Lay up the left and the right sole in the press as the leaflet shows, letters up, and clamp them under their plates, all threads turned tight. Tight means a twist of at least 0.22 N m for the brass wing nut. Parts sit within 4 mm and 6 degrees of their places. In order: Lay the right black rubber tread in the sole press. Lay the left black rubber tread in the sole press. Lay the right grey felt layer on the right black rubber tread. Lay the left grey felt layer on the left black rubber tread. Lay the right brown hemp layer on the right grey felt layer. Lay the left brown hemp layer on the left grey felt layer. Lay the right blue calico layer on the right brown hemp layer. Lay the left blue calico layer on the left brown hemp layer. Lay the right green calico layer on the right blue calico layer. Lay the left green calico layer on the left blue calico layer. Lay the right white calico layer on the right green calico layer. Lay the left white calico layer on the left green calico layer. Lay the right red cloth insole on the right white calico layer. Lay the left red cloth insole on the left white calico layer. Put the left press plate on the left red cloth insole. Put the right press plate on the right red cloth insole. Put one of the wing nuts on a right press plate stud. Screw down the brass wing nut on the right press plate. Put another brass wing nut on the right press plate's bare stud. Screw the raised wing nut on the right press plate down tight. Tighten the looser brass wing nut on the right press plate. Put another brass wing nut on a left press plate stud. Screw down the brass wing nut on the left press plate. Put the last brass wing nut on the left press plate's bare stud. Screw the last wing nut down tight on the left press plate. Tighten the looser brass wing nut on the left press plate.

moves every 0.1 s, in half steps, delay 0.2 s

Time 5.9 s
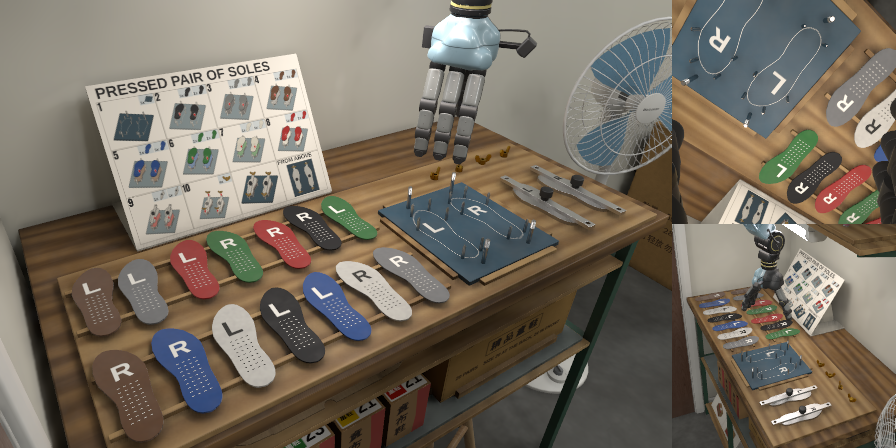C533 R550584457500600500463500407152t500408676i530590678m500590678r470590678e607428404

hold
Rr500503499
Rr500513494
Rr500520490
Rr500528482
Rr500522485
Rr500515489
Rr500508494
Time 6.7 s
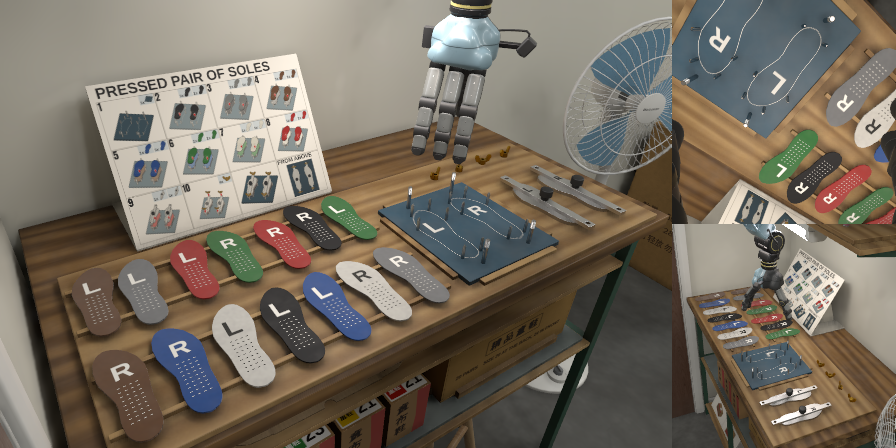C533 R550584457500600500463500407152t500408676i530590678m500590678r470613666e607428404

hold
hold
R495504494500504500500t500504500i500497500m500497500
R486512482500508500500t500507500i500493500m500493500
R478520470500512500500t500510500i500490500m500490500
R474524465500514500500t500511500i500489500m500489500
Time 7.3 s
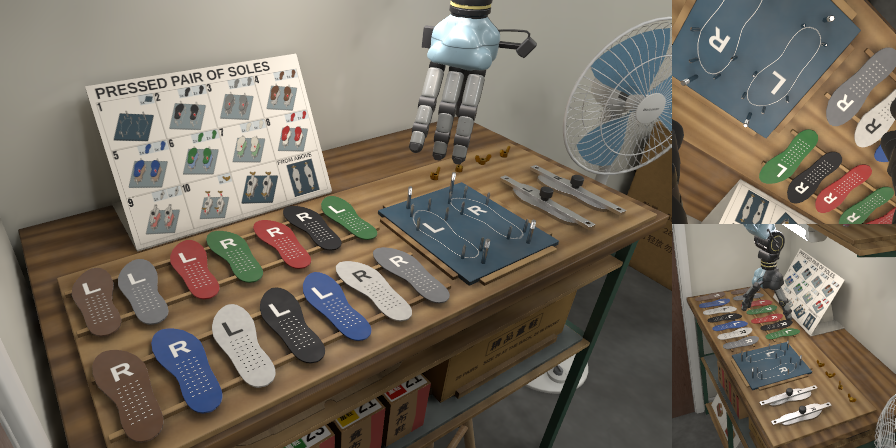C533 R550584457500600500462500408152t500408676i530590678m500590678r470624658e606428404

R474526462500516500500t500510499i500490499m500490499
R472526461500516500500t500508499i500489499m500489499
R472526461500516500500t500506500i500489500m500489500
R474528462500516500500t500506500i500489500m500489500
R474526462500516500500t500507500i500489500m500489500
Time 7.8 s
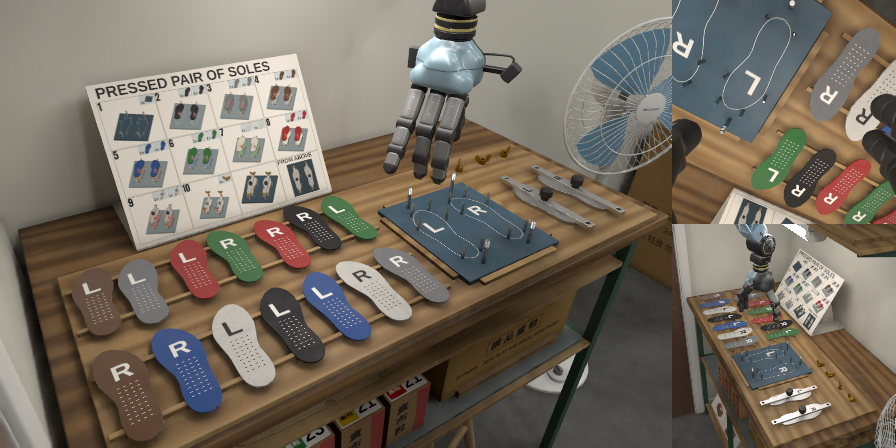C533 R542591447500600500448500414124t500424676i530571678m500571678r470624658e596430402

R471526462500516500500t500508500i500489500m500489500
R471526462500516500500t500508500i500489500m500489500
R472526461500516500500t500509500i500488500m500488500
R474526462502516501500t500509500i500488500m500488500
R472526461502516501500t500510500i500488500m500488500
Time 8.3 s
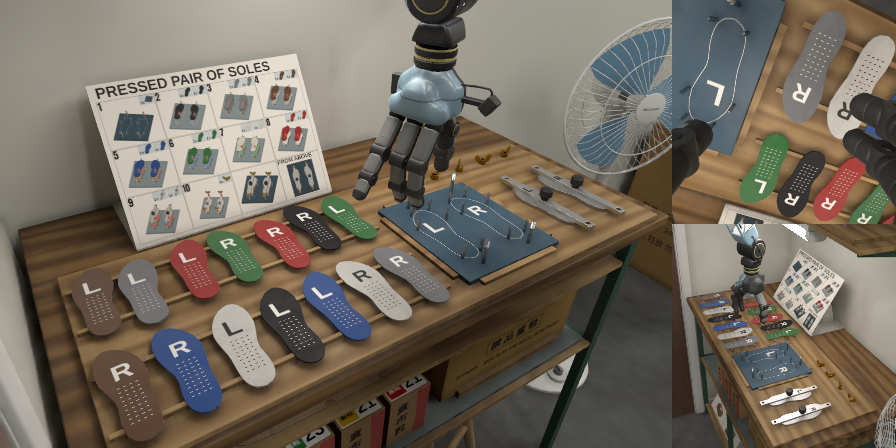C533 R535598437501600500437500423101t500432676i530557678m500557678r470624658e588433400

R471524462499516502500t500510499i500488500m500488500
R471524462499516502500t500510500i500495500m500495500
R472526464500516500500t500510500i500495500m500495500
R474526462500516500500t500510500i500497500m500497500
R471526462500516500500t500511500
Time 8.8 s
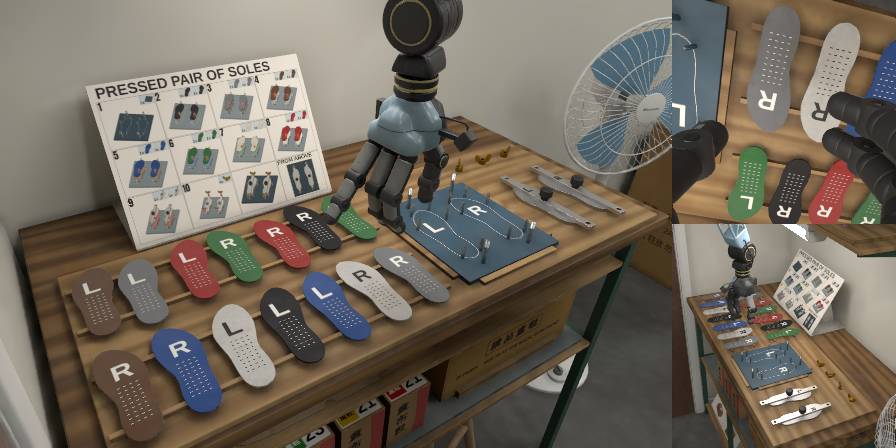C533 R528605427500600500425500433072t500445676i530540678m500540678r470624658e578436396

R472526464500516500500t500502500i500499500m500499500
R476526466500514500500t500508499i500492499m500492499r500499501
R481524473500512500500t500502500i500499500m500499500r500501499
R489516484t500505500
R496506495t500505500i500499500m500499500r500501499
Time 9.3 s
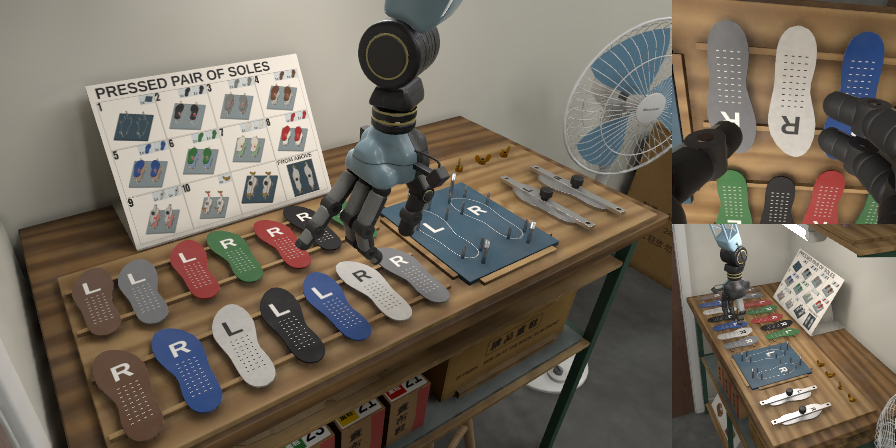C533 R520612417500600500416500445059t500455676i530537678m500537678r470624658e567440391

Rt500503500i500502500m500502500r500502498
Rt500502500
Ri500502500m500502500
hold
hold
Re505502494
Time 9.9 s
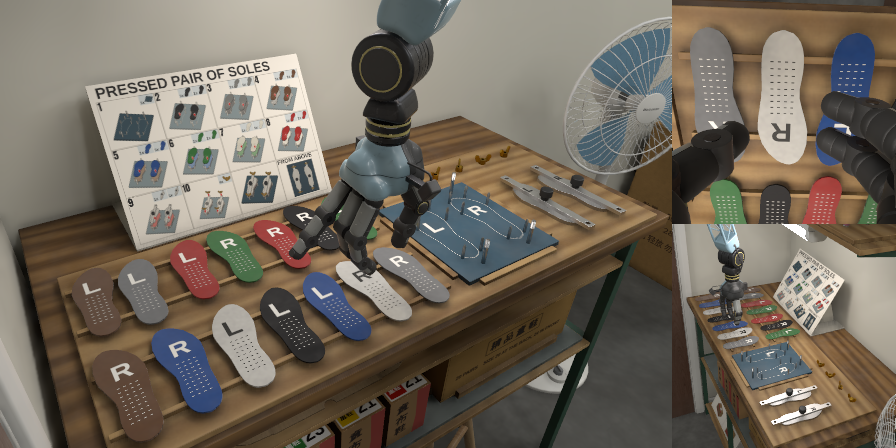C533 R519614415500600500415500448053t500460676i530537678m500537678r470623659e564441391

hold
Re512504491
R498498499e514506491
Re517510491
Re519508489
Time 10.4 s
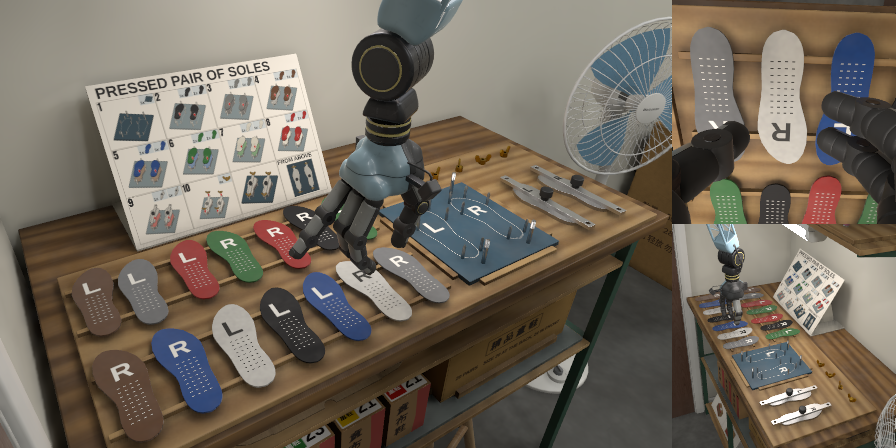C533 R519614415500600500415500448053t500460676i530537678m500537678r470623659e566442389

R502498501500502500500e520510487
Re523512487
R500498500500500500500e523514487
Re523516487
Re524518485
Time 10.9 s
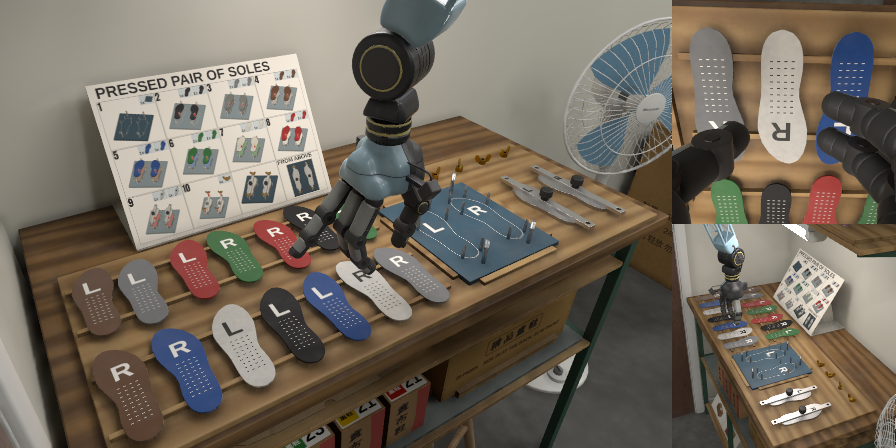C533 R519614415500600500414500448053t500460676i530537678m500537678r470623659e571445386

Re525520484
Re525520484
Re524520485
Re522520484
Re522522484
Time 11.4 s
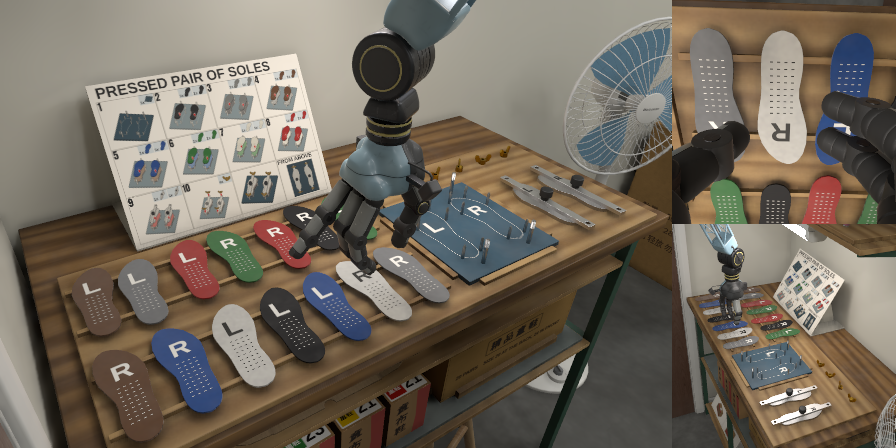C533 R519614415500600500415500448053t500460676i530537678m500537678r470623659e577450382

Re522522484
Re522522484
Re522524484
Re522526484
Re522526484
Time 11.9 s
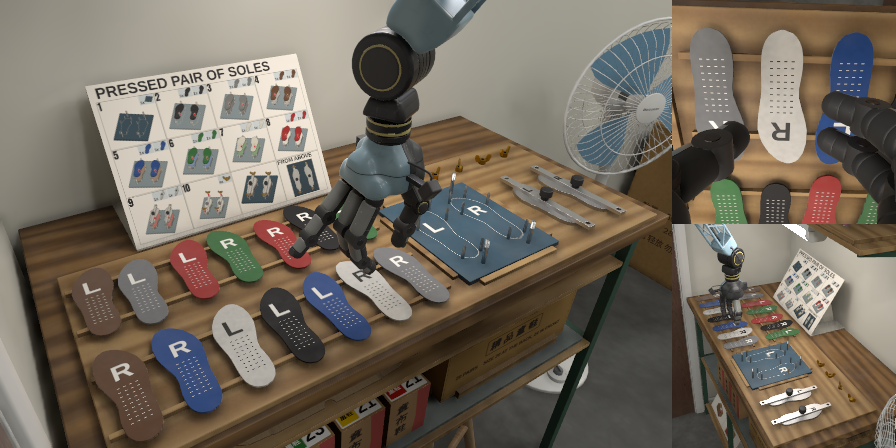C533 R519614415500600500415500448053t500460676i530537678m500537678r470623659e584456378

R500500500e522526484
Re522528484
Re522528484
R500502500e518526486
Re514520488
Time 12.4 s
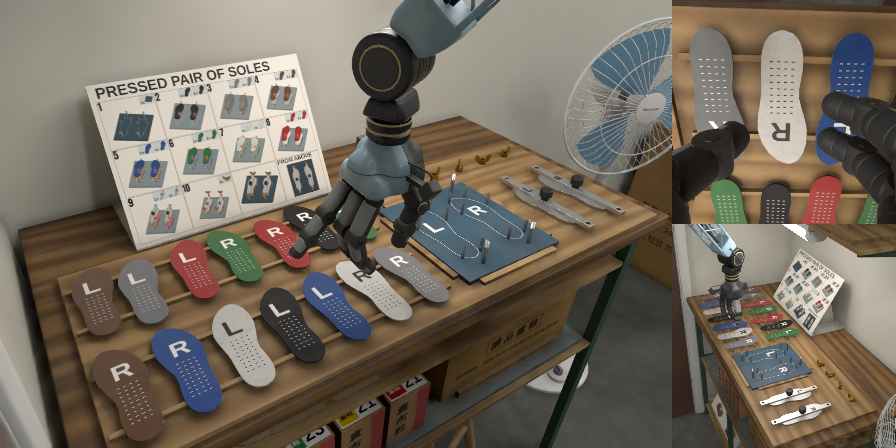C533 R519614415500600500414500448053t500460676i530537678m500537678r470623659e590463373

Re510516490
Re508512493
hold
Re505508496
hold
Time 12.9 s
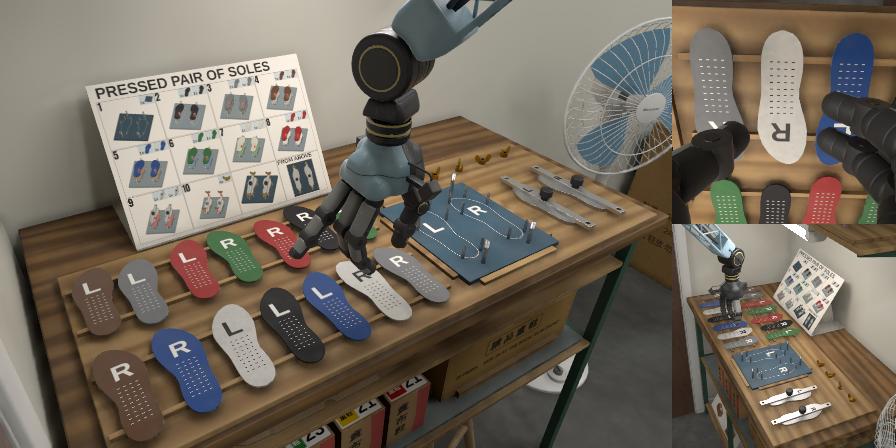C533 R519614415500600500415500448053t500460676i530537678m500537678r470623659e594468370

hold
R500500500
hold
hold
R499502502
R492504514
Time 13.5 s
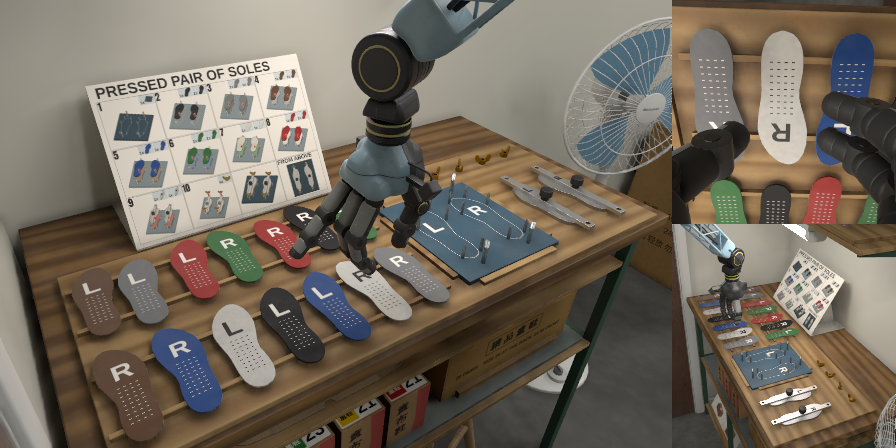C533 R519614415500600500414500448053t500460676i530537678m500537678r470623659e594469370

R482508529
R469512550
R459518567
R449522579
R445524589
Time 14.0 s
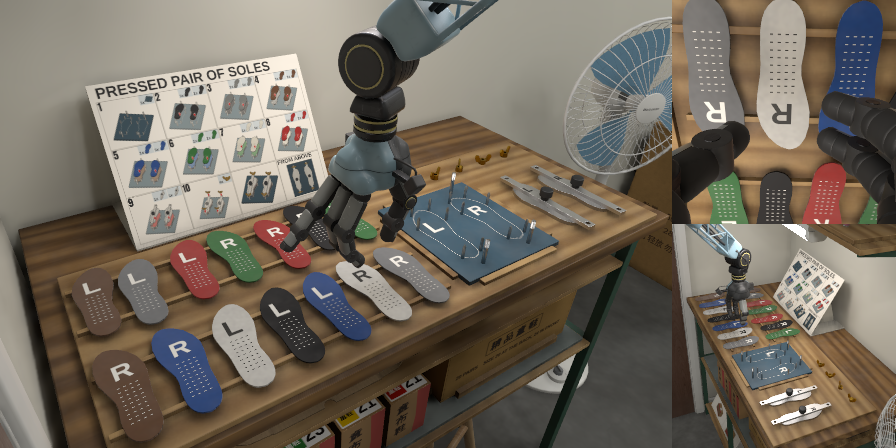C533 R514616423500600500414500448053t500460676i530537678m500537678r470623659e590472374

R444524593
R445524591
R450522582
R454518570
R465512552
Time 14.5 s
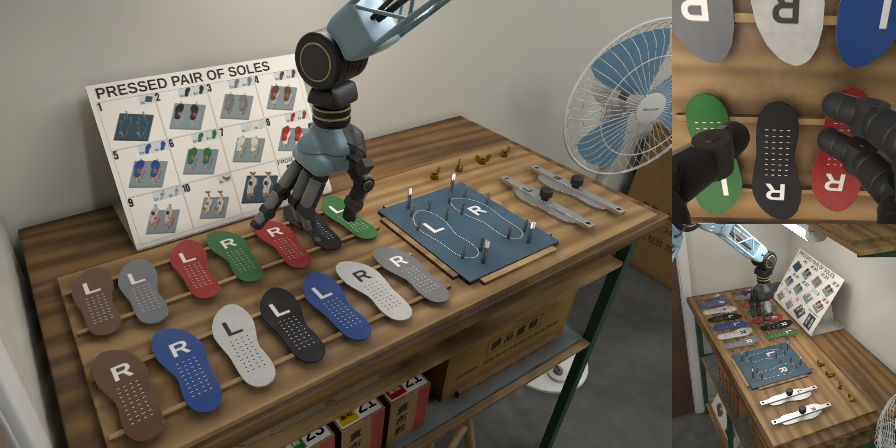C533 R499623447501600499414500448053t500460676i530537678m500537678r470623659e577486390

R480508533
R491504516
hold
hold
hold
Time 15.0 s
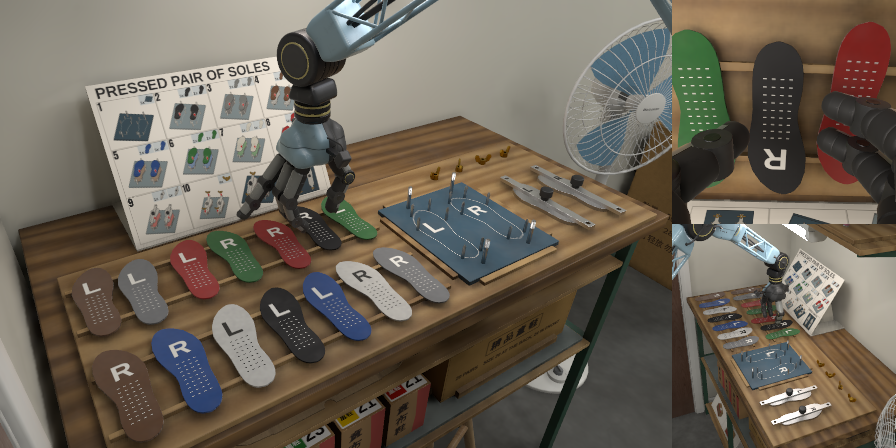C533 R492625457500600500414500448053t500460676i530537678m500537678r470623659e571495398

hold
R502512504
R506524509
R507536510
R506540509500498500500
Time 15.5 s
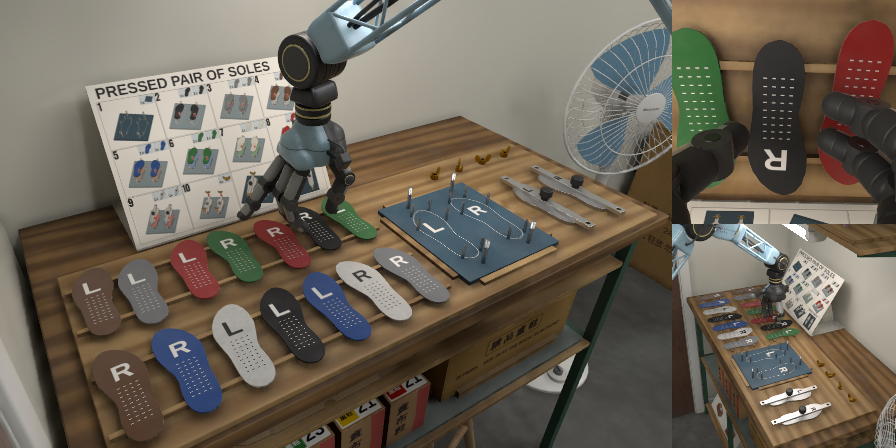C533 R493627458500600500414500448053t500460676i530537678m500537678r470623659e570495398

R502536504
R500526500
R500518500t500503500i500497500m500497500r500502498
Rt500505500i500496500m500496500
hold
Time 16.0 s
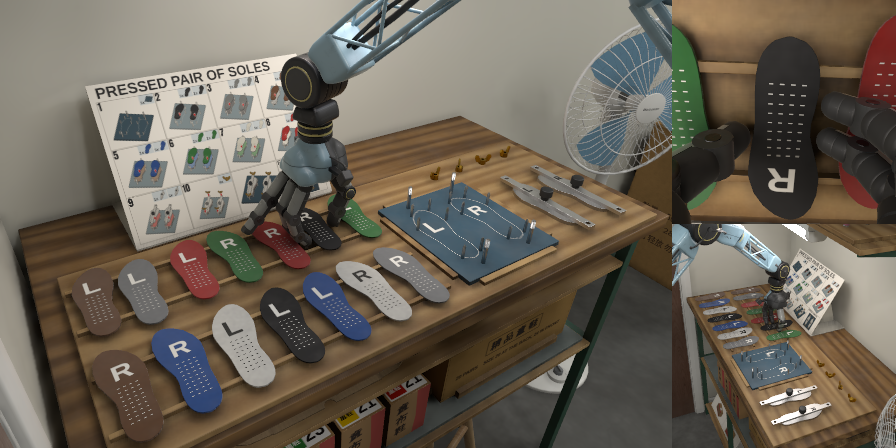C533 R493635459500600500415500447052t500461676i530537678m500537678r470623659e568499402

Rt500505500i500496500m500496500
Rt500505500i500496500m500496500
Rt500505500i500496500m500496500
Rt500501500i500496500m500496500
Ri500500501m500501500
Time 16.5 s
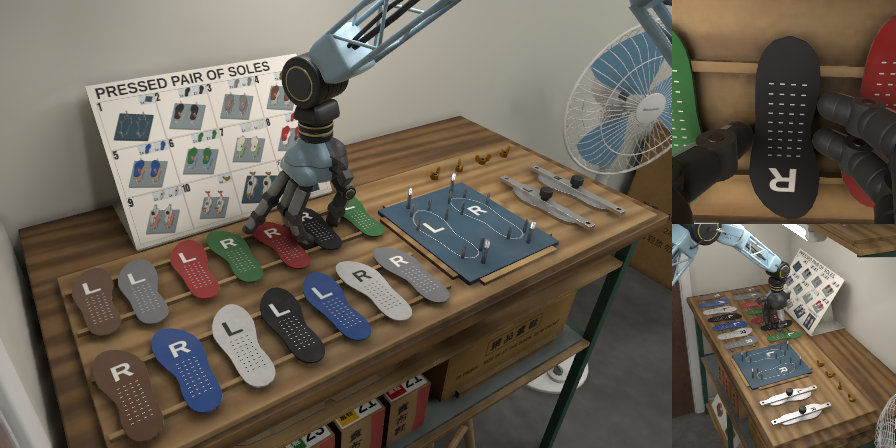C533 R493635459500600500415500448046t500464676i530533678m500533678r470622660e568499402

Rt500503499i500499500m500499500r500502498
Rt500505499i500499500m500498500r500498501
Rr500496503
Rr500496504
Rr500498501
hold
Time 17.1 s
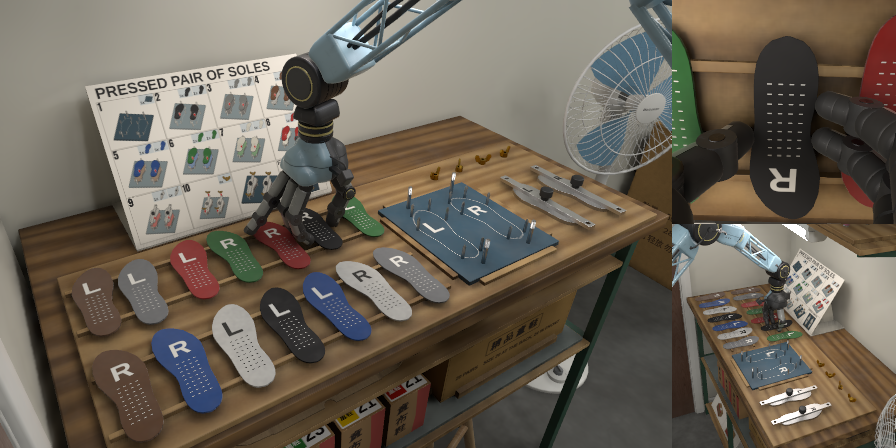C533 R493635459500600500415500448045t500464676i530532678m500533678r470617664e568499402

Ri500498500r500498502
R500498497r500494504
R500478497
R506446499m500497499r500497502
R519414502m500496499r500497502
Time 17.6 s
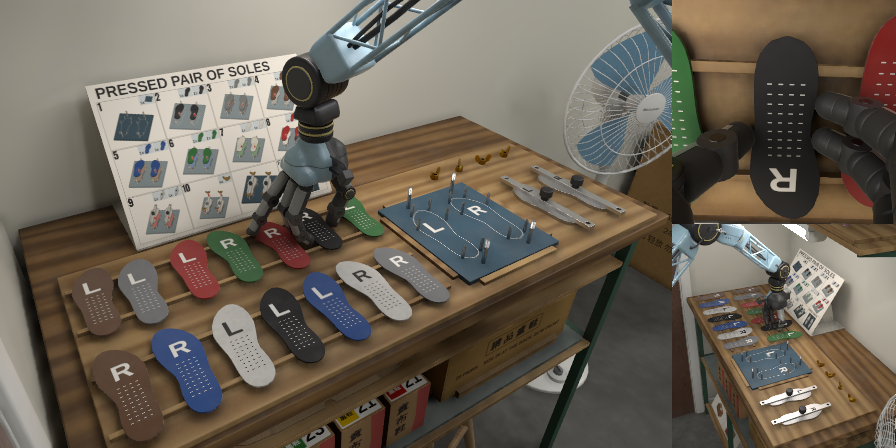C533 R493635459500600500415500447044t500465676i530532678m500533678r470613666e569499402

R550416508i500497499r500497502
R590444511t500504499r500498501
R616472516500502500500
R623488517r500499500
R626498516
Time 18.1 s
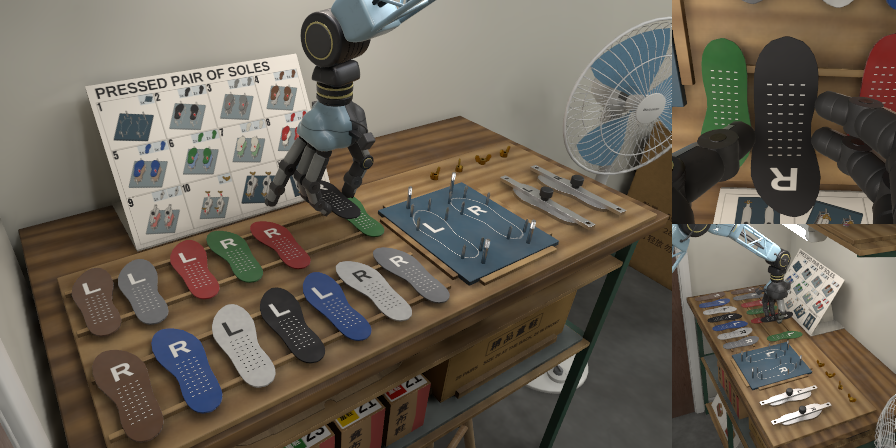C533 R508617461500600500415500448044t500465676i530532678m500533678r470607670e584485396

R626500516
R626500516
R626500516498502499500
R626500516
R626500516
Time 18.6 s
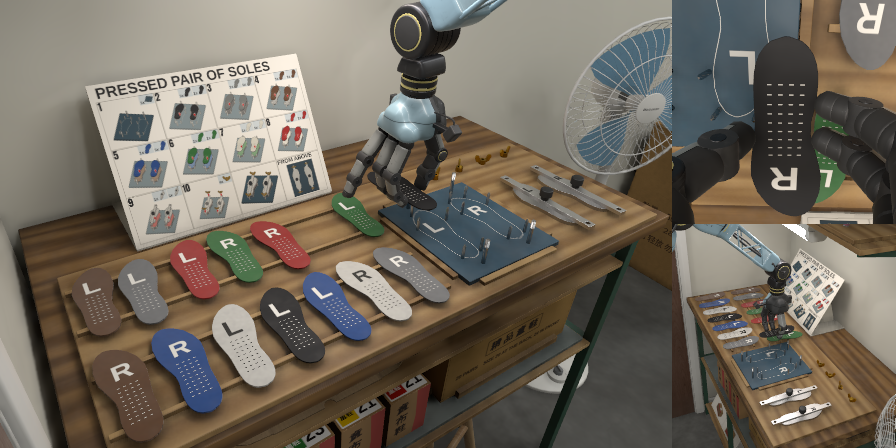C533 R538616465499600501415500448044t500465676i530531678m500533678r470606670e598477393

R620500514
R613502514
R590508511
R551522506
R519524502
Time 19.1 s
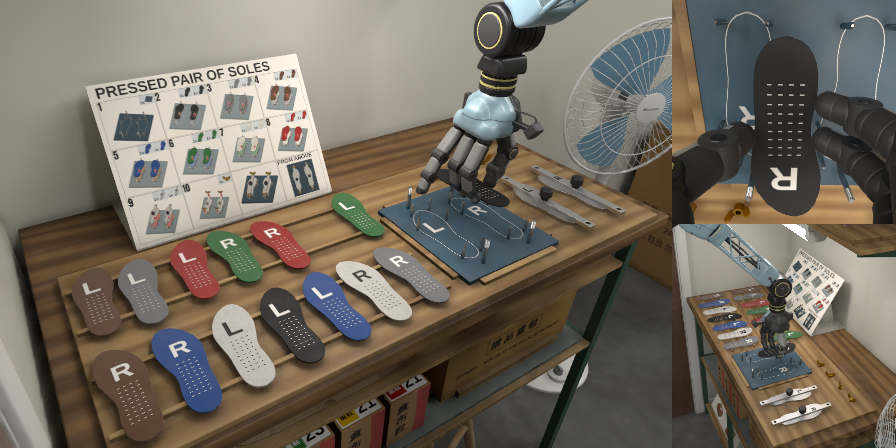C533 R572616469499600500414499449044t500465676i530531678m500533678r470606670e613472391

R504514501
hold
hold
hold
R502512501503502502500
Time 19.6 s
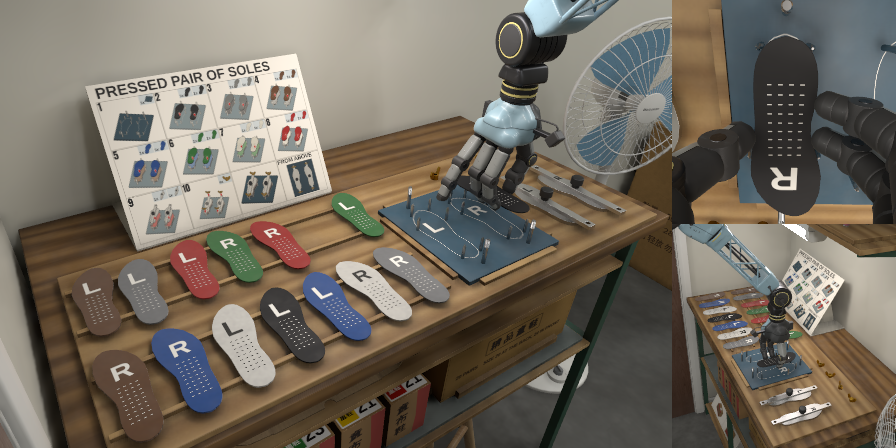C533 R579620470500600500414499449044t500465676i530531678m500533678r470606670e615473392

R502526501505502504500
R503538500503502502500
R500540500
R500538500
R500534500
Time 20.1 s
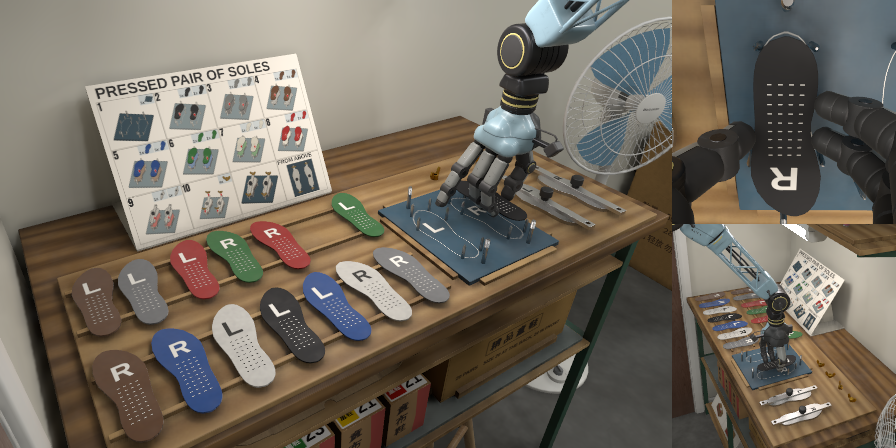C533 R579625470498600502414499450044t500465676i530531678m500533678r470606670e614474394

R500520500
hold
hold
Rt500502500i500499500m500498500
Rt500500501i500500501m500499500
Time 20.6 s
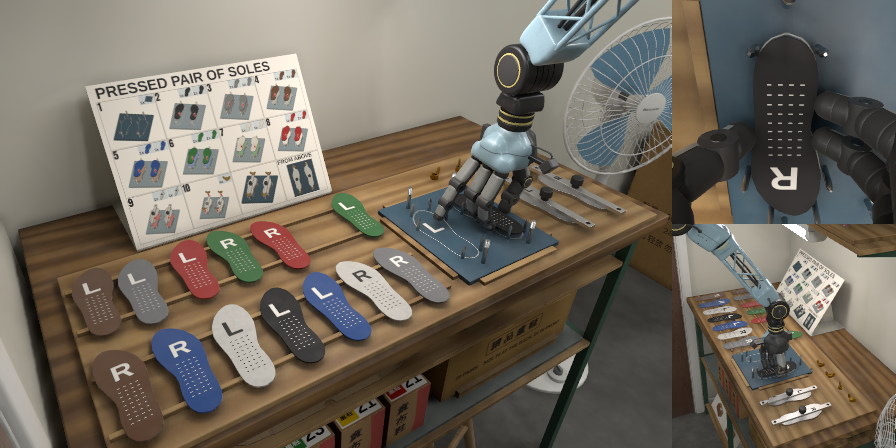C533 R579632470498600502413499450044t500465676i530531677m500533678r470606670e613476399

Rt500499500i500501500m500501500
hold
Rt500498500i500502500m500502500
Ri500503500
Rt500496500i500504500m500503500
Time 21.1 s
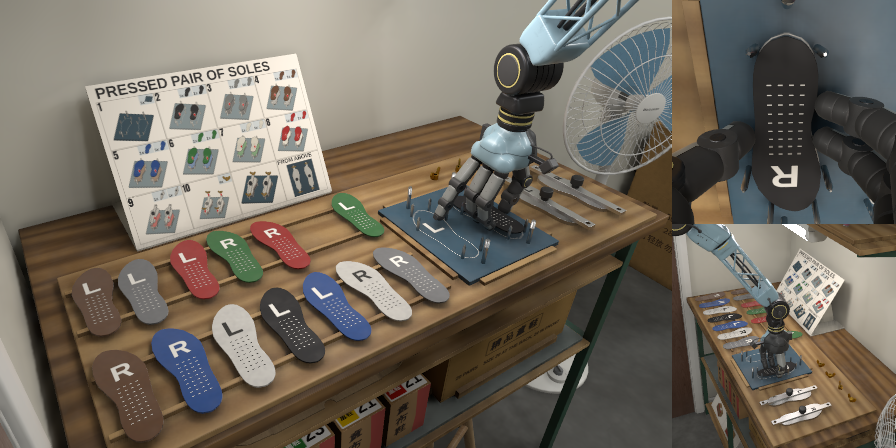C533 R579632470498600502413499450045t500465676i530532677m500534678r470606670e613476399

Rt500495500i500505500m500503500
Rm500503500
Rt500495500m500503500
R500492497i500503501
R500474497
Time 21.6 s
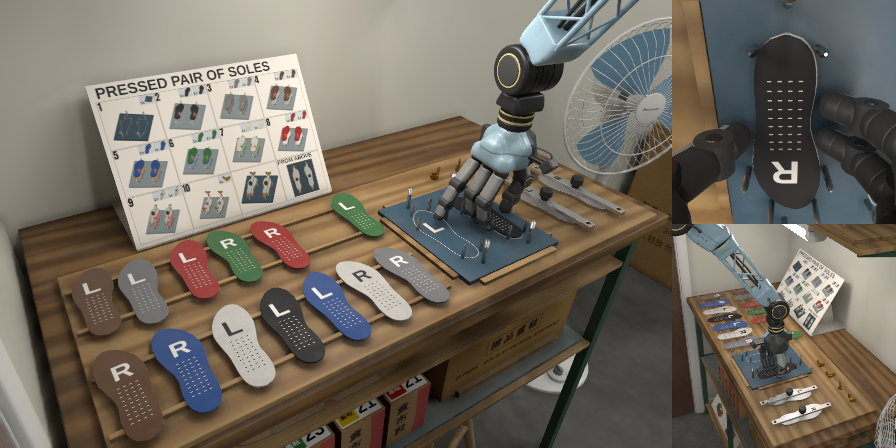C533 R579632470498600502413499450051t500462675i530535677m500536678r470606670e613477399

R492450494t500500501i500500501r500507496
R479426484t500501500m500499500r500512492
R457428464t500502500i500499500r500514490
R429454441r500511491
R409482428498498499500t500501500r500508494
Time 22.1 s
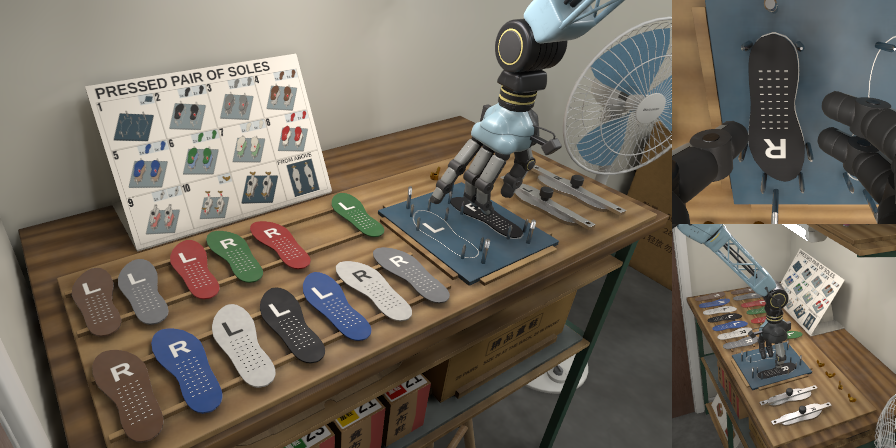C533 R576620468498600503413499450054t500460676i530537678m500537678r470614666e614472391

R404496424r500505496
R406498423
R406500423r500501499
R406500423
R406502423497498500500
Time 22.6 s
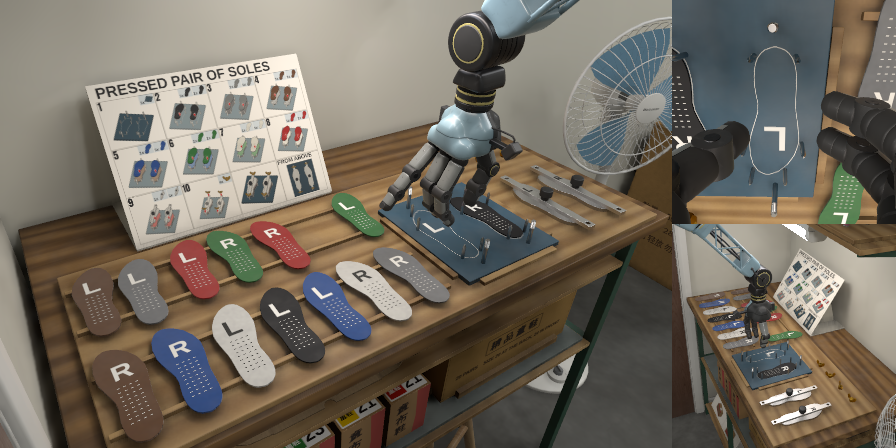C533 R552616448499600502414500449053t500461676i530537678m500537678r470624658e608469380

R406500423
R404500424
R406500425
R407500424
R406500423498498499500
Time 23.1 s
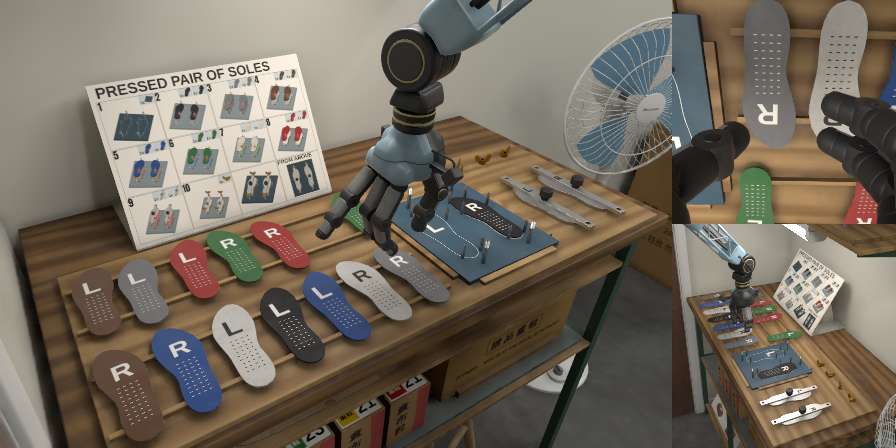C533 R526616427499600501414500449053t500461676i530537678m500537678r470625657e598470375

R406500423
R404500424
R407500424
R414510429
R426528438497498500500
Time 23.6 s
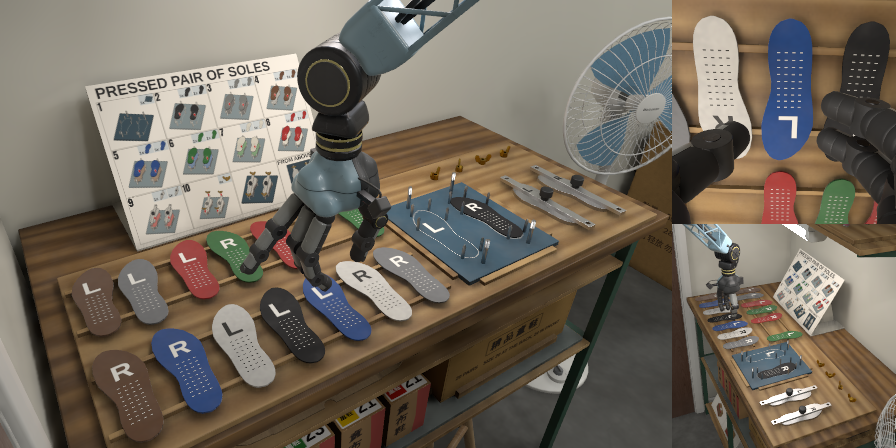C533 R500616406500600501415501448053t500461676i530537678m500537678r470625657e585473371

R449538458
R476540482
R496528495
R502512501
hold
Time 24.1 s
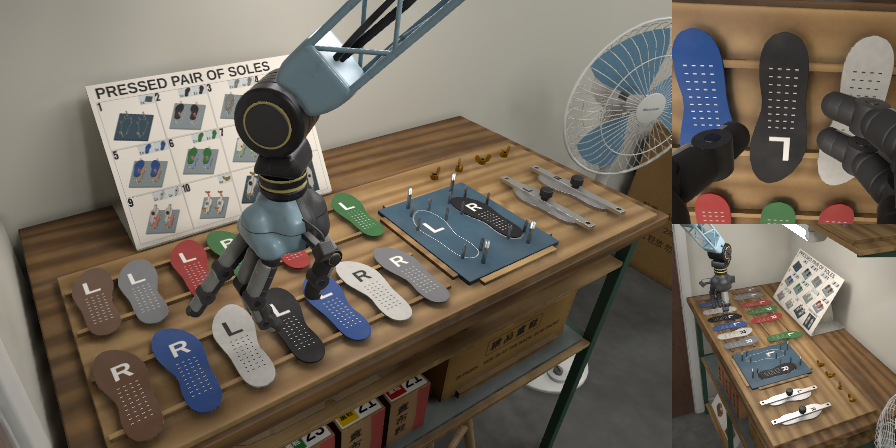C533 R486624394501600500415501447053t500461676i530537678m500537678r470625657e572480371

hold
hold
R501512498
R502526497
R502536497
R501538498
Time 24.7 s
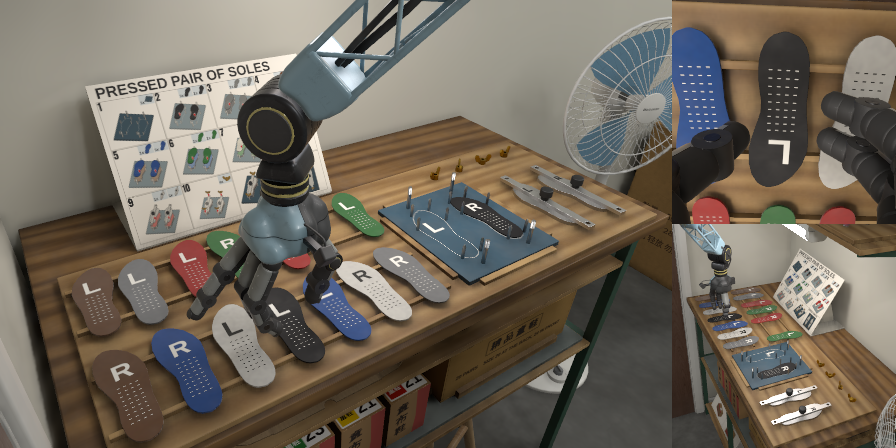C533 R486625394500600500415500447053t500461676i530537678m500537678r470625657e571481371

R501534498
R500526500
R500512500
R500504500
Rm500501500
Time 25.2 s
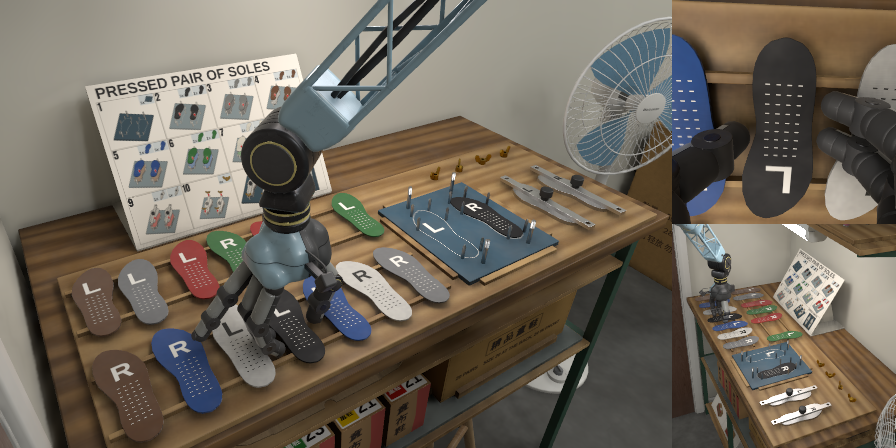C533 R487635393500600500415500447052t500461676i530536678m500537678r470625657e567484373

Rt500503500i500497500m500497500
Rt500505500i500496500m500496500
hold
Ri500496500m500496500
Rt500505500i500496500m500496500
Ri500496500m500496500
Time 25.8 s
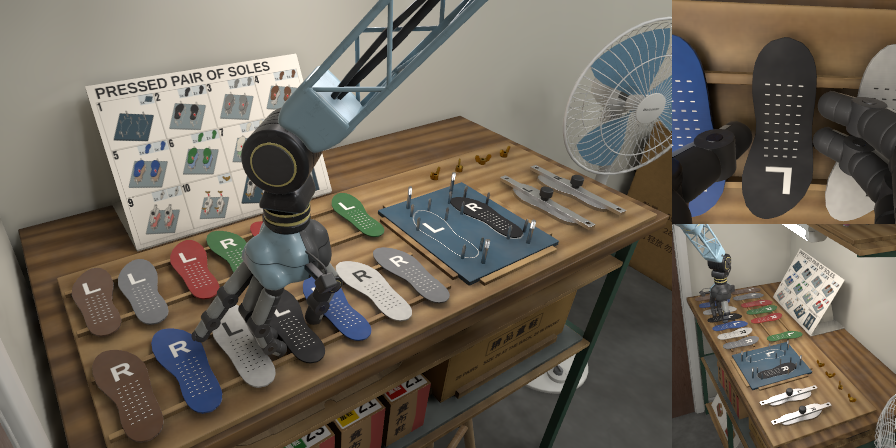C533 R487635393500600500415500447047t500463676i530534678m500533678r470625657e567484373

Rt500500501i500496500m500501500
Ri500496500m500501500
Rt500501500i500501500m500500501
Rt500504499i500499500m500497500r500497503
Rt500505499r500493506
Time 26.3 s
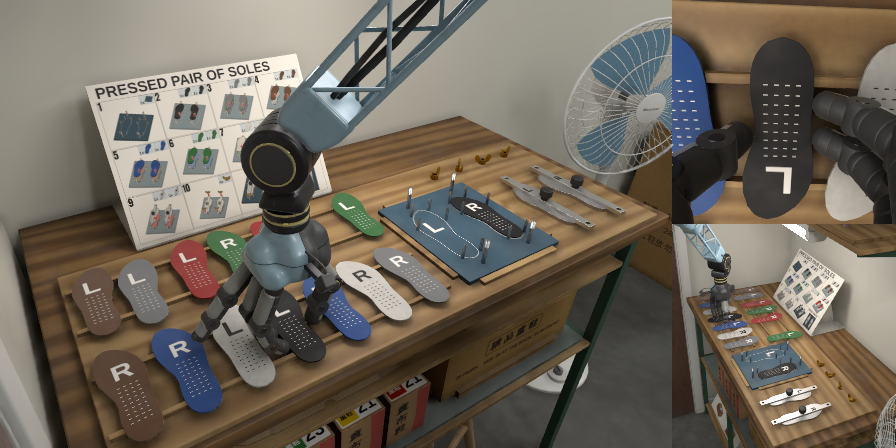C533 R487634393500600500415501447046t500463676i530530678m500533678r470625657e567484373

Ri500498500
Rm500497499r500493506
Ri500497499m500496499r500493505
hold
R500496500
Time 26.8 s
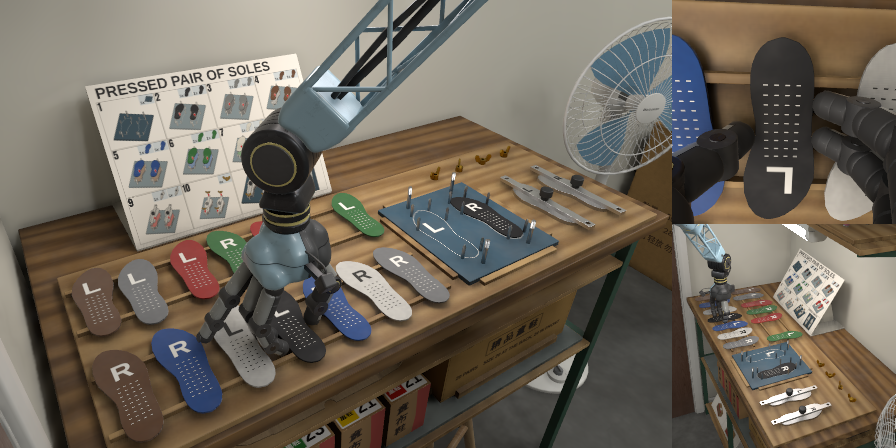C533 R487635393500600500415500447044t500465676i530530678m500532678r470616664e567484373

R500478500i500498500r500495503
R505448504r500494504
R513420510
R531420529
R557442554500502500500
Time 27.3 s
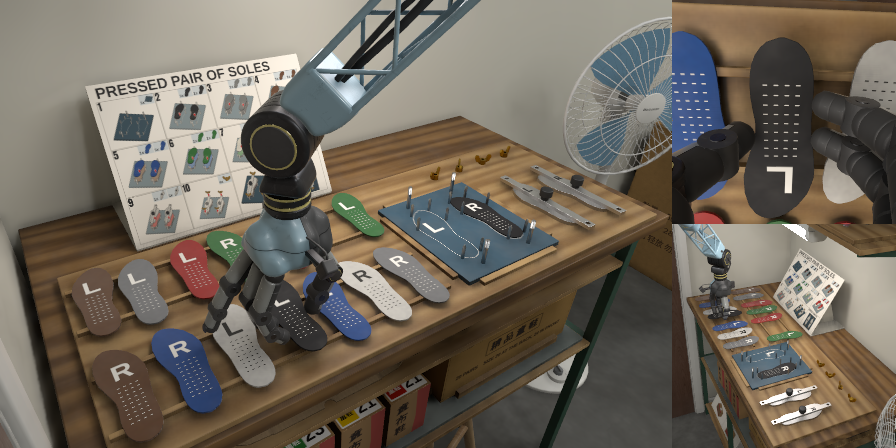C533 R487627394500600500415500447044t500465676i530530678m500532678r470609669e570482372

R579470571
R589488578
R588498580
R589500581
R590500579
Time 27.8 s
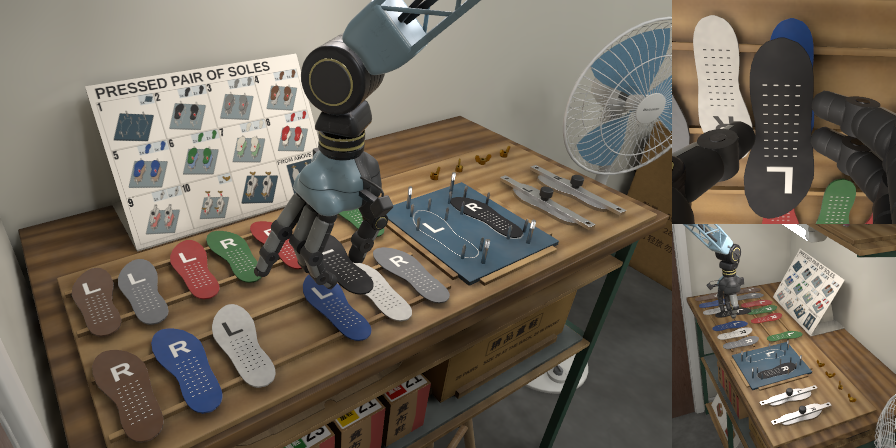C533 R505616410499600500415499448044t500465676i530530678m500532678r470606671e586474372

R590500579
R589500581
R589500581501502498500
R590500579
R588500580
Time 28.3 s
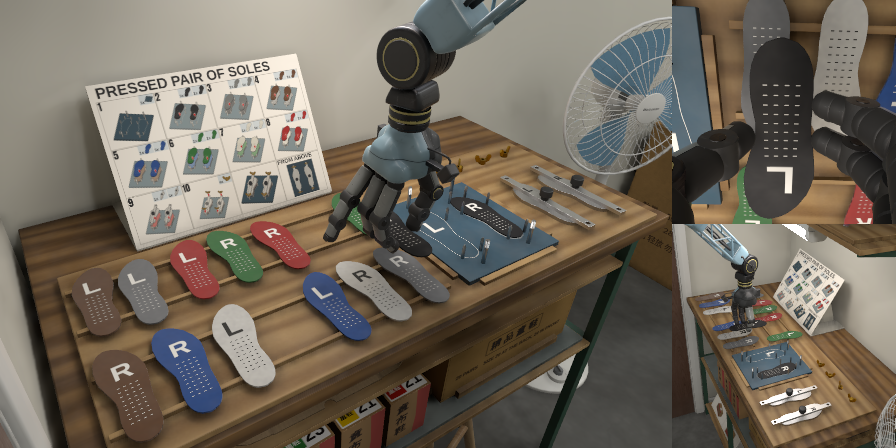C533 R530616432499600500415499448044t500465676i530530678m500532678r470606671e598471378

R583506576
R574516567
R553528546
R526534522
R507528508
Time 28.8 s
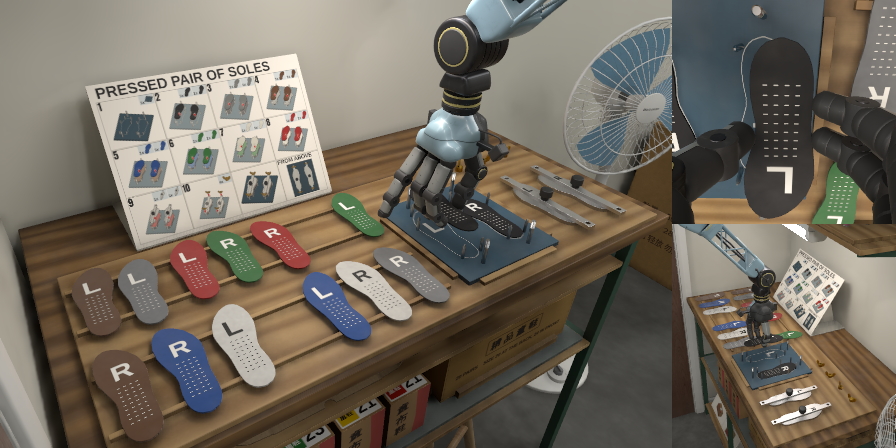C533 R552619452500600500414499449044t500465676i530530678m500532678r470606671e605471384

hold
hold
hold
hold
R500510500501502498500
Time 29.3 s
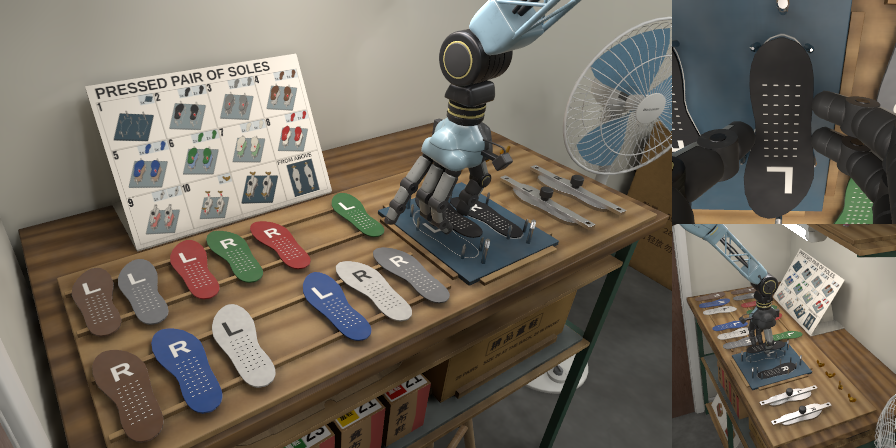C533 R554623454500600500414500449044t500465676i530530678m500532678r470606671e605473388

R503522500
R501530498
R501532498502500501500
R500528500
R500524500
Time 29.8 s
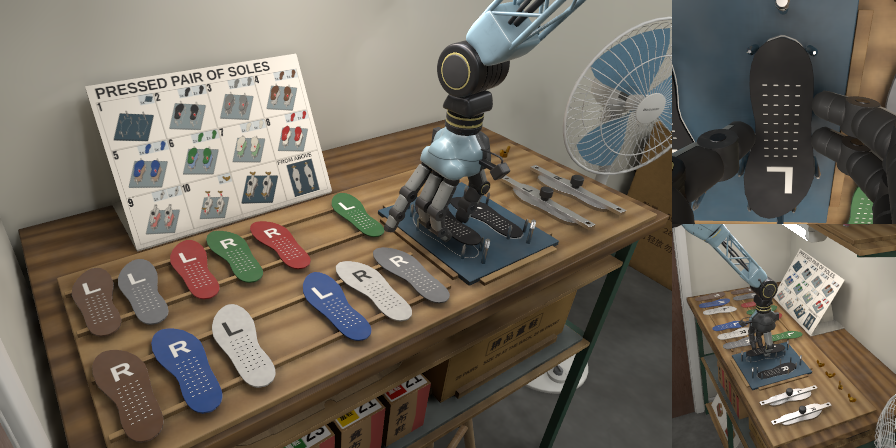C533 R554628454500600501414501449044t500465676i530530678m500532678r470606671e603474390

hold
hold
R501502498
hold
Rm500498500r500499500
Rt500501500i500499500m500499500
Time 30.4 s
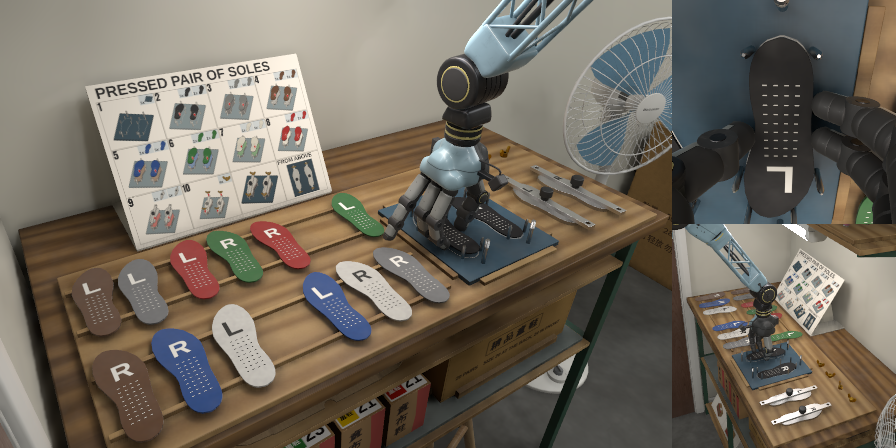C533 R554632454500600501414500449044t500465676i530529678m500532678r470606671e602476393

Rt500499500i500501500m500501500r500501500
Rr500501500
Rt500499500i500502500m500501500
Rt500499500i500502500m500502500
Rt500496500i500505500m500504500
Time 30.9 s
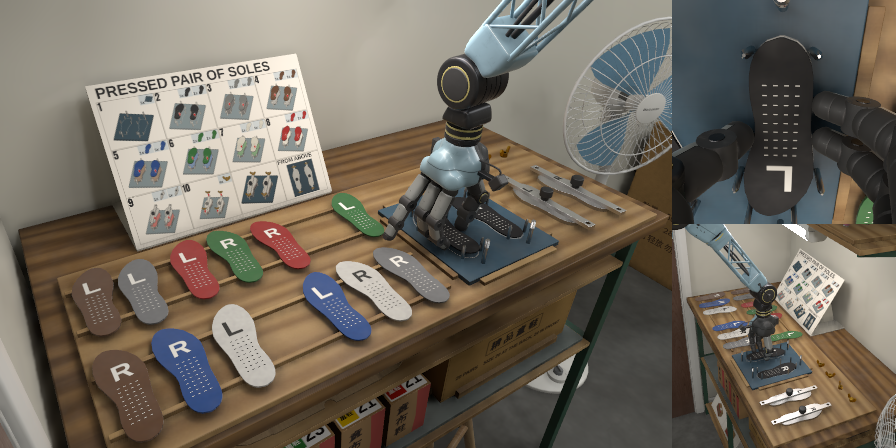C533 R554632454500600501414500449045t500464676i530530677m500533678r470607671e602476393

Rt500495500m500505500
Rt500495500i500506501m500505500
Rt500496500m500505500
R500498500t500499500i500504501
R498486499t500501500i500504501
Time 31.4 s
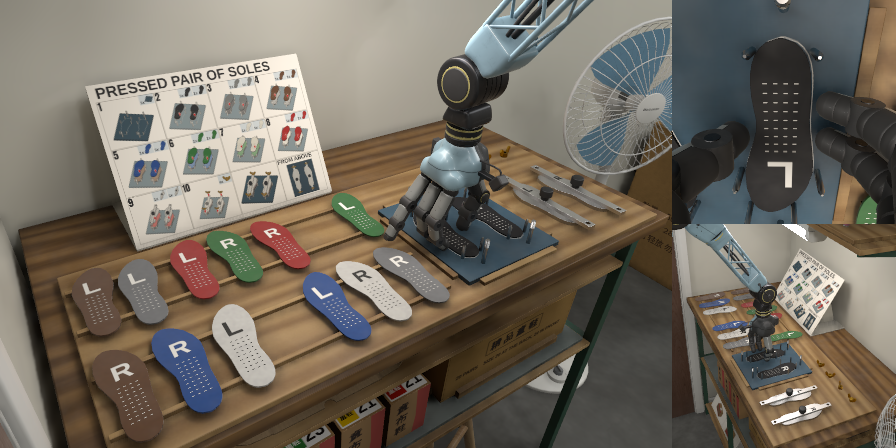C533 R554632454500600501414501449054t500459676i530533677m500537677r470606671e602476393

R498468499m500499500
R494442491i500502500r500509494
R486428479t500501500i500501500r500512491
R468440450498498499500r500512491
R453462423498496499500m500499501r500511491
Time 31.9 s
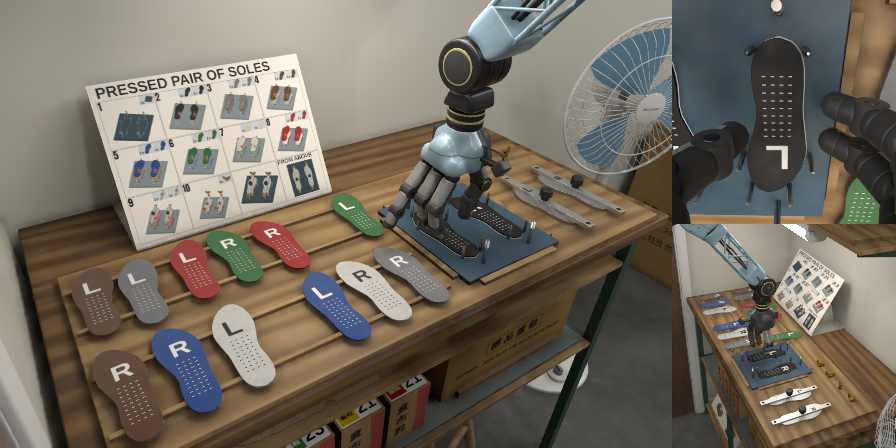C533 R553621452500600501414500449054t500460676i530537678m500538677r470613667e605472385

R444482409498496499500
R442496408r500505495
R450522424497498500500r500503498
R464538445499496502500
R482542471
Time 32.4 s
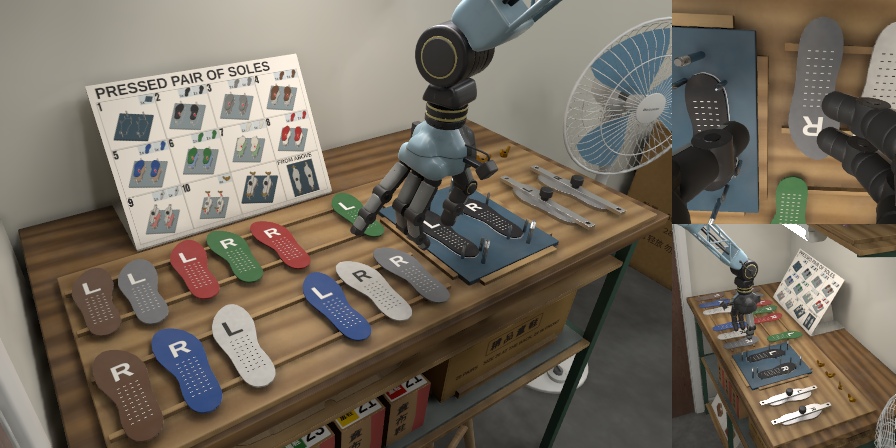C533 R540616431500600501415501447053t500460676i530537678m500537678r470623658e604468375

R494534488
R498520499
hold
hold
R501512498
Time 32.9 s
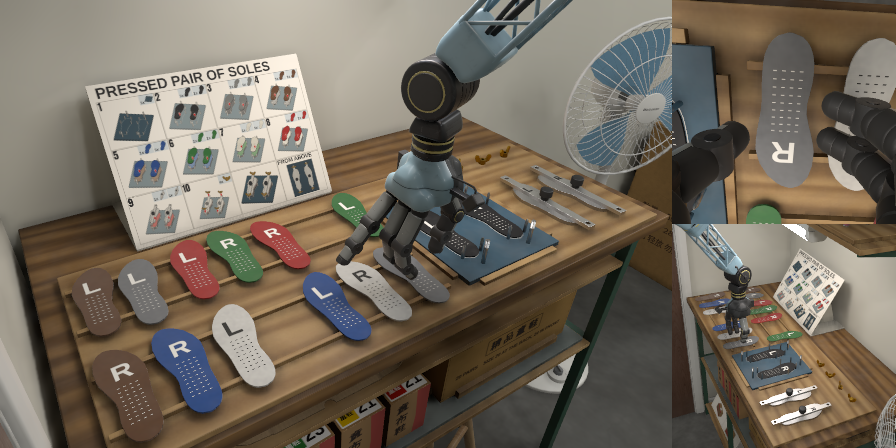C533 R536625426500600500416500446053t500460676i530537678m500537678r470625657e599470377

R500526497
R500536497
R501538498500502500500
R500534500
R500526500
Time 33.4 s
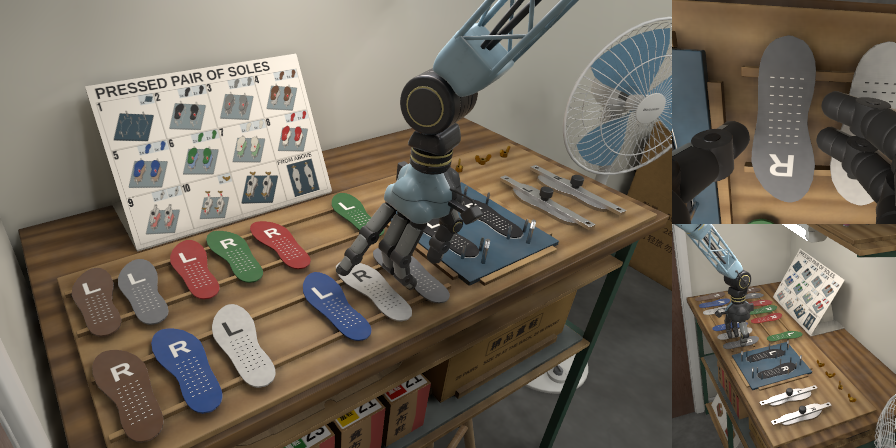C533 R536631425500600500416500446053t500460676i530537678m500537678r470625657e596472380

R500512500
hold
Rm500501500
Rt500504500i500497500m500496500
Rt500505500i500495500m500495500
hold
Rt500505500i500495500m500495500
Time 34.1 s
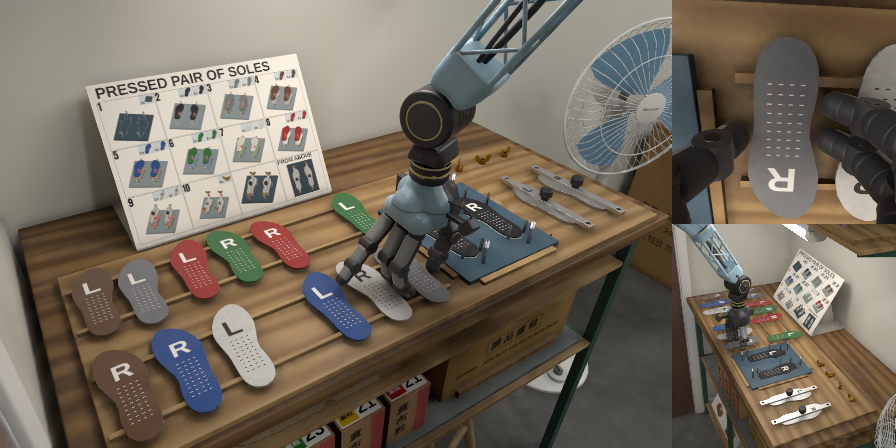C533 R536634425500600500415500447051t500461676i530536678m500536678r470625657e594474382

Rt500505500i500495500m500495500
Rt500501500
Ri500500501m500499500
Rt500504499i500499500m500497499r500498502
Rt500505499r500494505
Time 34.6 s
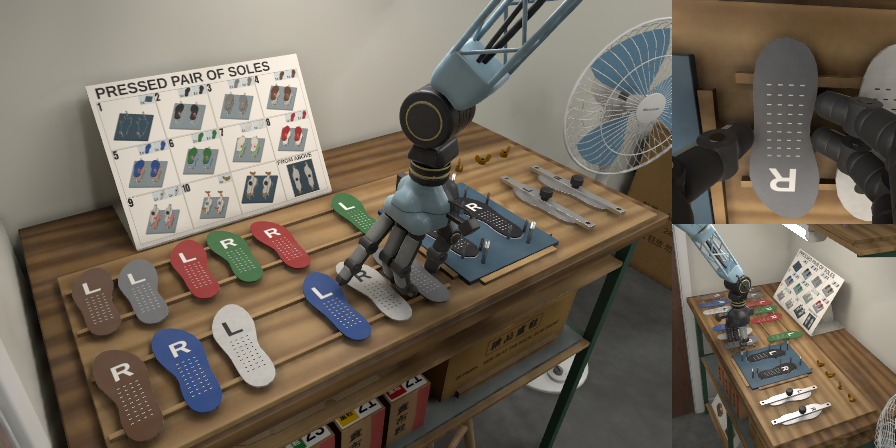C533 R536634425500600500415500447045t500464676i530531678m500532678r470625657e594474382

Rt500506499i500498499r500493506
Rt500505499r500493506
Rr500492506
hold
R500496500m500496500r500497502
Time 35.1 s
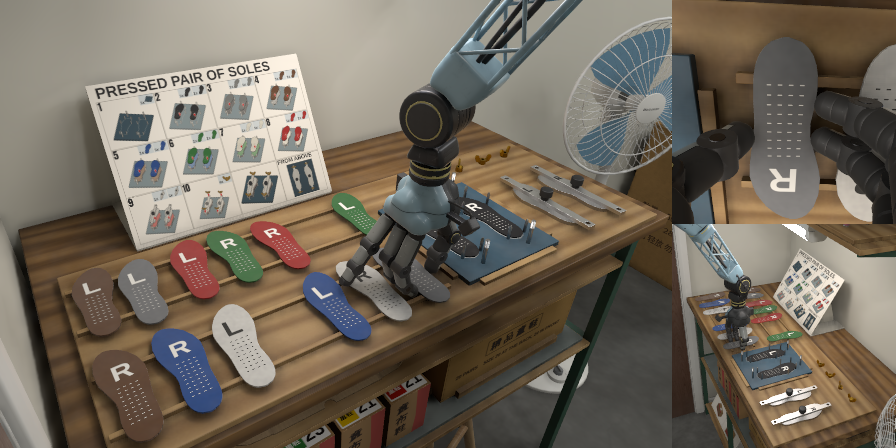C533 R536634425500600500415500447044t500464676i530531678m500532678r470618663e594474382

R500478500r500497502
R503450502r500496502
R508424509
R527422528r500496502
R551442555r500496502
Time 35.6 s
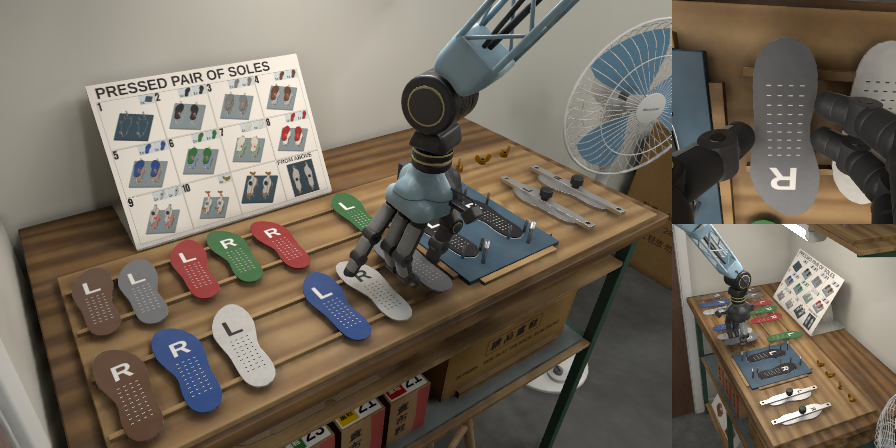C533 R537627426500600501416500446044t500465676i530531678m500532678r470610668e597472379

R571466575498502499500
R580486584
R581498585
R581502585500502500500
R581500585
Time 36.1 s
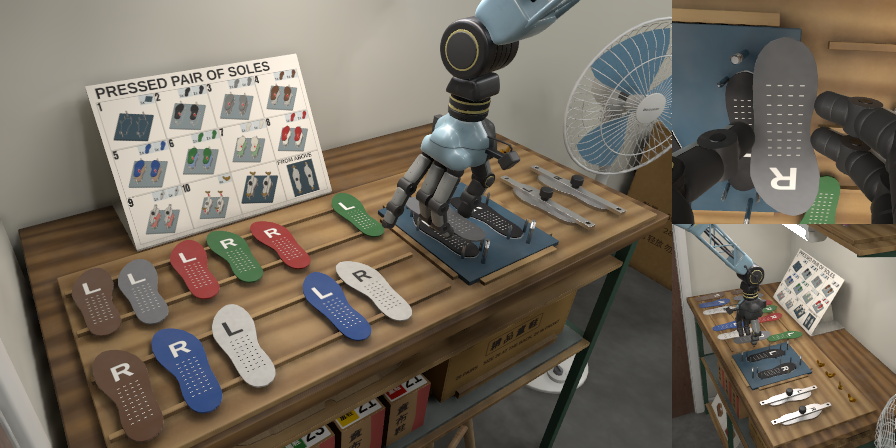C533 R553616443500600500415500447044t500465676i530531678m500532678r470605671e608468377

R581500585501502498500
R576508578501502498500
R565518570
R548528549
R523534523
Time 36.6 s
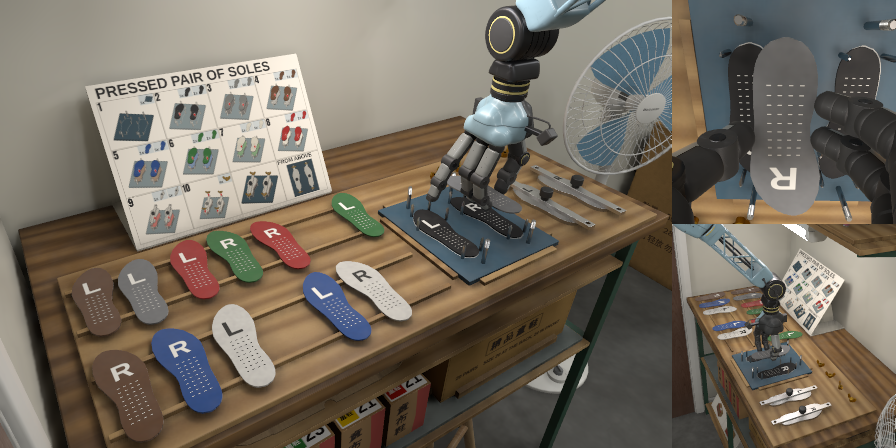C533 R574617465500600499414499448044t500465676i530531678m500532679r470605671e614471387

R505526506
R500512500
hold
hold
hold
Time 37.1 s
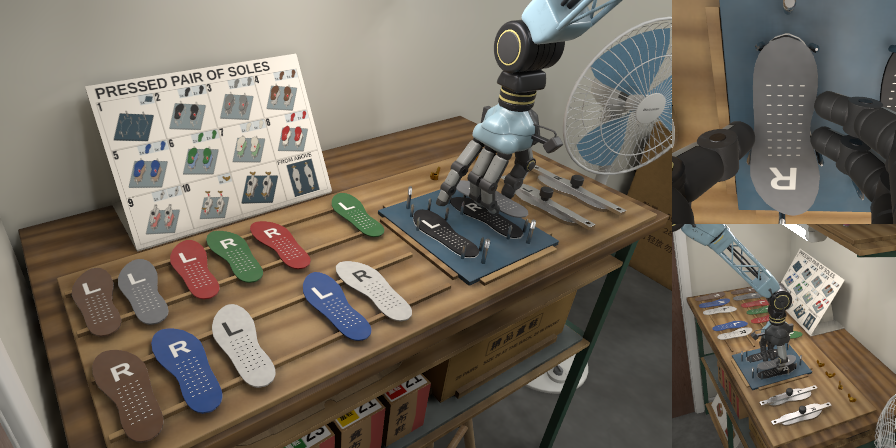C533 R579623470500600500414500449044t500465676i530531678m500532679r470605671e614474394

R500508500503502502500
R501518498505502506500
R501528498
R500532500
R500532500
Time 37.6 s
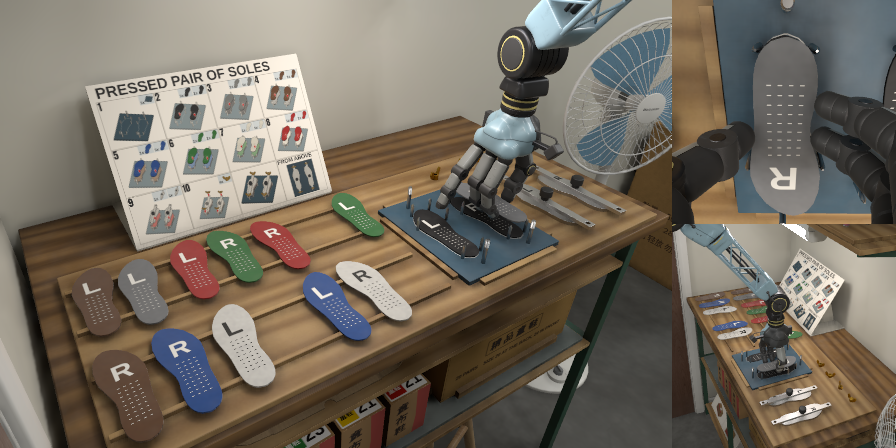C533 R579626470497600502414499449044t500465676i530531678m500532679r470605671e615474394

R501524498
R501512498
hold
hold
Rt500502500i500499500m500498499
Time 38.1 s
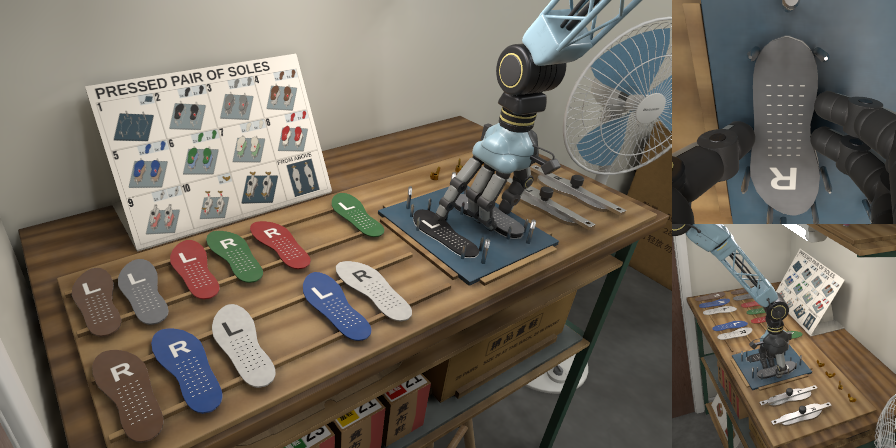C533 R579632470497600502414499449044t500465676i530531678m500532679r470605671e614476398

Rt500501500i500500501m500500501
Rt500499500i500501500m500501500
Rt500499500m500501500
Rt500498500i500502500m500501500
Ri500502500m500502500
R500502500t500496500i500504500m500504500
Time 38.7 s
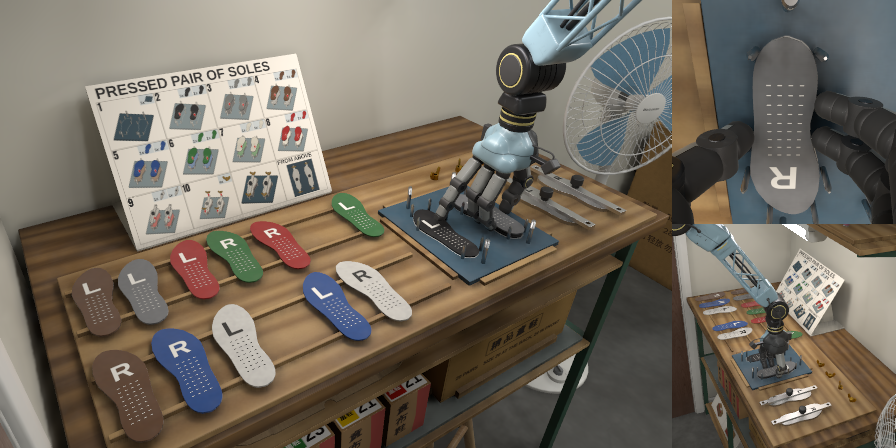C533 R579632470497600502414499449046t500464676i530532678m500533679r470605671e613476398

Rt500495500i500505500
Ri500505500m500504500
Rt500495500i500504500m500503500
R500492500t500494500i500505500m500505499r500502499
R500474500i500505500m500506499r500511493
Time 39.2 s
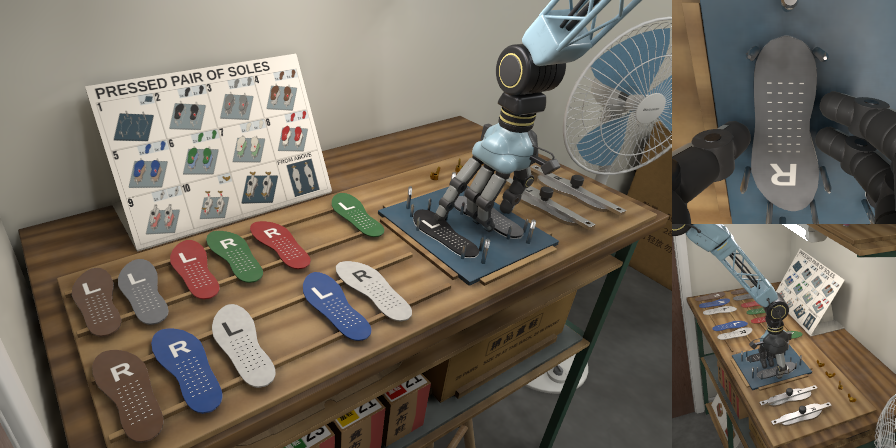C533 R579632470497600502414499449052t500461676i530536677m500536679r470605671e613476398

R490448497t500499500i500502500m500503499r500513491
R473424489t500502500m500499500r500513491
R443428479r500510492
R410456469r500507494
R386484461r500505496
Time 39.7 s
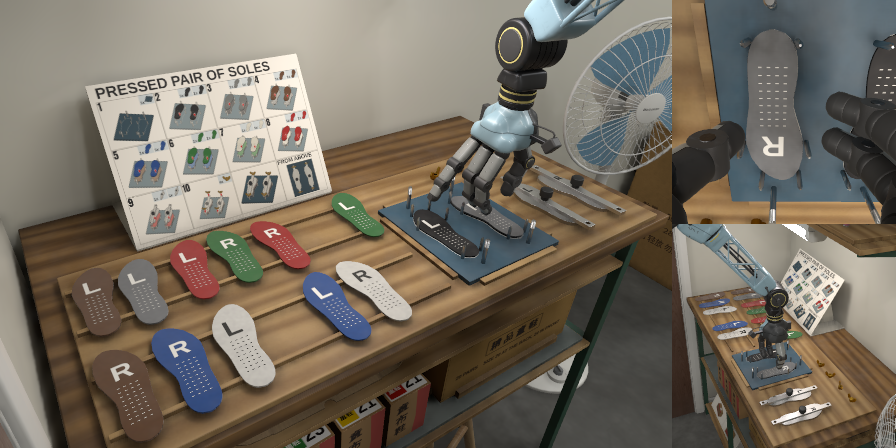C533 R575619468497600503414499449059t500457676i530540677m500540678r470618662e615472392

R382496457i500499501
R382498457
R384500457498498499500
R384502457
R383500458
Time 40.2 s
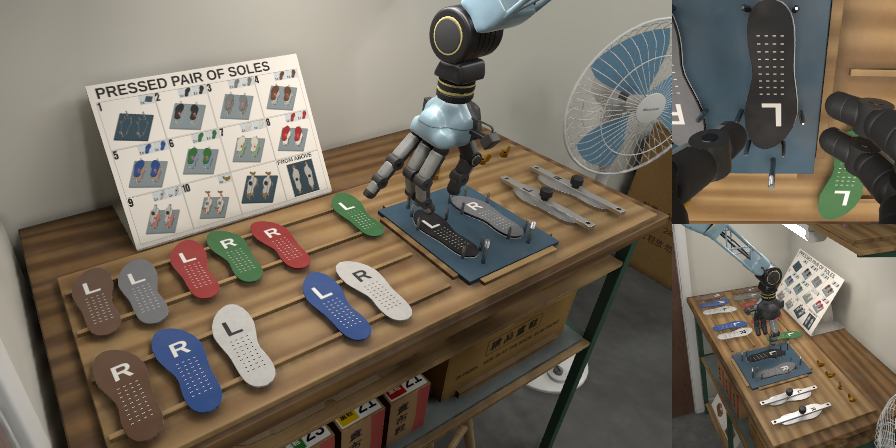C533 R545615457498600502414499449057t500458676i530539678m500539678r470625657e605472387

R383500456
R382500457
R383500458499498502500
R384500457
R384500457
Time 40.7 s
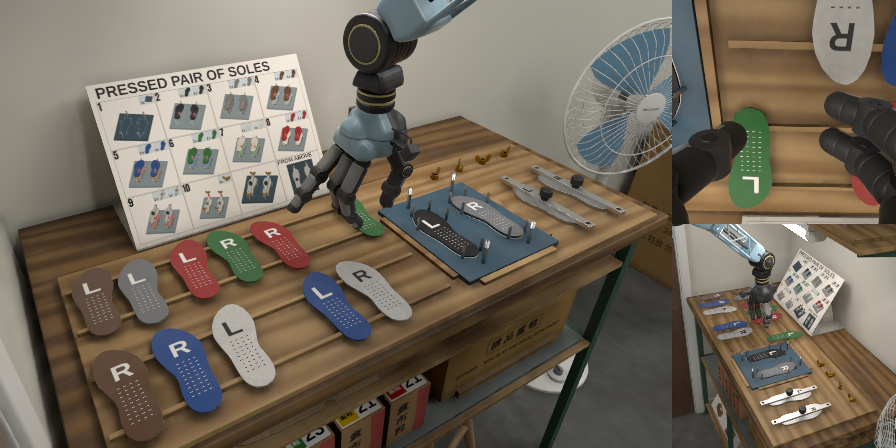C533 R510615445499600501414500448057t500458676i530539678m500539678r470625657e586479387

R383500458500500500500
R383500458
R384500457
R384500457500498500500
R384500457
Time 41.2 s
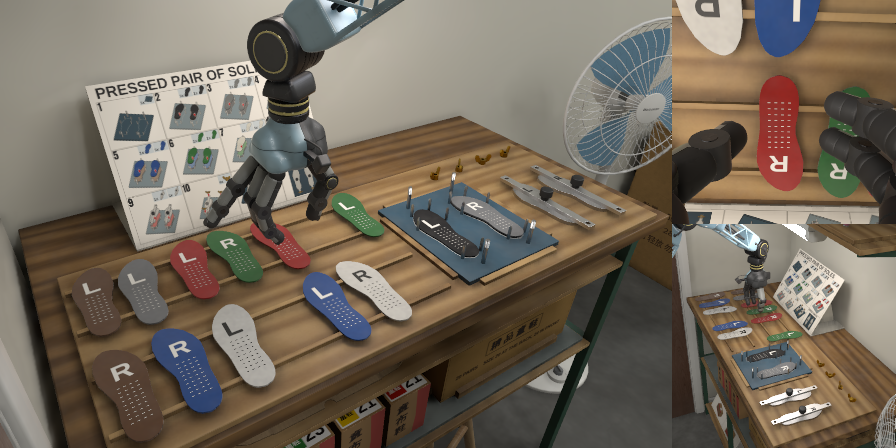C533 R481616434499600501414500448057t500458676i530539678m500539678r470625657e572487386

R383502458
R384500457
R384500457499498502500
R382500457
R391510462
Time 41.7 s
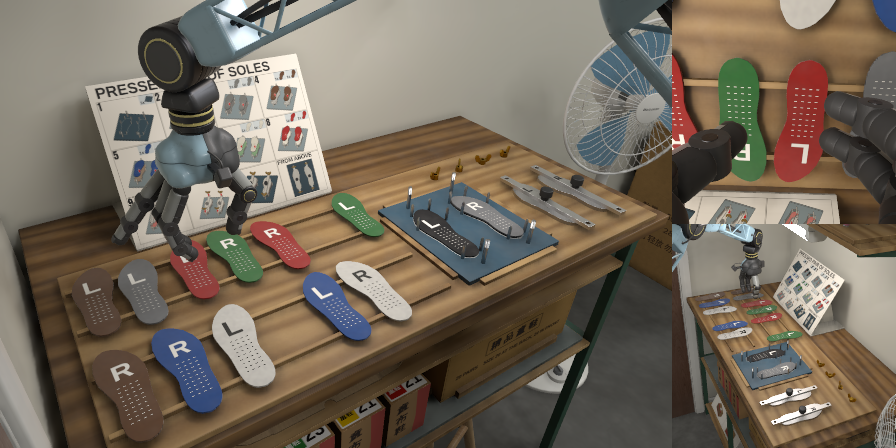C533 R449615422500600501415501448057t500458676i530539678m500539678r470625657e552502384

R407528467
R437540477
R470542490
R493528500
R502514501
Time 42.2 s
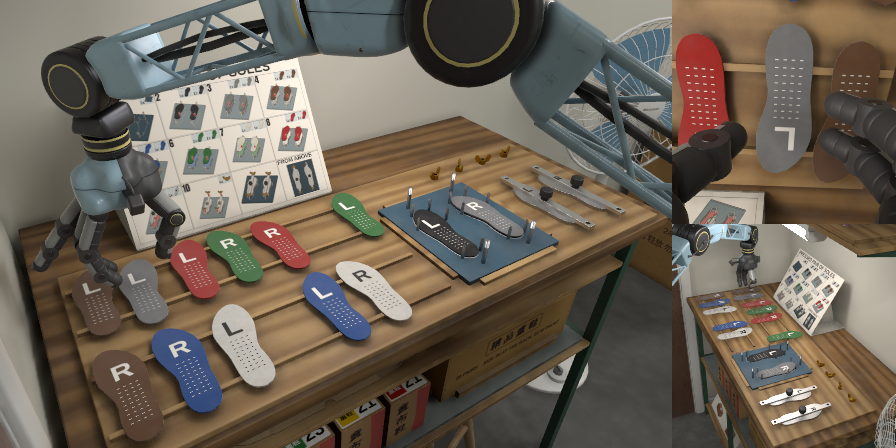C533 R425622413501600500415501447057t500458676i530539678m500539678r470625657e533523381

hold
R500498500
hold
hold
R500512500
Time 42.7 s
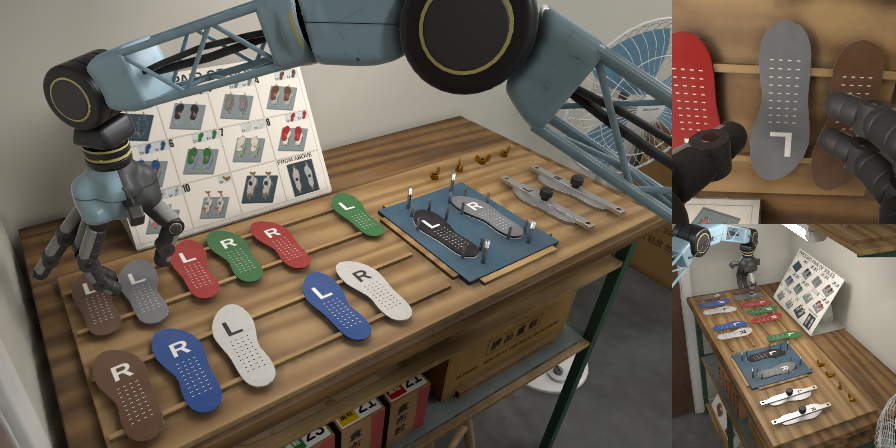C533 R425624413500600500415500447057t500458676i530539678m500539678r470625657e532525381

R500524500
R500536500
R500540500
R500536500
R500526500
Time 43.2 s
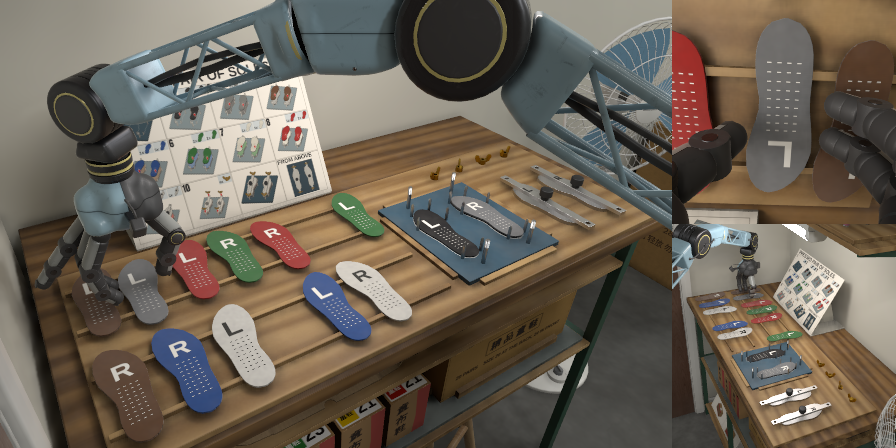C533 R425630413500600500415500447057t500458676i530539678m500539678r470625657e531527381

R501516498
Rt500503500i500498500m500498500
Rt500505500i500495500m500496500
Ri500495500m500496500
Rt500505500i500495500m500496500
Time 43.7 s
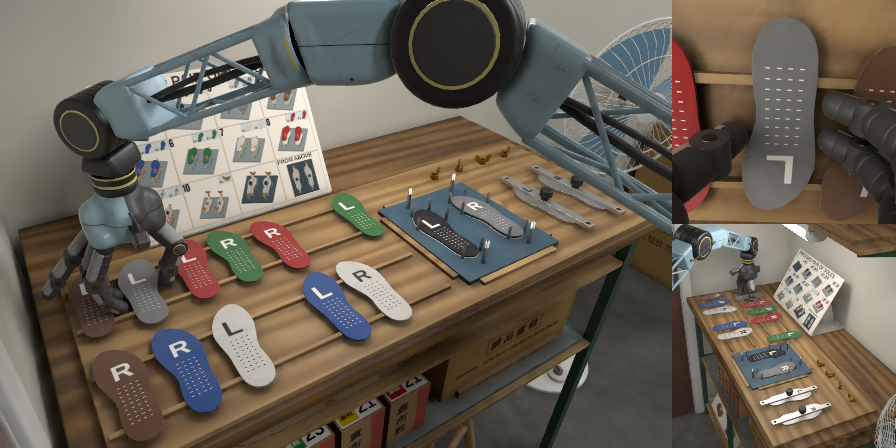C533 R425635413500600500415500447053t500460676i530536678m500536678r470625657e530529382

Rt500505500i500495500m500501500
Rt500499500
R500502500500498500500t500499500i500495500
Rt500502500i500499500m500497500r500499501
Rt500505499i500499500r500494505
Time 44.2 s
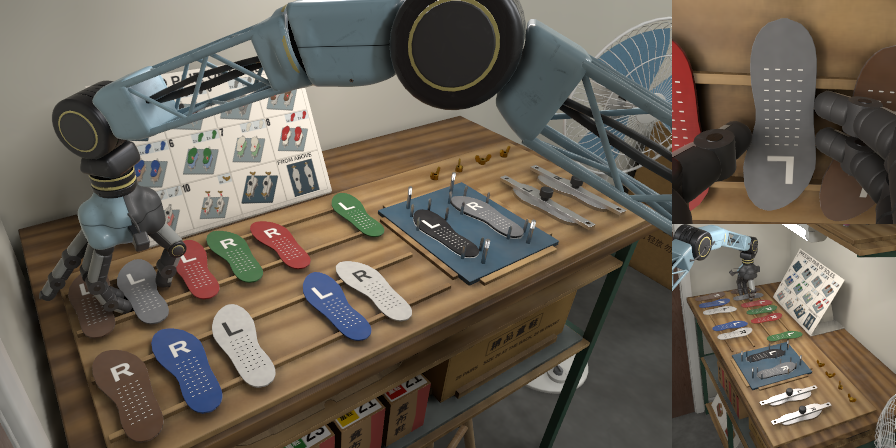C533 R425635413500600500415500447050t500462676i530531678m500535678r470625657e530529381

Ri500499499r500493506
Ri500498499r500493506
Ri500497499m500497499r500492506
Rr500493505
hold
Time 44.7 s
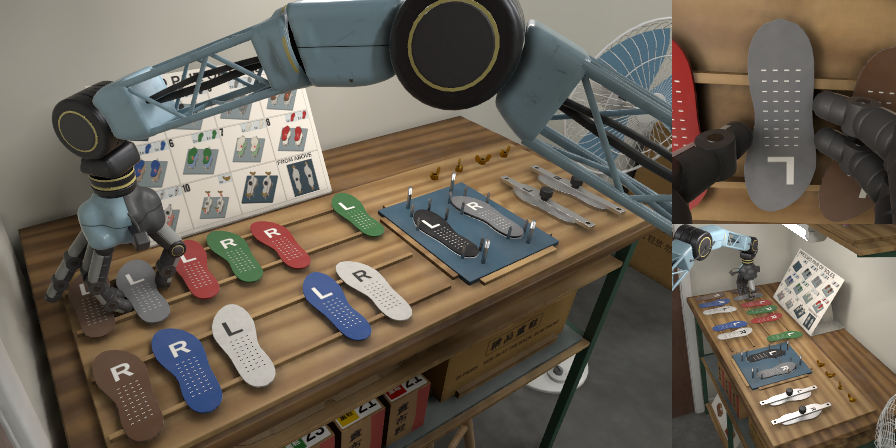C533 R425635413500600500416500446048t500463676i530530677m500534678r470618663e530529381

Ri500498500r500494504
R500492500
R500474500r500495503
R508444503
R518418506m500497500r500497502
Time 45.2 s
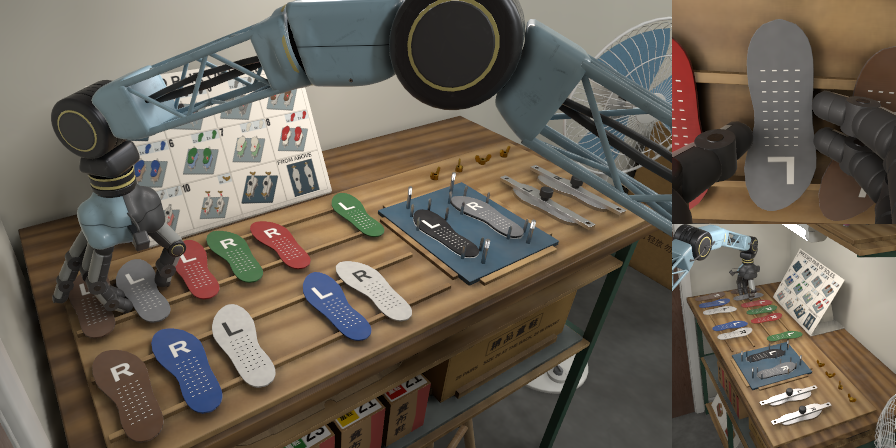C533 R425634413500600500416500446047t500463675i530530678m500534678r470609669e530529381

R545420514
R579444528
R606470539498502499500
R615488540
R616498539
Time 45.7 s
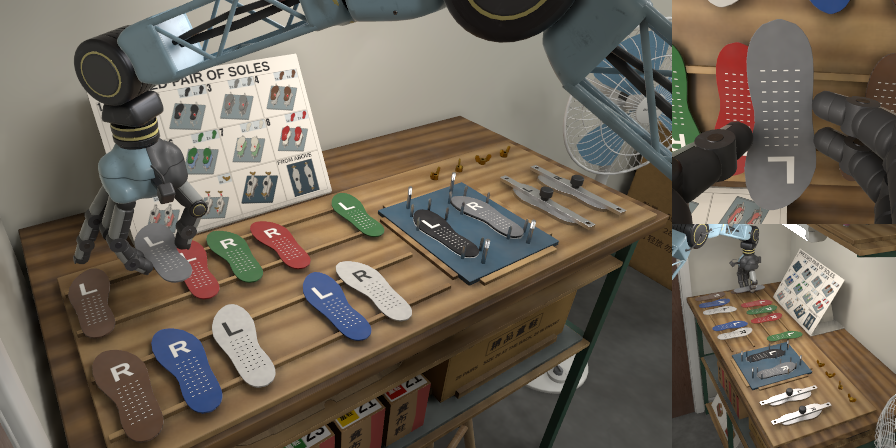C533 R441616419499600500415500447048t500463675i530530678m500534678r470606671e544509383

R618500537
R618498540
R618498540500502497500
R616500539
R616500539
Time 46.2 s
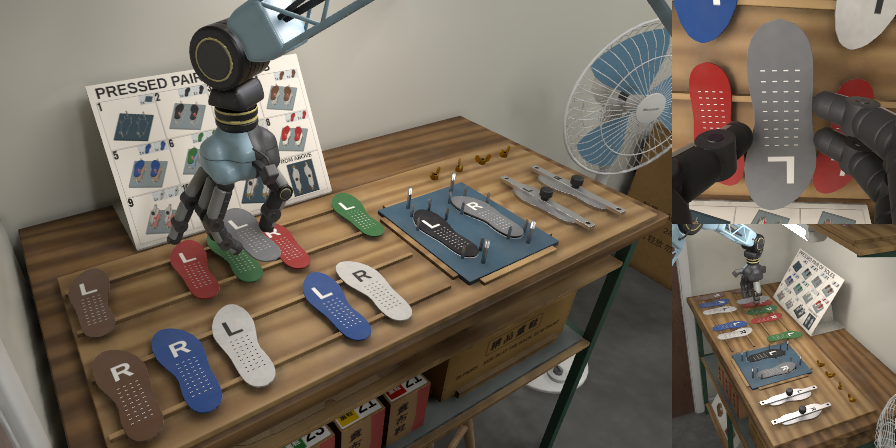C533 R470616428499600500415499447047t500463675i530530678m500534678r470606671e561494385

R617500542
R617500542
R616500539
R616498539500502500500
R616498539
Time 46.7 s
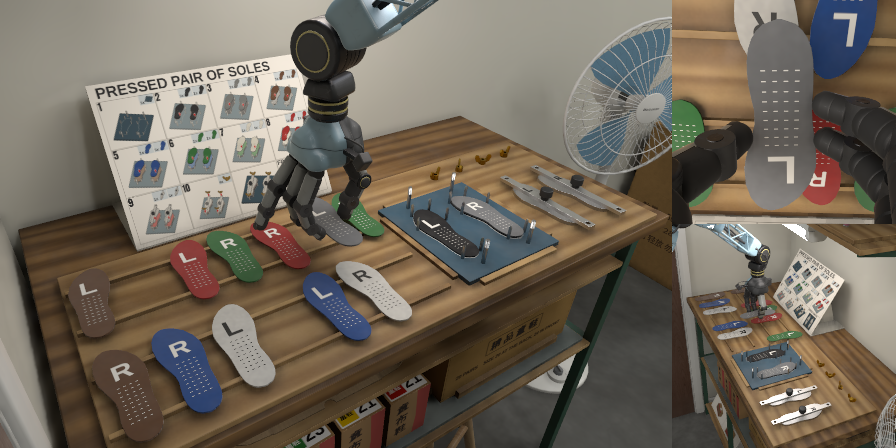C533 R502616439500600500415500447047t500463675i530530678m500534678r470606671e580482387

R618500540
R616500539
R616500539500502497500
R609504538
R598516533
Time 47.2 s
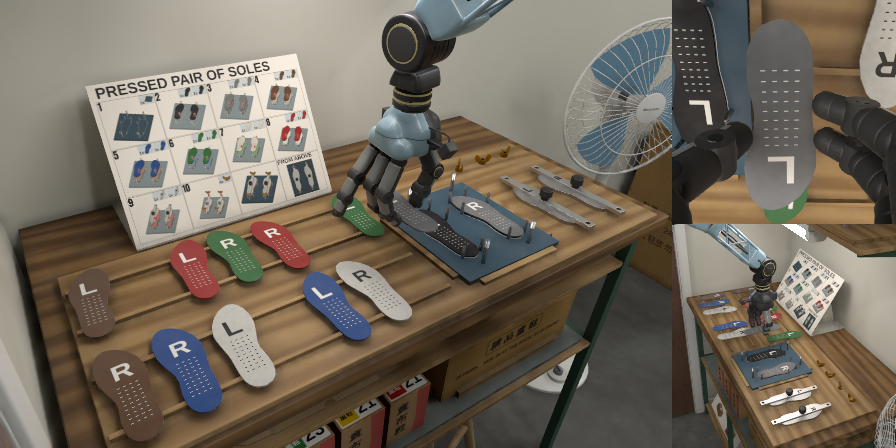C533 R534616450499600500414499448047t500463675i530530678m500534678r470606671e597475386

R572526525
R536534512
R510530503
R500514500
hold
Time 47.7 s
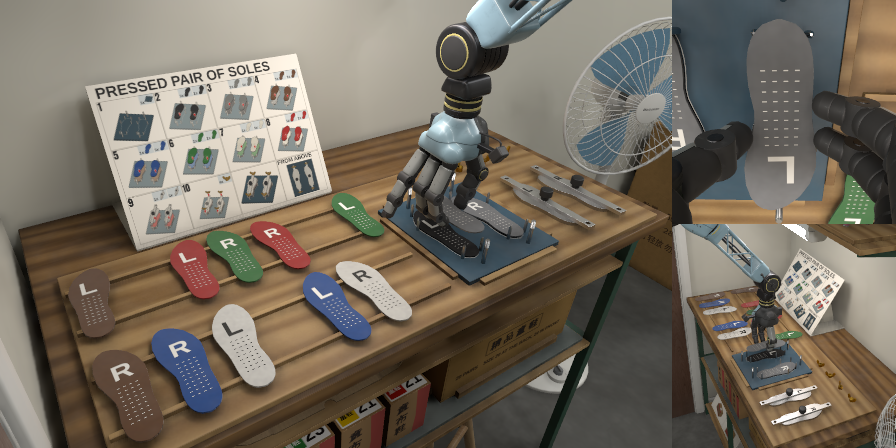C533 R553622456500600500414499449047t500463675i530530678m500534678r470605671e605473389

hold
hold
R500508500502504501500
R503518500503506502500
R503528500
R500532500502502501500
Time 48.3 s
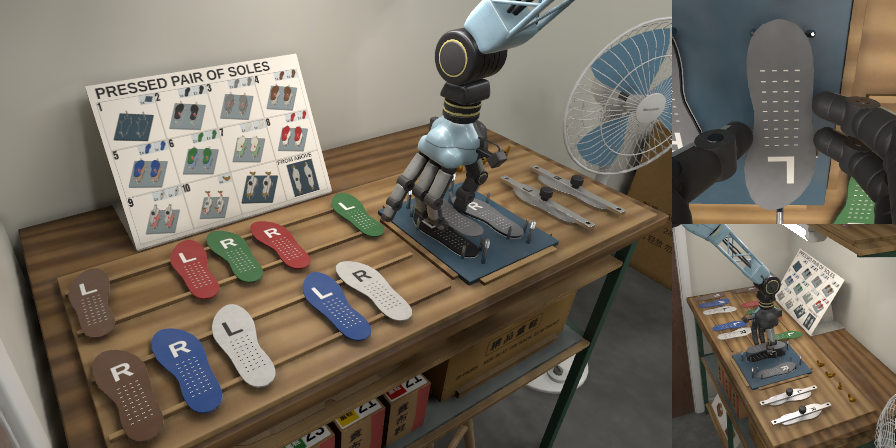C533 R553624456500600500413500450047t500463675i530530678m500534678r470605671e604474390

R497532500
R500526500
R500514500
hold
R501502498500500500500
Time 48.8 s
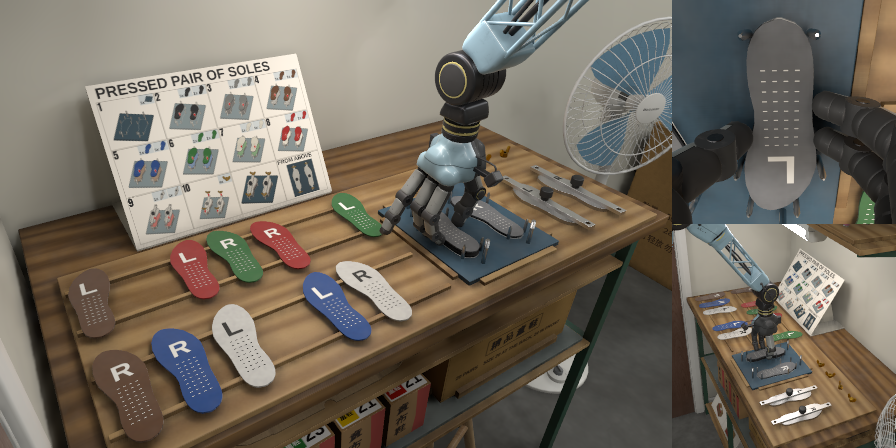C533 R553632456499600502412500452047t500463675i530530678m500534678r470605671e601477394

hold
Rt500503500i500499500
Rt500501500m500499500
Rt500499500i500501500m500501500
hold
Rt500498500i500502500m500501500
Rt500498500i500502500m500502500
R500502500t500496500i500504500m500504500
Rt500495500i500505500m500505500
Rt500494500i500506500m500506500
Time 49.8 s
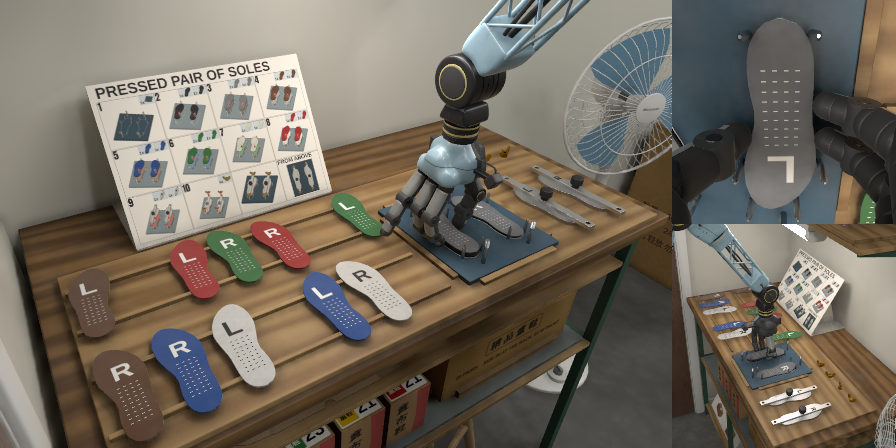C533 R553632456499600501412499452049t500462675i530530677m500535678r470605671e601477394

hold
R500498500t500498501i500502501m500502501
R500482500t500498500i500503501r500519486
R498460499500502500500t500503500i500499501m500497500r500517488
R492434491500508500500t500505500i500498500m500496499r500507495
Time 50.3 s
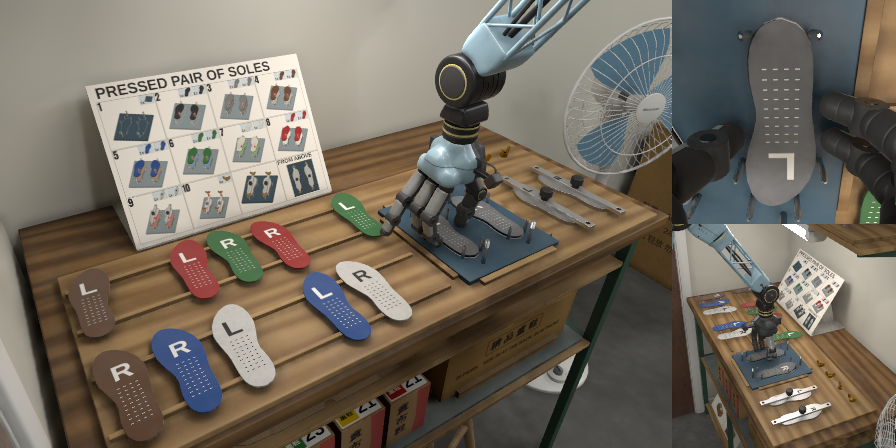C533 R553631457499600501412499452059t500457676i530536678m500540678r470608669e602476393

R481422483500514500500t500501500i500501500m500498499r500506494
R465442470499526502500i500501500
R453472459497536500500t500501500i500502500
R442492451498544499500
R431498442498552499500
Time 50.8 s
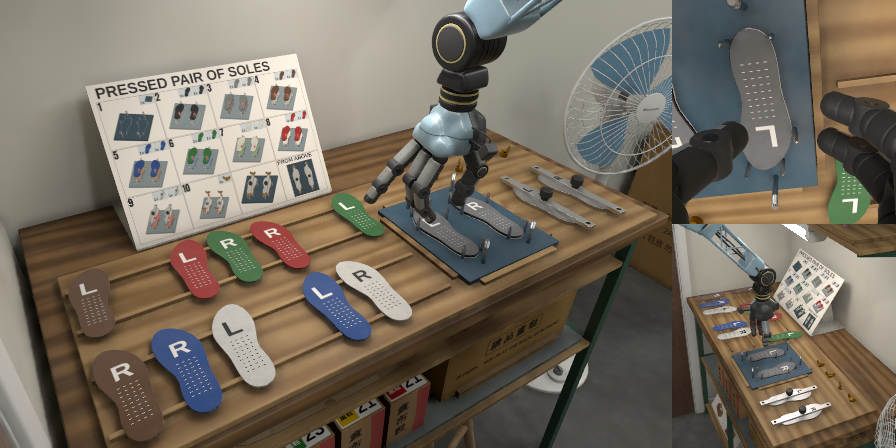C533 R547616452498600501406499466054t500459676i530536678m500537677r470622658e604471384

R423500433499558502500r500501500
R420502431499562502500
R418500430499564502500
R418500430497564500500
R418500430497564500500
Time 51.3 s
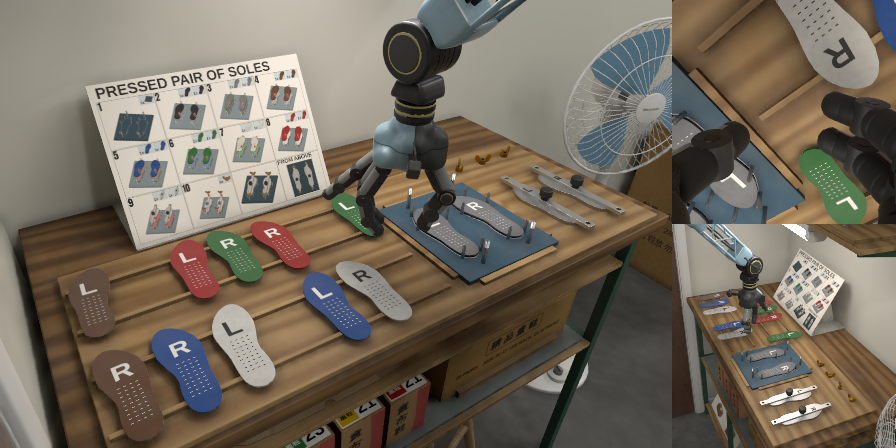C533 R528616435499600501402499518053t500461676i530537678m500537677r470626656e595471376

R418500430499564502500
R416500428499564502500
R415500427499566502500
R415500427499566502500
R415500427499566502500
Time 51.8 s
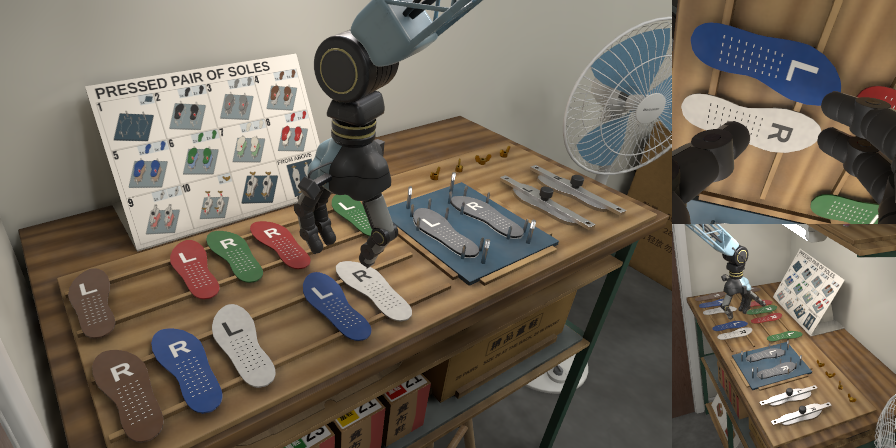C533 R505616415500600501430499572053t500461676i530537678m500537677r470625657e582473366

R415500427500566500500
R412500425500568500500
R408500422499570502500
R410500423499570502500e444532442
R410500423499570502500
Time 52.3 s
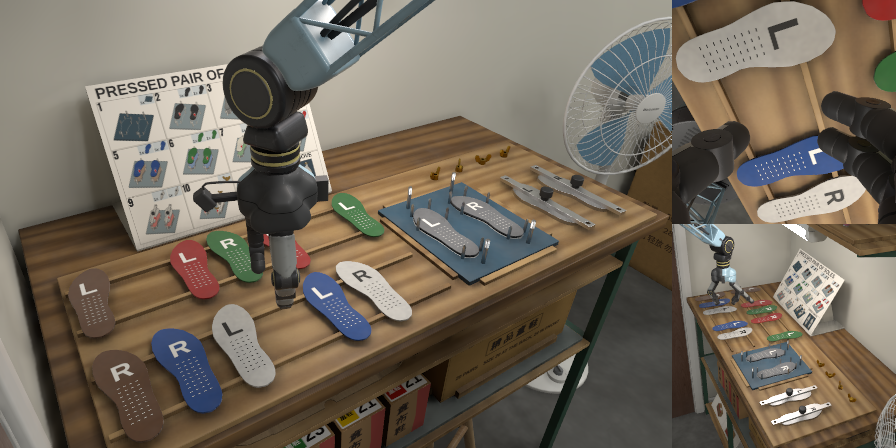C533 R478616393500600500494500600053t500461676i530537678m500537677r470625657e564481351

R408500419499570502500
R407500421499572502500
R410500423499570502500
R416500426500566500500
R429508438500556500500
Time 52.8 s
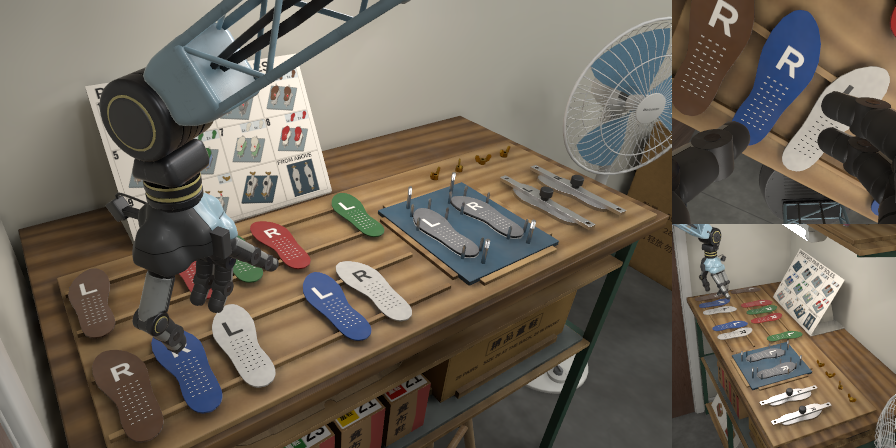C533 R456616373500600500552500585053t500461676i530537678m500537677r470625657e552489338

R444524455499544502500
R463536472499528502500
R484540488500512503500
R497532498
R502514501
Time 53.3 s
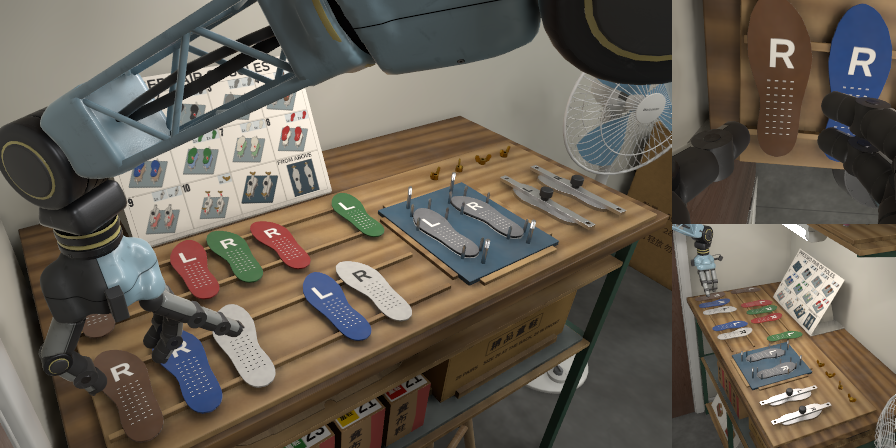C533 R440621360501600500582499557053t500461676i530537678m500537677r470625657e540502327

hold
R500498500500500500500
hold
hold
R503512500t500502500i500499500m500498500
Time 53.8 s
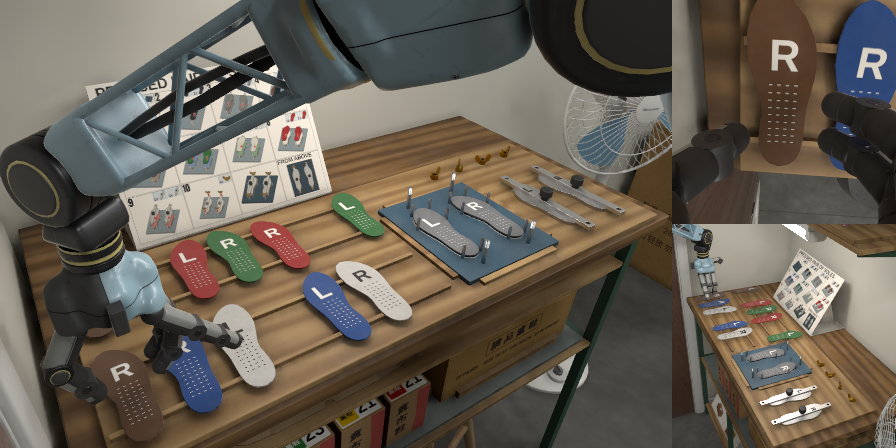C533 R440624360500600500582500557053t500461676i530537678m500537677r470625657e539503327

R503526500t500503500i500498500m500499500r500499501
R503536500t500501500i500499500r500499500
R503540500t500501500
R503534500t500504500i500497500m500497500r500498502
R502524501t500500501i500500501m500501500r500503497
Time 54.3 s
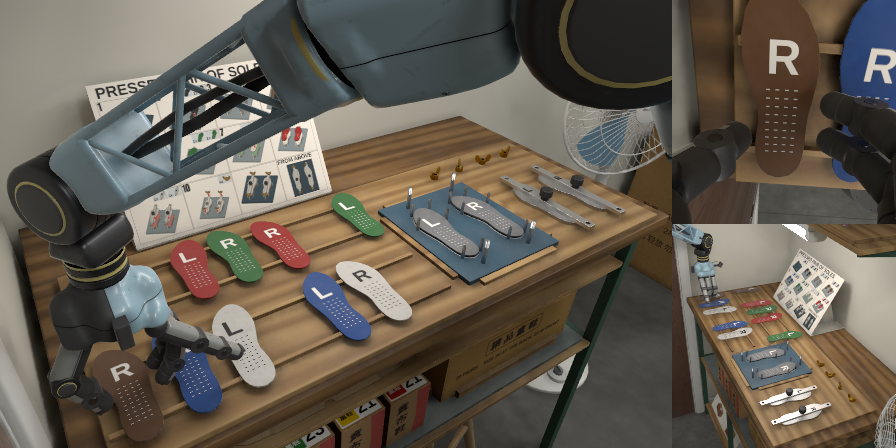C533 R441630360500600500582500557051t500462676i530536678m500536677r470623659e537505327

R500512500t500503500i500498500m500498500r500503497
R500504500t500498500i500501500m500500501r500505496
hold
Rt500499500i500498500
Ri500495500m500496500
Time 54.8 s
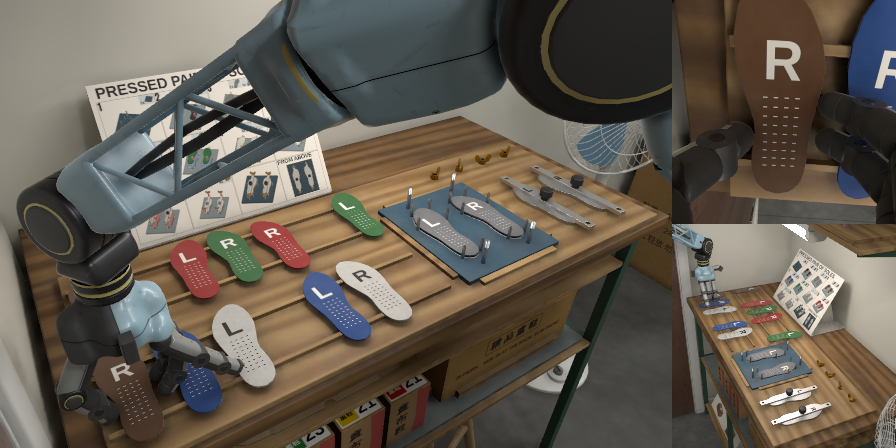C533 R441635360500600500582500557049t500463676i530535678m500535678r470621660e536507327

R500502500m500495500
Ri500495500
Ri500501500m500495500
Rm500495500
Rm500495500
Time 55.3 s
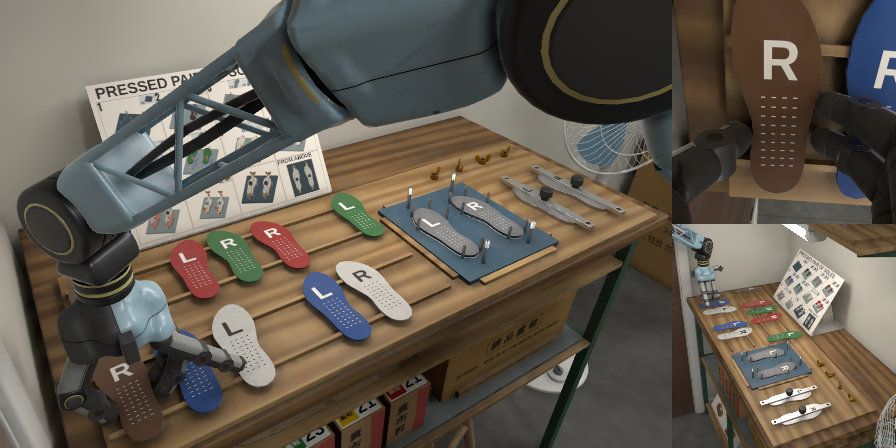C533 R441635360500600500583500556045t500462676i530531678m500531678r470623659e536507327

Rm500495500
Rt500503499i500497499m500498499r500501499
Rt500505499i500496499m500498499r500497502
Rr500495504
Rm500497500r500495504
Rr500498502
hold
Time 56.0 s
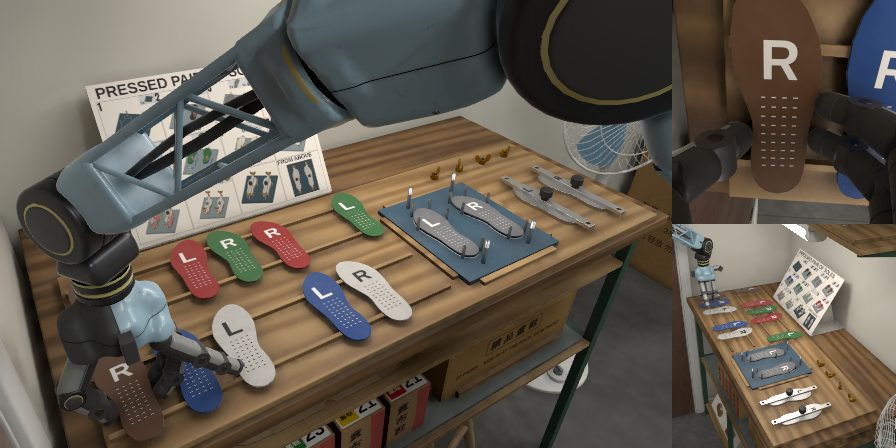C533 R441635360500600500582500557042t500463676i530531678m500529678r470617663e536507327

Rm500497499r500501499
R500498500
R500480500r500499501
R503456502r500497502
R516426512
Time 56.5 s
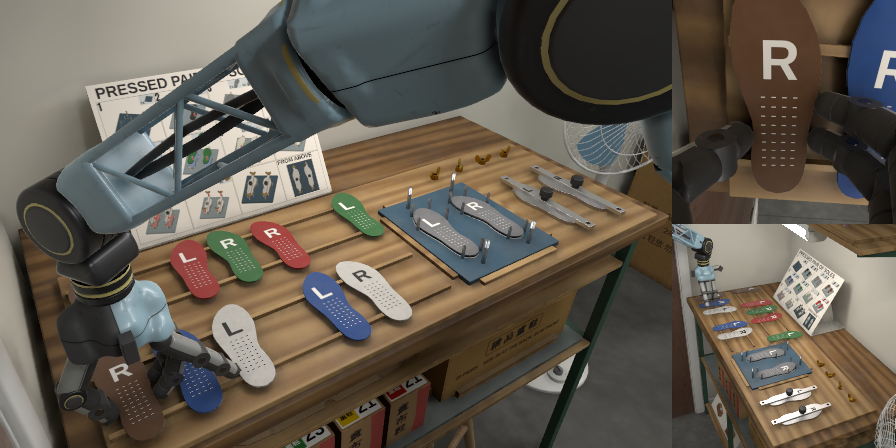C533 R441635360500600500582500557042t500464676i530531678m500529678r470614666e536507327

R533410526r500499501
R563432549r500498501
R590468569498502499500
R603490579r500500499
R606496582r500498501
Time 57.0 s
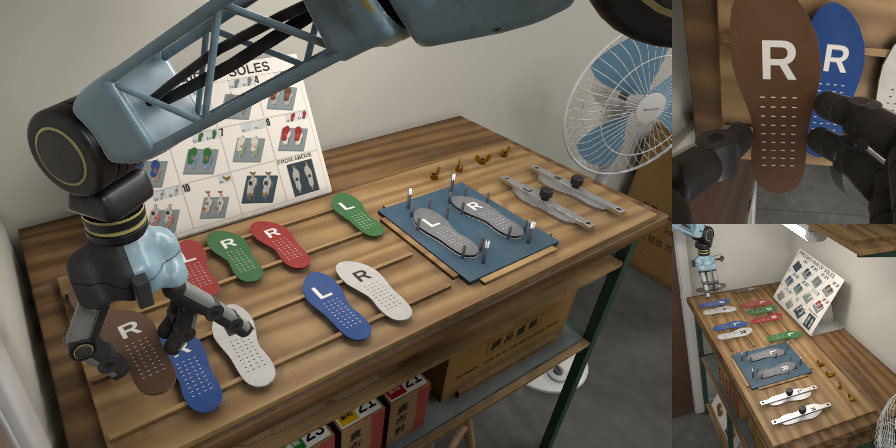C533 R449617366499600500582500557041t500464676i530531678m500529678r470612667e545496329

R606498582501502498500r500496502
R605500580
R605500580
R605500580
R605500580501502498500
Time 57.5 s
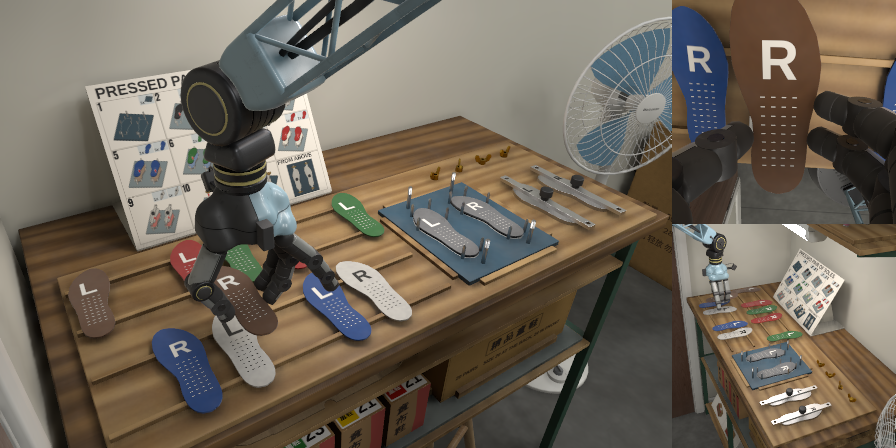C533 R477616387499600500583501555041t500464676i530531678m500529678r470607670e560483338

R605500580
R606498579500502497500
R605498580
R605500580
R605500580500502500500
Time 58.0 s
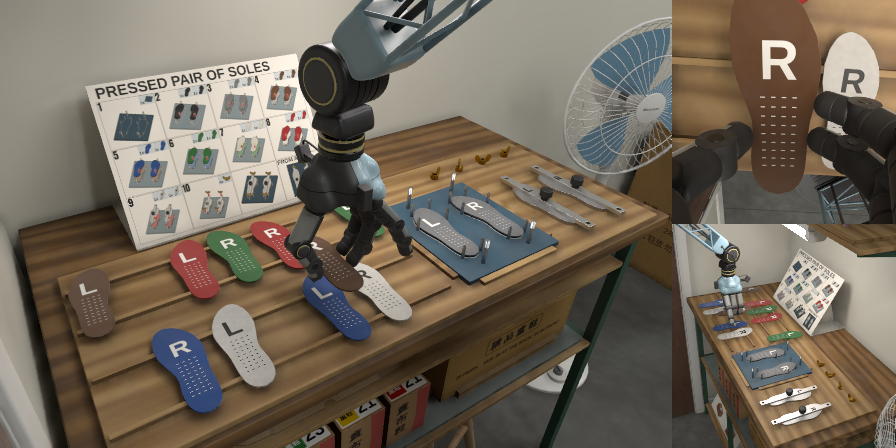C533 R506616409500600500584501554041t500464676i530531678m500529678r470606670e573475348

R605500580
R605500580501502498500
R606500579
R605500580501502498500
R605500580
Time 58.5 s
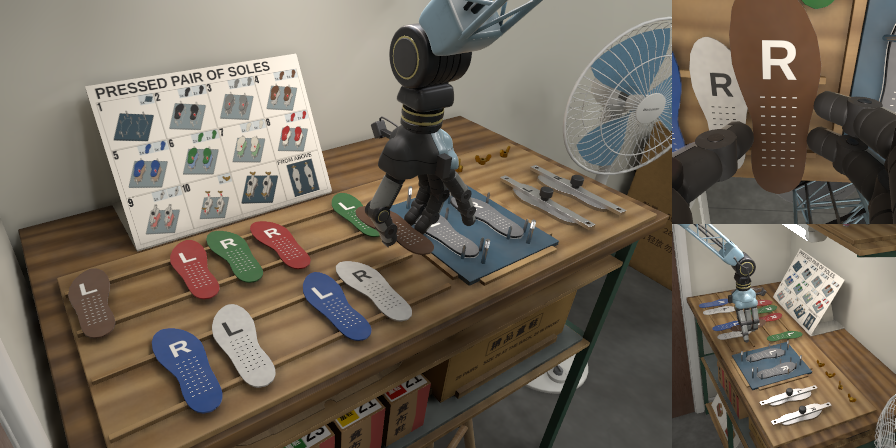C533 R535616431499600499585501553041t500464676i530531678m500529678r470606670e583472358

R605500580
R605498580501502498500
R603500579
R598508573
R585518563
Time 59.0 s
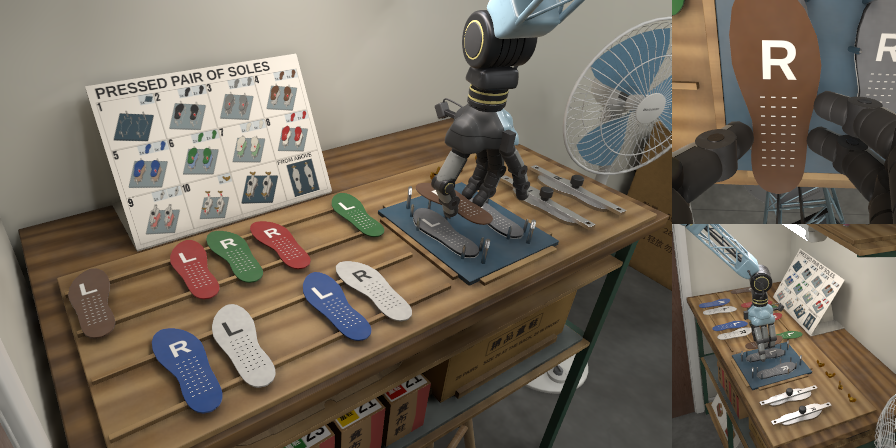C533 R563616453500600499585501552041t500464676i530531678m500529678r470606670e589472370

R552530540501502498500
R521536516
R503524502
R500508500
hold
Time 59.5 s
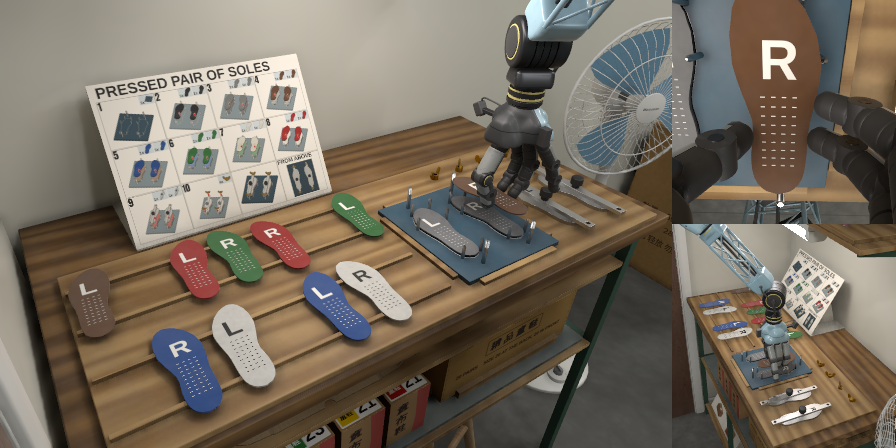C533 R581622467500600499586500551041t500464676i530531678m500529678r470606670e590475382

hold
hold
R504508498502500504500
R506518499502502507500
R506528499
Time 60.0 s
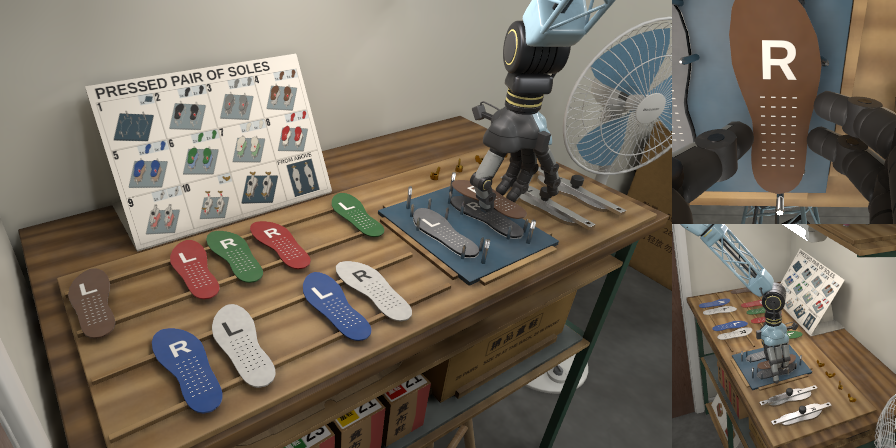C533 R581623467500600500586500551041t500464676i530531678m500529678r470606670e589476382

R500532500500500503500
R500530500
R503524500
R501514498
R498506499
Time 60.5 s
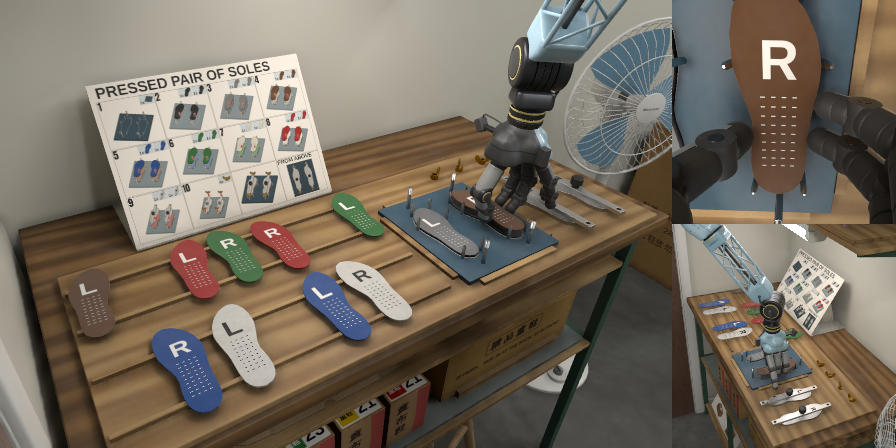C533 R582630467497600501586502551041t500464676i530531678m500529678r470606670e589478386

R498502499
hold
Rt500502500i500498500m500498500
Rt500501500i500499500m500499500
Rt500499500i500501500m500501500
hold
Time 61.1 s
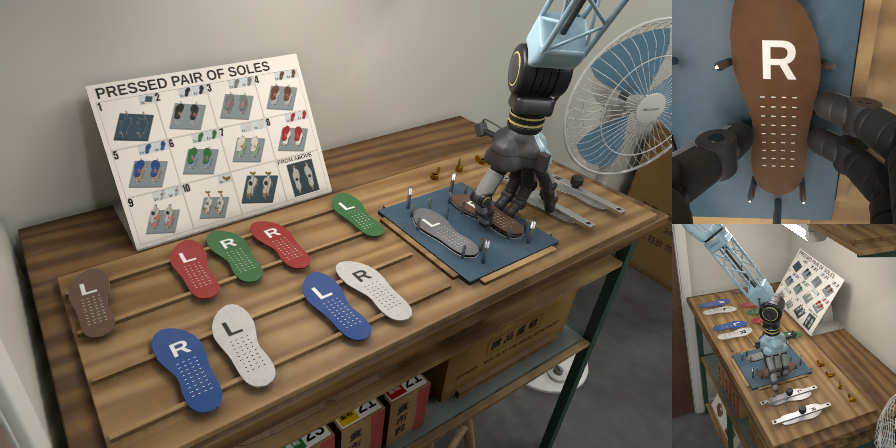C533 R582632467497600501586502551042t500464676i530531678m500529677r470606670e589478387

Rt500499500i500502500m500502500
Rt500499500
Rt500497500i500504500m500504501
hold
Rt500498500i500504500m500505501
Rt500500499i500503500
R500498500t500501500m500506501
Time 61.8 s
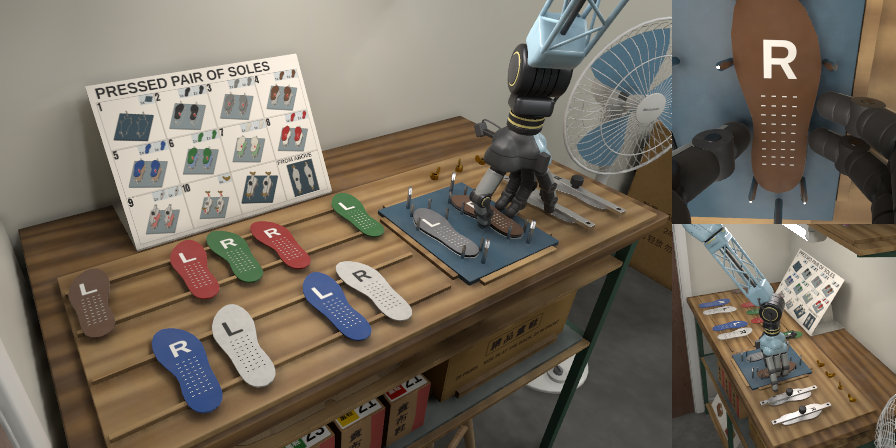C533 R582632467497600501586502551046t500461676i530534678m500530677r470606670e589478387

R500482500m500506501
R497460500t500501500i500499500
R480434493i500501500m500503500r500508495
R458422483r500513492
R425442470m500501500r500514491
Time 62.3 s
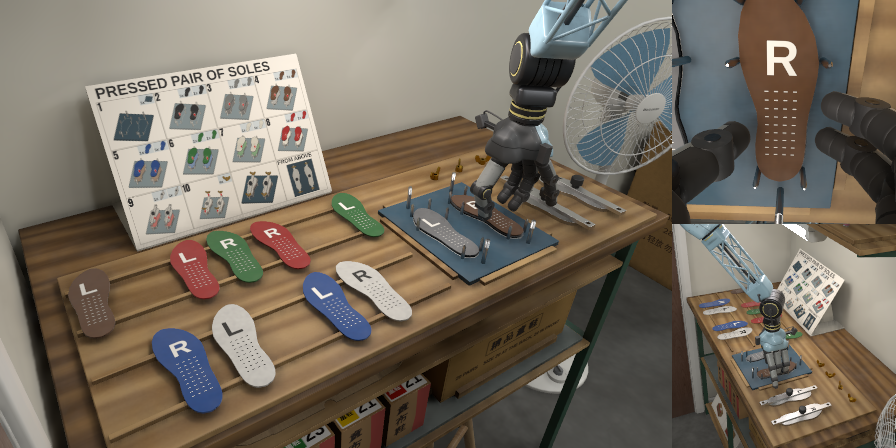C533 R582626467497600501586502551051t500461676i530536678m500536678r470606670e590477385

R396472461r500511492
R380492456498498499500r500506495
R381498454
R381500454r500502498
R382502453
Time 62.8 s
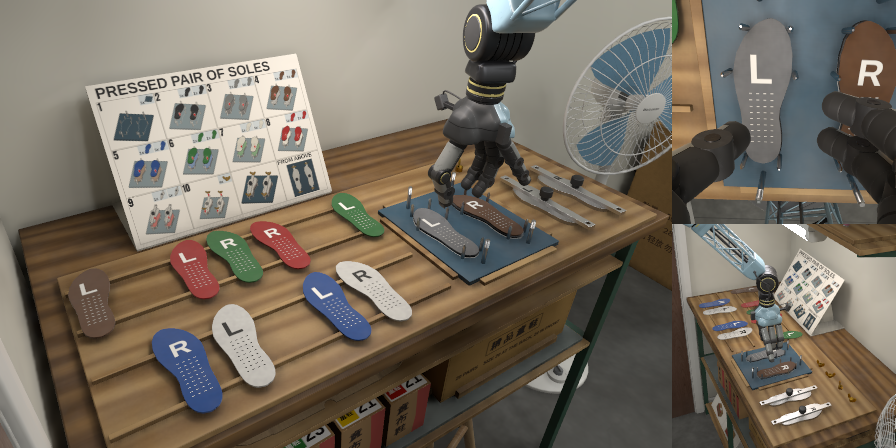C533 R557616457497600501586502551052t500461675i530537678m500537678r470623659e587473372

R381500454500498500500r500501499
R383500456r500503497
R383500456
R383500456
R384500454500500500500
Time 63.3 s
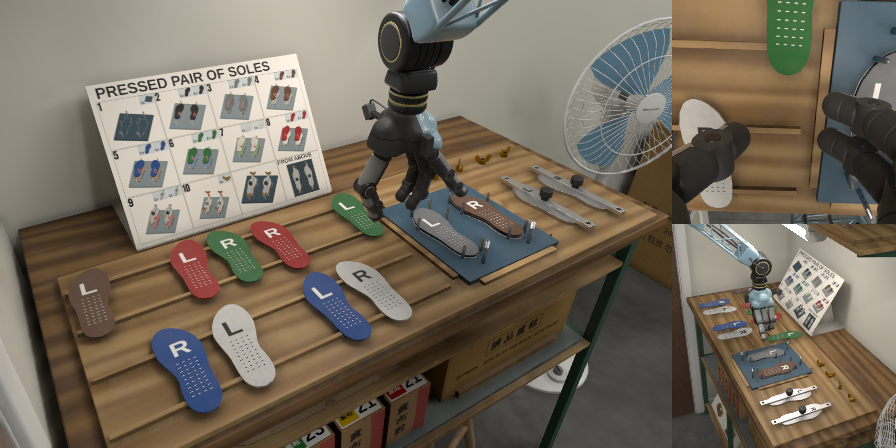C533 R525616445498600501586501552052t500461675i530537678m500537678r470622659e575477365

R382500453
R381500454
R383500456499498502500
R383500456
R383500456
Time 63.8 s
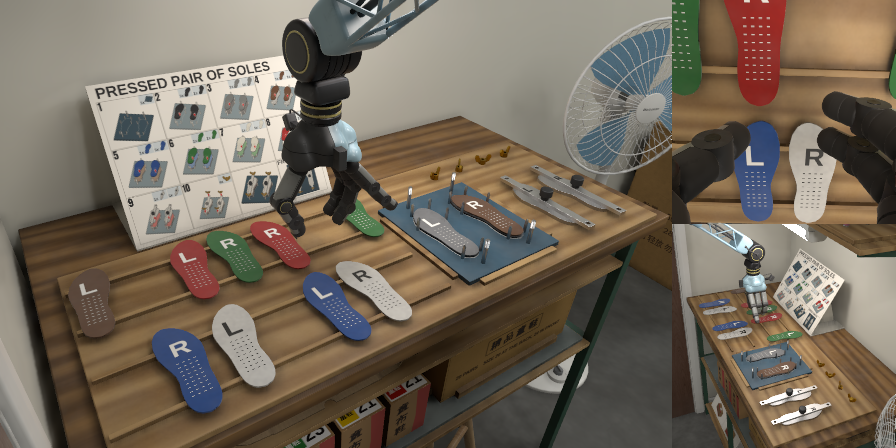C533 R492616432499600501586500552052t500461675i530537678m500537678r470622659e560485359

R381500454500500500500
R382500453
R383502456
R383500456499498502500
R384500457
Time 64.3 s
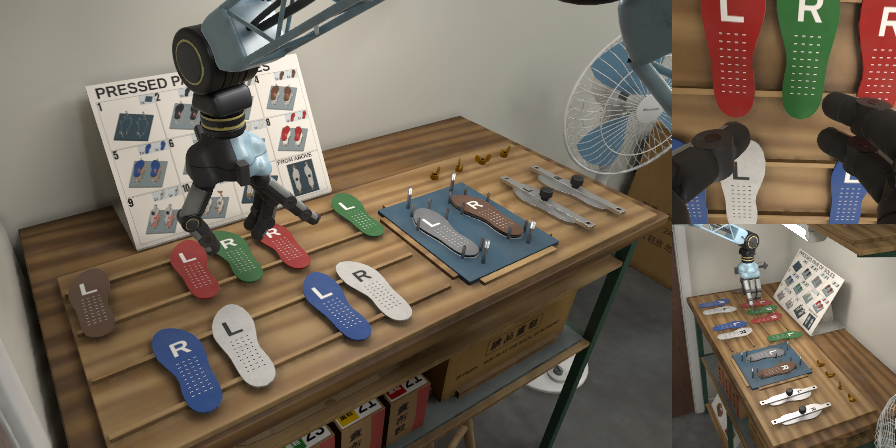C533 R460616420500600500585500552052t500461675i530537678m500537678r470622659e545497354

R384502457
R390500456
R396500458
R404512464
R412528467499500502500
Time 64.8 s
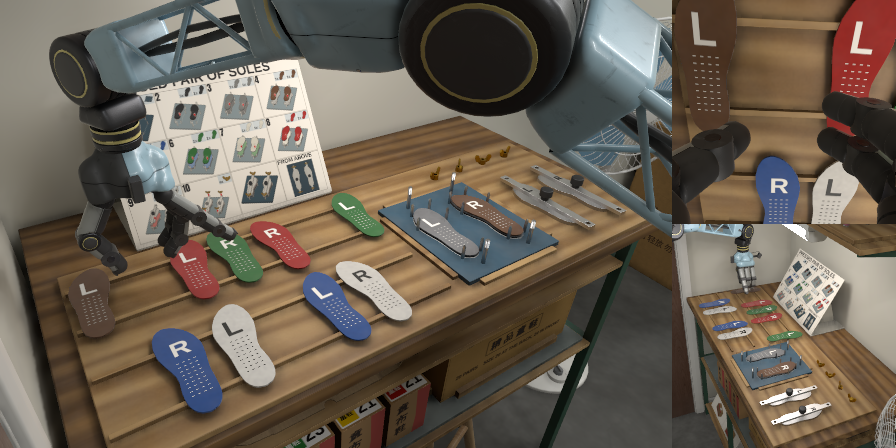C533 R429616407501600500585499553052t500461675i530537678m500537678r470622659e529517354

R439540478
R473542492
R496526502
hold
R500500500
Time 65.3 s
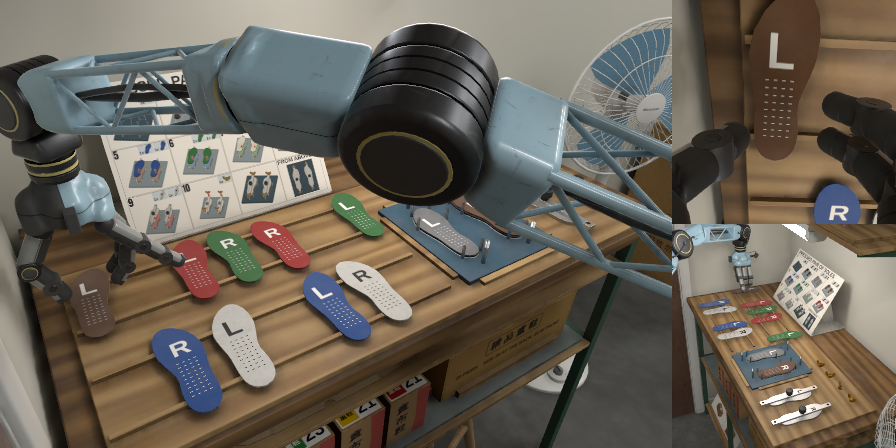C533 R413624401501600500585500553052t500461675i530537678m500537678r470622659e519540358

hold
R500500500r500503498
R498508499
R497520498500502500500t500503500i500498500m500497500r500500499
R494532498t500501500i500499500m500498500r500501499
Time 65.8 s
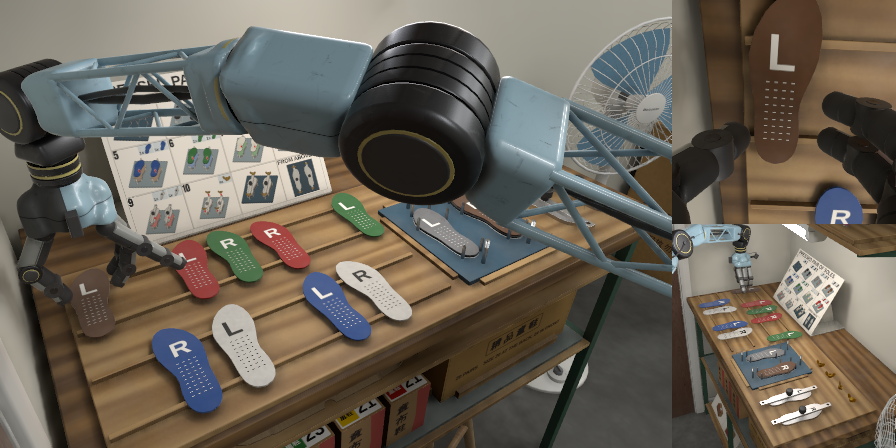C533 R413625401500600500585500553052t500461675i530537678m500537678r470623658e519540357

R494540498500504500500t500501500
R497538498
R498528499t500501500m500499500
R500516500t500503500i500498500m500497500r500495504
Rt500499500i500500501m500501500r500499501
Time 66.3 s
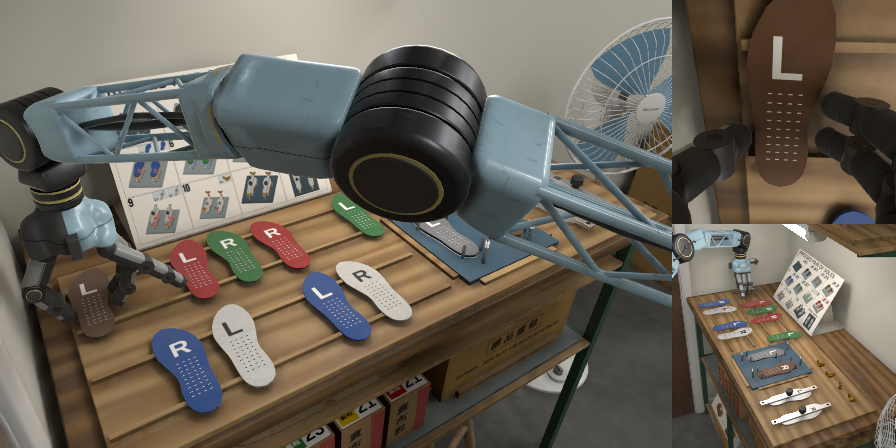C533 R412633401500600500586500551049t500462675i530536678m500535678r470625657e517544357

Rt500500501i500499500m500501500r500501499
Rt500501500i500498500m500498500
Rt500504500i500495500m500495500
Rt500505500
Rt500505500i500495500m500495500
Rt500501500i500499500m500500501
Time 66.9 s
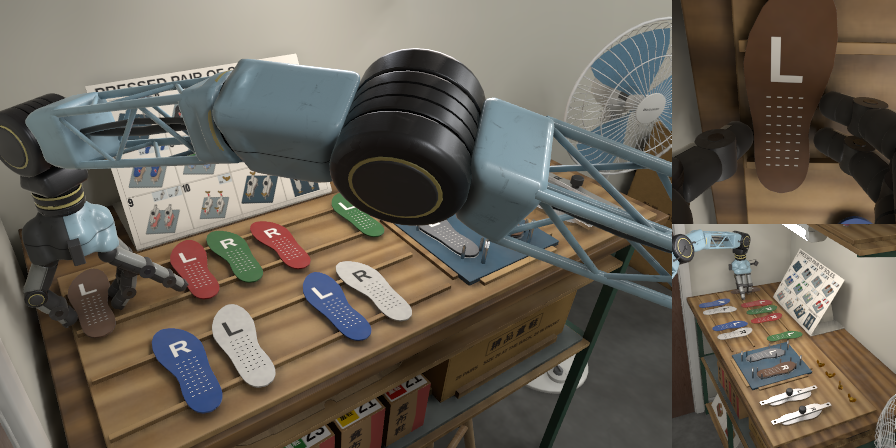C533 R412635401500600500586500551046t500464676i530534678m500533678r470624657e517544357

Rt500503499i500497499m500498499r500497503
Rm500497499r500493506
Rt500505499i500496499m500496499r500493506
Rr500492506
Rr500492506
Rr500492506
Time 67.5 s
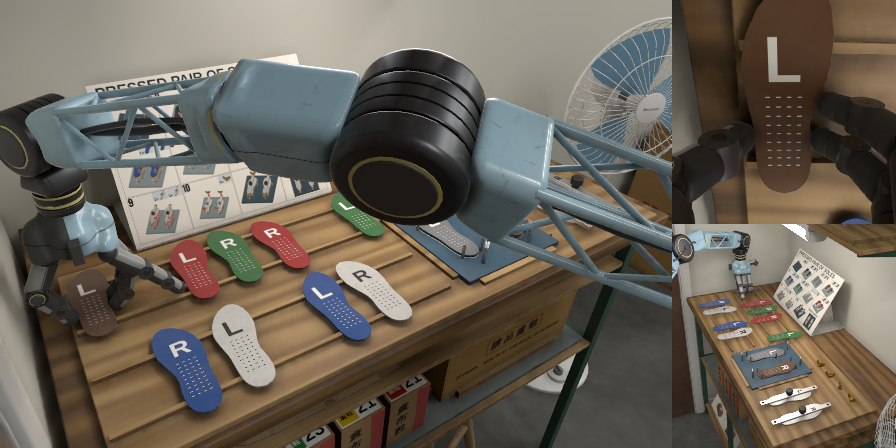C533 R412635401500600500586500551042t500465676i530533678m500531678r470620661e517544357

R500494500r500492505
R500478500
R504452501r500496502
R518424506r500497502
R536414512
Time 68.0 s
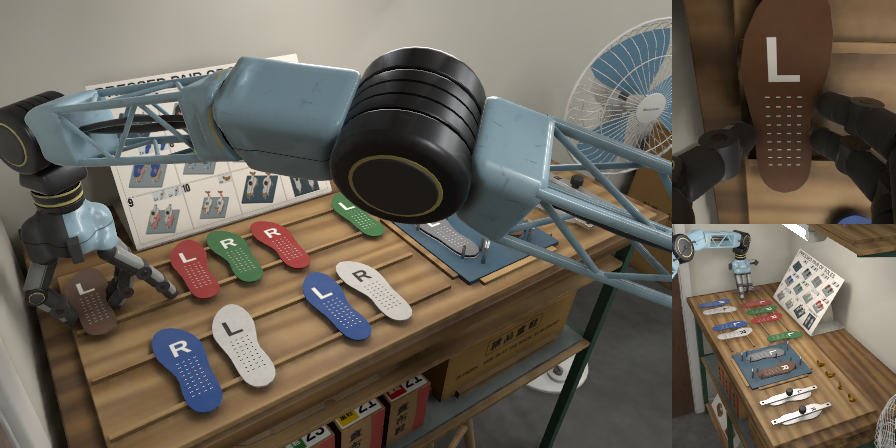C533 R412633401500600500586500551042t500466676i530532678m500531678r470608669e517544357

R560440521
R578470527
R591486532
R603492536
R612498541
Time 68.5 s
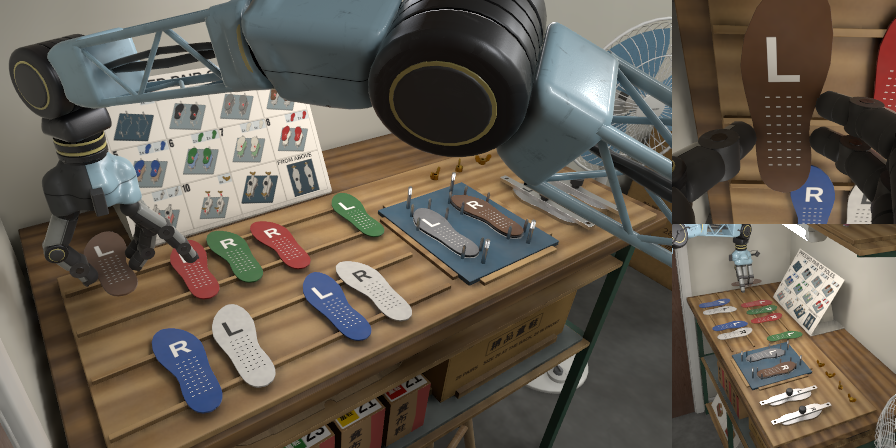C533 R424617405499600500586501551042t500466676i530532678m500531678r470605671e526524355

R617498542
R620498541
R621498542e552440497
R620500544e552446502
R618500543
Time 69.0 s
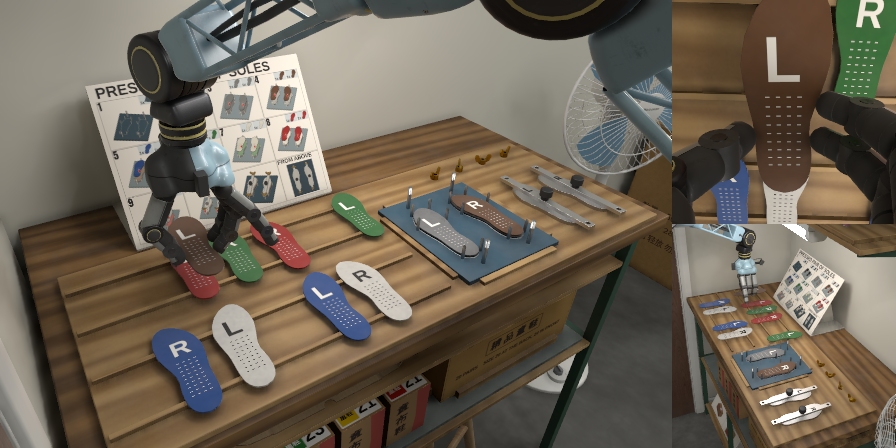C533 R454616415499600499586501551042t500466676i530532678m500531678r470605671e541501354

R618498543
R618498540
R618498540
R618500543
R620500544
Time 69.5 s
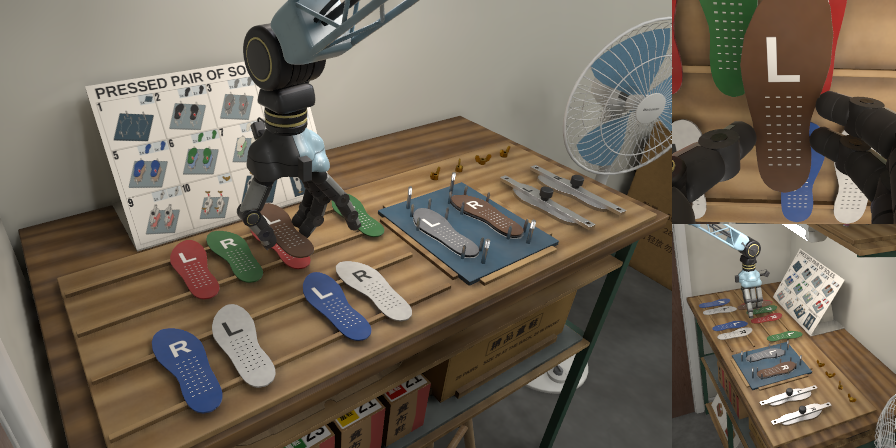C533 R487616427499600500586501551042t500466676i530532678m500531678r470605671e557487356

R620500541
R618498540
R618498543
R620500541
R620500541
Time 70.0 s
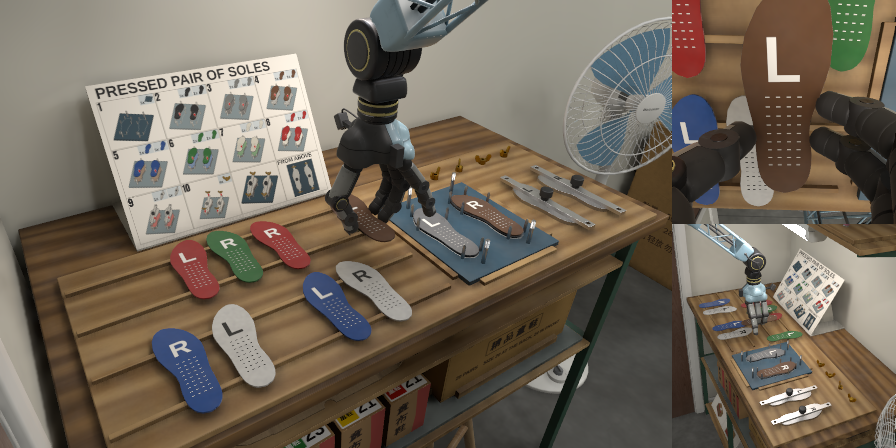C533 R519616438499600500586501551042t500466676i530532678m500531678r470605671e572478361

R614504539
R603512536
R579524528
R542534514501500498500
R514532505
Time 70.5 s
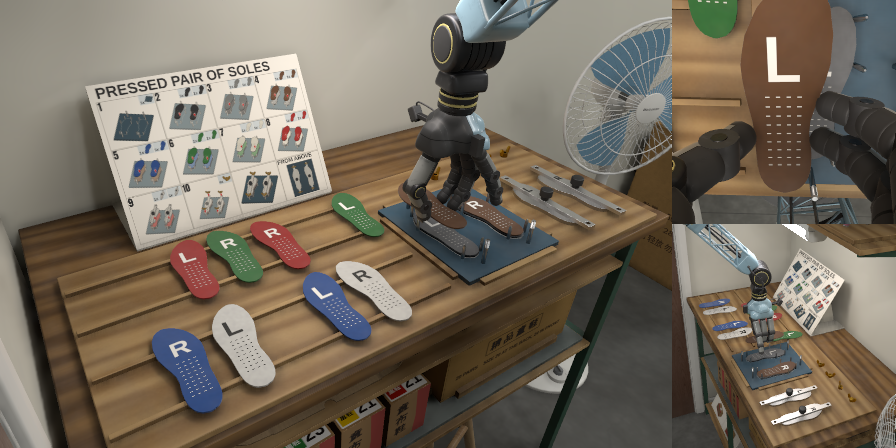C533 R551617449499600499586501551042t500466676i530532678m500531678r470605671e584473368

R500516500
hold
hold
R500500500
R500504500
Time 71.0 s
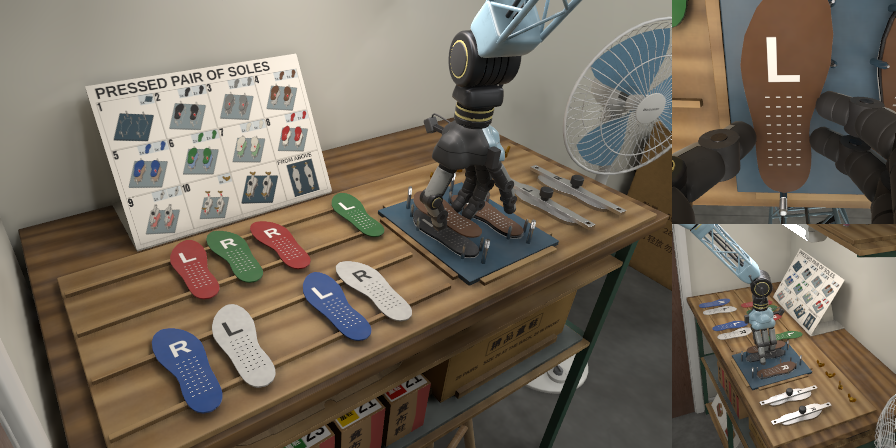C533 R556623451500600500586500551042t500466676i530532678m500531678r470605671e583475371

R504510498502504501500
R504520498500508503500
R502528497
R500530500
R500528500
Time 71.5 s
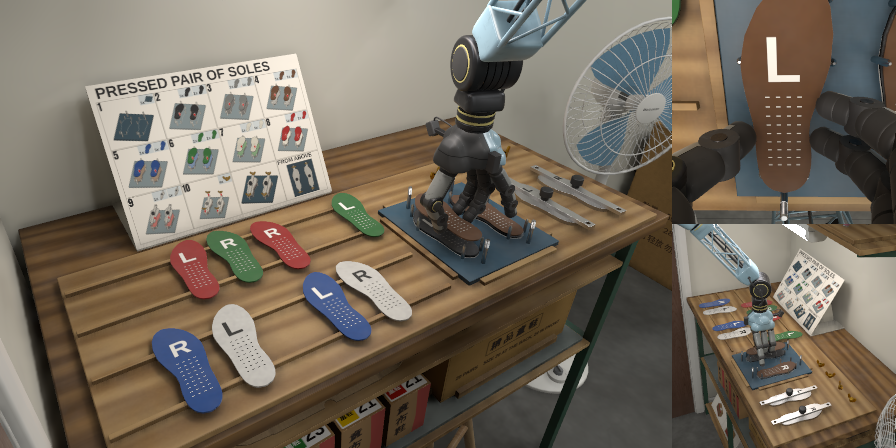C533 R557625451499600500587501549042t500466676i530532678m500531678r470605671e582475372

R502520501
R500510500
hold
hold
hold
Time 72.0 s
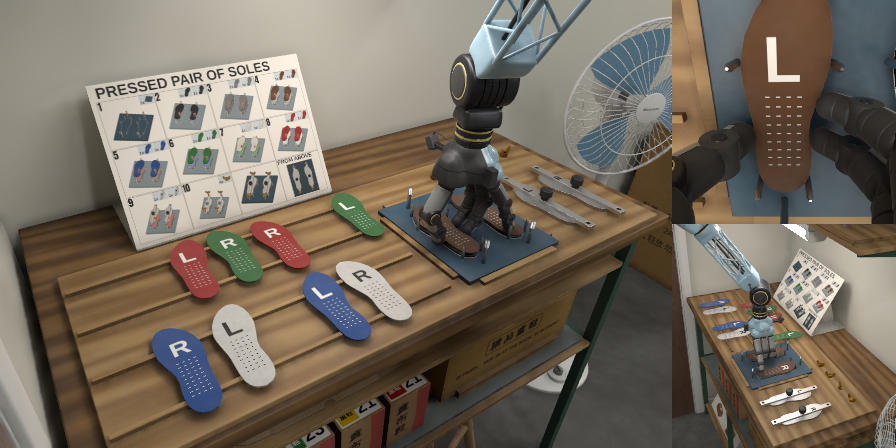C533 R557632451499600500588501548042t500466676i530532678m500531678r470605671e579478375

Rt500502500i500499500m500498500
Rt500501500i500499500m500499500
Rt500499500i500501500m500501500
hold
Rt500499500i500501500m500502500
Rt500499500i500502500
Rt500496500i500504500m500504500
Ri500503500m500503500
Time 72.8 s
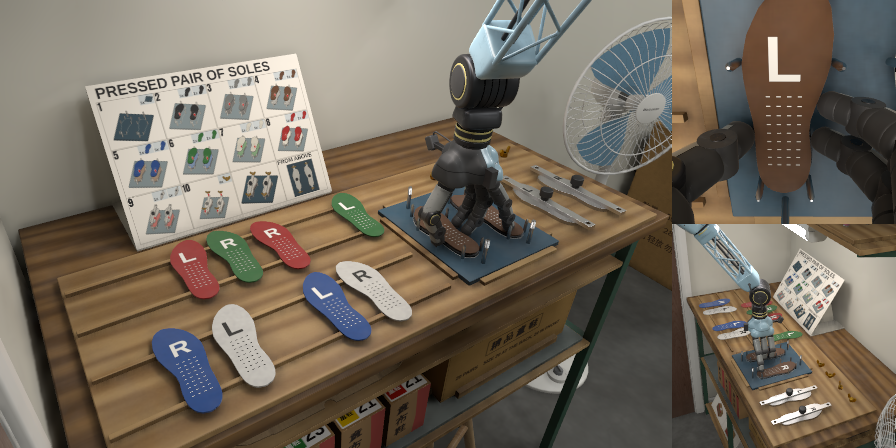C533 R557632451499600500588501548044t500464676i530534678m500532678r470606671e579478375

Rt500497500
hold
R500490500
R500472500
R497450498500496500500m500501500r500506496
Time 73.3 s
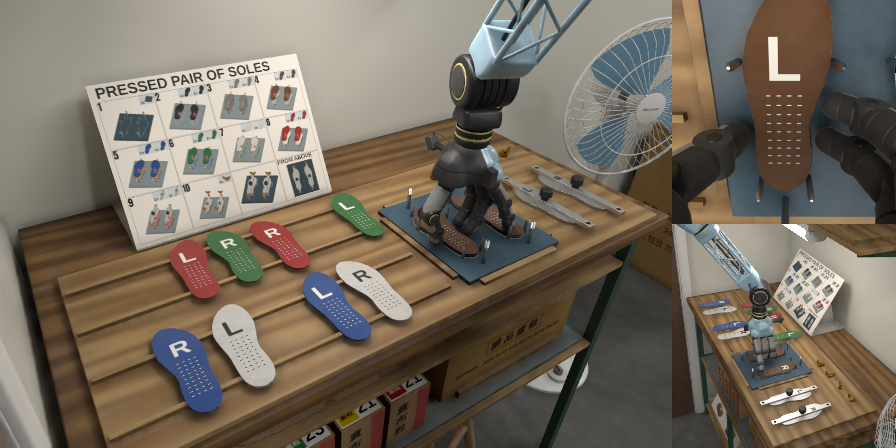C533 R557632451499600500588501548051t500461676i530537678m500536678r470606671e579477375

R487428490500488500500r500512492
R476432482500480500500r500515490
R468458473500470500500m500501500r500513490
R456484466500460500500r500508493
R443496459501450498500r500505496
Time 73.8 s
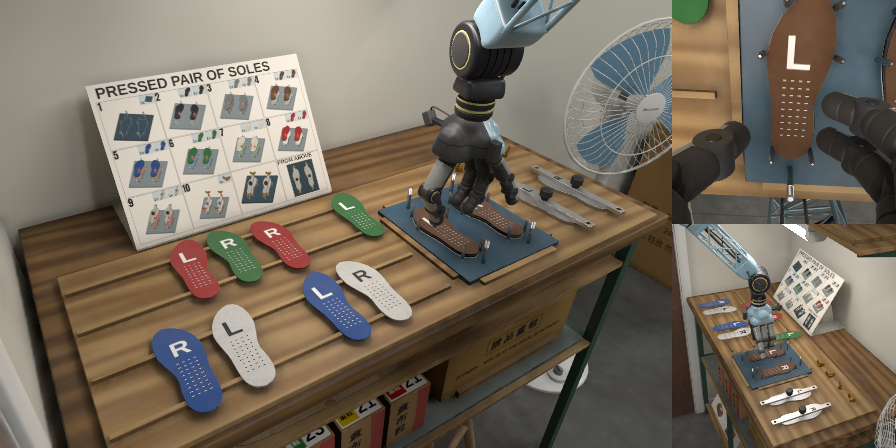C533 R553617448498600500582501558052t500461676i530537678m500536678r470618663e587471366

R432498450501442498500
R424500442500432500500
R417500437500424500500
R414500434500422500500
R413500433500422500500
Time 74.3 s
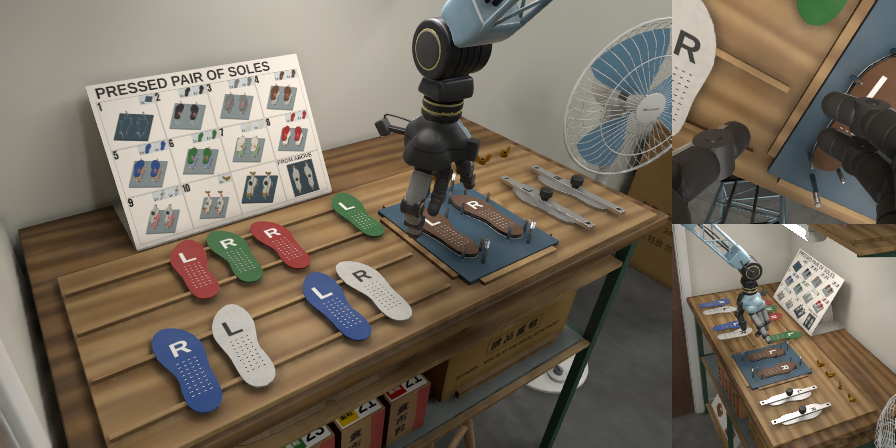C533 R536616435499600500539500592052t500461676i530537678m500537678r470625657e586471362

R413500436500424500500
R413500436500424500500
R413500433500422500500
R414500434500422500500
R414500434500424500500
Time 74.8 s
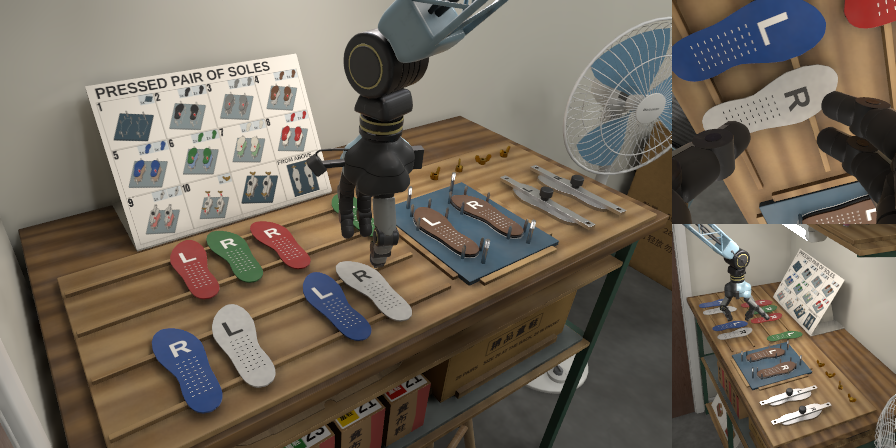C533 R514616419500600500473500596052t500461676i530537678m500537678r470624657e582472361

R413500436502424501500
R413500436499422502500
R414500434499422502500
R414500434500424500500
R413500433500424500500
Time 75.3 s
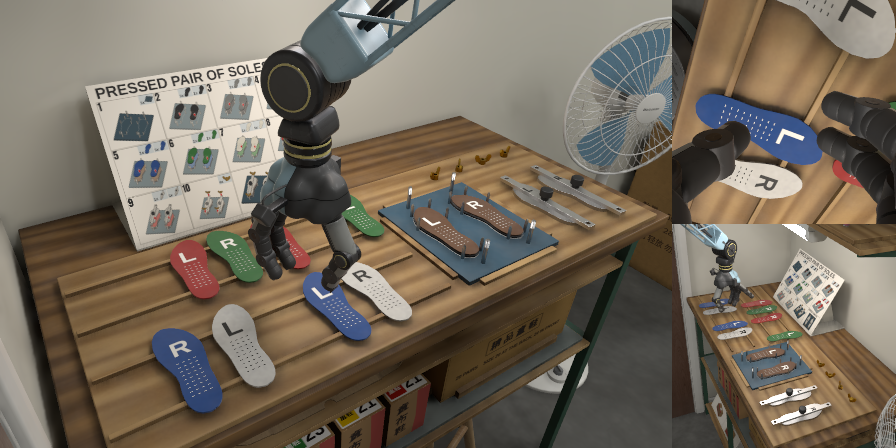C533 R488616399500600500411500546052t500461676i530537678m500537678r470624657e572478361

R413500433500422500500
R416500438499424502500
R421500442499430502500
R432508450500440500500
R448524460500452500500
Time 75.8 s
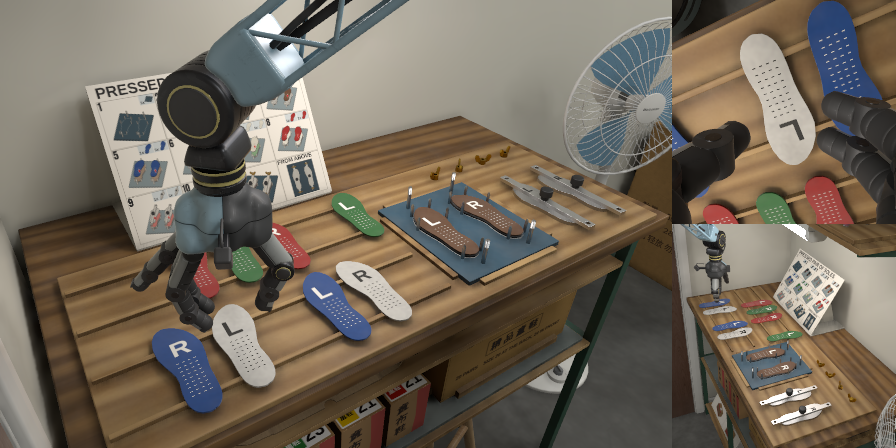C533 R465616381500600500403500475052t500461676i530537678m500537678r470624657e560486362

R465536473499470502500
R486540489500486503500
R497532498
R500516500
hold
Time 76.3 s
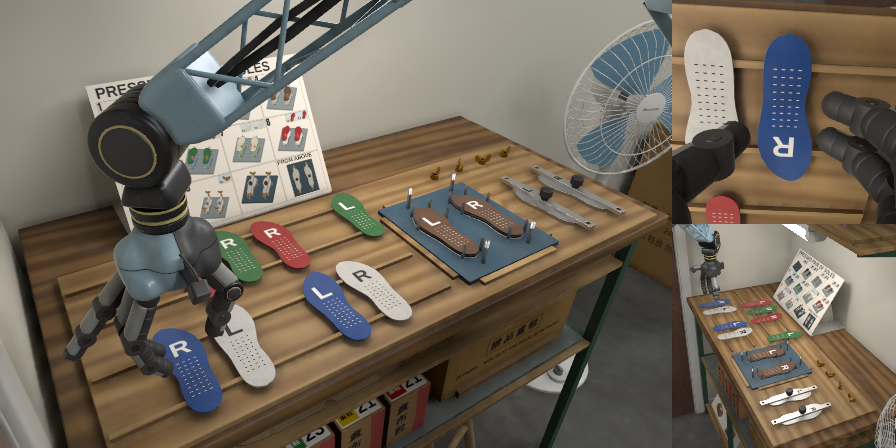C533 R454622373500600500416501446052t500461676i530537678m500537678r470624657e552492363

hold
hold
R501512498
R501526498
R500536500
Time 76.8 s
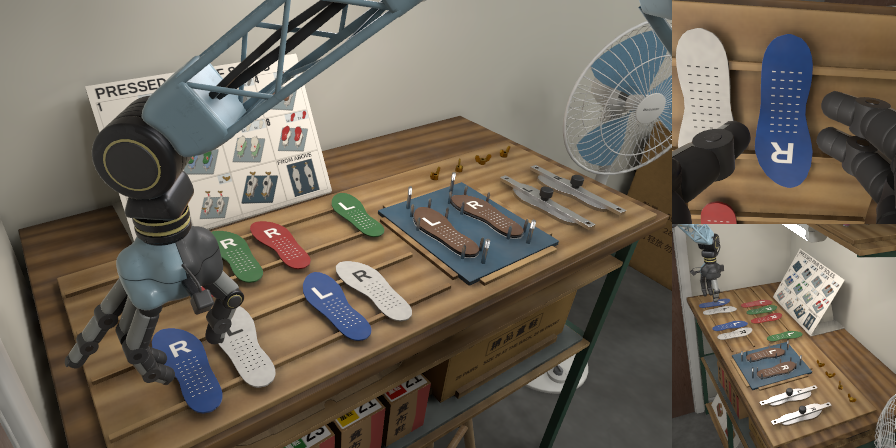C533 R454625373500600500416500446052t500461676i530537678m500537678r470624657e551493364

R500538500
R503534500
R503526500
R500514500
hold
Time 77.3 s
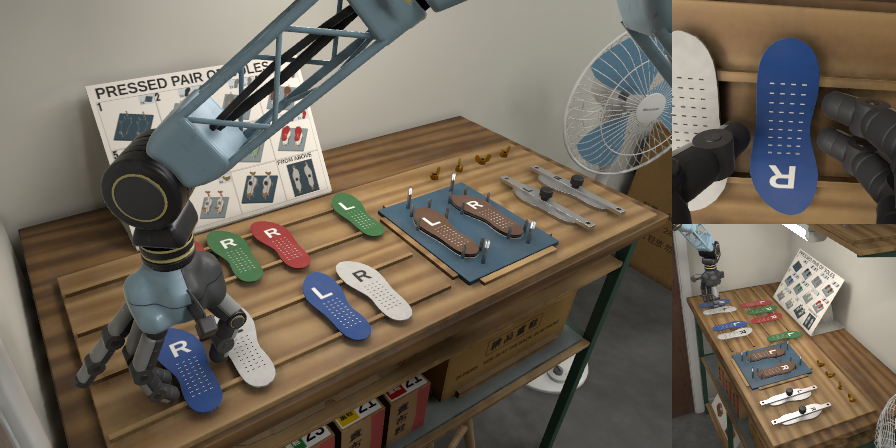C533 R455634373500600500416500446052t500461676i530537678m500537678r470624657e548496364

Rt500504500i500497500m500496500
Rt500505500i500495500m500495500
hold
Rt500506500i500495500m500495500
Ri500495500m500495500
Rt500502500m500495500
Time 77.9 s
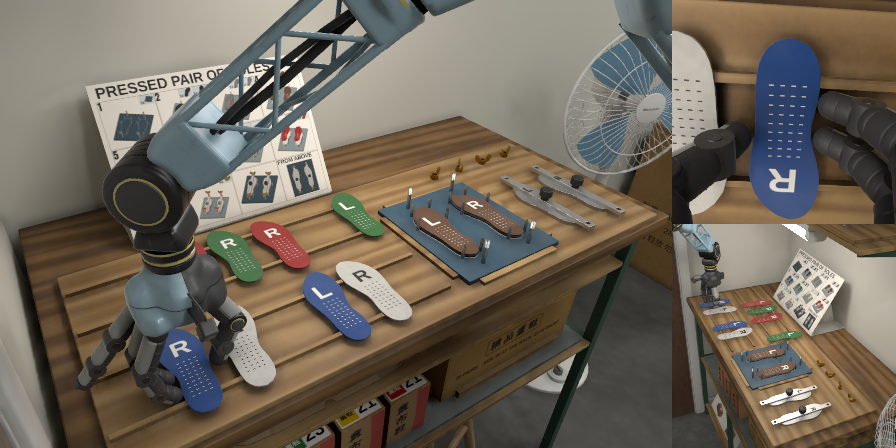C533 R455635373500600500416500446047t500462676i530533678m500533678r470624657e548497364

Ri500500501m500499500
Rt500505498i500499499m500498499r500499501
Rm500498499r500495504
Rt500506498i500498499m500497499r500493506
Rt500505499r500492506
Rr500492506
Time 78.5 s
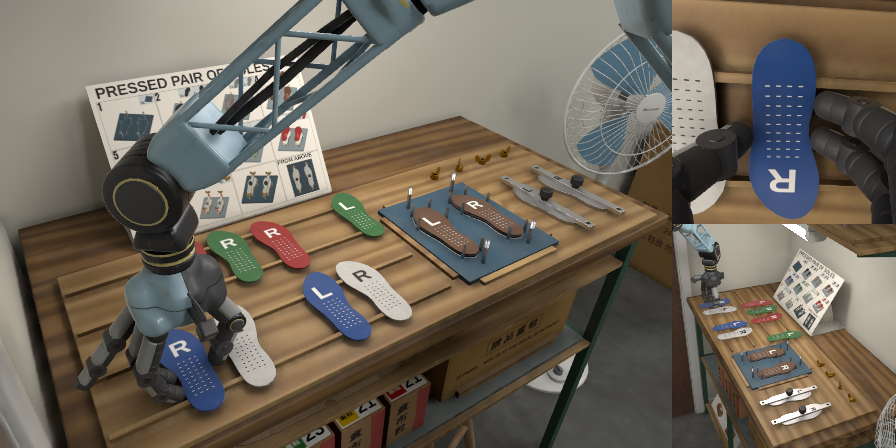C533 R455635373500600500416500446044t500464676i530531678m500531678r470623658e548497364

Rr500493505
R500492500r500492505
R500472500
R508442506r500494503
R519414515
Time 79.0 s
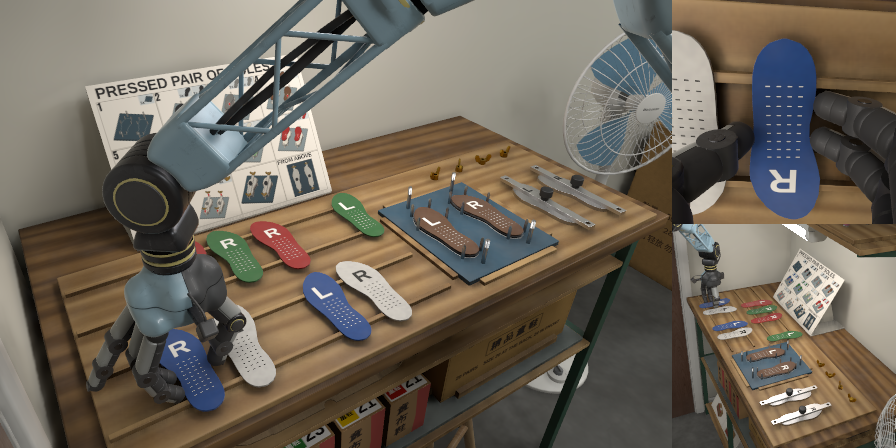C533 R455634373500600500416500446043t500464675i530531677m500531678r470612667e548497364

R544418534
R573448559
R594478575498502499500
R602492581
R603498579
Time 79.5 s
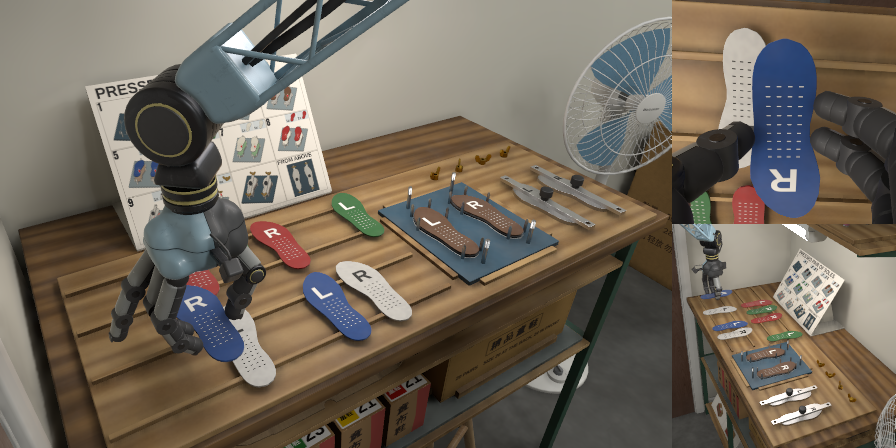C533 R464617380499600501416500446043t500465675i530531677m500532678r470606670e561486365

R603500579
R602500581
R600500579
R602500578501502498500
R603500579
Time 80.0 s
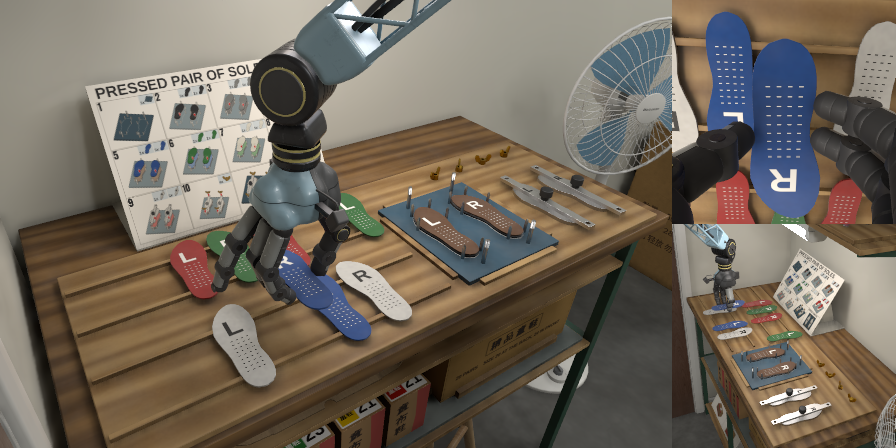C533 R492616402499600500416499446043t500465675i530531677m500532678r470606670e579476372

R603500579
R602500581
R602500581500502497500
R602500581
R602500578
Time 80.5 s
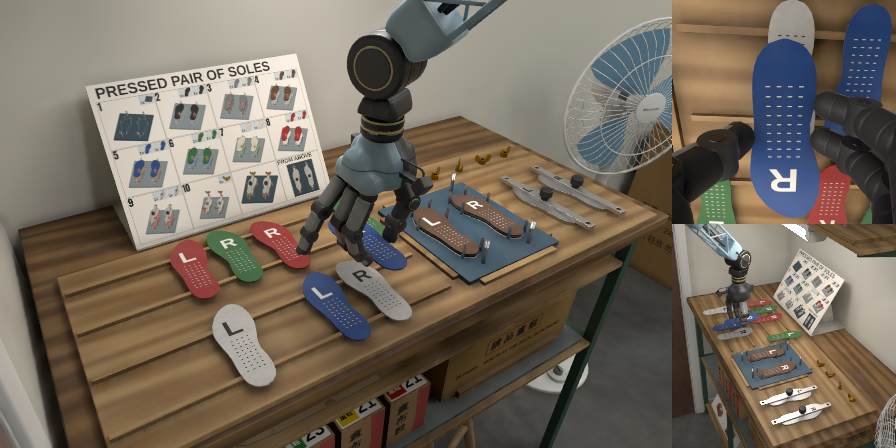C533 R520616424499600500415499447043t500465675i530531677m500532678r470606670e594471376

R602500578
R602500581500502500500
R602500581
R603500579
R602500578
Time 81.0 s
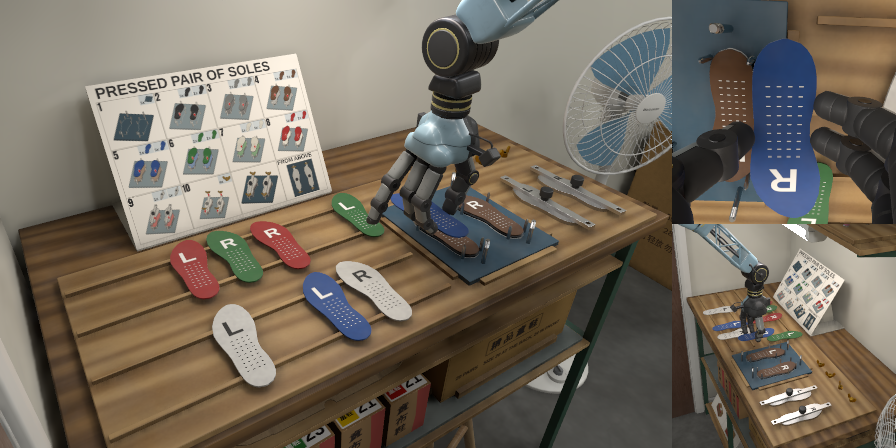C533 R548616446499600500415499448043t500465676i530531677m500532678r470606670e605470381

R598504575501502498500
R589512571
R565524550
R533536526
R510532507
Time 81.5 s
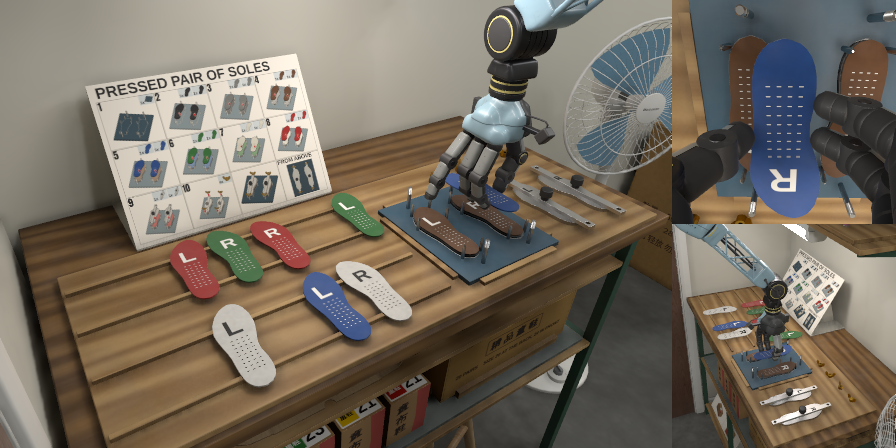C533 R574617467499600499414499449043t500465676i530531677m500532678r470606670e614472390

hold
hold
hold
hold
R501510498502502501500
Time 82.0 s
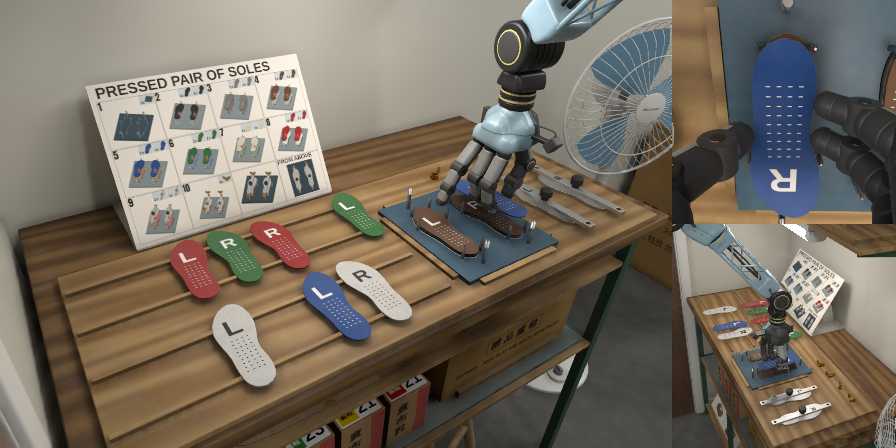C533 R579623470500600500414499449043t500465676i530531677m500532678r470606670e614474394

R502520497503502502500
R501526498503502502500
R500528500
R500528500
R500524500
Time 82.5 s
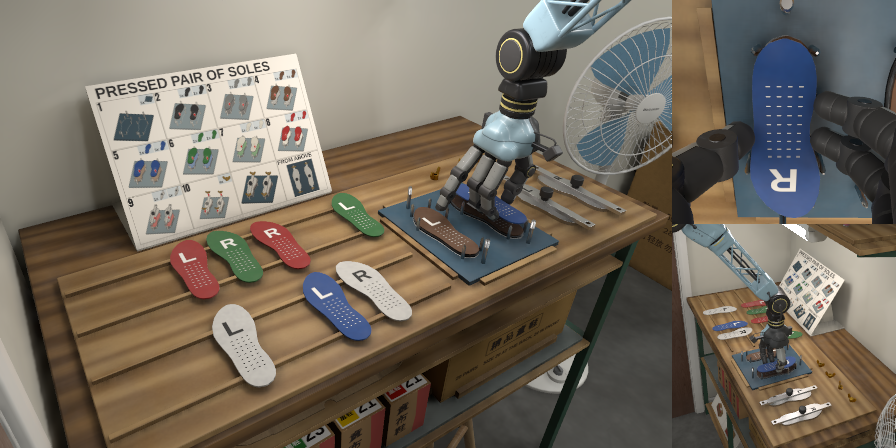C533 R579628470498600501413499450043t500465676i530531677m500532678r470606670e614475396

R500512500
hold
Rt500504500i500497500m500495499r500500501
hold
Rt500503500i500498500m500497500
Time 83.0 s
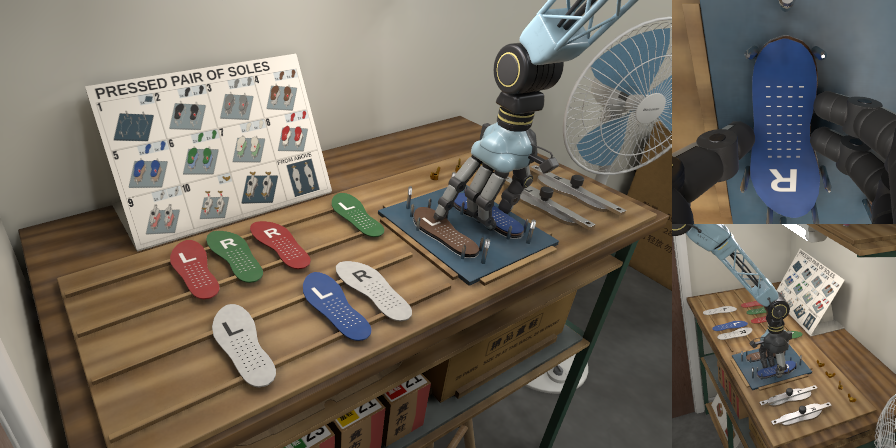C533 R579632470498600502413499450043t500465676i530531677m500532678r470606670e613476398

Rt500501500i500499500m500499500r500499500
Rt500500499i500501500m500501500
Rr500500499
R500502500499500502500t500499500i500502500m500501500
Rt500499500m500502500
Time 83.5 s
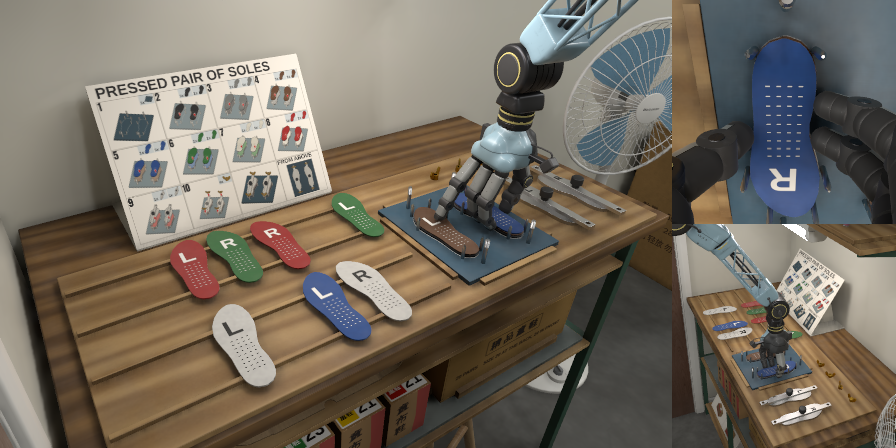C533 R579632470498600502413499450045t500464676i530531678m500532678r470605671e613476398

R500500500t500497500i500503500m500503500
Rt500496500m500503500
Rt500497500i500503500m500503500r500504498
Rt500499500r500510494
R500496500i500502500r500512492
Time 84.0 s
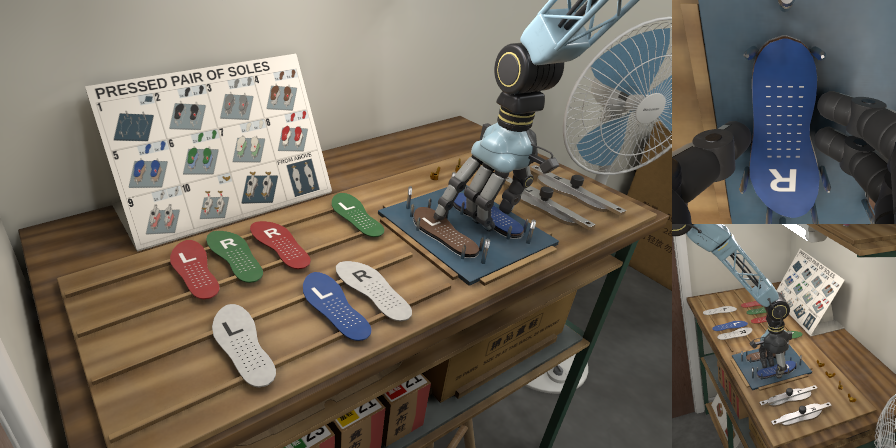C533 R579632470498600501413498450051t500461676i530534678m500535678r470606670e613476399

R500480500r500512492
R498458496r500510493
R482434484i500501500r500507494
R460424467
R433446443500498497500r500503497
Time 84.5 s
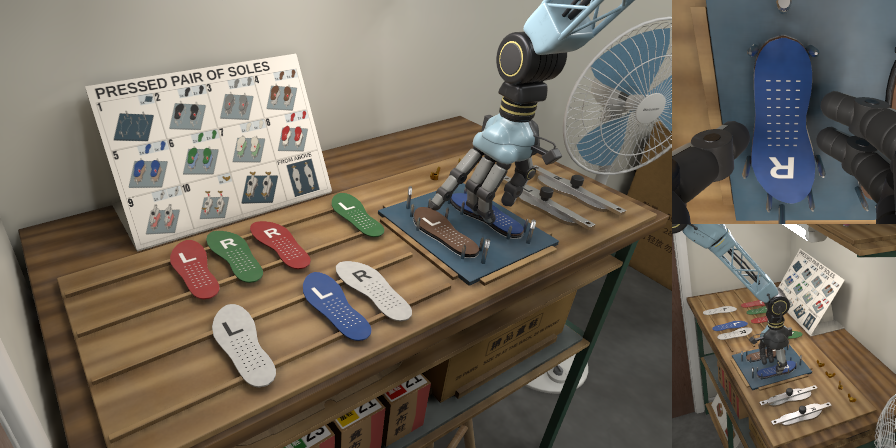C533 R579626469497600501413498450053t500460676i530536678m500537678r470622659e614475396

R413476426r500503497
R404494419498498499500r500503497
R403498416r500503497
R403500416500496500500r500503497
R402502417r500503497
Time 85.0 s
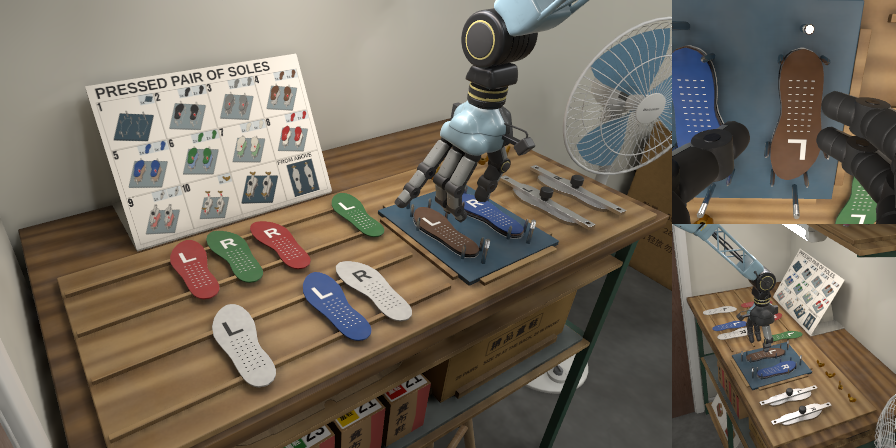C533 R558616451499600501414499449053t500460676i530537678m500537678r470619662e610469382

R403500416497498500500
R403500416497498500500r500506494
R402500417
R402500417500496500500
R403500416
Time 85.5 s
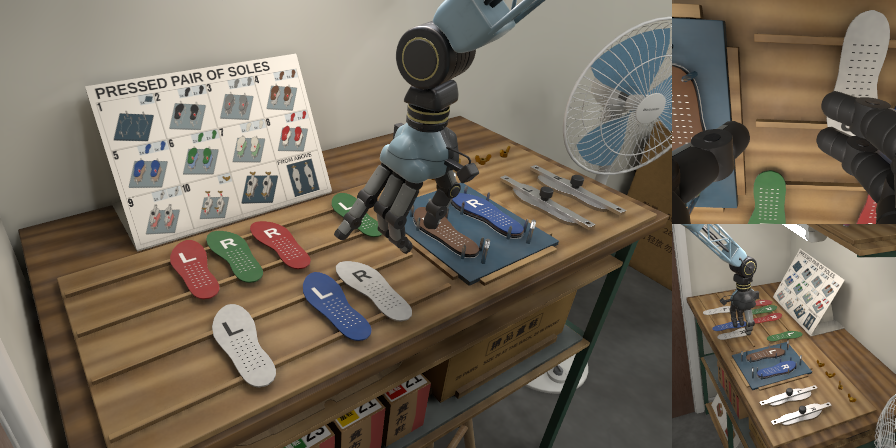C533 R531616428500600501415500447053t500460676i530537678m500537678r470618663e601469375

R406502418497498500500
R415516427497498500500
R429532441
R457540464499498502500
R485538486
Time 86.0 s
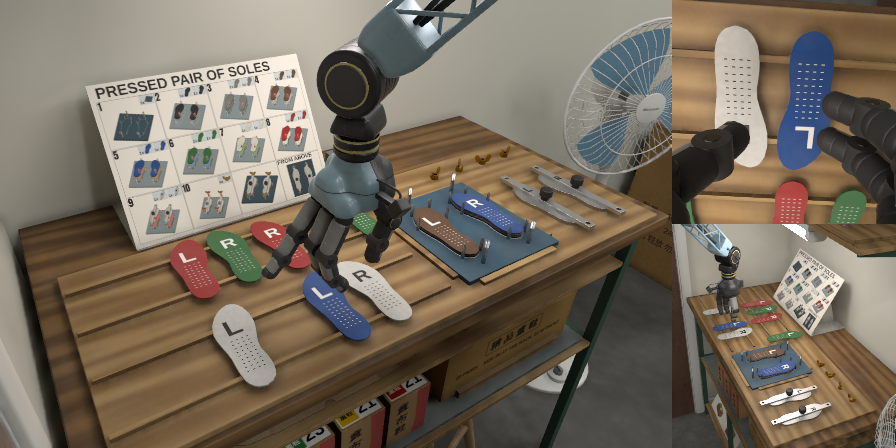C533 R506618407501600500416501445053t500460676i530537678m500537678r470619662e588472372

R500524500
hold
hold
hold
R500512500
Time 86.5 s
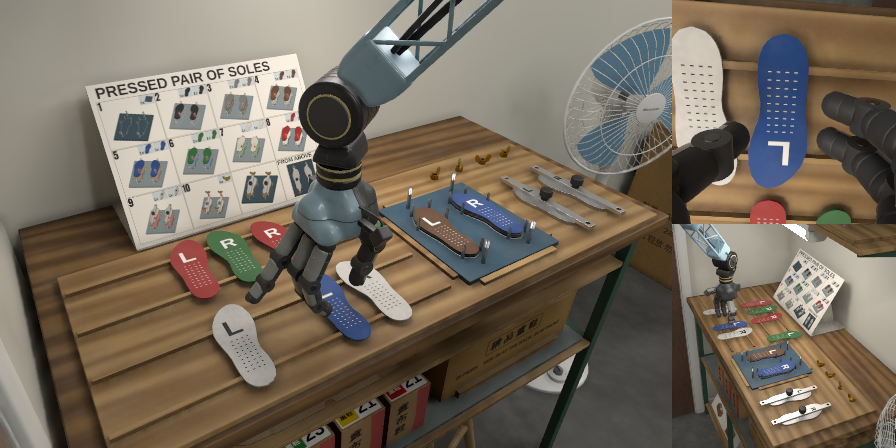C533 R503625404500600500417500445053t500460676i530537678m500537678r470619662e581476374

R501526498
R501536498
R500538500
R500534500
R502526501
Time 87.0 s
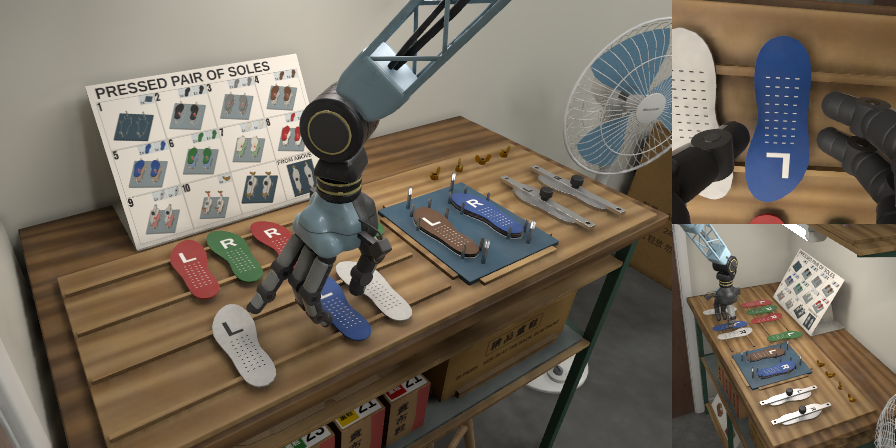C533 R503631404500600500417500445053t500460676i530537678m500537678r470619662e579478375

R502512501
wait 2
Rt500503500i500497500m500497500
Rt500505500i500495500m500495500
hold
Ri500495500m500495500
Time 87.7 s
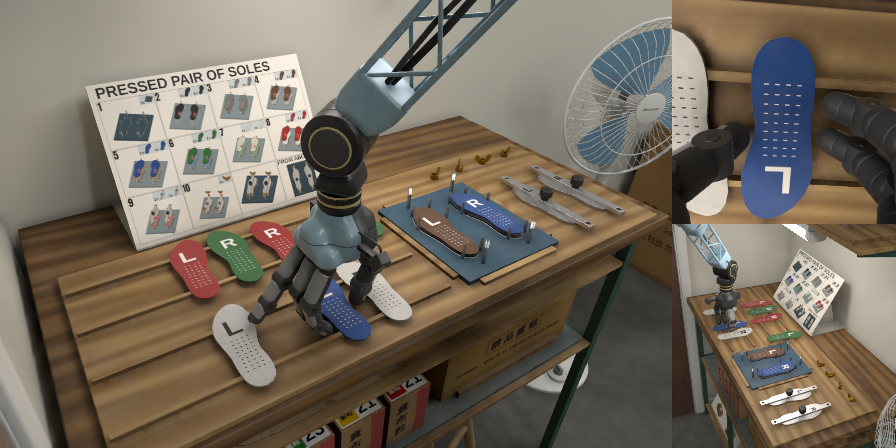C533 R503635404500600500417500445053t500461676i530537678m500537678r470619662e576480377

Rt500505500i500495500m500495500
Ri500495500m500495500
Rt500499500i500495500m500499500
Rt500501500i500499500m500499500
Rt500504499i500498499m500497499r500503497
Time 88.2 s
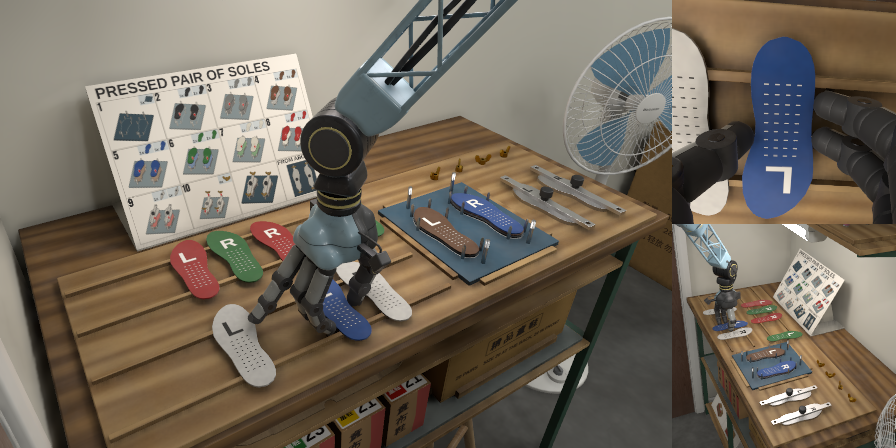C533 R503634404500600500417500445045t500464676i530530678m500532678r470619662e576480377

Rr500500499
Rt500505499r500498501
Rr500499501
hold
Rr500502499
hold
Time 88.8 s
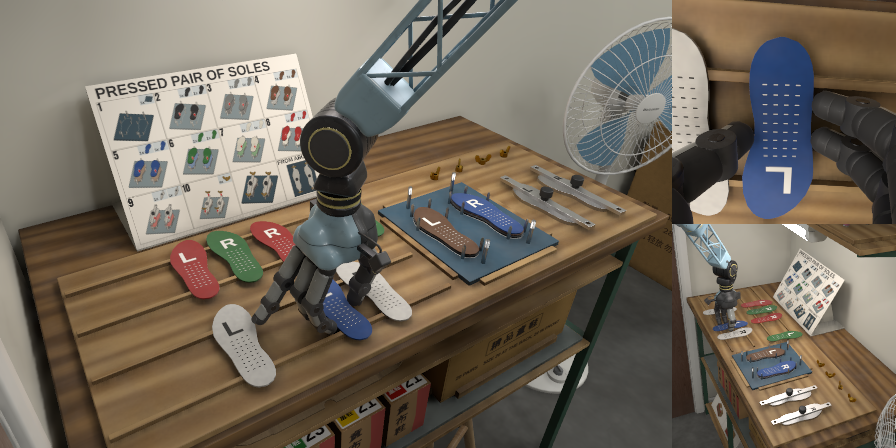C533 R503635404500600500417500445044t500464676i530530678m500532678r470613667e576480377

R500494500
R500474500
R505444506r500499501
R516414515
R538418536
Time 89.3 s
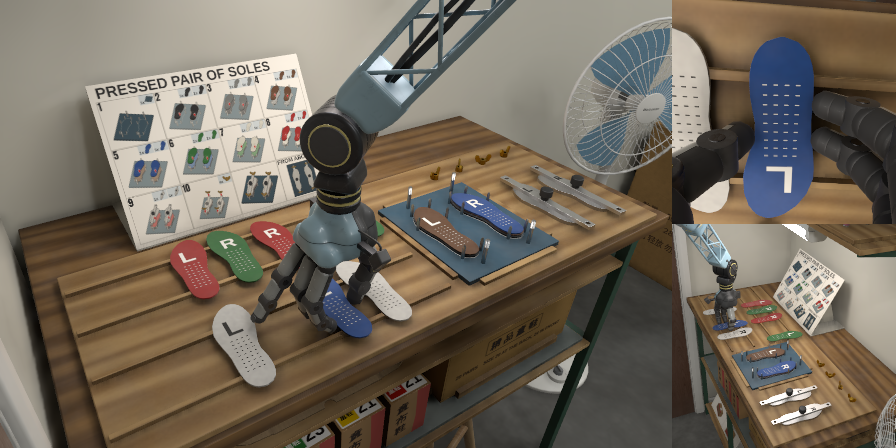C533 R503632404500600500417500445044t500465676i530530678m500532678r470614666e578479376

R567448564500502500500
R586478586
R592492591501502498500
R590498589501504498500
R590502589
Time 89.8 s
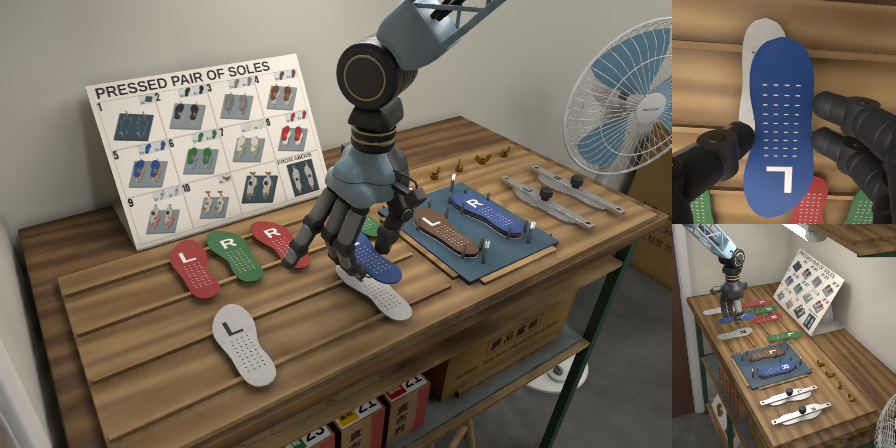C533 R516616417499600500416499445044t500465676i530530678m500532678r470613667e593471374

R592502591498504499500
R593500589
R588504585501502498500
R579514578
R559526558501502498500
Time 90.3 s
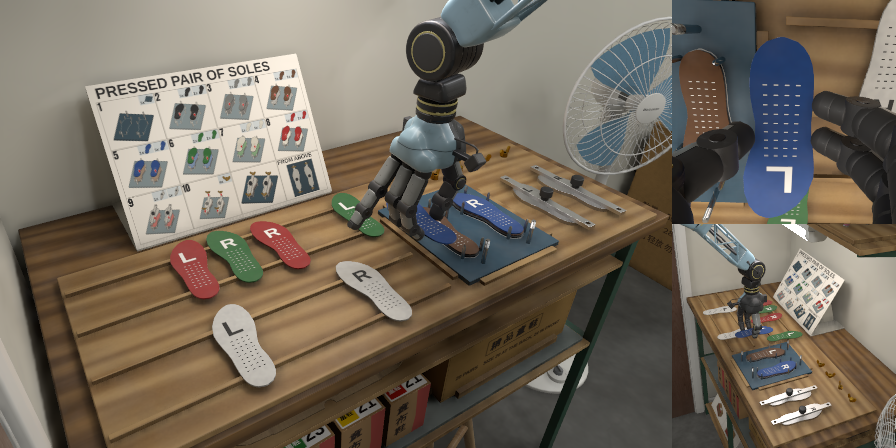C533 R541616441499600499415499447044t500465676i530530678m500532678r470613667e603470381

R530534530
R508530509
hold
R498502499
hold
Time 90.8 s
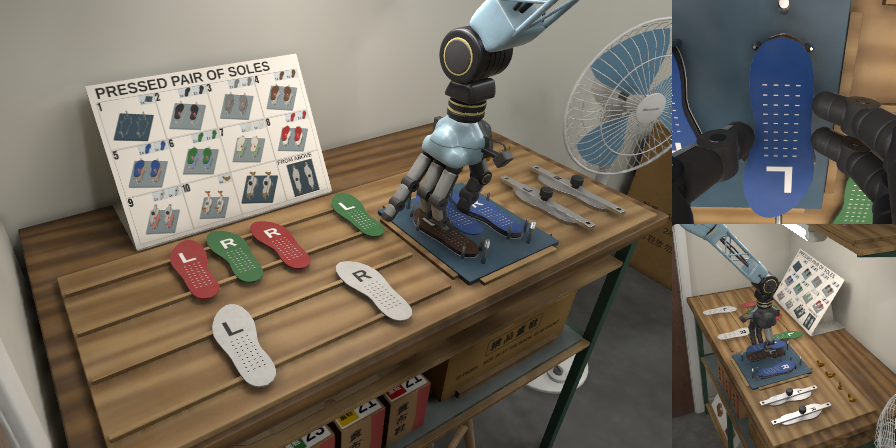C533 R554623454500600500414500448044t500465676i530530678m500532678r470613667e605473389

hold
R500510500502500501500
R501520498
R501528498503500500500
R500530500
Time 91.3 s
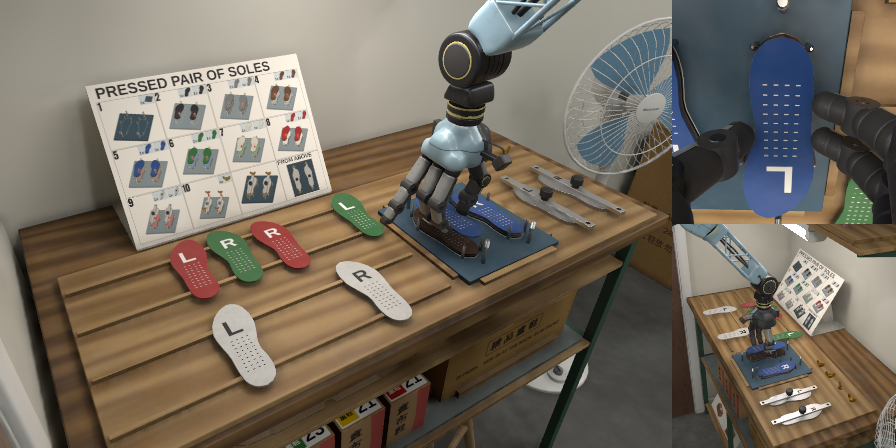C533 R554624454500600500414500448044t500465676i530530678m500532678r470613667e605473389

R500528500
R502522501
R500512500
hold
hold
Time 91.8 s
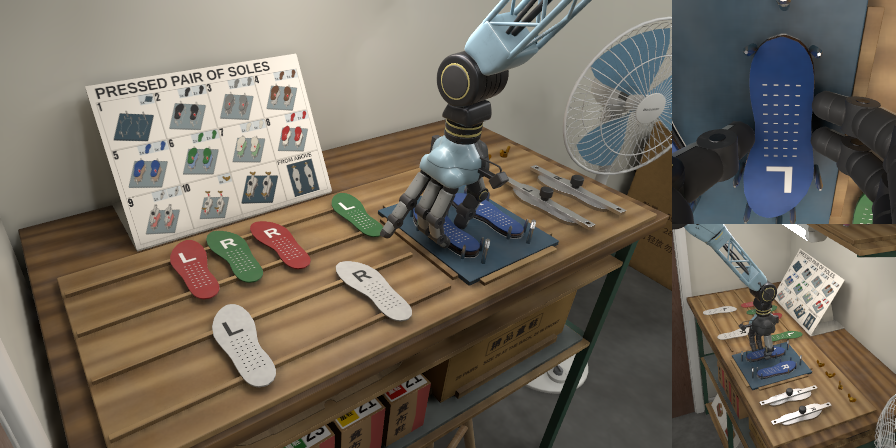C533 R554632454500600502414501448044t500465676i530530678m500532678r470613667e602476392

hold
Rt500502500i500499500m500498500
Rt500499500i500499500m500499500
Ri500501500m500501500
Rt500499500
Rt500499500i500502500m500502500
Rt500499500i500502500m500502500
Rt500497500i500503500m500503500
Ri500504500r500502498
Rt500499500i500504500m500502500r500506495
Ri500504500
R500490500m500501500
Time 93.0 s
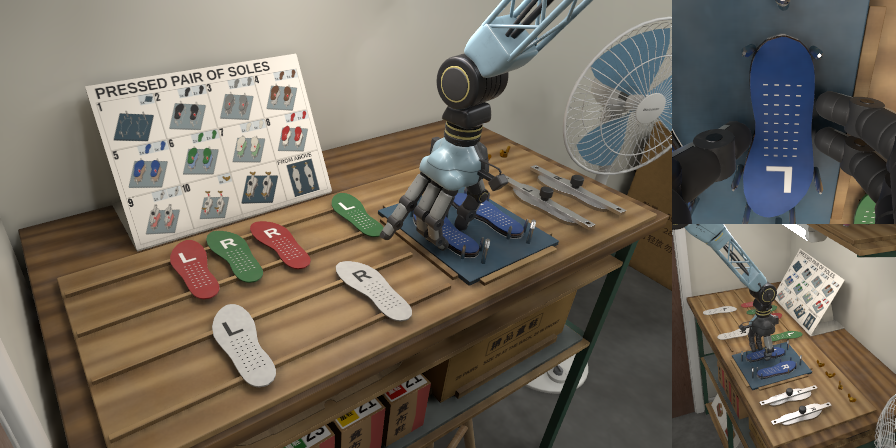C533 R554632454500600502414501448050t500461676i530533678m500535678r470613667e602476392

R500472500r500505496
R490448497r500505496
R470426492r500505496
R441432488r500505496
R407458484r500505496
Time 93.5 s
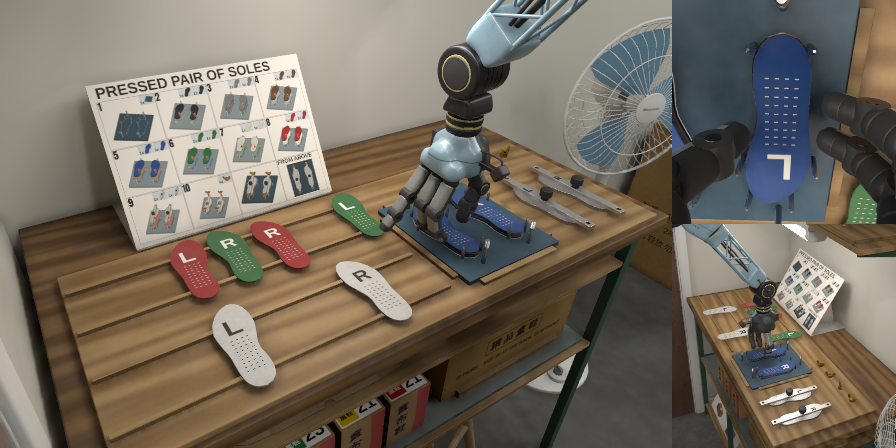C533 R552624454500600502414501448052t500461676i530537678m500537678r470617664e604472387

R385486480r500505495
R377498476497500500500r500505496
R378500475
R380500476
R379502478r500504496
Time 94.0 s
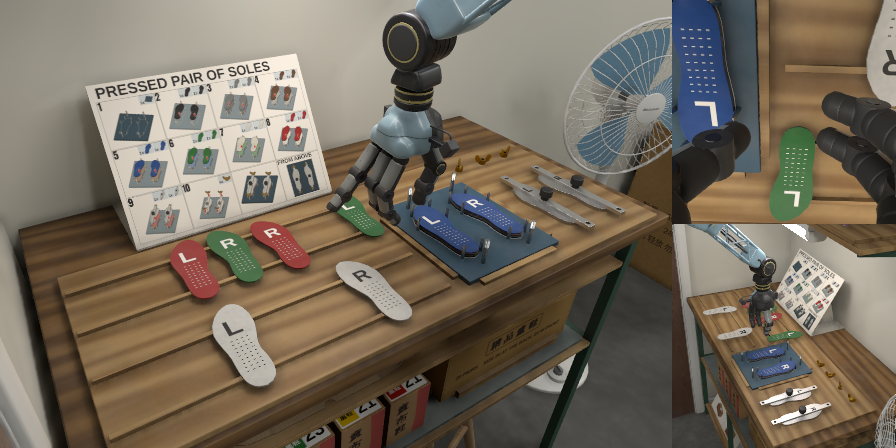C533 R528616449500600501414501449052t500461676i530537678m500537678r470621661e595475386

R379500478
R379500478
R380500476r500504496
R380500476r500503497
R381500477499498502500
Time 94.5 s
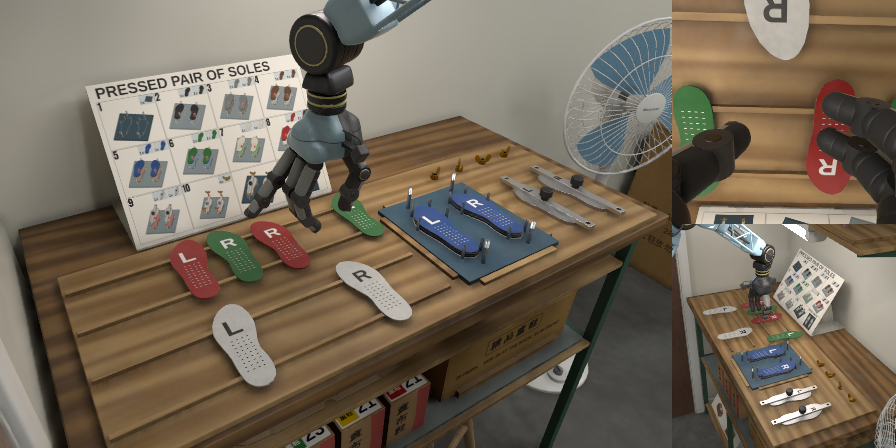C533 R495616443500600500414500449052t500461676i530537678m500537678r470622660e577485389

R390510479
R405528483
R433538486r500503497
R469540494
R494530501
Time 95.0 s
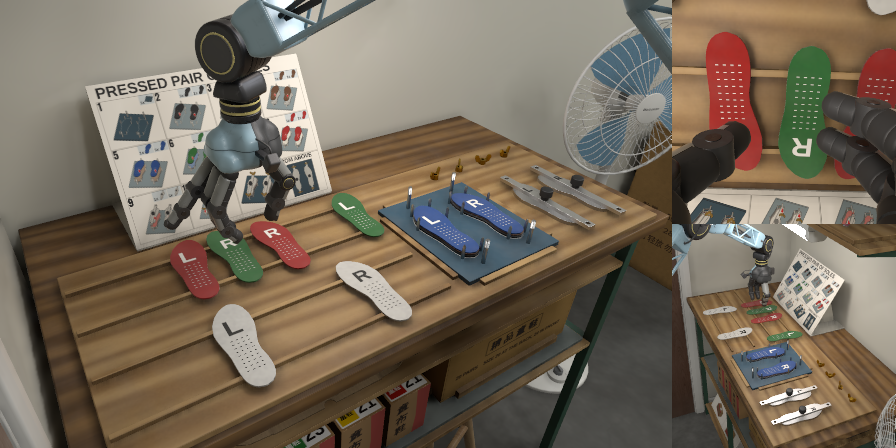C533 R464618437501600500415500448052t500461676i530537678m500537678r470621661e558500391

R502514501r500503497
hold
Rr500503497
Rr500503497
Rr500503497
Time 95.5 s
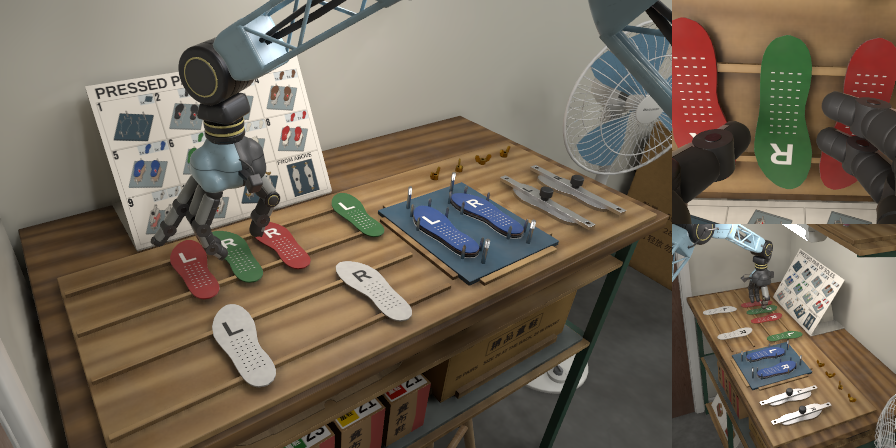C533 R460625436500600500415500448052t500461676i530537678m500537678r470619662e554504392

R501502498r500503497
R500512500
R500524500
R502534501
R502538501r500506495
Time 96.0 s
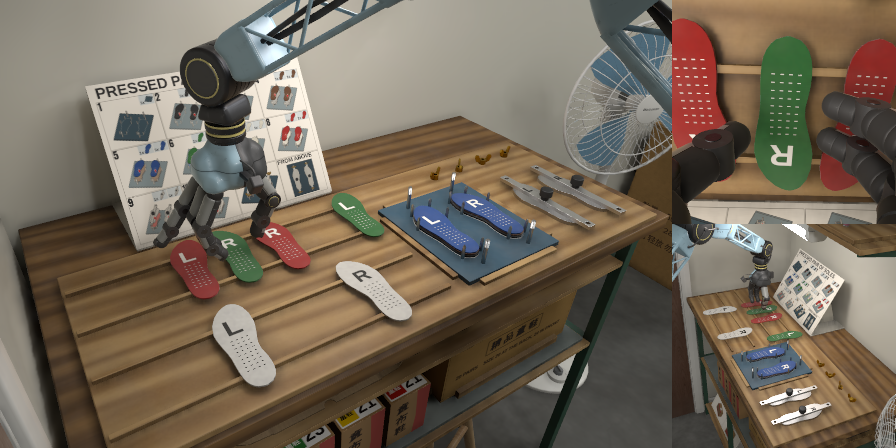C533 R460626436500600500415500448052t500461676i530537678m500537678r470616664e554504392

R500534500
R500526500
R500514500r500505496
Rr500505496
Rt500503500i500497500m500497500r500506495
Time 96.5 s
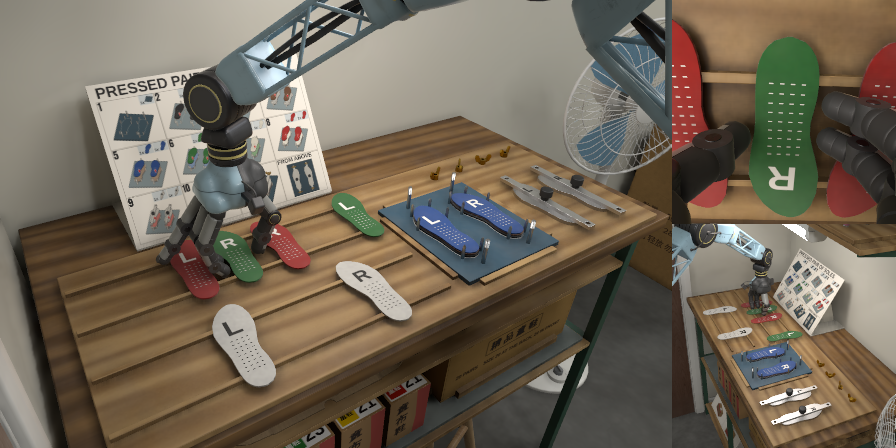C533 R460635436500600500415500448052t500461676i530537678m500537678r470618663e552508393

Rt500505500i500496500m500495500
hold
Ri500496500m500495500
Rt500505500i500496500m500495500
Rt500499500i500496500m500501500
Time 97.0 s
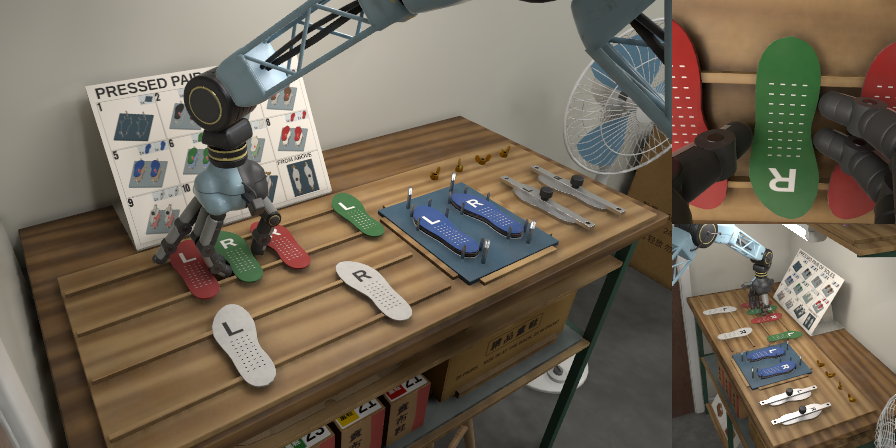C533 R460635436500600500415500448046t500463676i530534678m500533678r470624658e551508393

Rt500501500i500501500m500499500
Rt500503499i500499499m500498499r500499501
Rt500504499m500497499r500495504
Rr500493506
Ri500498500r500492506
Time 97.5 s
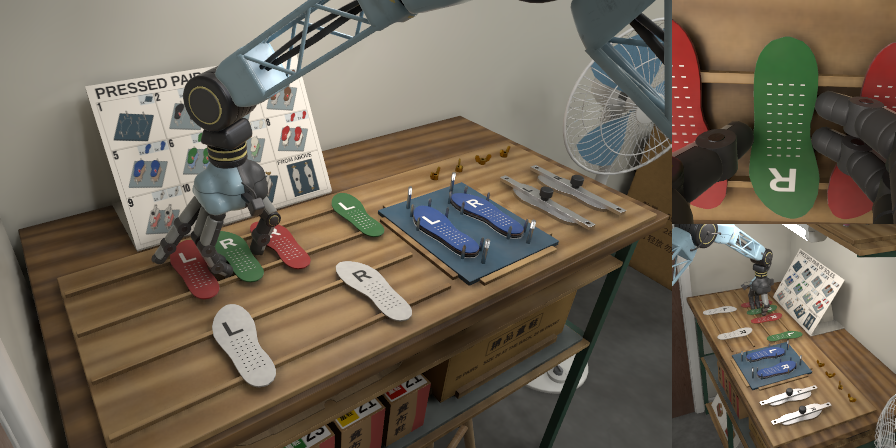C533 R460635436500600500415500448045t500464676i530532678m500533678r470624657e551508393

Rr500492506
Rm500497500r500493505
Rr500492505
R501504498500500500500
R501494498r500494504
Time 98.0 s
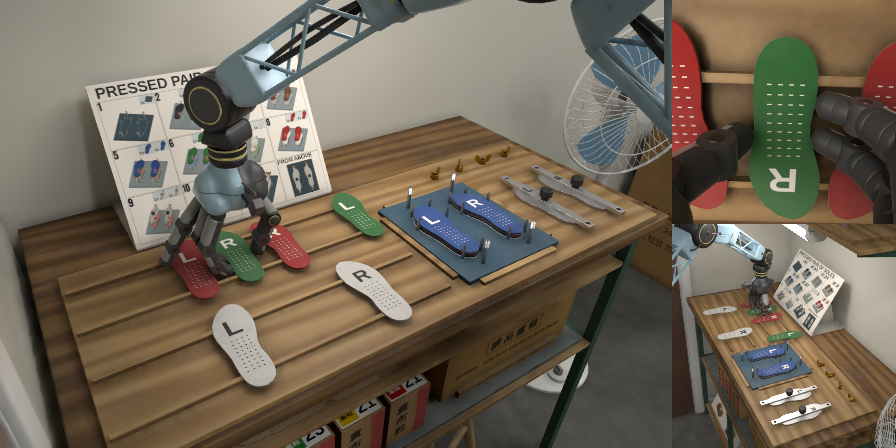C533 R460635436500600500415500448044t500464676i530532677m500532678r470614666e551508393

R501474498
R506446502
R519418505
R547418514
R585444525
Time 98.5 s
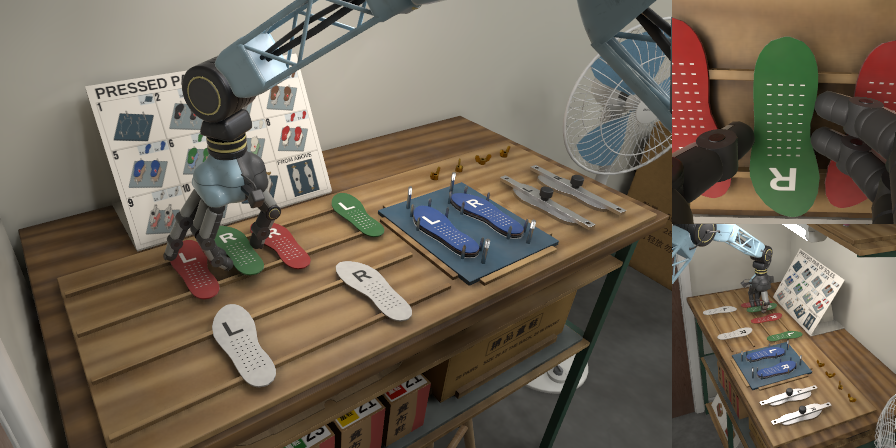C533 R461629436500600500415500448044t500464676i530532678m500532678r470606671e553505392

R608472533
R619490536
R620498534
R620500534
R620500534
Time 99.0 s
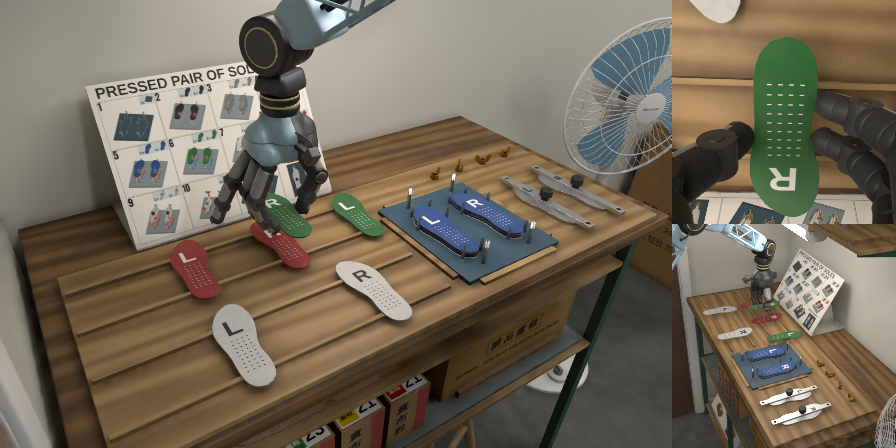C533 R484616443499600500415500448044t500464676i530532678m500532678r470606671e571490391

R620500534
R619500536
R619500536
R620500534
R620498534
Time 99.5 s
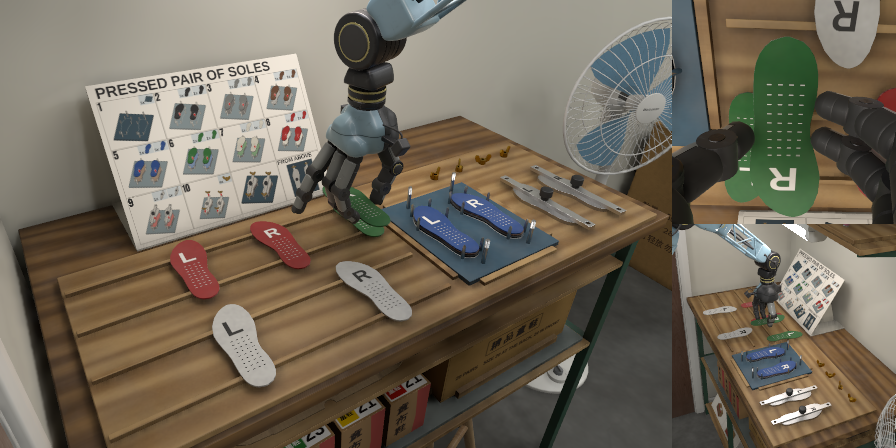C533 R516616452499600500415500448044t500464676i530532678m500532678r470606671e589480391

R620498534
R620500534501502498500
R620500534
R620500534
R613504534
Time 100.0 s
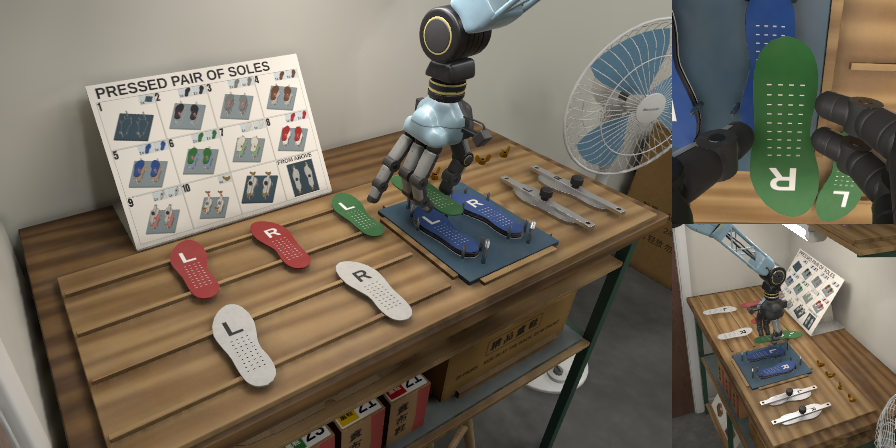C533 R549616462499600501414500448044t500464676i530532678m500532678r470606671e605474390

R602514531
R574526522
R537536511
R510530503
R501514498
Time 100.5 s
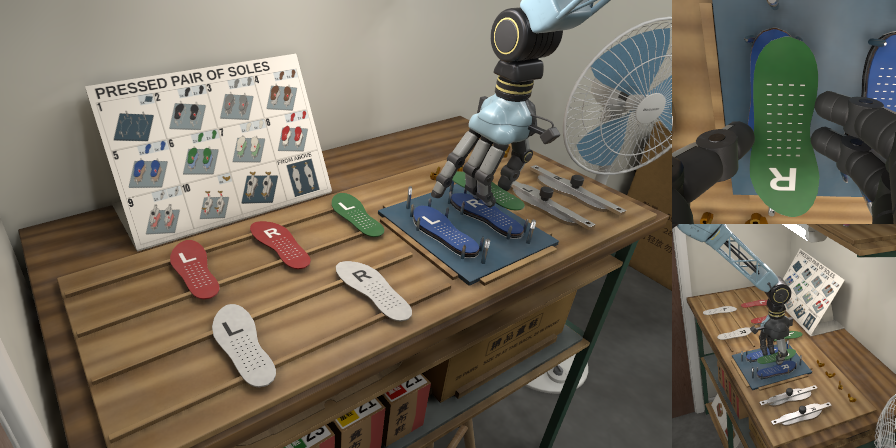C533 R578620470499600500414500449044t500464676i530532678m500532678r470606671e616473393

hold
hold
R497500500
hold
R500502500
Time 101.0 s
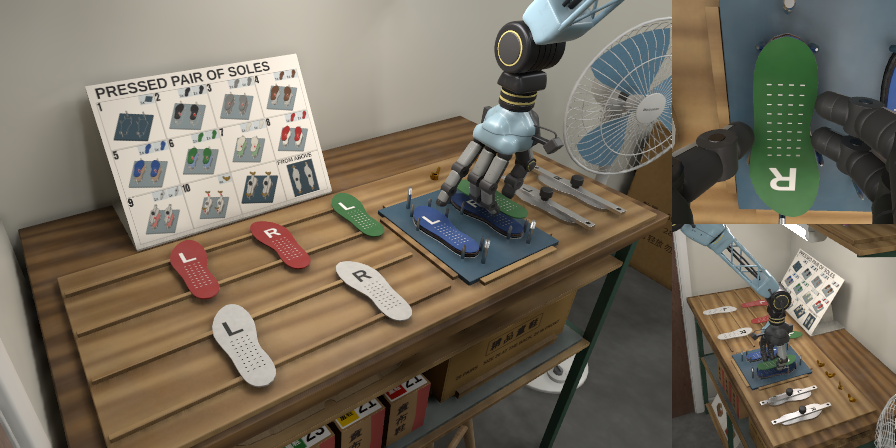C533 R579623470500600501414500449044t500464676i530532678m500532678r470606671e615474394

R500514500500500503500
R501528498
R501536498500500503500
R500534500
R500518500
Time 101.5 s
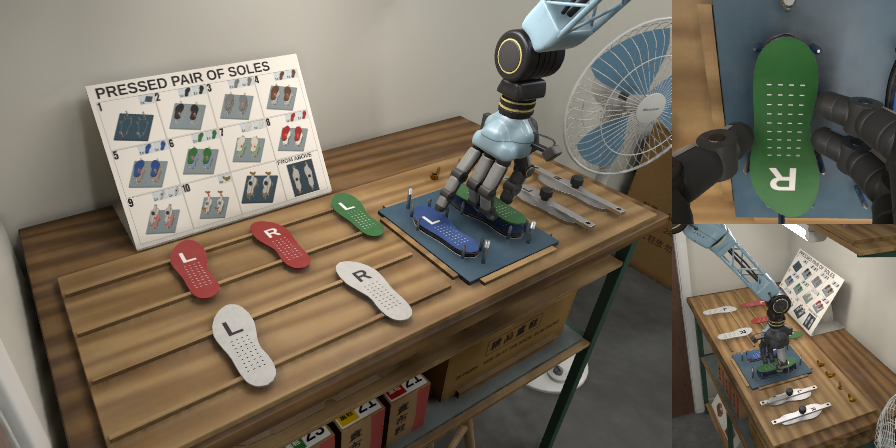C533 R579627470498600501414499448044t500464676i530532678m500532678r470606671e615475396

hold
R501500498
hold
Rt500503500i500499500
Rt500501500m500499500
Rt500499500i500501500m500501500
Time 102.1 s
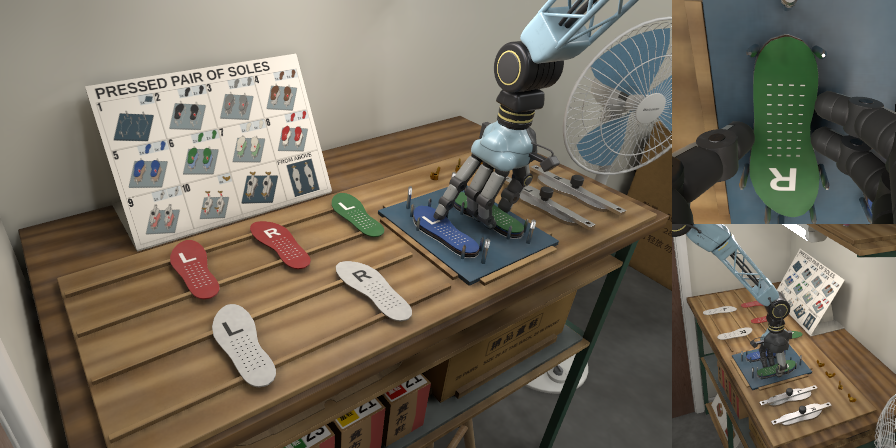C533 R579631470498600501414499448046t500464676i530532678m500533678r470606671e614476399

hold
Rt500499500i500501500m500501500
Rt500498500i500502500m500501500
Rt500497500i500503500m500502500
Rm500502500
Rt500499500i500502500m500503500r500507495
Ri500502500r500513491
R500496500r500515489
R500480500r500512491
R494460501r500507494
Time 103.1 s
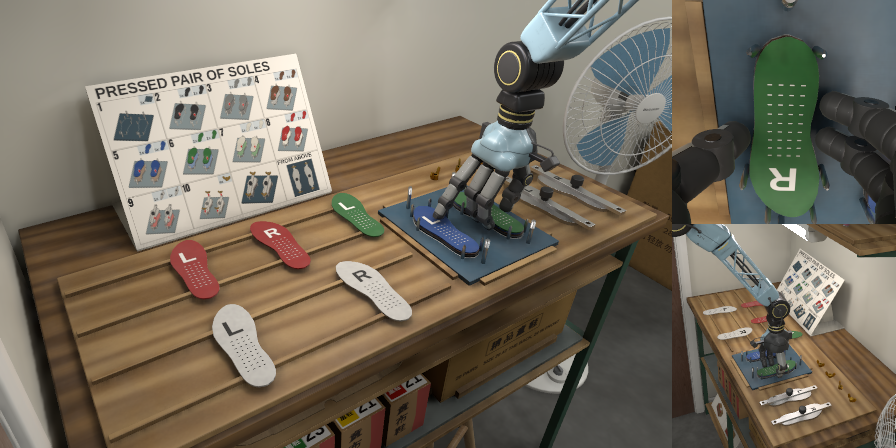C533 R579631470498600501414499449052t500461676i530536678m500536678r470614665e614476399

R476438499r500504496
R451428498
R415448495498498499500
R388476495498496499500r500501499
R375496495
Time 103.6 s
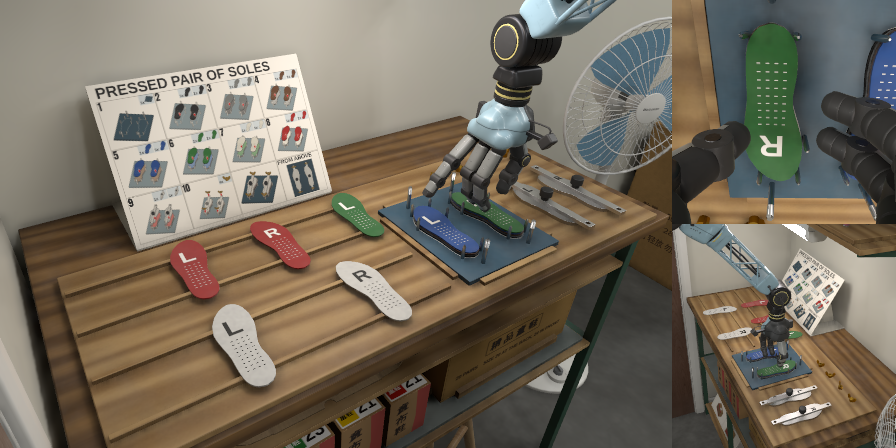C533 R574619470498600501414499449052t500461676i530537678m500537678r470623658e615473392

R374500494501498498500r500501500
R375500495501496498500
R375502495500496500500
R376500494499496502500
R379502493
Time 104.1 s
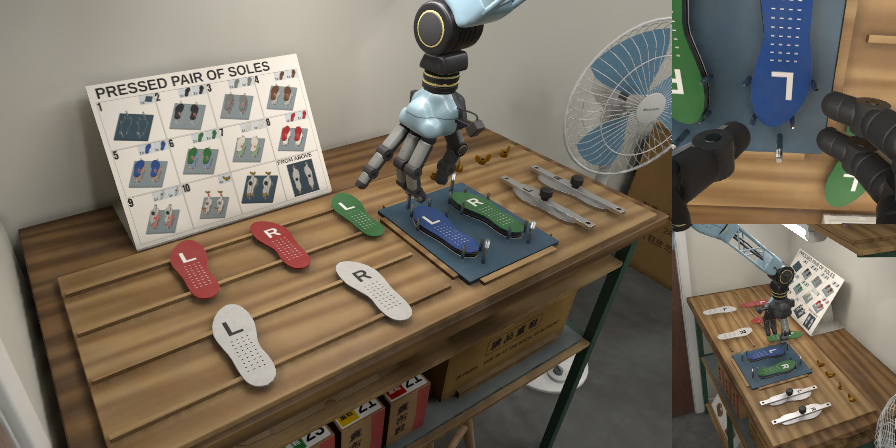C533 R541616468500600501416500446052t500461676i530537678m500537678r470626656e600478395

R392518496500498500500
R414534497
R451542498
R483538499
R500522500
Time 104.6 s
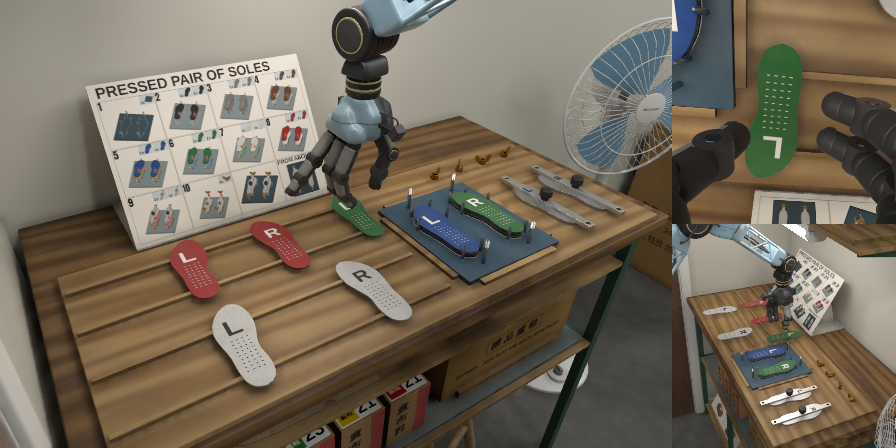C533 R511619467501600500417500444052t500461676i530537678m500537678r470625657e584489401

hold
hold
R500498500500498500500
hold
hold
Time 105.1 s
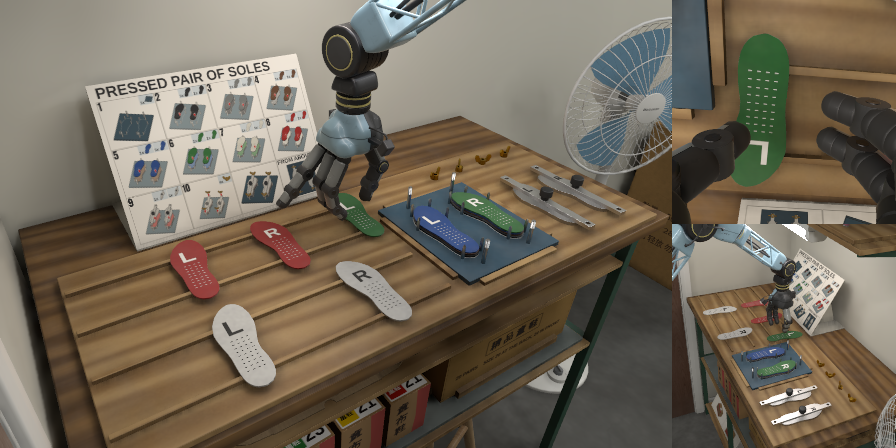C533 R509625467500600500417500444052t500461676i530537678m500537678r470625657e581491403

R509510504500504500500
R516520509500508500500
R520532513500508500500
R520538513500508500500
R512538507
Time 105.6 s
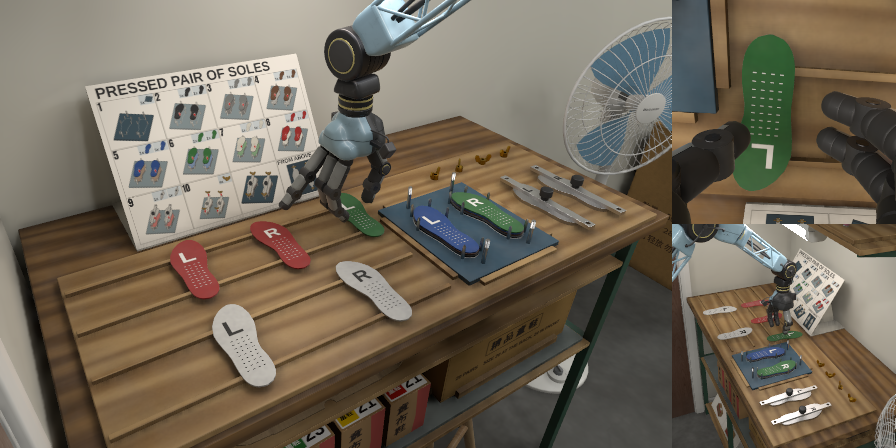C533 R510627468500600500416500446052t500461676i530537678m500537678r470625657e581492404

R503530502
R500516500
Rt500499500
Rt500503500i500497500m500497500
Rt500504500i500496500m500495500
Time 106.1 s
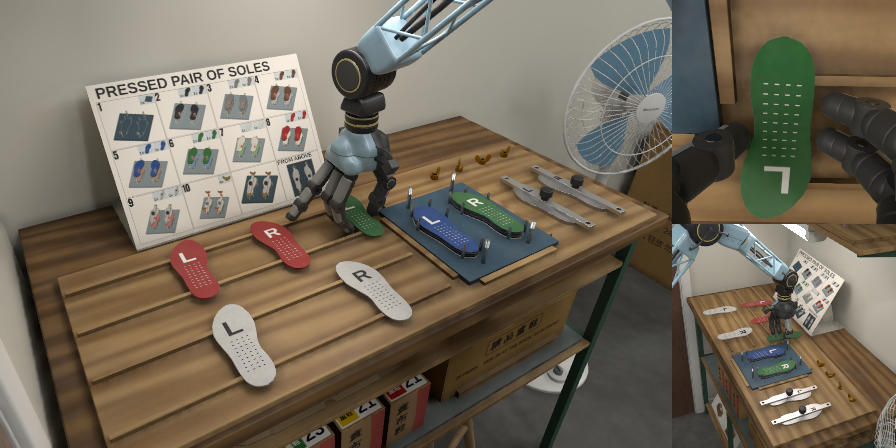C533 R513635470500600500414500449051t500461676i530537678m500536678r470625657e580495407

hold
Rt500504500i500496500
Rt500504500i500496500m500495500
Rt500504500i500496500
Rt500499500i500496500m500501500
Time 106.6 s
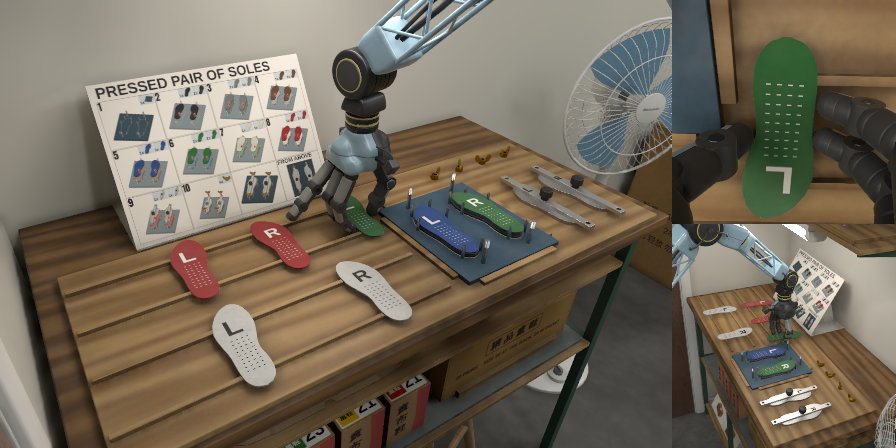C533 R513635470500600500414500449046t500464676i530533678m500534678r470625657e580495407

Rt500501500i500501500m500499500
Rt500504499i500499499m500497499r500498502
Ri500499500r500494505
Ri500498500r500492506
Rm500497500r500493506
Rr500492506
Rr500492506
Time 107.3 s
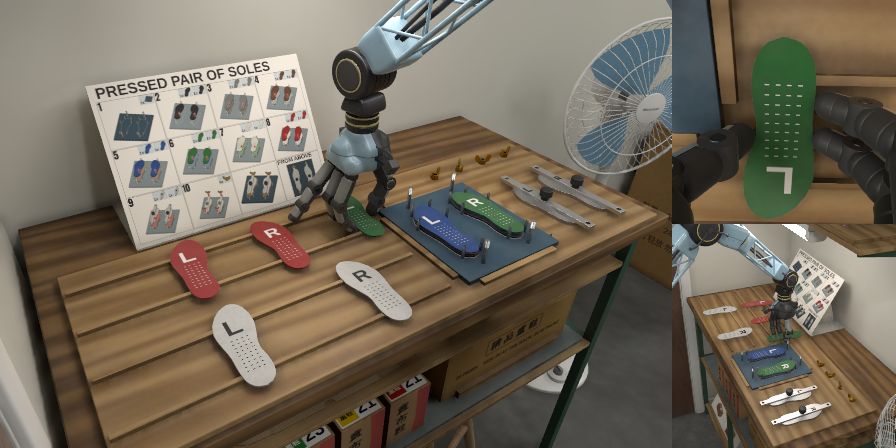C533 R513635470500600500414500449044t500465676i530531678m500533678r470619661e580495407

Rr500496503
R500494500r500497502
R500474500
R508444496
R520414490r500498501
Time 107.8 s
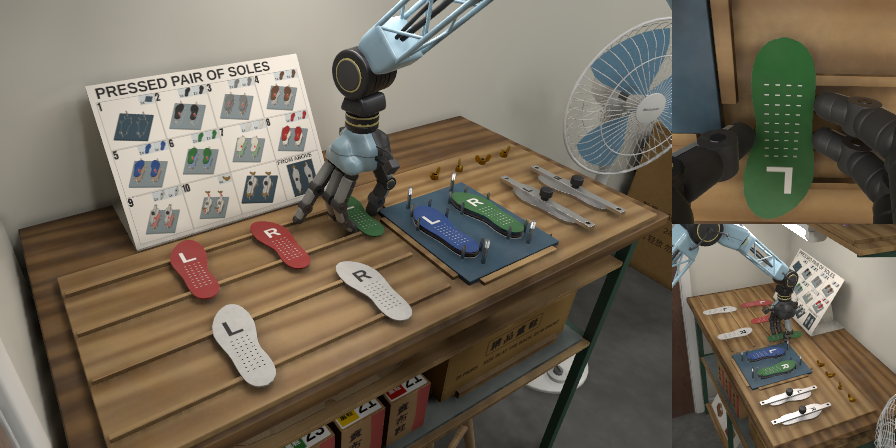C533 R513634470500600500414500449044t500465675i530531678m500533678r470612667e580495407

R550418481
R586448467r500498501
R610476458m500496499r500497501
R618490454
R615504455
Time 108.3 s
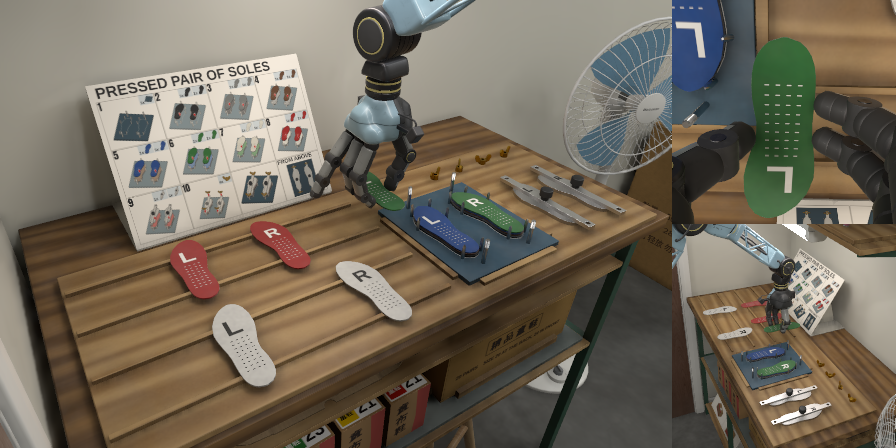C533 R524617466500600500414500449044t500465675i530531678m500533678r470609669e591482397

R606516460
R578526471
R539534485
R511530496
R502516501
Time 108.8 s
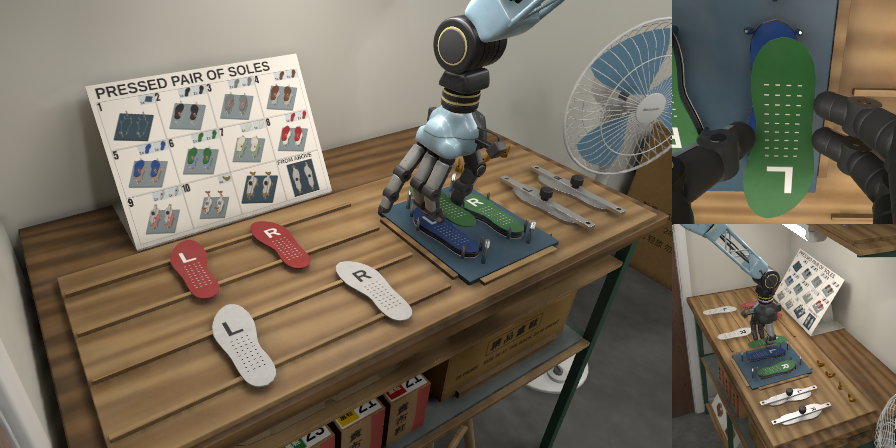C533 R552619455499600500414500449044t500465676i530531678m500533678r470606670e606472387

R500502500
hold
hold
R500516500500498500500
R503530500
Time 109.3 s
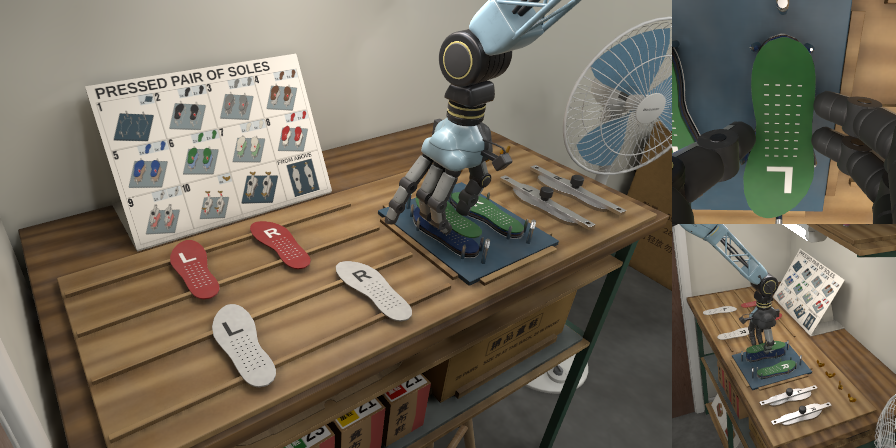C533 R554623454500600500414500449044t500465676i530531678m500533678r470606670e605473389

R502536501
R500534500502500501500
R500520500
R501506498
hold
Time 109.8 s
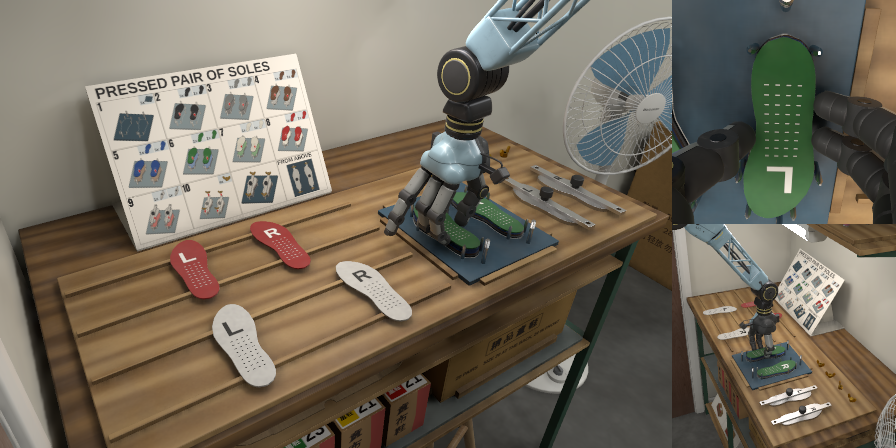C533 R554630454500600500415500448044t500465676i530531678m500533678r470606670e603476393

hold
Rt500503500m500498500r500500501
Rt500501500i500499500m500499500r500500501
Rt500499500i500501500m500501500r500499500
Rr500499500
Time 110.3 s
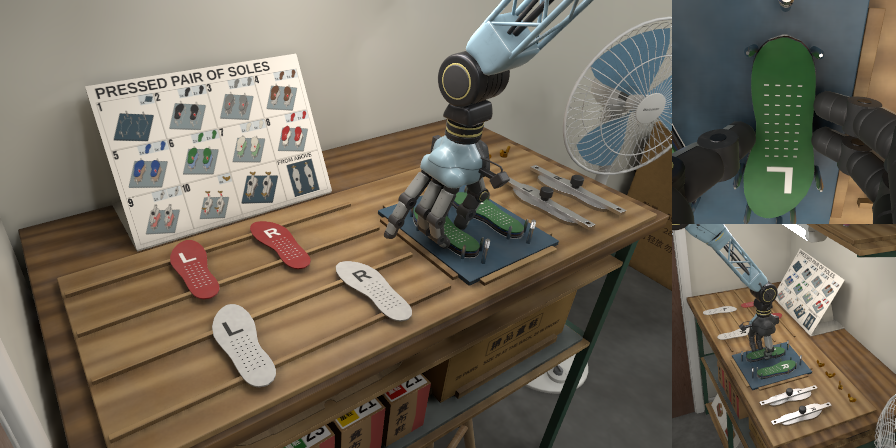C533 R554631454499600501415500448044t500465676i530531678m500533678r470607670e603476393

Rt500499500i500502500m500501500
Rt500499500m500501500
Rt500497500i500503500m500503500
Rt500496500
Rt500497500i500503500r500504498
Rt500499500i500503500r500511493
R500496500r500513491
R500482500r500513490
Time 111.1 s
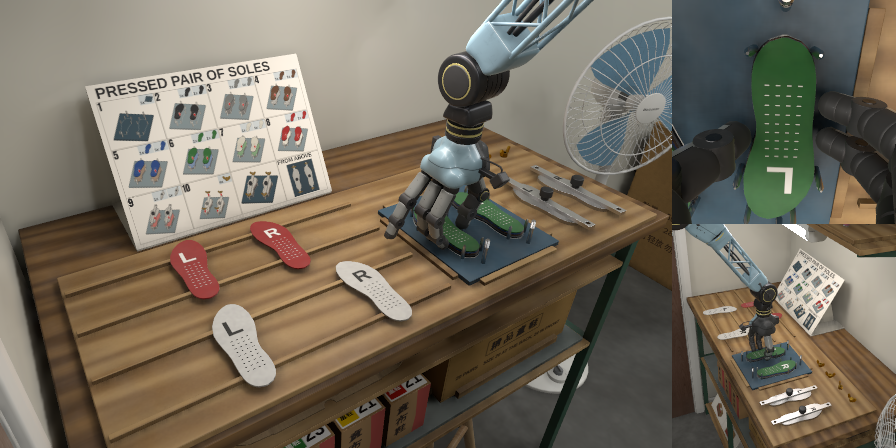C533 R554631454499600501415500448051t500461676i530535678m500536678r470606670e603476393

R497464498r500510492
R487440485
R473428467r500504497
R451446442498498499500
R433474423
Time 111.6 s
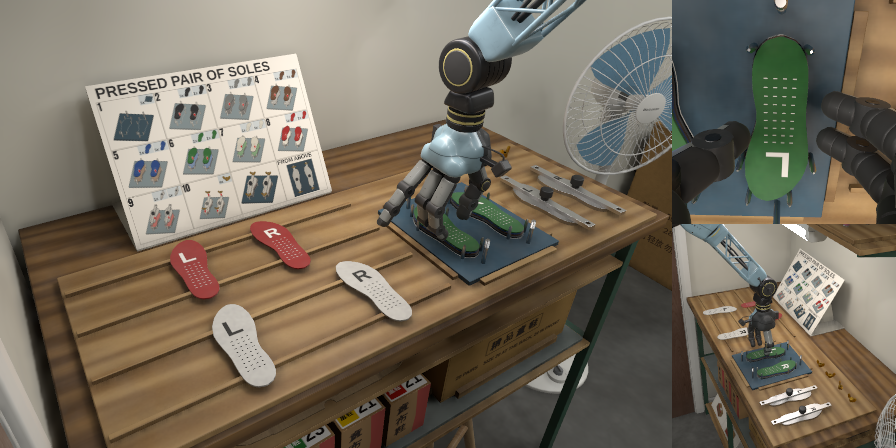C533 R553624453499600501415500448052t500461676i530537678m500537678r470623658e605473388

R423492413498498499500
R423496410500498500500
R423500410500498500500
R423504413
R434520424499498502500
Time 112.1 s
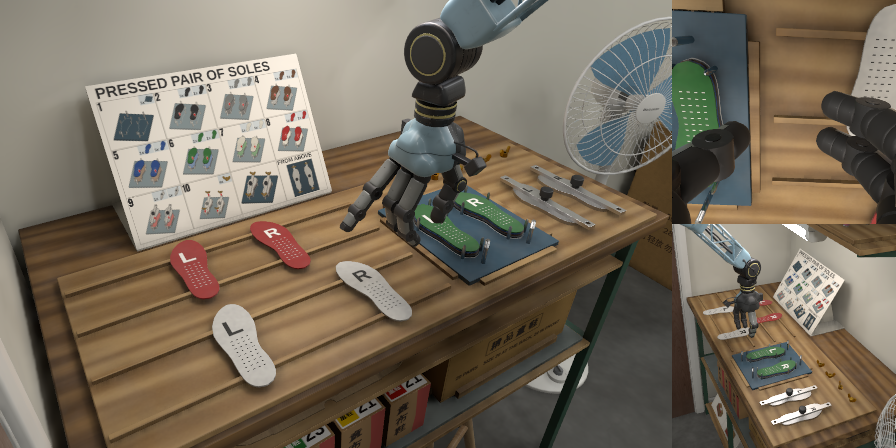C533 R536616433500600501415500447052t500461676i530537678m500537678r470625657e602469377

R449534441
R472540468
R489536489
R498522499
hold
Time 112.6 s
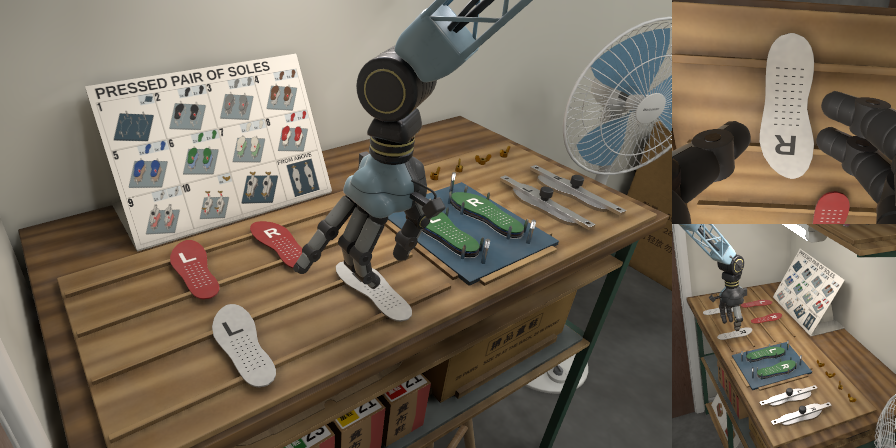C533 R520622415500600501416500446052t500461676i530537678m500537678r470625657e593471375

hold
hold
R502512501
R503526500
R500536500
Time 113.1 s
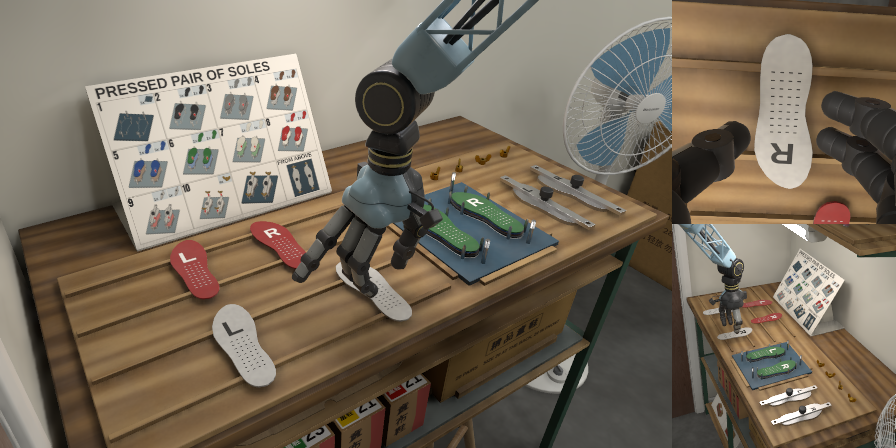C533 R520625415500600500416500446052t500461676i530537678m500537678r470625657e591472376

R500538500
R500534500
R500526500
R500512500
hold
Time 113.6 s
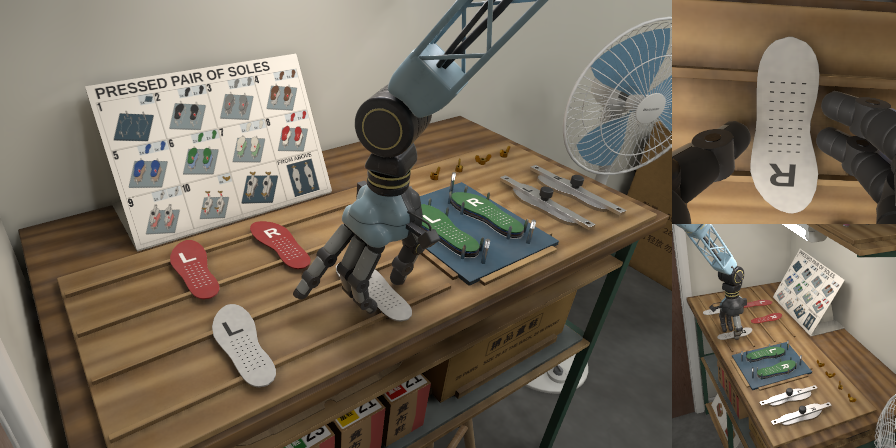C533 R520634415500600500416500446052t500461676i530537678m500537678r470625657e587476380

Rt500503500i500497500m500497500
Rt500505500i500496500m500495500
hold
Ri500496500m500495500
Rt500505500i500496500m500495500
Rt500500501i500496500m500500501
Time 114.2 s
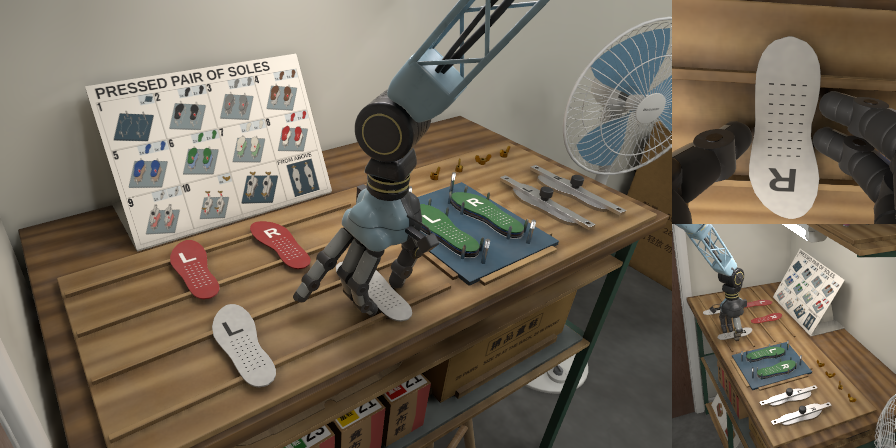C533 R520635415500600500416500446047t500463676i530535678m500533678r470625657e586476380

Rt500499500i500496500
Ri500500501m500501500
Rt500504499i500499500m500497499r500498502
Rt500506499r500493506
Rt500505499
Rr500492506
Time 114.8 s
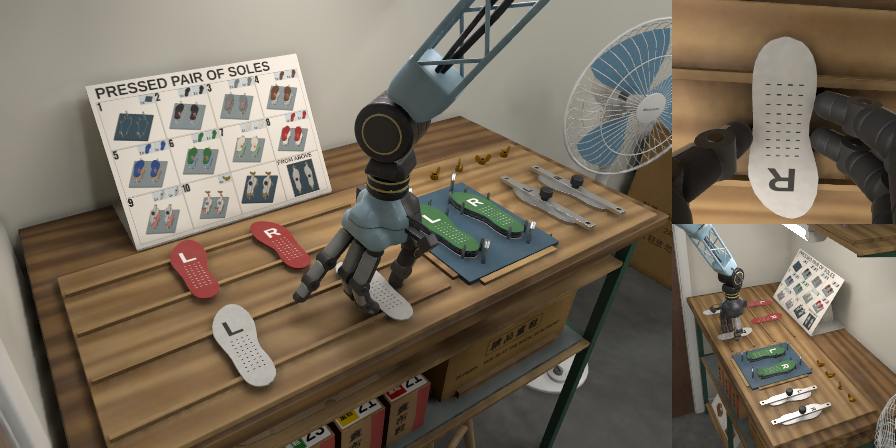C533 R520634415500600500416500446045t500463676i530531678m500532678r470624657e586476380

Ri500498500r500492506
Rr500492506
Rr500492505
R500496500
R500478500
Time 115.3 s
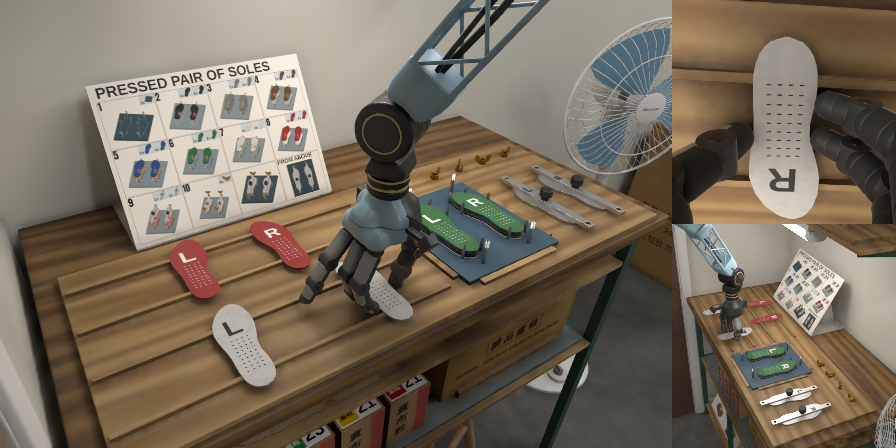C533 R520635415500600500416500446044t500464676i530531678m500531678r470612667e586476380

R506448505r500497502
R514418511
R534418531i500498499
R562444557
R582474578498502499500
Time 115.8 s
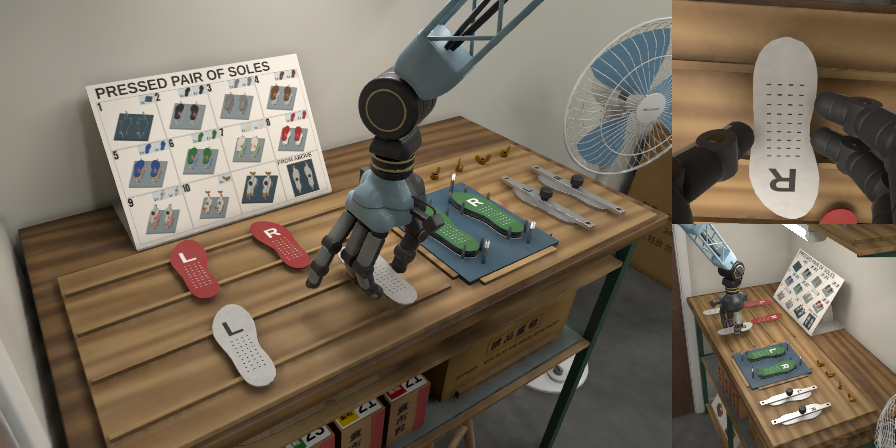C533 R521624416499600501416500446044t500464676i530531678m500532678r470606670e592472376

R590490584
R590498584
R588500585501502498500
R590500587
R589500584501502498500
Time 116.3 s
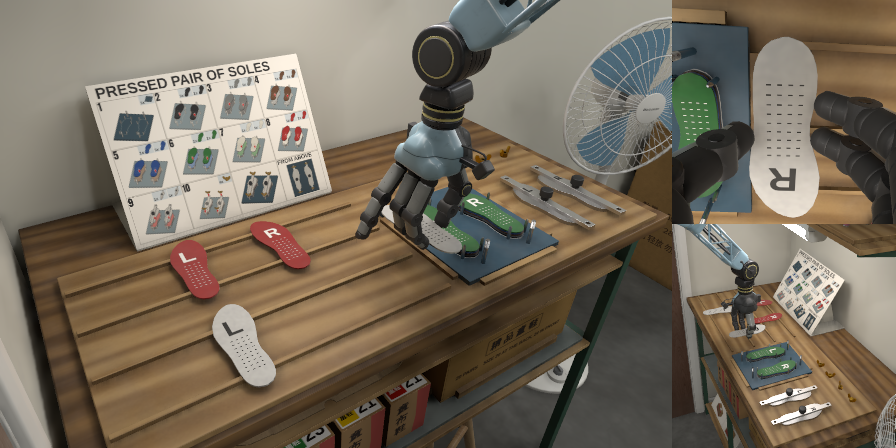C533 R542616435499600500416499446044t500464676i530531678m500532678r470605671e605469377

R590500584
R591502585501502498500
R585506580
R576516571500502500500
R555526553
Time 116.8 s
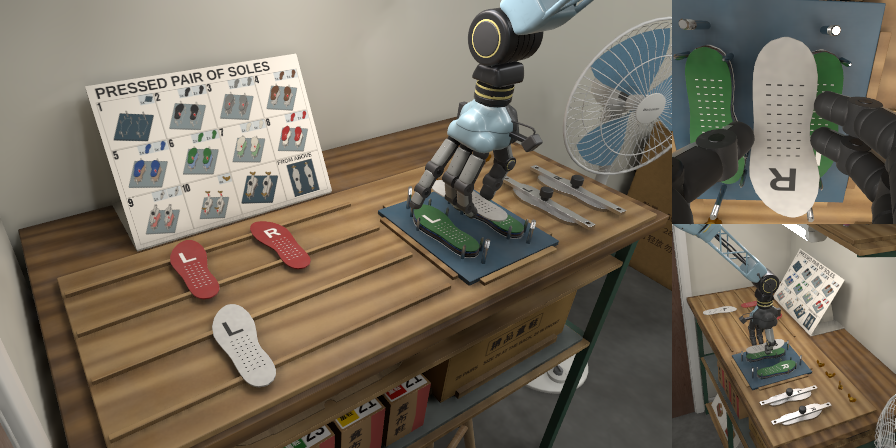C533 R567616459500600500415500448044t500464676i530531678m500532678r470605671e613470385

R528534526501502498500
R506528505
R498514499
hold
hold
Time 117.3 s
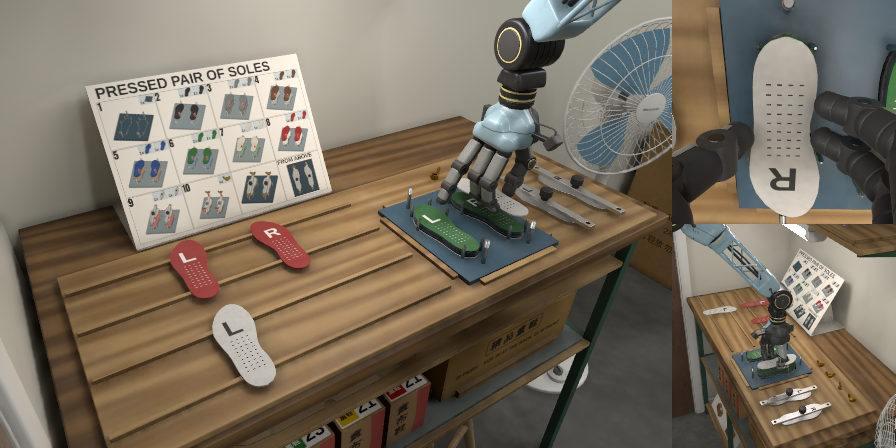C533 R579623470500600500414500449044t500464676i530531678m500532678r470605671e615474394

hold
hold
R501512498502500501500
R501526498502500504500
R501532498
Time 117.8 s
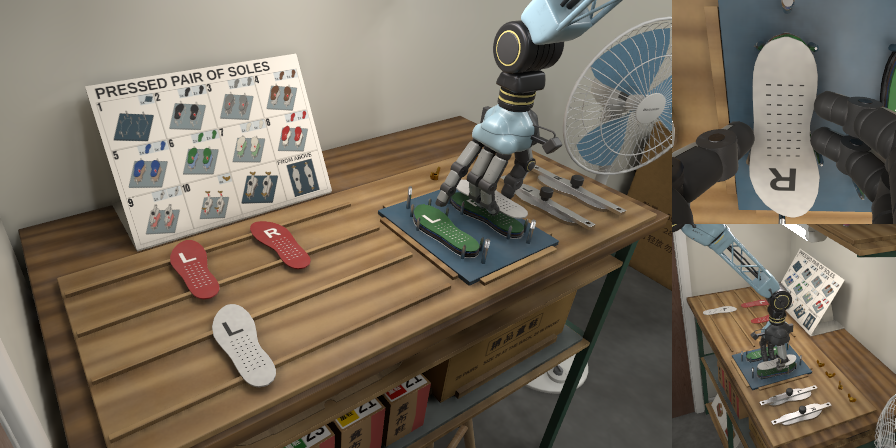C533 R579623470500600500414500449044t500464676i530531678m500532678r470605671e615474394

R500530500
R498518499
hold
hold
hold
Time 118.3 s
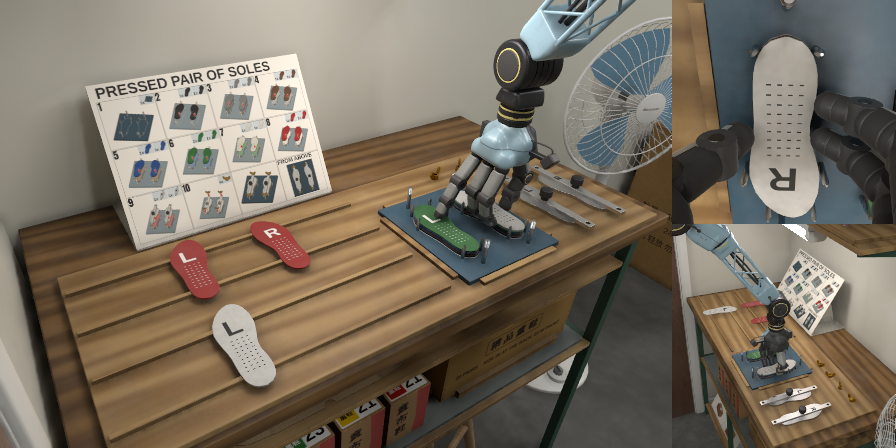C533 R579630470498600501414499449044t500464676i530531678m500532678r470605671e614476398

Rt500503500
Rt500501500i500499500m500499500
Rt500499500i500501500m500501500
hold
Rt500499500i500501500m500501500
Rt500499500i500502500m500501500
Rt500497500i500503500m500503500
hold
Rt500498500i500503500m500503500r500506496
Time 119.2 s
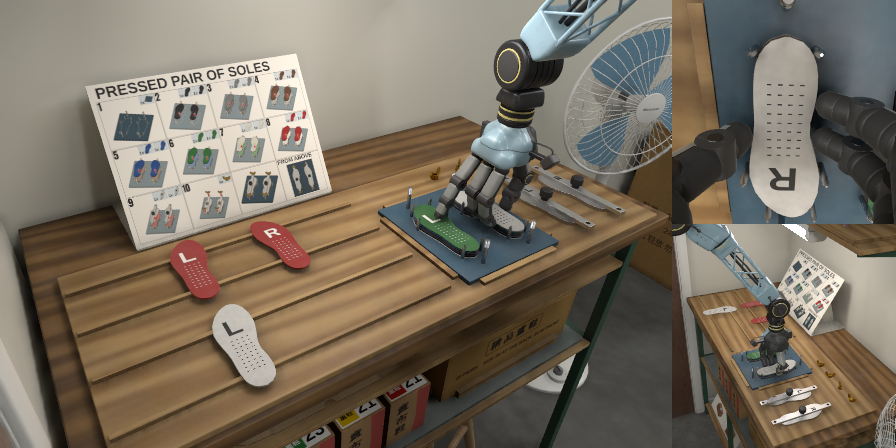C533 R579630470498600501414499449047t500463676i530533678m500533678r470605671e614476398

Rr500513491
R500496500r500515489
R500480500i500501500m500501500r500513490
R495462496r500508493
R478440483r500505496
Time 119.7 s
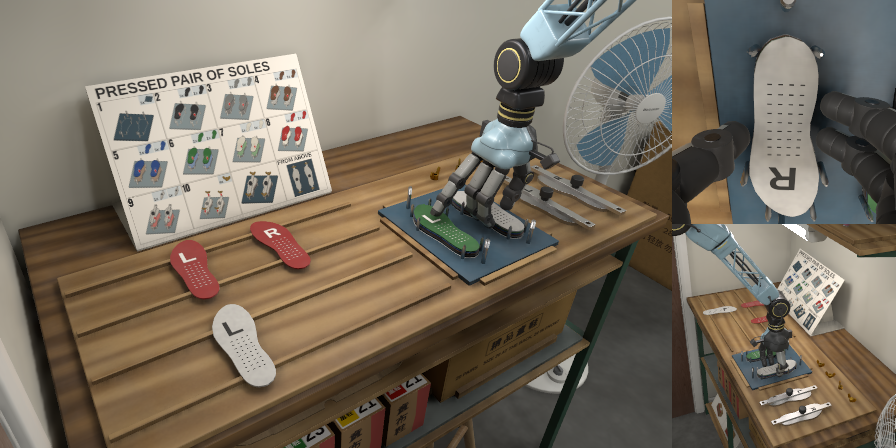C533 R579630470498600501414499449052t500461676i530536678m500536678r470617663e614476398

R456430466r500503498
R431450445
R414480429
R404498424
R401500422
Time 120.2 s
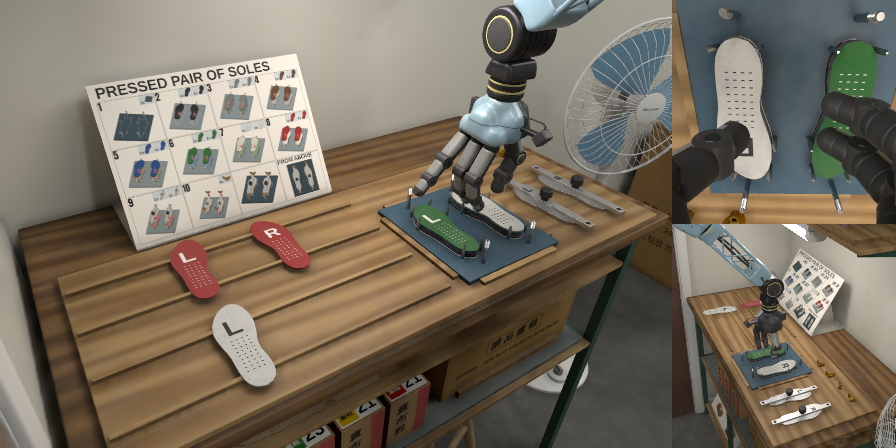C533 R568616461498600501414499449053t500461676i530536678m500537678r470625657e614470386

R401500422
R403500423
R403500423
R403500423498500499500
R403500423
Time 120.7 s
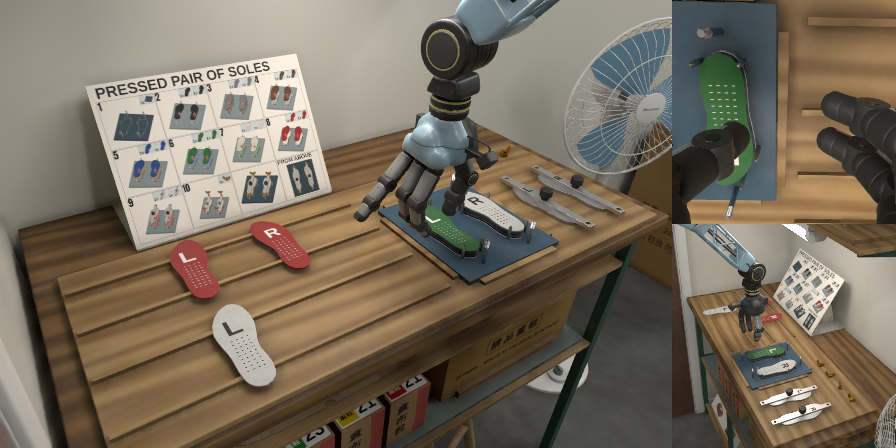C533 R541616440499600501414500449053t500461676i530536678m500537678r470624657e605469379

R401500422
R403498423499498502500
R403500423
R403500423
R404500421
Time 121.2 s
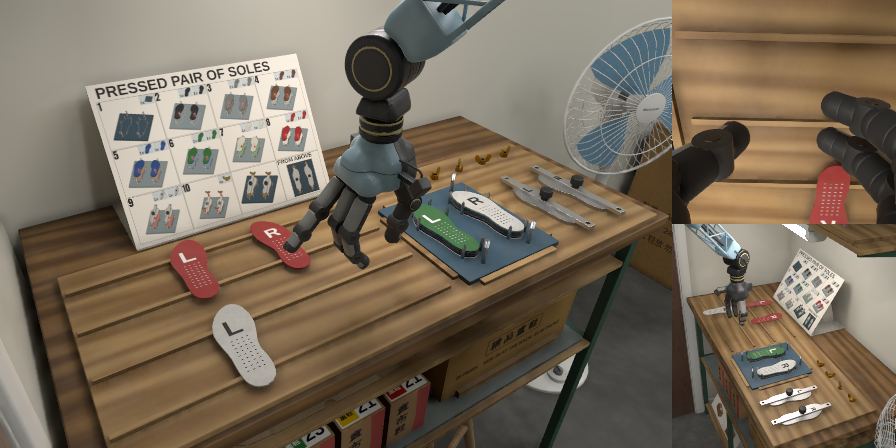C533 R514616418500600501414500449053t500461676i530537678m500537678r470624657e593471375

R403500423
R403500423
R403500423
R406502425
R417518434498500499500
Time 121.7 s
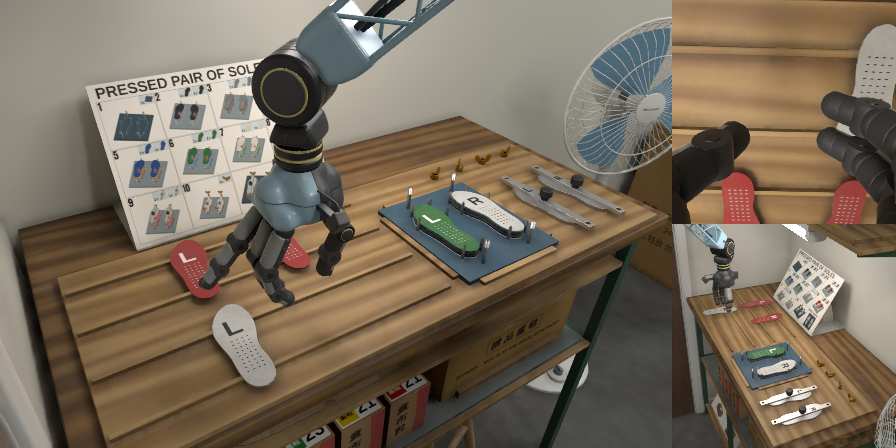C533 R487616397500600501414500448053t500461676i530537678m500537678r470624657e578477371

R431534445
R459540468499500502500
R486536489
R502522501
hold
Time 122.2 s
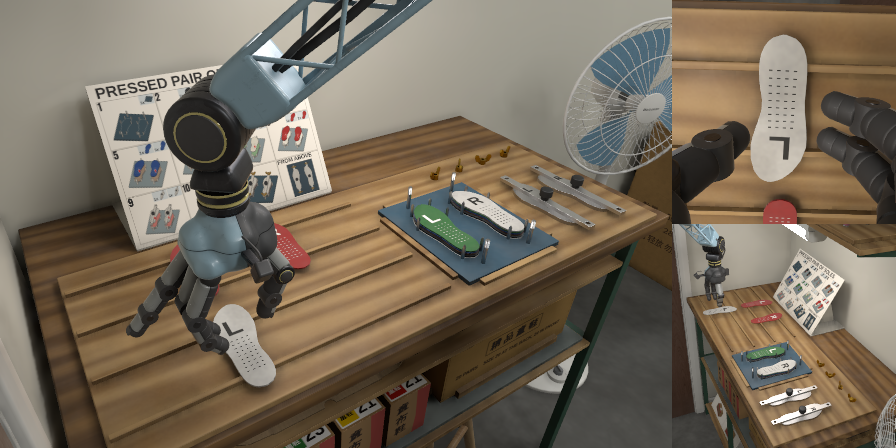C533 R470623383501600500414501449053t500461676i530537678m500537678r470624657e563485368

hold
hold
hold
hold
R500512500
R500524500500498500500
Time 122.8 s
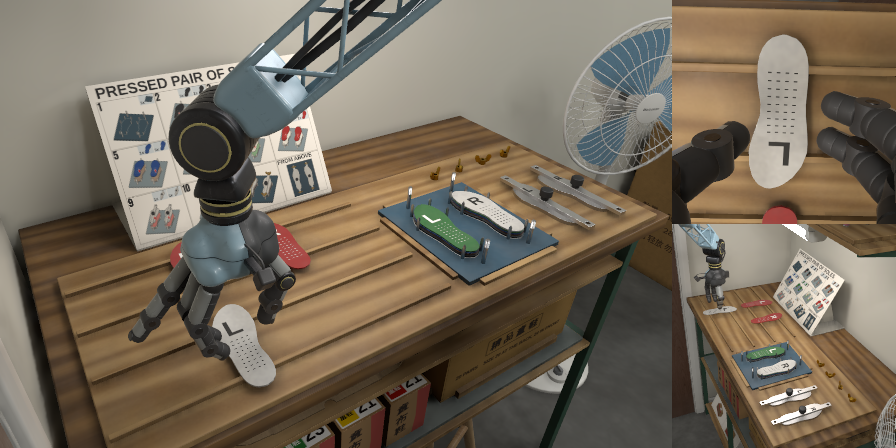C533 R470625383500600500414500449053t500461676i530537678m500537678r470624657e562486368

R500536500
R500540500
R502536501
R500526500
R501512498
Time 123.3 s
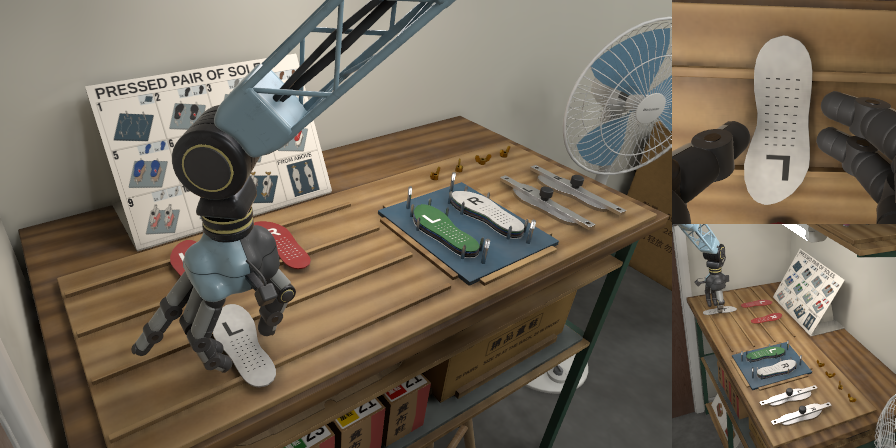C533 R470632383500600500415500448053t500461676i530537678m500537678r470624657e559489369

hold
Rt500503500i500497500m500497500
Rt500505500i500496500m500495500
hold
Rt500505500i500496500m500495500
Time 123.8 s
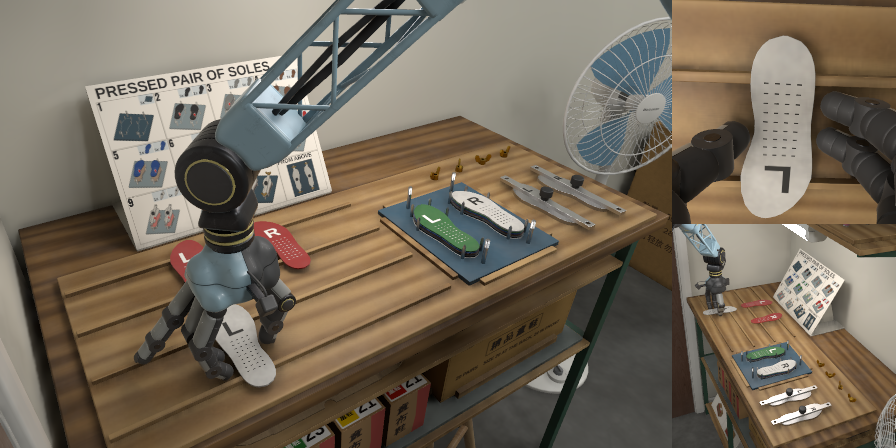C533 R470635383500600500415500448052t500461676i530536678m500536678r470624657e557490370

R500504500t500505500i500496500m500495500
Rt500505500i500496500
Rt500499500i500496500m500501500
Rt500501500i500501500m500499500
Rt500504499i500499500m500497499r500498501
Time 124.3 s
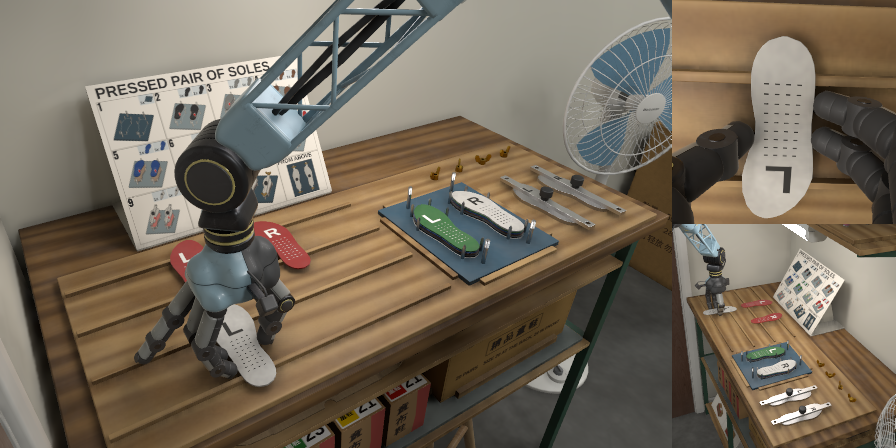C533 R470634383500600500415500448045t500464676i530530678m500532678r470624657e557490370

Rt500505499r500495505
Ri500498500r500493506
Rr500492506
Rr500492506
hold
Rr500493504
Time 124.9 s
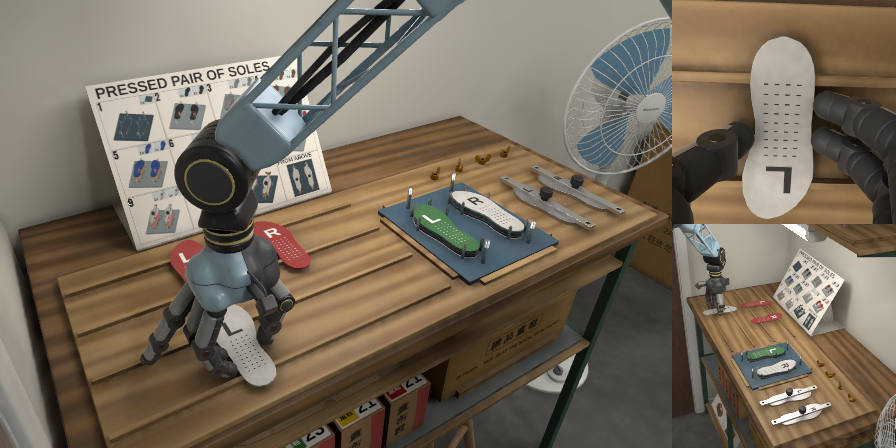C533 R470635383500600500415500448044t500464676i530530678m500532678r470616664e557490370

R500494500
R500476500r500494504
R506446505
R516416512i500498499r500498502
R538418532r500498501
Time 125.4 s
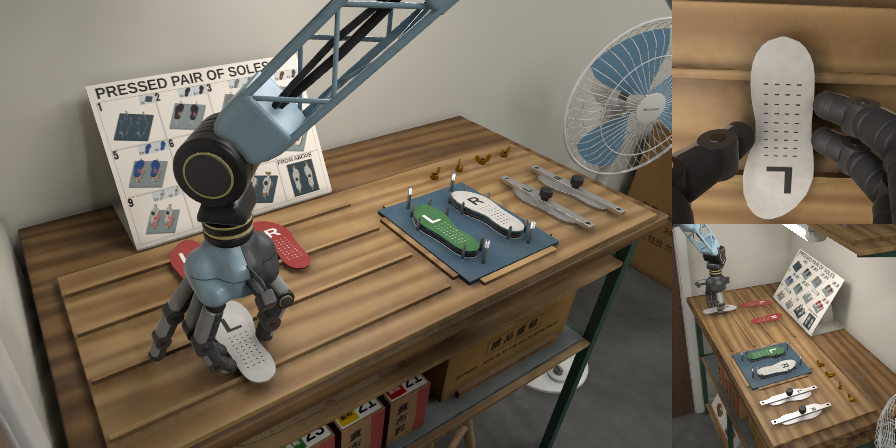C533 R470631383500600500415500448044t500465676i530530678m500532678r470607670e558489370

R566446556
R587474574
R595490580
R595498580
R595500580
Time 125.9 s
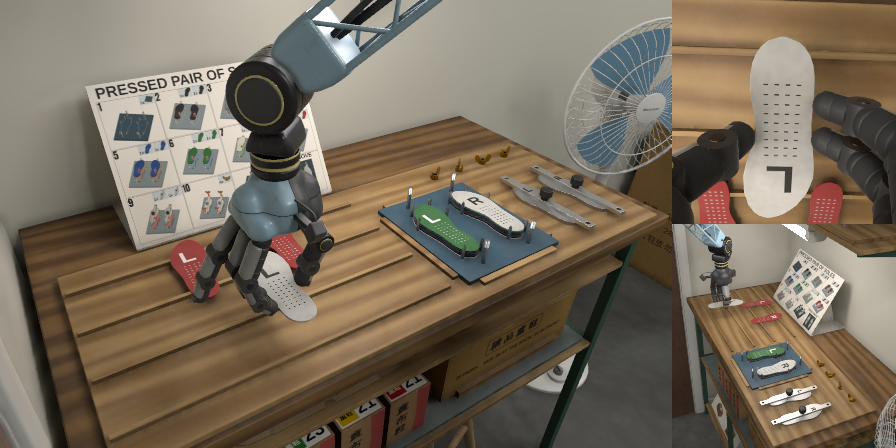C533 R486616397499600500415500448044t500465676i530530678m500532678r470605671e574479370

R596500581
R596500581
R595500580501502498500
R595500580
R595500580
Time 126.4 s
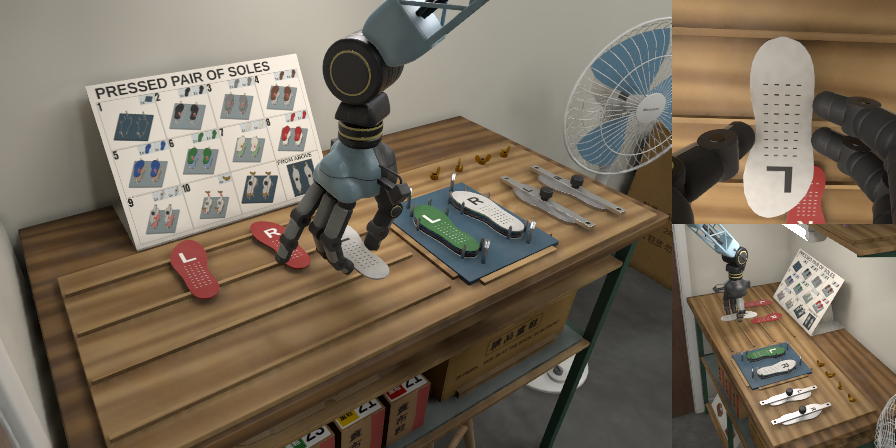C533 R512616419499600500415499448044t500465676i530530678m500532678r470605671e589473376

R596500581
R596500581
R595500580
R590506577
R580514569
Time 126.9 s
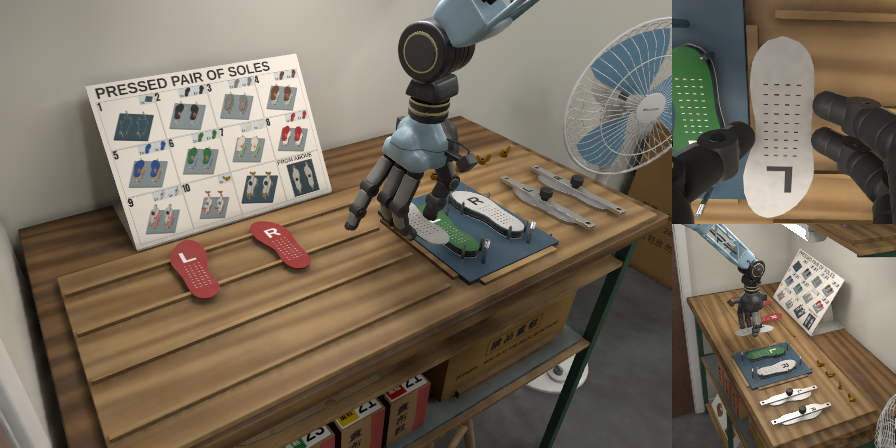C533 R541616443499600500414499448044t500465676i530530678m500532678r470605671e603471382

R559526551
R531534526
R508530506
hold
R500502500
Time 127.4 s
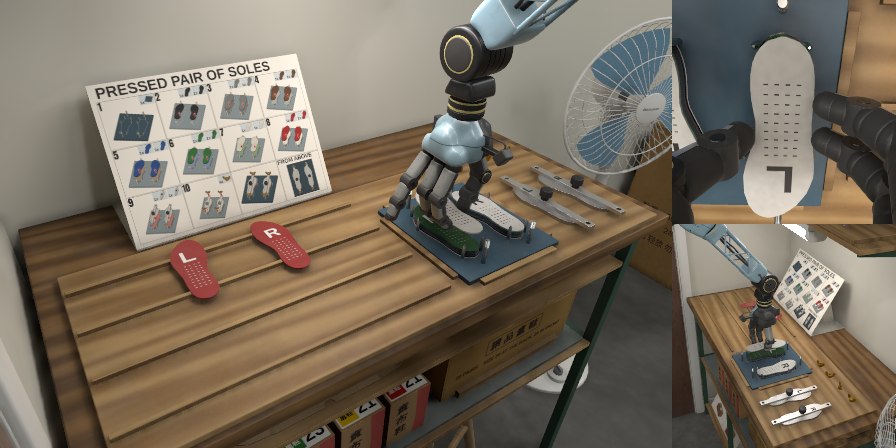C533 R554622454500600500414499448044t500465676i530530678m500532678r470605671e606473388

hold
hold
R500512500
R501526498503500500500
R500534500
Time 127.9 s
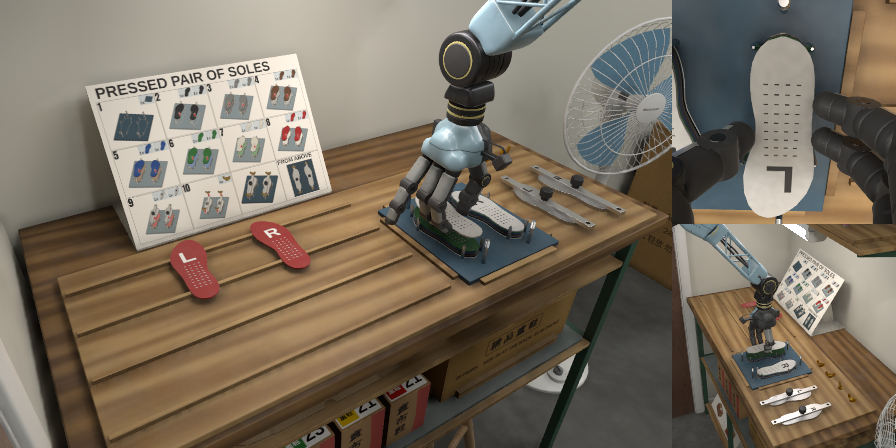C533 R554624454500600500414500448044t500465676i530530678m500532678r470605671e605473389

R498530499
R501518498
hold
hold
hold
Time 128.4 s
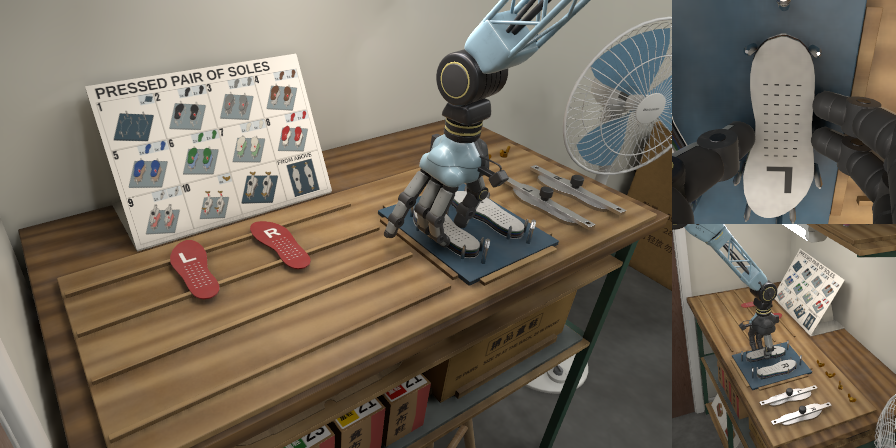C533 R554630454500600501414501448044t500465676i530530677m500532678r470605671e603476392

Rt500503500
R500500500t500501500i500499500m500499500
Rt500499500i500501500m500501500
hold
Rt500499500i500502500m500501500
Rt500499500m500501500
Rt500497500i500503500m500503500
hold
Ri500504500r500505497
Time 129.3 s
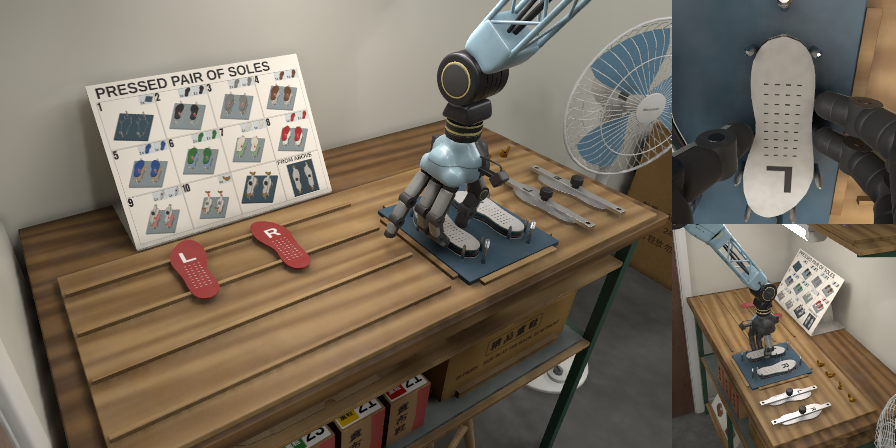C533 R554630454500600501414501448047t500463676i530532678m500534678r470605671e603476392

Rt500499500r500512492
R500496500t500499500i500503500m500501500r500514490
R500480500t500498500i500504500m500503500r500513490
R493458500r500509493
R470438497r500506495
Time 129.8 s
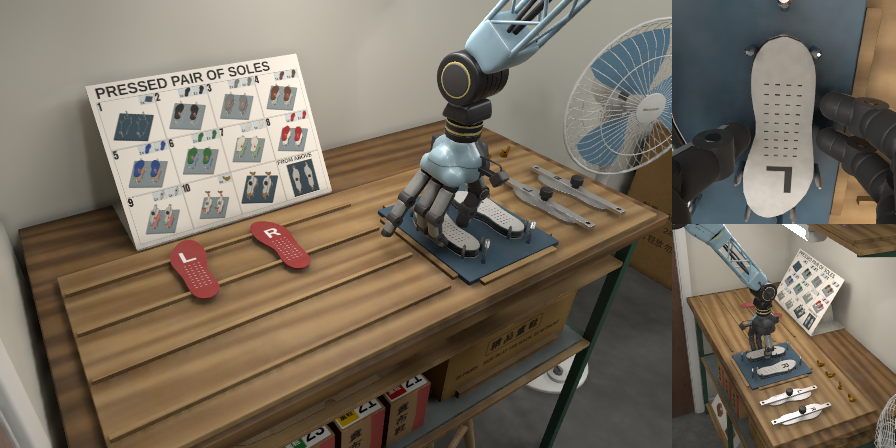C533 R554630454500600501414501448052t500461676i530536678m500536678r470614665e603475392

R439432494r500504497
R405452493
R382480490
R369498490
R370502489499500502500
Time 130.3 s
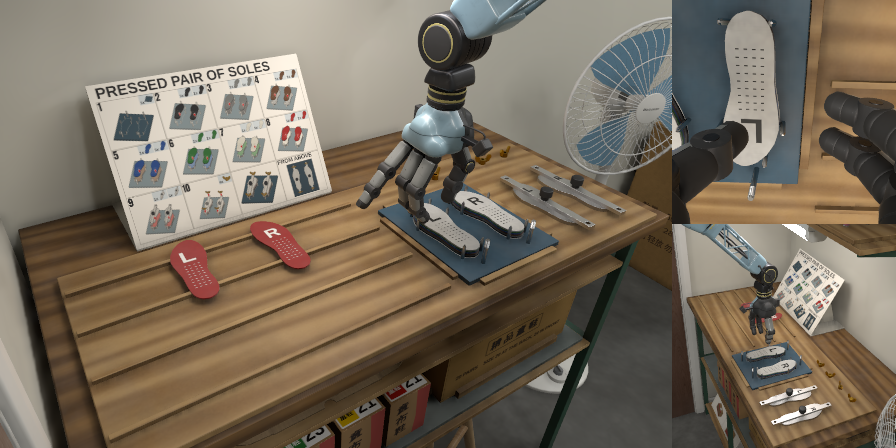C533 R542616453500600502414501448056t500459676i530539678m500539678r470625657e602473386

R371500487499500502500
R372500490
R370502489
R373504488
R386516491
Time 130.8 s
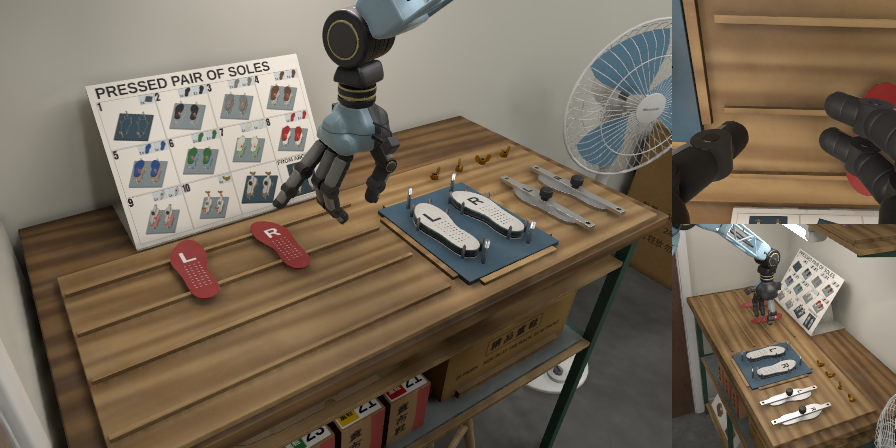C533 R506615450501600500414501449056t500459676i530539678m500539678r470625657e583483392

R405532493
R444540495499500502500
R481540498
R500524500
hold
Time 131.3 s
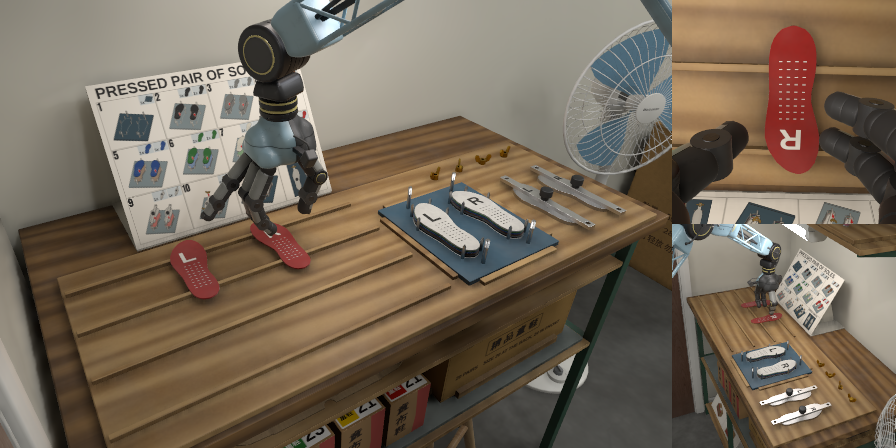C533 R479622448501600500414501449056t500459676i530539678m500539678r470625657e566496395

hold
hold
R498512499502498501500
R497524498500496500500
R497534498500494500500
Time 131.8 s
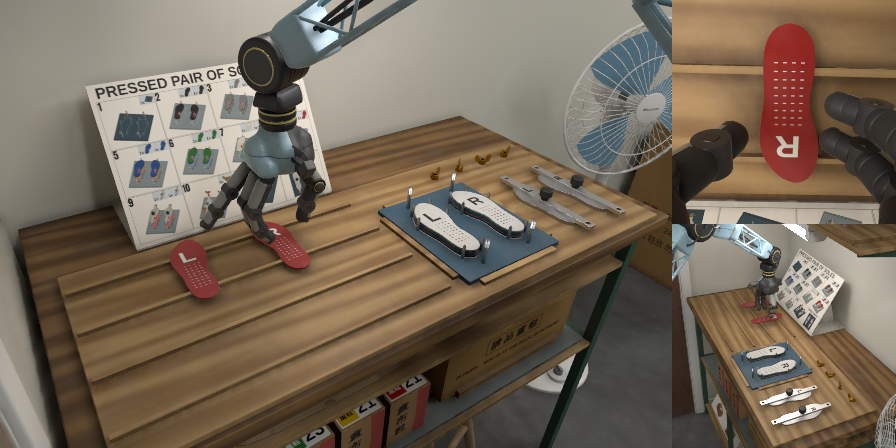C533 R479625448500600500414500449056t500459676i530539678m500539678r470625657e565497396

R497540500500494500500
R498536499
R498526499
R501514498
hold
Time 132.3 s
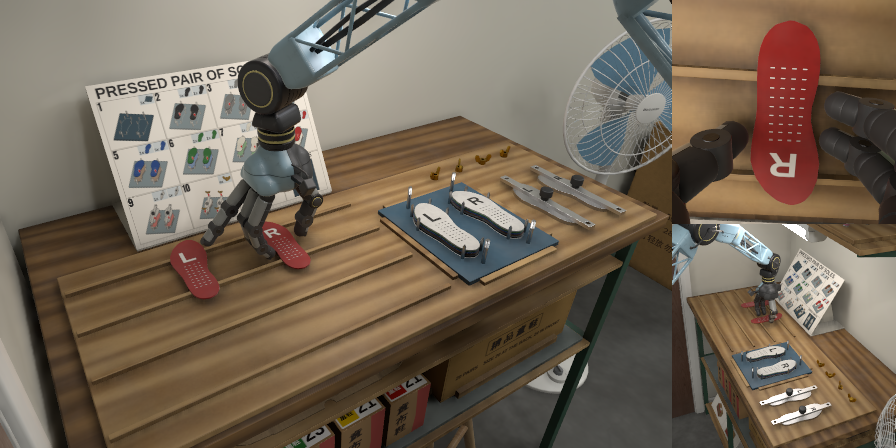C533 R478633447500600500416500445056t500459676i530539678m500539678r470625657e562501398

hold
Rt500502500i500499500m500499500
Rt500505500i500496500m500495500
hold
Rt500505500i500496500
Rt500505500i500496500m500495500
Rt500505500i500496500
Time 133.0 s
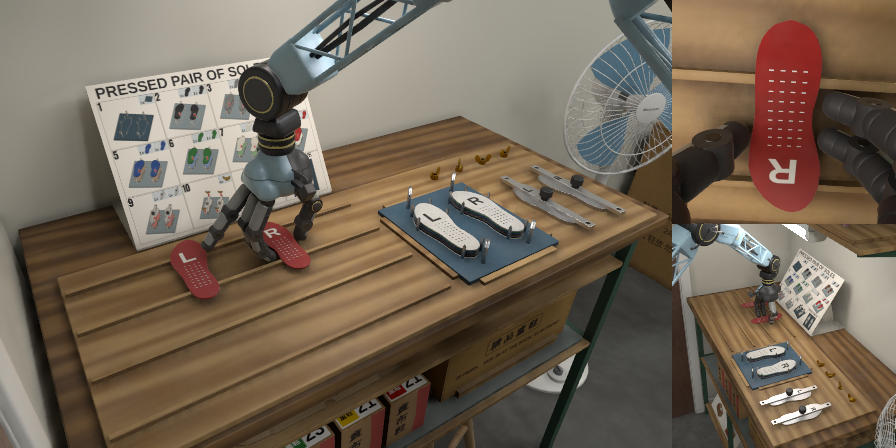C533 R478635447500600500416500445051t500461676i530537678m500536678r470625657e562502399

Rt500501500i500496500m500501500
Ri500496501m500501500
Ri500496500
Rt500504499i500499500m500497500r500498501
Rt500506499m500496500r500494505
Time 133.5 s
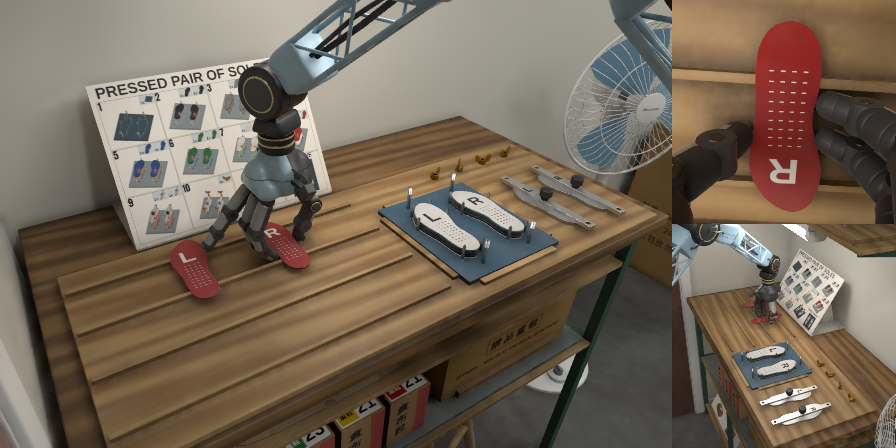C533 R478635447500600500416500445049t500463676i530532678m500535678r470625657e562502399

Rr500493506
Ri500498499r500492506
Rr500492506
Rm500496499r500492506
R500500500i500498500r500492505
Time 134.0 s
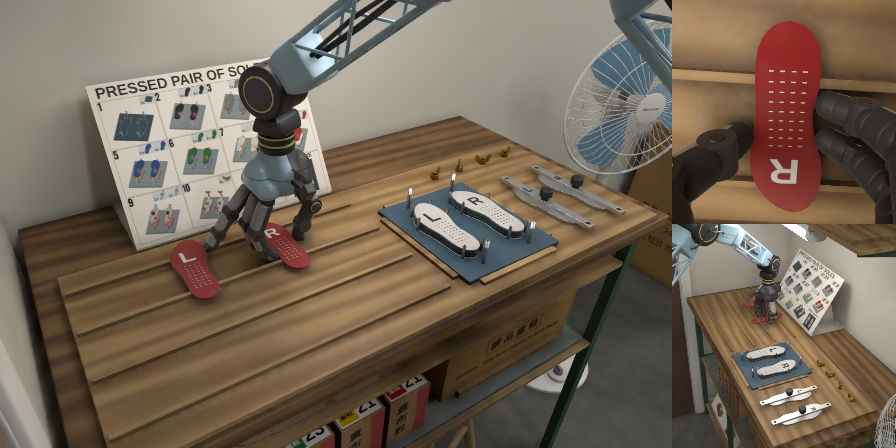C533 R478635447500600500416500445047t500464676i530532678m500535678r470618662e562502399

R500484500r500492505
R503458500
R518426503
R538410509
R575432520
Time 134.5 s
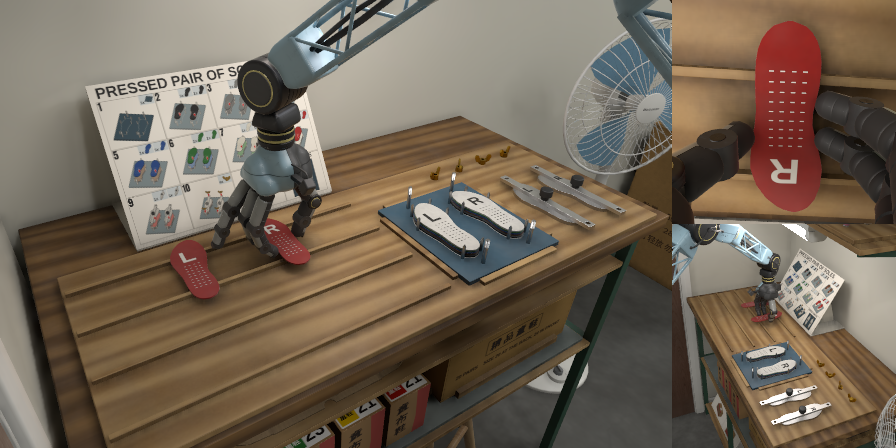C533 R479629447500600500416500445047t500464676i530532678m500535678r470606670e565497397

R608464527500502500500
R624488532
R627496532498502499500
R627500532
R627500532498502499500
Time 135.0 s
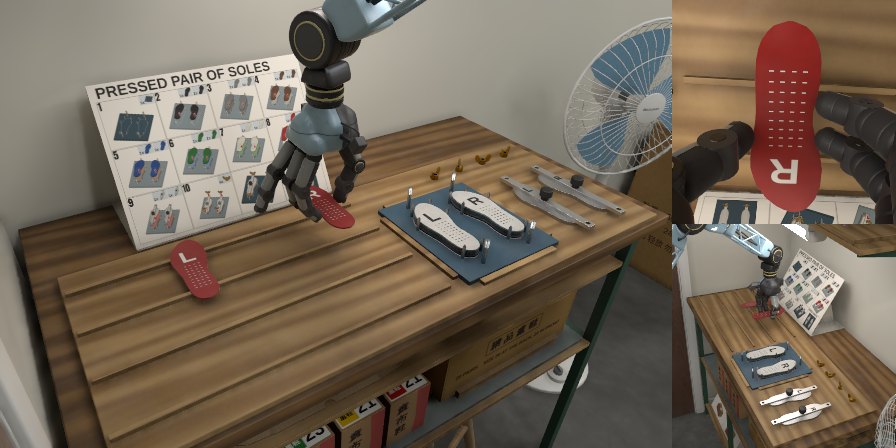C533 R504616454499600501416500446047t500464676i530532678m500535678r470606671e584484394

R627500532
R627500532501502498500
R627500532
R627498532
R627500532498502499500
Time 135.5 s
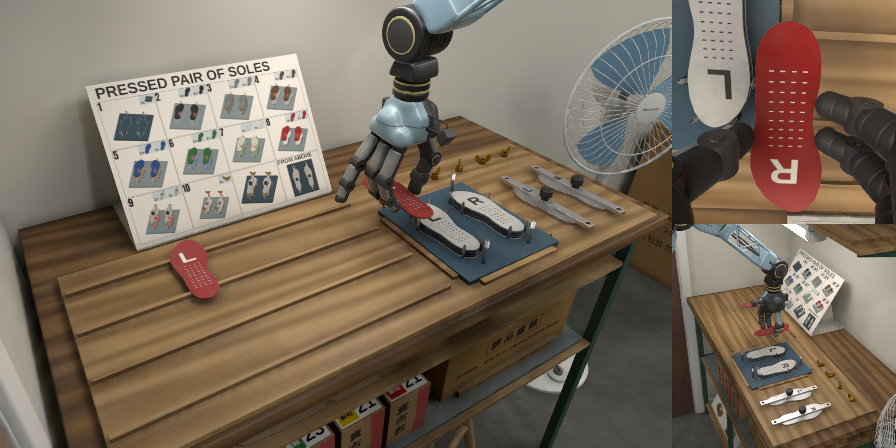C533 R535616462499600500415500447047t500464676i530532678m500535678r470606671e599477393

R625502531
R618508530500502497500
R602518525
R562530515
R525536507
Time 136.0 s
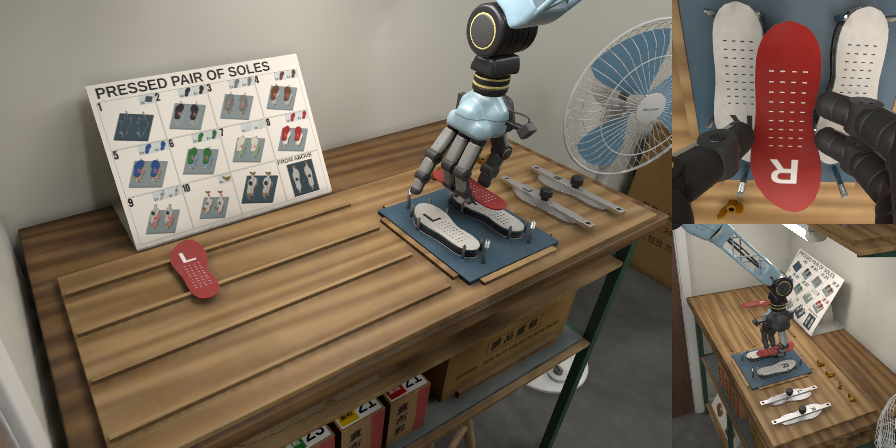C533 R569617470499600500414500448047t500464676i530532678m500535678r470606671e613473393

R504524501
hold
hold
R500500500
R500504500
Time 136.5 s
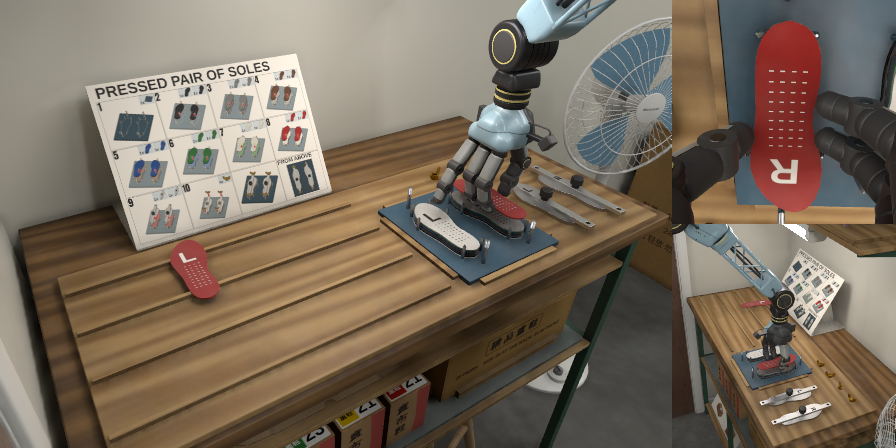C533 R578623472500600500414500448047t500464676i530532678m500535678r470606671e615475396

R502512501
R502522501499500502500
R502528501
R502526501
R500516500
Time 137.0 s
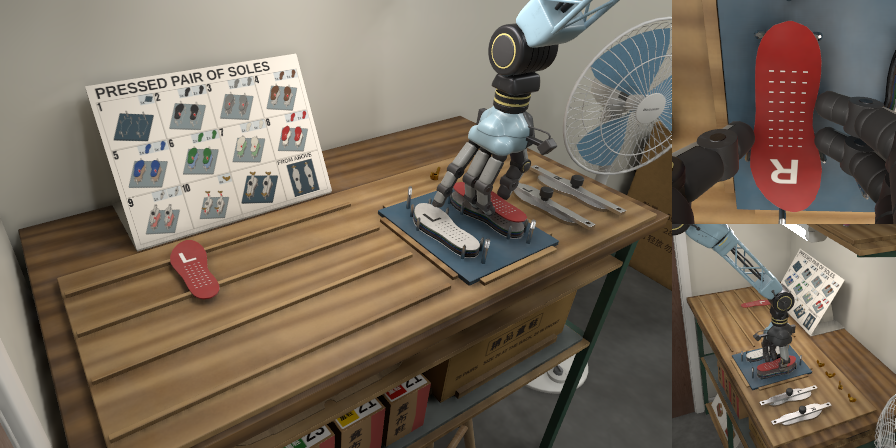C533 R578626472500600500414500448047t500464676i530532678m500535678r470606671e615476398

hold
hold
Rt500503499m500497499
Rt500501500i500499500m500499500
Rt500499500i500501500m500501500
hold
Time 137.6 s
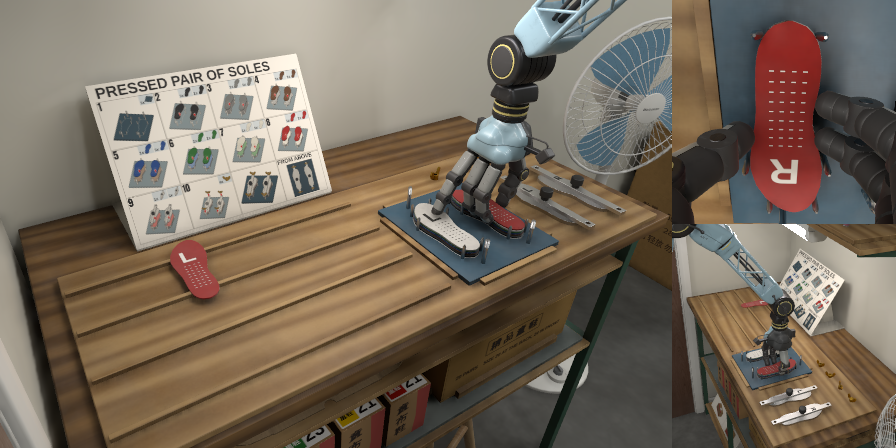C533 R578629472500600499414499448049t500464676i530533678m500536678r470606671e614477400

Rt500499500i500501500m500501500
Rt500499500i500502500m500501500
Rt500496500i500503500m500503500
Ri500504500m500504500
Ri500504500m500503500r500505497
Rm500501500r500512492
R500496500t500501500i500501500m500498500r500514490
R498480499t500501500i500499500r500513490
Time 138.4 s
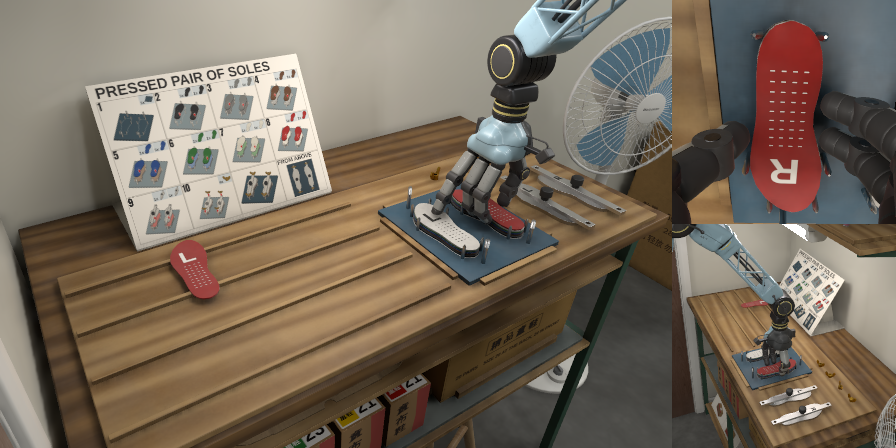C533 R578629472500600499414499448056t500460676i530537678m500540678r470608670e614477400

R492460497r500509493
R470442490i500499500
R443436479m500499500r500503498
R410456469r500501499
R388482462
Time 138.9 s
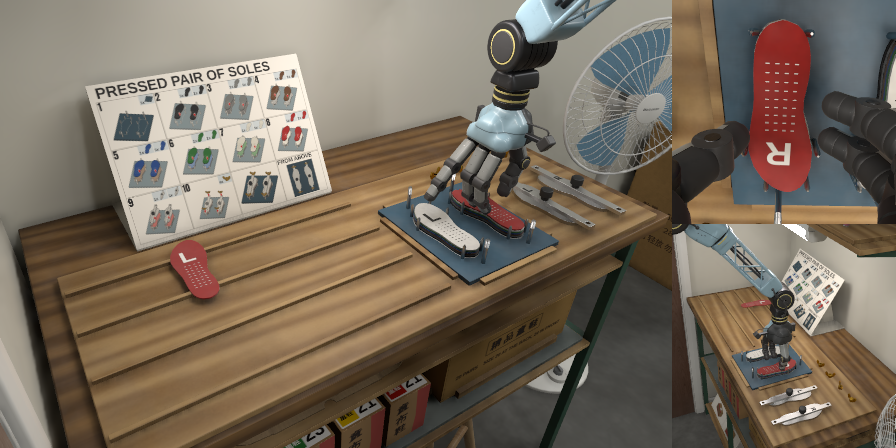C533 R575622472499600500414499448054t500460676i530537678m500538678r470623658e615474395

R380498459
R380500459r500503497
R382500457
R380502459
R380500459
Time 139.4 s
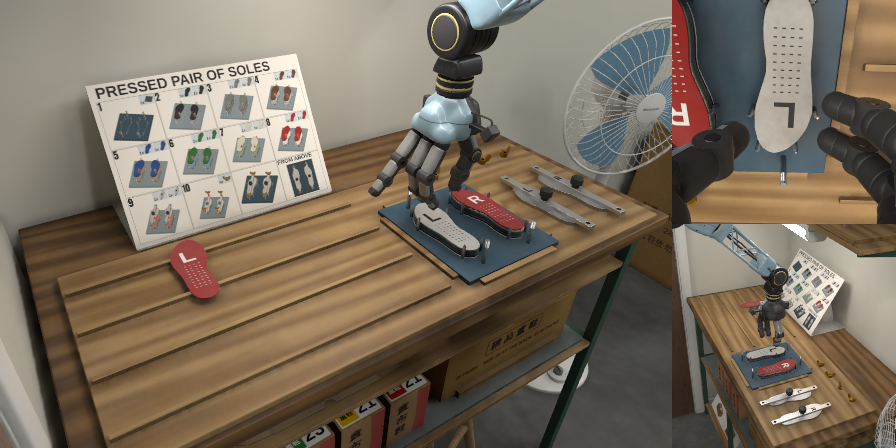C533 R547615461500600500414500448053t500460676i530537678m500537678r470621660e604475391

R380500459
R380500459
R380500459
R382500457
R382500457502502501500
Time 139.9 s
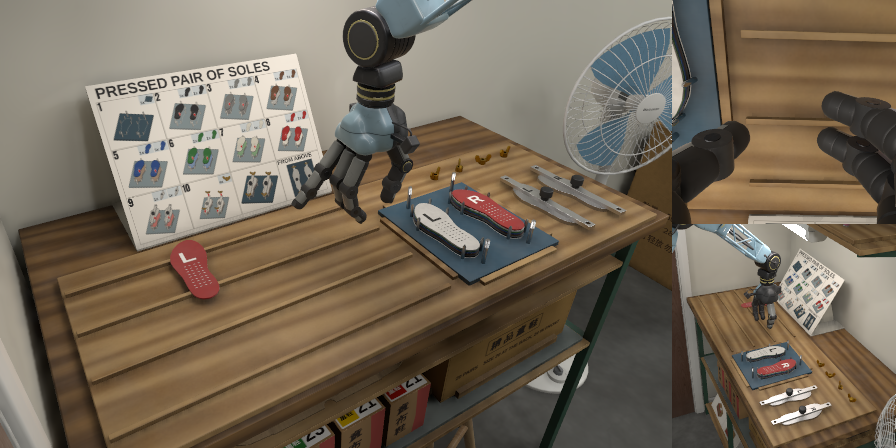C533 R514616450500600499414500449053t500460676i530537678m500537678r470622659e588480391

R382500457
R380500459
R382500460
R382500460
R380500459
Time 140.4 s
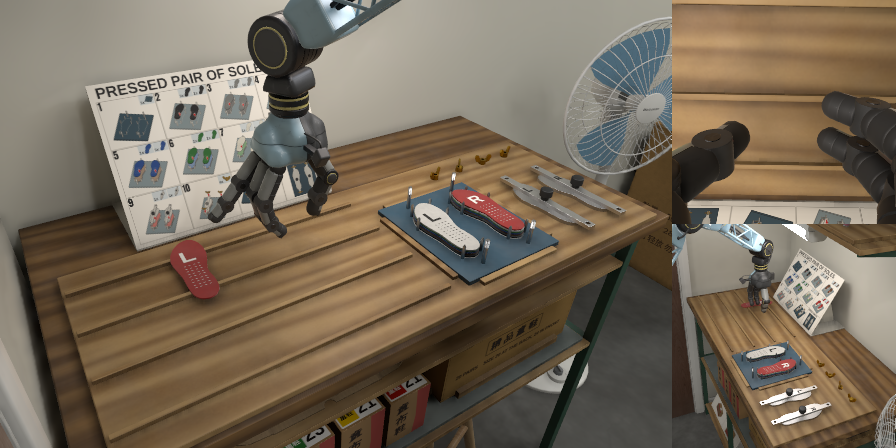C533 R481616438501600500414501449053t500460676i530537678m500537678r470622659e570490390

R383504458
R397518464
R416532471
R451540485
R482538494
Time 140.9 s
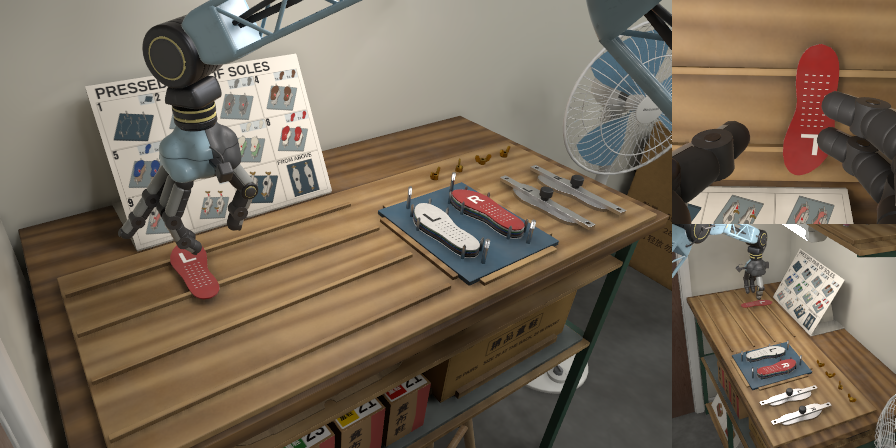C533 R450617427501600500414501449053t500461676i530537678m500537678r470622659e550506388

R500522500
hold
hold
hold
R500514500
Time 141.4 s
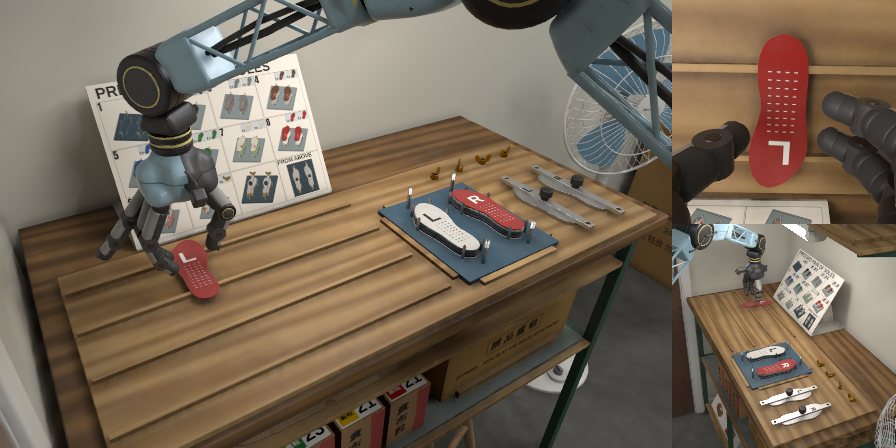C533 R443625425500600500414500449053t500461676i530537678m500537678r470622659e544513387

R500526500
R502536501
R502538501
R500536500
R500526500
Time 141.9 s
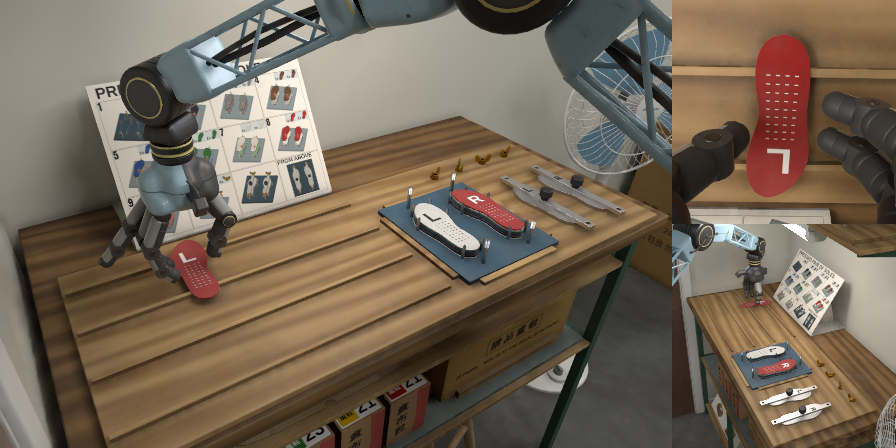C533 R443629425500600500414500449053t500461676i530537678m500537678r470622659e543514388

R500512500
hold
hold
Rt500504500i500497500m500497500r500502498
Rt500505500i500495500m500495500
hold
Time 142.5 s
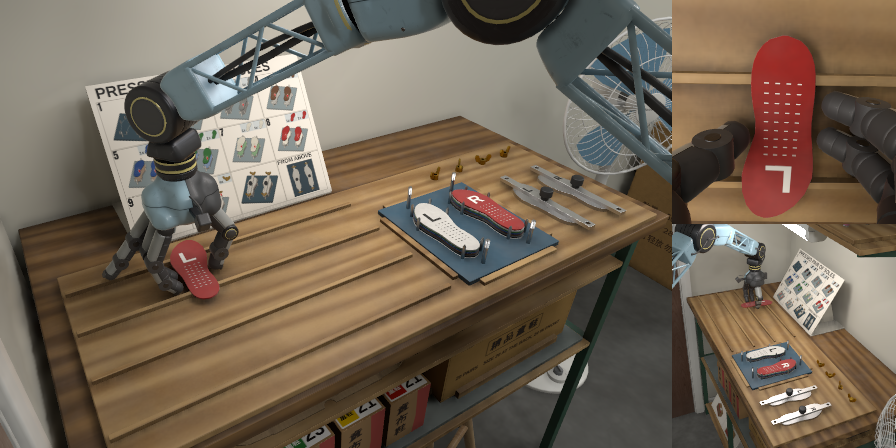C533 R443635425500600500414500449053t500461676i530537678m500537678r470622659e542517389

Rt500505500i500495500m500495500
Rt500505500i500495500m500495500
Rt500501500i500495500m500501500
Ri500495500m500501500
Rt500503500i500499500m500498500
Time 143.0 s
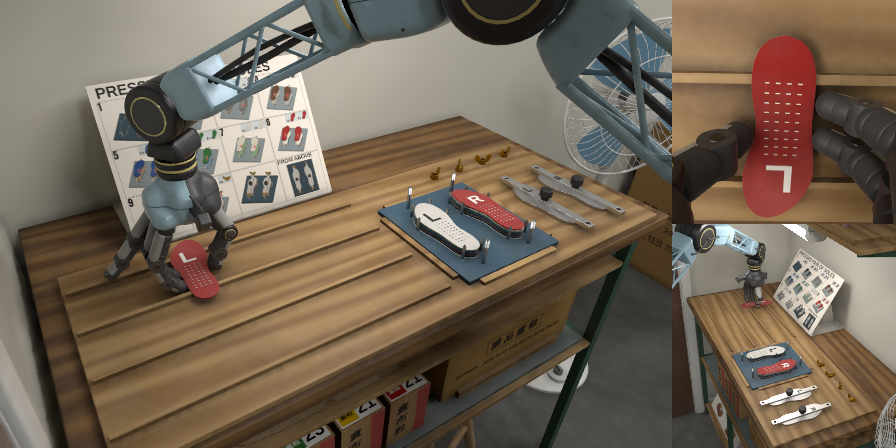C533 R443635425500600500414500449045t500464676i530532678m500533678r470621660e542517389

Rt500506498i500498499m500495499r500500499
Rr500497502
Rr500496503
Rt500504499r500498502
hold
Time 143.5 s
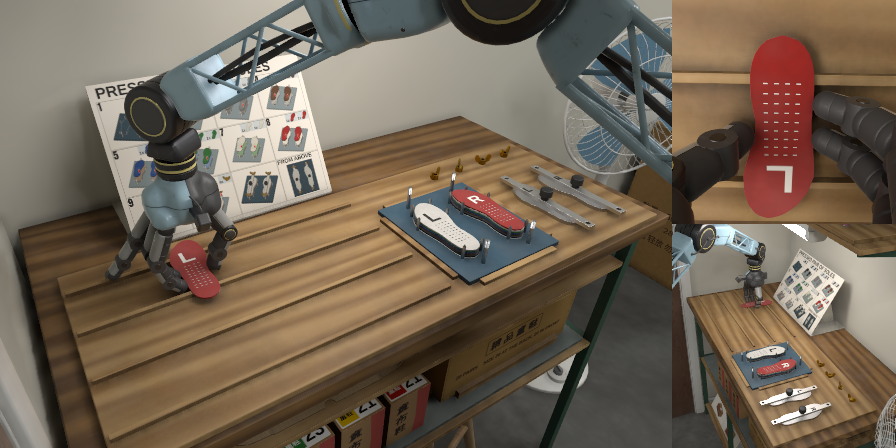C533 R443635425500600500414500449044t500465676i530530678m500532678r470618663e542517389

Rr500501499
hold
R501492498
R501474498r500497502
R509444502
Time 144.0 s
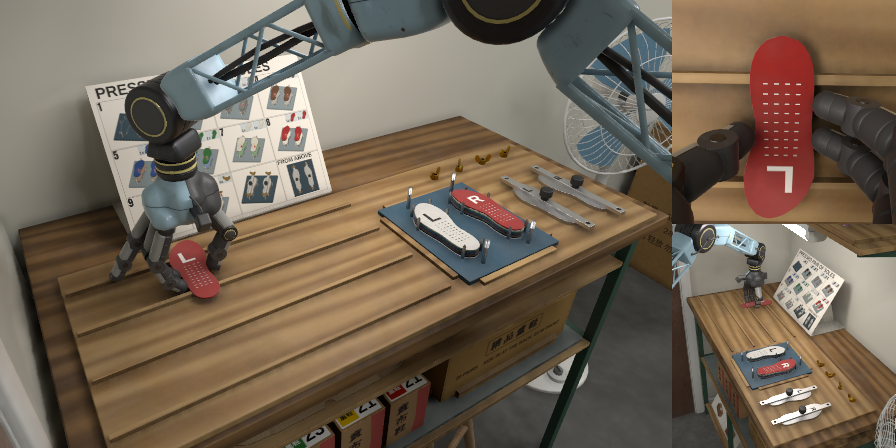C533 R443635425500600500414500449044t500465676i530530678m500532678r470614666e542517389

R522414507r500496503
R552416515
R589446523
R615478530
R626492533r500500499
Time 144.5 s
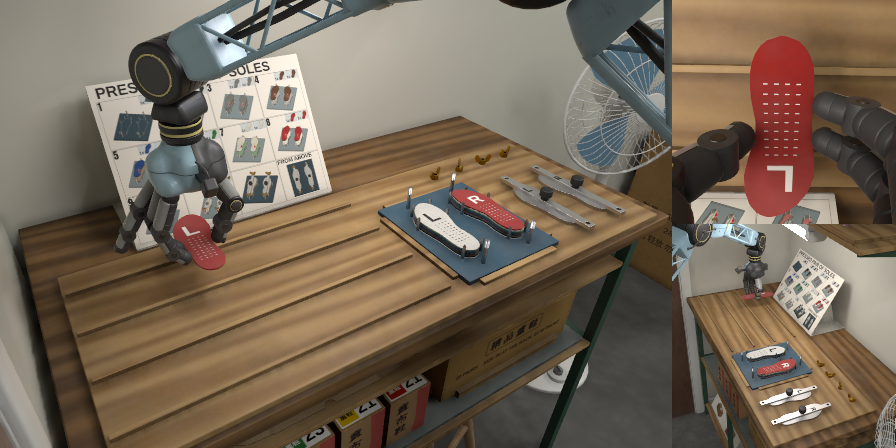C533 R449619427500600500414500449044t500465676i530530678m500532678r470611668e549506387

R626498533
R624500532r500500499
R624500532r500496502
R624500532
R624500535
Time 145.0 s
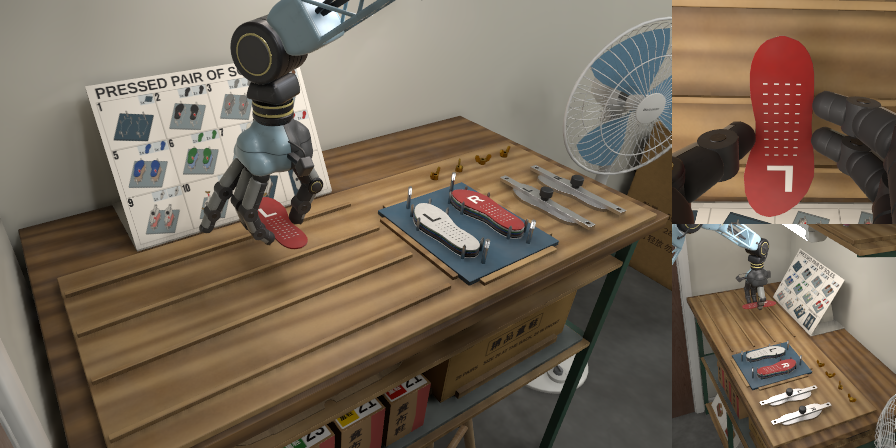C533 R482616435499600500414499449044t500465676i530530678m500532678r470609668e571488388

R624500535
R624498532
R624498532
R624500532
R624500532
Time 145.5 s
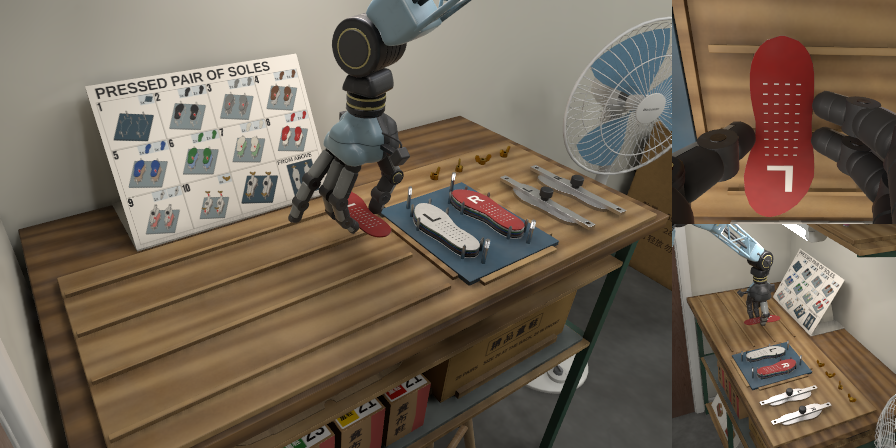C533 R519616445499600500414499449044t500465676i530530678m500532678r470606670e594476387

R618504530
R608514527
R579526522
R541534512
R512530504
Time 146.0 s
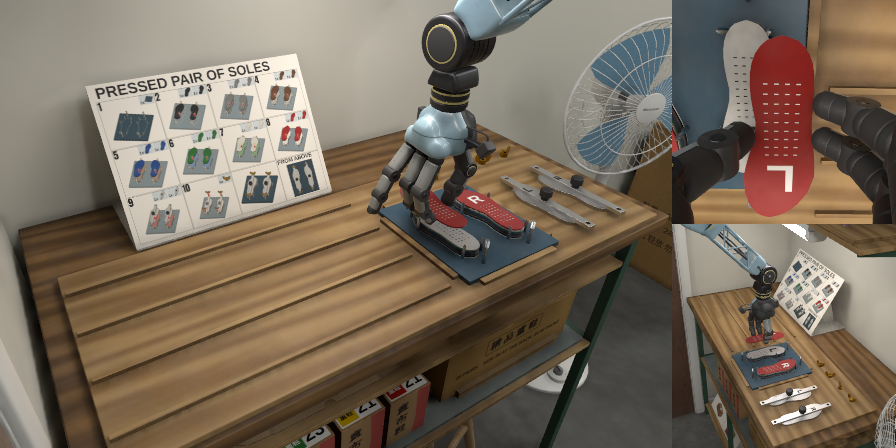C533 R548618453499600500414499449044t500465676i530530678m500532678r470606670e605472386

R502516501501498498500
hold
hold
hold
R500512500502502501500
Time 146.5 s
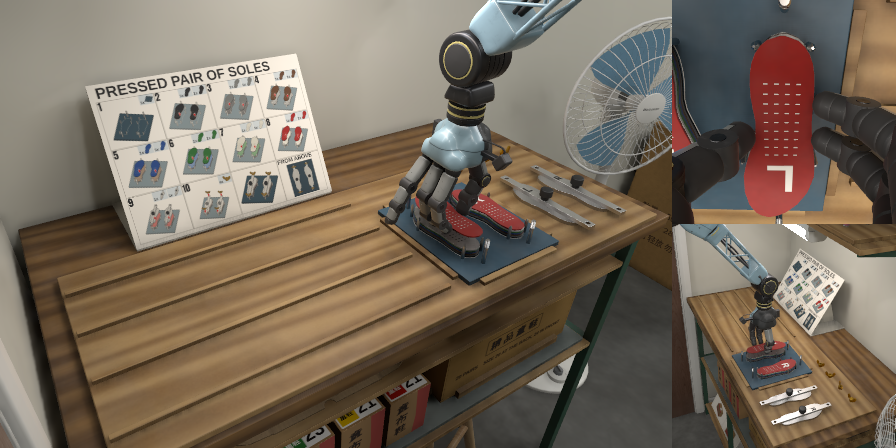C533 R554623454500600500414500448044t500465676i530530678m500532678r470605671e606473389

R501524498
R501530498
R500526500
R501516498
hold
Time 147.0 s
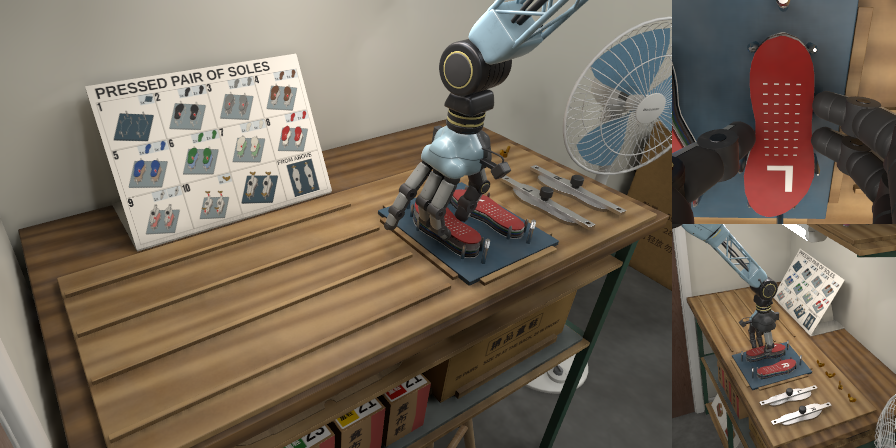C533 R554628454499600501414500449044t500465676i530530678m500532678r470605671e604475391

R500500500502500501500
R500500500
hold
Rt500503500m500497500
Rt500501500i500499500m500499500
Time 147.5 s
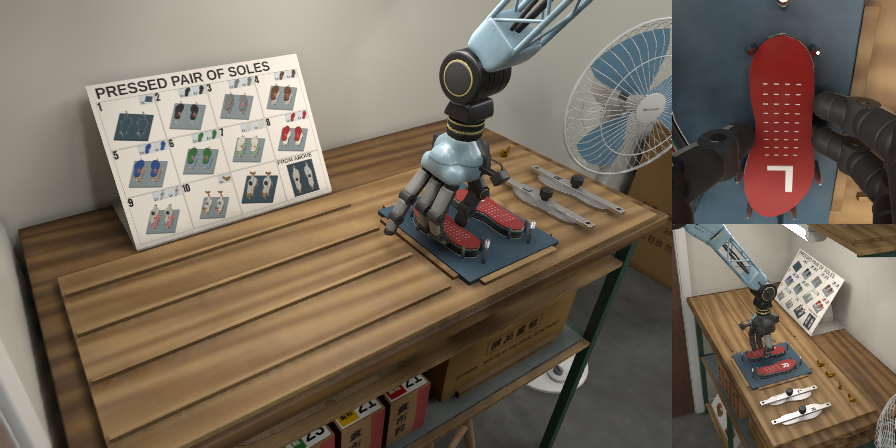C533 R554630454499600501414500449044t500465676i530530678m500532678r470605671e604475392

Rt500499500i500501500m500501500
hold
Rt500499500i500501500m500501500
Rt500499500i500502500m500501500
Rt500497500i500503500m500503500
Ri500503500
Ri500503500r500503498
Rt500499500i500503500r500511493
R500498500i500503500m500501500r500515490
R500484500r500514490
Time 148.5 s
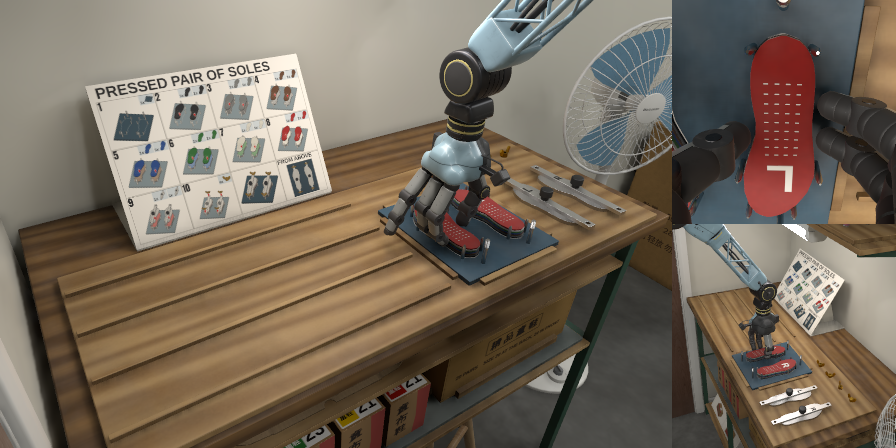C533 R554630454499600501414500449051t500461676i530534678m500536678r470607670e604475392

R500468500r500509493
R500448500r500505496
R500438500r500503497
R500446500
R500462500r500501499
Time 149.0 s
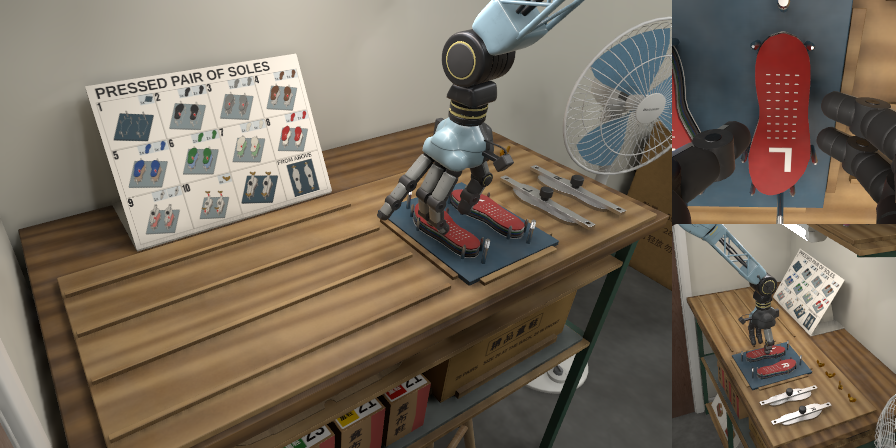C533 R554621454499600502414500449052t500461676i530537678m500537678r470624658e606473388

R500482500
R500494500
hold
hold
Rt500499500
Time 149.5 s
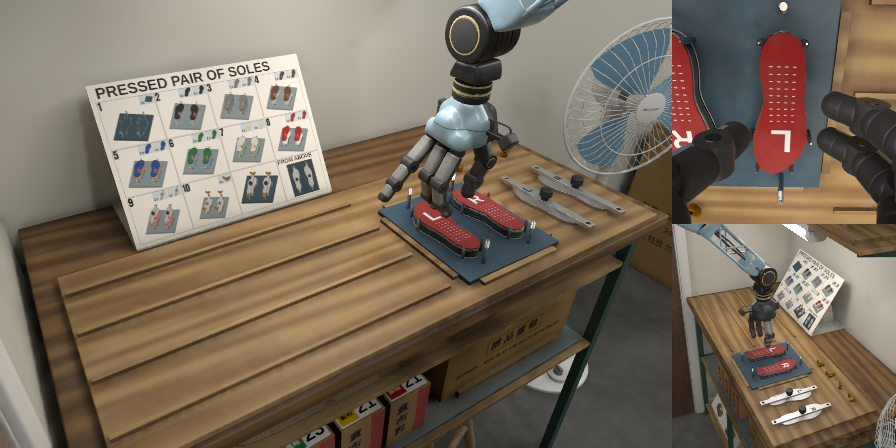C533 R554614454499600502414500449052t500461676i530537678m500537678r470625657e609470383

Rt500492503i500508503m500508502r500495504
Rt500474506i500525505m500524504r500485512
Rt500457503i500537503m500542502r500474518
Rt500455498i500545497m500543498r500471517
Rt500467495m500528497
Ri500519496m500517496r500488505
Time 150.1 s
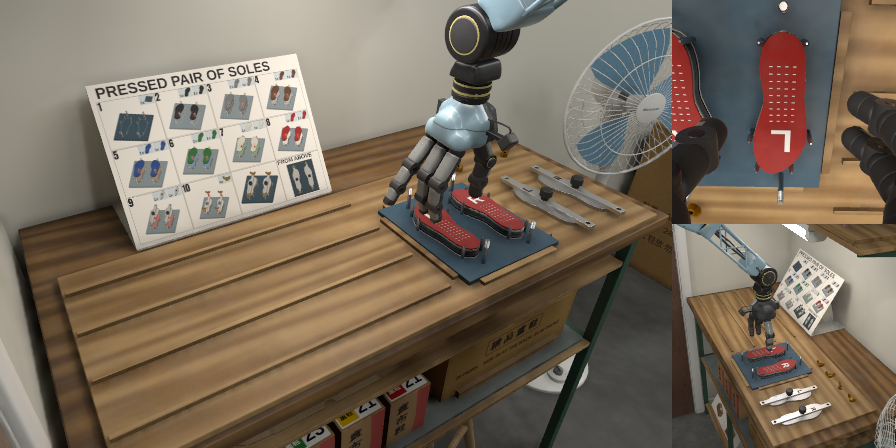C533 R554614454499600502414500449110t500433682i530565683m500567682r470607670e609470384

Rt500491497
hold
R502500501t500499499i500498500m500499500r500497501
R514500508t500504499i500494500m500494500r500494500
R531500516t500508500i500491500m500491500r500491500
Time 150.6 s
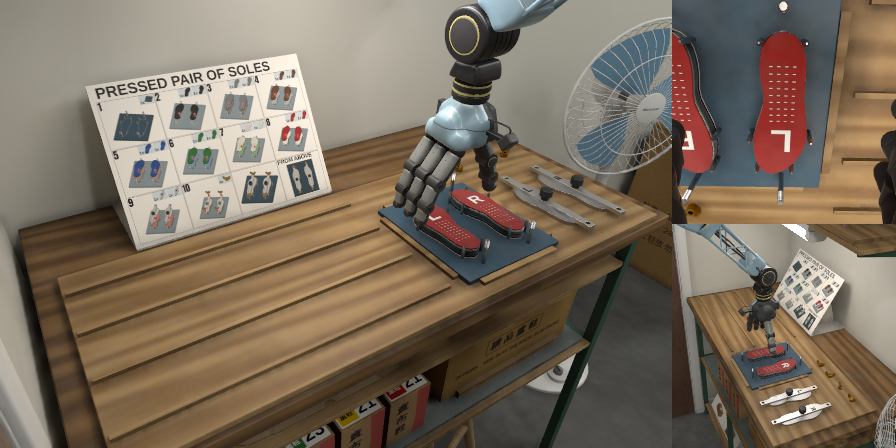C533 R554614454499600502414500449152t500408676i530590678m500590678r470591678e609470384

R541500522t500510500i500490500m500490500r500490500
R545498524t500510500i500490500m500490500r500490500
R543498526498500499500t500509500i500489500m500489500r500489500
R543500526t500507500i500489500m500489500r500489500
R543500526500498500500t500506499i500489499m500489499r500489499
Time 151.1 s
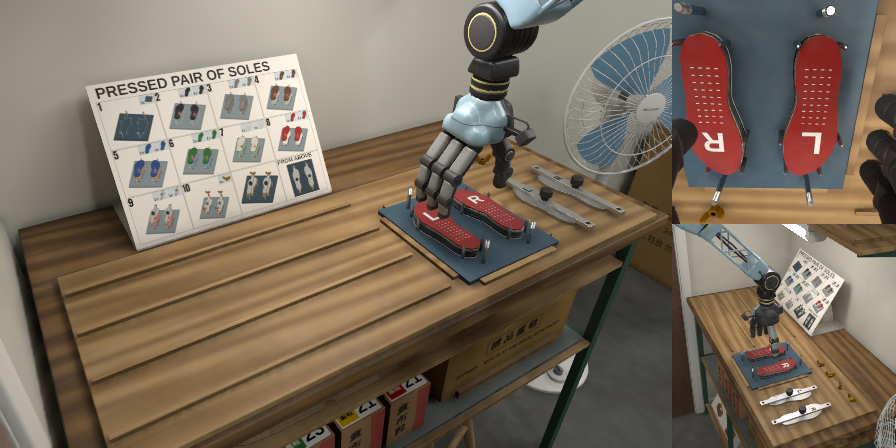C533 R564614460499600501414500449130t500421677i530575679m500575679r470575678e613470385

R545500524t500506499i500489500m500489500r500489500
R546500522t500507499i500489500m500489500r500489500
R545500524t500508499i500489500m500489500r500488500
R543498526t500509500i500488500m500489500r500488500
R545498524t500510500i500488500m500488500r500488500
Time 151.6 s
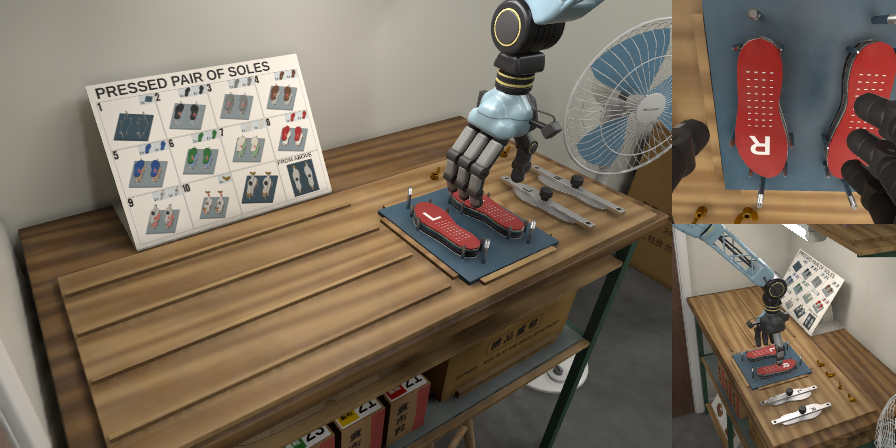C533 R575614466499600501414499448107t500429676i530560678m500560678r470560678e616470387

R546500525500498497500t500510500i500488500m500488500r500488500
R546500525t500511500i500488500m500488500r500488500
R543500526t500511500i500488500m500488500r500488500
R545500524500500500500t500510500i500488500m500488500r500488500
R545500524t500510500i500495500m500495500r500495500
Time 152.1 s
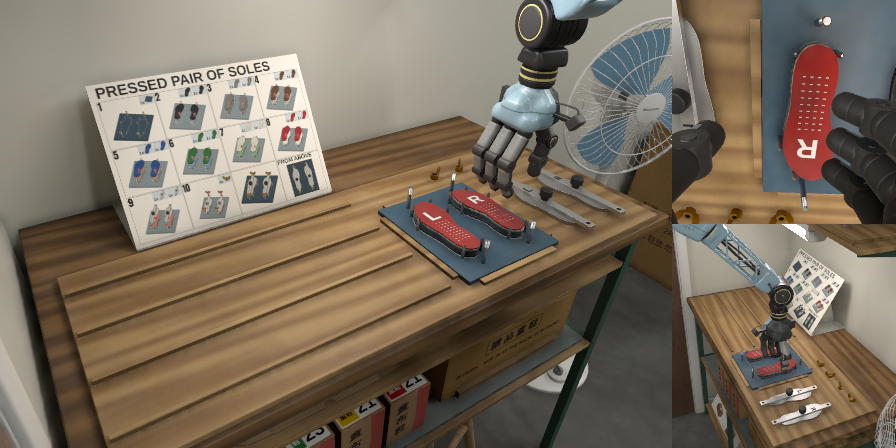C533 R588614473500600501415500447077t500442676i530543678m500543678r470543678e620471389

R545500524t500511500i500495500m500495500r500495500
R545498524t500512500i500496500m500496500r500496500
R545498524500498500500t500512500
R546500525t500501500i500499500m500499500r500499500
R543504526t500503499i500497499m500497499r500497499
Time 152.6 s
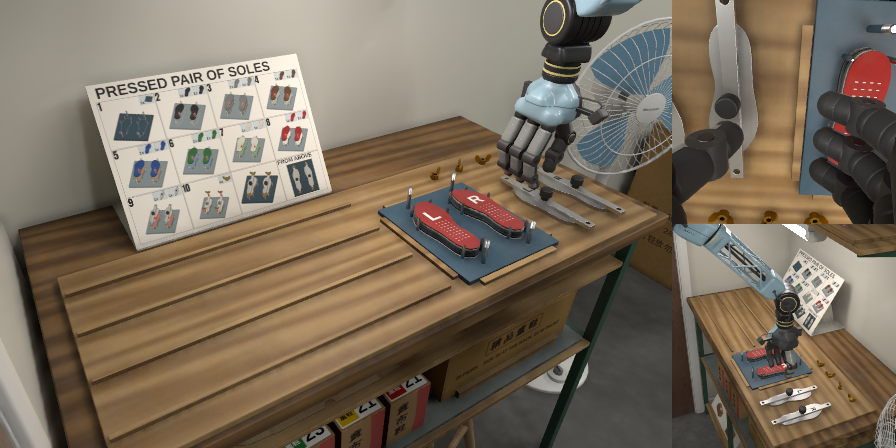C533 R600614480499600500415500447052t500457676i530533678m500533678r470533678e624472392

R540512523t500502500i500499500m500499500r500499500
R534522518t500505500i500500501r500500501
R521530511i500501500m500501500r500501500
R509532504t500501500
R502522501t500503499i500498499m500499499r500498499
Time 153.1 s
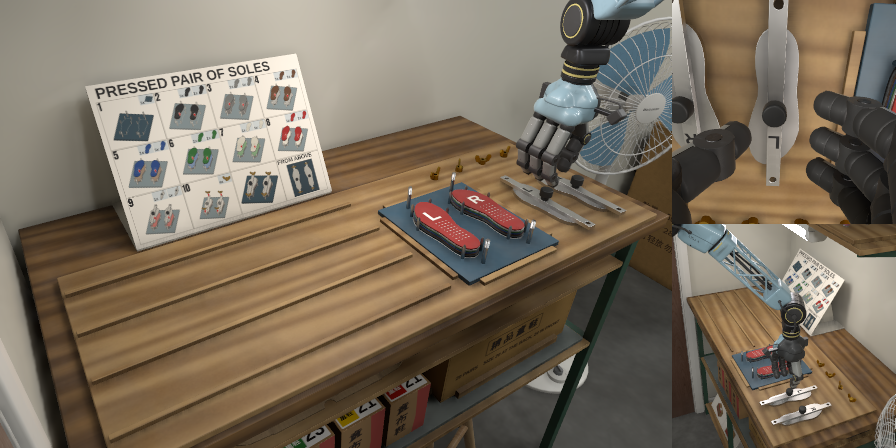C533 R611618486499600500415499447044t500463676i530531678m500531678r470531678e628475399

Rt500501500i500501500m500501500r500501500
Rt500502500i500499500m500499500r500500501
Rt500503500i500499500m500499500r500499500
R500502500t500504499i500498500m500498500r500498500
R502518501t500501500i500501500m500501500r500501500
R502536504r500501500
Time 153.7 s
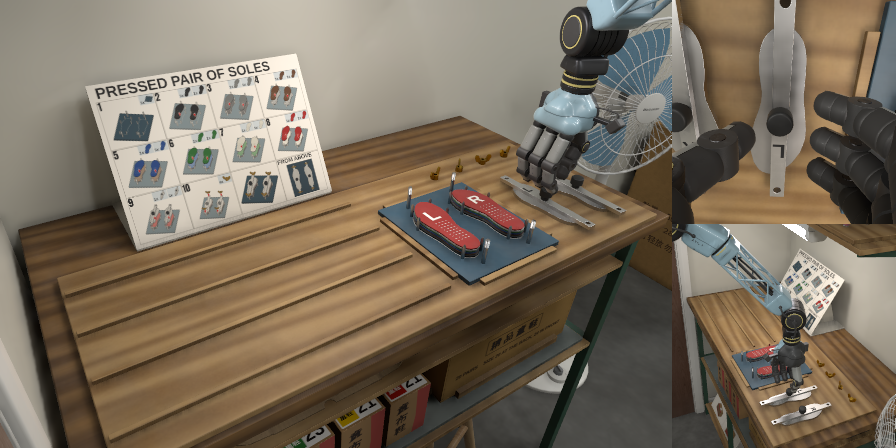C533 R611621486499600500415500447042t500465676i530531678m500531678r470531678e628476400

R500542503
R499536502
R500520500
R500508500
hold
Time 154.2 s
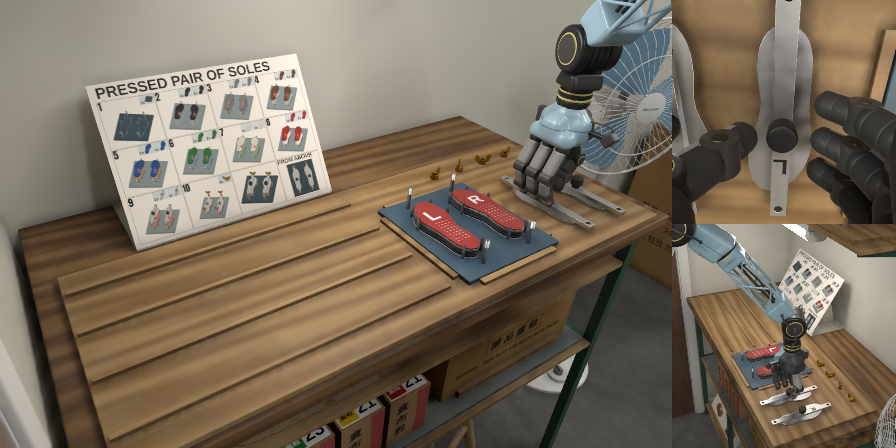C533 R611630487499600500415500447041t500467675i530531678m500532678r470531678e627479406

Rt500501500i500499500m500499500r500498500
Rt500504500i500496500m500496500r500495500
hold
Rt500504500i500496500m500496500r500495500
Rt500504500i500496500m500496500r500495500
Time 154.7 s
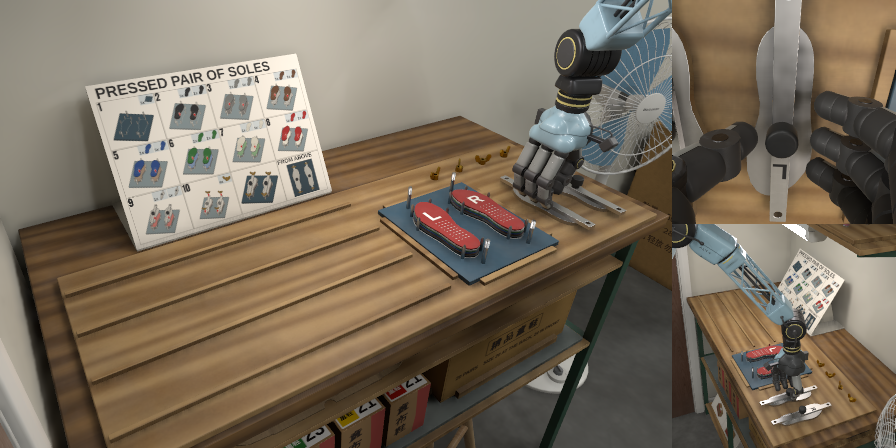C533 R611630487499600500415500447040t500467675i530531678m500531678r470530678e627479406

Rt500504500i500496500m500496500r500495500
Rt500504500i500496500m500496500r500495500
Rt500504500i500496500m500496500r500495500
Rt500504500i500496500m500496500r500495500
Rt500499500i500496500m500496500r500495500
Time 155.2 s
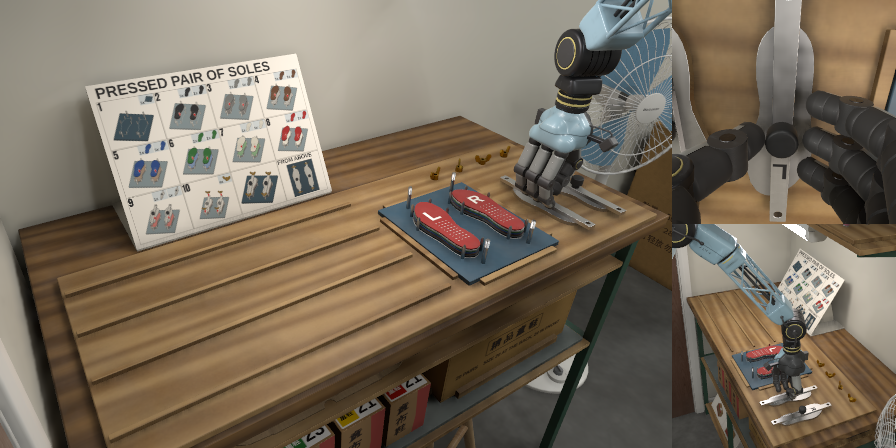C533 R611630487499600500415500447028t500473675i530525678m500525678r470523678e627479406

Ri500496500m500496500r500495500
Ri500496500m500501500r500495500
Ri500496500r500495500
Ri500496500r500495500
Ri500496500r500495500
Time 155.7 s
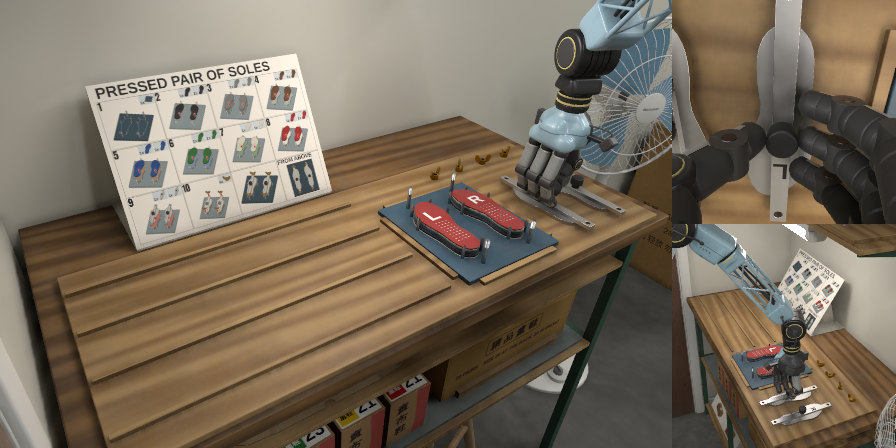C533 R611630487499600500415500447024t500473676i530519678m500521678r470516678e627479406

Ri500496500r500495500
Ri500496500r500495500
Ri500496500
Ri500496500
Ri500495500
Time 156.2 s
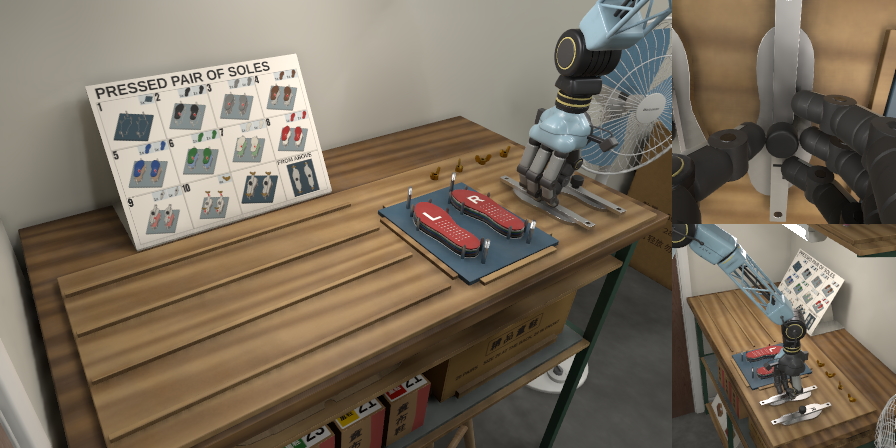C533 R611630487499600500415500447026t500473675i530513678m500523678r470509678e627479406

Ri500495500
Rt500504499i500499499m500498499r500497499
Rt500501500i500499500m500499500r500500499
Rt500504500i500499500m500496500r500501500
Rt500499501r500501501
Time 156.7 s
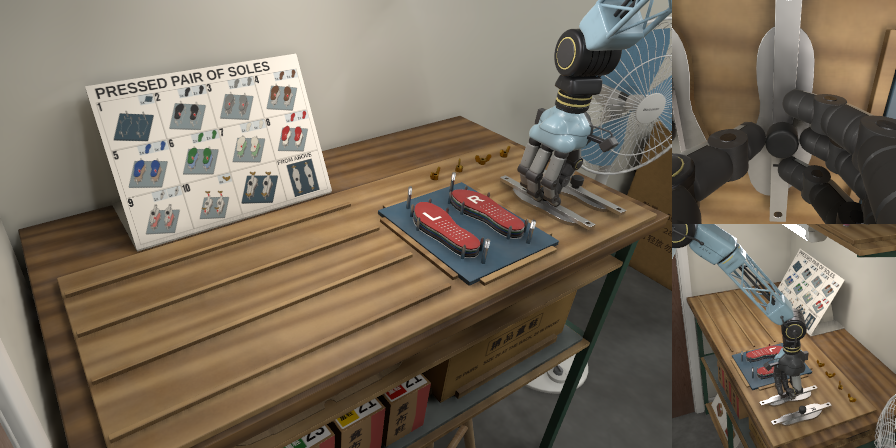C533 R611630487499600500415500447025t500474675i530508677m500522677r470506678e627479406

Rm500496500
Rt500504499m500499500r500499500
Rt500510497i500496499m500497499r500496498
Rt500515494i500494497m500494497r500493496
Rt500513495r500494497
Rt500512496i500495498m500490497r500495498
Rt500510497m500488497
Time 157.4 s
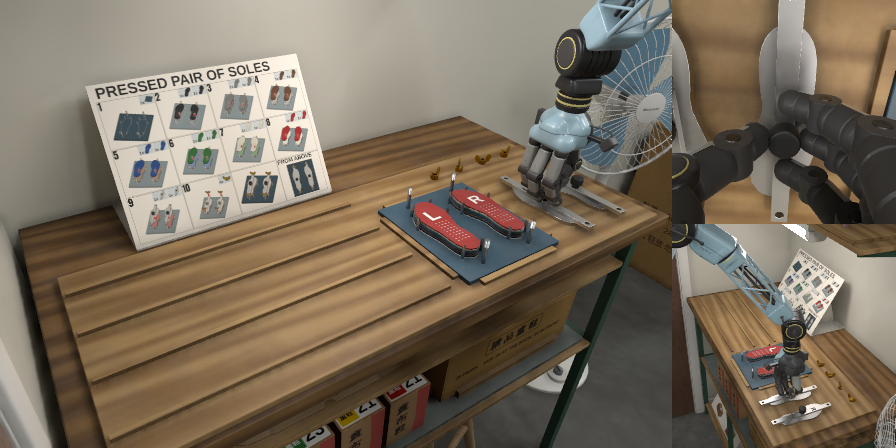C533 R611630487499600500415500447020t500478675i530503676m500522678r470502676e627479406

hold
hold
Rm500487496r500499500
R500496500i500499500
R500482500
R498464499
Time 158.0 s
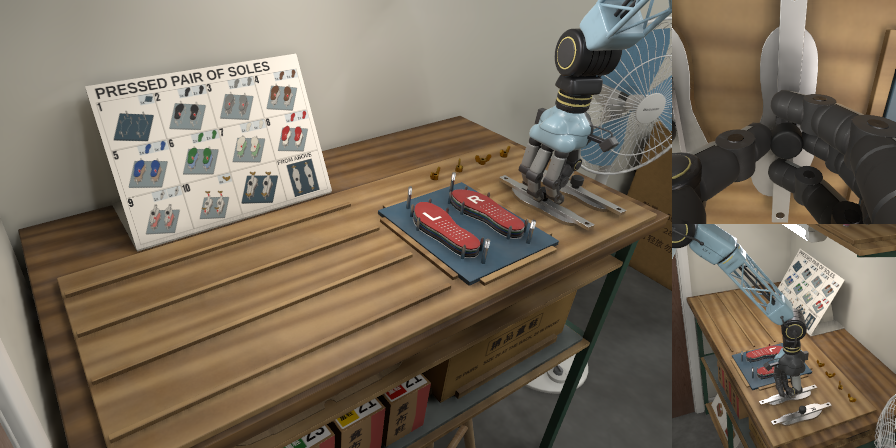C533 R611630487499600500415499447020t500479675i530499675m500523678r470498675e627479406

R492436494
R479418489
R448428473499498502500
R419454458
R405480450496500502500
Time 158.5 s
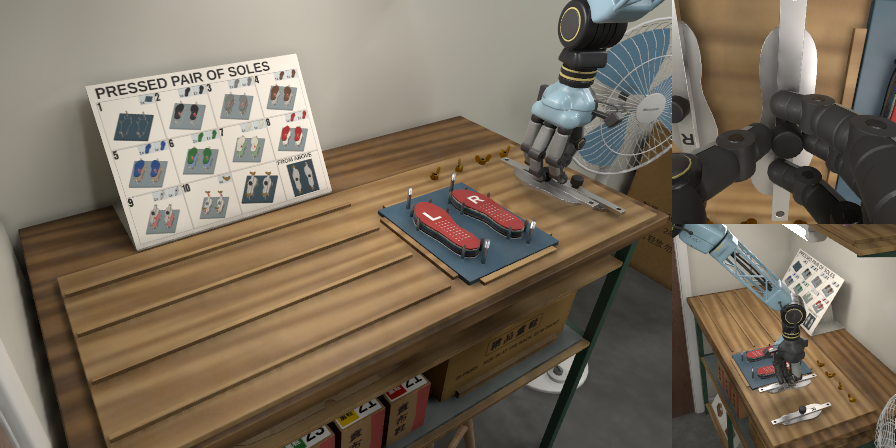C533 R608616485499600501416500446020t500480675i530498675m500523678r470498675e627474398

R400492446
R399498445496500505500
R396500445
R399500445496500505500m500485496
R400498446496500505500
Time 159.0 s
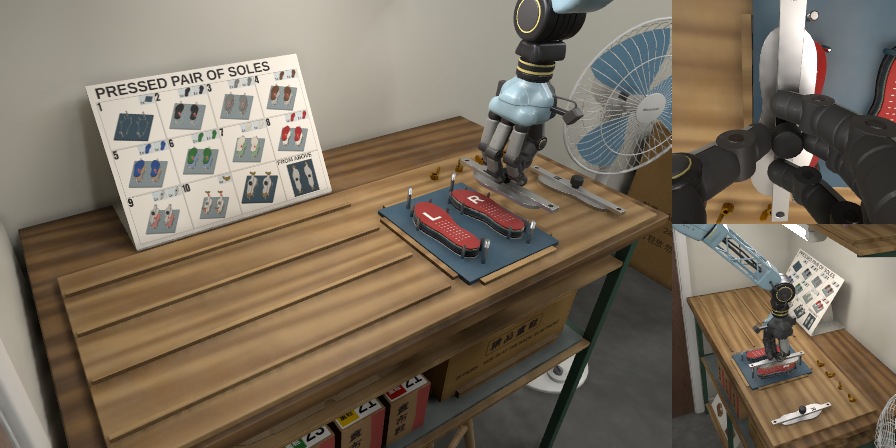C533 R581612471497600498416496446020t500480675i530498675m500523679r470498675e620471389

R409498451
R420500456499500504500
R443506469
R469512484498500503500
R488508496
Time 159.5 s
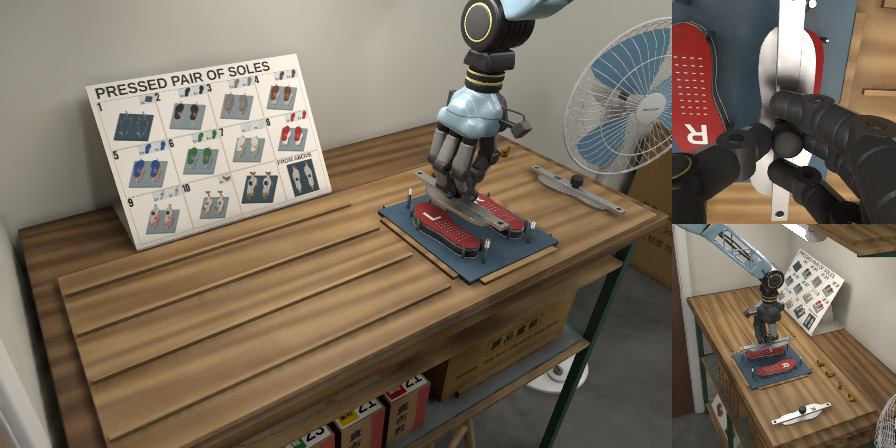C533 R557612458494600497416493446020t500480675i530498675m500523679r470498675e613470386

R497502500
hold
hold
R503508500500500503500
R503518500499500504500t500509497i500499500m500484494r500499500
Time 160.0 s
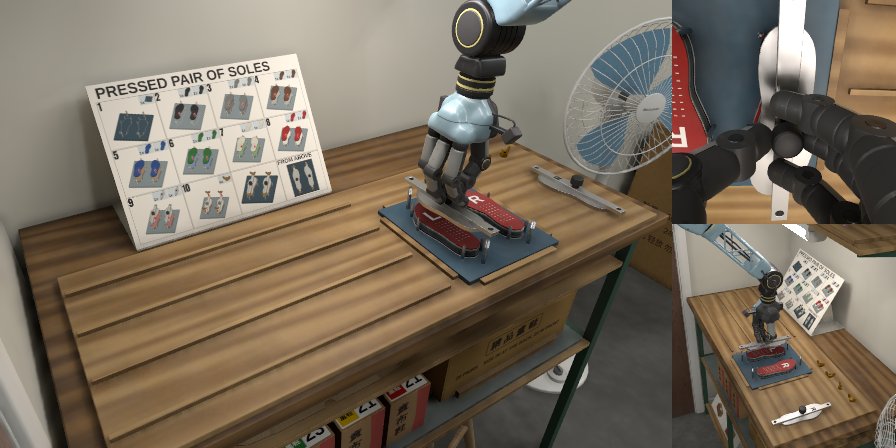C533 R554614456493600496416492446020t500480675i530498675m500523679r470498675e611471387

R502524501
R500526503
R501524498
R501522498
R500512500
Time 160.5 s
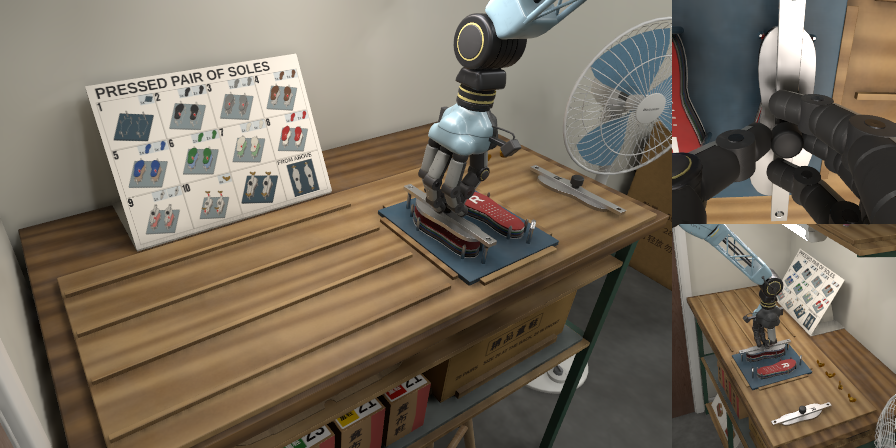C533 R554620457492600495416490446020t500479675i530498675m500523679r470497675e611473390

hold
hold
hold
hold
R500500500t500505499m500492498
Rt500500501m500499500
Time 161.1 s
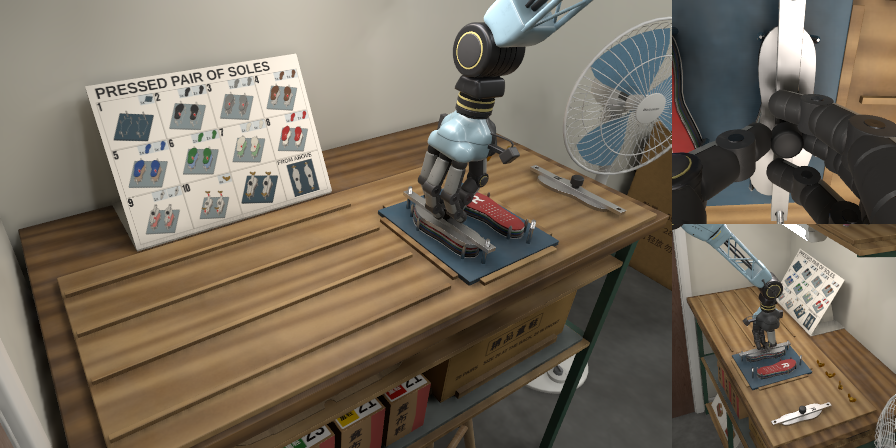C533 R554622457491600495416490446020t500479675i530497675m500523679r470497675e610474392

Rt500499500i500501500m500501500r500501500
hold
Rt500499499i500502500m500501499r500502500
Rt500499499i500502500r500502500
Rt500496499i500504500m500503499r500504500
Rt500496500m500503500
Rt500497500i500504501m500502500r500504501
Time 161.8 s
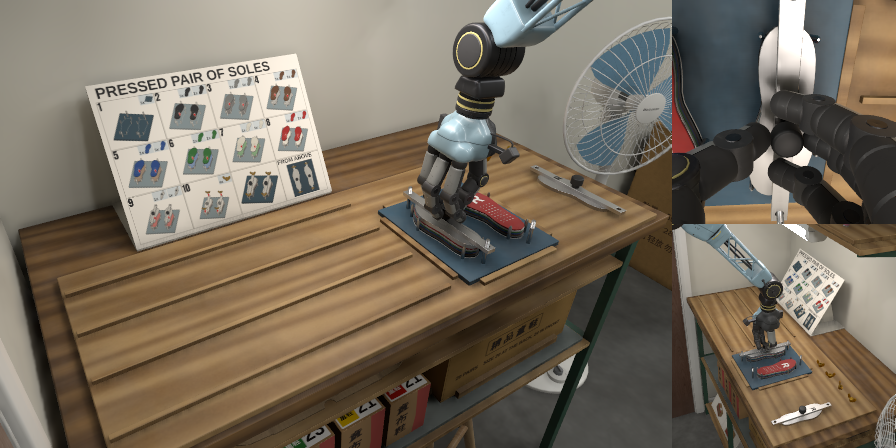C533 R554622457491600495416490446024t500477675i530499675m500525679r470498675e610474392

Rt500499501i500509502m500499500r500509502
R501490498t500496501i500516503m500501500r500516503
R504472501t500493501i500520502m500504499r500520502
R521460511501500498500t500490501i500521502m500508500r500521502
R552462530t500490501i500516501r500517501
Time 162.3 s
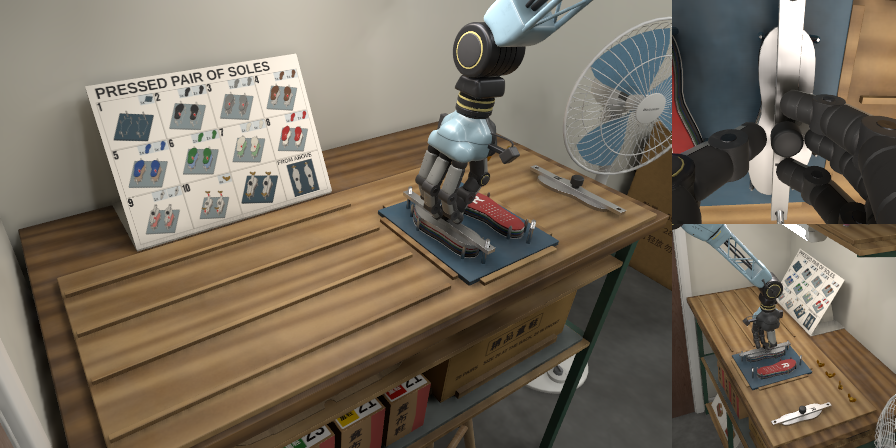C533 R554622457491600495416490446030t500474675i530508676m500527679r470508676e610473392

R582474545500500497500t500494500i500510500m500504500
R600488557501500496500t500498500i500505500m500501500
R606498559t500501500m500499500
R606500559502500497500t500502500m500498500
R608500560504500495500t500502500
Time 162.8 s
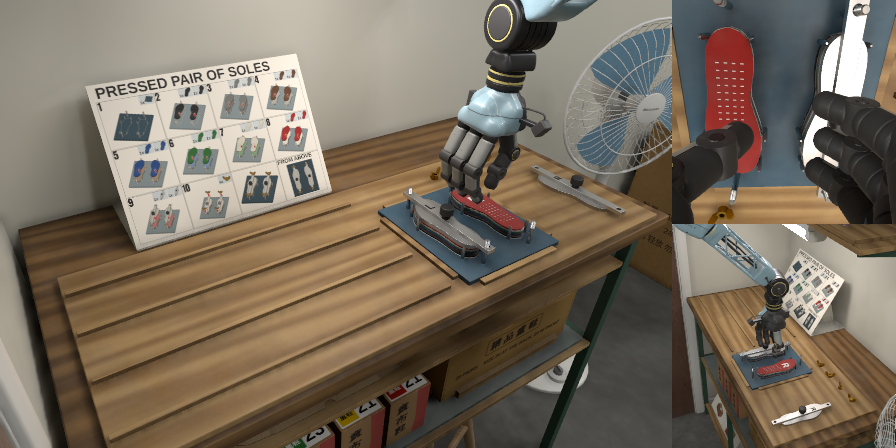C533 R573614467494600496416493446047t500464676i530531678m500534678r470531678e619471390

R608500560
R608500560502500497500t500501500
R609500558502500494500
R606500559m500499500
R606500559504500495500
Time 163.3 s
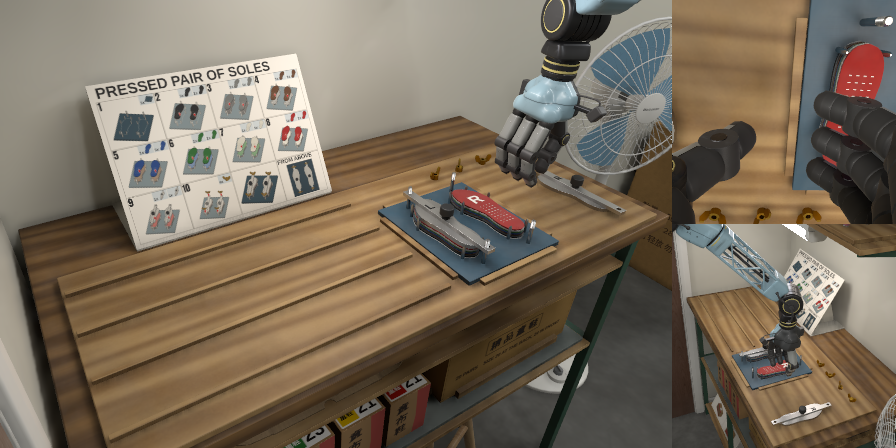C533 R600614482496600498416495446043t500466676i530531678m500532678r470531678e626473395

R603506556
R591516549504502495500
R563528536
R529536518
R509528504
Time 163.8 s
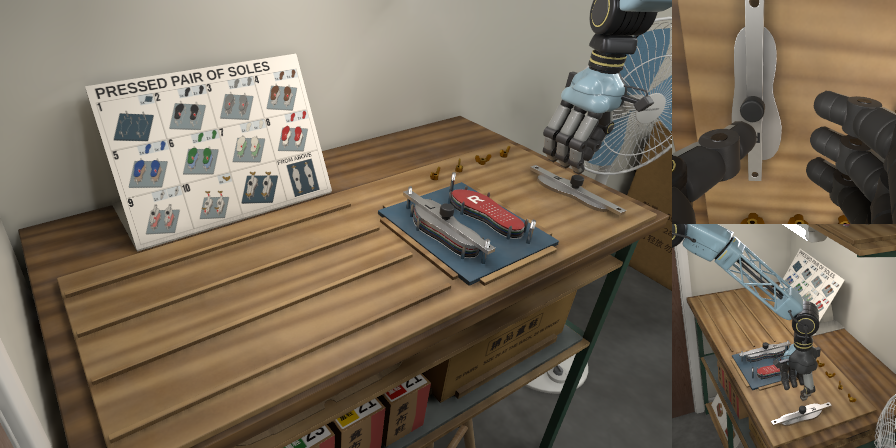C533 R628615497499600499416499446042t500466676i530531678m500531678r470531678e635478404

R500514500
hold
hold
hold
R500518500
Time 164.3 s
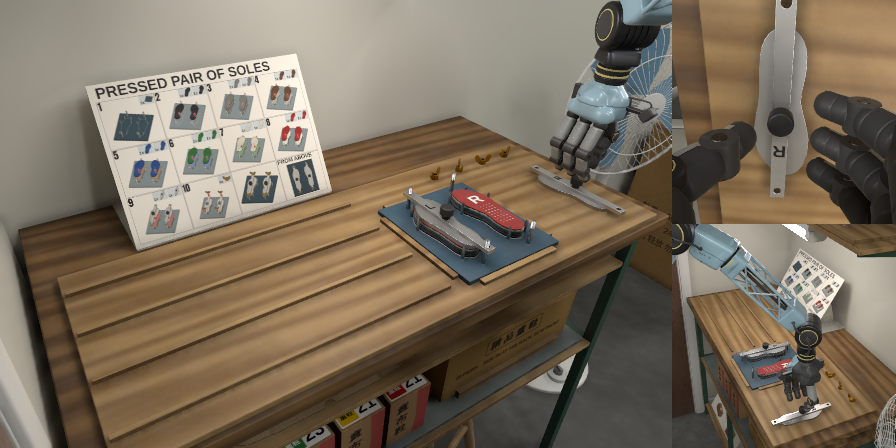C533 R632621500500600500416500446042t500466676i530531678m500531678r470531678e636481408

R500536503
R501544506
R500536503
R501520498
hold
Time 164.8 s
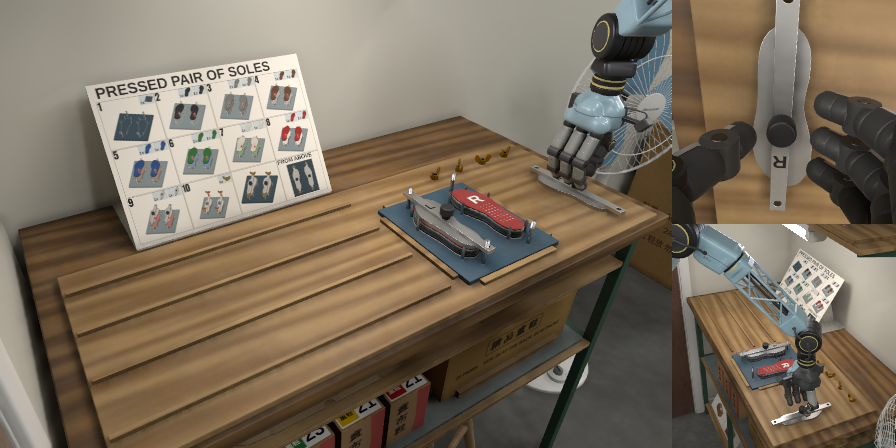C533 R632627501500600500416500446042t500466676i530531678m500531678r470531678e636483412

hold
Rt500502500i500498500m500498500r500498500
Rt500505500i500495500m500494500r500495500
Rt500505500
Rt500505500i500495500m500494500r500495500
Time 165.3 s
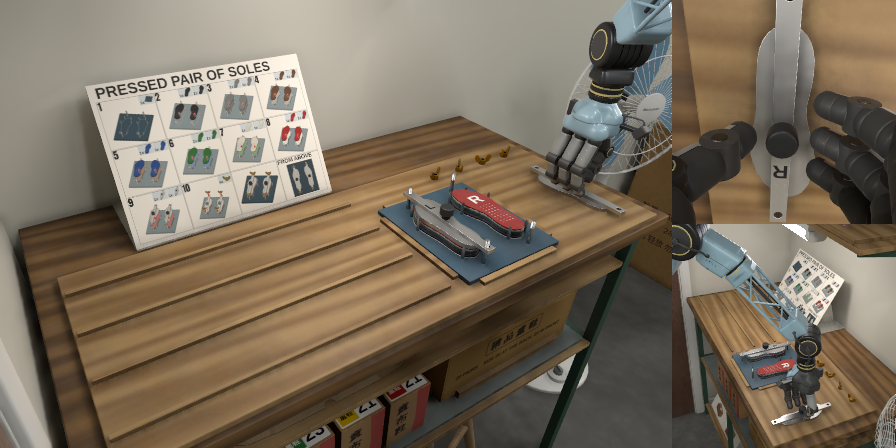C533 R632630500500600500416500446041t500466676i530530678m500531678r470530678e636484413

Rt500505500i500495500m500494500r500495500
Rt500505500i500495500m500494500r500495500
Rt500505500i500495500m500494500r500495500
Rt500505500i500495500m500494500r500495500
Rt500501500i500495500m500499500r500495500
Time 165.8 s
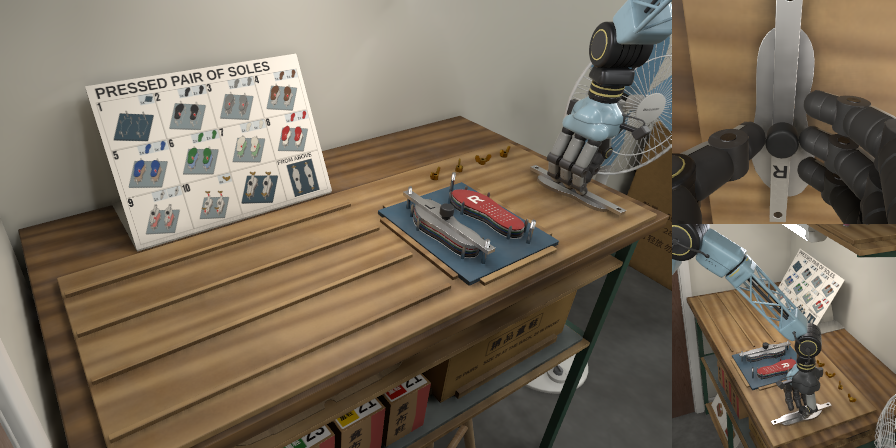C533 R632630500500600500416500446024t500474676i530523678m500522678r470523678e636484413

Ri500495500r500495500
Ri500495500r500495500
Ri500495500r500495500
Ri500495500r500495500
Ri500495500r500495500
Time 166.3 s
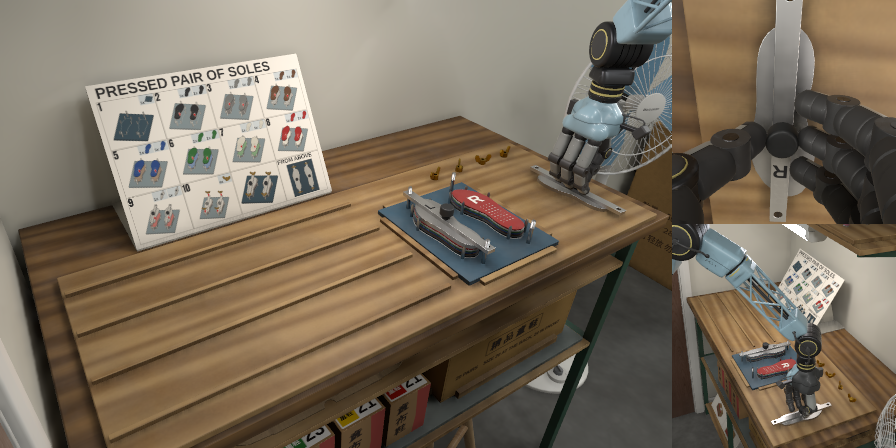C533 R632630500500600500416500446023t500474676i530515678m500521679r470515678e636484413

Ri500495500r500495500
Ri500495500r500495500
Rt500504499i500499499m500497499r500499499
Rt500510497i500498498m500494498r500497498
Rt500514495i500496497m500492497r500496497
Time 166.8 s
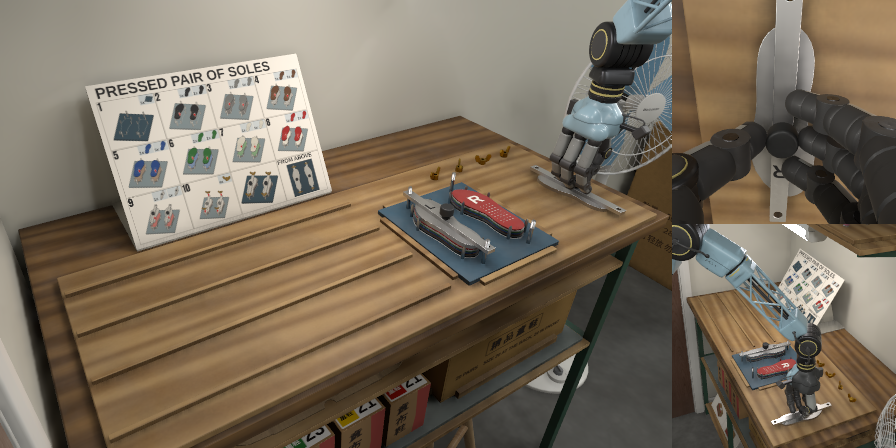C533 R632630500500600500416500446023t500474676i530509678m500521679r470509678e636484413

Rm500491497
Rm500489497r500497499
Ri500498500
Rm500488496
Rt500511496m500487496r500499500
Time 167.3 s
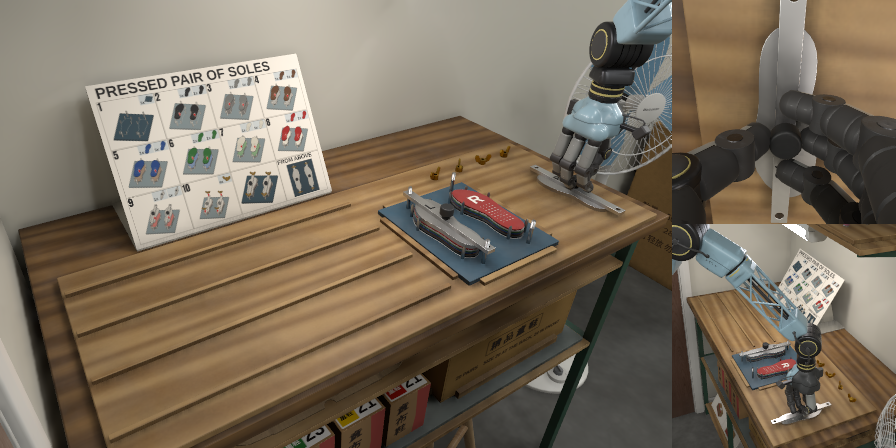C533 R632630500500600500416500446020t500478675i530504676m500522679r470505676e636484413

Ri500499500
R498496499t500512496r500498500
R498480499
R497458498
R486428492i500498499m500484495
R468412483499500502500
R433430466
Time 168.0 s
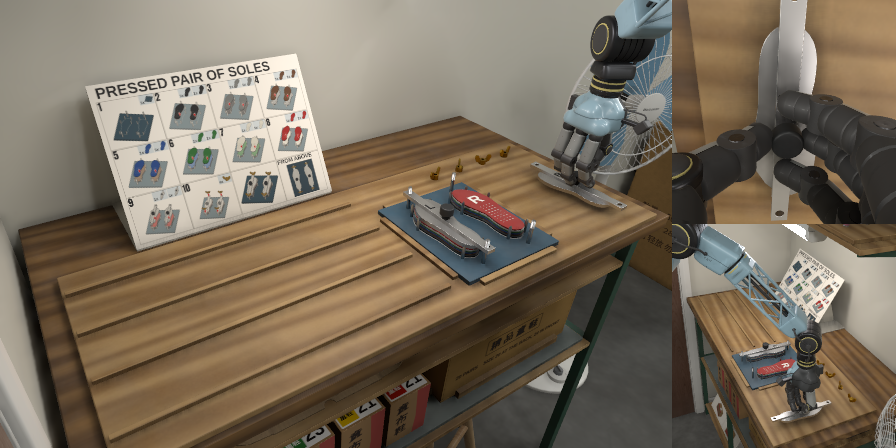C533 R632626500500600500416500446019t500480675i530504676m500523679r470503676e636482411

R404464451498500503500
R388488442496500505500
R388496442496500505500
R389498440496500505500
R389498440496500505500
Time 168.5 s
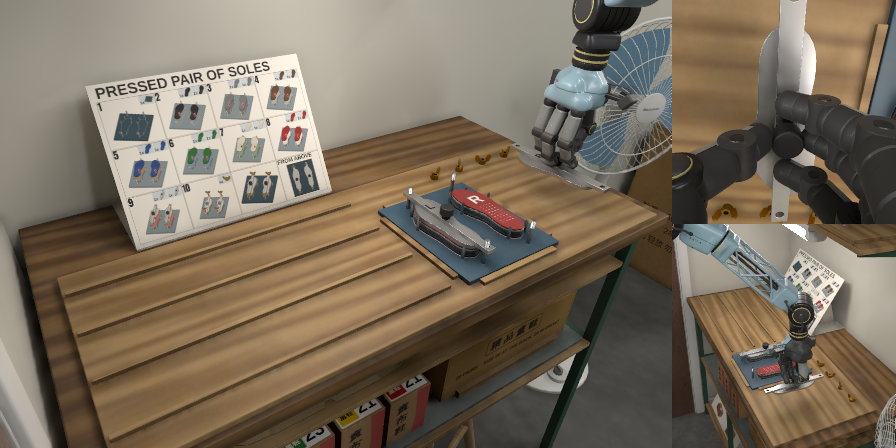C533 R612612490498600499416497446019t500480675i530502675m500523680r470503676e630474398

R394498444496500505500m500483494
R408500449
R433506466498500503500
R462510481
R486508492
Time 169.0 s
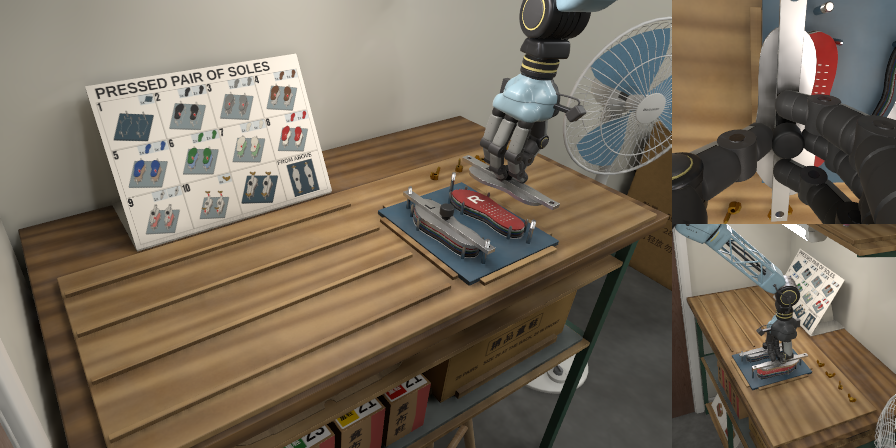C533 R584612475495600497416494447019t500480675i530502675m500523680r470503676e621472392

hold
hold
hold
R502508501501498506500
R502518501502498507500
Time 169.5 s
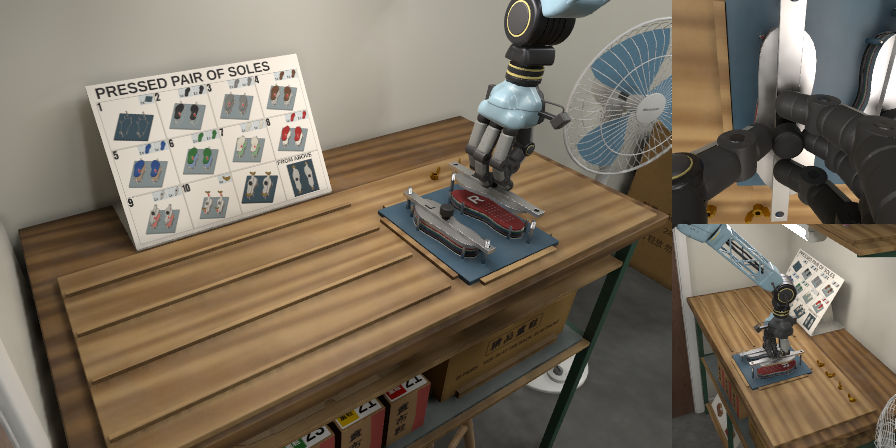C533 R578614472494600496416493447019t500480675i530502675m500523680r470503676e620472392

R503526502501500506500
R500528500t500509497m500482493
R500530500
R501524498
R501514498
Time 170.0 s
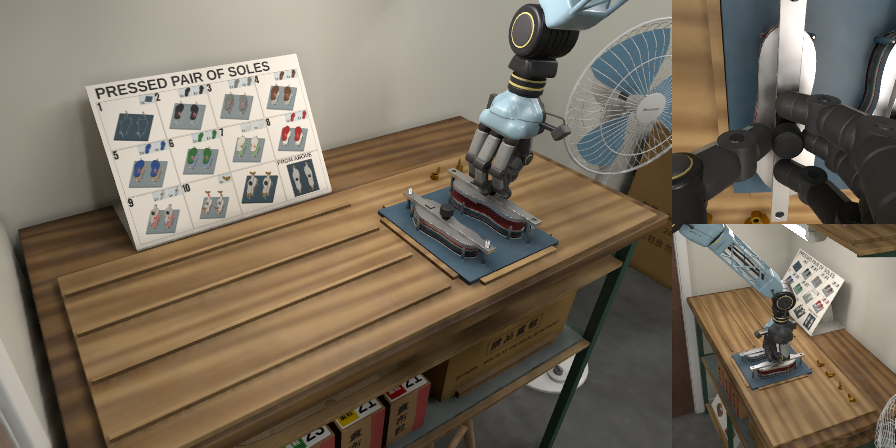C533 R579619472490599496416490446019t500480675i530502675m500523680r470503676e621473395

hold
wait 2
R500502500t500505499m500491497
Rt500499500m500499500
Ri500501500m500501500r500501500
Rt500499500
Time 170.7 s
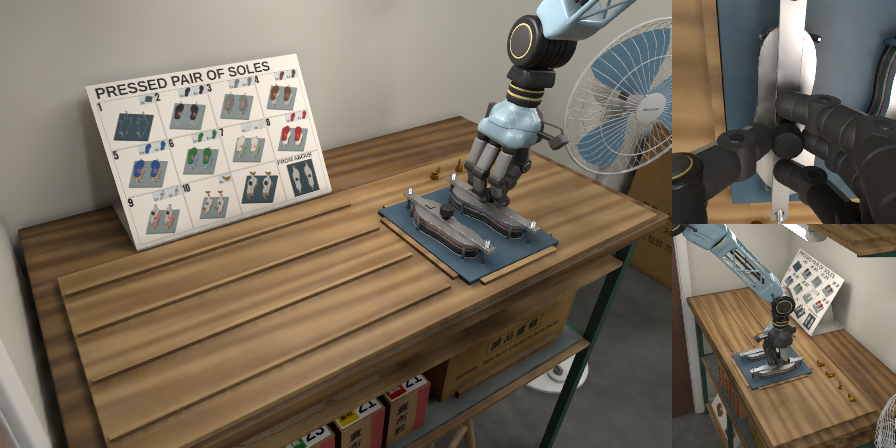C533 R579623472490599496416490446021t500479675i530502675m500524680r470503676e620475397

R498502499t500499500i500502500m500501500r500502500
Rt500499500i500502500r500502500
Rt500496499i500504500m500503499r500504500
R500500500
Rt500496500m500502500
Rt500499501i500507502m500498500r500506502
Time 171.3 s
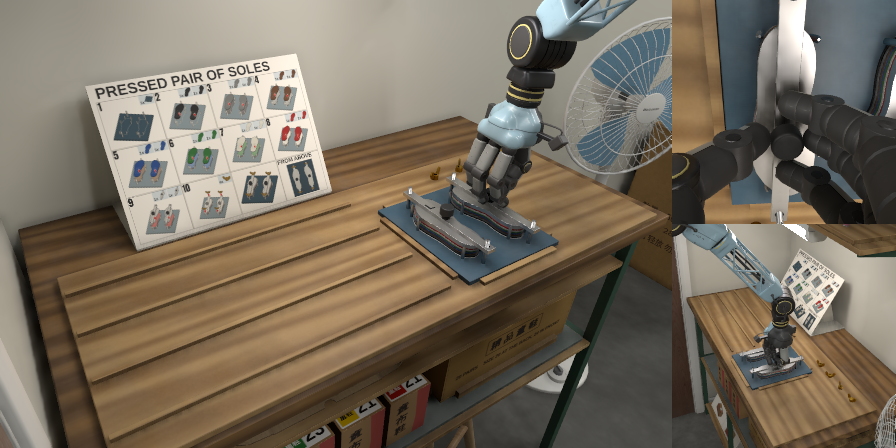C533 R579623472490599496416490446026t500476675i530505675m500526679r470506675e620475397

R500488500t500496501i500514503m500500499r500514502
R500470503501498498500t500493501i500519503m500503499r500519502
R499458517501492498500t500490500i500519501m500507499r500519501
R497456540501480498500t500488500i500517501m500510500r500517501
R495468569504468498500i500512500r500512500
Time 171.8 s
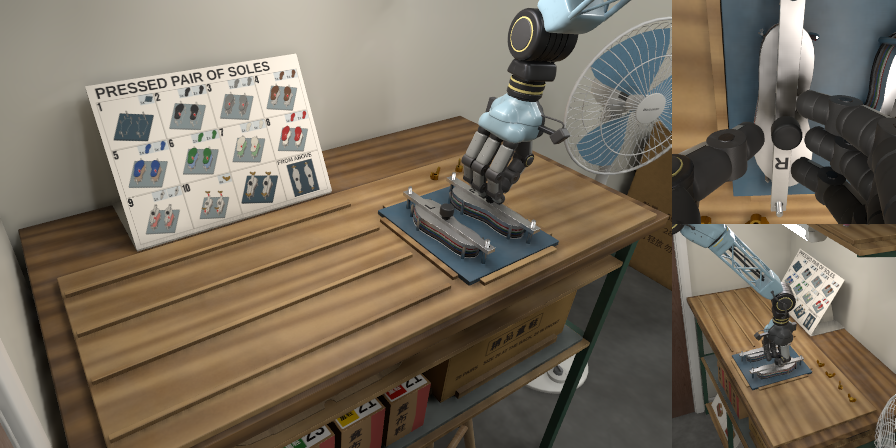C533 R579619473491599497417490445034t500471676i530521678m500528678r470521678e620474396

R493486591505456496500t500495500m500504500r500507500
R491498607506448495500t500499500m500501500
R489502620506442495500t500501500
R489502623506440495500
R490502621506442495500
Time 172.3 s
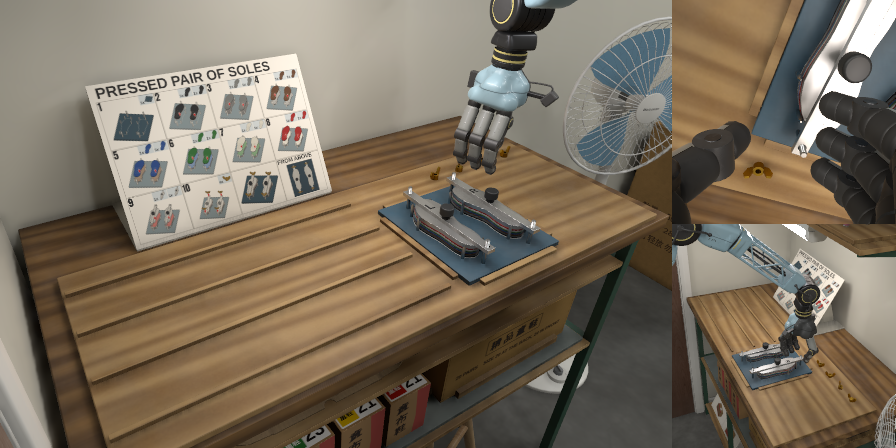C533 R577613495495600497444495418051t500461676i530535678m500536678r470535678e621480406

R492516602505450494500
R494542574504464495500
R496556542504480498500
R499552517
R500534500503498500500
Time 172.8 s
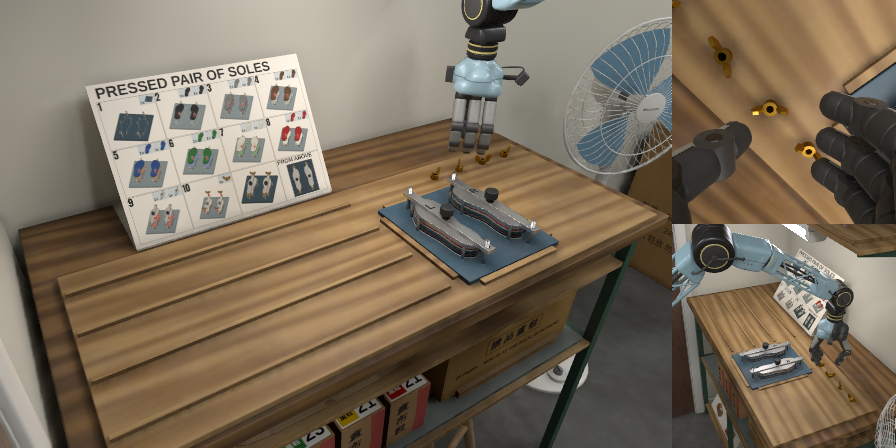C533 R575619522500600498485498401050t500462676i530535678m500536678r470535678e619498427

R500516497
hold
hold
hold
R498510503
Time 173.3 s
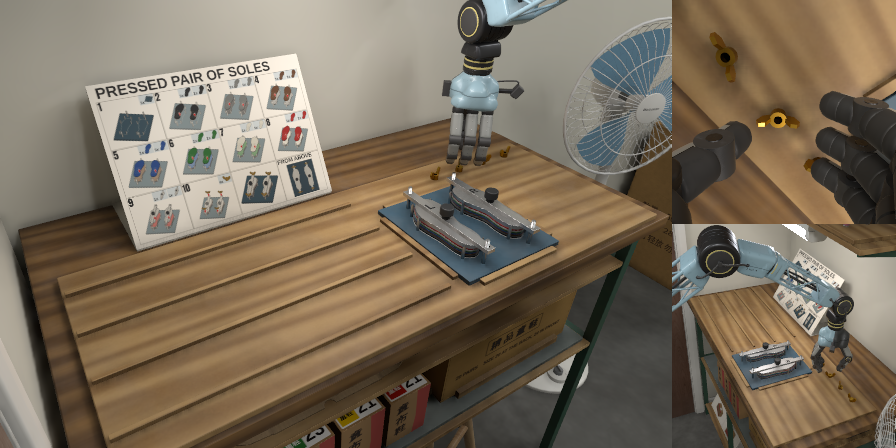C533 R575625523500600500487500401050t500462676i530535678m500536678r470535678e618502431

R497522508
R498530506
R500532503
R500528500
R498524499
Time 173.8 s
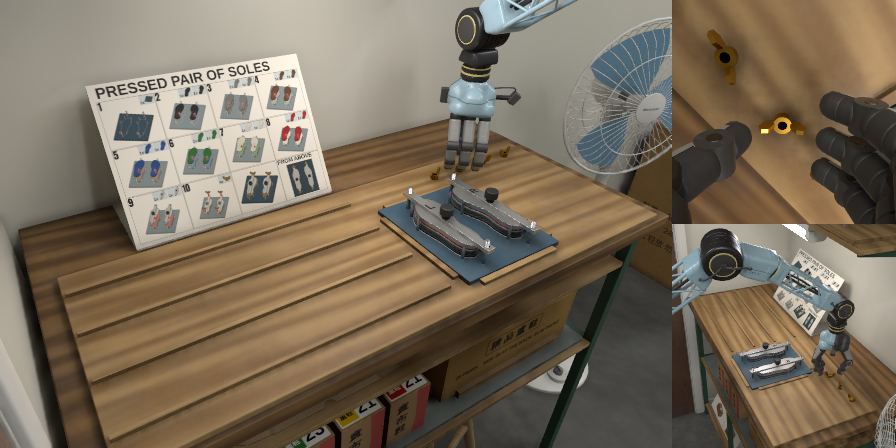C533 R574630524500600500487500401050t500462676i530535678m500536678r470535678e618504433

R498512499
hold
hold
R500500500t500503500i500497500m500496500r500497500
Rt500507500i500494500m500493500r500493500
Rt500510500i500490500m500490500r500490500
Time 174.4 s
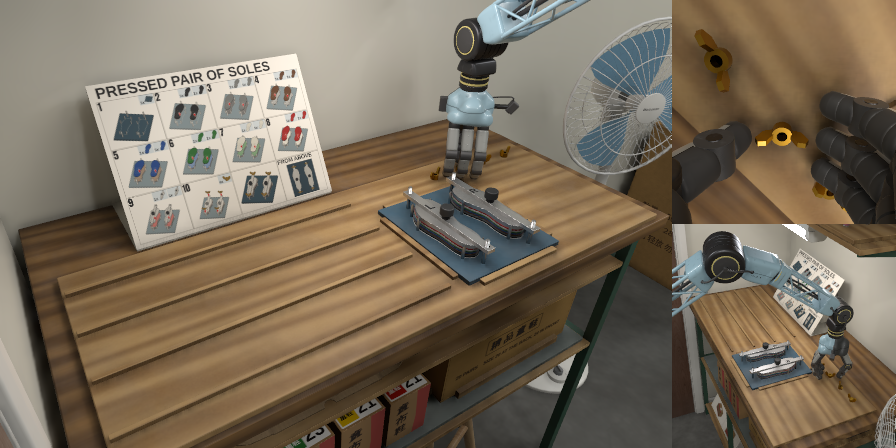C533 R574634524500600500487500401050t500462676i530535678m500536678r470535678e617506434

Rt500502500i500499500m500499500r500499500
Rt500504500i500499500m500498500r500499500
Rt500502499
Rt500505499i500497500m500496499r500497500
hold
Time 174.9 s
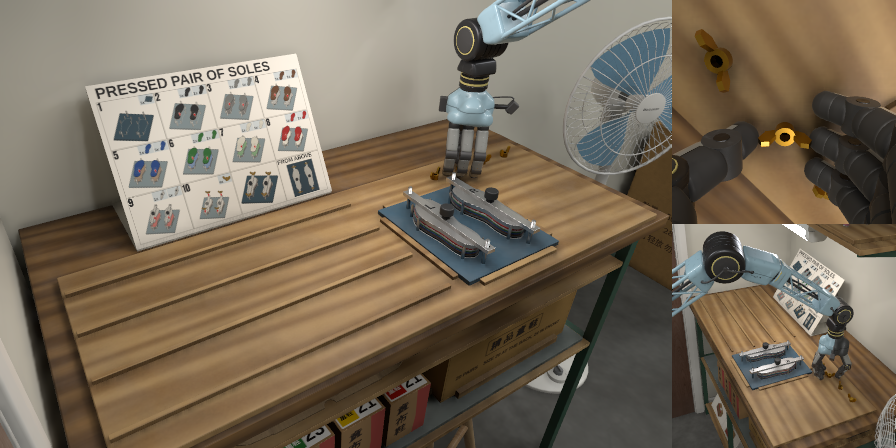C533 R574634524500600500487500401039t500468676i530530678m500531678r470530678e617506434

Ri500498500
Ri500499500
Ri500499500m500495500
R500490500
R500474500m500495499
R500448497502502501500
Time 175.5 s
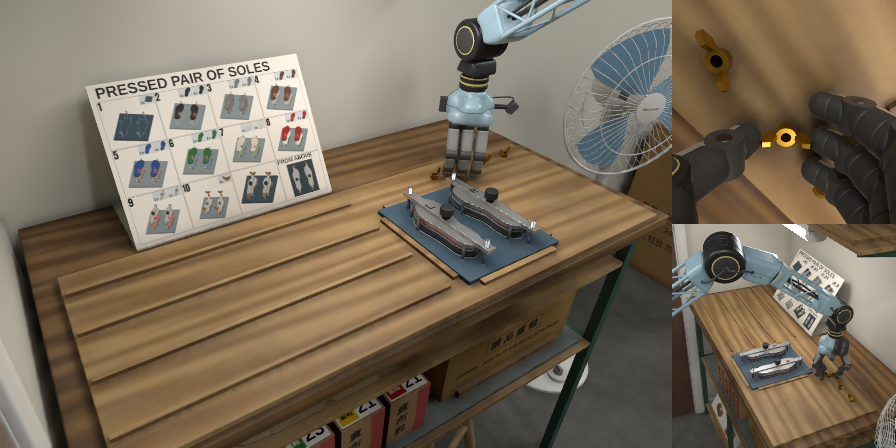C533 R574634524500600500487500401037t500470676i530527678m500530679r470527678e617506434

R499422494500504500500
R497416488500510500500
R491432478500522500500
R488458466499532502500
R484482458497536500500
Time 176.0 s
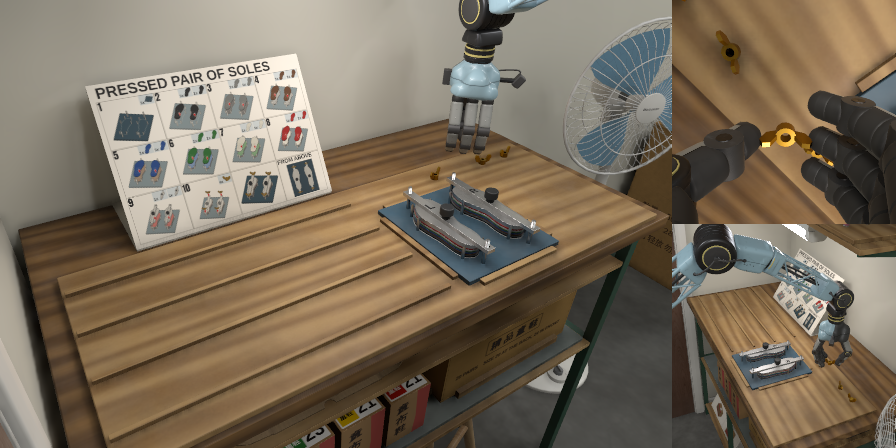C533 R574618522500600501481501402036t500470676i530526678m500530679r470527678e618499428

R482496451498544499500
R478500443500554500500
R476498433500560500500
R476498433500562500500
R476500439498556499500
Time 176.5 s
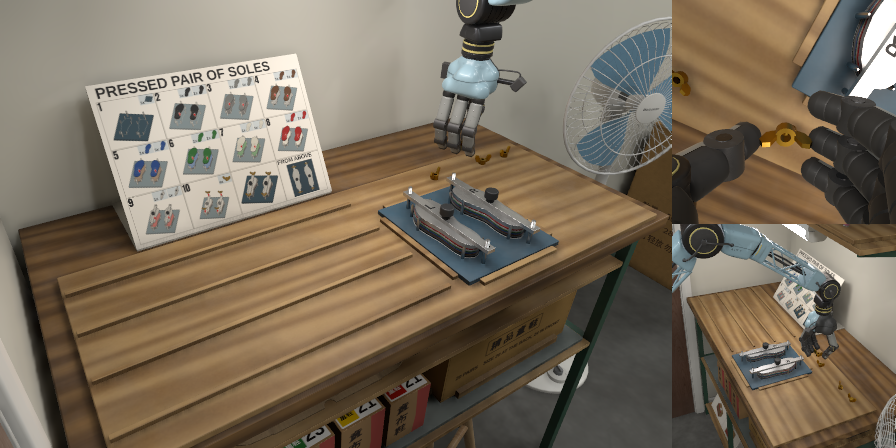C533 R569614509499600501442500419036t500470676i530526678m500530678r470527678e614490418

R482500448498546499500
R488502463499534502500
R491506478499522502500
R496506489498512499500
hold
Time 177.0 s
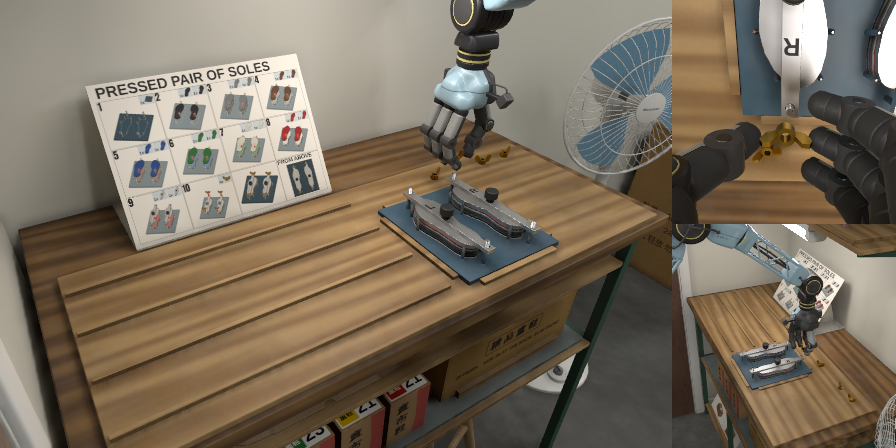C533 R564614496499600501413500451036t500470676i530526678m500530678r470527678e608483407

hold
R500500500
hold
hold
R502510497499500502500
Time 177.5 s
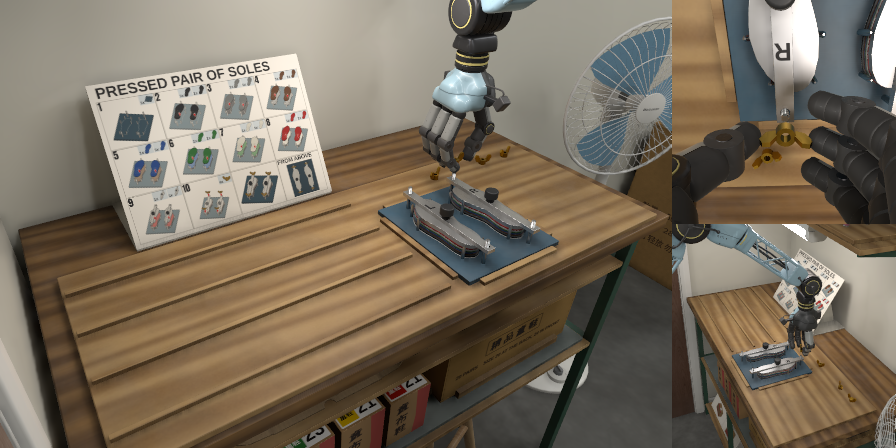C533 R564615495500600500411500454036t500470676i530526678m500530678r470527678e607483407

R504522495498500503500
R504526498
R503520500
R500516500
R500514500
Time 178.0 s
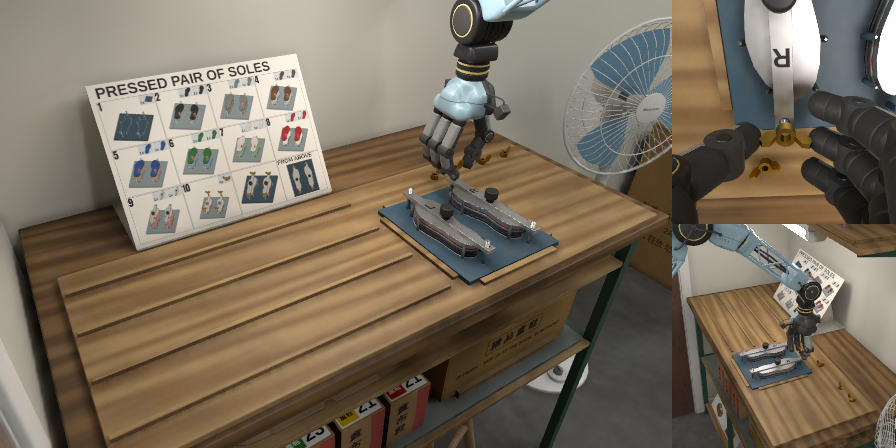C533 R564619494499600499411499454036t500470676i530526678m500530678r470527678e607484409

R500510500
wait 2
Rm500496499r500499500
Rt500501500m500499500
Rt500499500m500501500r500501500
Ri500501500
Rt500499500i500502500m500501500r500502500
Rt500499500m500501500r500502500
Rt500497500i500504500m500503500r500504500
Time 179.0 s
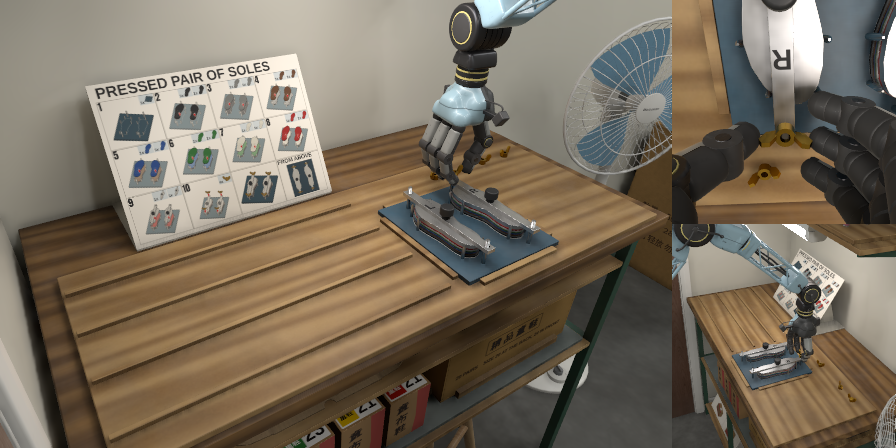C533 R564622494499600499411499454039t500469676i530527678m500531678r470527678e607485410

Rt500496500
Rt500498500i500503500m500502500r500503500
Ri500502500r500502500
R499500502m500499500
R487496510501500498500i500501500r500501500
R474494518
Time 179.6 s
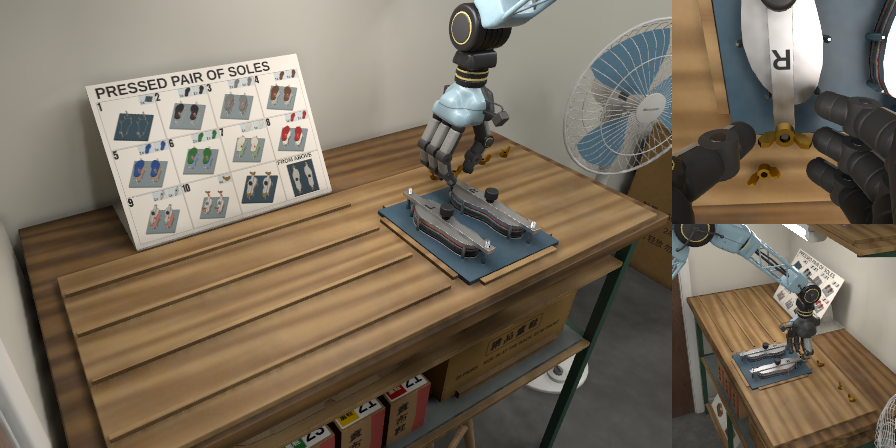C533 R564622494499600499411499454044t500465676i530531678m500533679r470532678e607485410

R467494507503500500500
R472494491
R493494480
R515498477500500500500
R520500470
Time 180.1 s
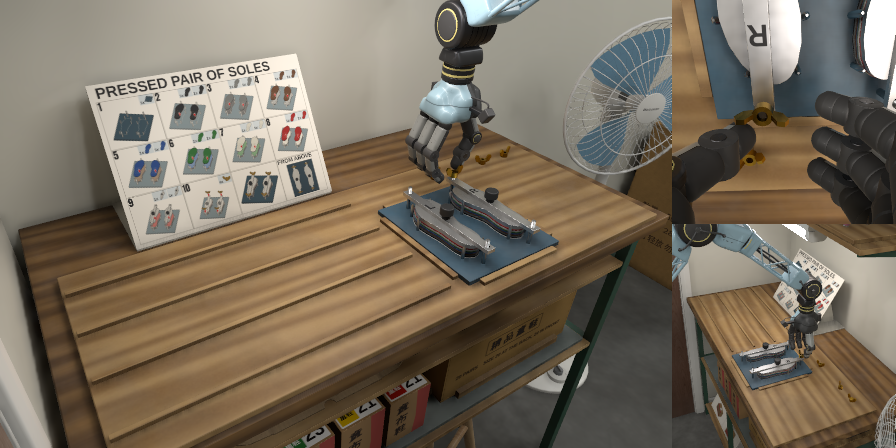C533 R558621495500600500411500454043t500465676i530532678m500533679r470532678e603487410

R511500463t500499500
R495502461e494486475
R484502465
R470500477t500502500
R463500489
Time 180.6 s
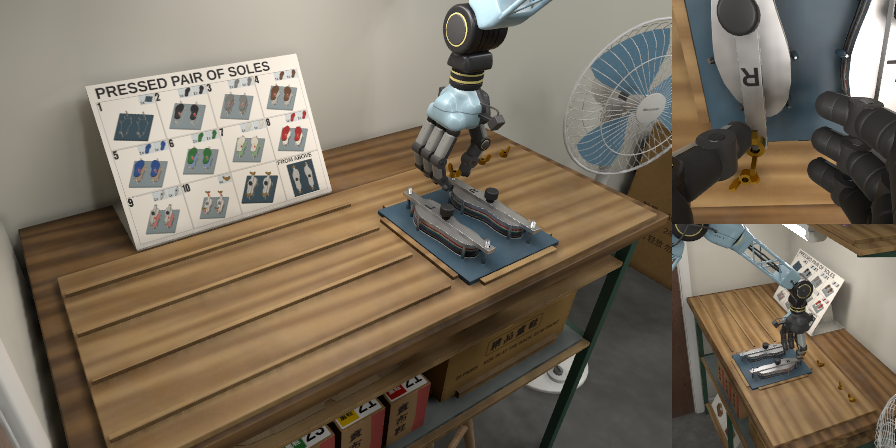C533 R560621487500600501411500454046t500463676i530532678m500532679r470532678e605483405

R462500504t500504499
R467500517t500505499
R477500530t500505499
R489502537
R506502538
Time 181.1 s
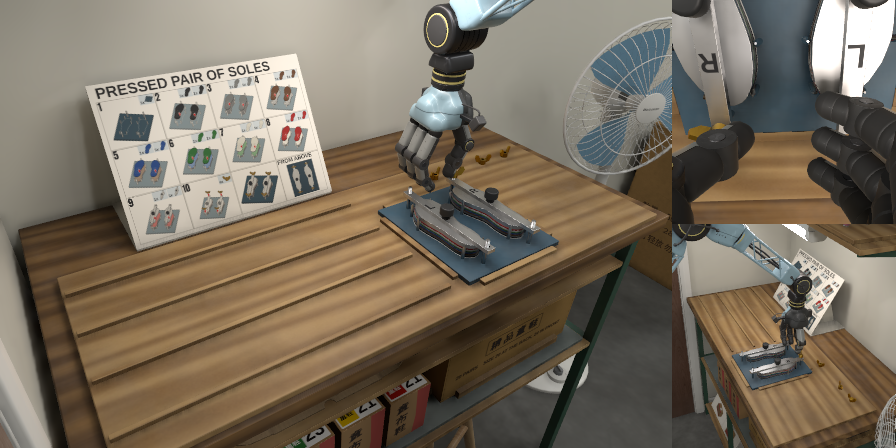C533 R551621488500600500411500454043t500466676i530532678m500532679r470532678e600485406

R520502533
R531500522t500498500
R535500510t500497501
R536500492t500495501
R533500480
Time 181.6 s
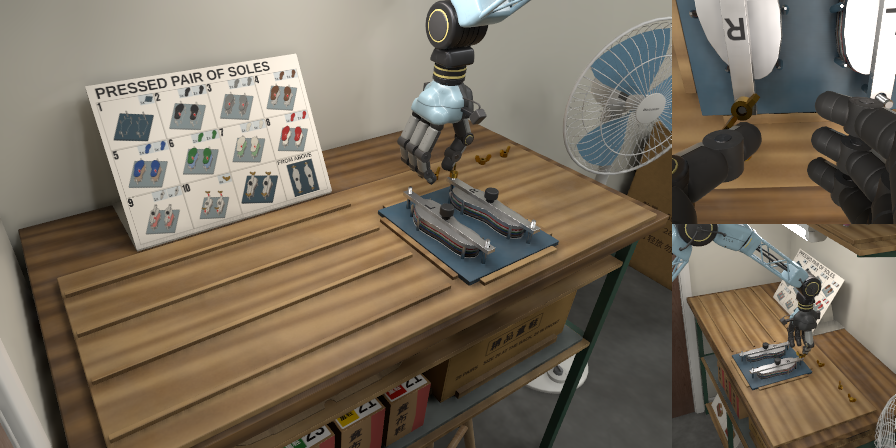C533 R556621495500600500411500454039t500470675i530532678m500532679r470532678e602487410

R524500468t500494501
R512502461t500494501
R493502460
R477500465t500499501
R467500477
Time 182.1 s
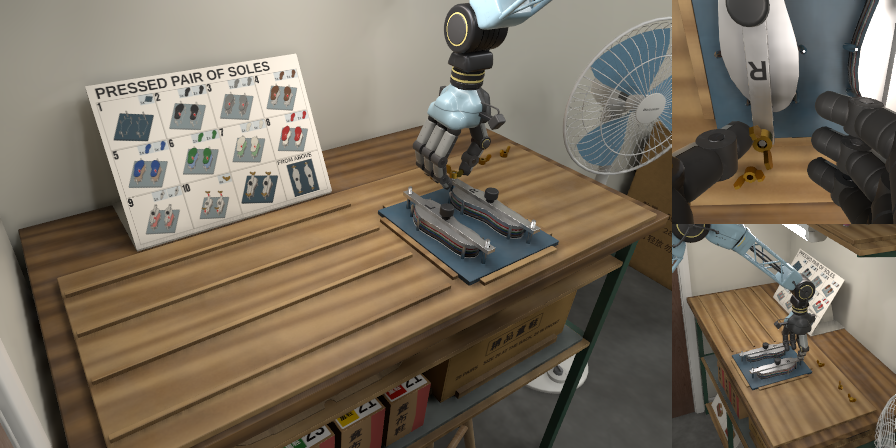C533 R561621488499600501411500454046t500463676i530532678m500532679r470532678e605483406

R464500490t500503500
R464500505t500505499
R465500519t500506499
R476502535t500506499
R492502540t500505499
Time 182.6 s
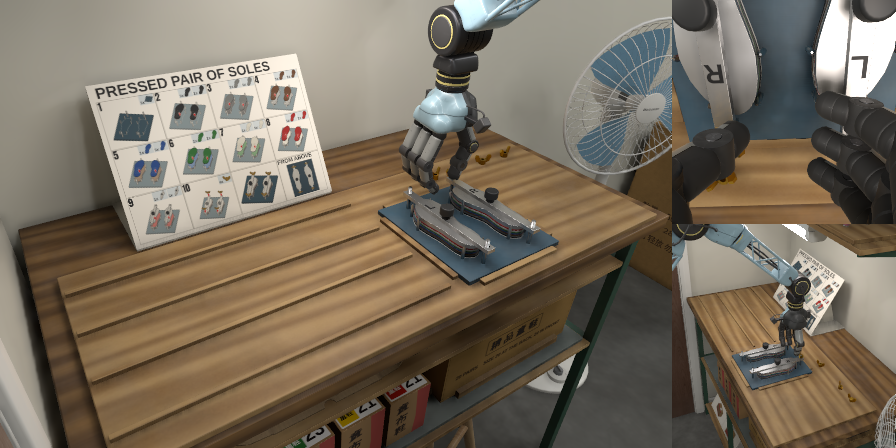C533 R553621485500600500411500454047t500462677i530532678m500532679r470532678e601483404

R509500537
R521500531
R531500522
R537502508t500497501
R537502491t500496501
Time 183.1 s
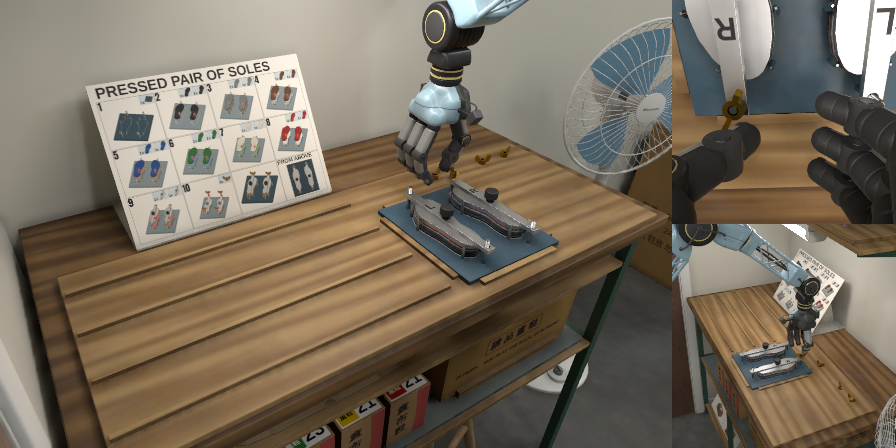C533 R553621494500600500411500454039t500469675i530532678m500532679r470532678e600487410

R532500482t500495501
R521500483t500494501
Rt500495501
hold
Rt500498500
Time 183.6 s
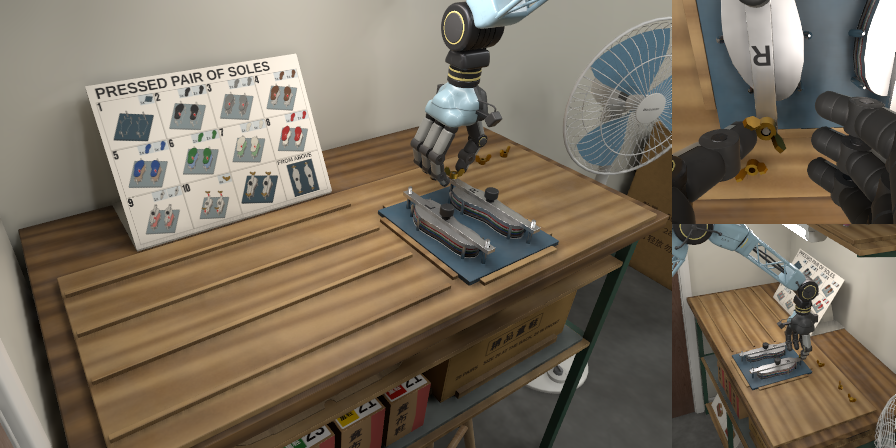C533 R560621492499600501411500454044t500465676i530532678m500532679r470532678e604485408

Rt500499500
hold
R500500490
R502500474t500501500
R497498465
R485498463t500502500
R472500474t500503499
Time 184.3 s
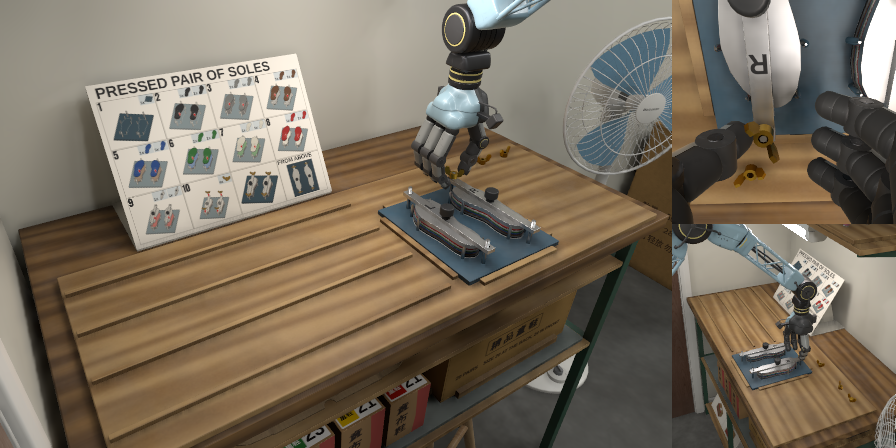C533 R561621490500600500411500454046t500463676i530532678m500532679r470532678e605484407

R463502486t500504499
R462500501
R465500516t500505499
R474500528
R488500536t500504499
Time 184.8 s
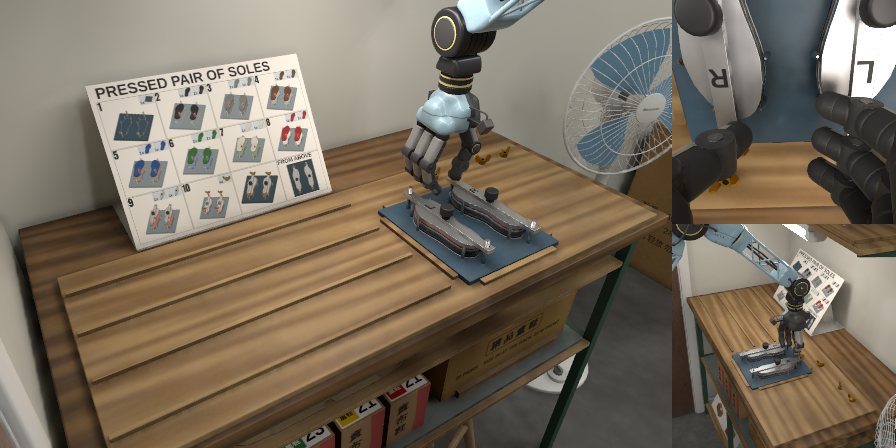C533 R554621485500600500411500454046t500463676i530532678m500532679r470532678e602483404

R504500538t500502500
R516500535
R527500524t500499501
R536500512t500497501
R537502498t500495501
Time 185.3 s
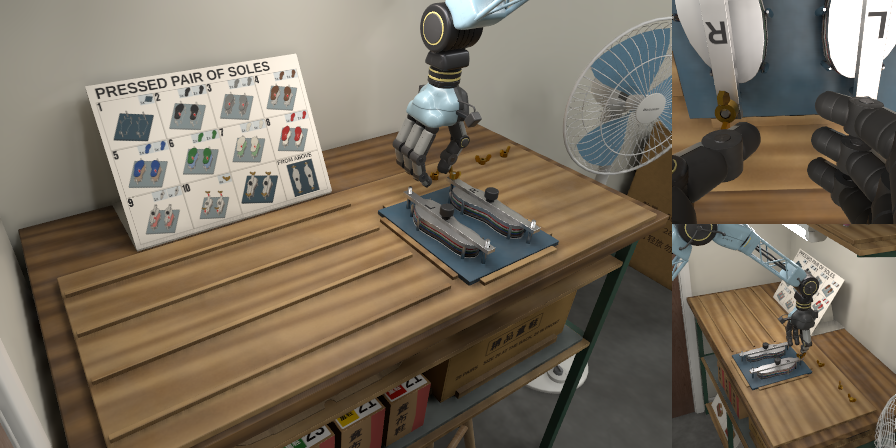C533 R552621493500600500411500454039t500470675i530532678m500532679r470532678e600487410

R535502484t500494501
R526500469t500493501
R515500461t500493501
R498502460t500496501
R481500465
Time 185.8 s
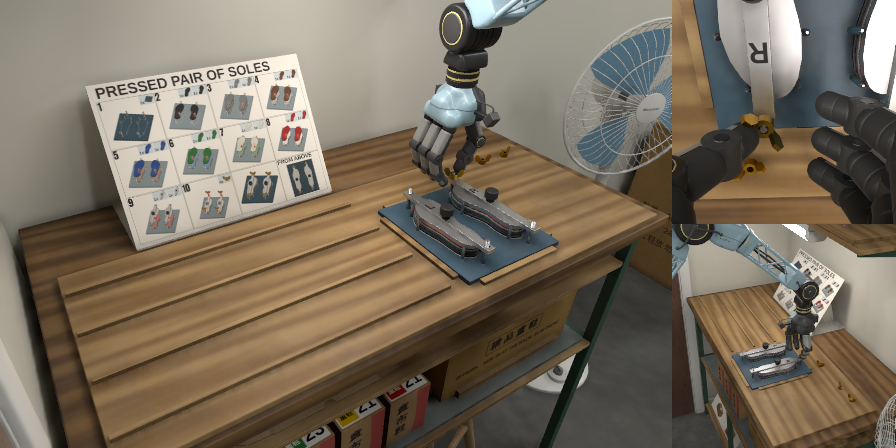C533 R560621492499600501411500454042t500466676i530532678m500532679r470532678e604485408

R469500474
R463502486t500503500
R463502502
R467500517t500505499
R474500531t500506499
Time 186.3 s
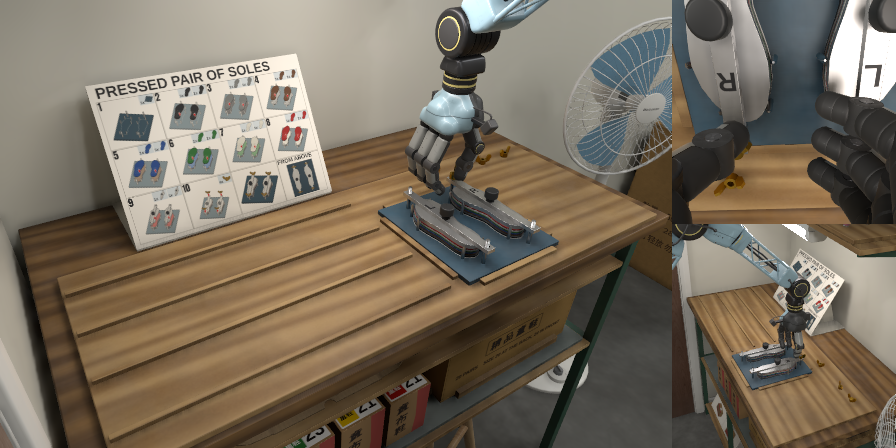C533 R556622485500600501411500454049t500460677i530532678m500532679r470532678e603483404

R488502539t500505499
R505500539
R519500535
R529502522
R535502510t500497500
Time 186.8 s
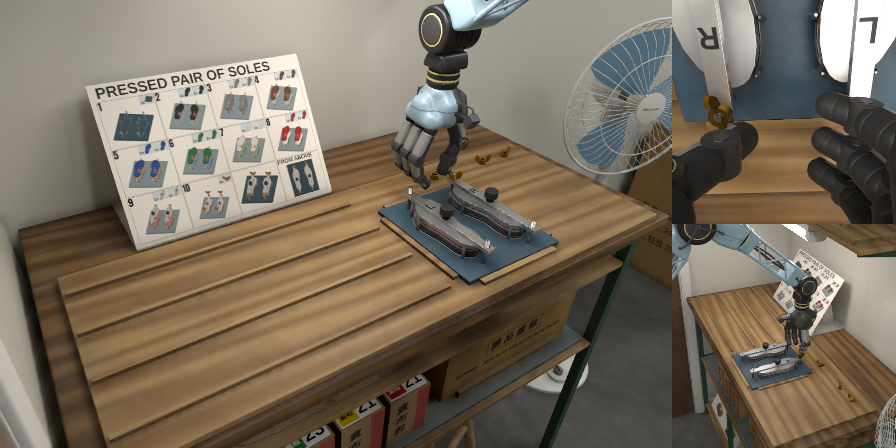C533 R551622492500600500411500454041t500468675i530532678m500532679r470532678e600487409

R538500494t500496501
R535500481t500495501
R524500478t500495501
R512500484t500495501
R503502492t500497500
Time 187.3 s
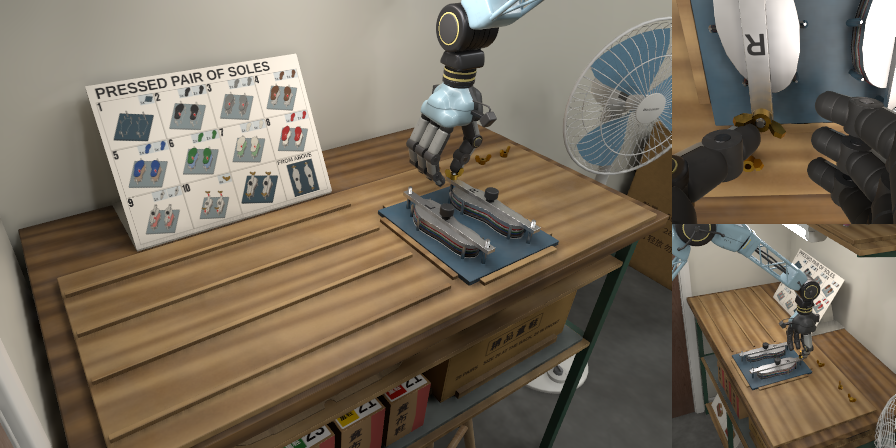C533 R559622493499600500411500454040t500468675i530532678m500532679r470532678e604486409

Rt500498500
hold
R500498500
R500496503t500501500
R502488504t500498500i500503500m500503499r500503500
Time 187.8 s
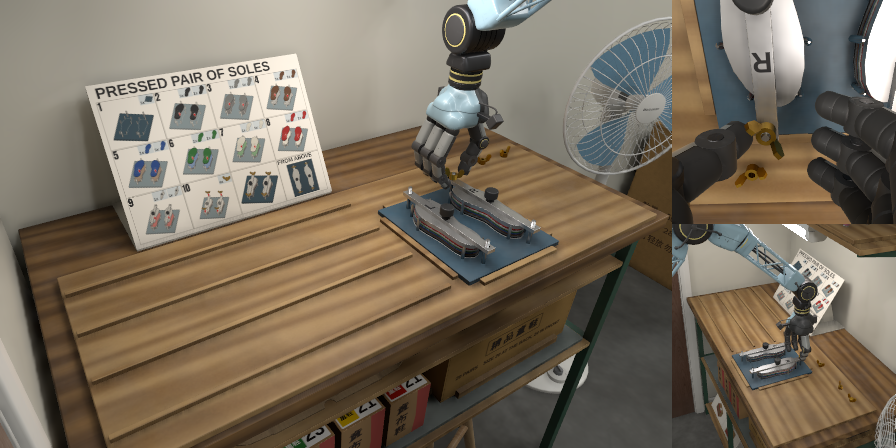C533 R561622491500600500411500454046t500463676i530532678m500532679r470532678e605485408

R502474504
R512464517500504500500t500499500i500503500m500503500r500503500
R528462539500508500500
R546472565500512500500
R558488582500514500500
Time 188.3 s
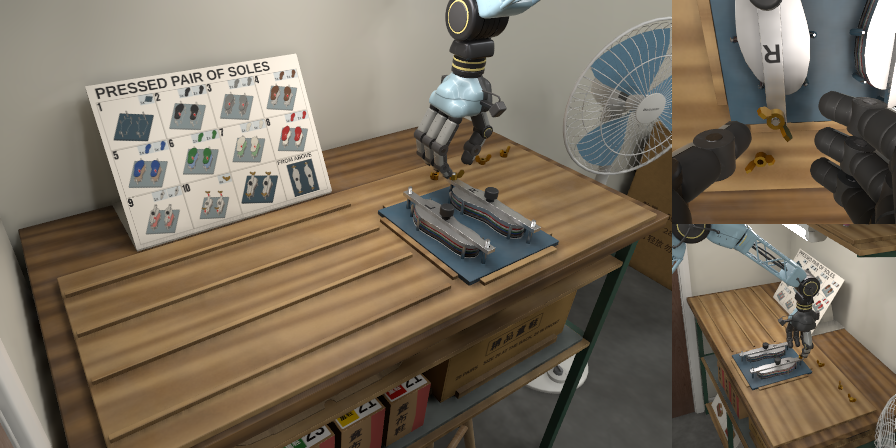C533 R563616494500600500410500456050t500462676i530535678m500535678r470535678e606484407

R566498591500516500500
R567502594500518500500
R567502594500518500500
R568502592500518500500
R558520579501514498500
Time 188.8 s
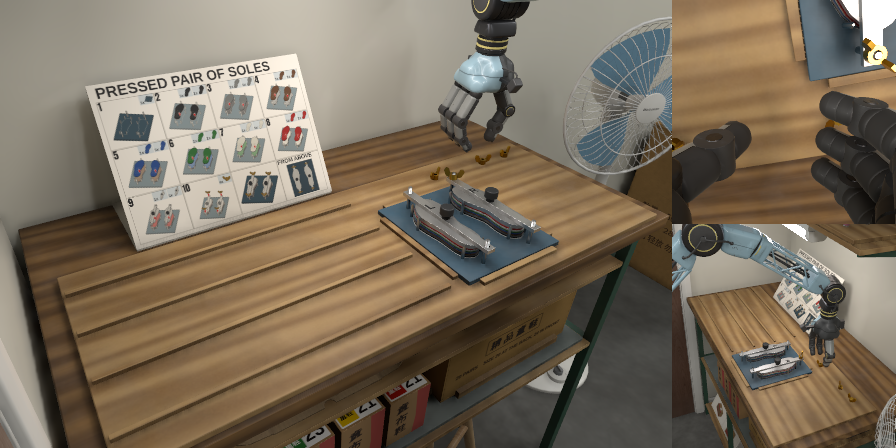C533 R581613520500600500404500471051t500462676i530535678m500536678r470535678e611493421

R539548555503510500500
R518558529
R508548509
R500528500
hold
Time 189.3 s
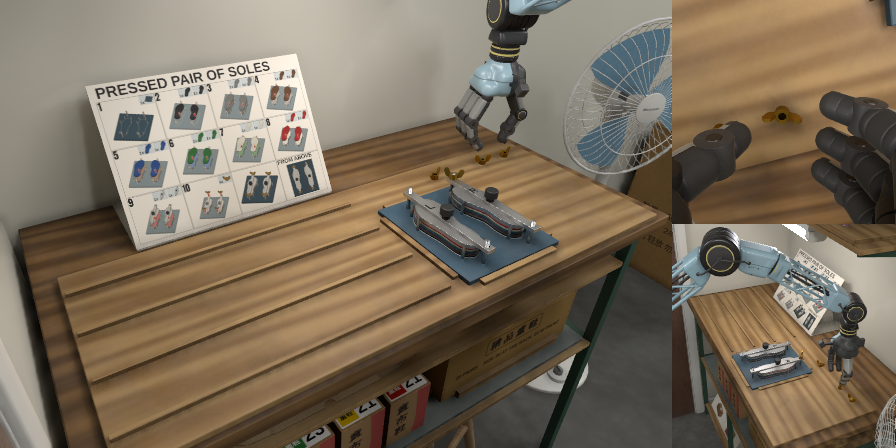C533 R590623534500600500402500479050t500462676i530535678m500536678r470535678e614503431

R498502499
hold
hold
R499512502
R498522506
R498530506
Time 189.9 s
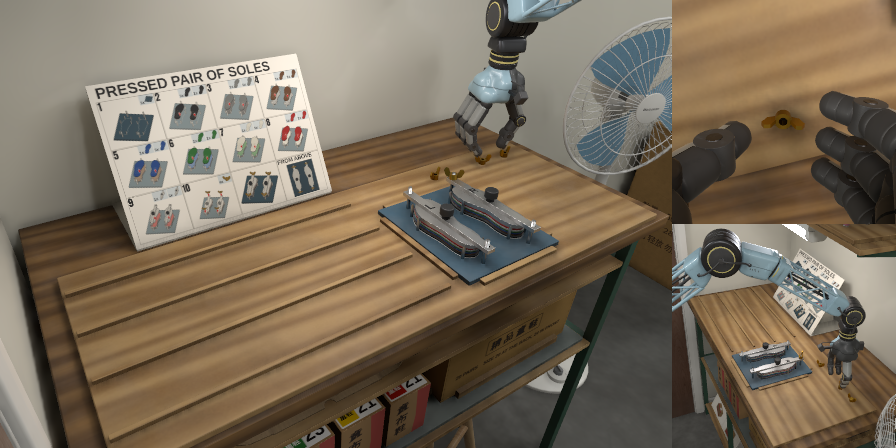C533 R590625534500600500402500478050t500462676i530535678m500536678r470535678e613504432

R499532502
R498528499500502500500
R500522500
R500512500500500500500
R501504498
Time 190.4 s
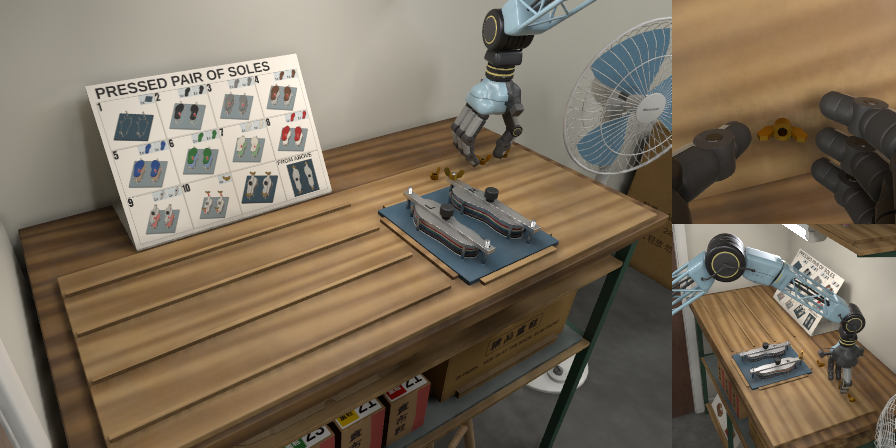C533 R590633534500600500402500479050t500462676i530535678m500536678r470535678e613508435

hold
Rt500502500i500499500m500498500r500498500
Rt500506500i500495500m500494500r500495500
Rt500509500i500492500m500491500r500491500
Rt500505500i500490500m500494500r500495500
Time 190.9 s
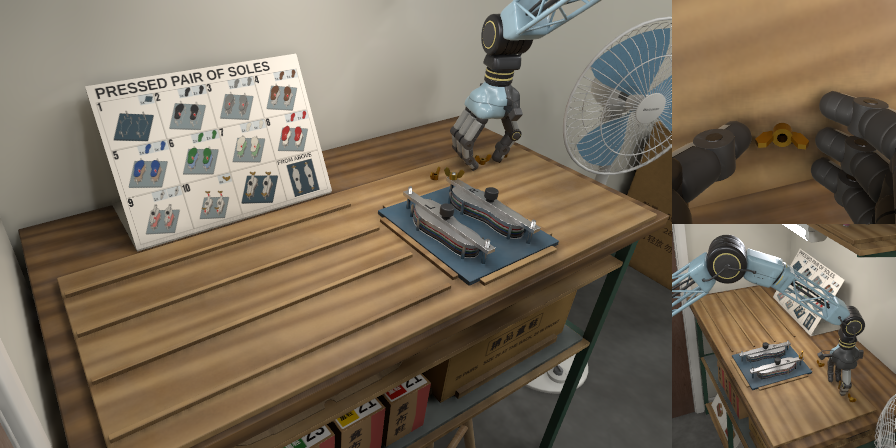C533 R590635534500600500402500479050t500462676i530535678m500536678r470535678e613509435

Rt500505500i500495500m500494500r500495500
Rt500501500i500500501m500499500r500499500
Rt500504499i500501500m500497499r500498500
Rt500505499
Ri500498499m500496499r500498500
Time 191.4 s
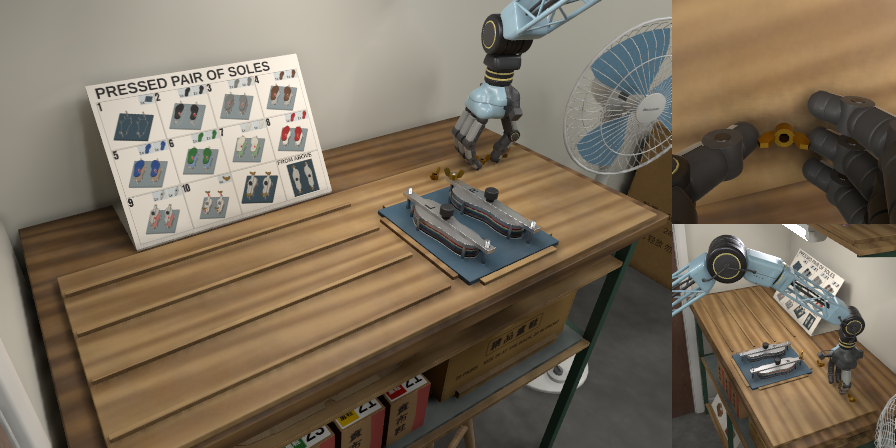C533 R590634534500600500402500479038t500468676i530527678m500529679r470527678e613509435

hold
Rt500504499m500495499
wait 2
R500480500
R500456497
R500426490
R500412477500498500500
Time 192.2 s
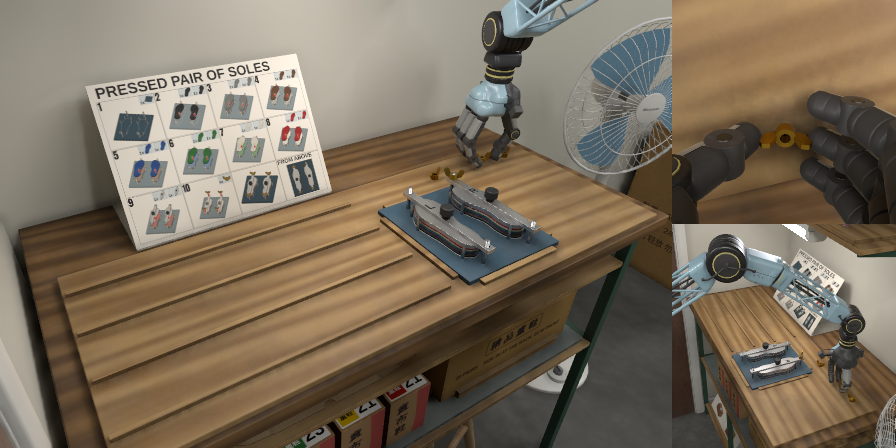C533 R590632534500600500402500479036t500470676i530526678m500530678r470526678e613508435

R501424443500494500500
R502450406498490499500
R502474383498490499500
R501492377500490500500
R502500376498488499500
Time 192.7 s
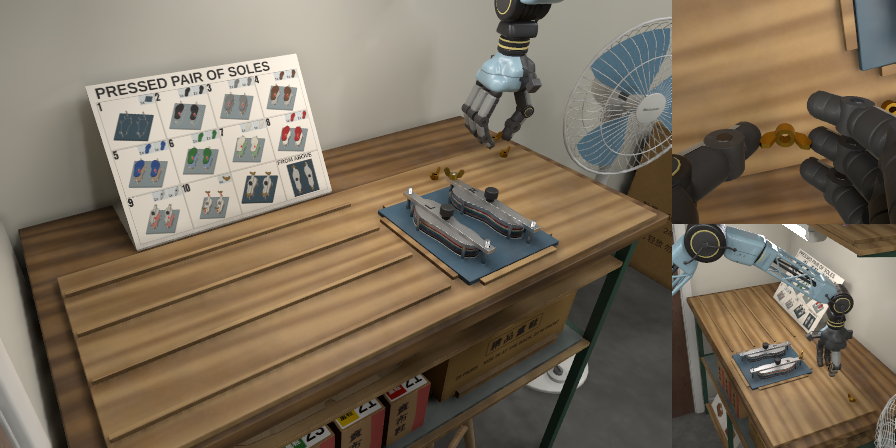C533 R590614519500600501403500474036t500470676i530526678m500530678r470526678e615493422

R503500374497488500500
R502500376497490500500
R502500376498490499500
R501500374498488499500
R502498376497488500500
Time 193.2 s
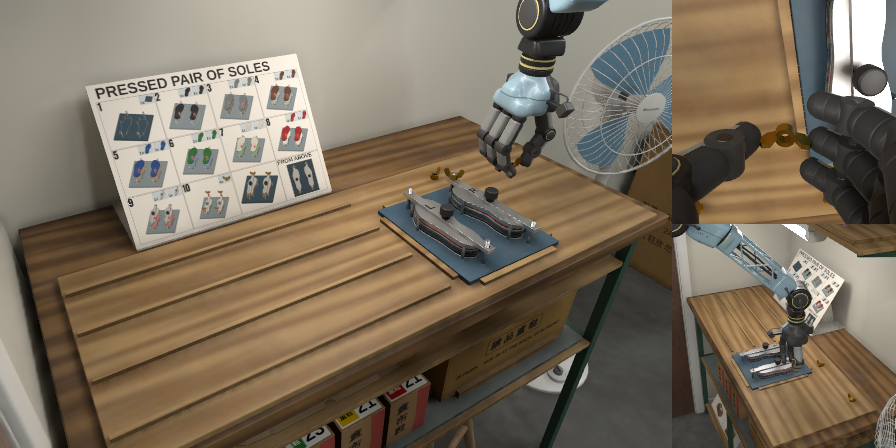C533 R591614485500600501407500464036t500470676i530526678m500530678r470526678e619476399

R503498384497490500500
R502500398497492500500
R499506429498494499500
R500508457498496499500
R501506483497498500500
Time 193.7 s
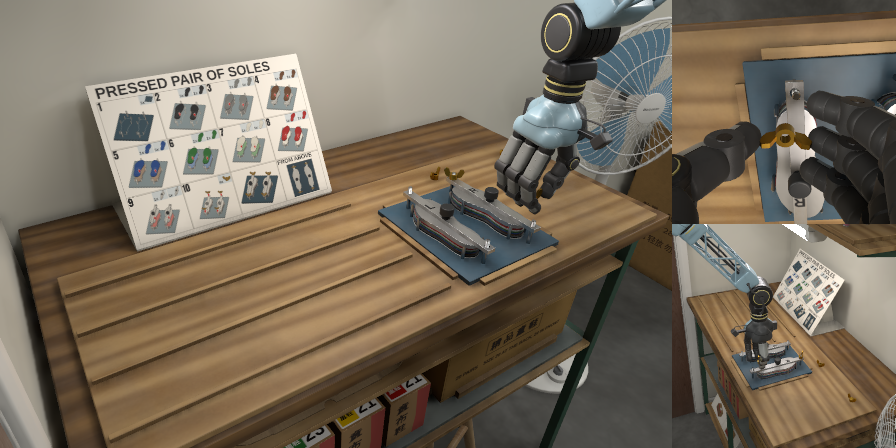C533 R591614454500600501411500455036t500470676i530526678m500530678r470526678e622465377

R501502496
hold
hold
hold
R502510497
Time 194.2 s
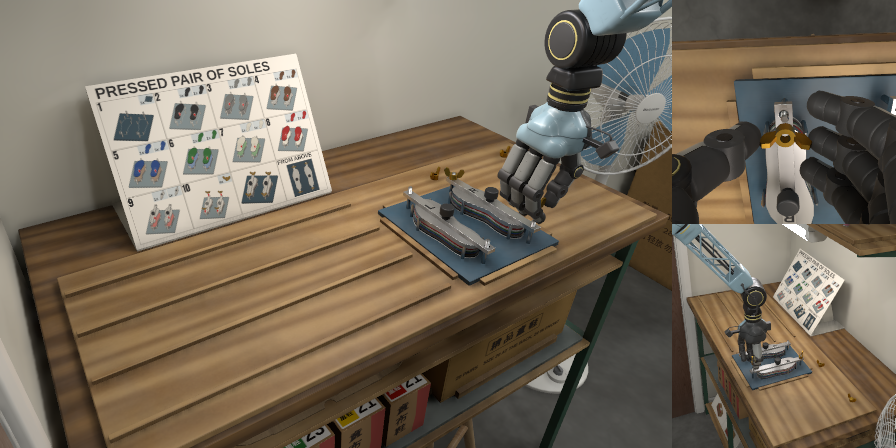C533 R591615451500600500411500454036t500470676i530526678m500530678r470526678e623465374

R504522495502500501500
R502526497
R501520498
R501518498
R500514500
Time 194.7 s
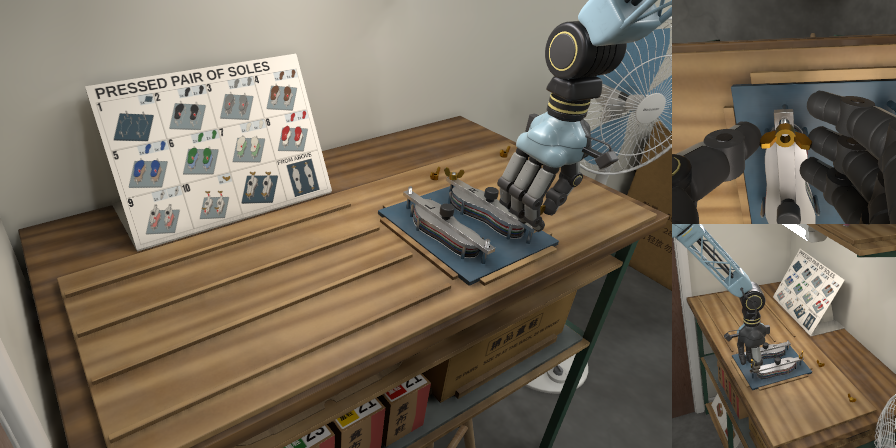C533 R592620450499600501411500454036t500470676i530526678m500530678r470526678e622465377

R500508500
hold
hold
hold
Rt500502500m500497500
Rt500499500m500499500
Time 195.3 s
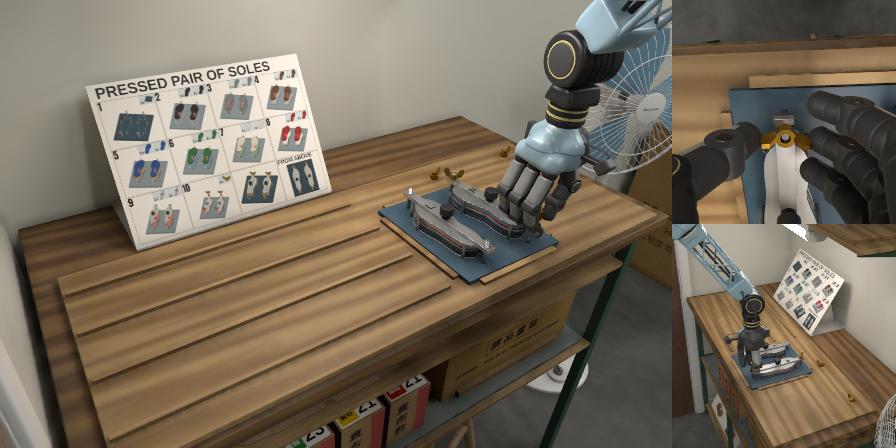C533 R592622450499600501411500454038t500469676i530526678m500530679r470526678e622466378

Ri500501500m500501500r500501500
Rt500499500
Rt500499500i500502500m500501500r500502500
Rt500498500i500502500m500502500r500502500
Rt500496500i500504500m500504500r500504500
Rt500497500i500504500m500503500r500504500
Ri500504500m500501499r500505500
Rr500503500
R492498507
R479496517498500499500
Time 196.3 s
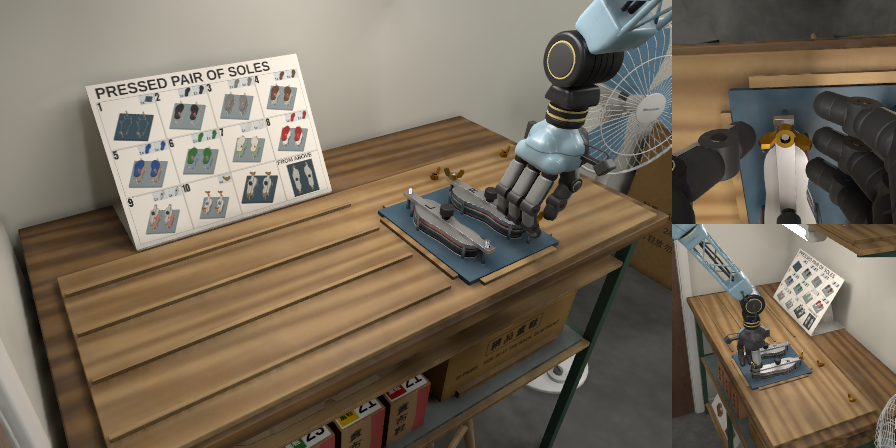C533 R592622450499600501411500454044t500465676i530531678m500533678r470531678e622466378

R469496514
R466496502
R481494485
R507496478
R521500473
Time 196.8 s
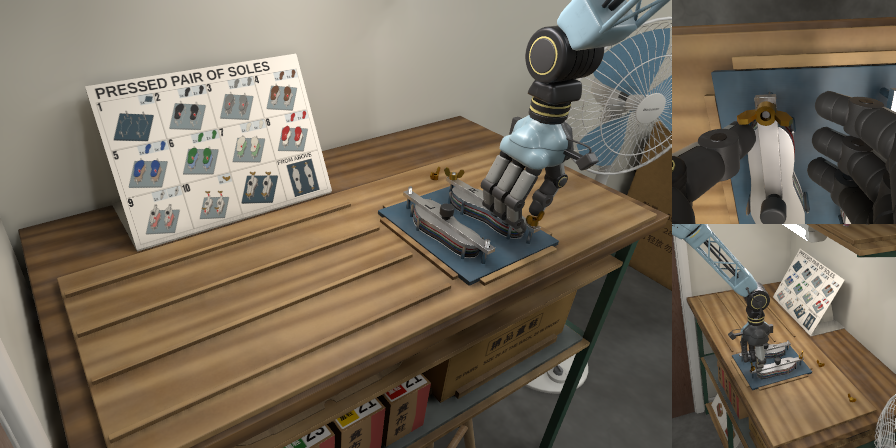C533 R586621452500600500411500454044t500465676i530532678m500533678r470532678e619467380

R518502466
R504500462
R488500463
R475500471t500502499
R465500483t500503499
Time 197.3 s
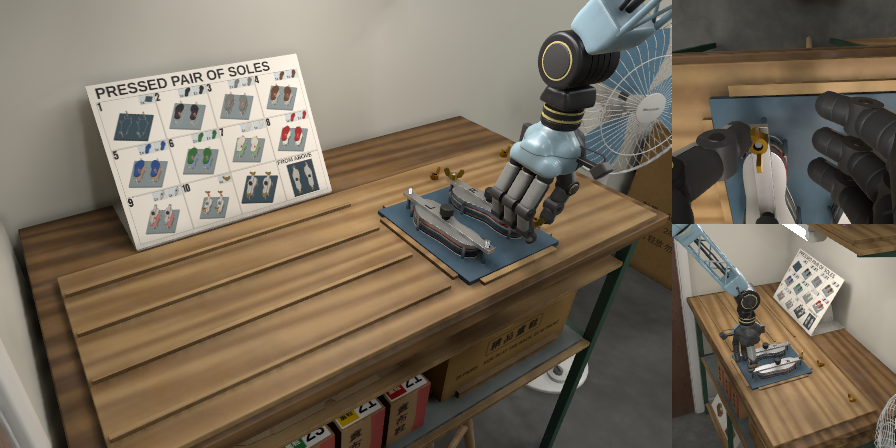C533 R588621444500600500411500454046t500463676i530532678m500533678r470532678e621465374

R464500498t500504499
R465500513
R472500527t500504499
R483502535t500504499
R499500537
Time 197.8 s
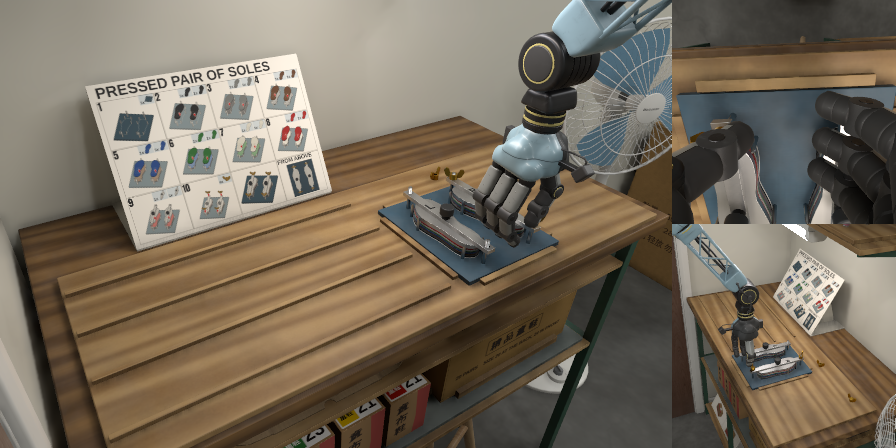C533 R579621443500600500411500454044t500465676i530532678m500533678r470532678e618466375

R513502535t500501500
R525500527t500499501
R533500516t500497501
R537500501t500496501
R535502487t500495501
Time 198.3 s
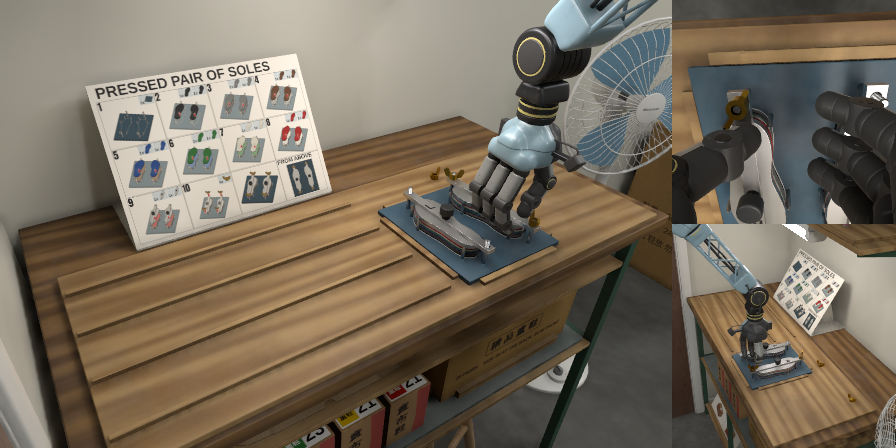C533 R582621450500600500411500454039t500470675i530532678m500533678r470532678e618467380

R528502474t500494501
R518500463t500493502
R503502460
R486502462
R475502471
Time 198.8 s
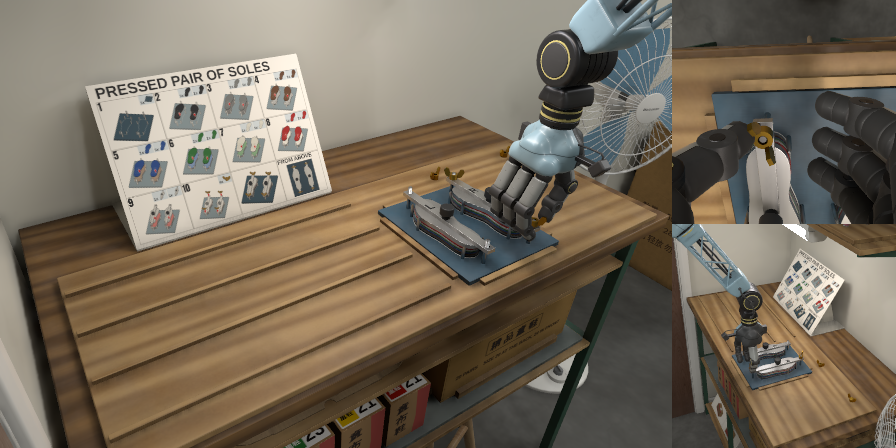C533 R589621446500600500411500454046t500463676i530532678m500533678r470532678e621465376

R464500485t500502499
R463500499t500504499
R465500513t500505499
R472500527t500506499
R484500538t500505499
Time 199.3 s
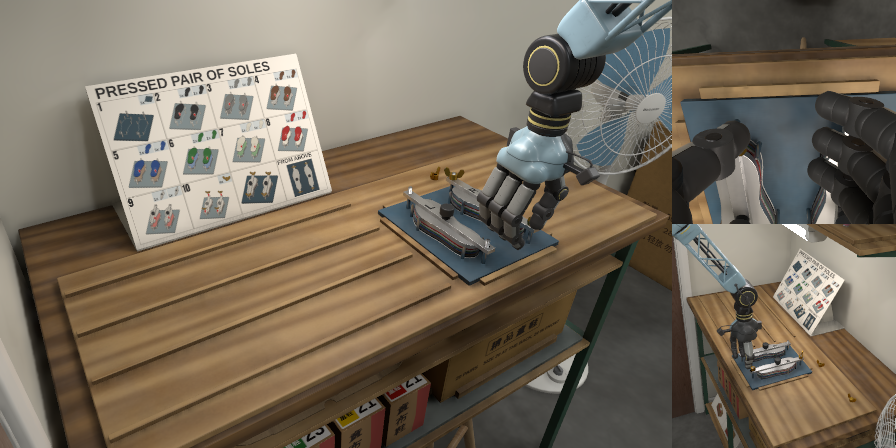C533 R582621441500600500411500455048t500461677i530532678m500533678r470532678e619465374

R500500540
R516500535
R526502528
R535502514t500498500
R536500500t500496501
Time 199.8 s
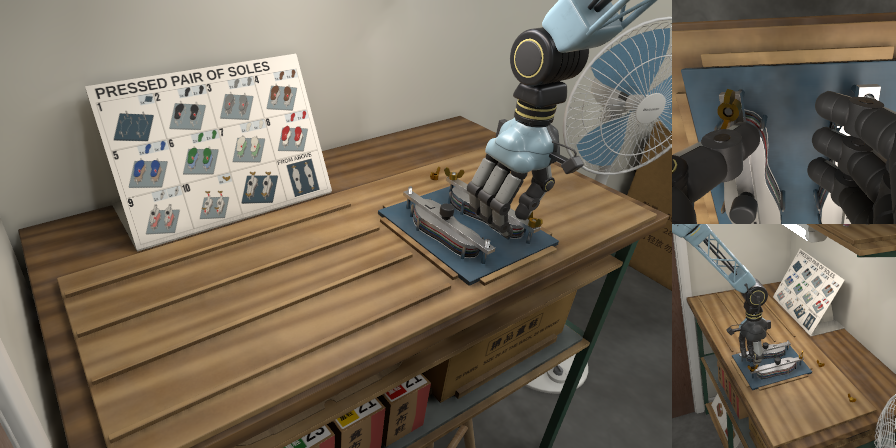C533 R580621450500600500411500454040t500469675i530532678m500533678r470532678e617467379

R535500484
R527500481t500495501
Rt500494501
R504502495t500496501
hold
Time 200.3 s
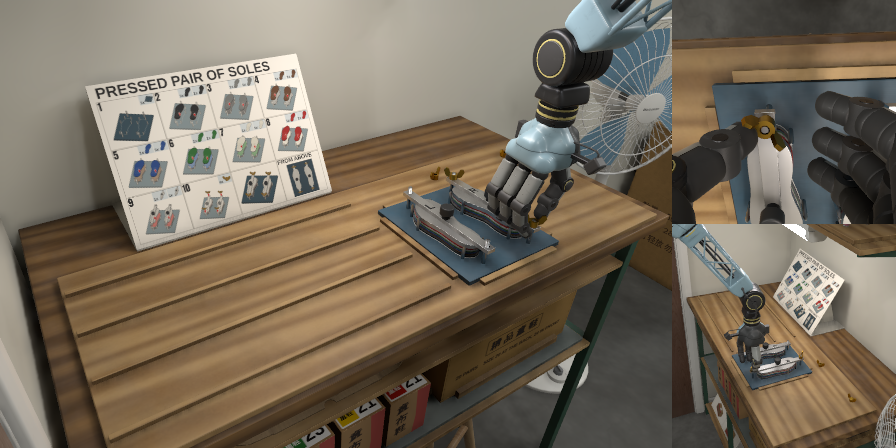C533 R588621449500600500411500454043t500466676i530532678m500533678r470532678e620466378

hold
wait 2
Rt500501500
R501500496
R502500481t500502500
R498500466
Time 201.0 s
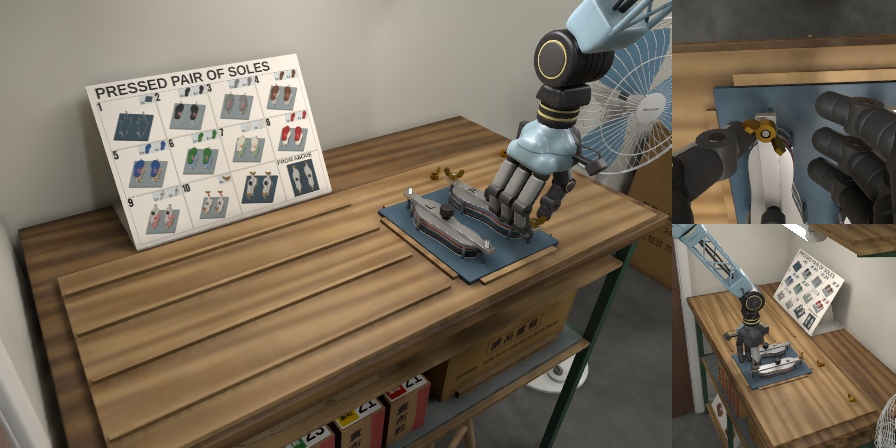C533 R588621448500600500411500454046t500463676i530532678m500533678r470532678e620466377

R488500463
R478500470t500503499
R468500483t500504499
R464500495
R464500510t500505499
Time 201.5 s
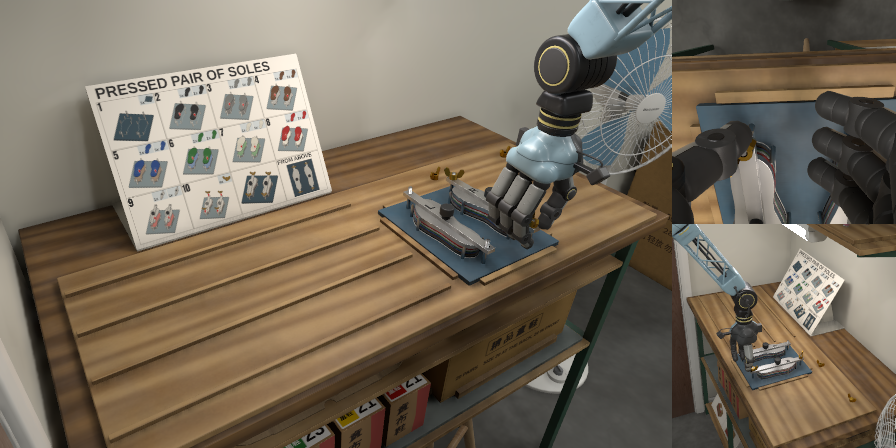C533 R586621441500600500411500454047t500463677i530532678m500533678r470532678e620465373

R470500522t500505499
R483500532t500504499
R496500538
R510500536
R522500530t500499500
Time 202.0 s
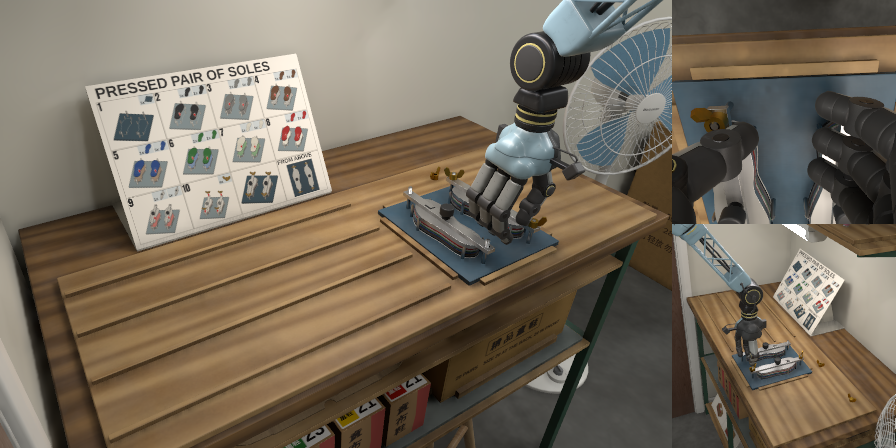C533 R579621447500600500411500454041t500469675i530532678m500533678r470532678e617467378

R532500517t500497500
R538502504t500496501
R536502490t500495501
R529500475t500494502
R520500465t500494502
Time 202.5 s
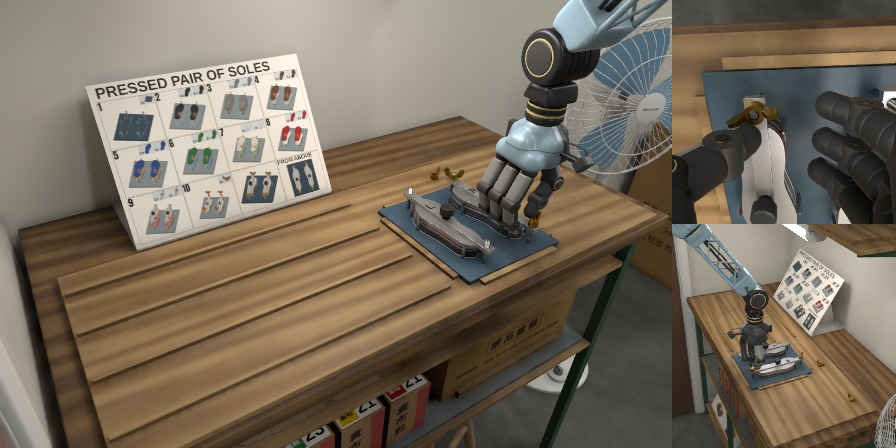C533 R585621451500600500411500454040t500470675i530532678m500533678r470532678e619467380

R506502459t500495501
R488502463
R476500469
R468500483t500502500
R464500495
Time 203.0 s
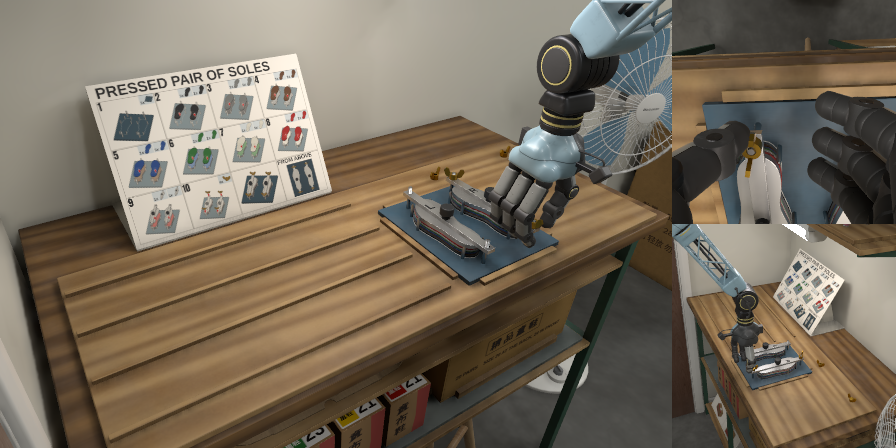C533 R587622442500600500411500454048t500461677i530532678m500533678r470532678e621465374

R464500510t500505499
R469500524t500506499
R479500537t500505499
R495502539t500504499
R513502535t500502500
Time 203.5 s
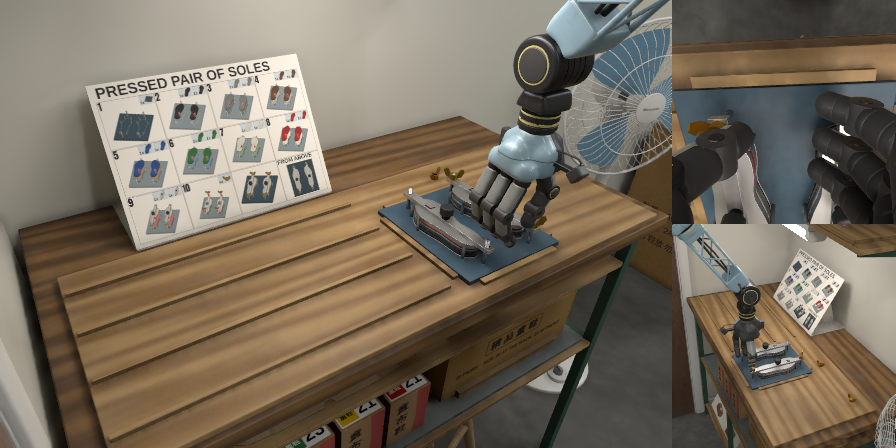C533 R579622444500600500411500455045t500465676i530532678m500533678r470532678e617466376

R522500530
R532500517t500498501
R538500504t500496501
R536502490t500495501
R532502482500504500500t500499501i500498500m500498500r500497500
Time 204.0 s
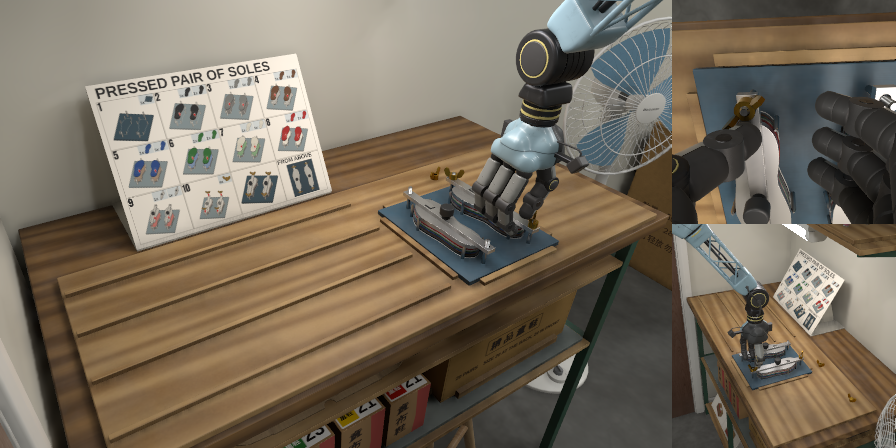C533 R583622451500600500411500454039t500470675i530532678m500533678r470532678e618467380

R524500488500518500500i500501500m500500501r500499500
R517502498500536500500t500504500i500498500m500498500r500497500
R510502503498552499500t500506499
R509502502498564499500t500507498i500497500m500497499r500497499
R511502499500578500500t500507498i500496499m500496499r500496499
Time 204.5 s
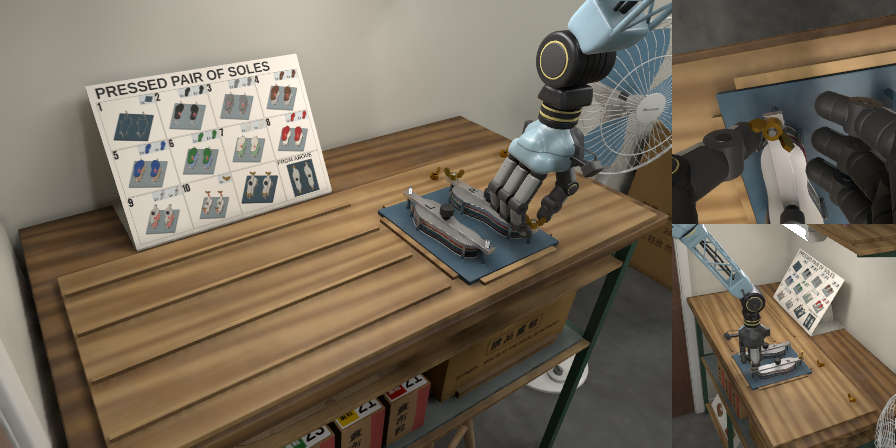C533 R589622450500600501404500471039t500470676i530531678m500532678r470530678e620466378

R511500496500588500500t500506498i500496499m500496499r500496499
R505500494499590502500t500505499i500496500m500496500r500496500
R500500493499590502500t500505499i500496500m500496500r500496500
R499500494498592499500t500506499m500496500
R498500493498590499500t500507498i500496499m500495499r500496499
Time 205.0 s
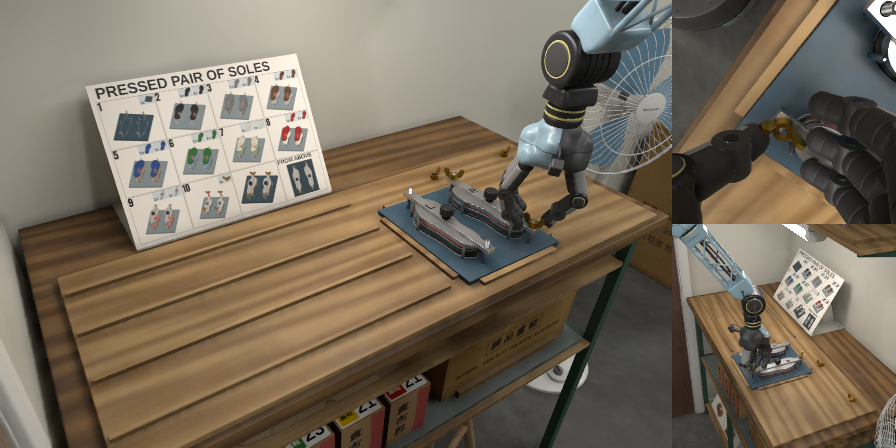C533 R592622451500600501410499544028t500477674i530526677m500528677r470525677e617466377

R495500494500578500500t500508498i500496499m500493499r500496499
R496500495500564500500t500509497i500496499r500496499
R495500496500548500500t500510497m500492498
R494500498500536500500t500511497i500497500m500491498r500497500
R494500498500526500500i500497500m500490498
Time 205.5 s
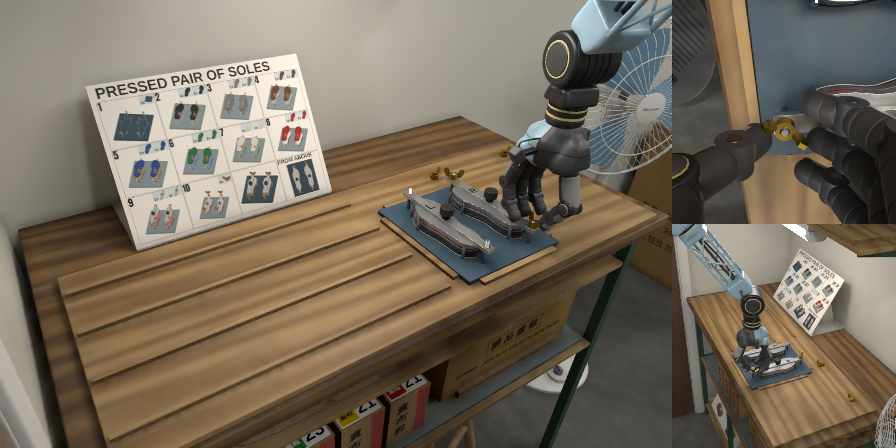C533 R593622450500600500463500593026t500479674i530521676m500528678r470520676e612466375

R491500498499516502500t500512496i500497500m500489498r500497500
R493500500499510502500t500513495i500497499m500488497r500497499
Rt500514495i500497499m500487497r500496499
Rt500515494i500497499m500486497
Rt500516494r500497499
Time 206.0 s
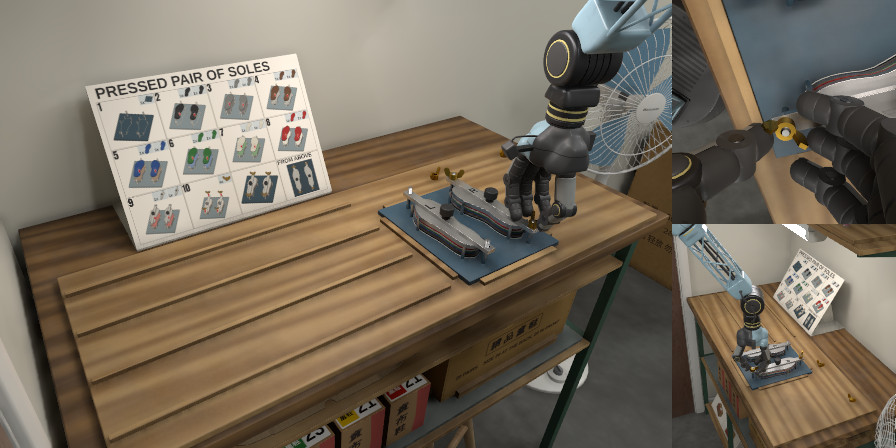C533 R593622450500600500475500597025t500480675i530517676m500529679r470516676e612467375

R492500501500500500500i500498500
R492498501500484500500t500511496i500500501m500487497r500501500
R492498501500468500500t500502499i500505502m500491498r500506502
R493494502502462501500t500494501i500508502m500495499r500509503
R494488501502464501500t500497502i500504502m500499500r500505503
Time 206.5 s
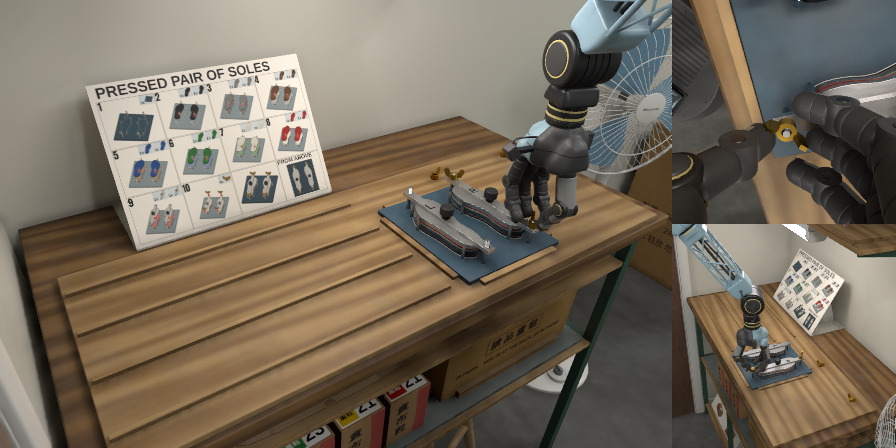C533 R592622450500600500466501594022t500481674i530515676m500527679r470514675e612467375

R497476500500476500500t500498501i500502501m500501500r500503501
R496466502500488500500t500504499i500498500m500499500r500498500
R490464513500486500500t500509497i500495499m500495499r500495499
R483470525500474500500t500511496r500495498
R476484537498462499500t500498501i500501500m500498500r500501500
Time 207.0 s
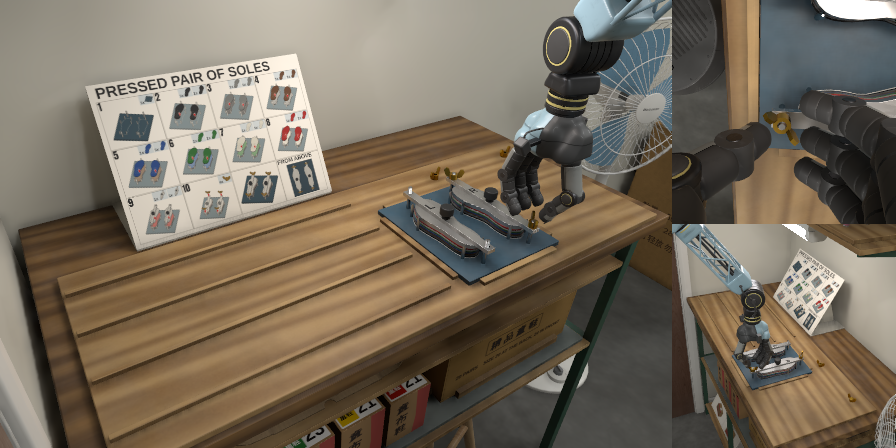C533 R591616450500600500445499583021t500479675i530520678m500523678r470520678e615465372

R472496546498452499500i500503501
R466500557500440500500
R459502564500430500500
R455500569502426501500
R455500572502426501500
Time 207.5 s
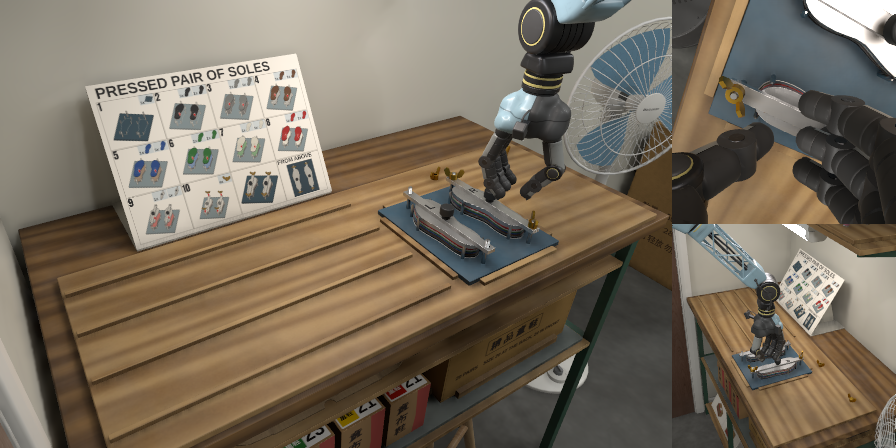C533 R583613463500600500414500550017t500479676i530520678m500520678r470519678e613468379

R458500571502426501500
R458500568500426500500
R457500566500430500500
R461500561502434501500
R468500551502444501500
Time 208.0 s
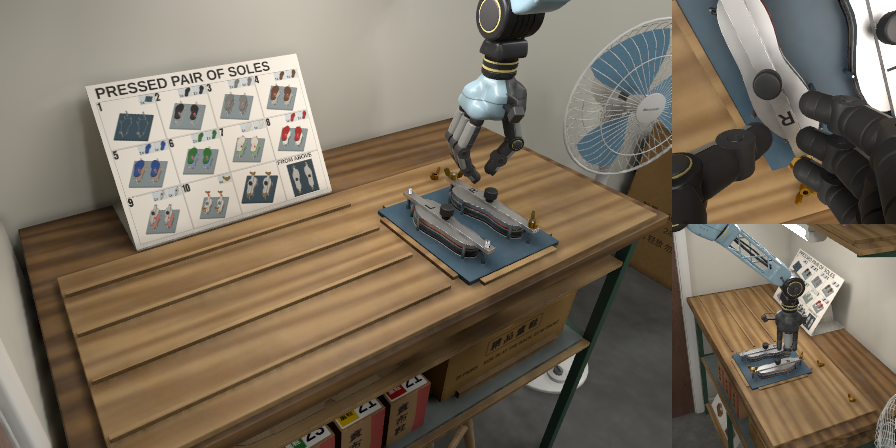C533 R571613482500600499402500482018t500478676i530520678m500520678r470520678e610475395

R474500541502456501500
R482506527502470501500
R489514514502484501500
R495512506503494500500
hold
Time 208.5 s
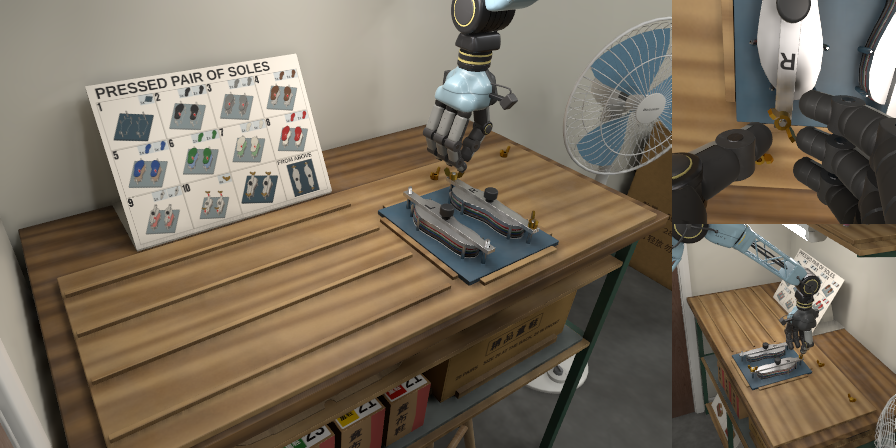C533 R564614493500600499418500443018t500478676i530520678m500520678r470520678e609482406

R501500498500500500500
hold
hold
R500512500500498500500
R501524498500496500500
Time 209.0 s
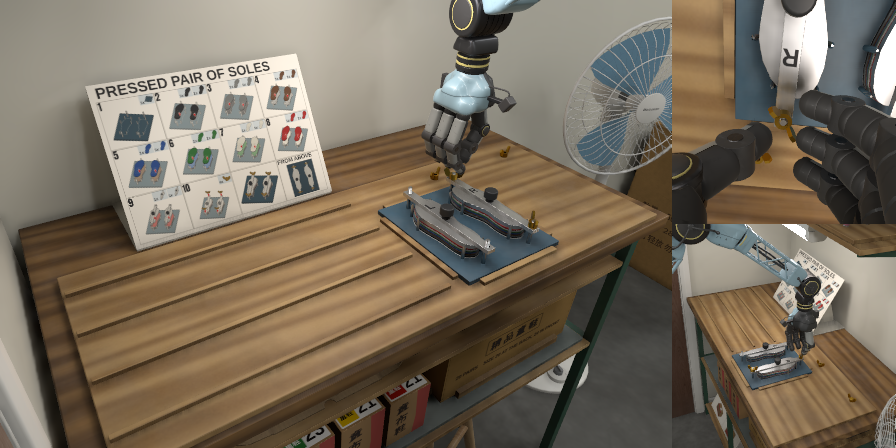C533 R564615494500600500419500442018t500478676i530520678m500520678r470520678e609483407

R502530501
R500528500
R501518498500514500500
R501506498500530500500
R498500499502546501500
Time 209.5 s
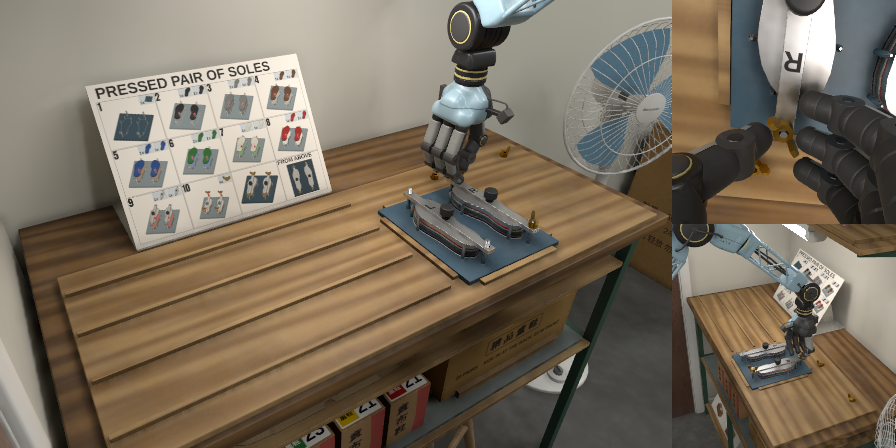C533 R564622494500600500419500442018t500478676i530520678m500520678r470520678e608485410

R498498499502558501500
R500500500500566500500
R500500497498570499500
R500500497500572500500
R500500497500572500500
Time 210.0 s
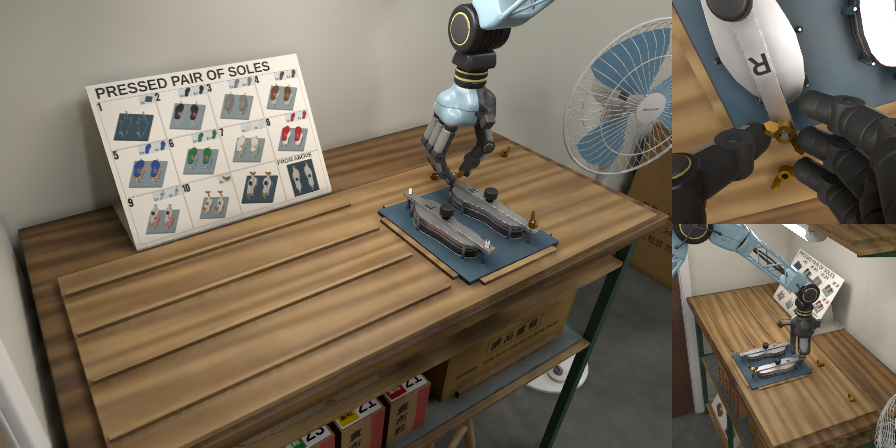C533 R564622494500600500401500488020t500477676i530520678m500521678r470520678e603485408

R500500497500574500500
R500500497500572500500m500498500
R500500497500566500500
R498500499500560500500
R498500499500548500500t500502499m500497500
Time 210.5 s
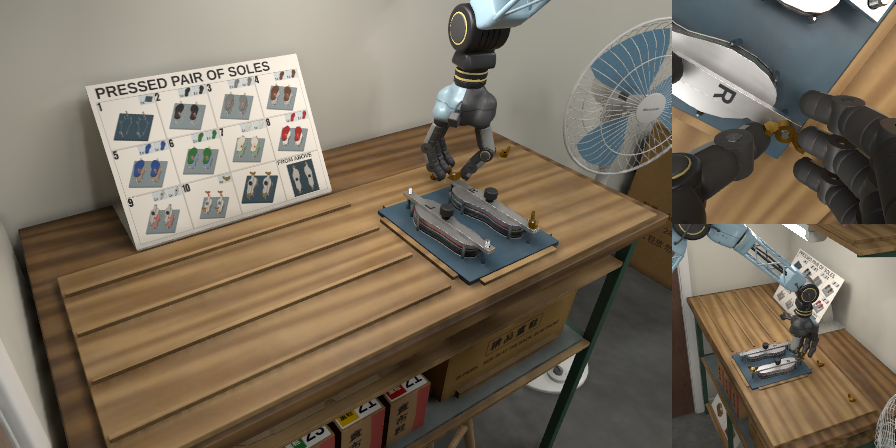C533 R564622494500600500415500552021t500477676i530520678m500522678r470520678e596485405

R498500499500534500500
R498500499500524500500
R498502499500516500500m500496499
R498502499500510500500t500503499
hold
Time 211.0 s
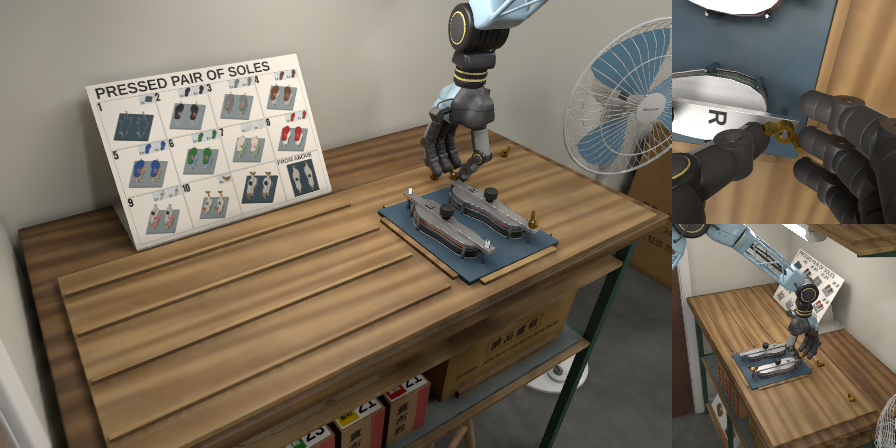C533 R564622494500600501437500578021t500476676i530520678m500521679r470520678e592486403

Rt500504499
Rm500496499
R498500499500504500500
R498500499499514502500
R498500499499528502500t500505498
R498500499500532500500m500495498
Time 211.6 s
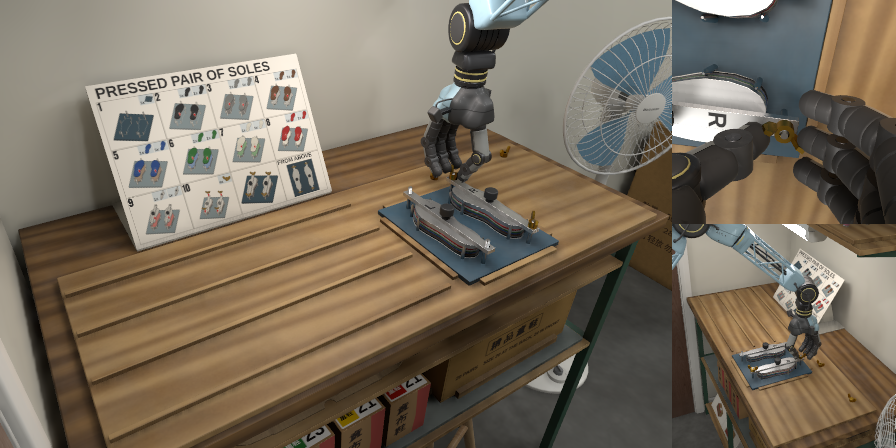C533 R564622494500600501439500579021t500476676i530520678m500521679r470520678e592486403

R498500499498530499500
R498500499498526499500
R498500499500522500500t500505498
R498500499500516500500t500506498m500494498
R498500499500512500500
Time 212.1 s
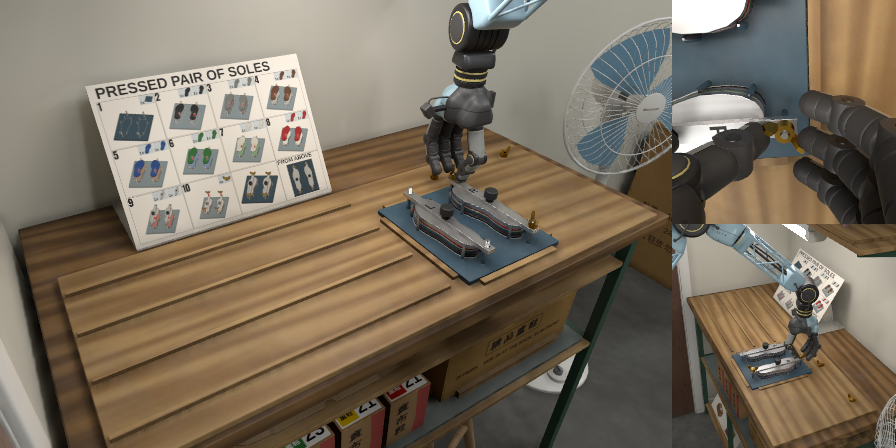C533 R564622494500600500459500591021t500477676i530520678m500521678r470520678e590486402

hold
Rm500493498
hold
Rt500506498
R498500499500502500500t500504499i500502500m500495498r500503500
R498500499500486500500t500503499i500503500m500496498
R498498499500468500500
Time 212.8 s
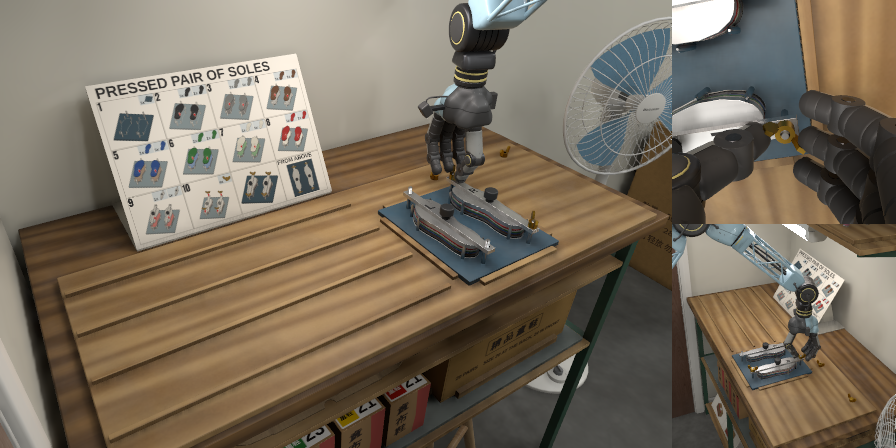C533 R564622494500600500466500594021t500477676i530520678m500522678r470520678e589486402

R498494499500462500500t500502499
R500488500500464500500t500501499m500498499
R499476502500480500500t500496499i500504500m500503500r500504500
R500466503t500490500i500507500m500510501r500507500
R500464507500514500500t500486501i500510500m500514502r500510501
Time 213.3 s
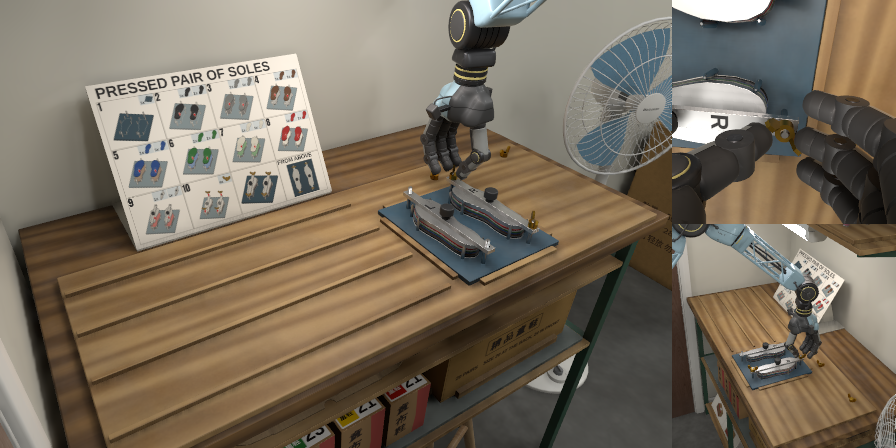C533 R564620494500600500441500580016t500479675i530523678m500519676r470523678e592485402

R496470515500530500500t500487501i500510500m500514501r500510500
R493484522498542499500
R491496528500552500500m500505500r500504500
R492500537500564500500
R492500540500572500500
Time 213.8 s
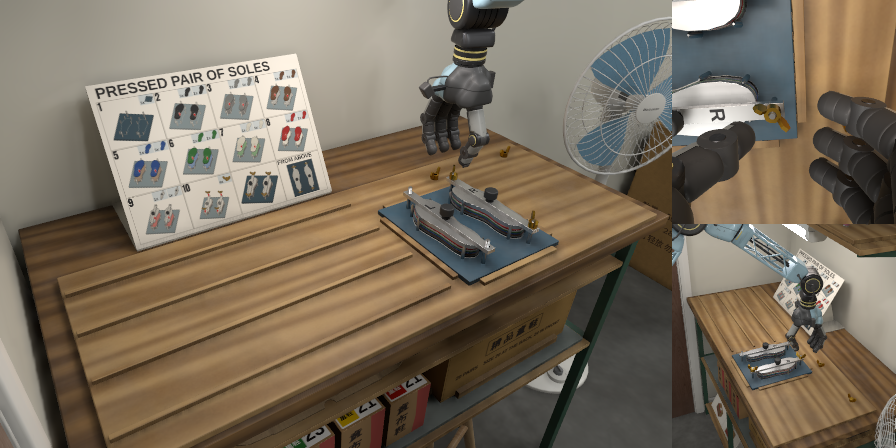C533 R562613498500600500467500594048t500464676i530535678m500535678r470535678e590486402

R490502540500576500500
R490502540502576501500
R490500540502574501500
R491502538500570500500
R491526528500554500500
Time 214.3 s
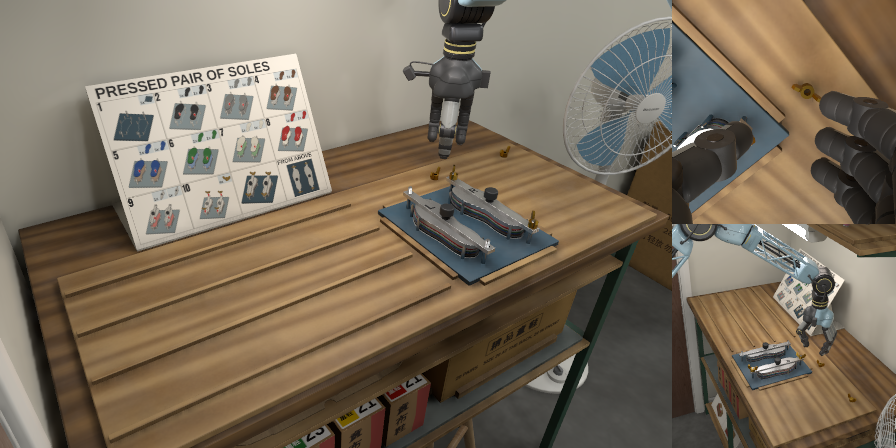C533 R560613508500600500530500595049t500463676i530535678m500535678r470535678e582493406

R494554518502536501500
R498558509502518501500
R500544503
R500524500
hold
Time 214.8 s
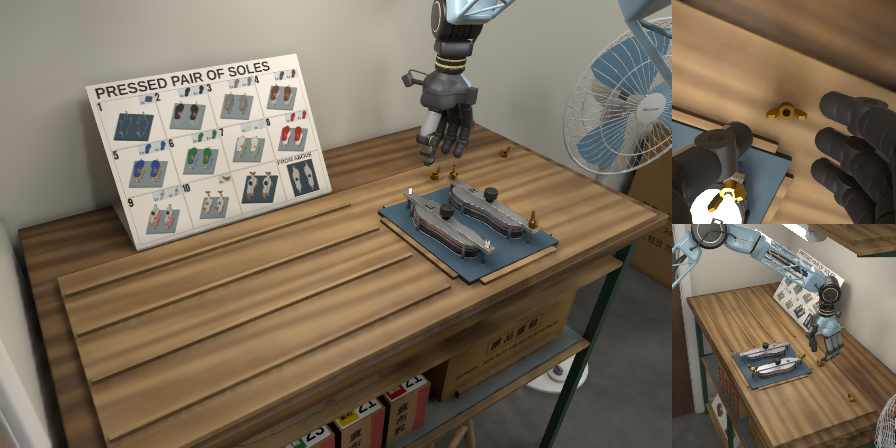C533 R558623514500600499563500578049t500463676i530535678m500535678r470535678e575502411

hold
hold
R503510502500498500500
R505522504
R505530504500498500500
R502532501
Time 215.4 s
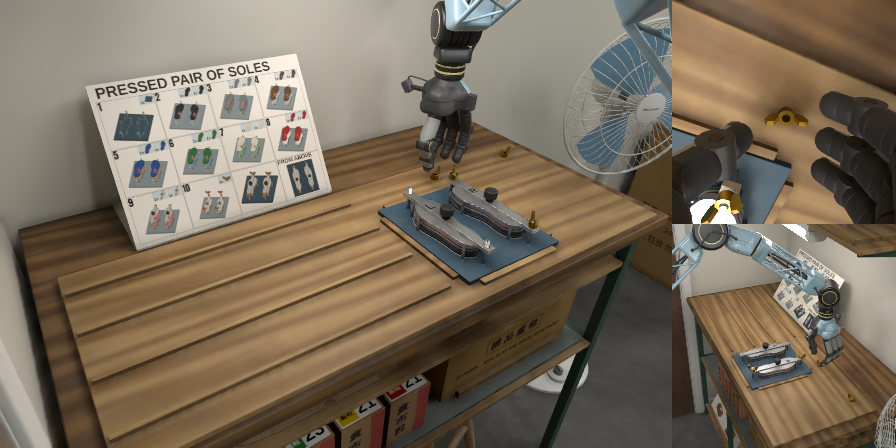C533 R559626514500600500562500579049t500463676i530535678m500535678r470535678e575503413

R500528500
R498522499
R498514499
hold
R500500500
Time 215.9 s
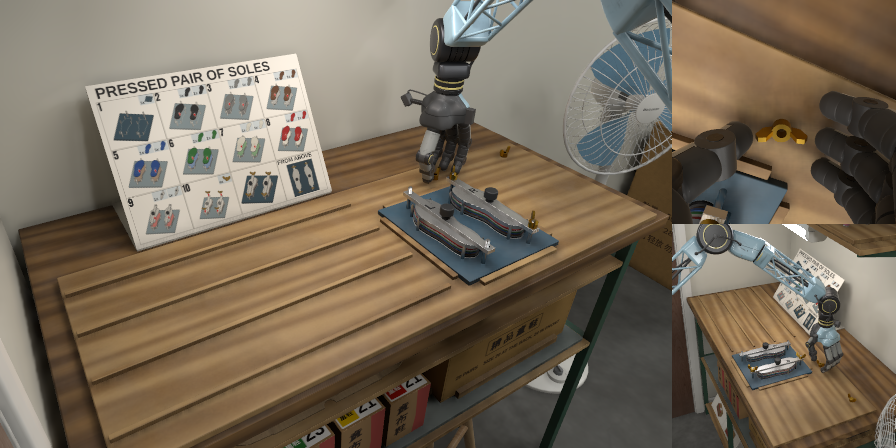C533 R559634515500600500561500579049t500463676i530535678m500535678r470535678e574507415

Rt500501500i500498500m500499500r500498500
Rt500505500i500494500m500495500r500495500
Rt500508500i500491500m500492500r500491500
Rt500506500i500495500m500490500r500495500
Rt500504500i500495500m500496500r500495500
Rt500501500i500499500m500500499r500500499
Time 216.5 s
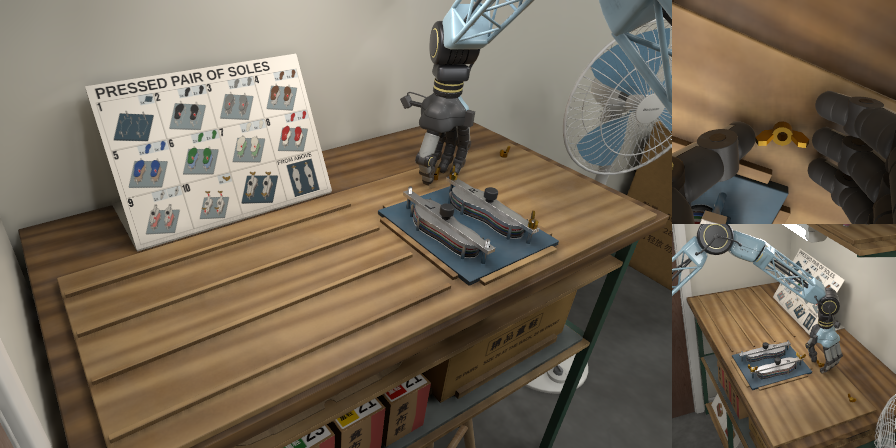C533 R559634515500600500561500579042t500466676i530531678m500532678r470531678e574507416

Rt500504499i500498499m500499499r500499499
hold
Rm500497500r500499500
hold
hold
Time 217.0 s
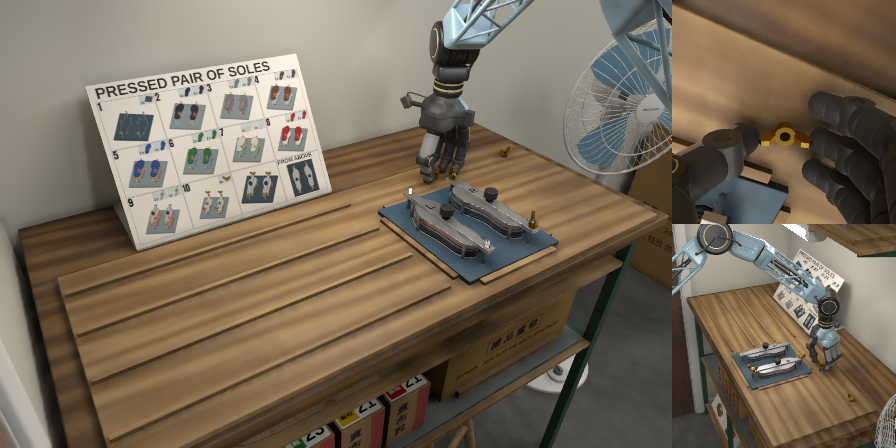C533 R559634515500600500561500579038t500469676i530526677m500530678r470527677e574507416

R500480500m500496499r500499500
R500454500
R500424497500496500500
R499408494500490500500
R496424489500478500500
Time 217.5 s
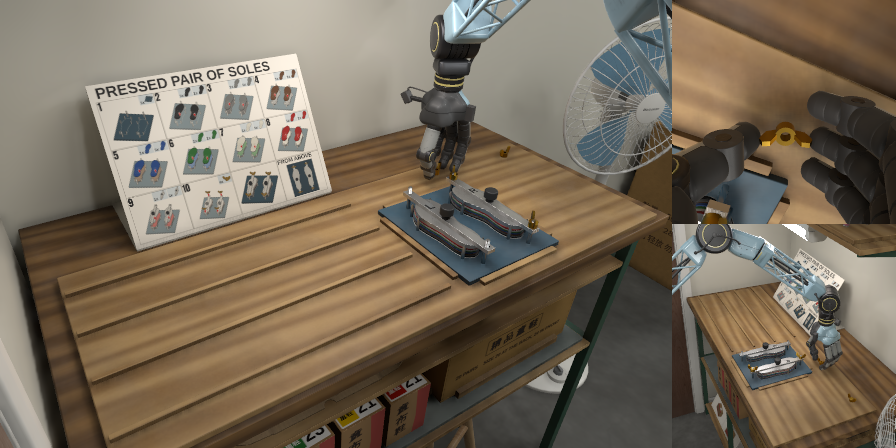C533 R559628515500600500561500579037t500469676i530526677m500530678r470526677e575503413

R491452486498468499500
R489480481500458497500
R487494477500450500500
R485500471500440500500
R482500468500430500500
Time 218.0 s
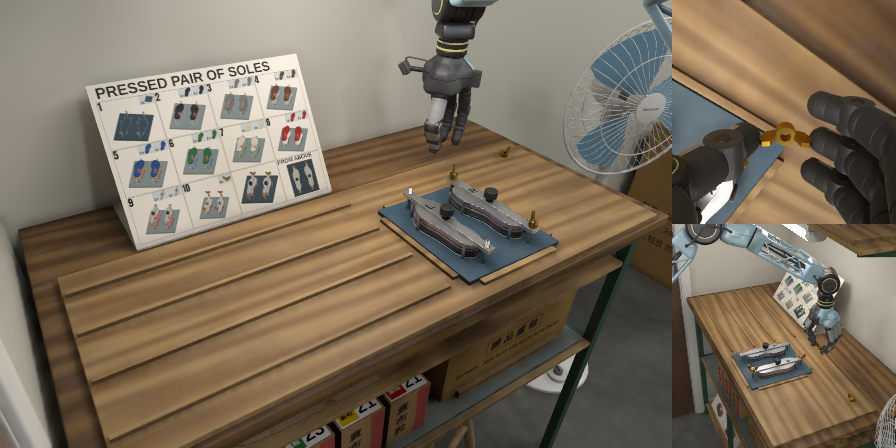C533 R557614512500600500540500592037t500469676i530526677m500530678r470526677e579497408

R480500464498424499500
R482498464498422499500
R480500464500422500500
R478500463500422500500
R481500463500422500500
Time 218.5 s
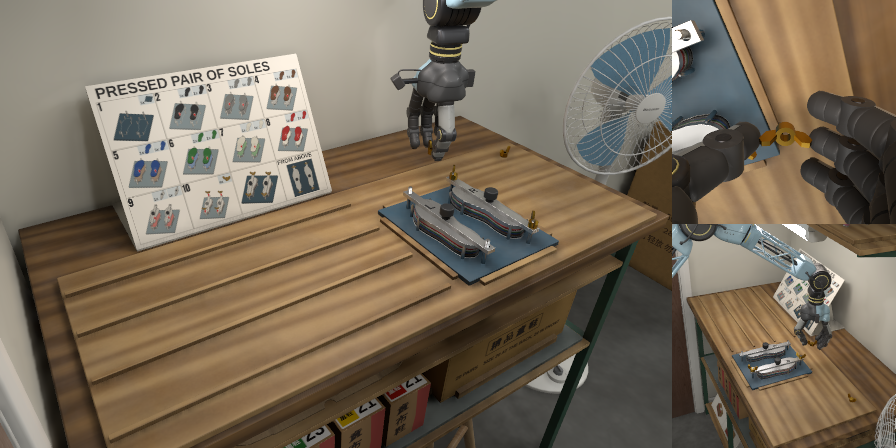C533 R553614503501600500475500597037t500469676i530526677m500530678r470526677e584491405

R480500464500422500500
R480498464498420499500
R480498464498420499500
R481500463499422502500
R481500463499422502500
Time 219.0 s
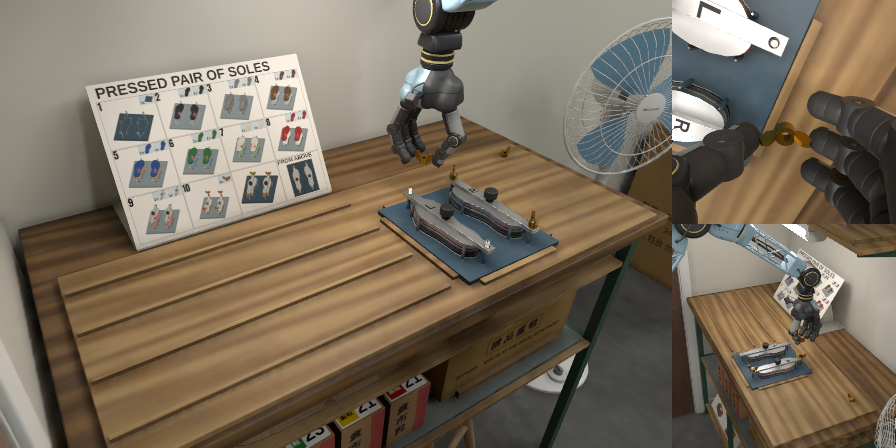C533 R547614493500600501415500553037t500469676i530526677m500530678r470526677e590486402

R480500464500422500500
R480500467500426500500
R483498469500436500500
R488500476498448499500
R491504483498466499500
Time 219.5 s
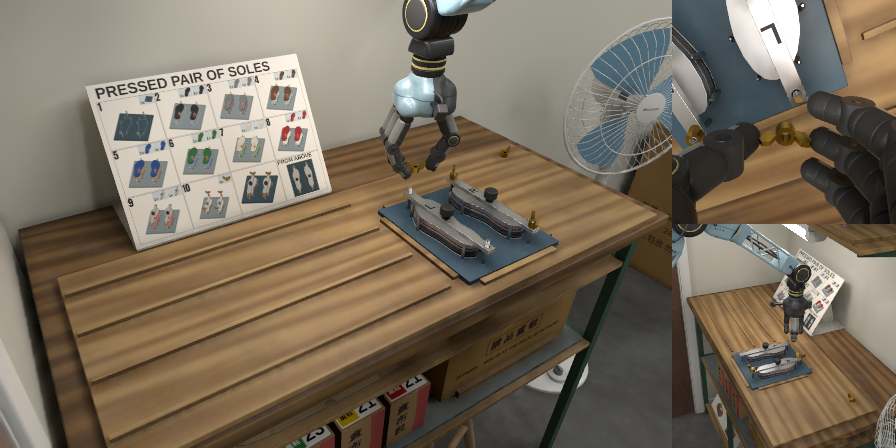C533 R541614483500600500402500482037t500469676i530526677m500530678r470526677e596483401

R494508491500480500500
R498506496
R500502500499498502500
R500500500
R500500500500500500500
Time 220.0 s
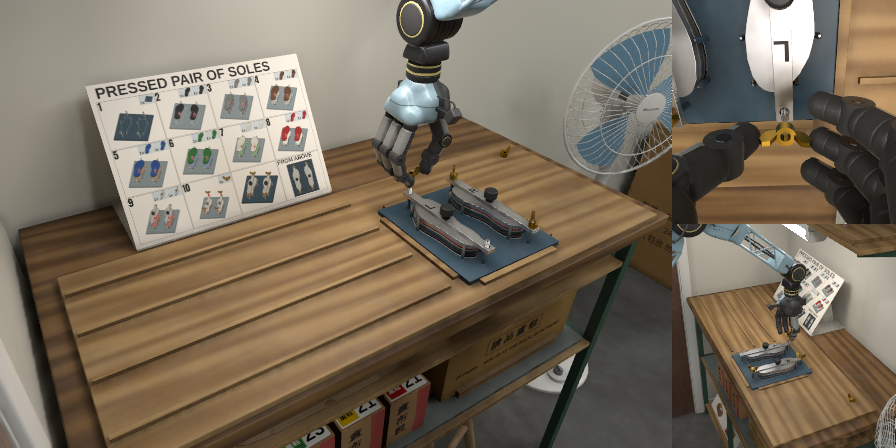C533 R539615479500600500411500454037t500469676i530526677m500530678r470526677e597482401

R501502498
R501512498498500499500
R504520498497500500500
R503524500497500500500
R501520498
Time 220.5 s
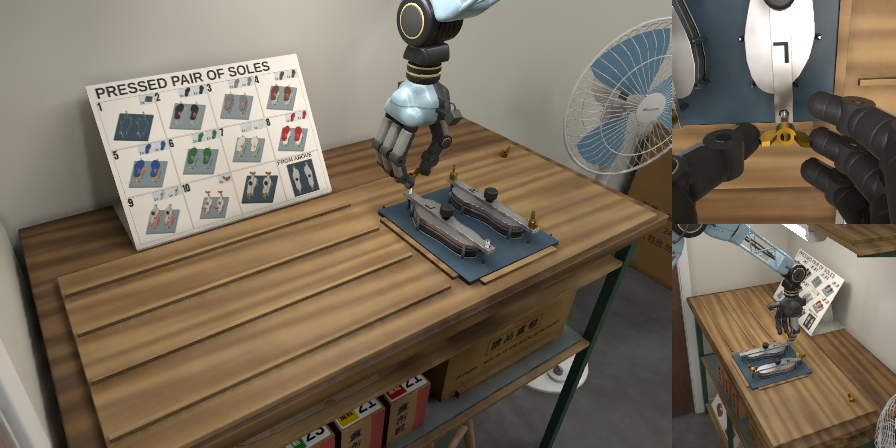C533 R539617479500600499411500454037t500469676i530526677m500530678r470526677e597483402

R498516499
R500514500
hold
R500502500
Rm500496499
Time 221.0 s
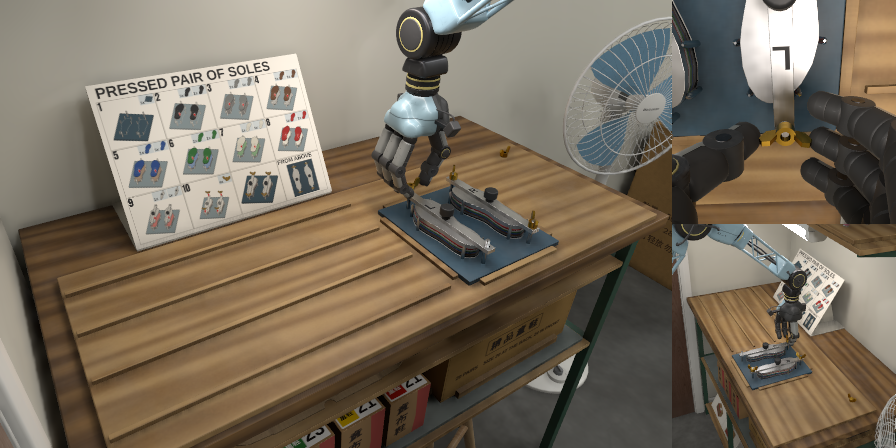C533 R540622479500600498411499454037t500469675i530526677m500530678r470526677e596485404

hold
Rt500502500m500497499
Rt500501500m500499500
Rt500499500m500501500
Ri500501500r500501500
Rt500499500i500502500m500501500r500502500
Rt500498500m500501500
Rt500497500i500503500m500502500r500503500
Rt500498500
Ri500503500m500501500r500503500
Rt500499500i500503501r500503501
R499500502m500499500
R487498510503500500500
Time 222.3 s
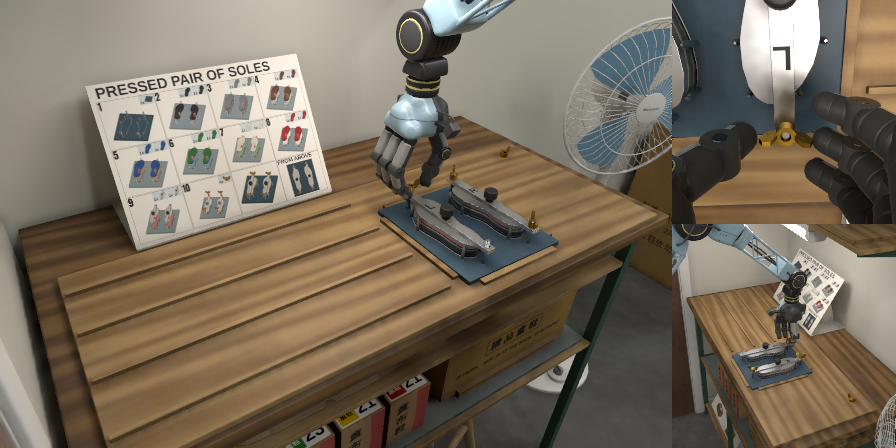C533 R540622479500600498411499454043t500466676i530530677m500533678r470530677e596485404

R475496516i500501500r500501500
R468494506503500500500
R470494492
R493496480
R517500475
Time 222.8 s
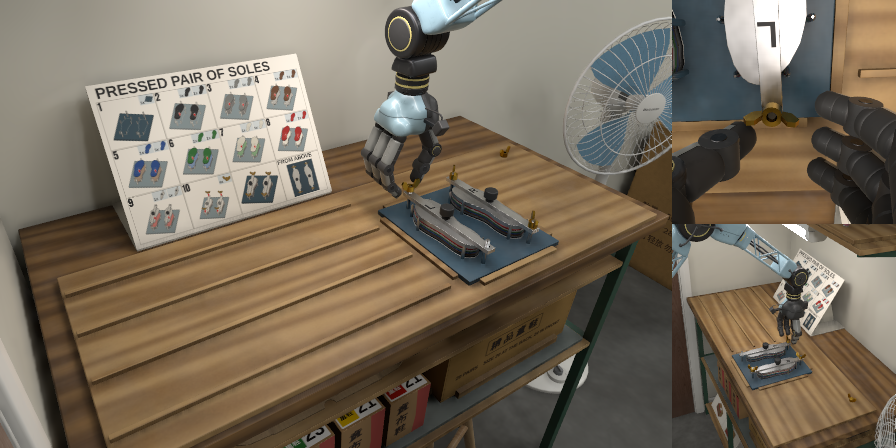C533 R534621480500600500411500454043t500466676i530532678m500533678r470532678e594486405

R523500470
R512500464t500499500
R494500462
R481500465
R470500477t500502500
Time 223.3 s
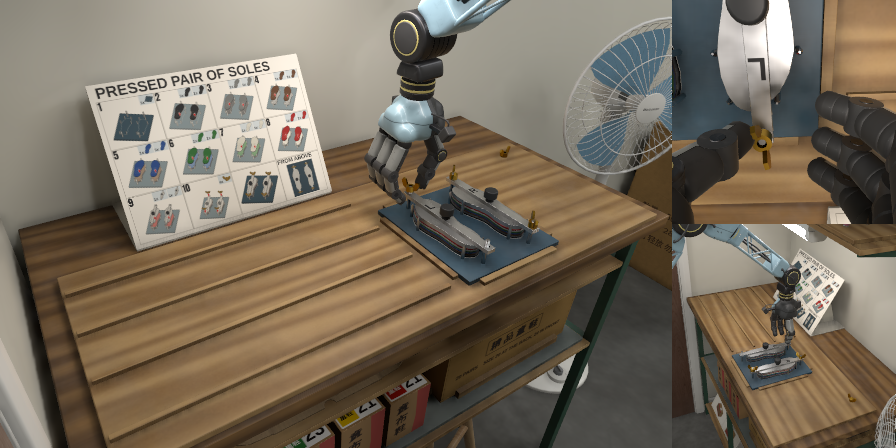C533 R536621473500600501411500454045t500464676i530532678m500533678r470532678e595483400

R463500489
R464500505t500504500
R468500518
R477500530t500504499
R489500537t500503499
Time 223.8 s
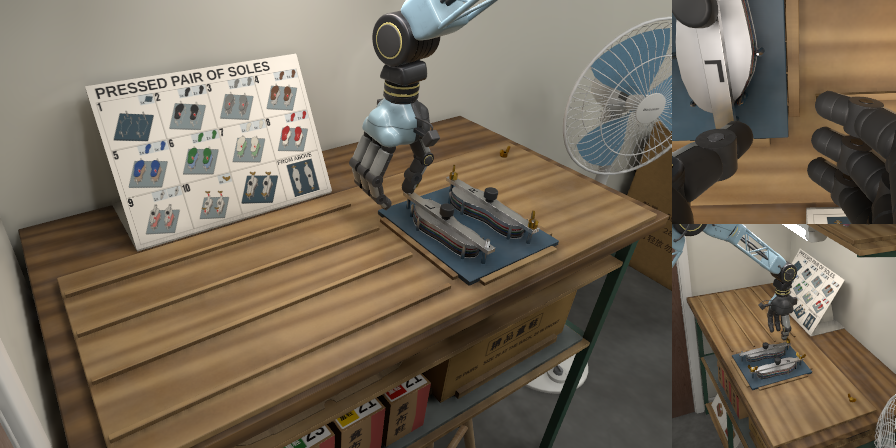C533 R529621470500600500411500454045t500464676i530532678m500533678r470532678e592483399

R506502538
R520502533
R530500523
R537500511t500497501
R538500494t500496501
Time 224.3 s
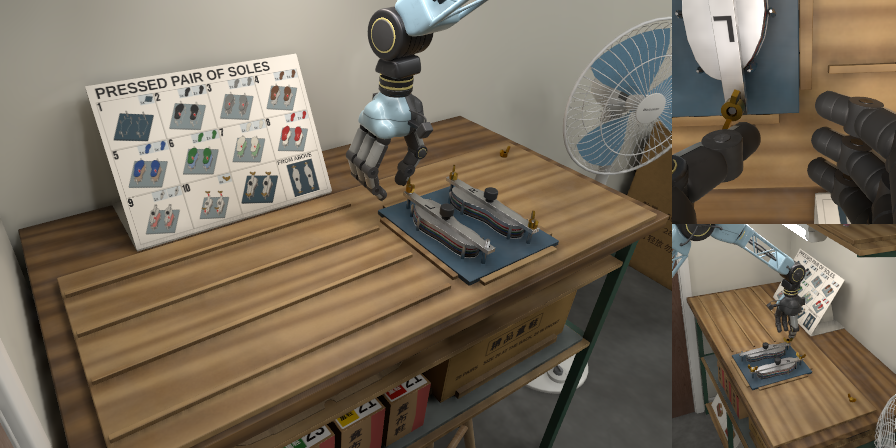C533 R529621478500600500411500454039t500469675i530532678m500533678r470532678e590487404

R535502481t500494502
R524502468
R512502461t500494502
R494500462
R480500467t500499500
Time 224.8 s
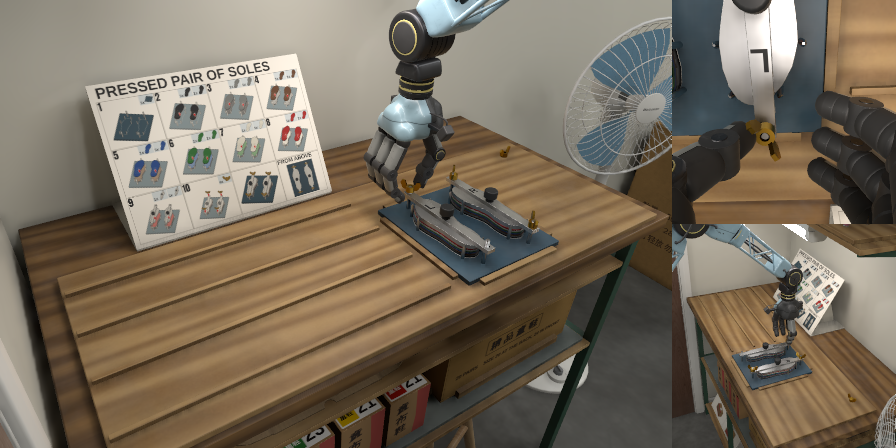C533 R536621475500600501411500454044t500464676i530532678m500533678r470532678e595484402

R469500478t500501499
R463500489t500503499
R464500505
R468500518t500506499e476516512
R476500535t500506499
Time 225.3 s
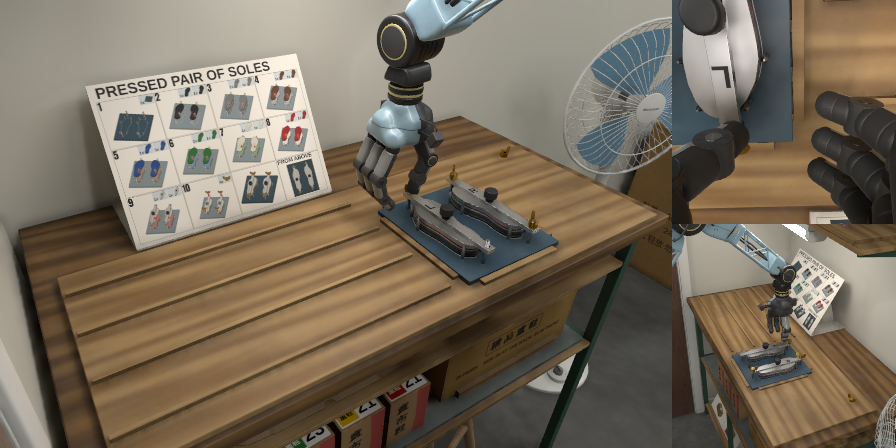C533 R530621469500600500411500454049t500460677i530532678m500533678r470532678e593483399

R490502540t500504499
R509502537t500502499
R523500533
R531500522
R537502508t500497501
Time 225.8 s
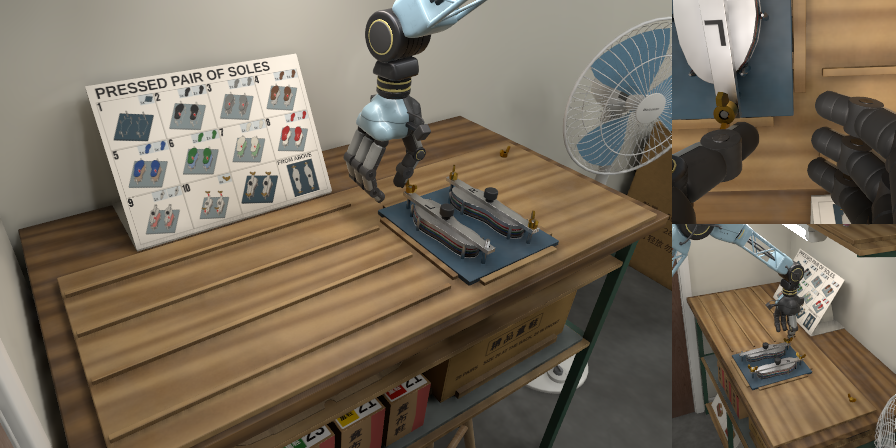C533 R527621477500600500411500454040t500468675i530532678m500533678r470532678e589487403

R538500494t500496501
R533500483t500495501
R521500483t500495501
Rt500495501
hold
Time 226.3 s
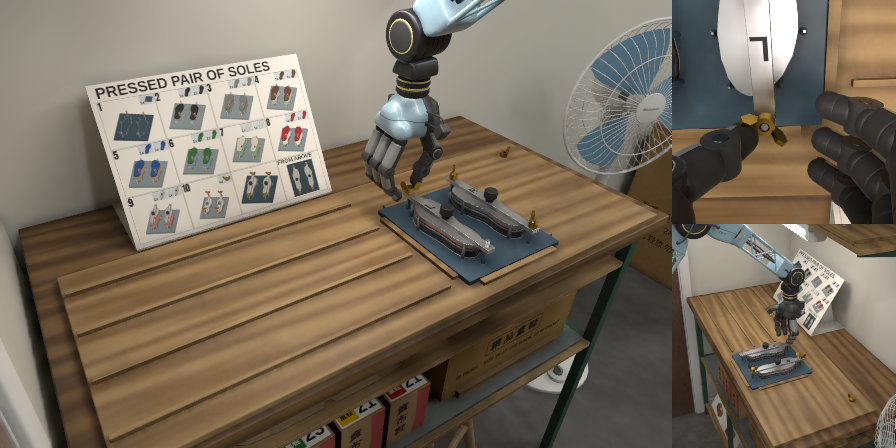C533 R536621477500600500411500454042t500467675i530532678m500533678r470532678e593485403

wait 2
Rt500500501
R502500491t500501500
R502500474
R497500465t500502500
R485500463
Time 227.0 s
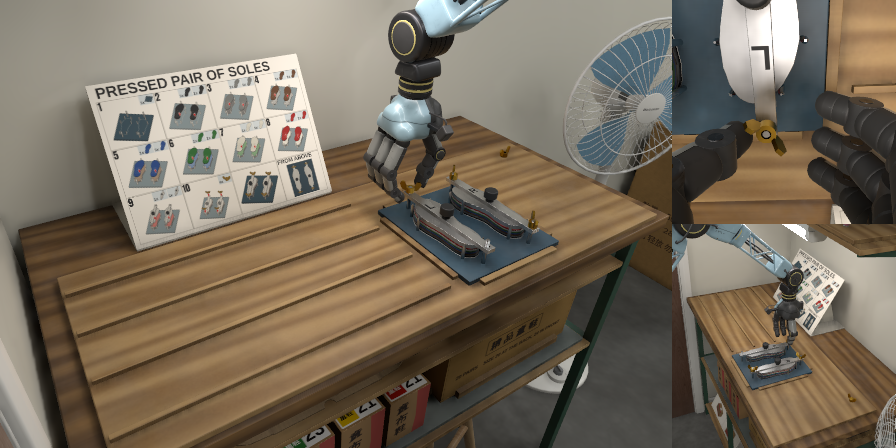C533 R536621476500600500411500454046t500463676i530532678m500533678r470532678e594484402

R472500474t500503500
R464500485t500504499
R463500499t500505499
R465500516t500506499
R474500528
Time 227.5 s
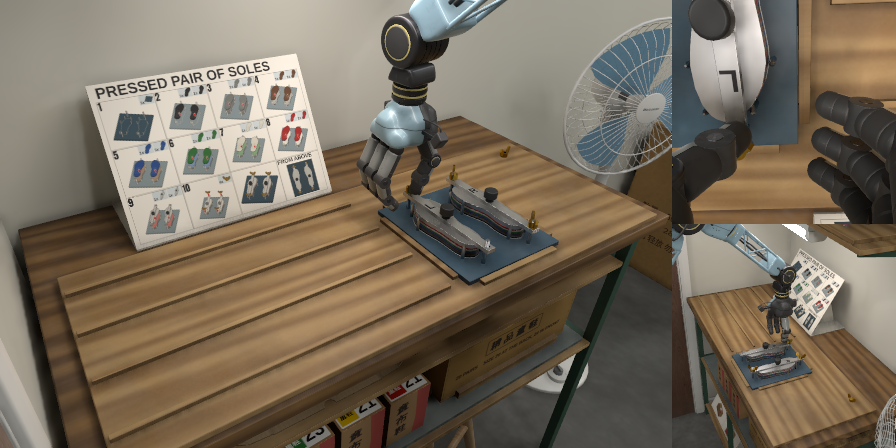C533 R531621469500600500411500454047t500462677i530532678m500533678r470532678e591483399

R488500536t500504499
R504502538
R516502535
R528500526t500498500
R536500512
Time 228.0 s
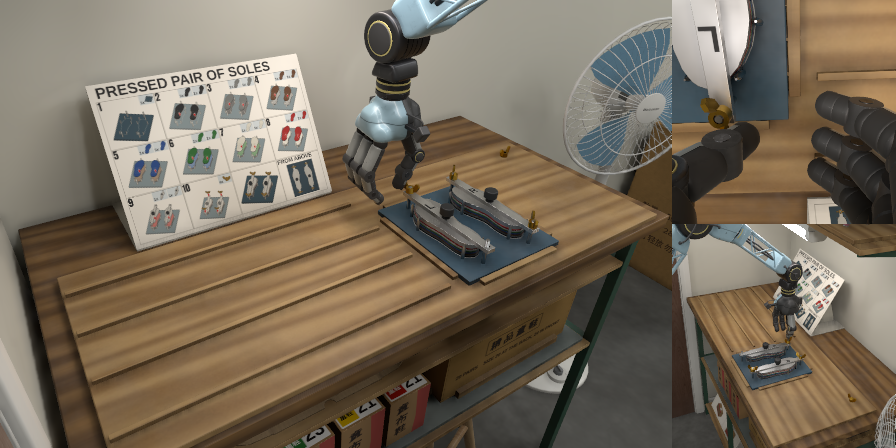C533 R527621476500600500411500454040t500469675i530532678m500533678r470532678e589487403

R540500498t500495501
R535500484t500494501
R525500471t500493502
R512502461
R498502460t500496501
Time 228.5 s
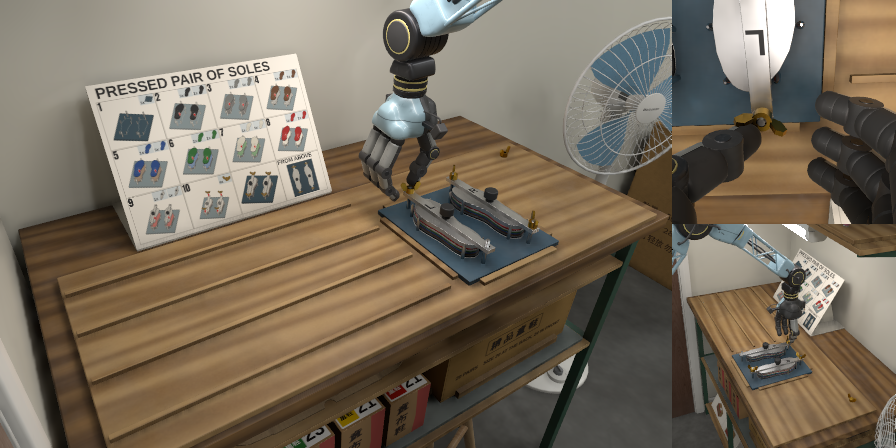C533 R535621478500600500411500454040t500469675i530532678m500533678r470532678e593485403

R482500464
R469500474t500501500
R463500486
R463500502t500504499
R467502517t500506499
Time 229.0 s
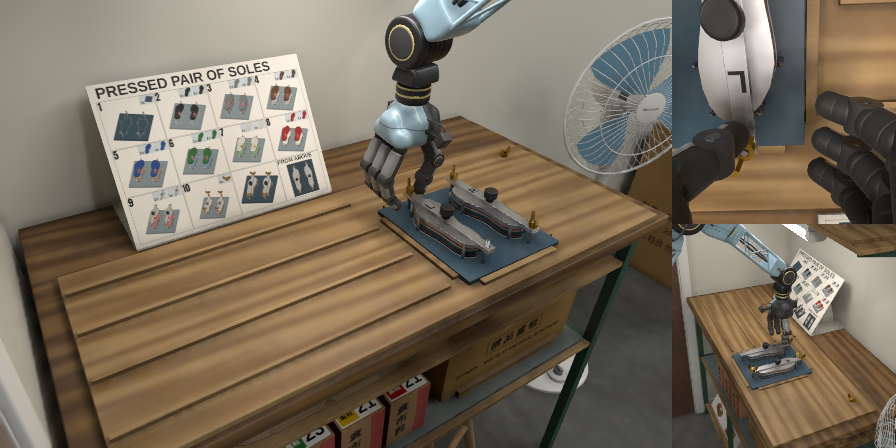C533 R533621470500600500411500454049t500460677i530532678m500533678r470532678e593482399

R474500531t500506499
R488502539t500505499
R505500539
R519500535
R530502523
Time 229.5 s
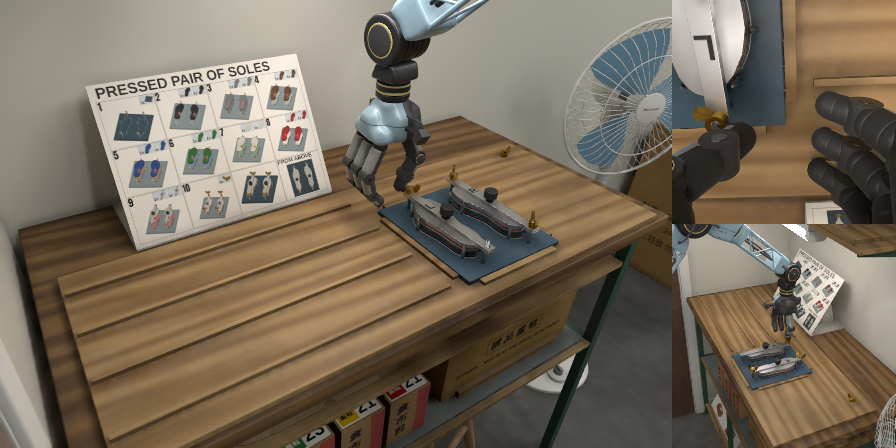C533 R526622474500600500411500454042t500467676i530532678m500533678r470532678e589487402

R537502508t500497501
R538500494t500496501
R535500481t500495501
R524500478t500494501
Rt500494501
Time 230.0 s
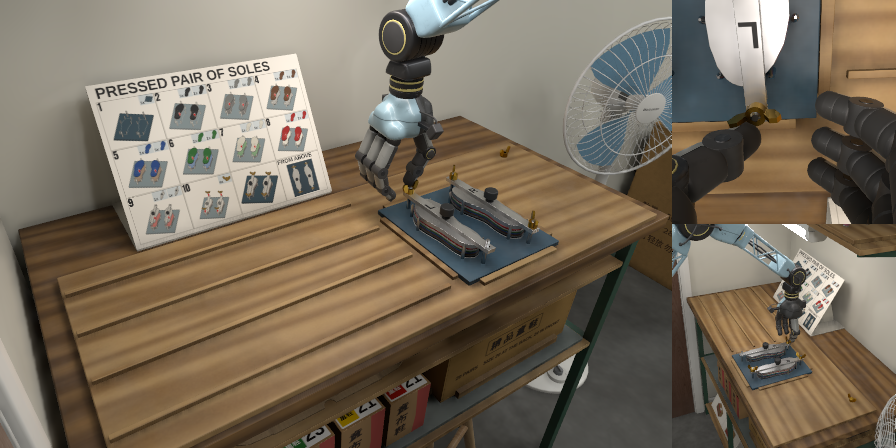C533 R533622479500600500411500454039t500469675i530532678m500533678r470532678e592486404

hold
R501500496
hold
R500500500
R500498503t500501500
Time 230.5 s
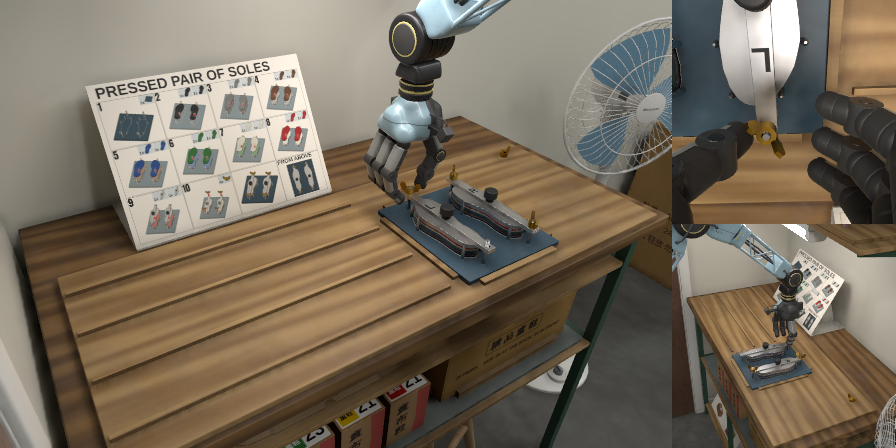C533 R536622476500600500411500454046t500463676i530532678m500533678r470532678e594484402

R502486504t500498500i500503500m500503500r500503500
R504470505
R518462519500498500500t500499500i500503500
R542464540500496500500
R565476563500494500500
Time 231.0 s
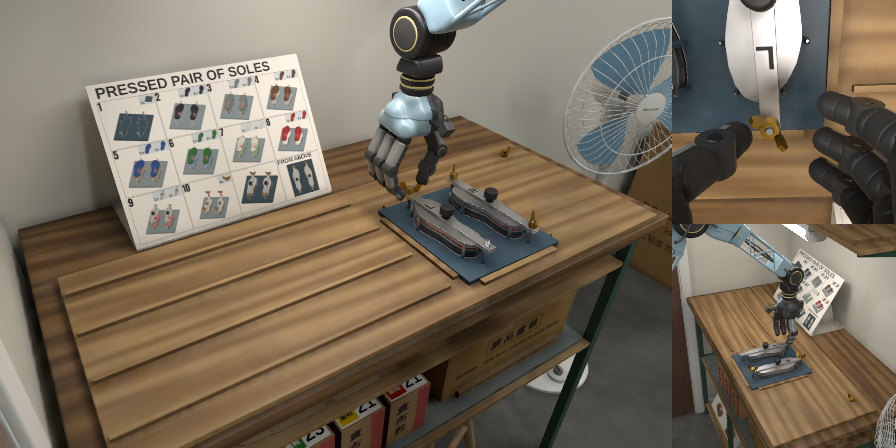C533 R537619477500600500411500454049t500462676i530534678m500534678r470534678e595483401

R580490576500492500500
R587498584500490500500
R588500585500490500500
R590500584500492500500
R588500583500492500500
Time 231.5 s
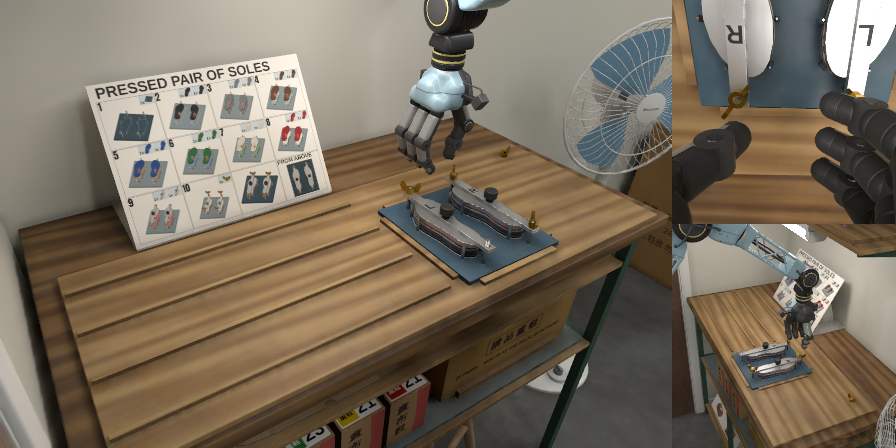C533 R554613494500600500415500448050t500462676i530535678m500535678r470535678e604484407

R587500584501490498500
R587500584501490498500
R587500584503492500500
R588500583502492501500
R588500583500492500500
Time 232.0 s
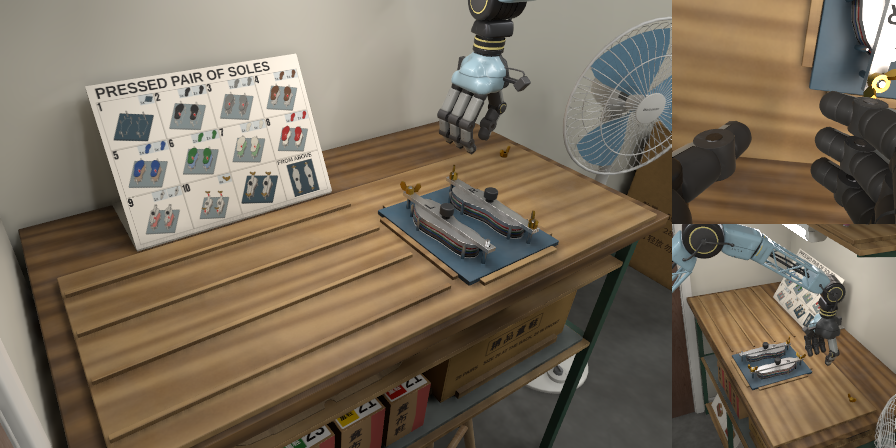C533 R578613517500600500420500440050t500462676i530535678m500535678r470535678e614492420

R587500584501492498500
R575518573501492498500
R557544554503494500500
R534558531503496500500
R513550513
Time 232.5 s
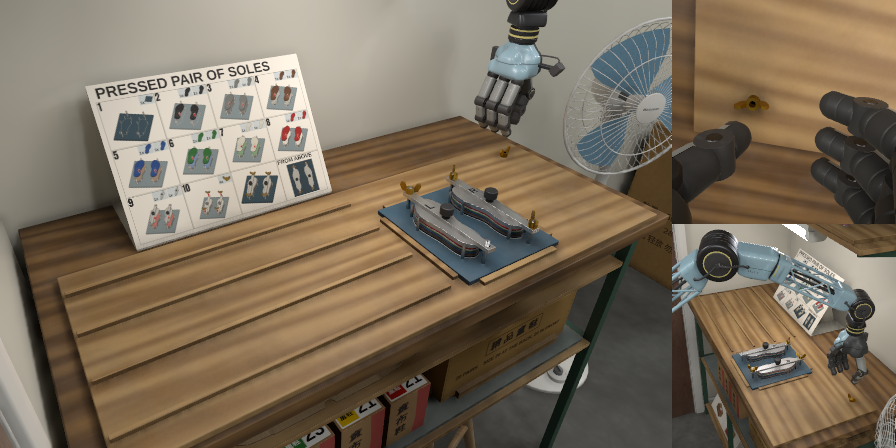C533 R601614539500600499425499434050t500462676i530535678m500535678r470535678e624504434

R502532501
hold
R498504499
hold
hold
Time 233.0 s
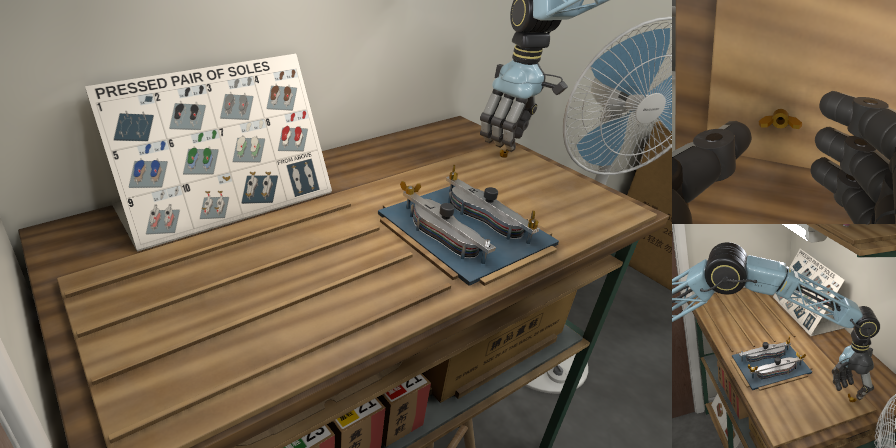C533 R606625544500600500426500433050t500462676i530535678m500535678r470535678e626510439

R499510502
R499520504
R499530504500498500500
R500532503
R500528500500500500500
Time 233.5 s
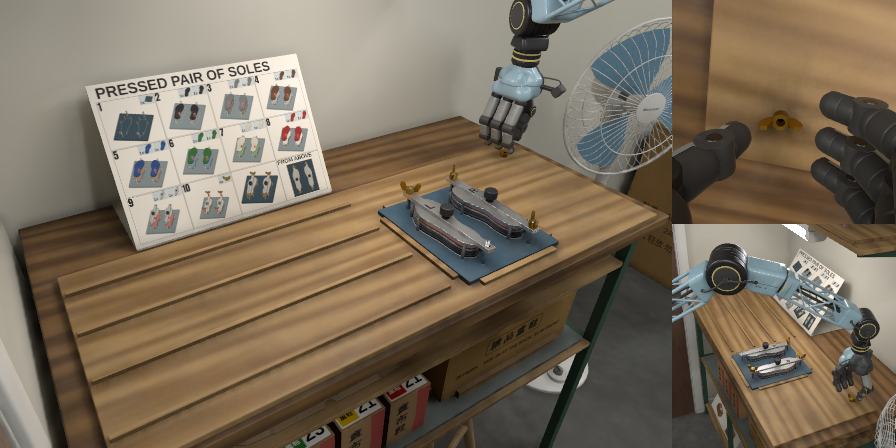C533 R606628544500600500426500433050t500462676i530535678m500535678r470535678e626512440

R500522500
R500512500
R501504498
hold
Rt500504500i500496500m500496500r500496500
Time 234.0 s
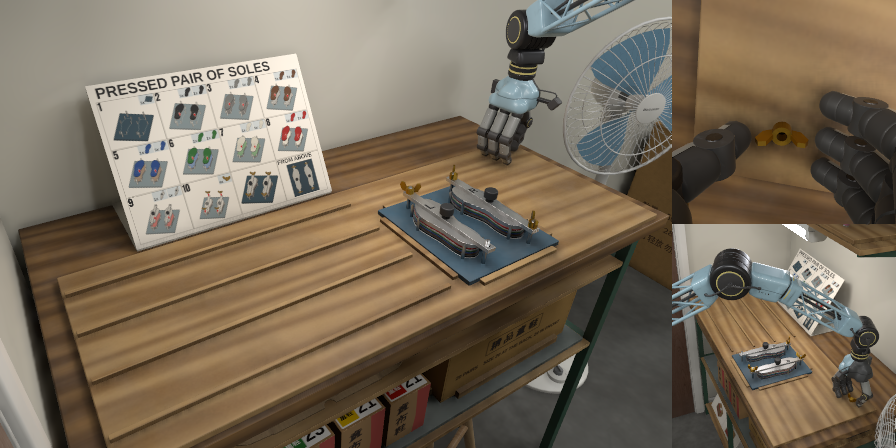C533 R606634544500600500426500433050t500462676i530535678m500535678r470535678e626515442

Rt500507500i500493500m500493500r500493500
Rt500511500i500490500m500490500r500494500
Rt500505500i500495500m500495500r500495500
Rt500502500i500495500m500499500r500495500
Rt500502499i500500499m500498499r500499500
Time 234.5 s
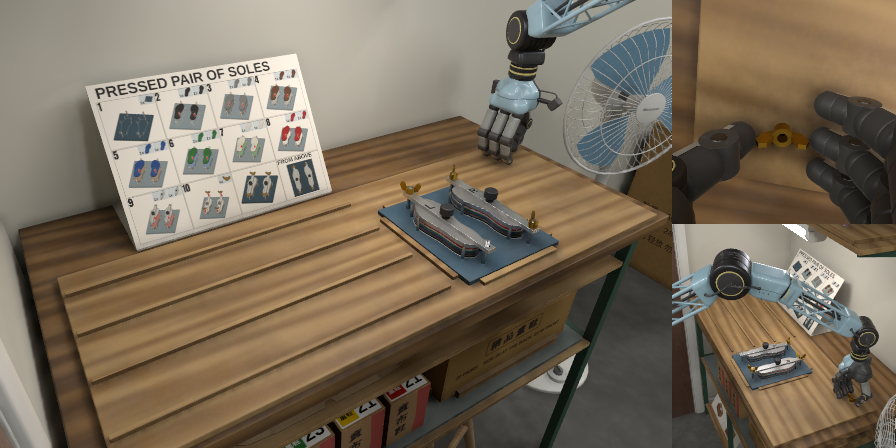C533 R606634544500600500426500433039t500467676i530530678m500530678r470530678e626515442

Rt500504499m500497499r500499500
hold
Rt500505499i500499500m500495499r500499499
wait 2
R500478500
R498454499
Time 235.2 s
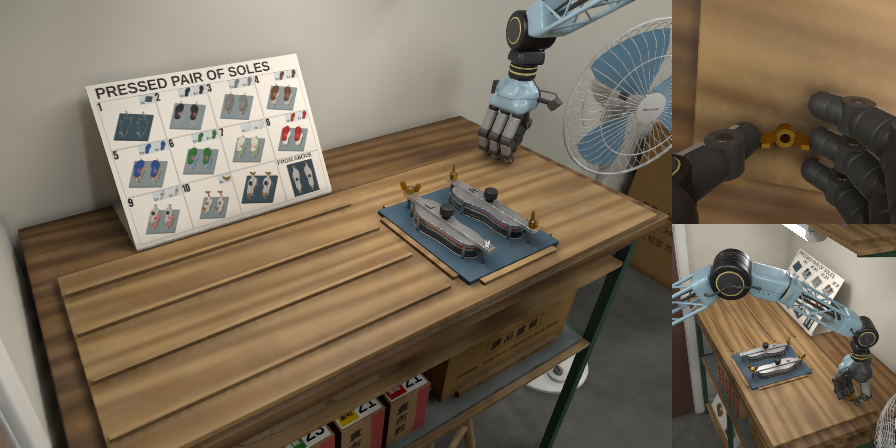C533 R606634544500600500426500433036t500470676i530526677m500530678r470526678e626515442

R496424489
R491408476500502500500
R479422439500504500500
R466454403500506500500
R458480384498508499500
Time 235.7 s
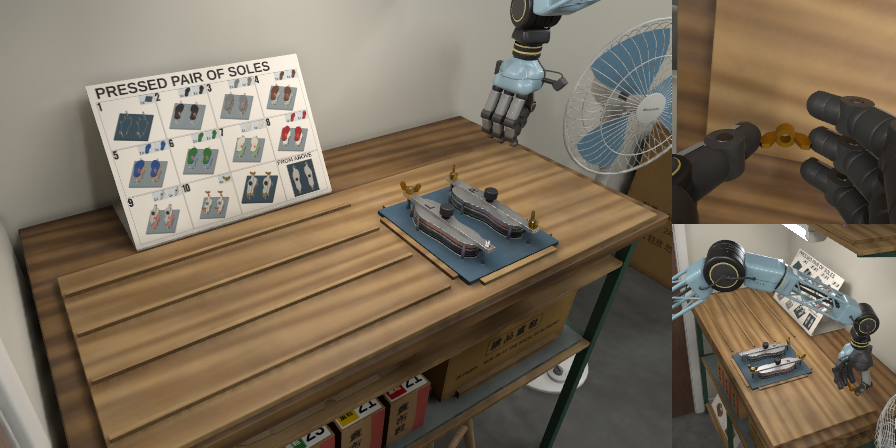C533 R605620542500600501426500433036t500470676i530526677m500530678r470526677e626507436

R456492380497508500500
R457500379497508500500
R457500379497508500500
R455500378499508502500
R457500379499508502500
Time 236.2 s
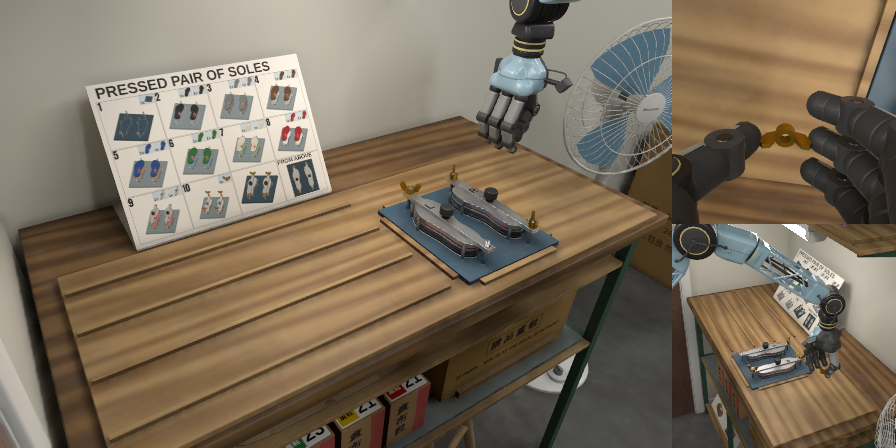C533 R594614512500600501421501438036t500470676i530525677m500530678r470526677e622486415

R457500379498508499500
R456500380498508499500
R456500380497508500500
R457498379497508500500
R457498379497508500500
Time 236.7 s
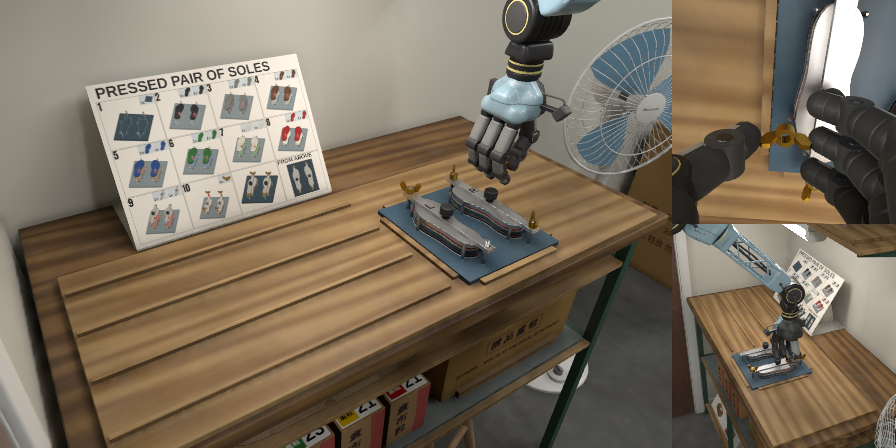C533 R581614476500600501416501445036t500470676i530525677m500530678r470526677e618471390

R456500380497508500500
R461500387497508500500
R464500399497506500500
R475504428499504502500
R484508458499504502500
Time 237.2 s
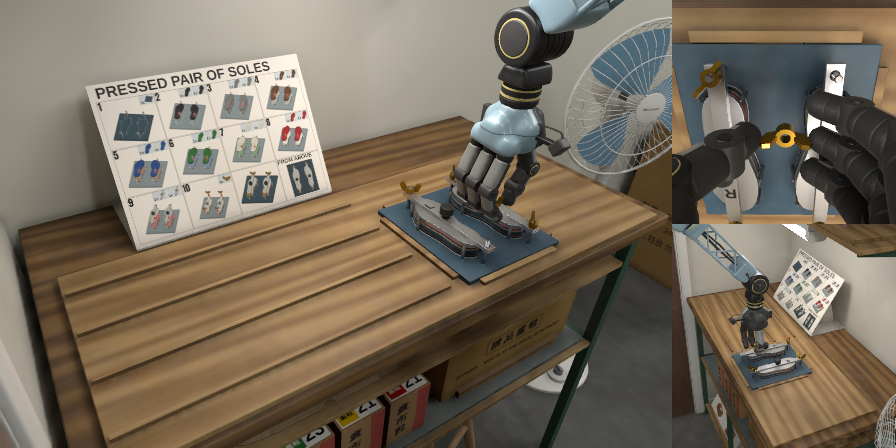C533 R571614446500600501413500451036t500470676i530525677m500530678r470526677e617465375

R492506481
hold
hold
hold
hold
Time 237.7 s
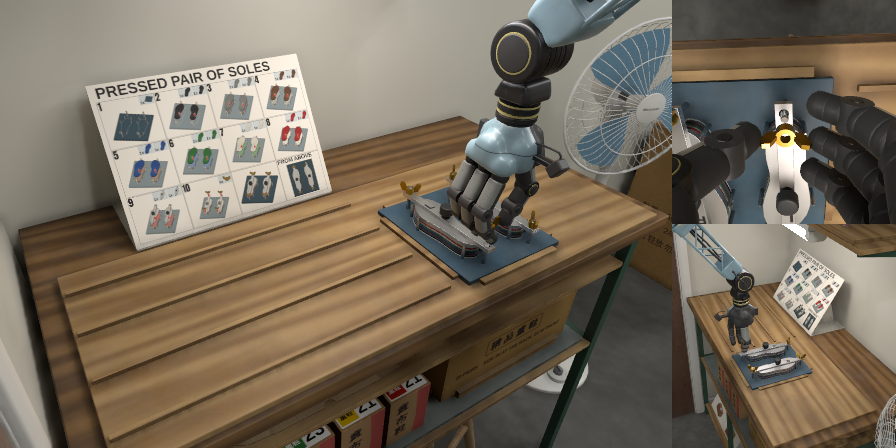C533 R567615435500600500411500454036t500470676i530525677m500530678r470526677e617464369

R501510498
R504522495502500501500
R502524497
R501520498
R500518500
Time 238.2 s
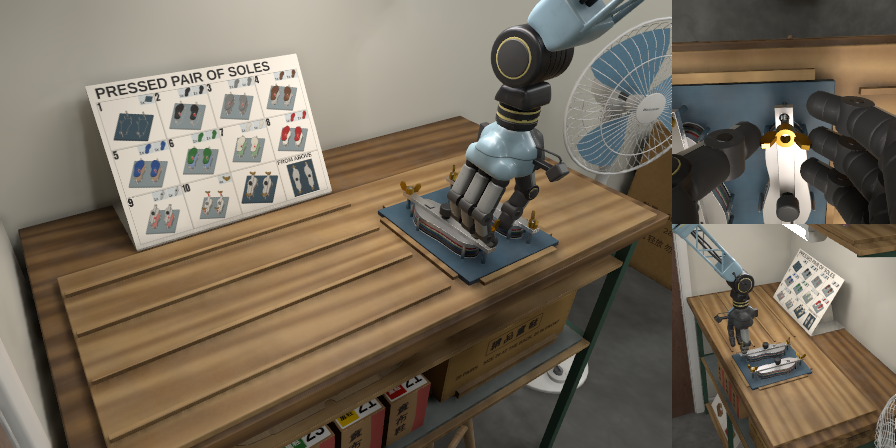C533 R568617435499600500411500454036t500470676i530525677m500530678r470526677e616464371

R500516500
hold
hold
hold
R500500500
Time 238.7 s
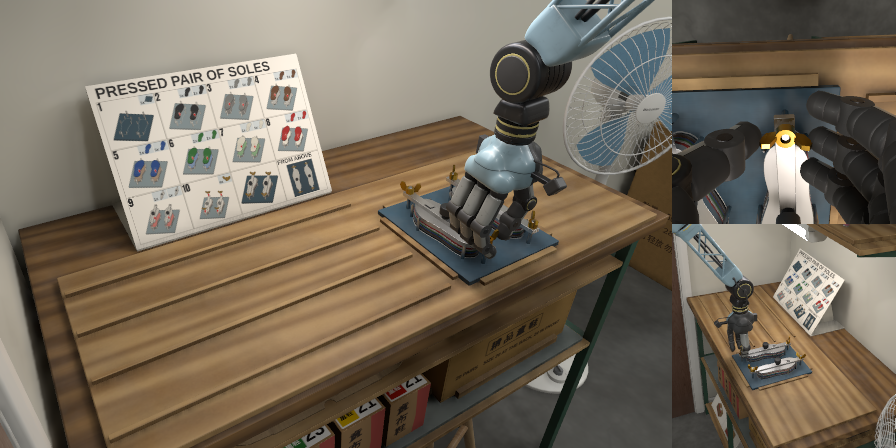C533 R568622434499600501411499454036t500470676i530525677m500529678r470526677e615465373

Rt500502499m500496499
Rt500501500m500499500
Rt500499500m500501500
Ri500501500r500501500
Rt500499500i500502500m500501500r500502500
Rt500499500m500501500
Rt500496500i500504500m500503500r500504500
Rm500503500
Ri500504500m500502500r500503500
Rm500500499r500502501
R499500502r500502501
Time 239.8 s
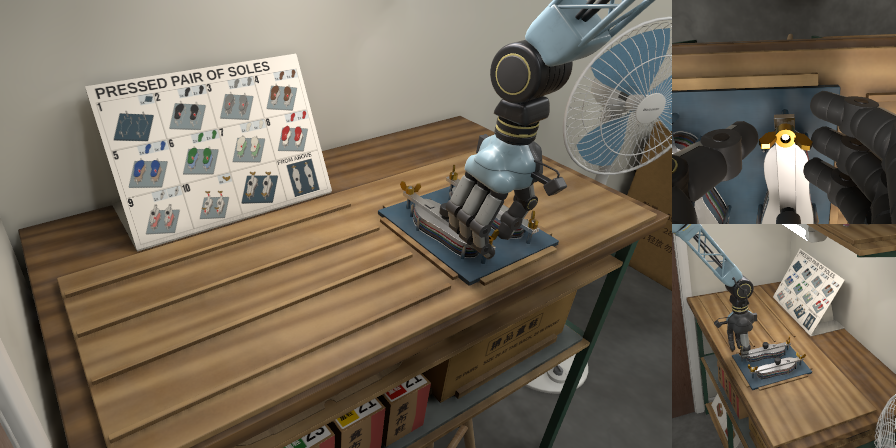C533 R568622434499600501411499454043t500466676i530529677m500533679r470529677e615465373

R486498512i500502501
R473494519498500499500r500501500
R467494510
R470496492
R492498481
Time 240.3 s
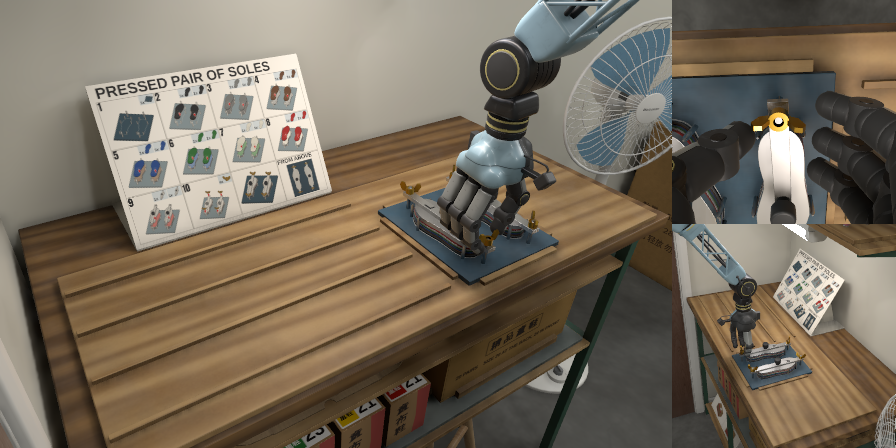C533 R564621437499600500411500454044t500465676i530533678m500533678r470532678e613466375

R515498477
R520500470
R512500461
R496500462t500501500
R484500465498500499500
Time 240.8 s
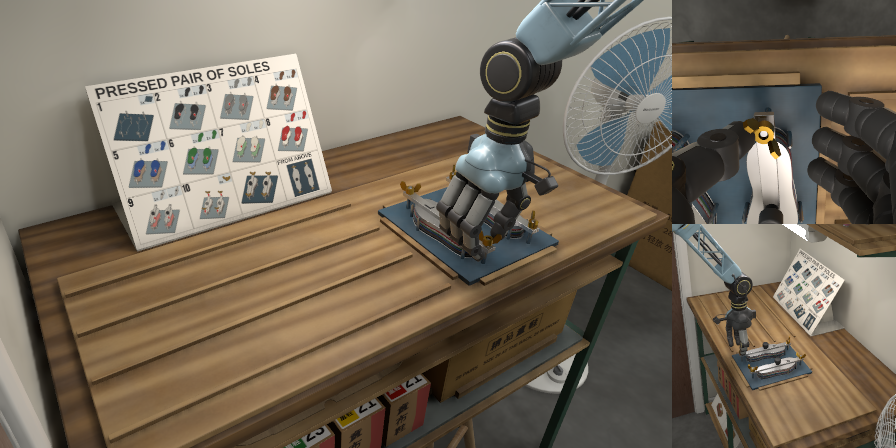C533 R564621431499600500411500454045t500464676i530533678m500533678r470532678e614465372

R470500477t500503499
R463500489
R464500505t500504499
R468502518t500504499
R478502531t500504499
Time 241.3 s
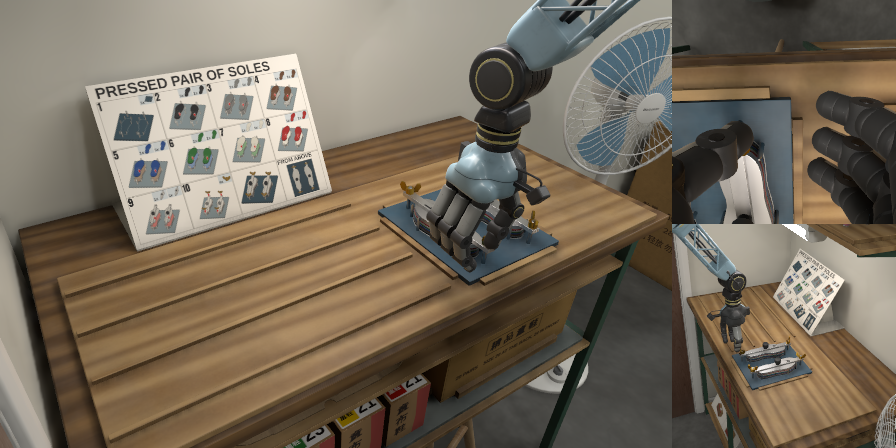C533 R558620425500600500411500454046t500464676i530533678m500533678r470532678e612465370

R491500538
R508500536
R520500533t500499500
R530500520t500498501
R535502510t500496501
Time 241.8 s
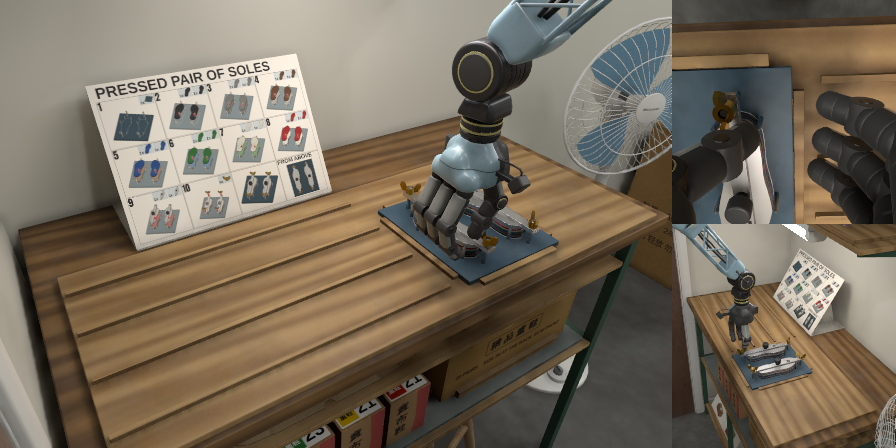C533 R555621433500600500411500454040t500469675i530533678m500533678r470532678e609467375

R538502494
R533500480t500495502
R522500469t500494502
R510502460
R492500461
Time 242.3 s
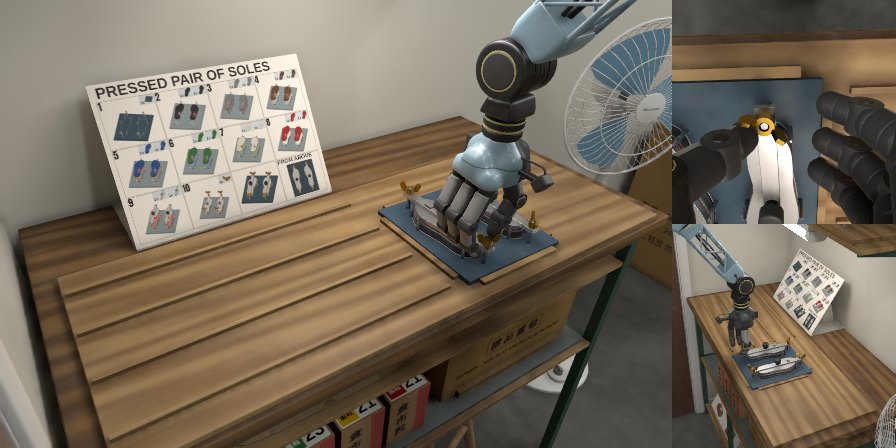C533 R564621433500600500412500453043t500466676i530533678m500533678r470532678e613466374

R480500464
R469500478t500501499
R463500492t500503499
R462500506t500505499
R467500520t500506499
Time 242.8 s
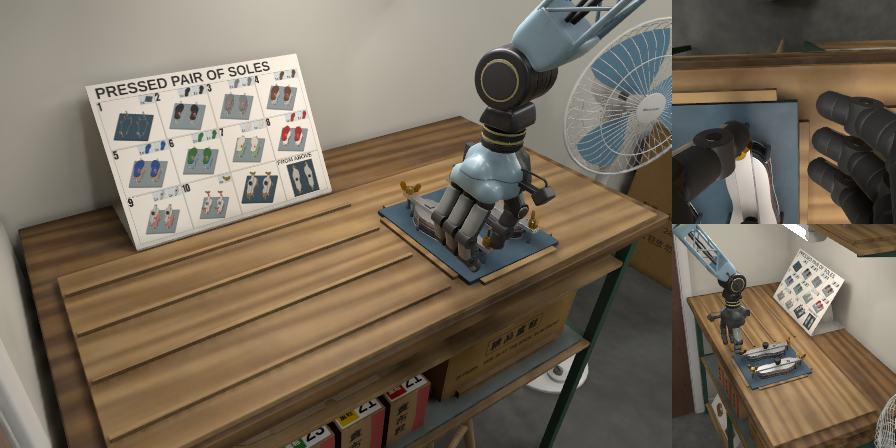C533 R560621425500600500411500454049t500460677i530533678m500533678r470532678e613464370

R479500534t500506499
R492500540t500504499
R508502536t500502499
R520502533
R531500522t500498500
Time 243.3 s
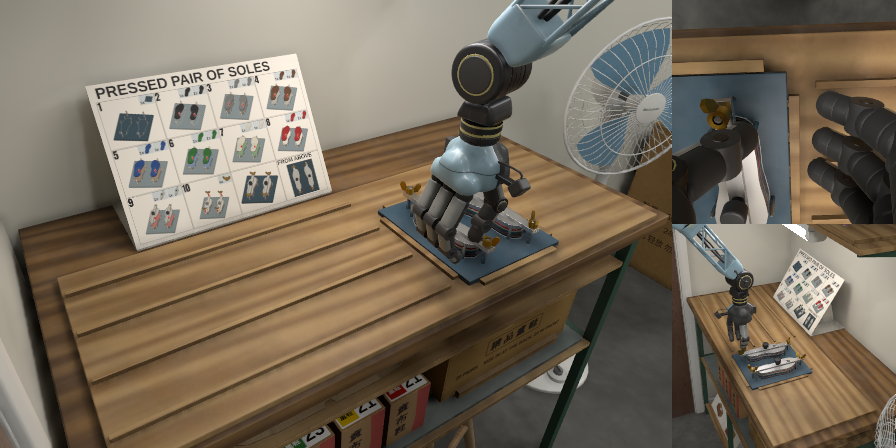C533 R554621432500600500411500454041t500468675i530533678m500533678r470532678e609467375

R537500508
R537500491t500496501
R532502482t500495501
R518500483t500494502
hold
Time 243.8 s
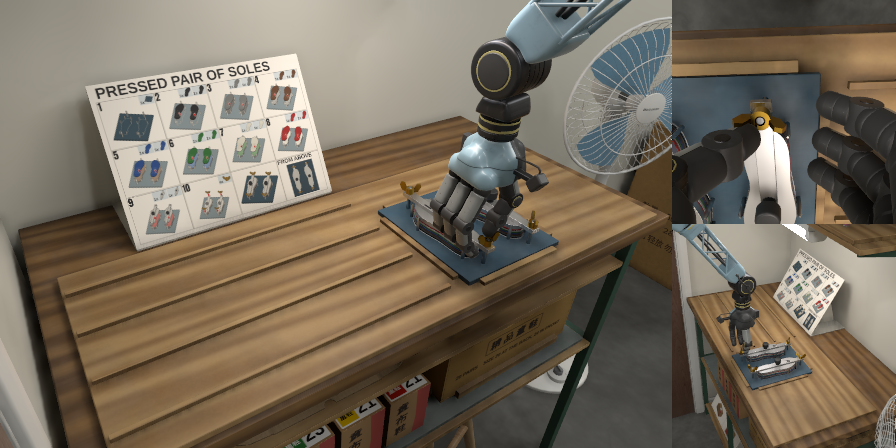C533 R562621434500600500411500453040t500469675i530533678m500533678r470532678e612466375

Rt500497501
R501500498
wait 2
Rt500501500
R499500494
R501500478
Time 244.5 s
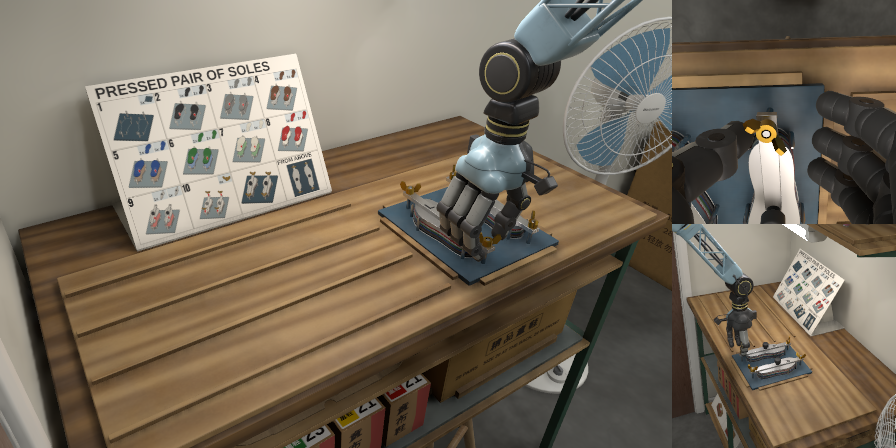C533 R564621433500600500411500453046t500463676i530533678m500533678r470532678e613465373

R498500466t500502499
R488500463
R476502472t500503499
R468502483t500504499
R462500496t500505499
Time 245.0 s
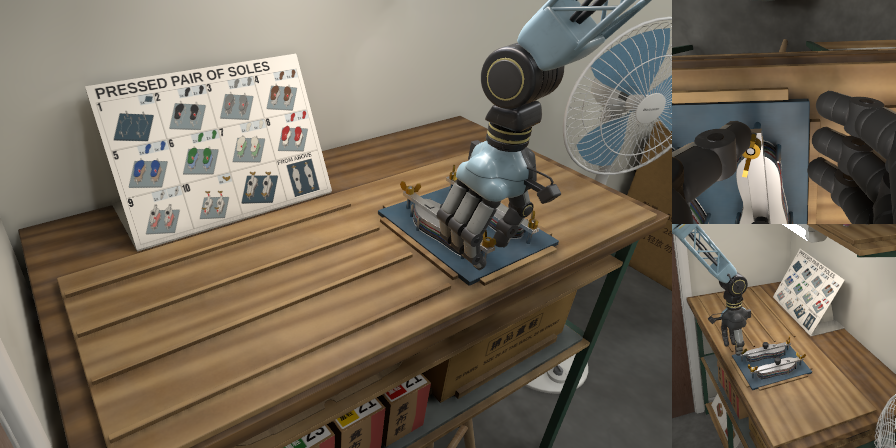C533 R563621426500600500411500454047t500462676i530533678m500533678r470532678e614464370

R463500512
R472500527t500505499
R486500535
R499500537
R512500534
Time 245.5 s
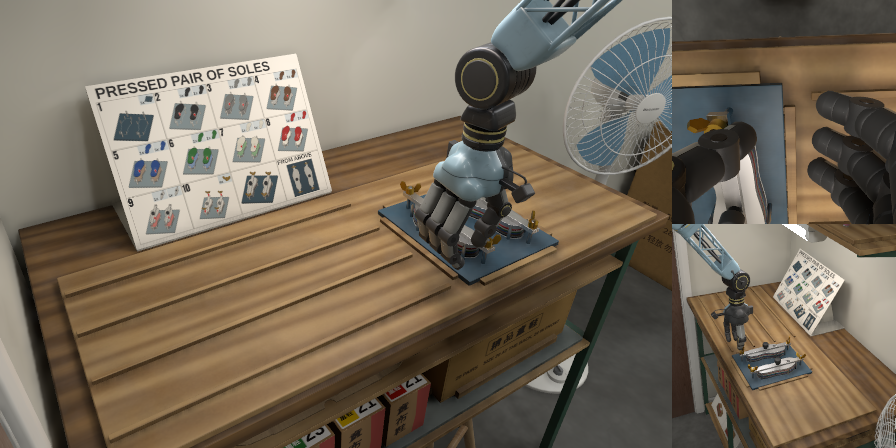C533 R554621428500600500411500454042t500467675i530533678m500533678r470532678e610466373

R524500528t500499501
R533502516t500497501
R536502502
R535500487t500495502
R529500475t500494502
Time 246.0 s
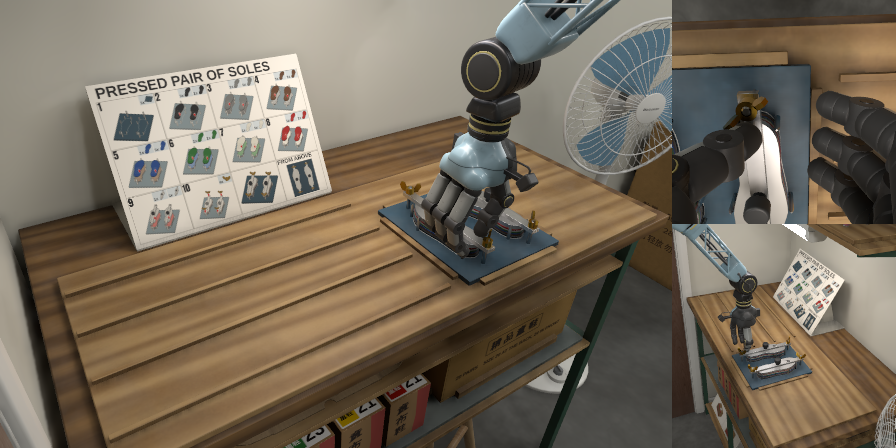C533 R559621435500600500411500454039t500470675i530533678m500533678r470532678e610467376

R517502465t500493502
R502502461
R488500463
R476500469t500500499
R466500482t500502499
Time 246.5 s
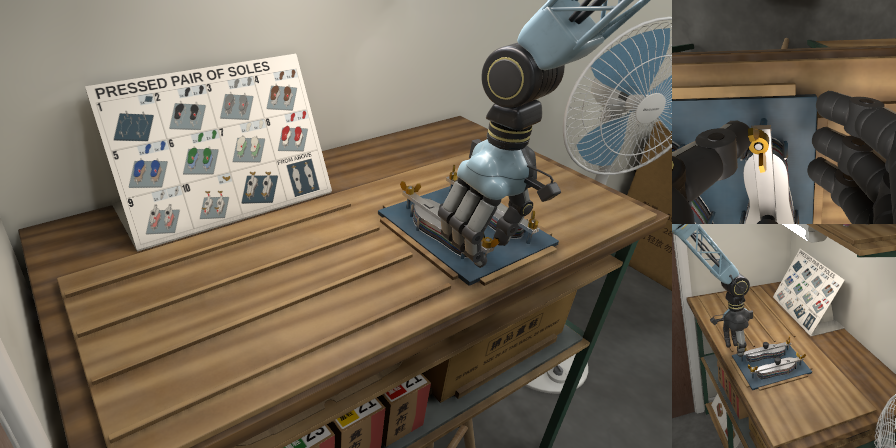C533 R564622428500600500411500453048t500462677i530533678m500533678r470532678e614465371

R462500496t500504499
R466500512t500506499
R471500525t500506499
R482500537t500505499
R493502535t500504499
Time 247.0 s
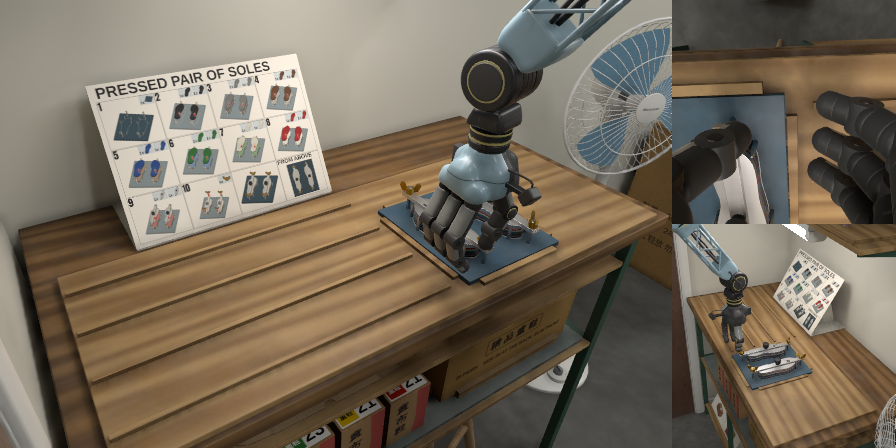C533 R556621426500600500411500454047t500463676i530533678m500533678r470532678e610465372

R500500520
R500500507
Rt500499500
Rt500498500
hold
R506500505t500497501
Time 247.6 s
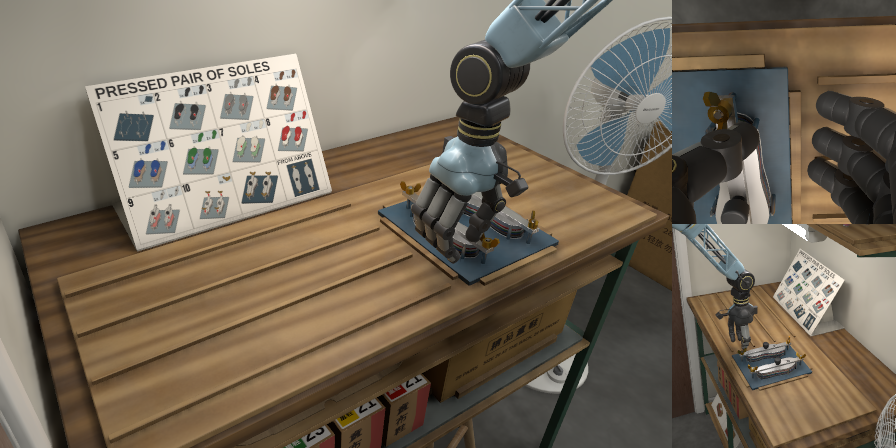C533 R554622432500600500411500454041t500468675i530533678m500533678r470532678e609467376

R517500518t500496501
R526500522
R533502516t500496501
R537502501t500495501
R535500487
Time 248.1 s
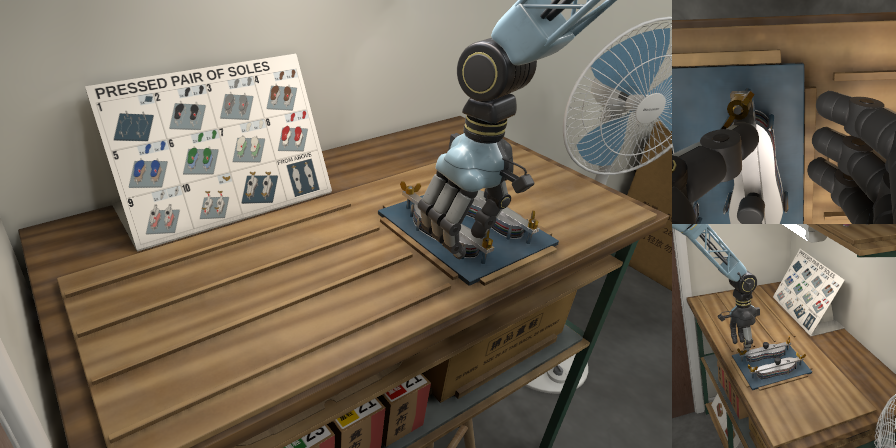C533 R557622435500600500411500454041t500468675i530533678m500533678r470532678e610467376

R528500483500508500500t500501501i500496500m500498500r500497500
R519500492500522500500t500501500i500498499m500499500r500499500
R512500501500538500500t500510498i500495499m500496500r500496499
R509500504500554500500t500519494i500491497m500492498r500491498
R510500503498566499500t500519494i500491498m500491498
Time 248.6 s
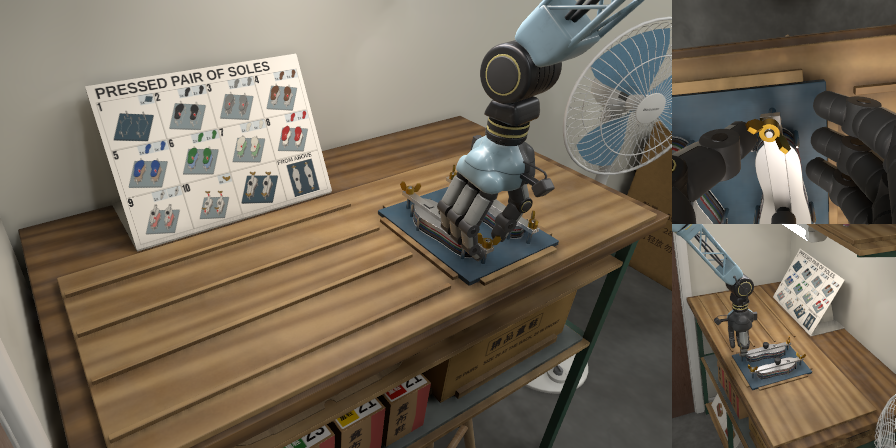C533 R565622434499600500407500464042t500466676i530530678m500532678r470531678e613466374

R510500500498580499500t500525490i500489497m500488497r500488497
R506498499500588500500t500521491i500492498r500491497
R500496497500590500500t500523491i500488497m500487497r500488497
R497496498500590500500i500490498m500487497r500491498
R496496499500590500500m500486496r500493499
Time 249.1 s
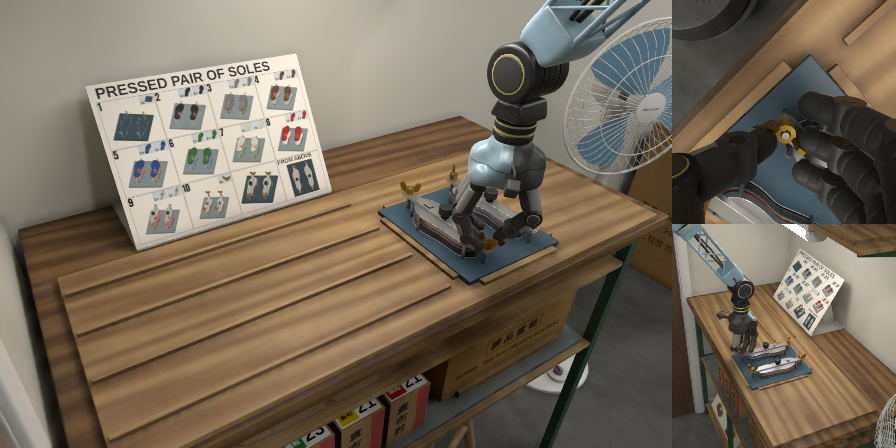C533 R568622435500600500405500532016t500484671i530518675m500523676r470517674e611466372

R493496500500592500500t500515494i500496500m500485496r500496500
R493498500500592500500t500513495i500499501
R493498502500590500500t500509498i500502502m500488497r500502502
R493498502500578500500t500505499i500504502m500492498r500504502
R495500504500562500500t500503500i500505503m500493499r500506503
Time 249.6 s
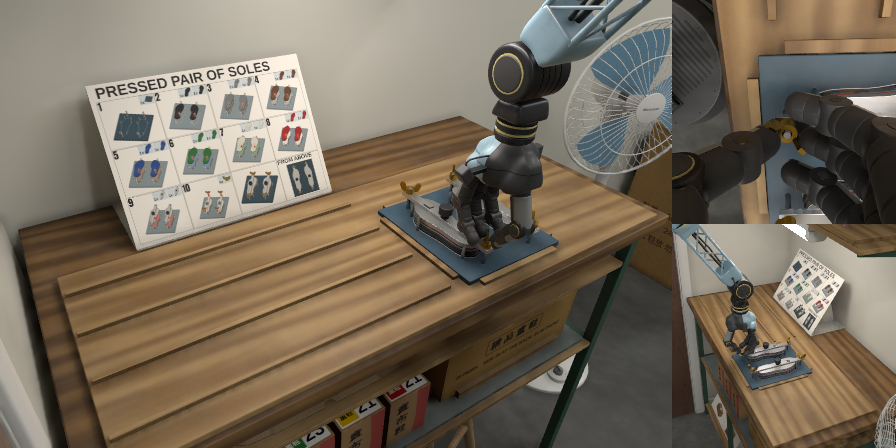C533 R568622434500600500460500592013t500485672i530509674m500522677r470509673e607465369

R496500502500548500500t500501500i500506502m500495499r500506502
R496500502500536500500t500499501i500506502m500496499r500506502
R496502502501526498500t500498501m500497499
R496502502501518498500t500497501i500504501r500504501
Rt500497501m500498499
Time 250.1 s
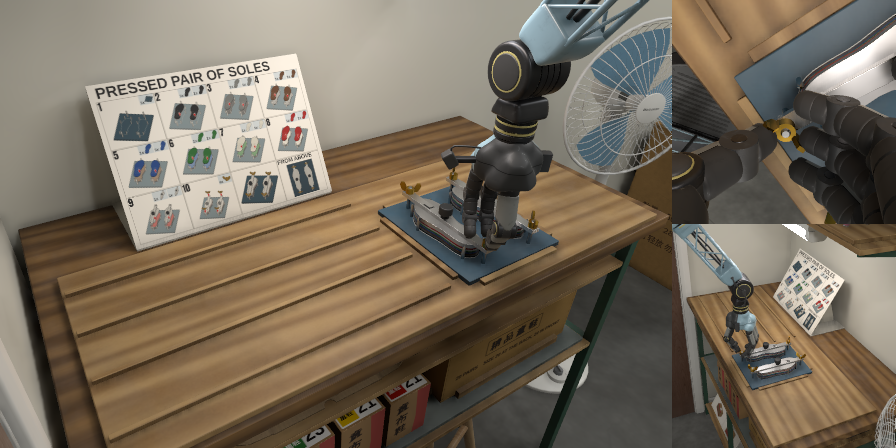C533 R568622434500600499504501600017t500482674i530516677m500522678r470517677e605466368

R496502502502506501500t500497501
hold
Rt500500501m500497499
R496502499500500500500t500501500i500499500m500498499r500499500
R496500499500484500500i500499500m500499500r500499500
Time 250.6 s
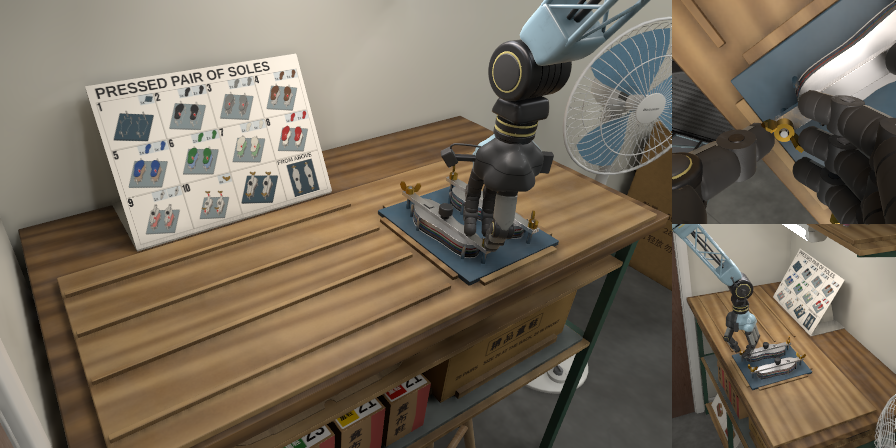C533 R568622434500600500509500600018t500480674i530519678m500522678r470519677e605466367

R497500500501468498500t500499500i500501500m500501500r500501500
R497496500501462498500
R497490500500466500500t500501500i500499500m500499500r500499500
R497476500500478500500t500501500i500499500m500498500r500499500
R496464505500488500500t500501500i500499500m500497500
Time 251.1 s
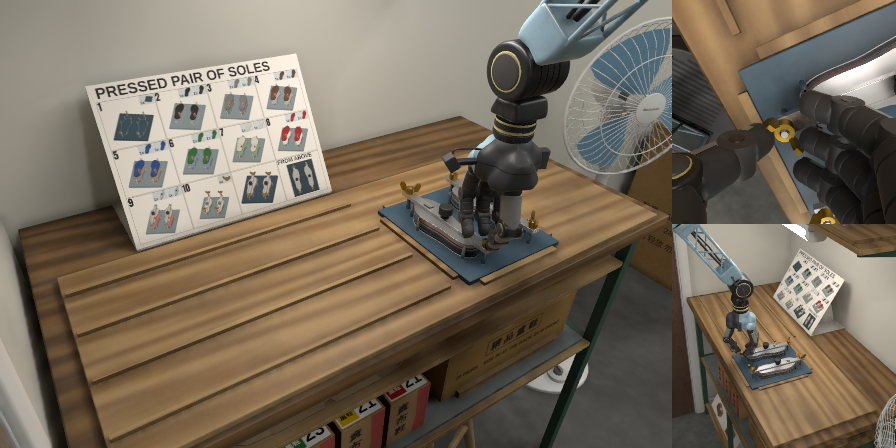C533 R567621434500600500485500599019t500480675i530520678m500523678r470520677e606465368

R493464512500484500500t500498500i500501500
R487472523500472500500t500498501r500501500
R479486534500458500500t500497501
R473496542500448500500
R468502548500438500500r500501501
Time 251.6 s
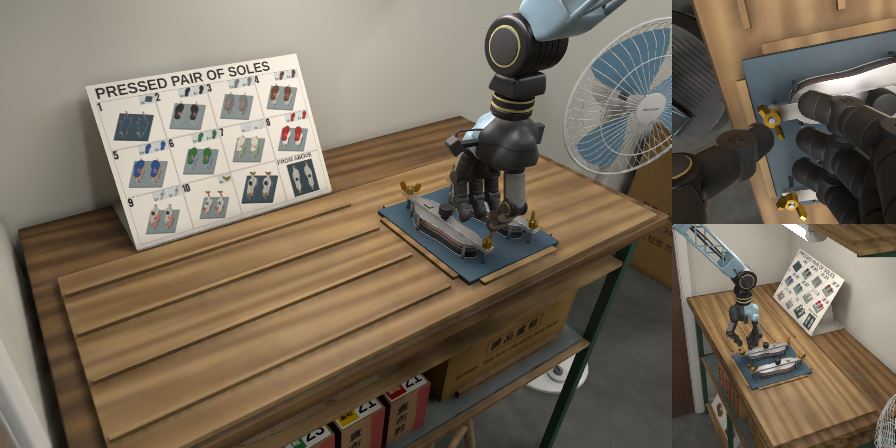C533 R565613438500600500464500593016t500480675i530519678m500520678r470519677e609464366

R466500554500428500500
R463500558501424498500
R462500559501424498500
R462500559500424500500
R465500559502424501500
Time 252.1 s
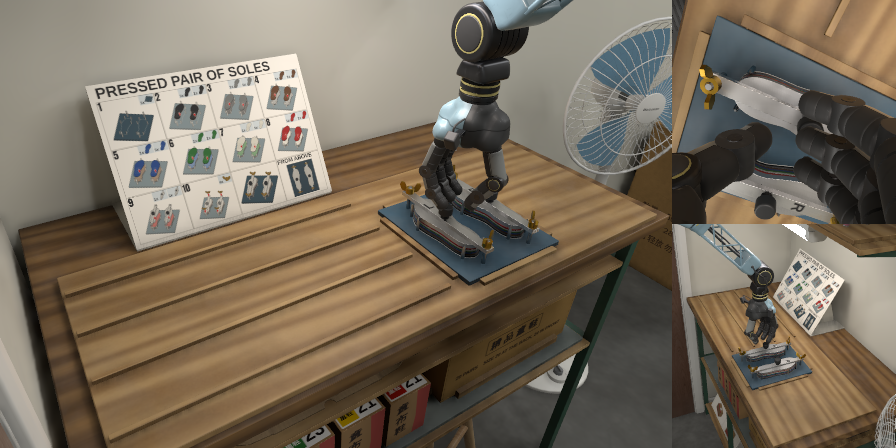C533 R556613452501600500415501553018t500478675i530520678m500520678r470520678e604469377

R465500559502424501500
R463500558500426500500e500528556
R465500556500428500500
R469500554502432501500
R472500544502442501500
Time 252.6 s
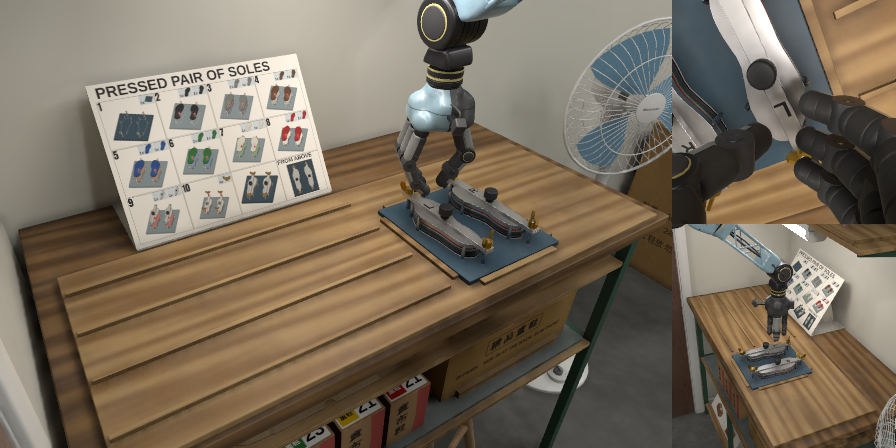C533 R546613468501600500401501484018t500478675i530520678m500520678r470520678e601476391

R477502533502454501500
R486508522502470501500
R491514511500484500500
R496510505500494500500
hold
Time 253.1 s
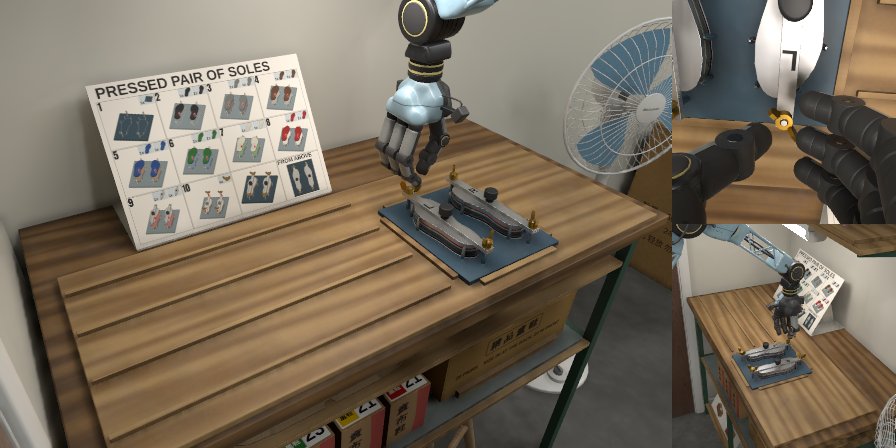C533 R540614478500600500418500443018t500478675i530520678m500520678r470520678e601482402

hold
hold
R500504500500492500500
R500508500500486500500
R500516500500488500500
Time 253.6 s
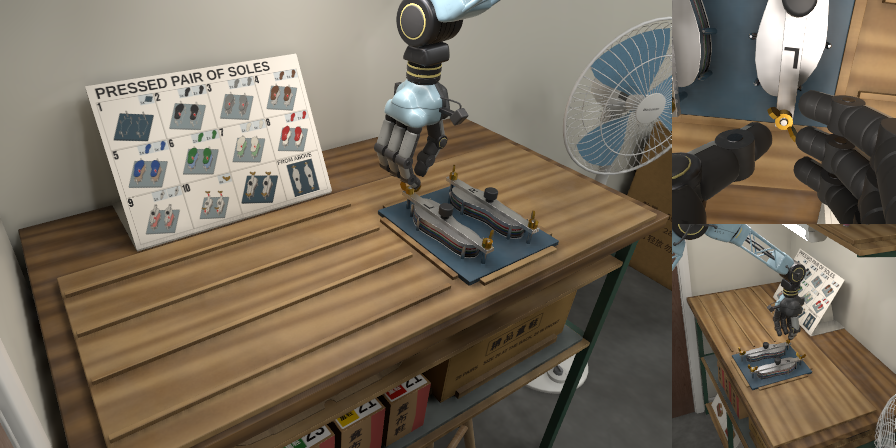C533 R539615478500600500419500442018t500478675i530520678m500520678r470520678e600483403

R500524500500490500500
R500526500
R501522498500500500500
R501512498500514500500
R500504500502532501500
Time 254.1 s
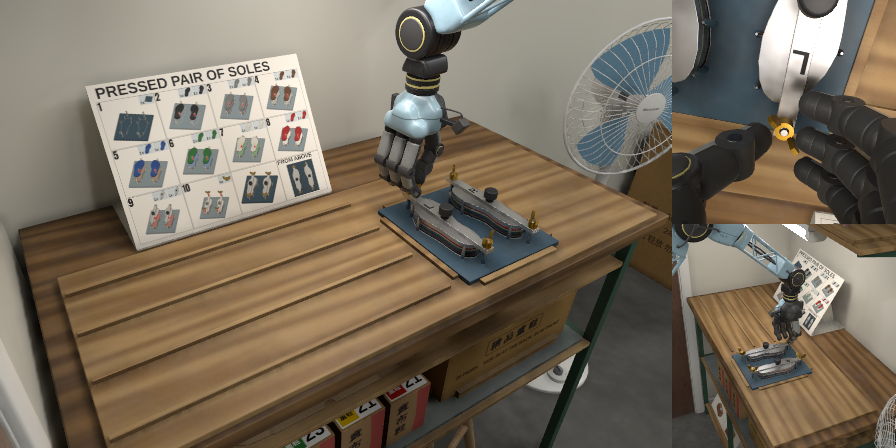C533 R540621478500600500424500435018t500478675i530520678m500520678r470520678e600484405

R498500499502548501500
R500500500500560500500
R498500499499576502500
R500500497499588502500
R500500497500594500500t500501500
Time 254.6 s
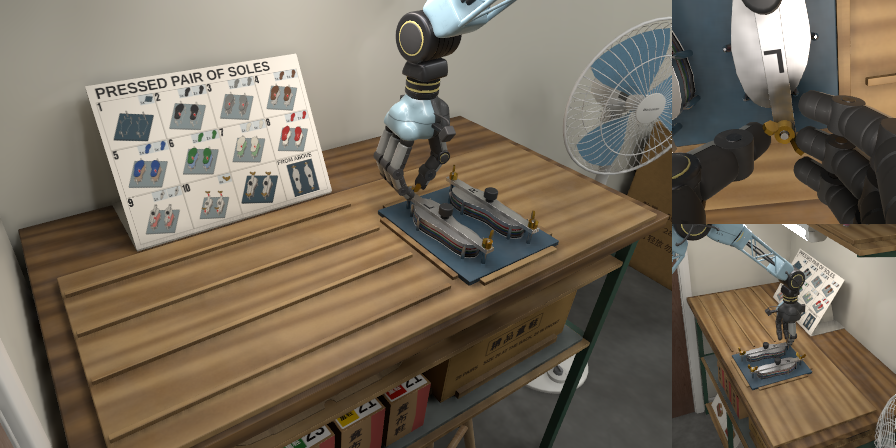C533 R539622478500600500405500470020t500477676i530520678m500520678r470520678e597484404

R500500497498592499500m500499500
R500500497500580500500
R500500497500564500500t500502500
R500500497500546500500
R498502499500534500500
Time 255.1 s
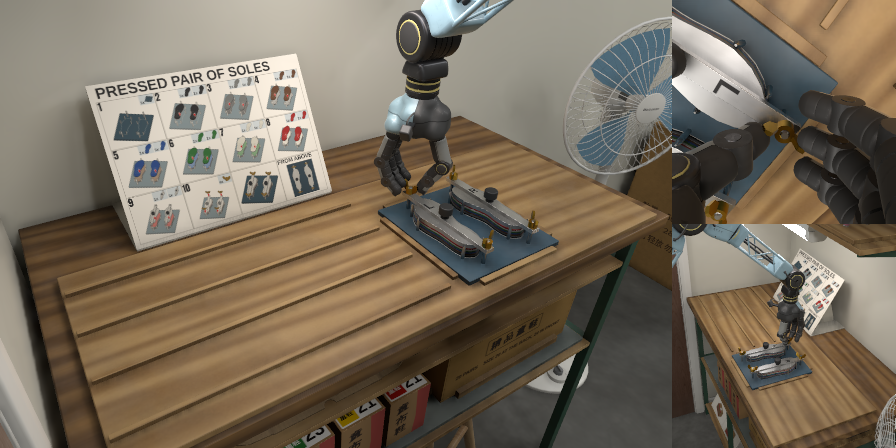C533 R540622478500600500414500551021t500477676i530520678m500522679r470520678e589484398

R498500499500524500500t500503500m500497500
R498500499500516500500m500497500
R498502499500510500500m500496499
Rt500503499
hold
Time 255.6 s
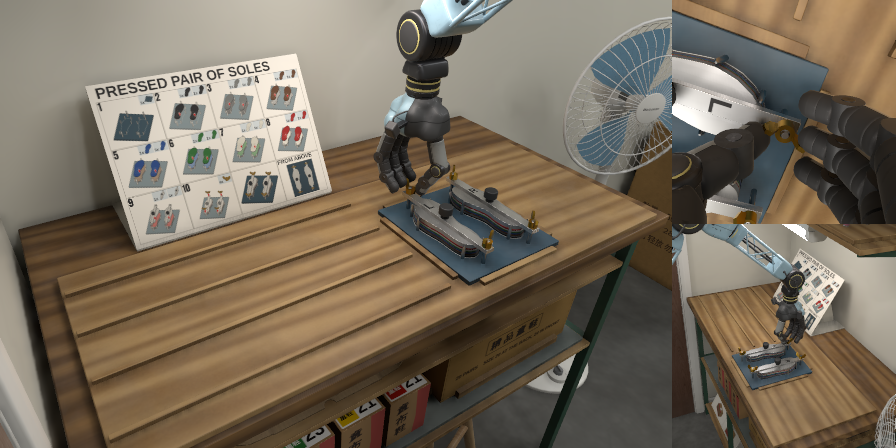C533 R540622478500600500425500566021t500477677i530520678m500522679r470520678e587484397

hold
R498500499500484500500t500500499i500503501m500499498r500503500
R498498499500464500500
R498496499500460500500t500499498i500503500m500500498
R500488500500466500500t500499499
R500472500500480500500m500502501
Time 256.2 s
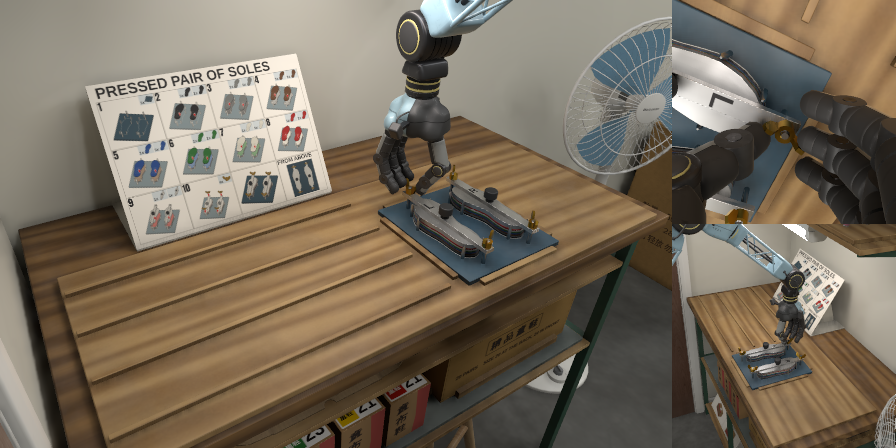C533 R539622478500600500415500552020t500477676i530522678m500520677r470522678e589484398

R508458496t500497501i500502500m500504501r500501500
R540460478t500494501i500505500m500507501r500505500
R577470458500500500500t500490501i500509501m500509501r500508500
R603480445t500488500i500511500m500511500r500511499
R612488440t500487500i500512500m500512500r500512500
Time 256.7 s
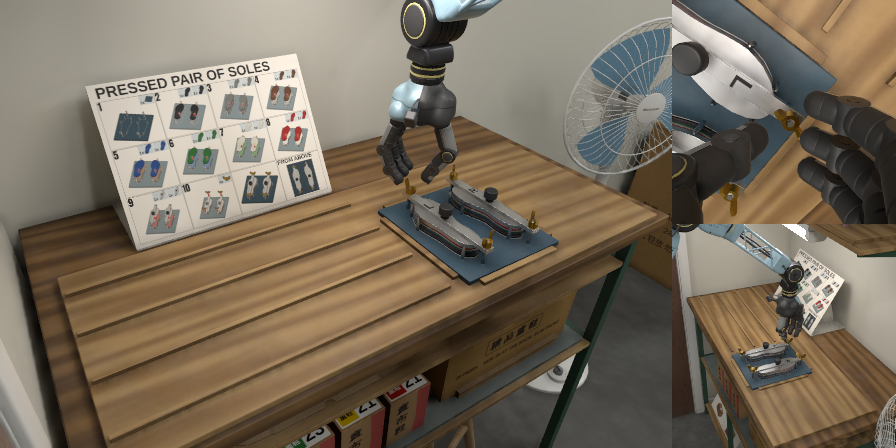C533 R543614476500600500409500541026t500475676i530524678m500524678r470524678e594480394

R616494438t500487500i500512500m500512500r500512500
R616494438t500488500i500512500m500512500r500512500
R617490439t500488500i500512500m500512500r500512500
R619486443t500487500i500512500m500512500r500512500
R620480448t500487500i500512500m500512500r500512500
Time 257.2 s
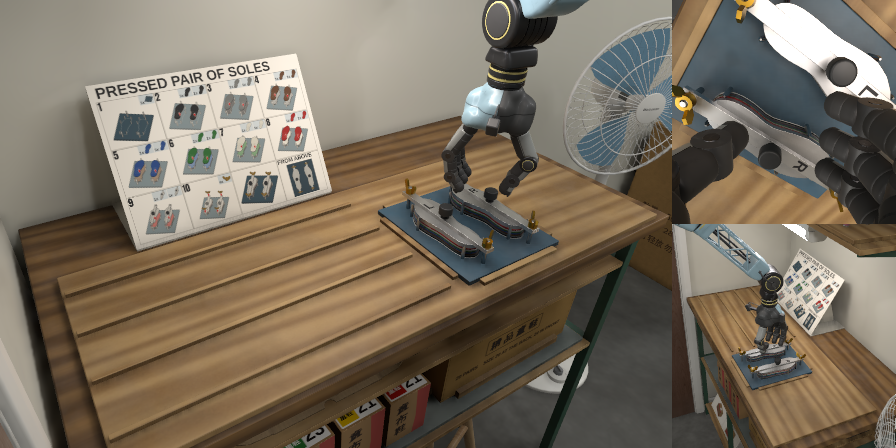C533 R573611460499600501409499541059t500458676i530541678m500540678r470540678e611468378

R621474451t500491500i500508500m500508500r500508500
R621470454
R621470457
R614472459
R604474464
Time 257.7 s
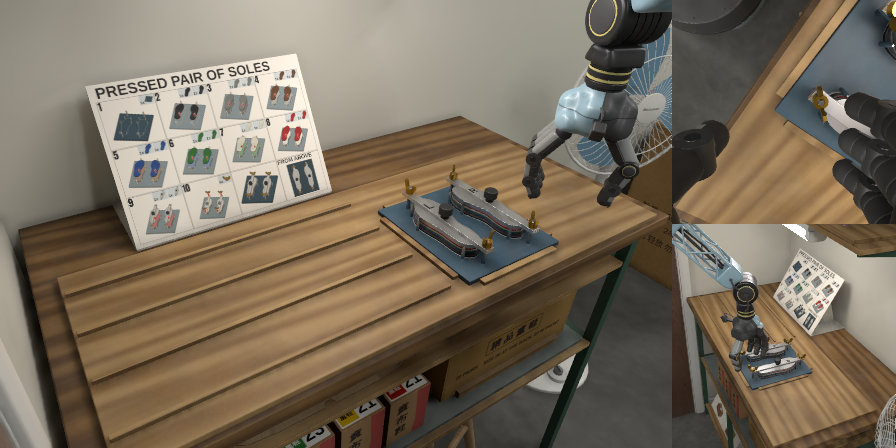C533 R605605446499600501409499541087t500444676i530555678m500555678r470555678e627461359

R579478472
R551486483
R525494494
hold
hold
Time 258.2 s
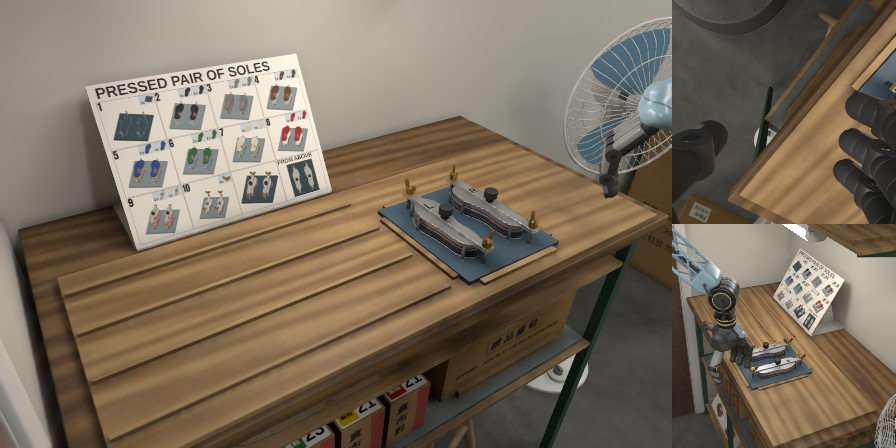C533 R629599437499600501409499541088t500443676i530555678m500555678r470555678e635459345

hold
hold
hold
hold
hold
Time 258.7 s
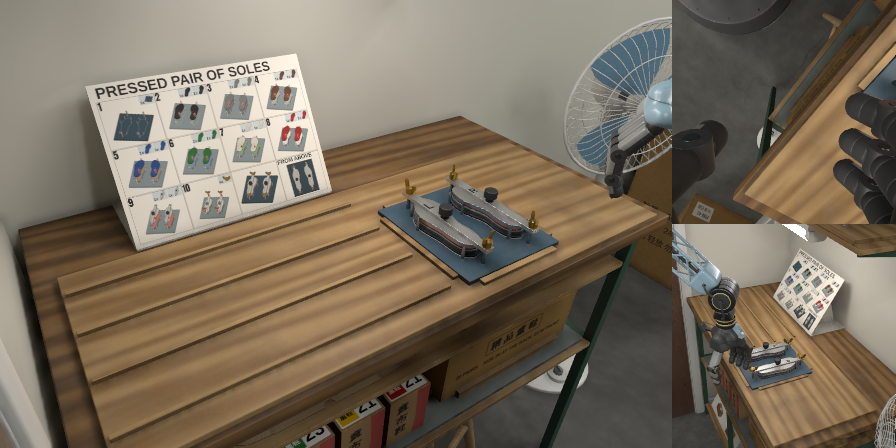C533 R630599437500600500409500541088t500443676i530555678m500555678r470555678e635459345

hold
hold
hold
hold
hold
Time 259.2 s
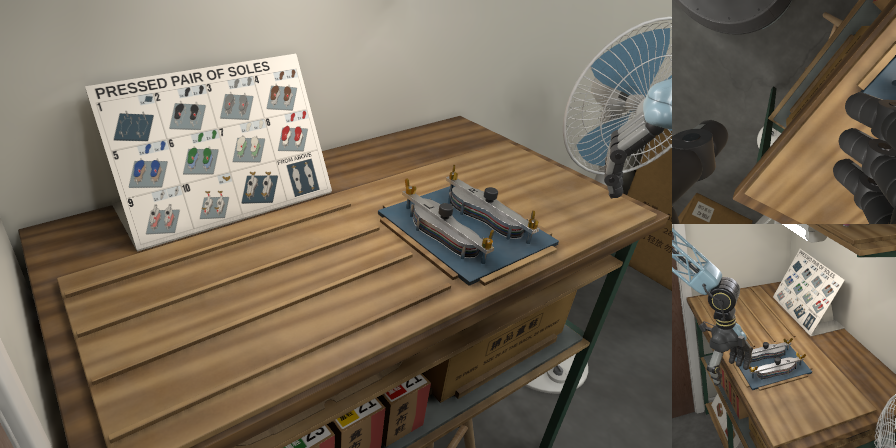C533 R630599437500600500409500541088t500443676i530555678m500555678r470555678e635459345

done
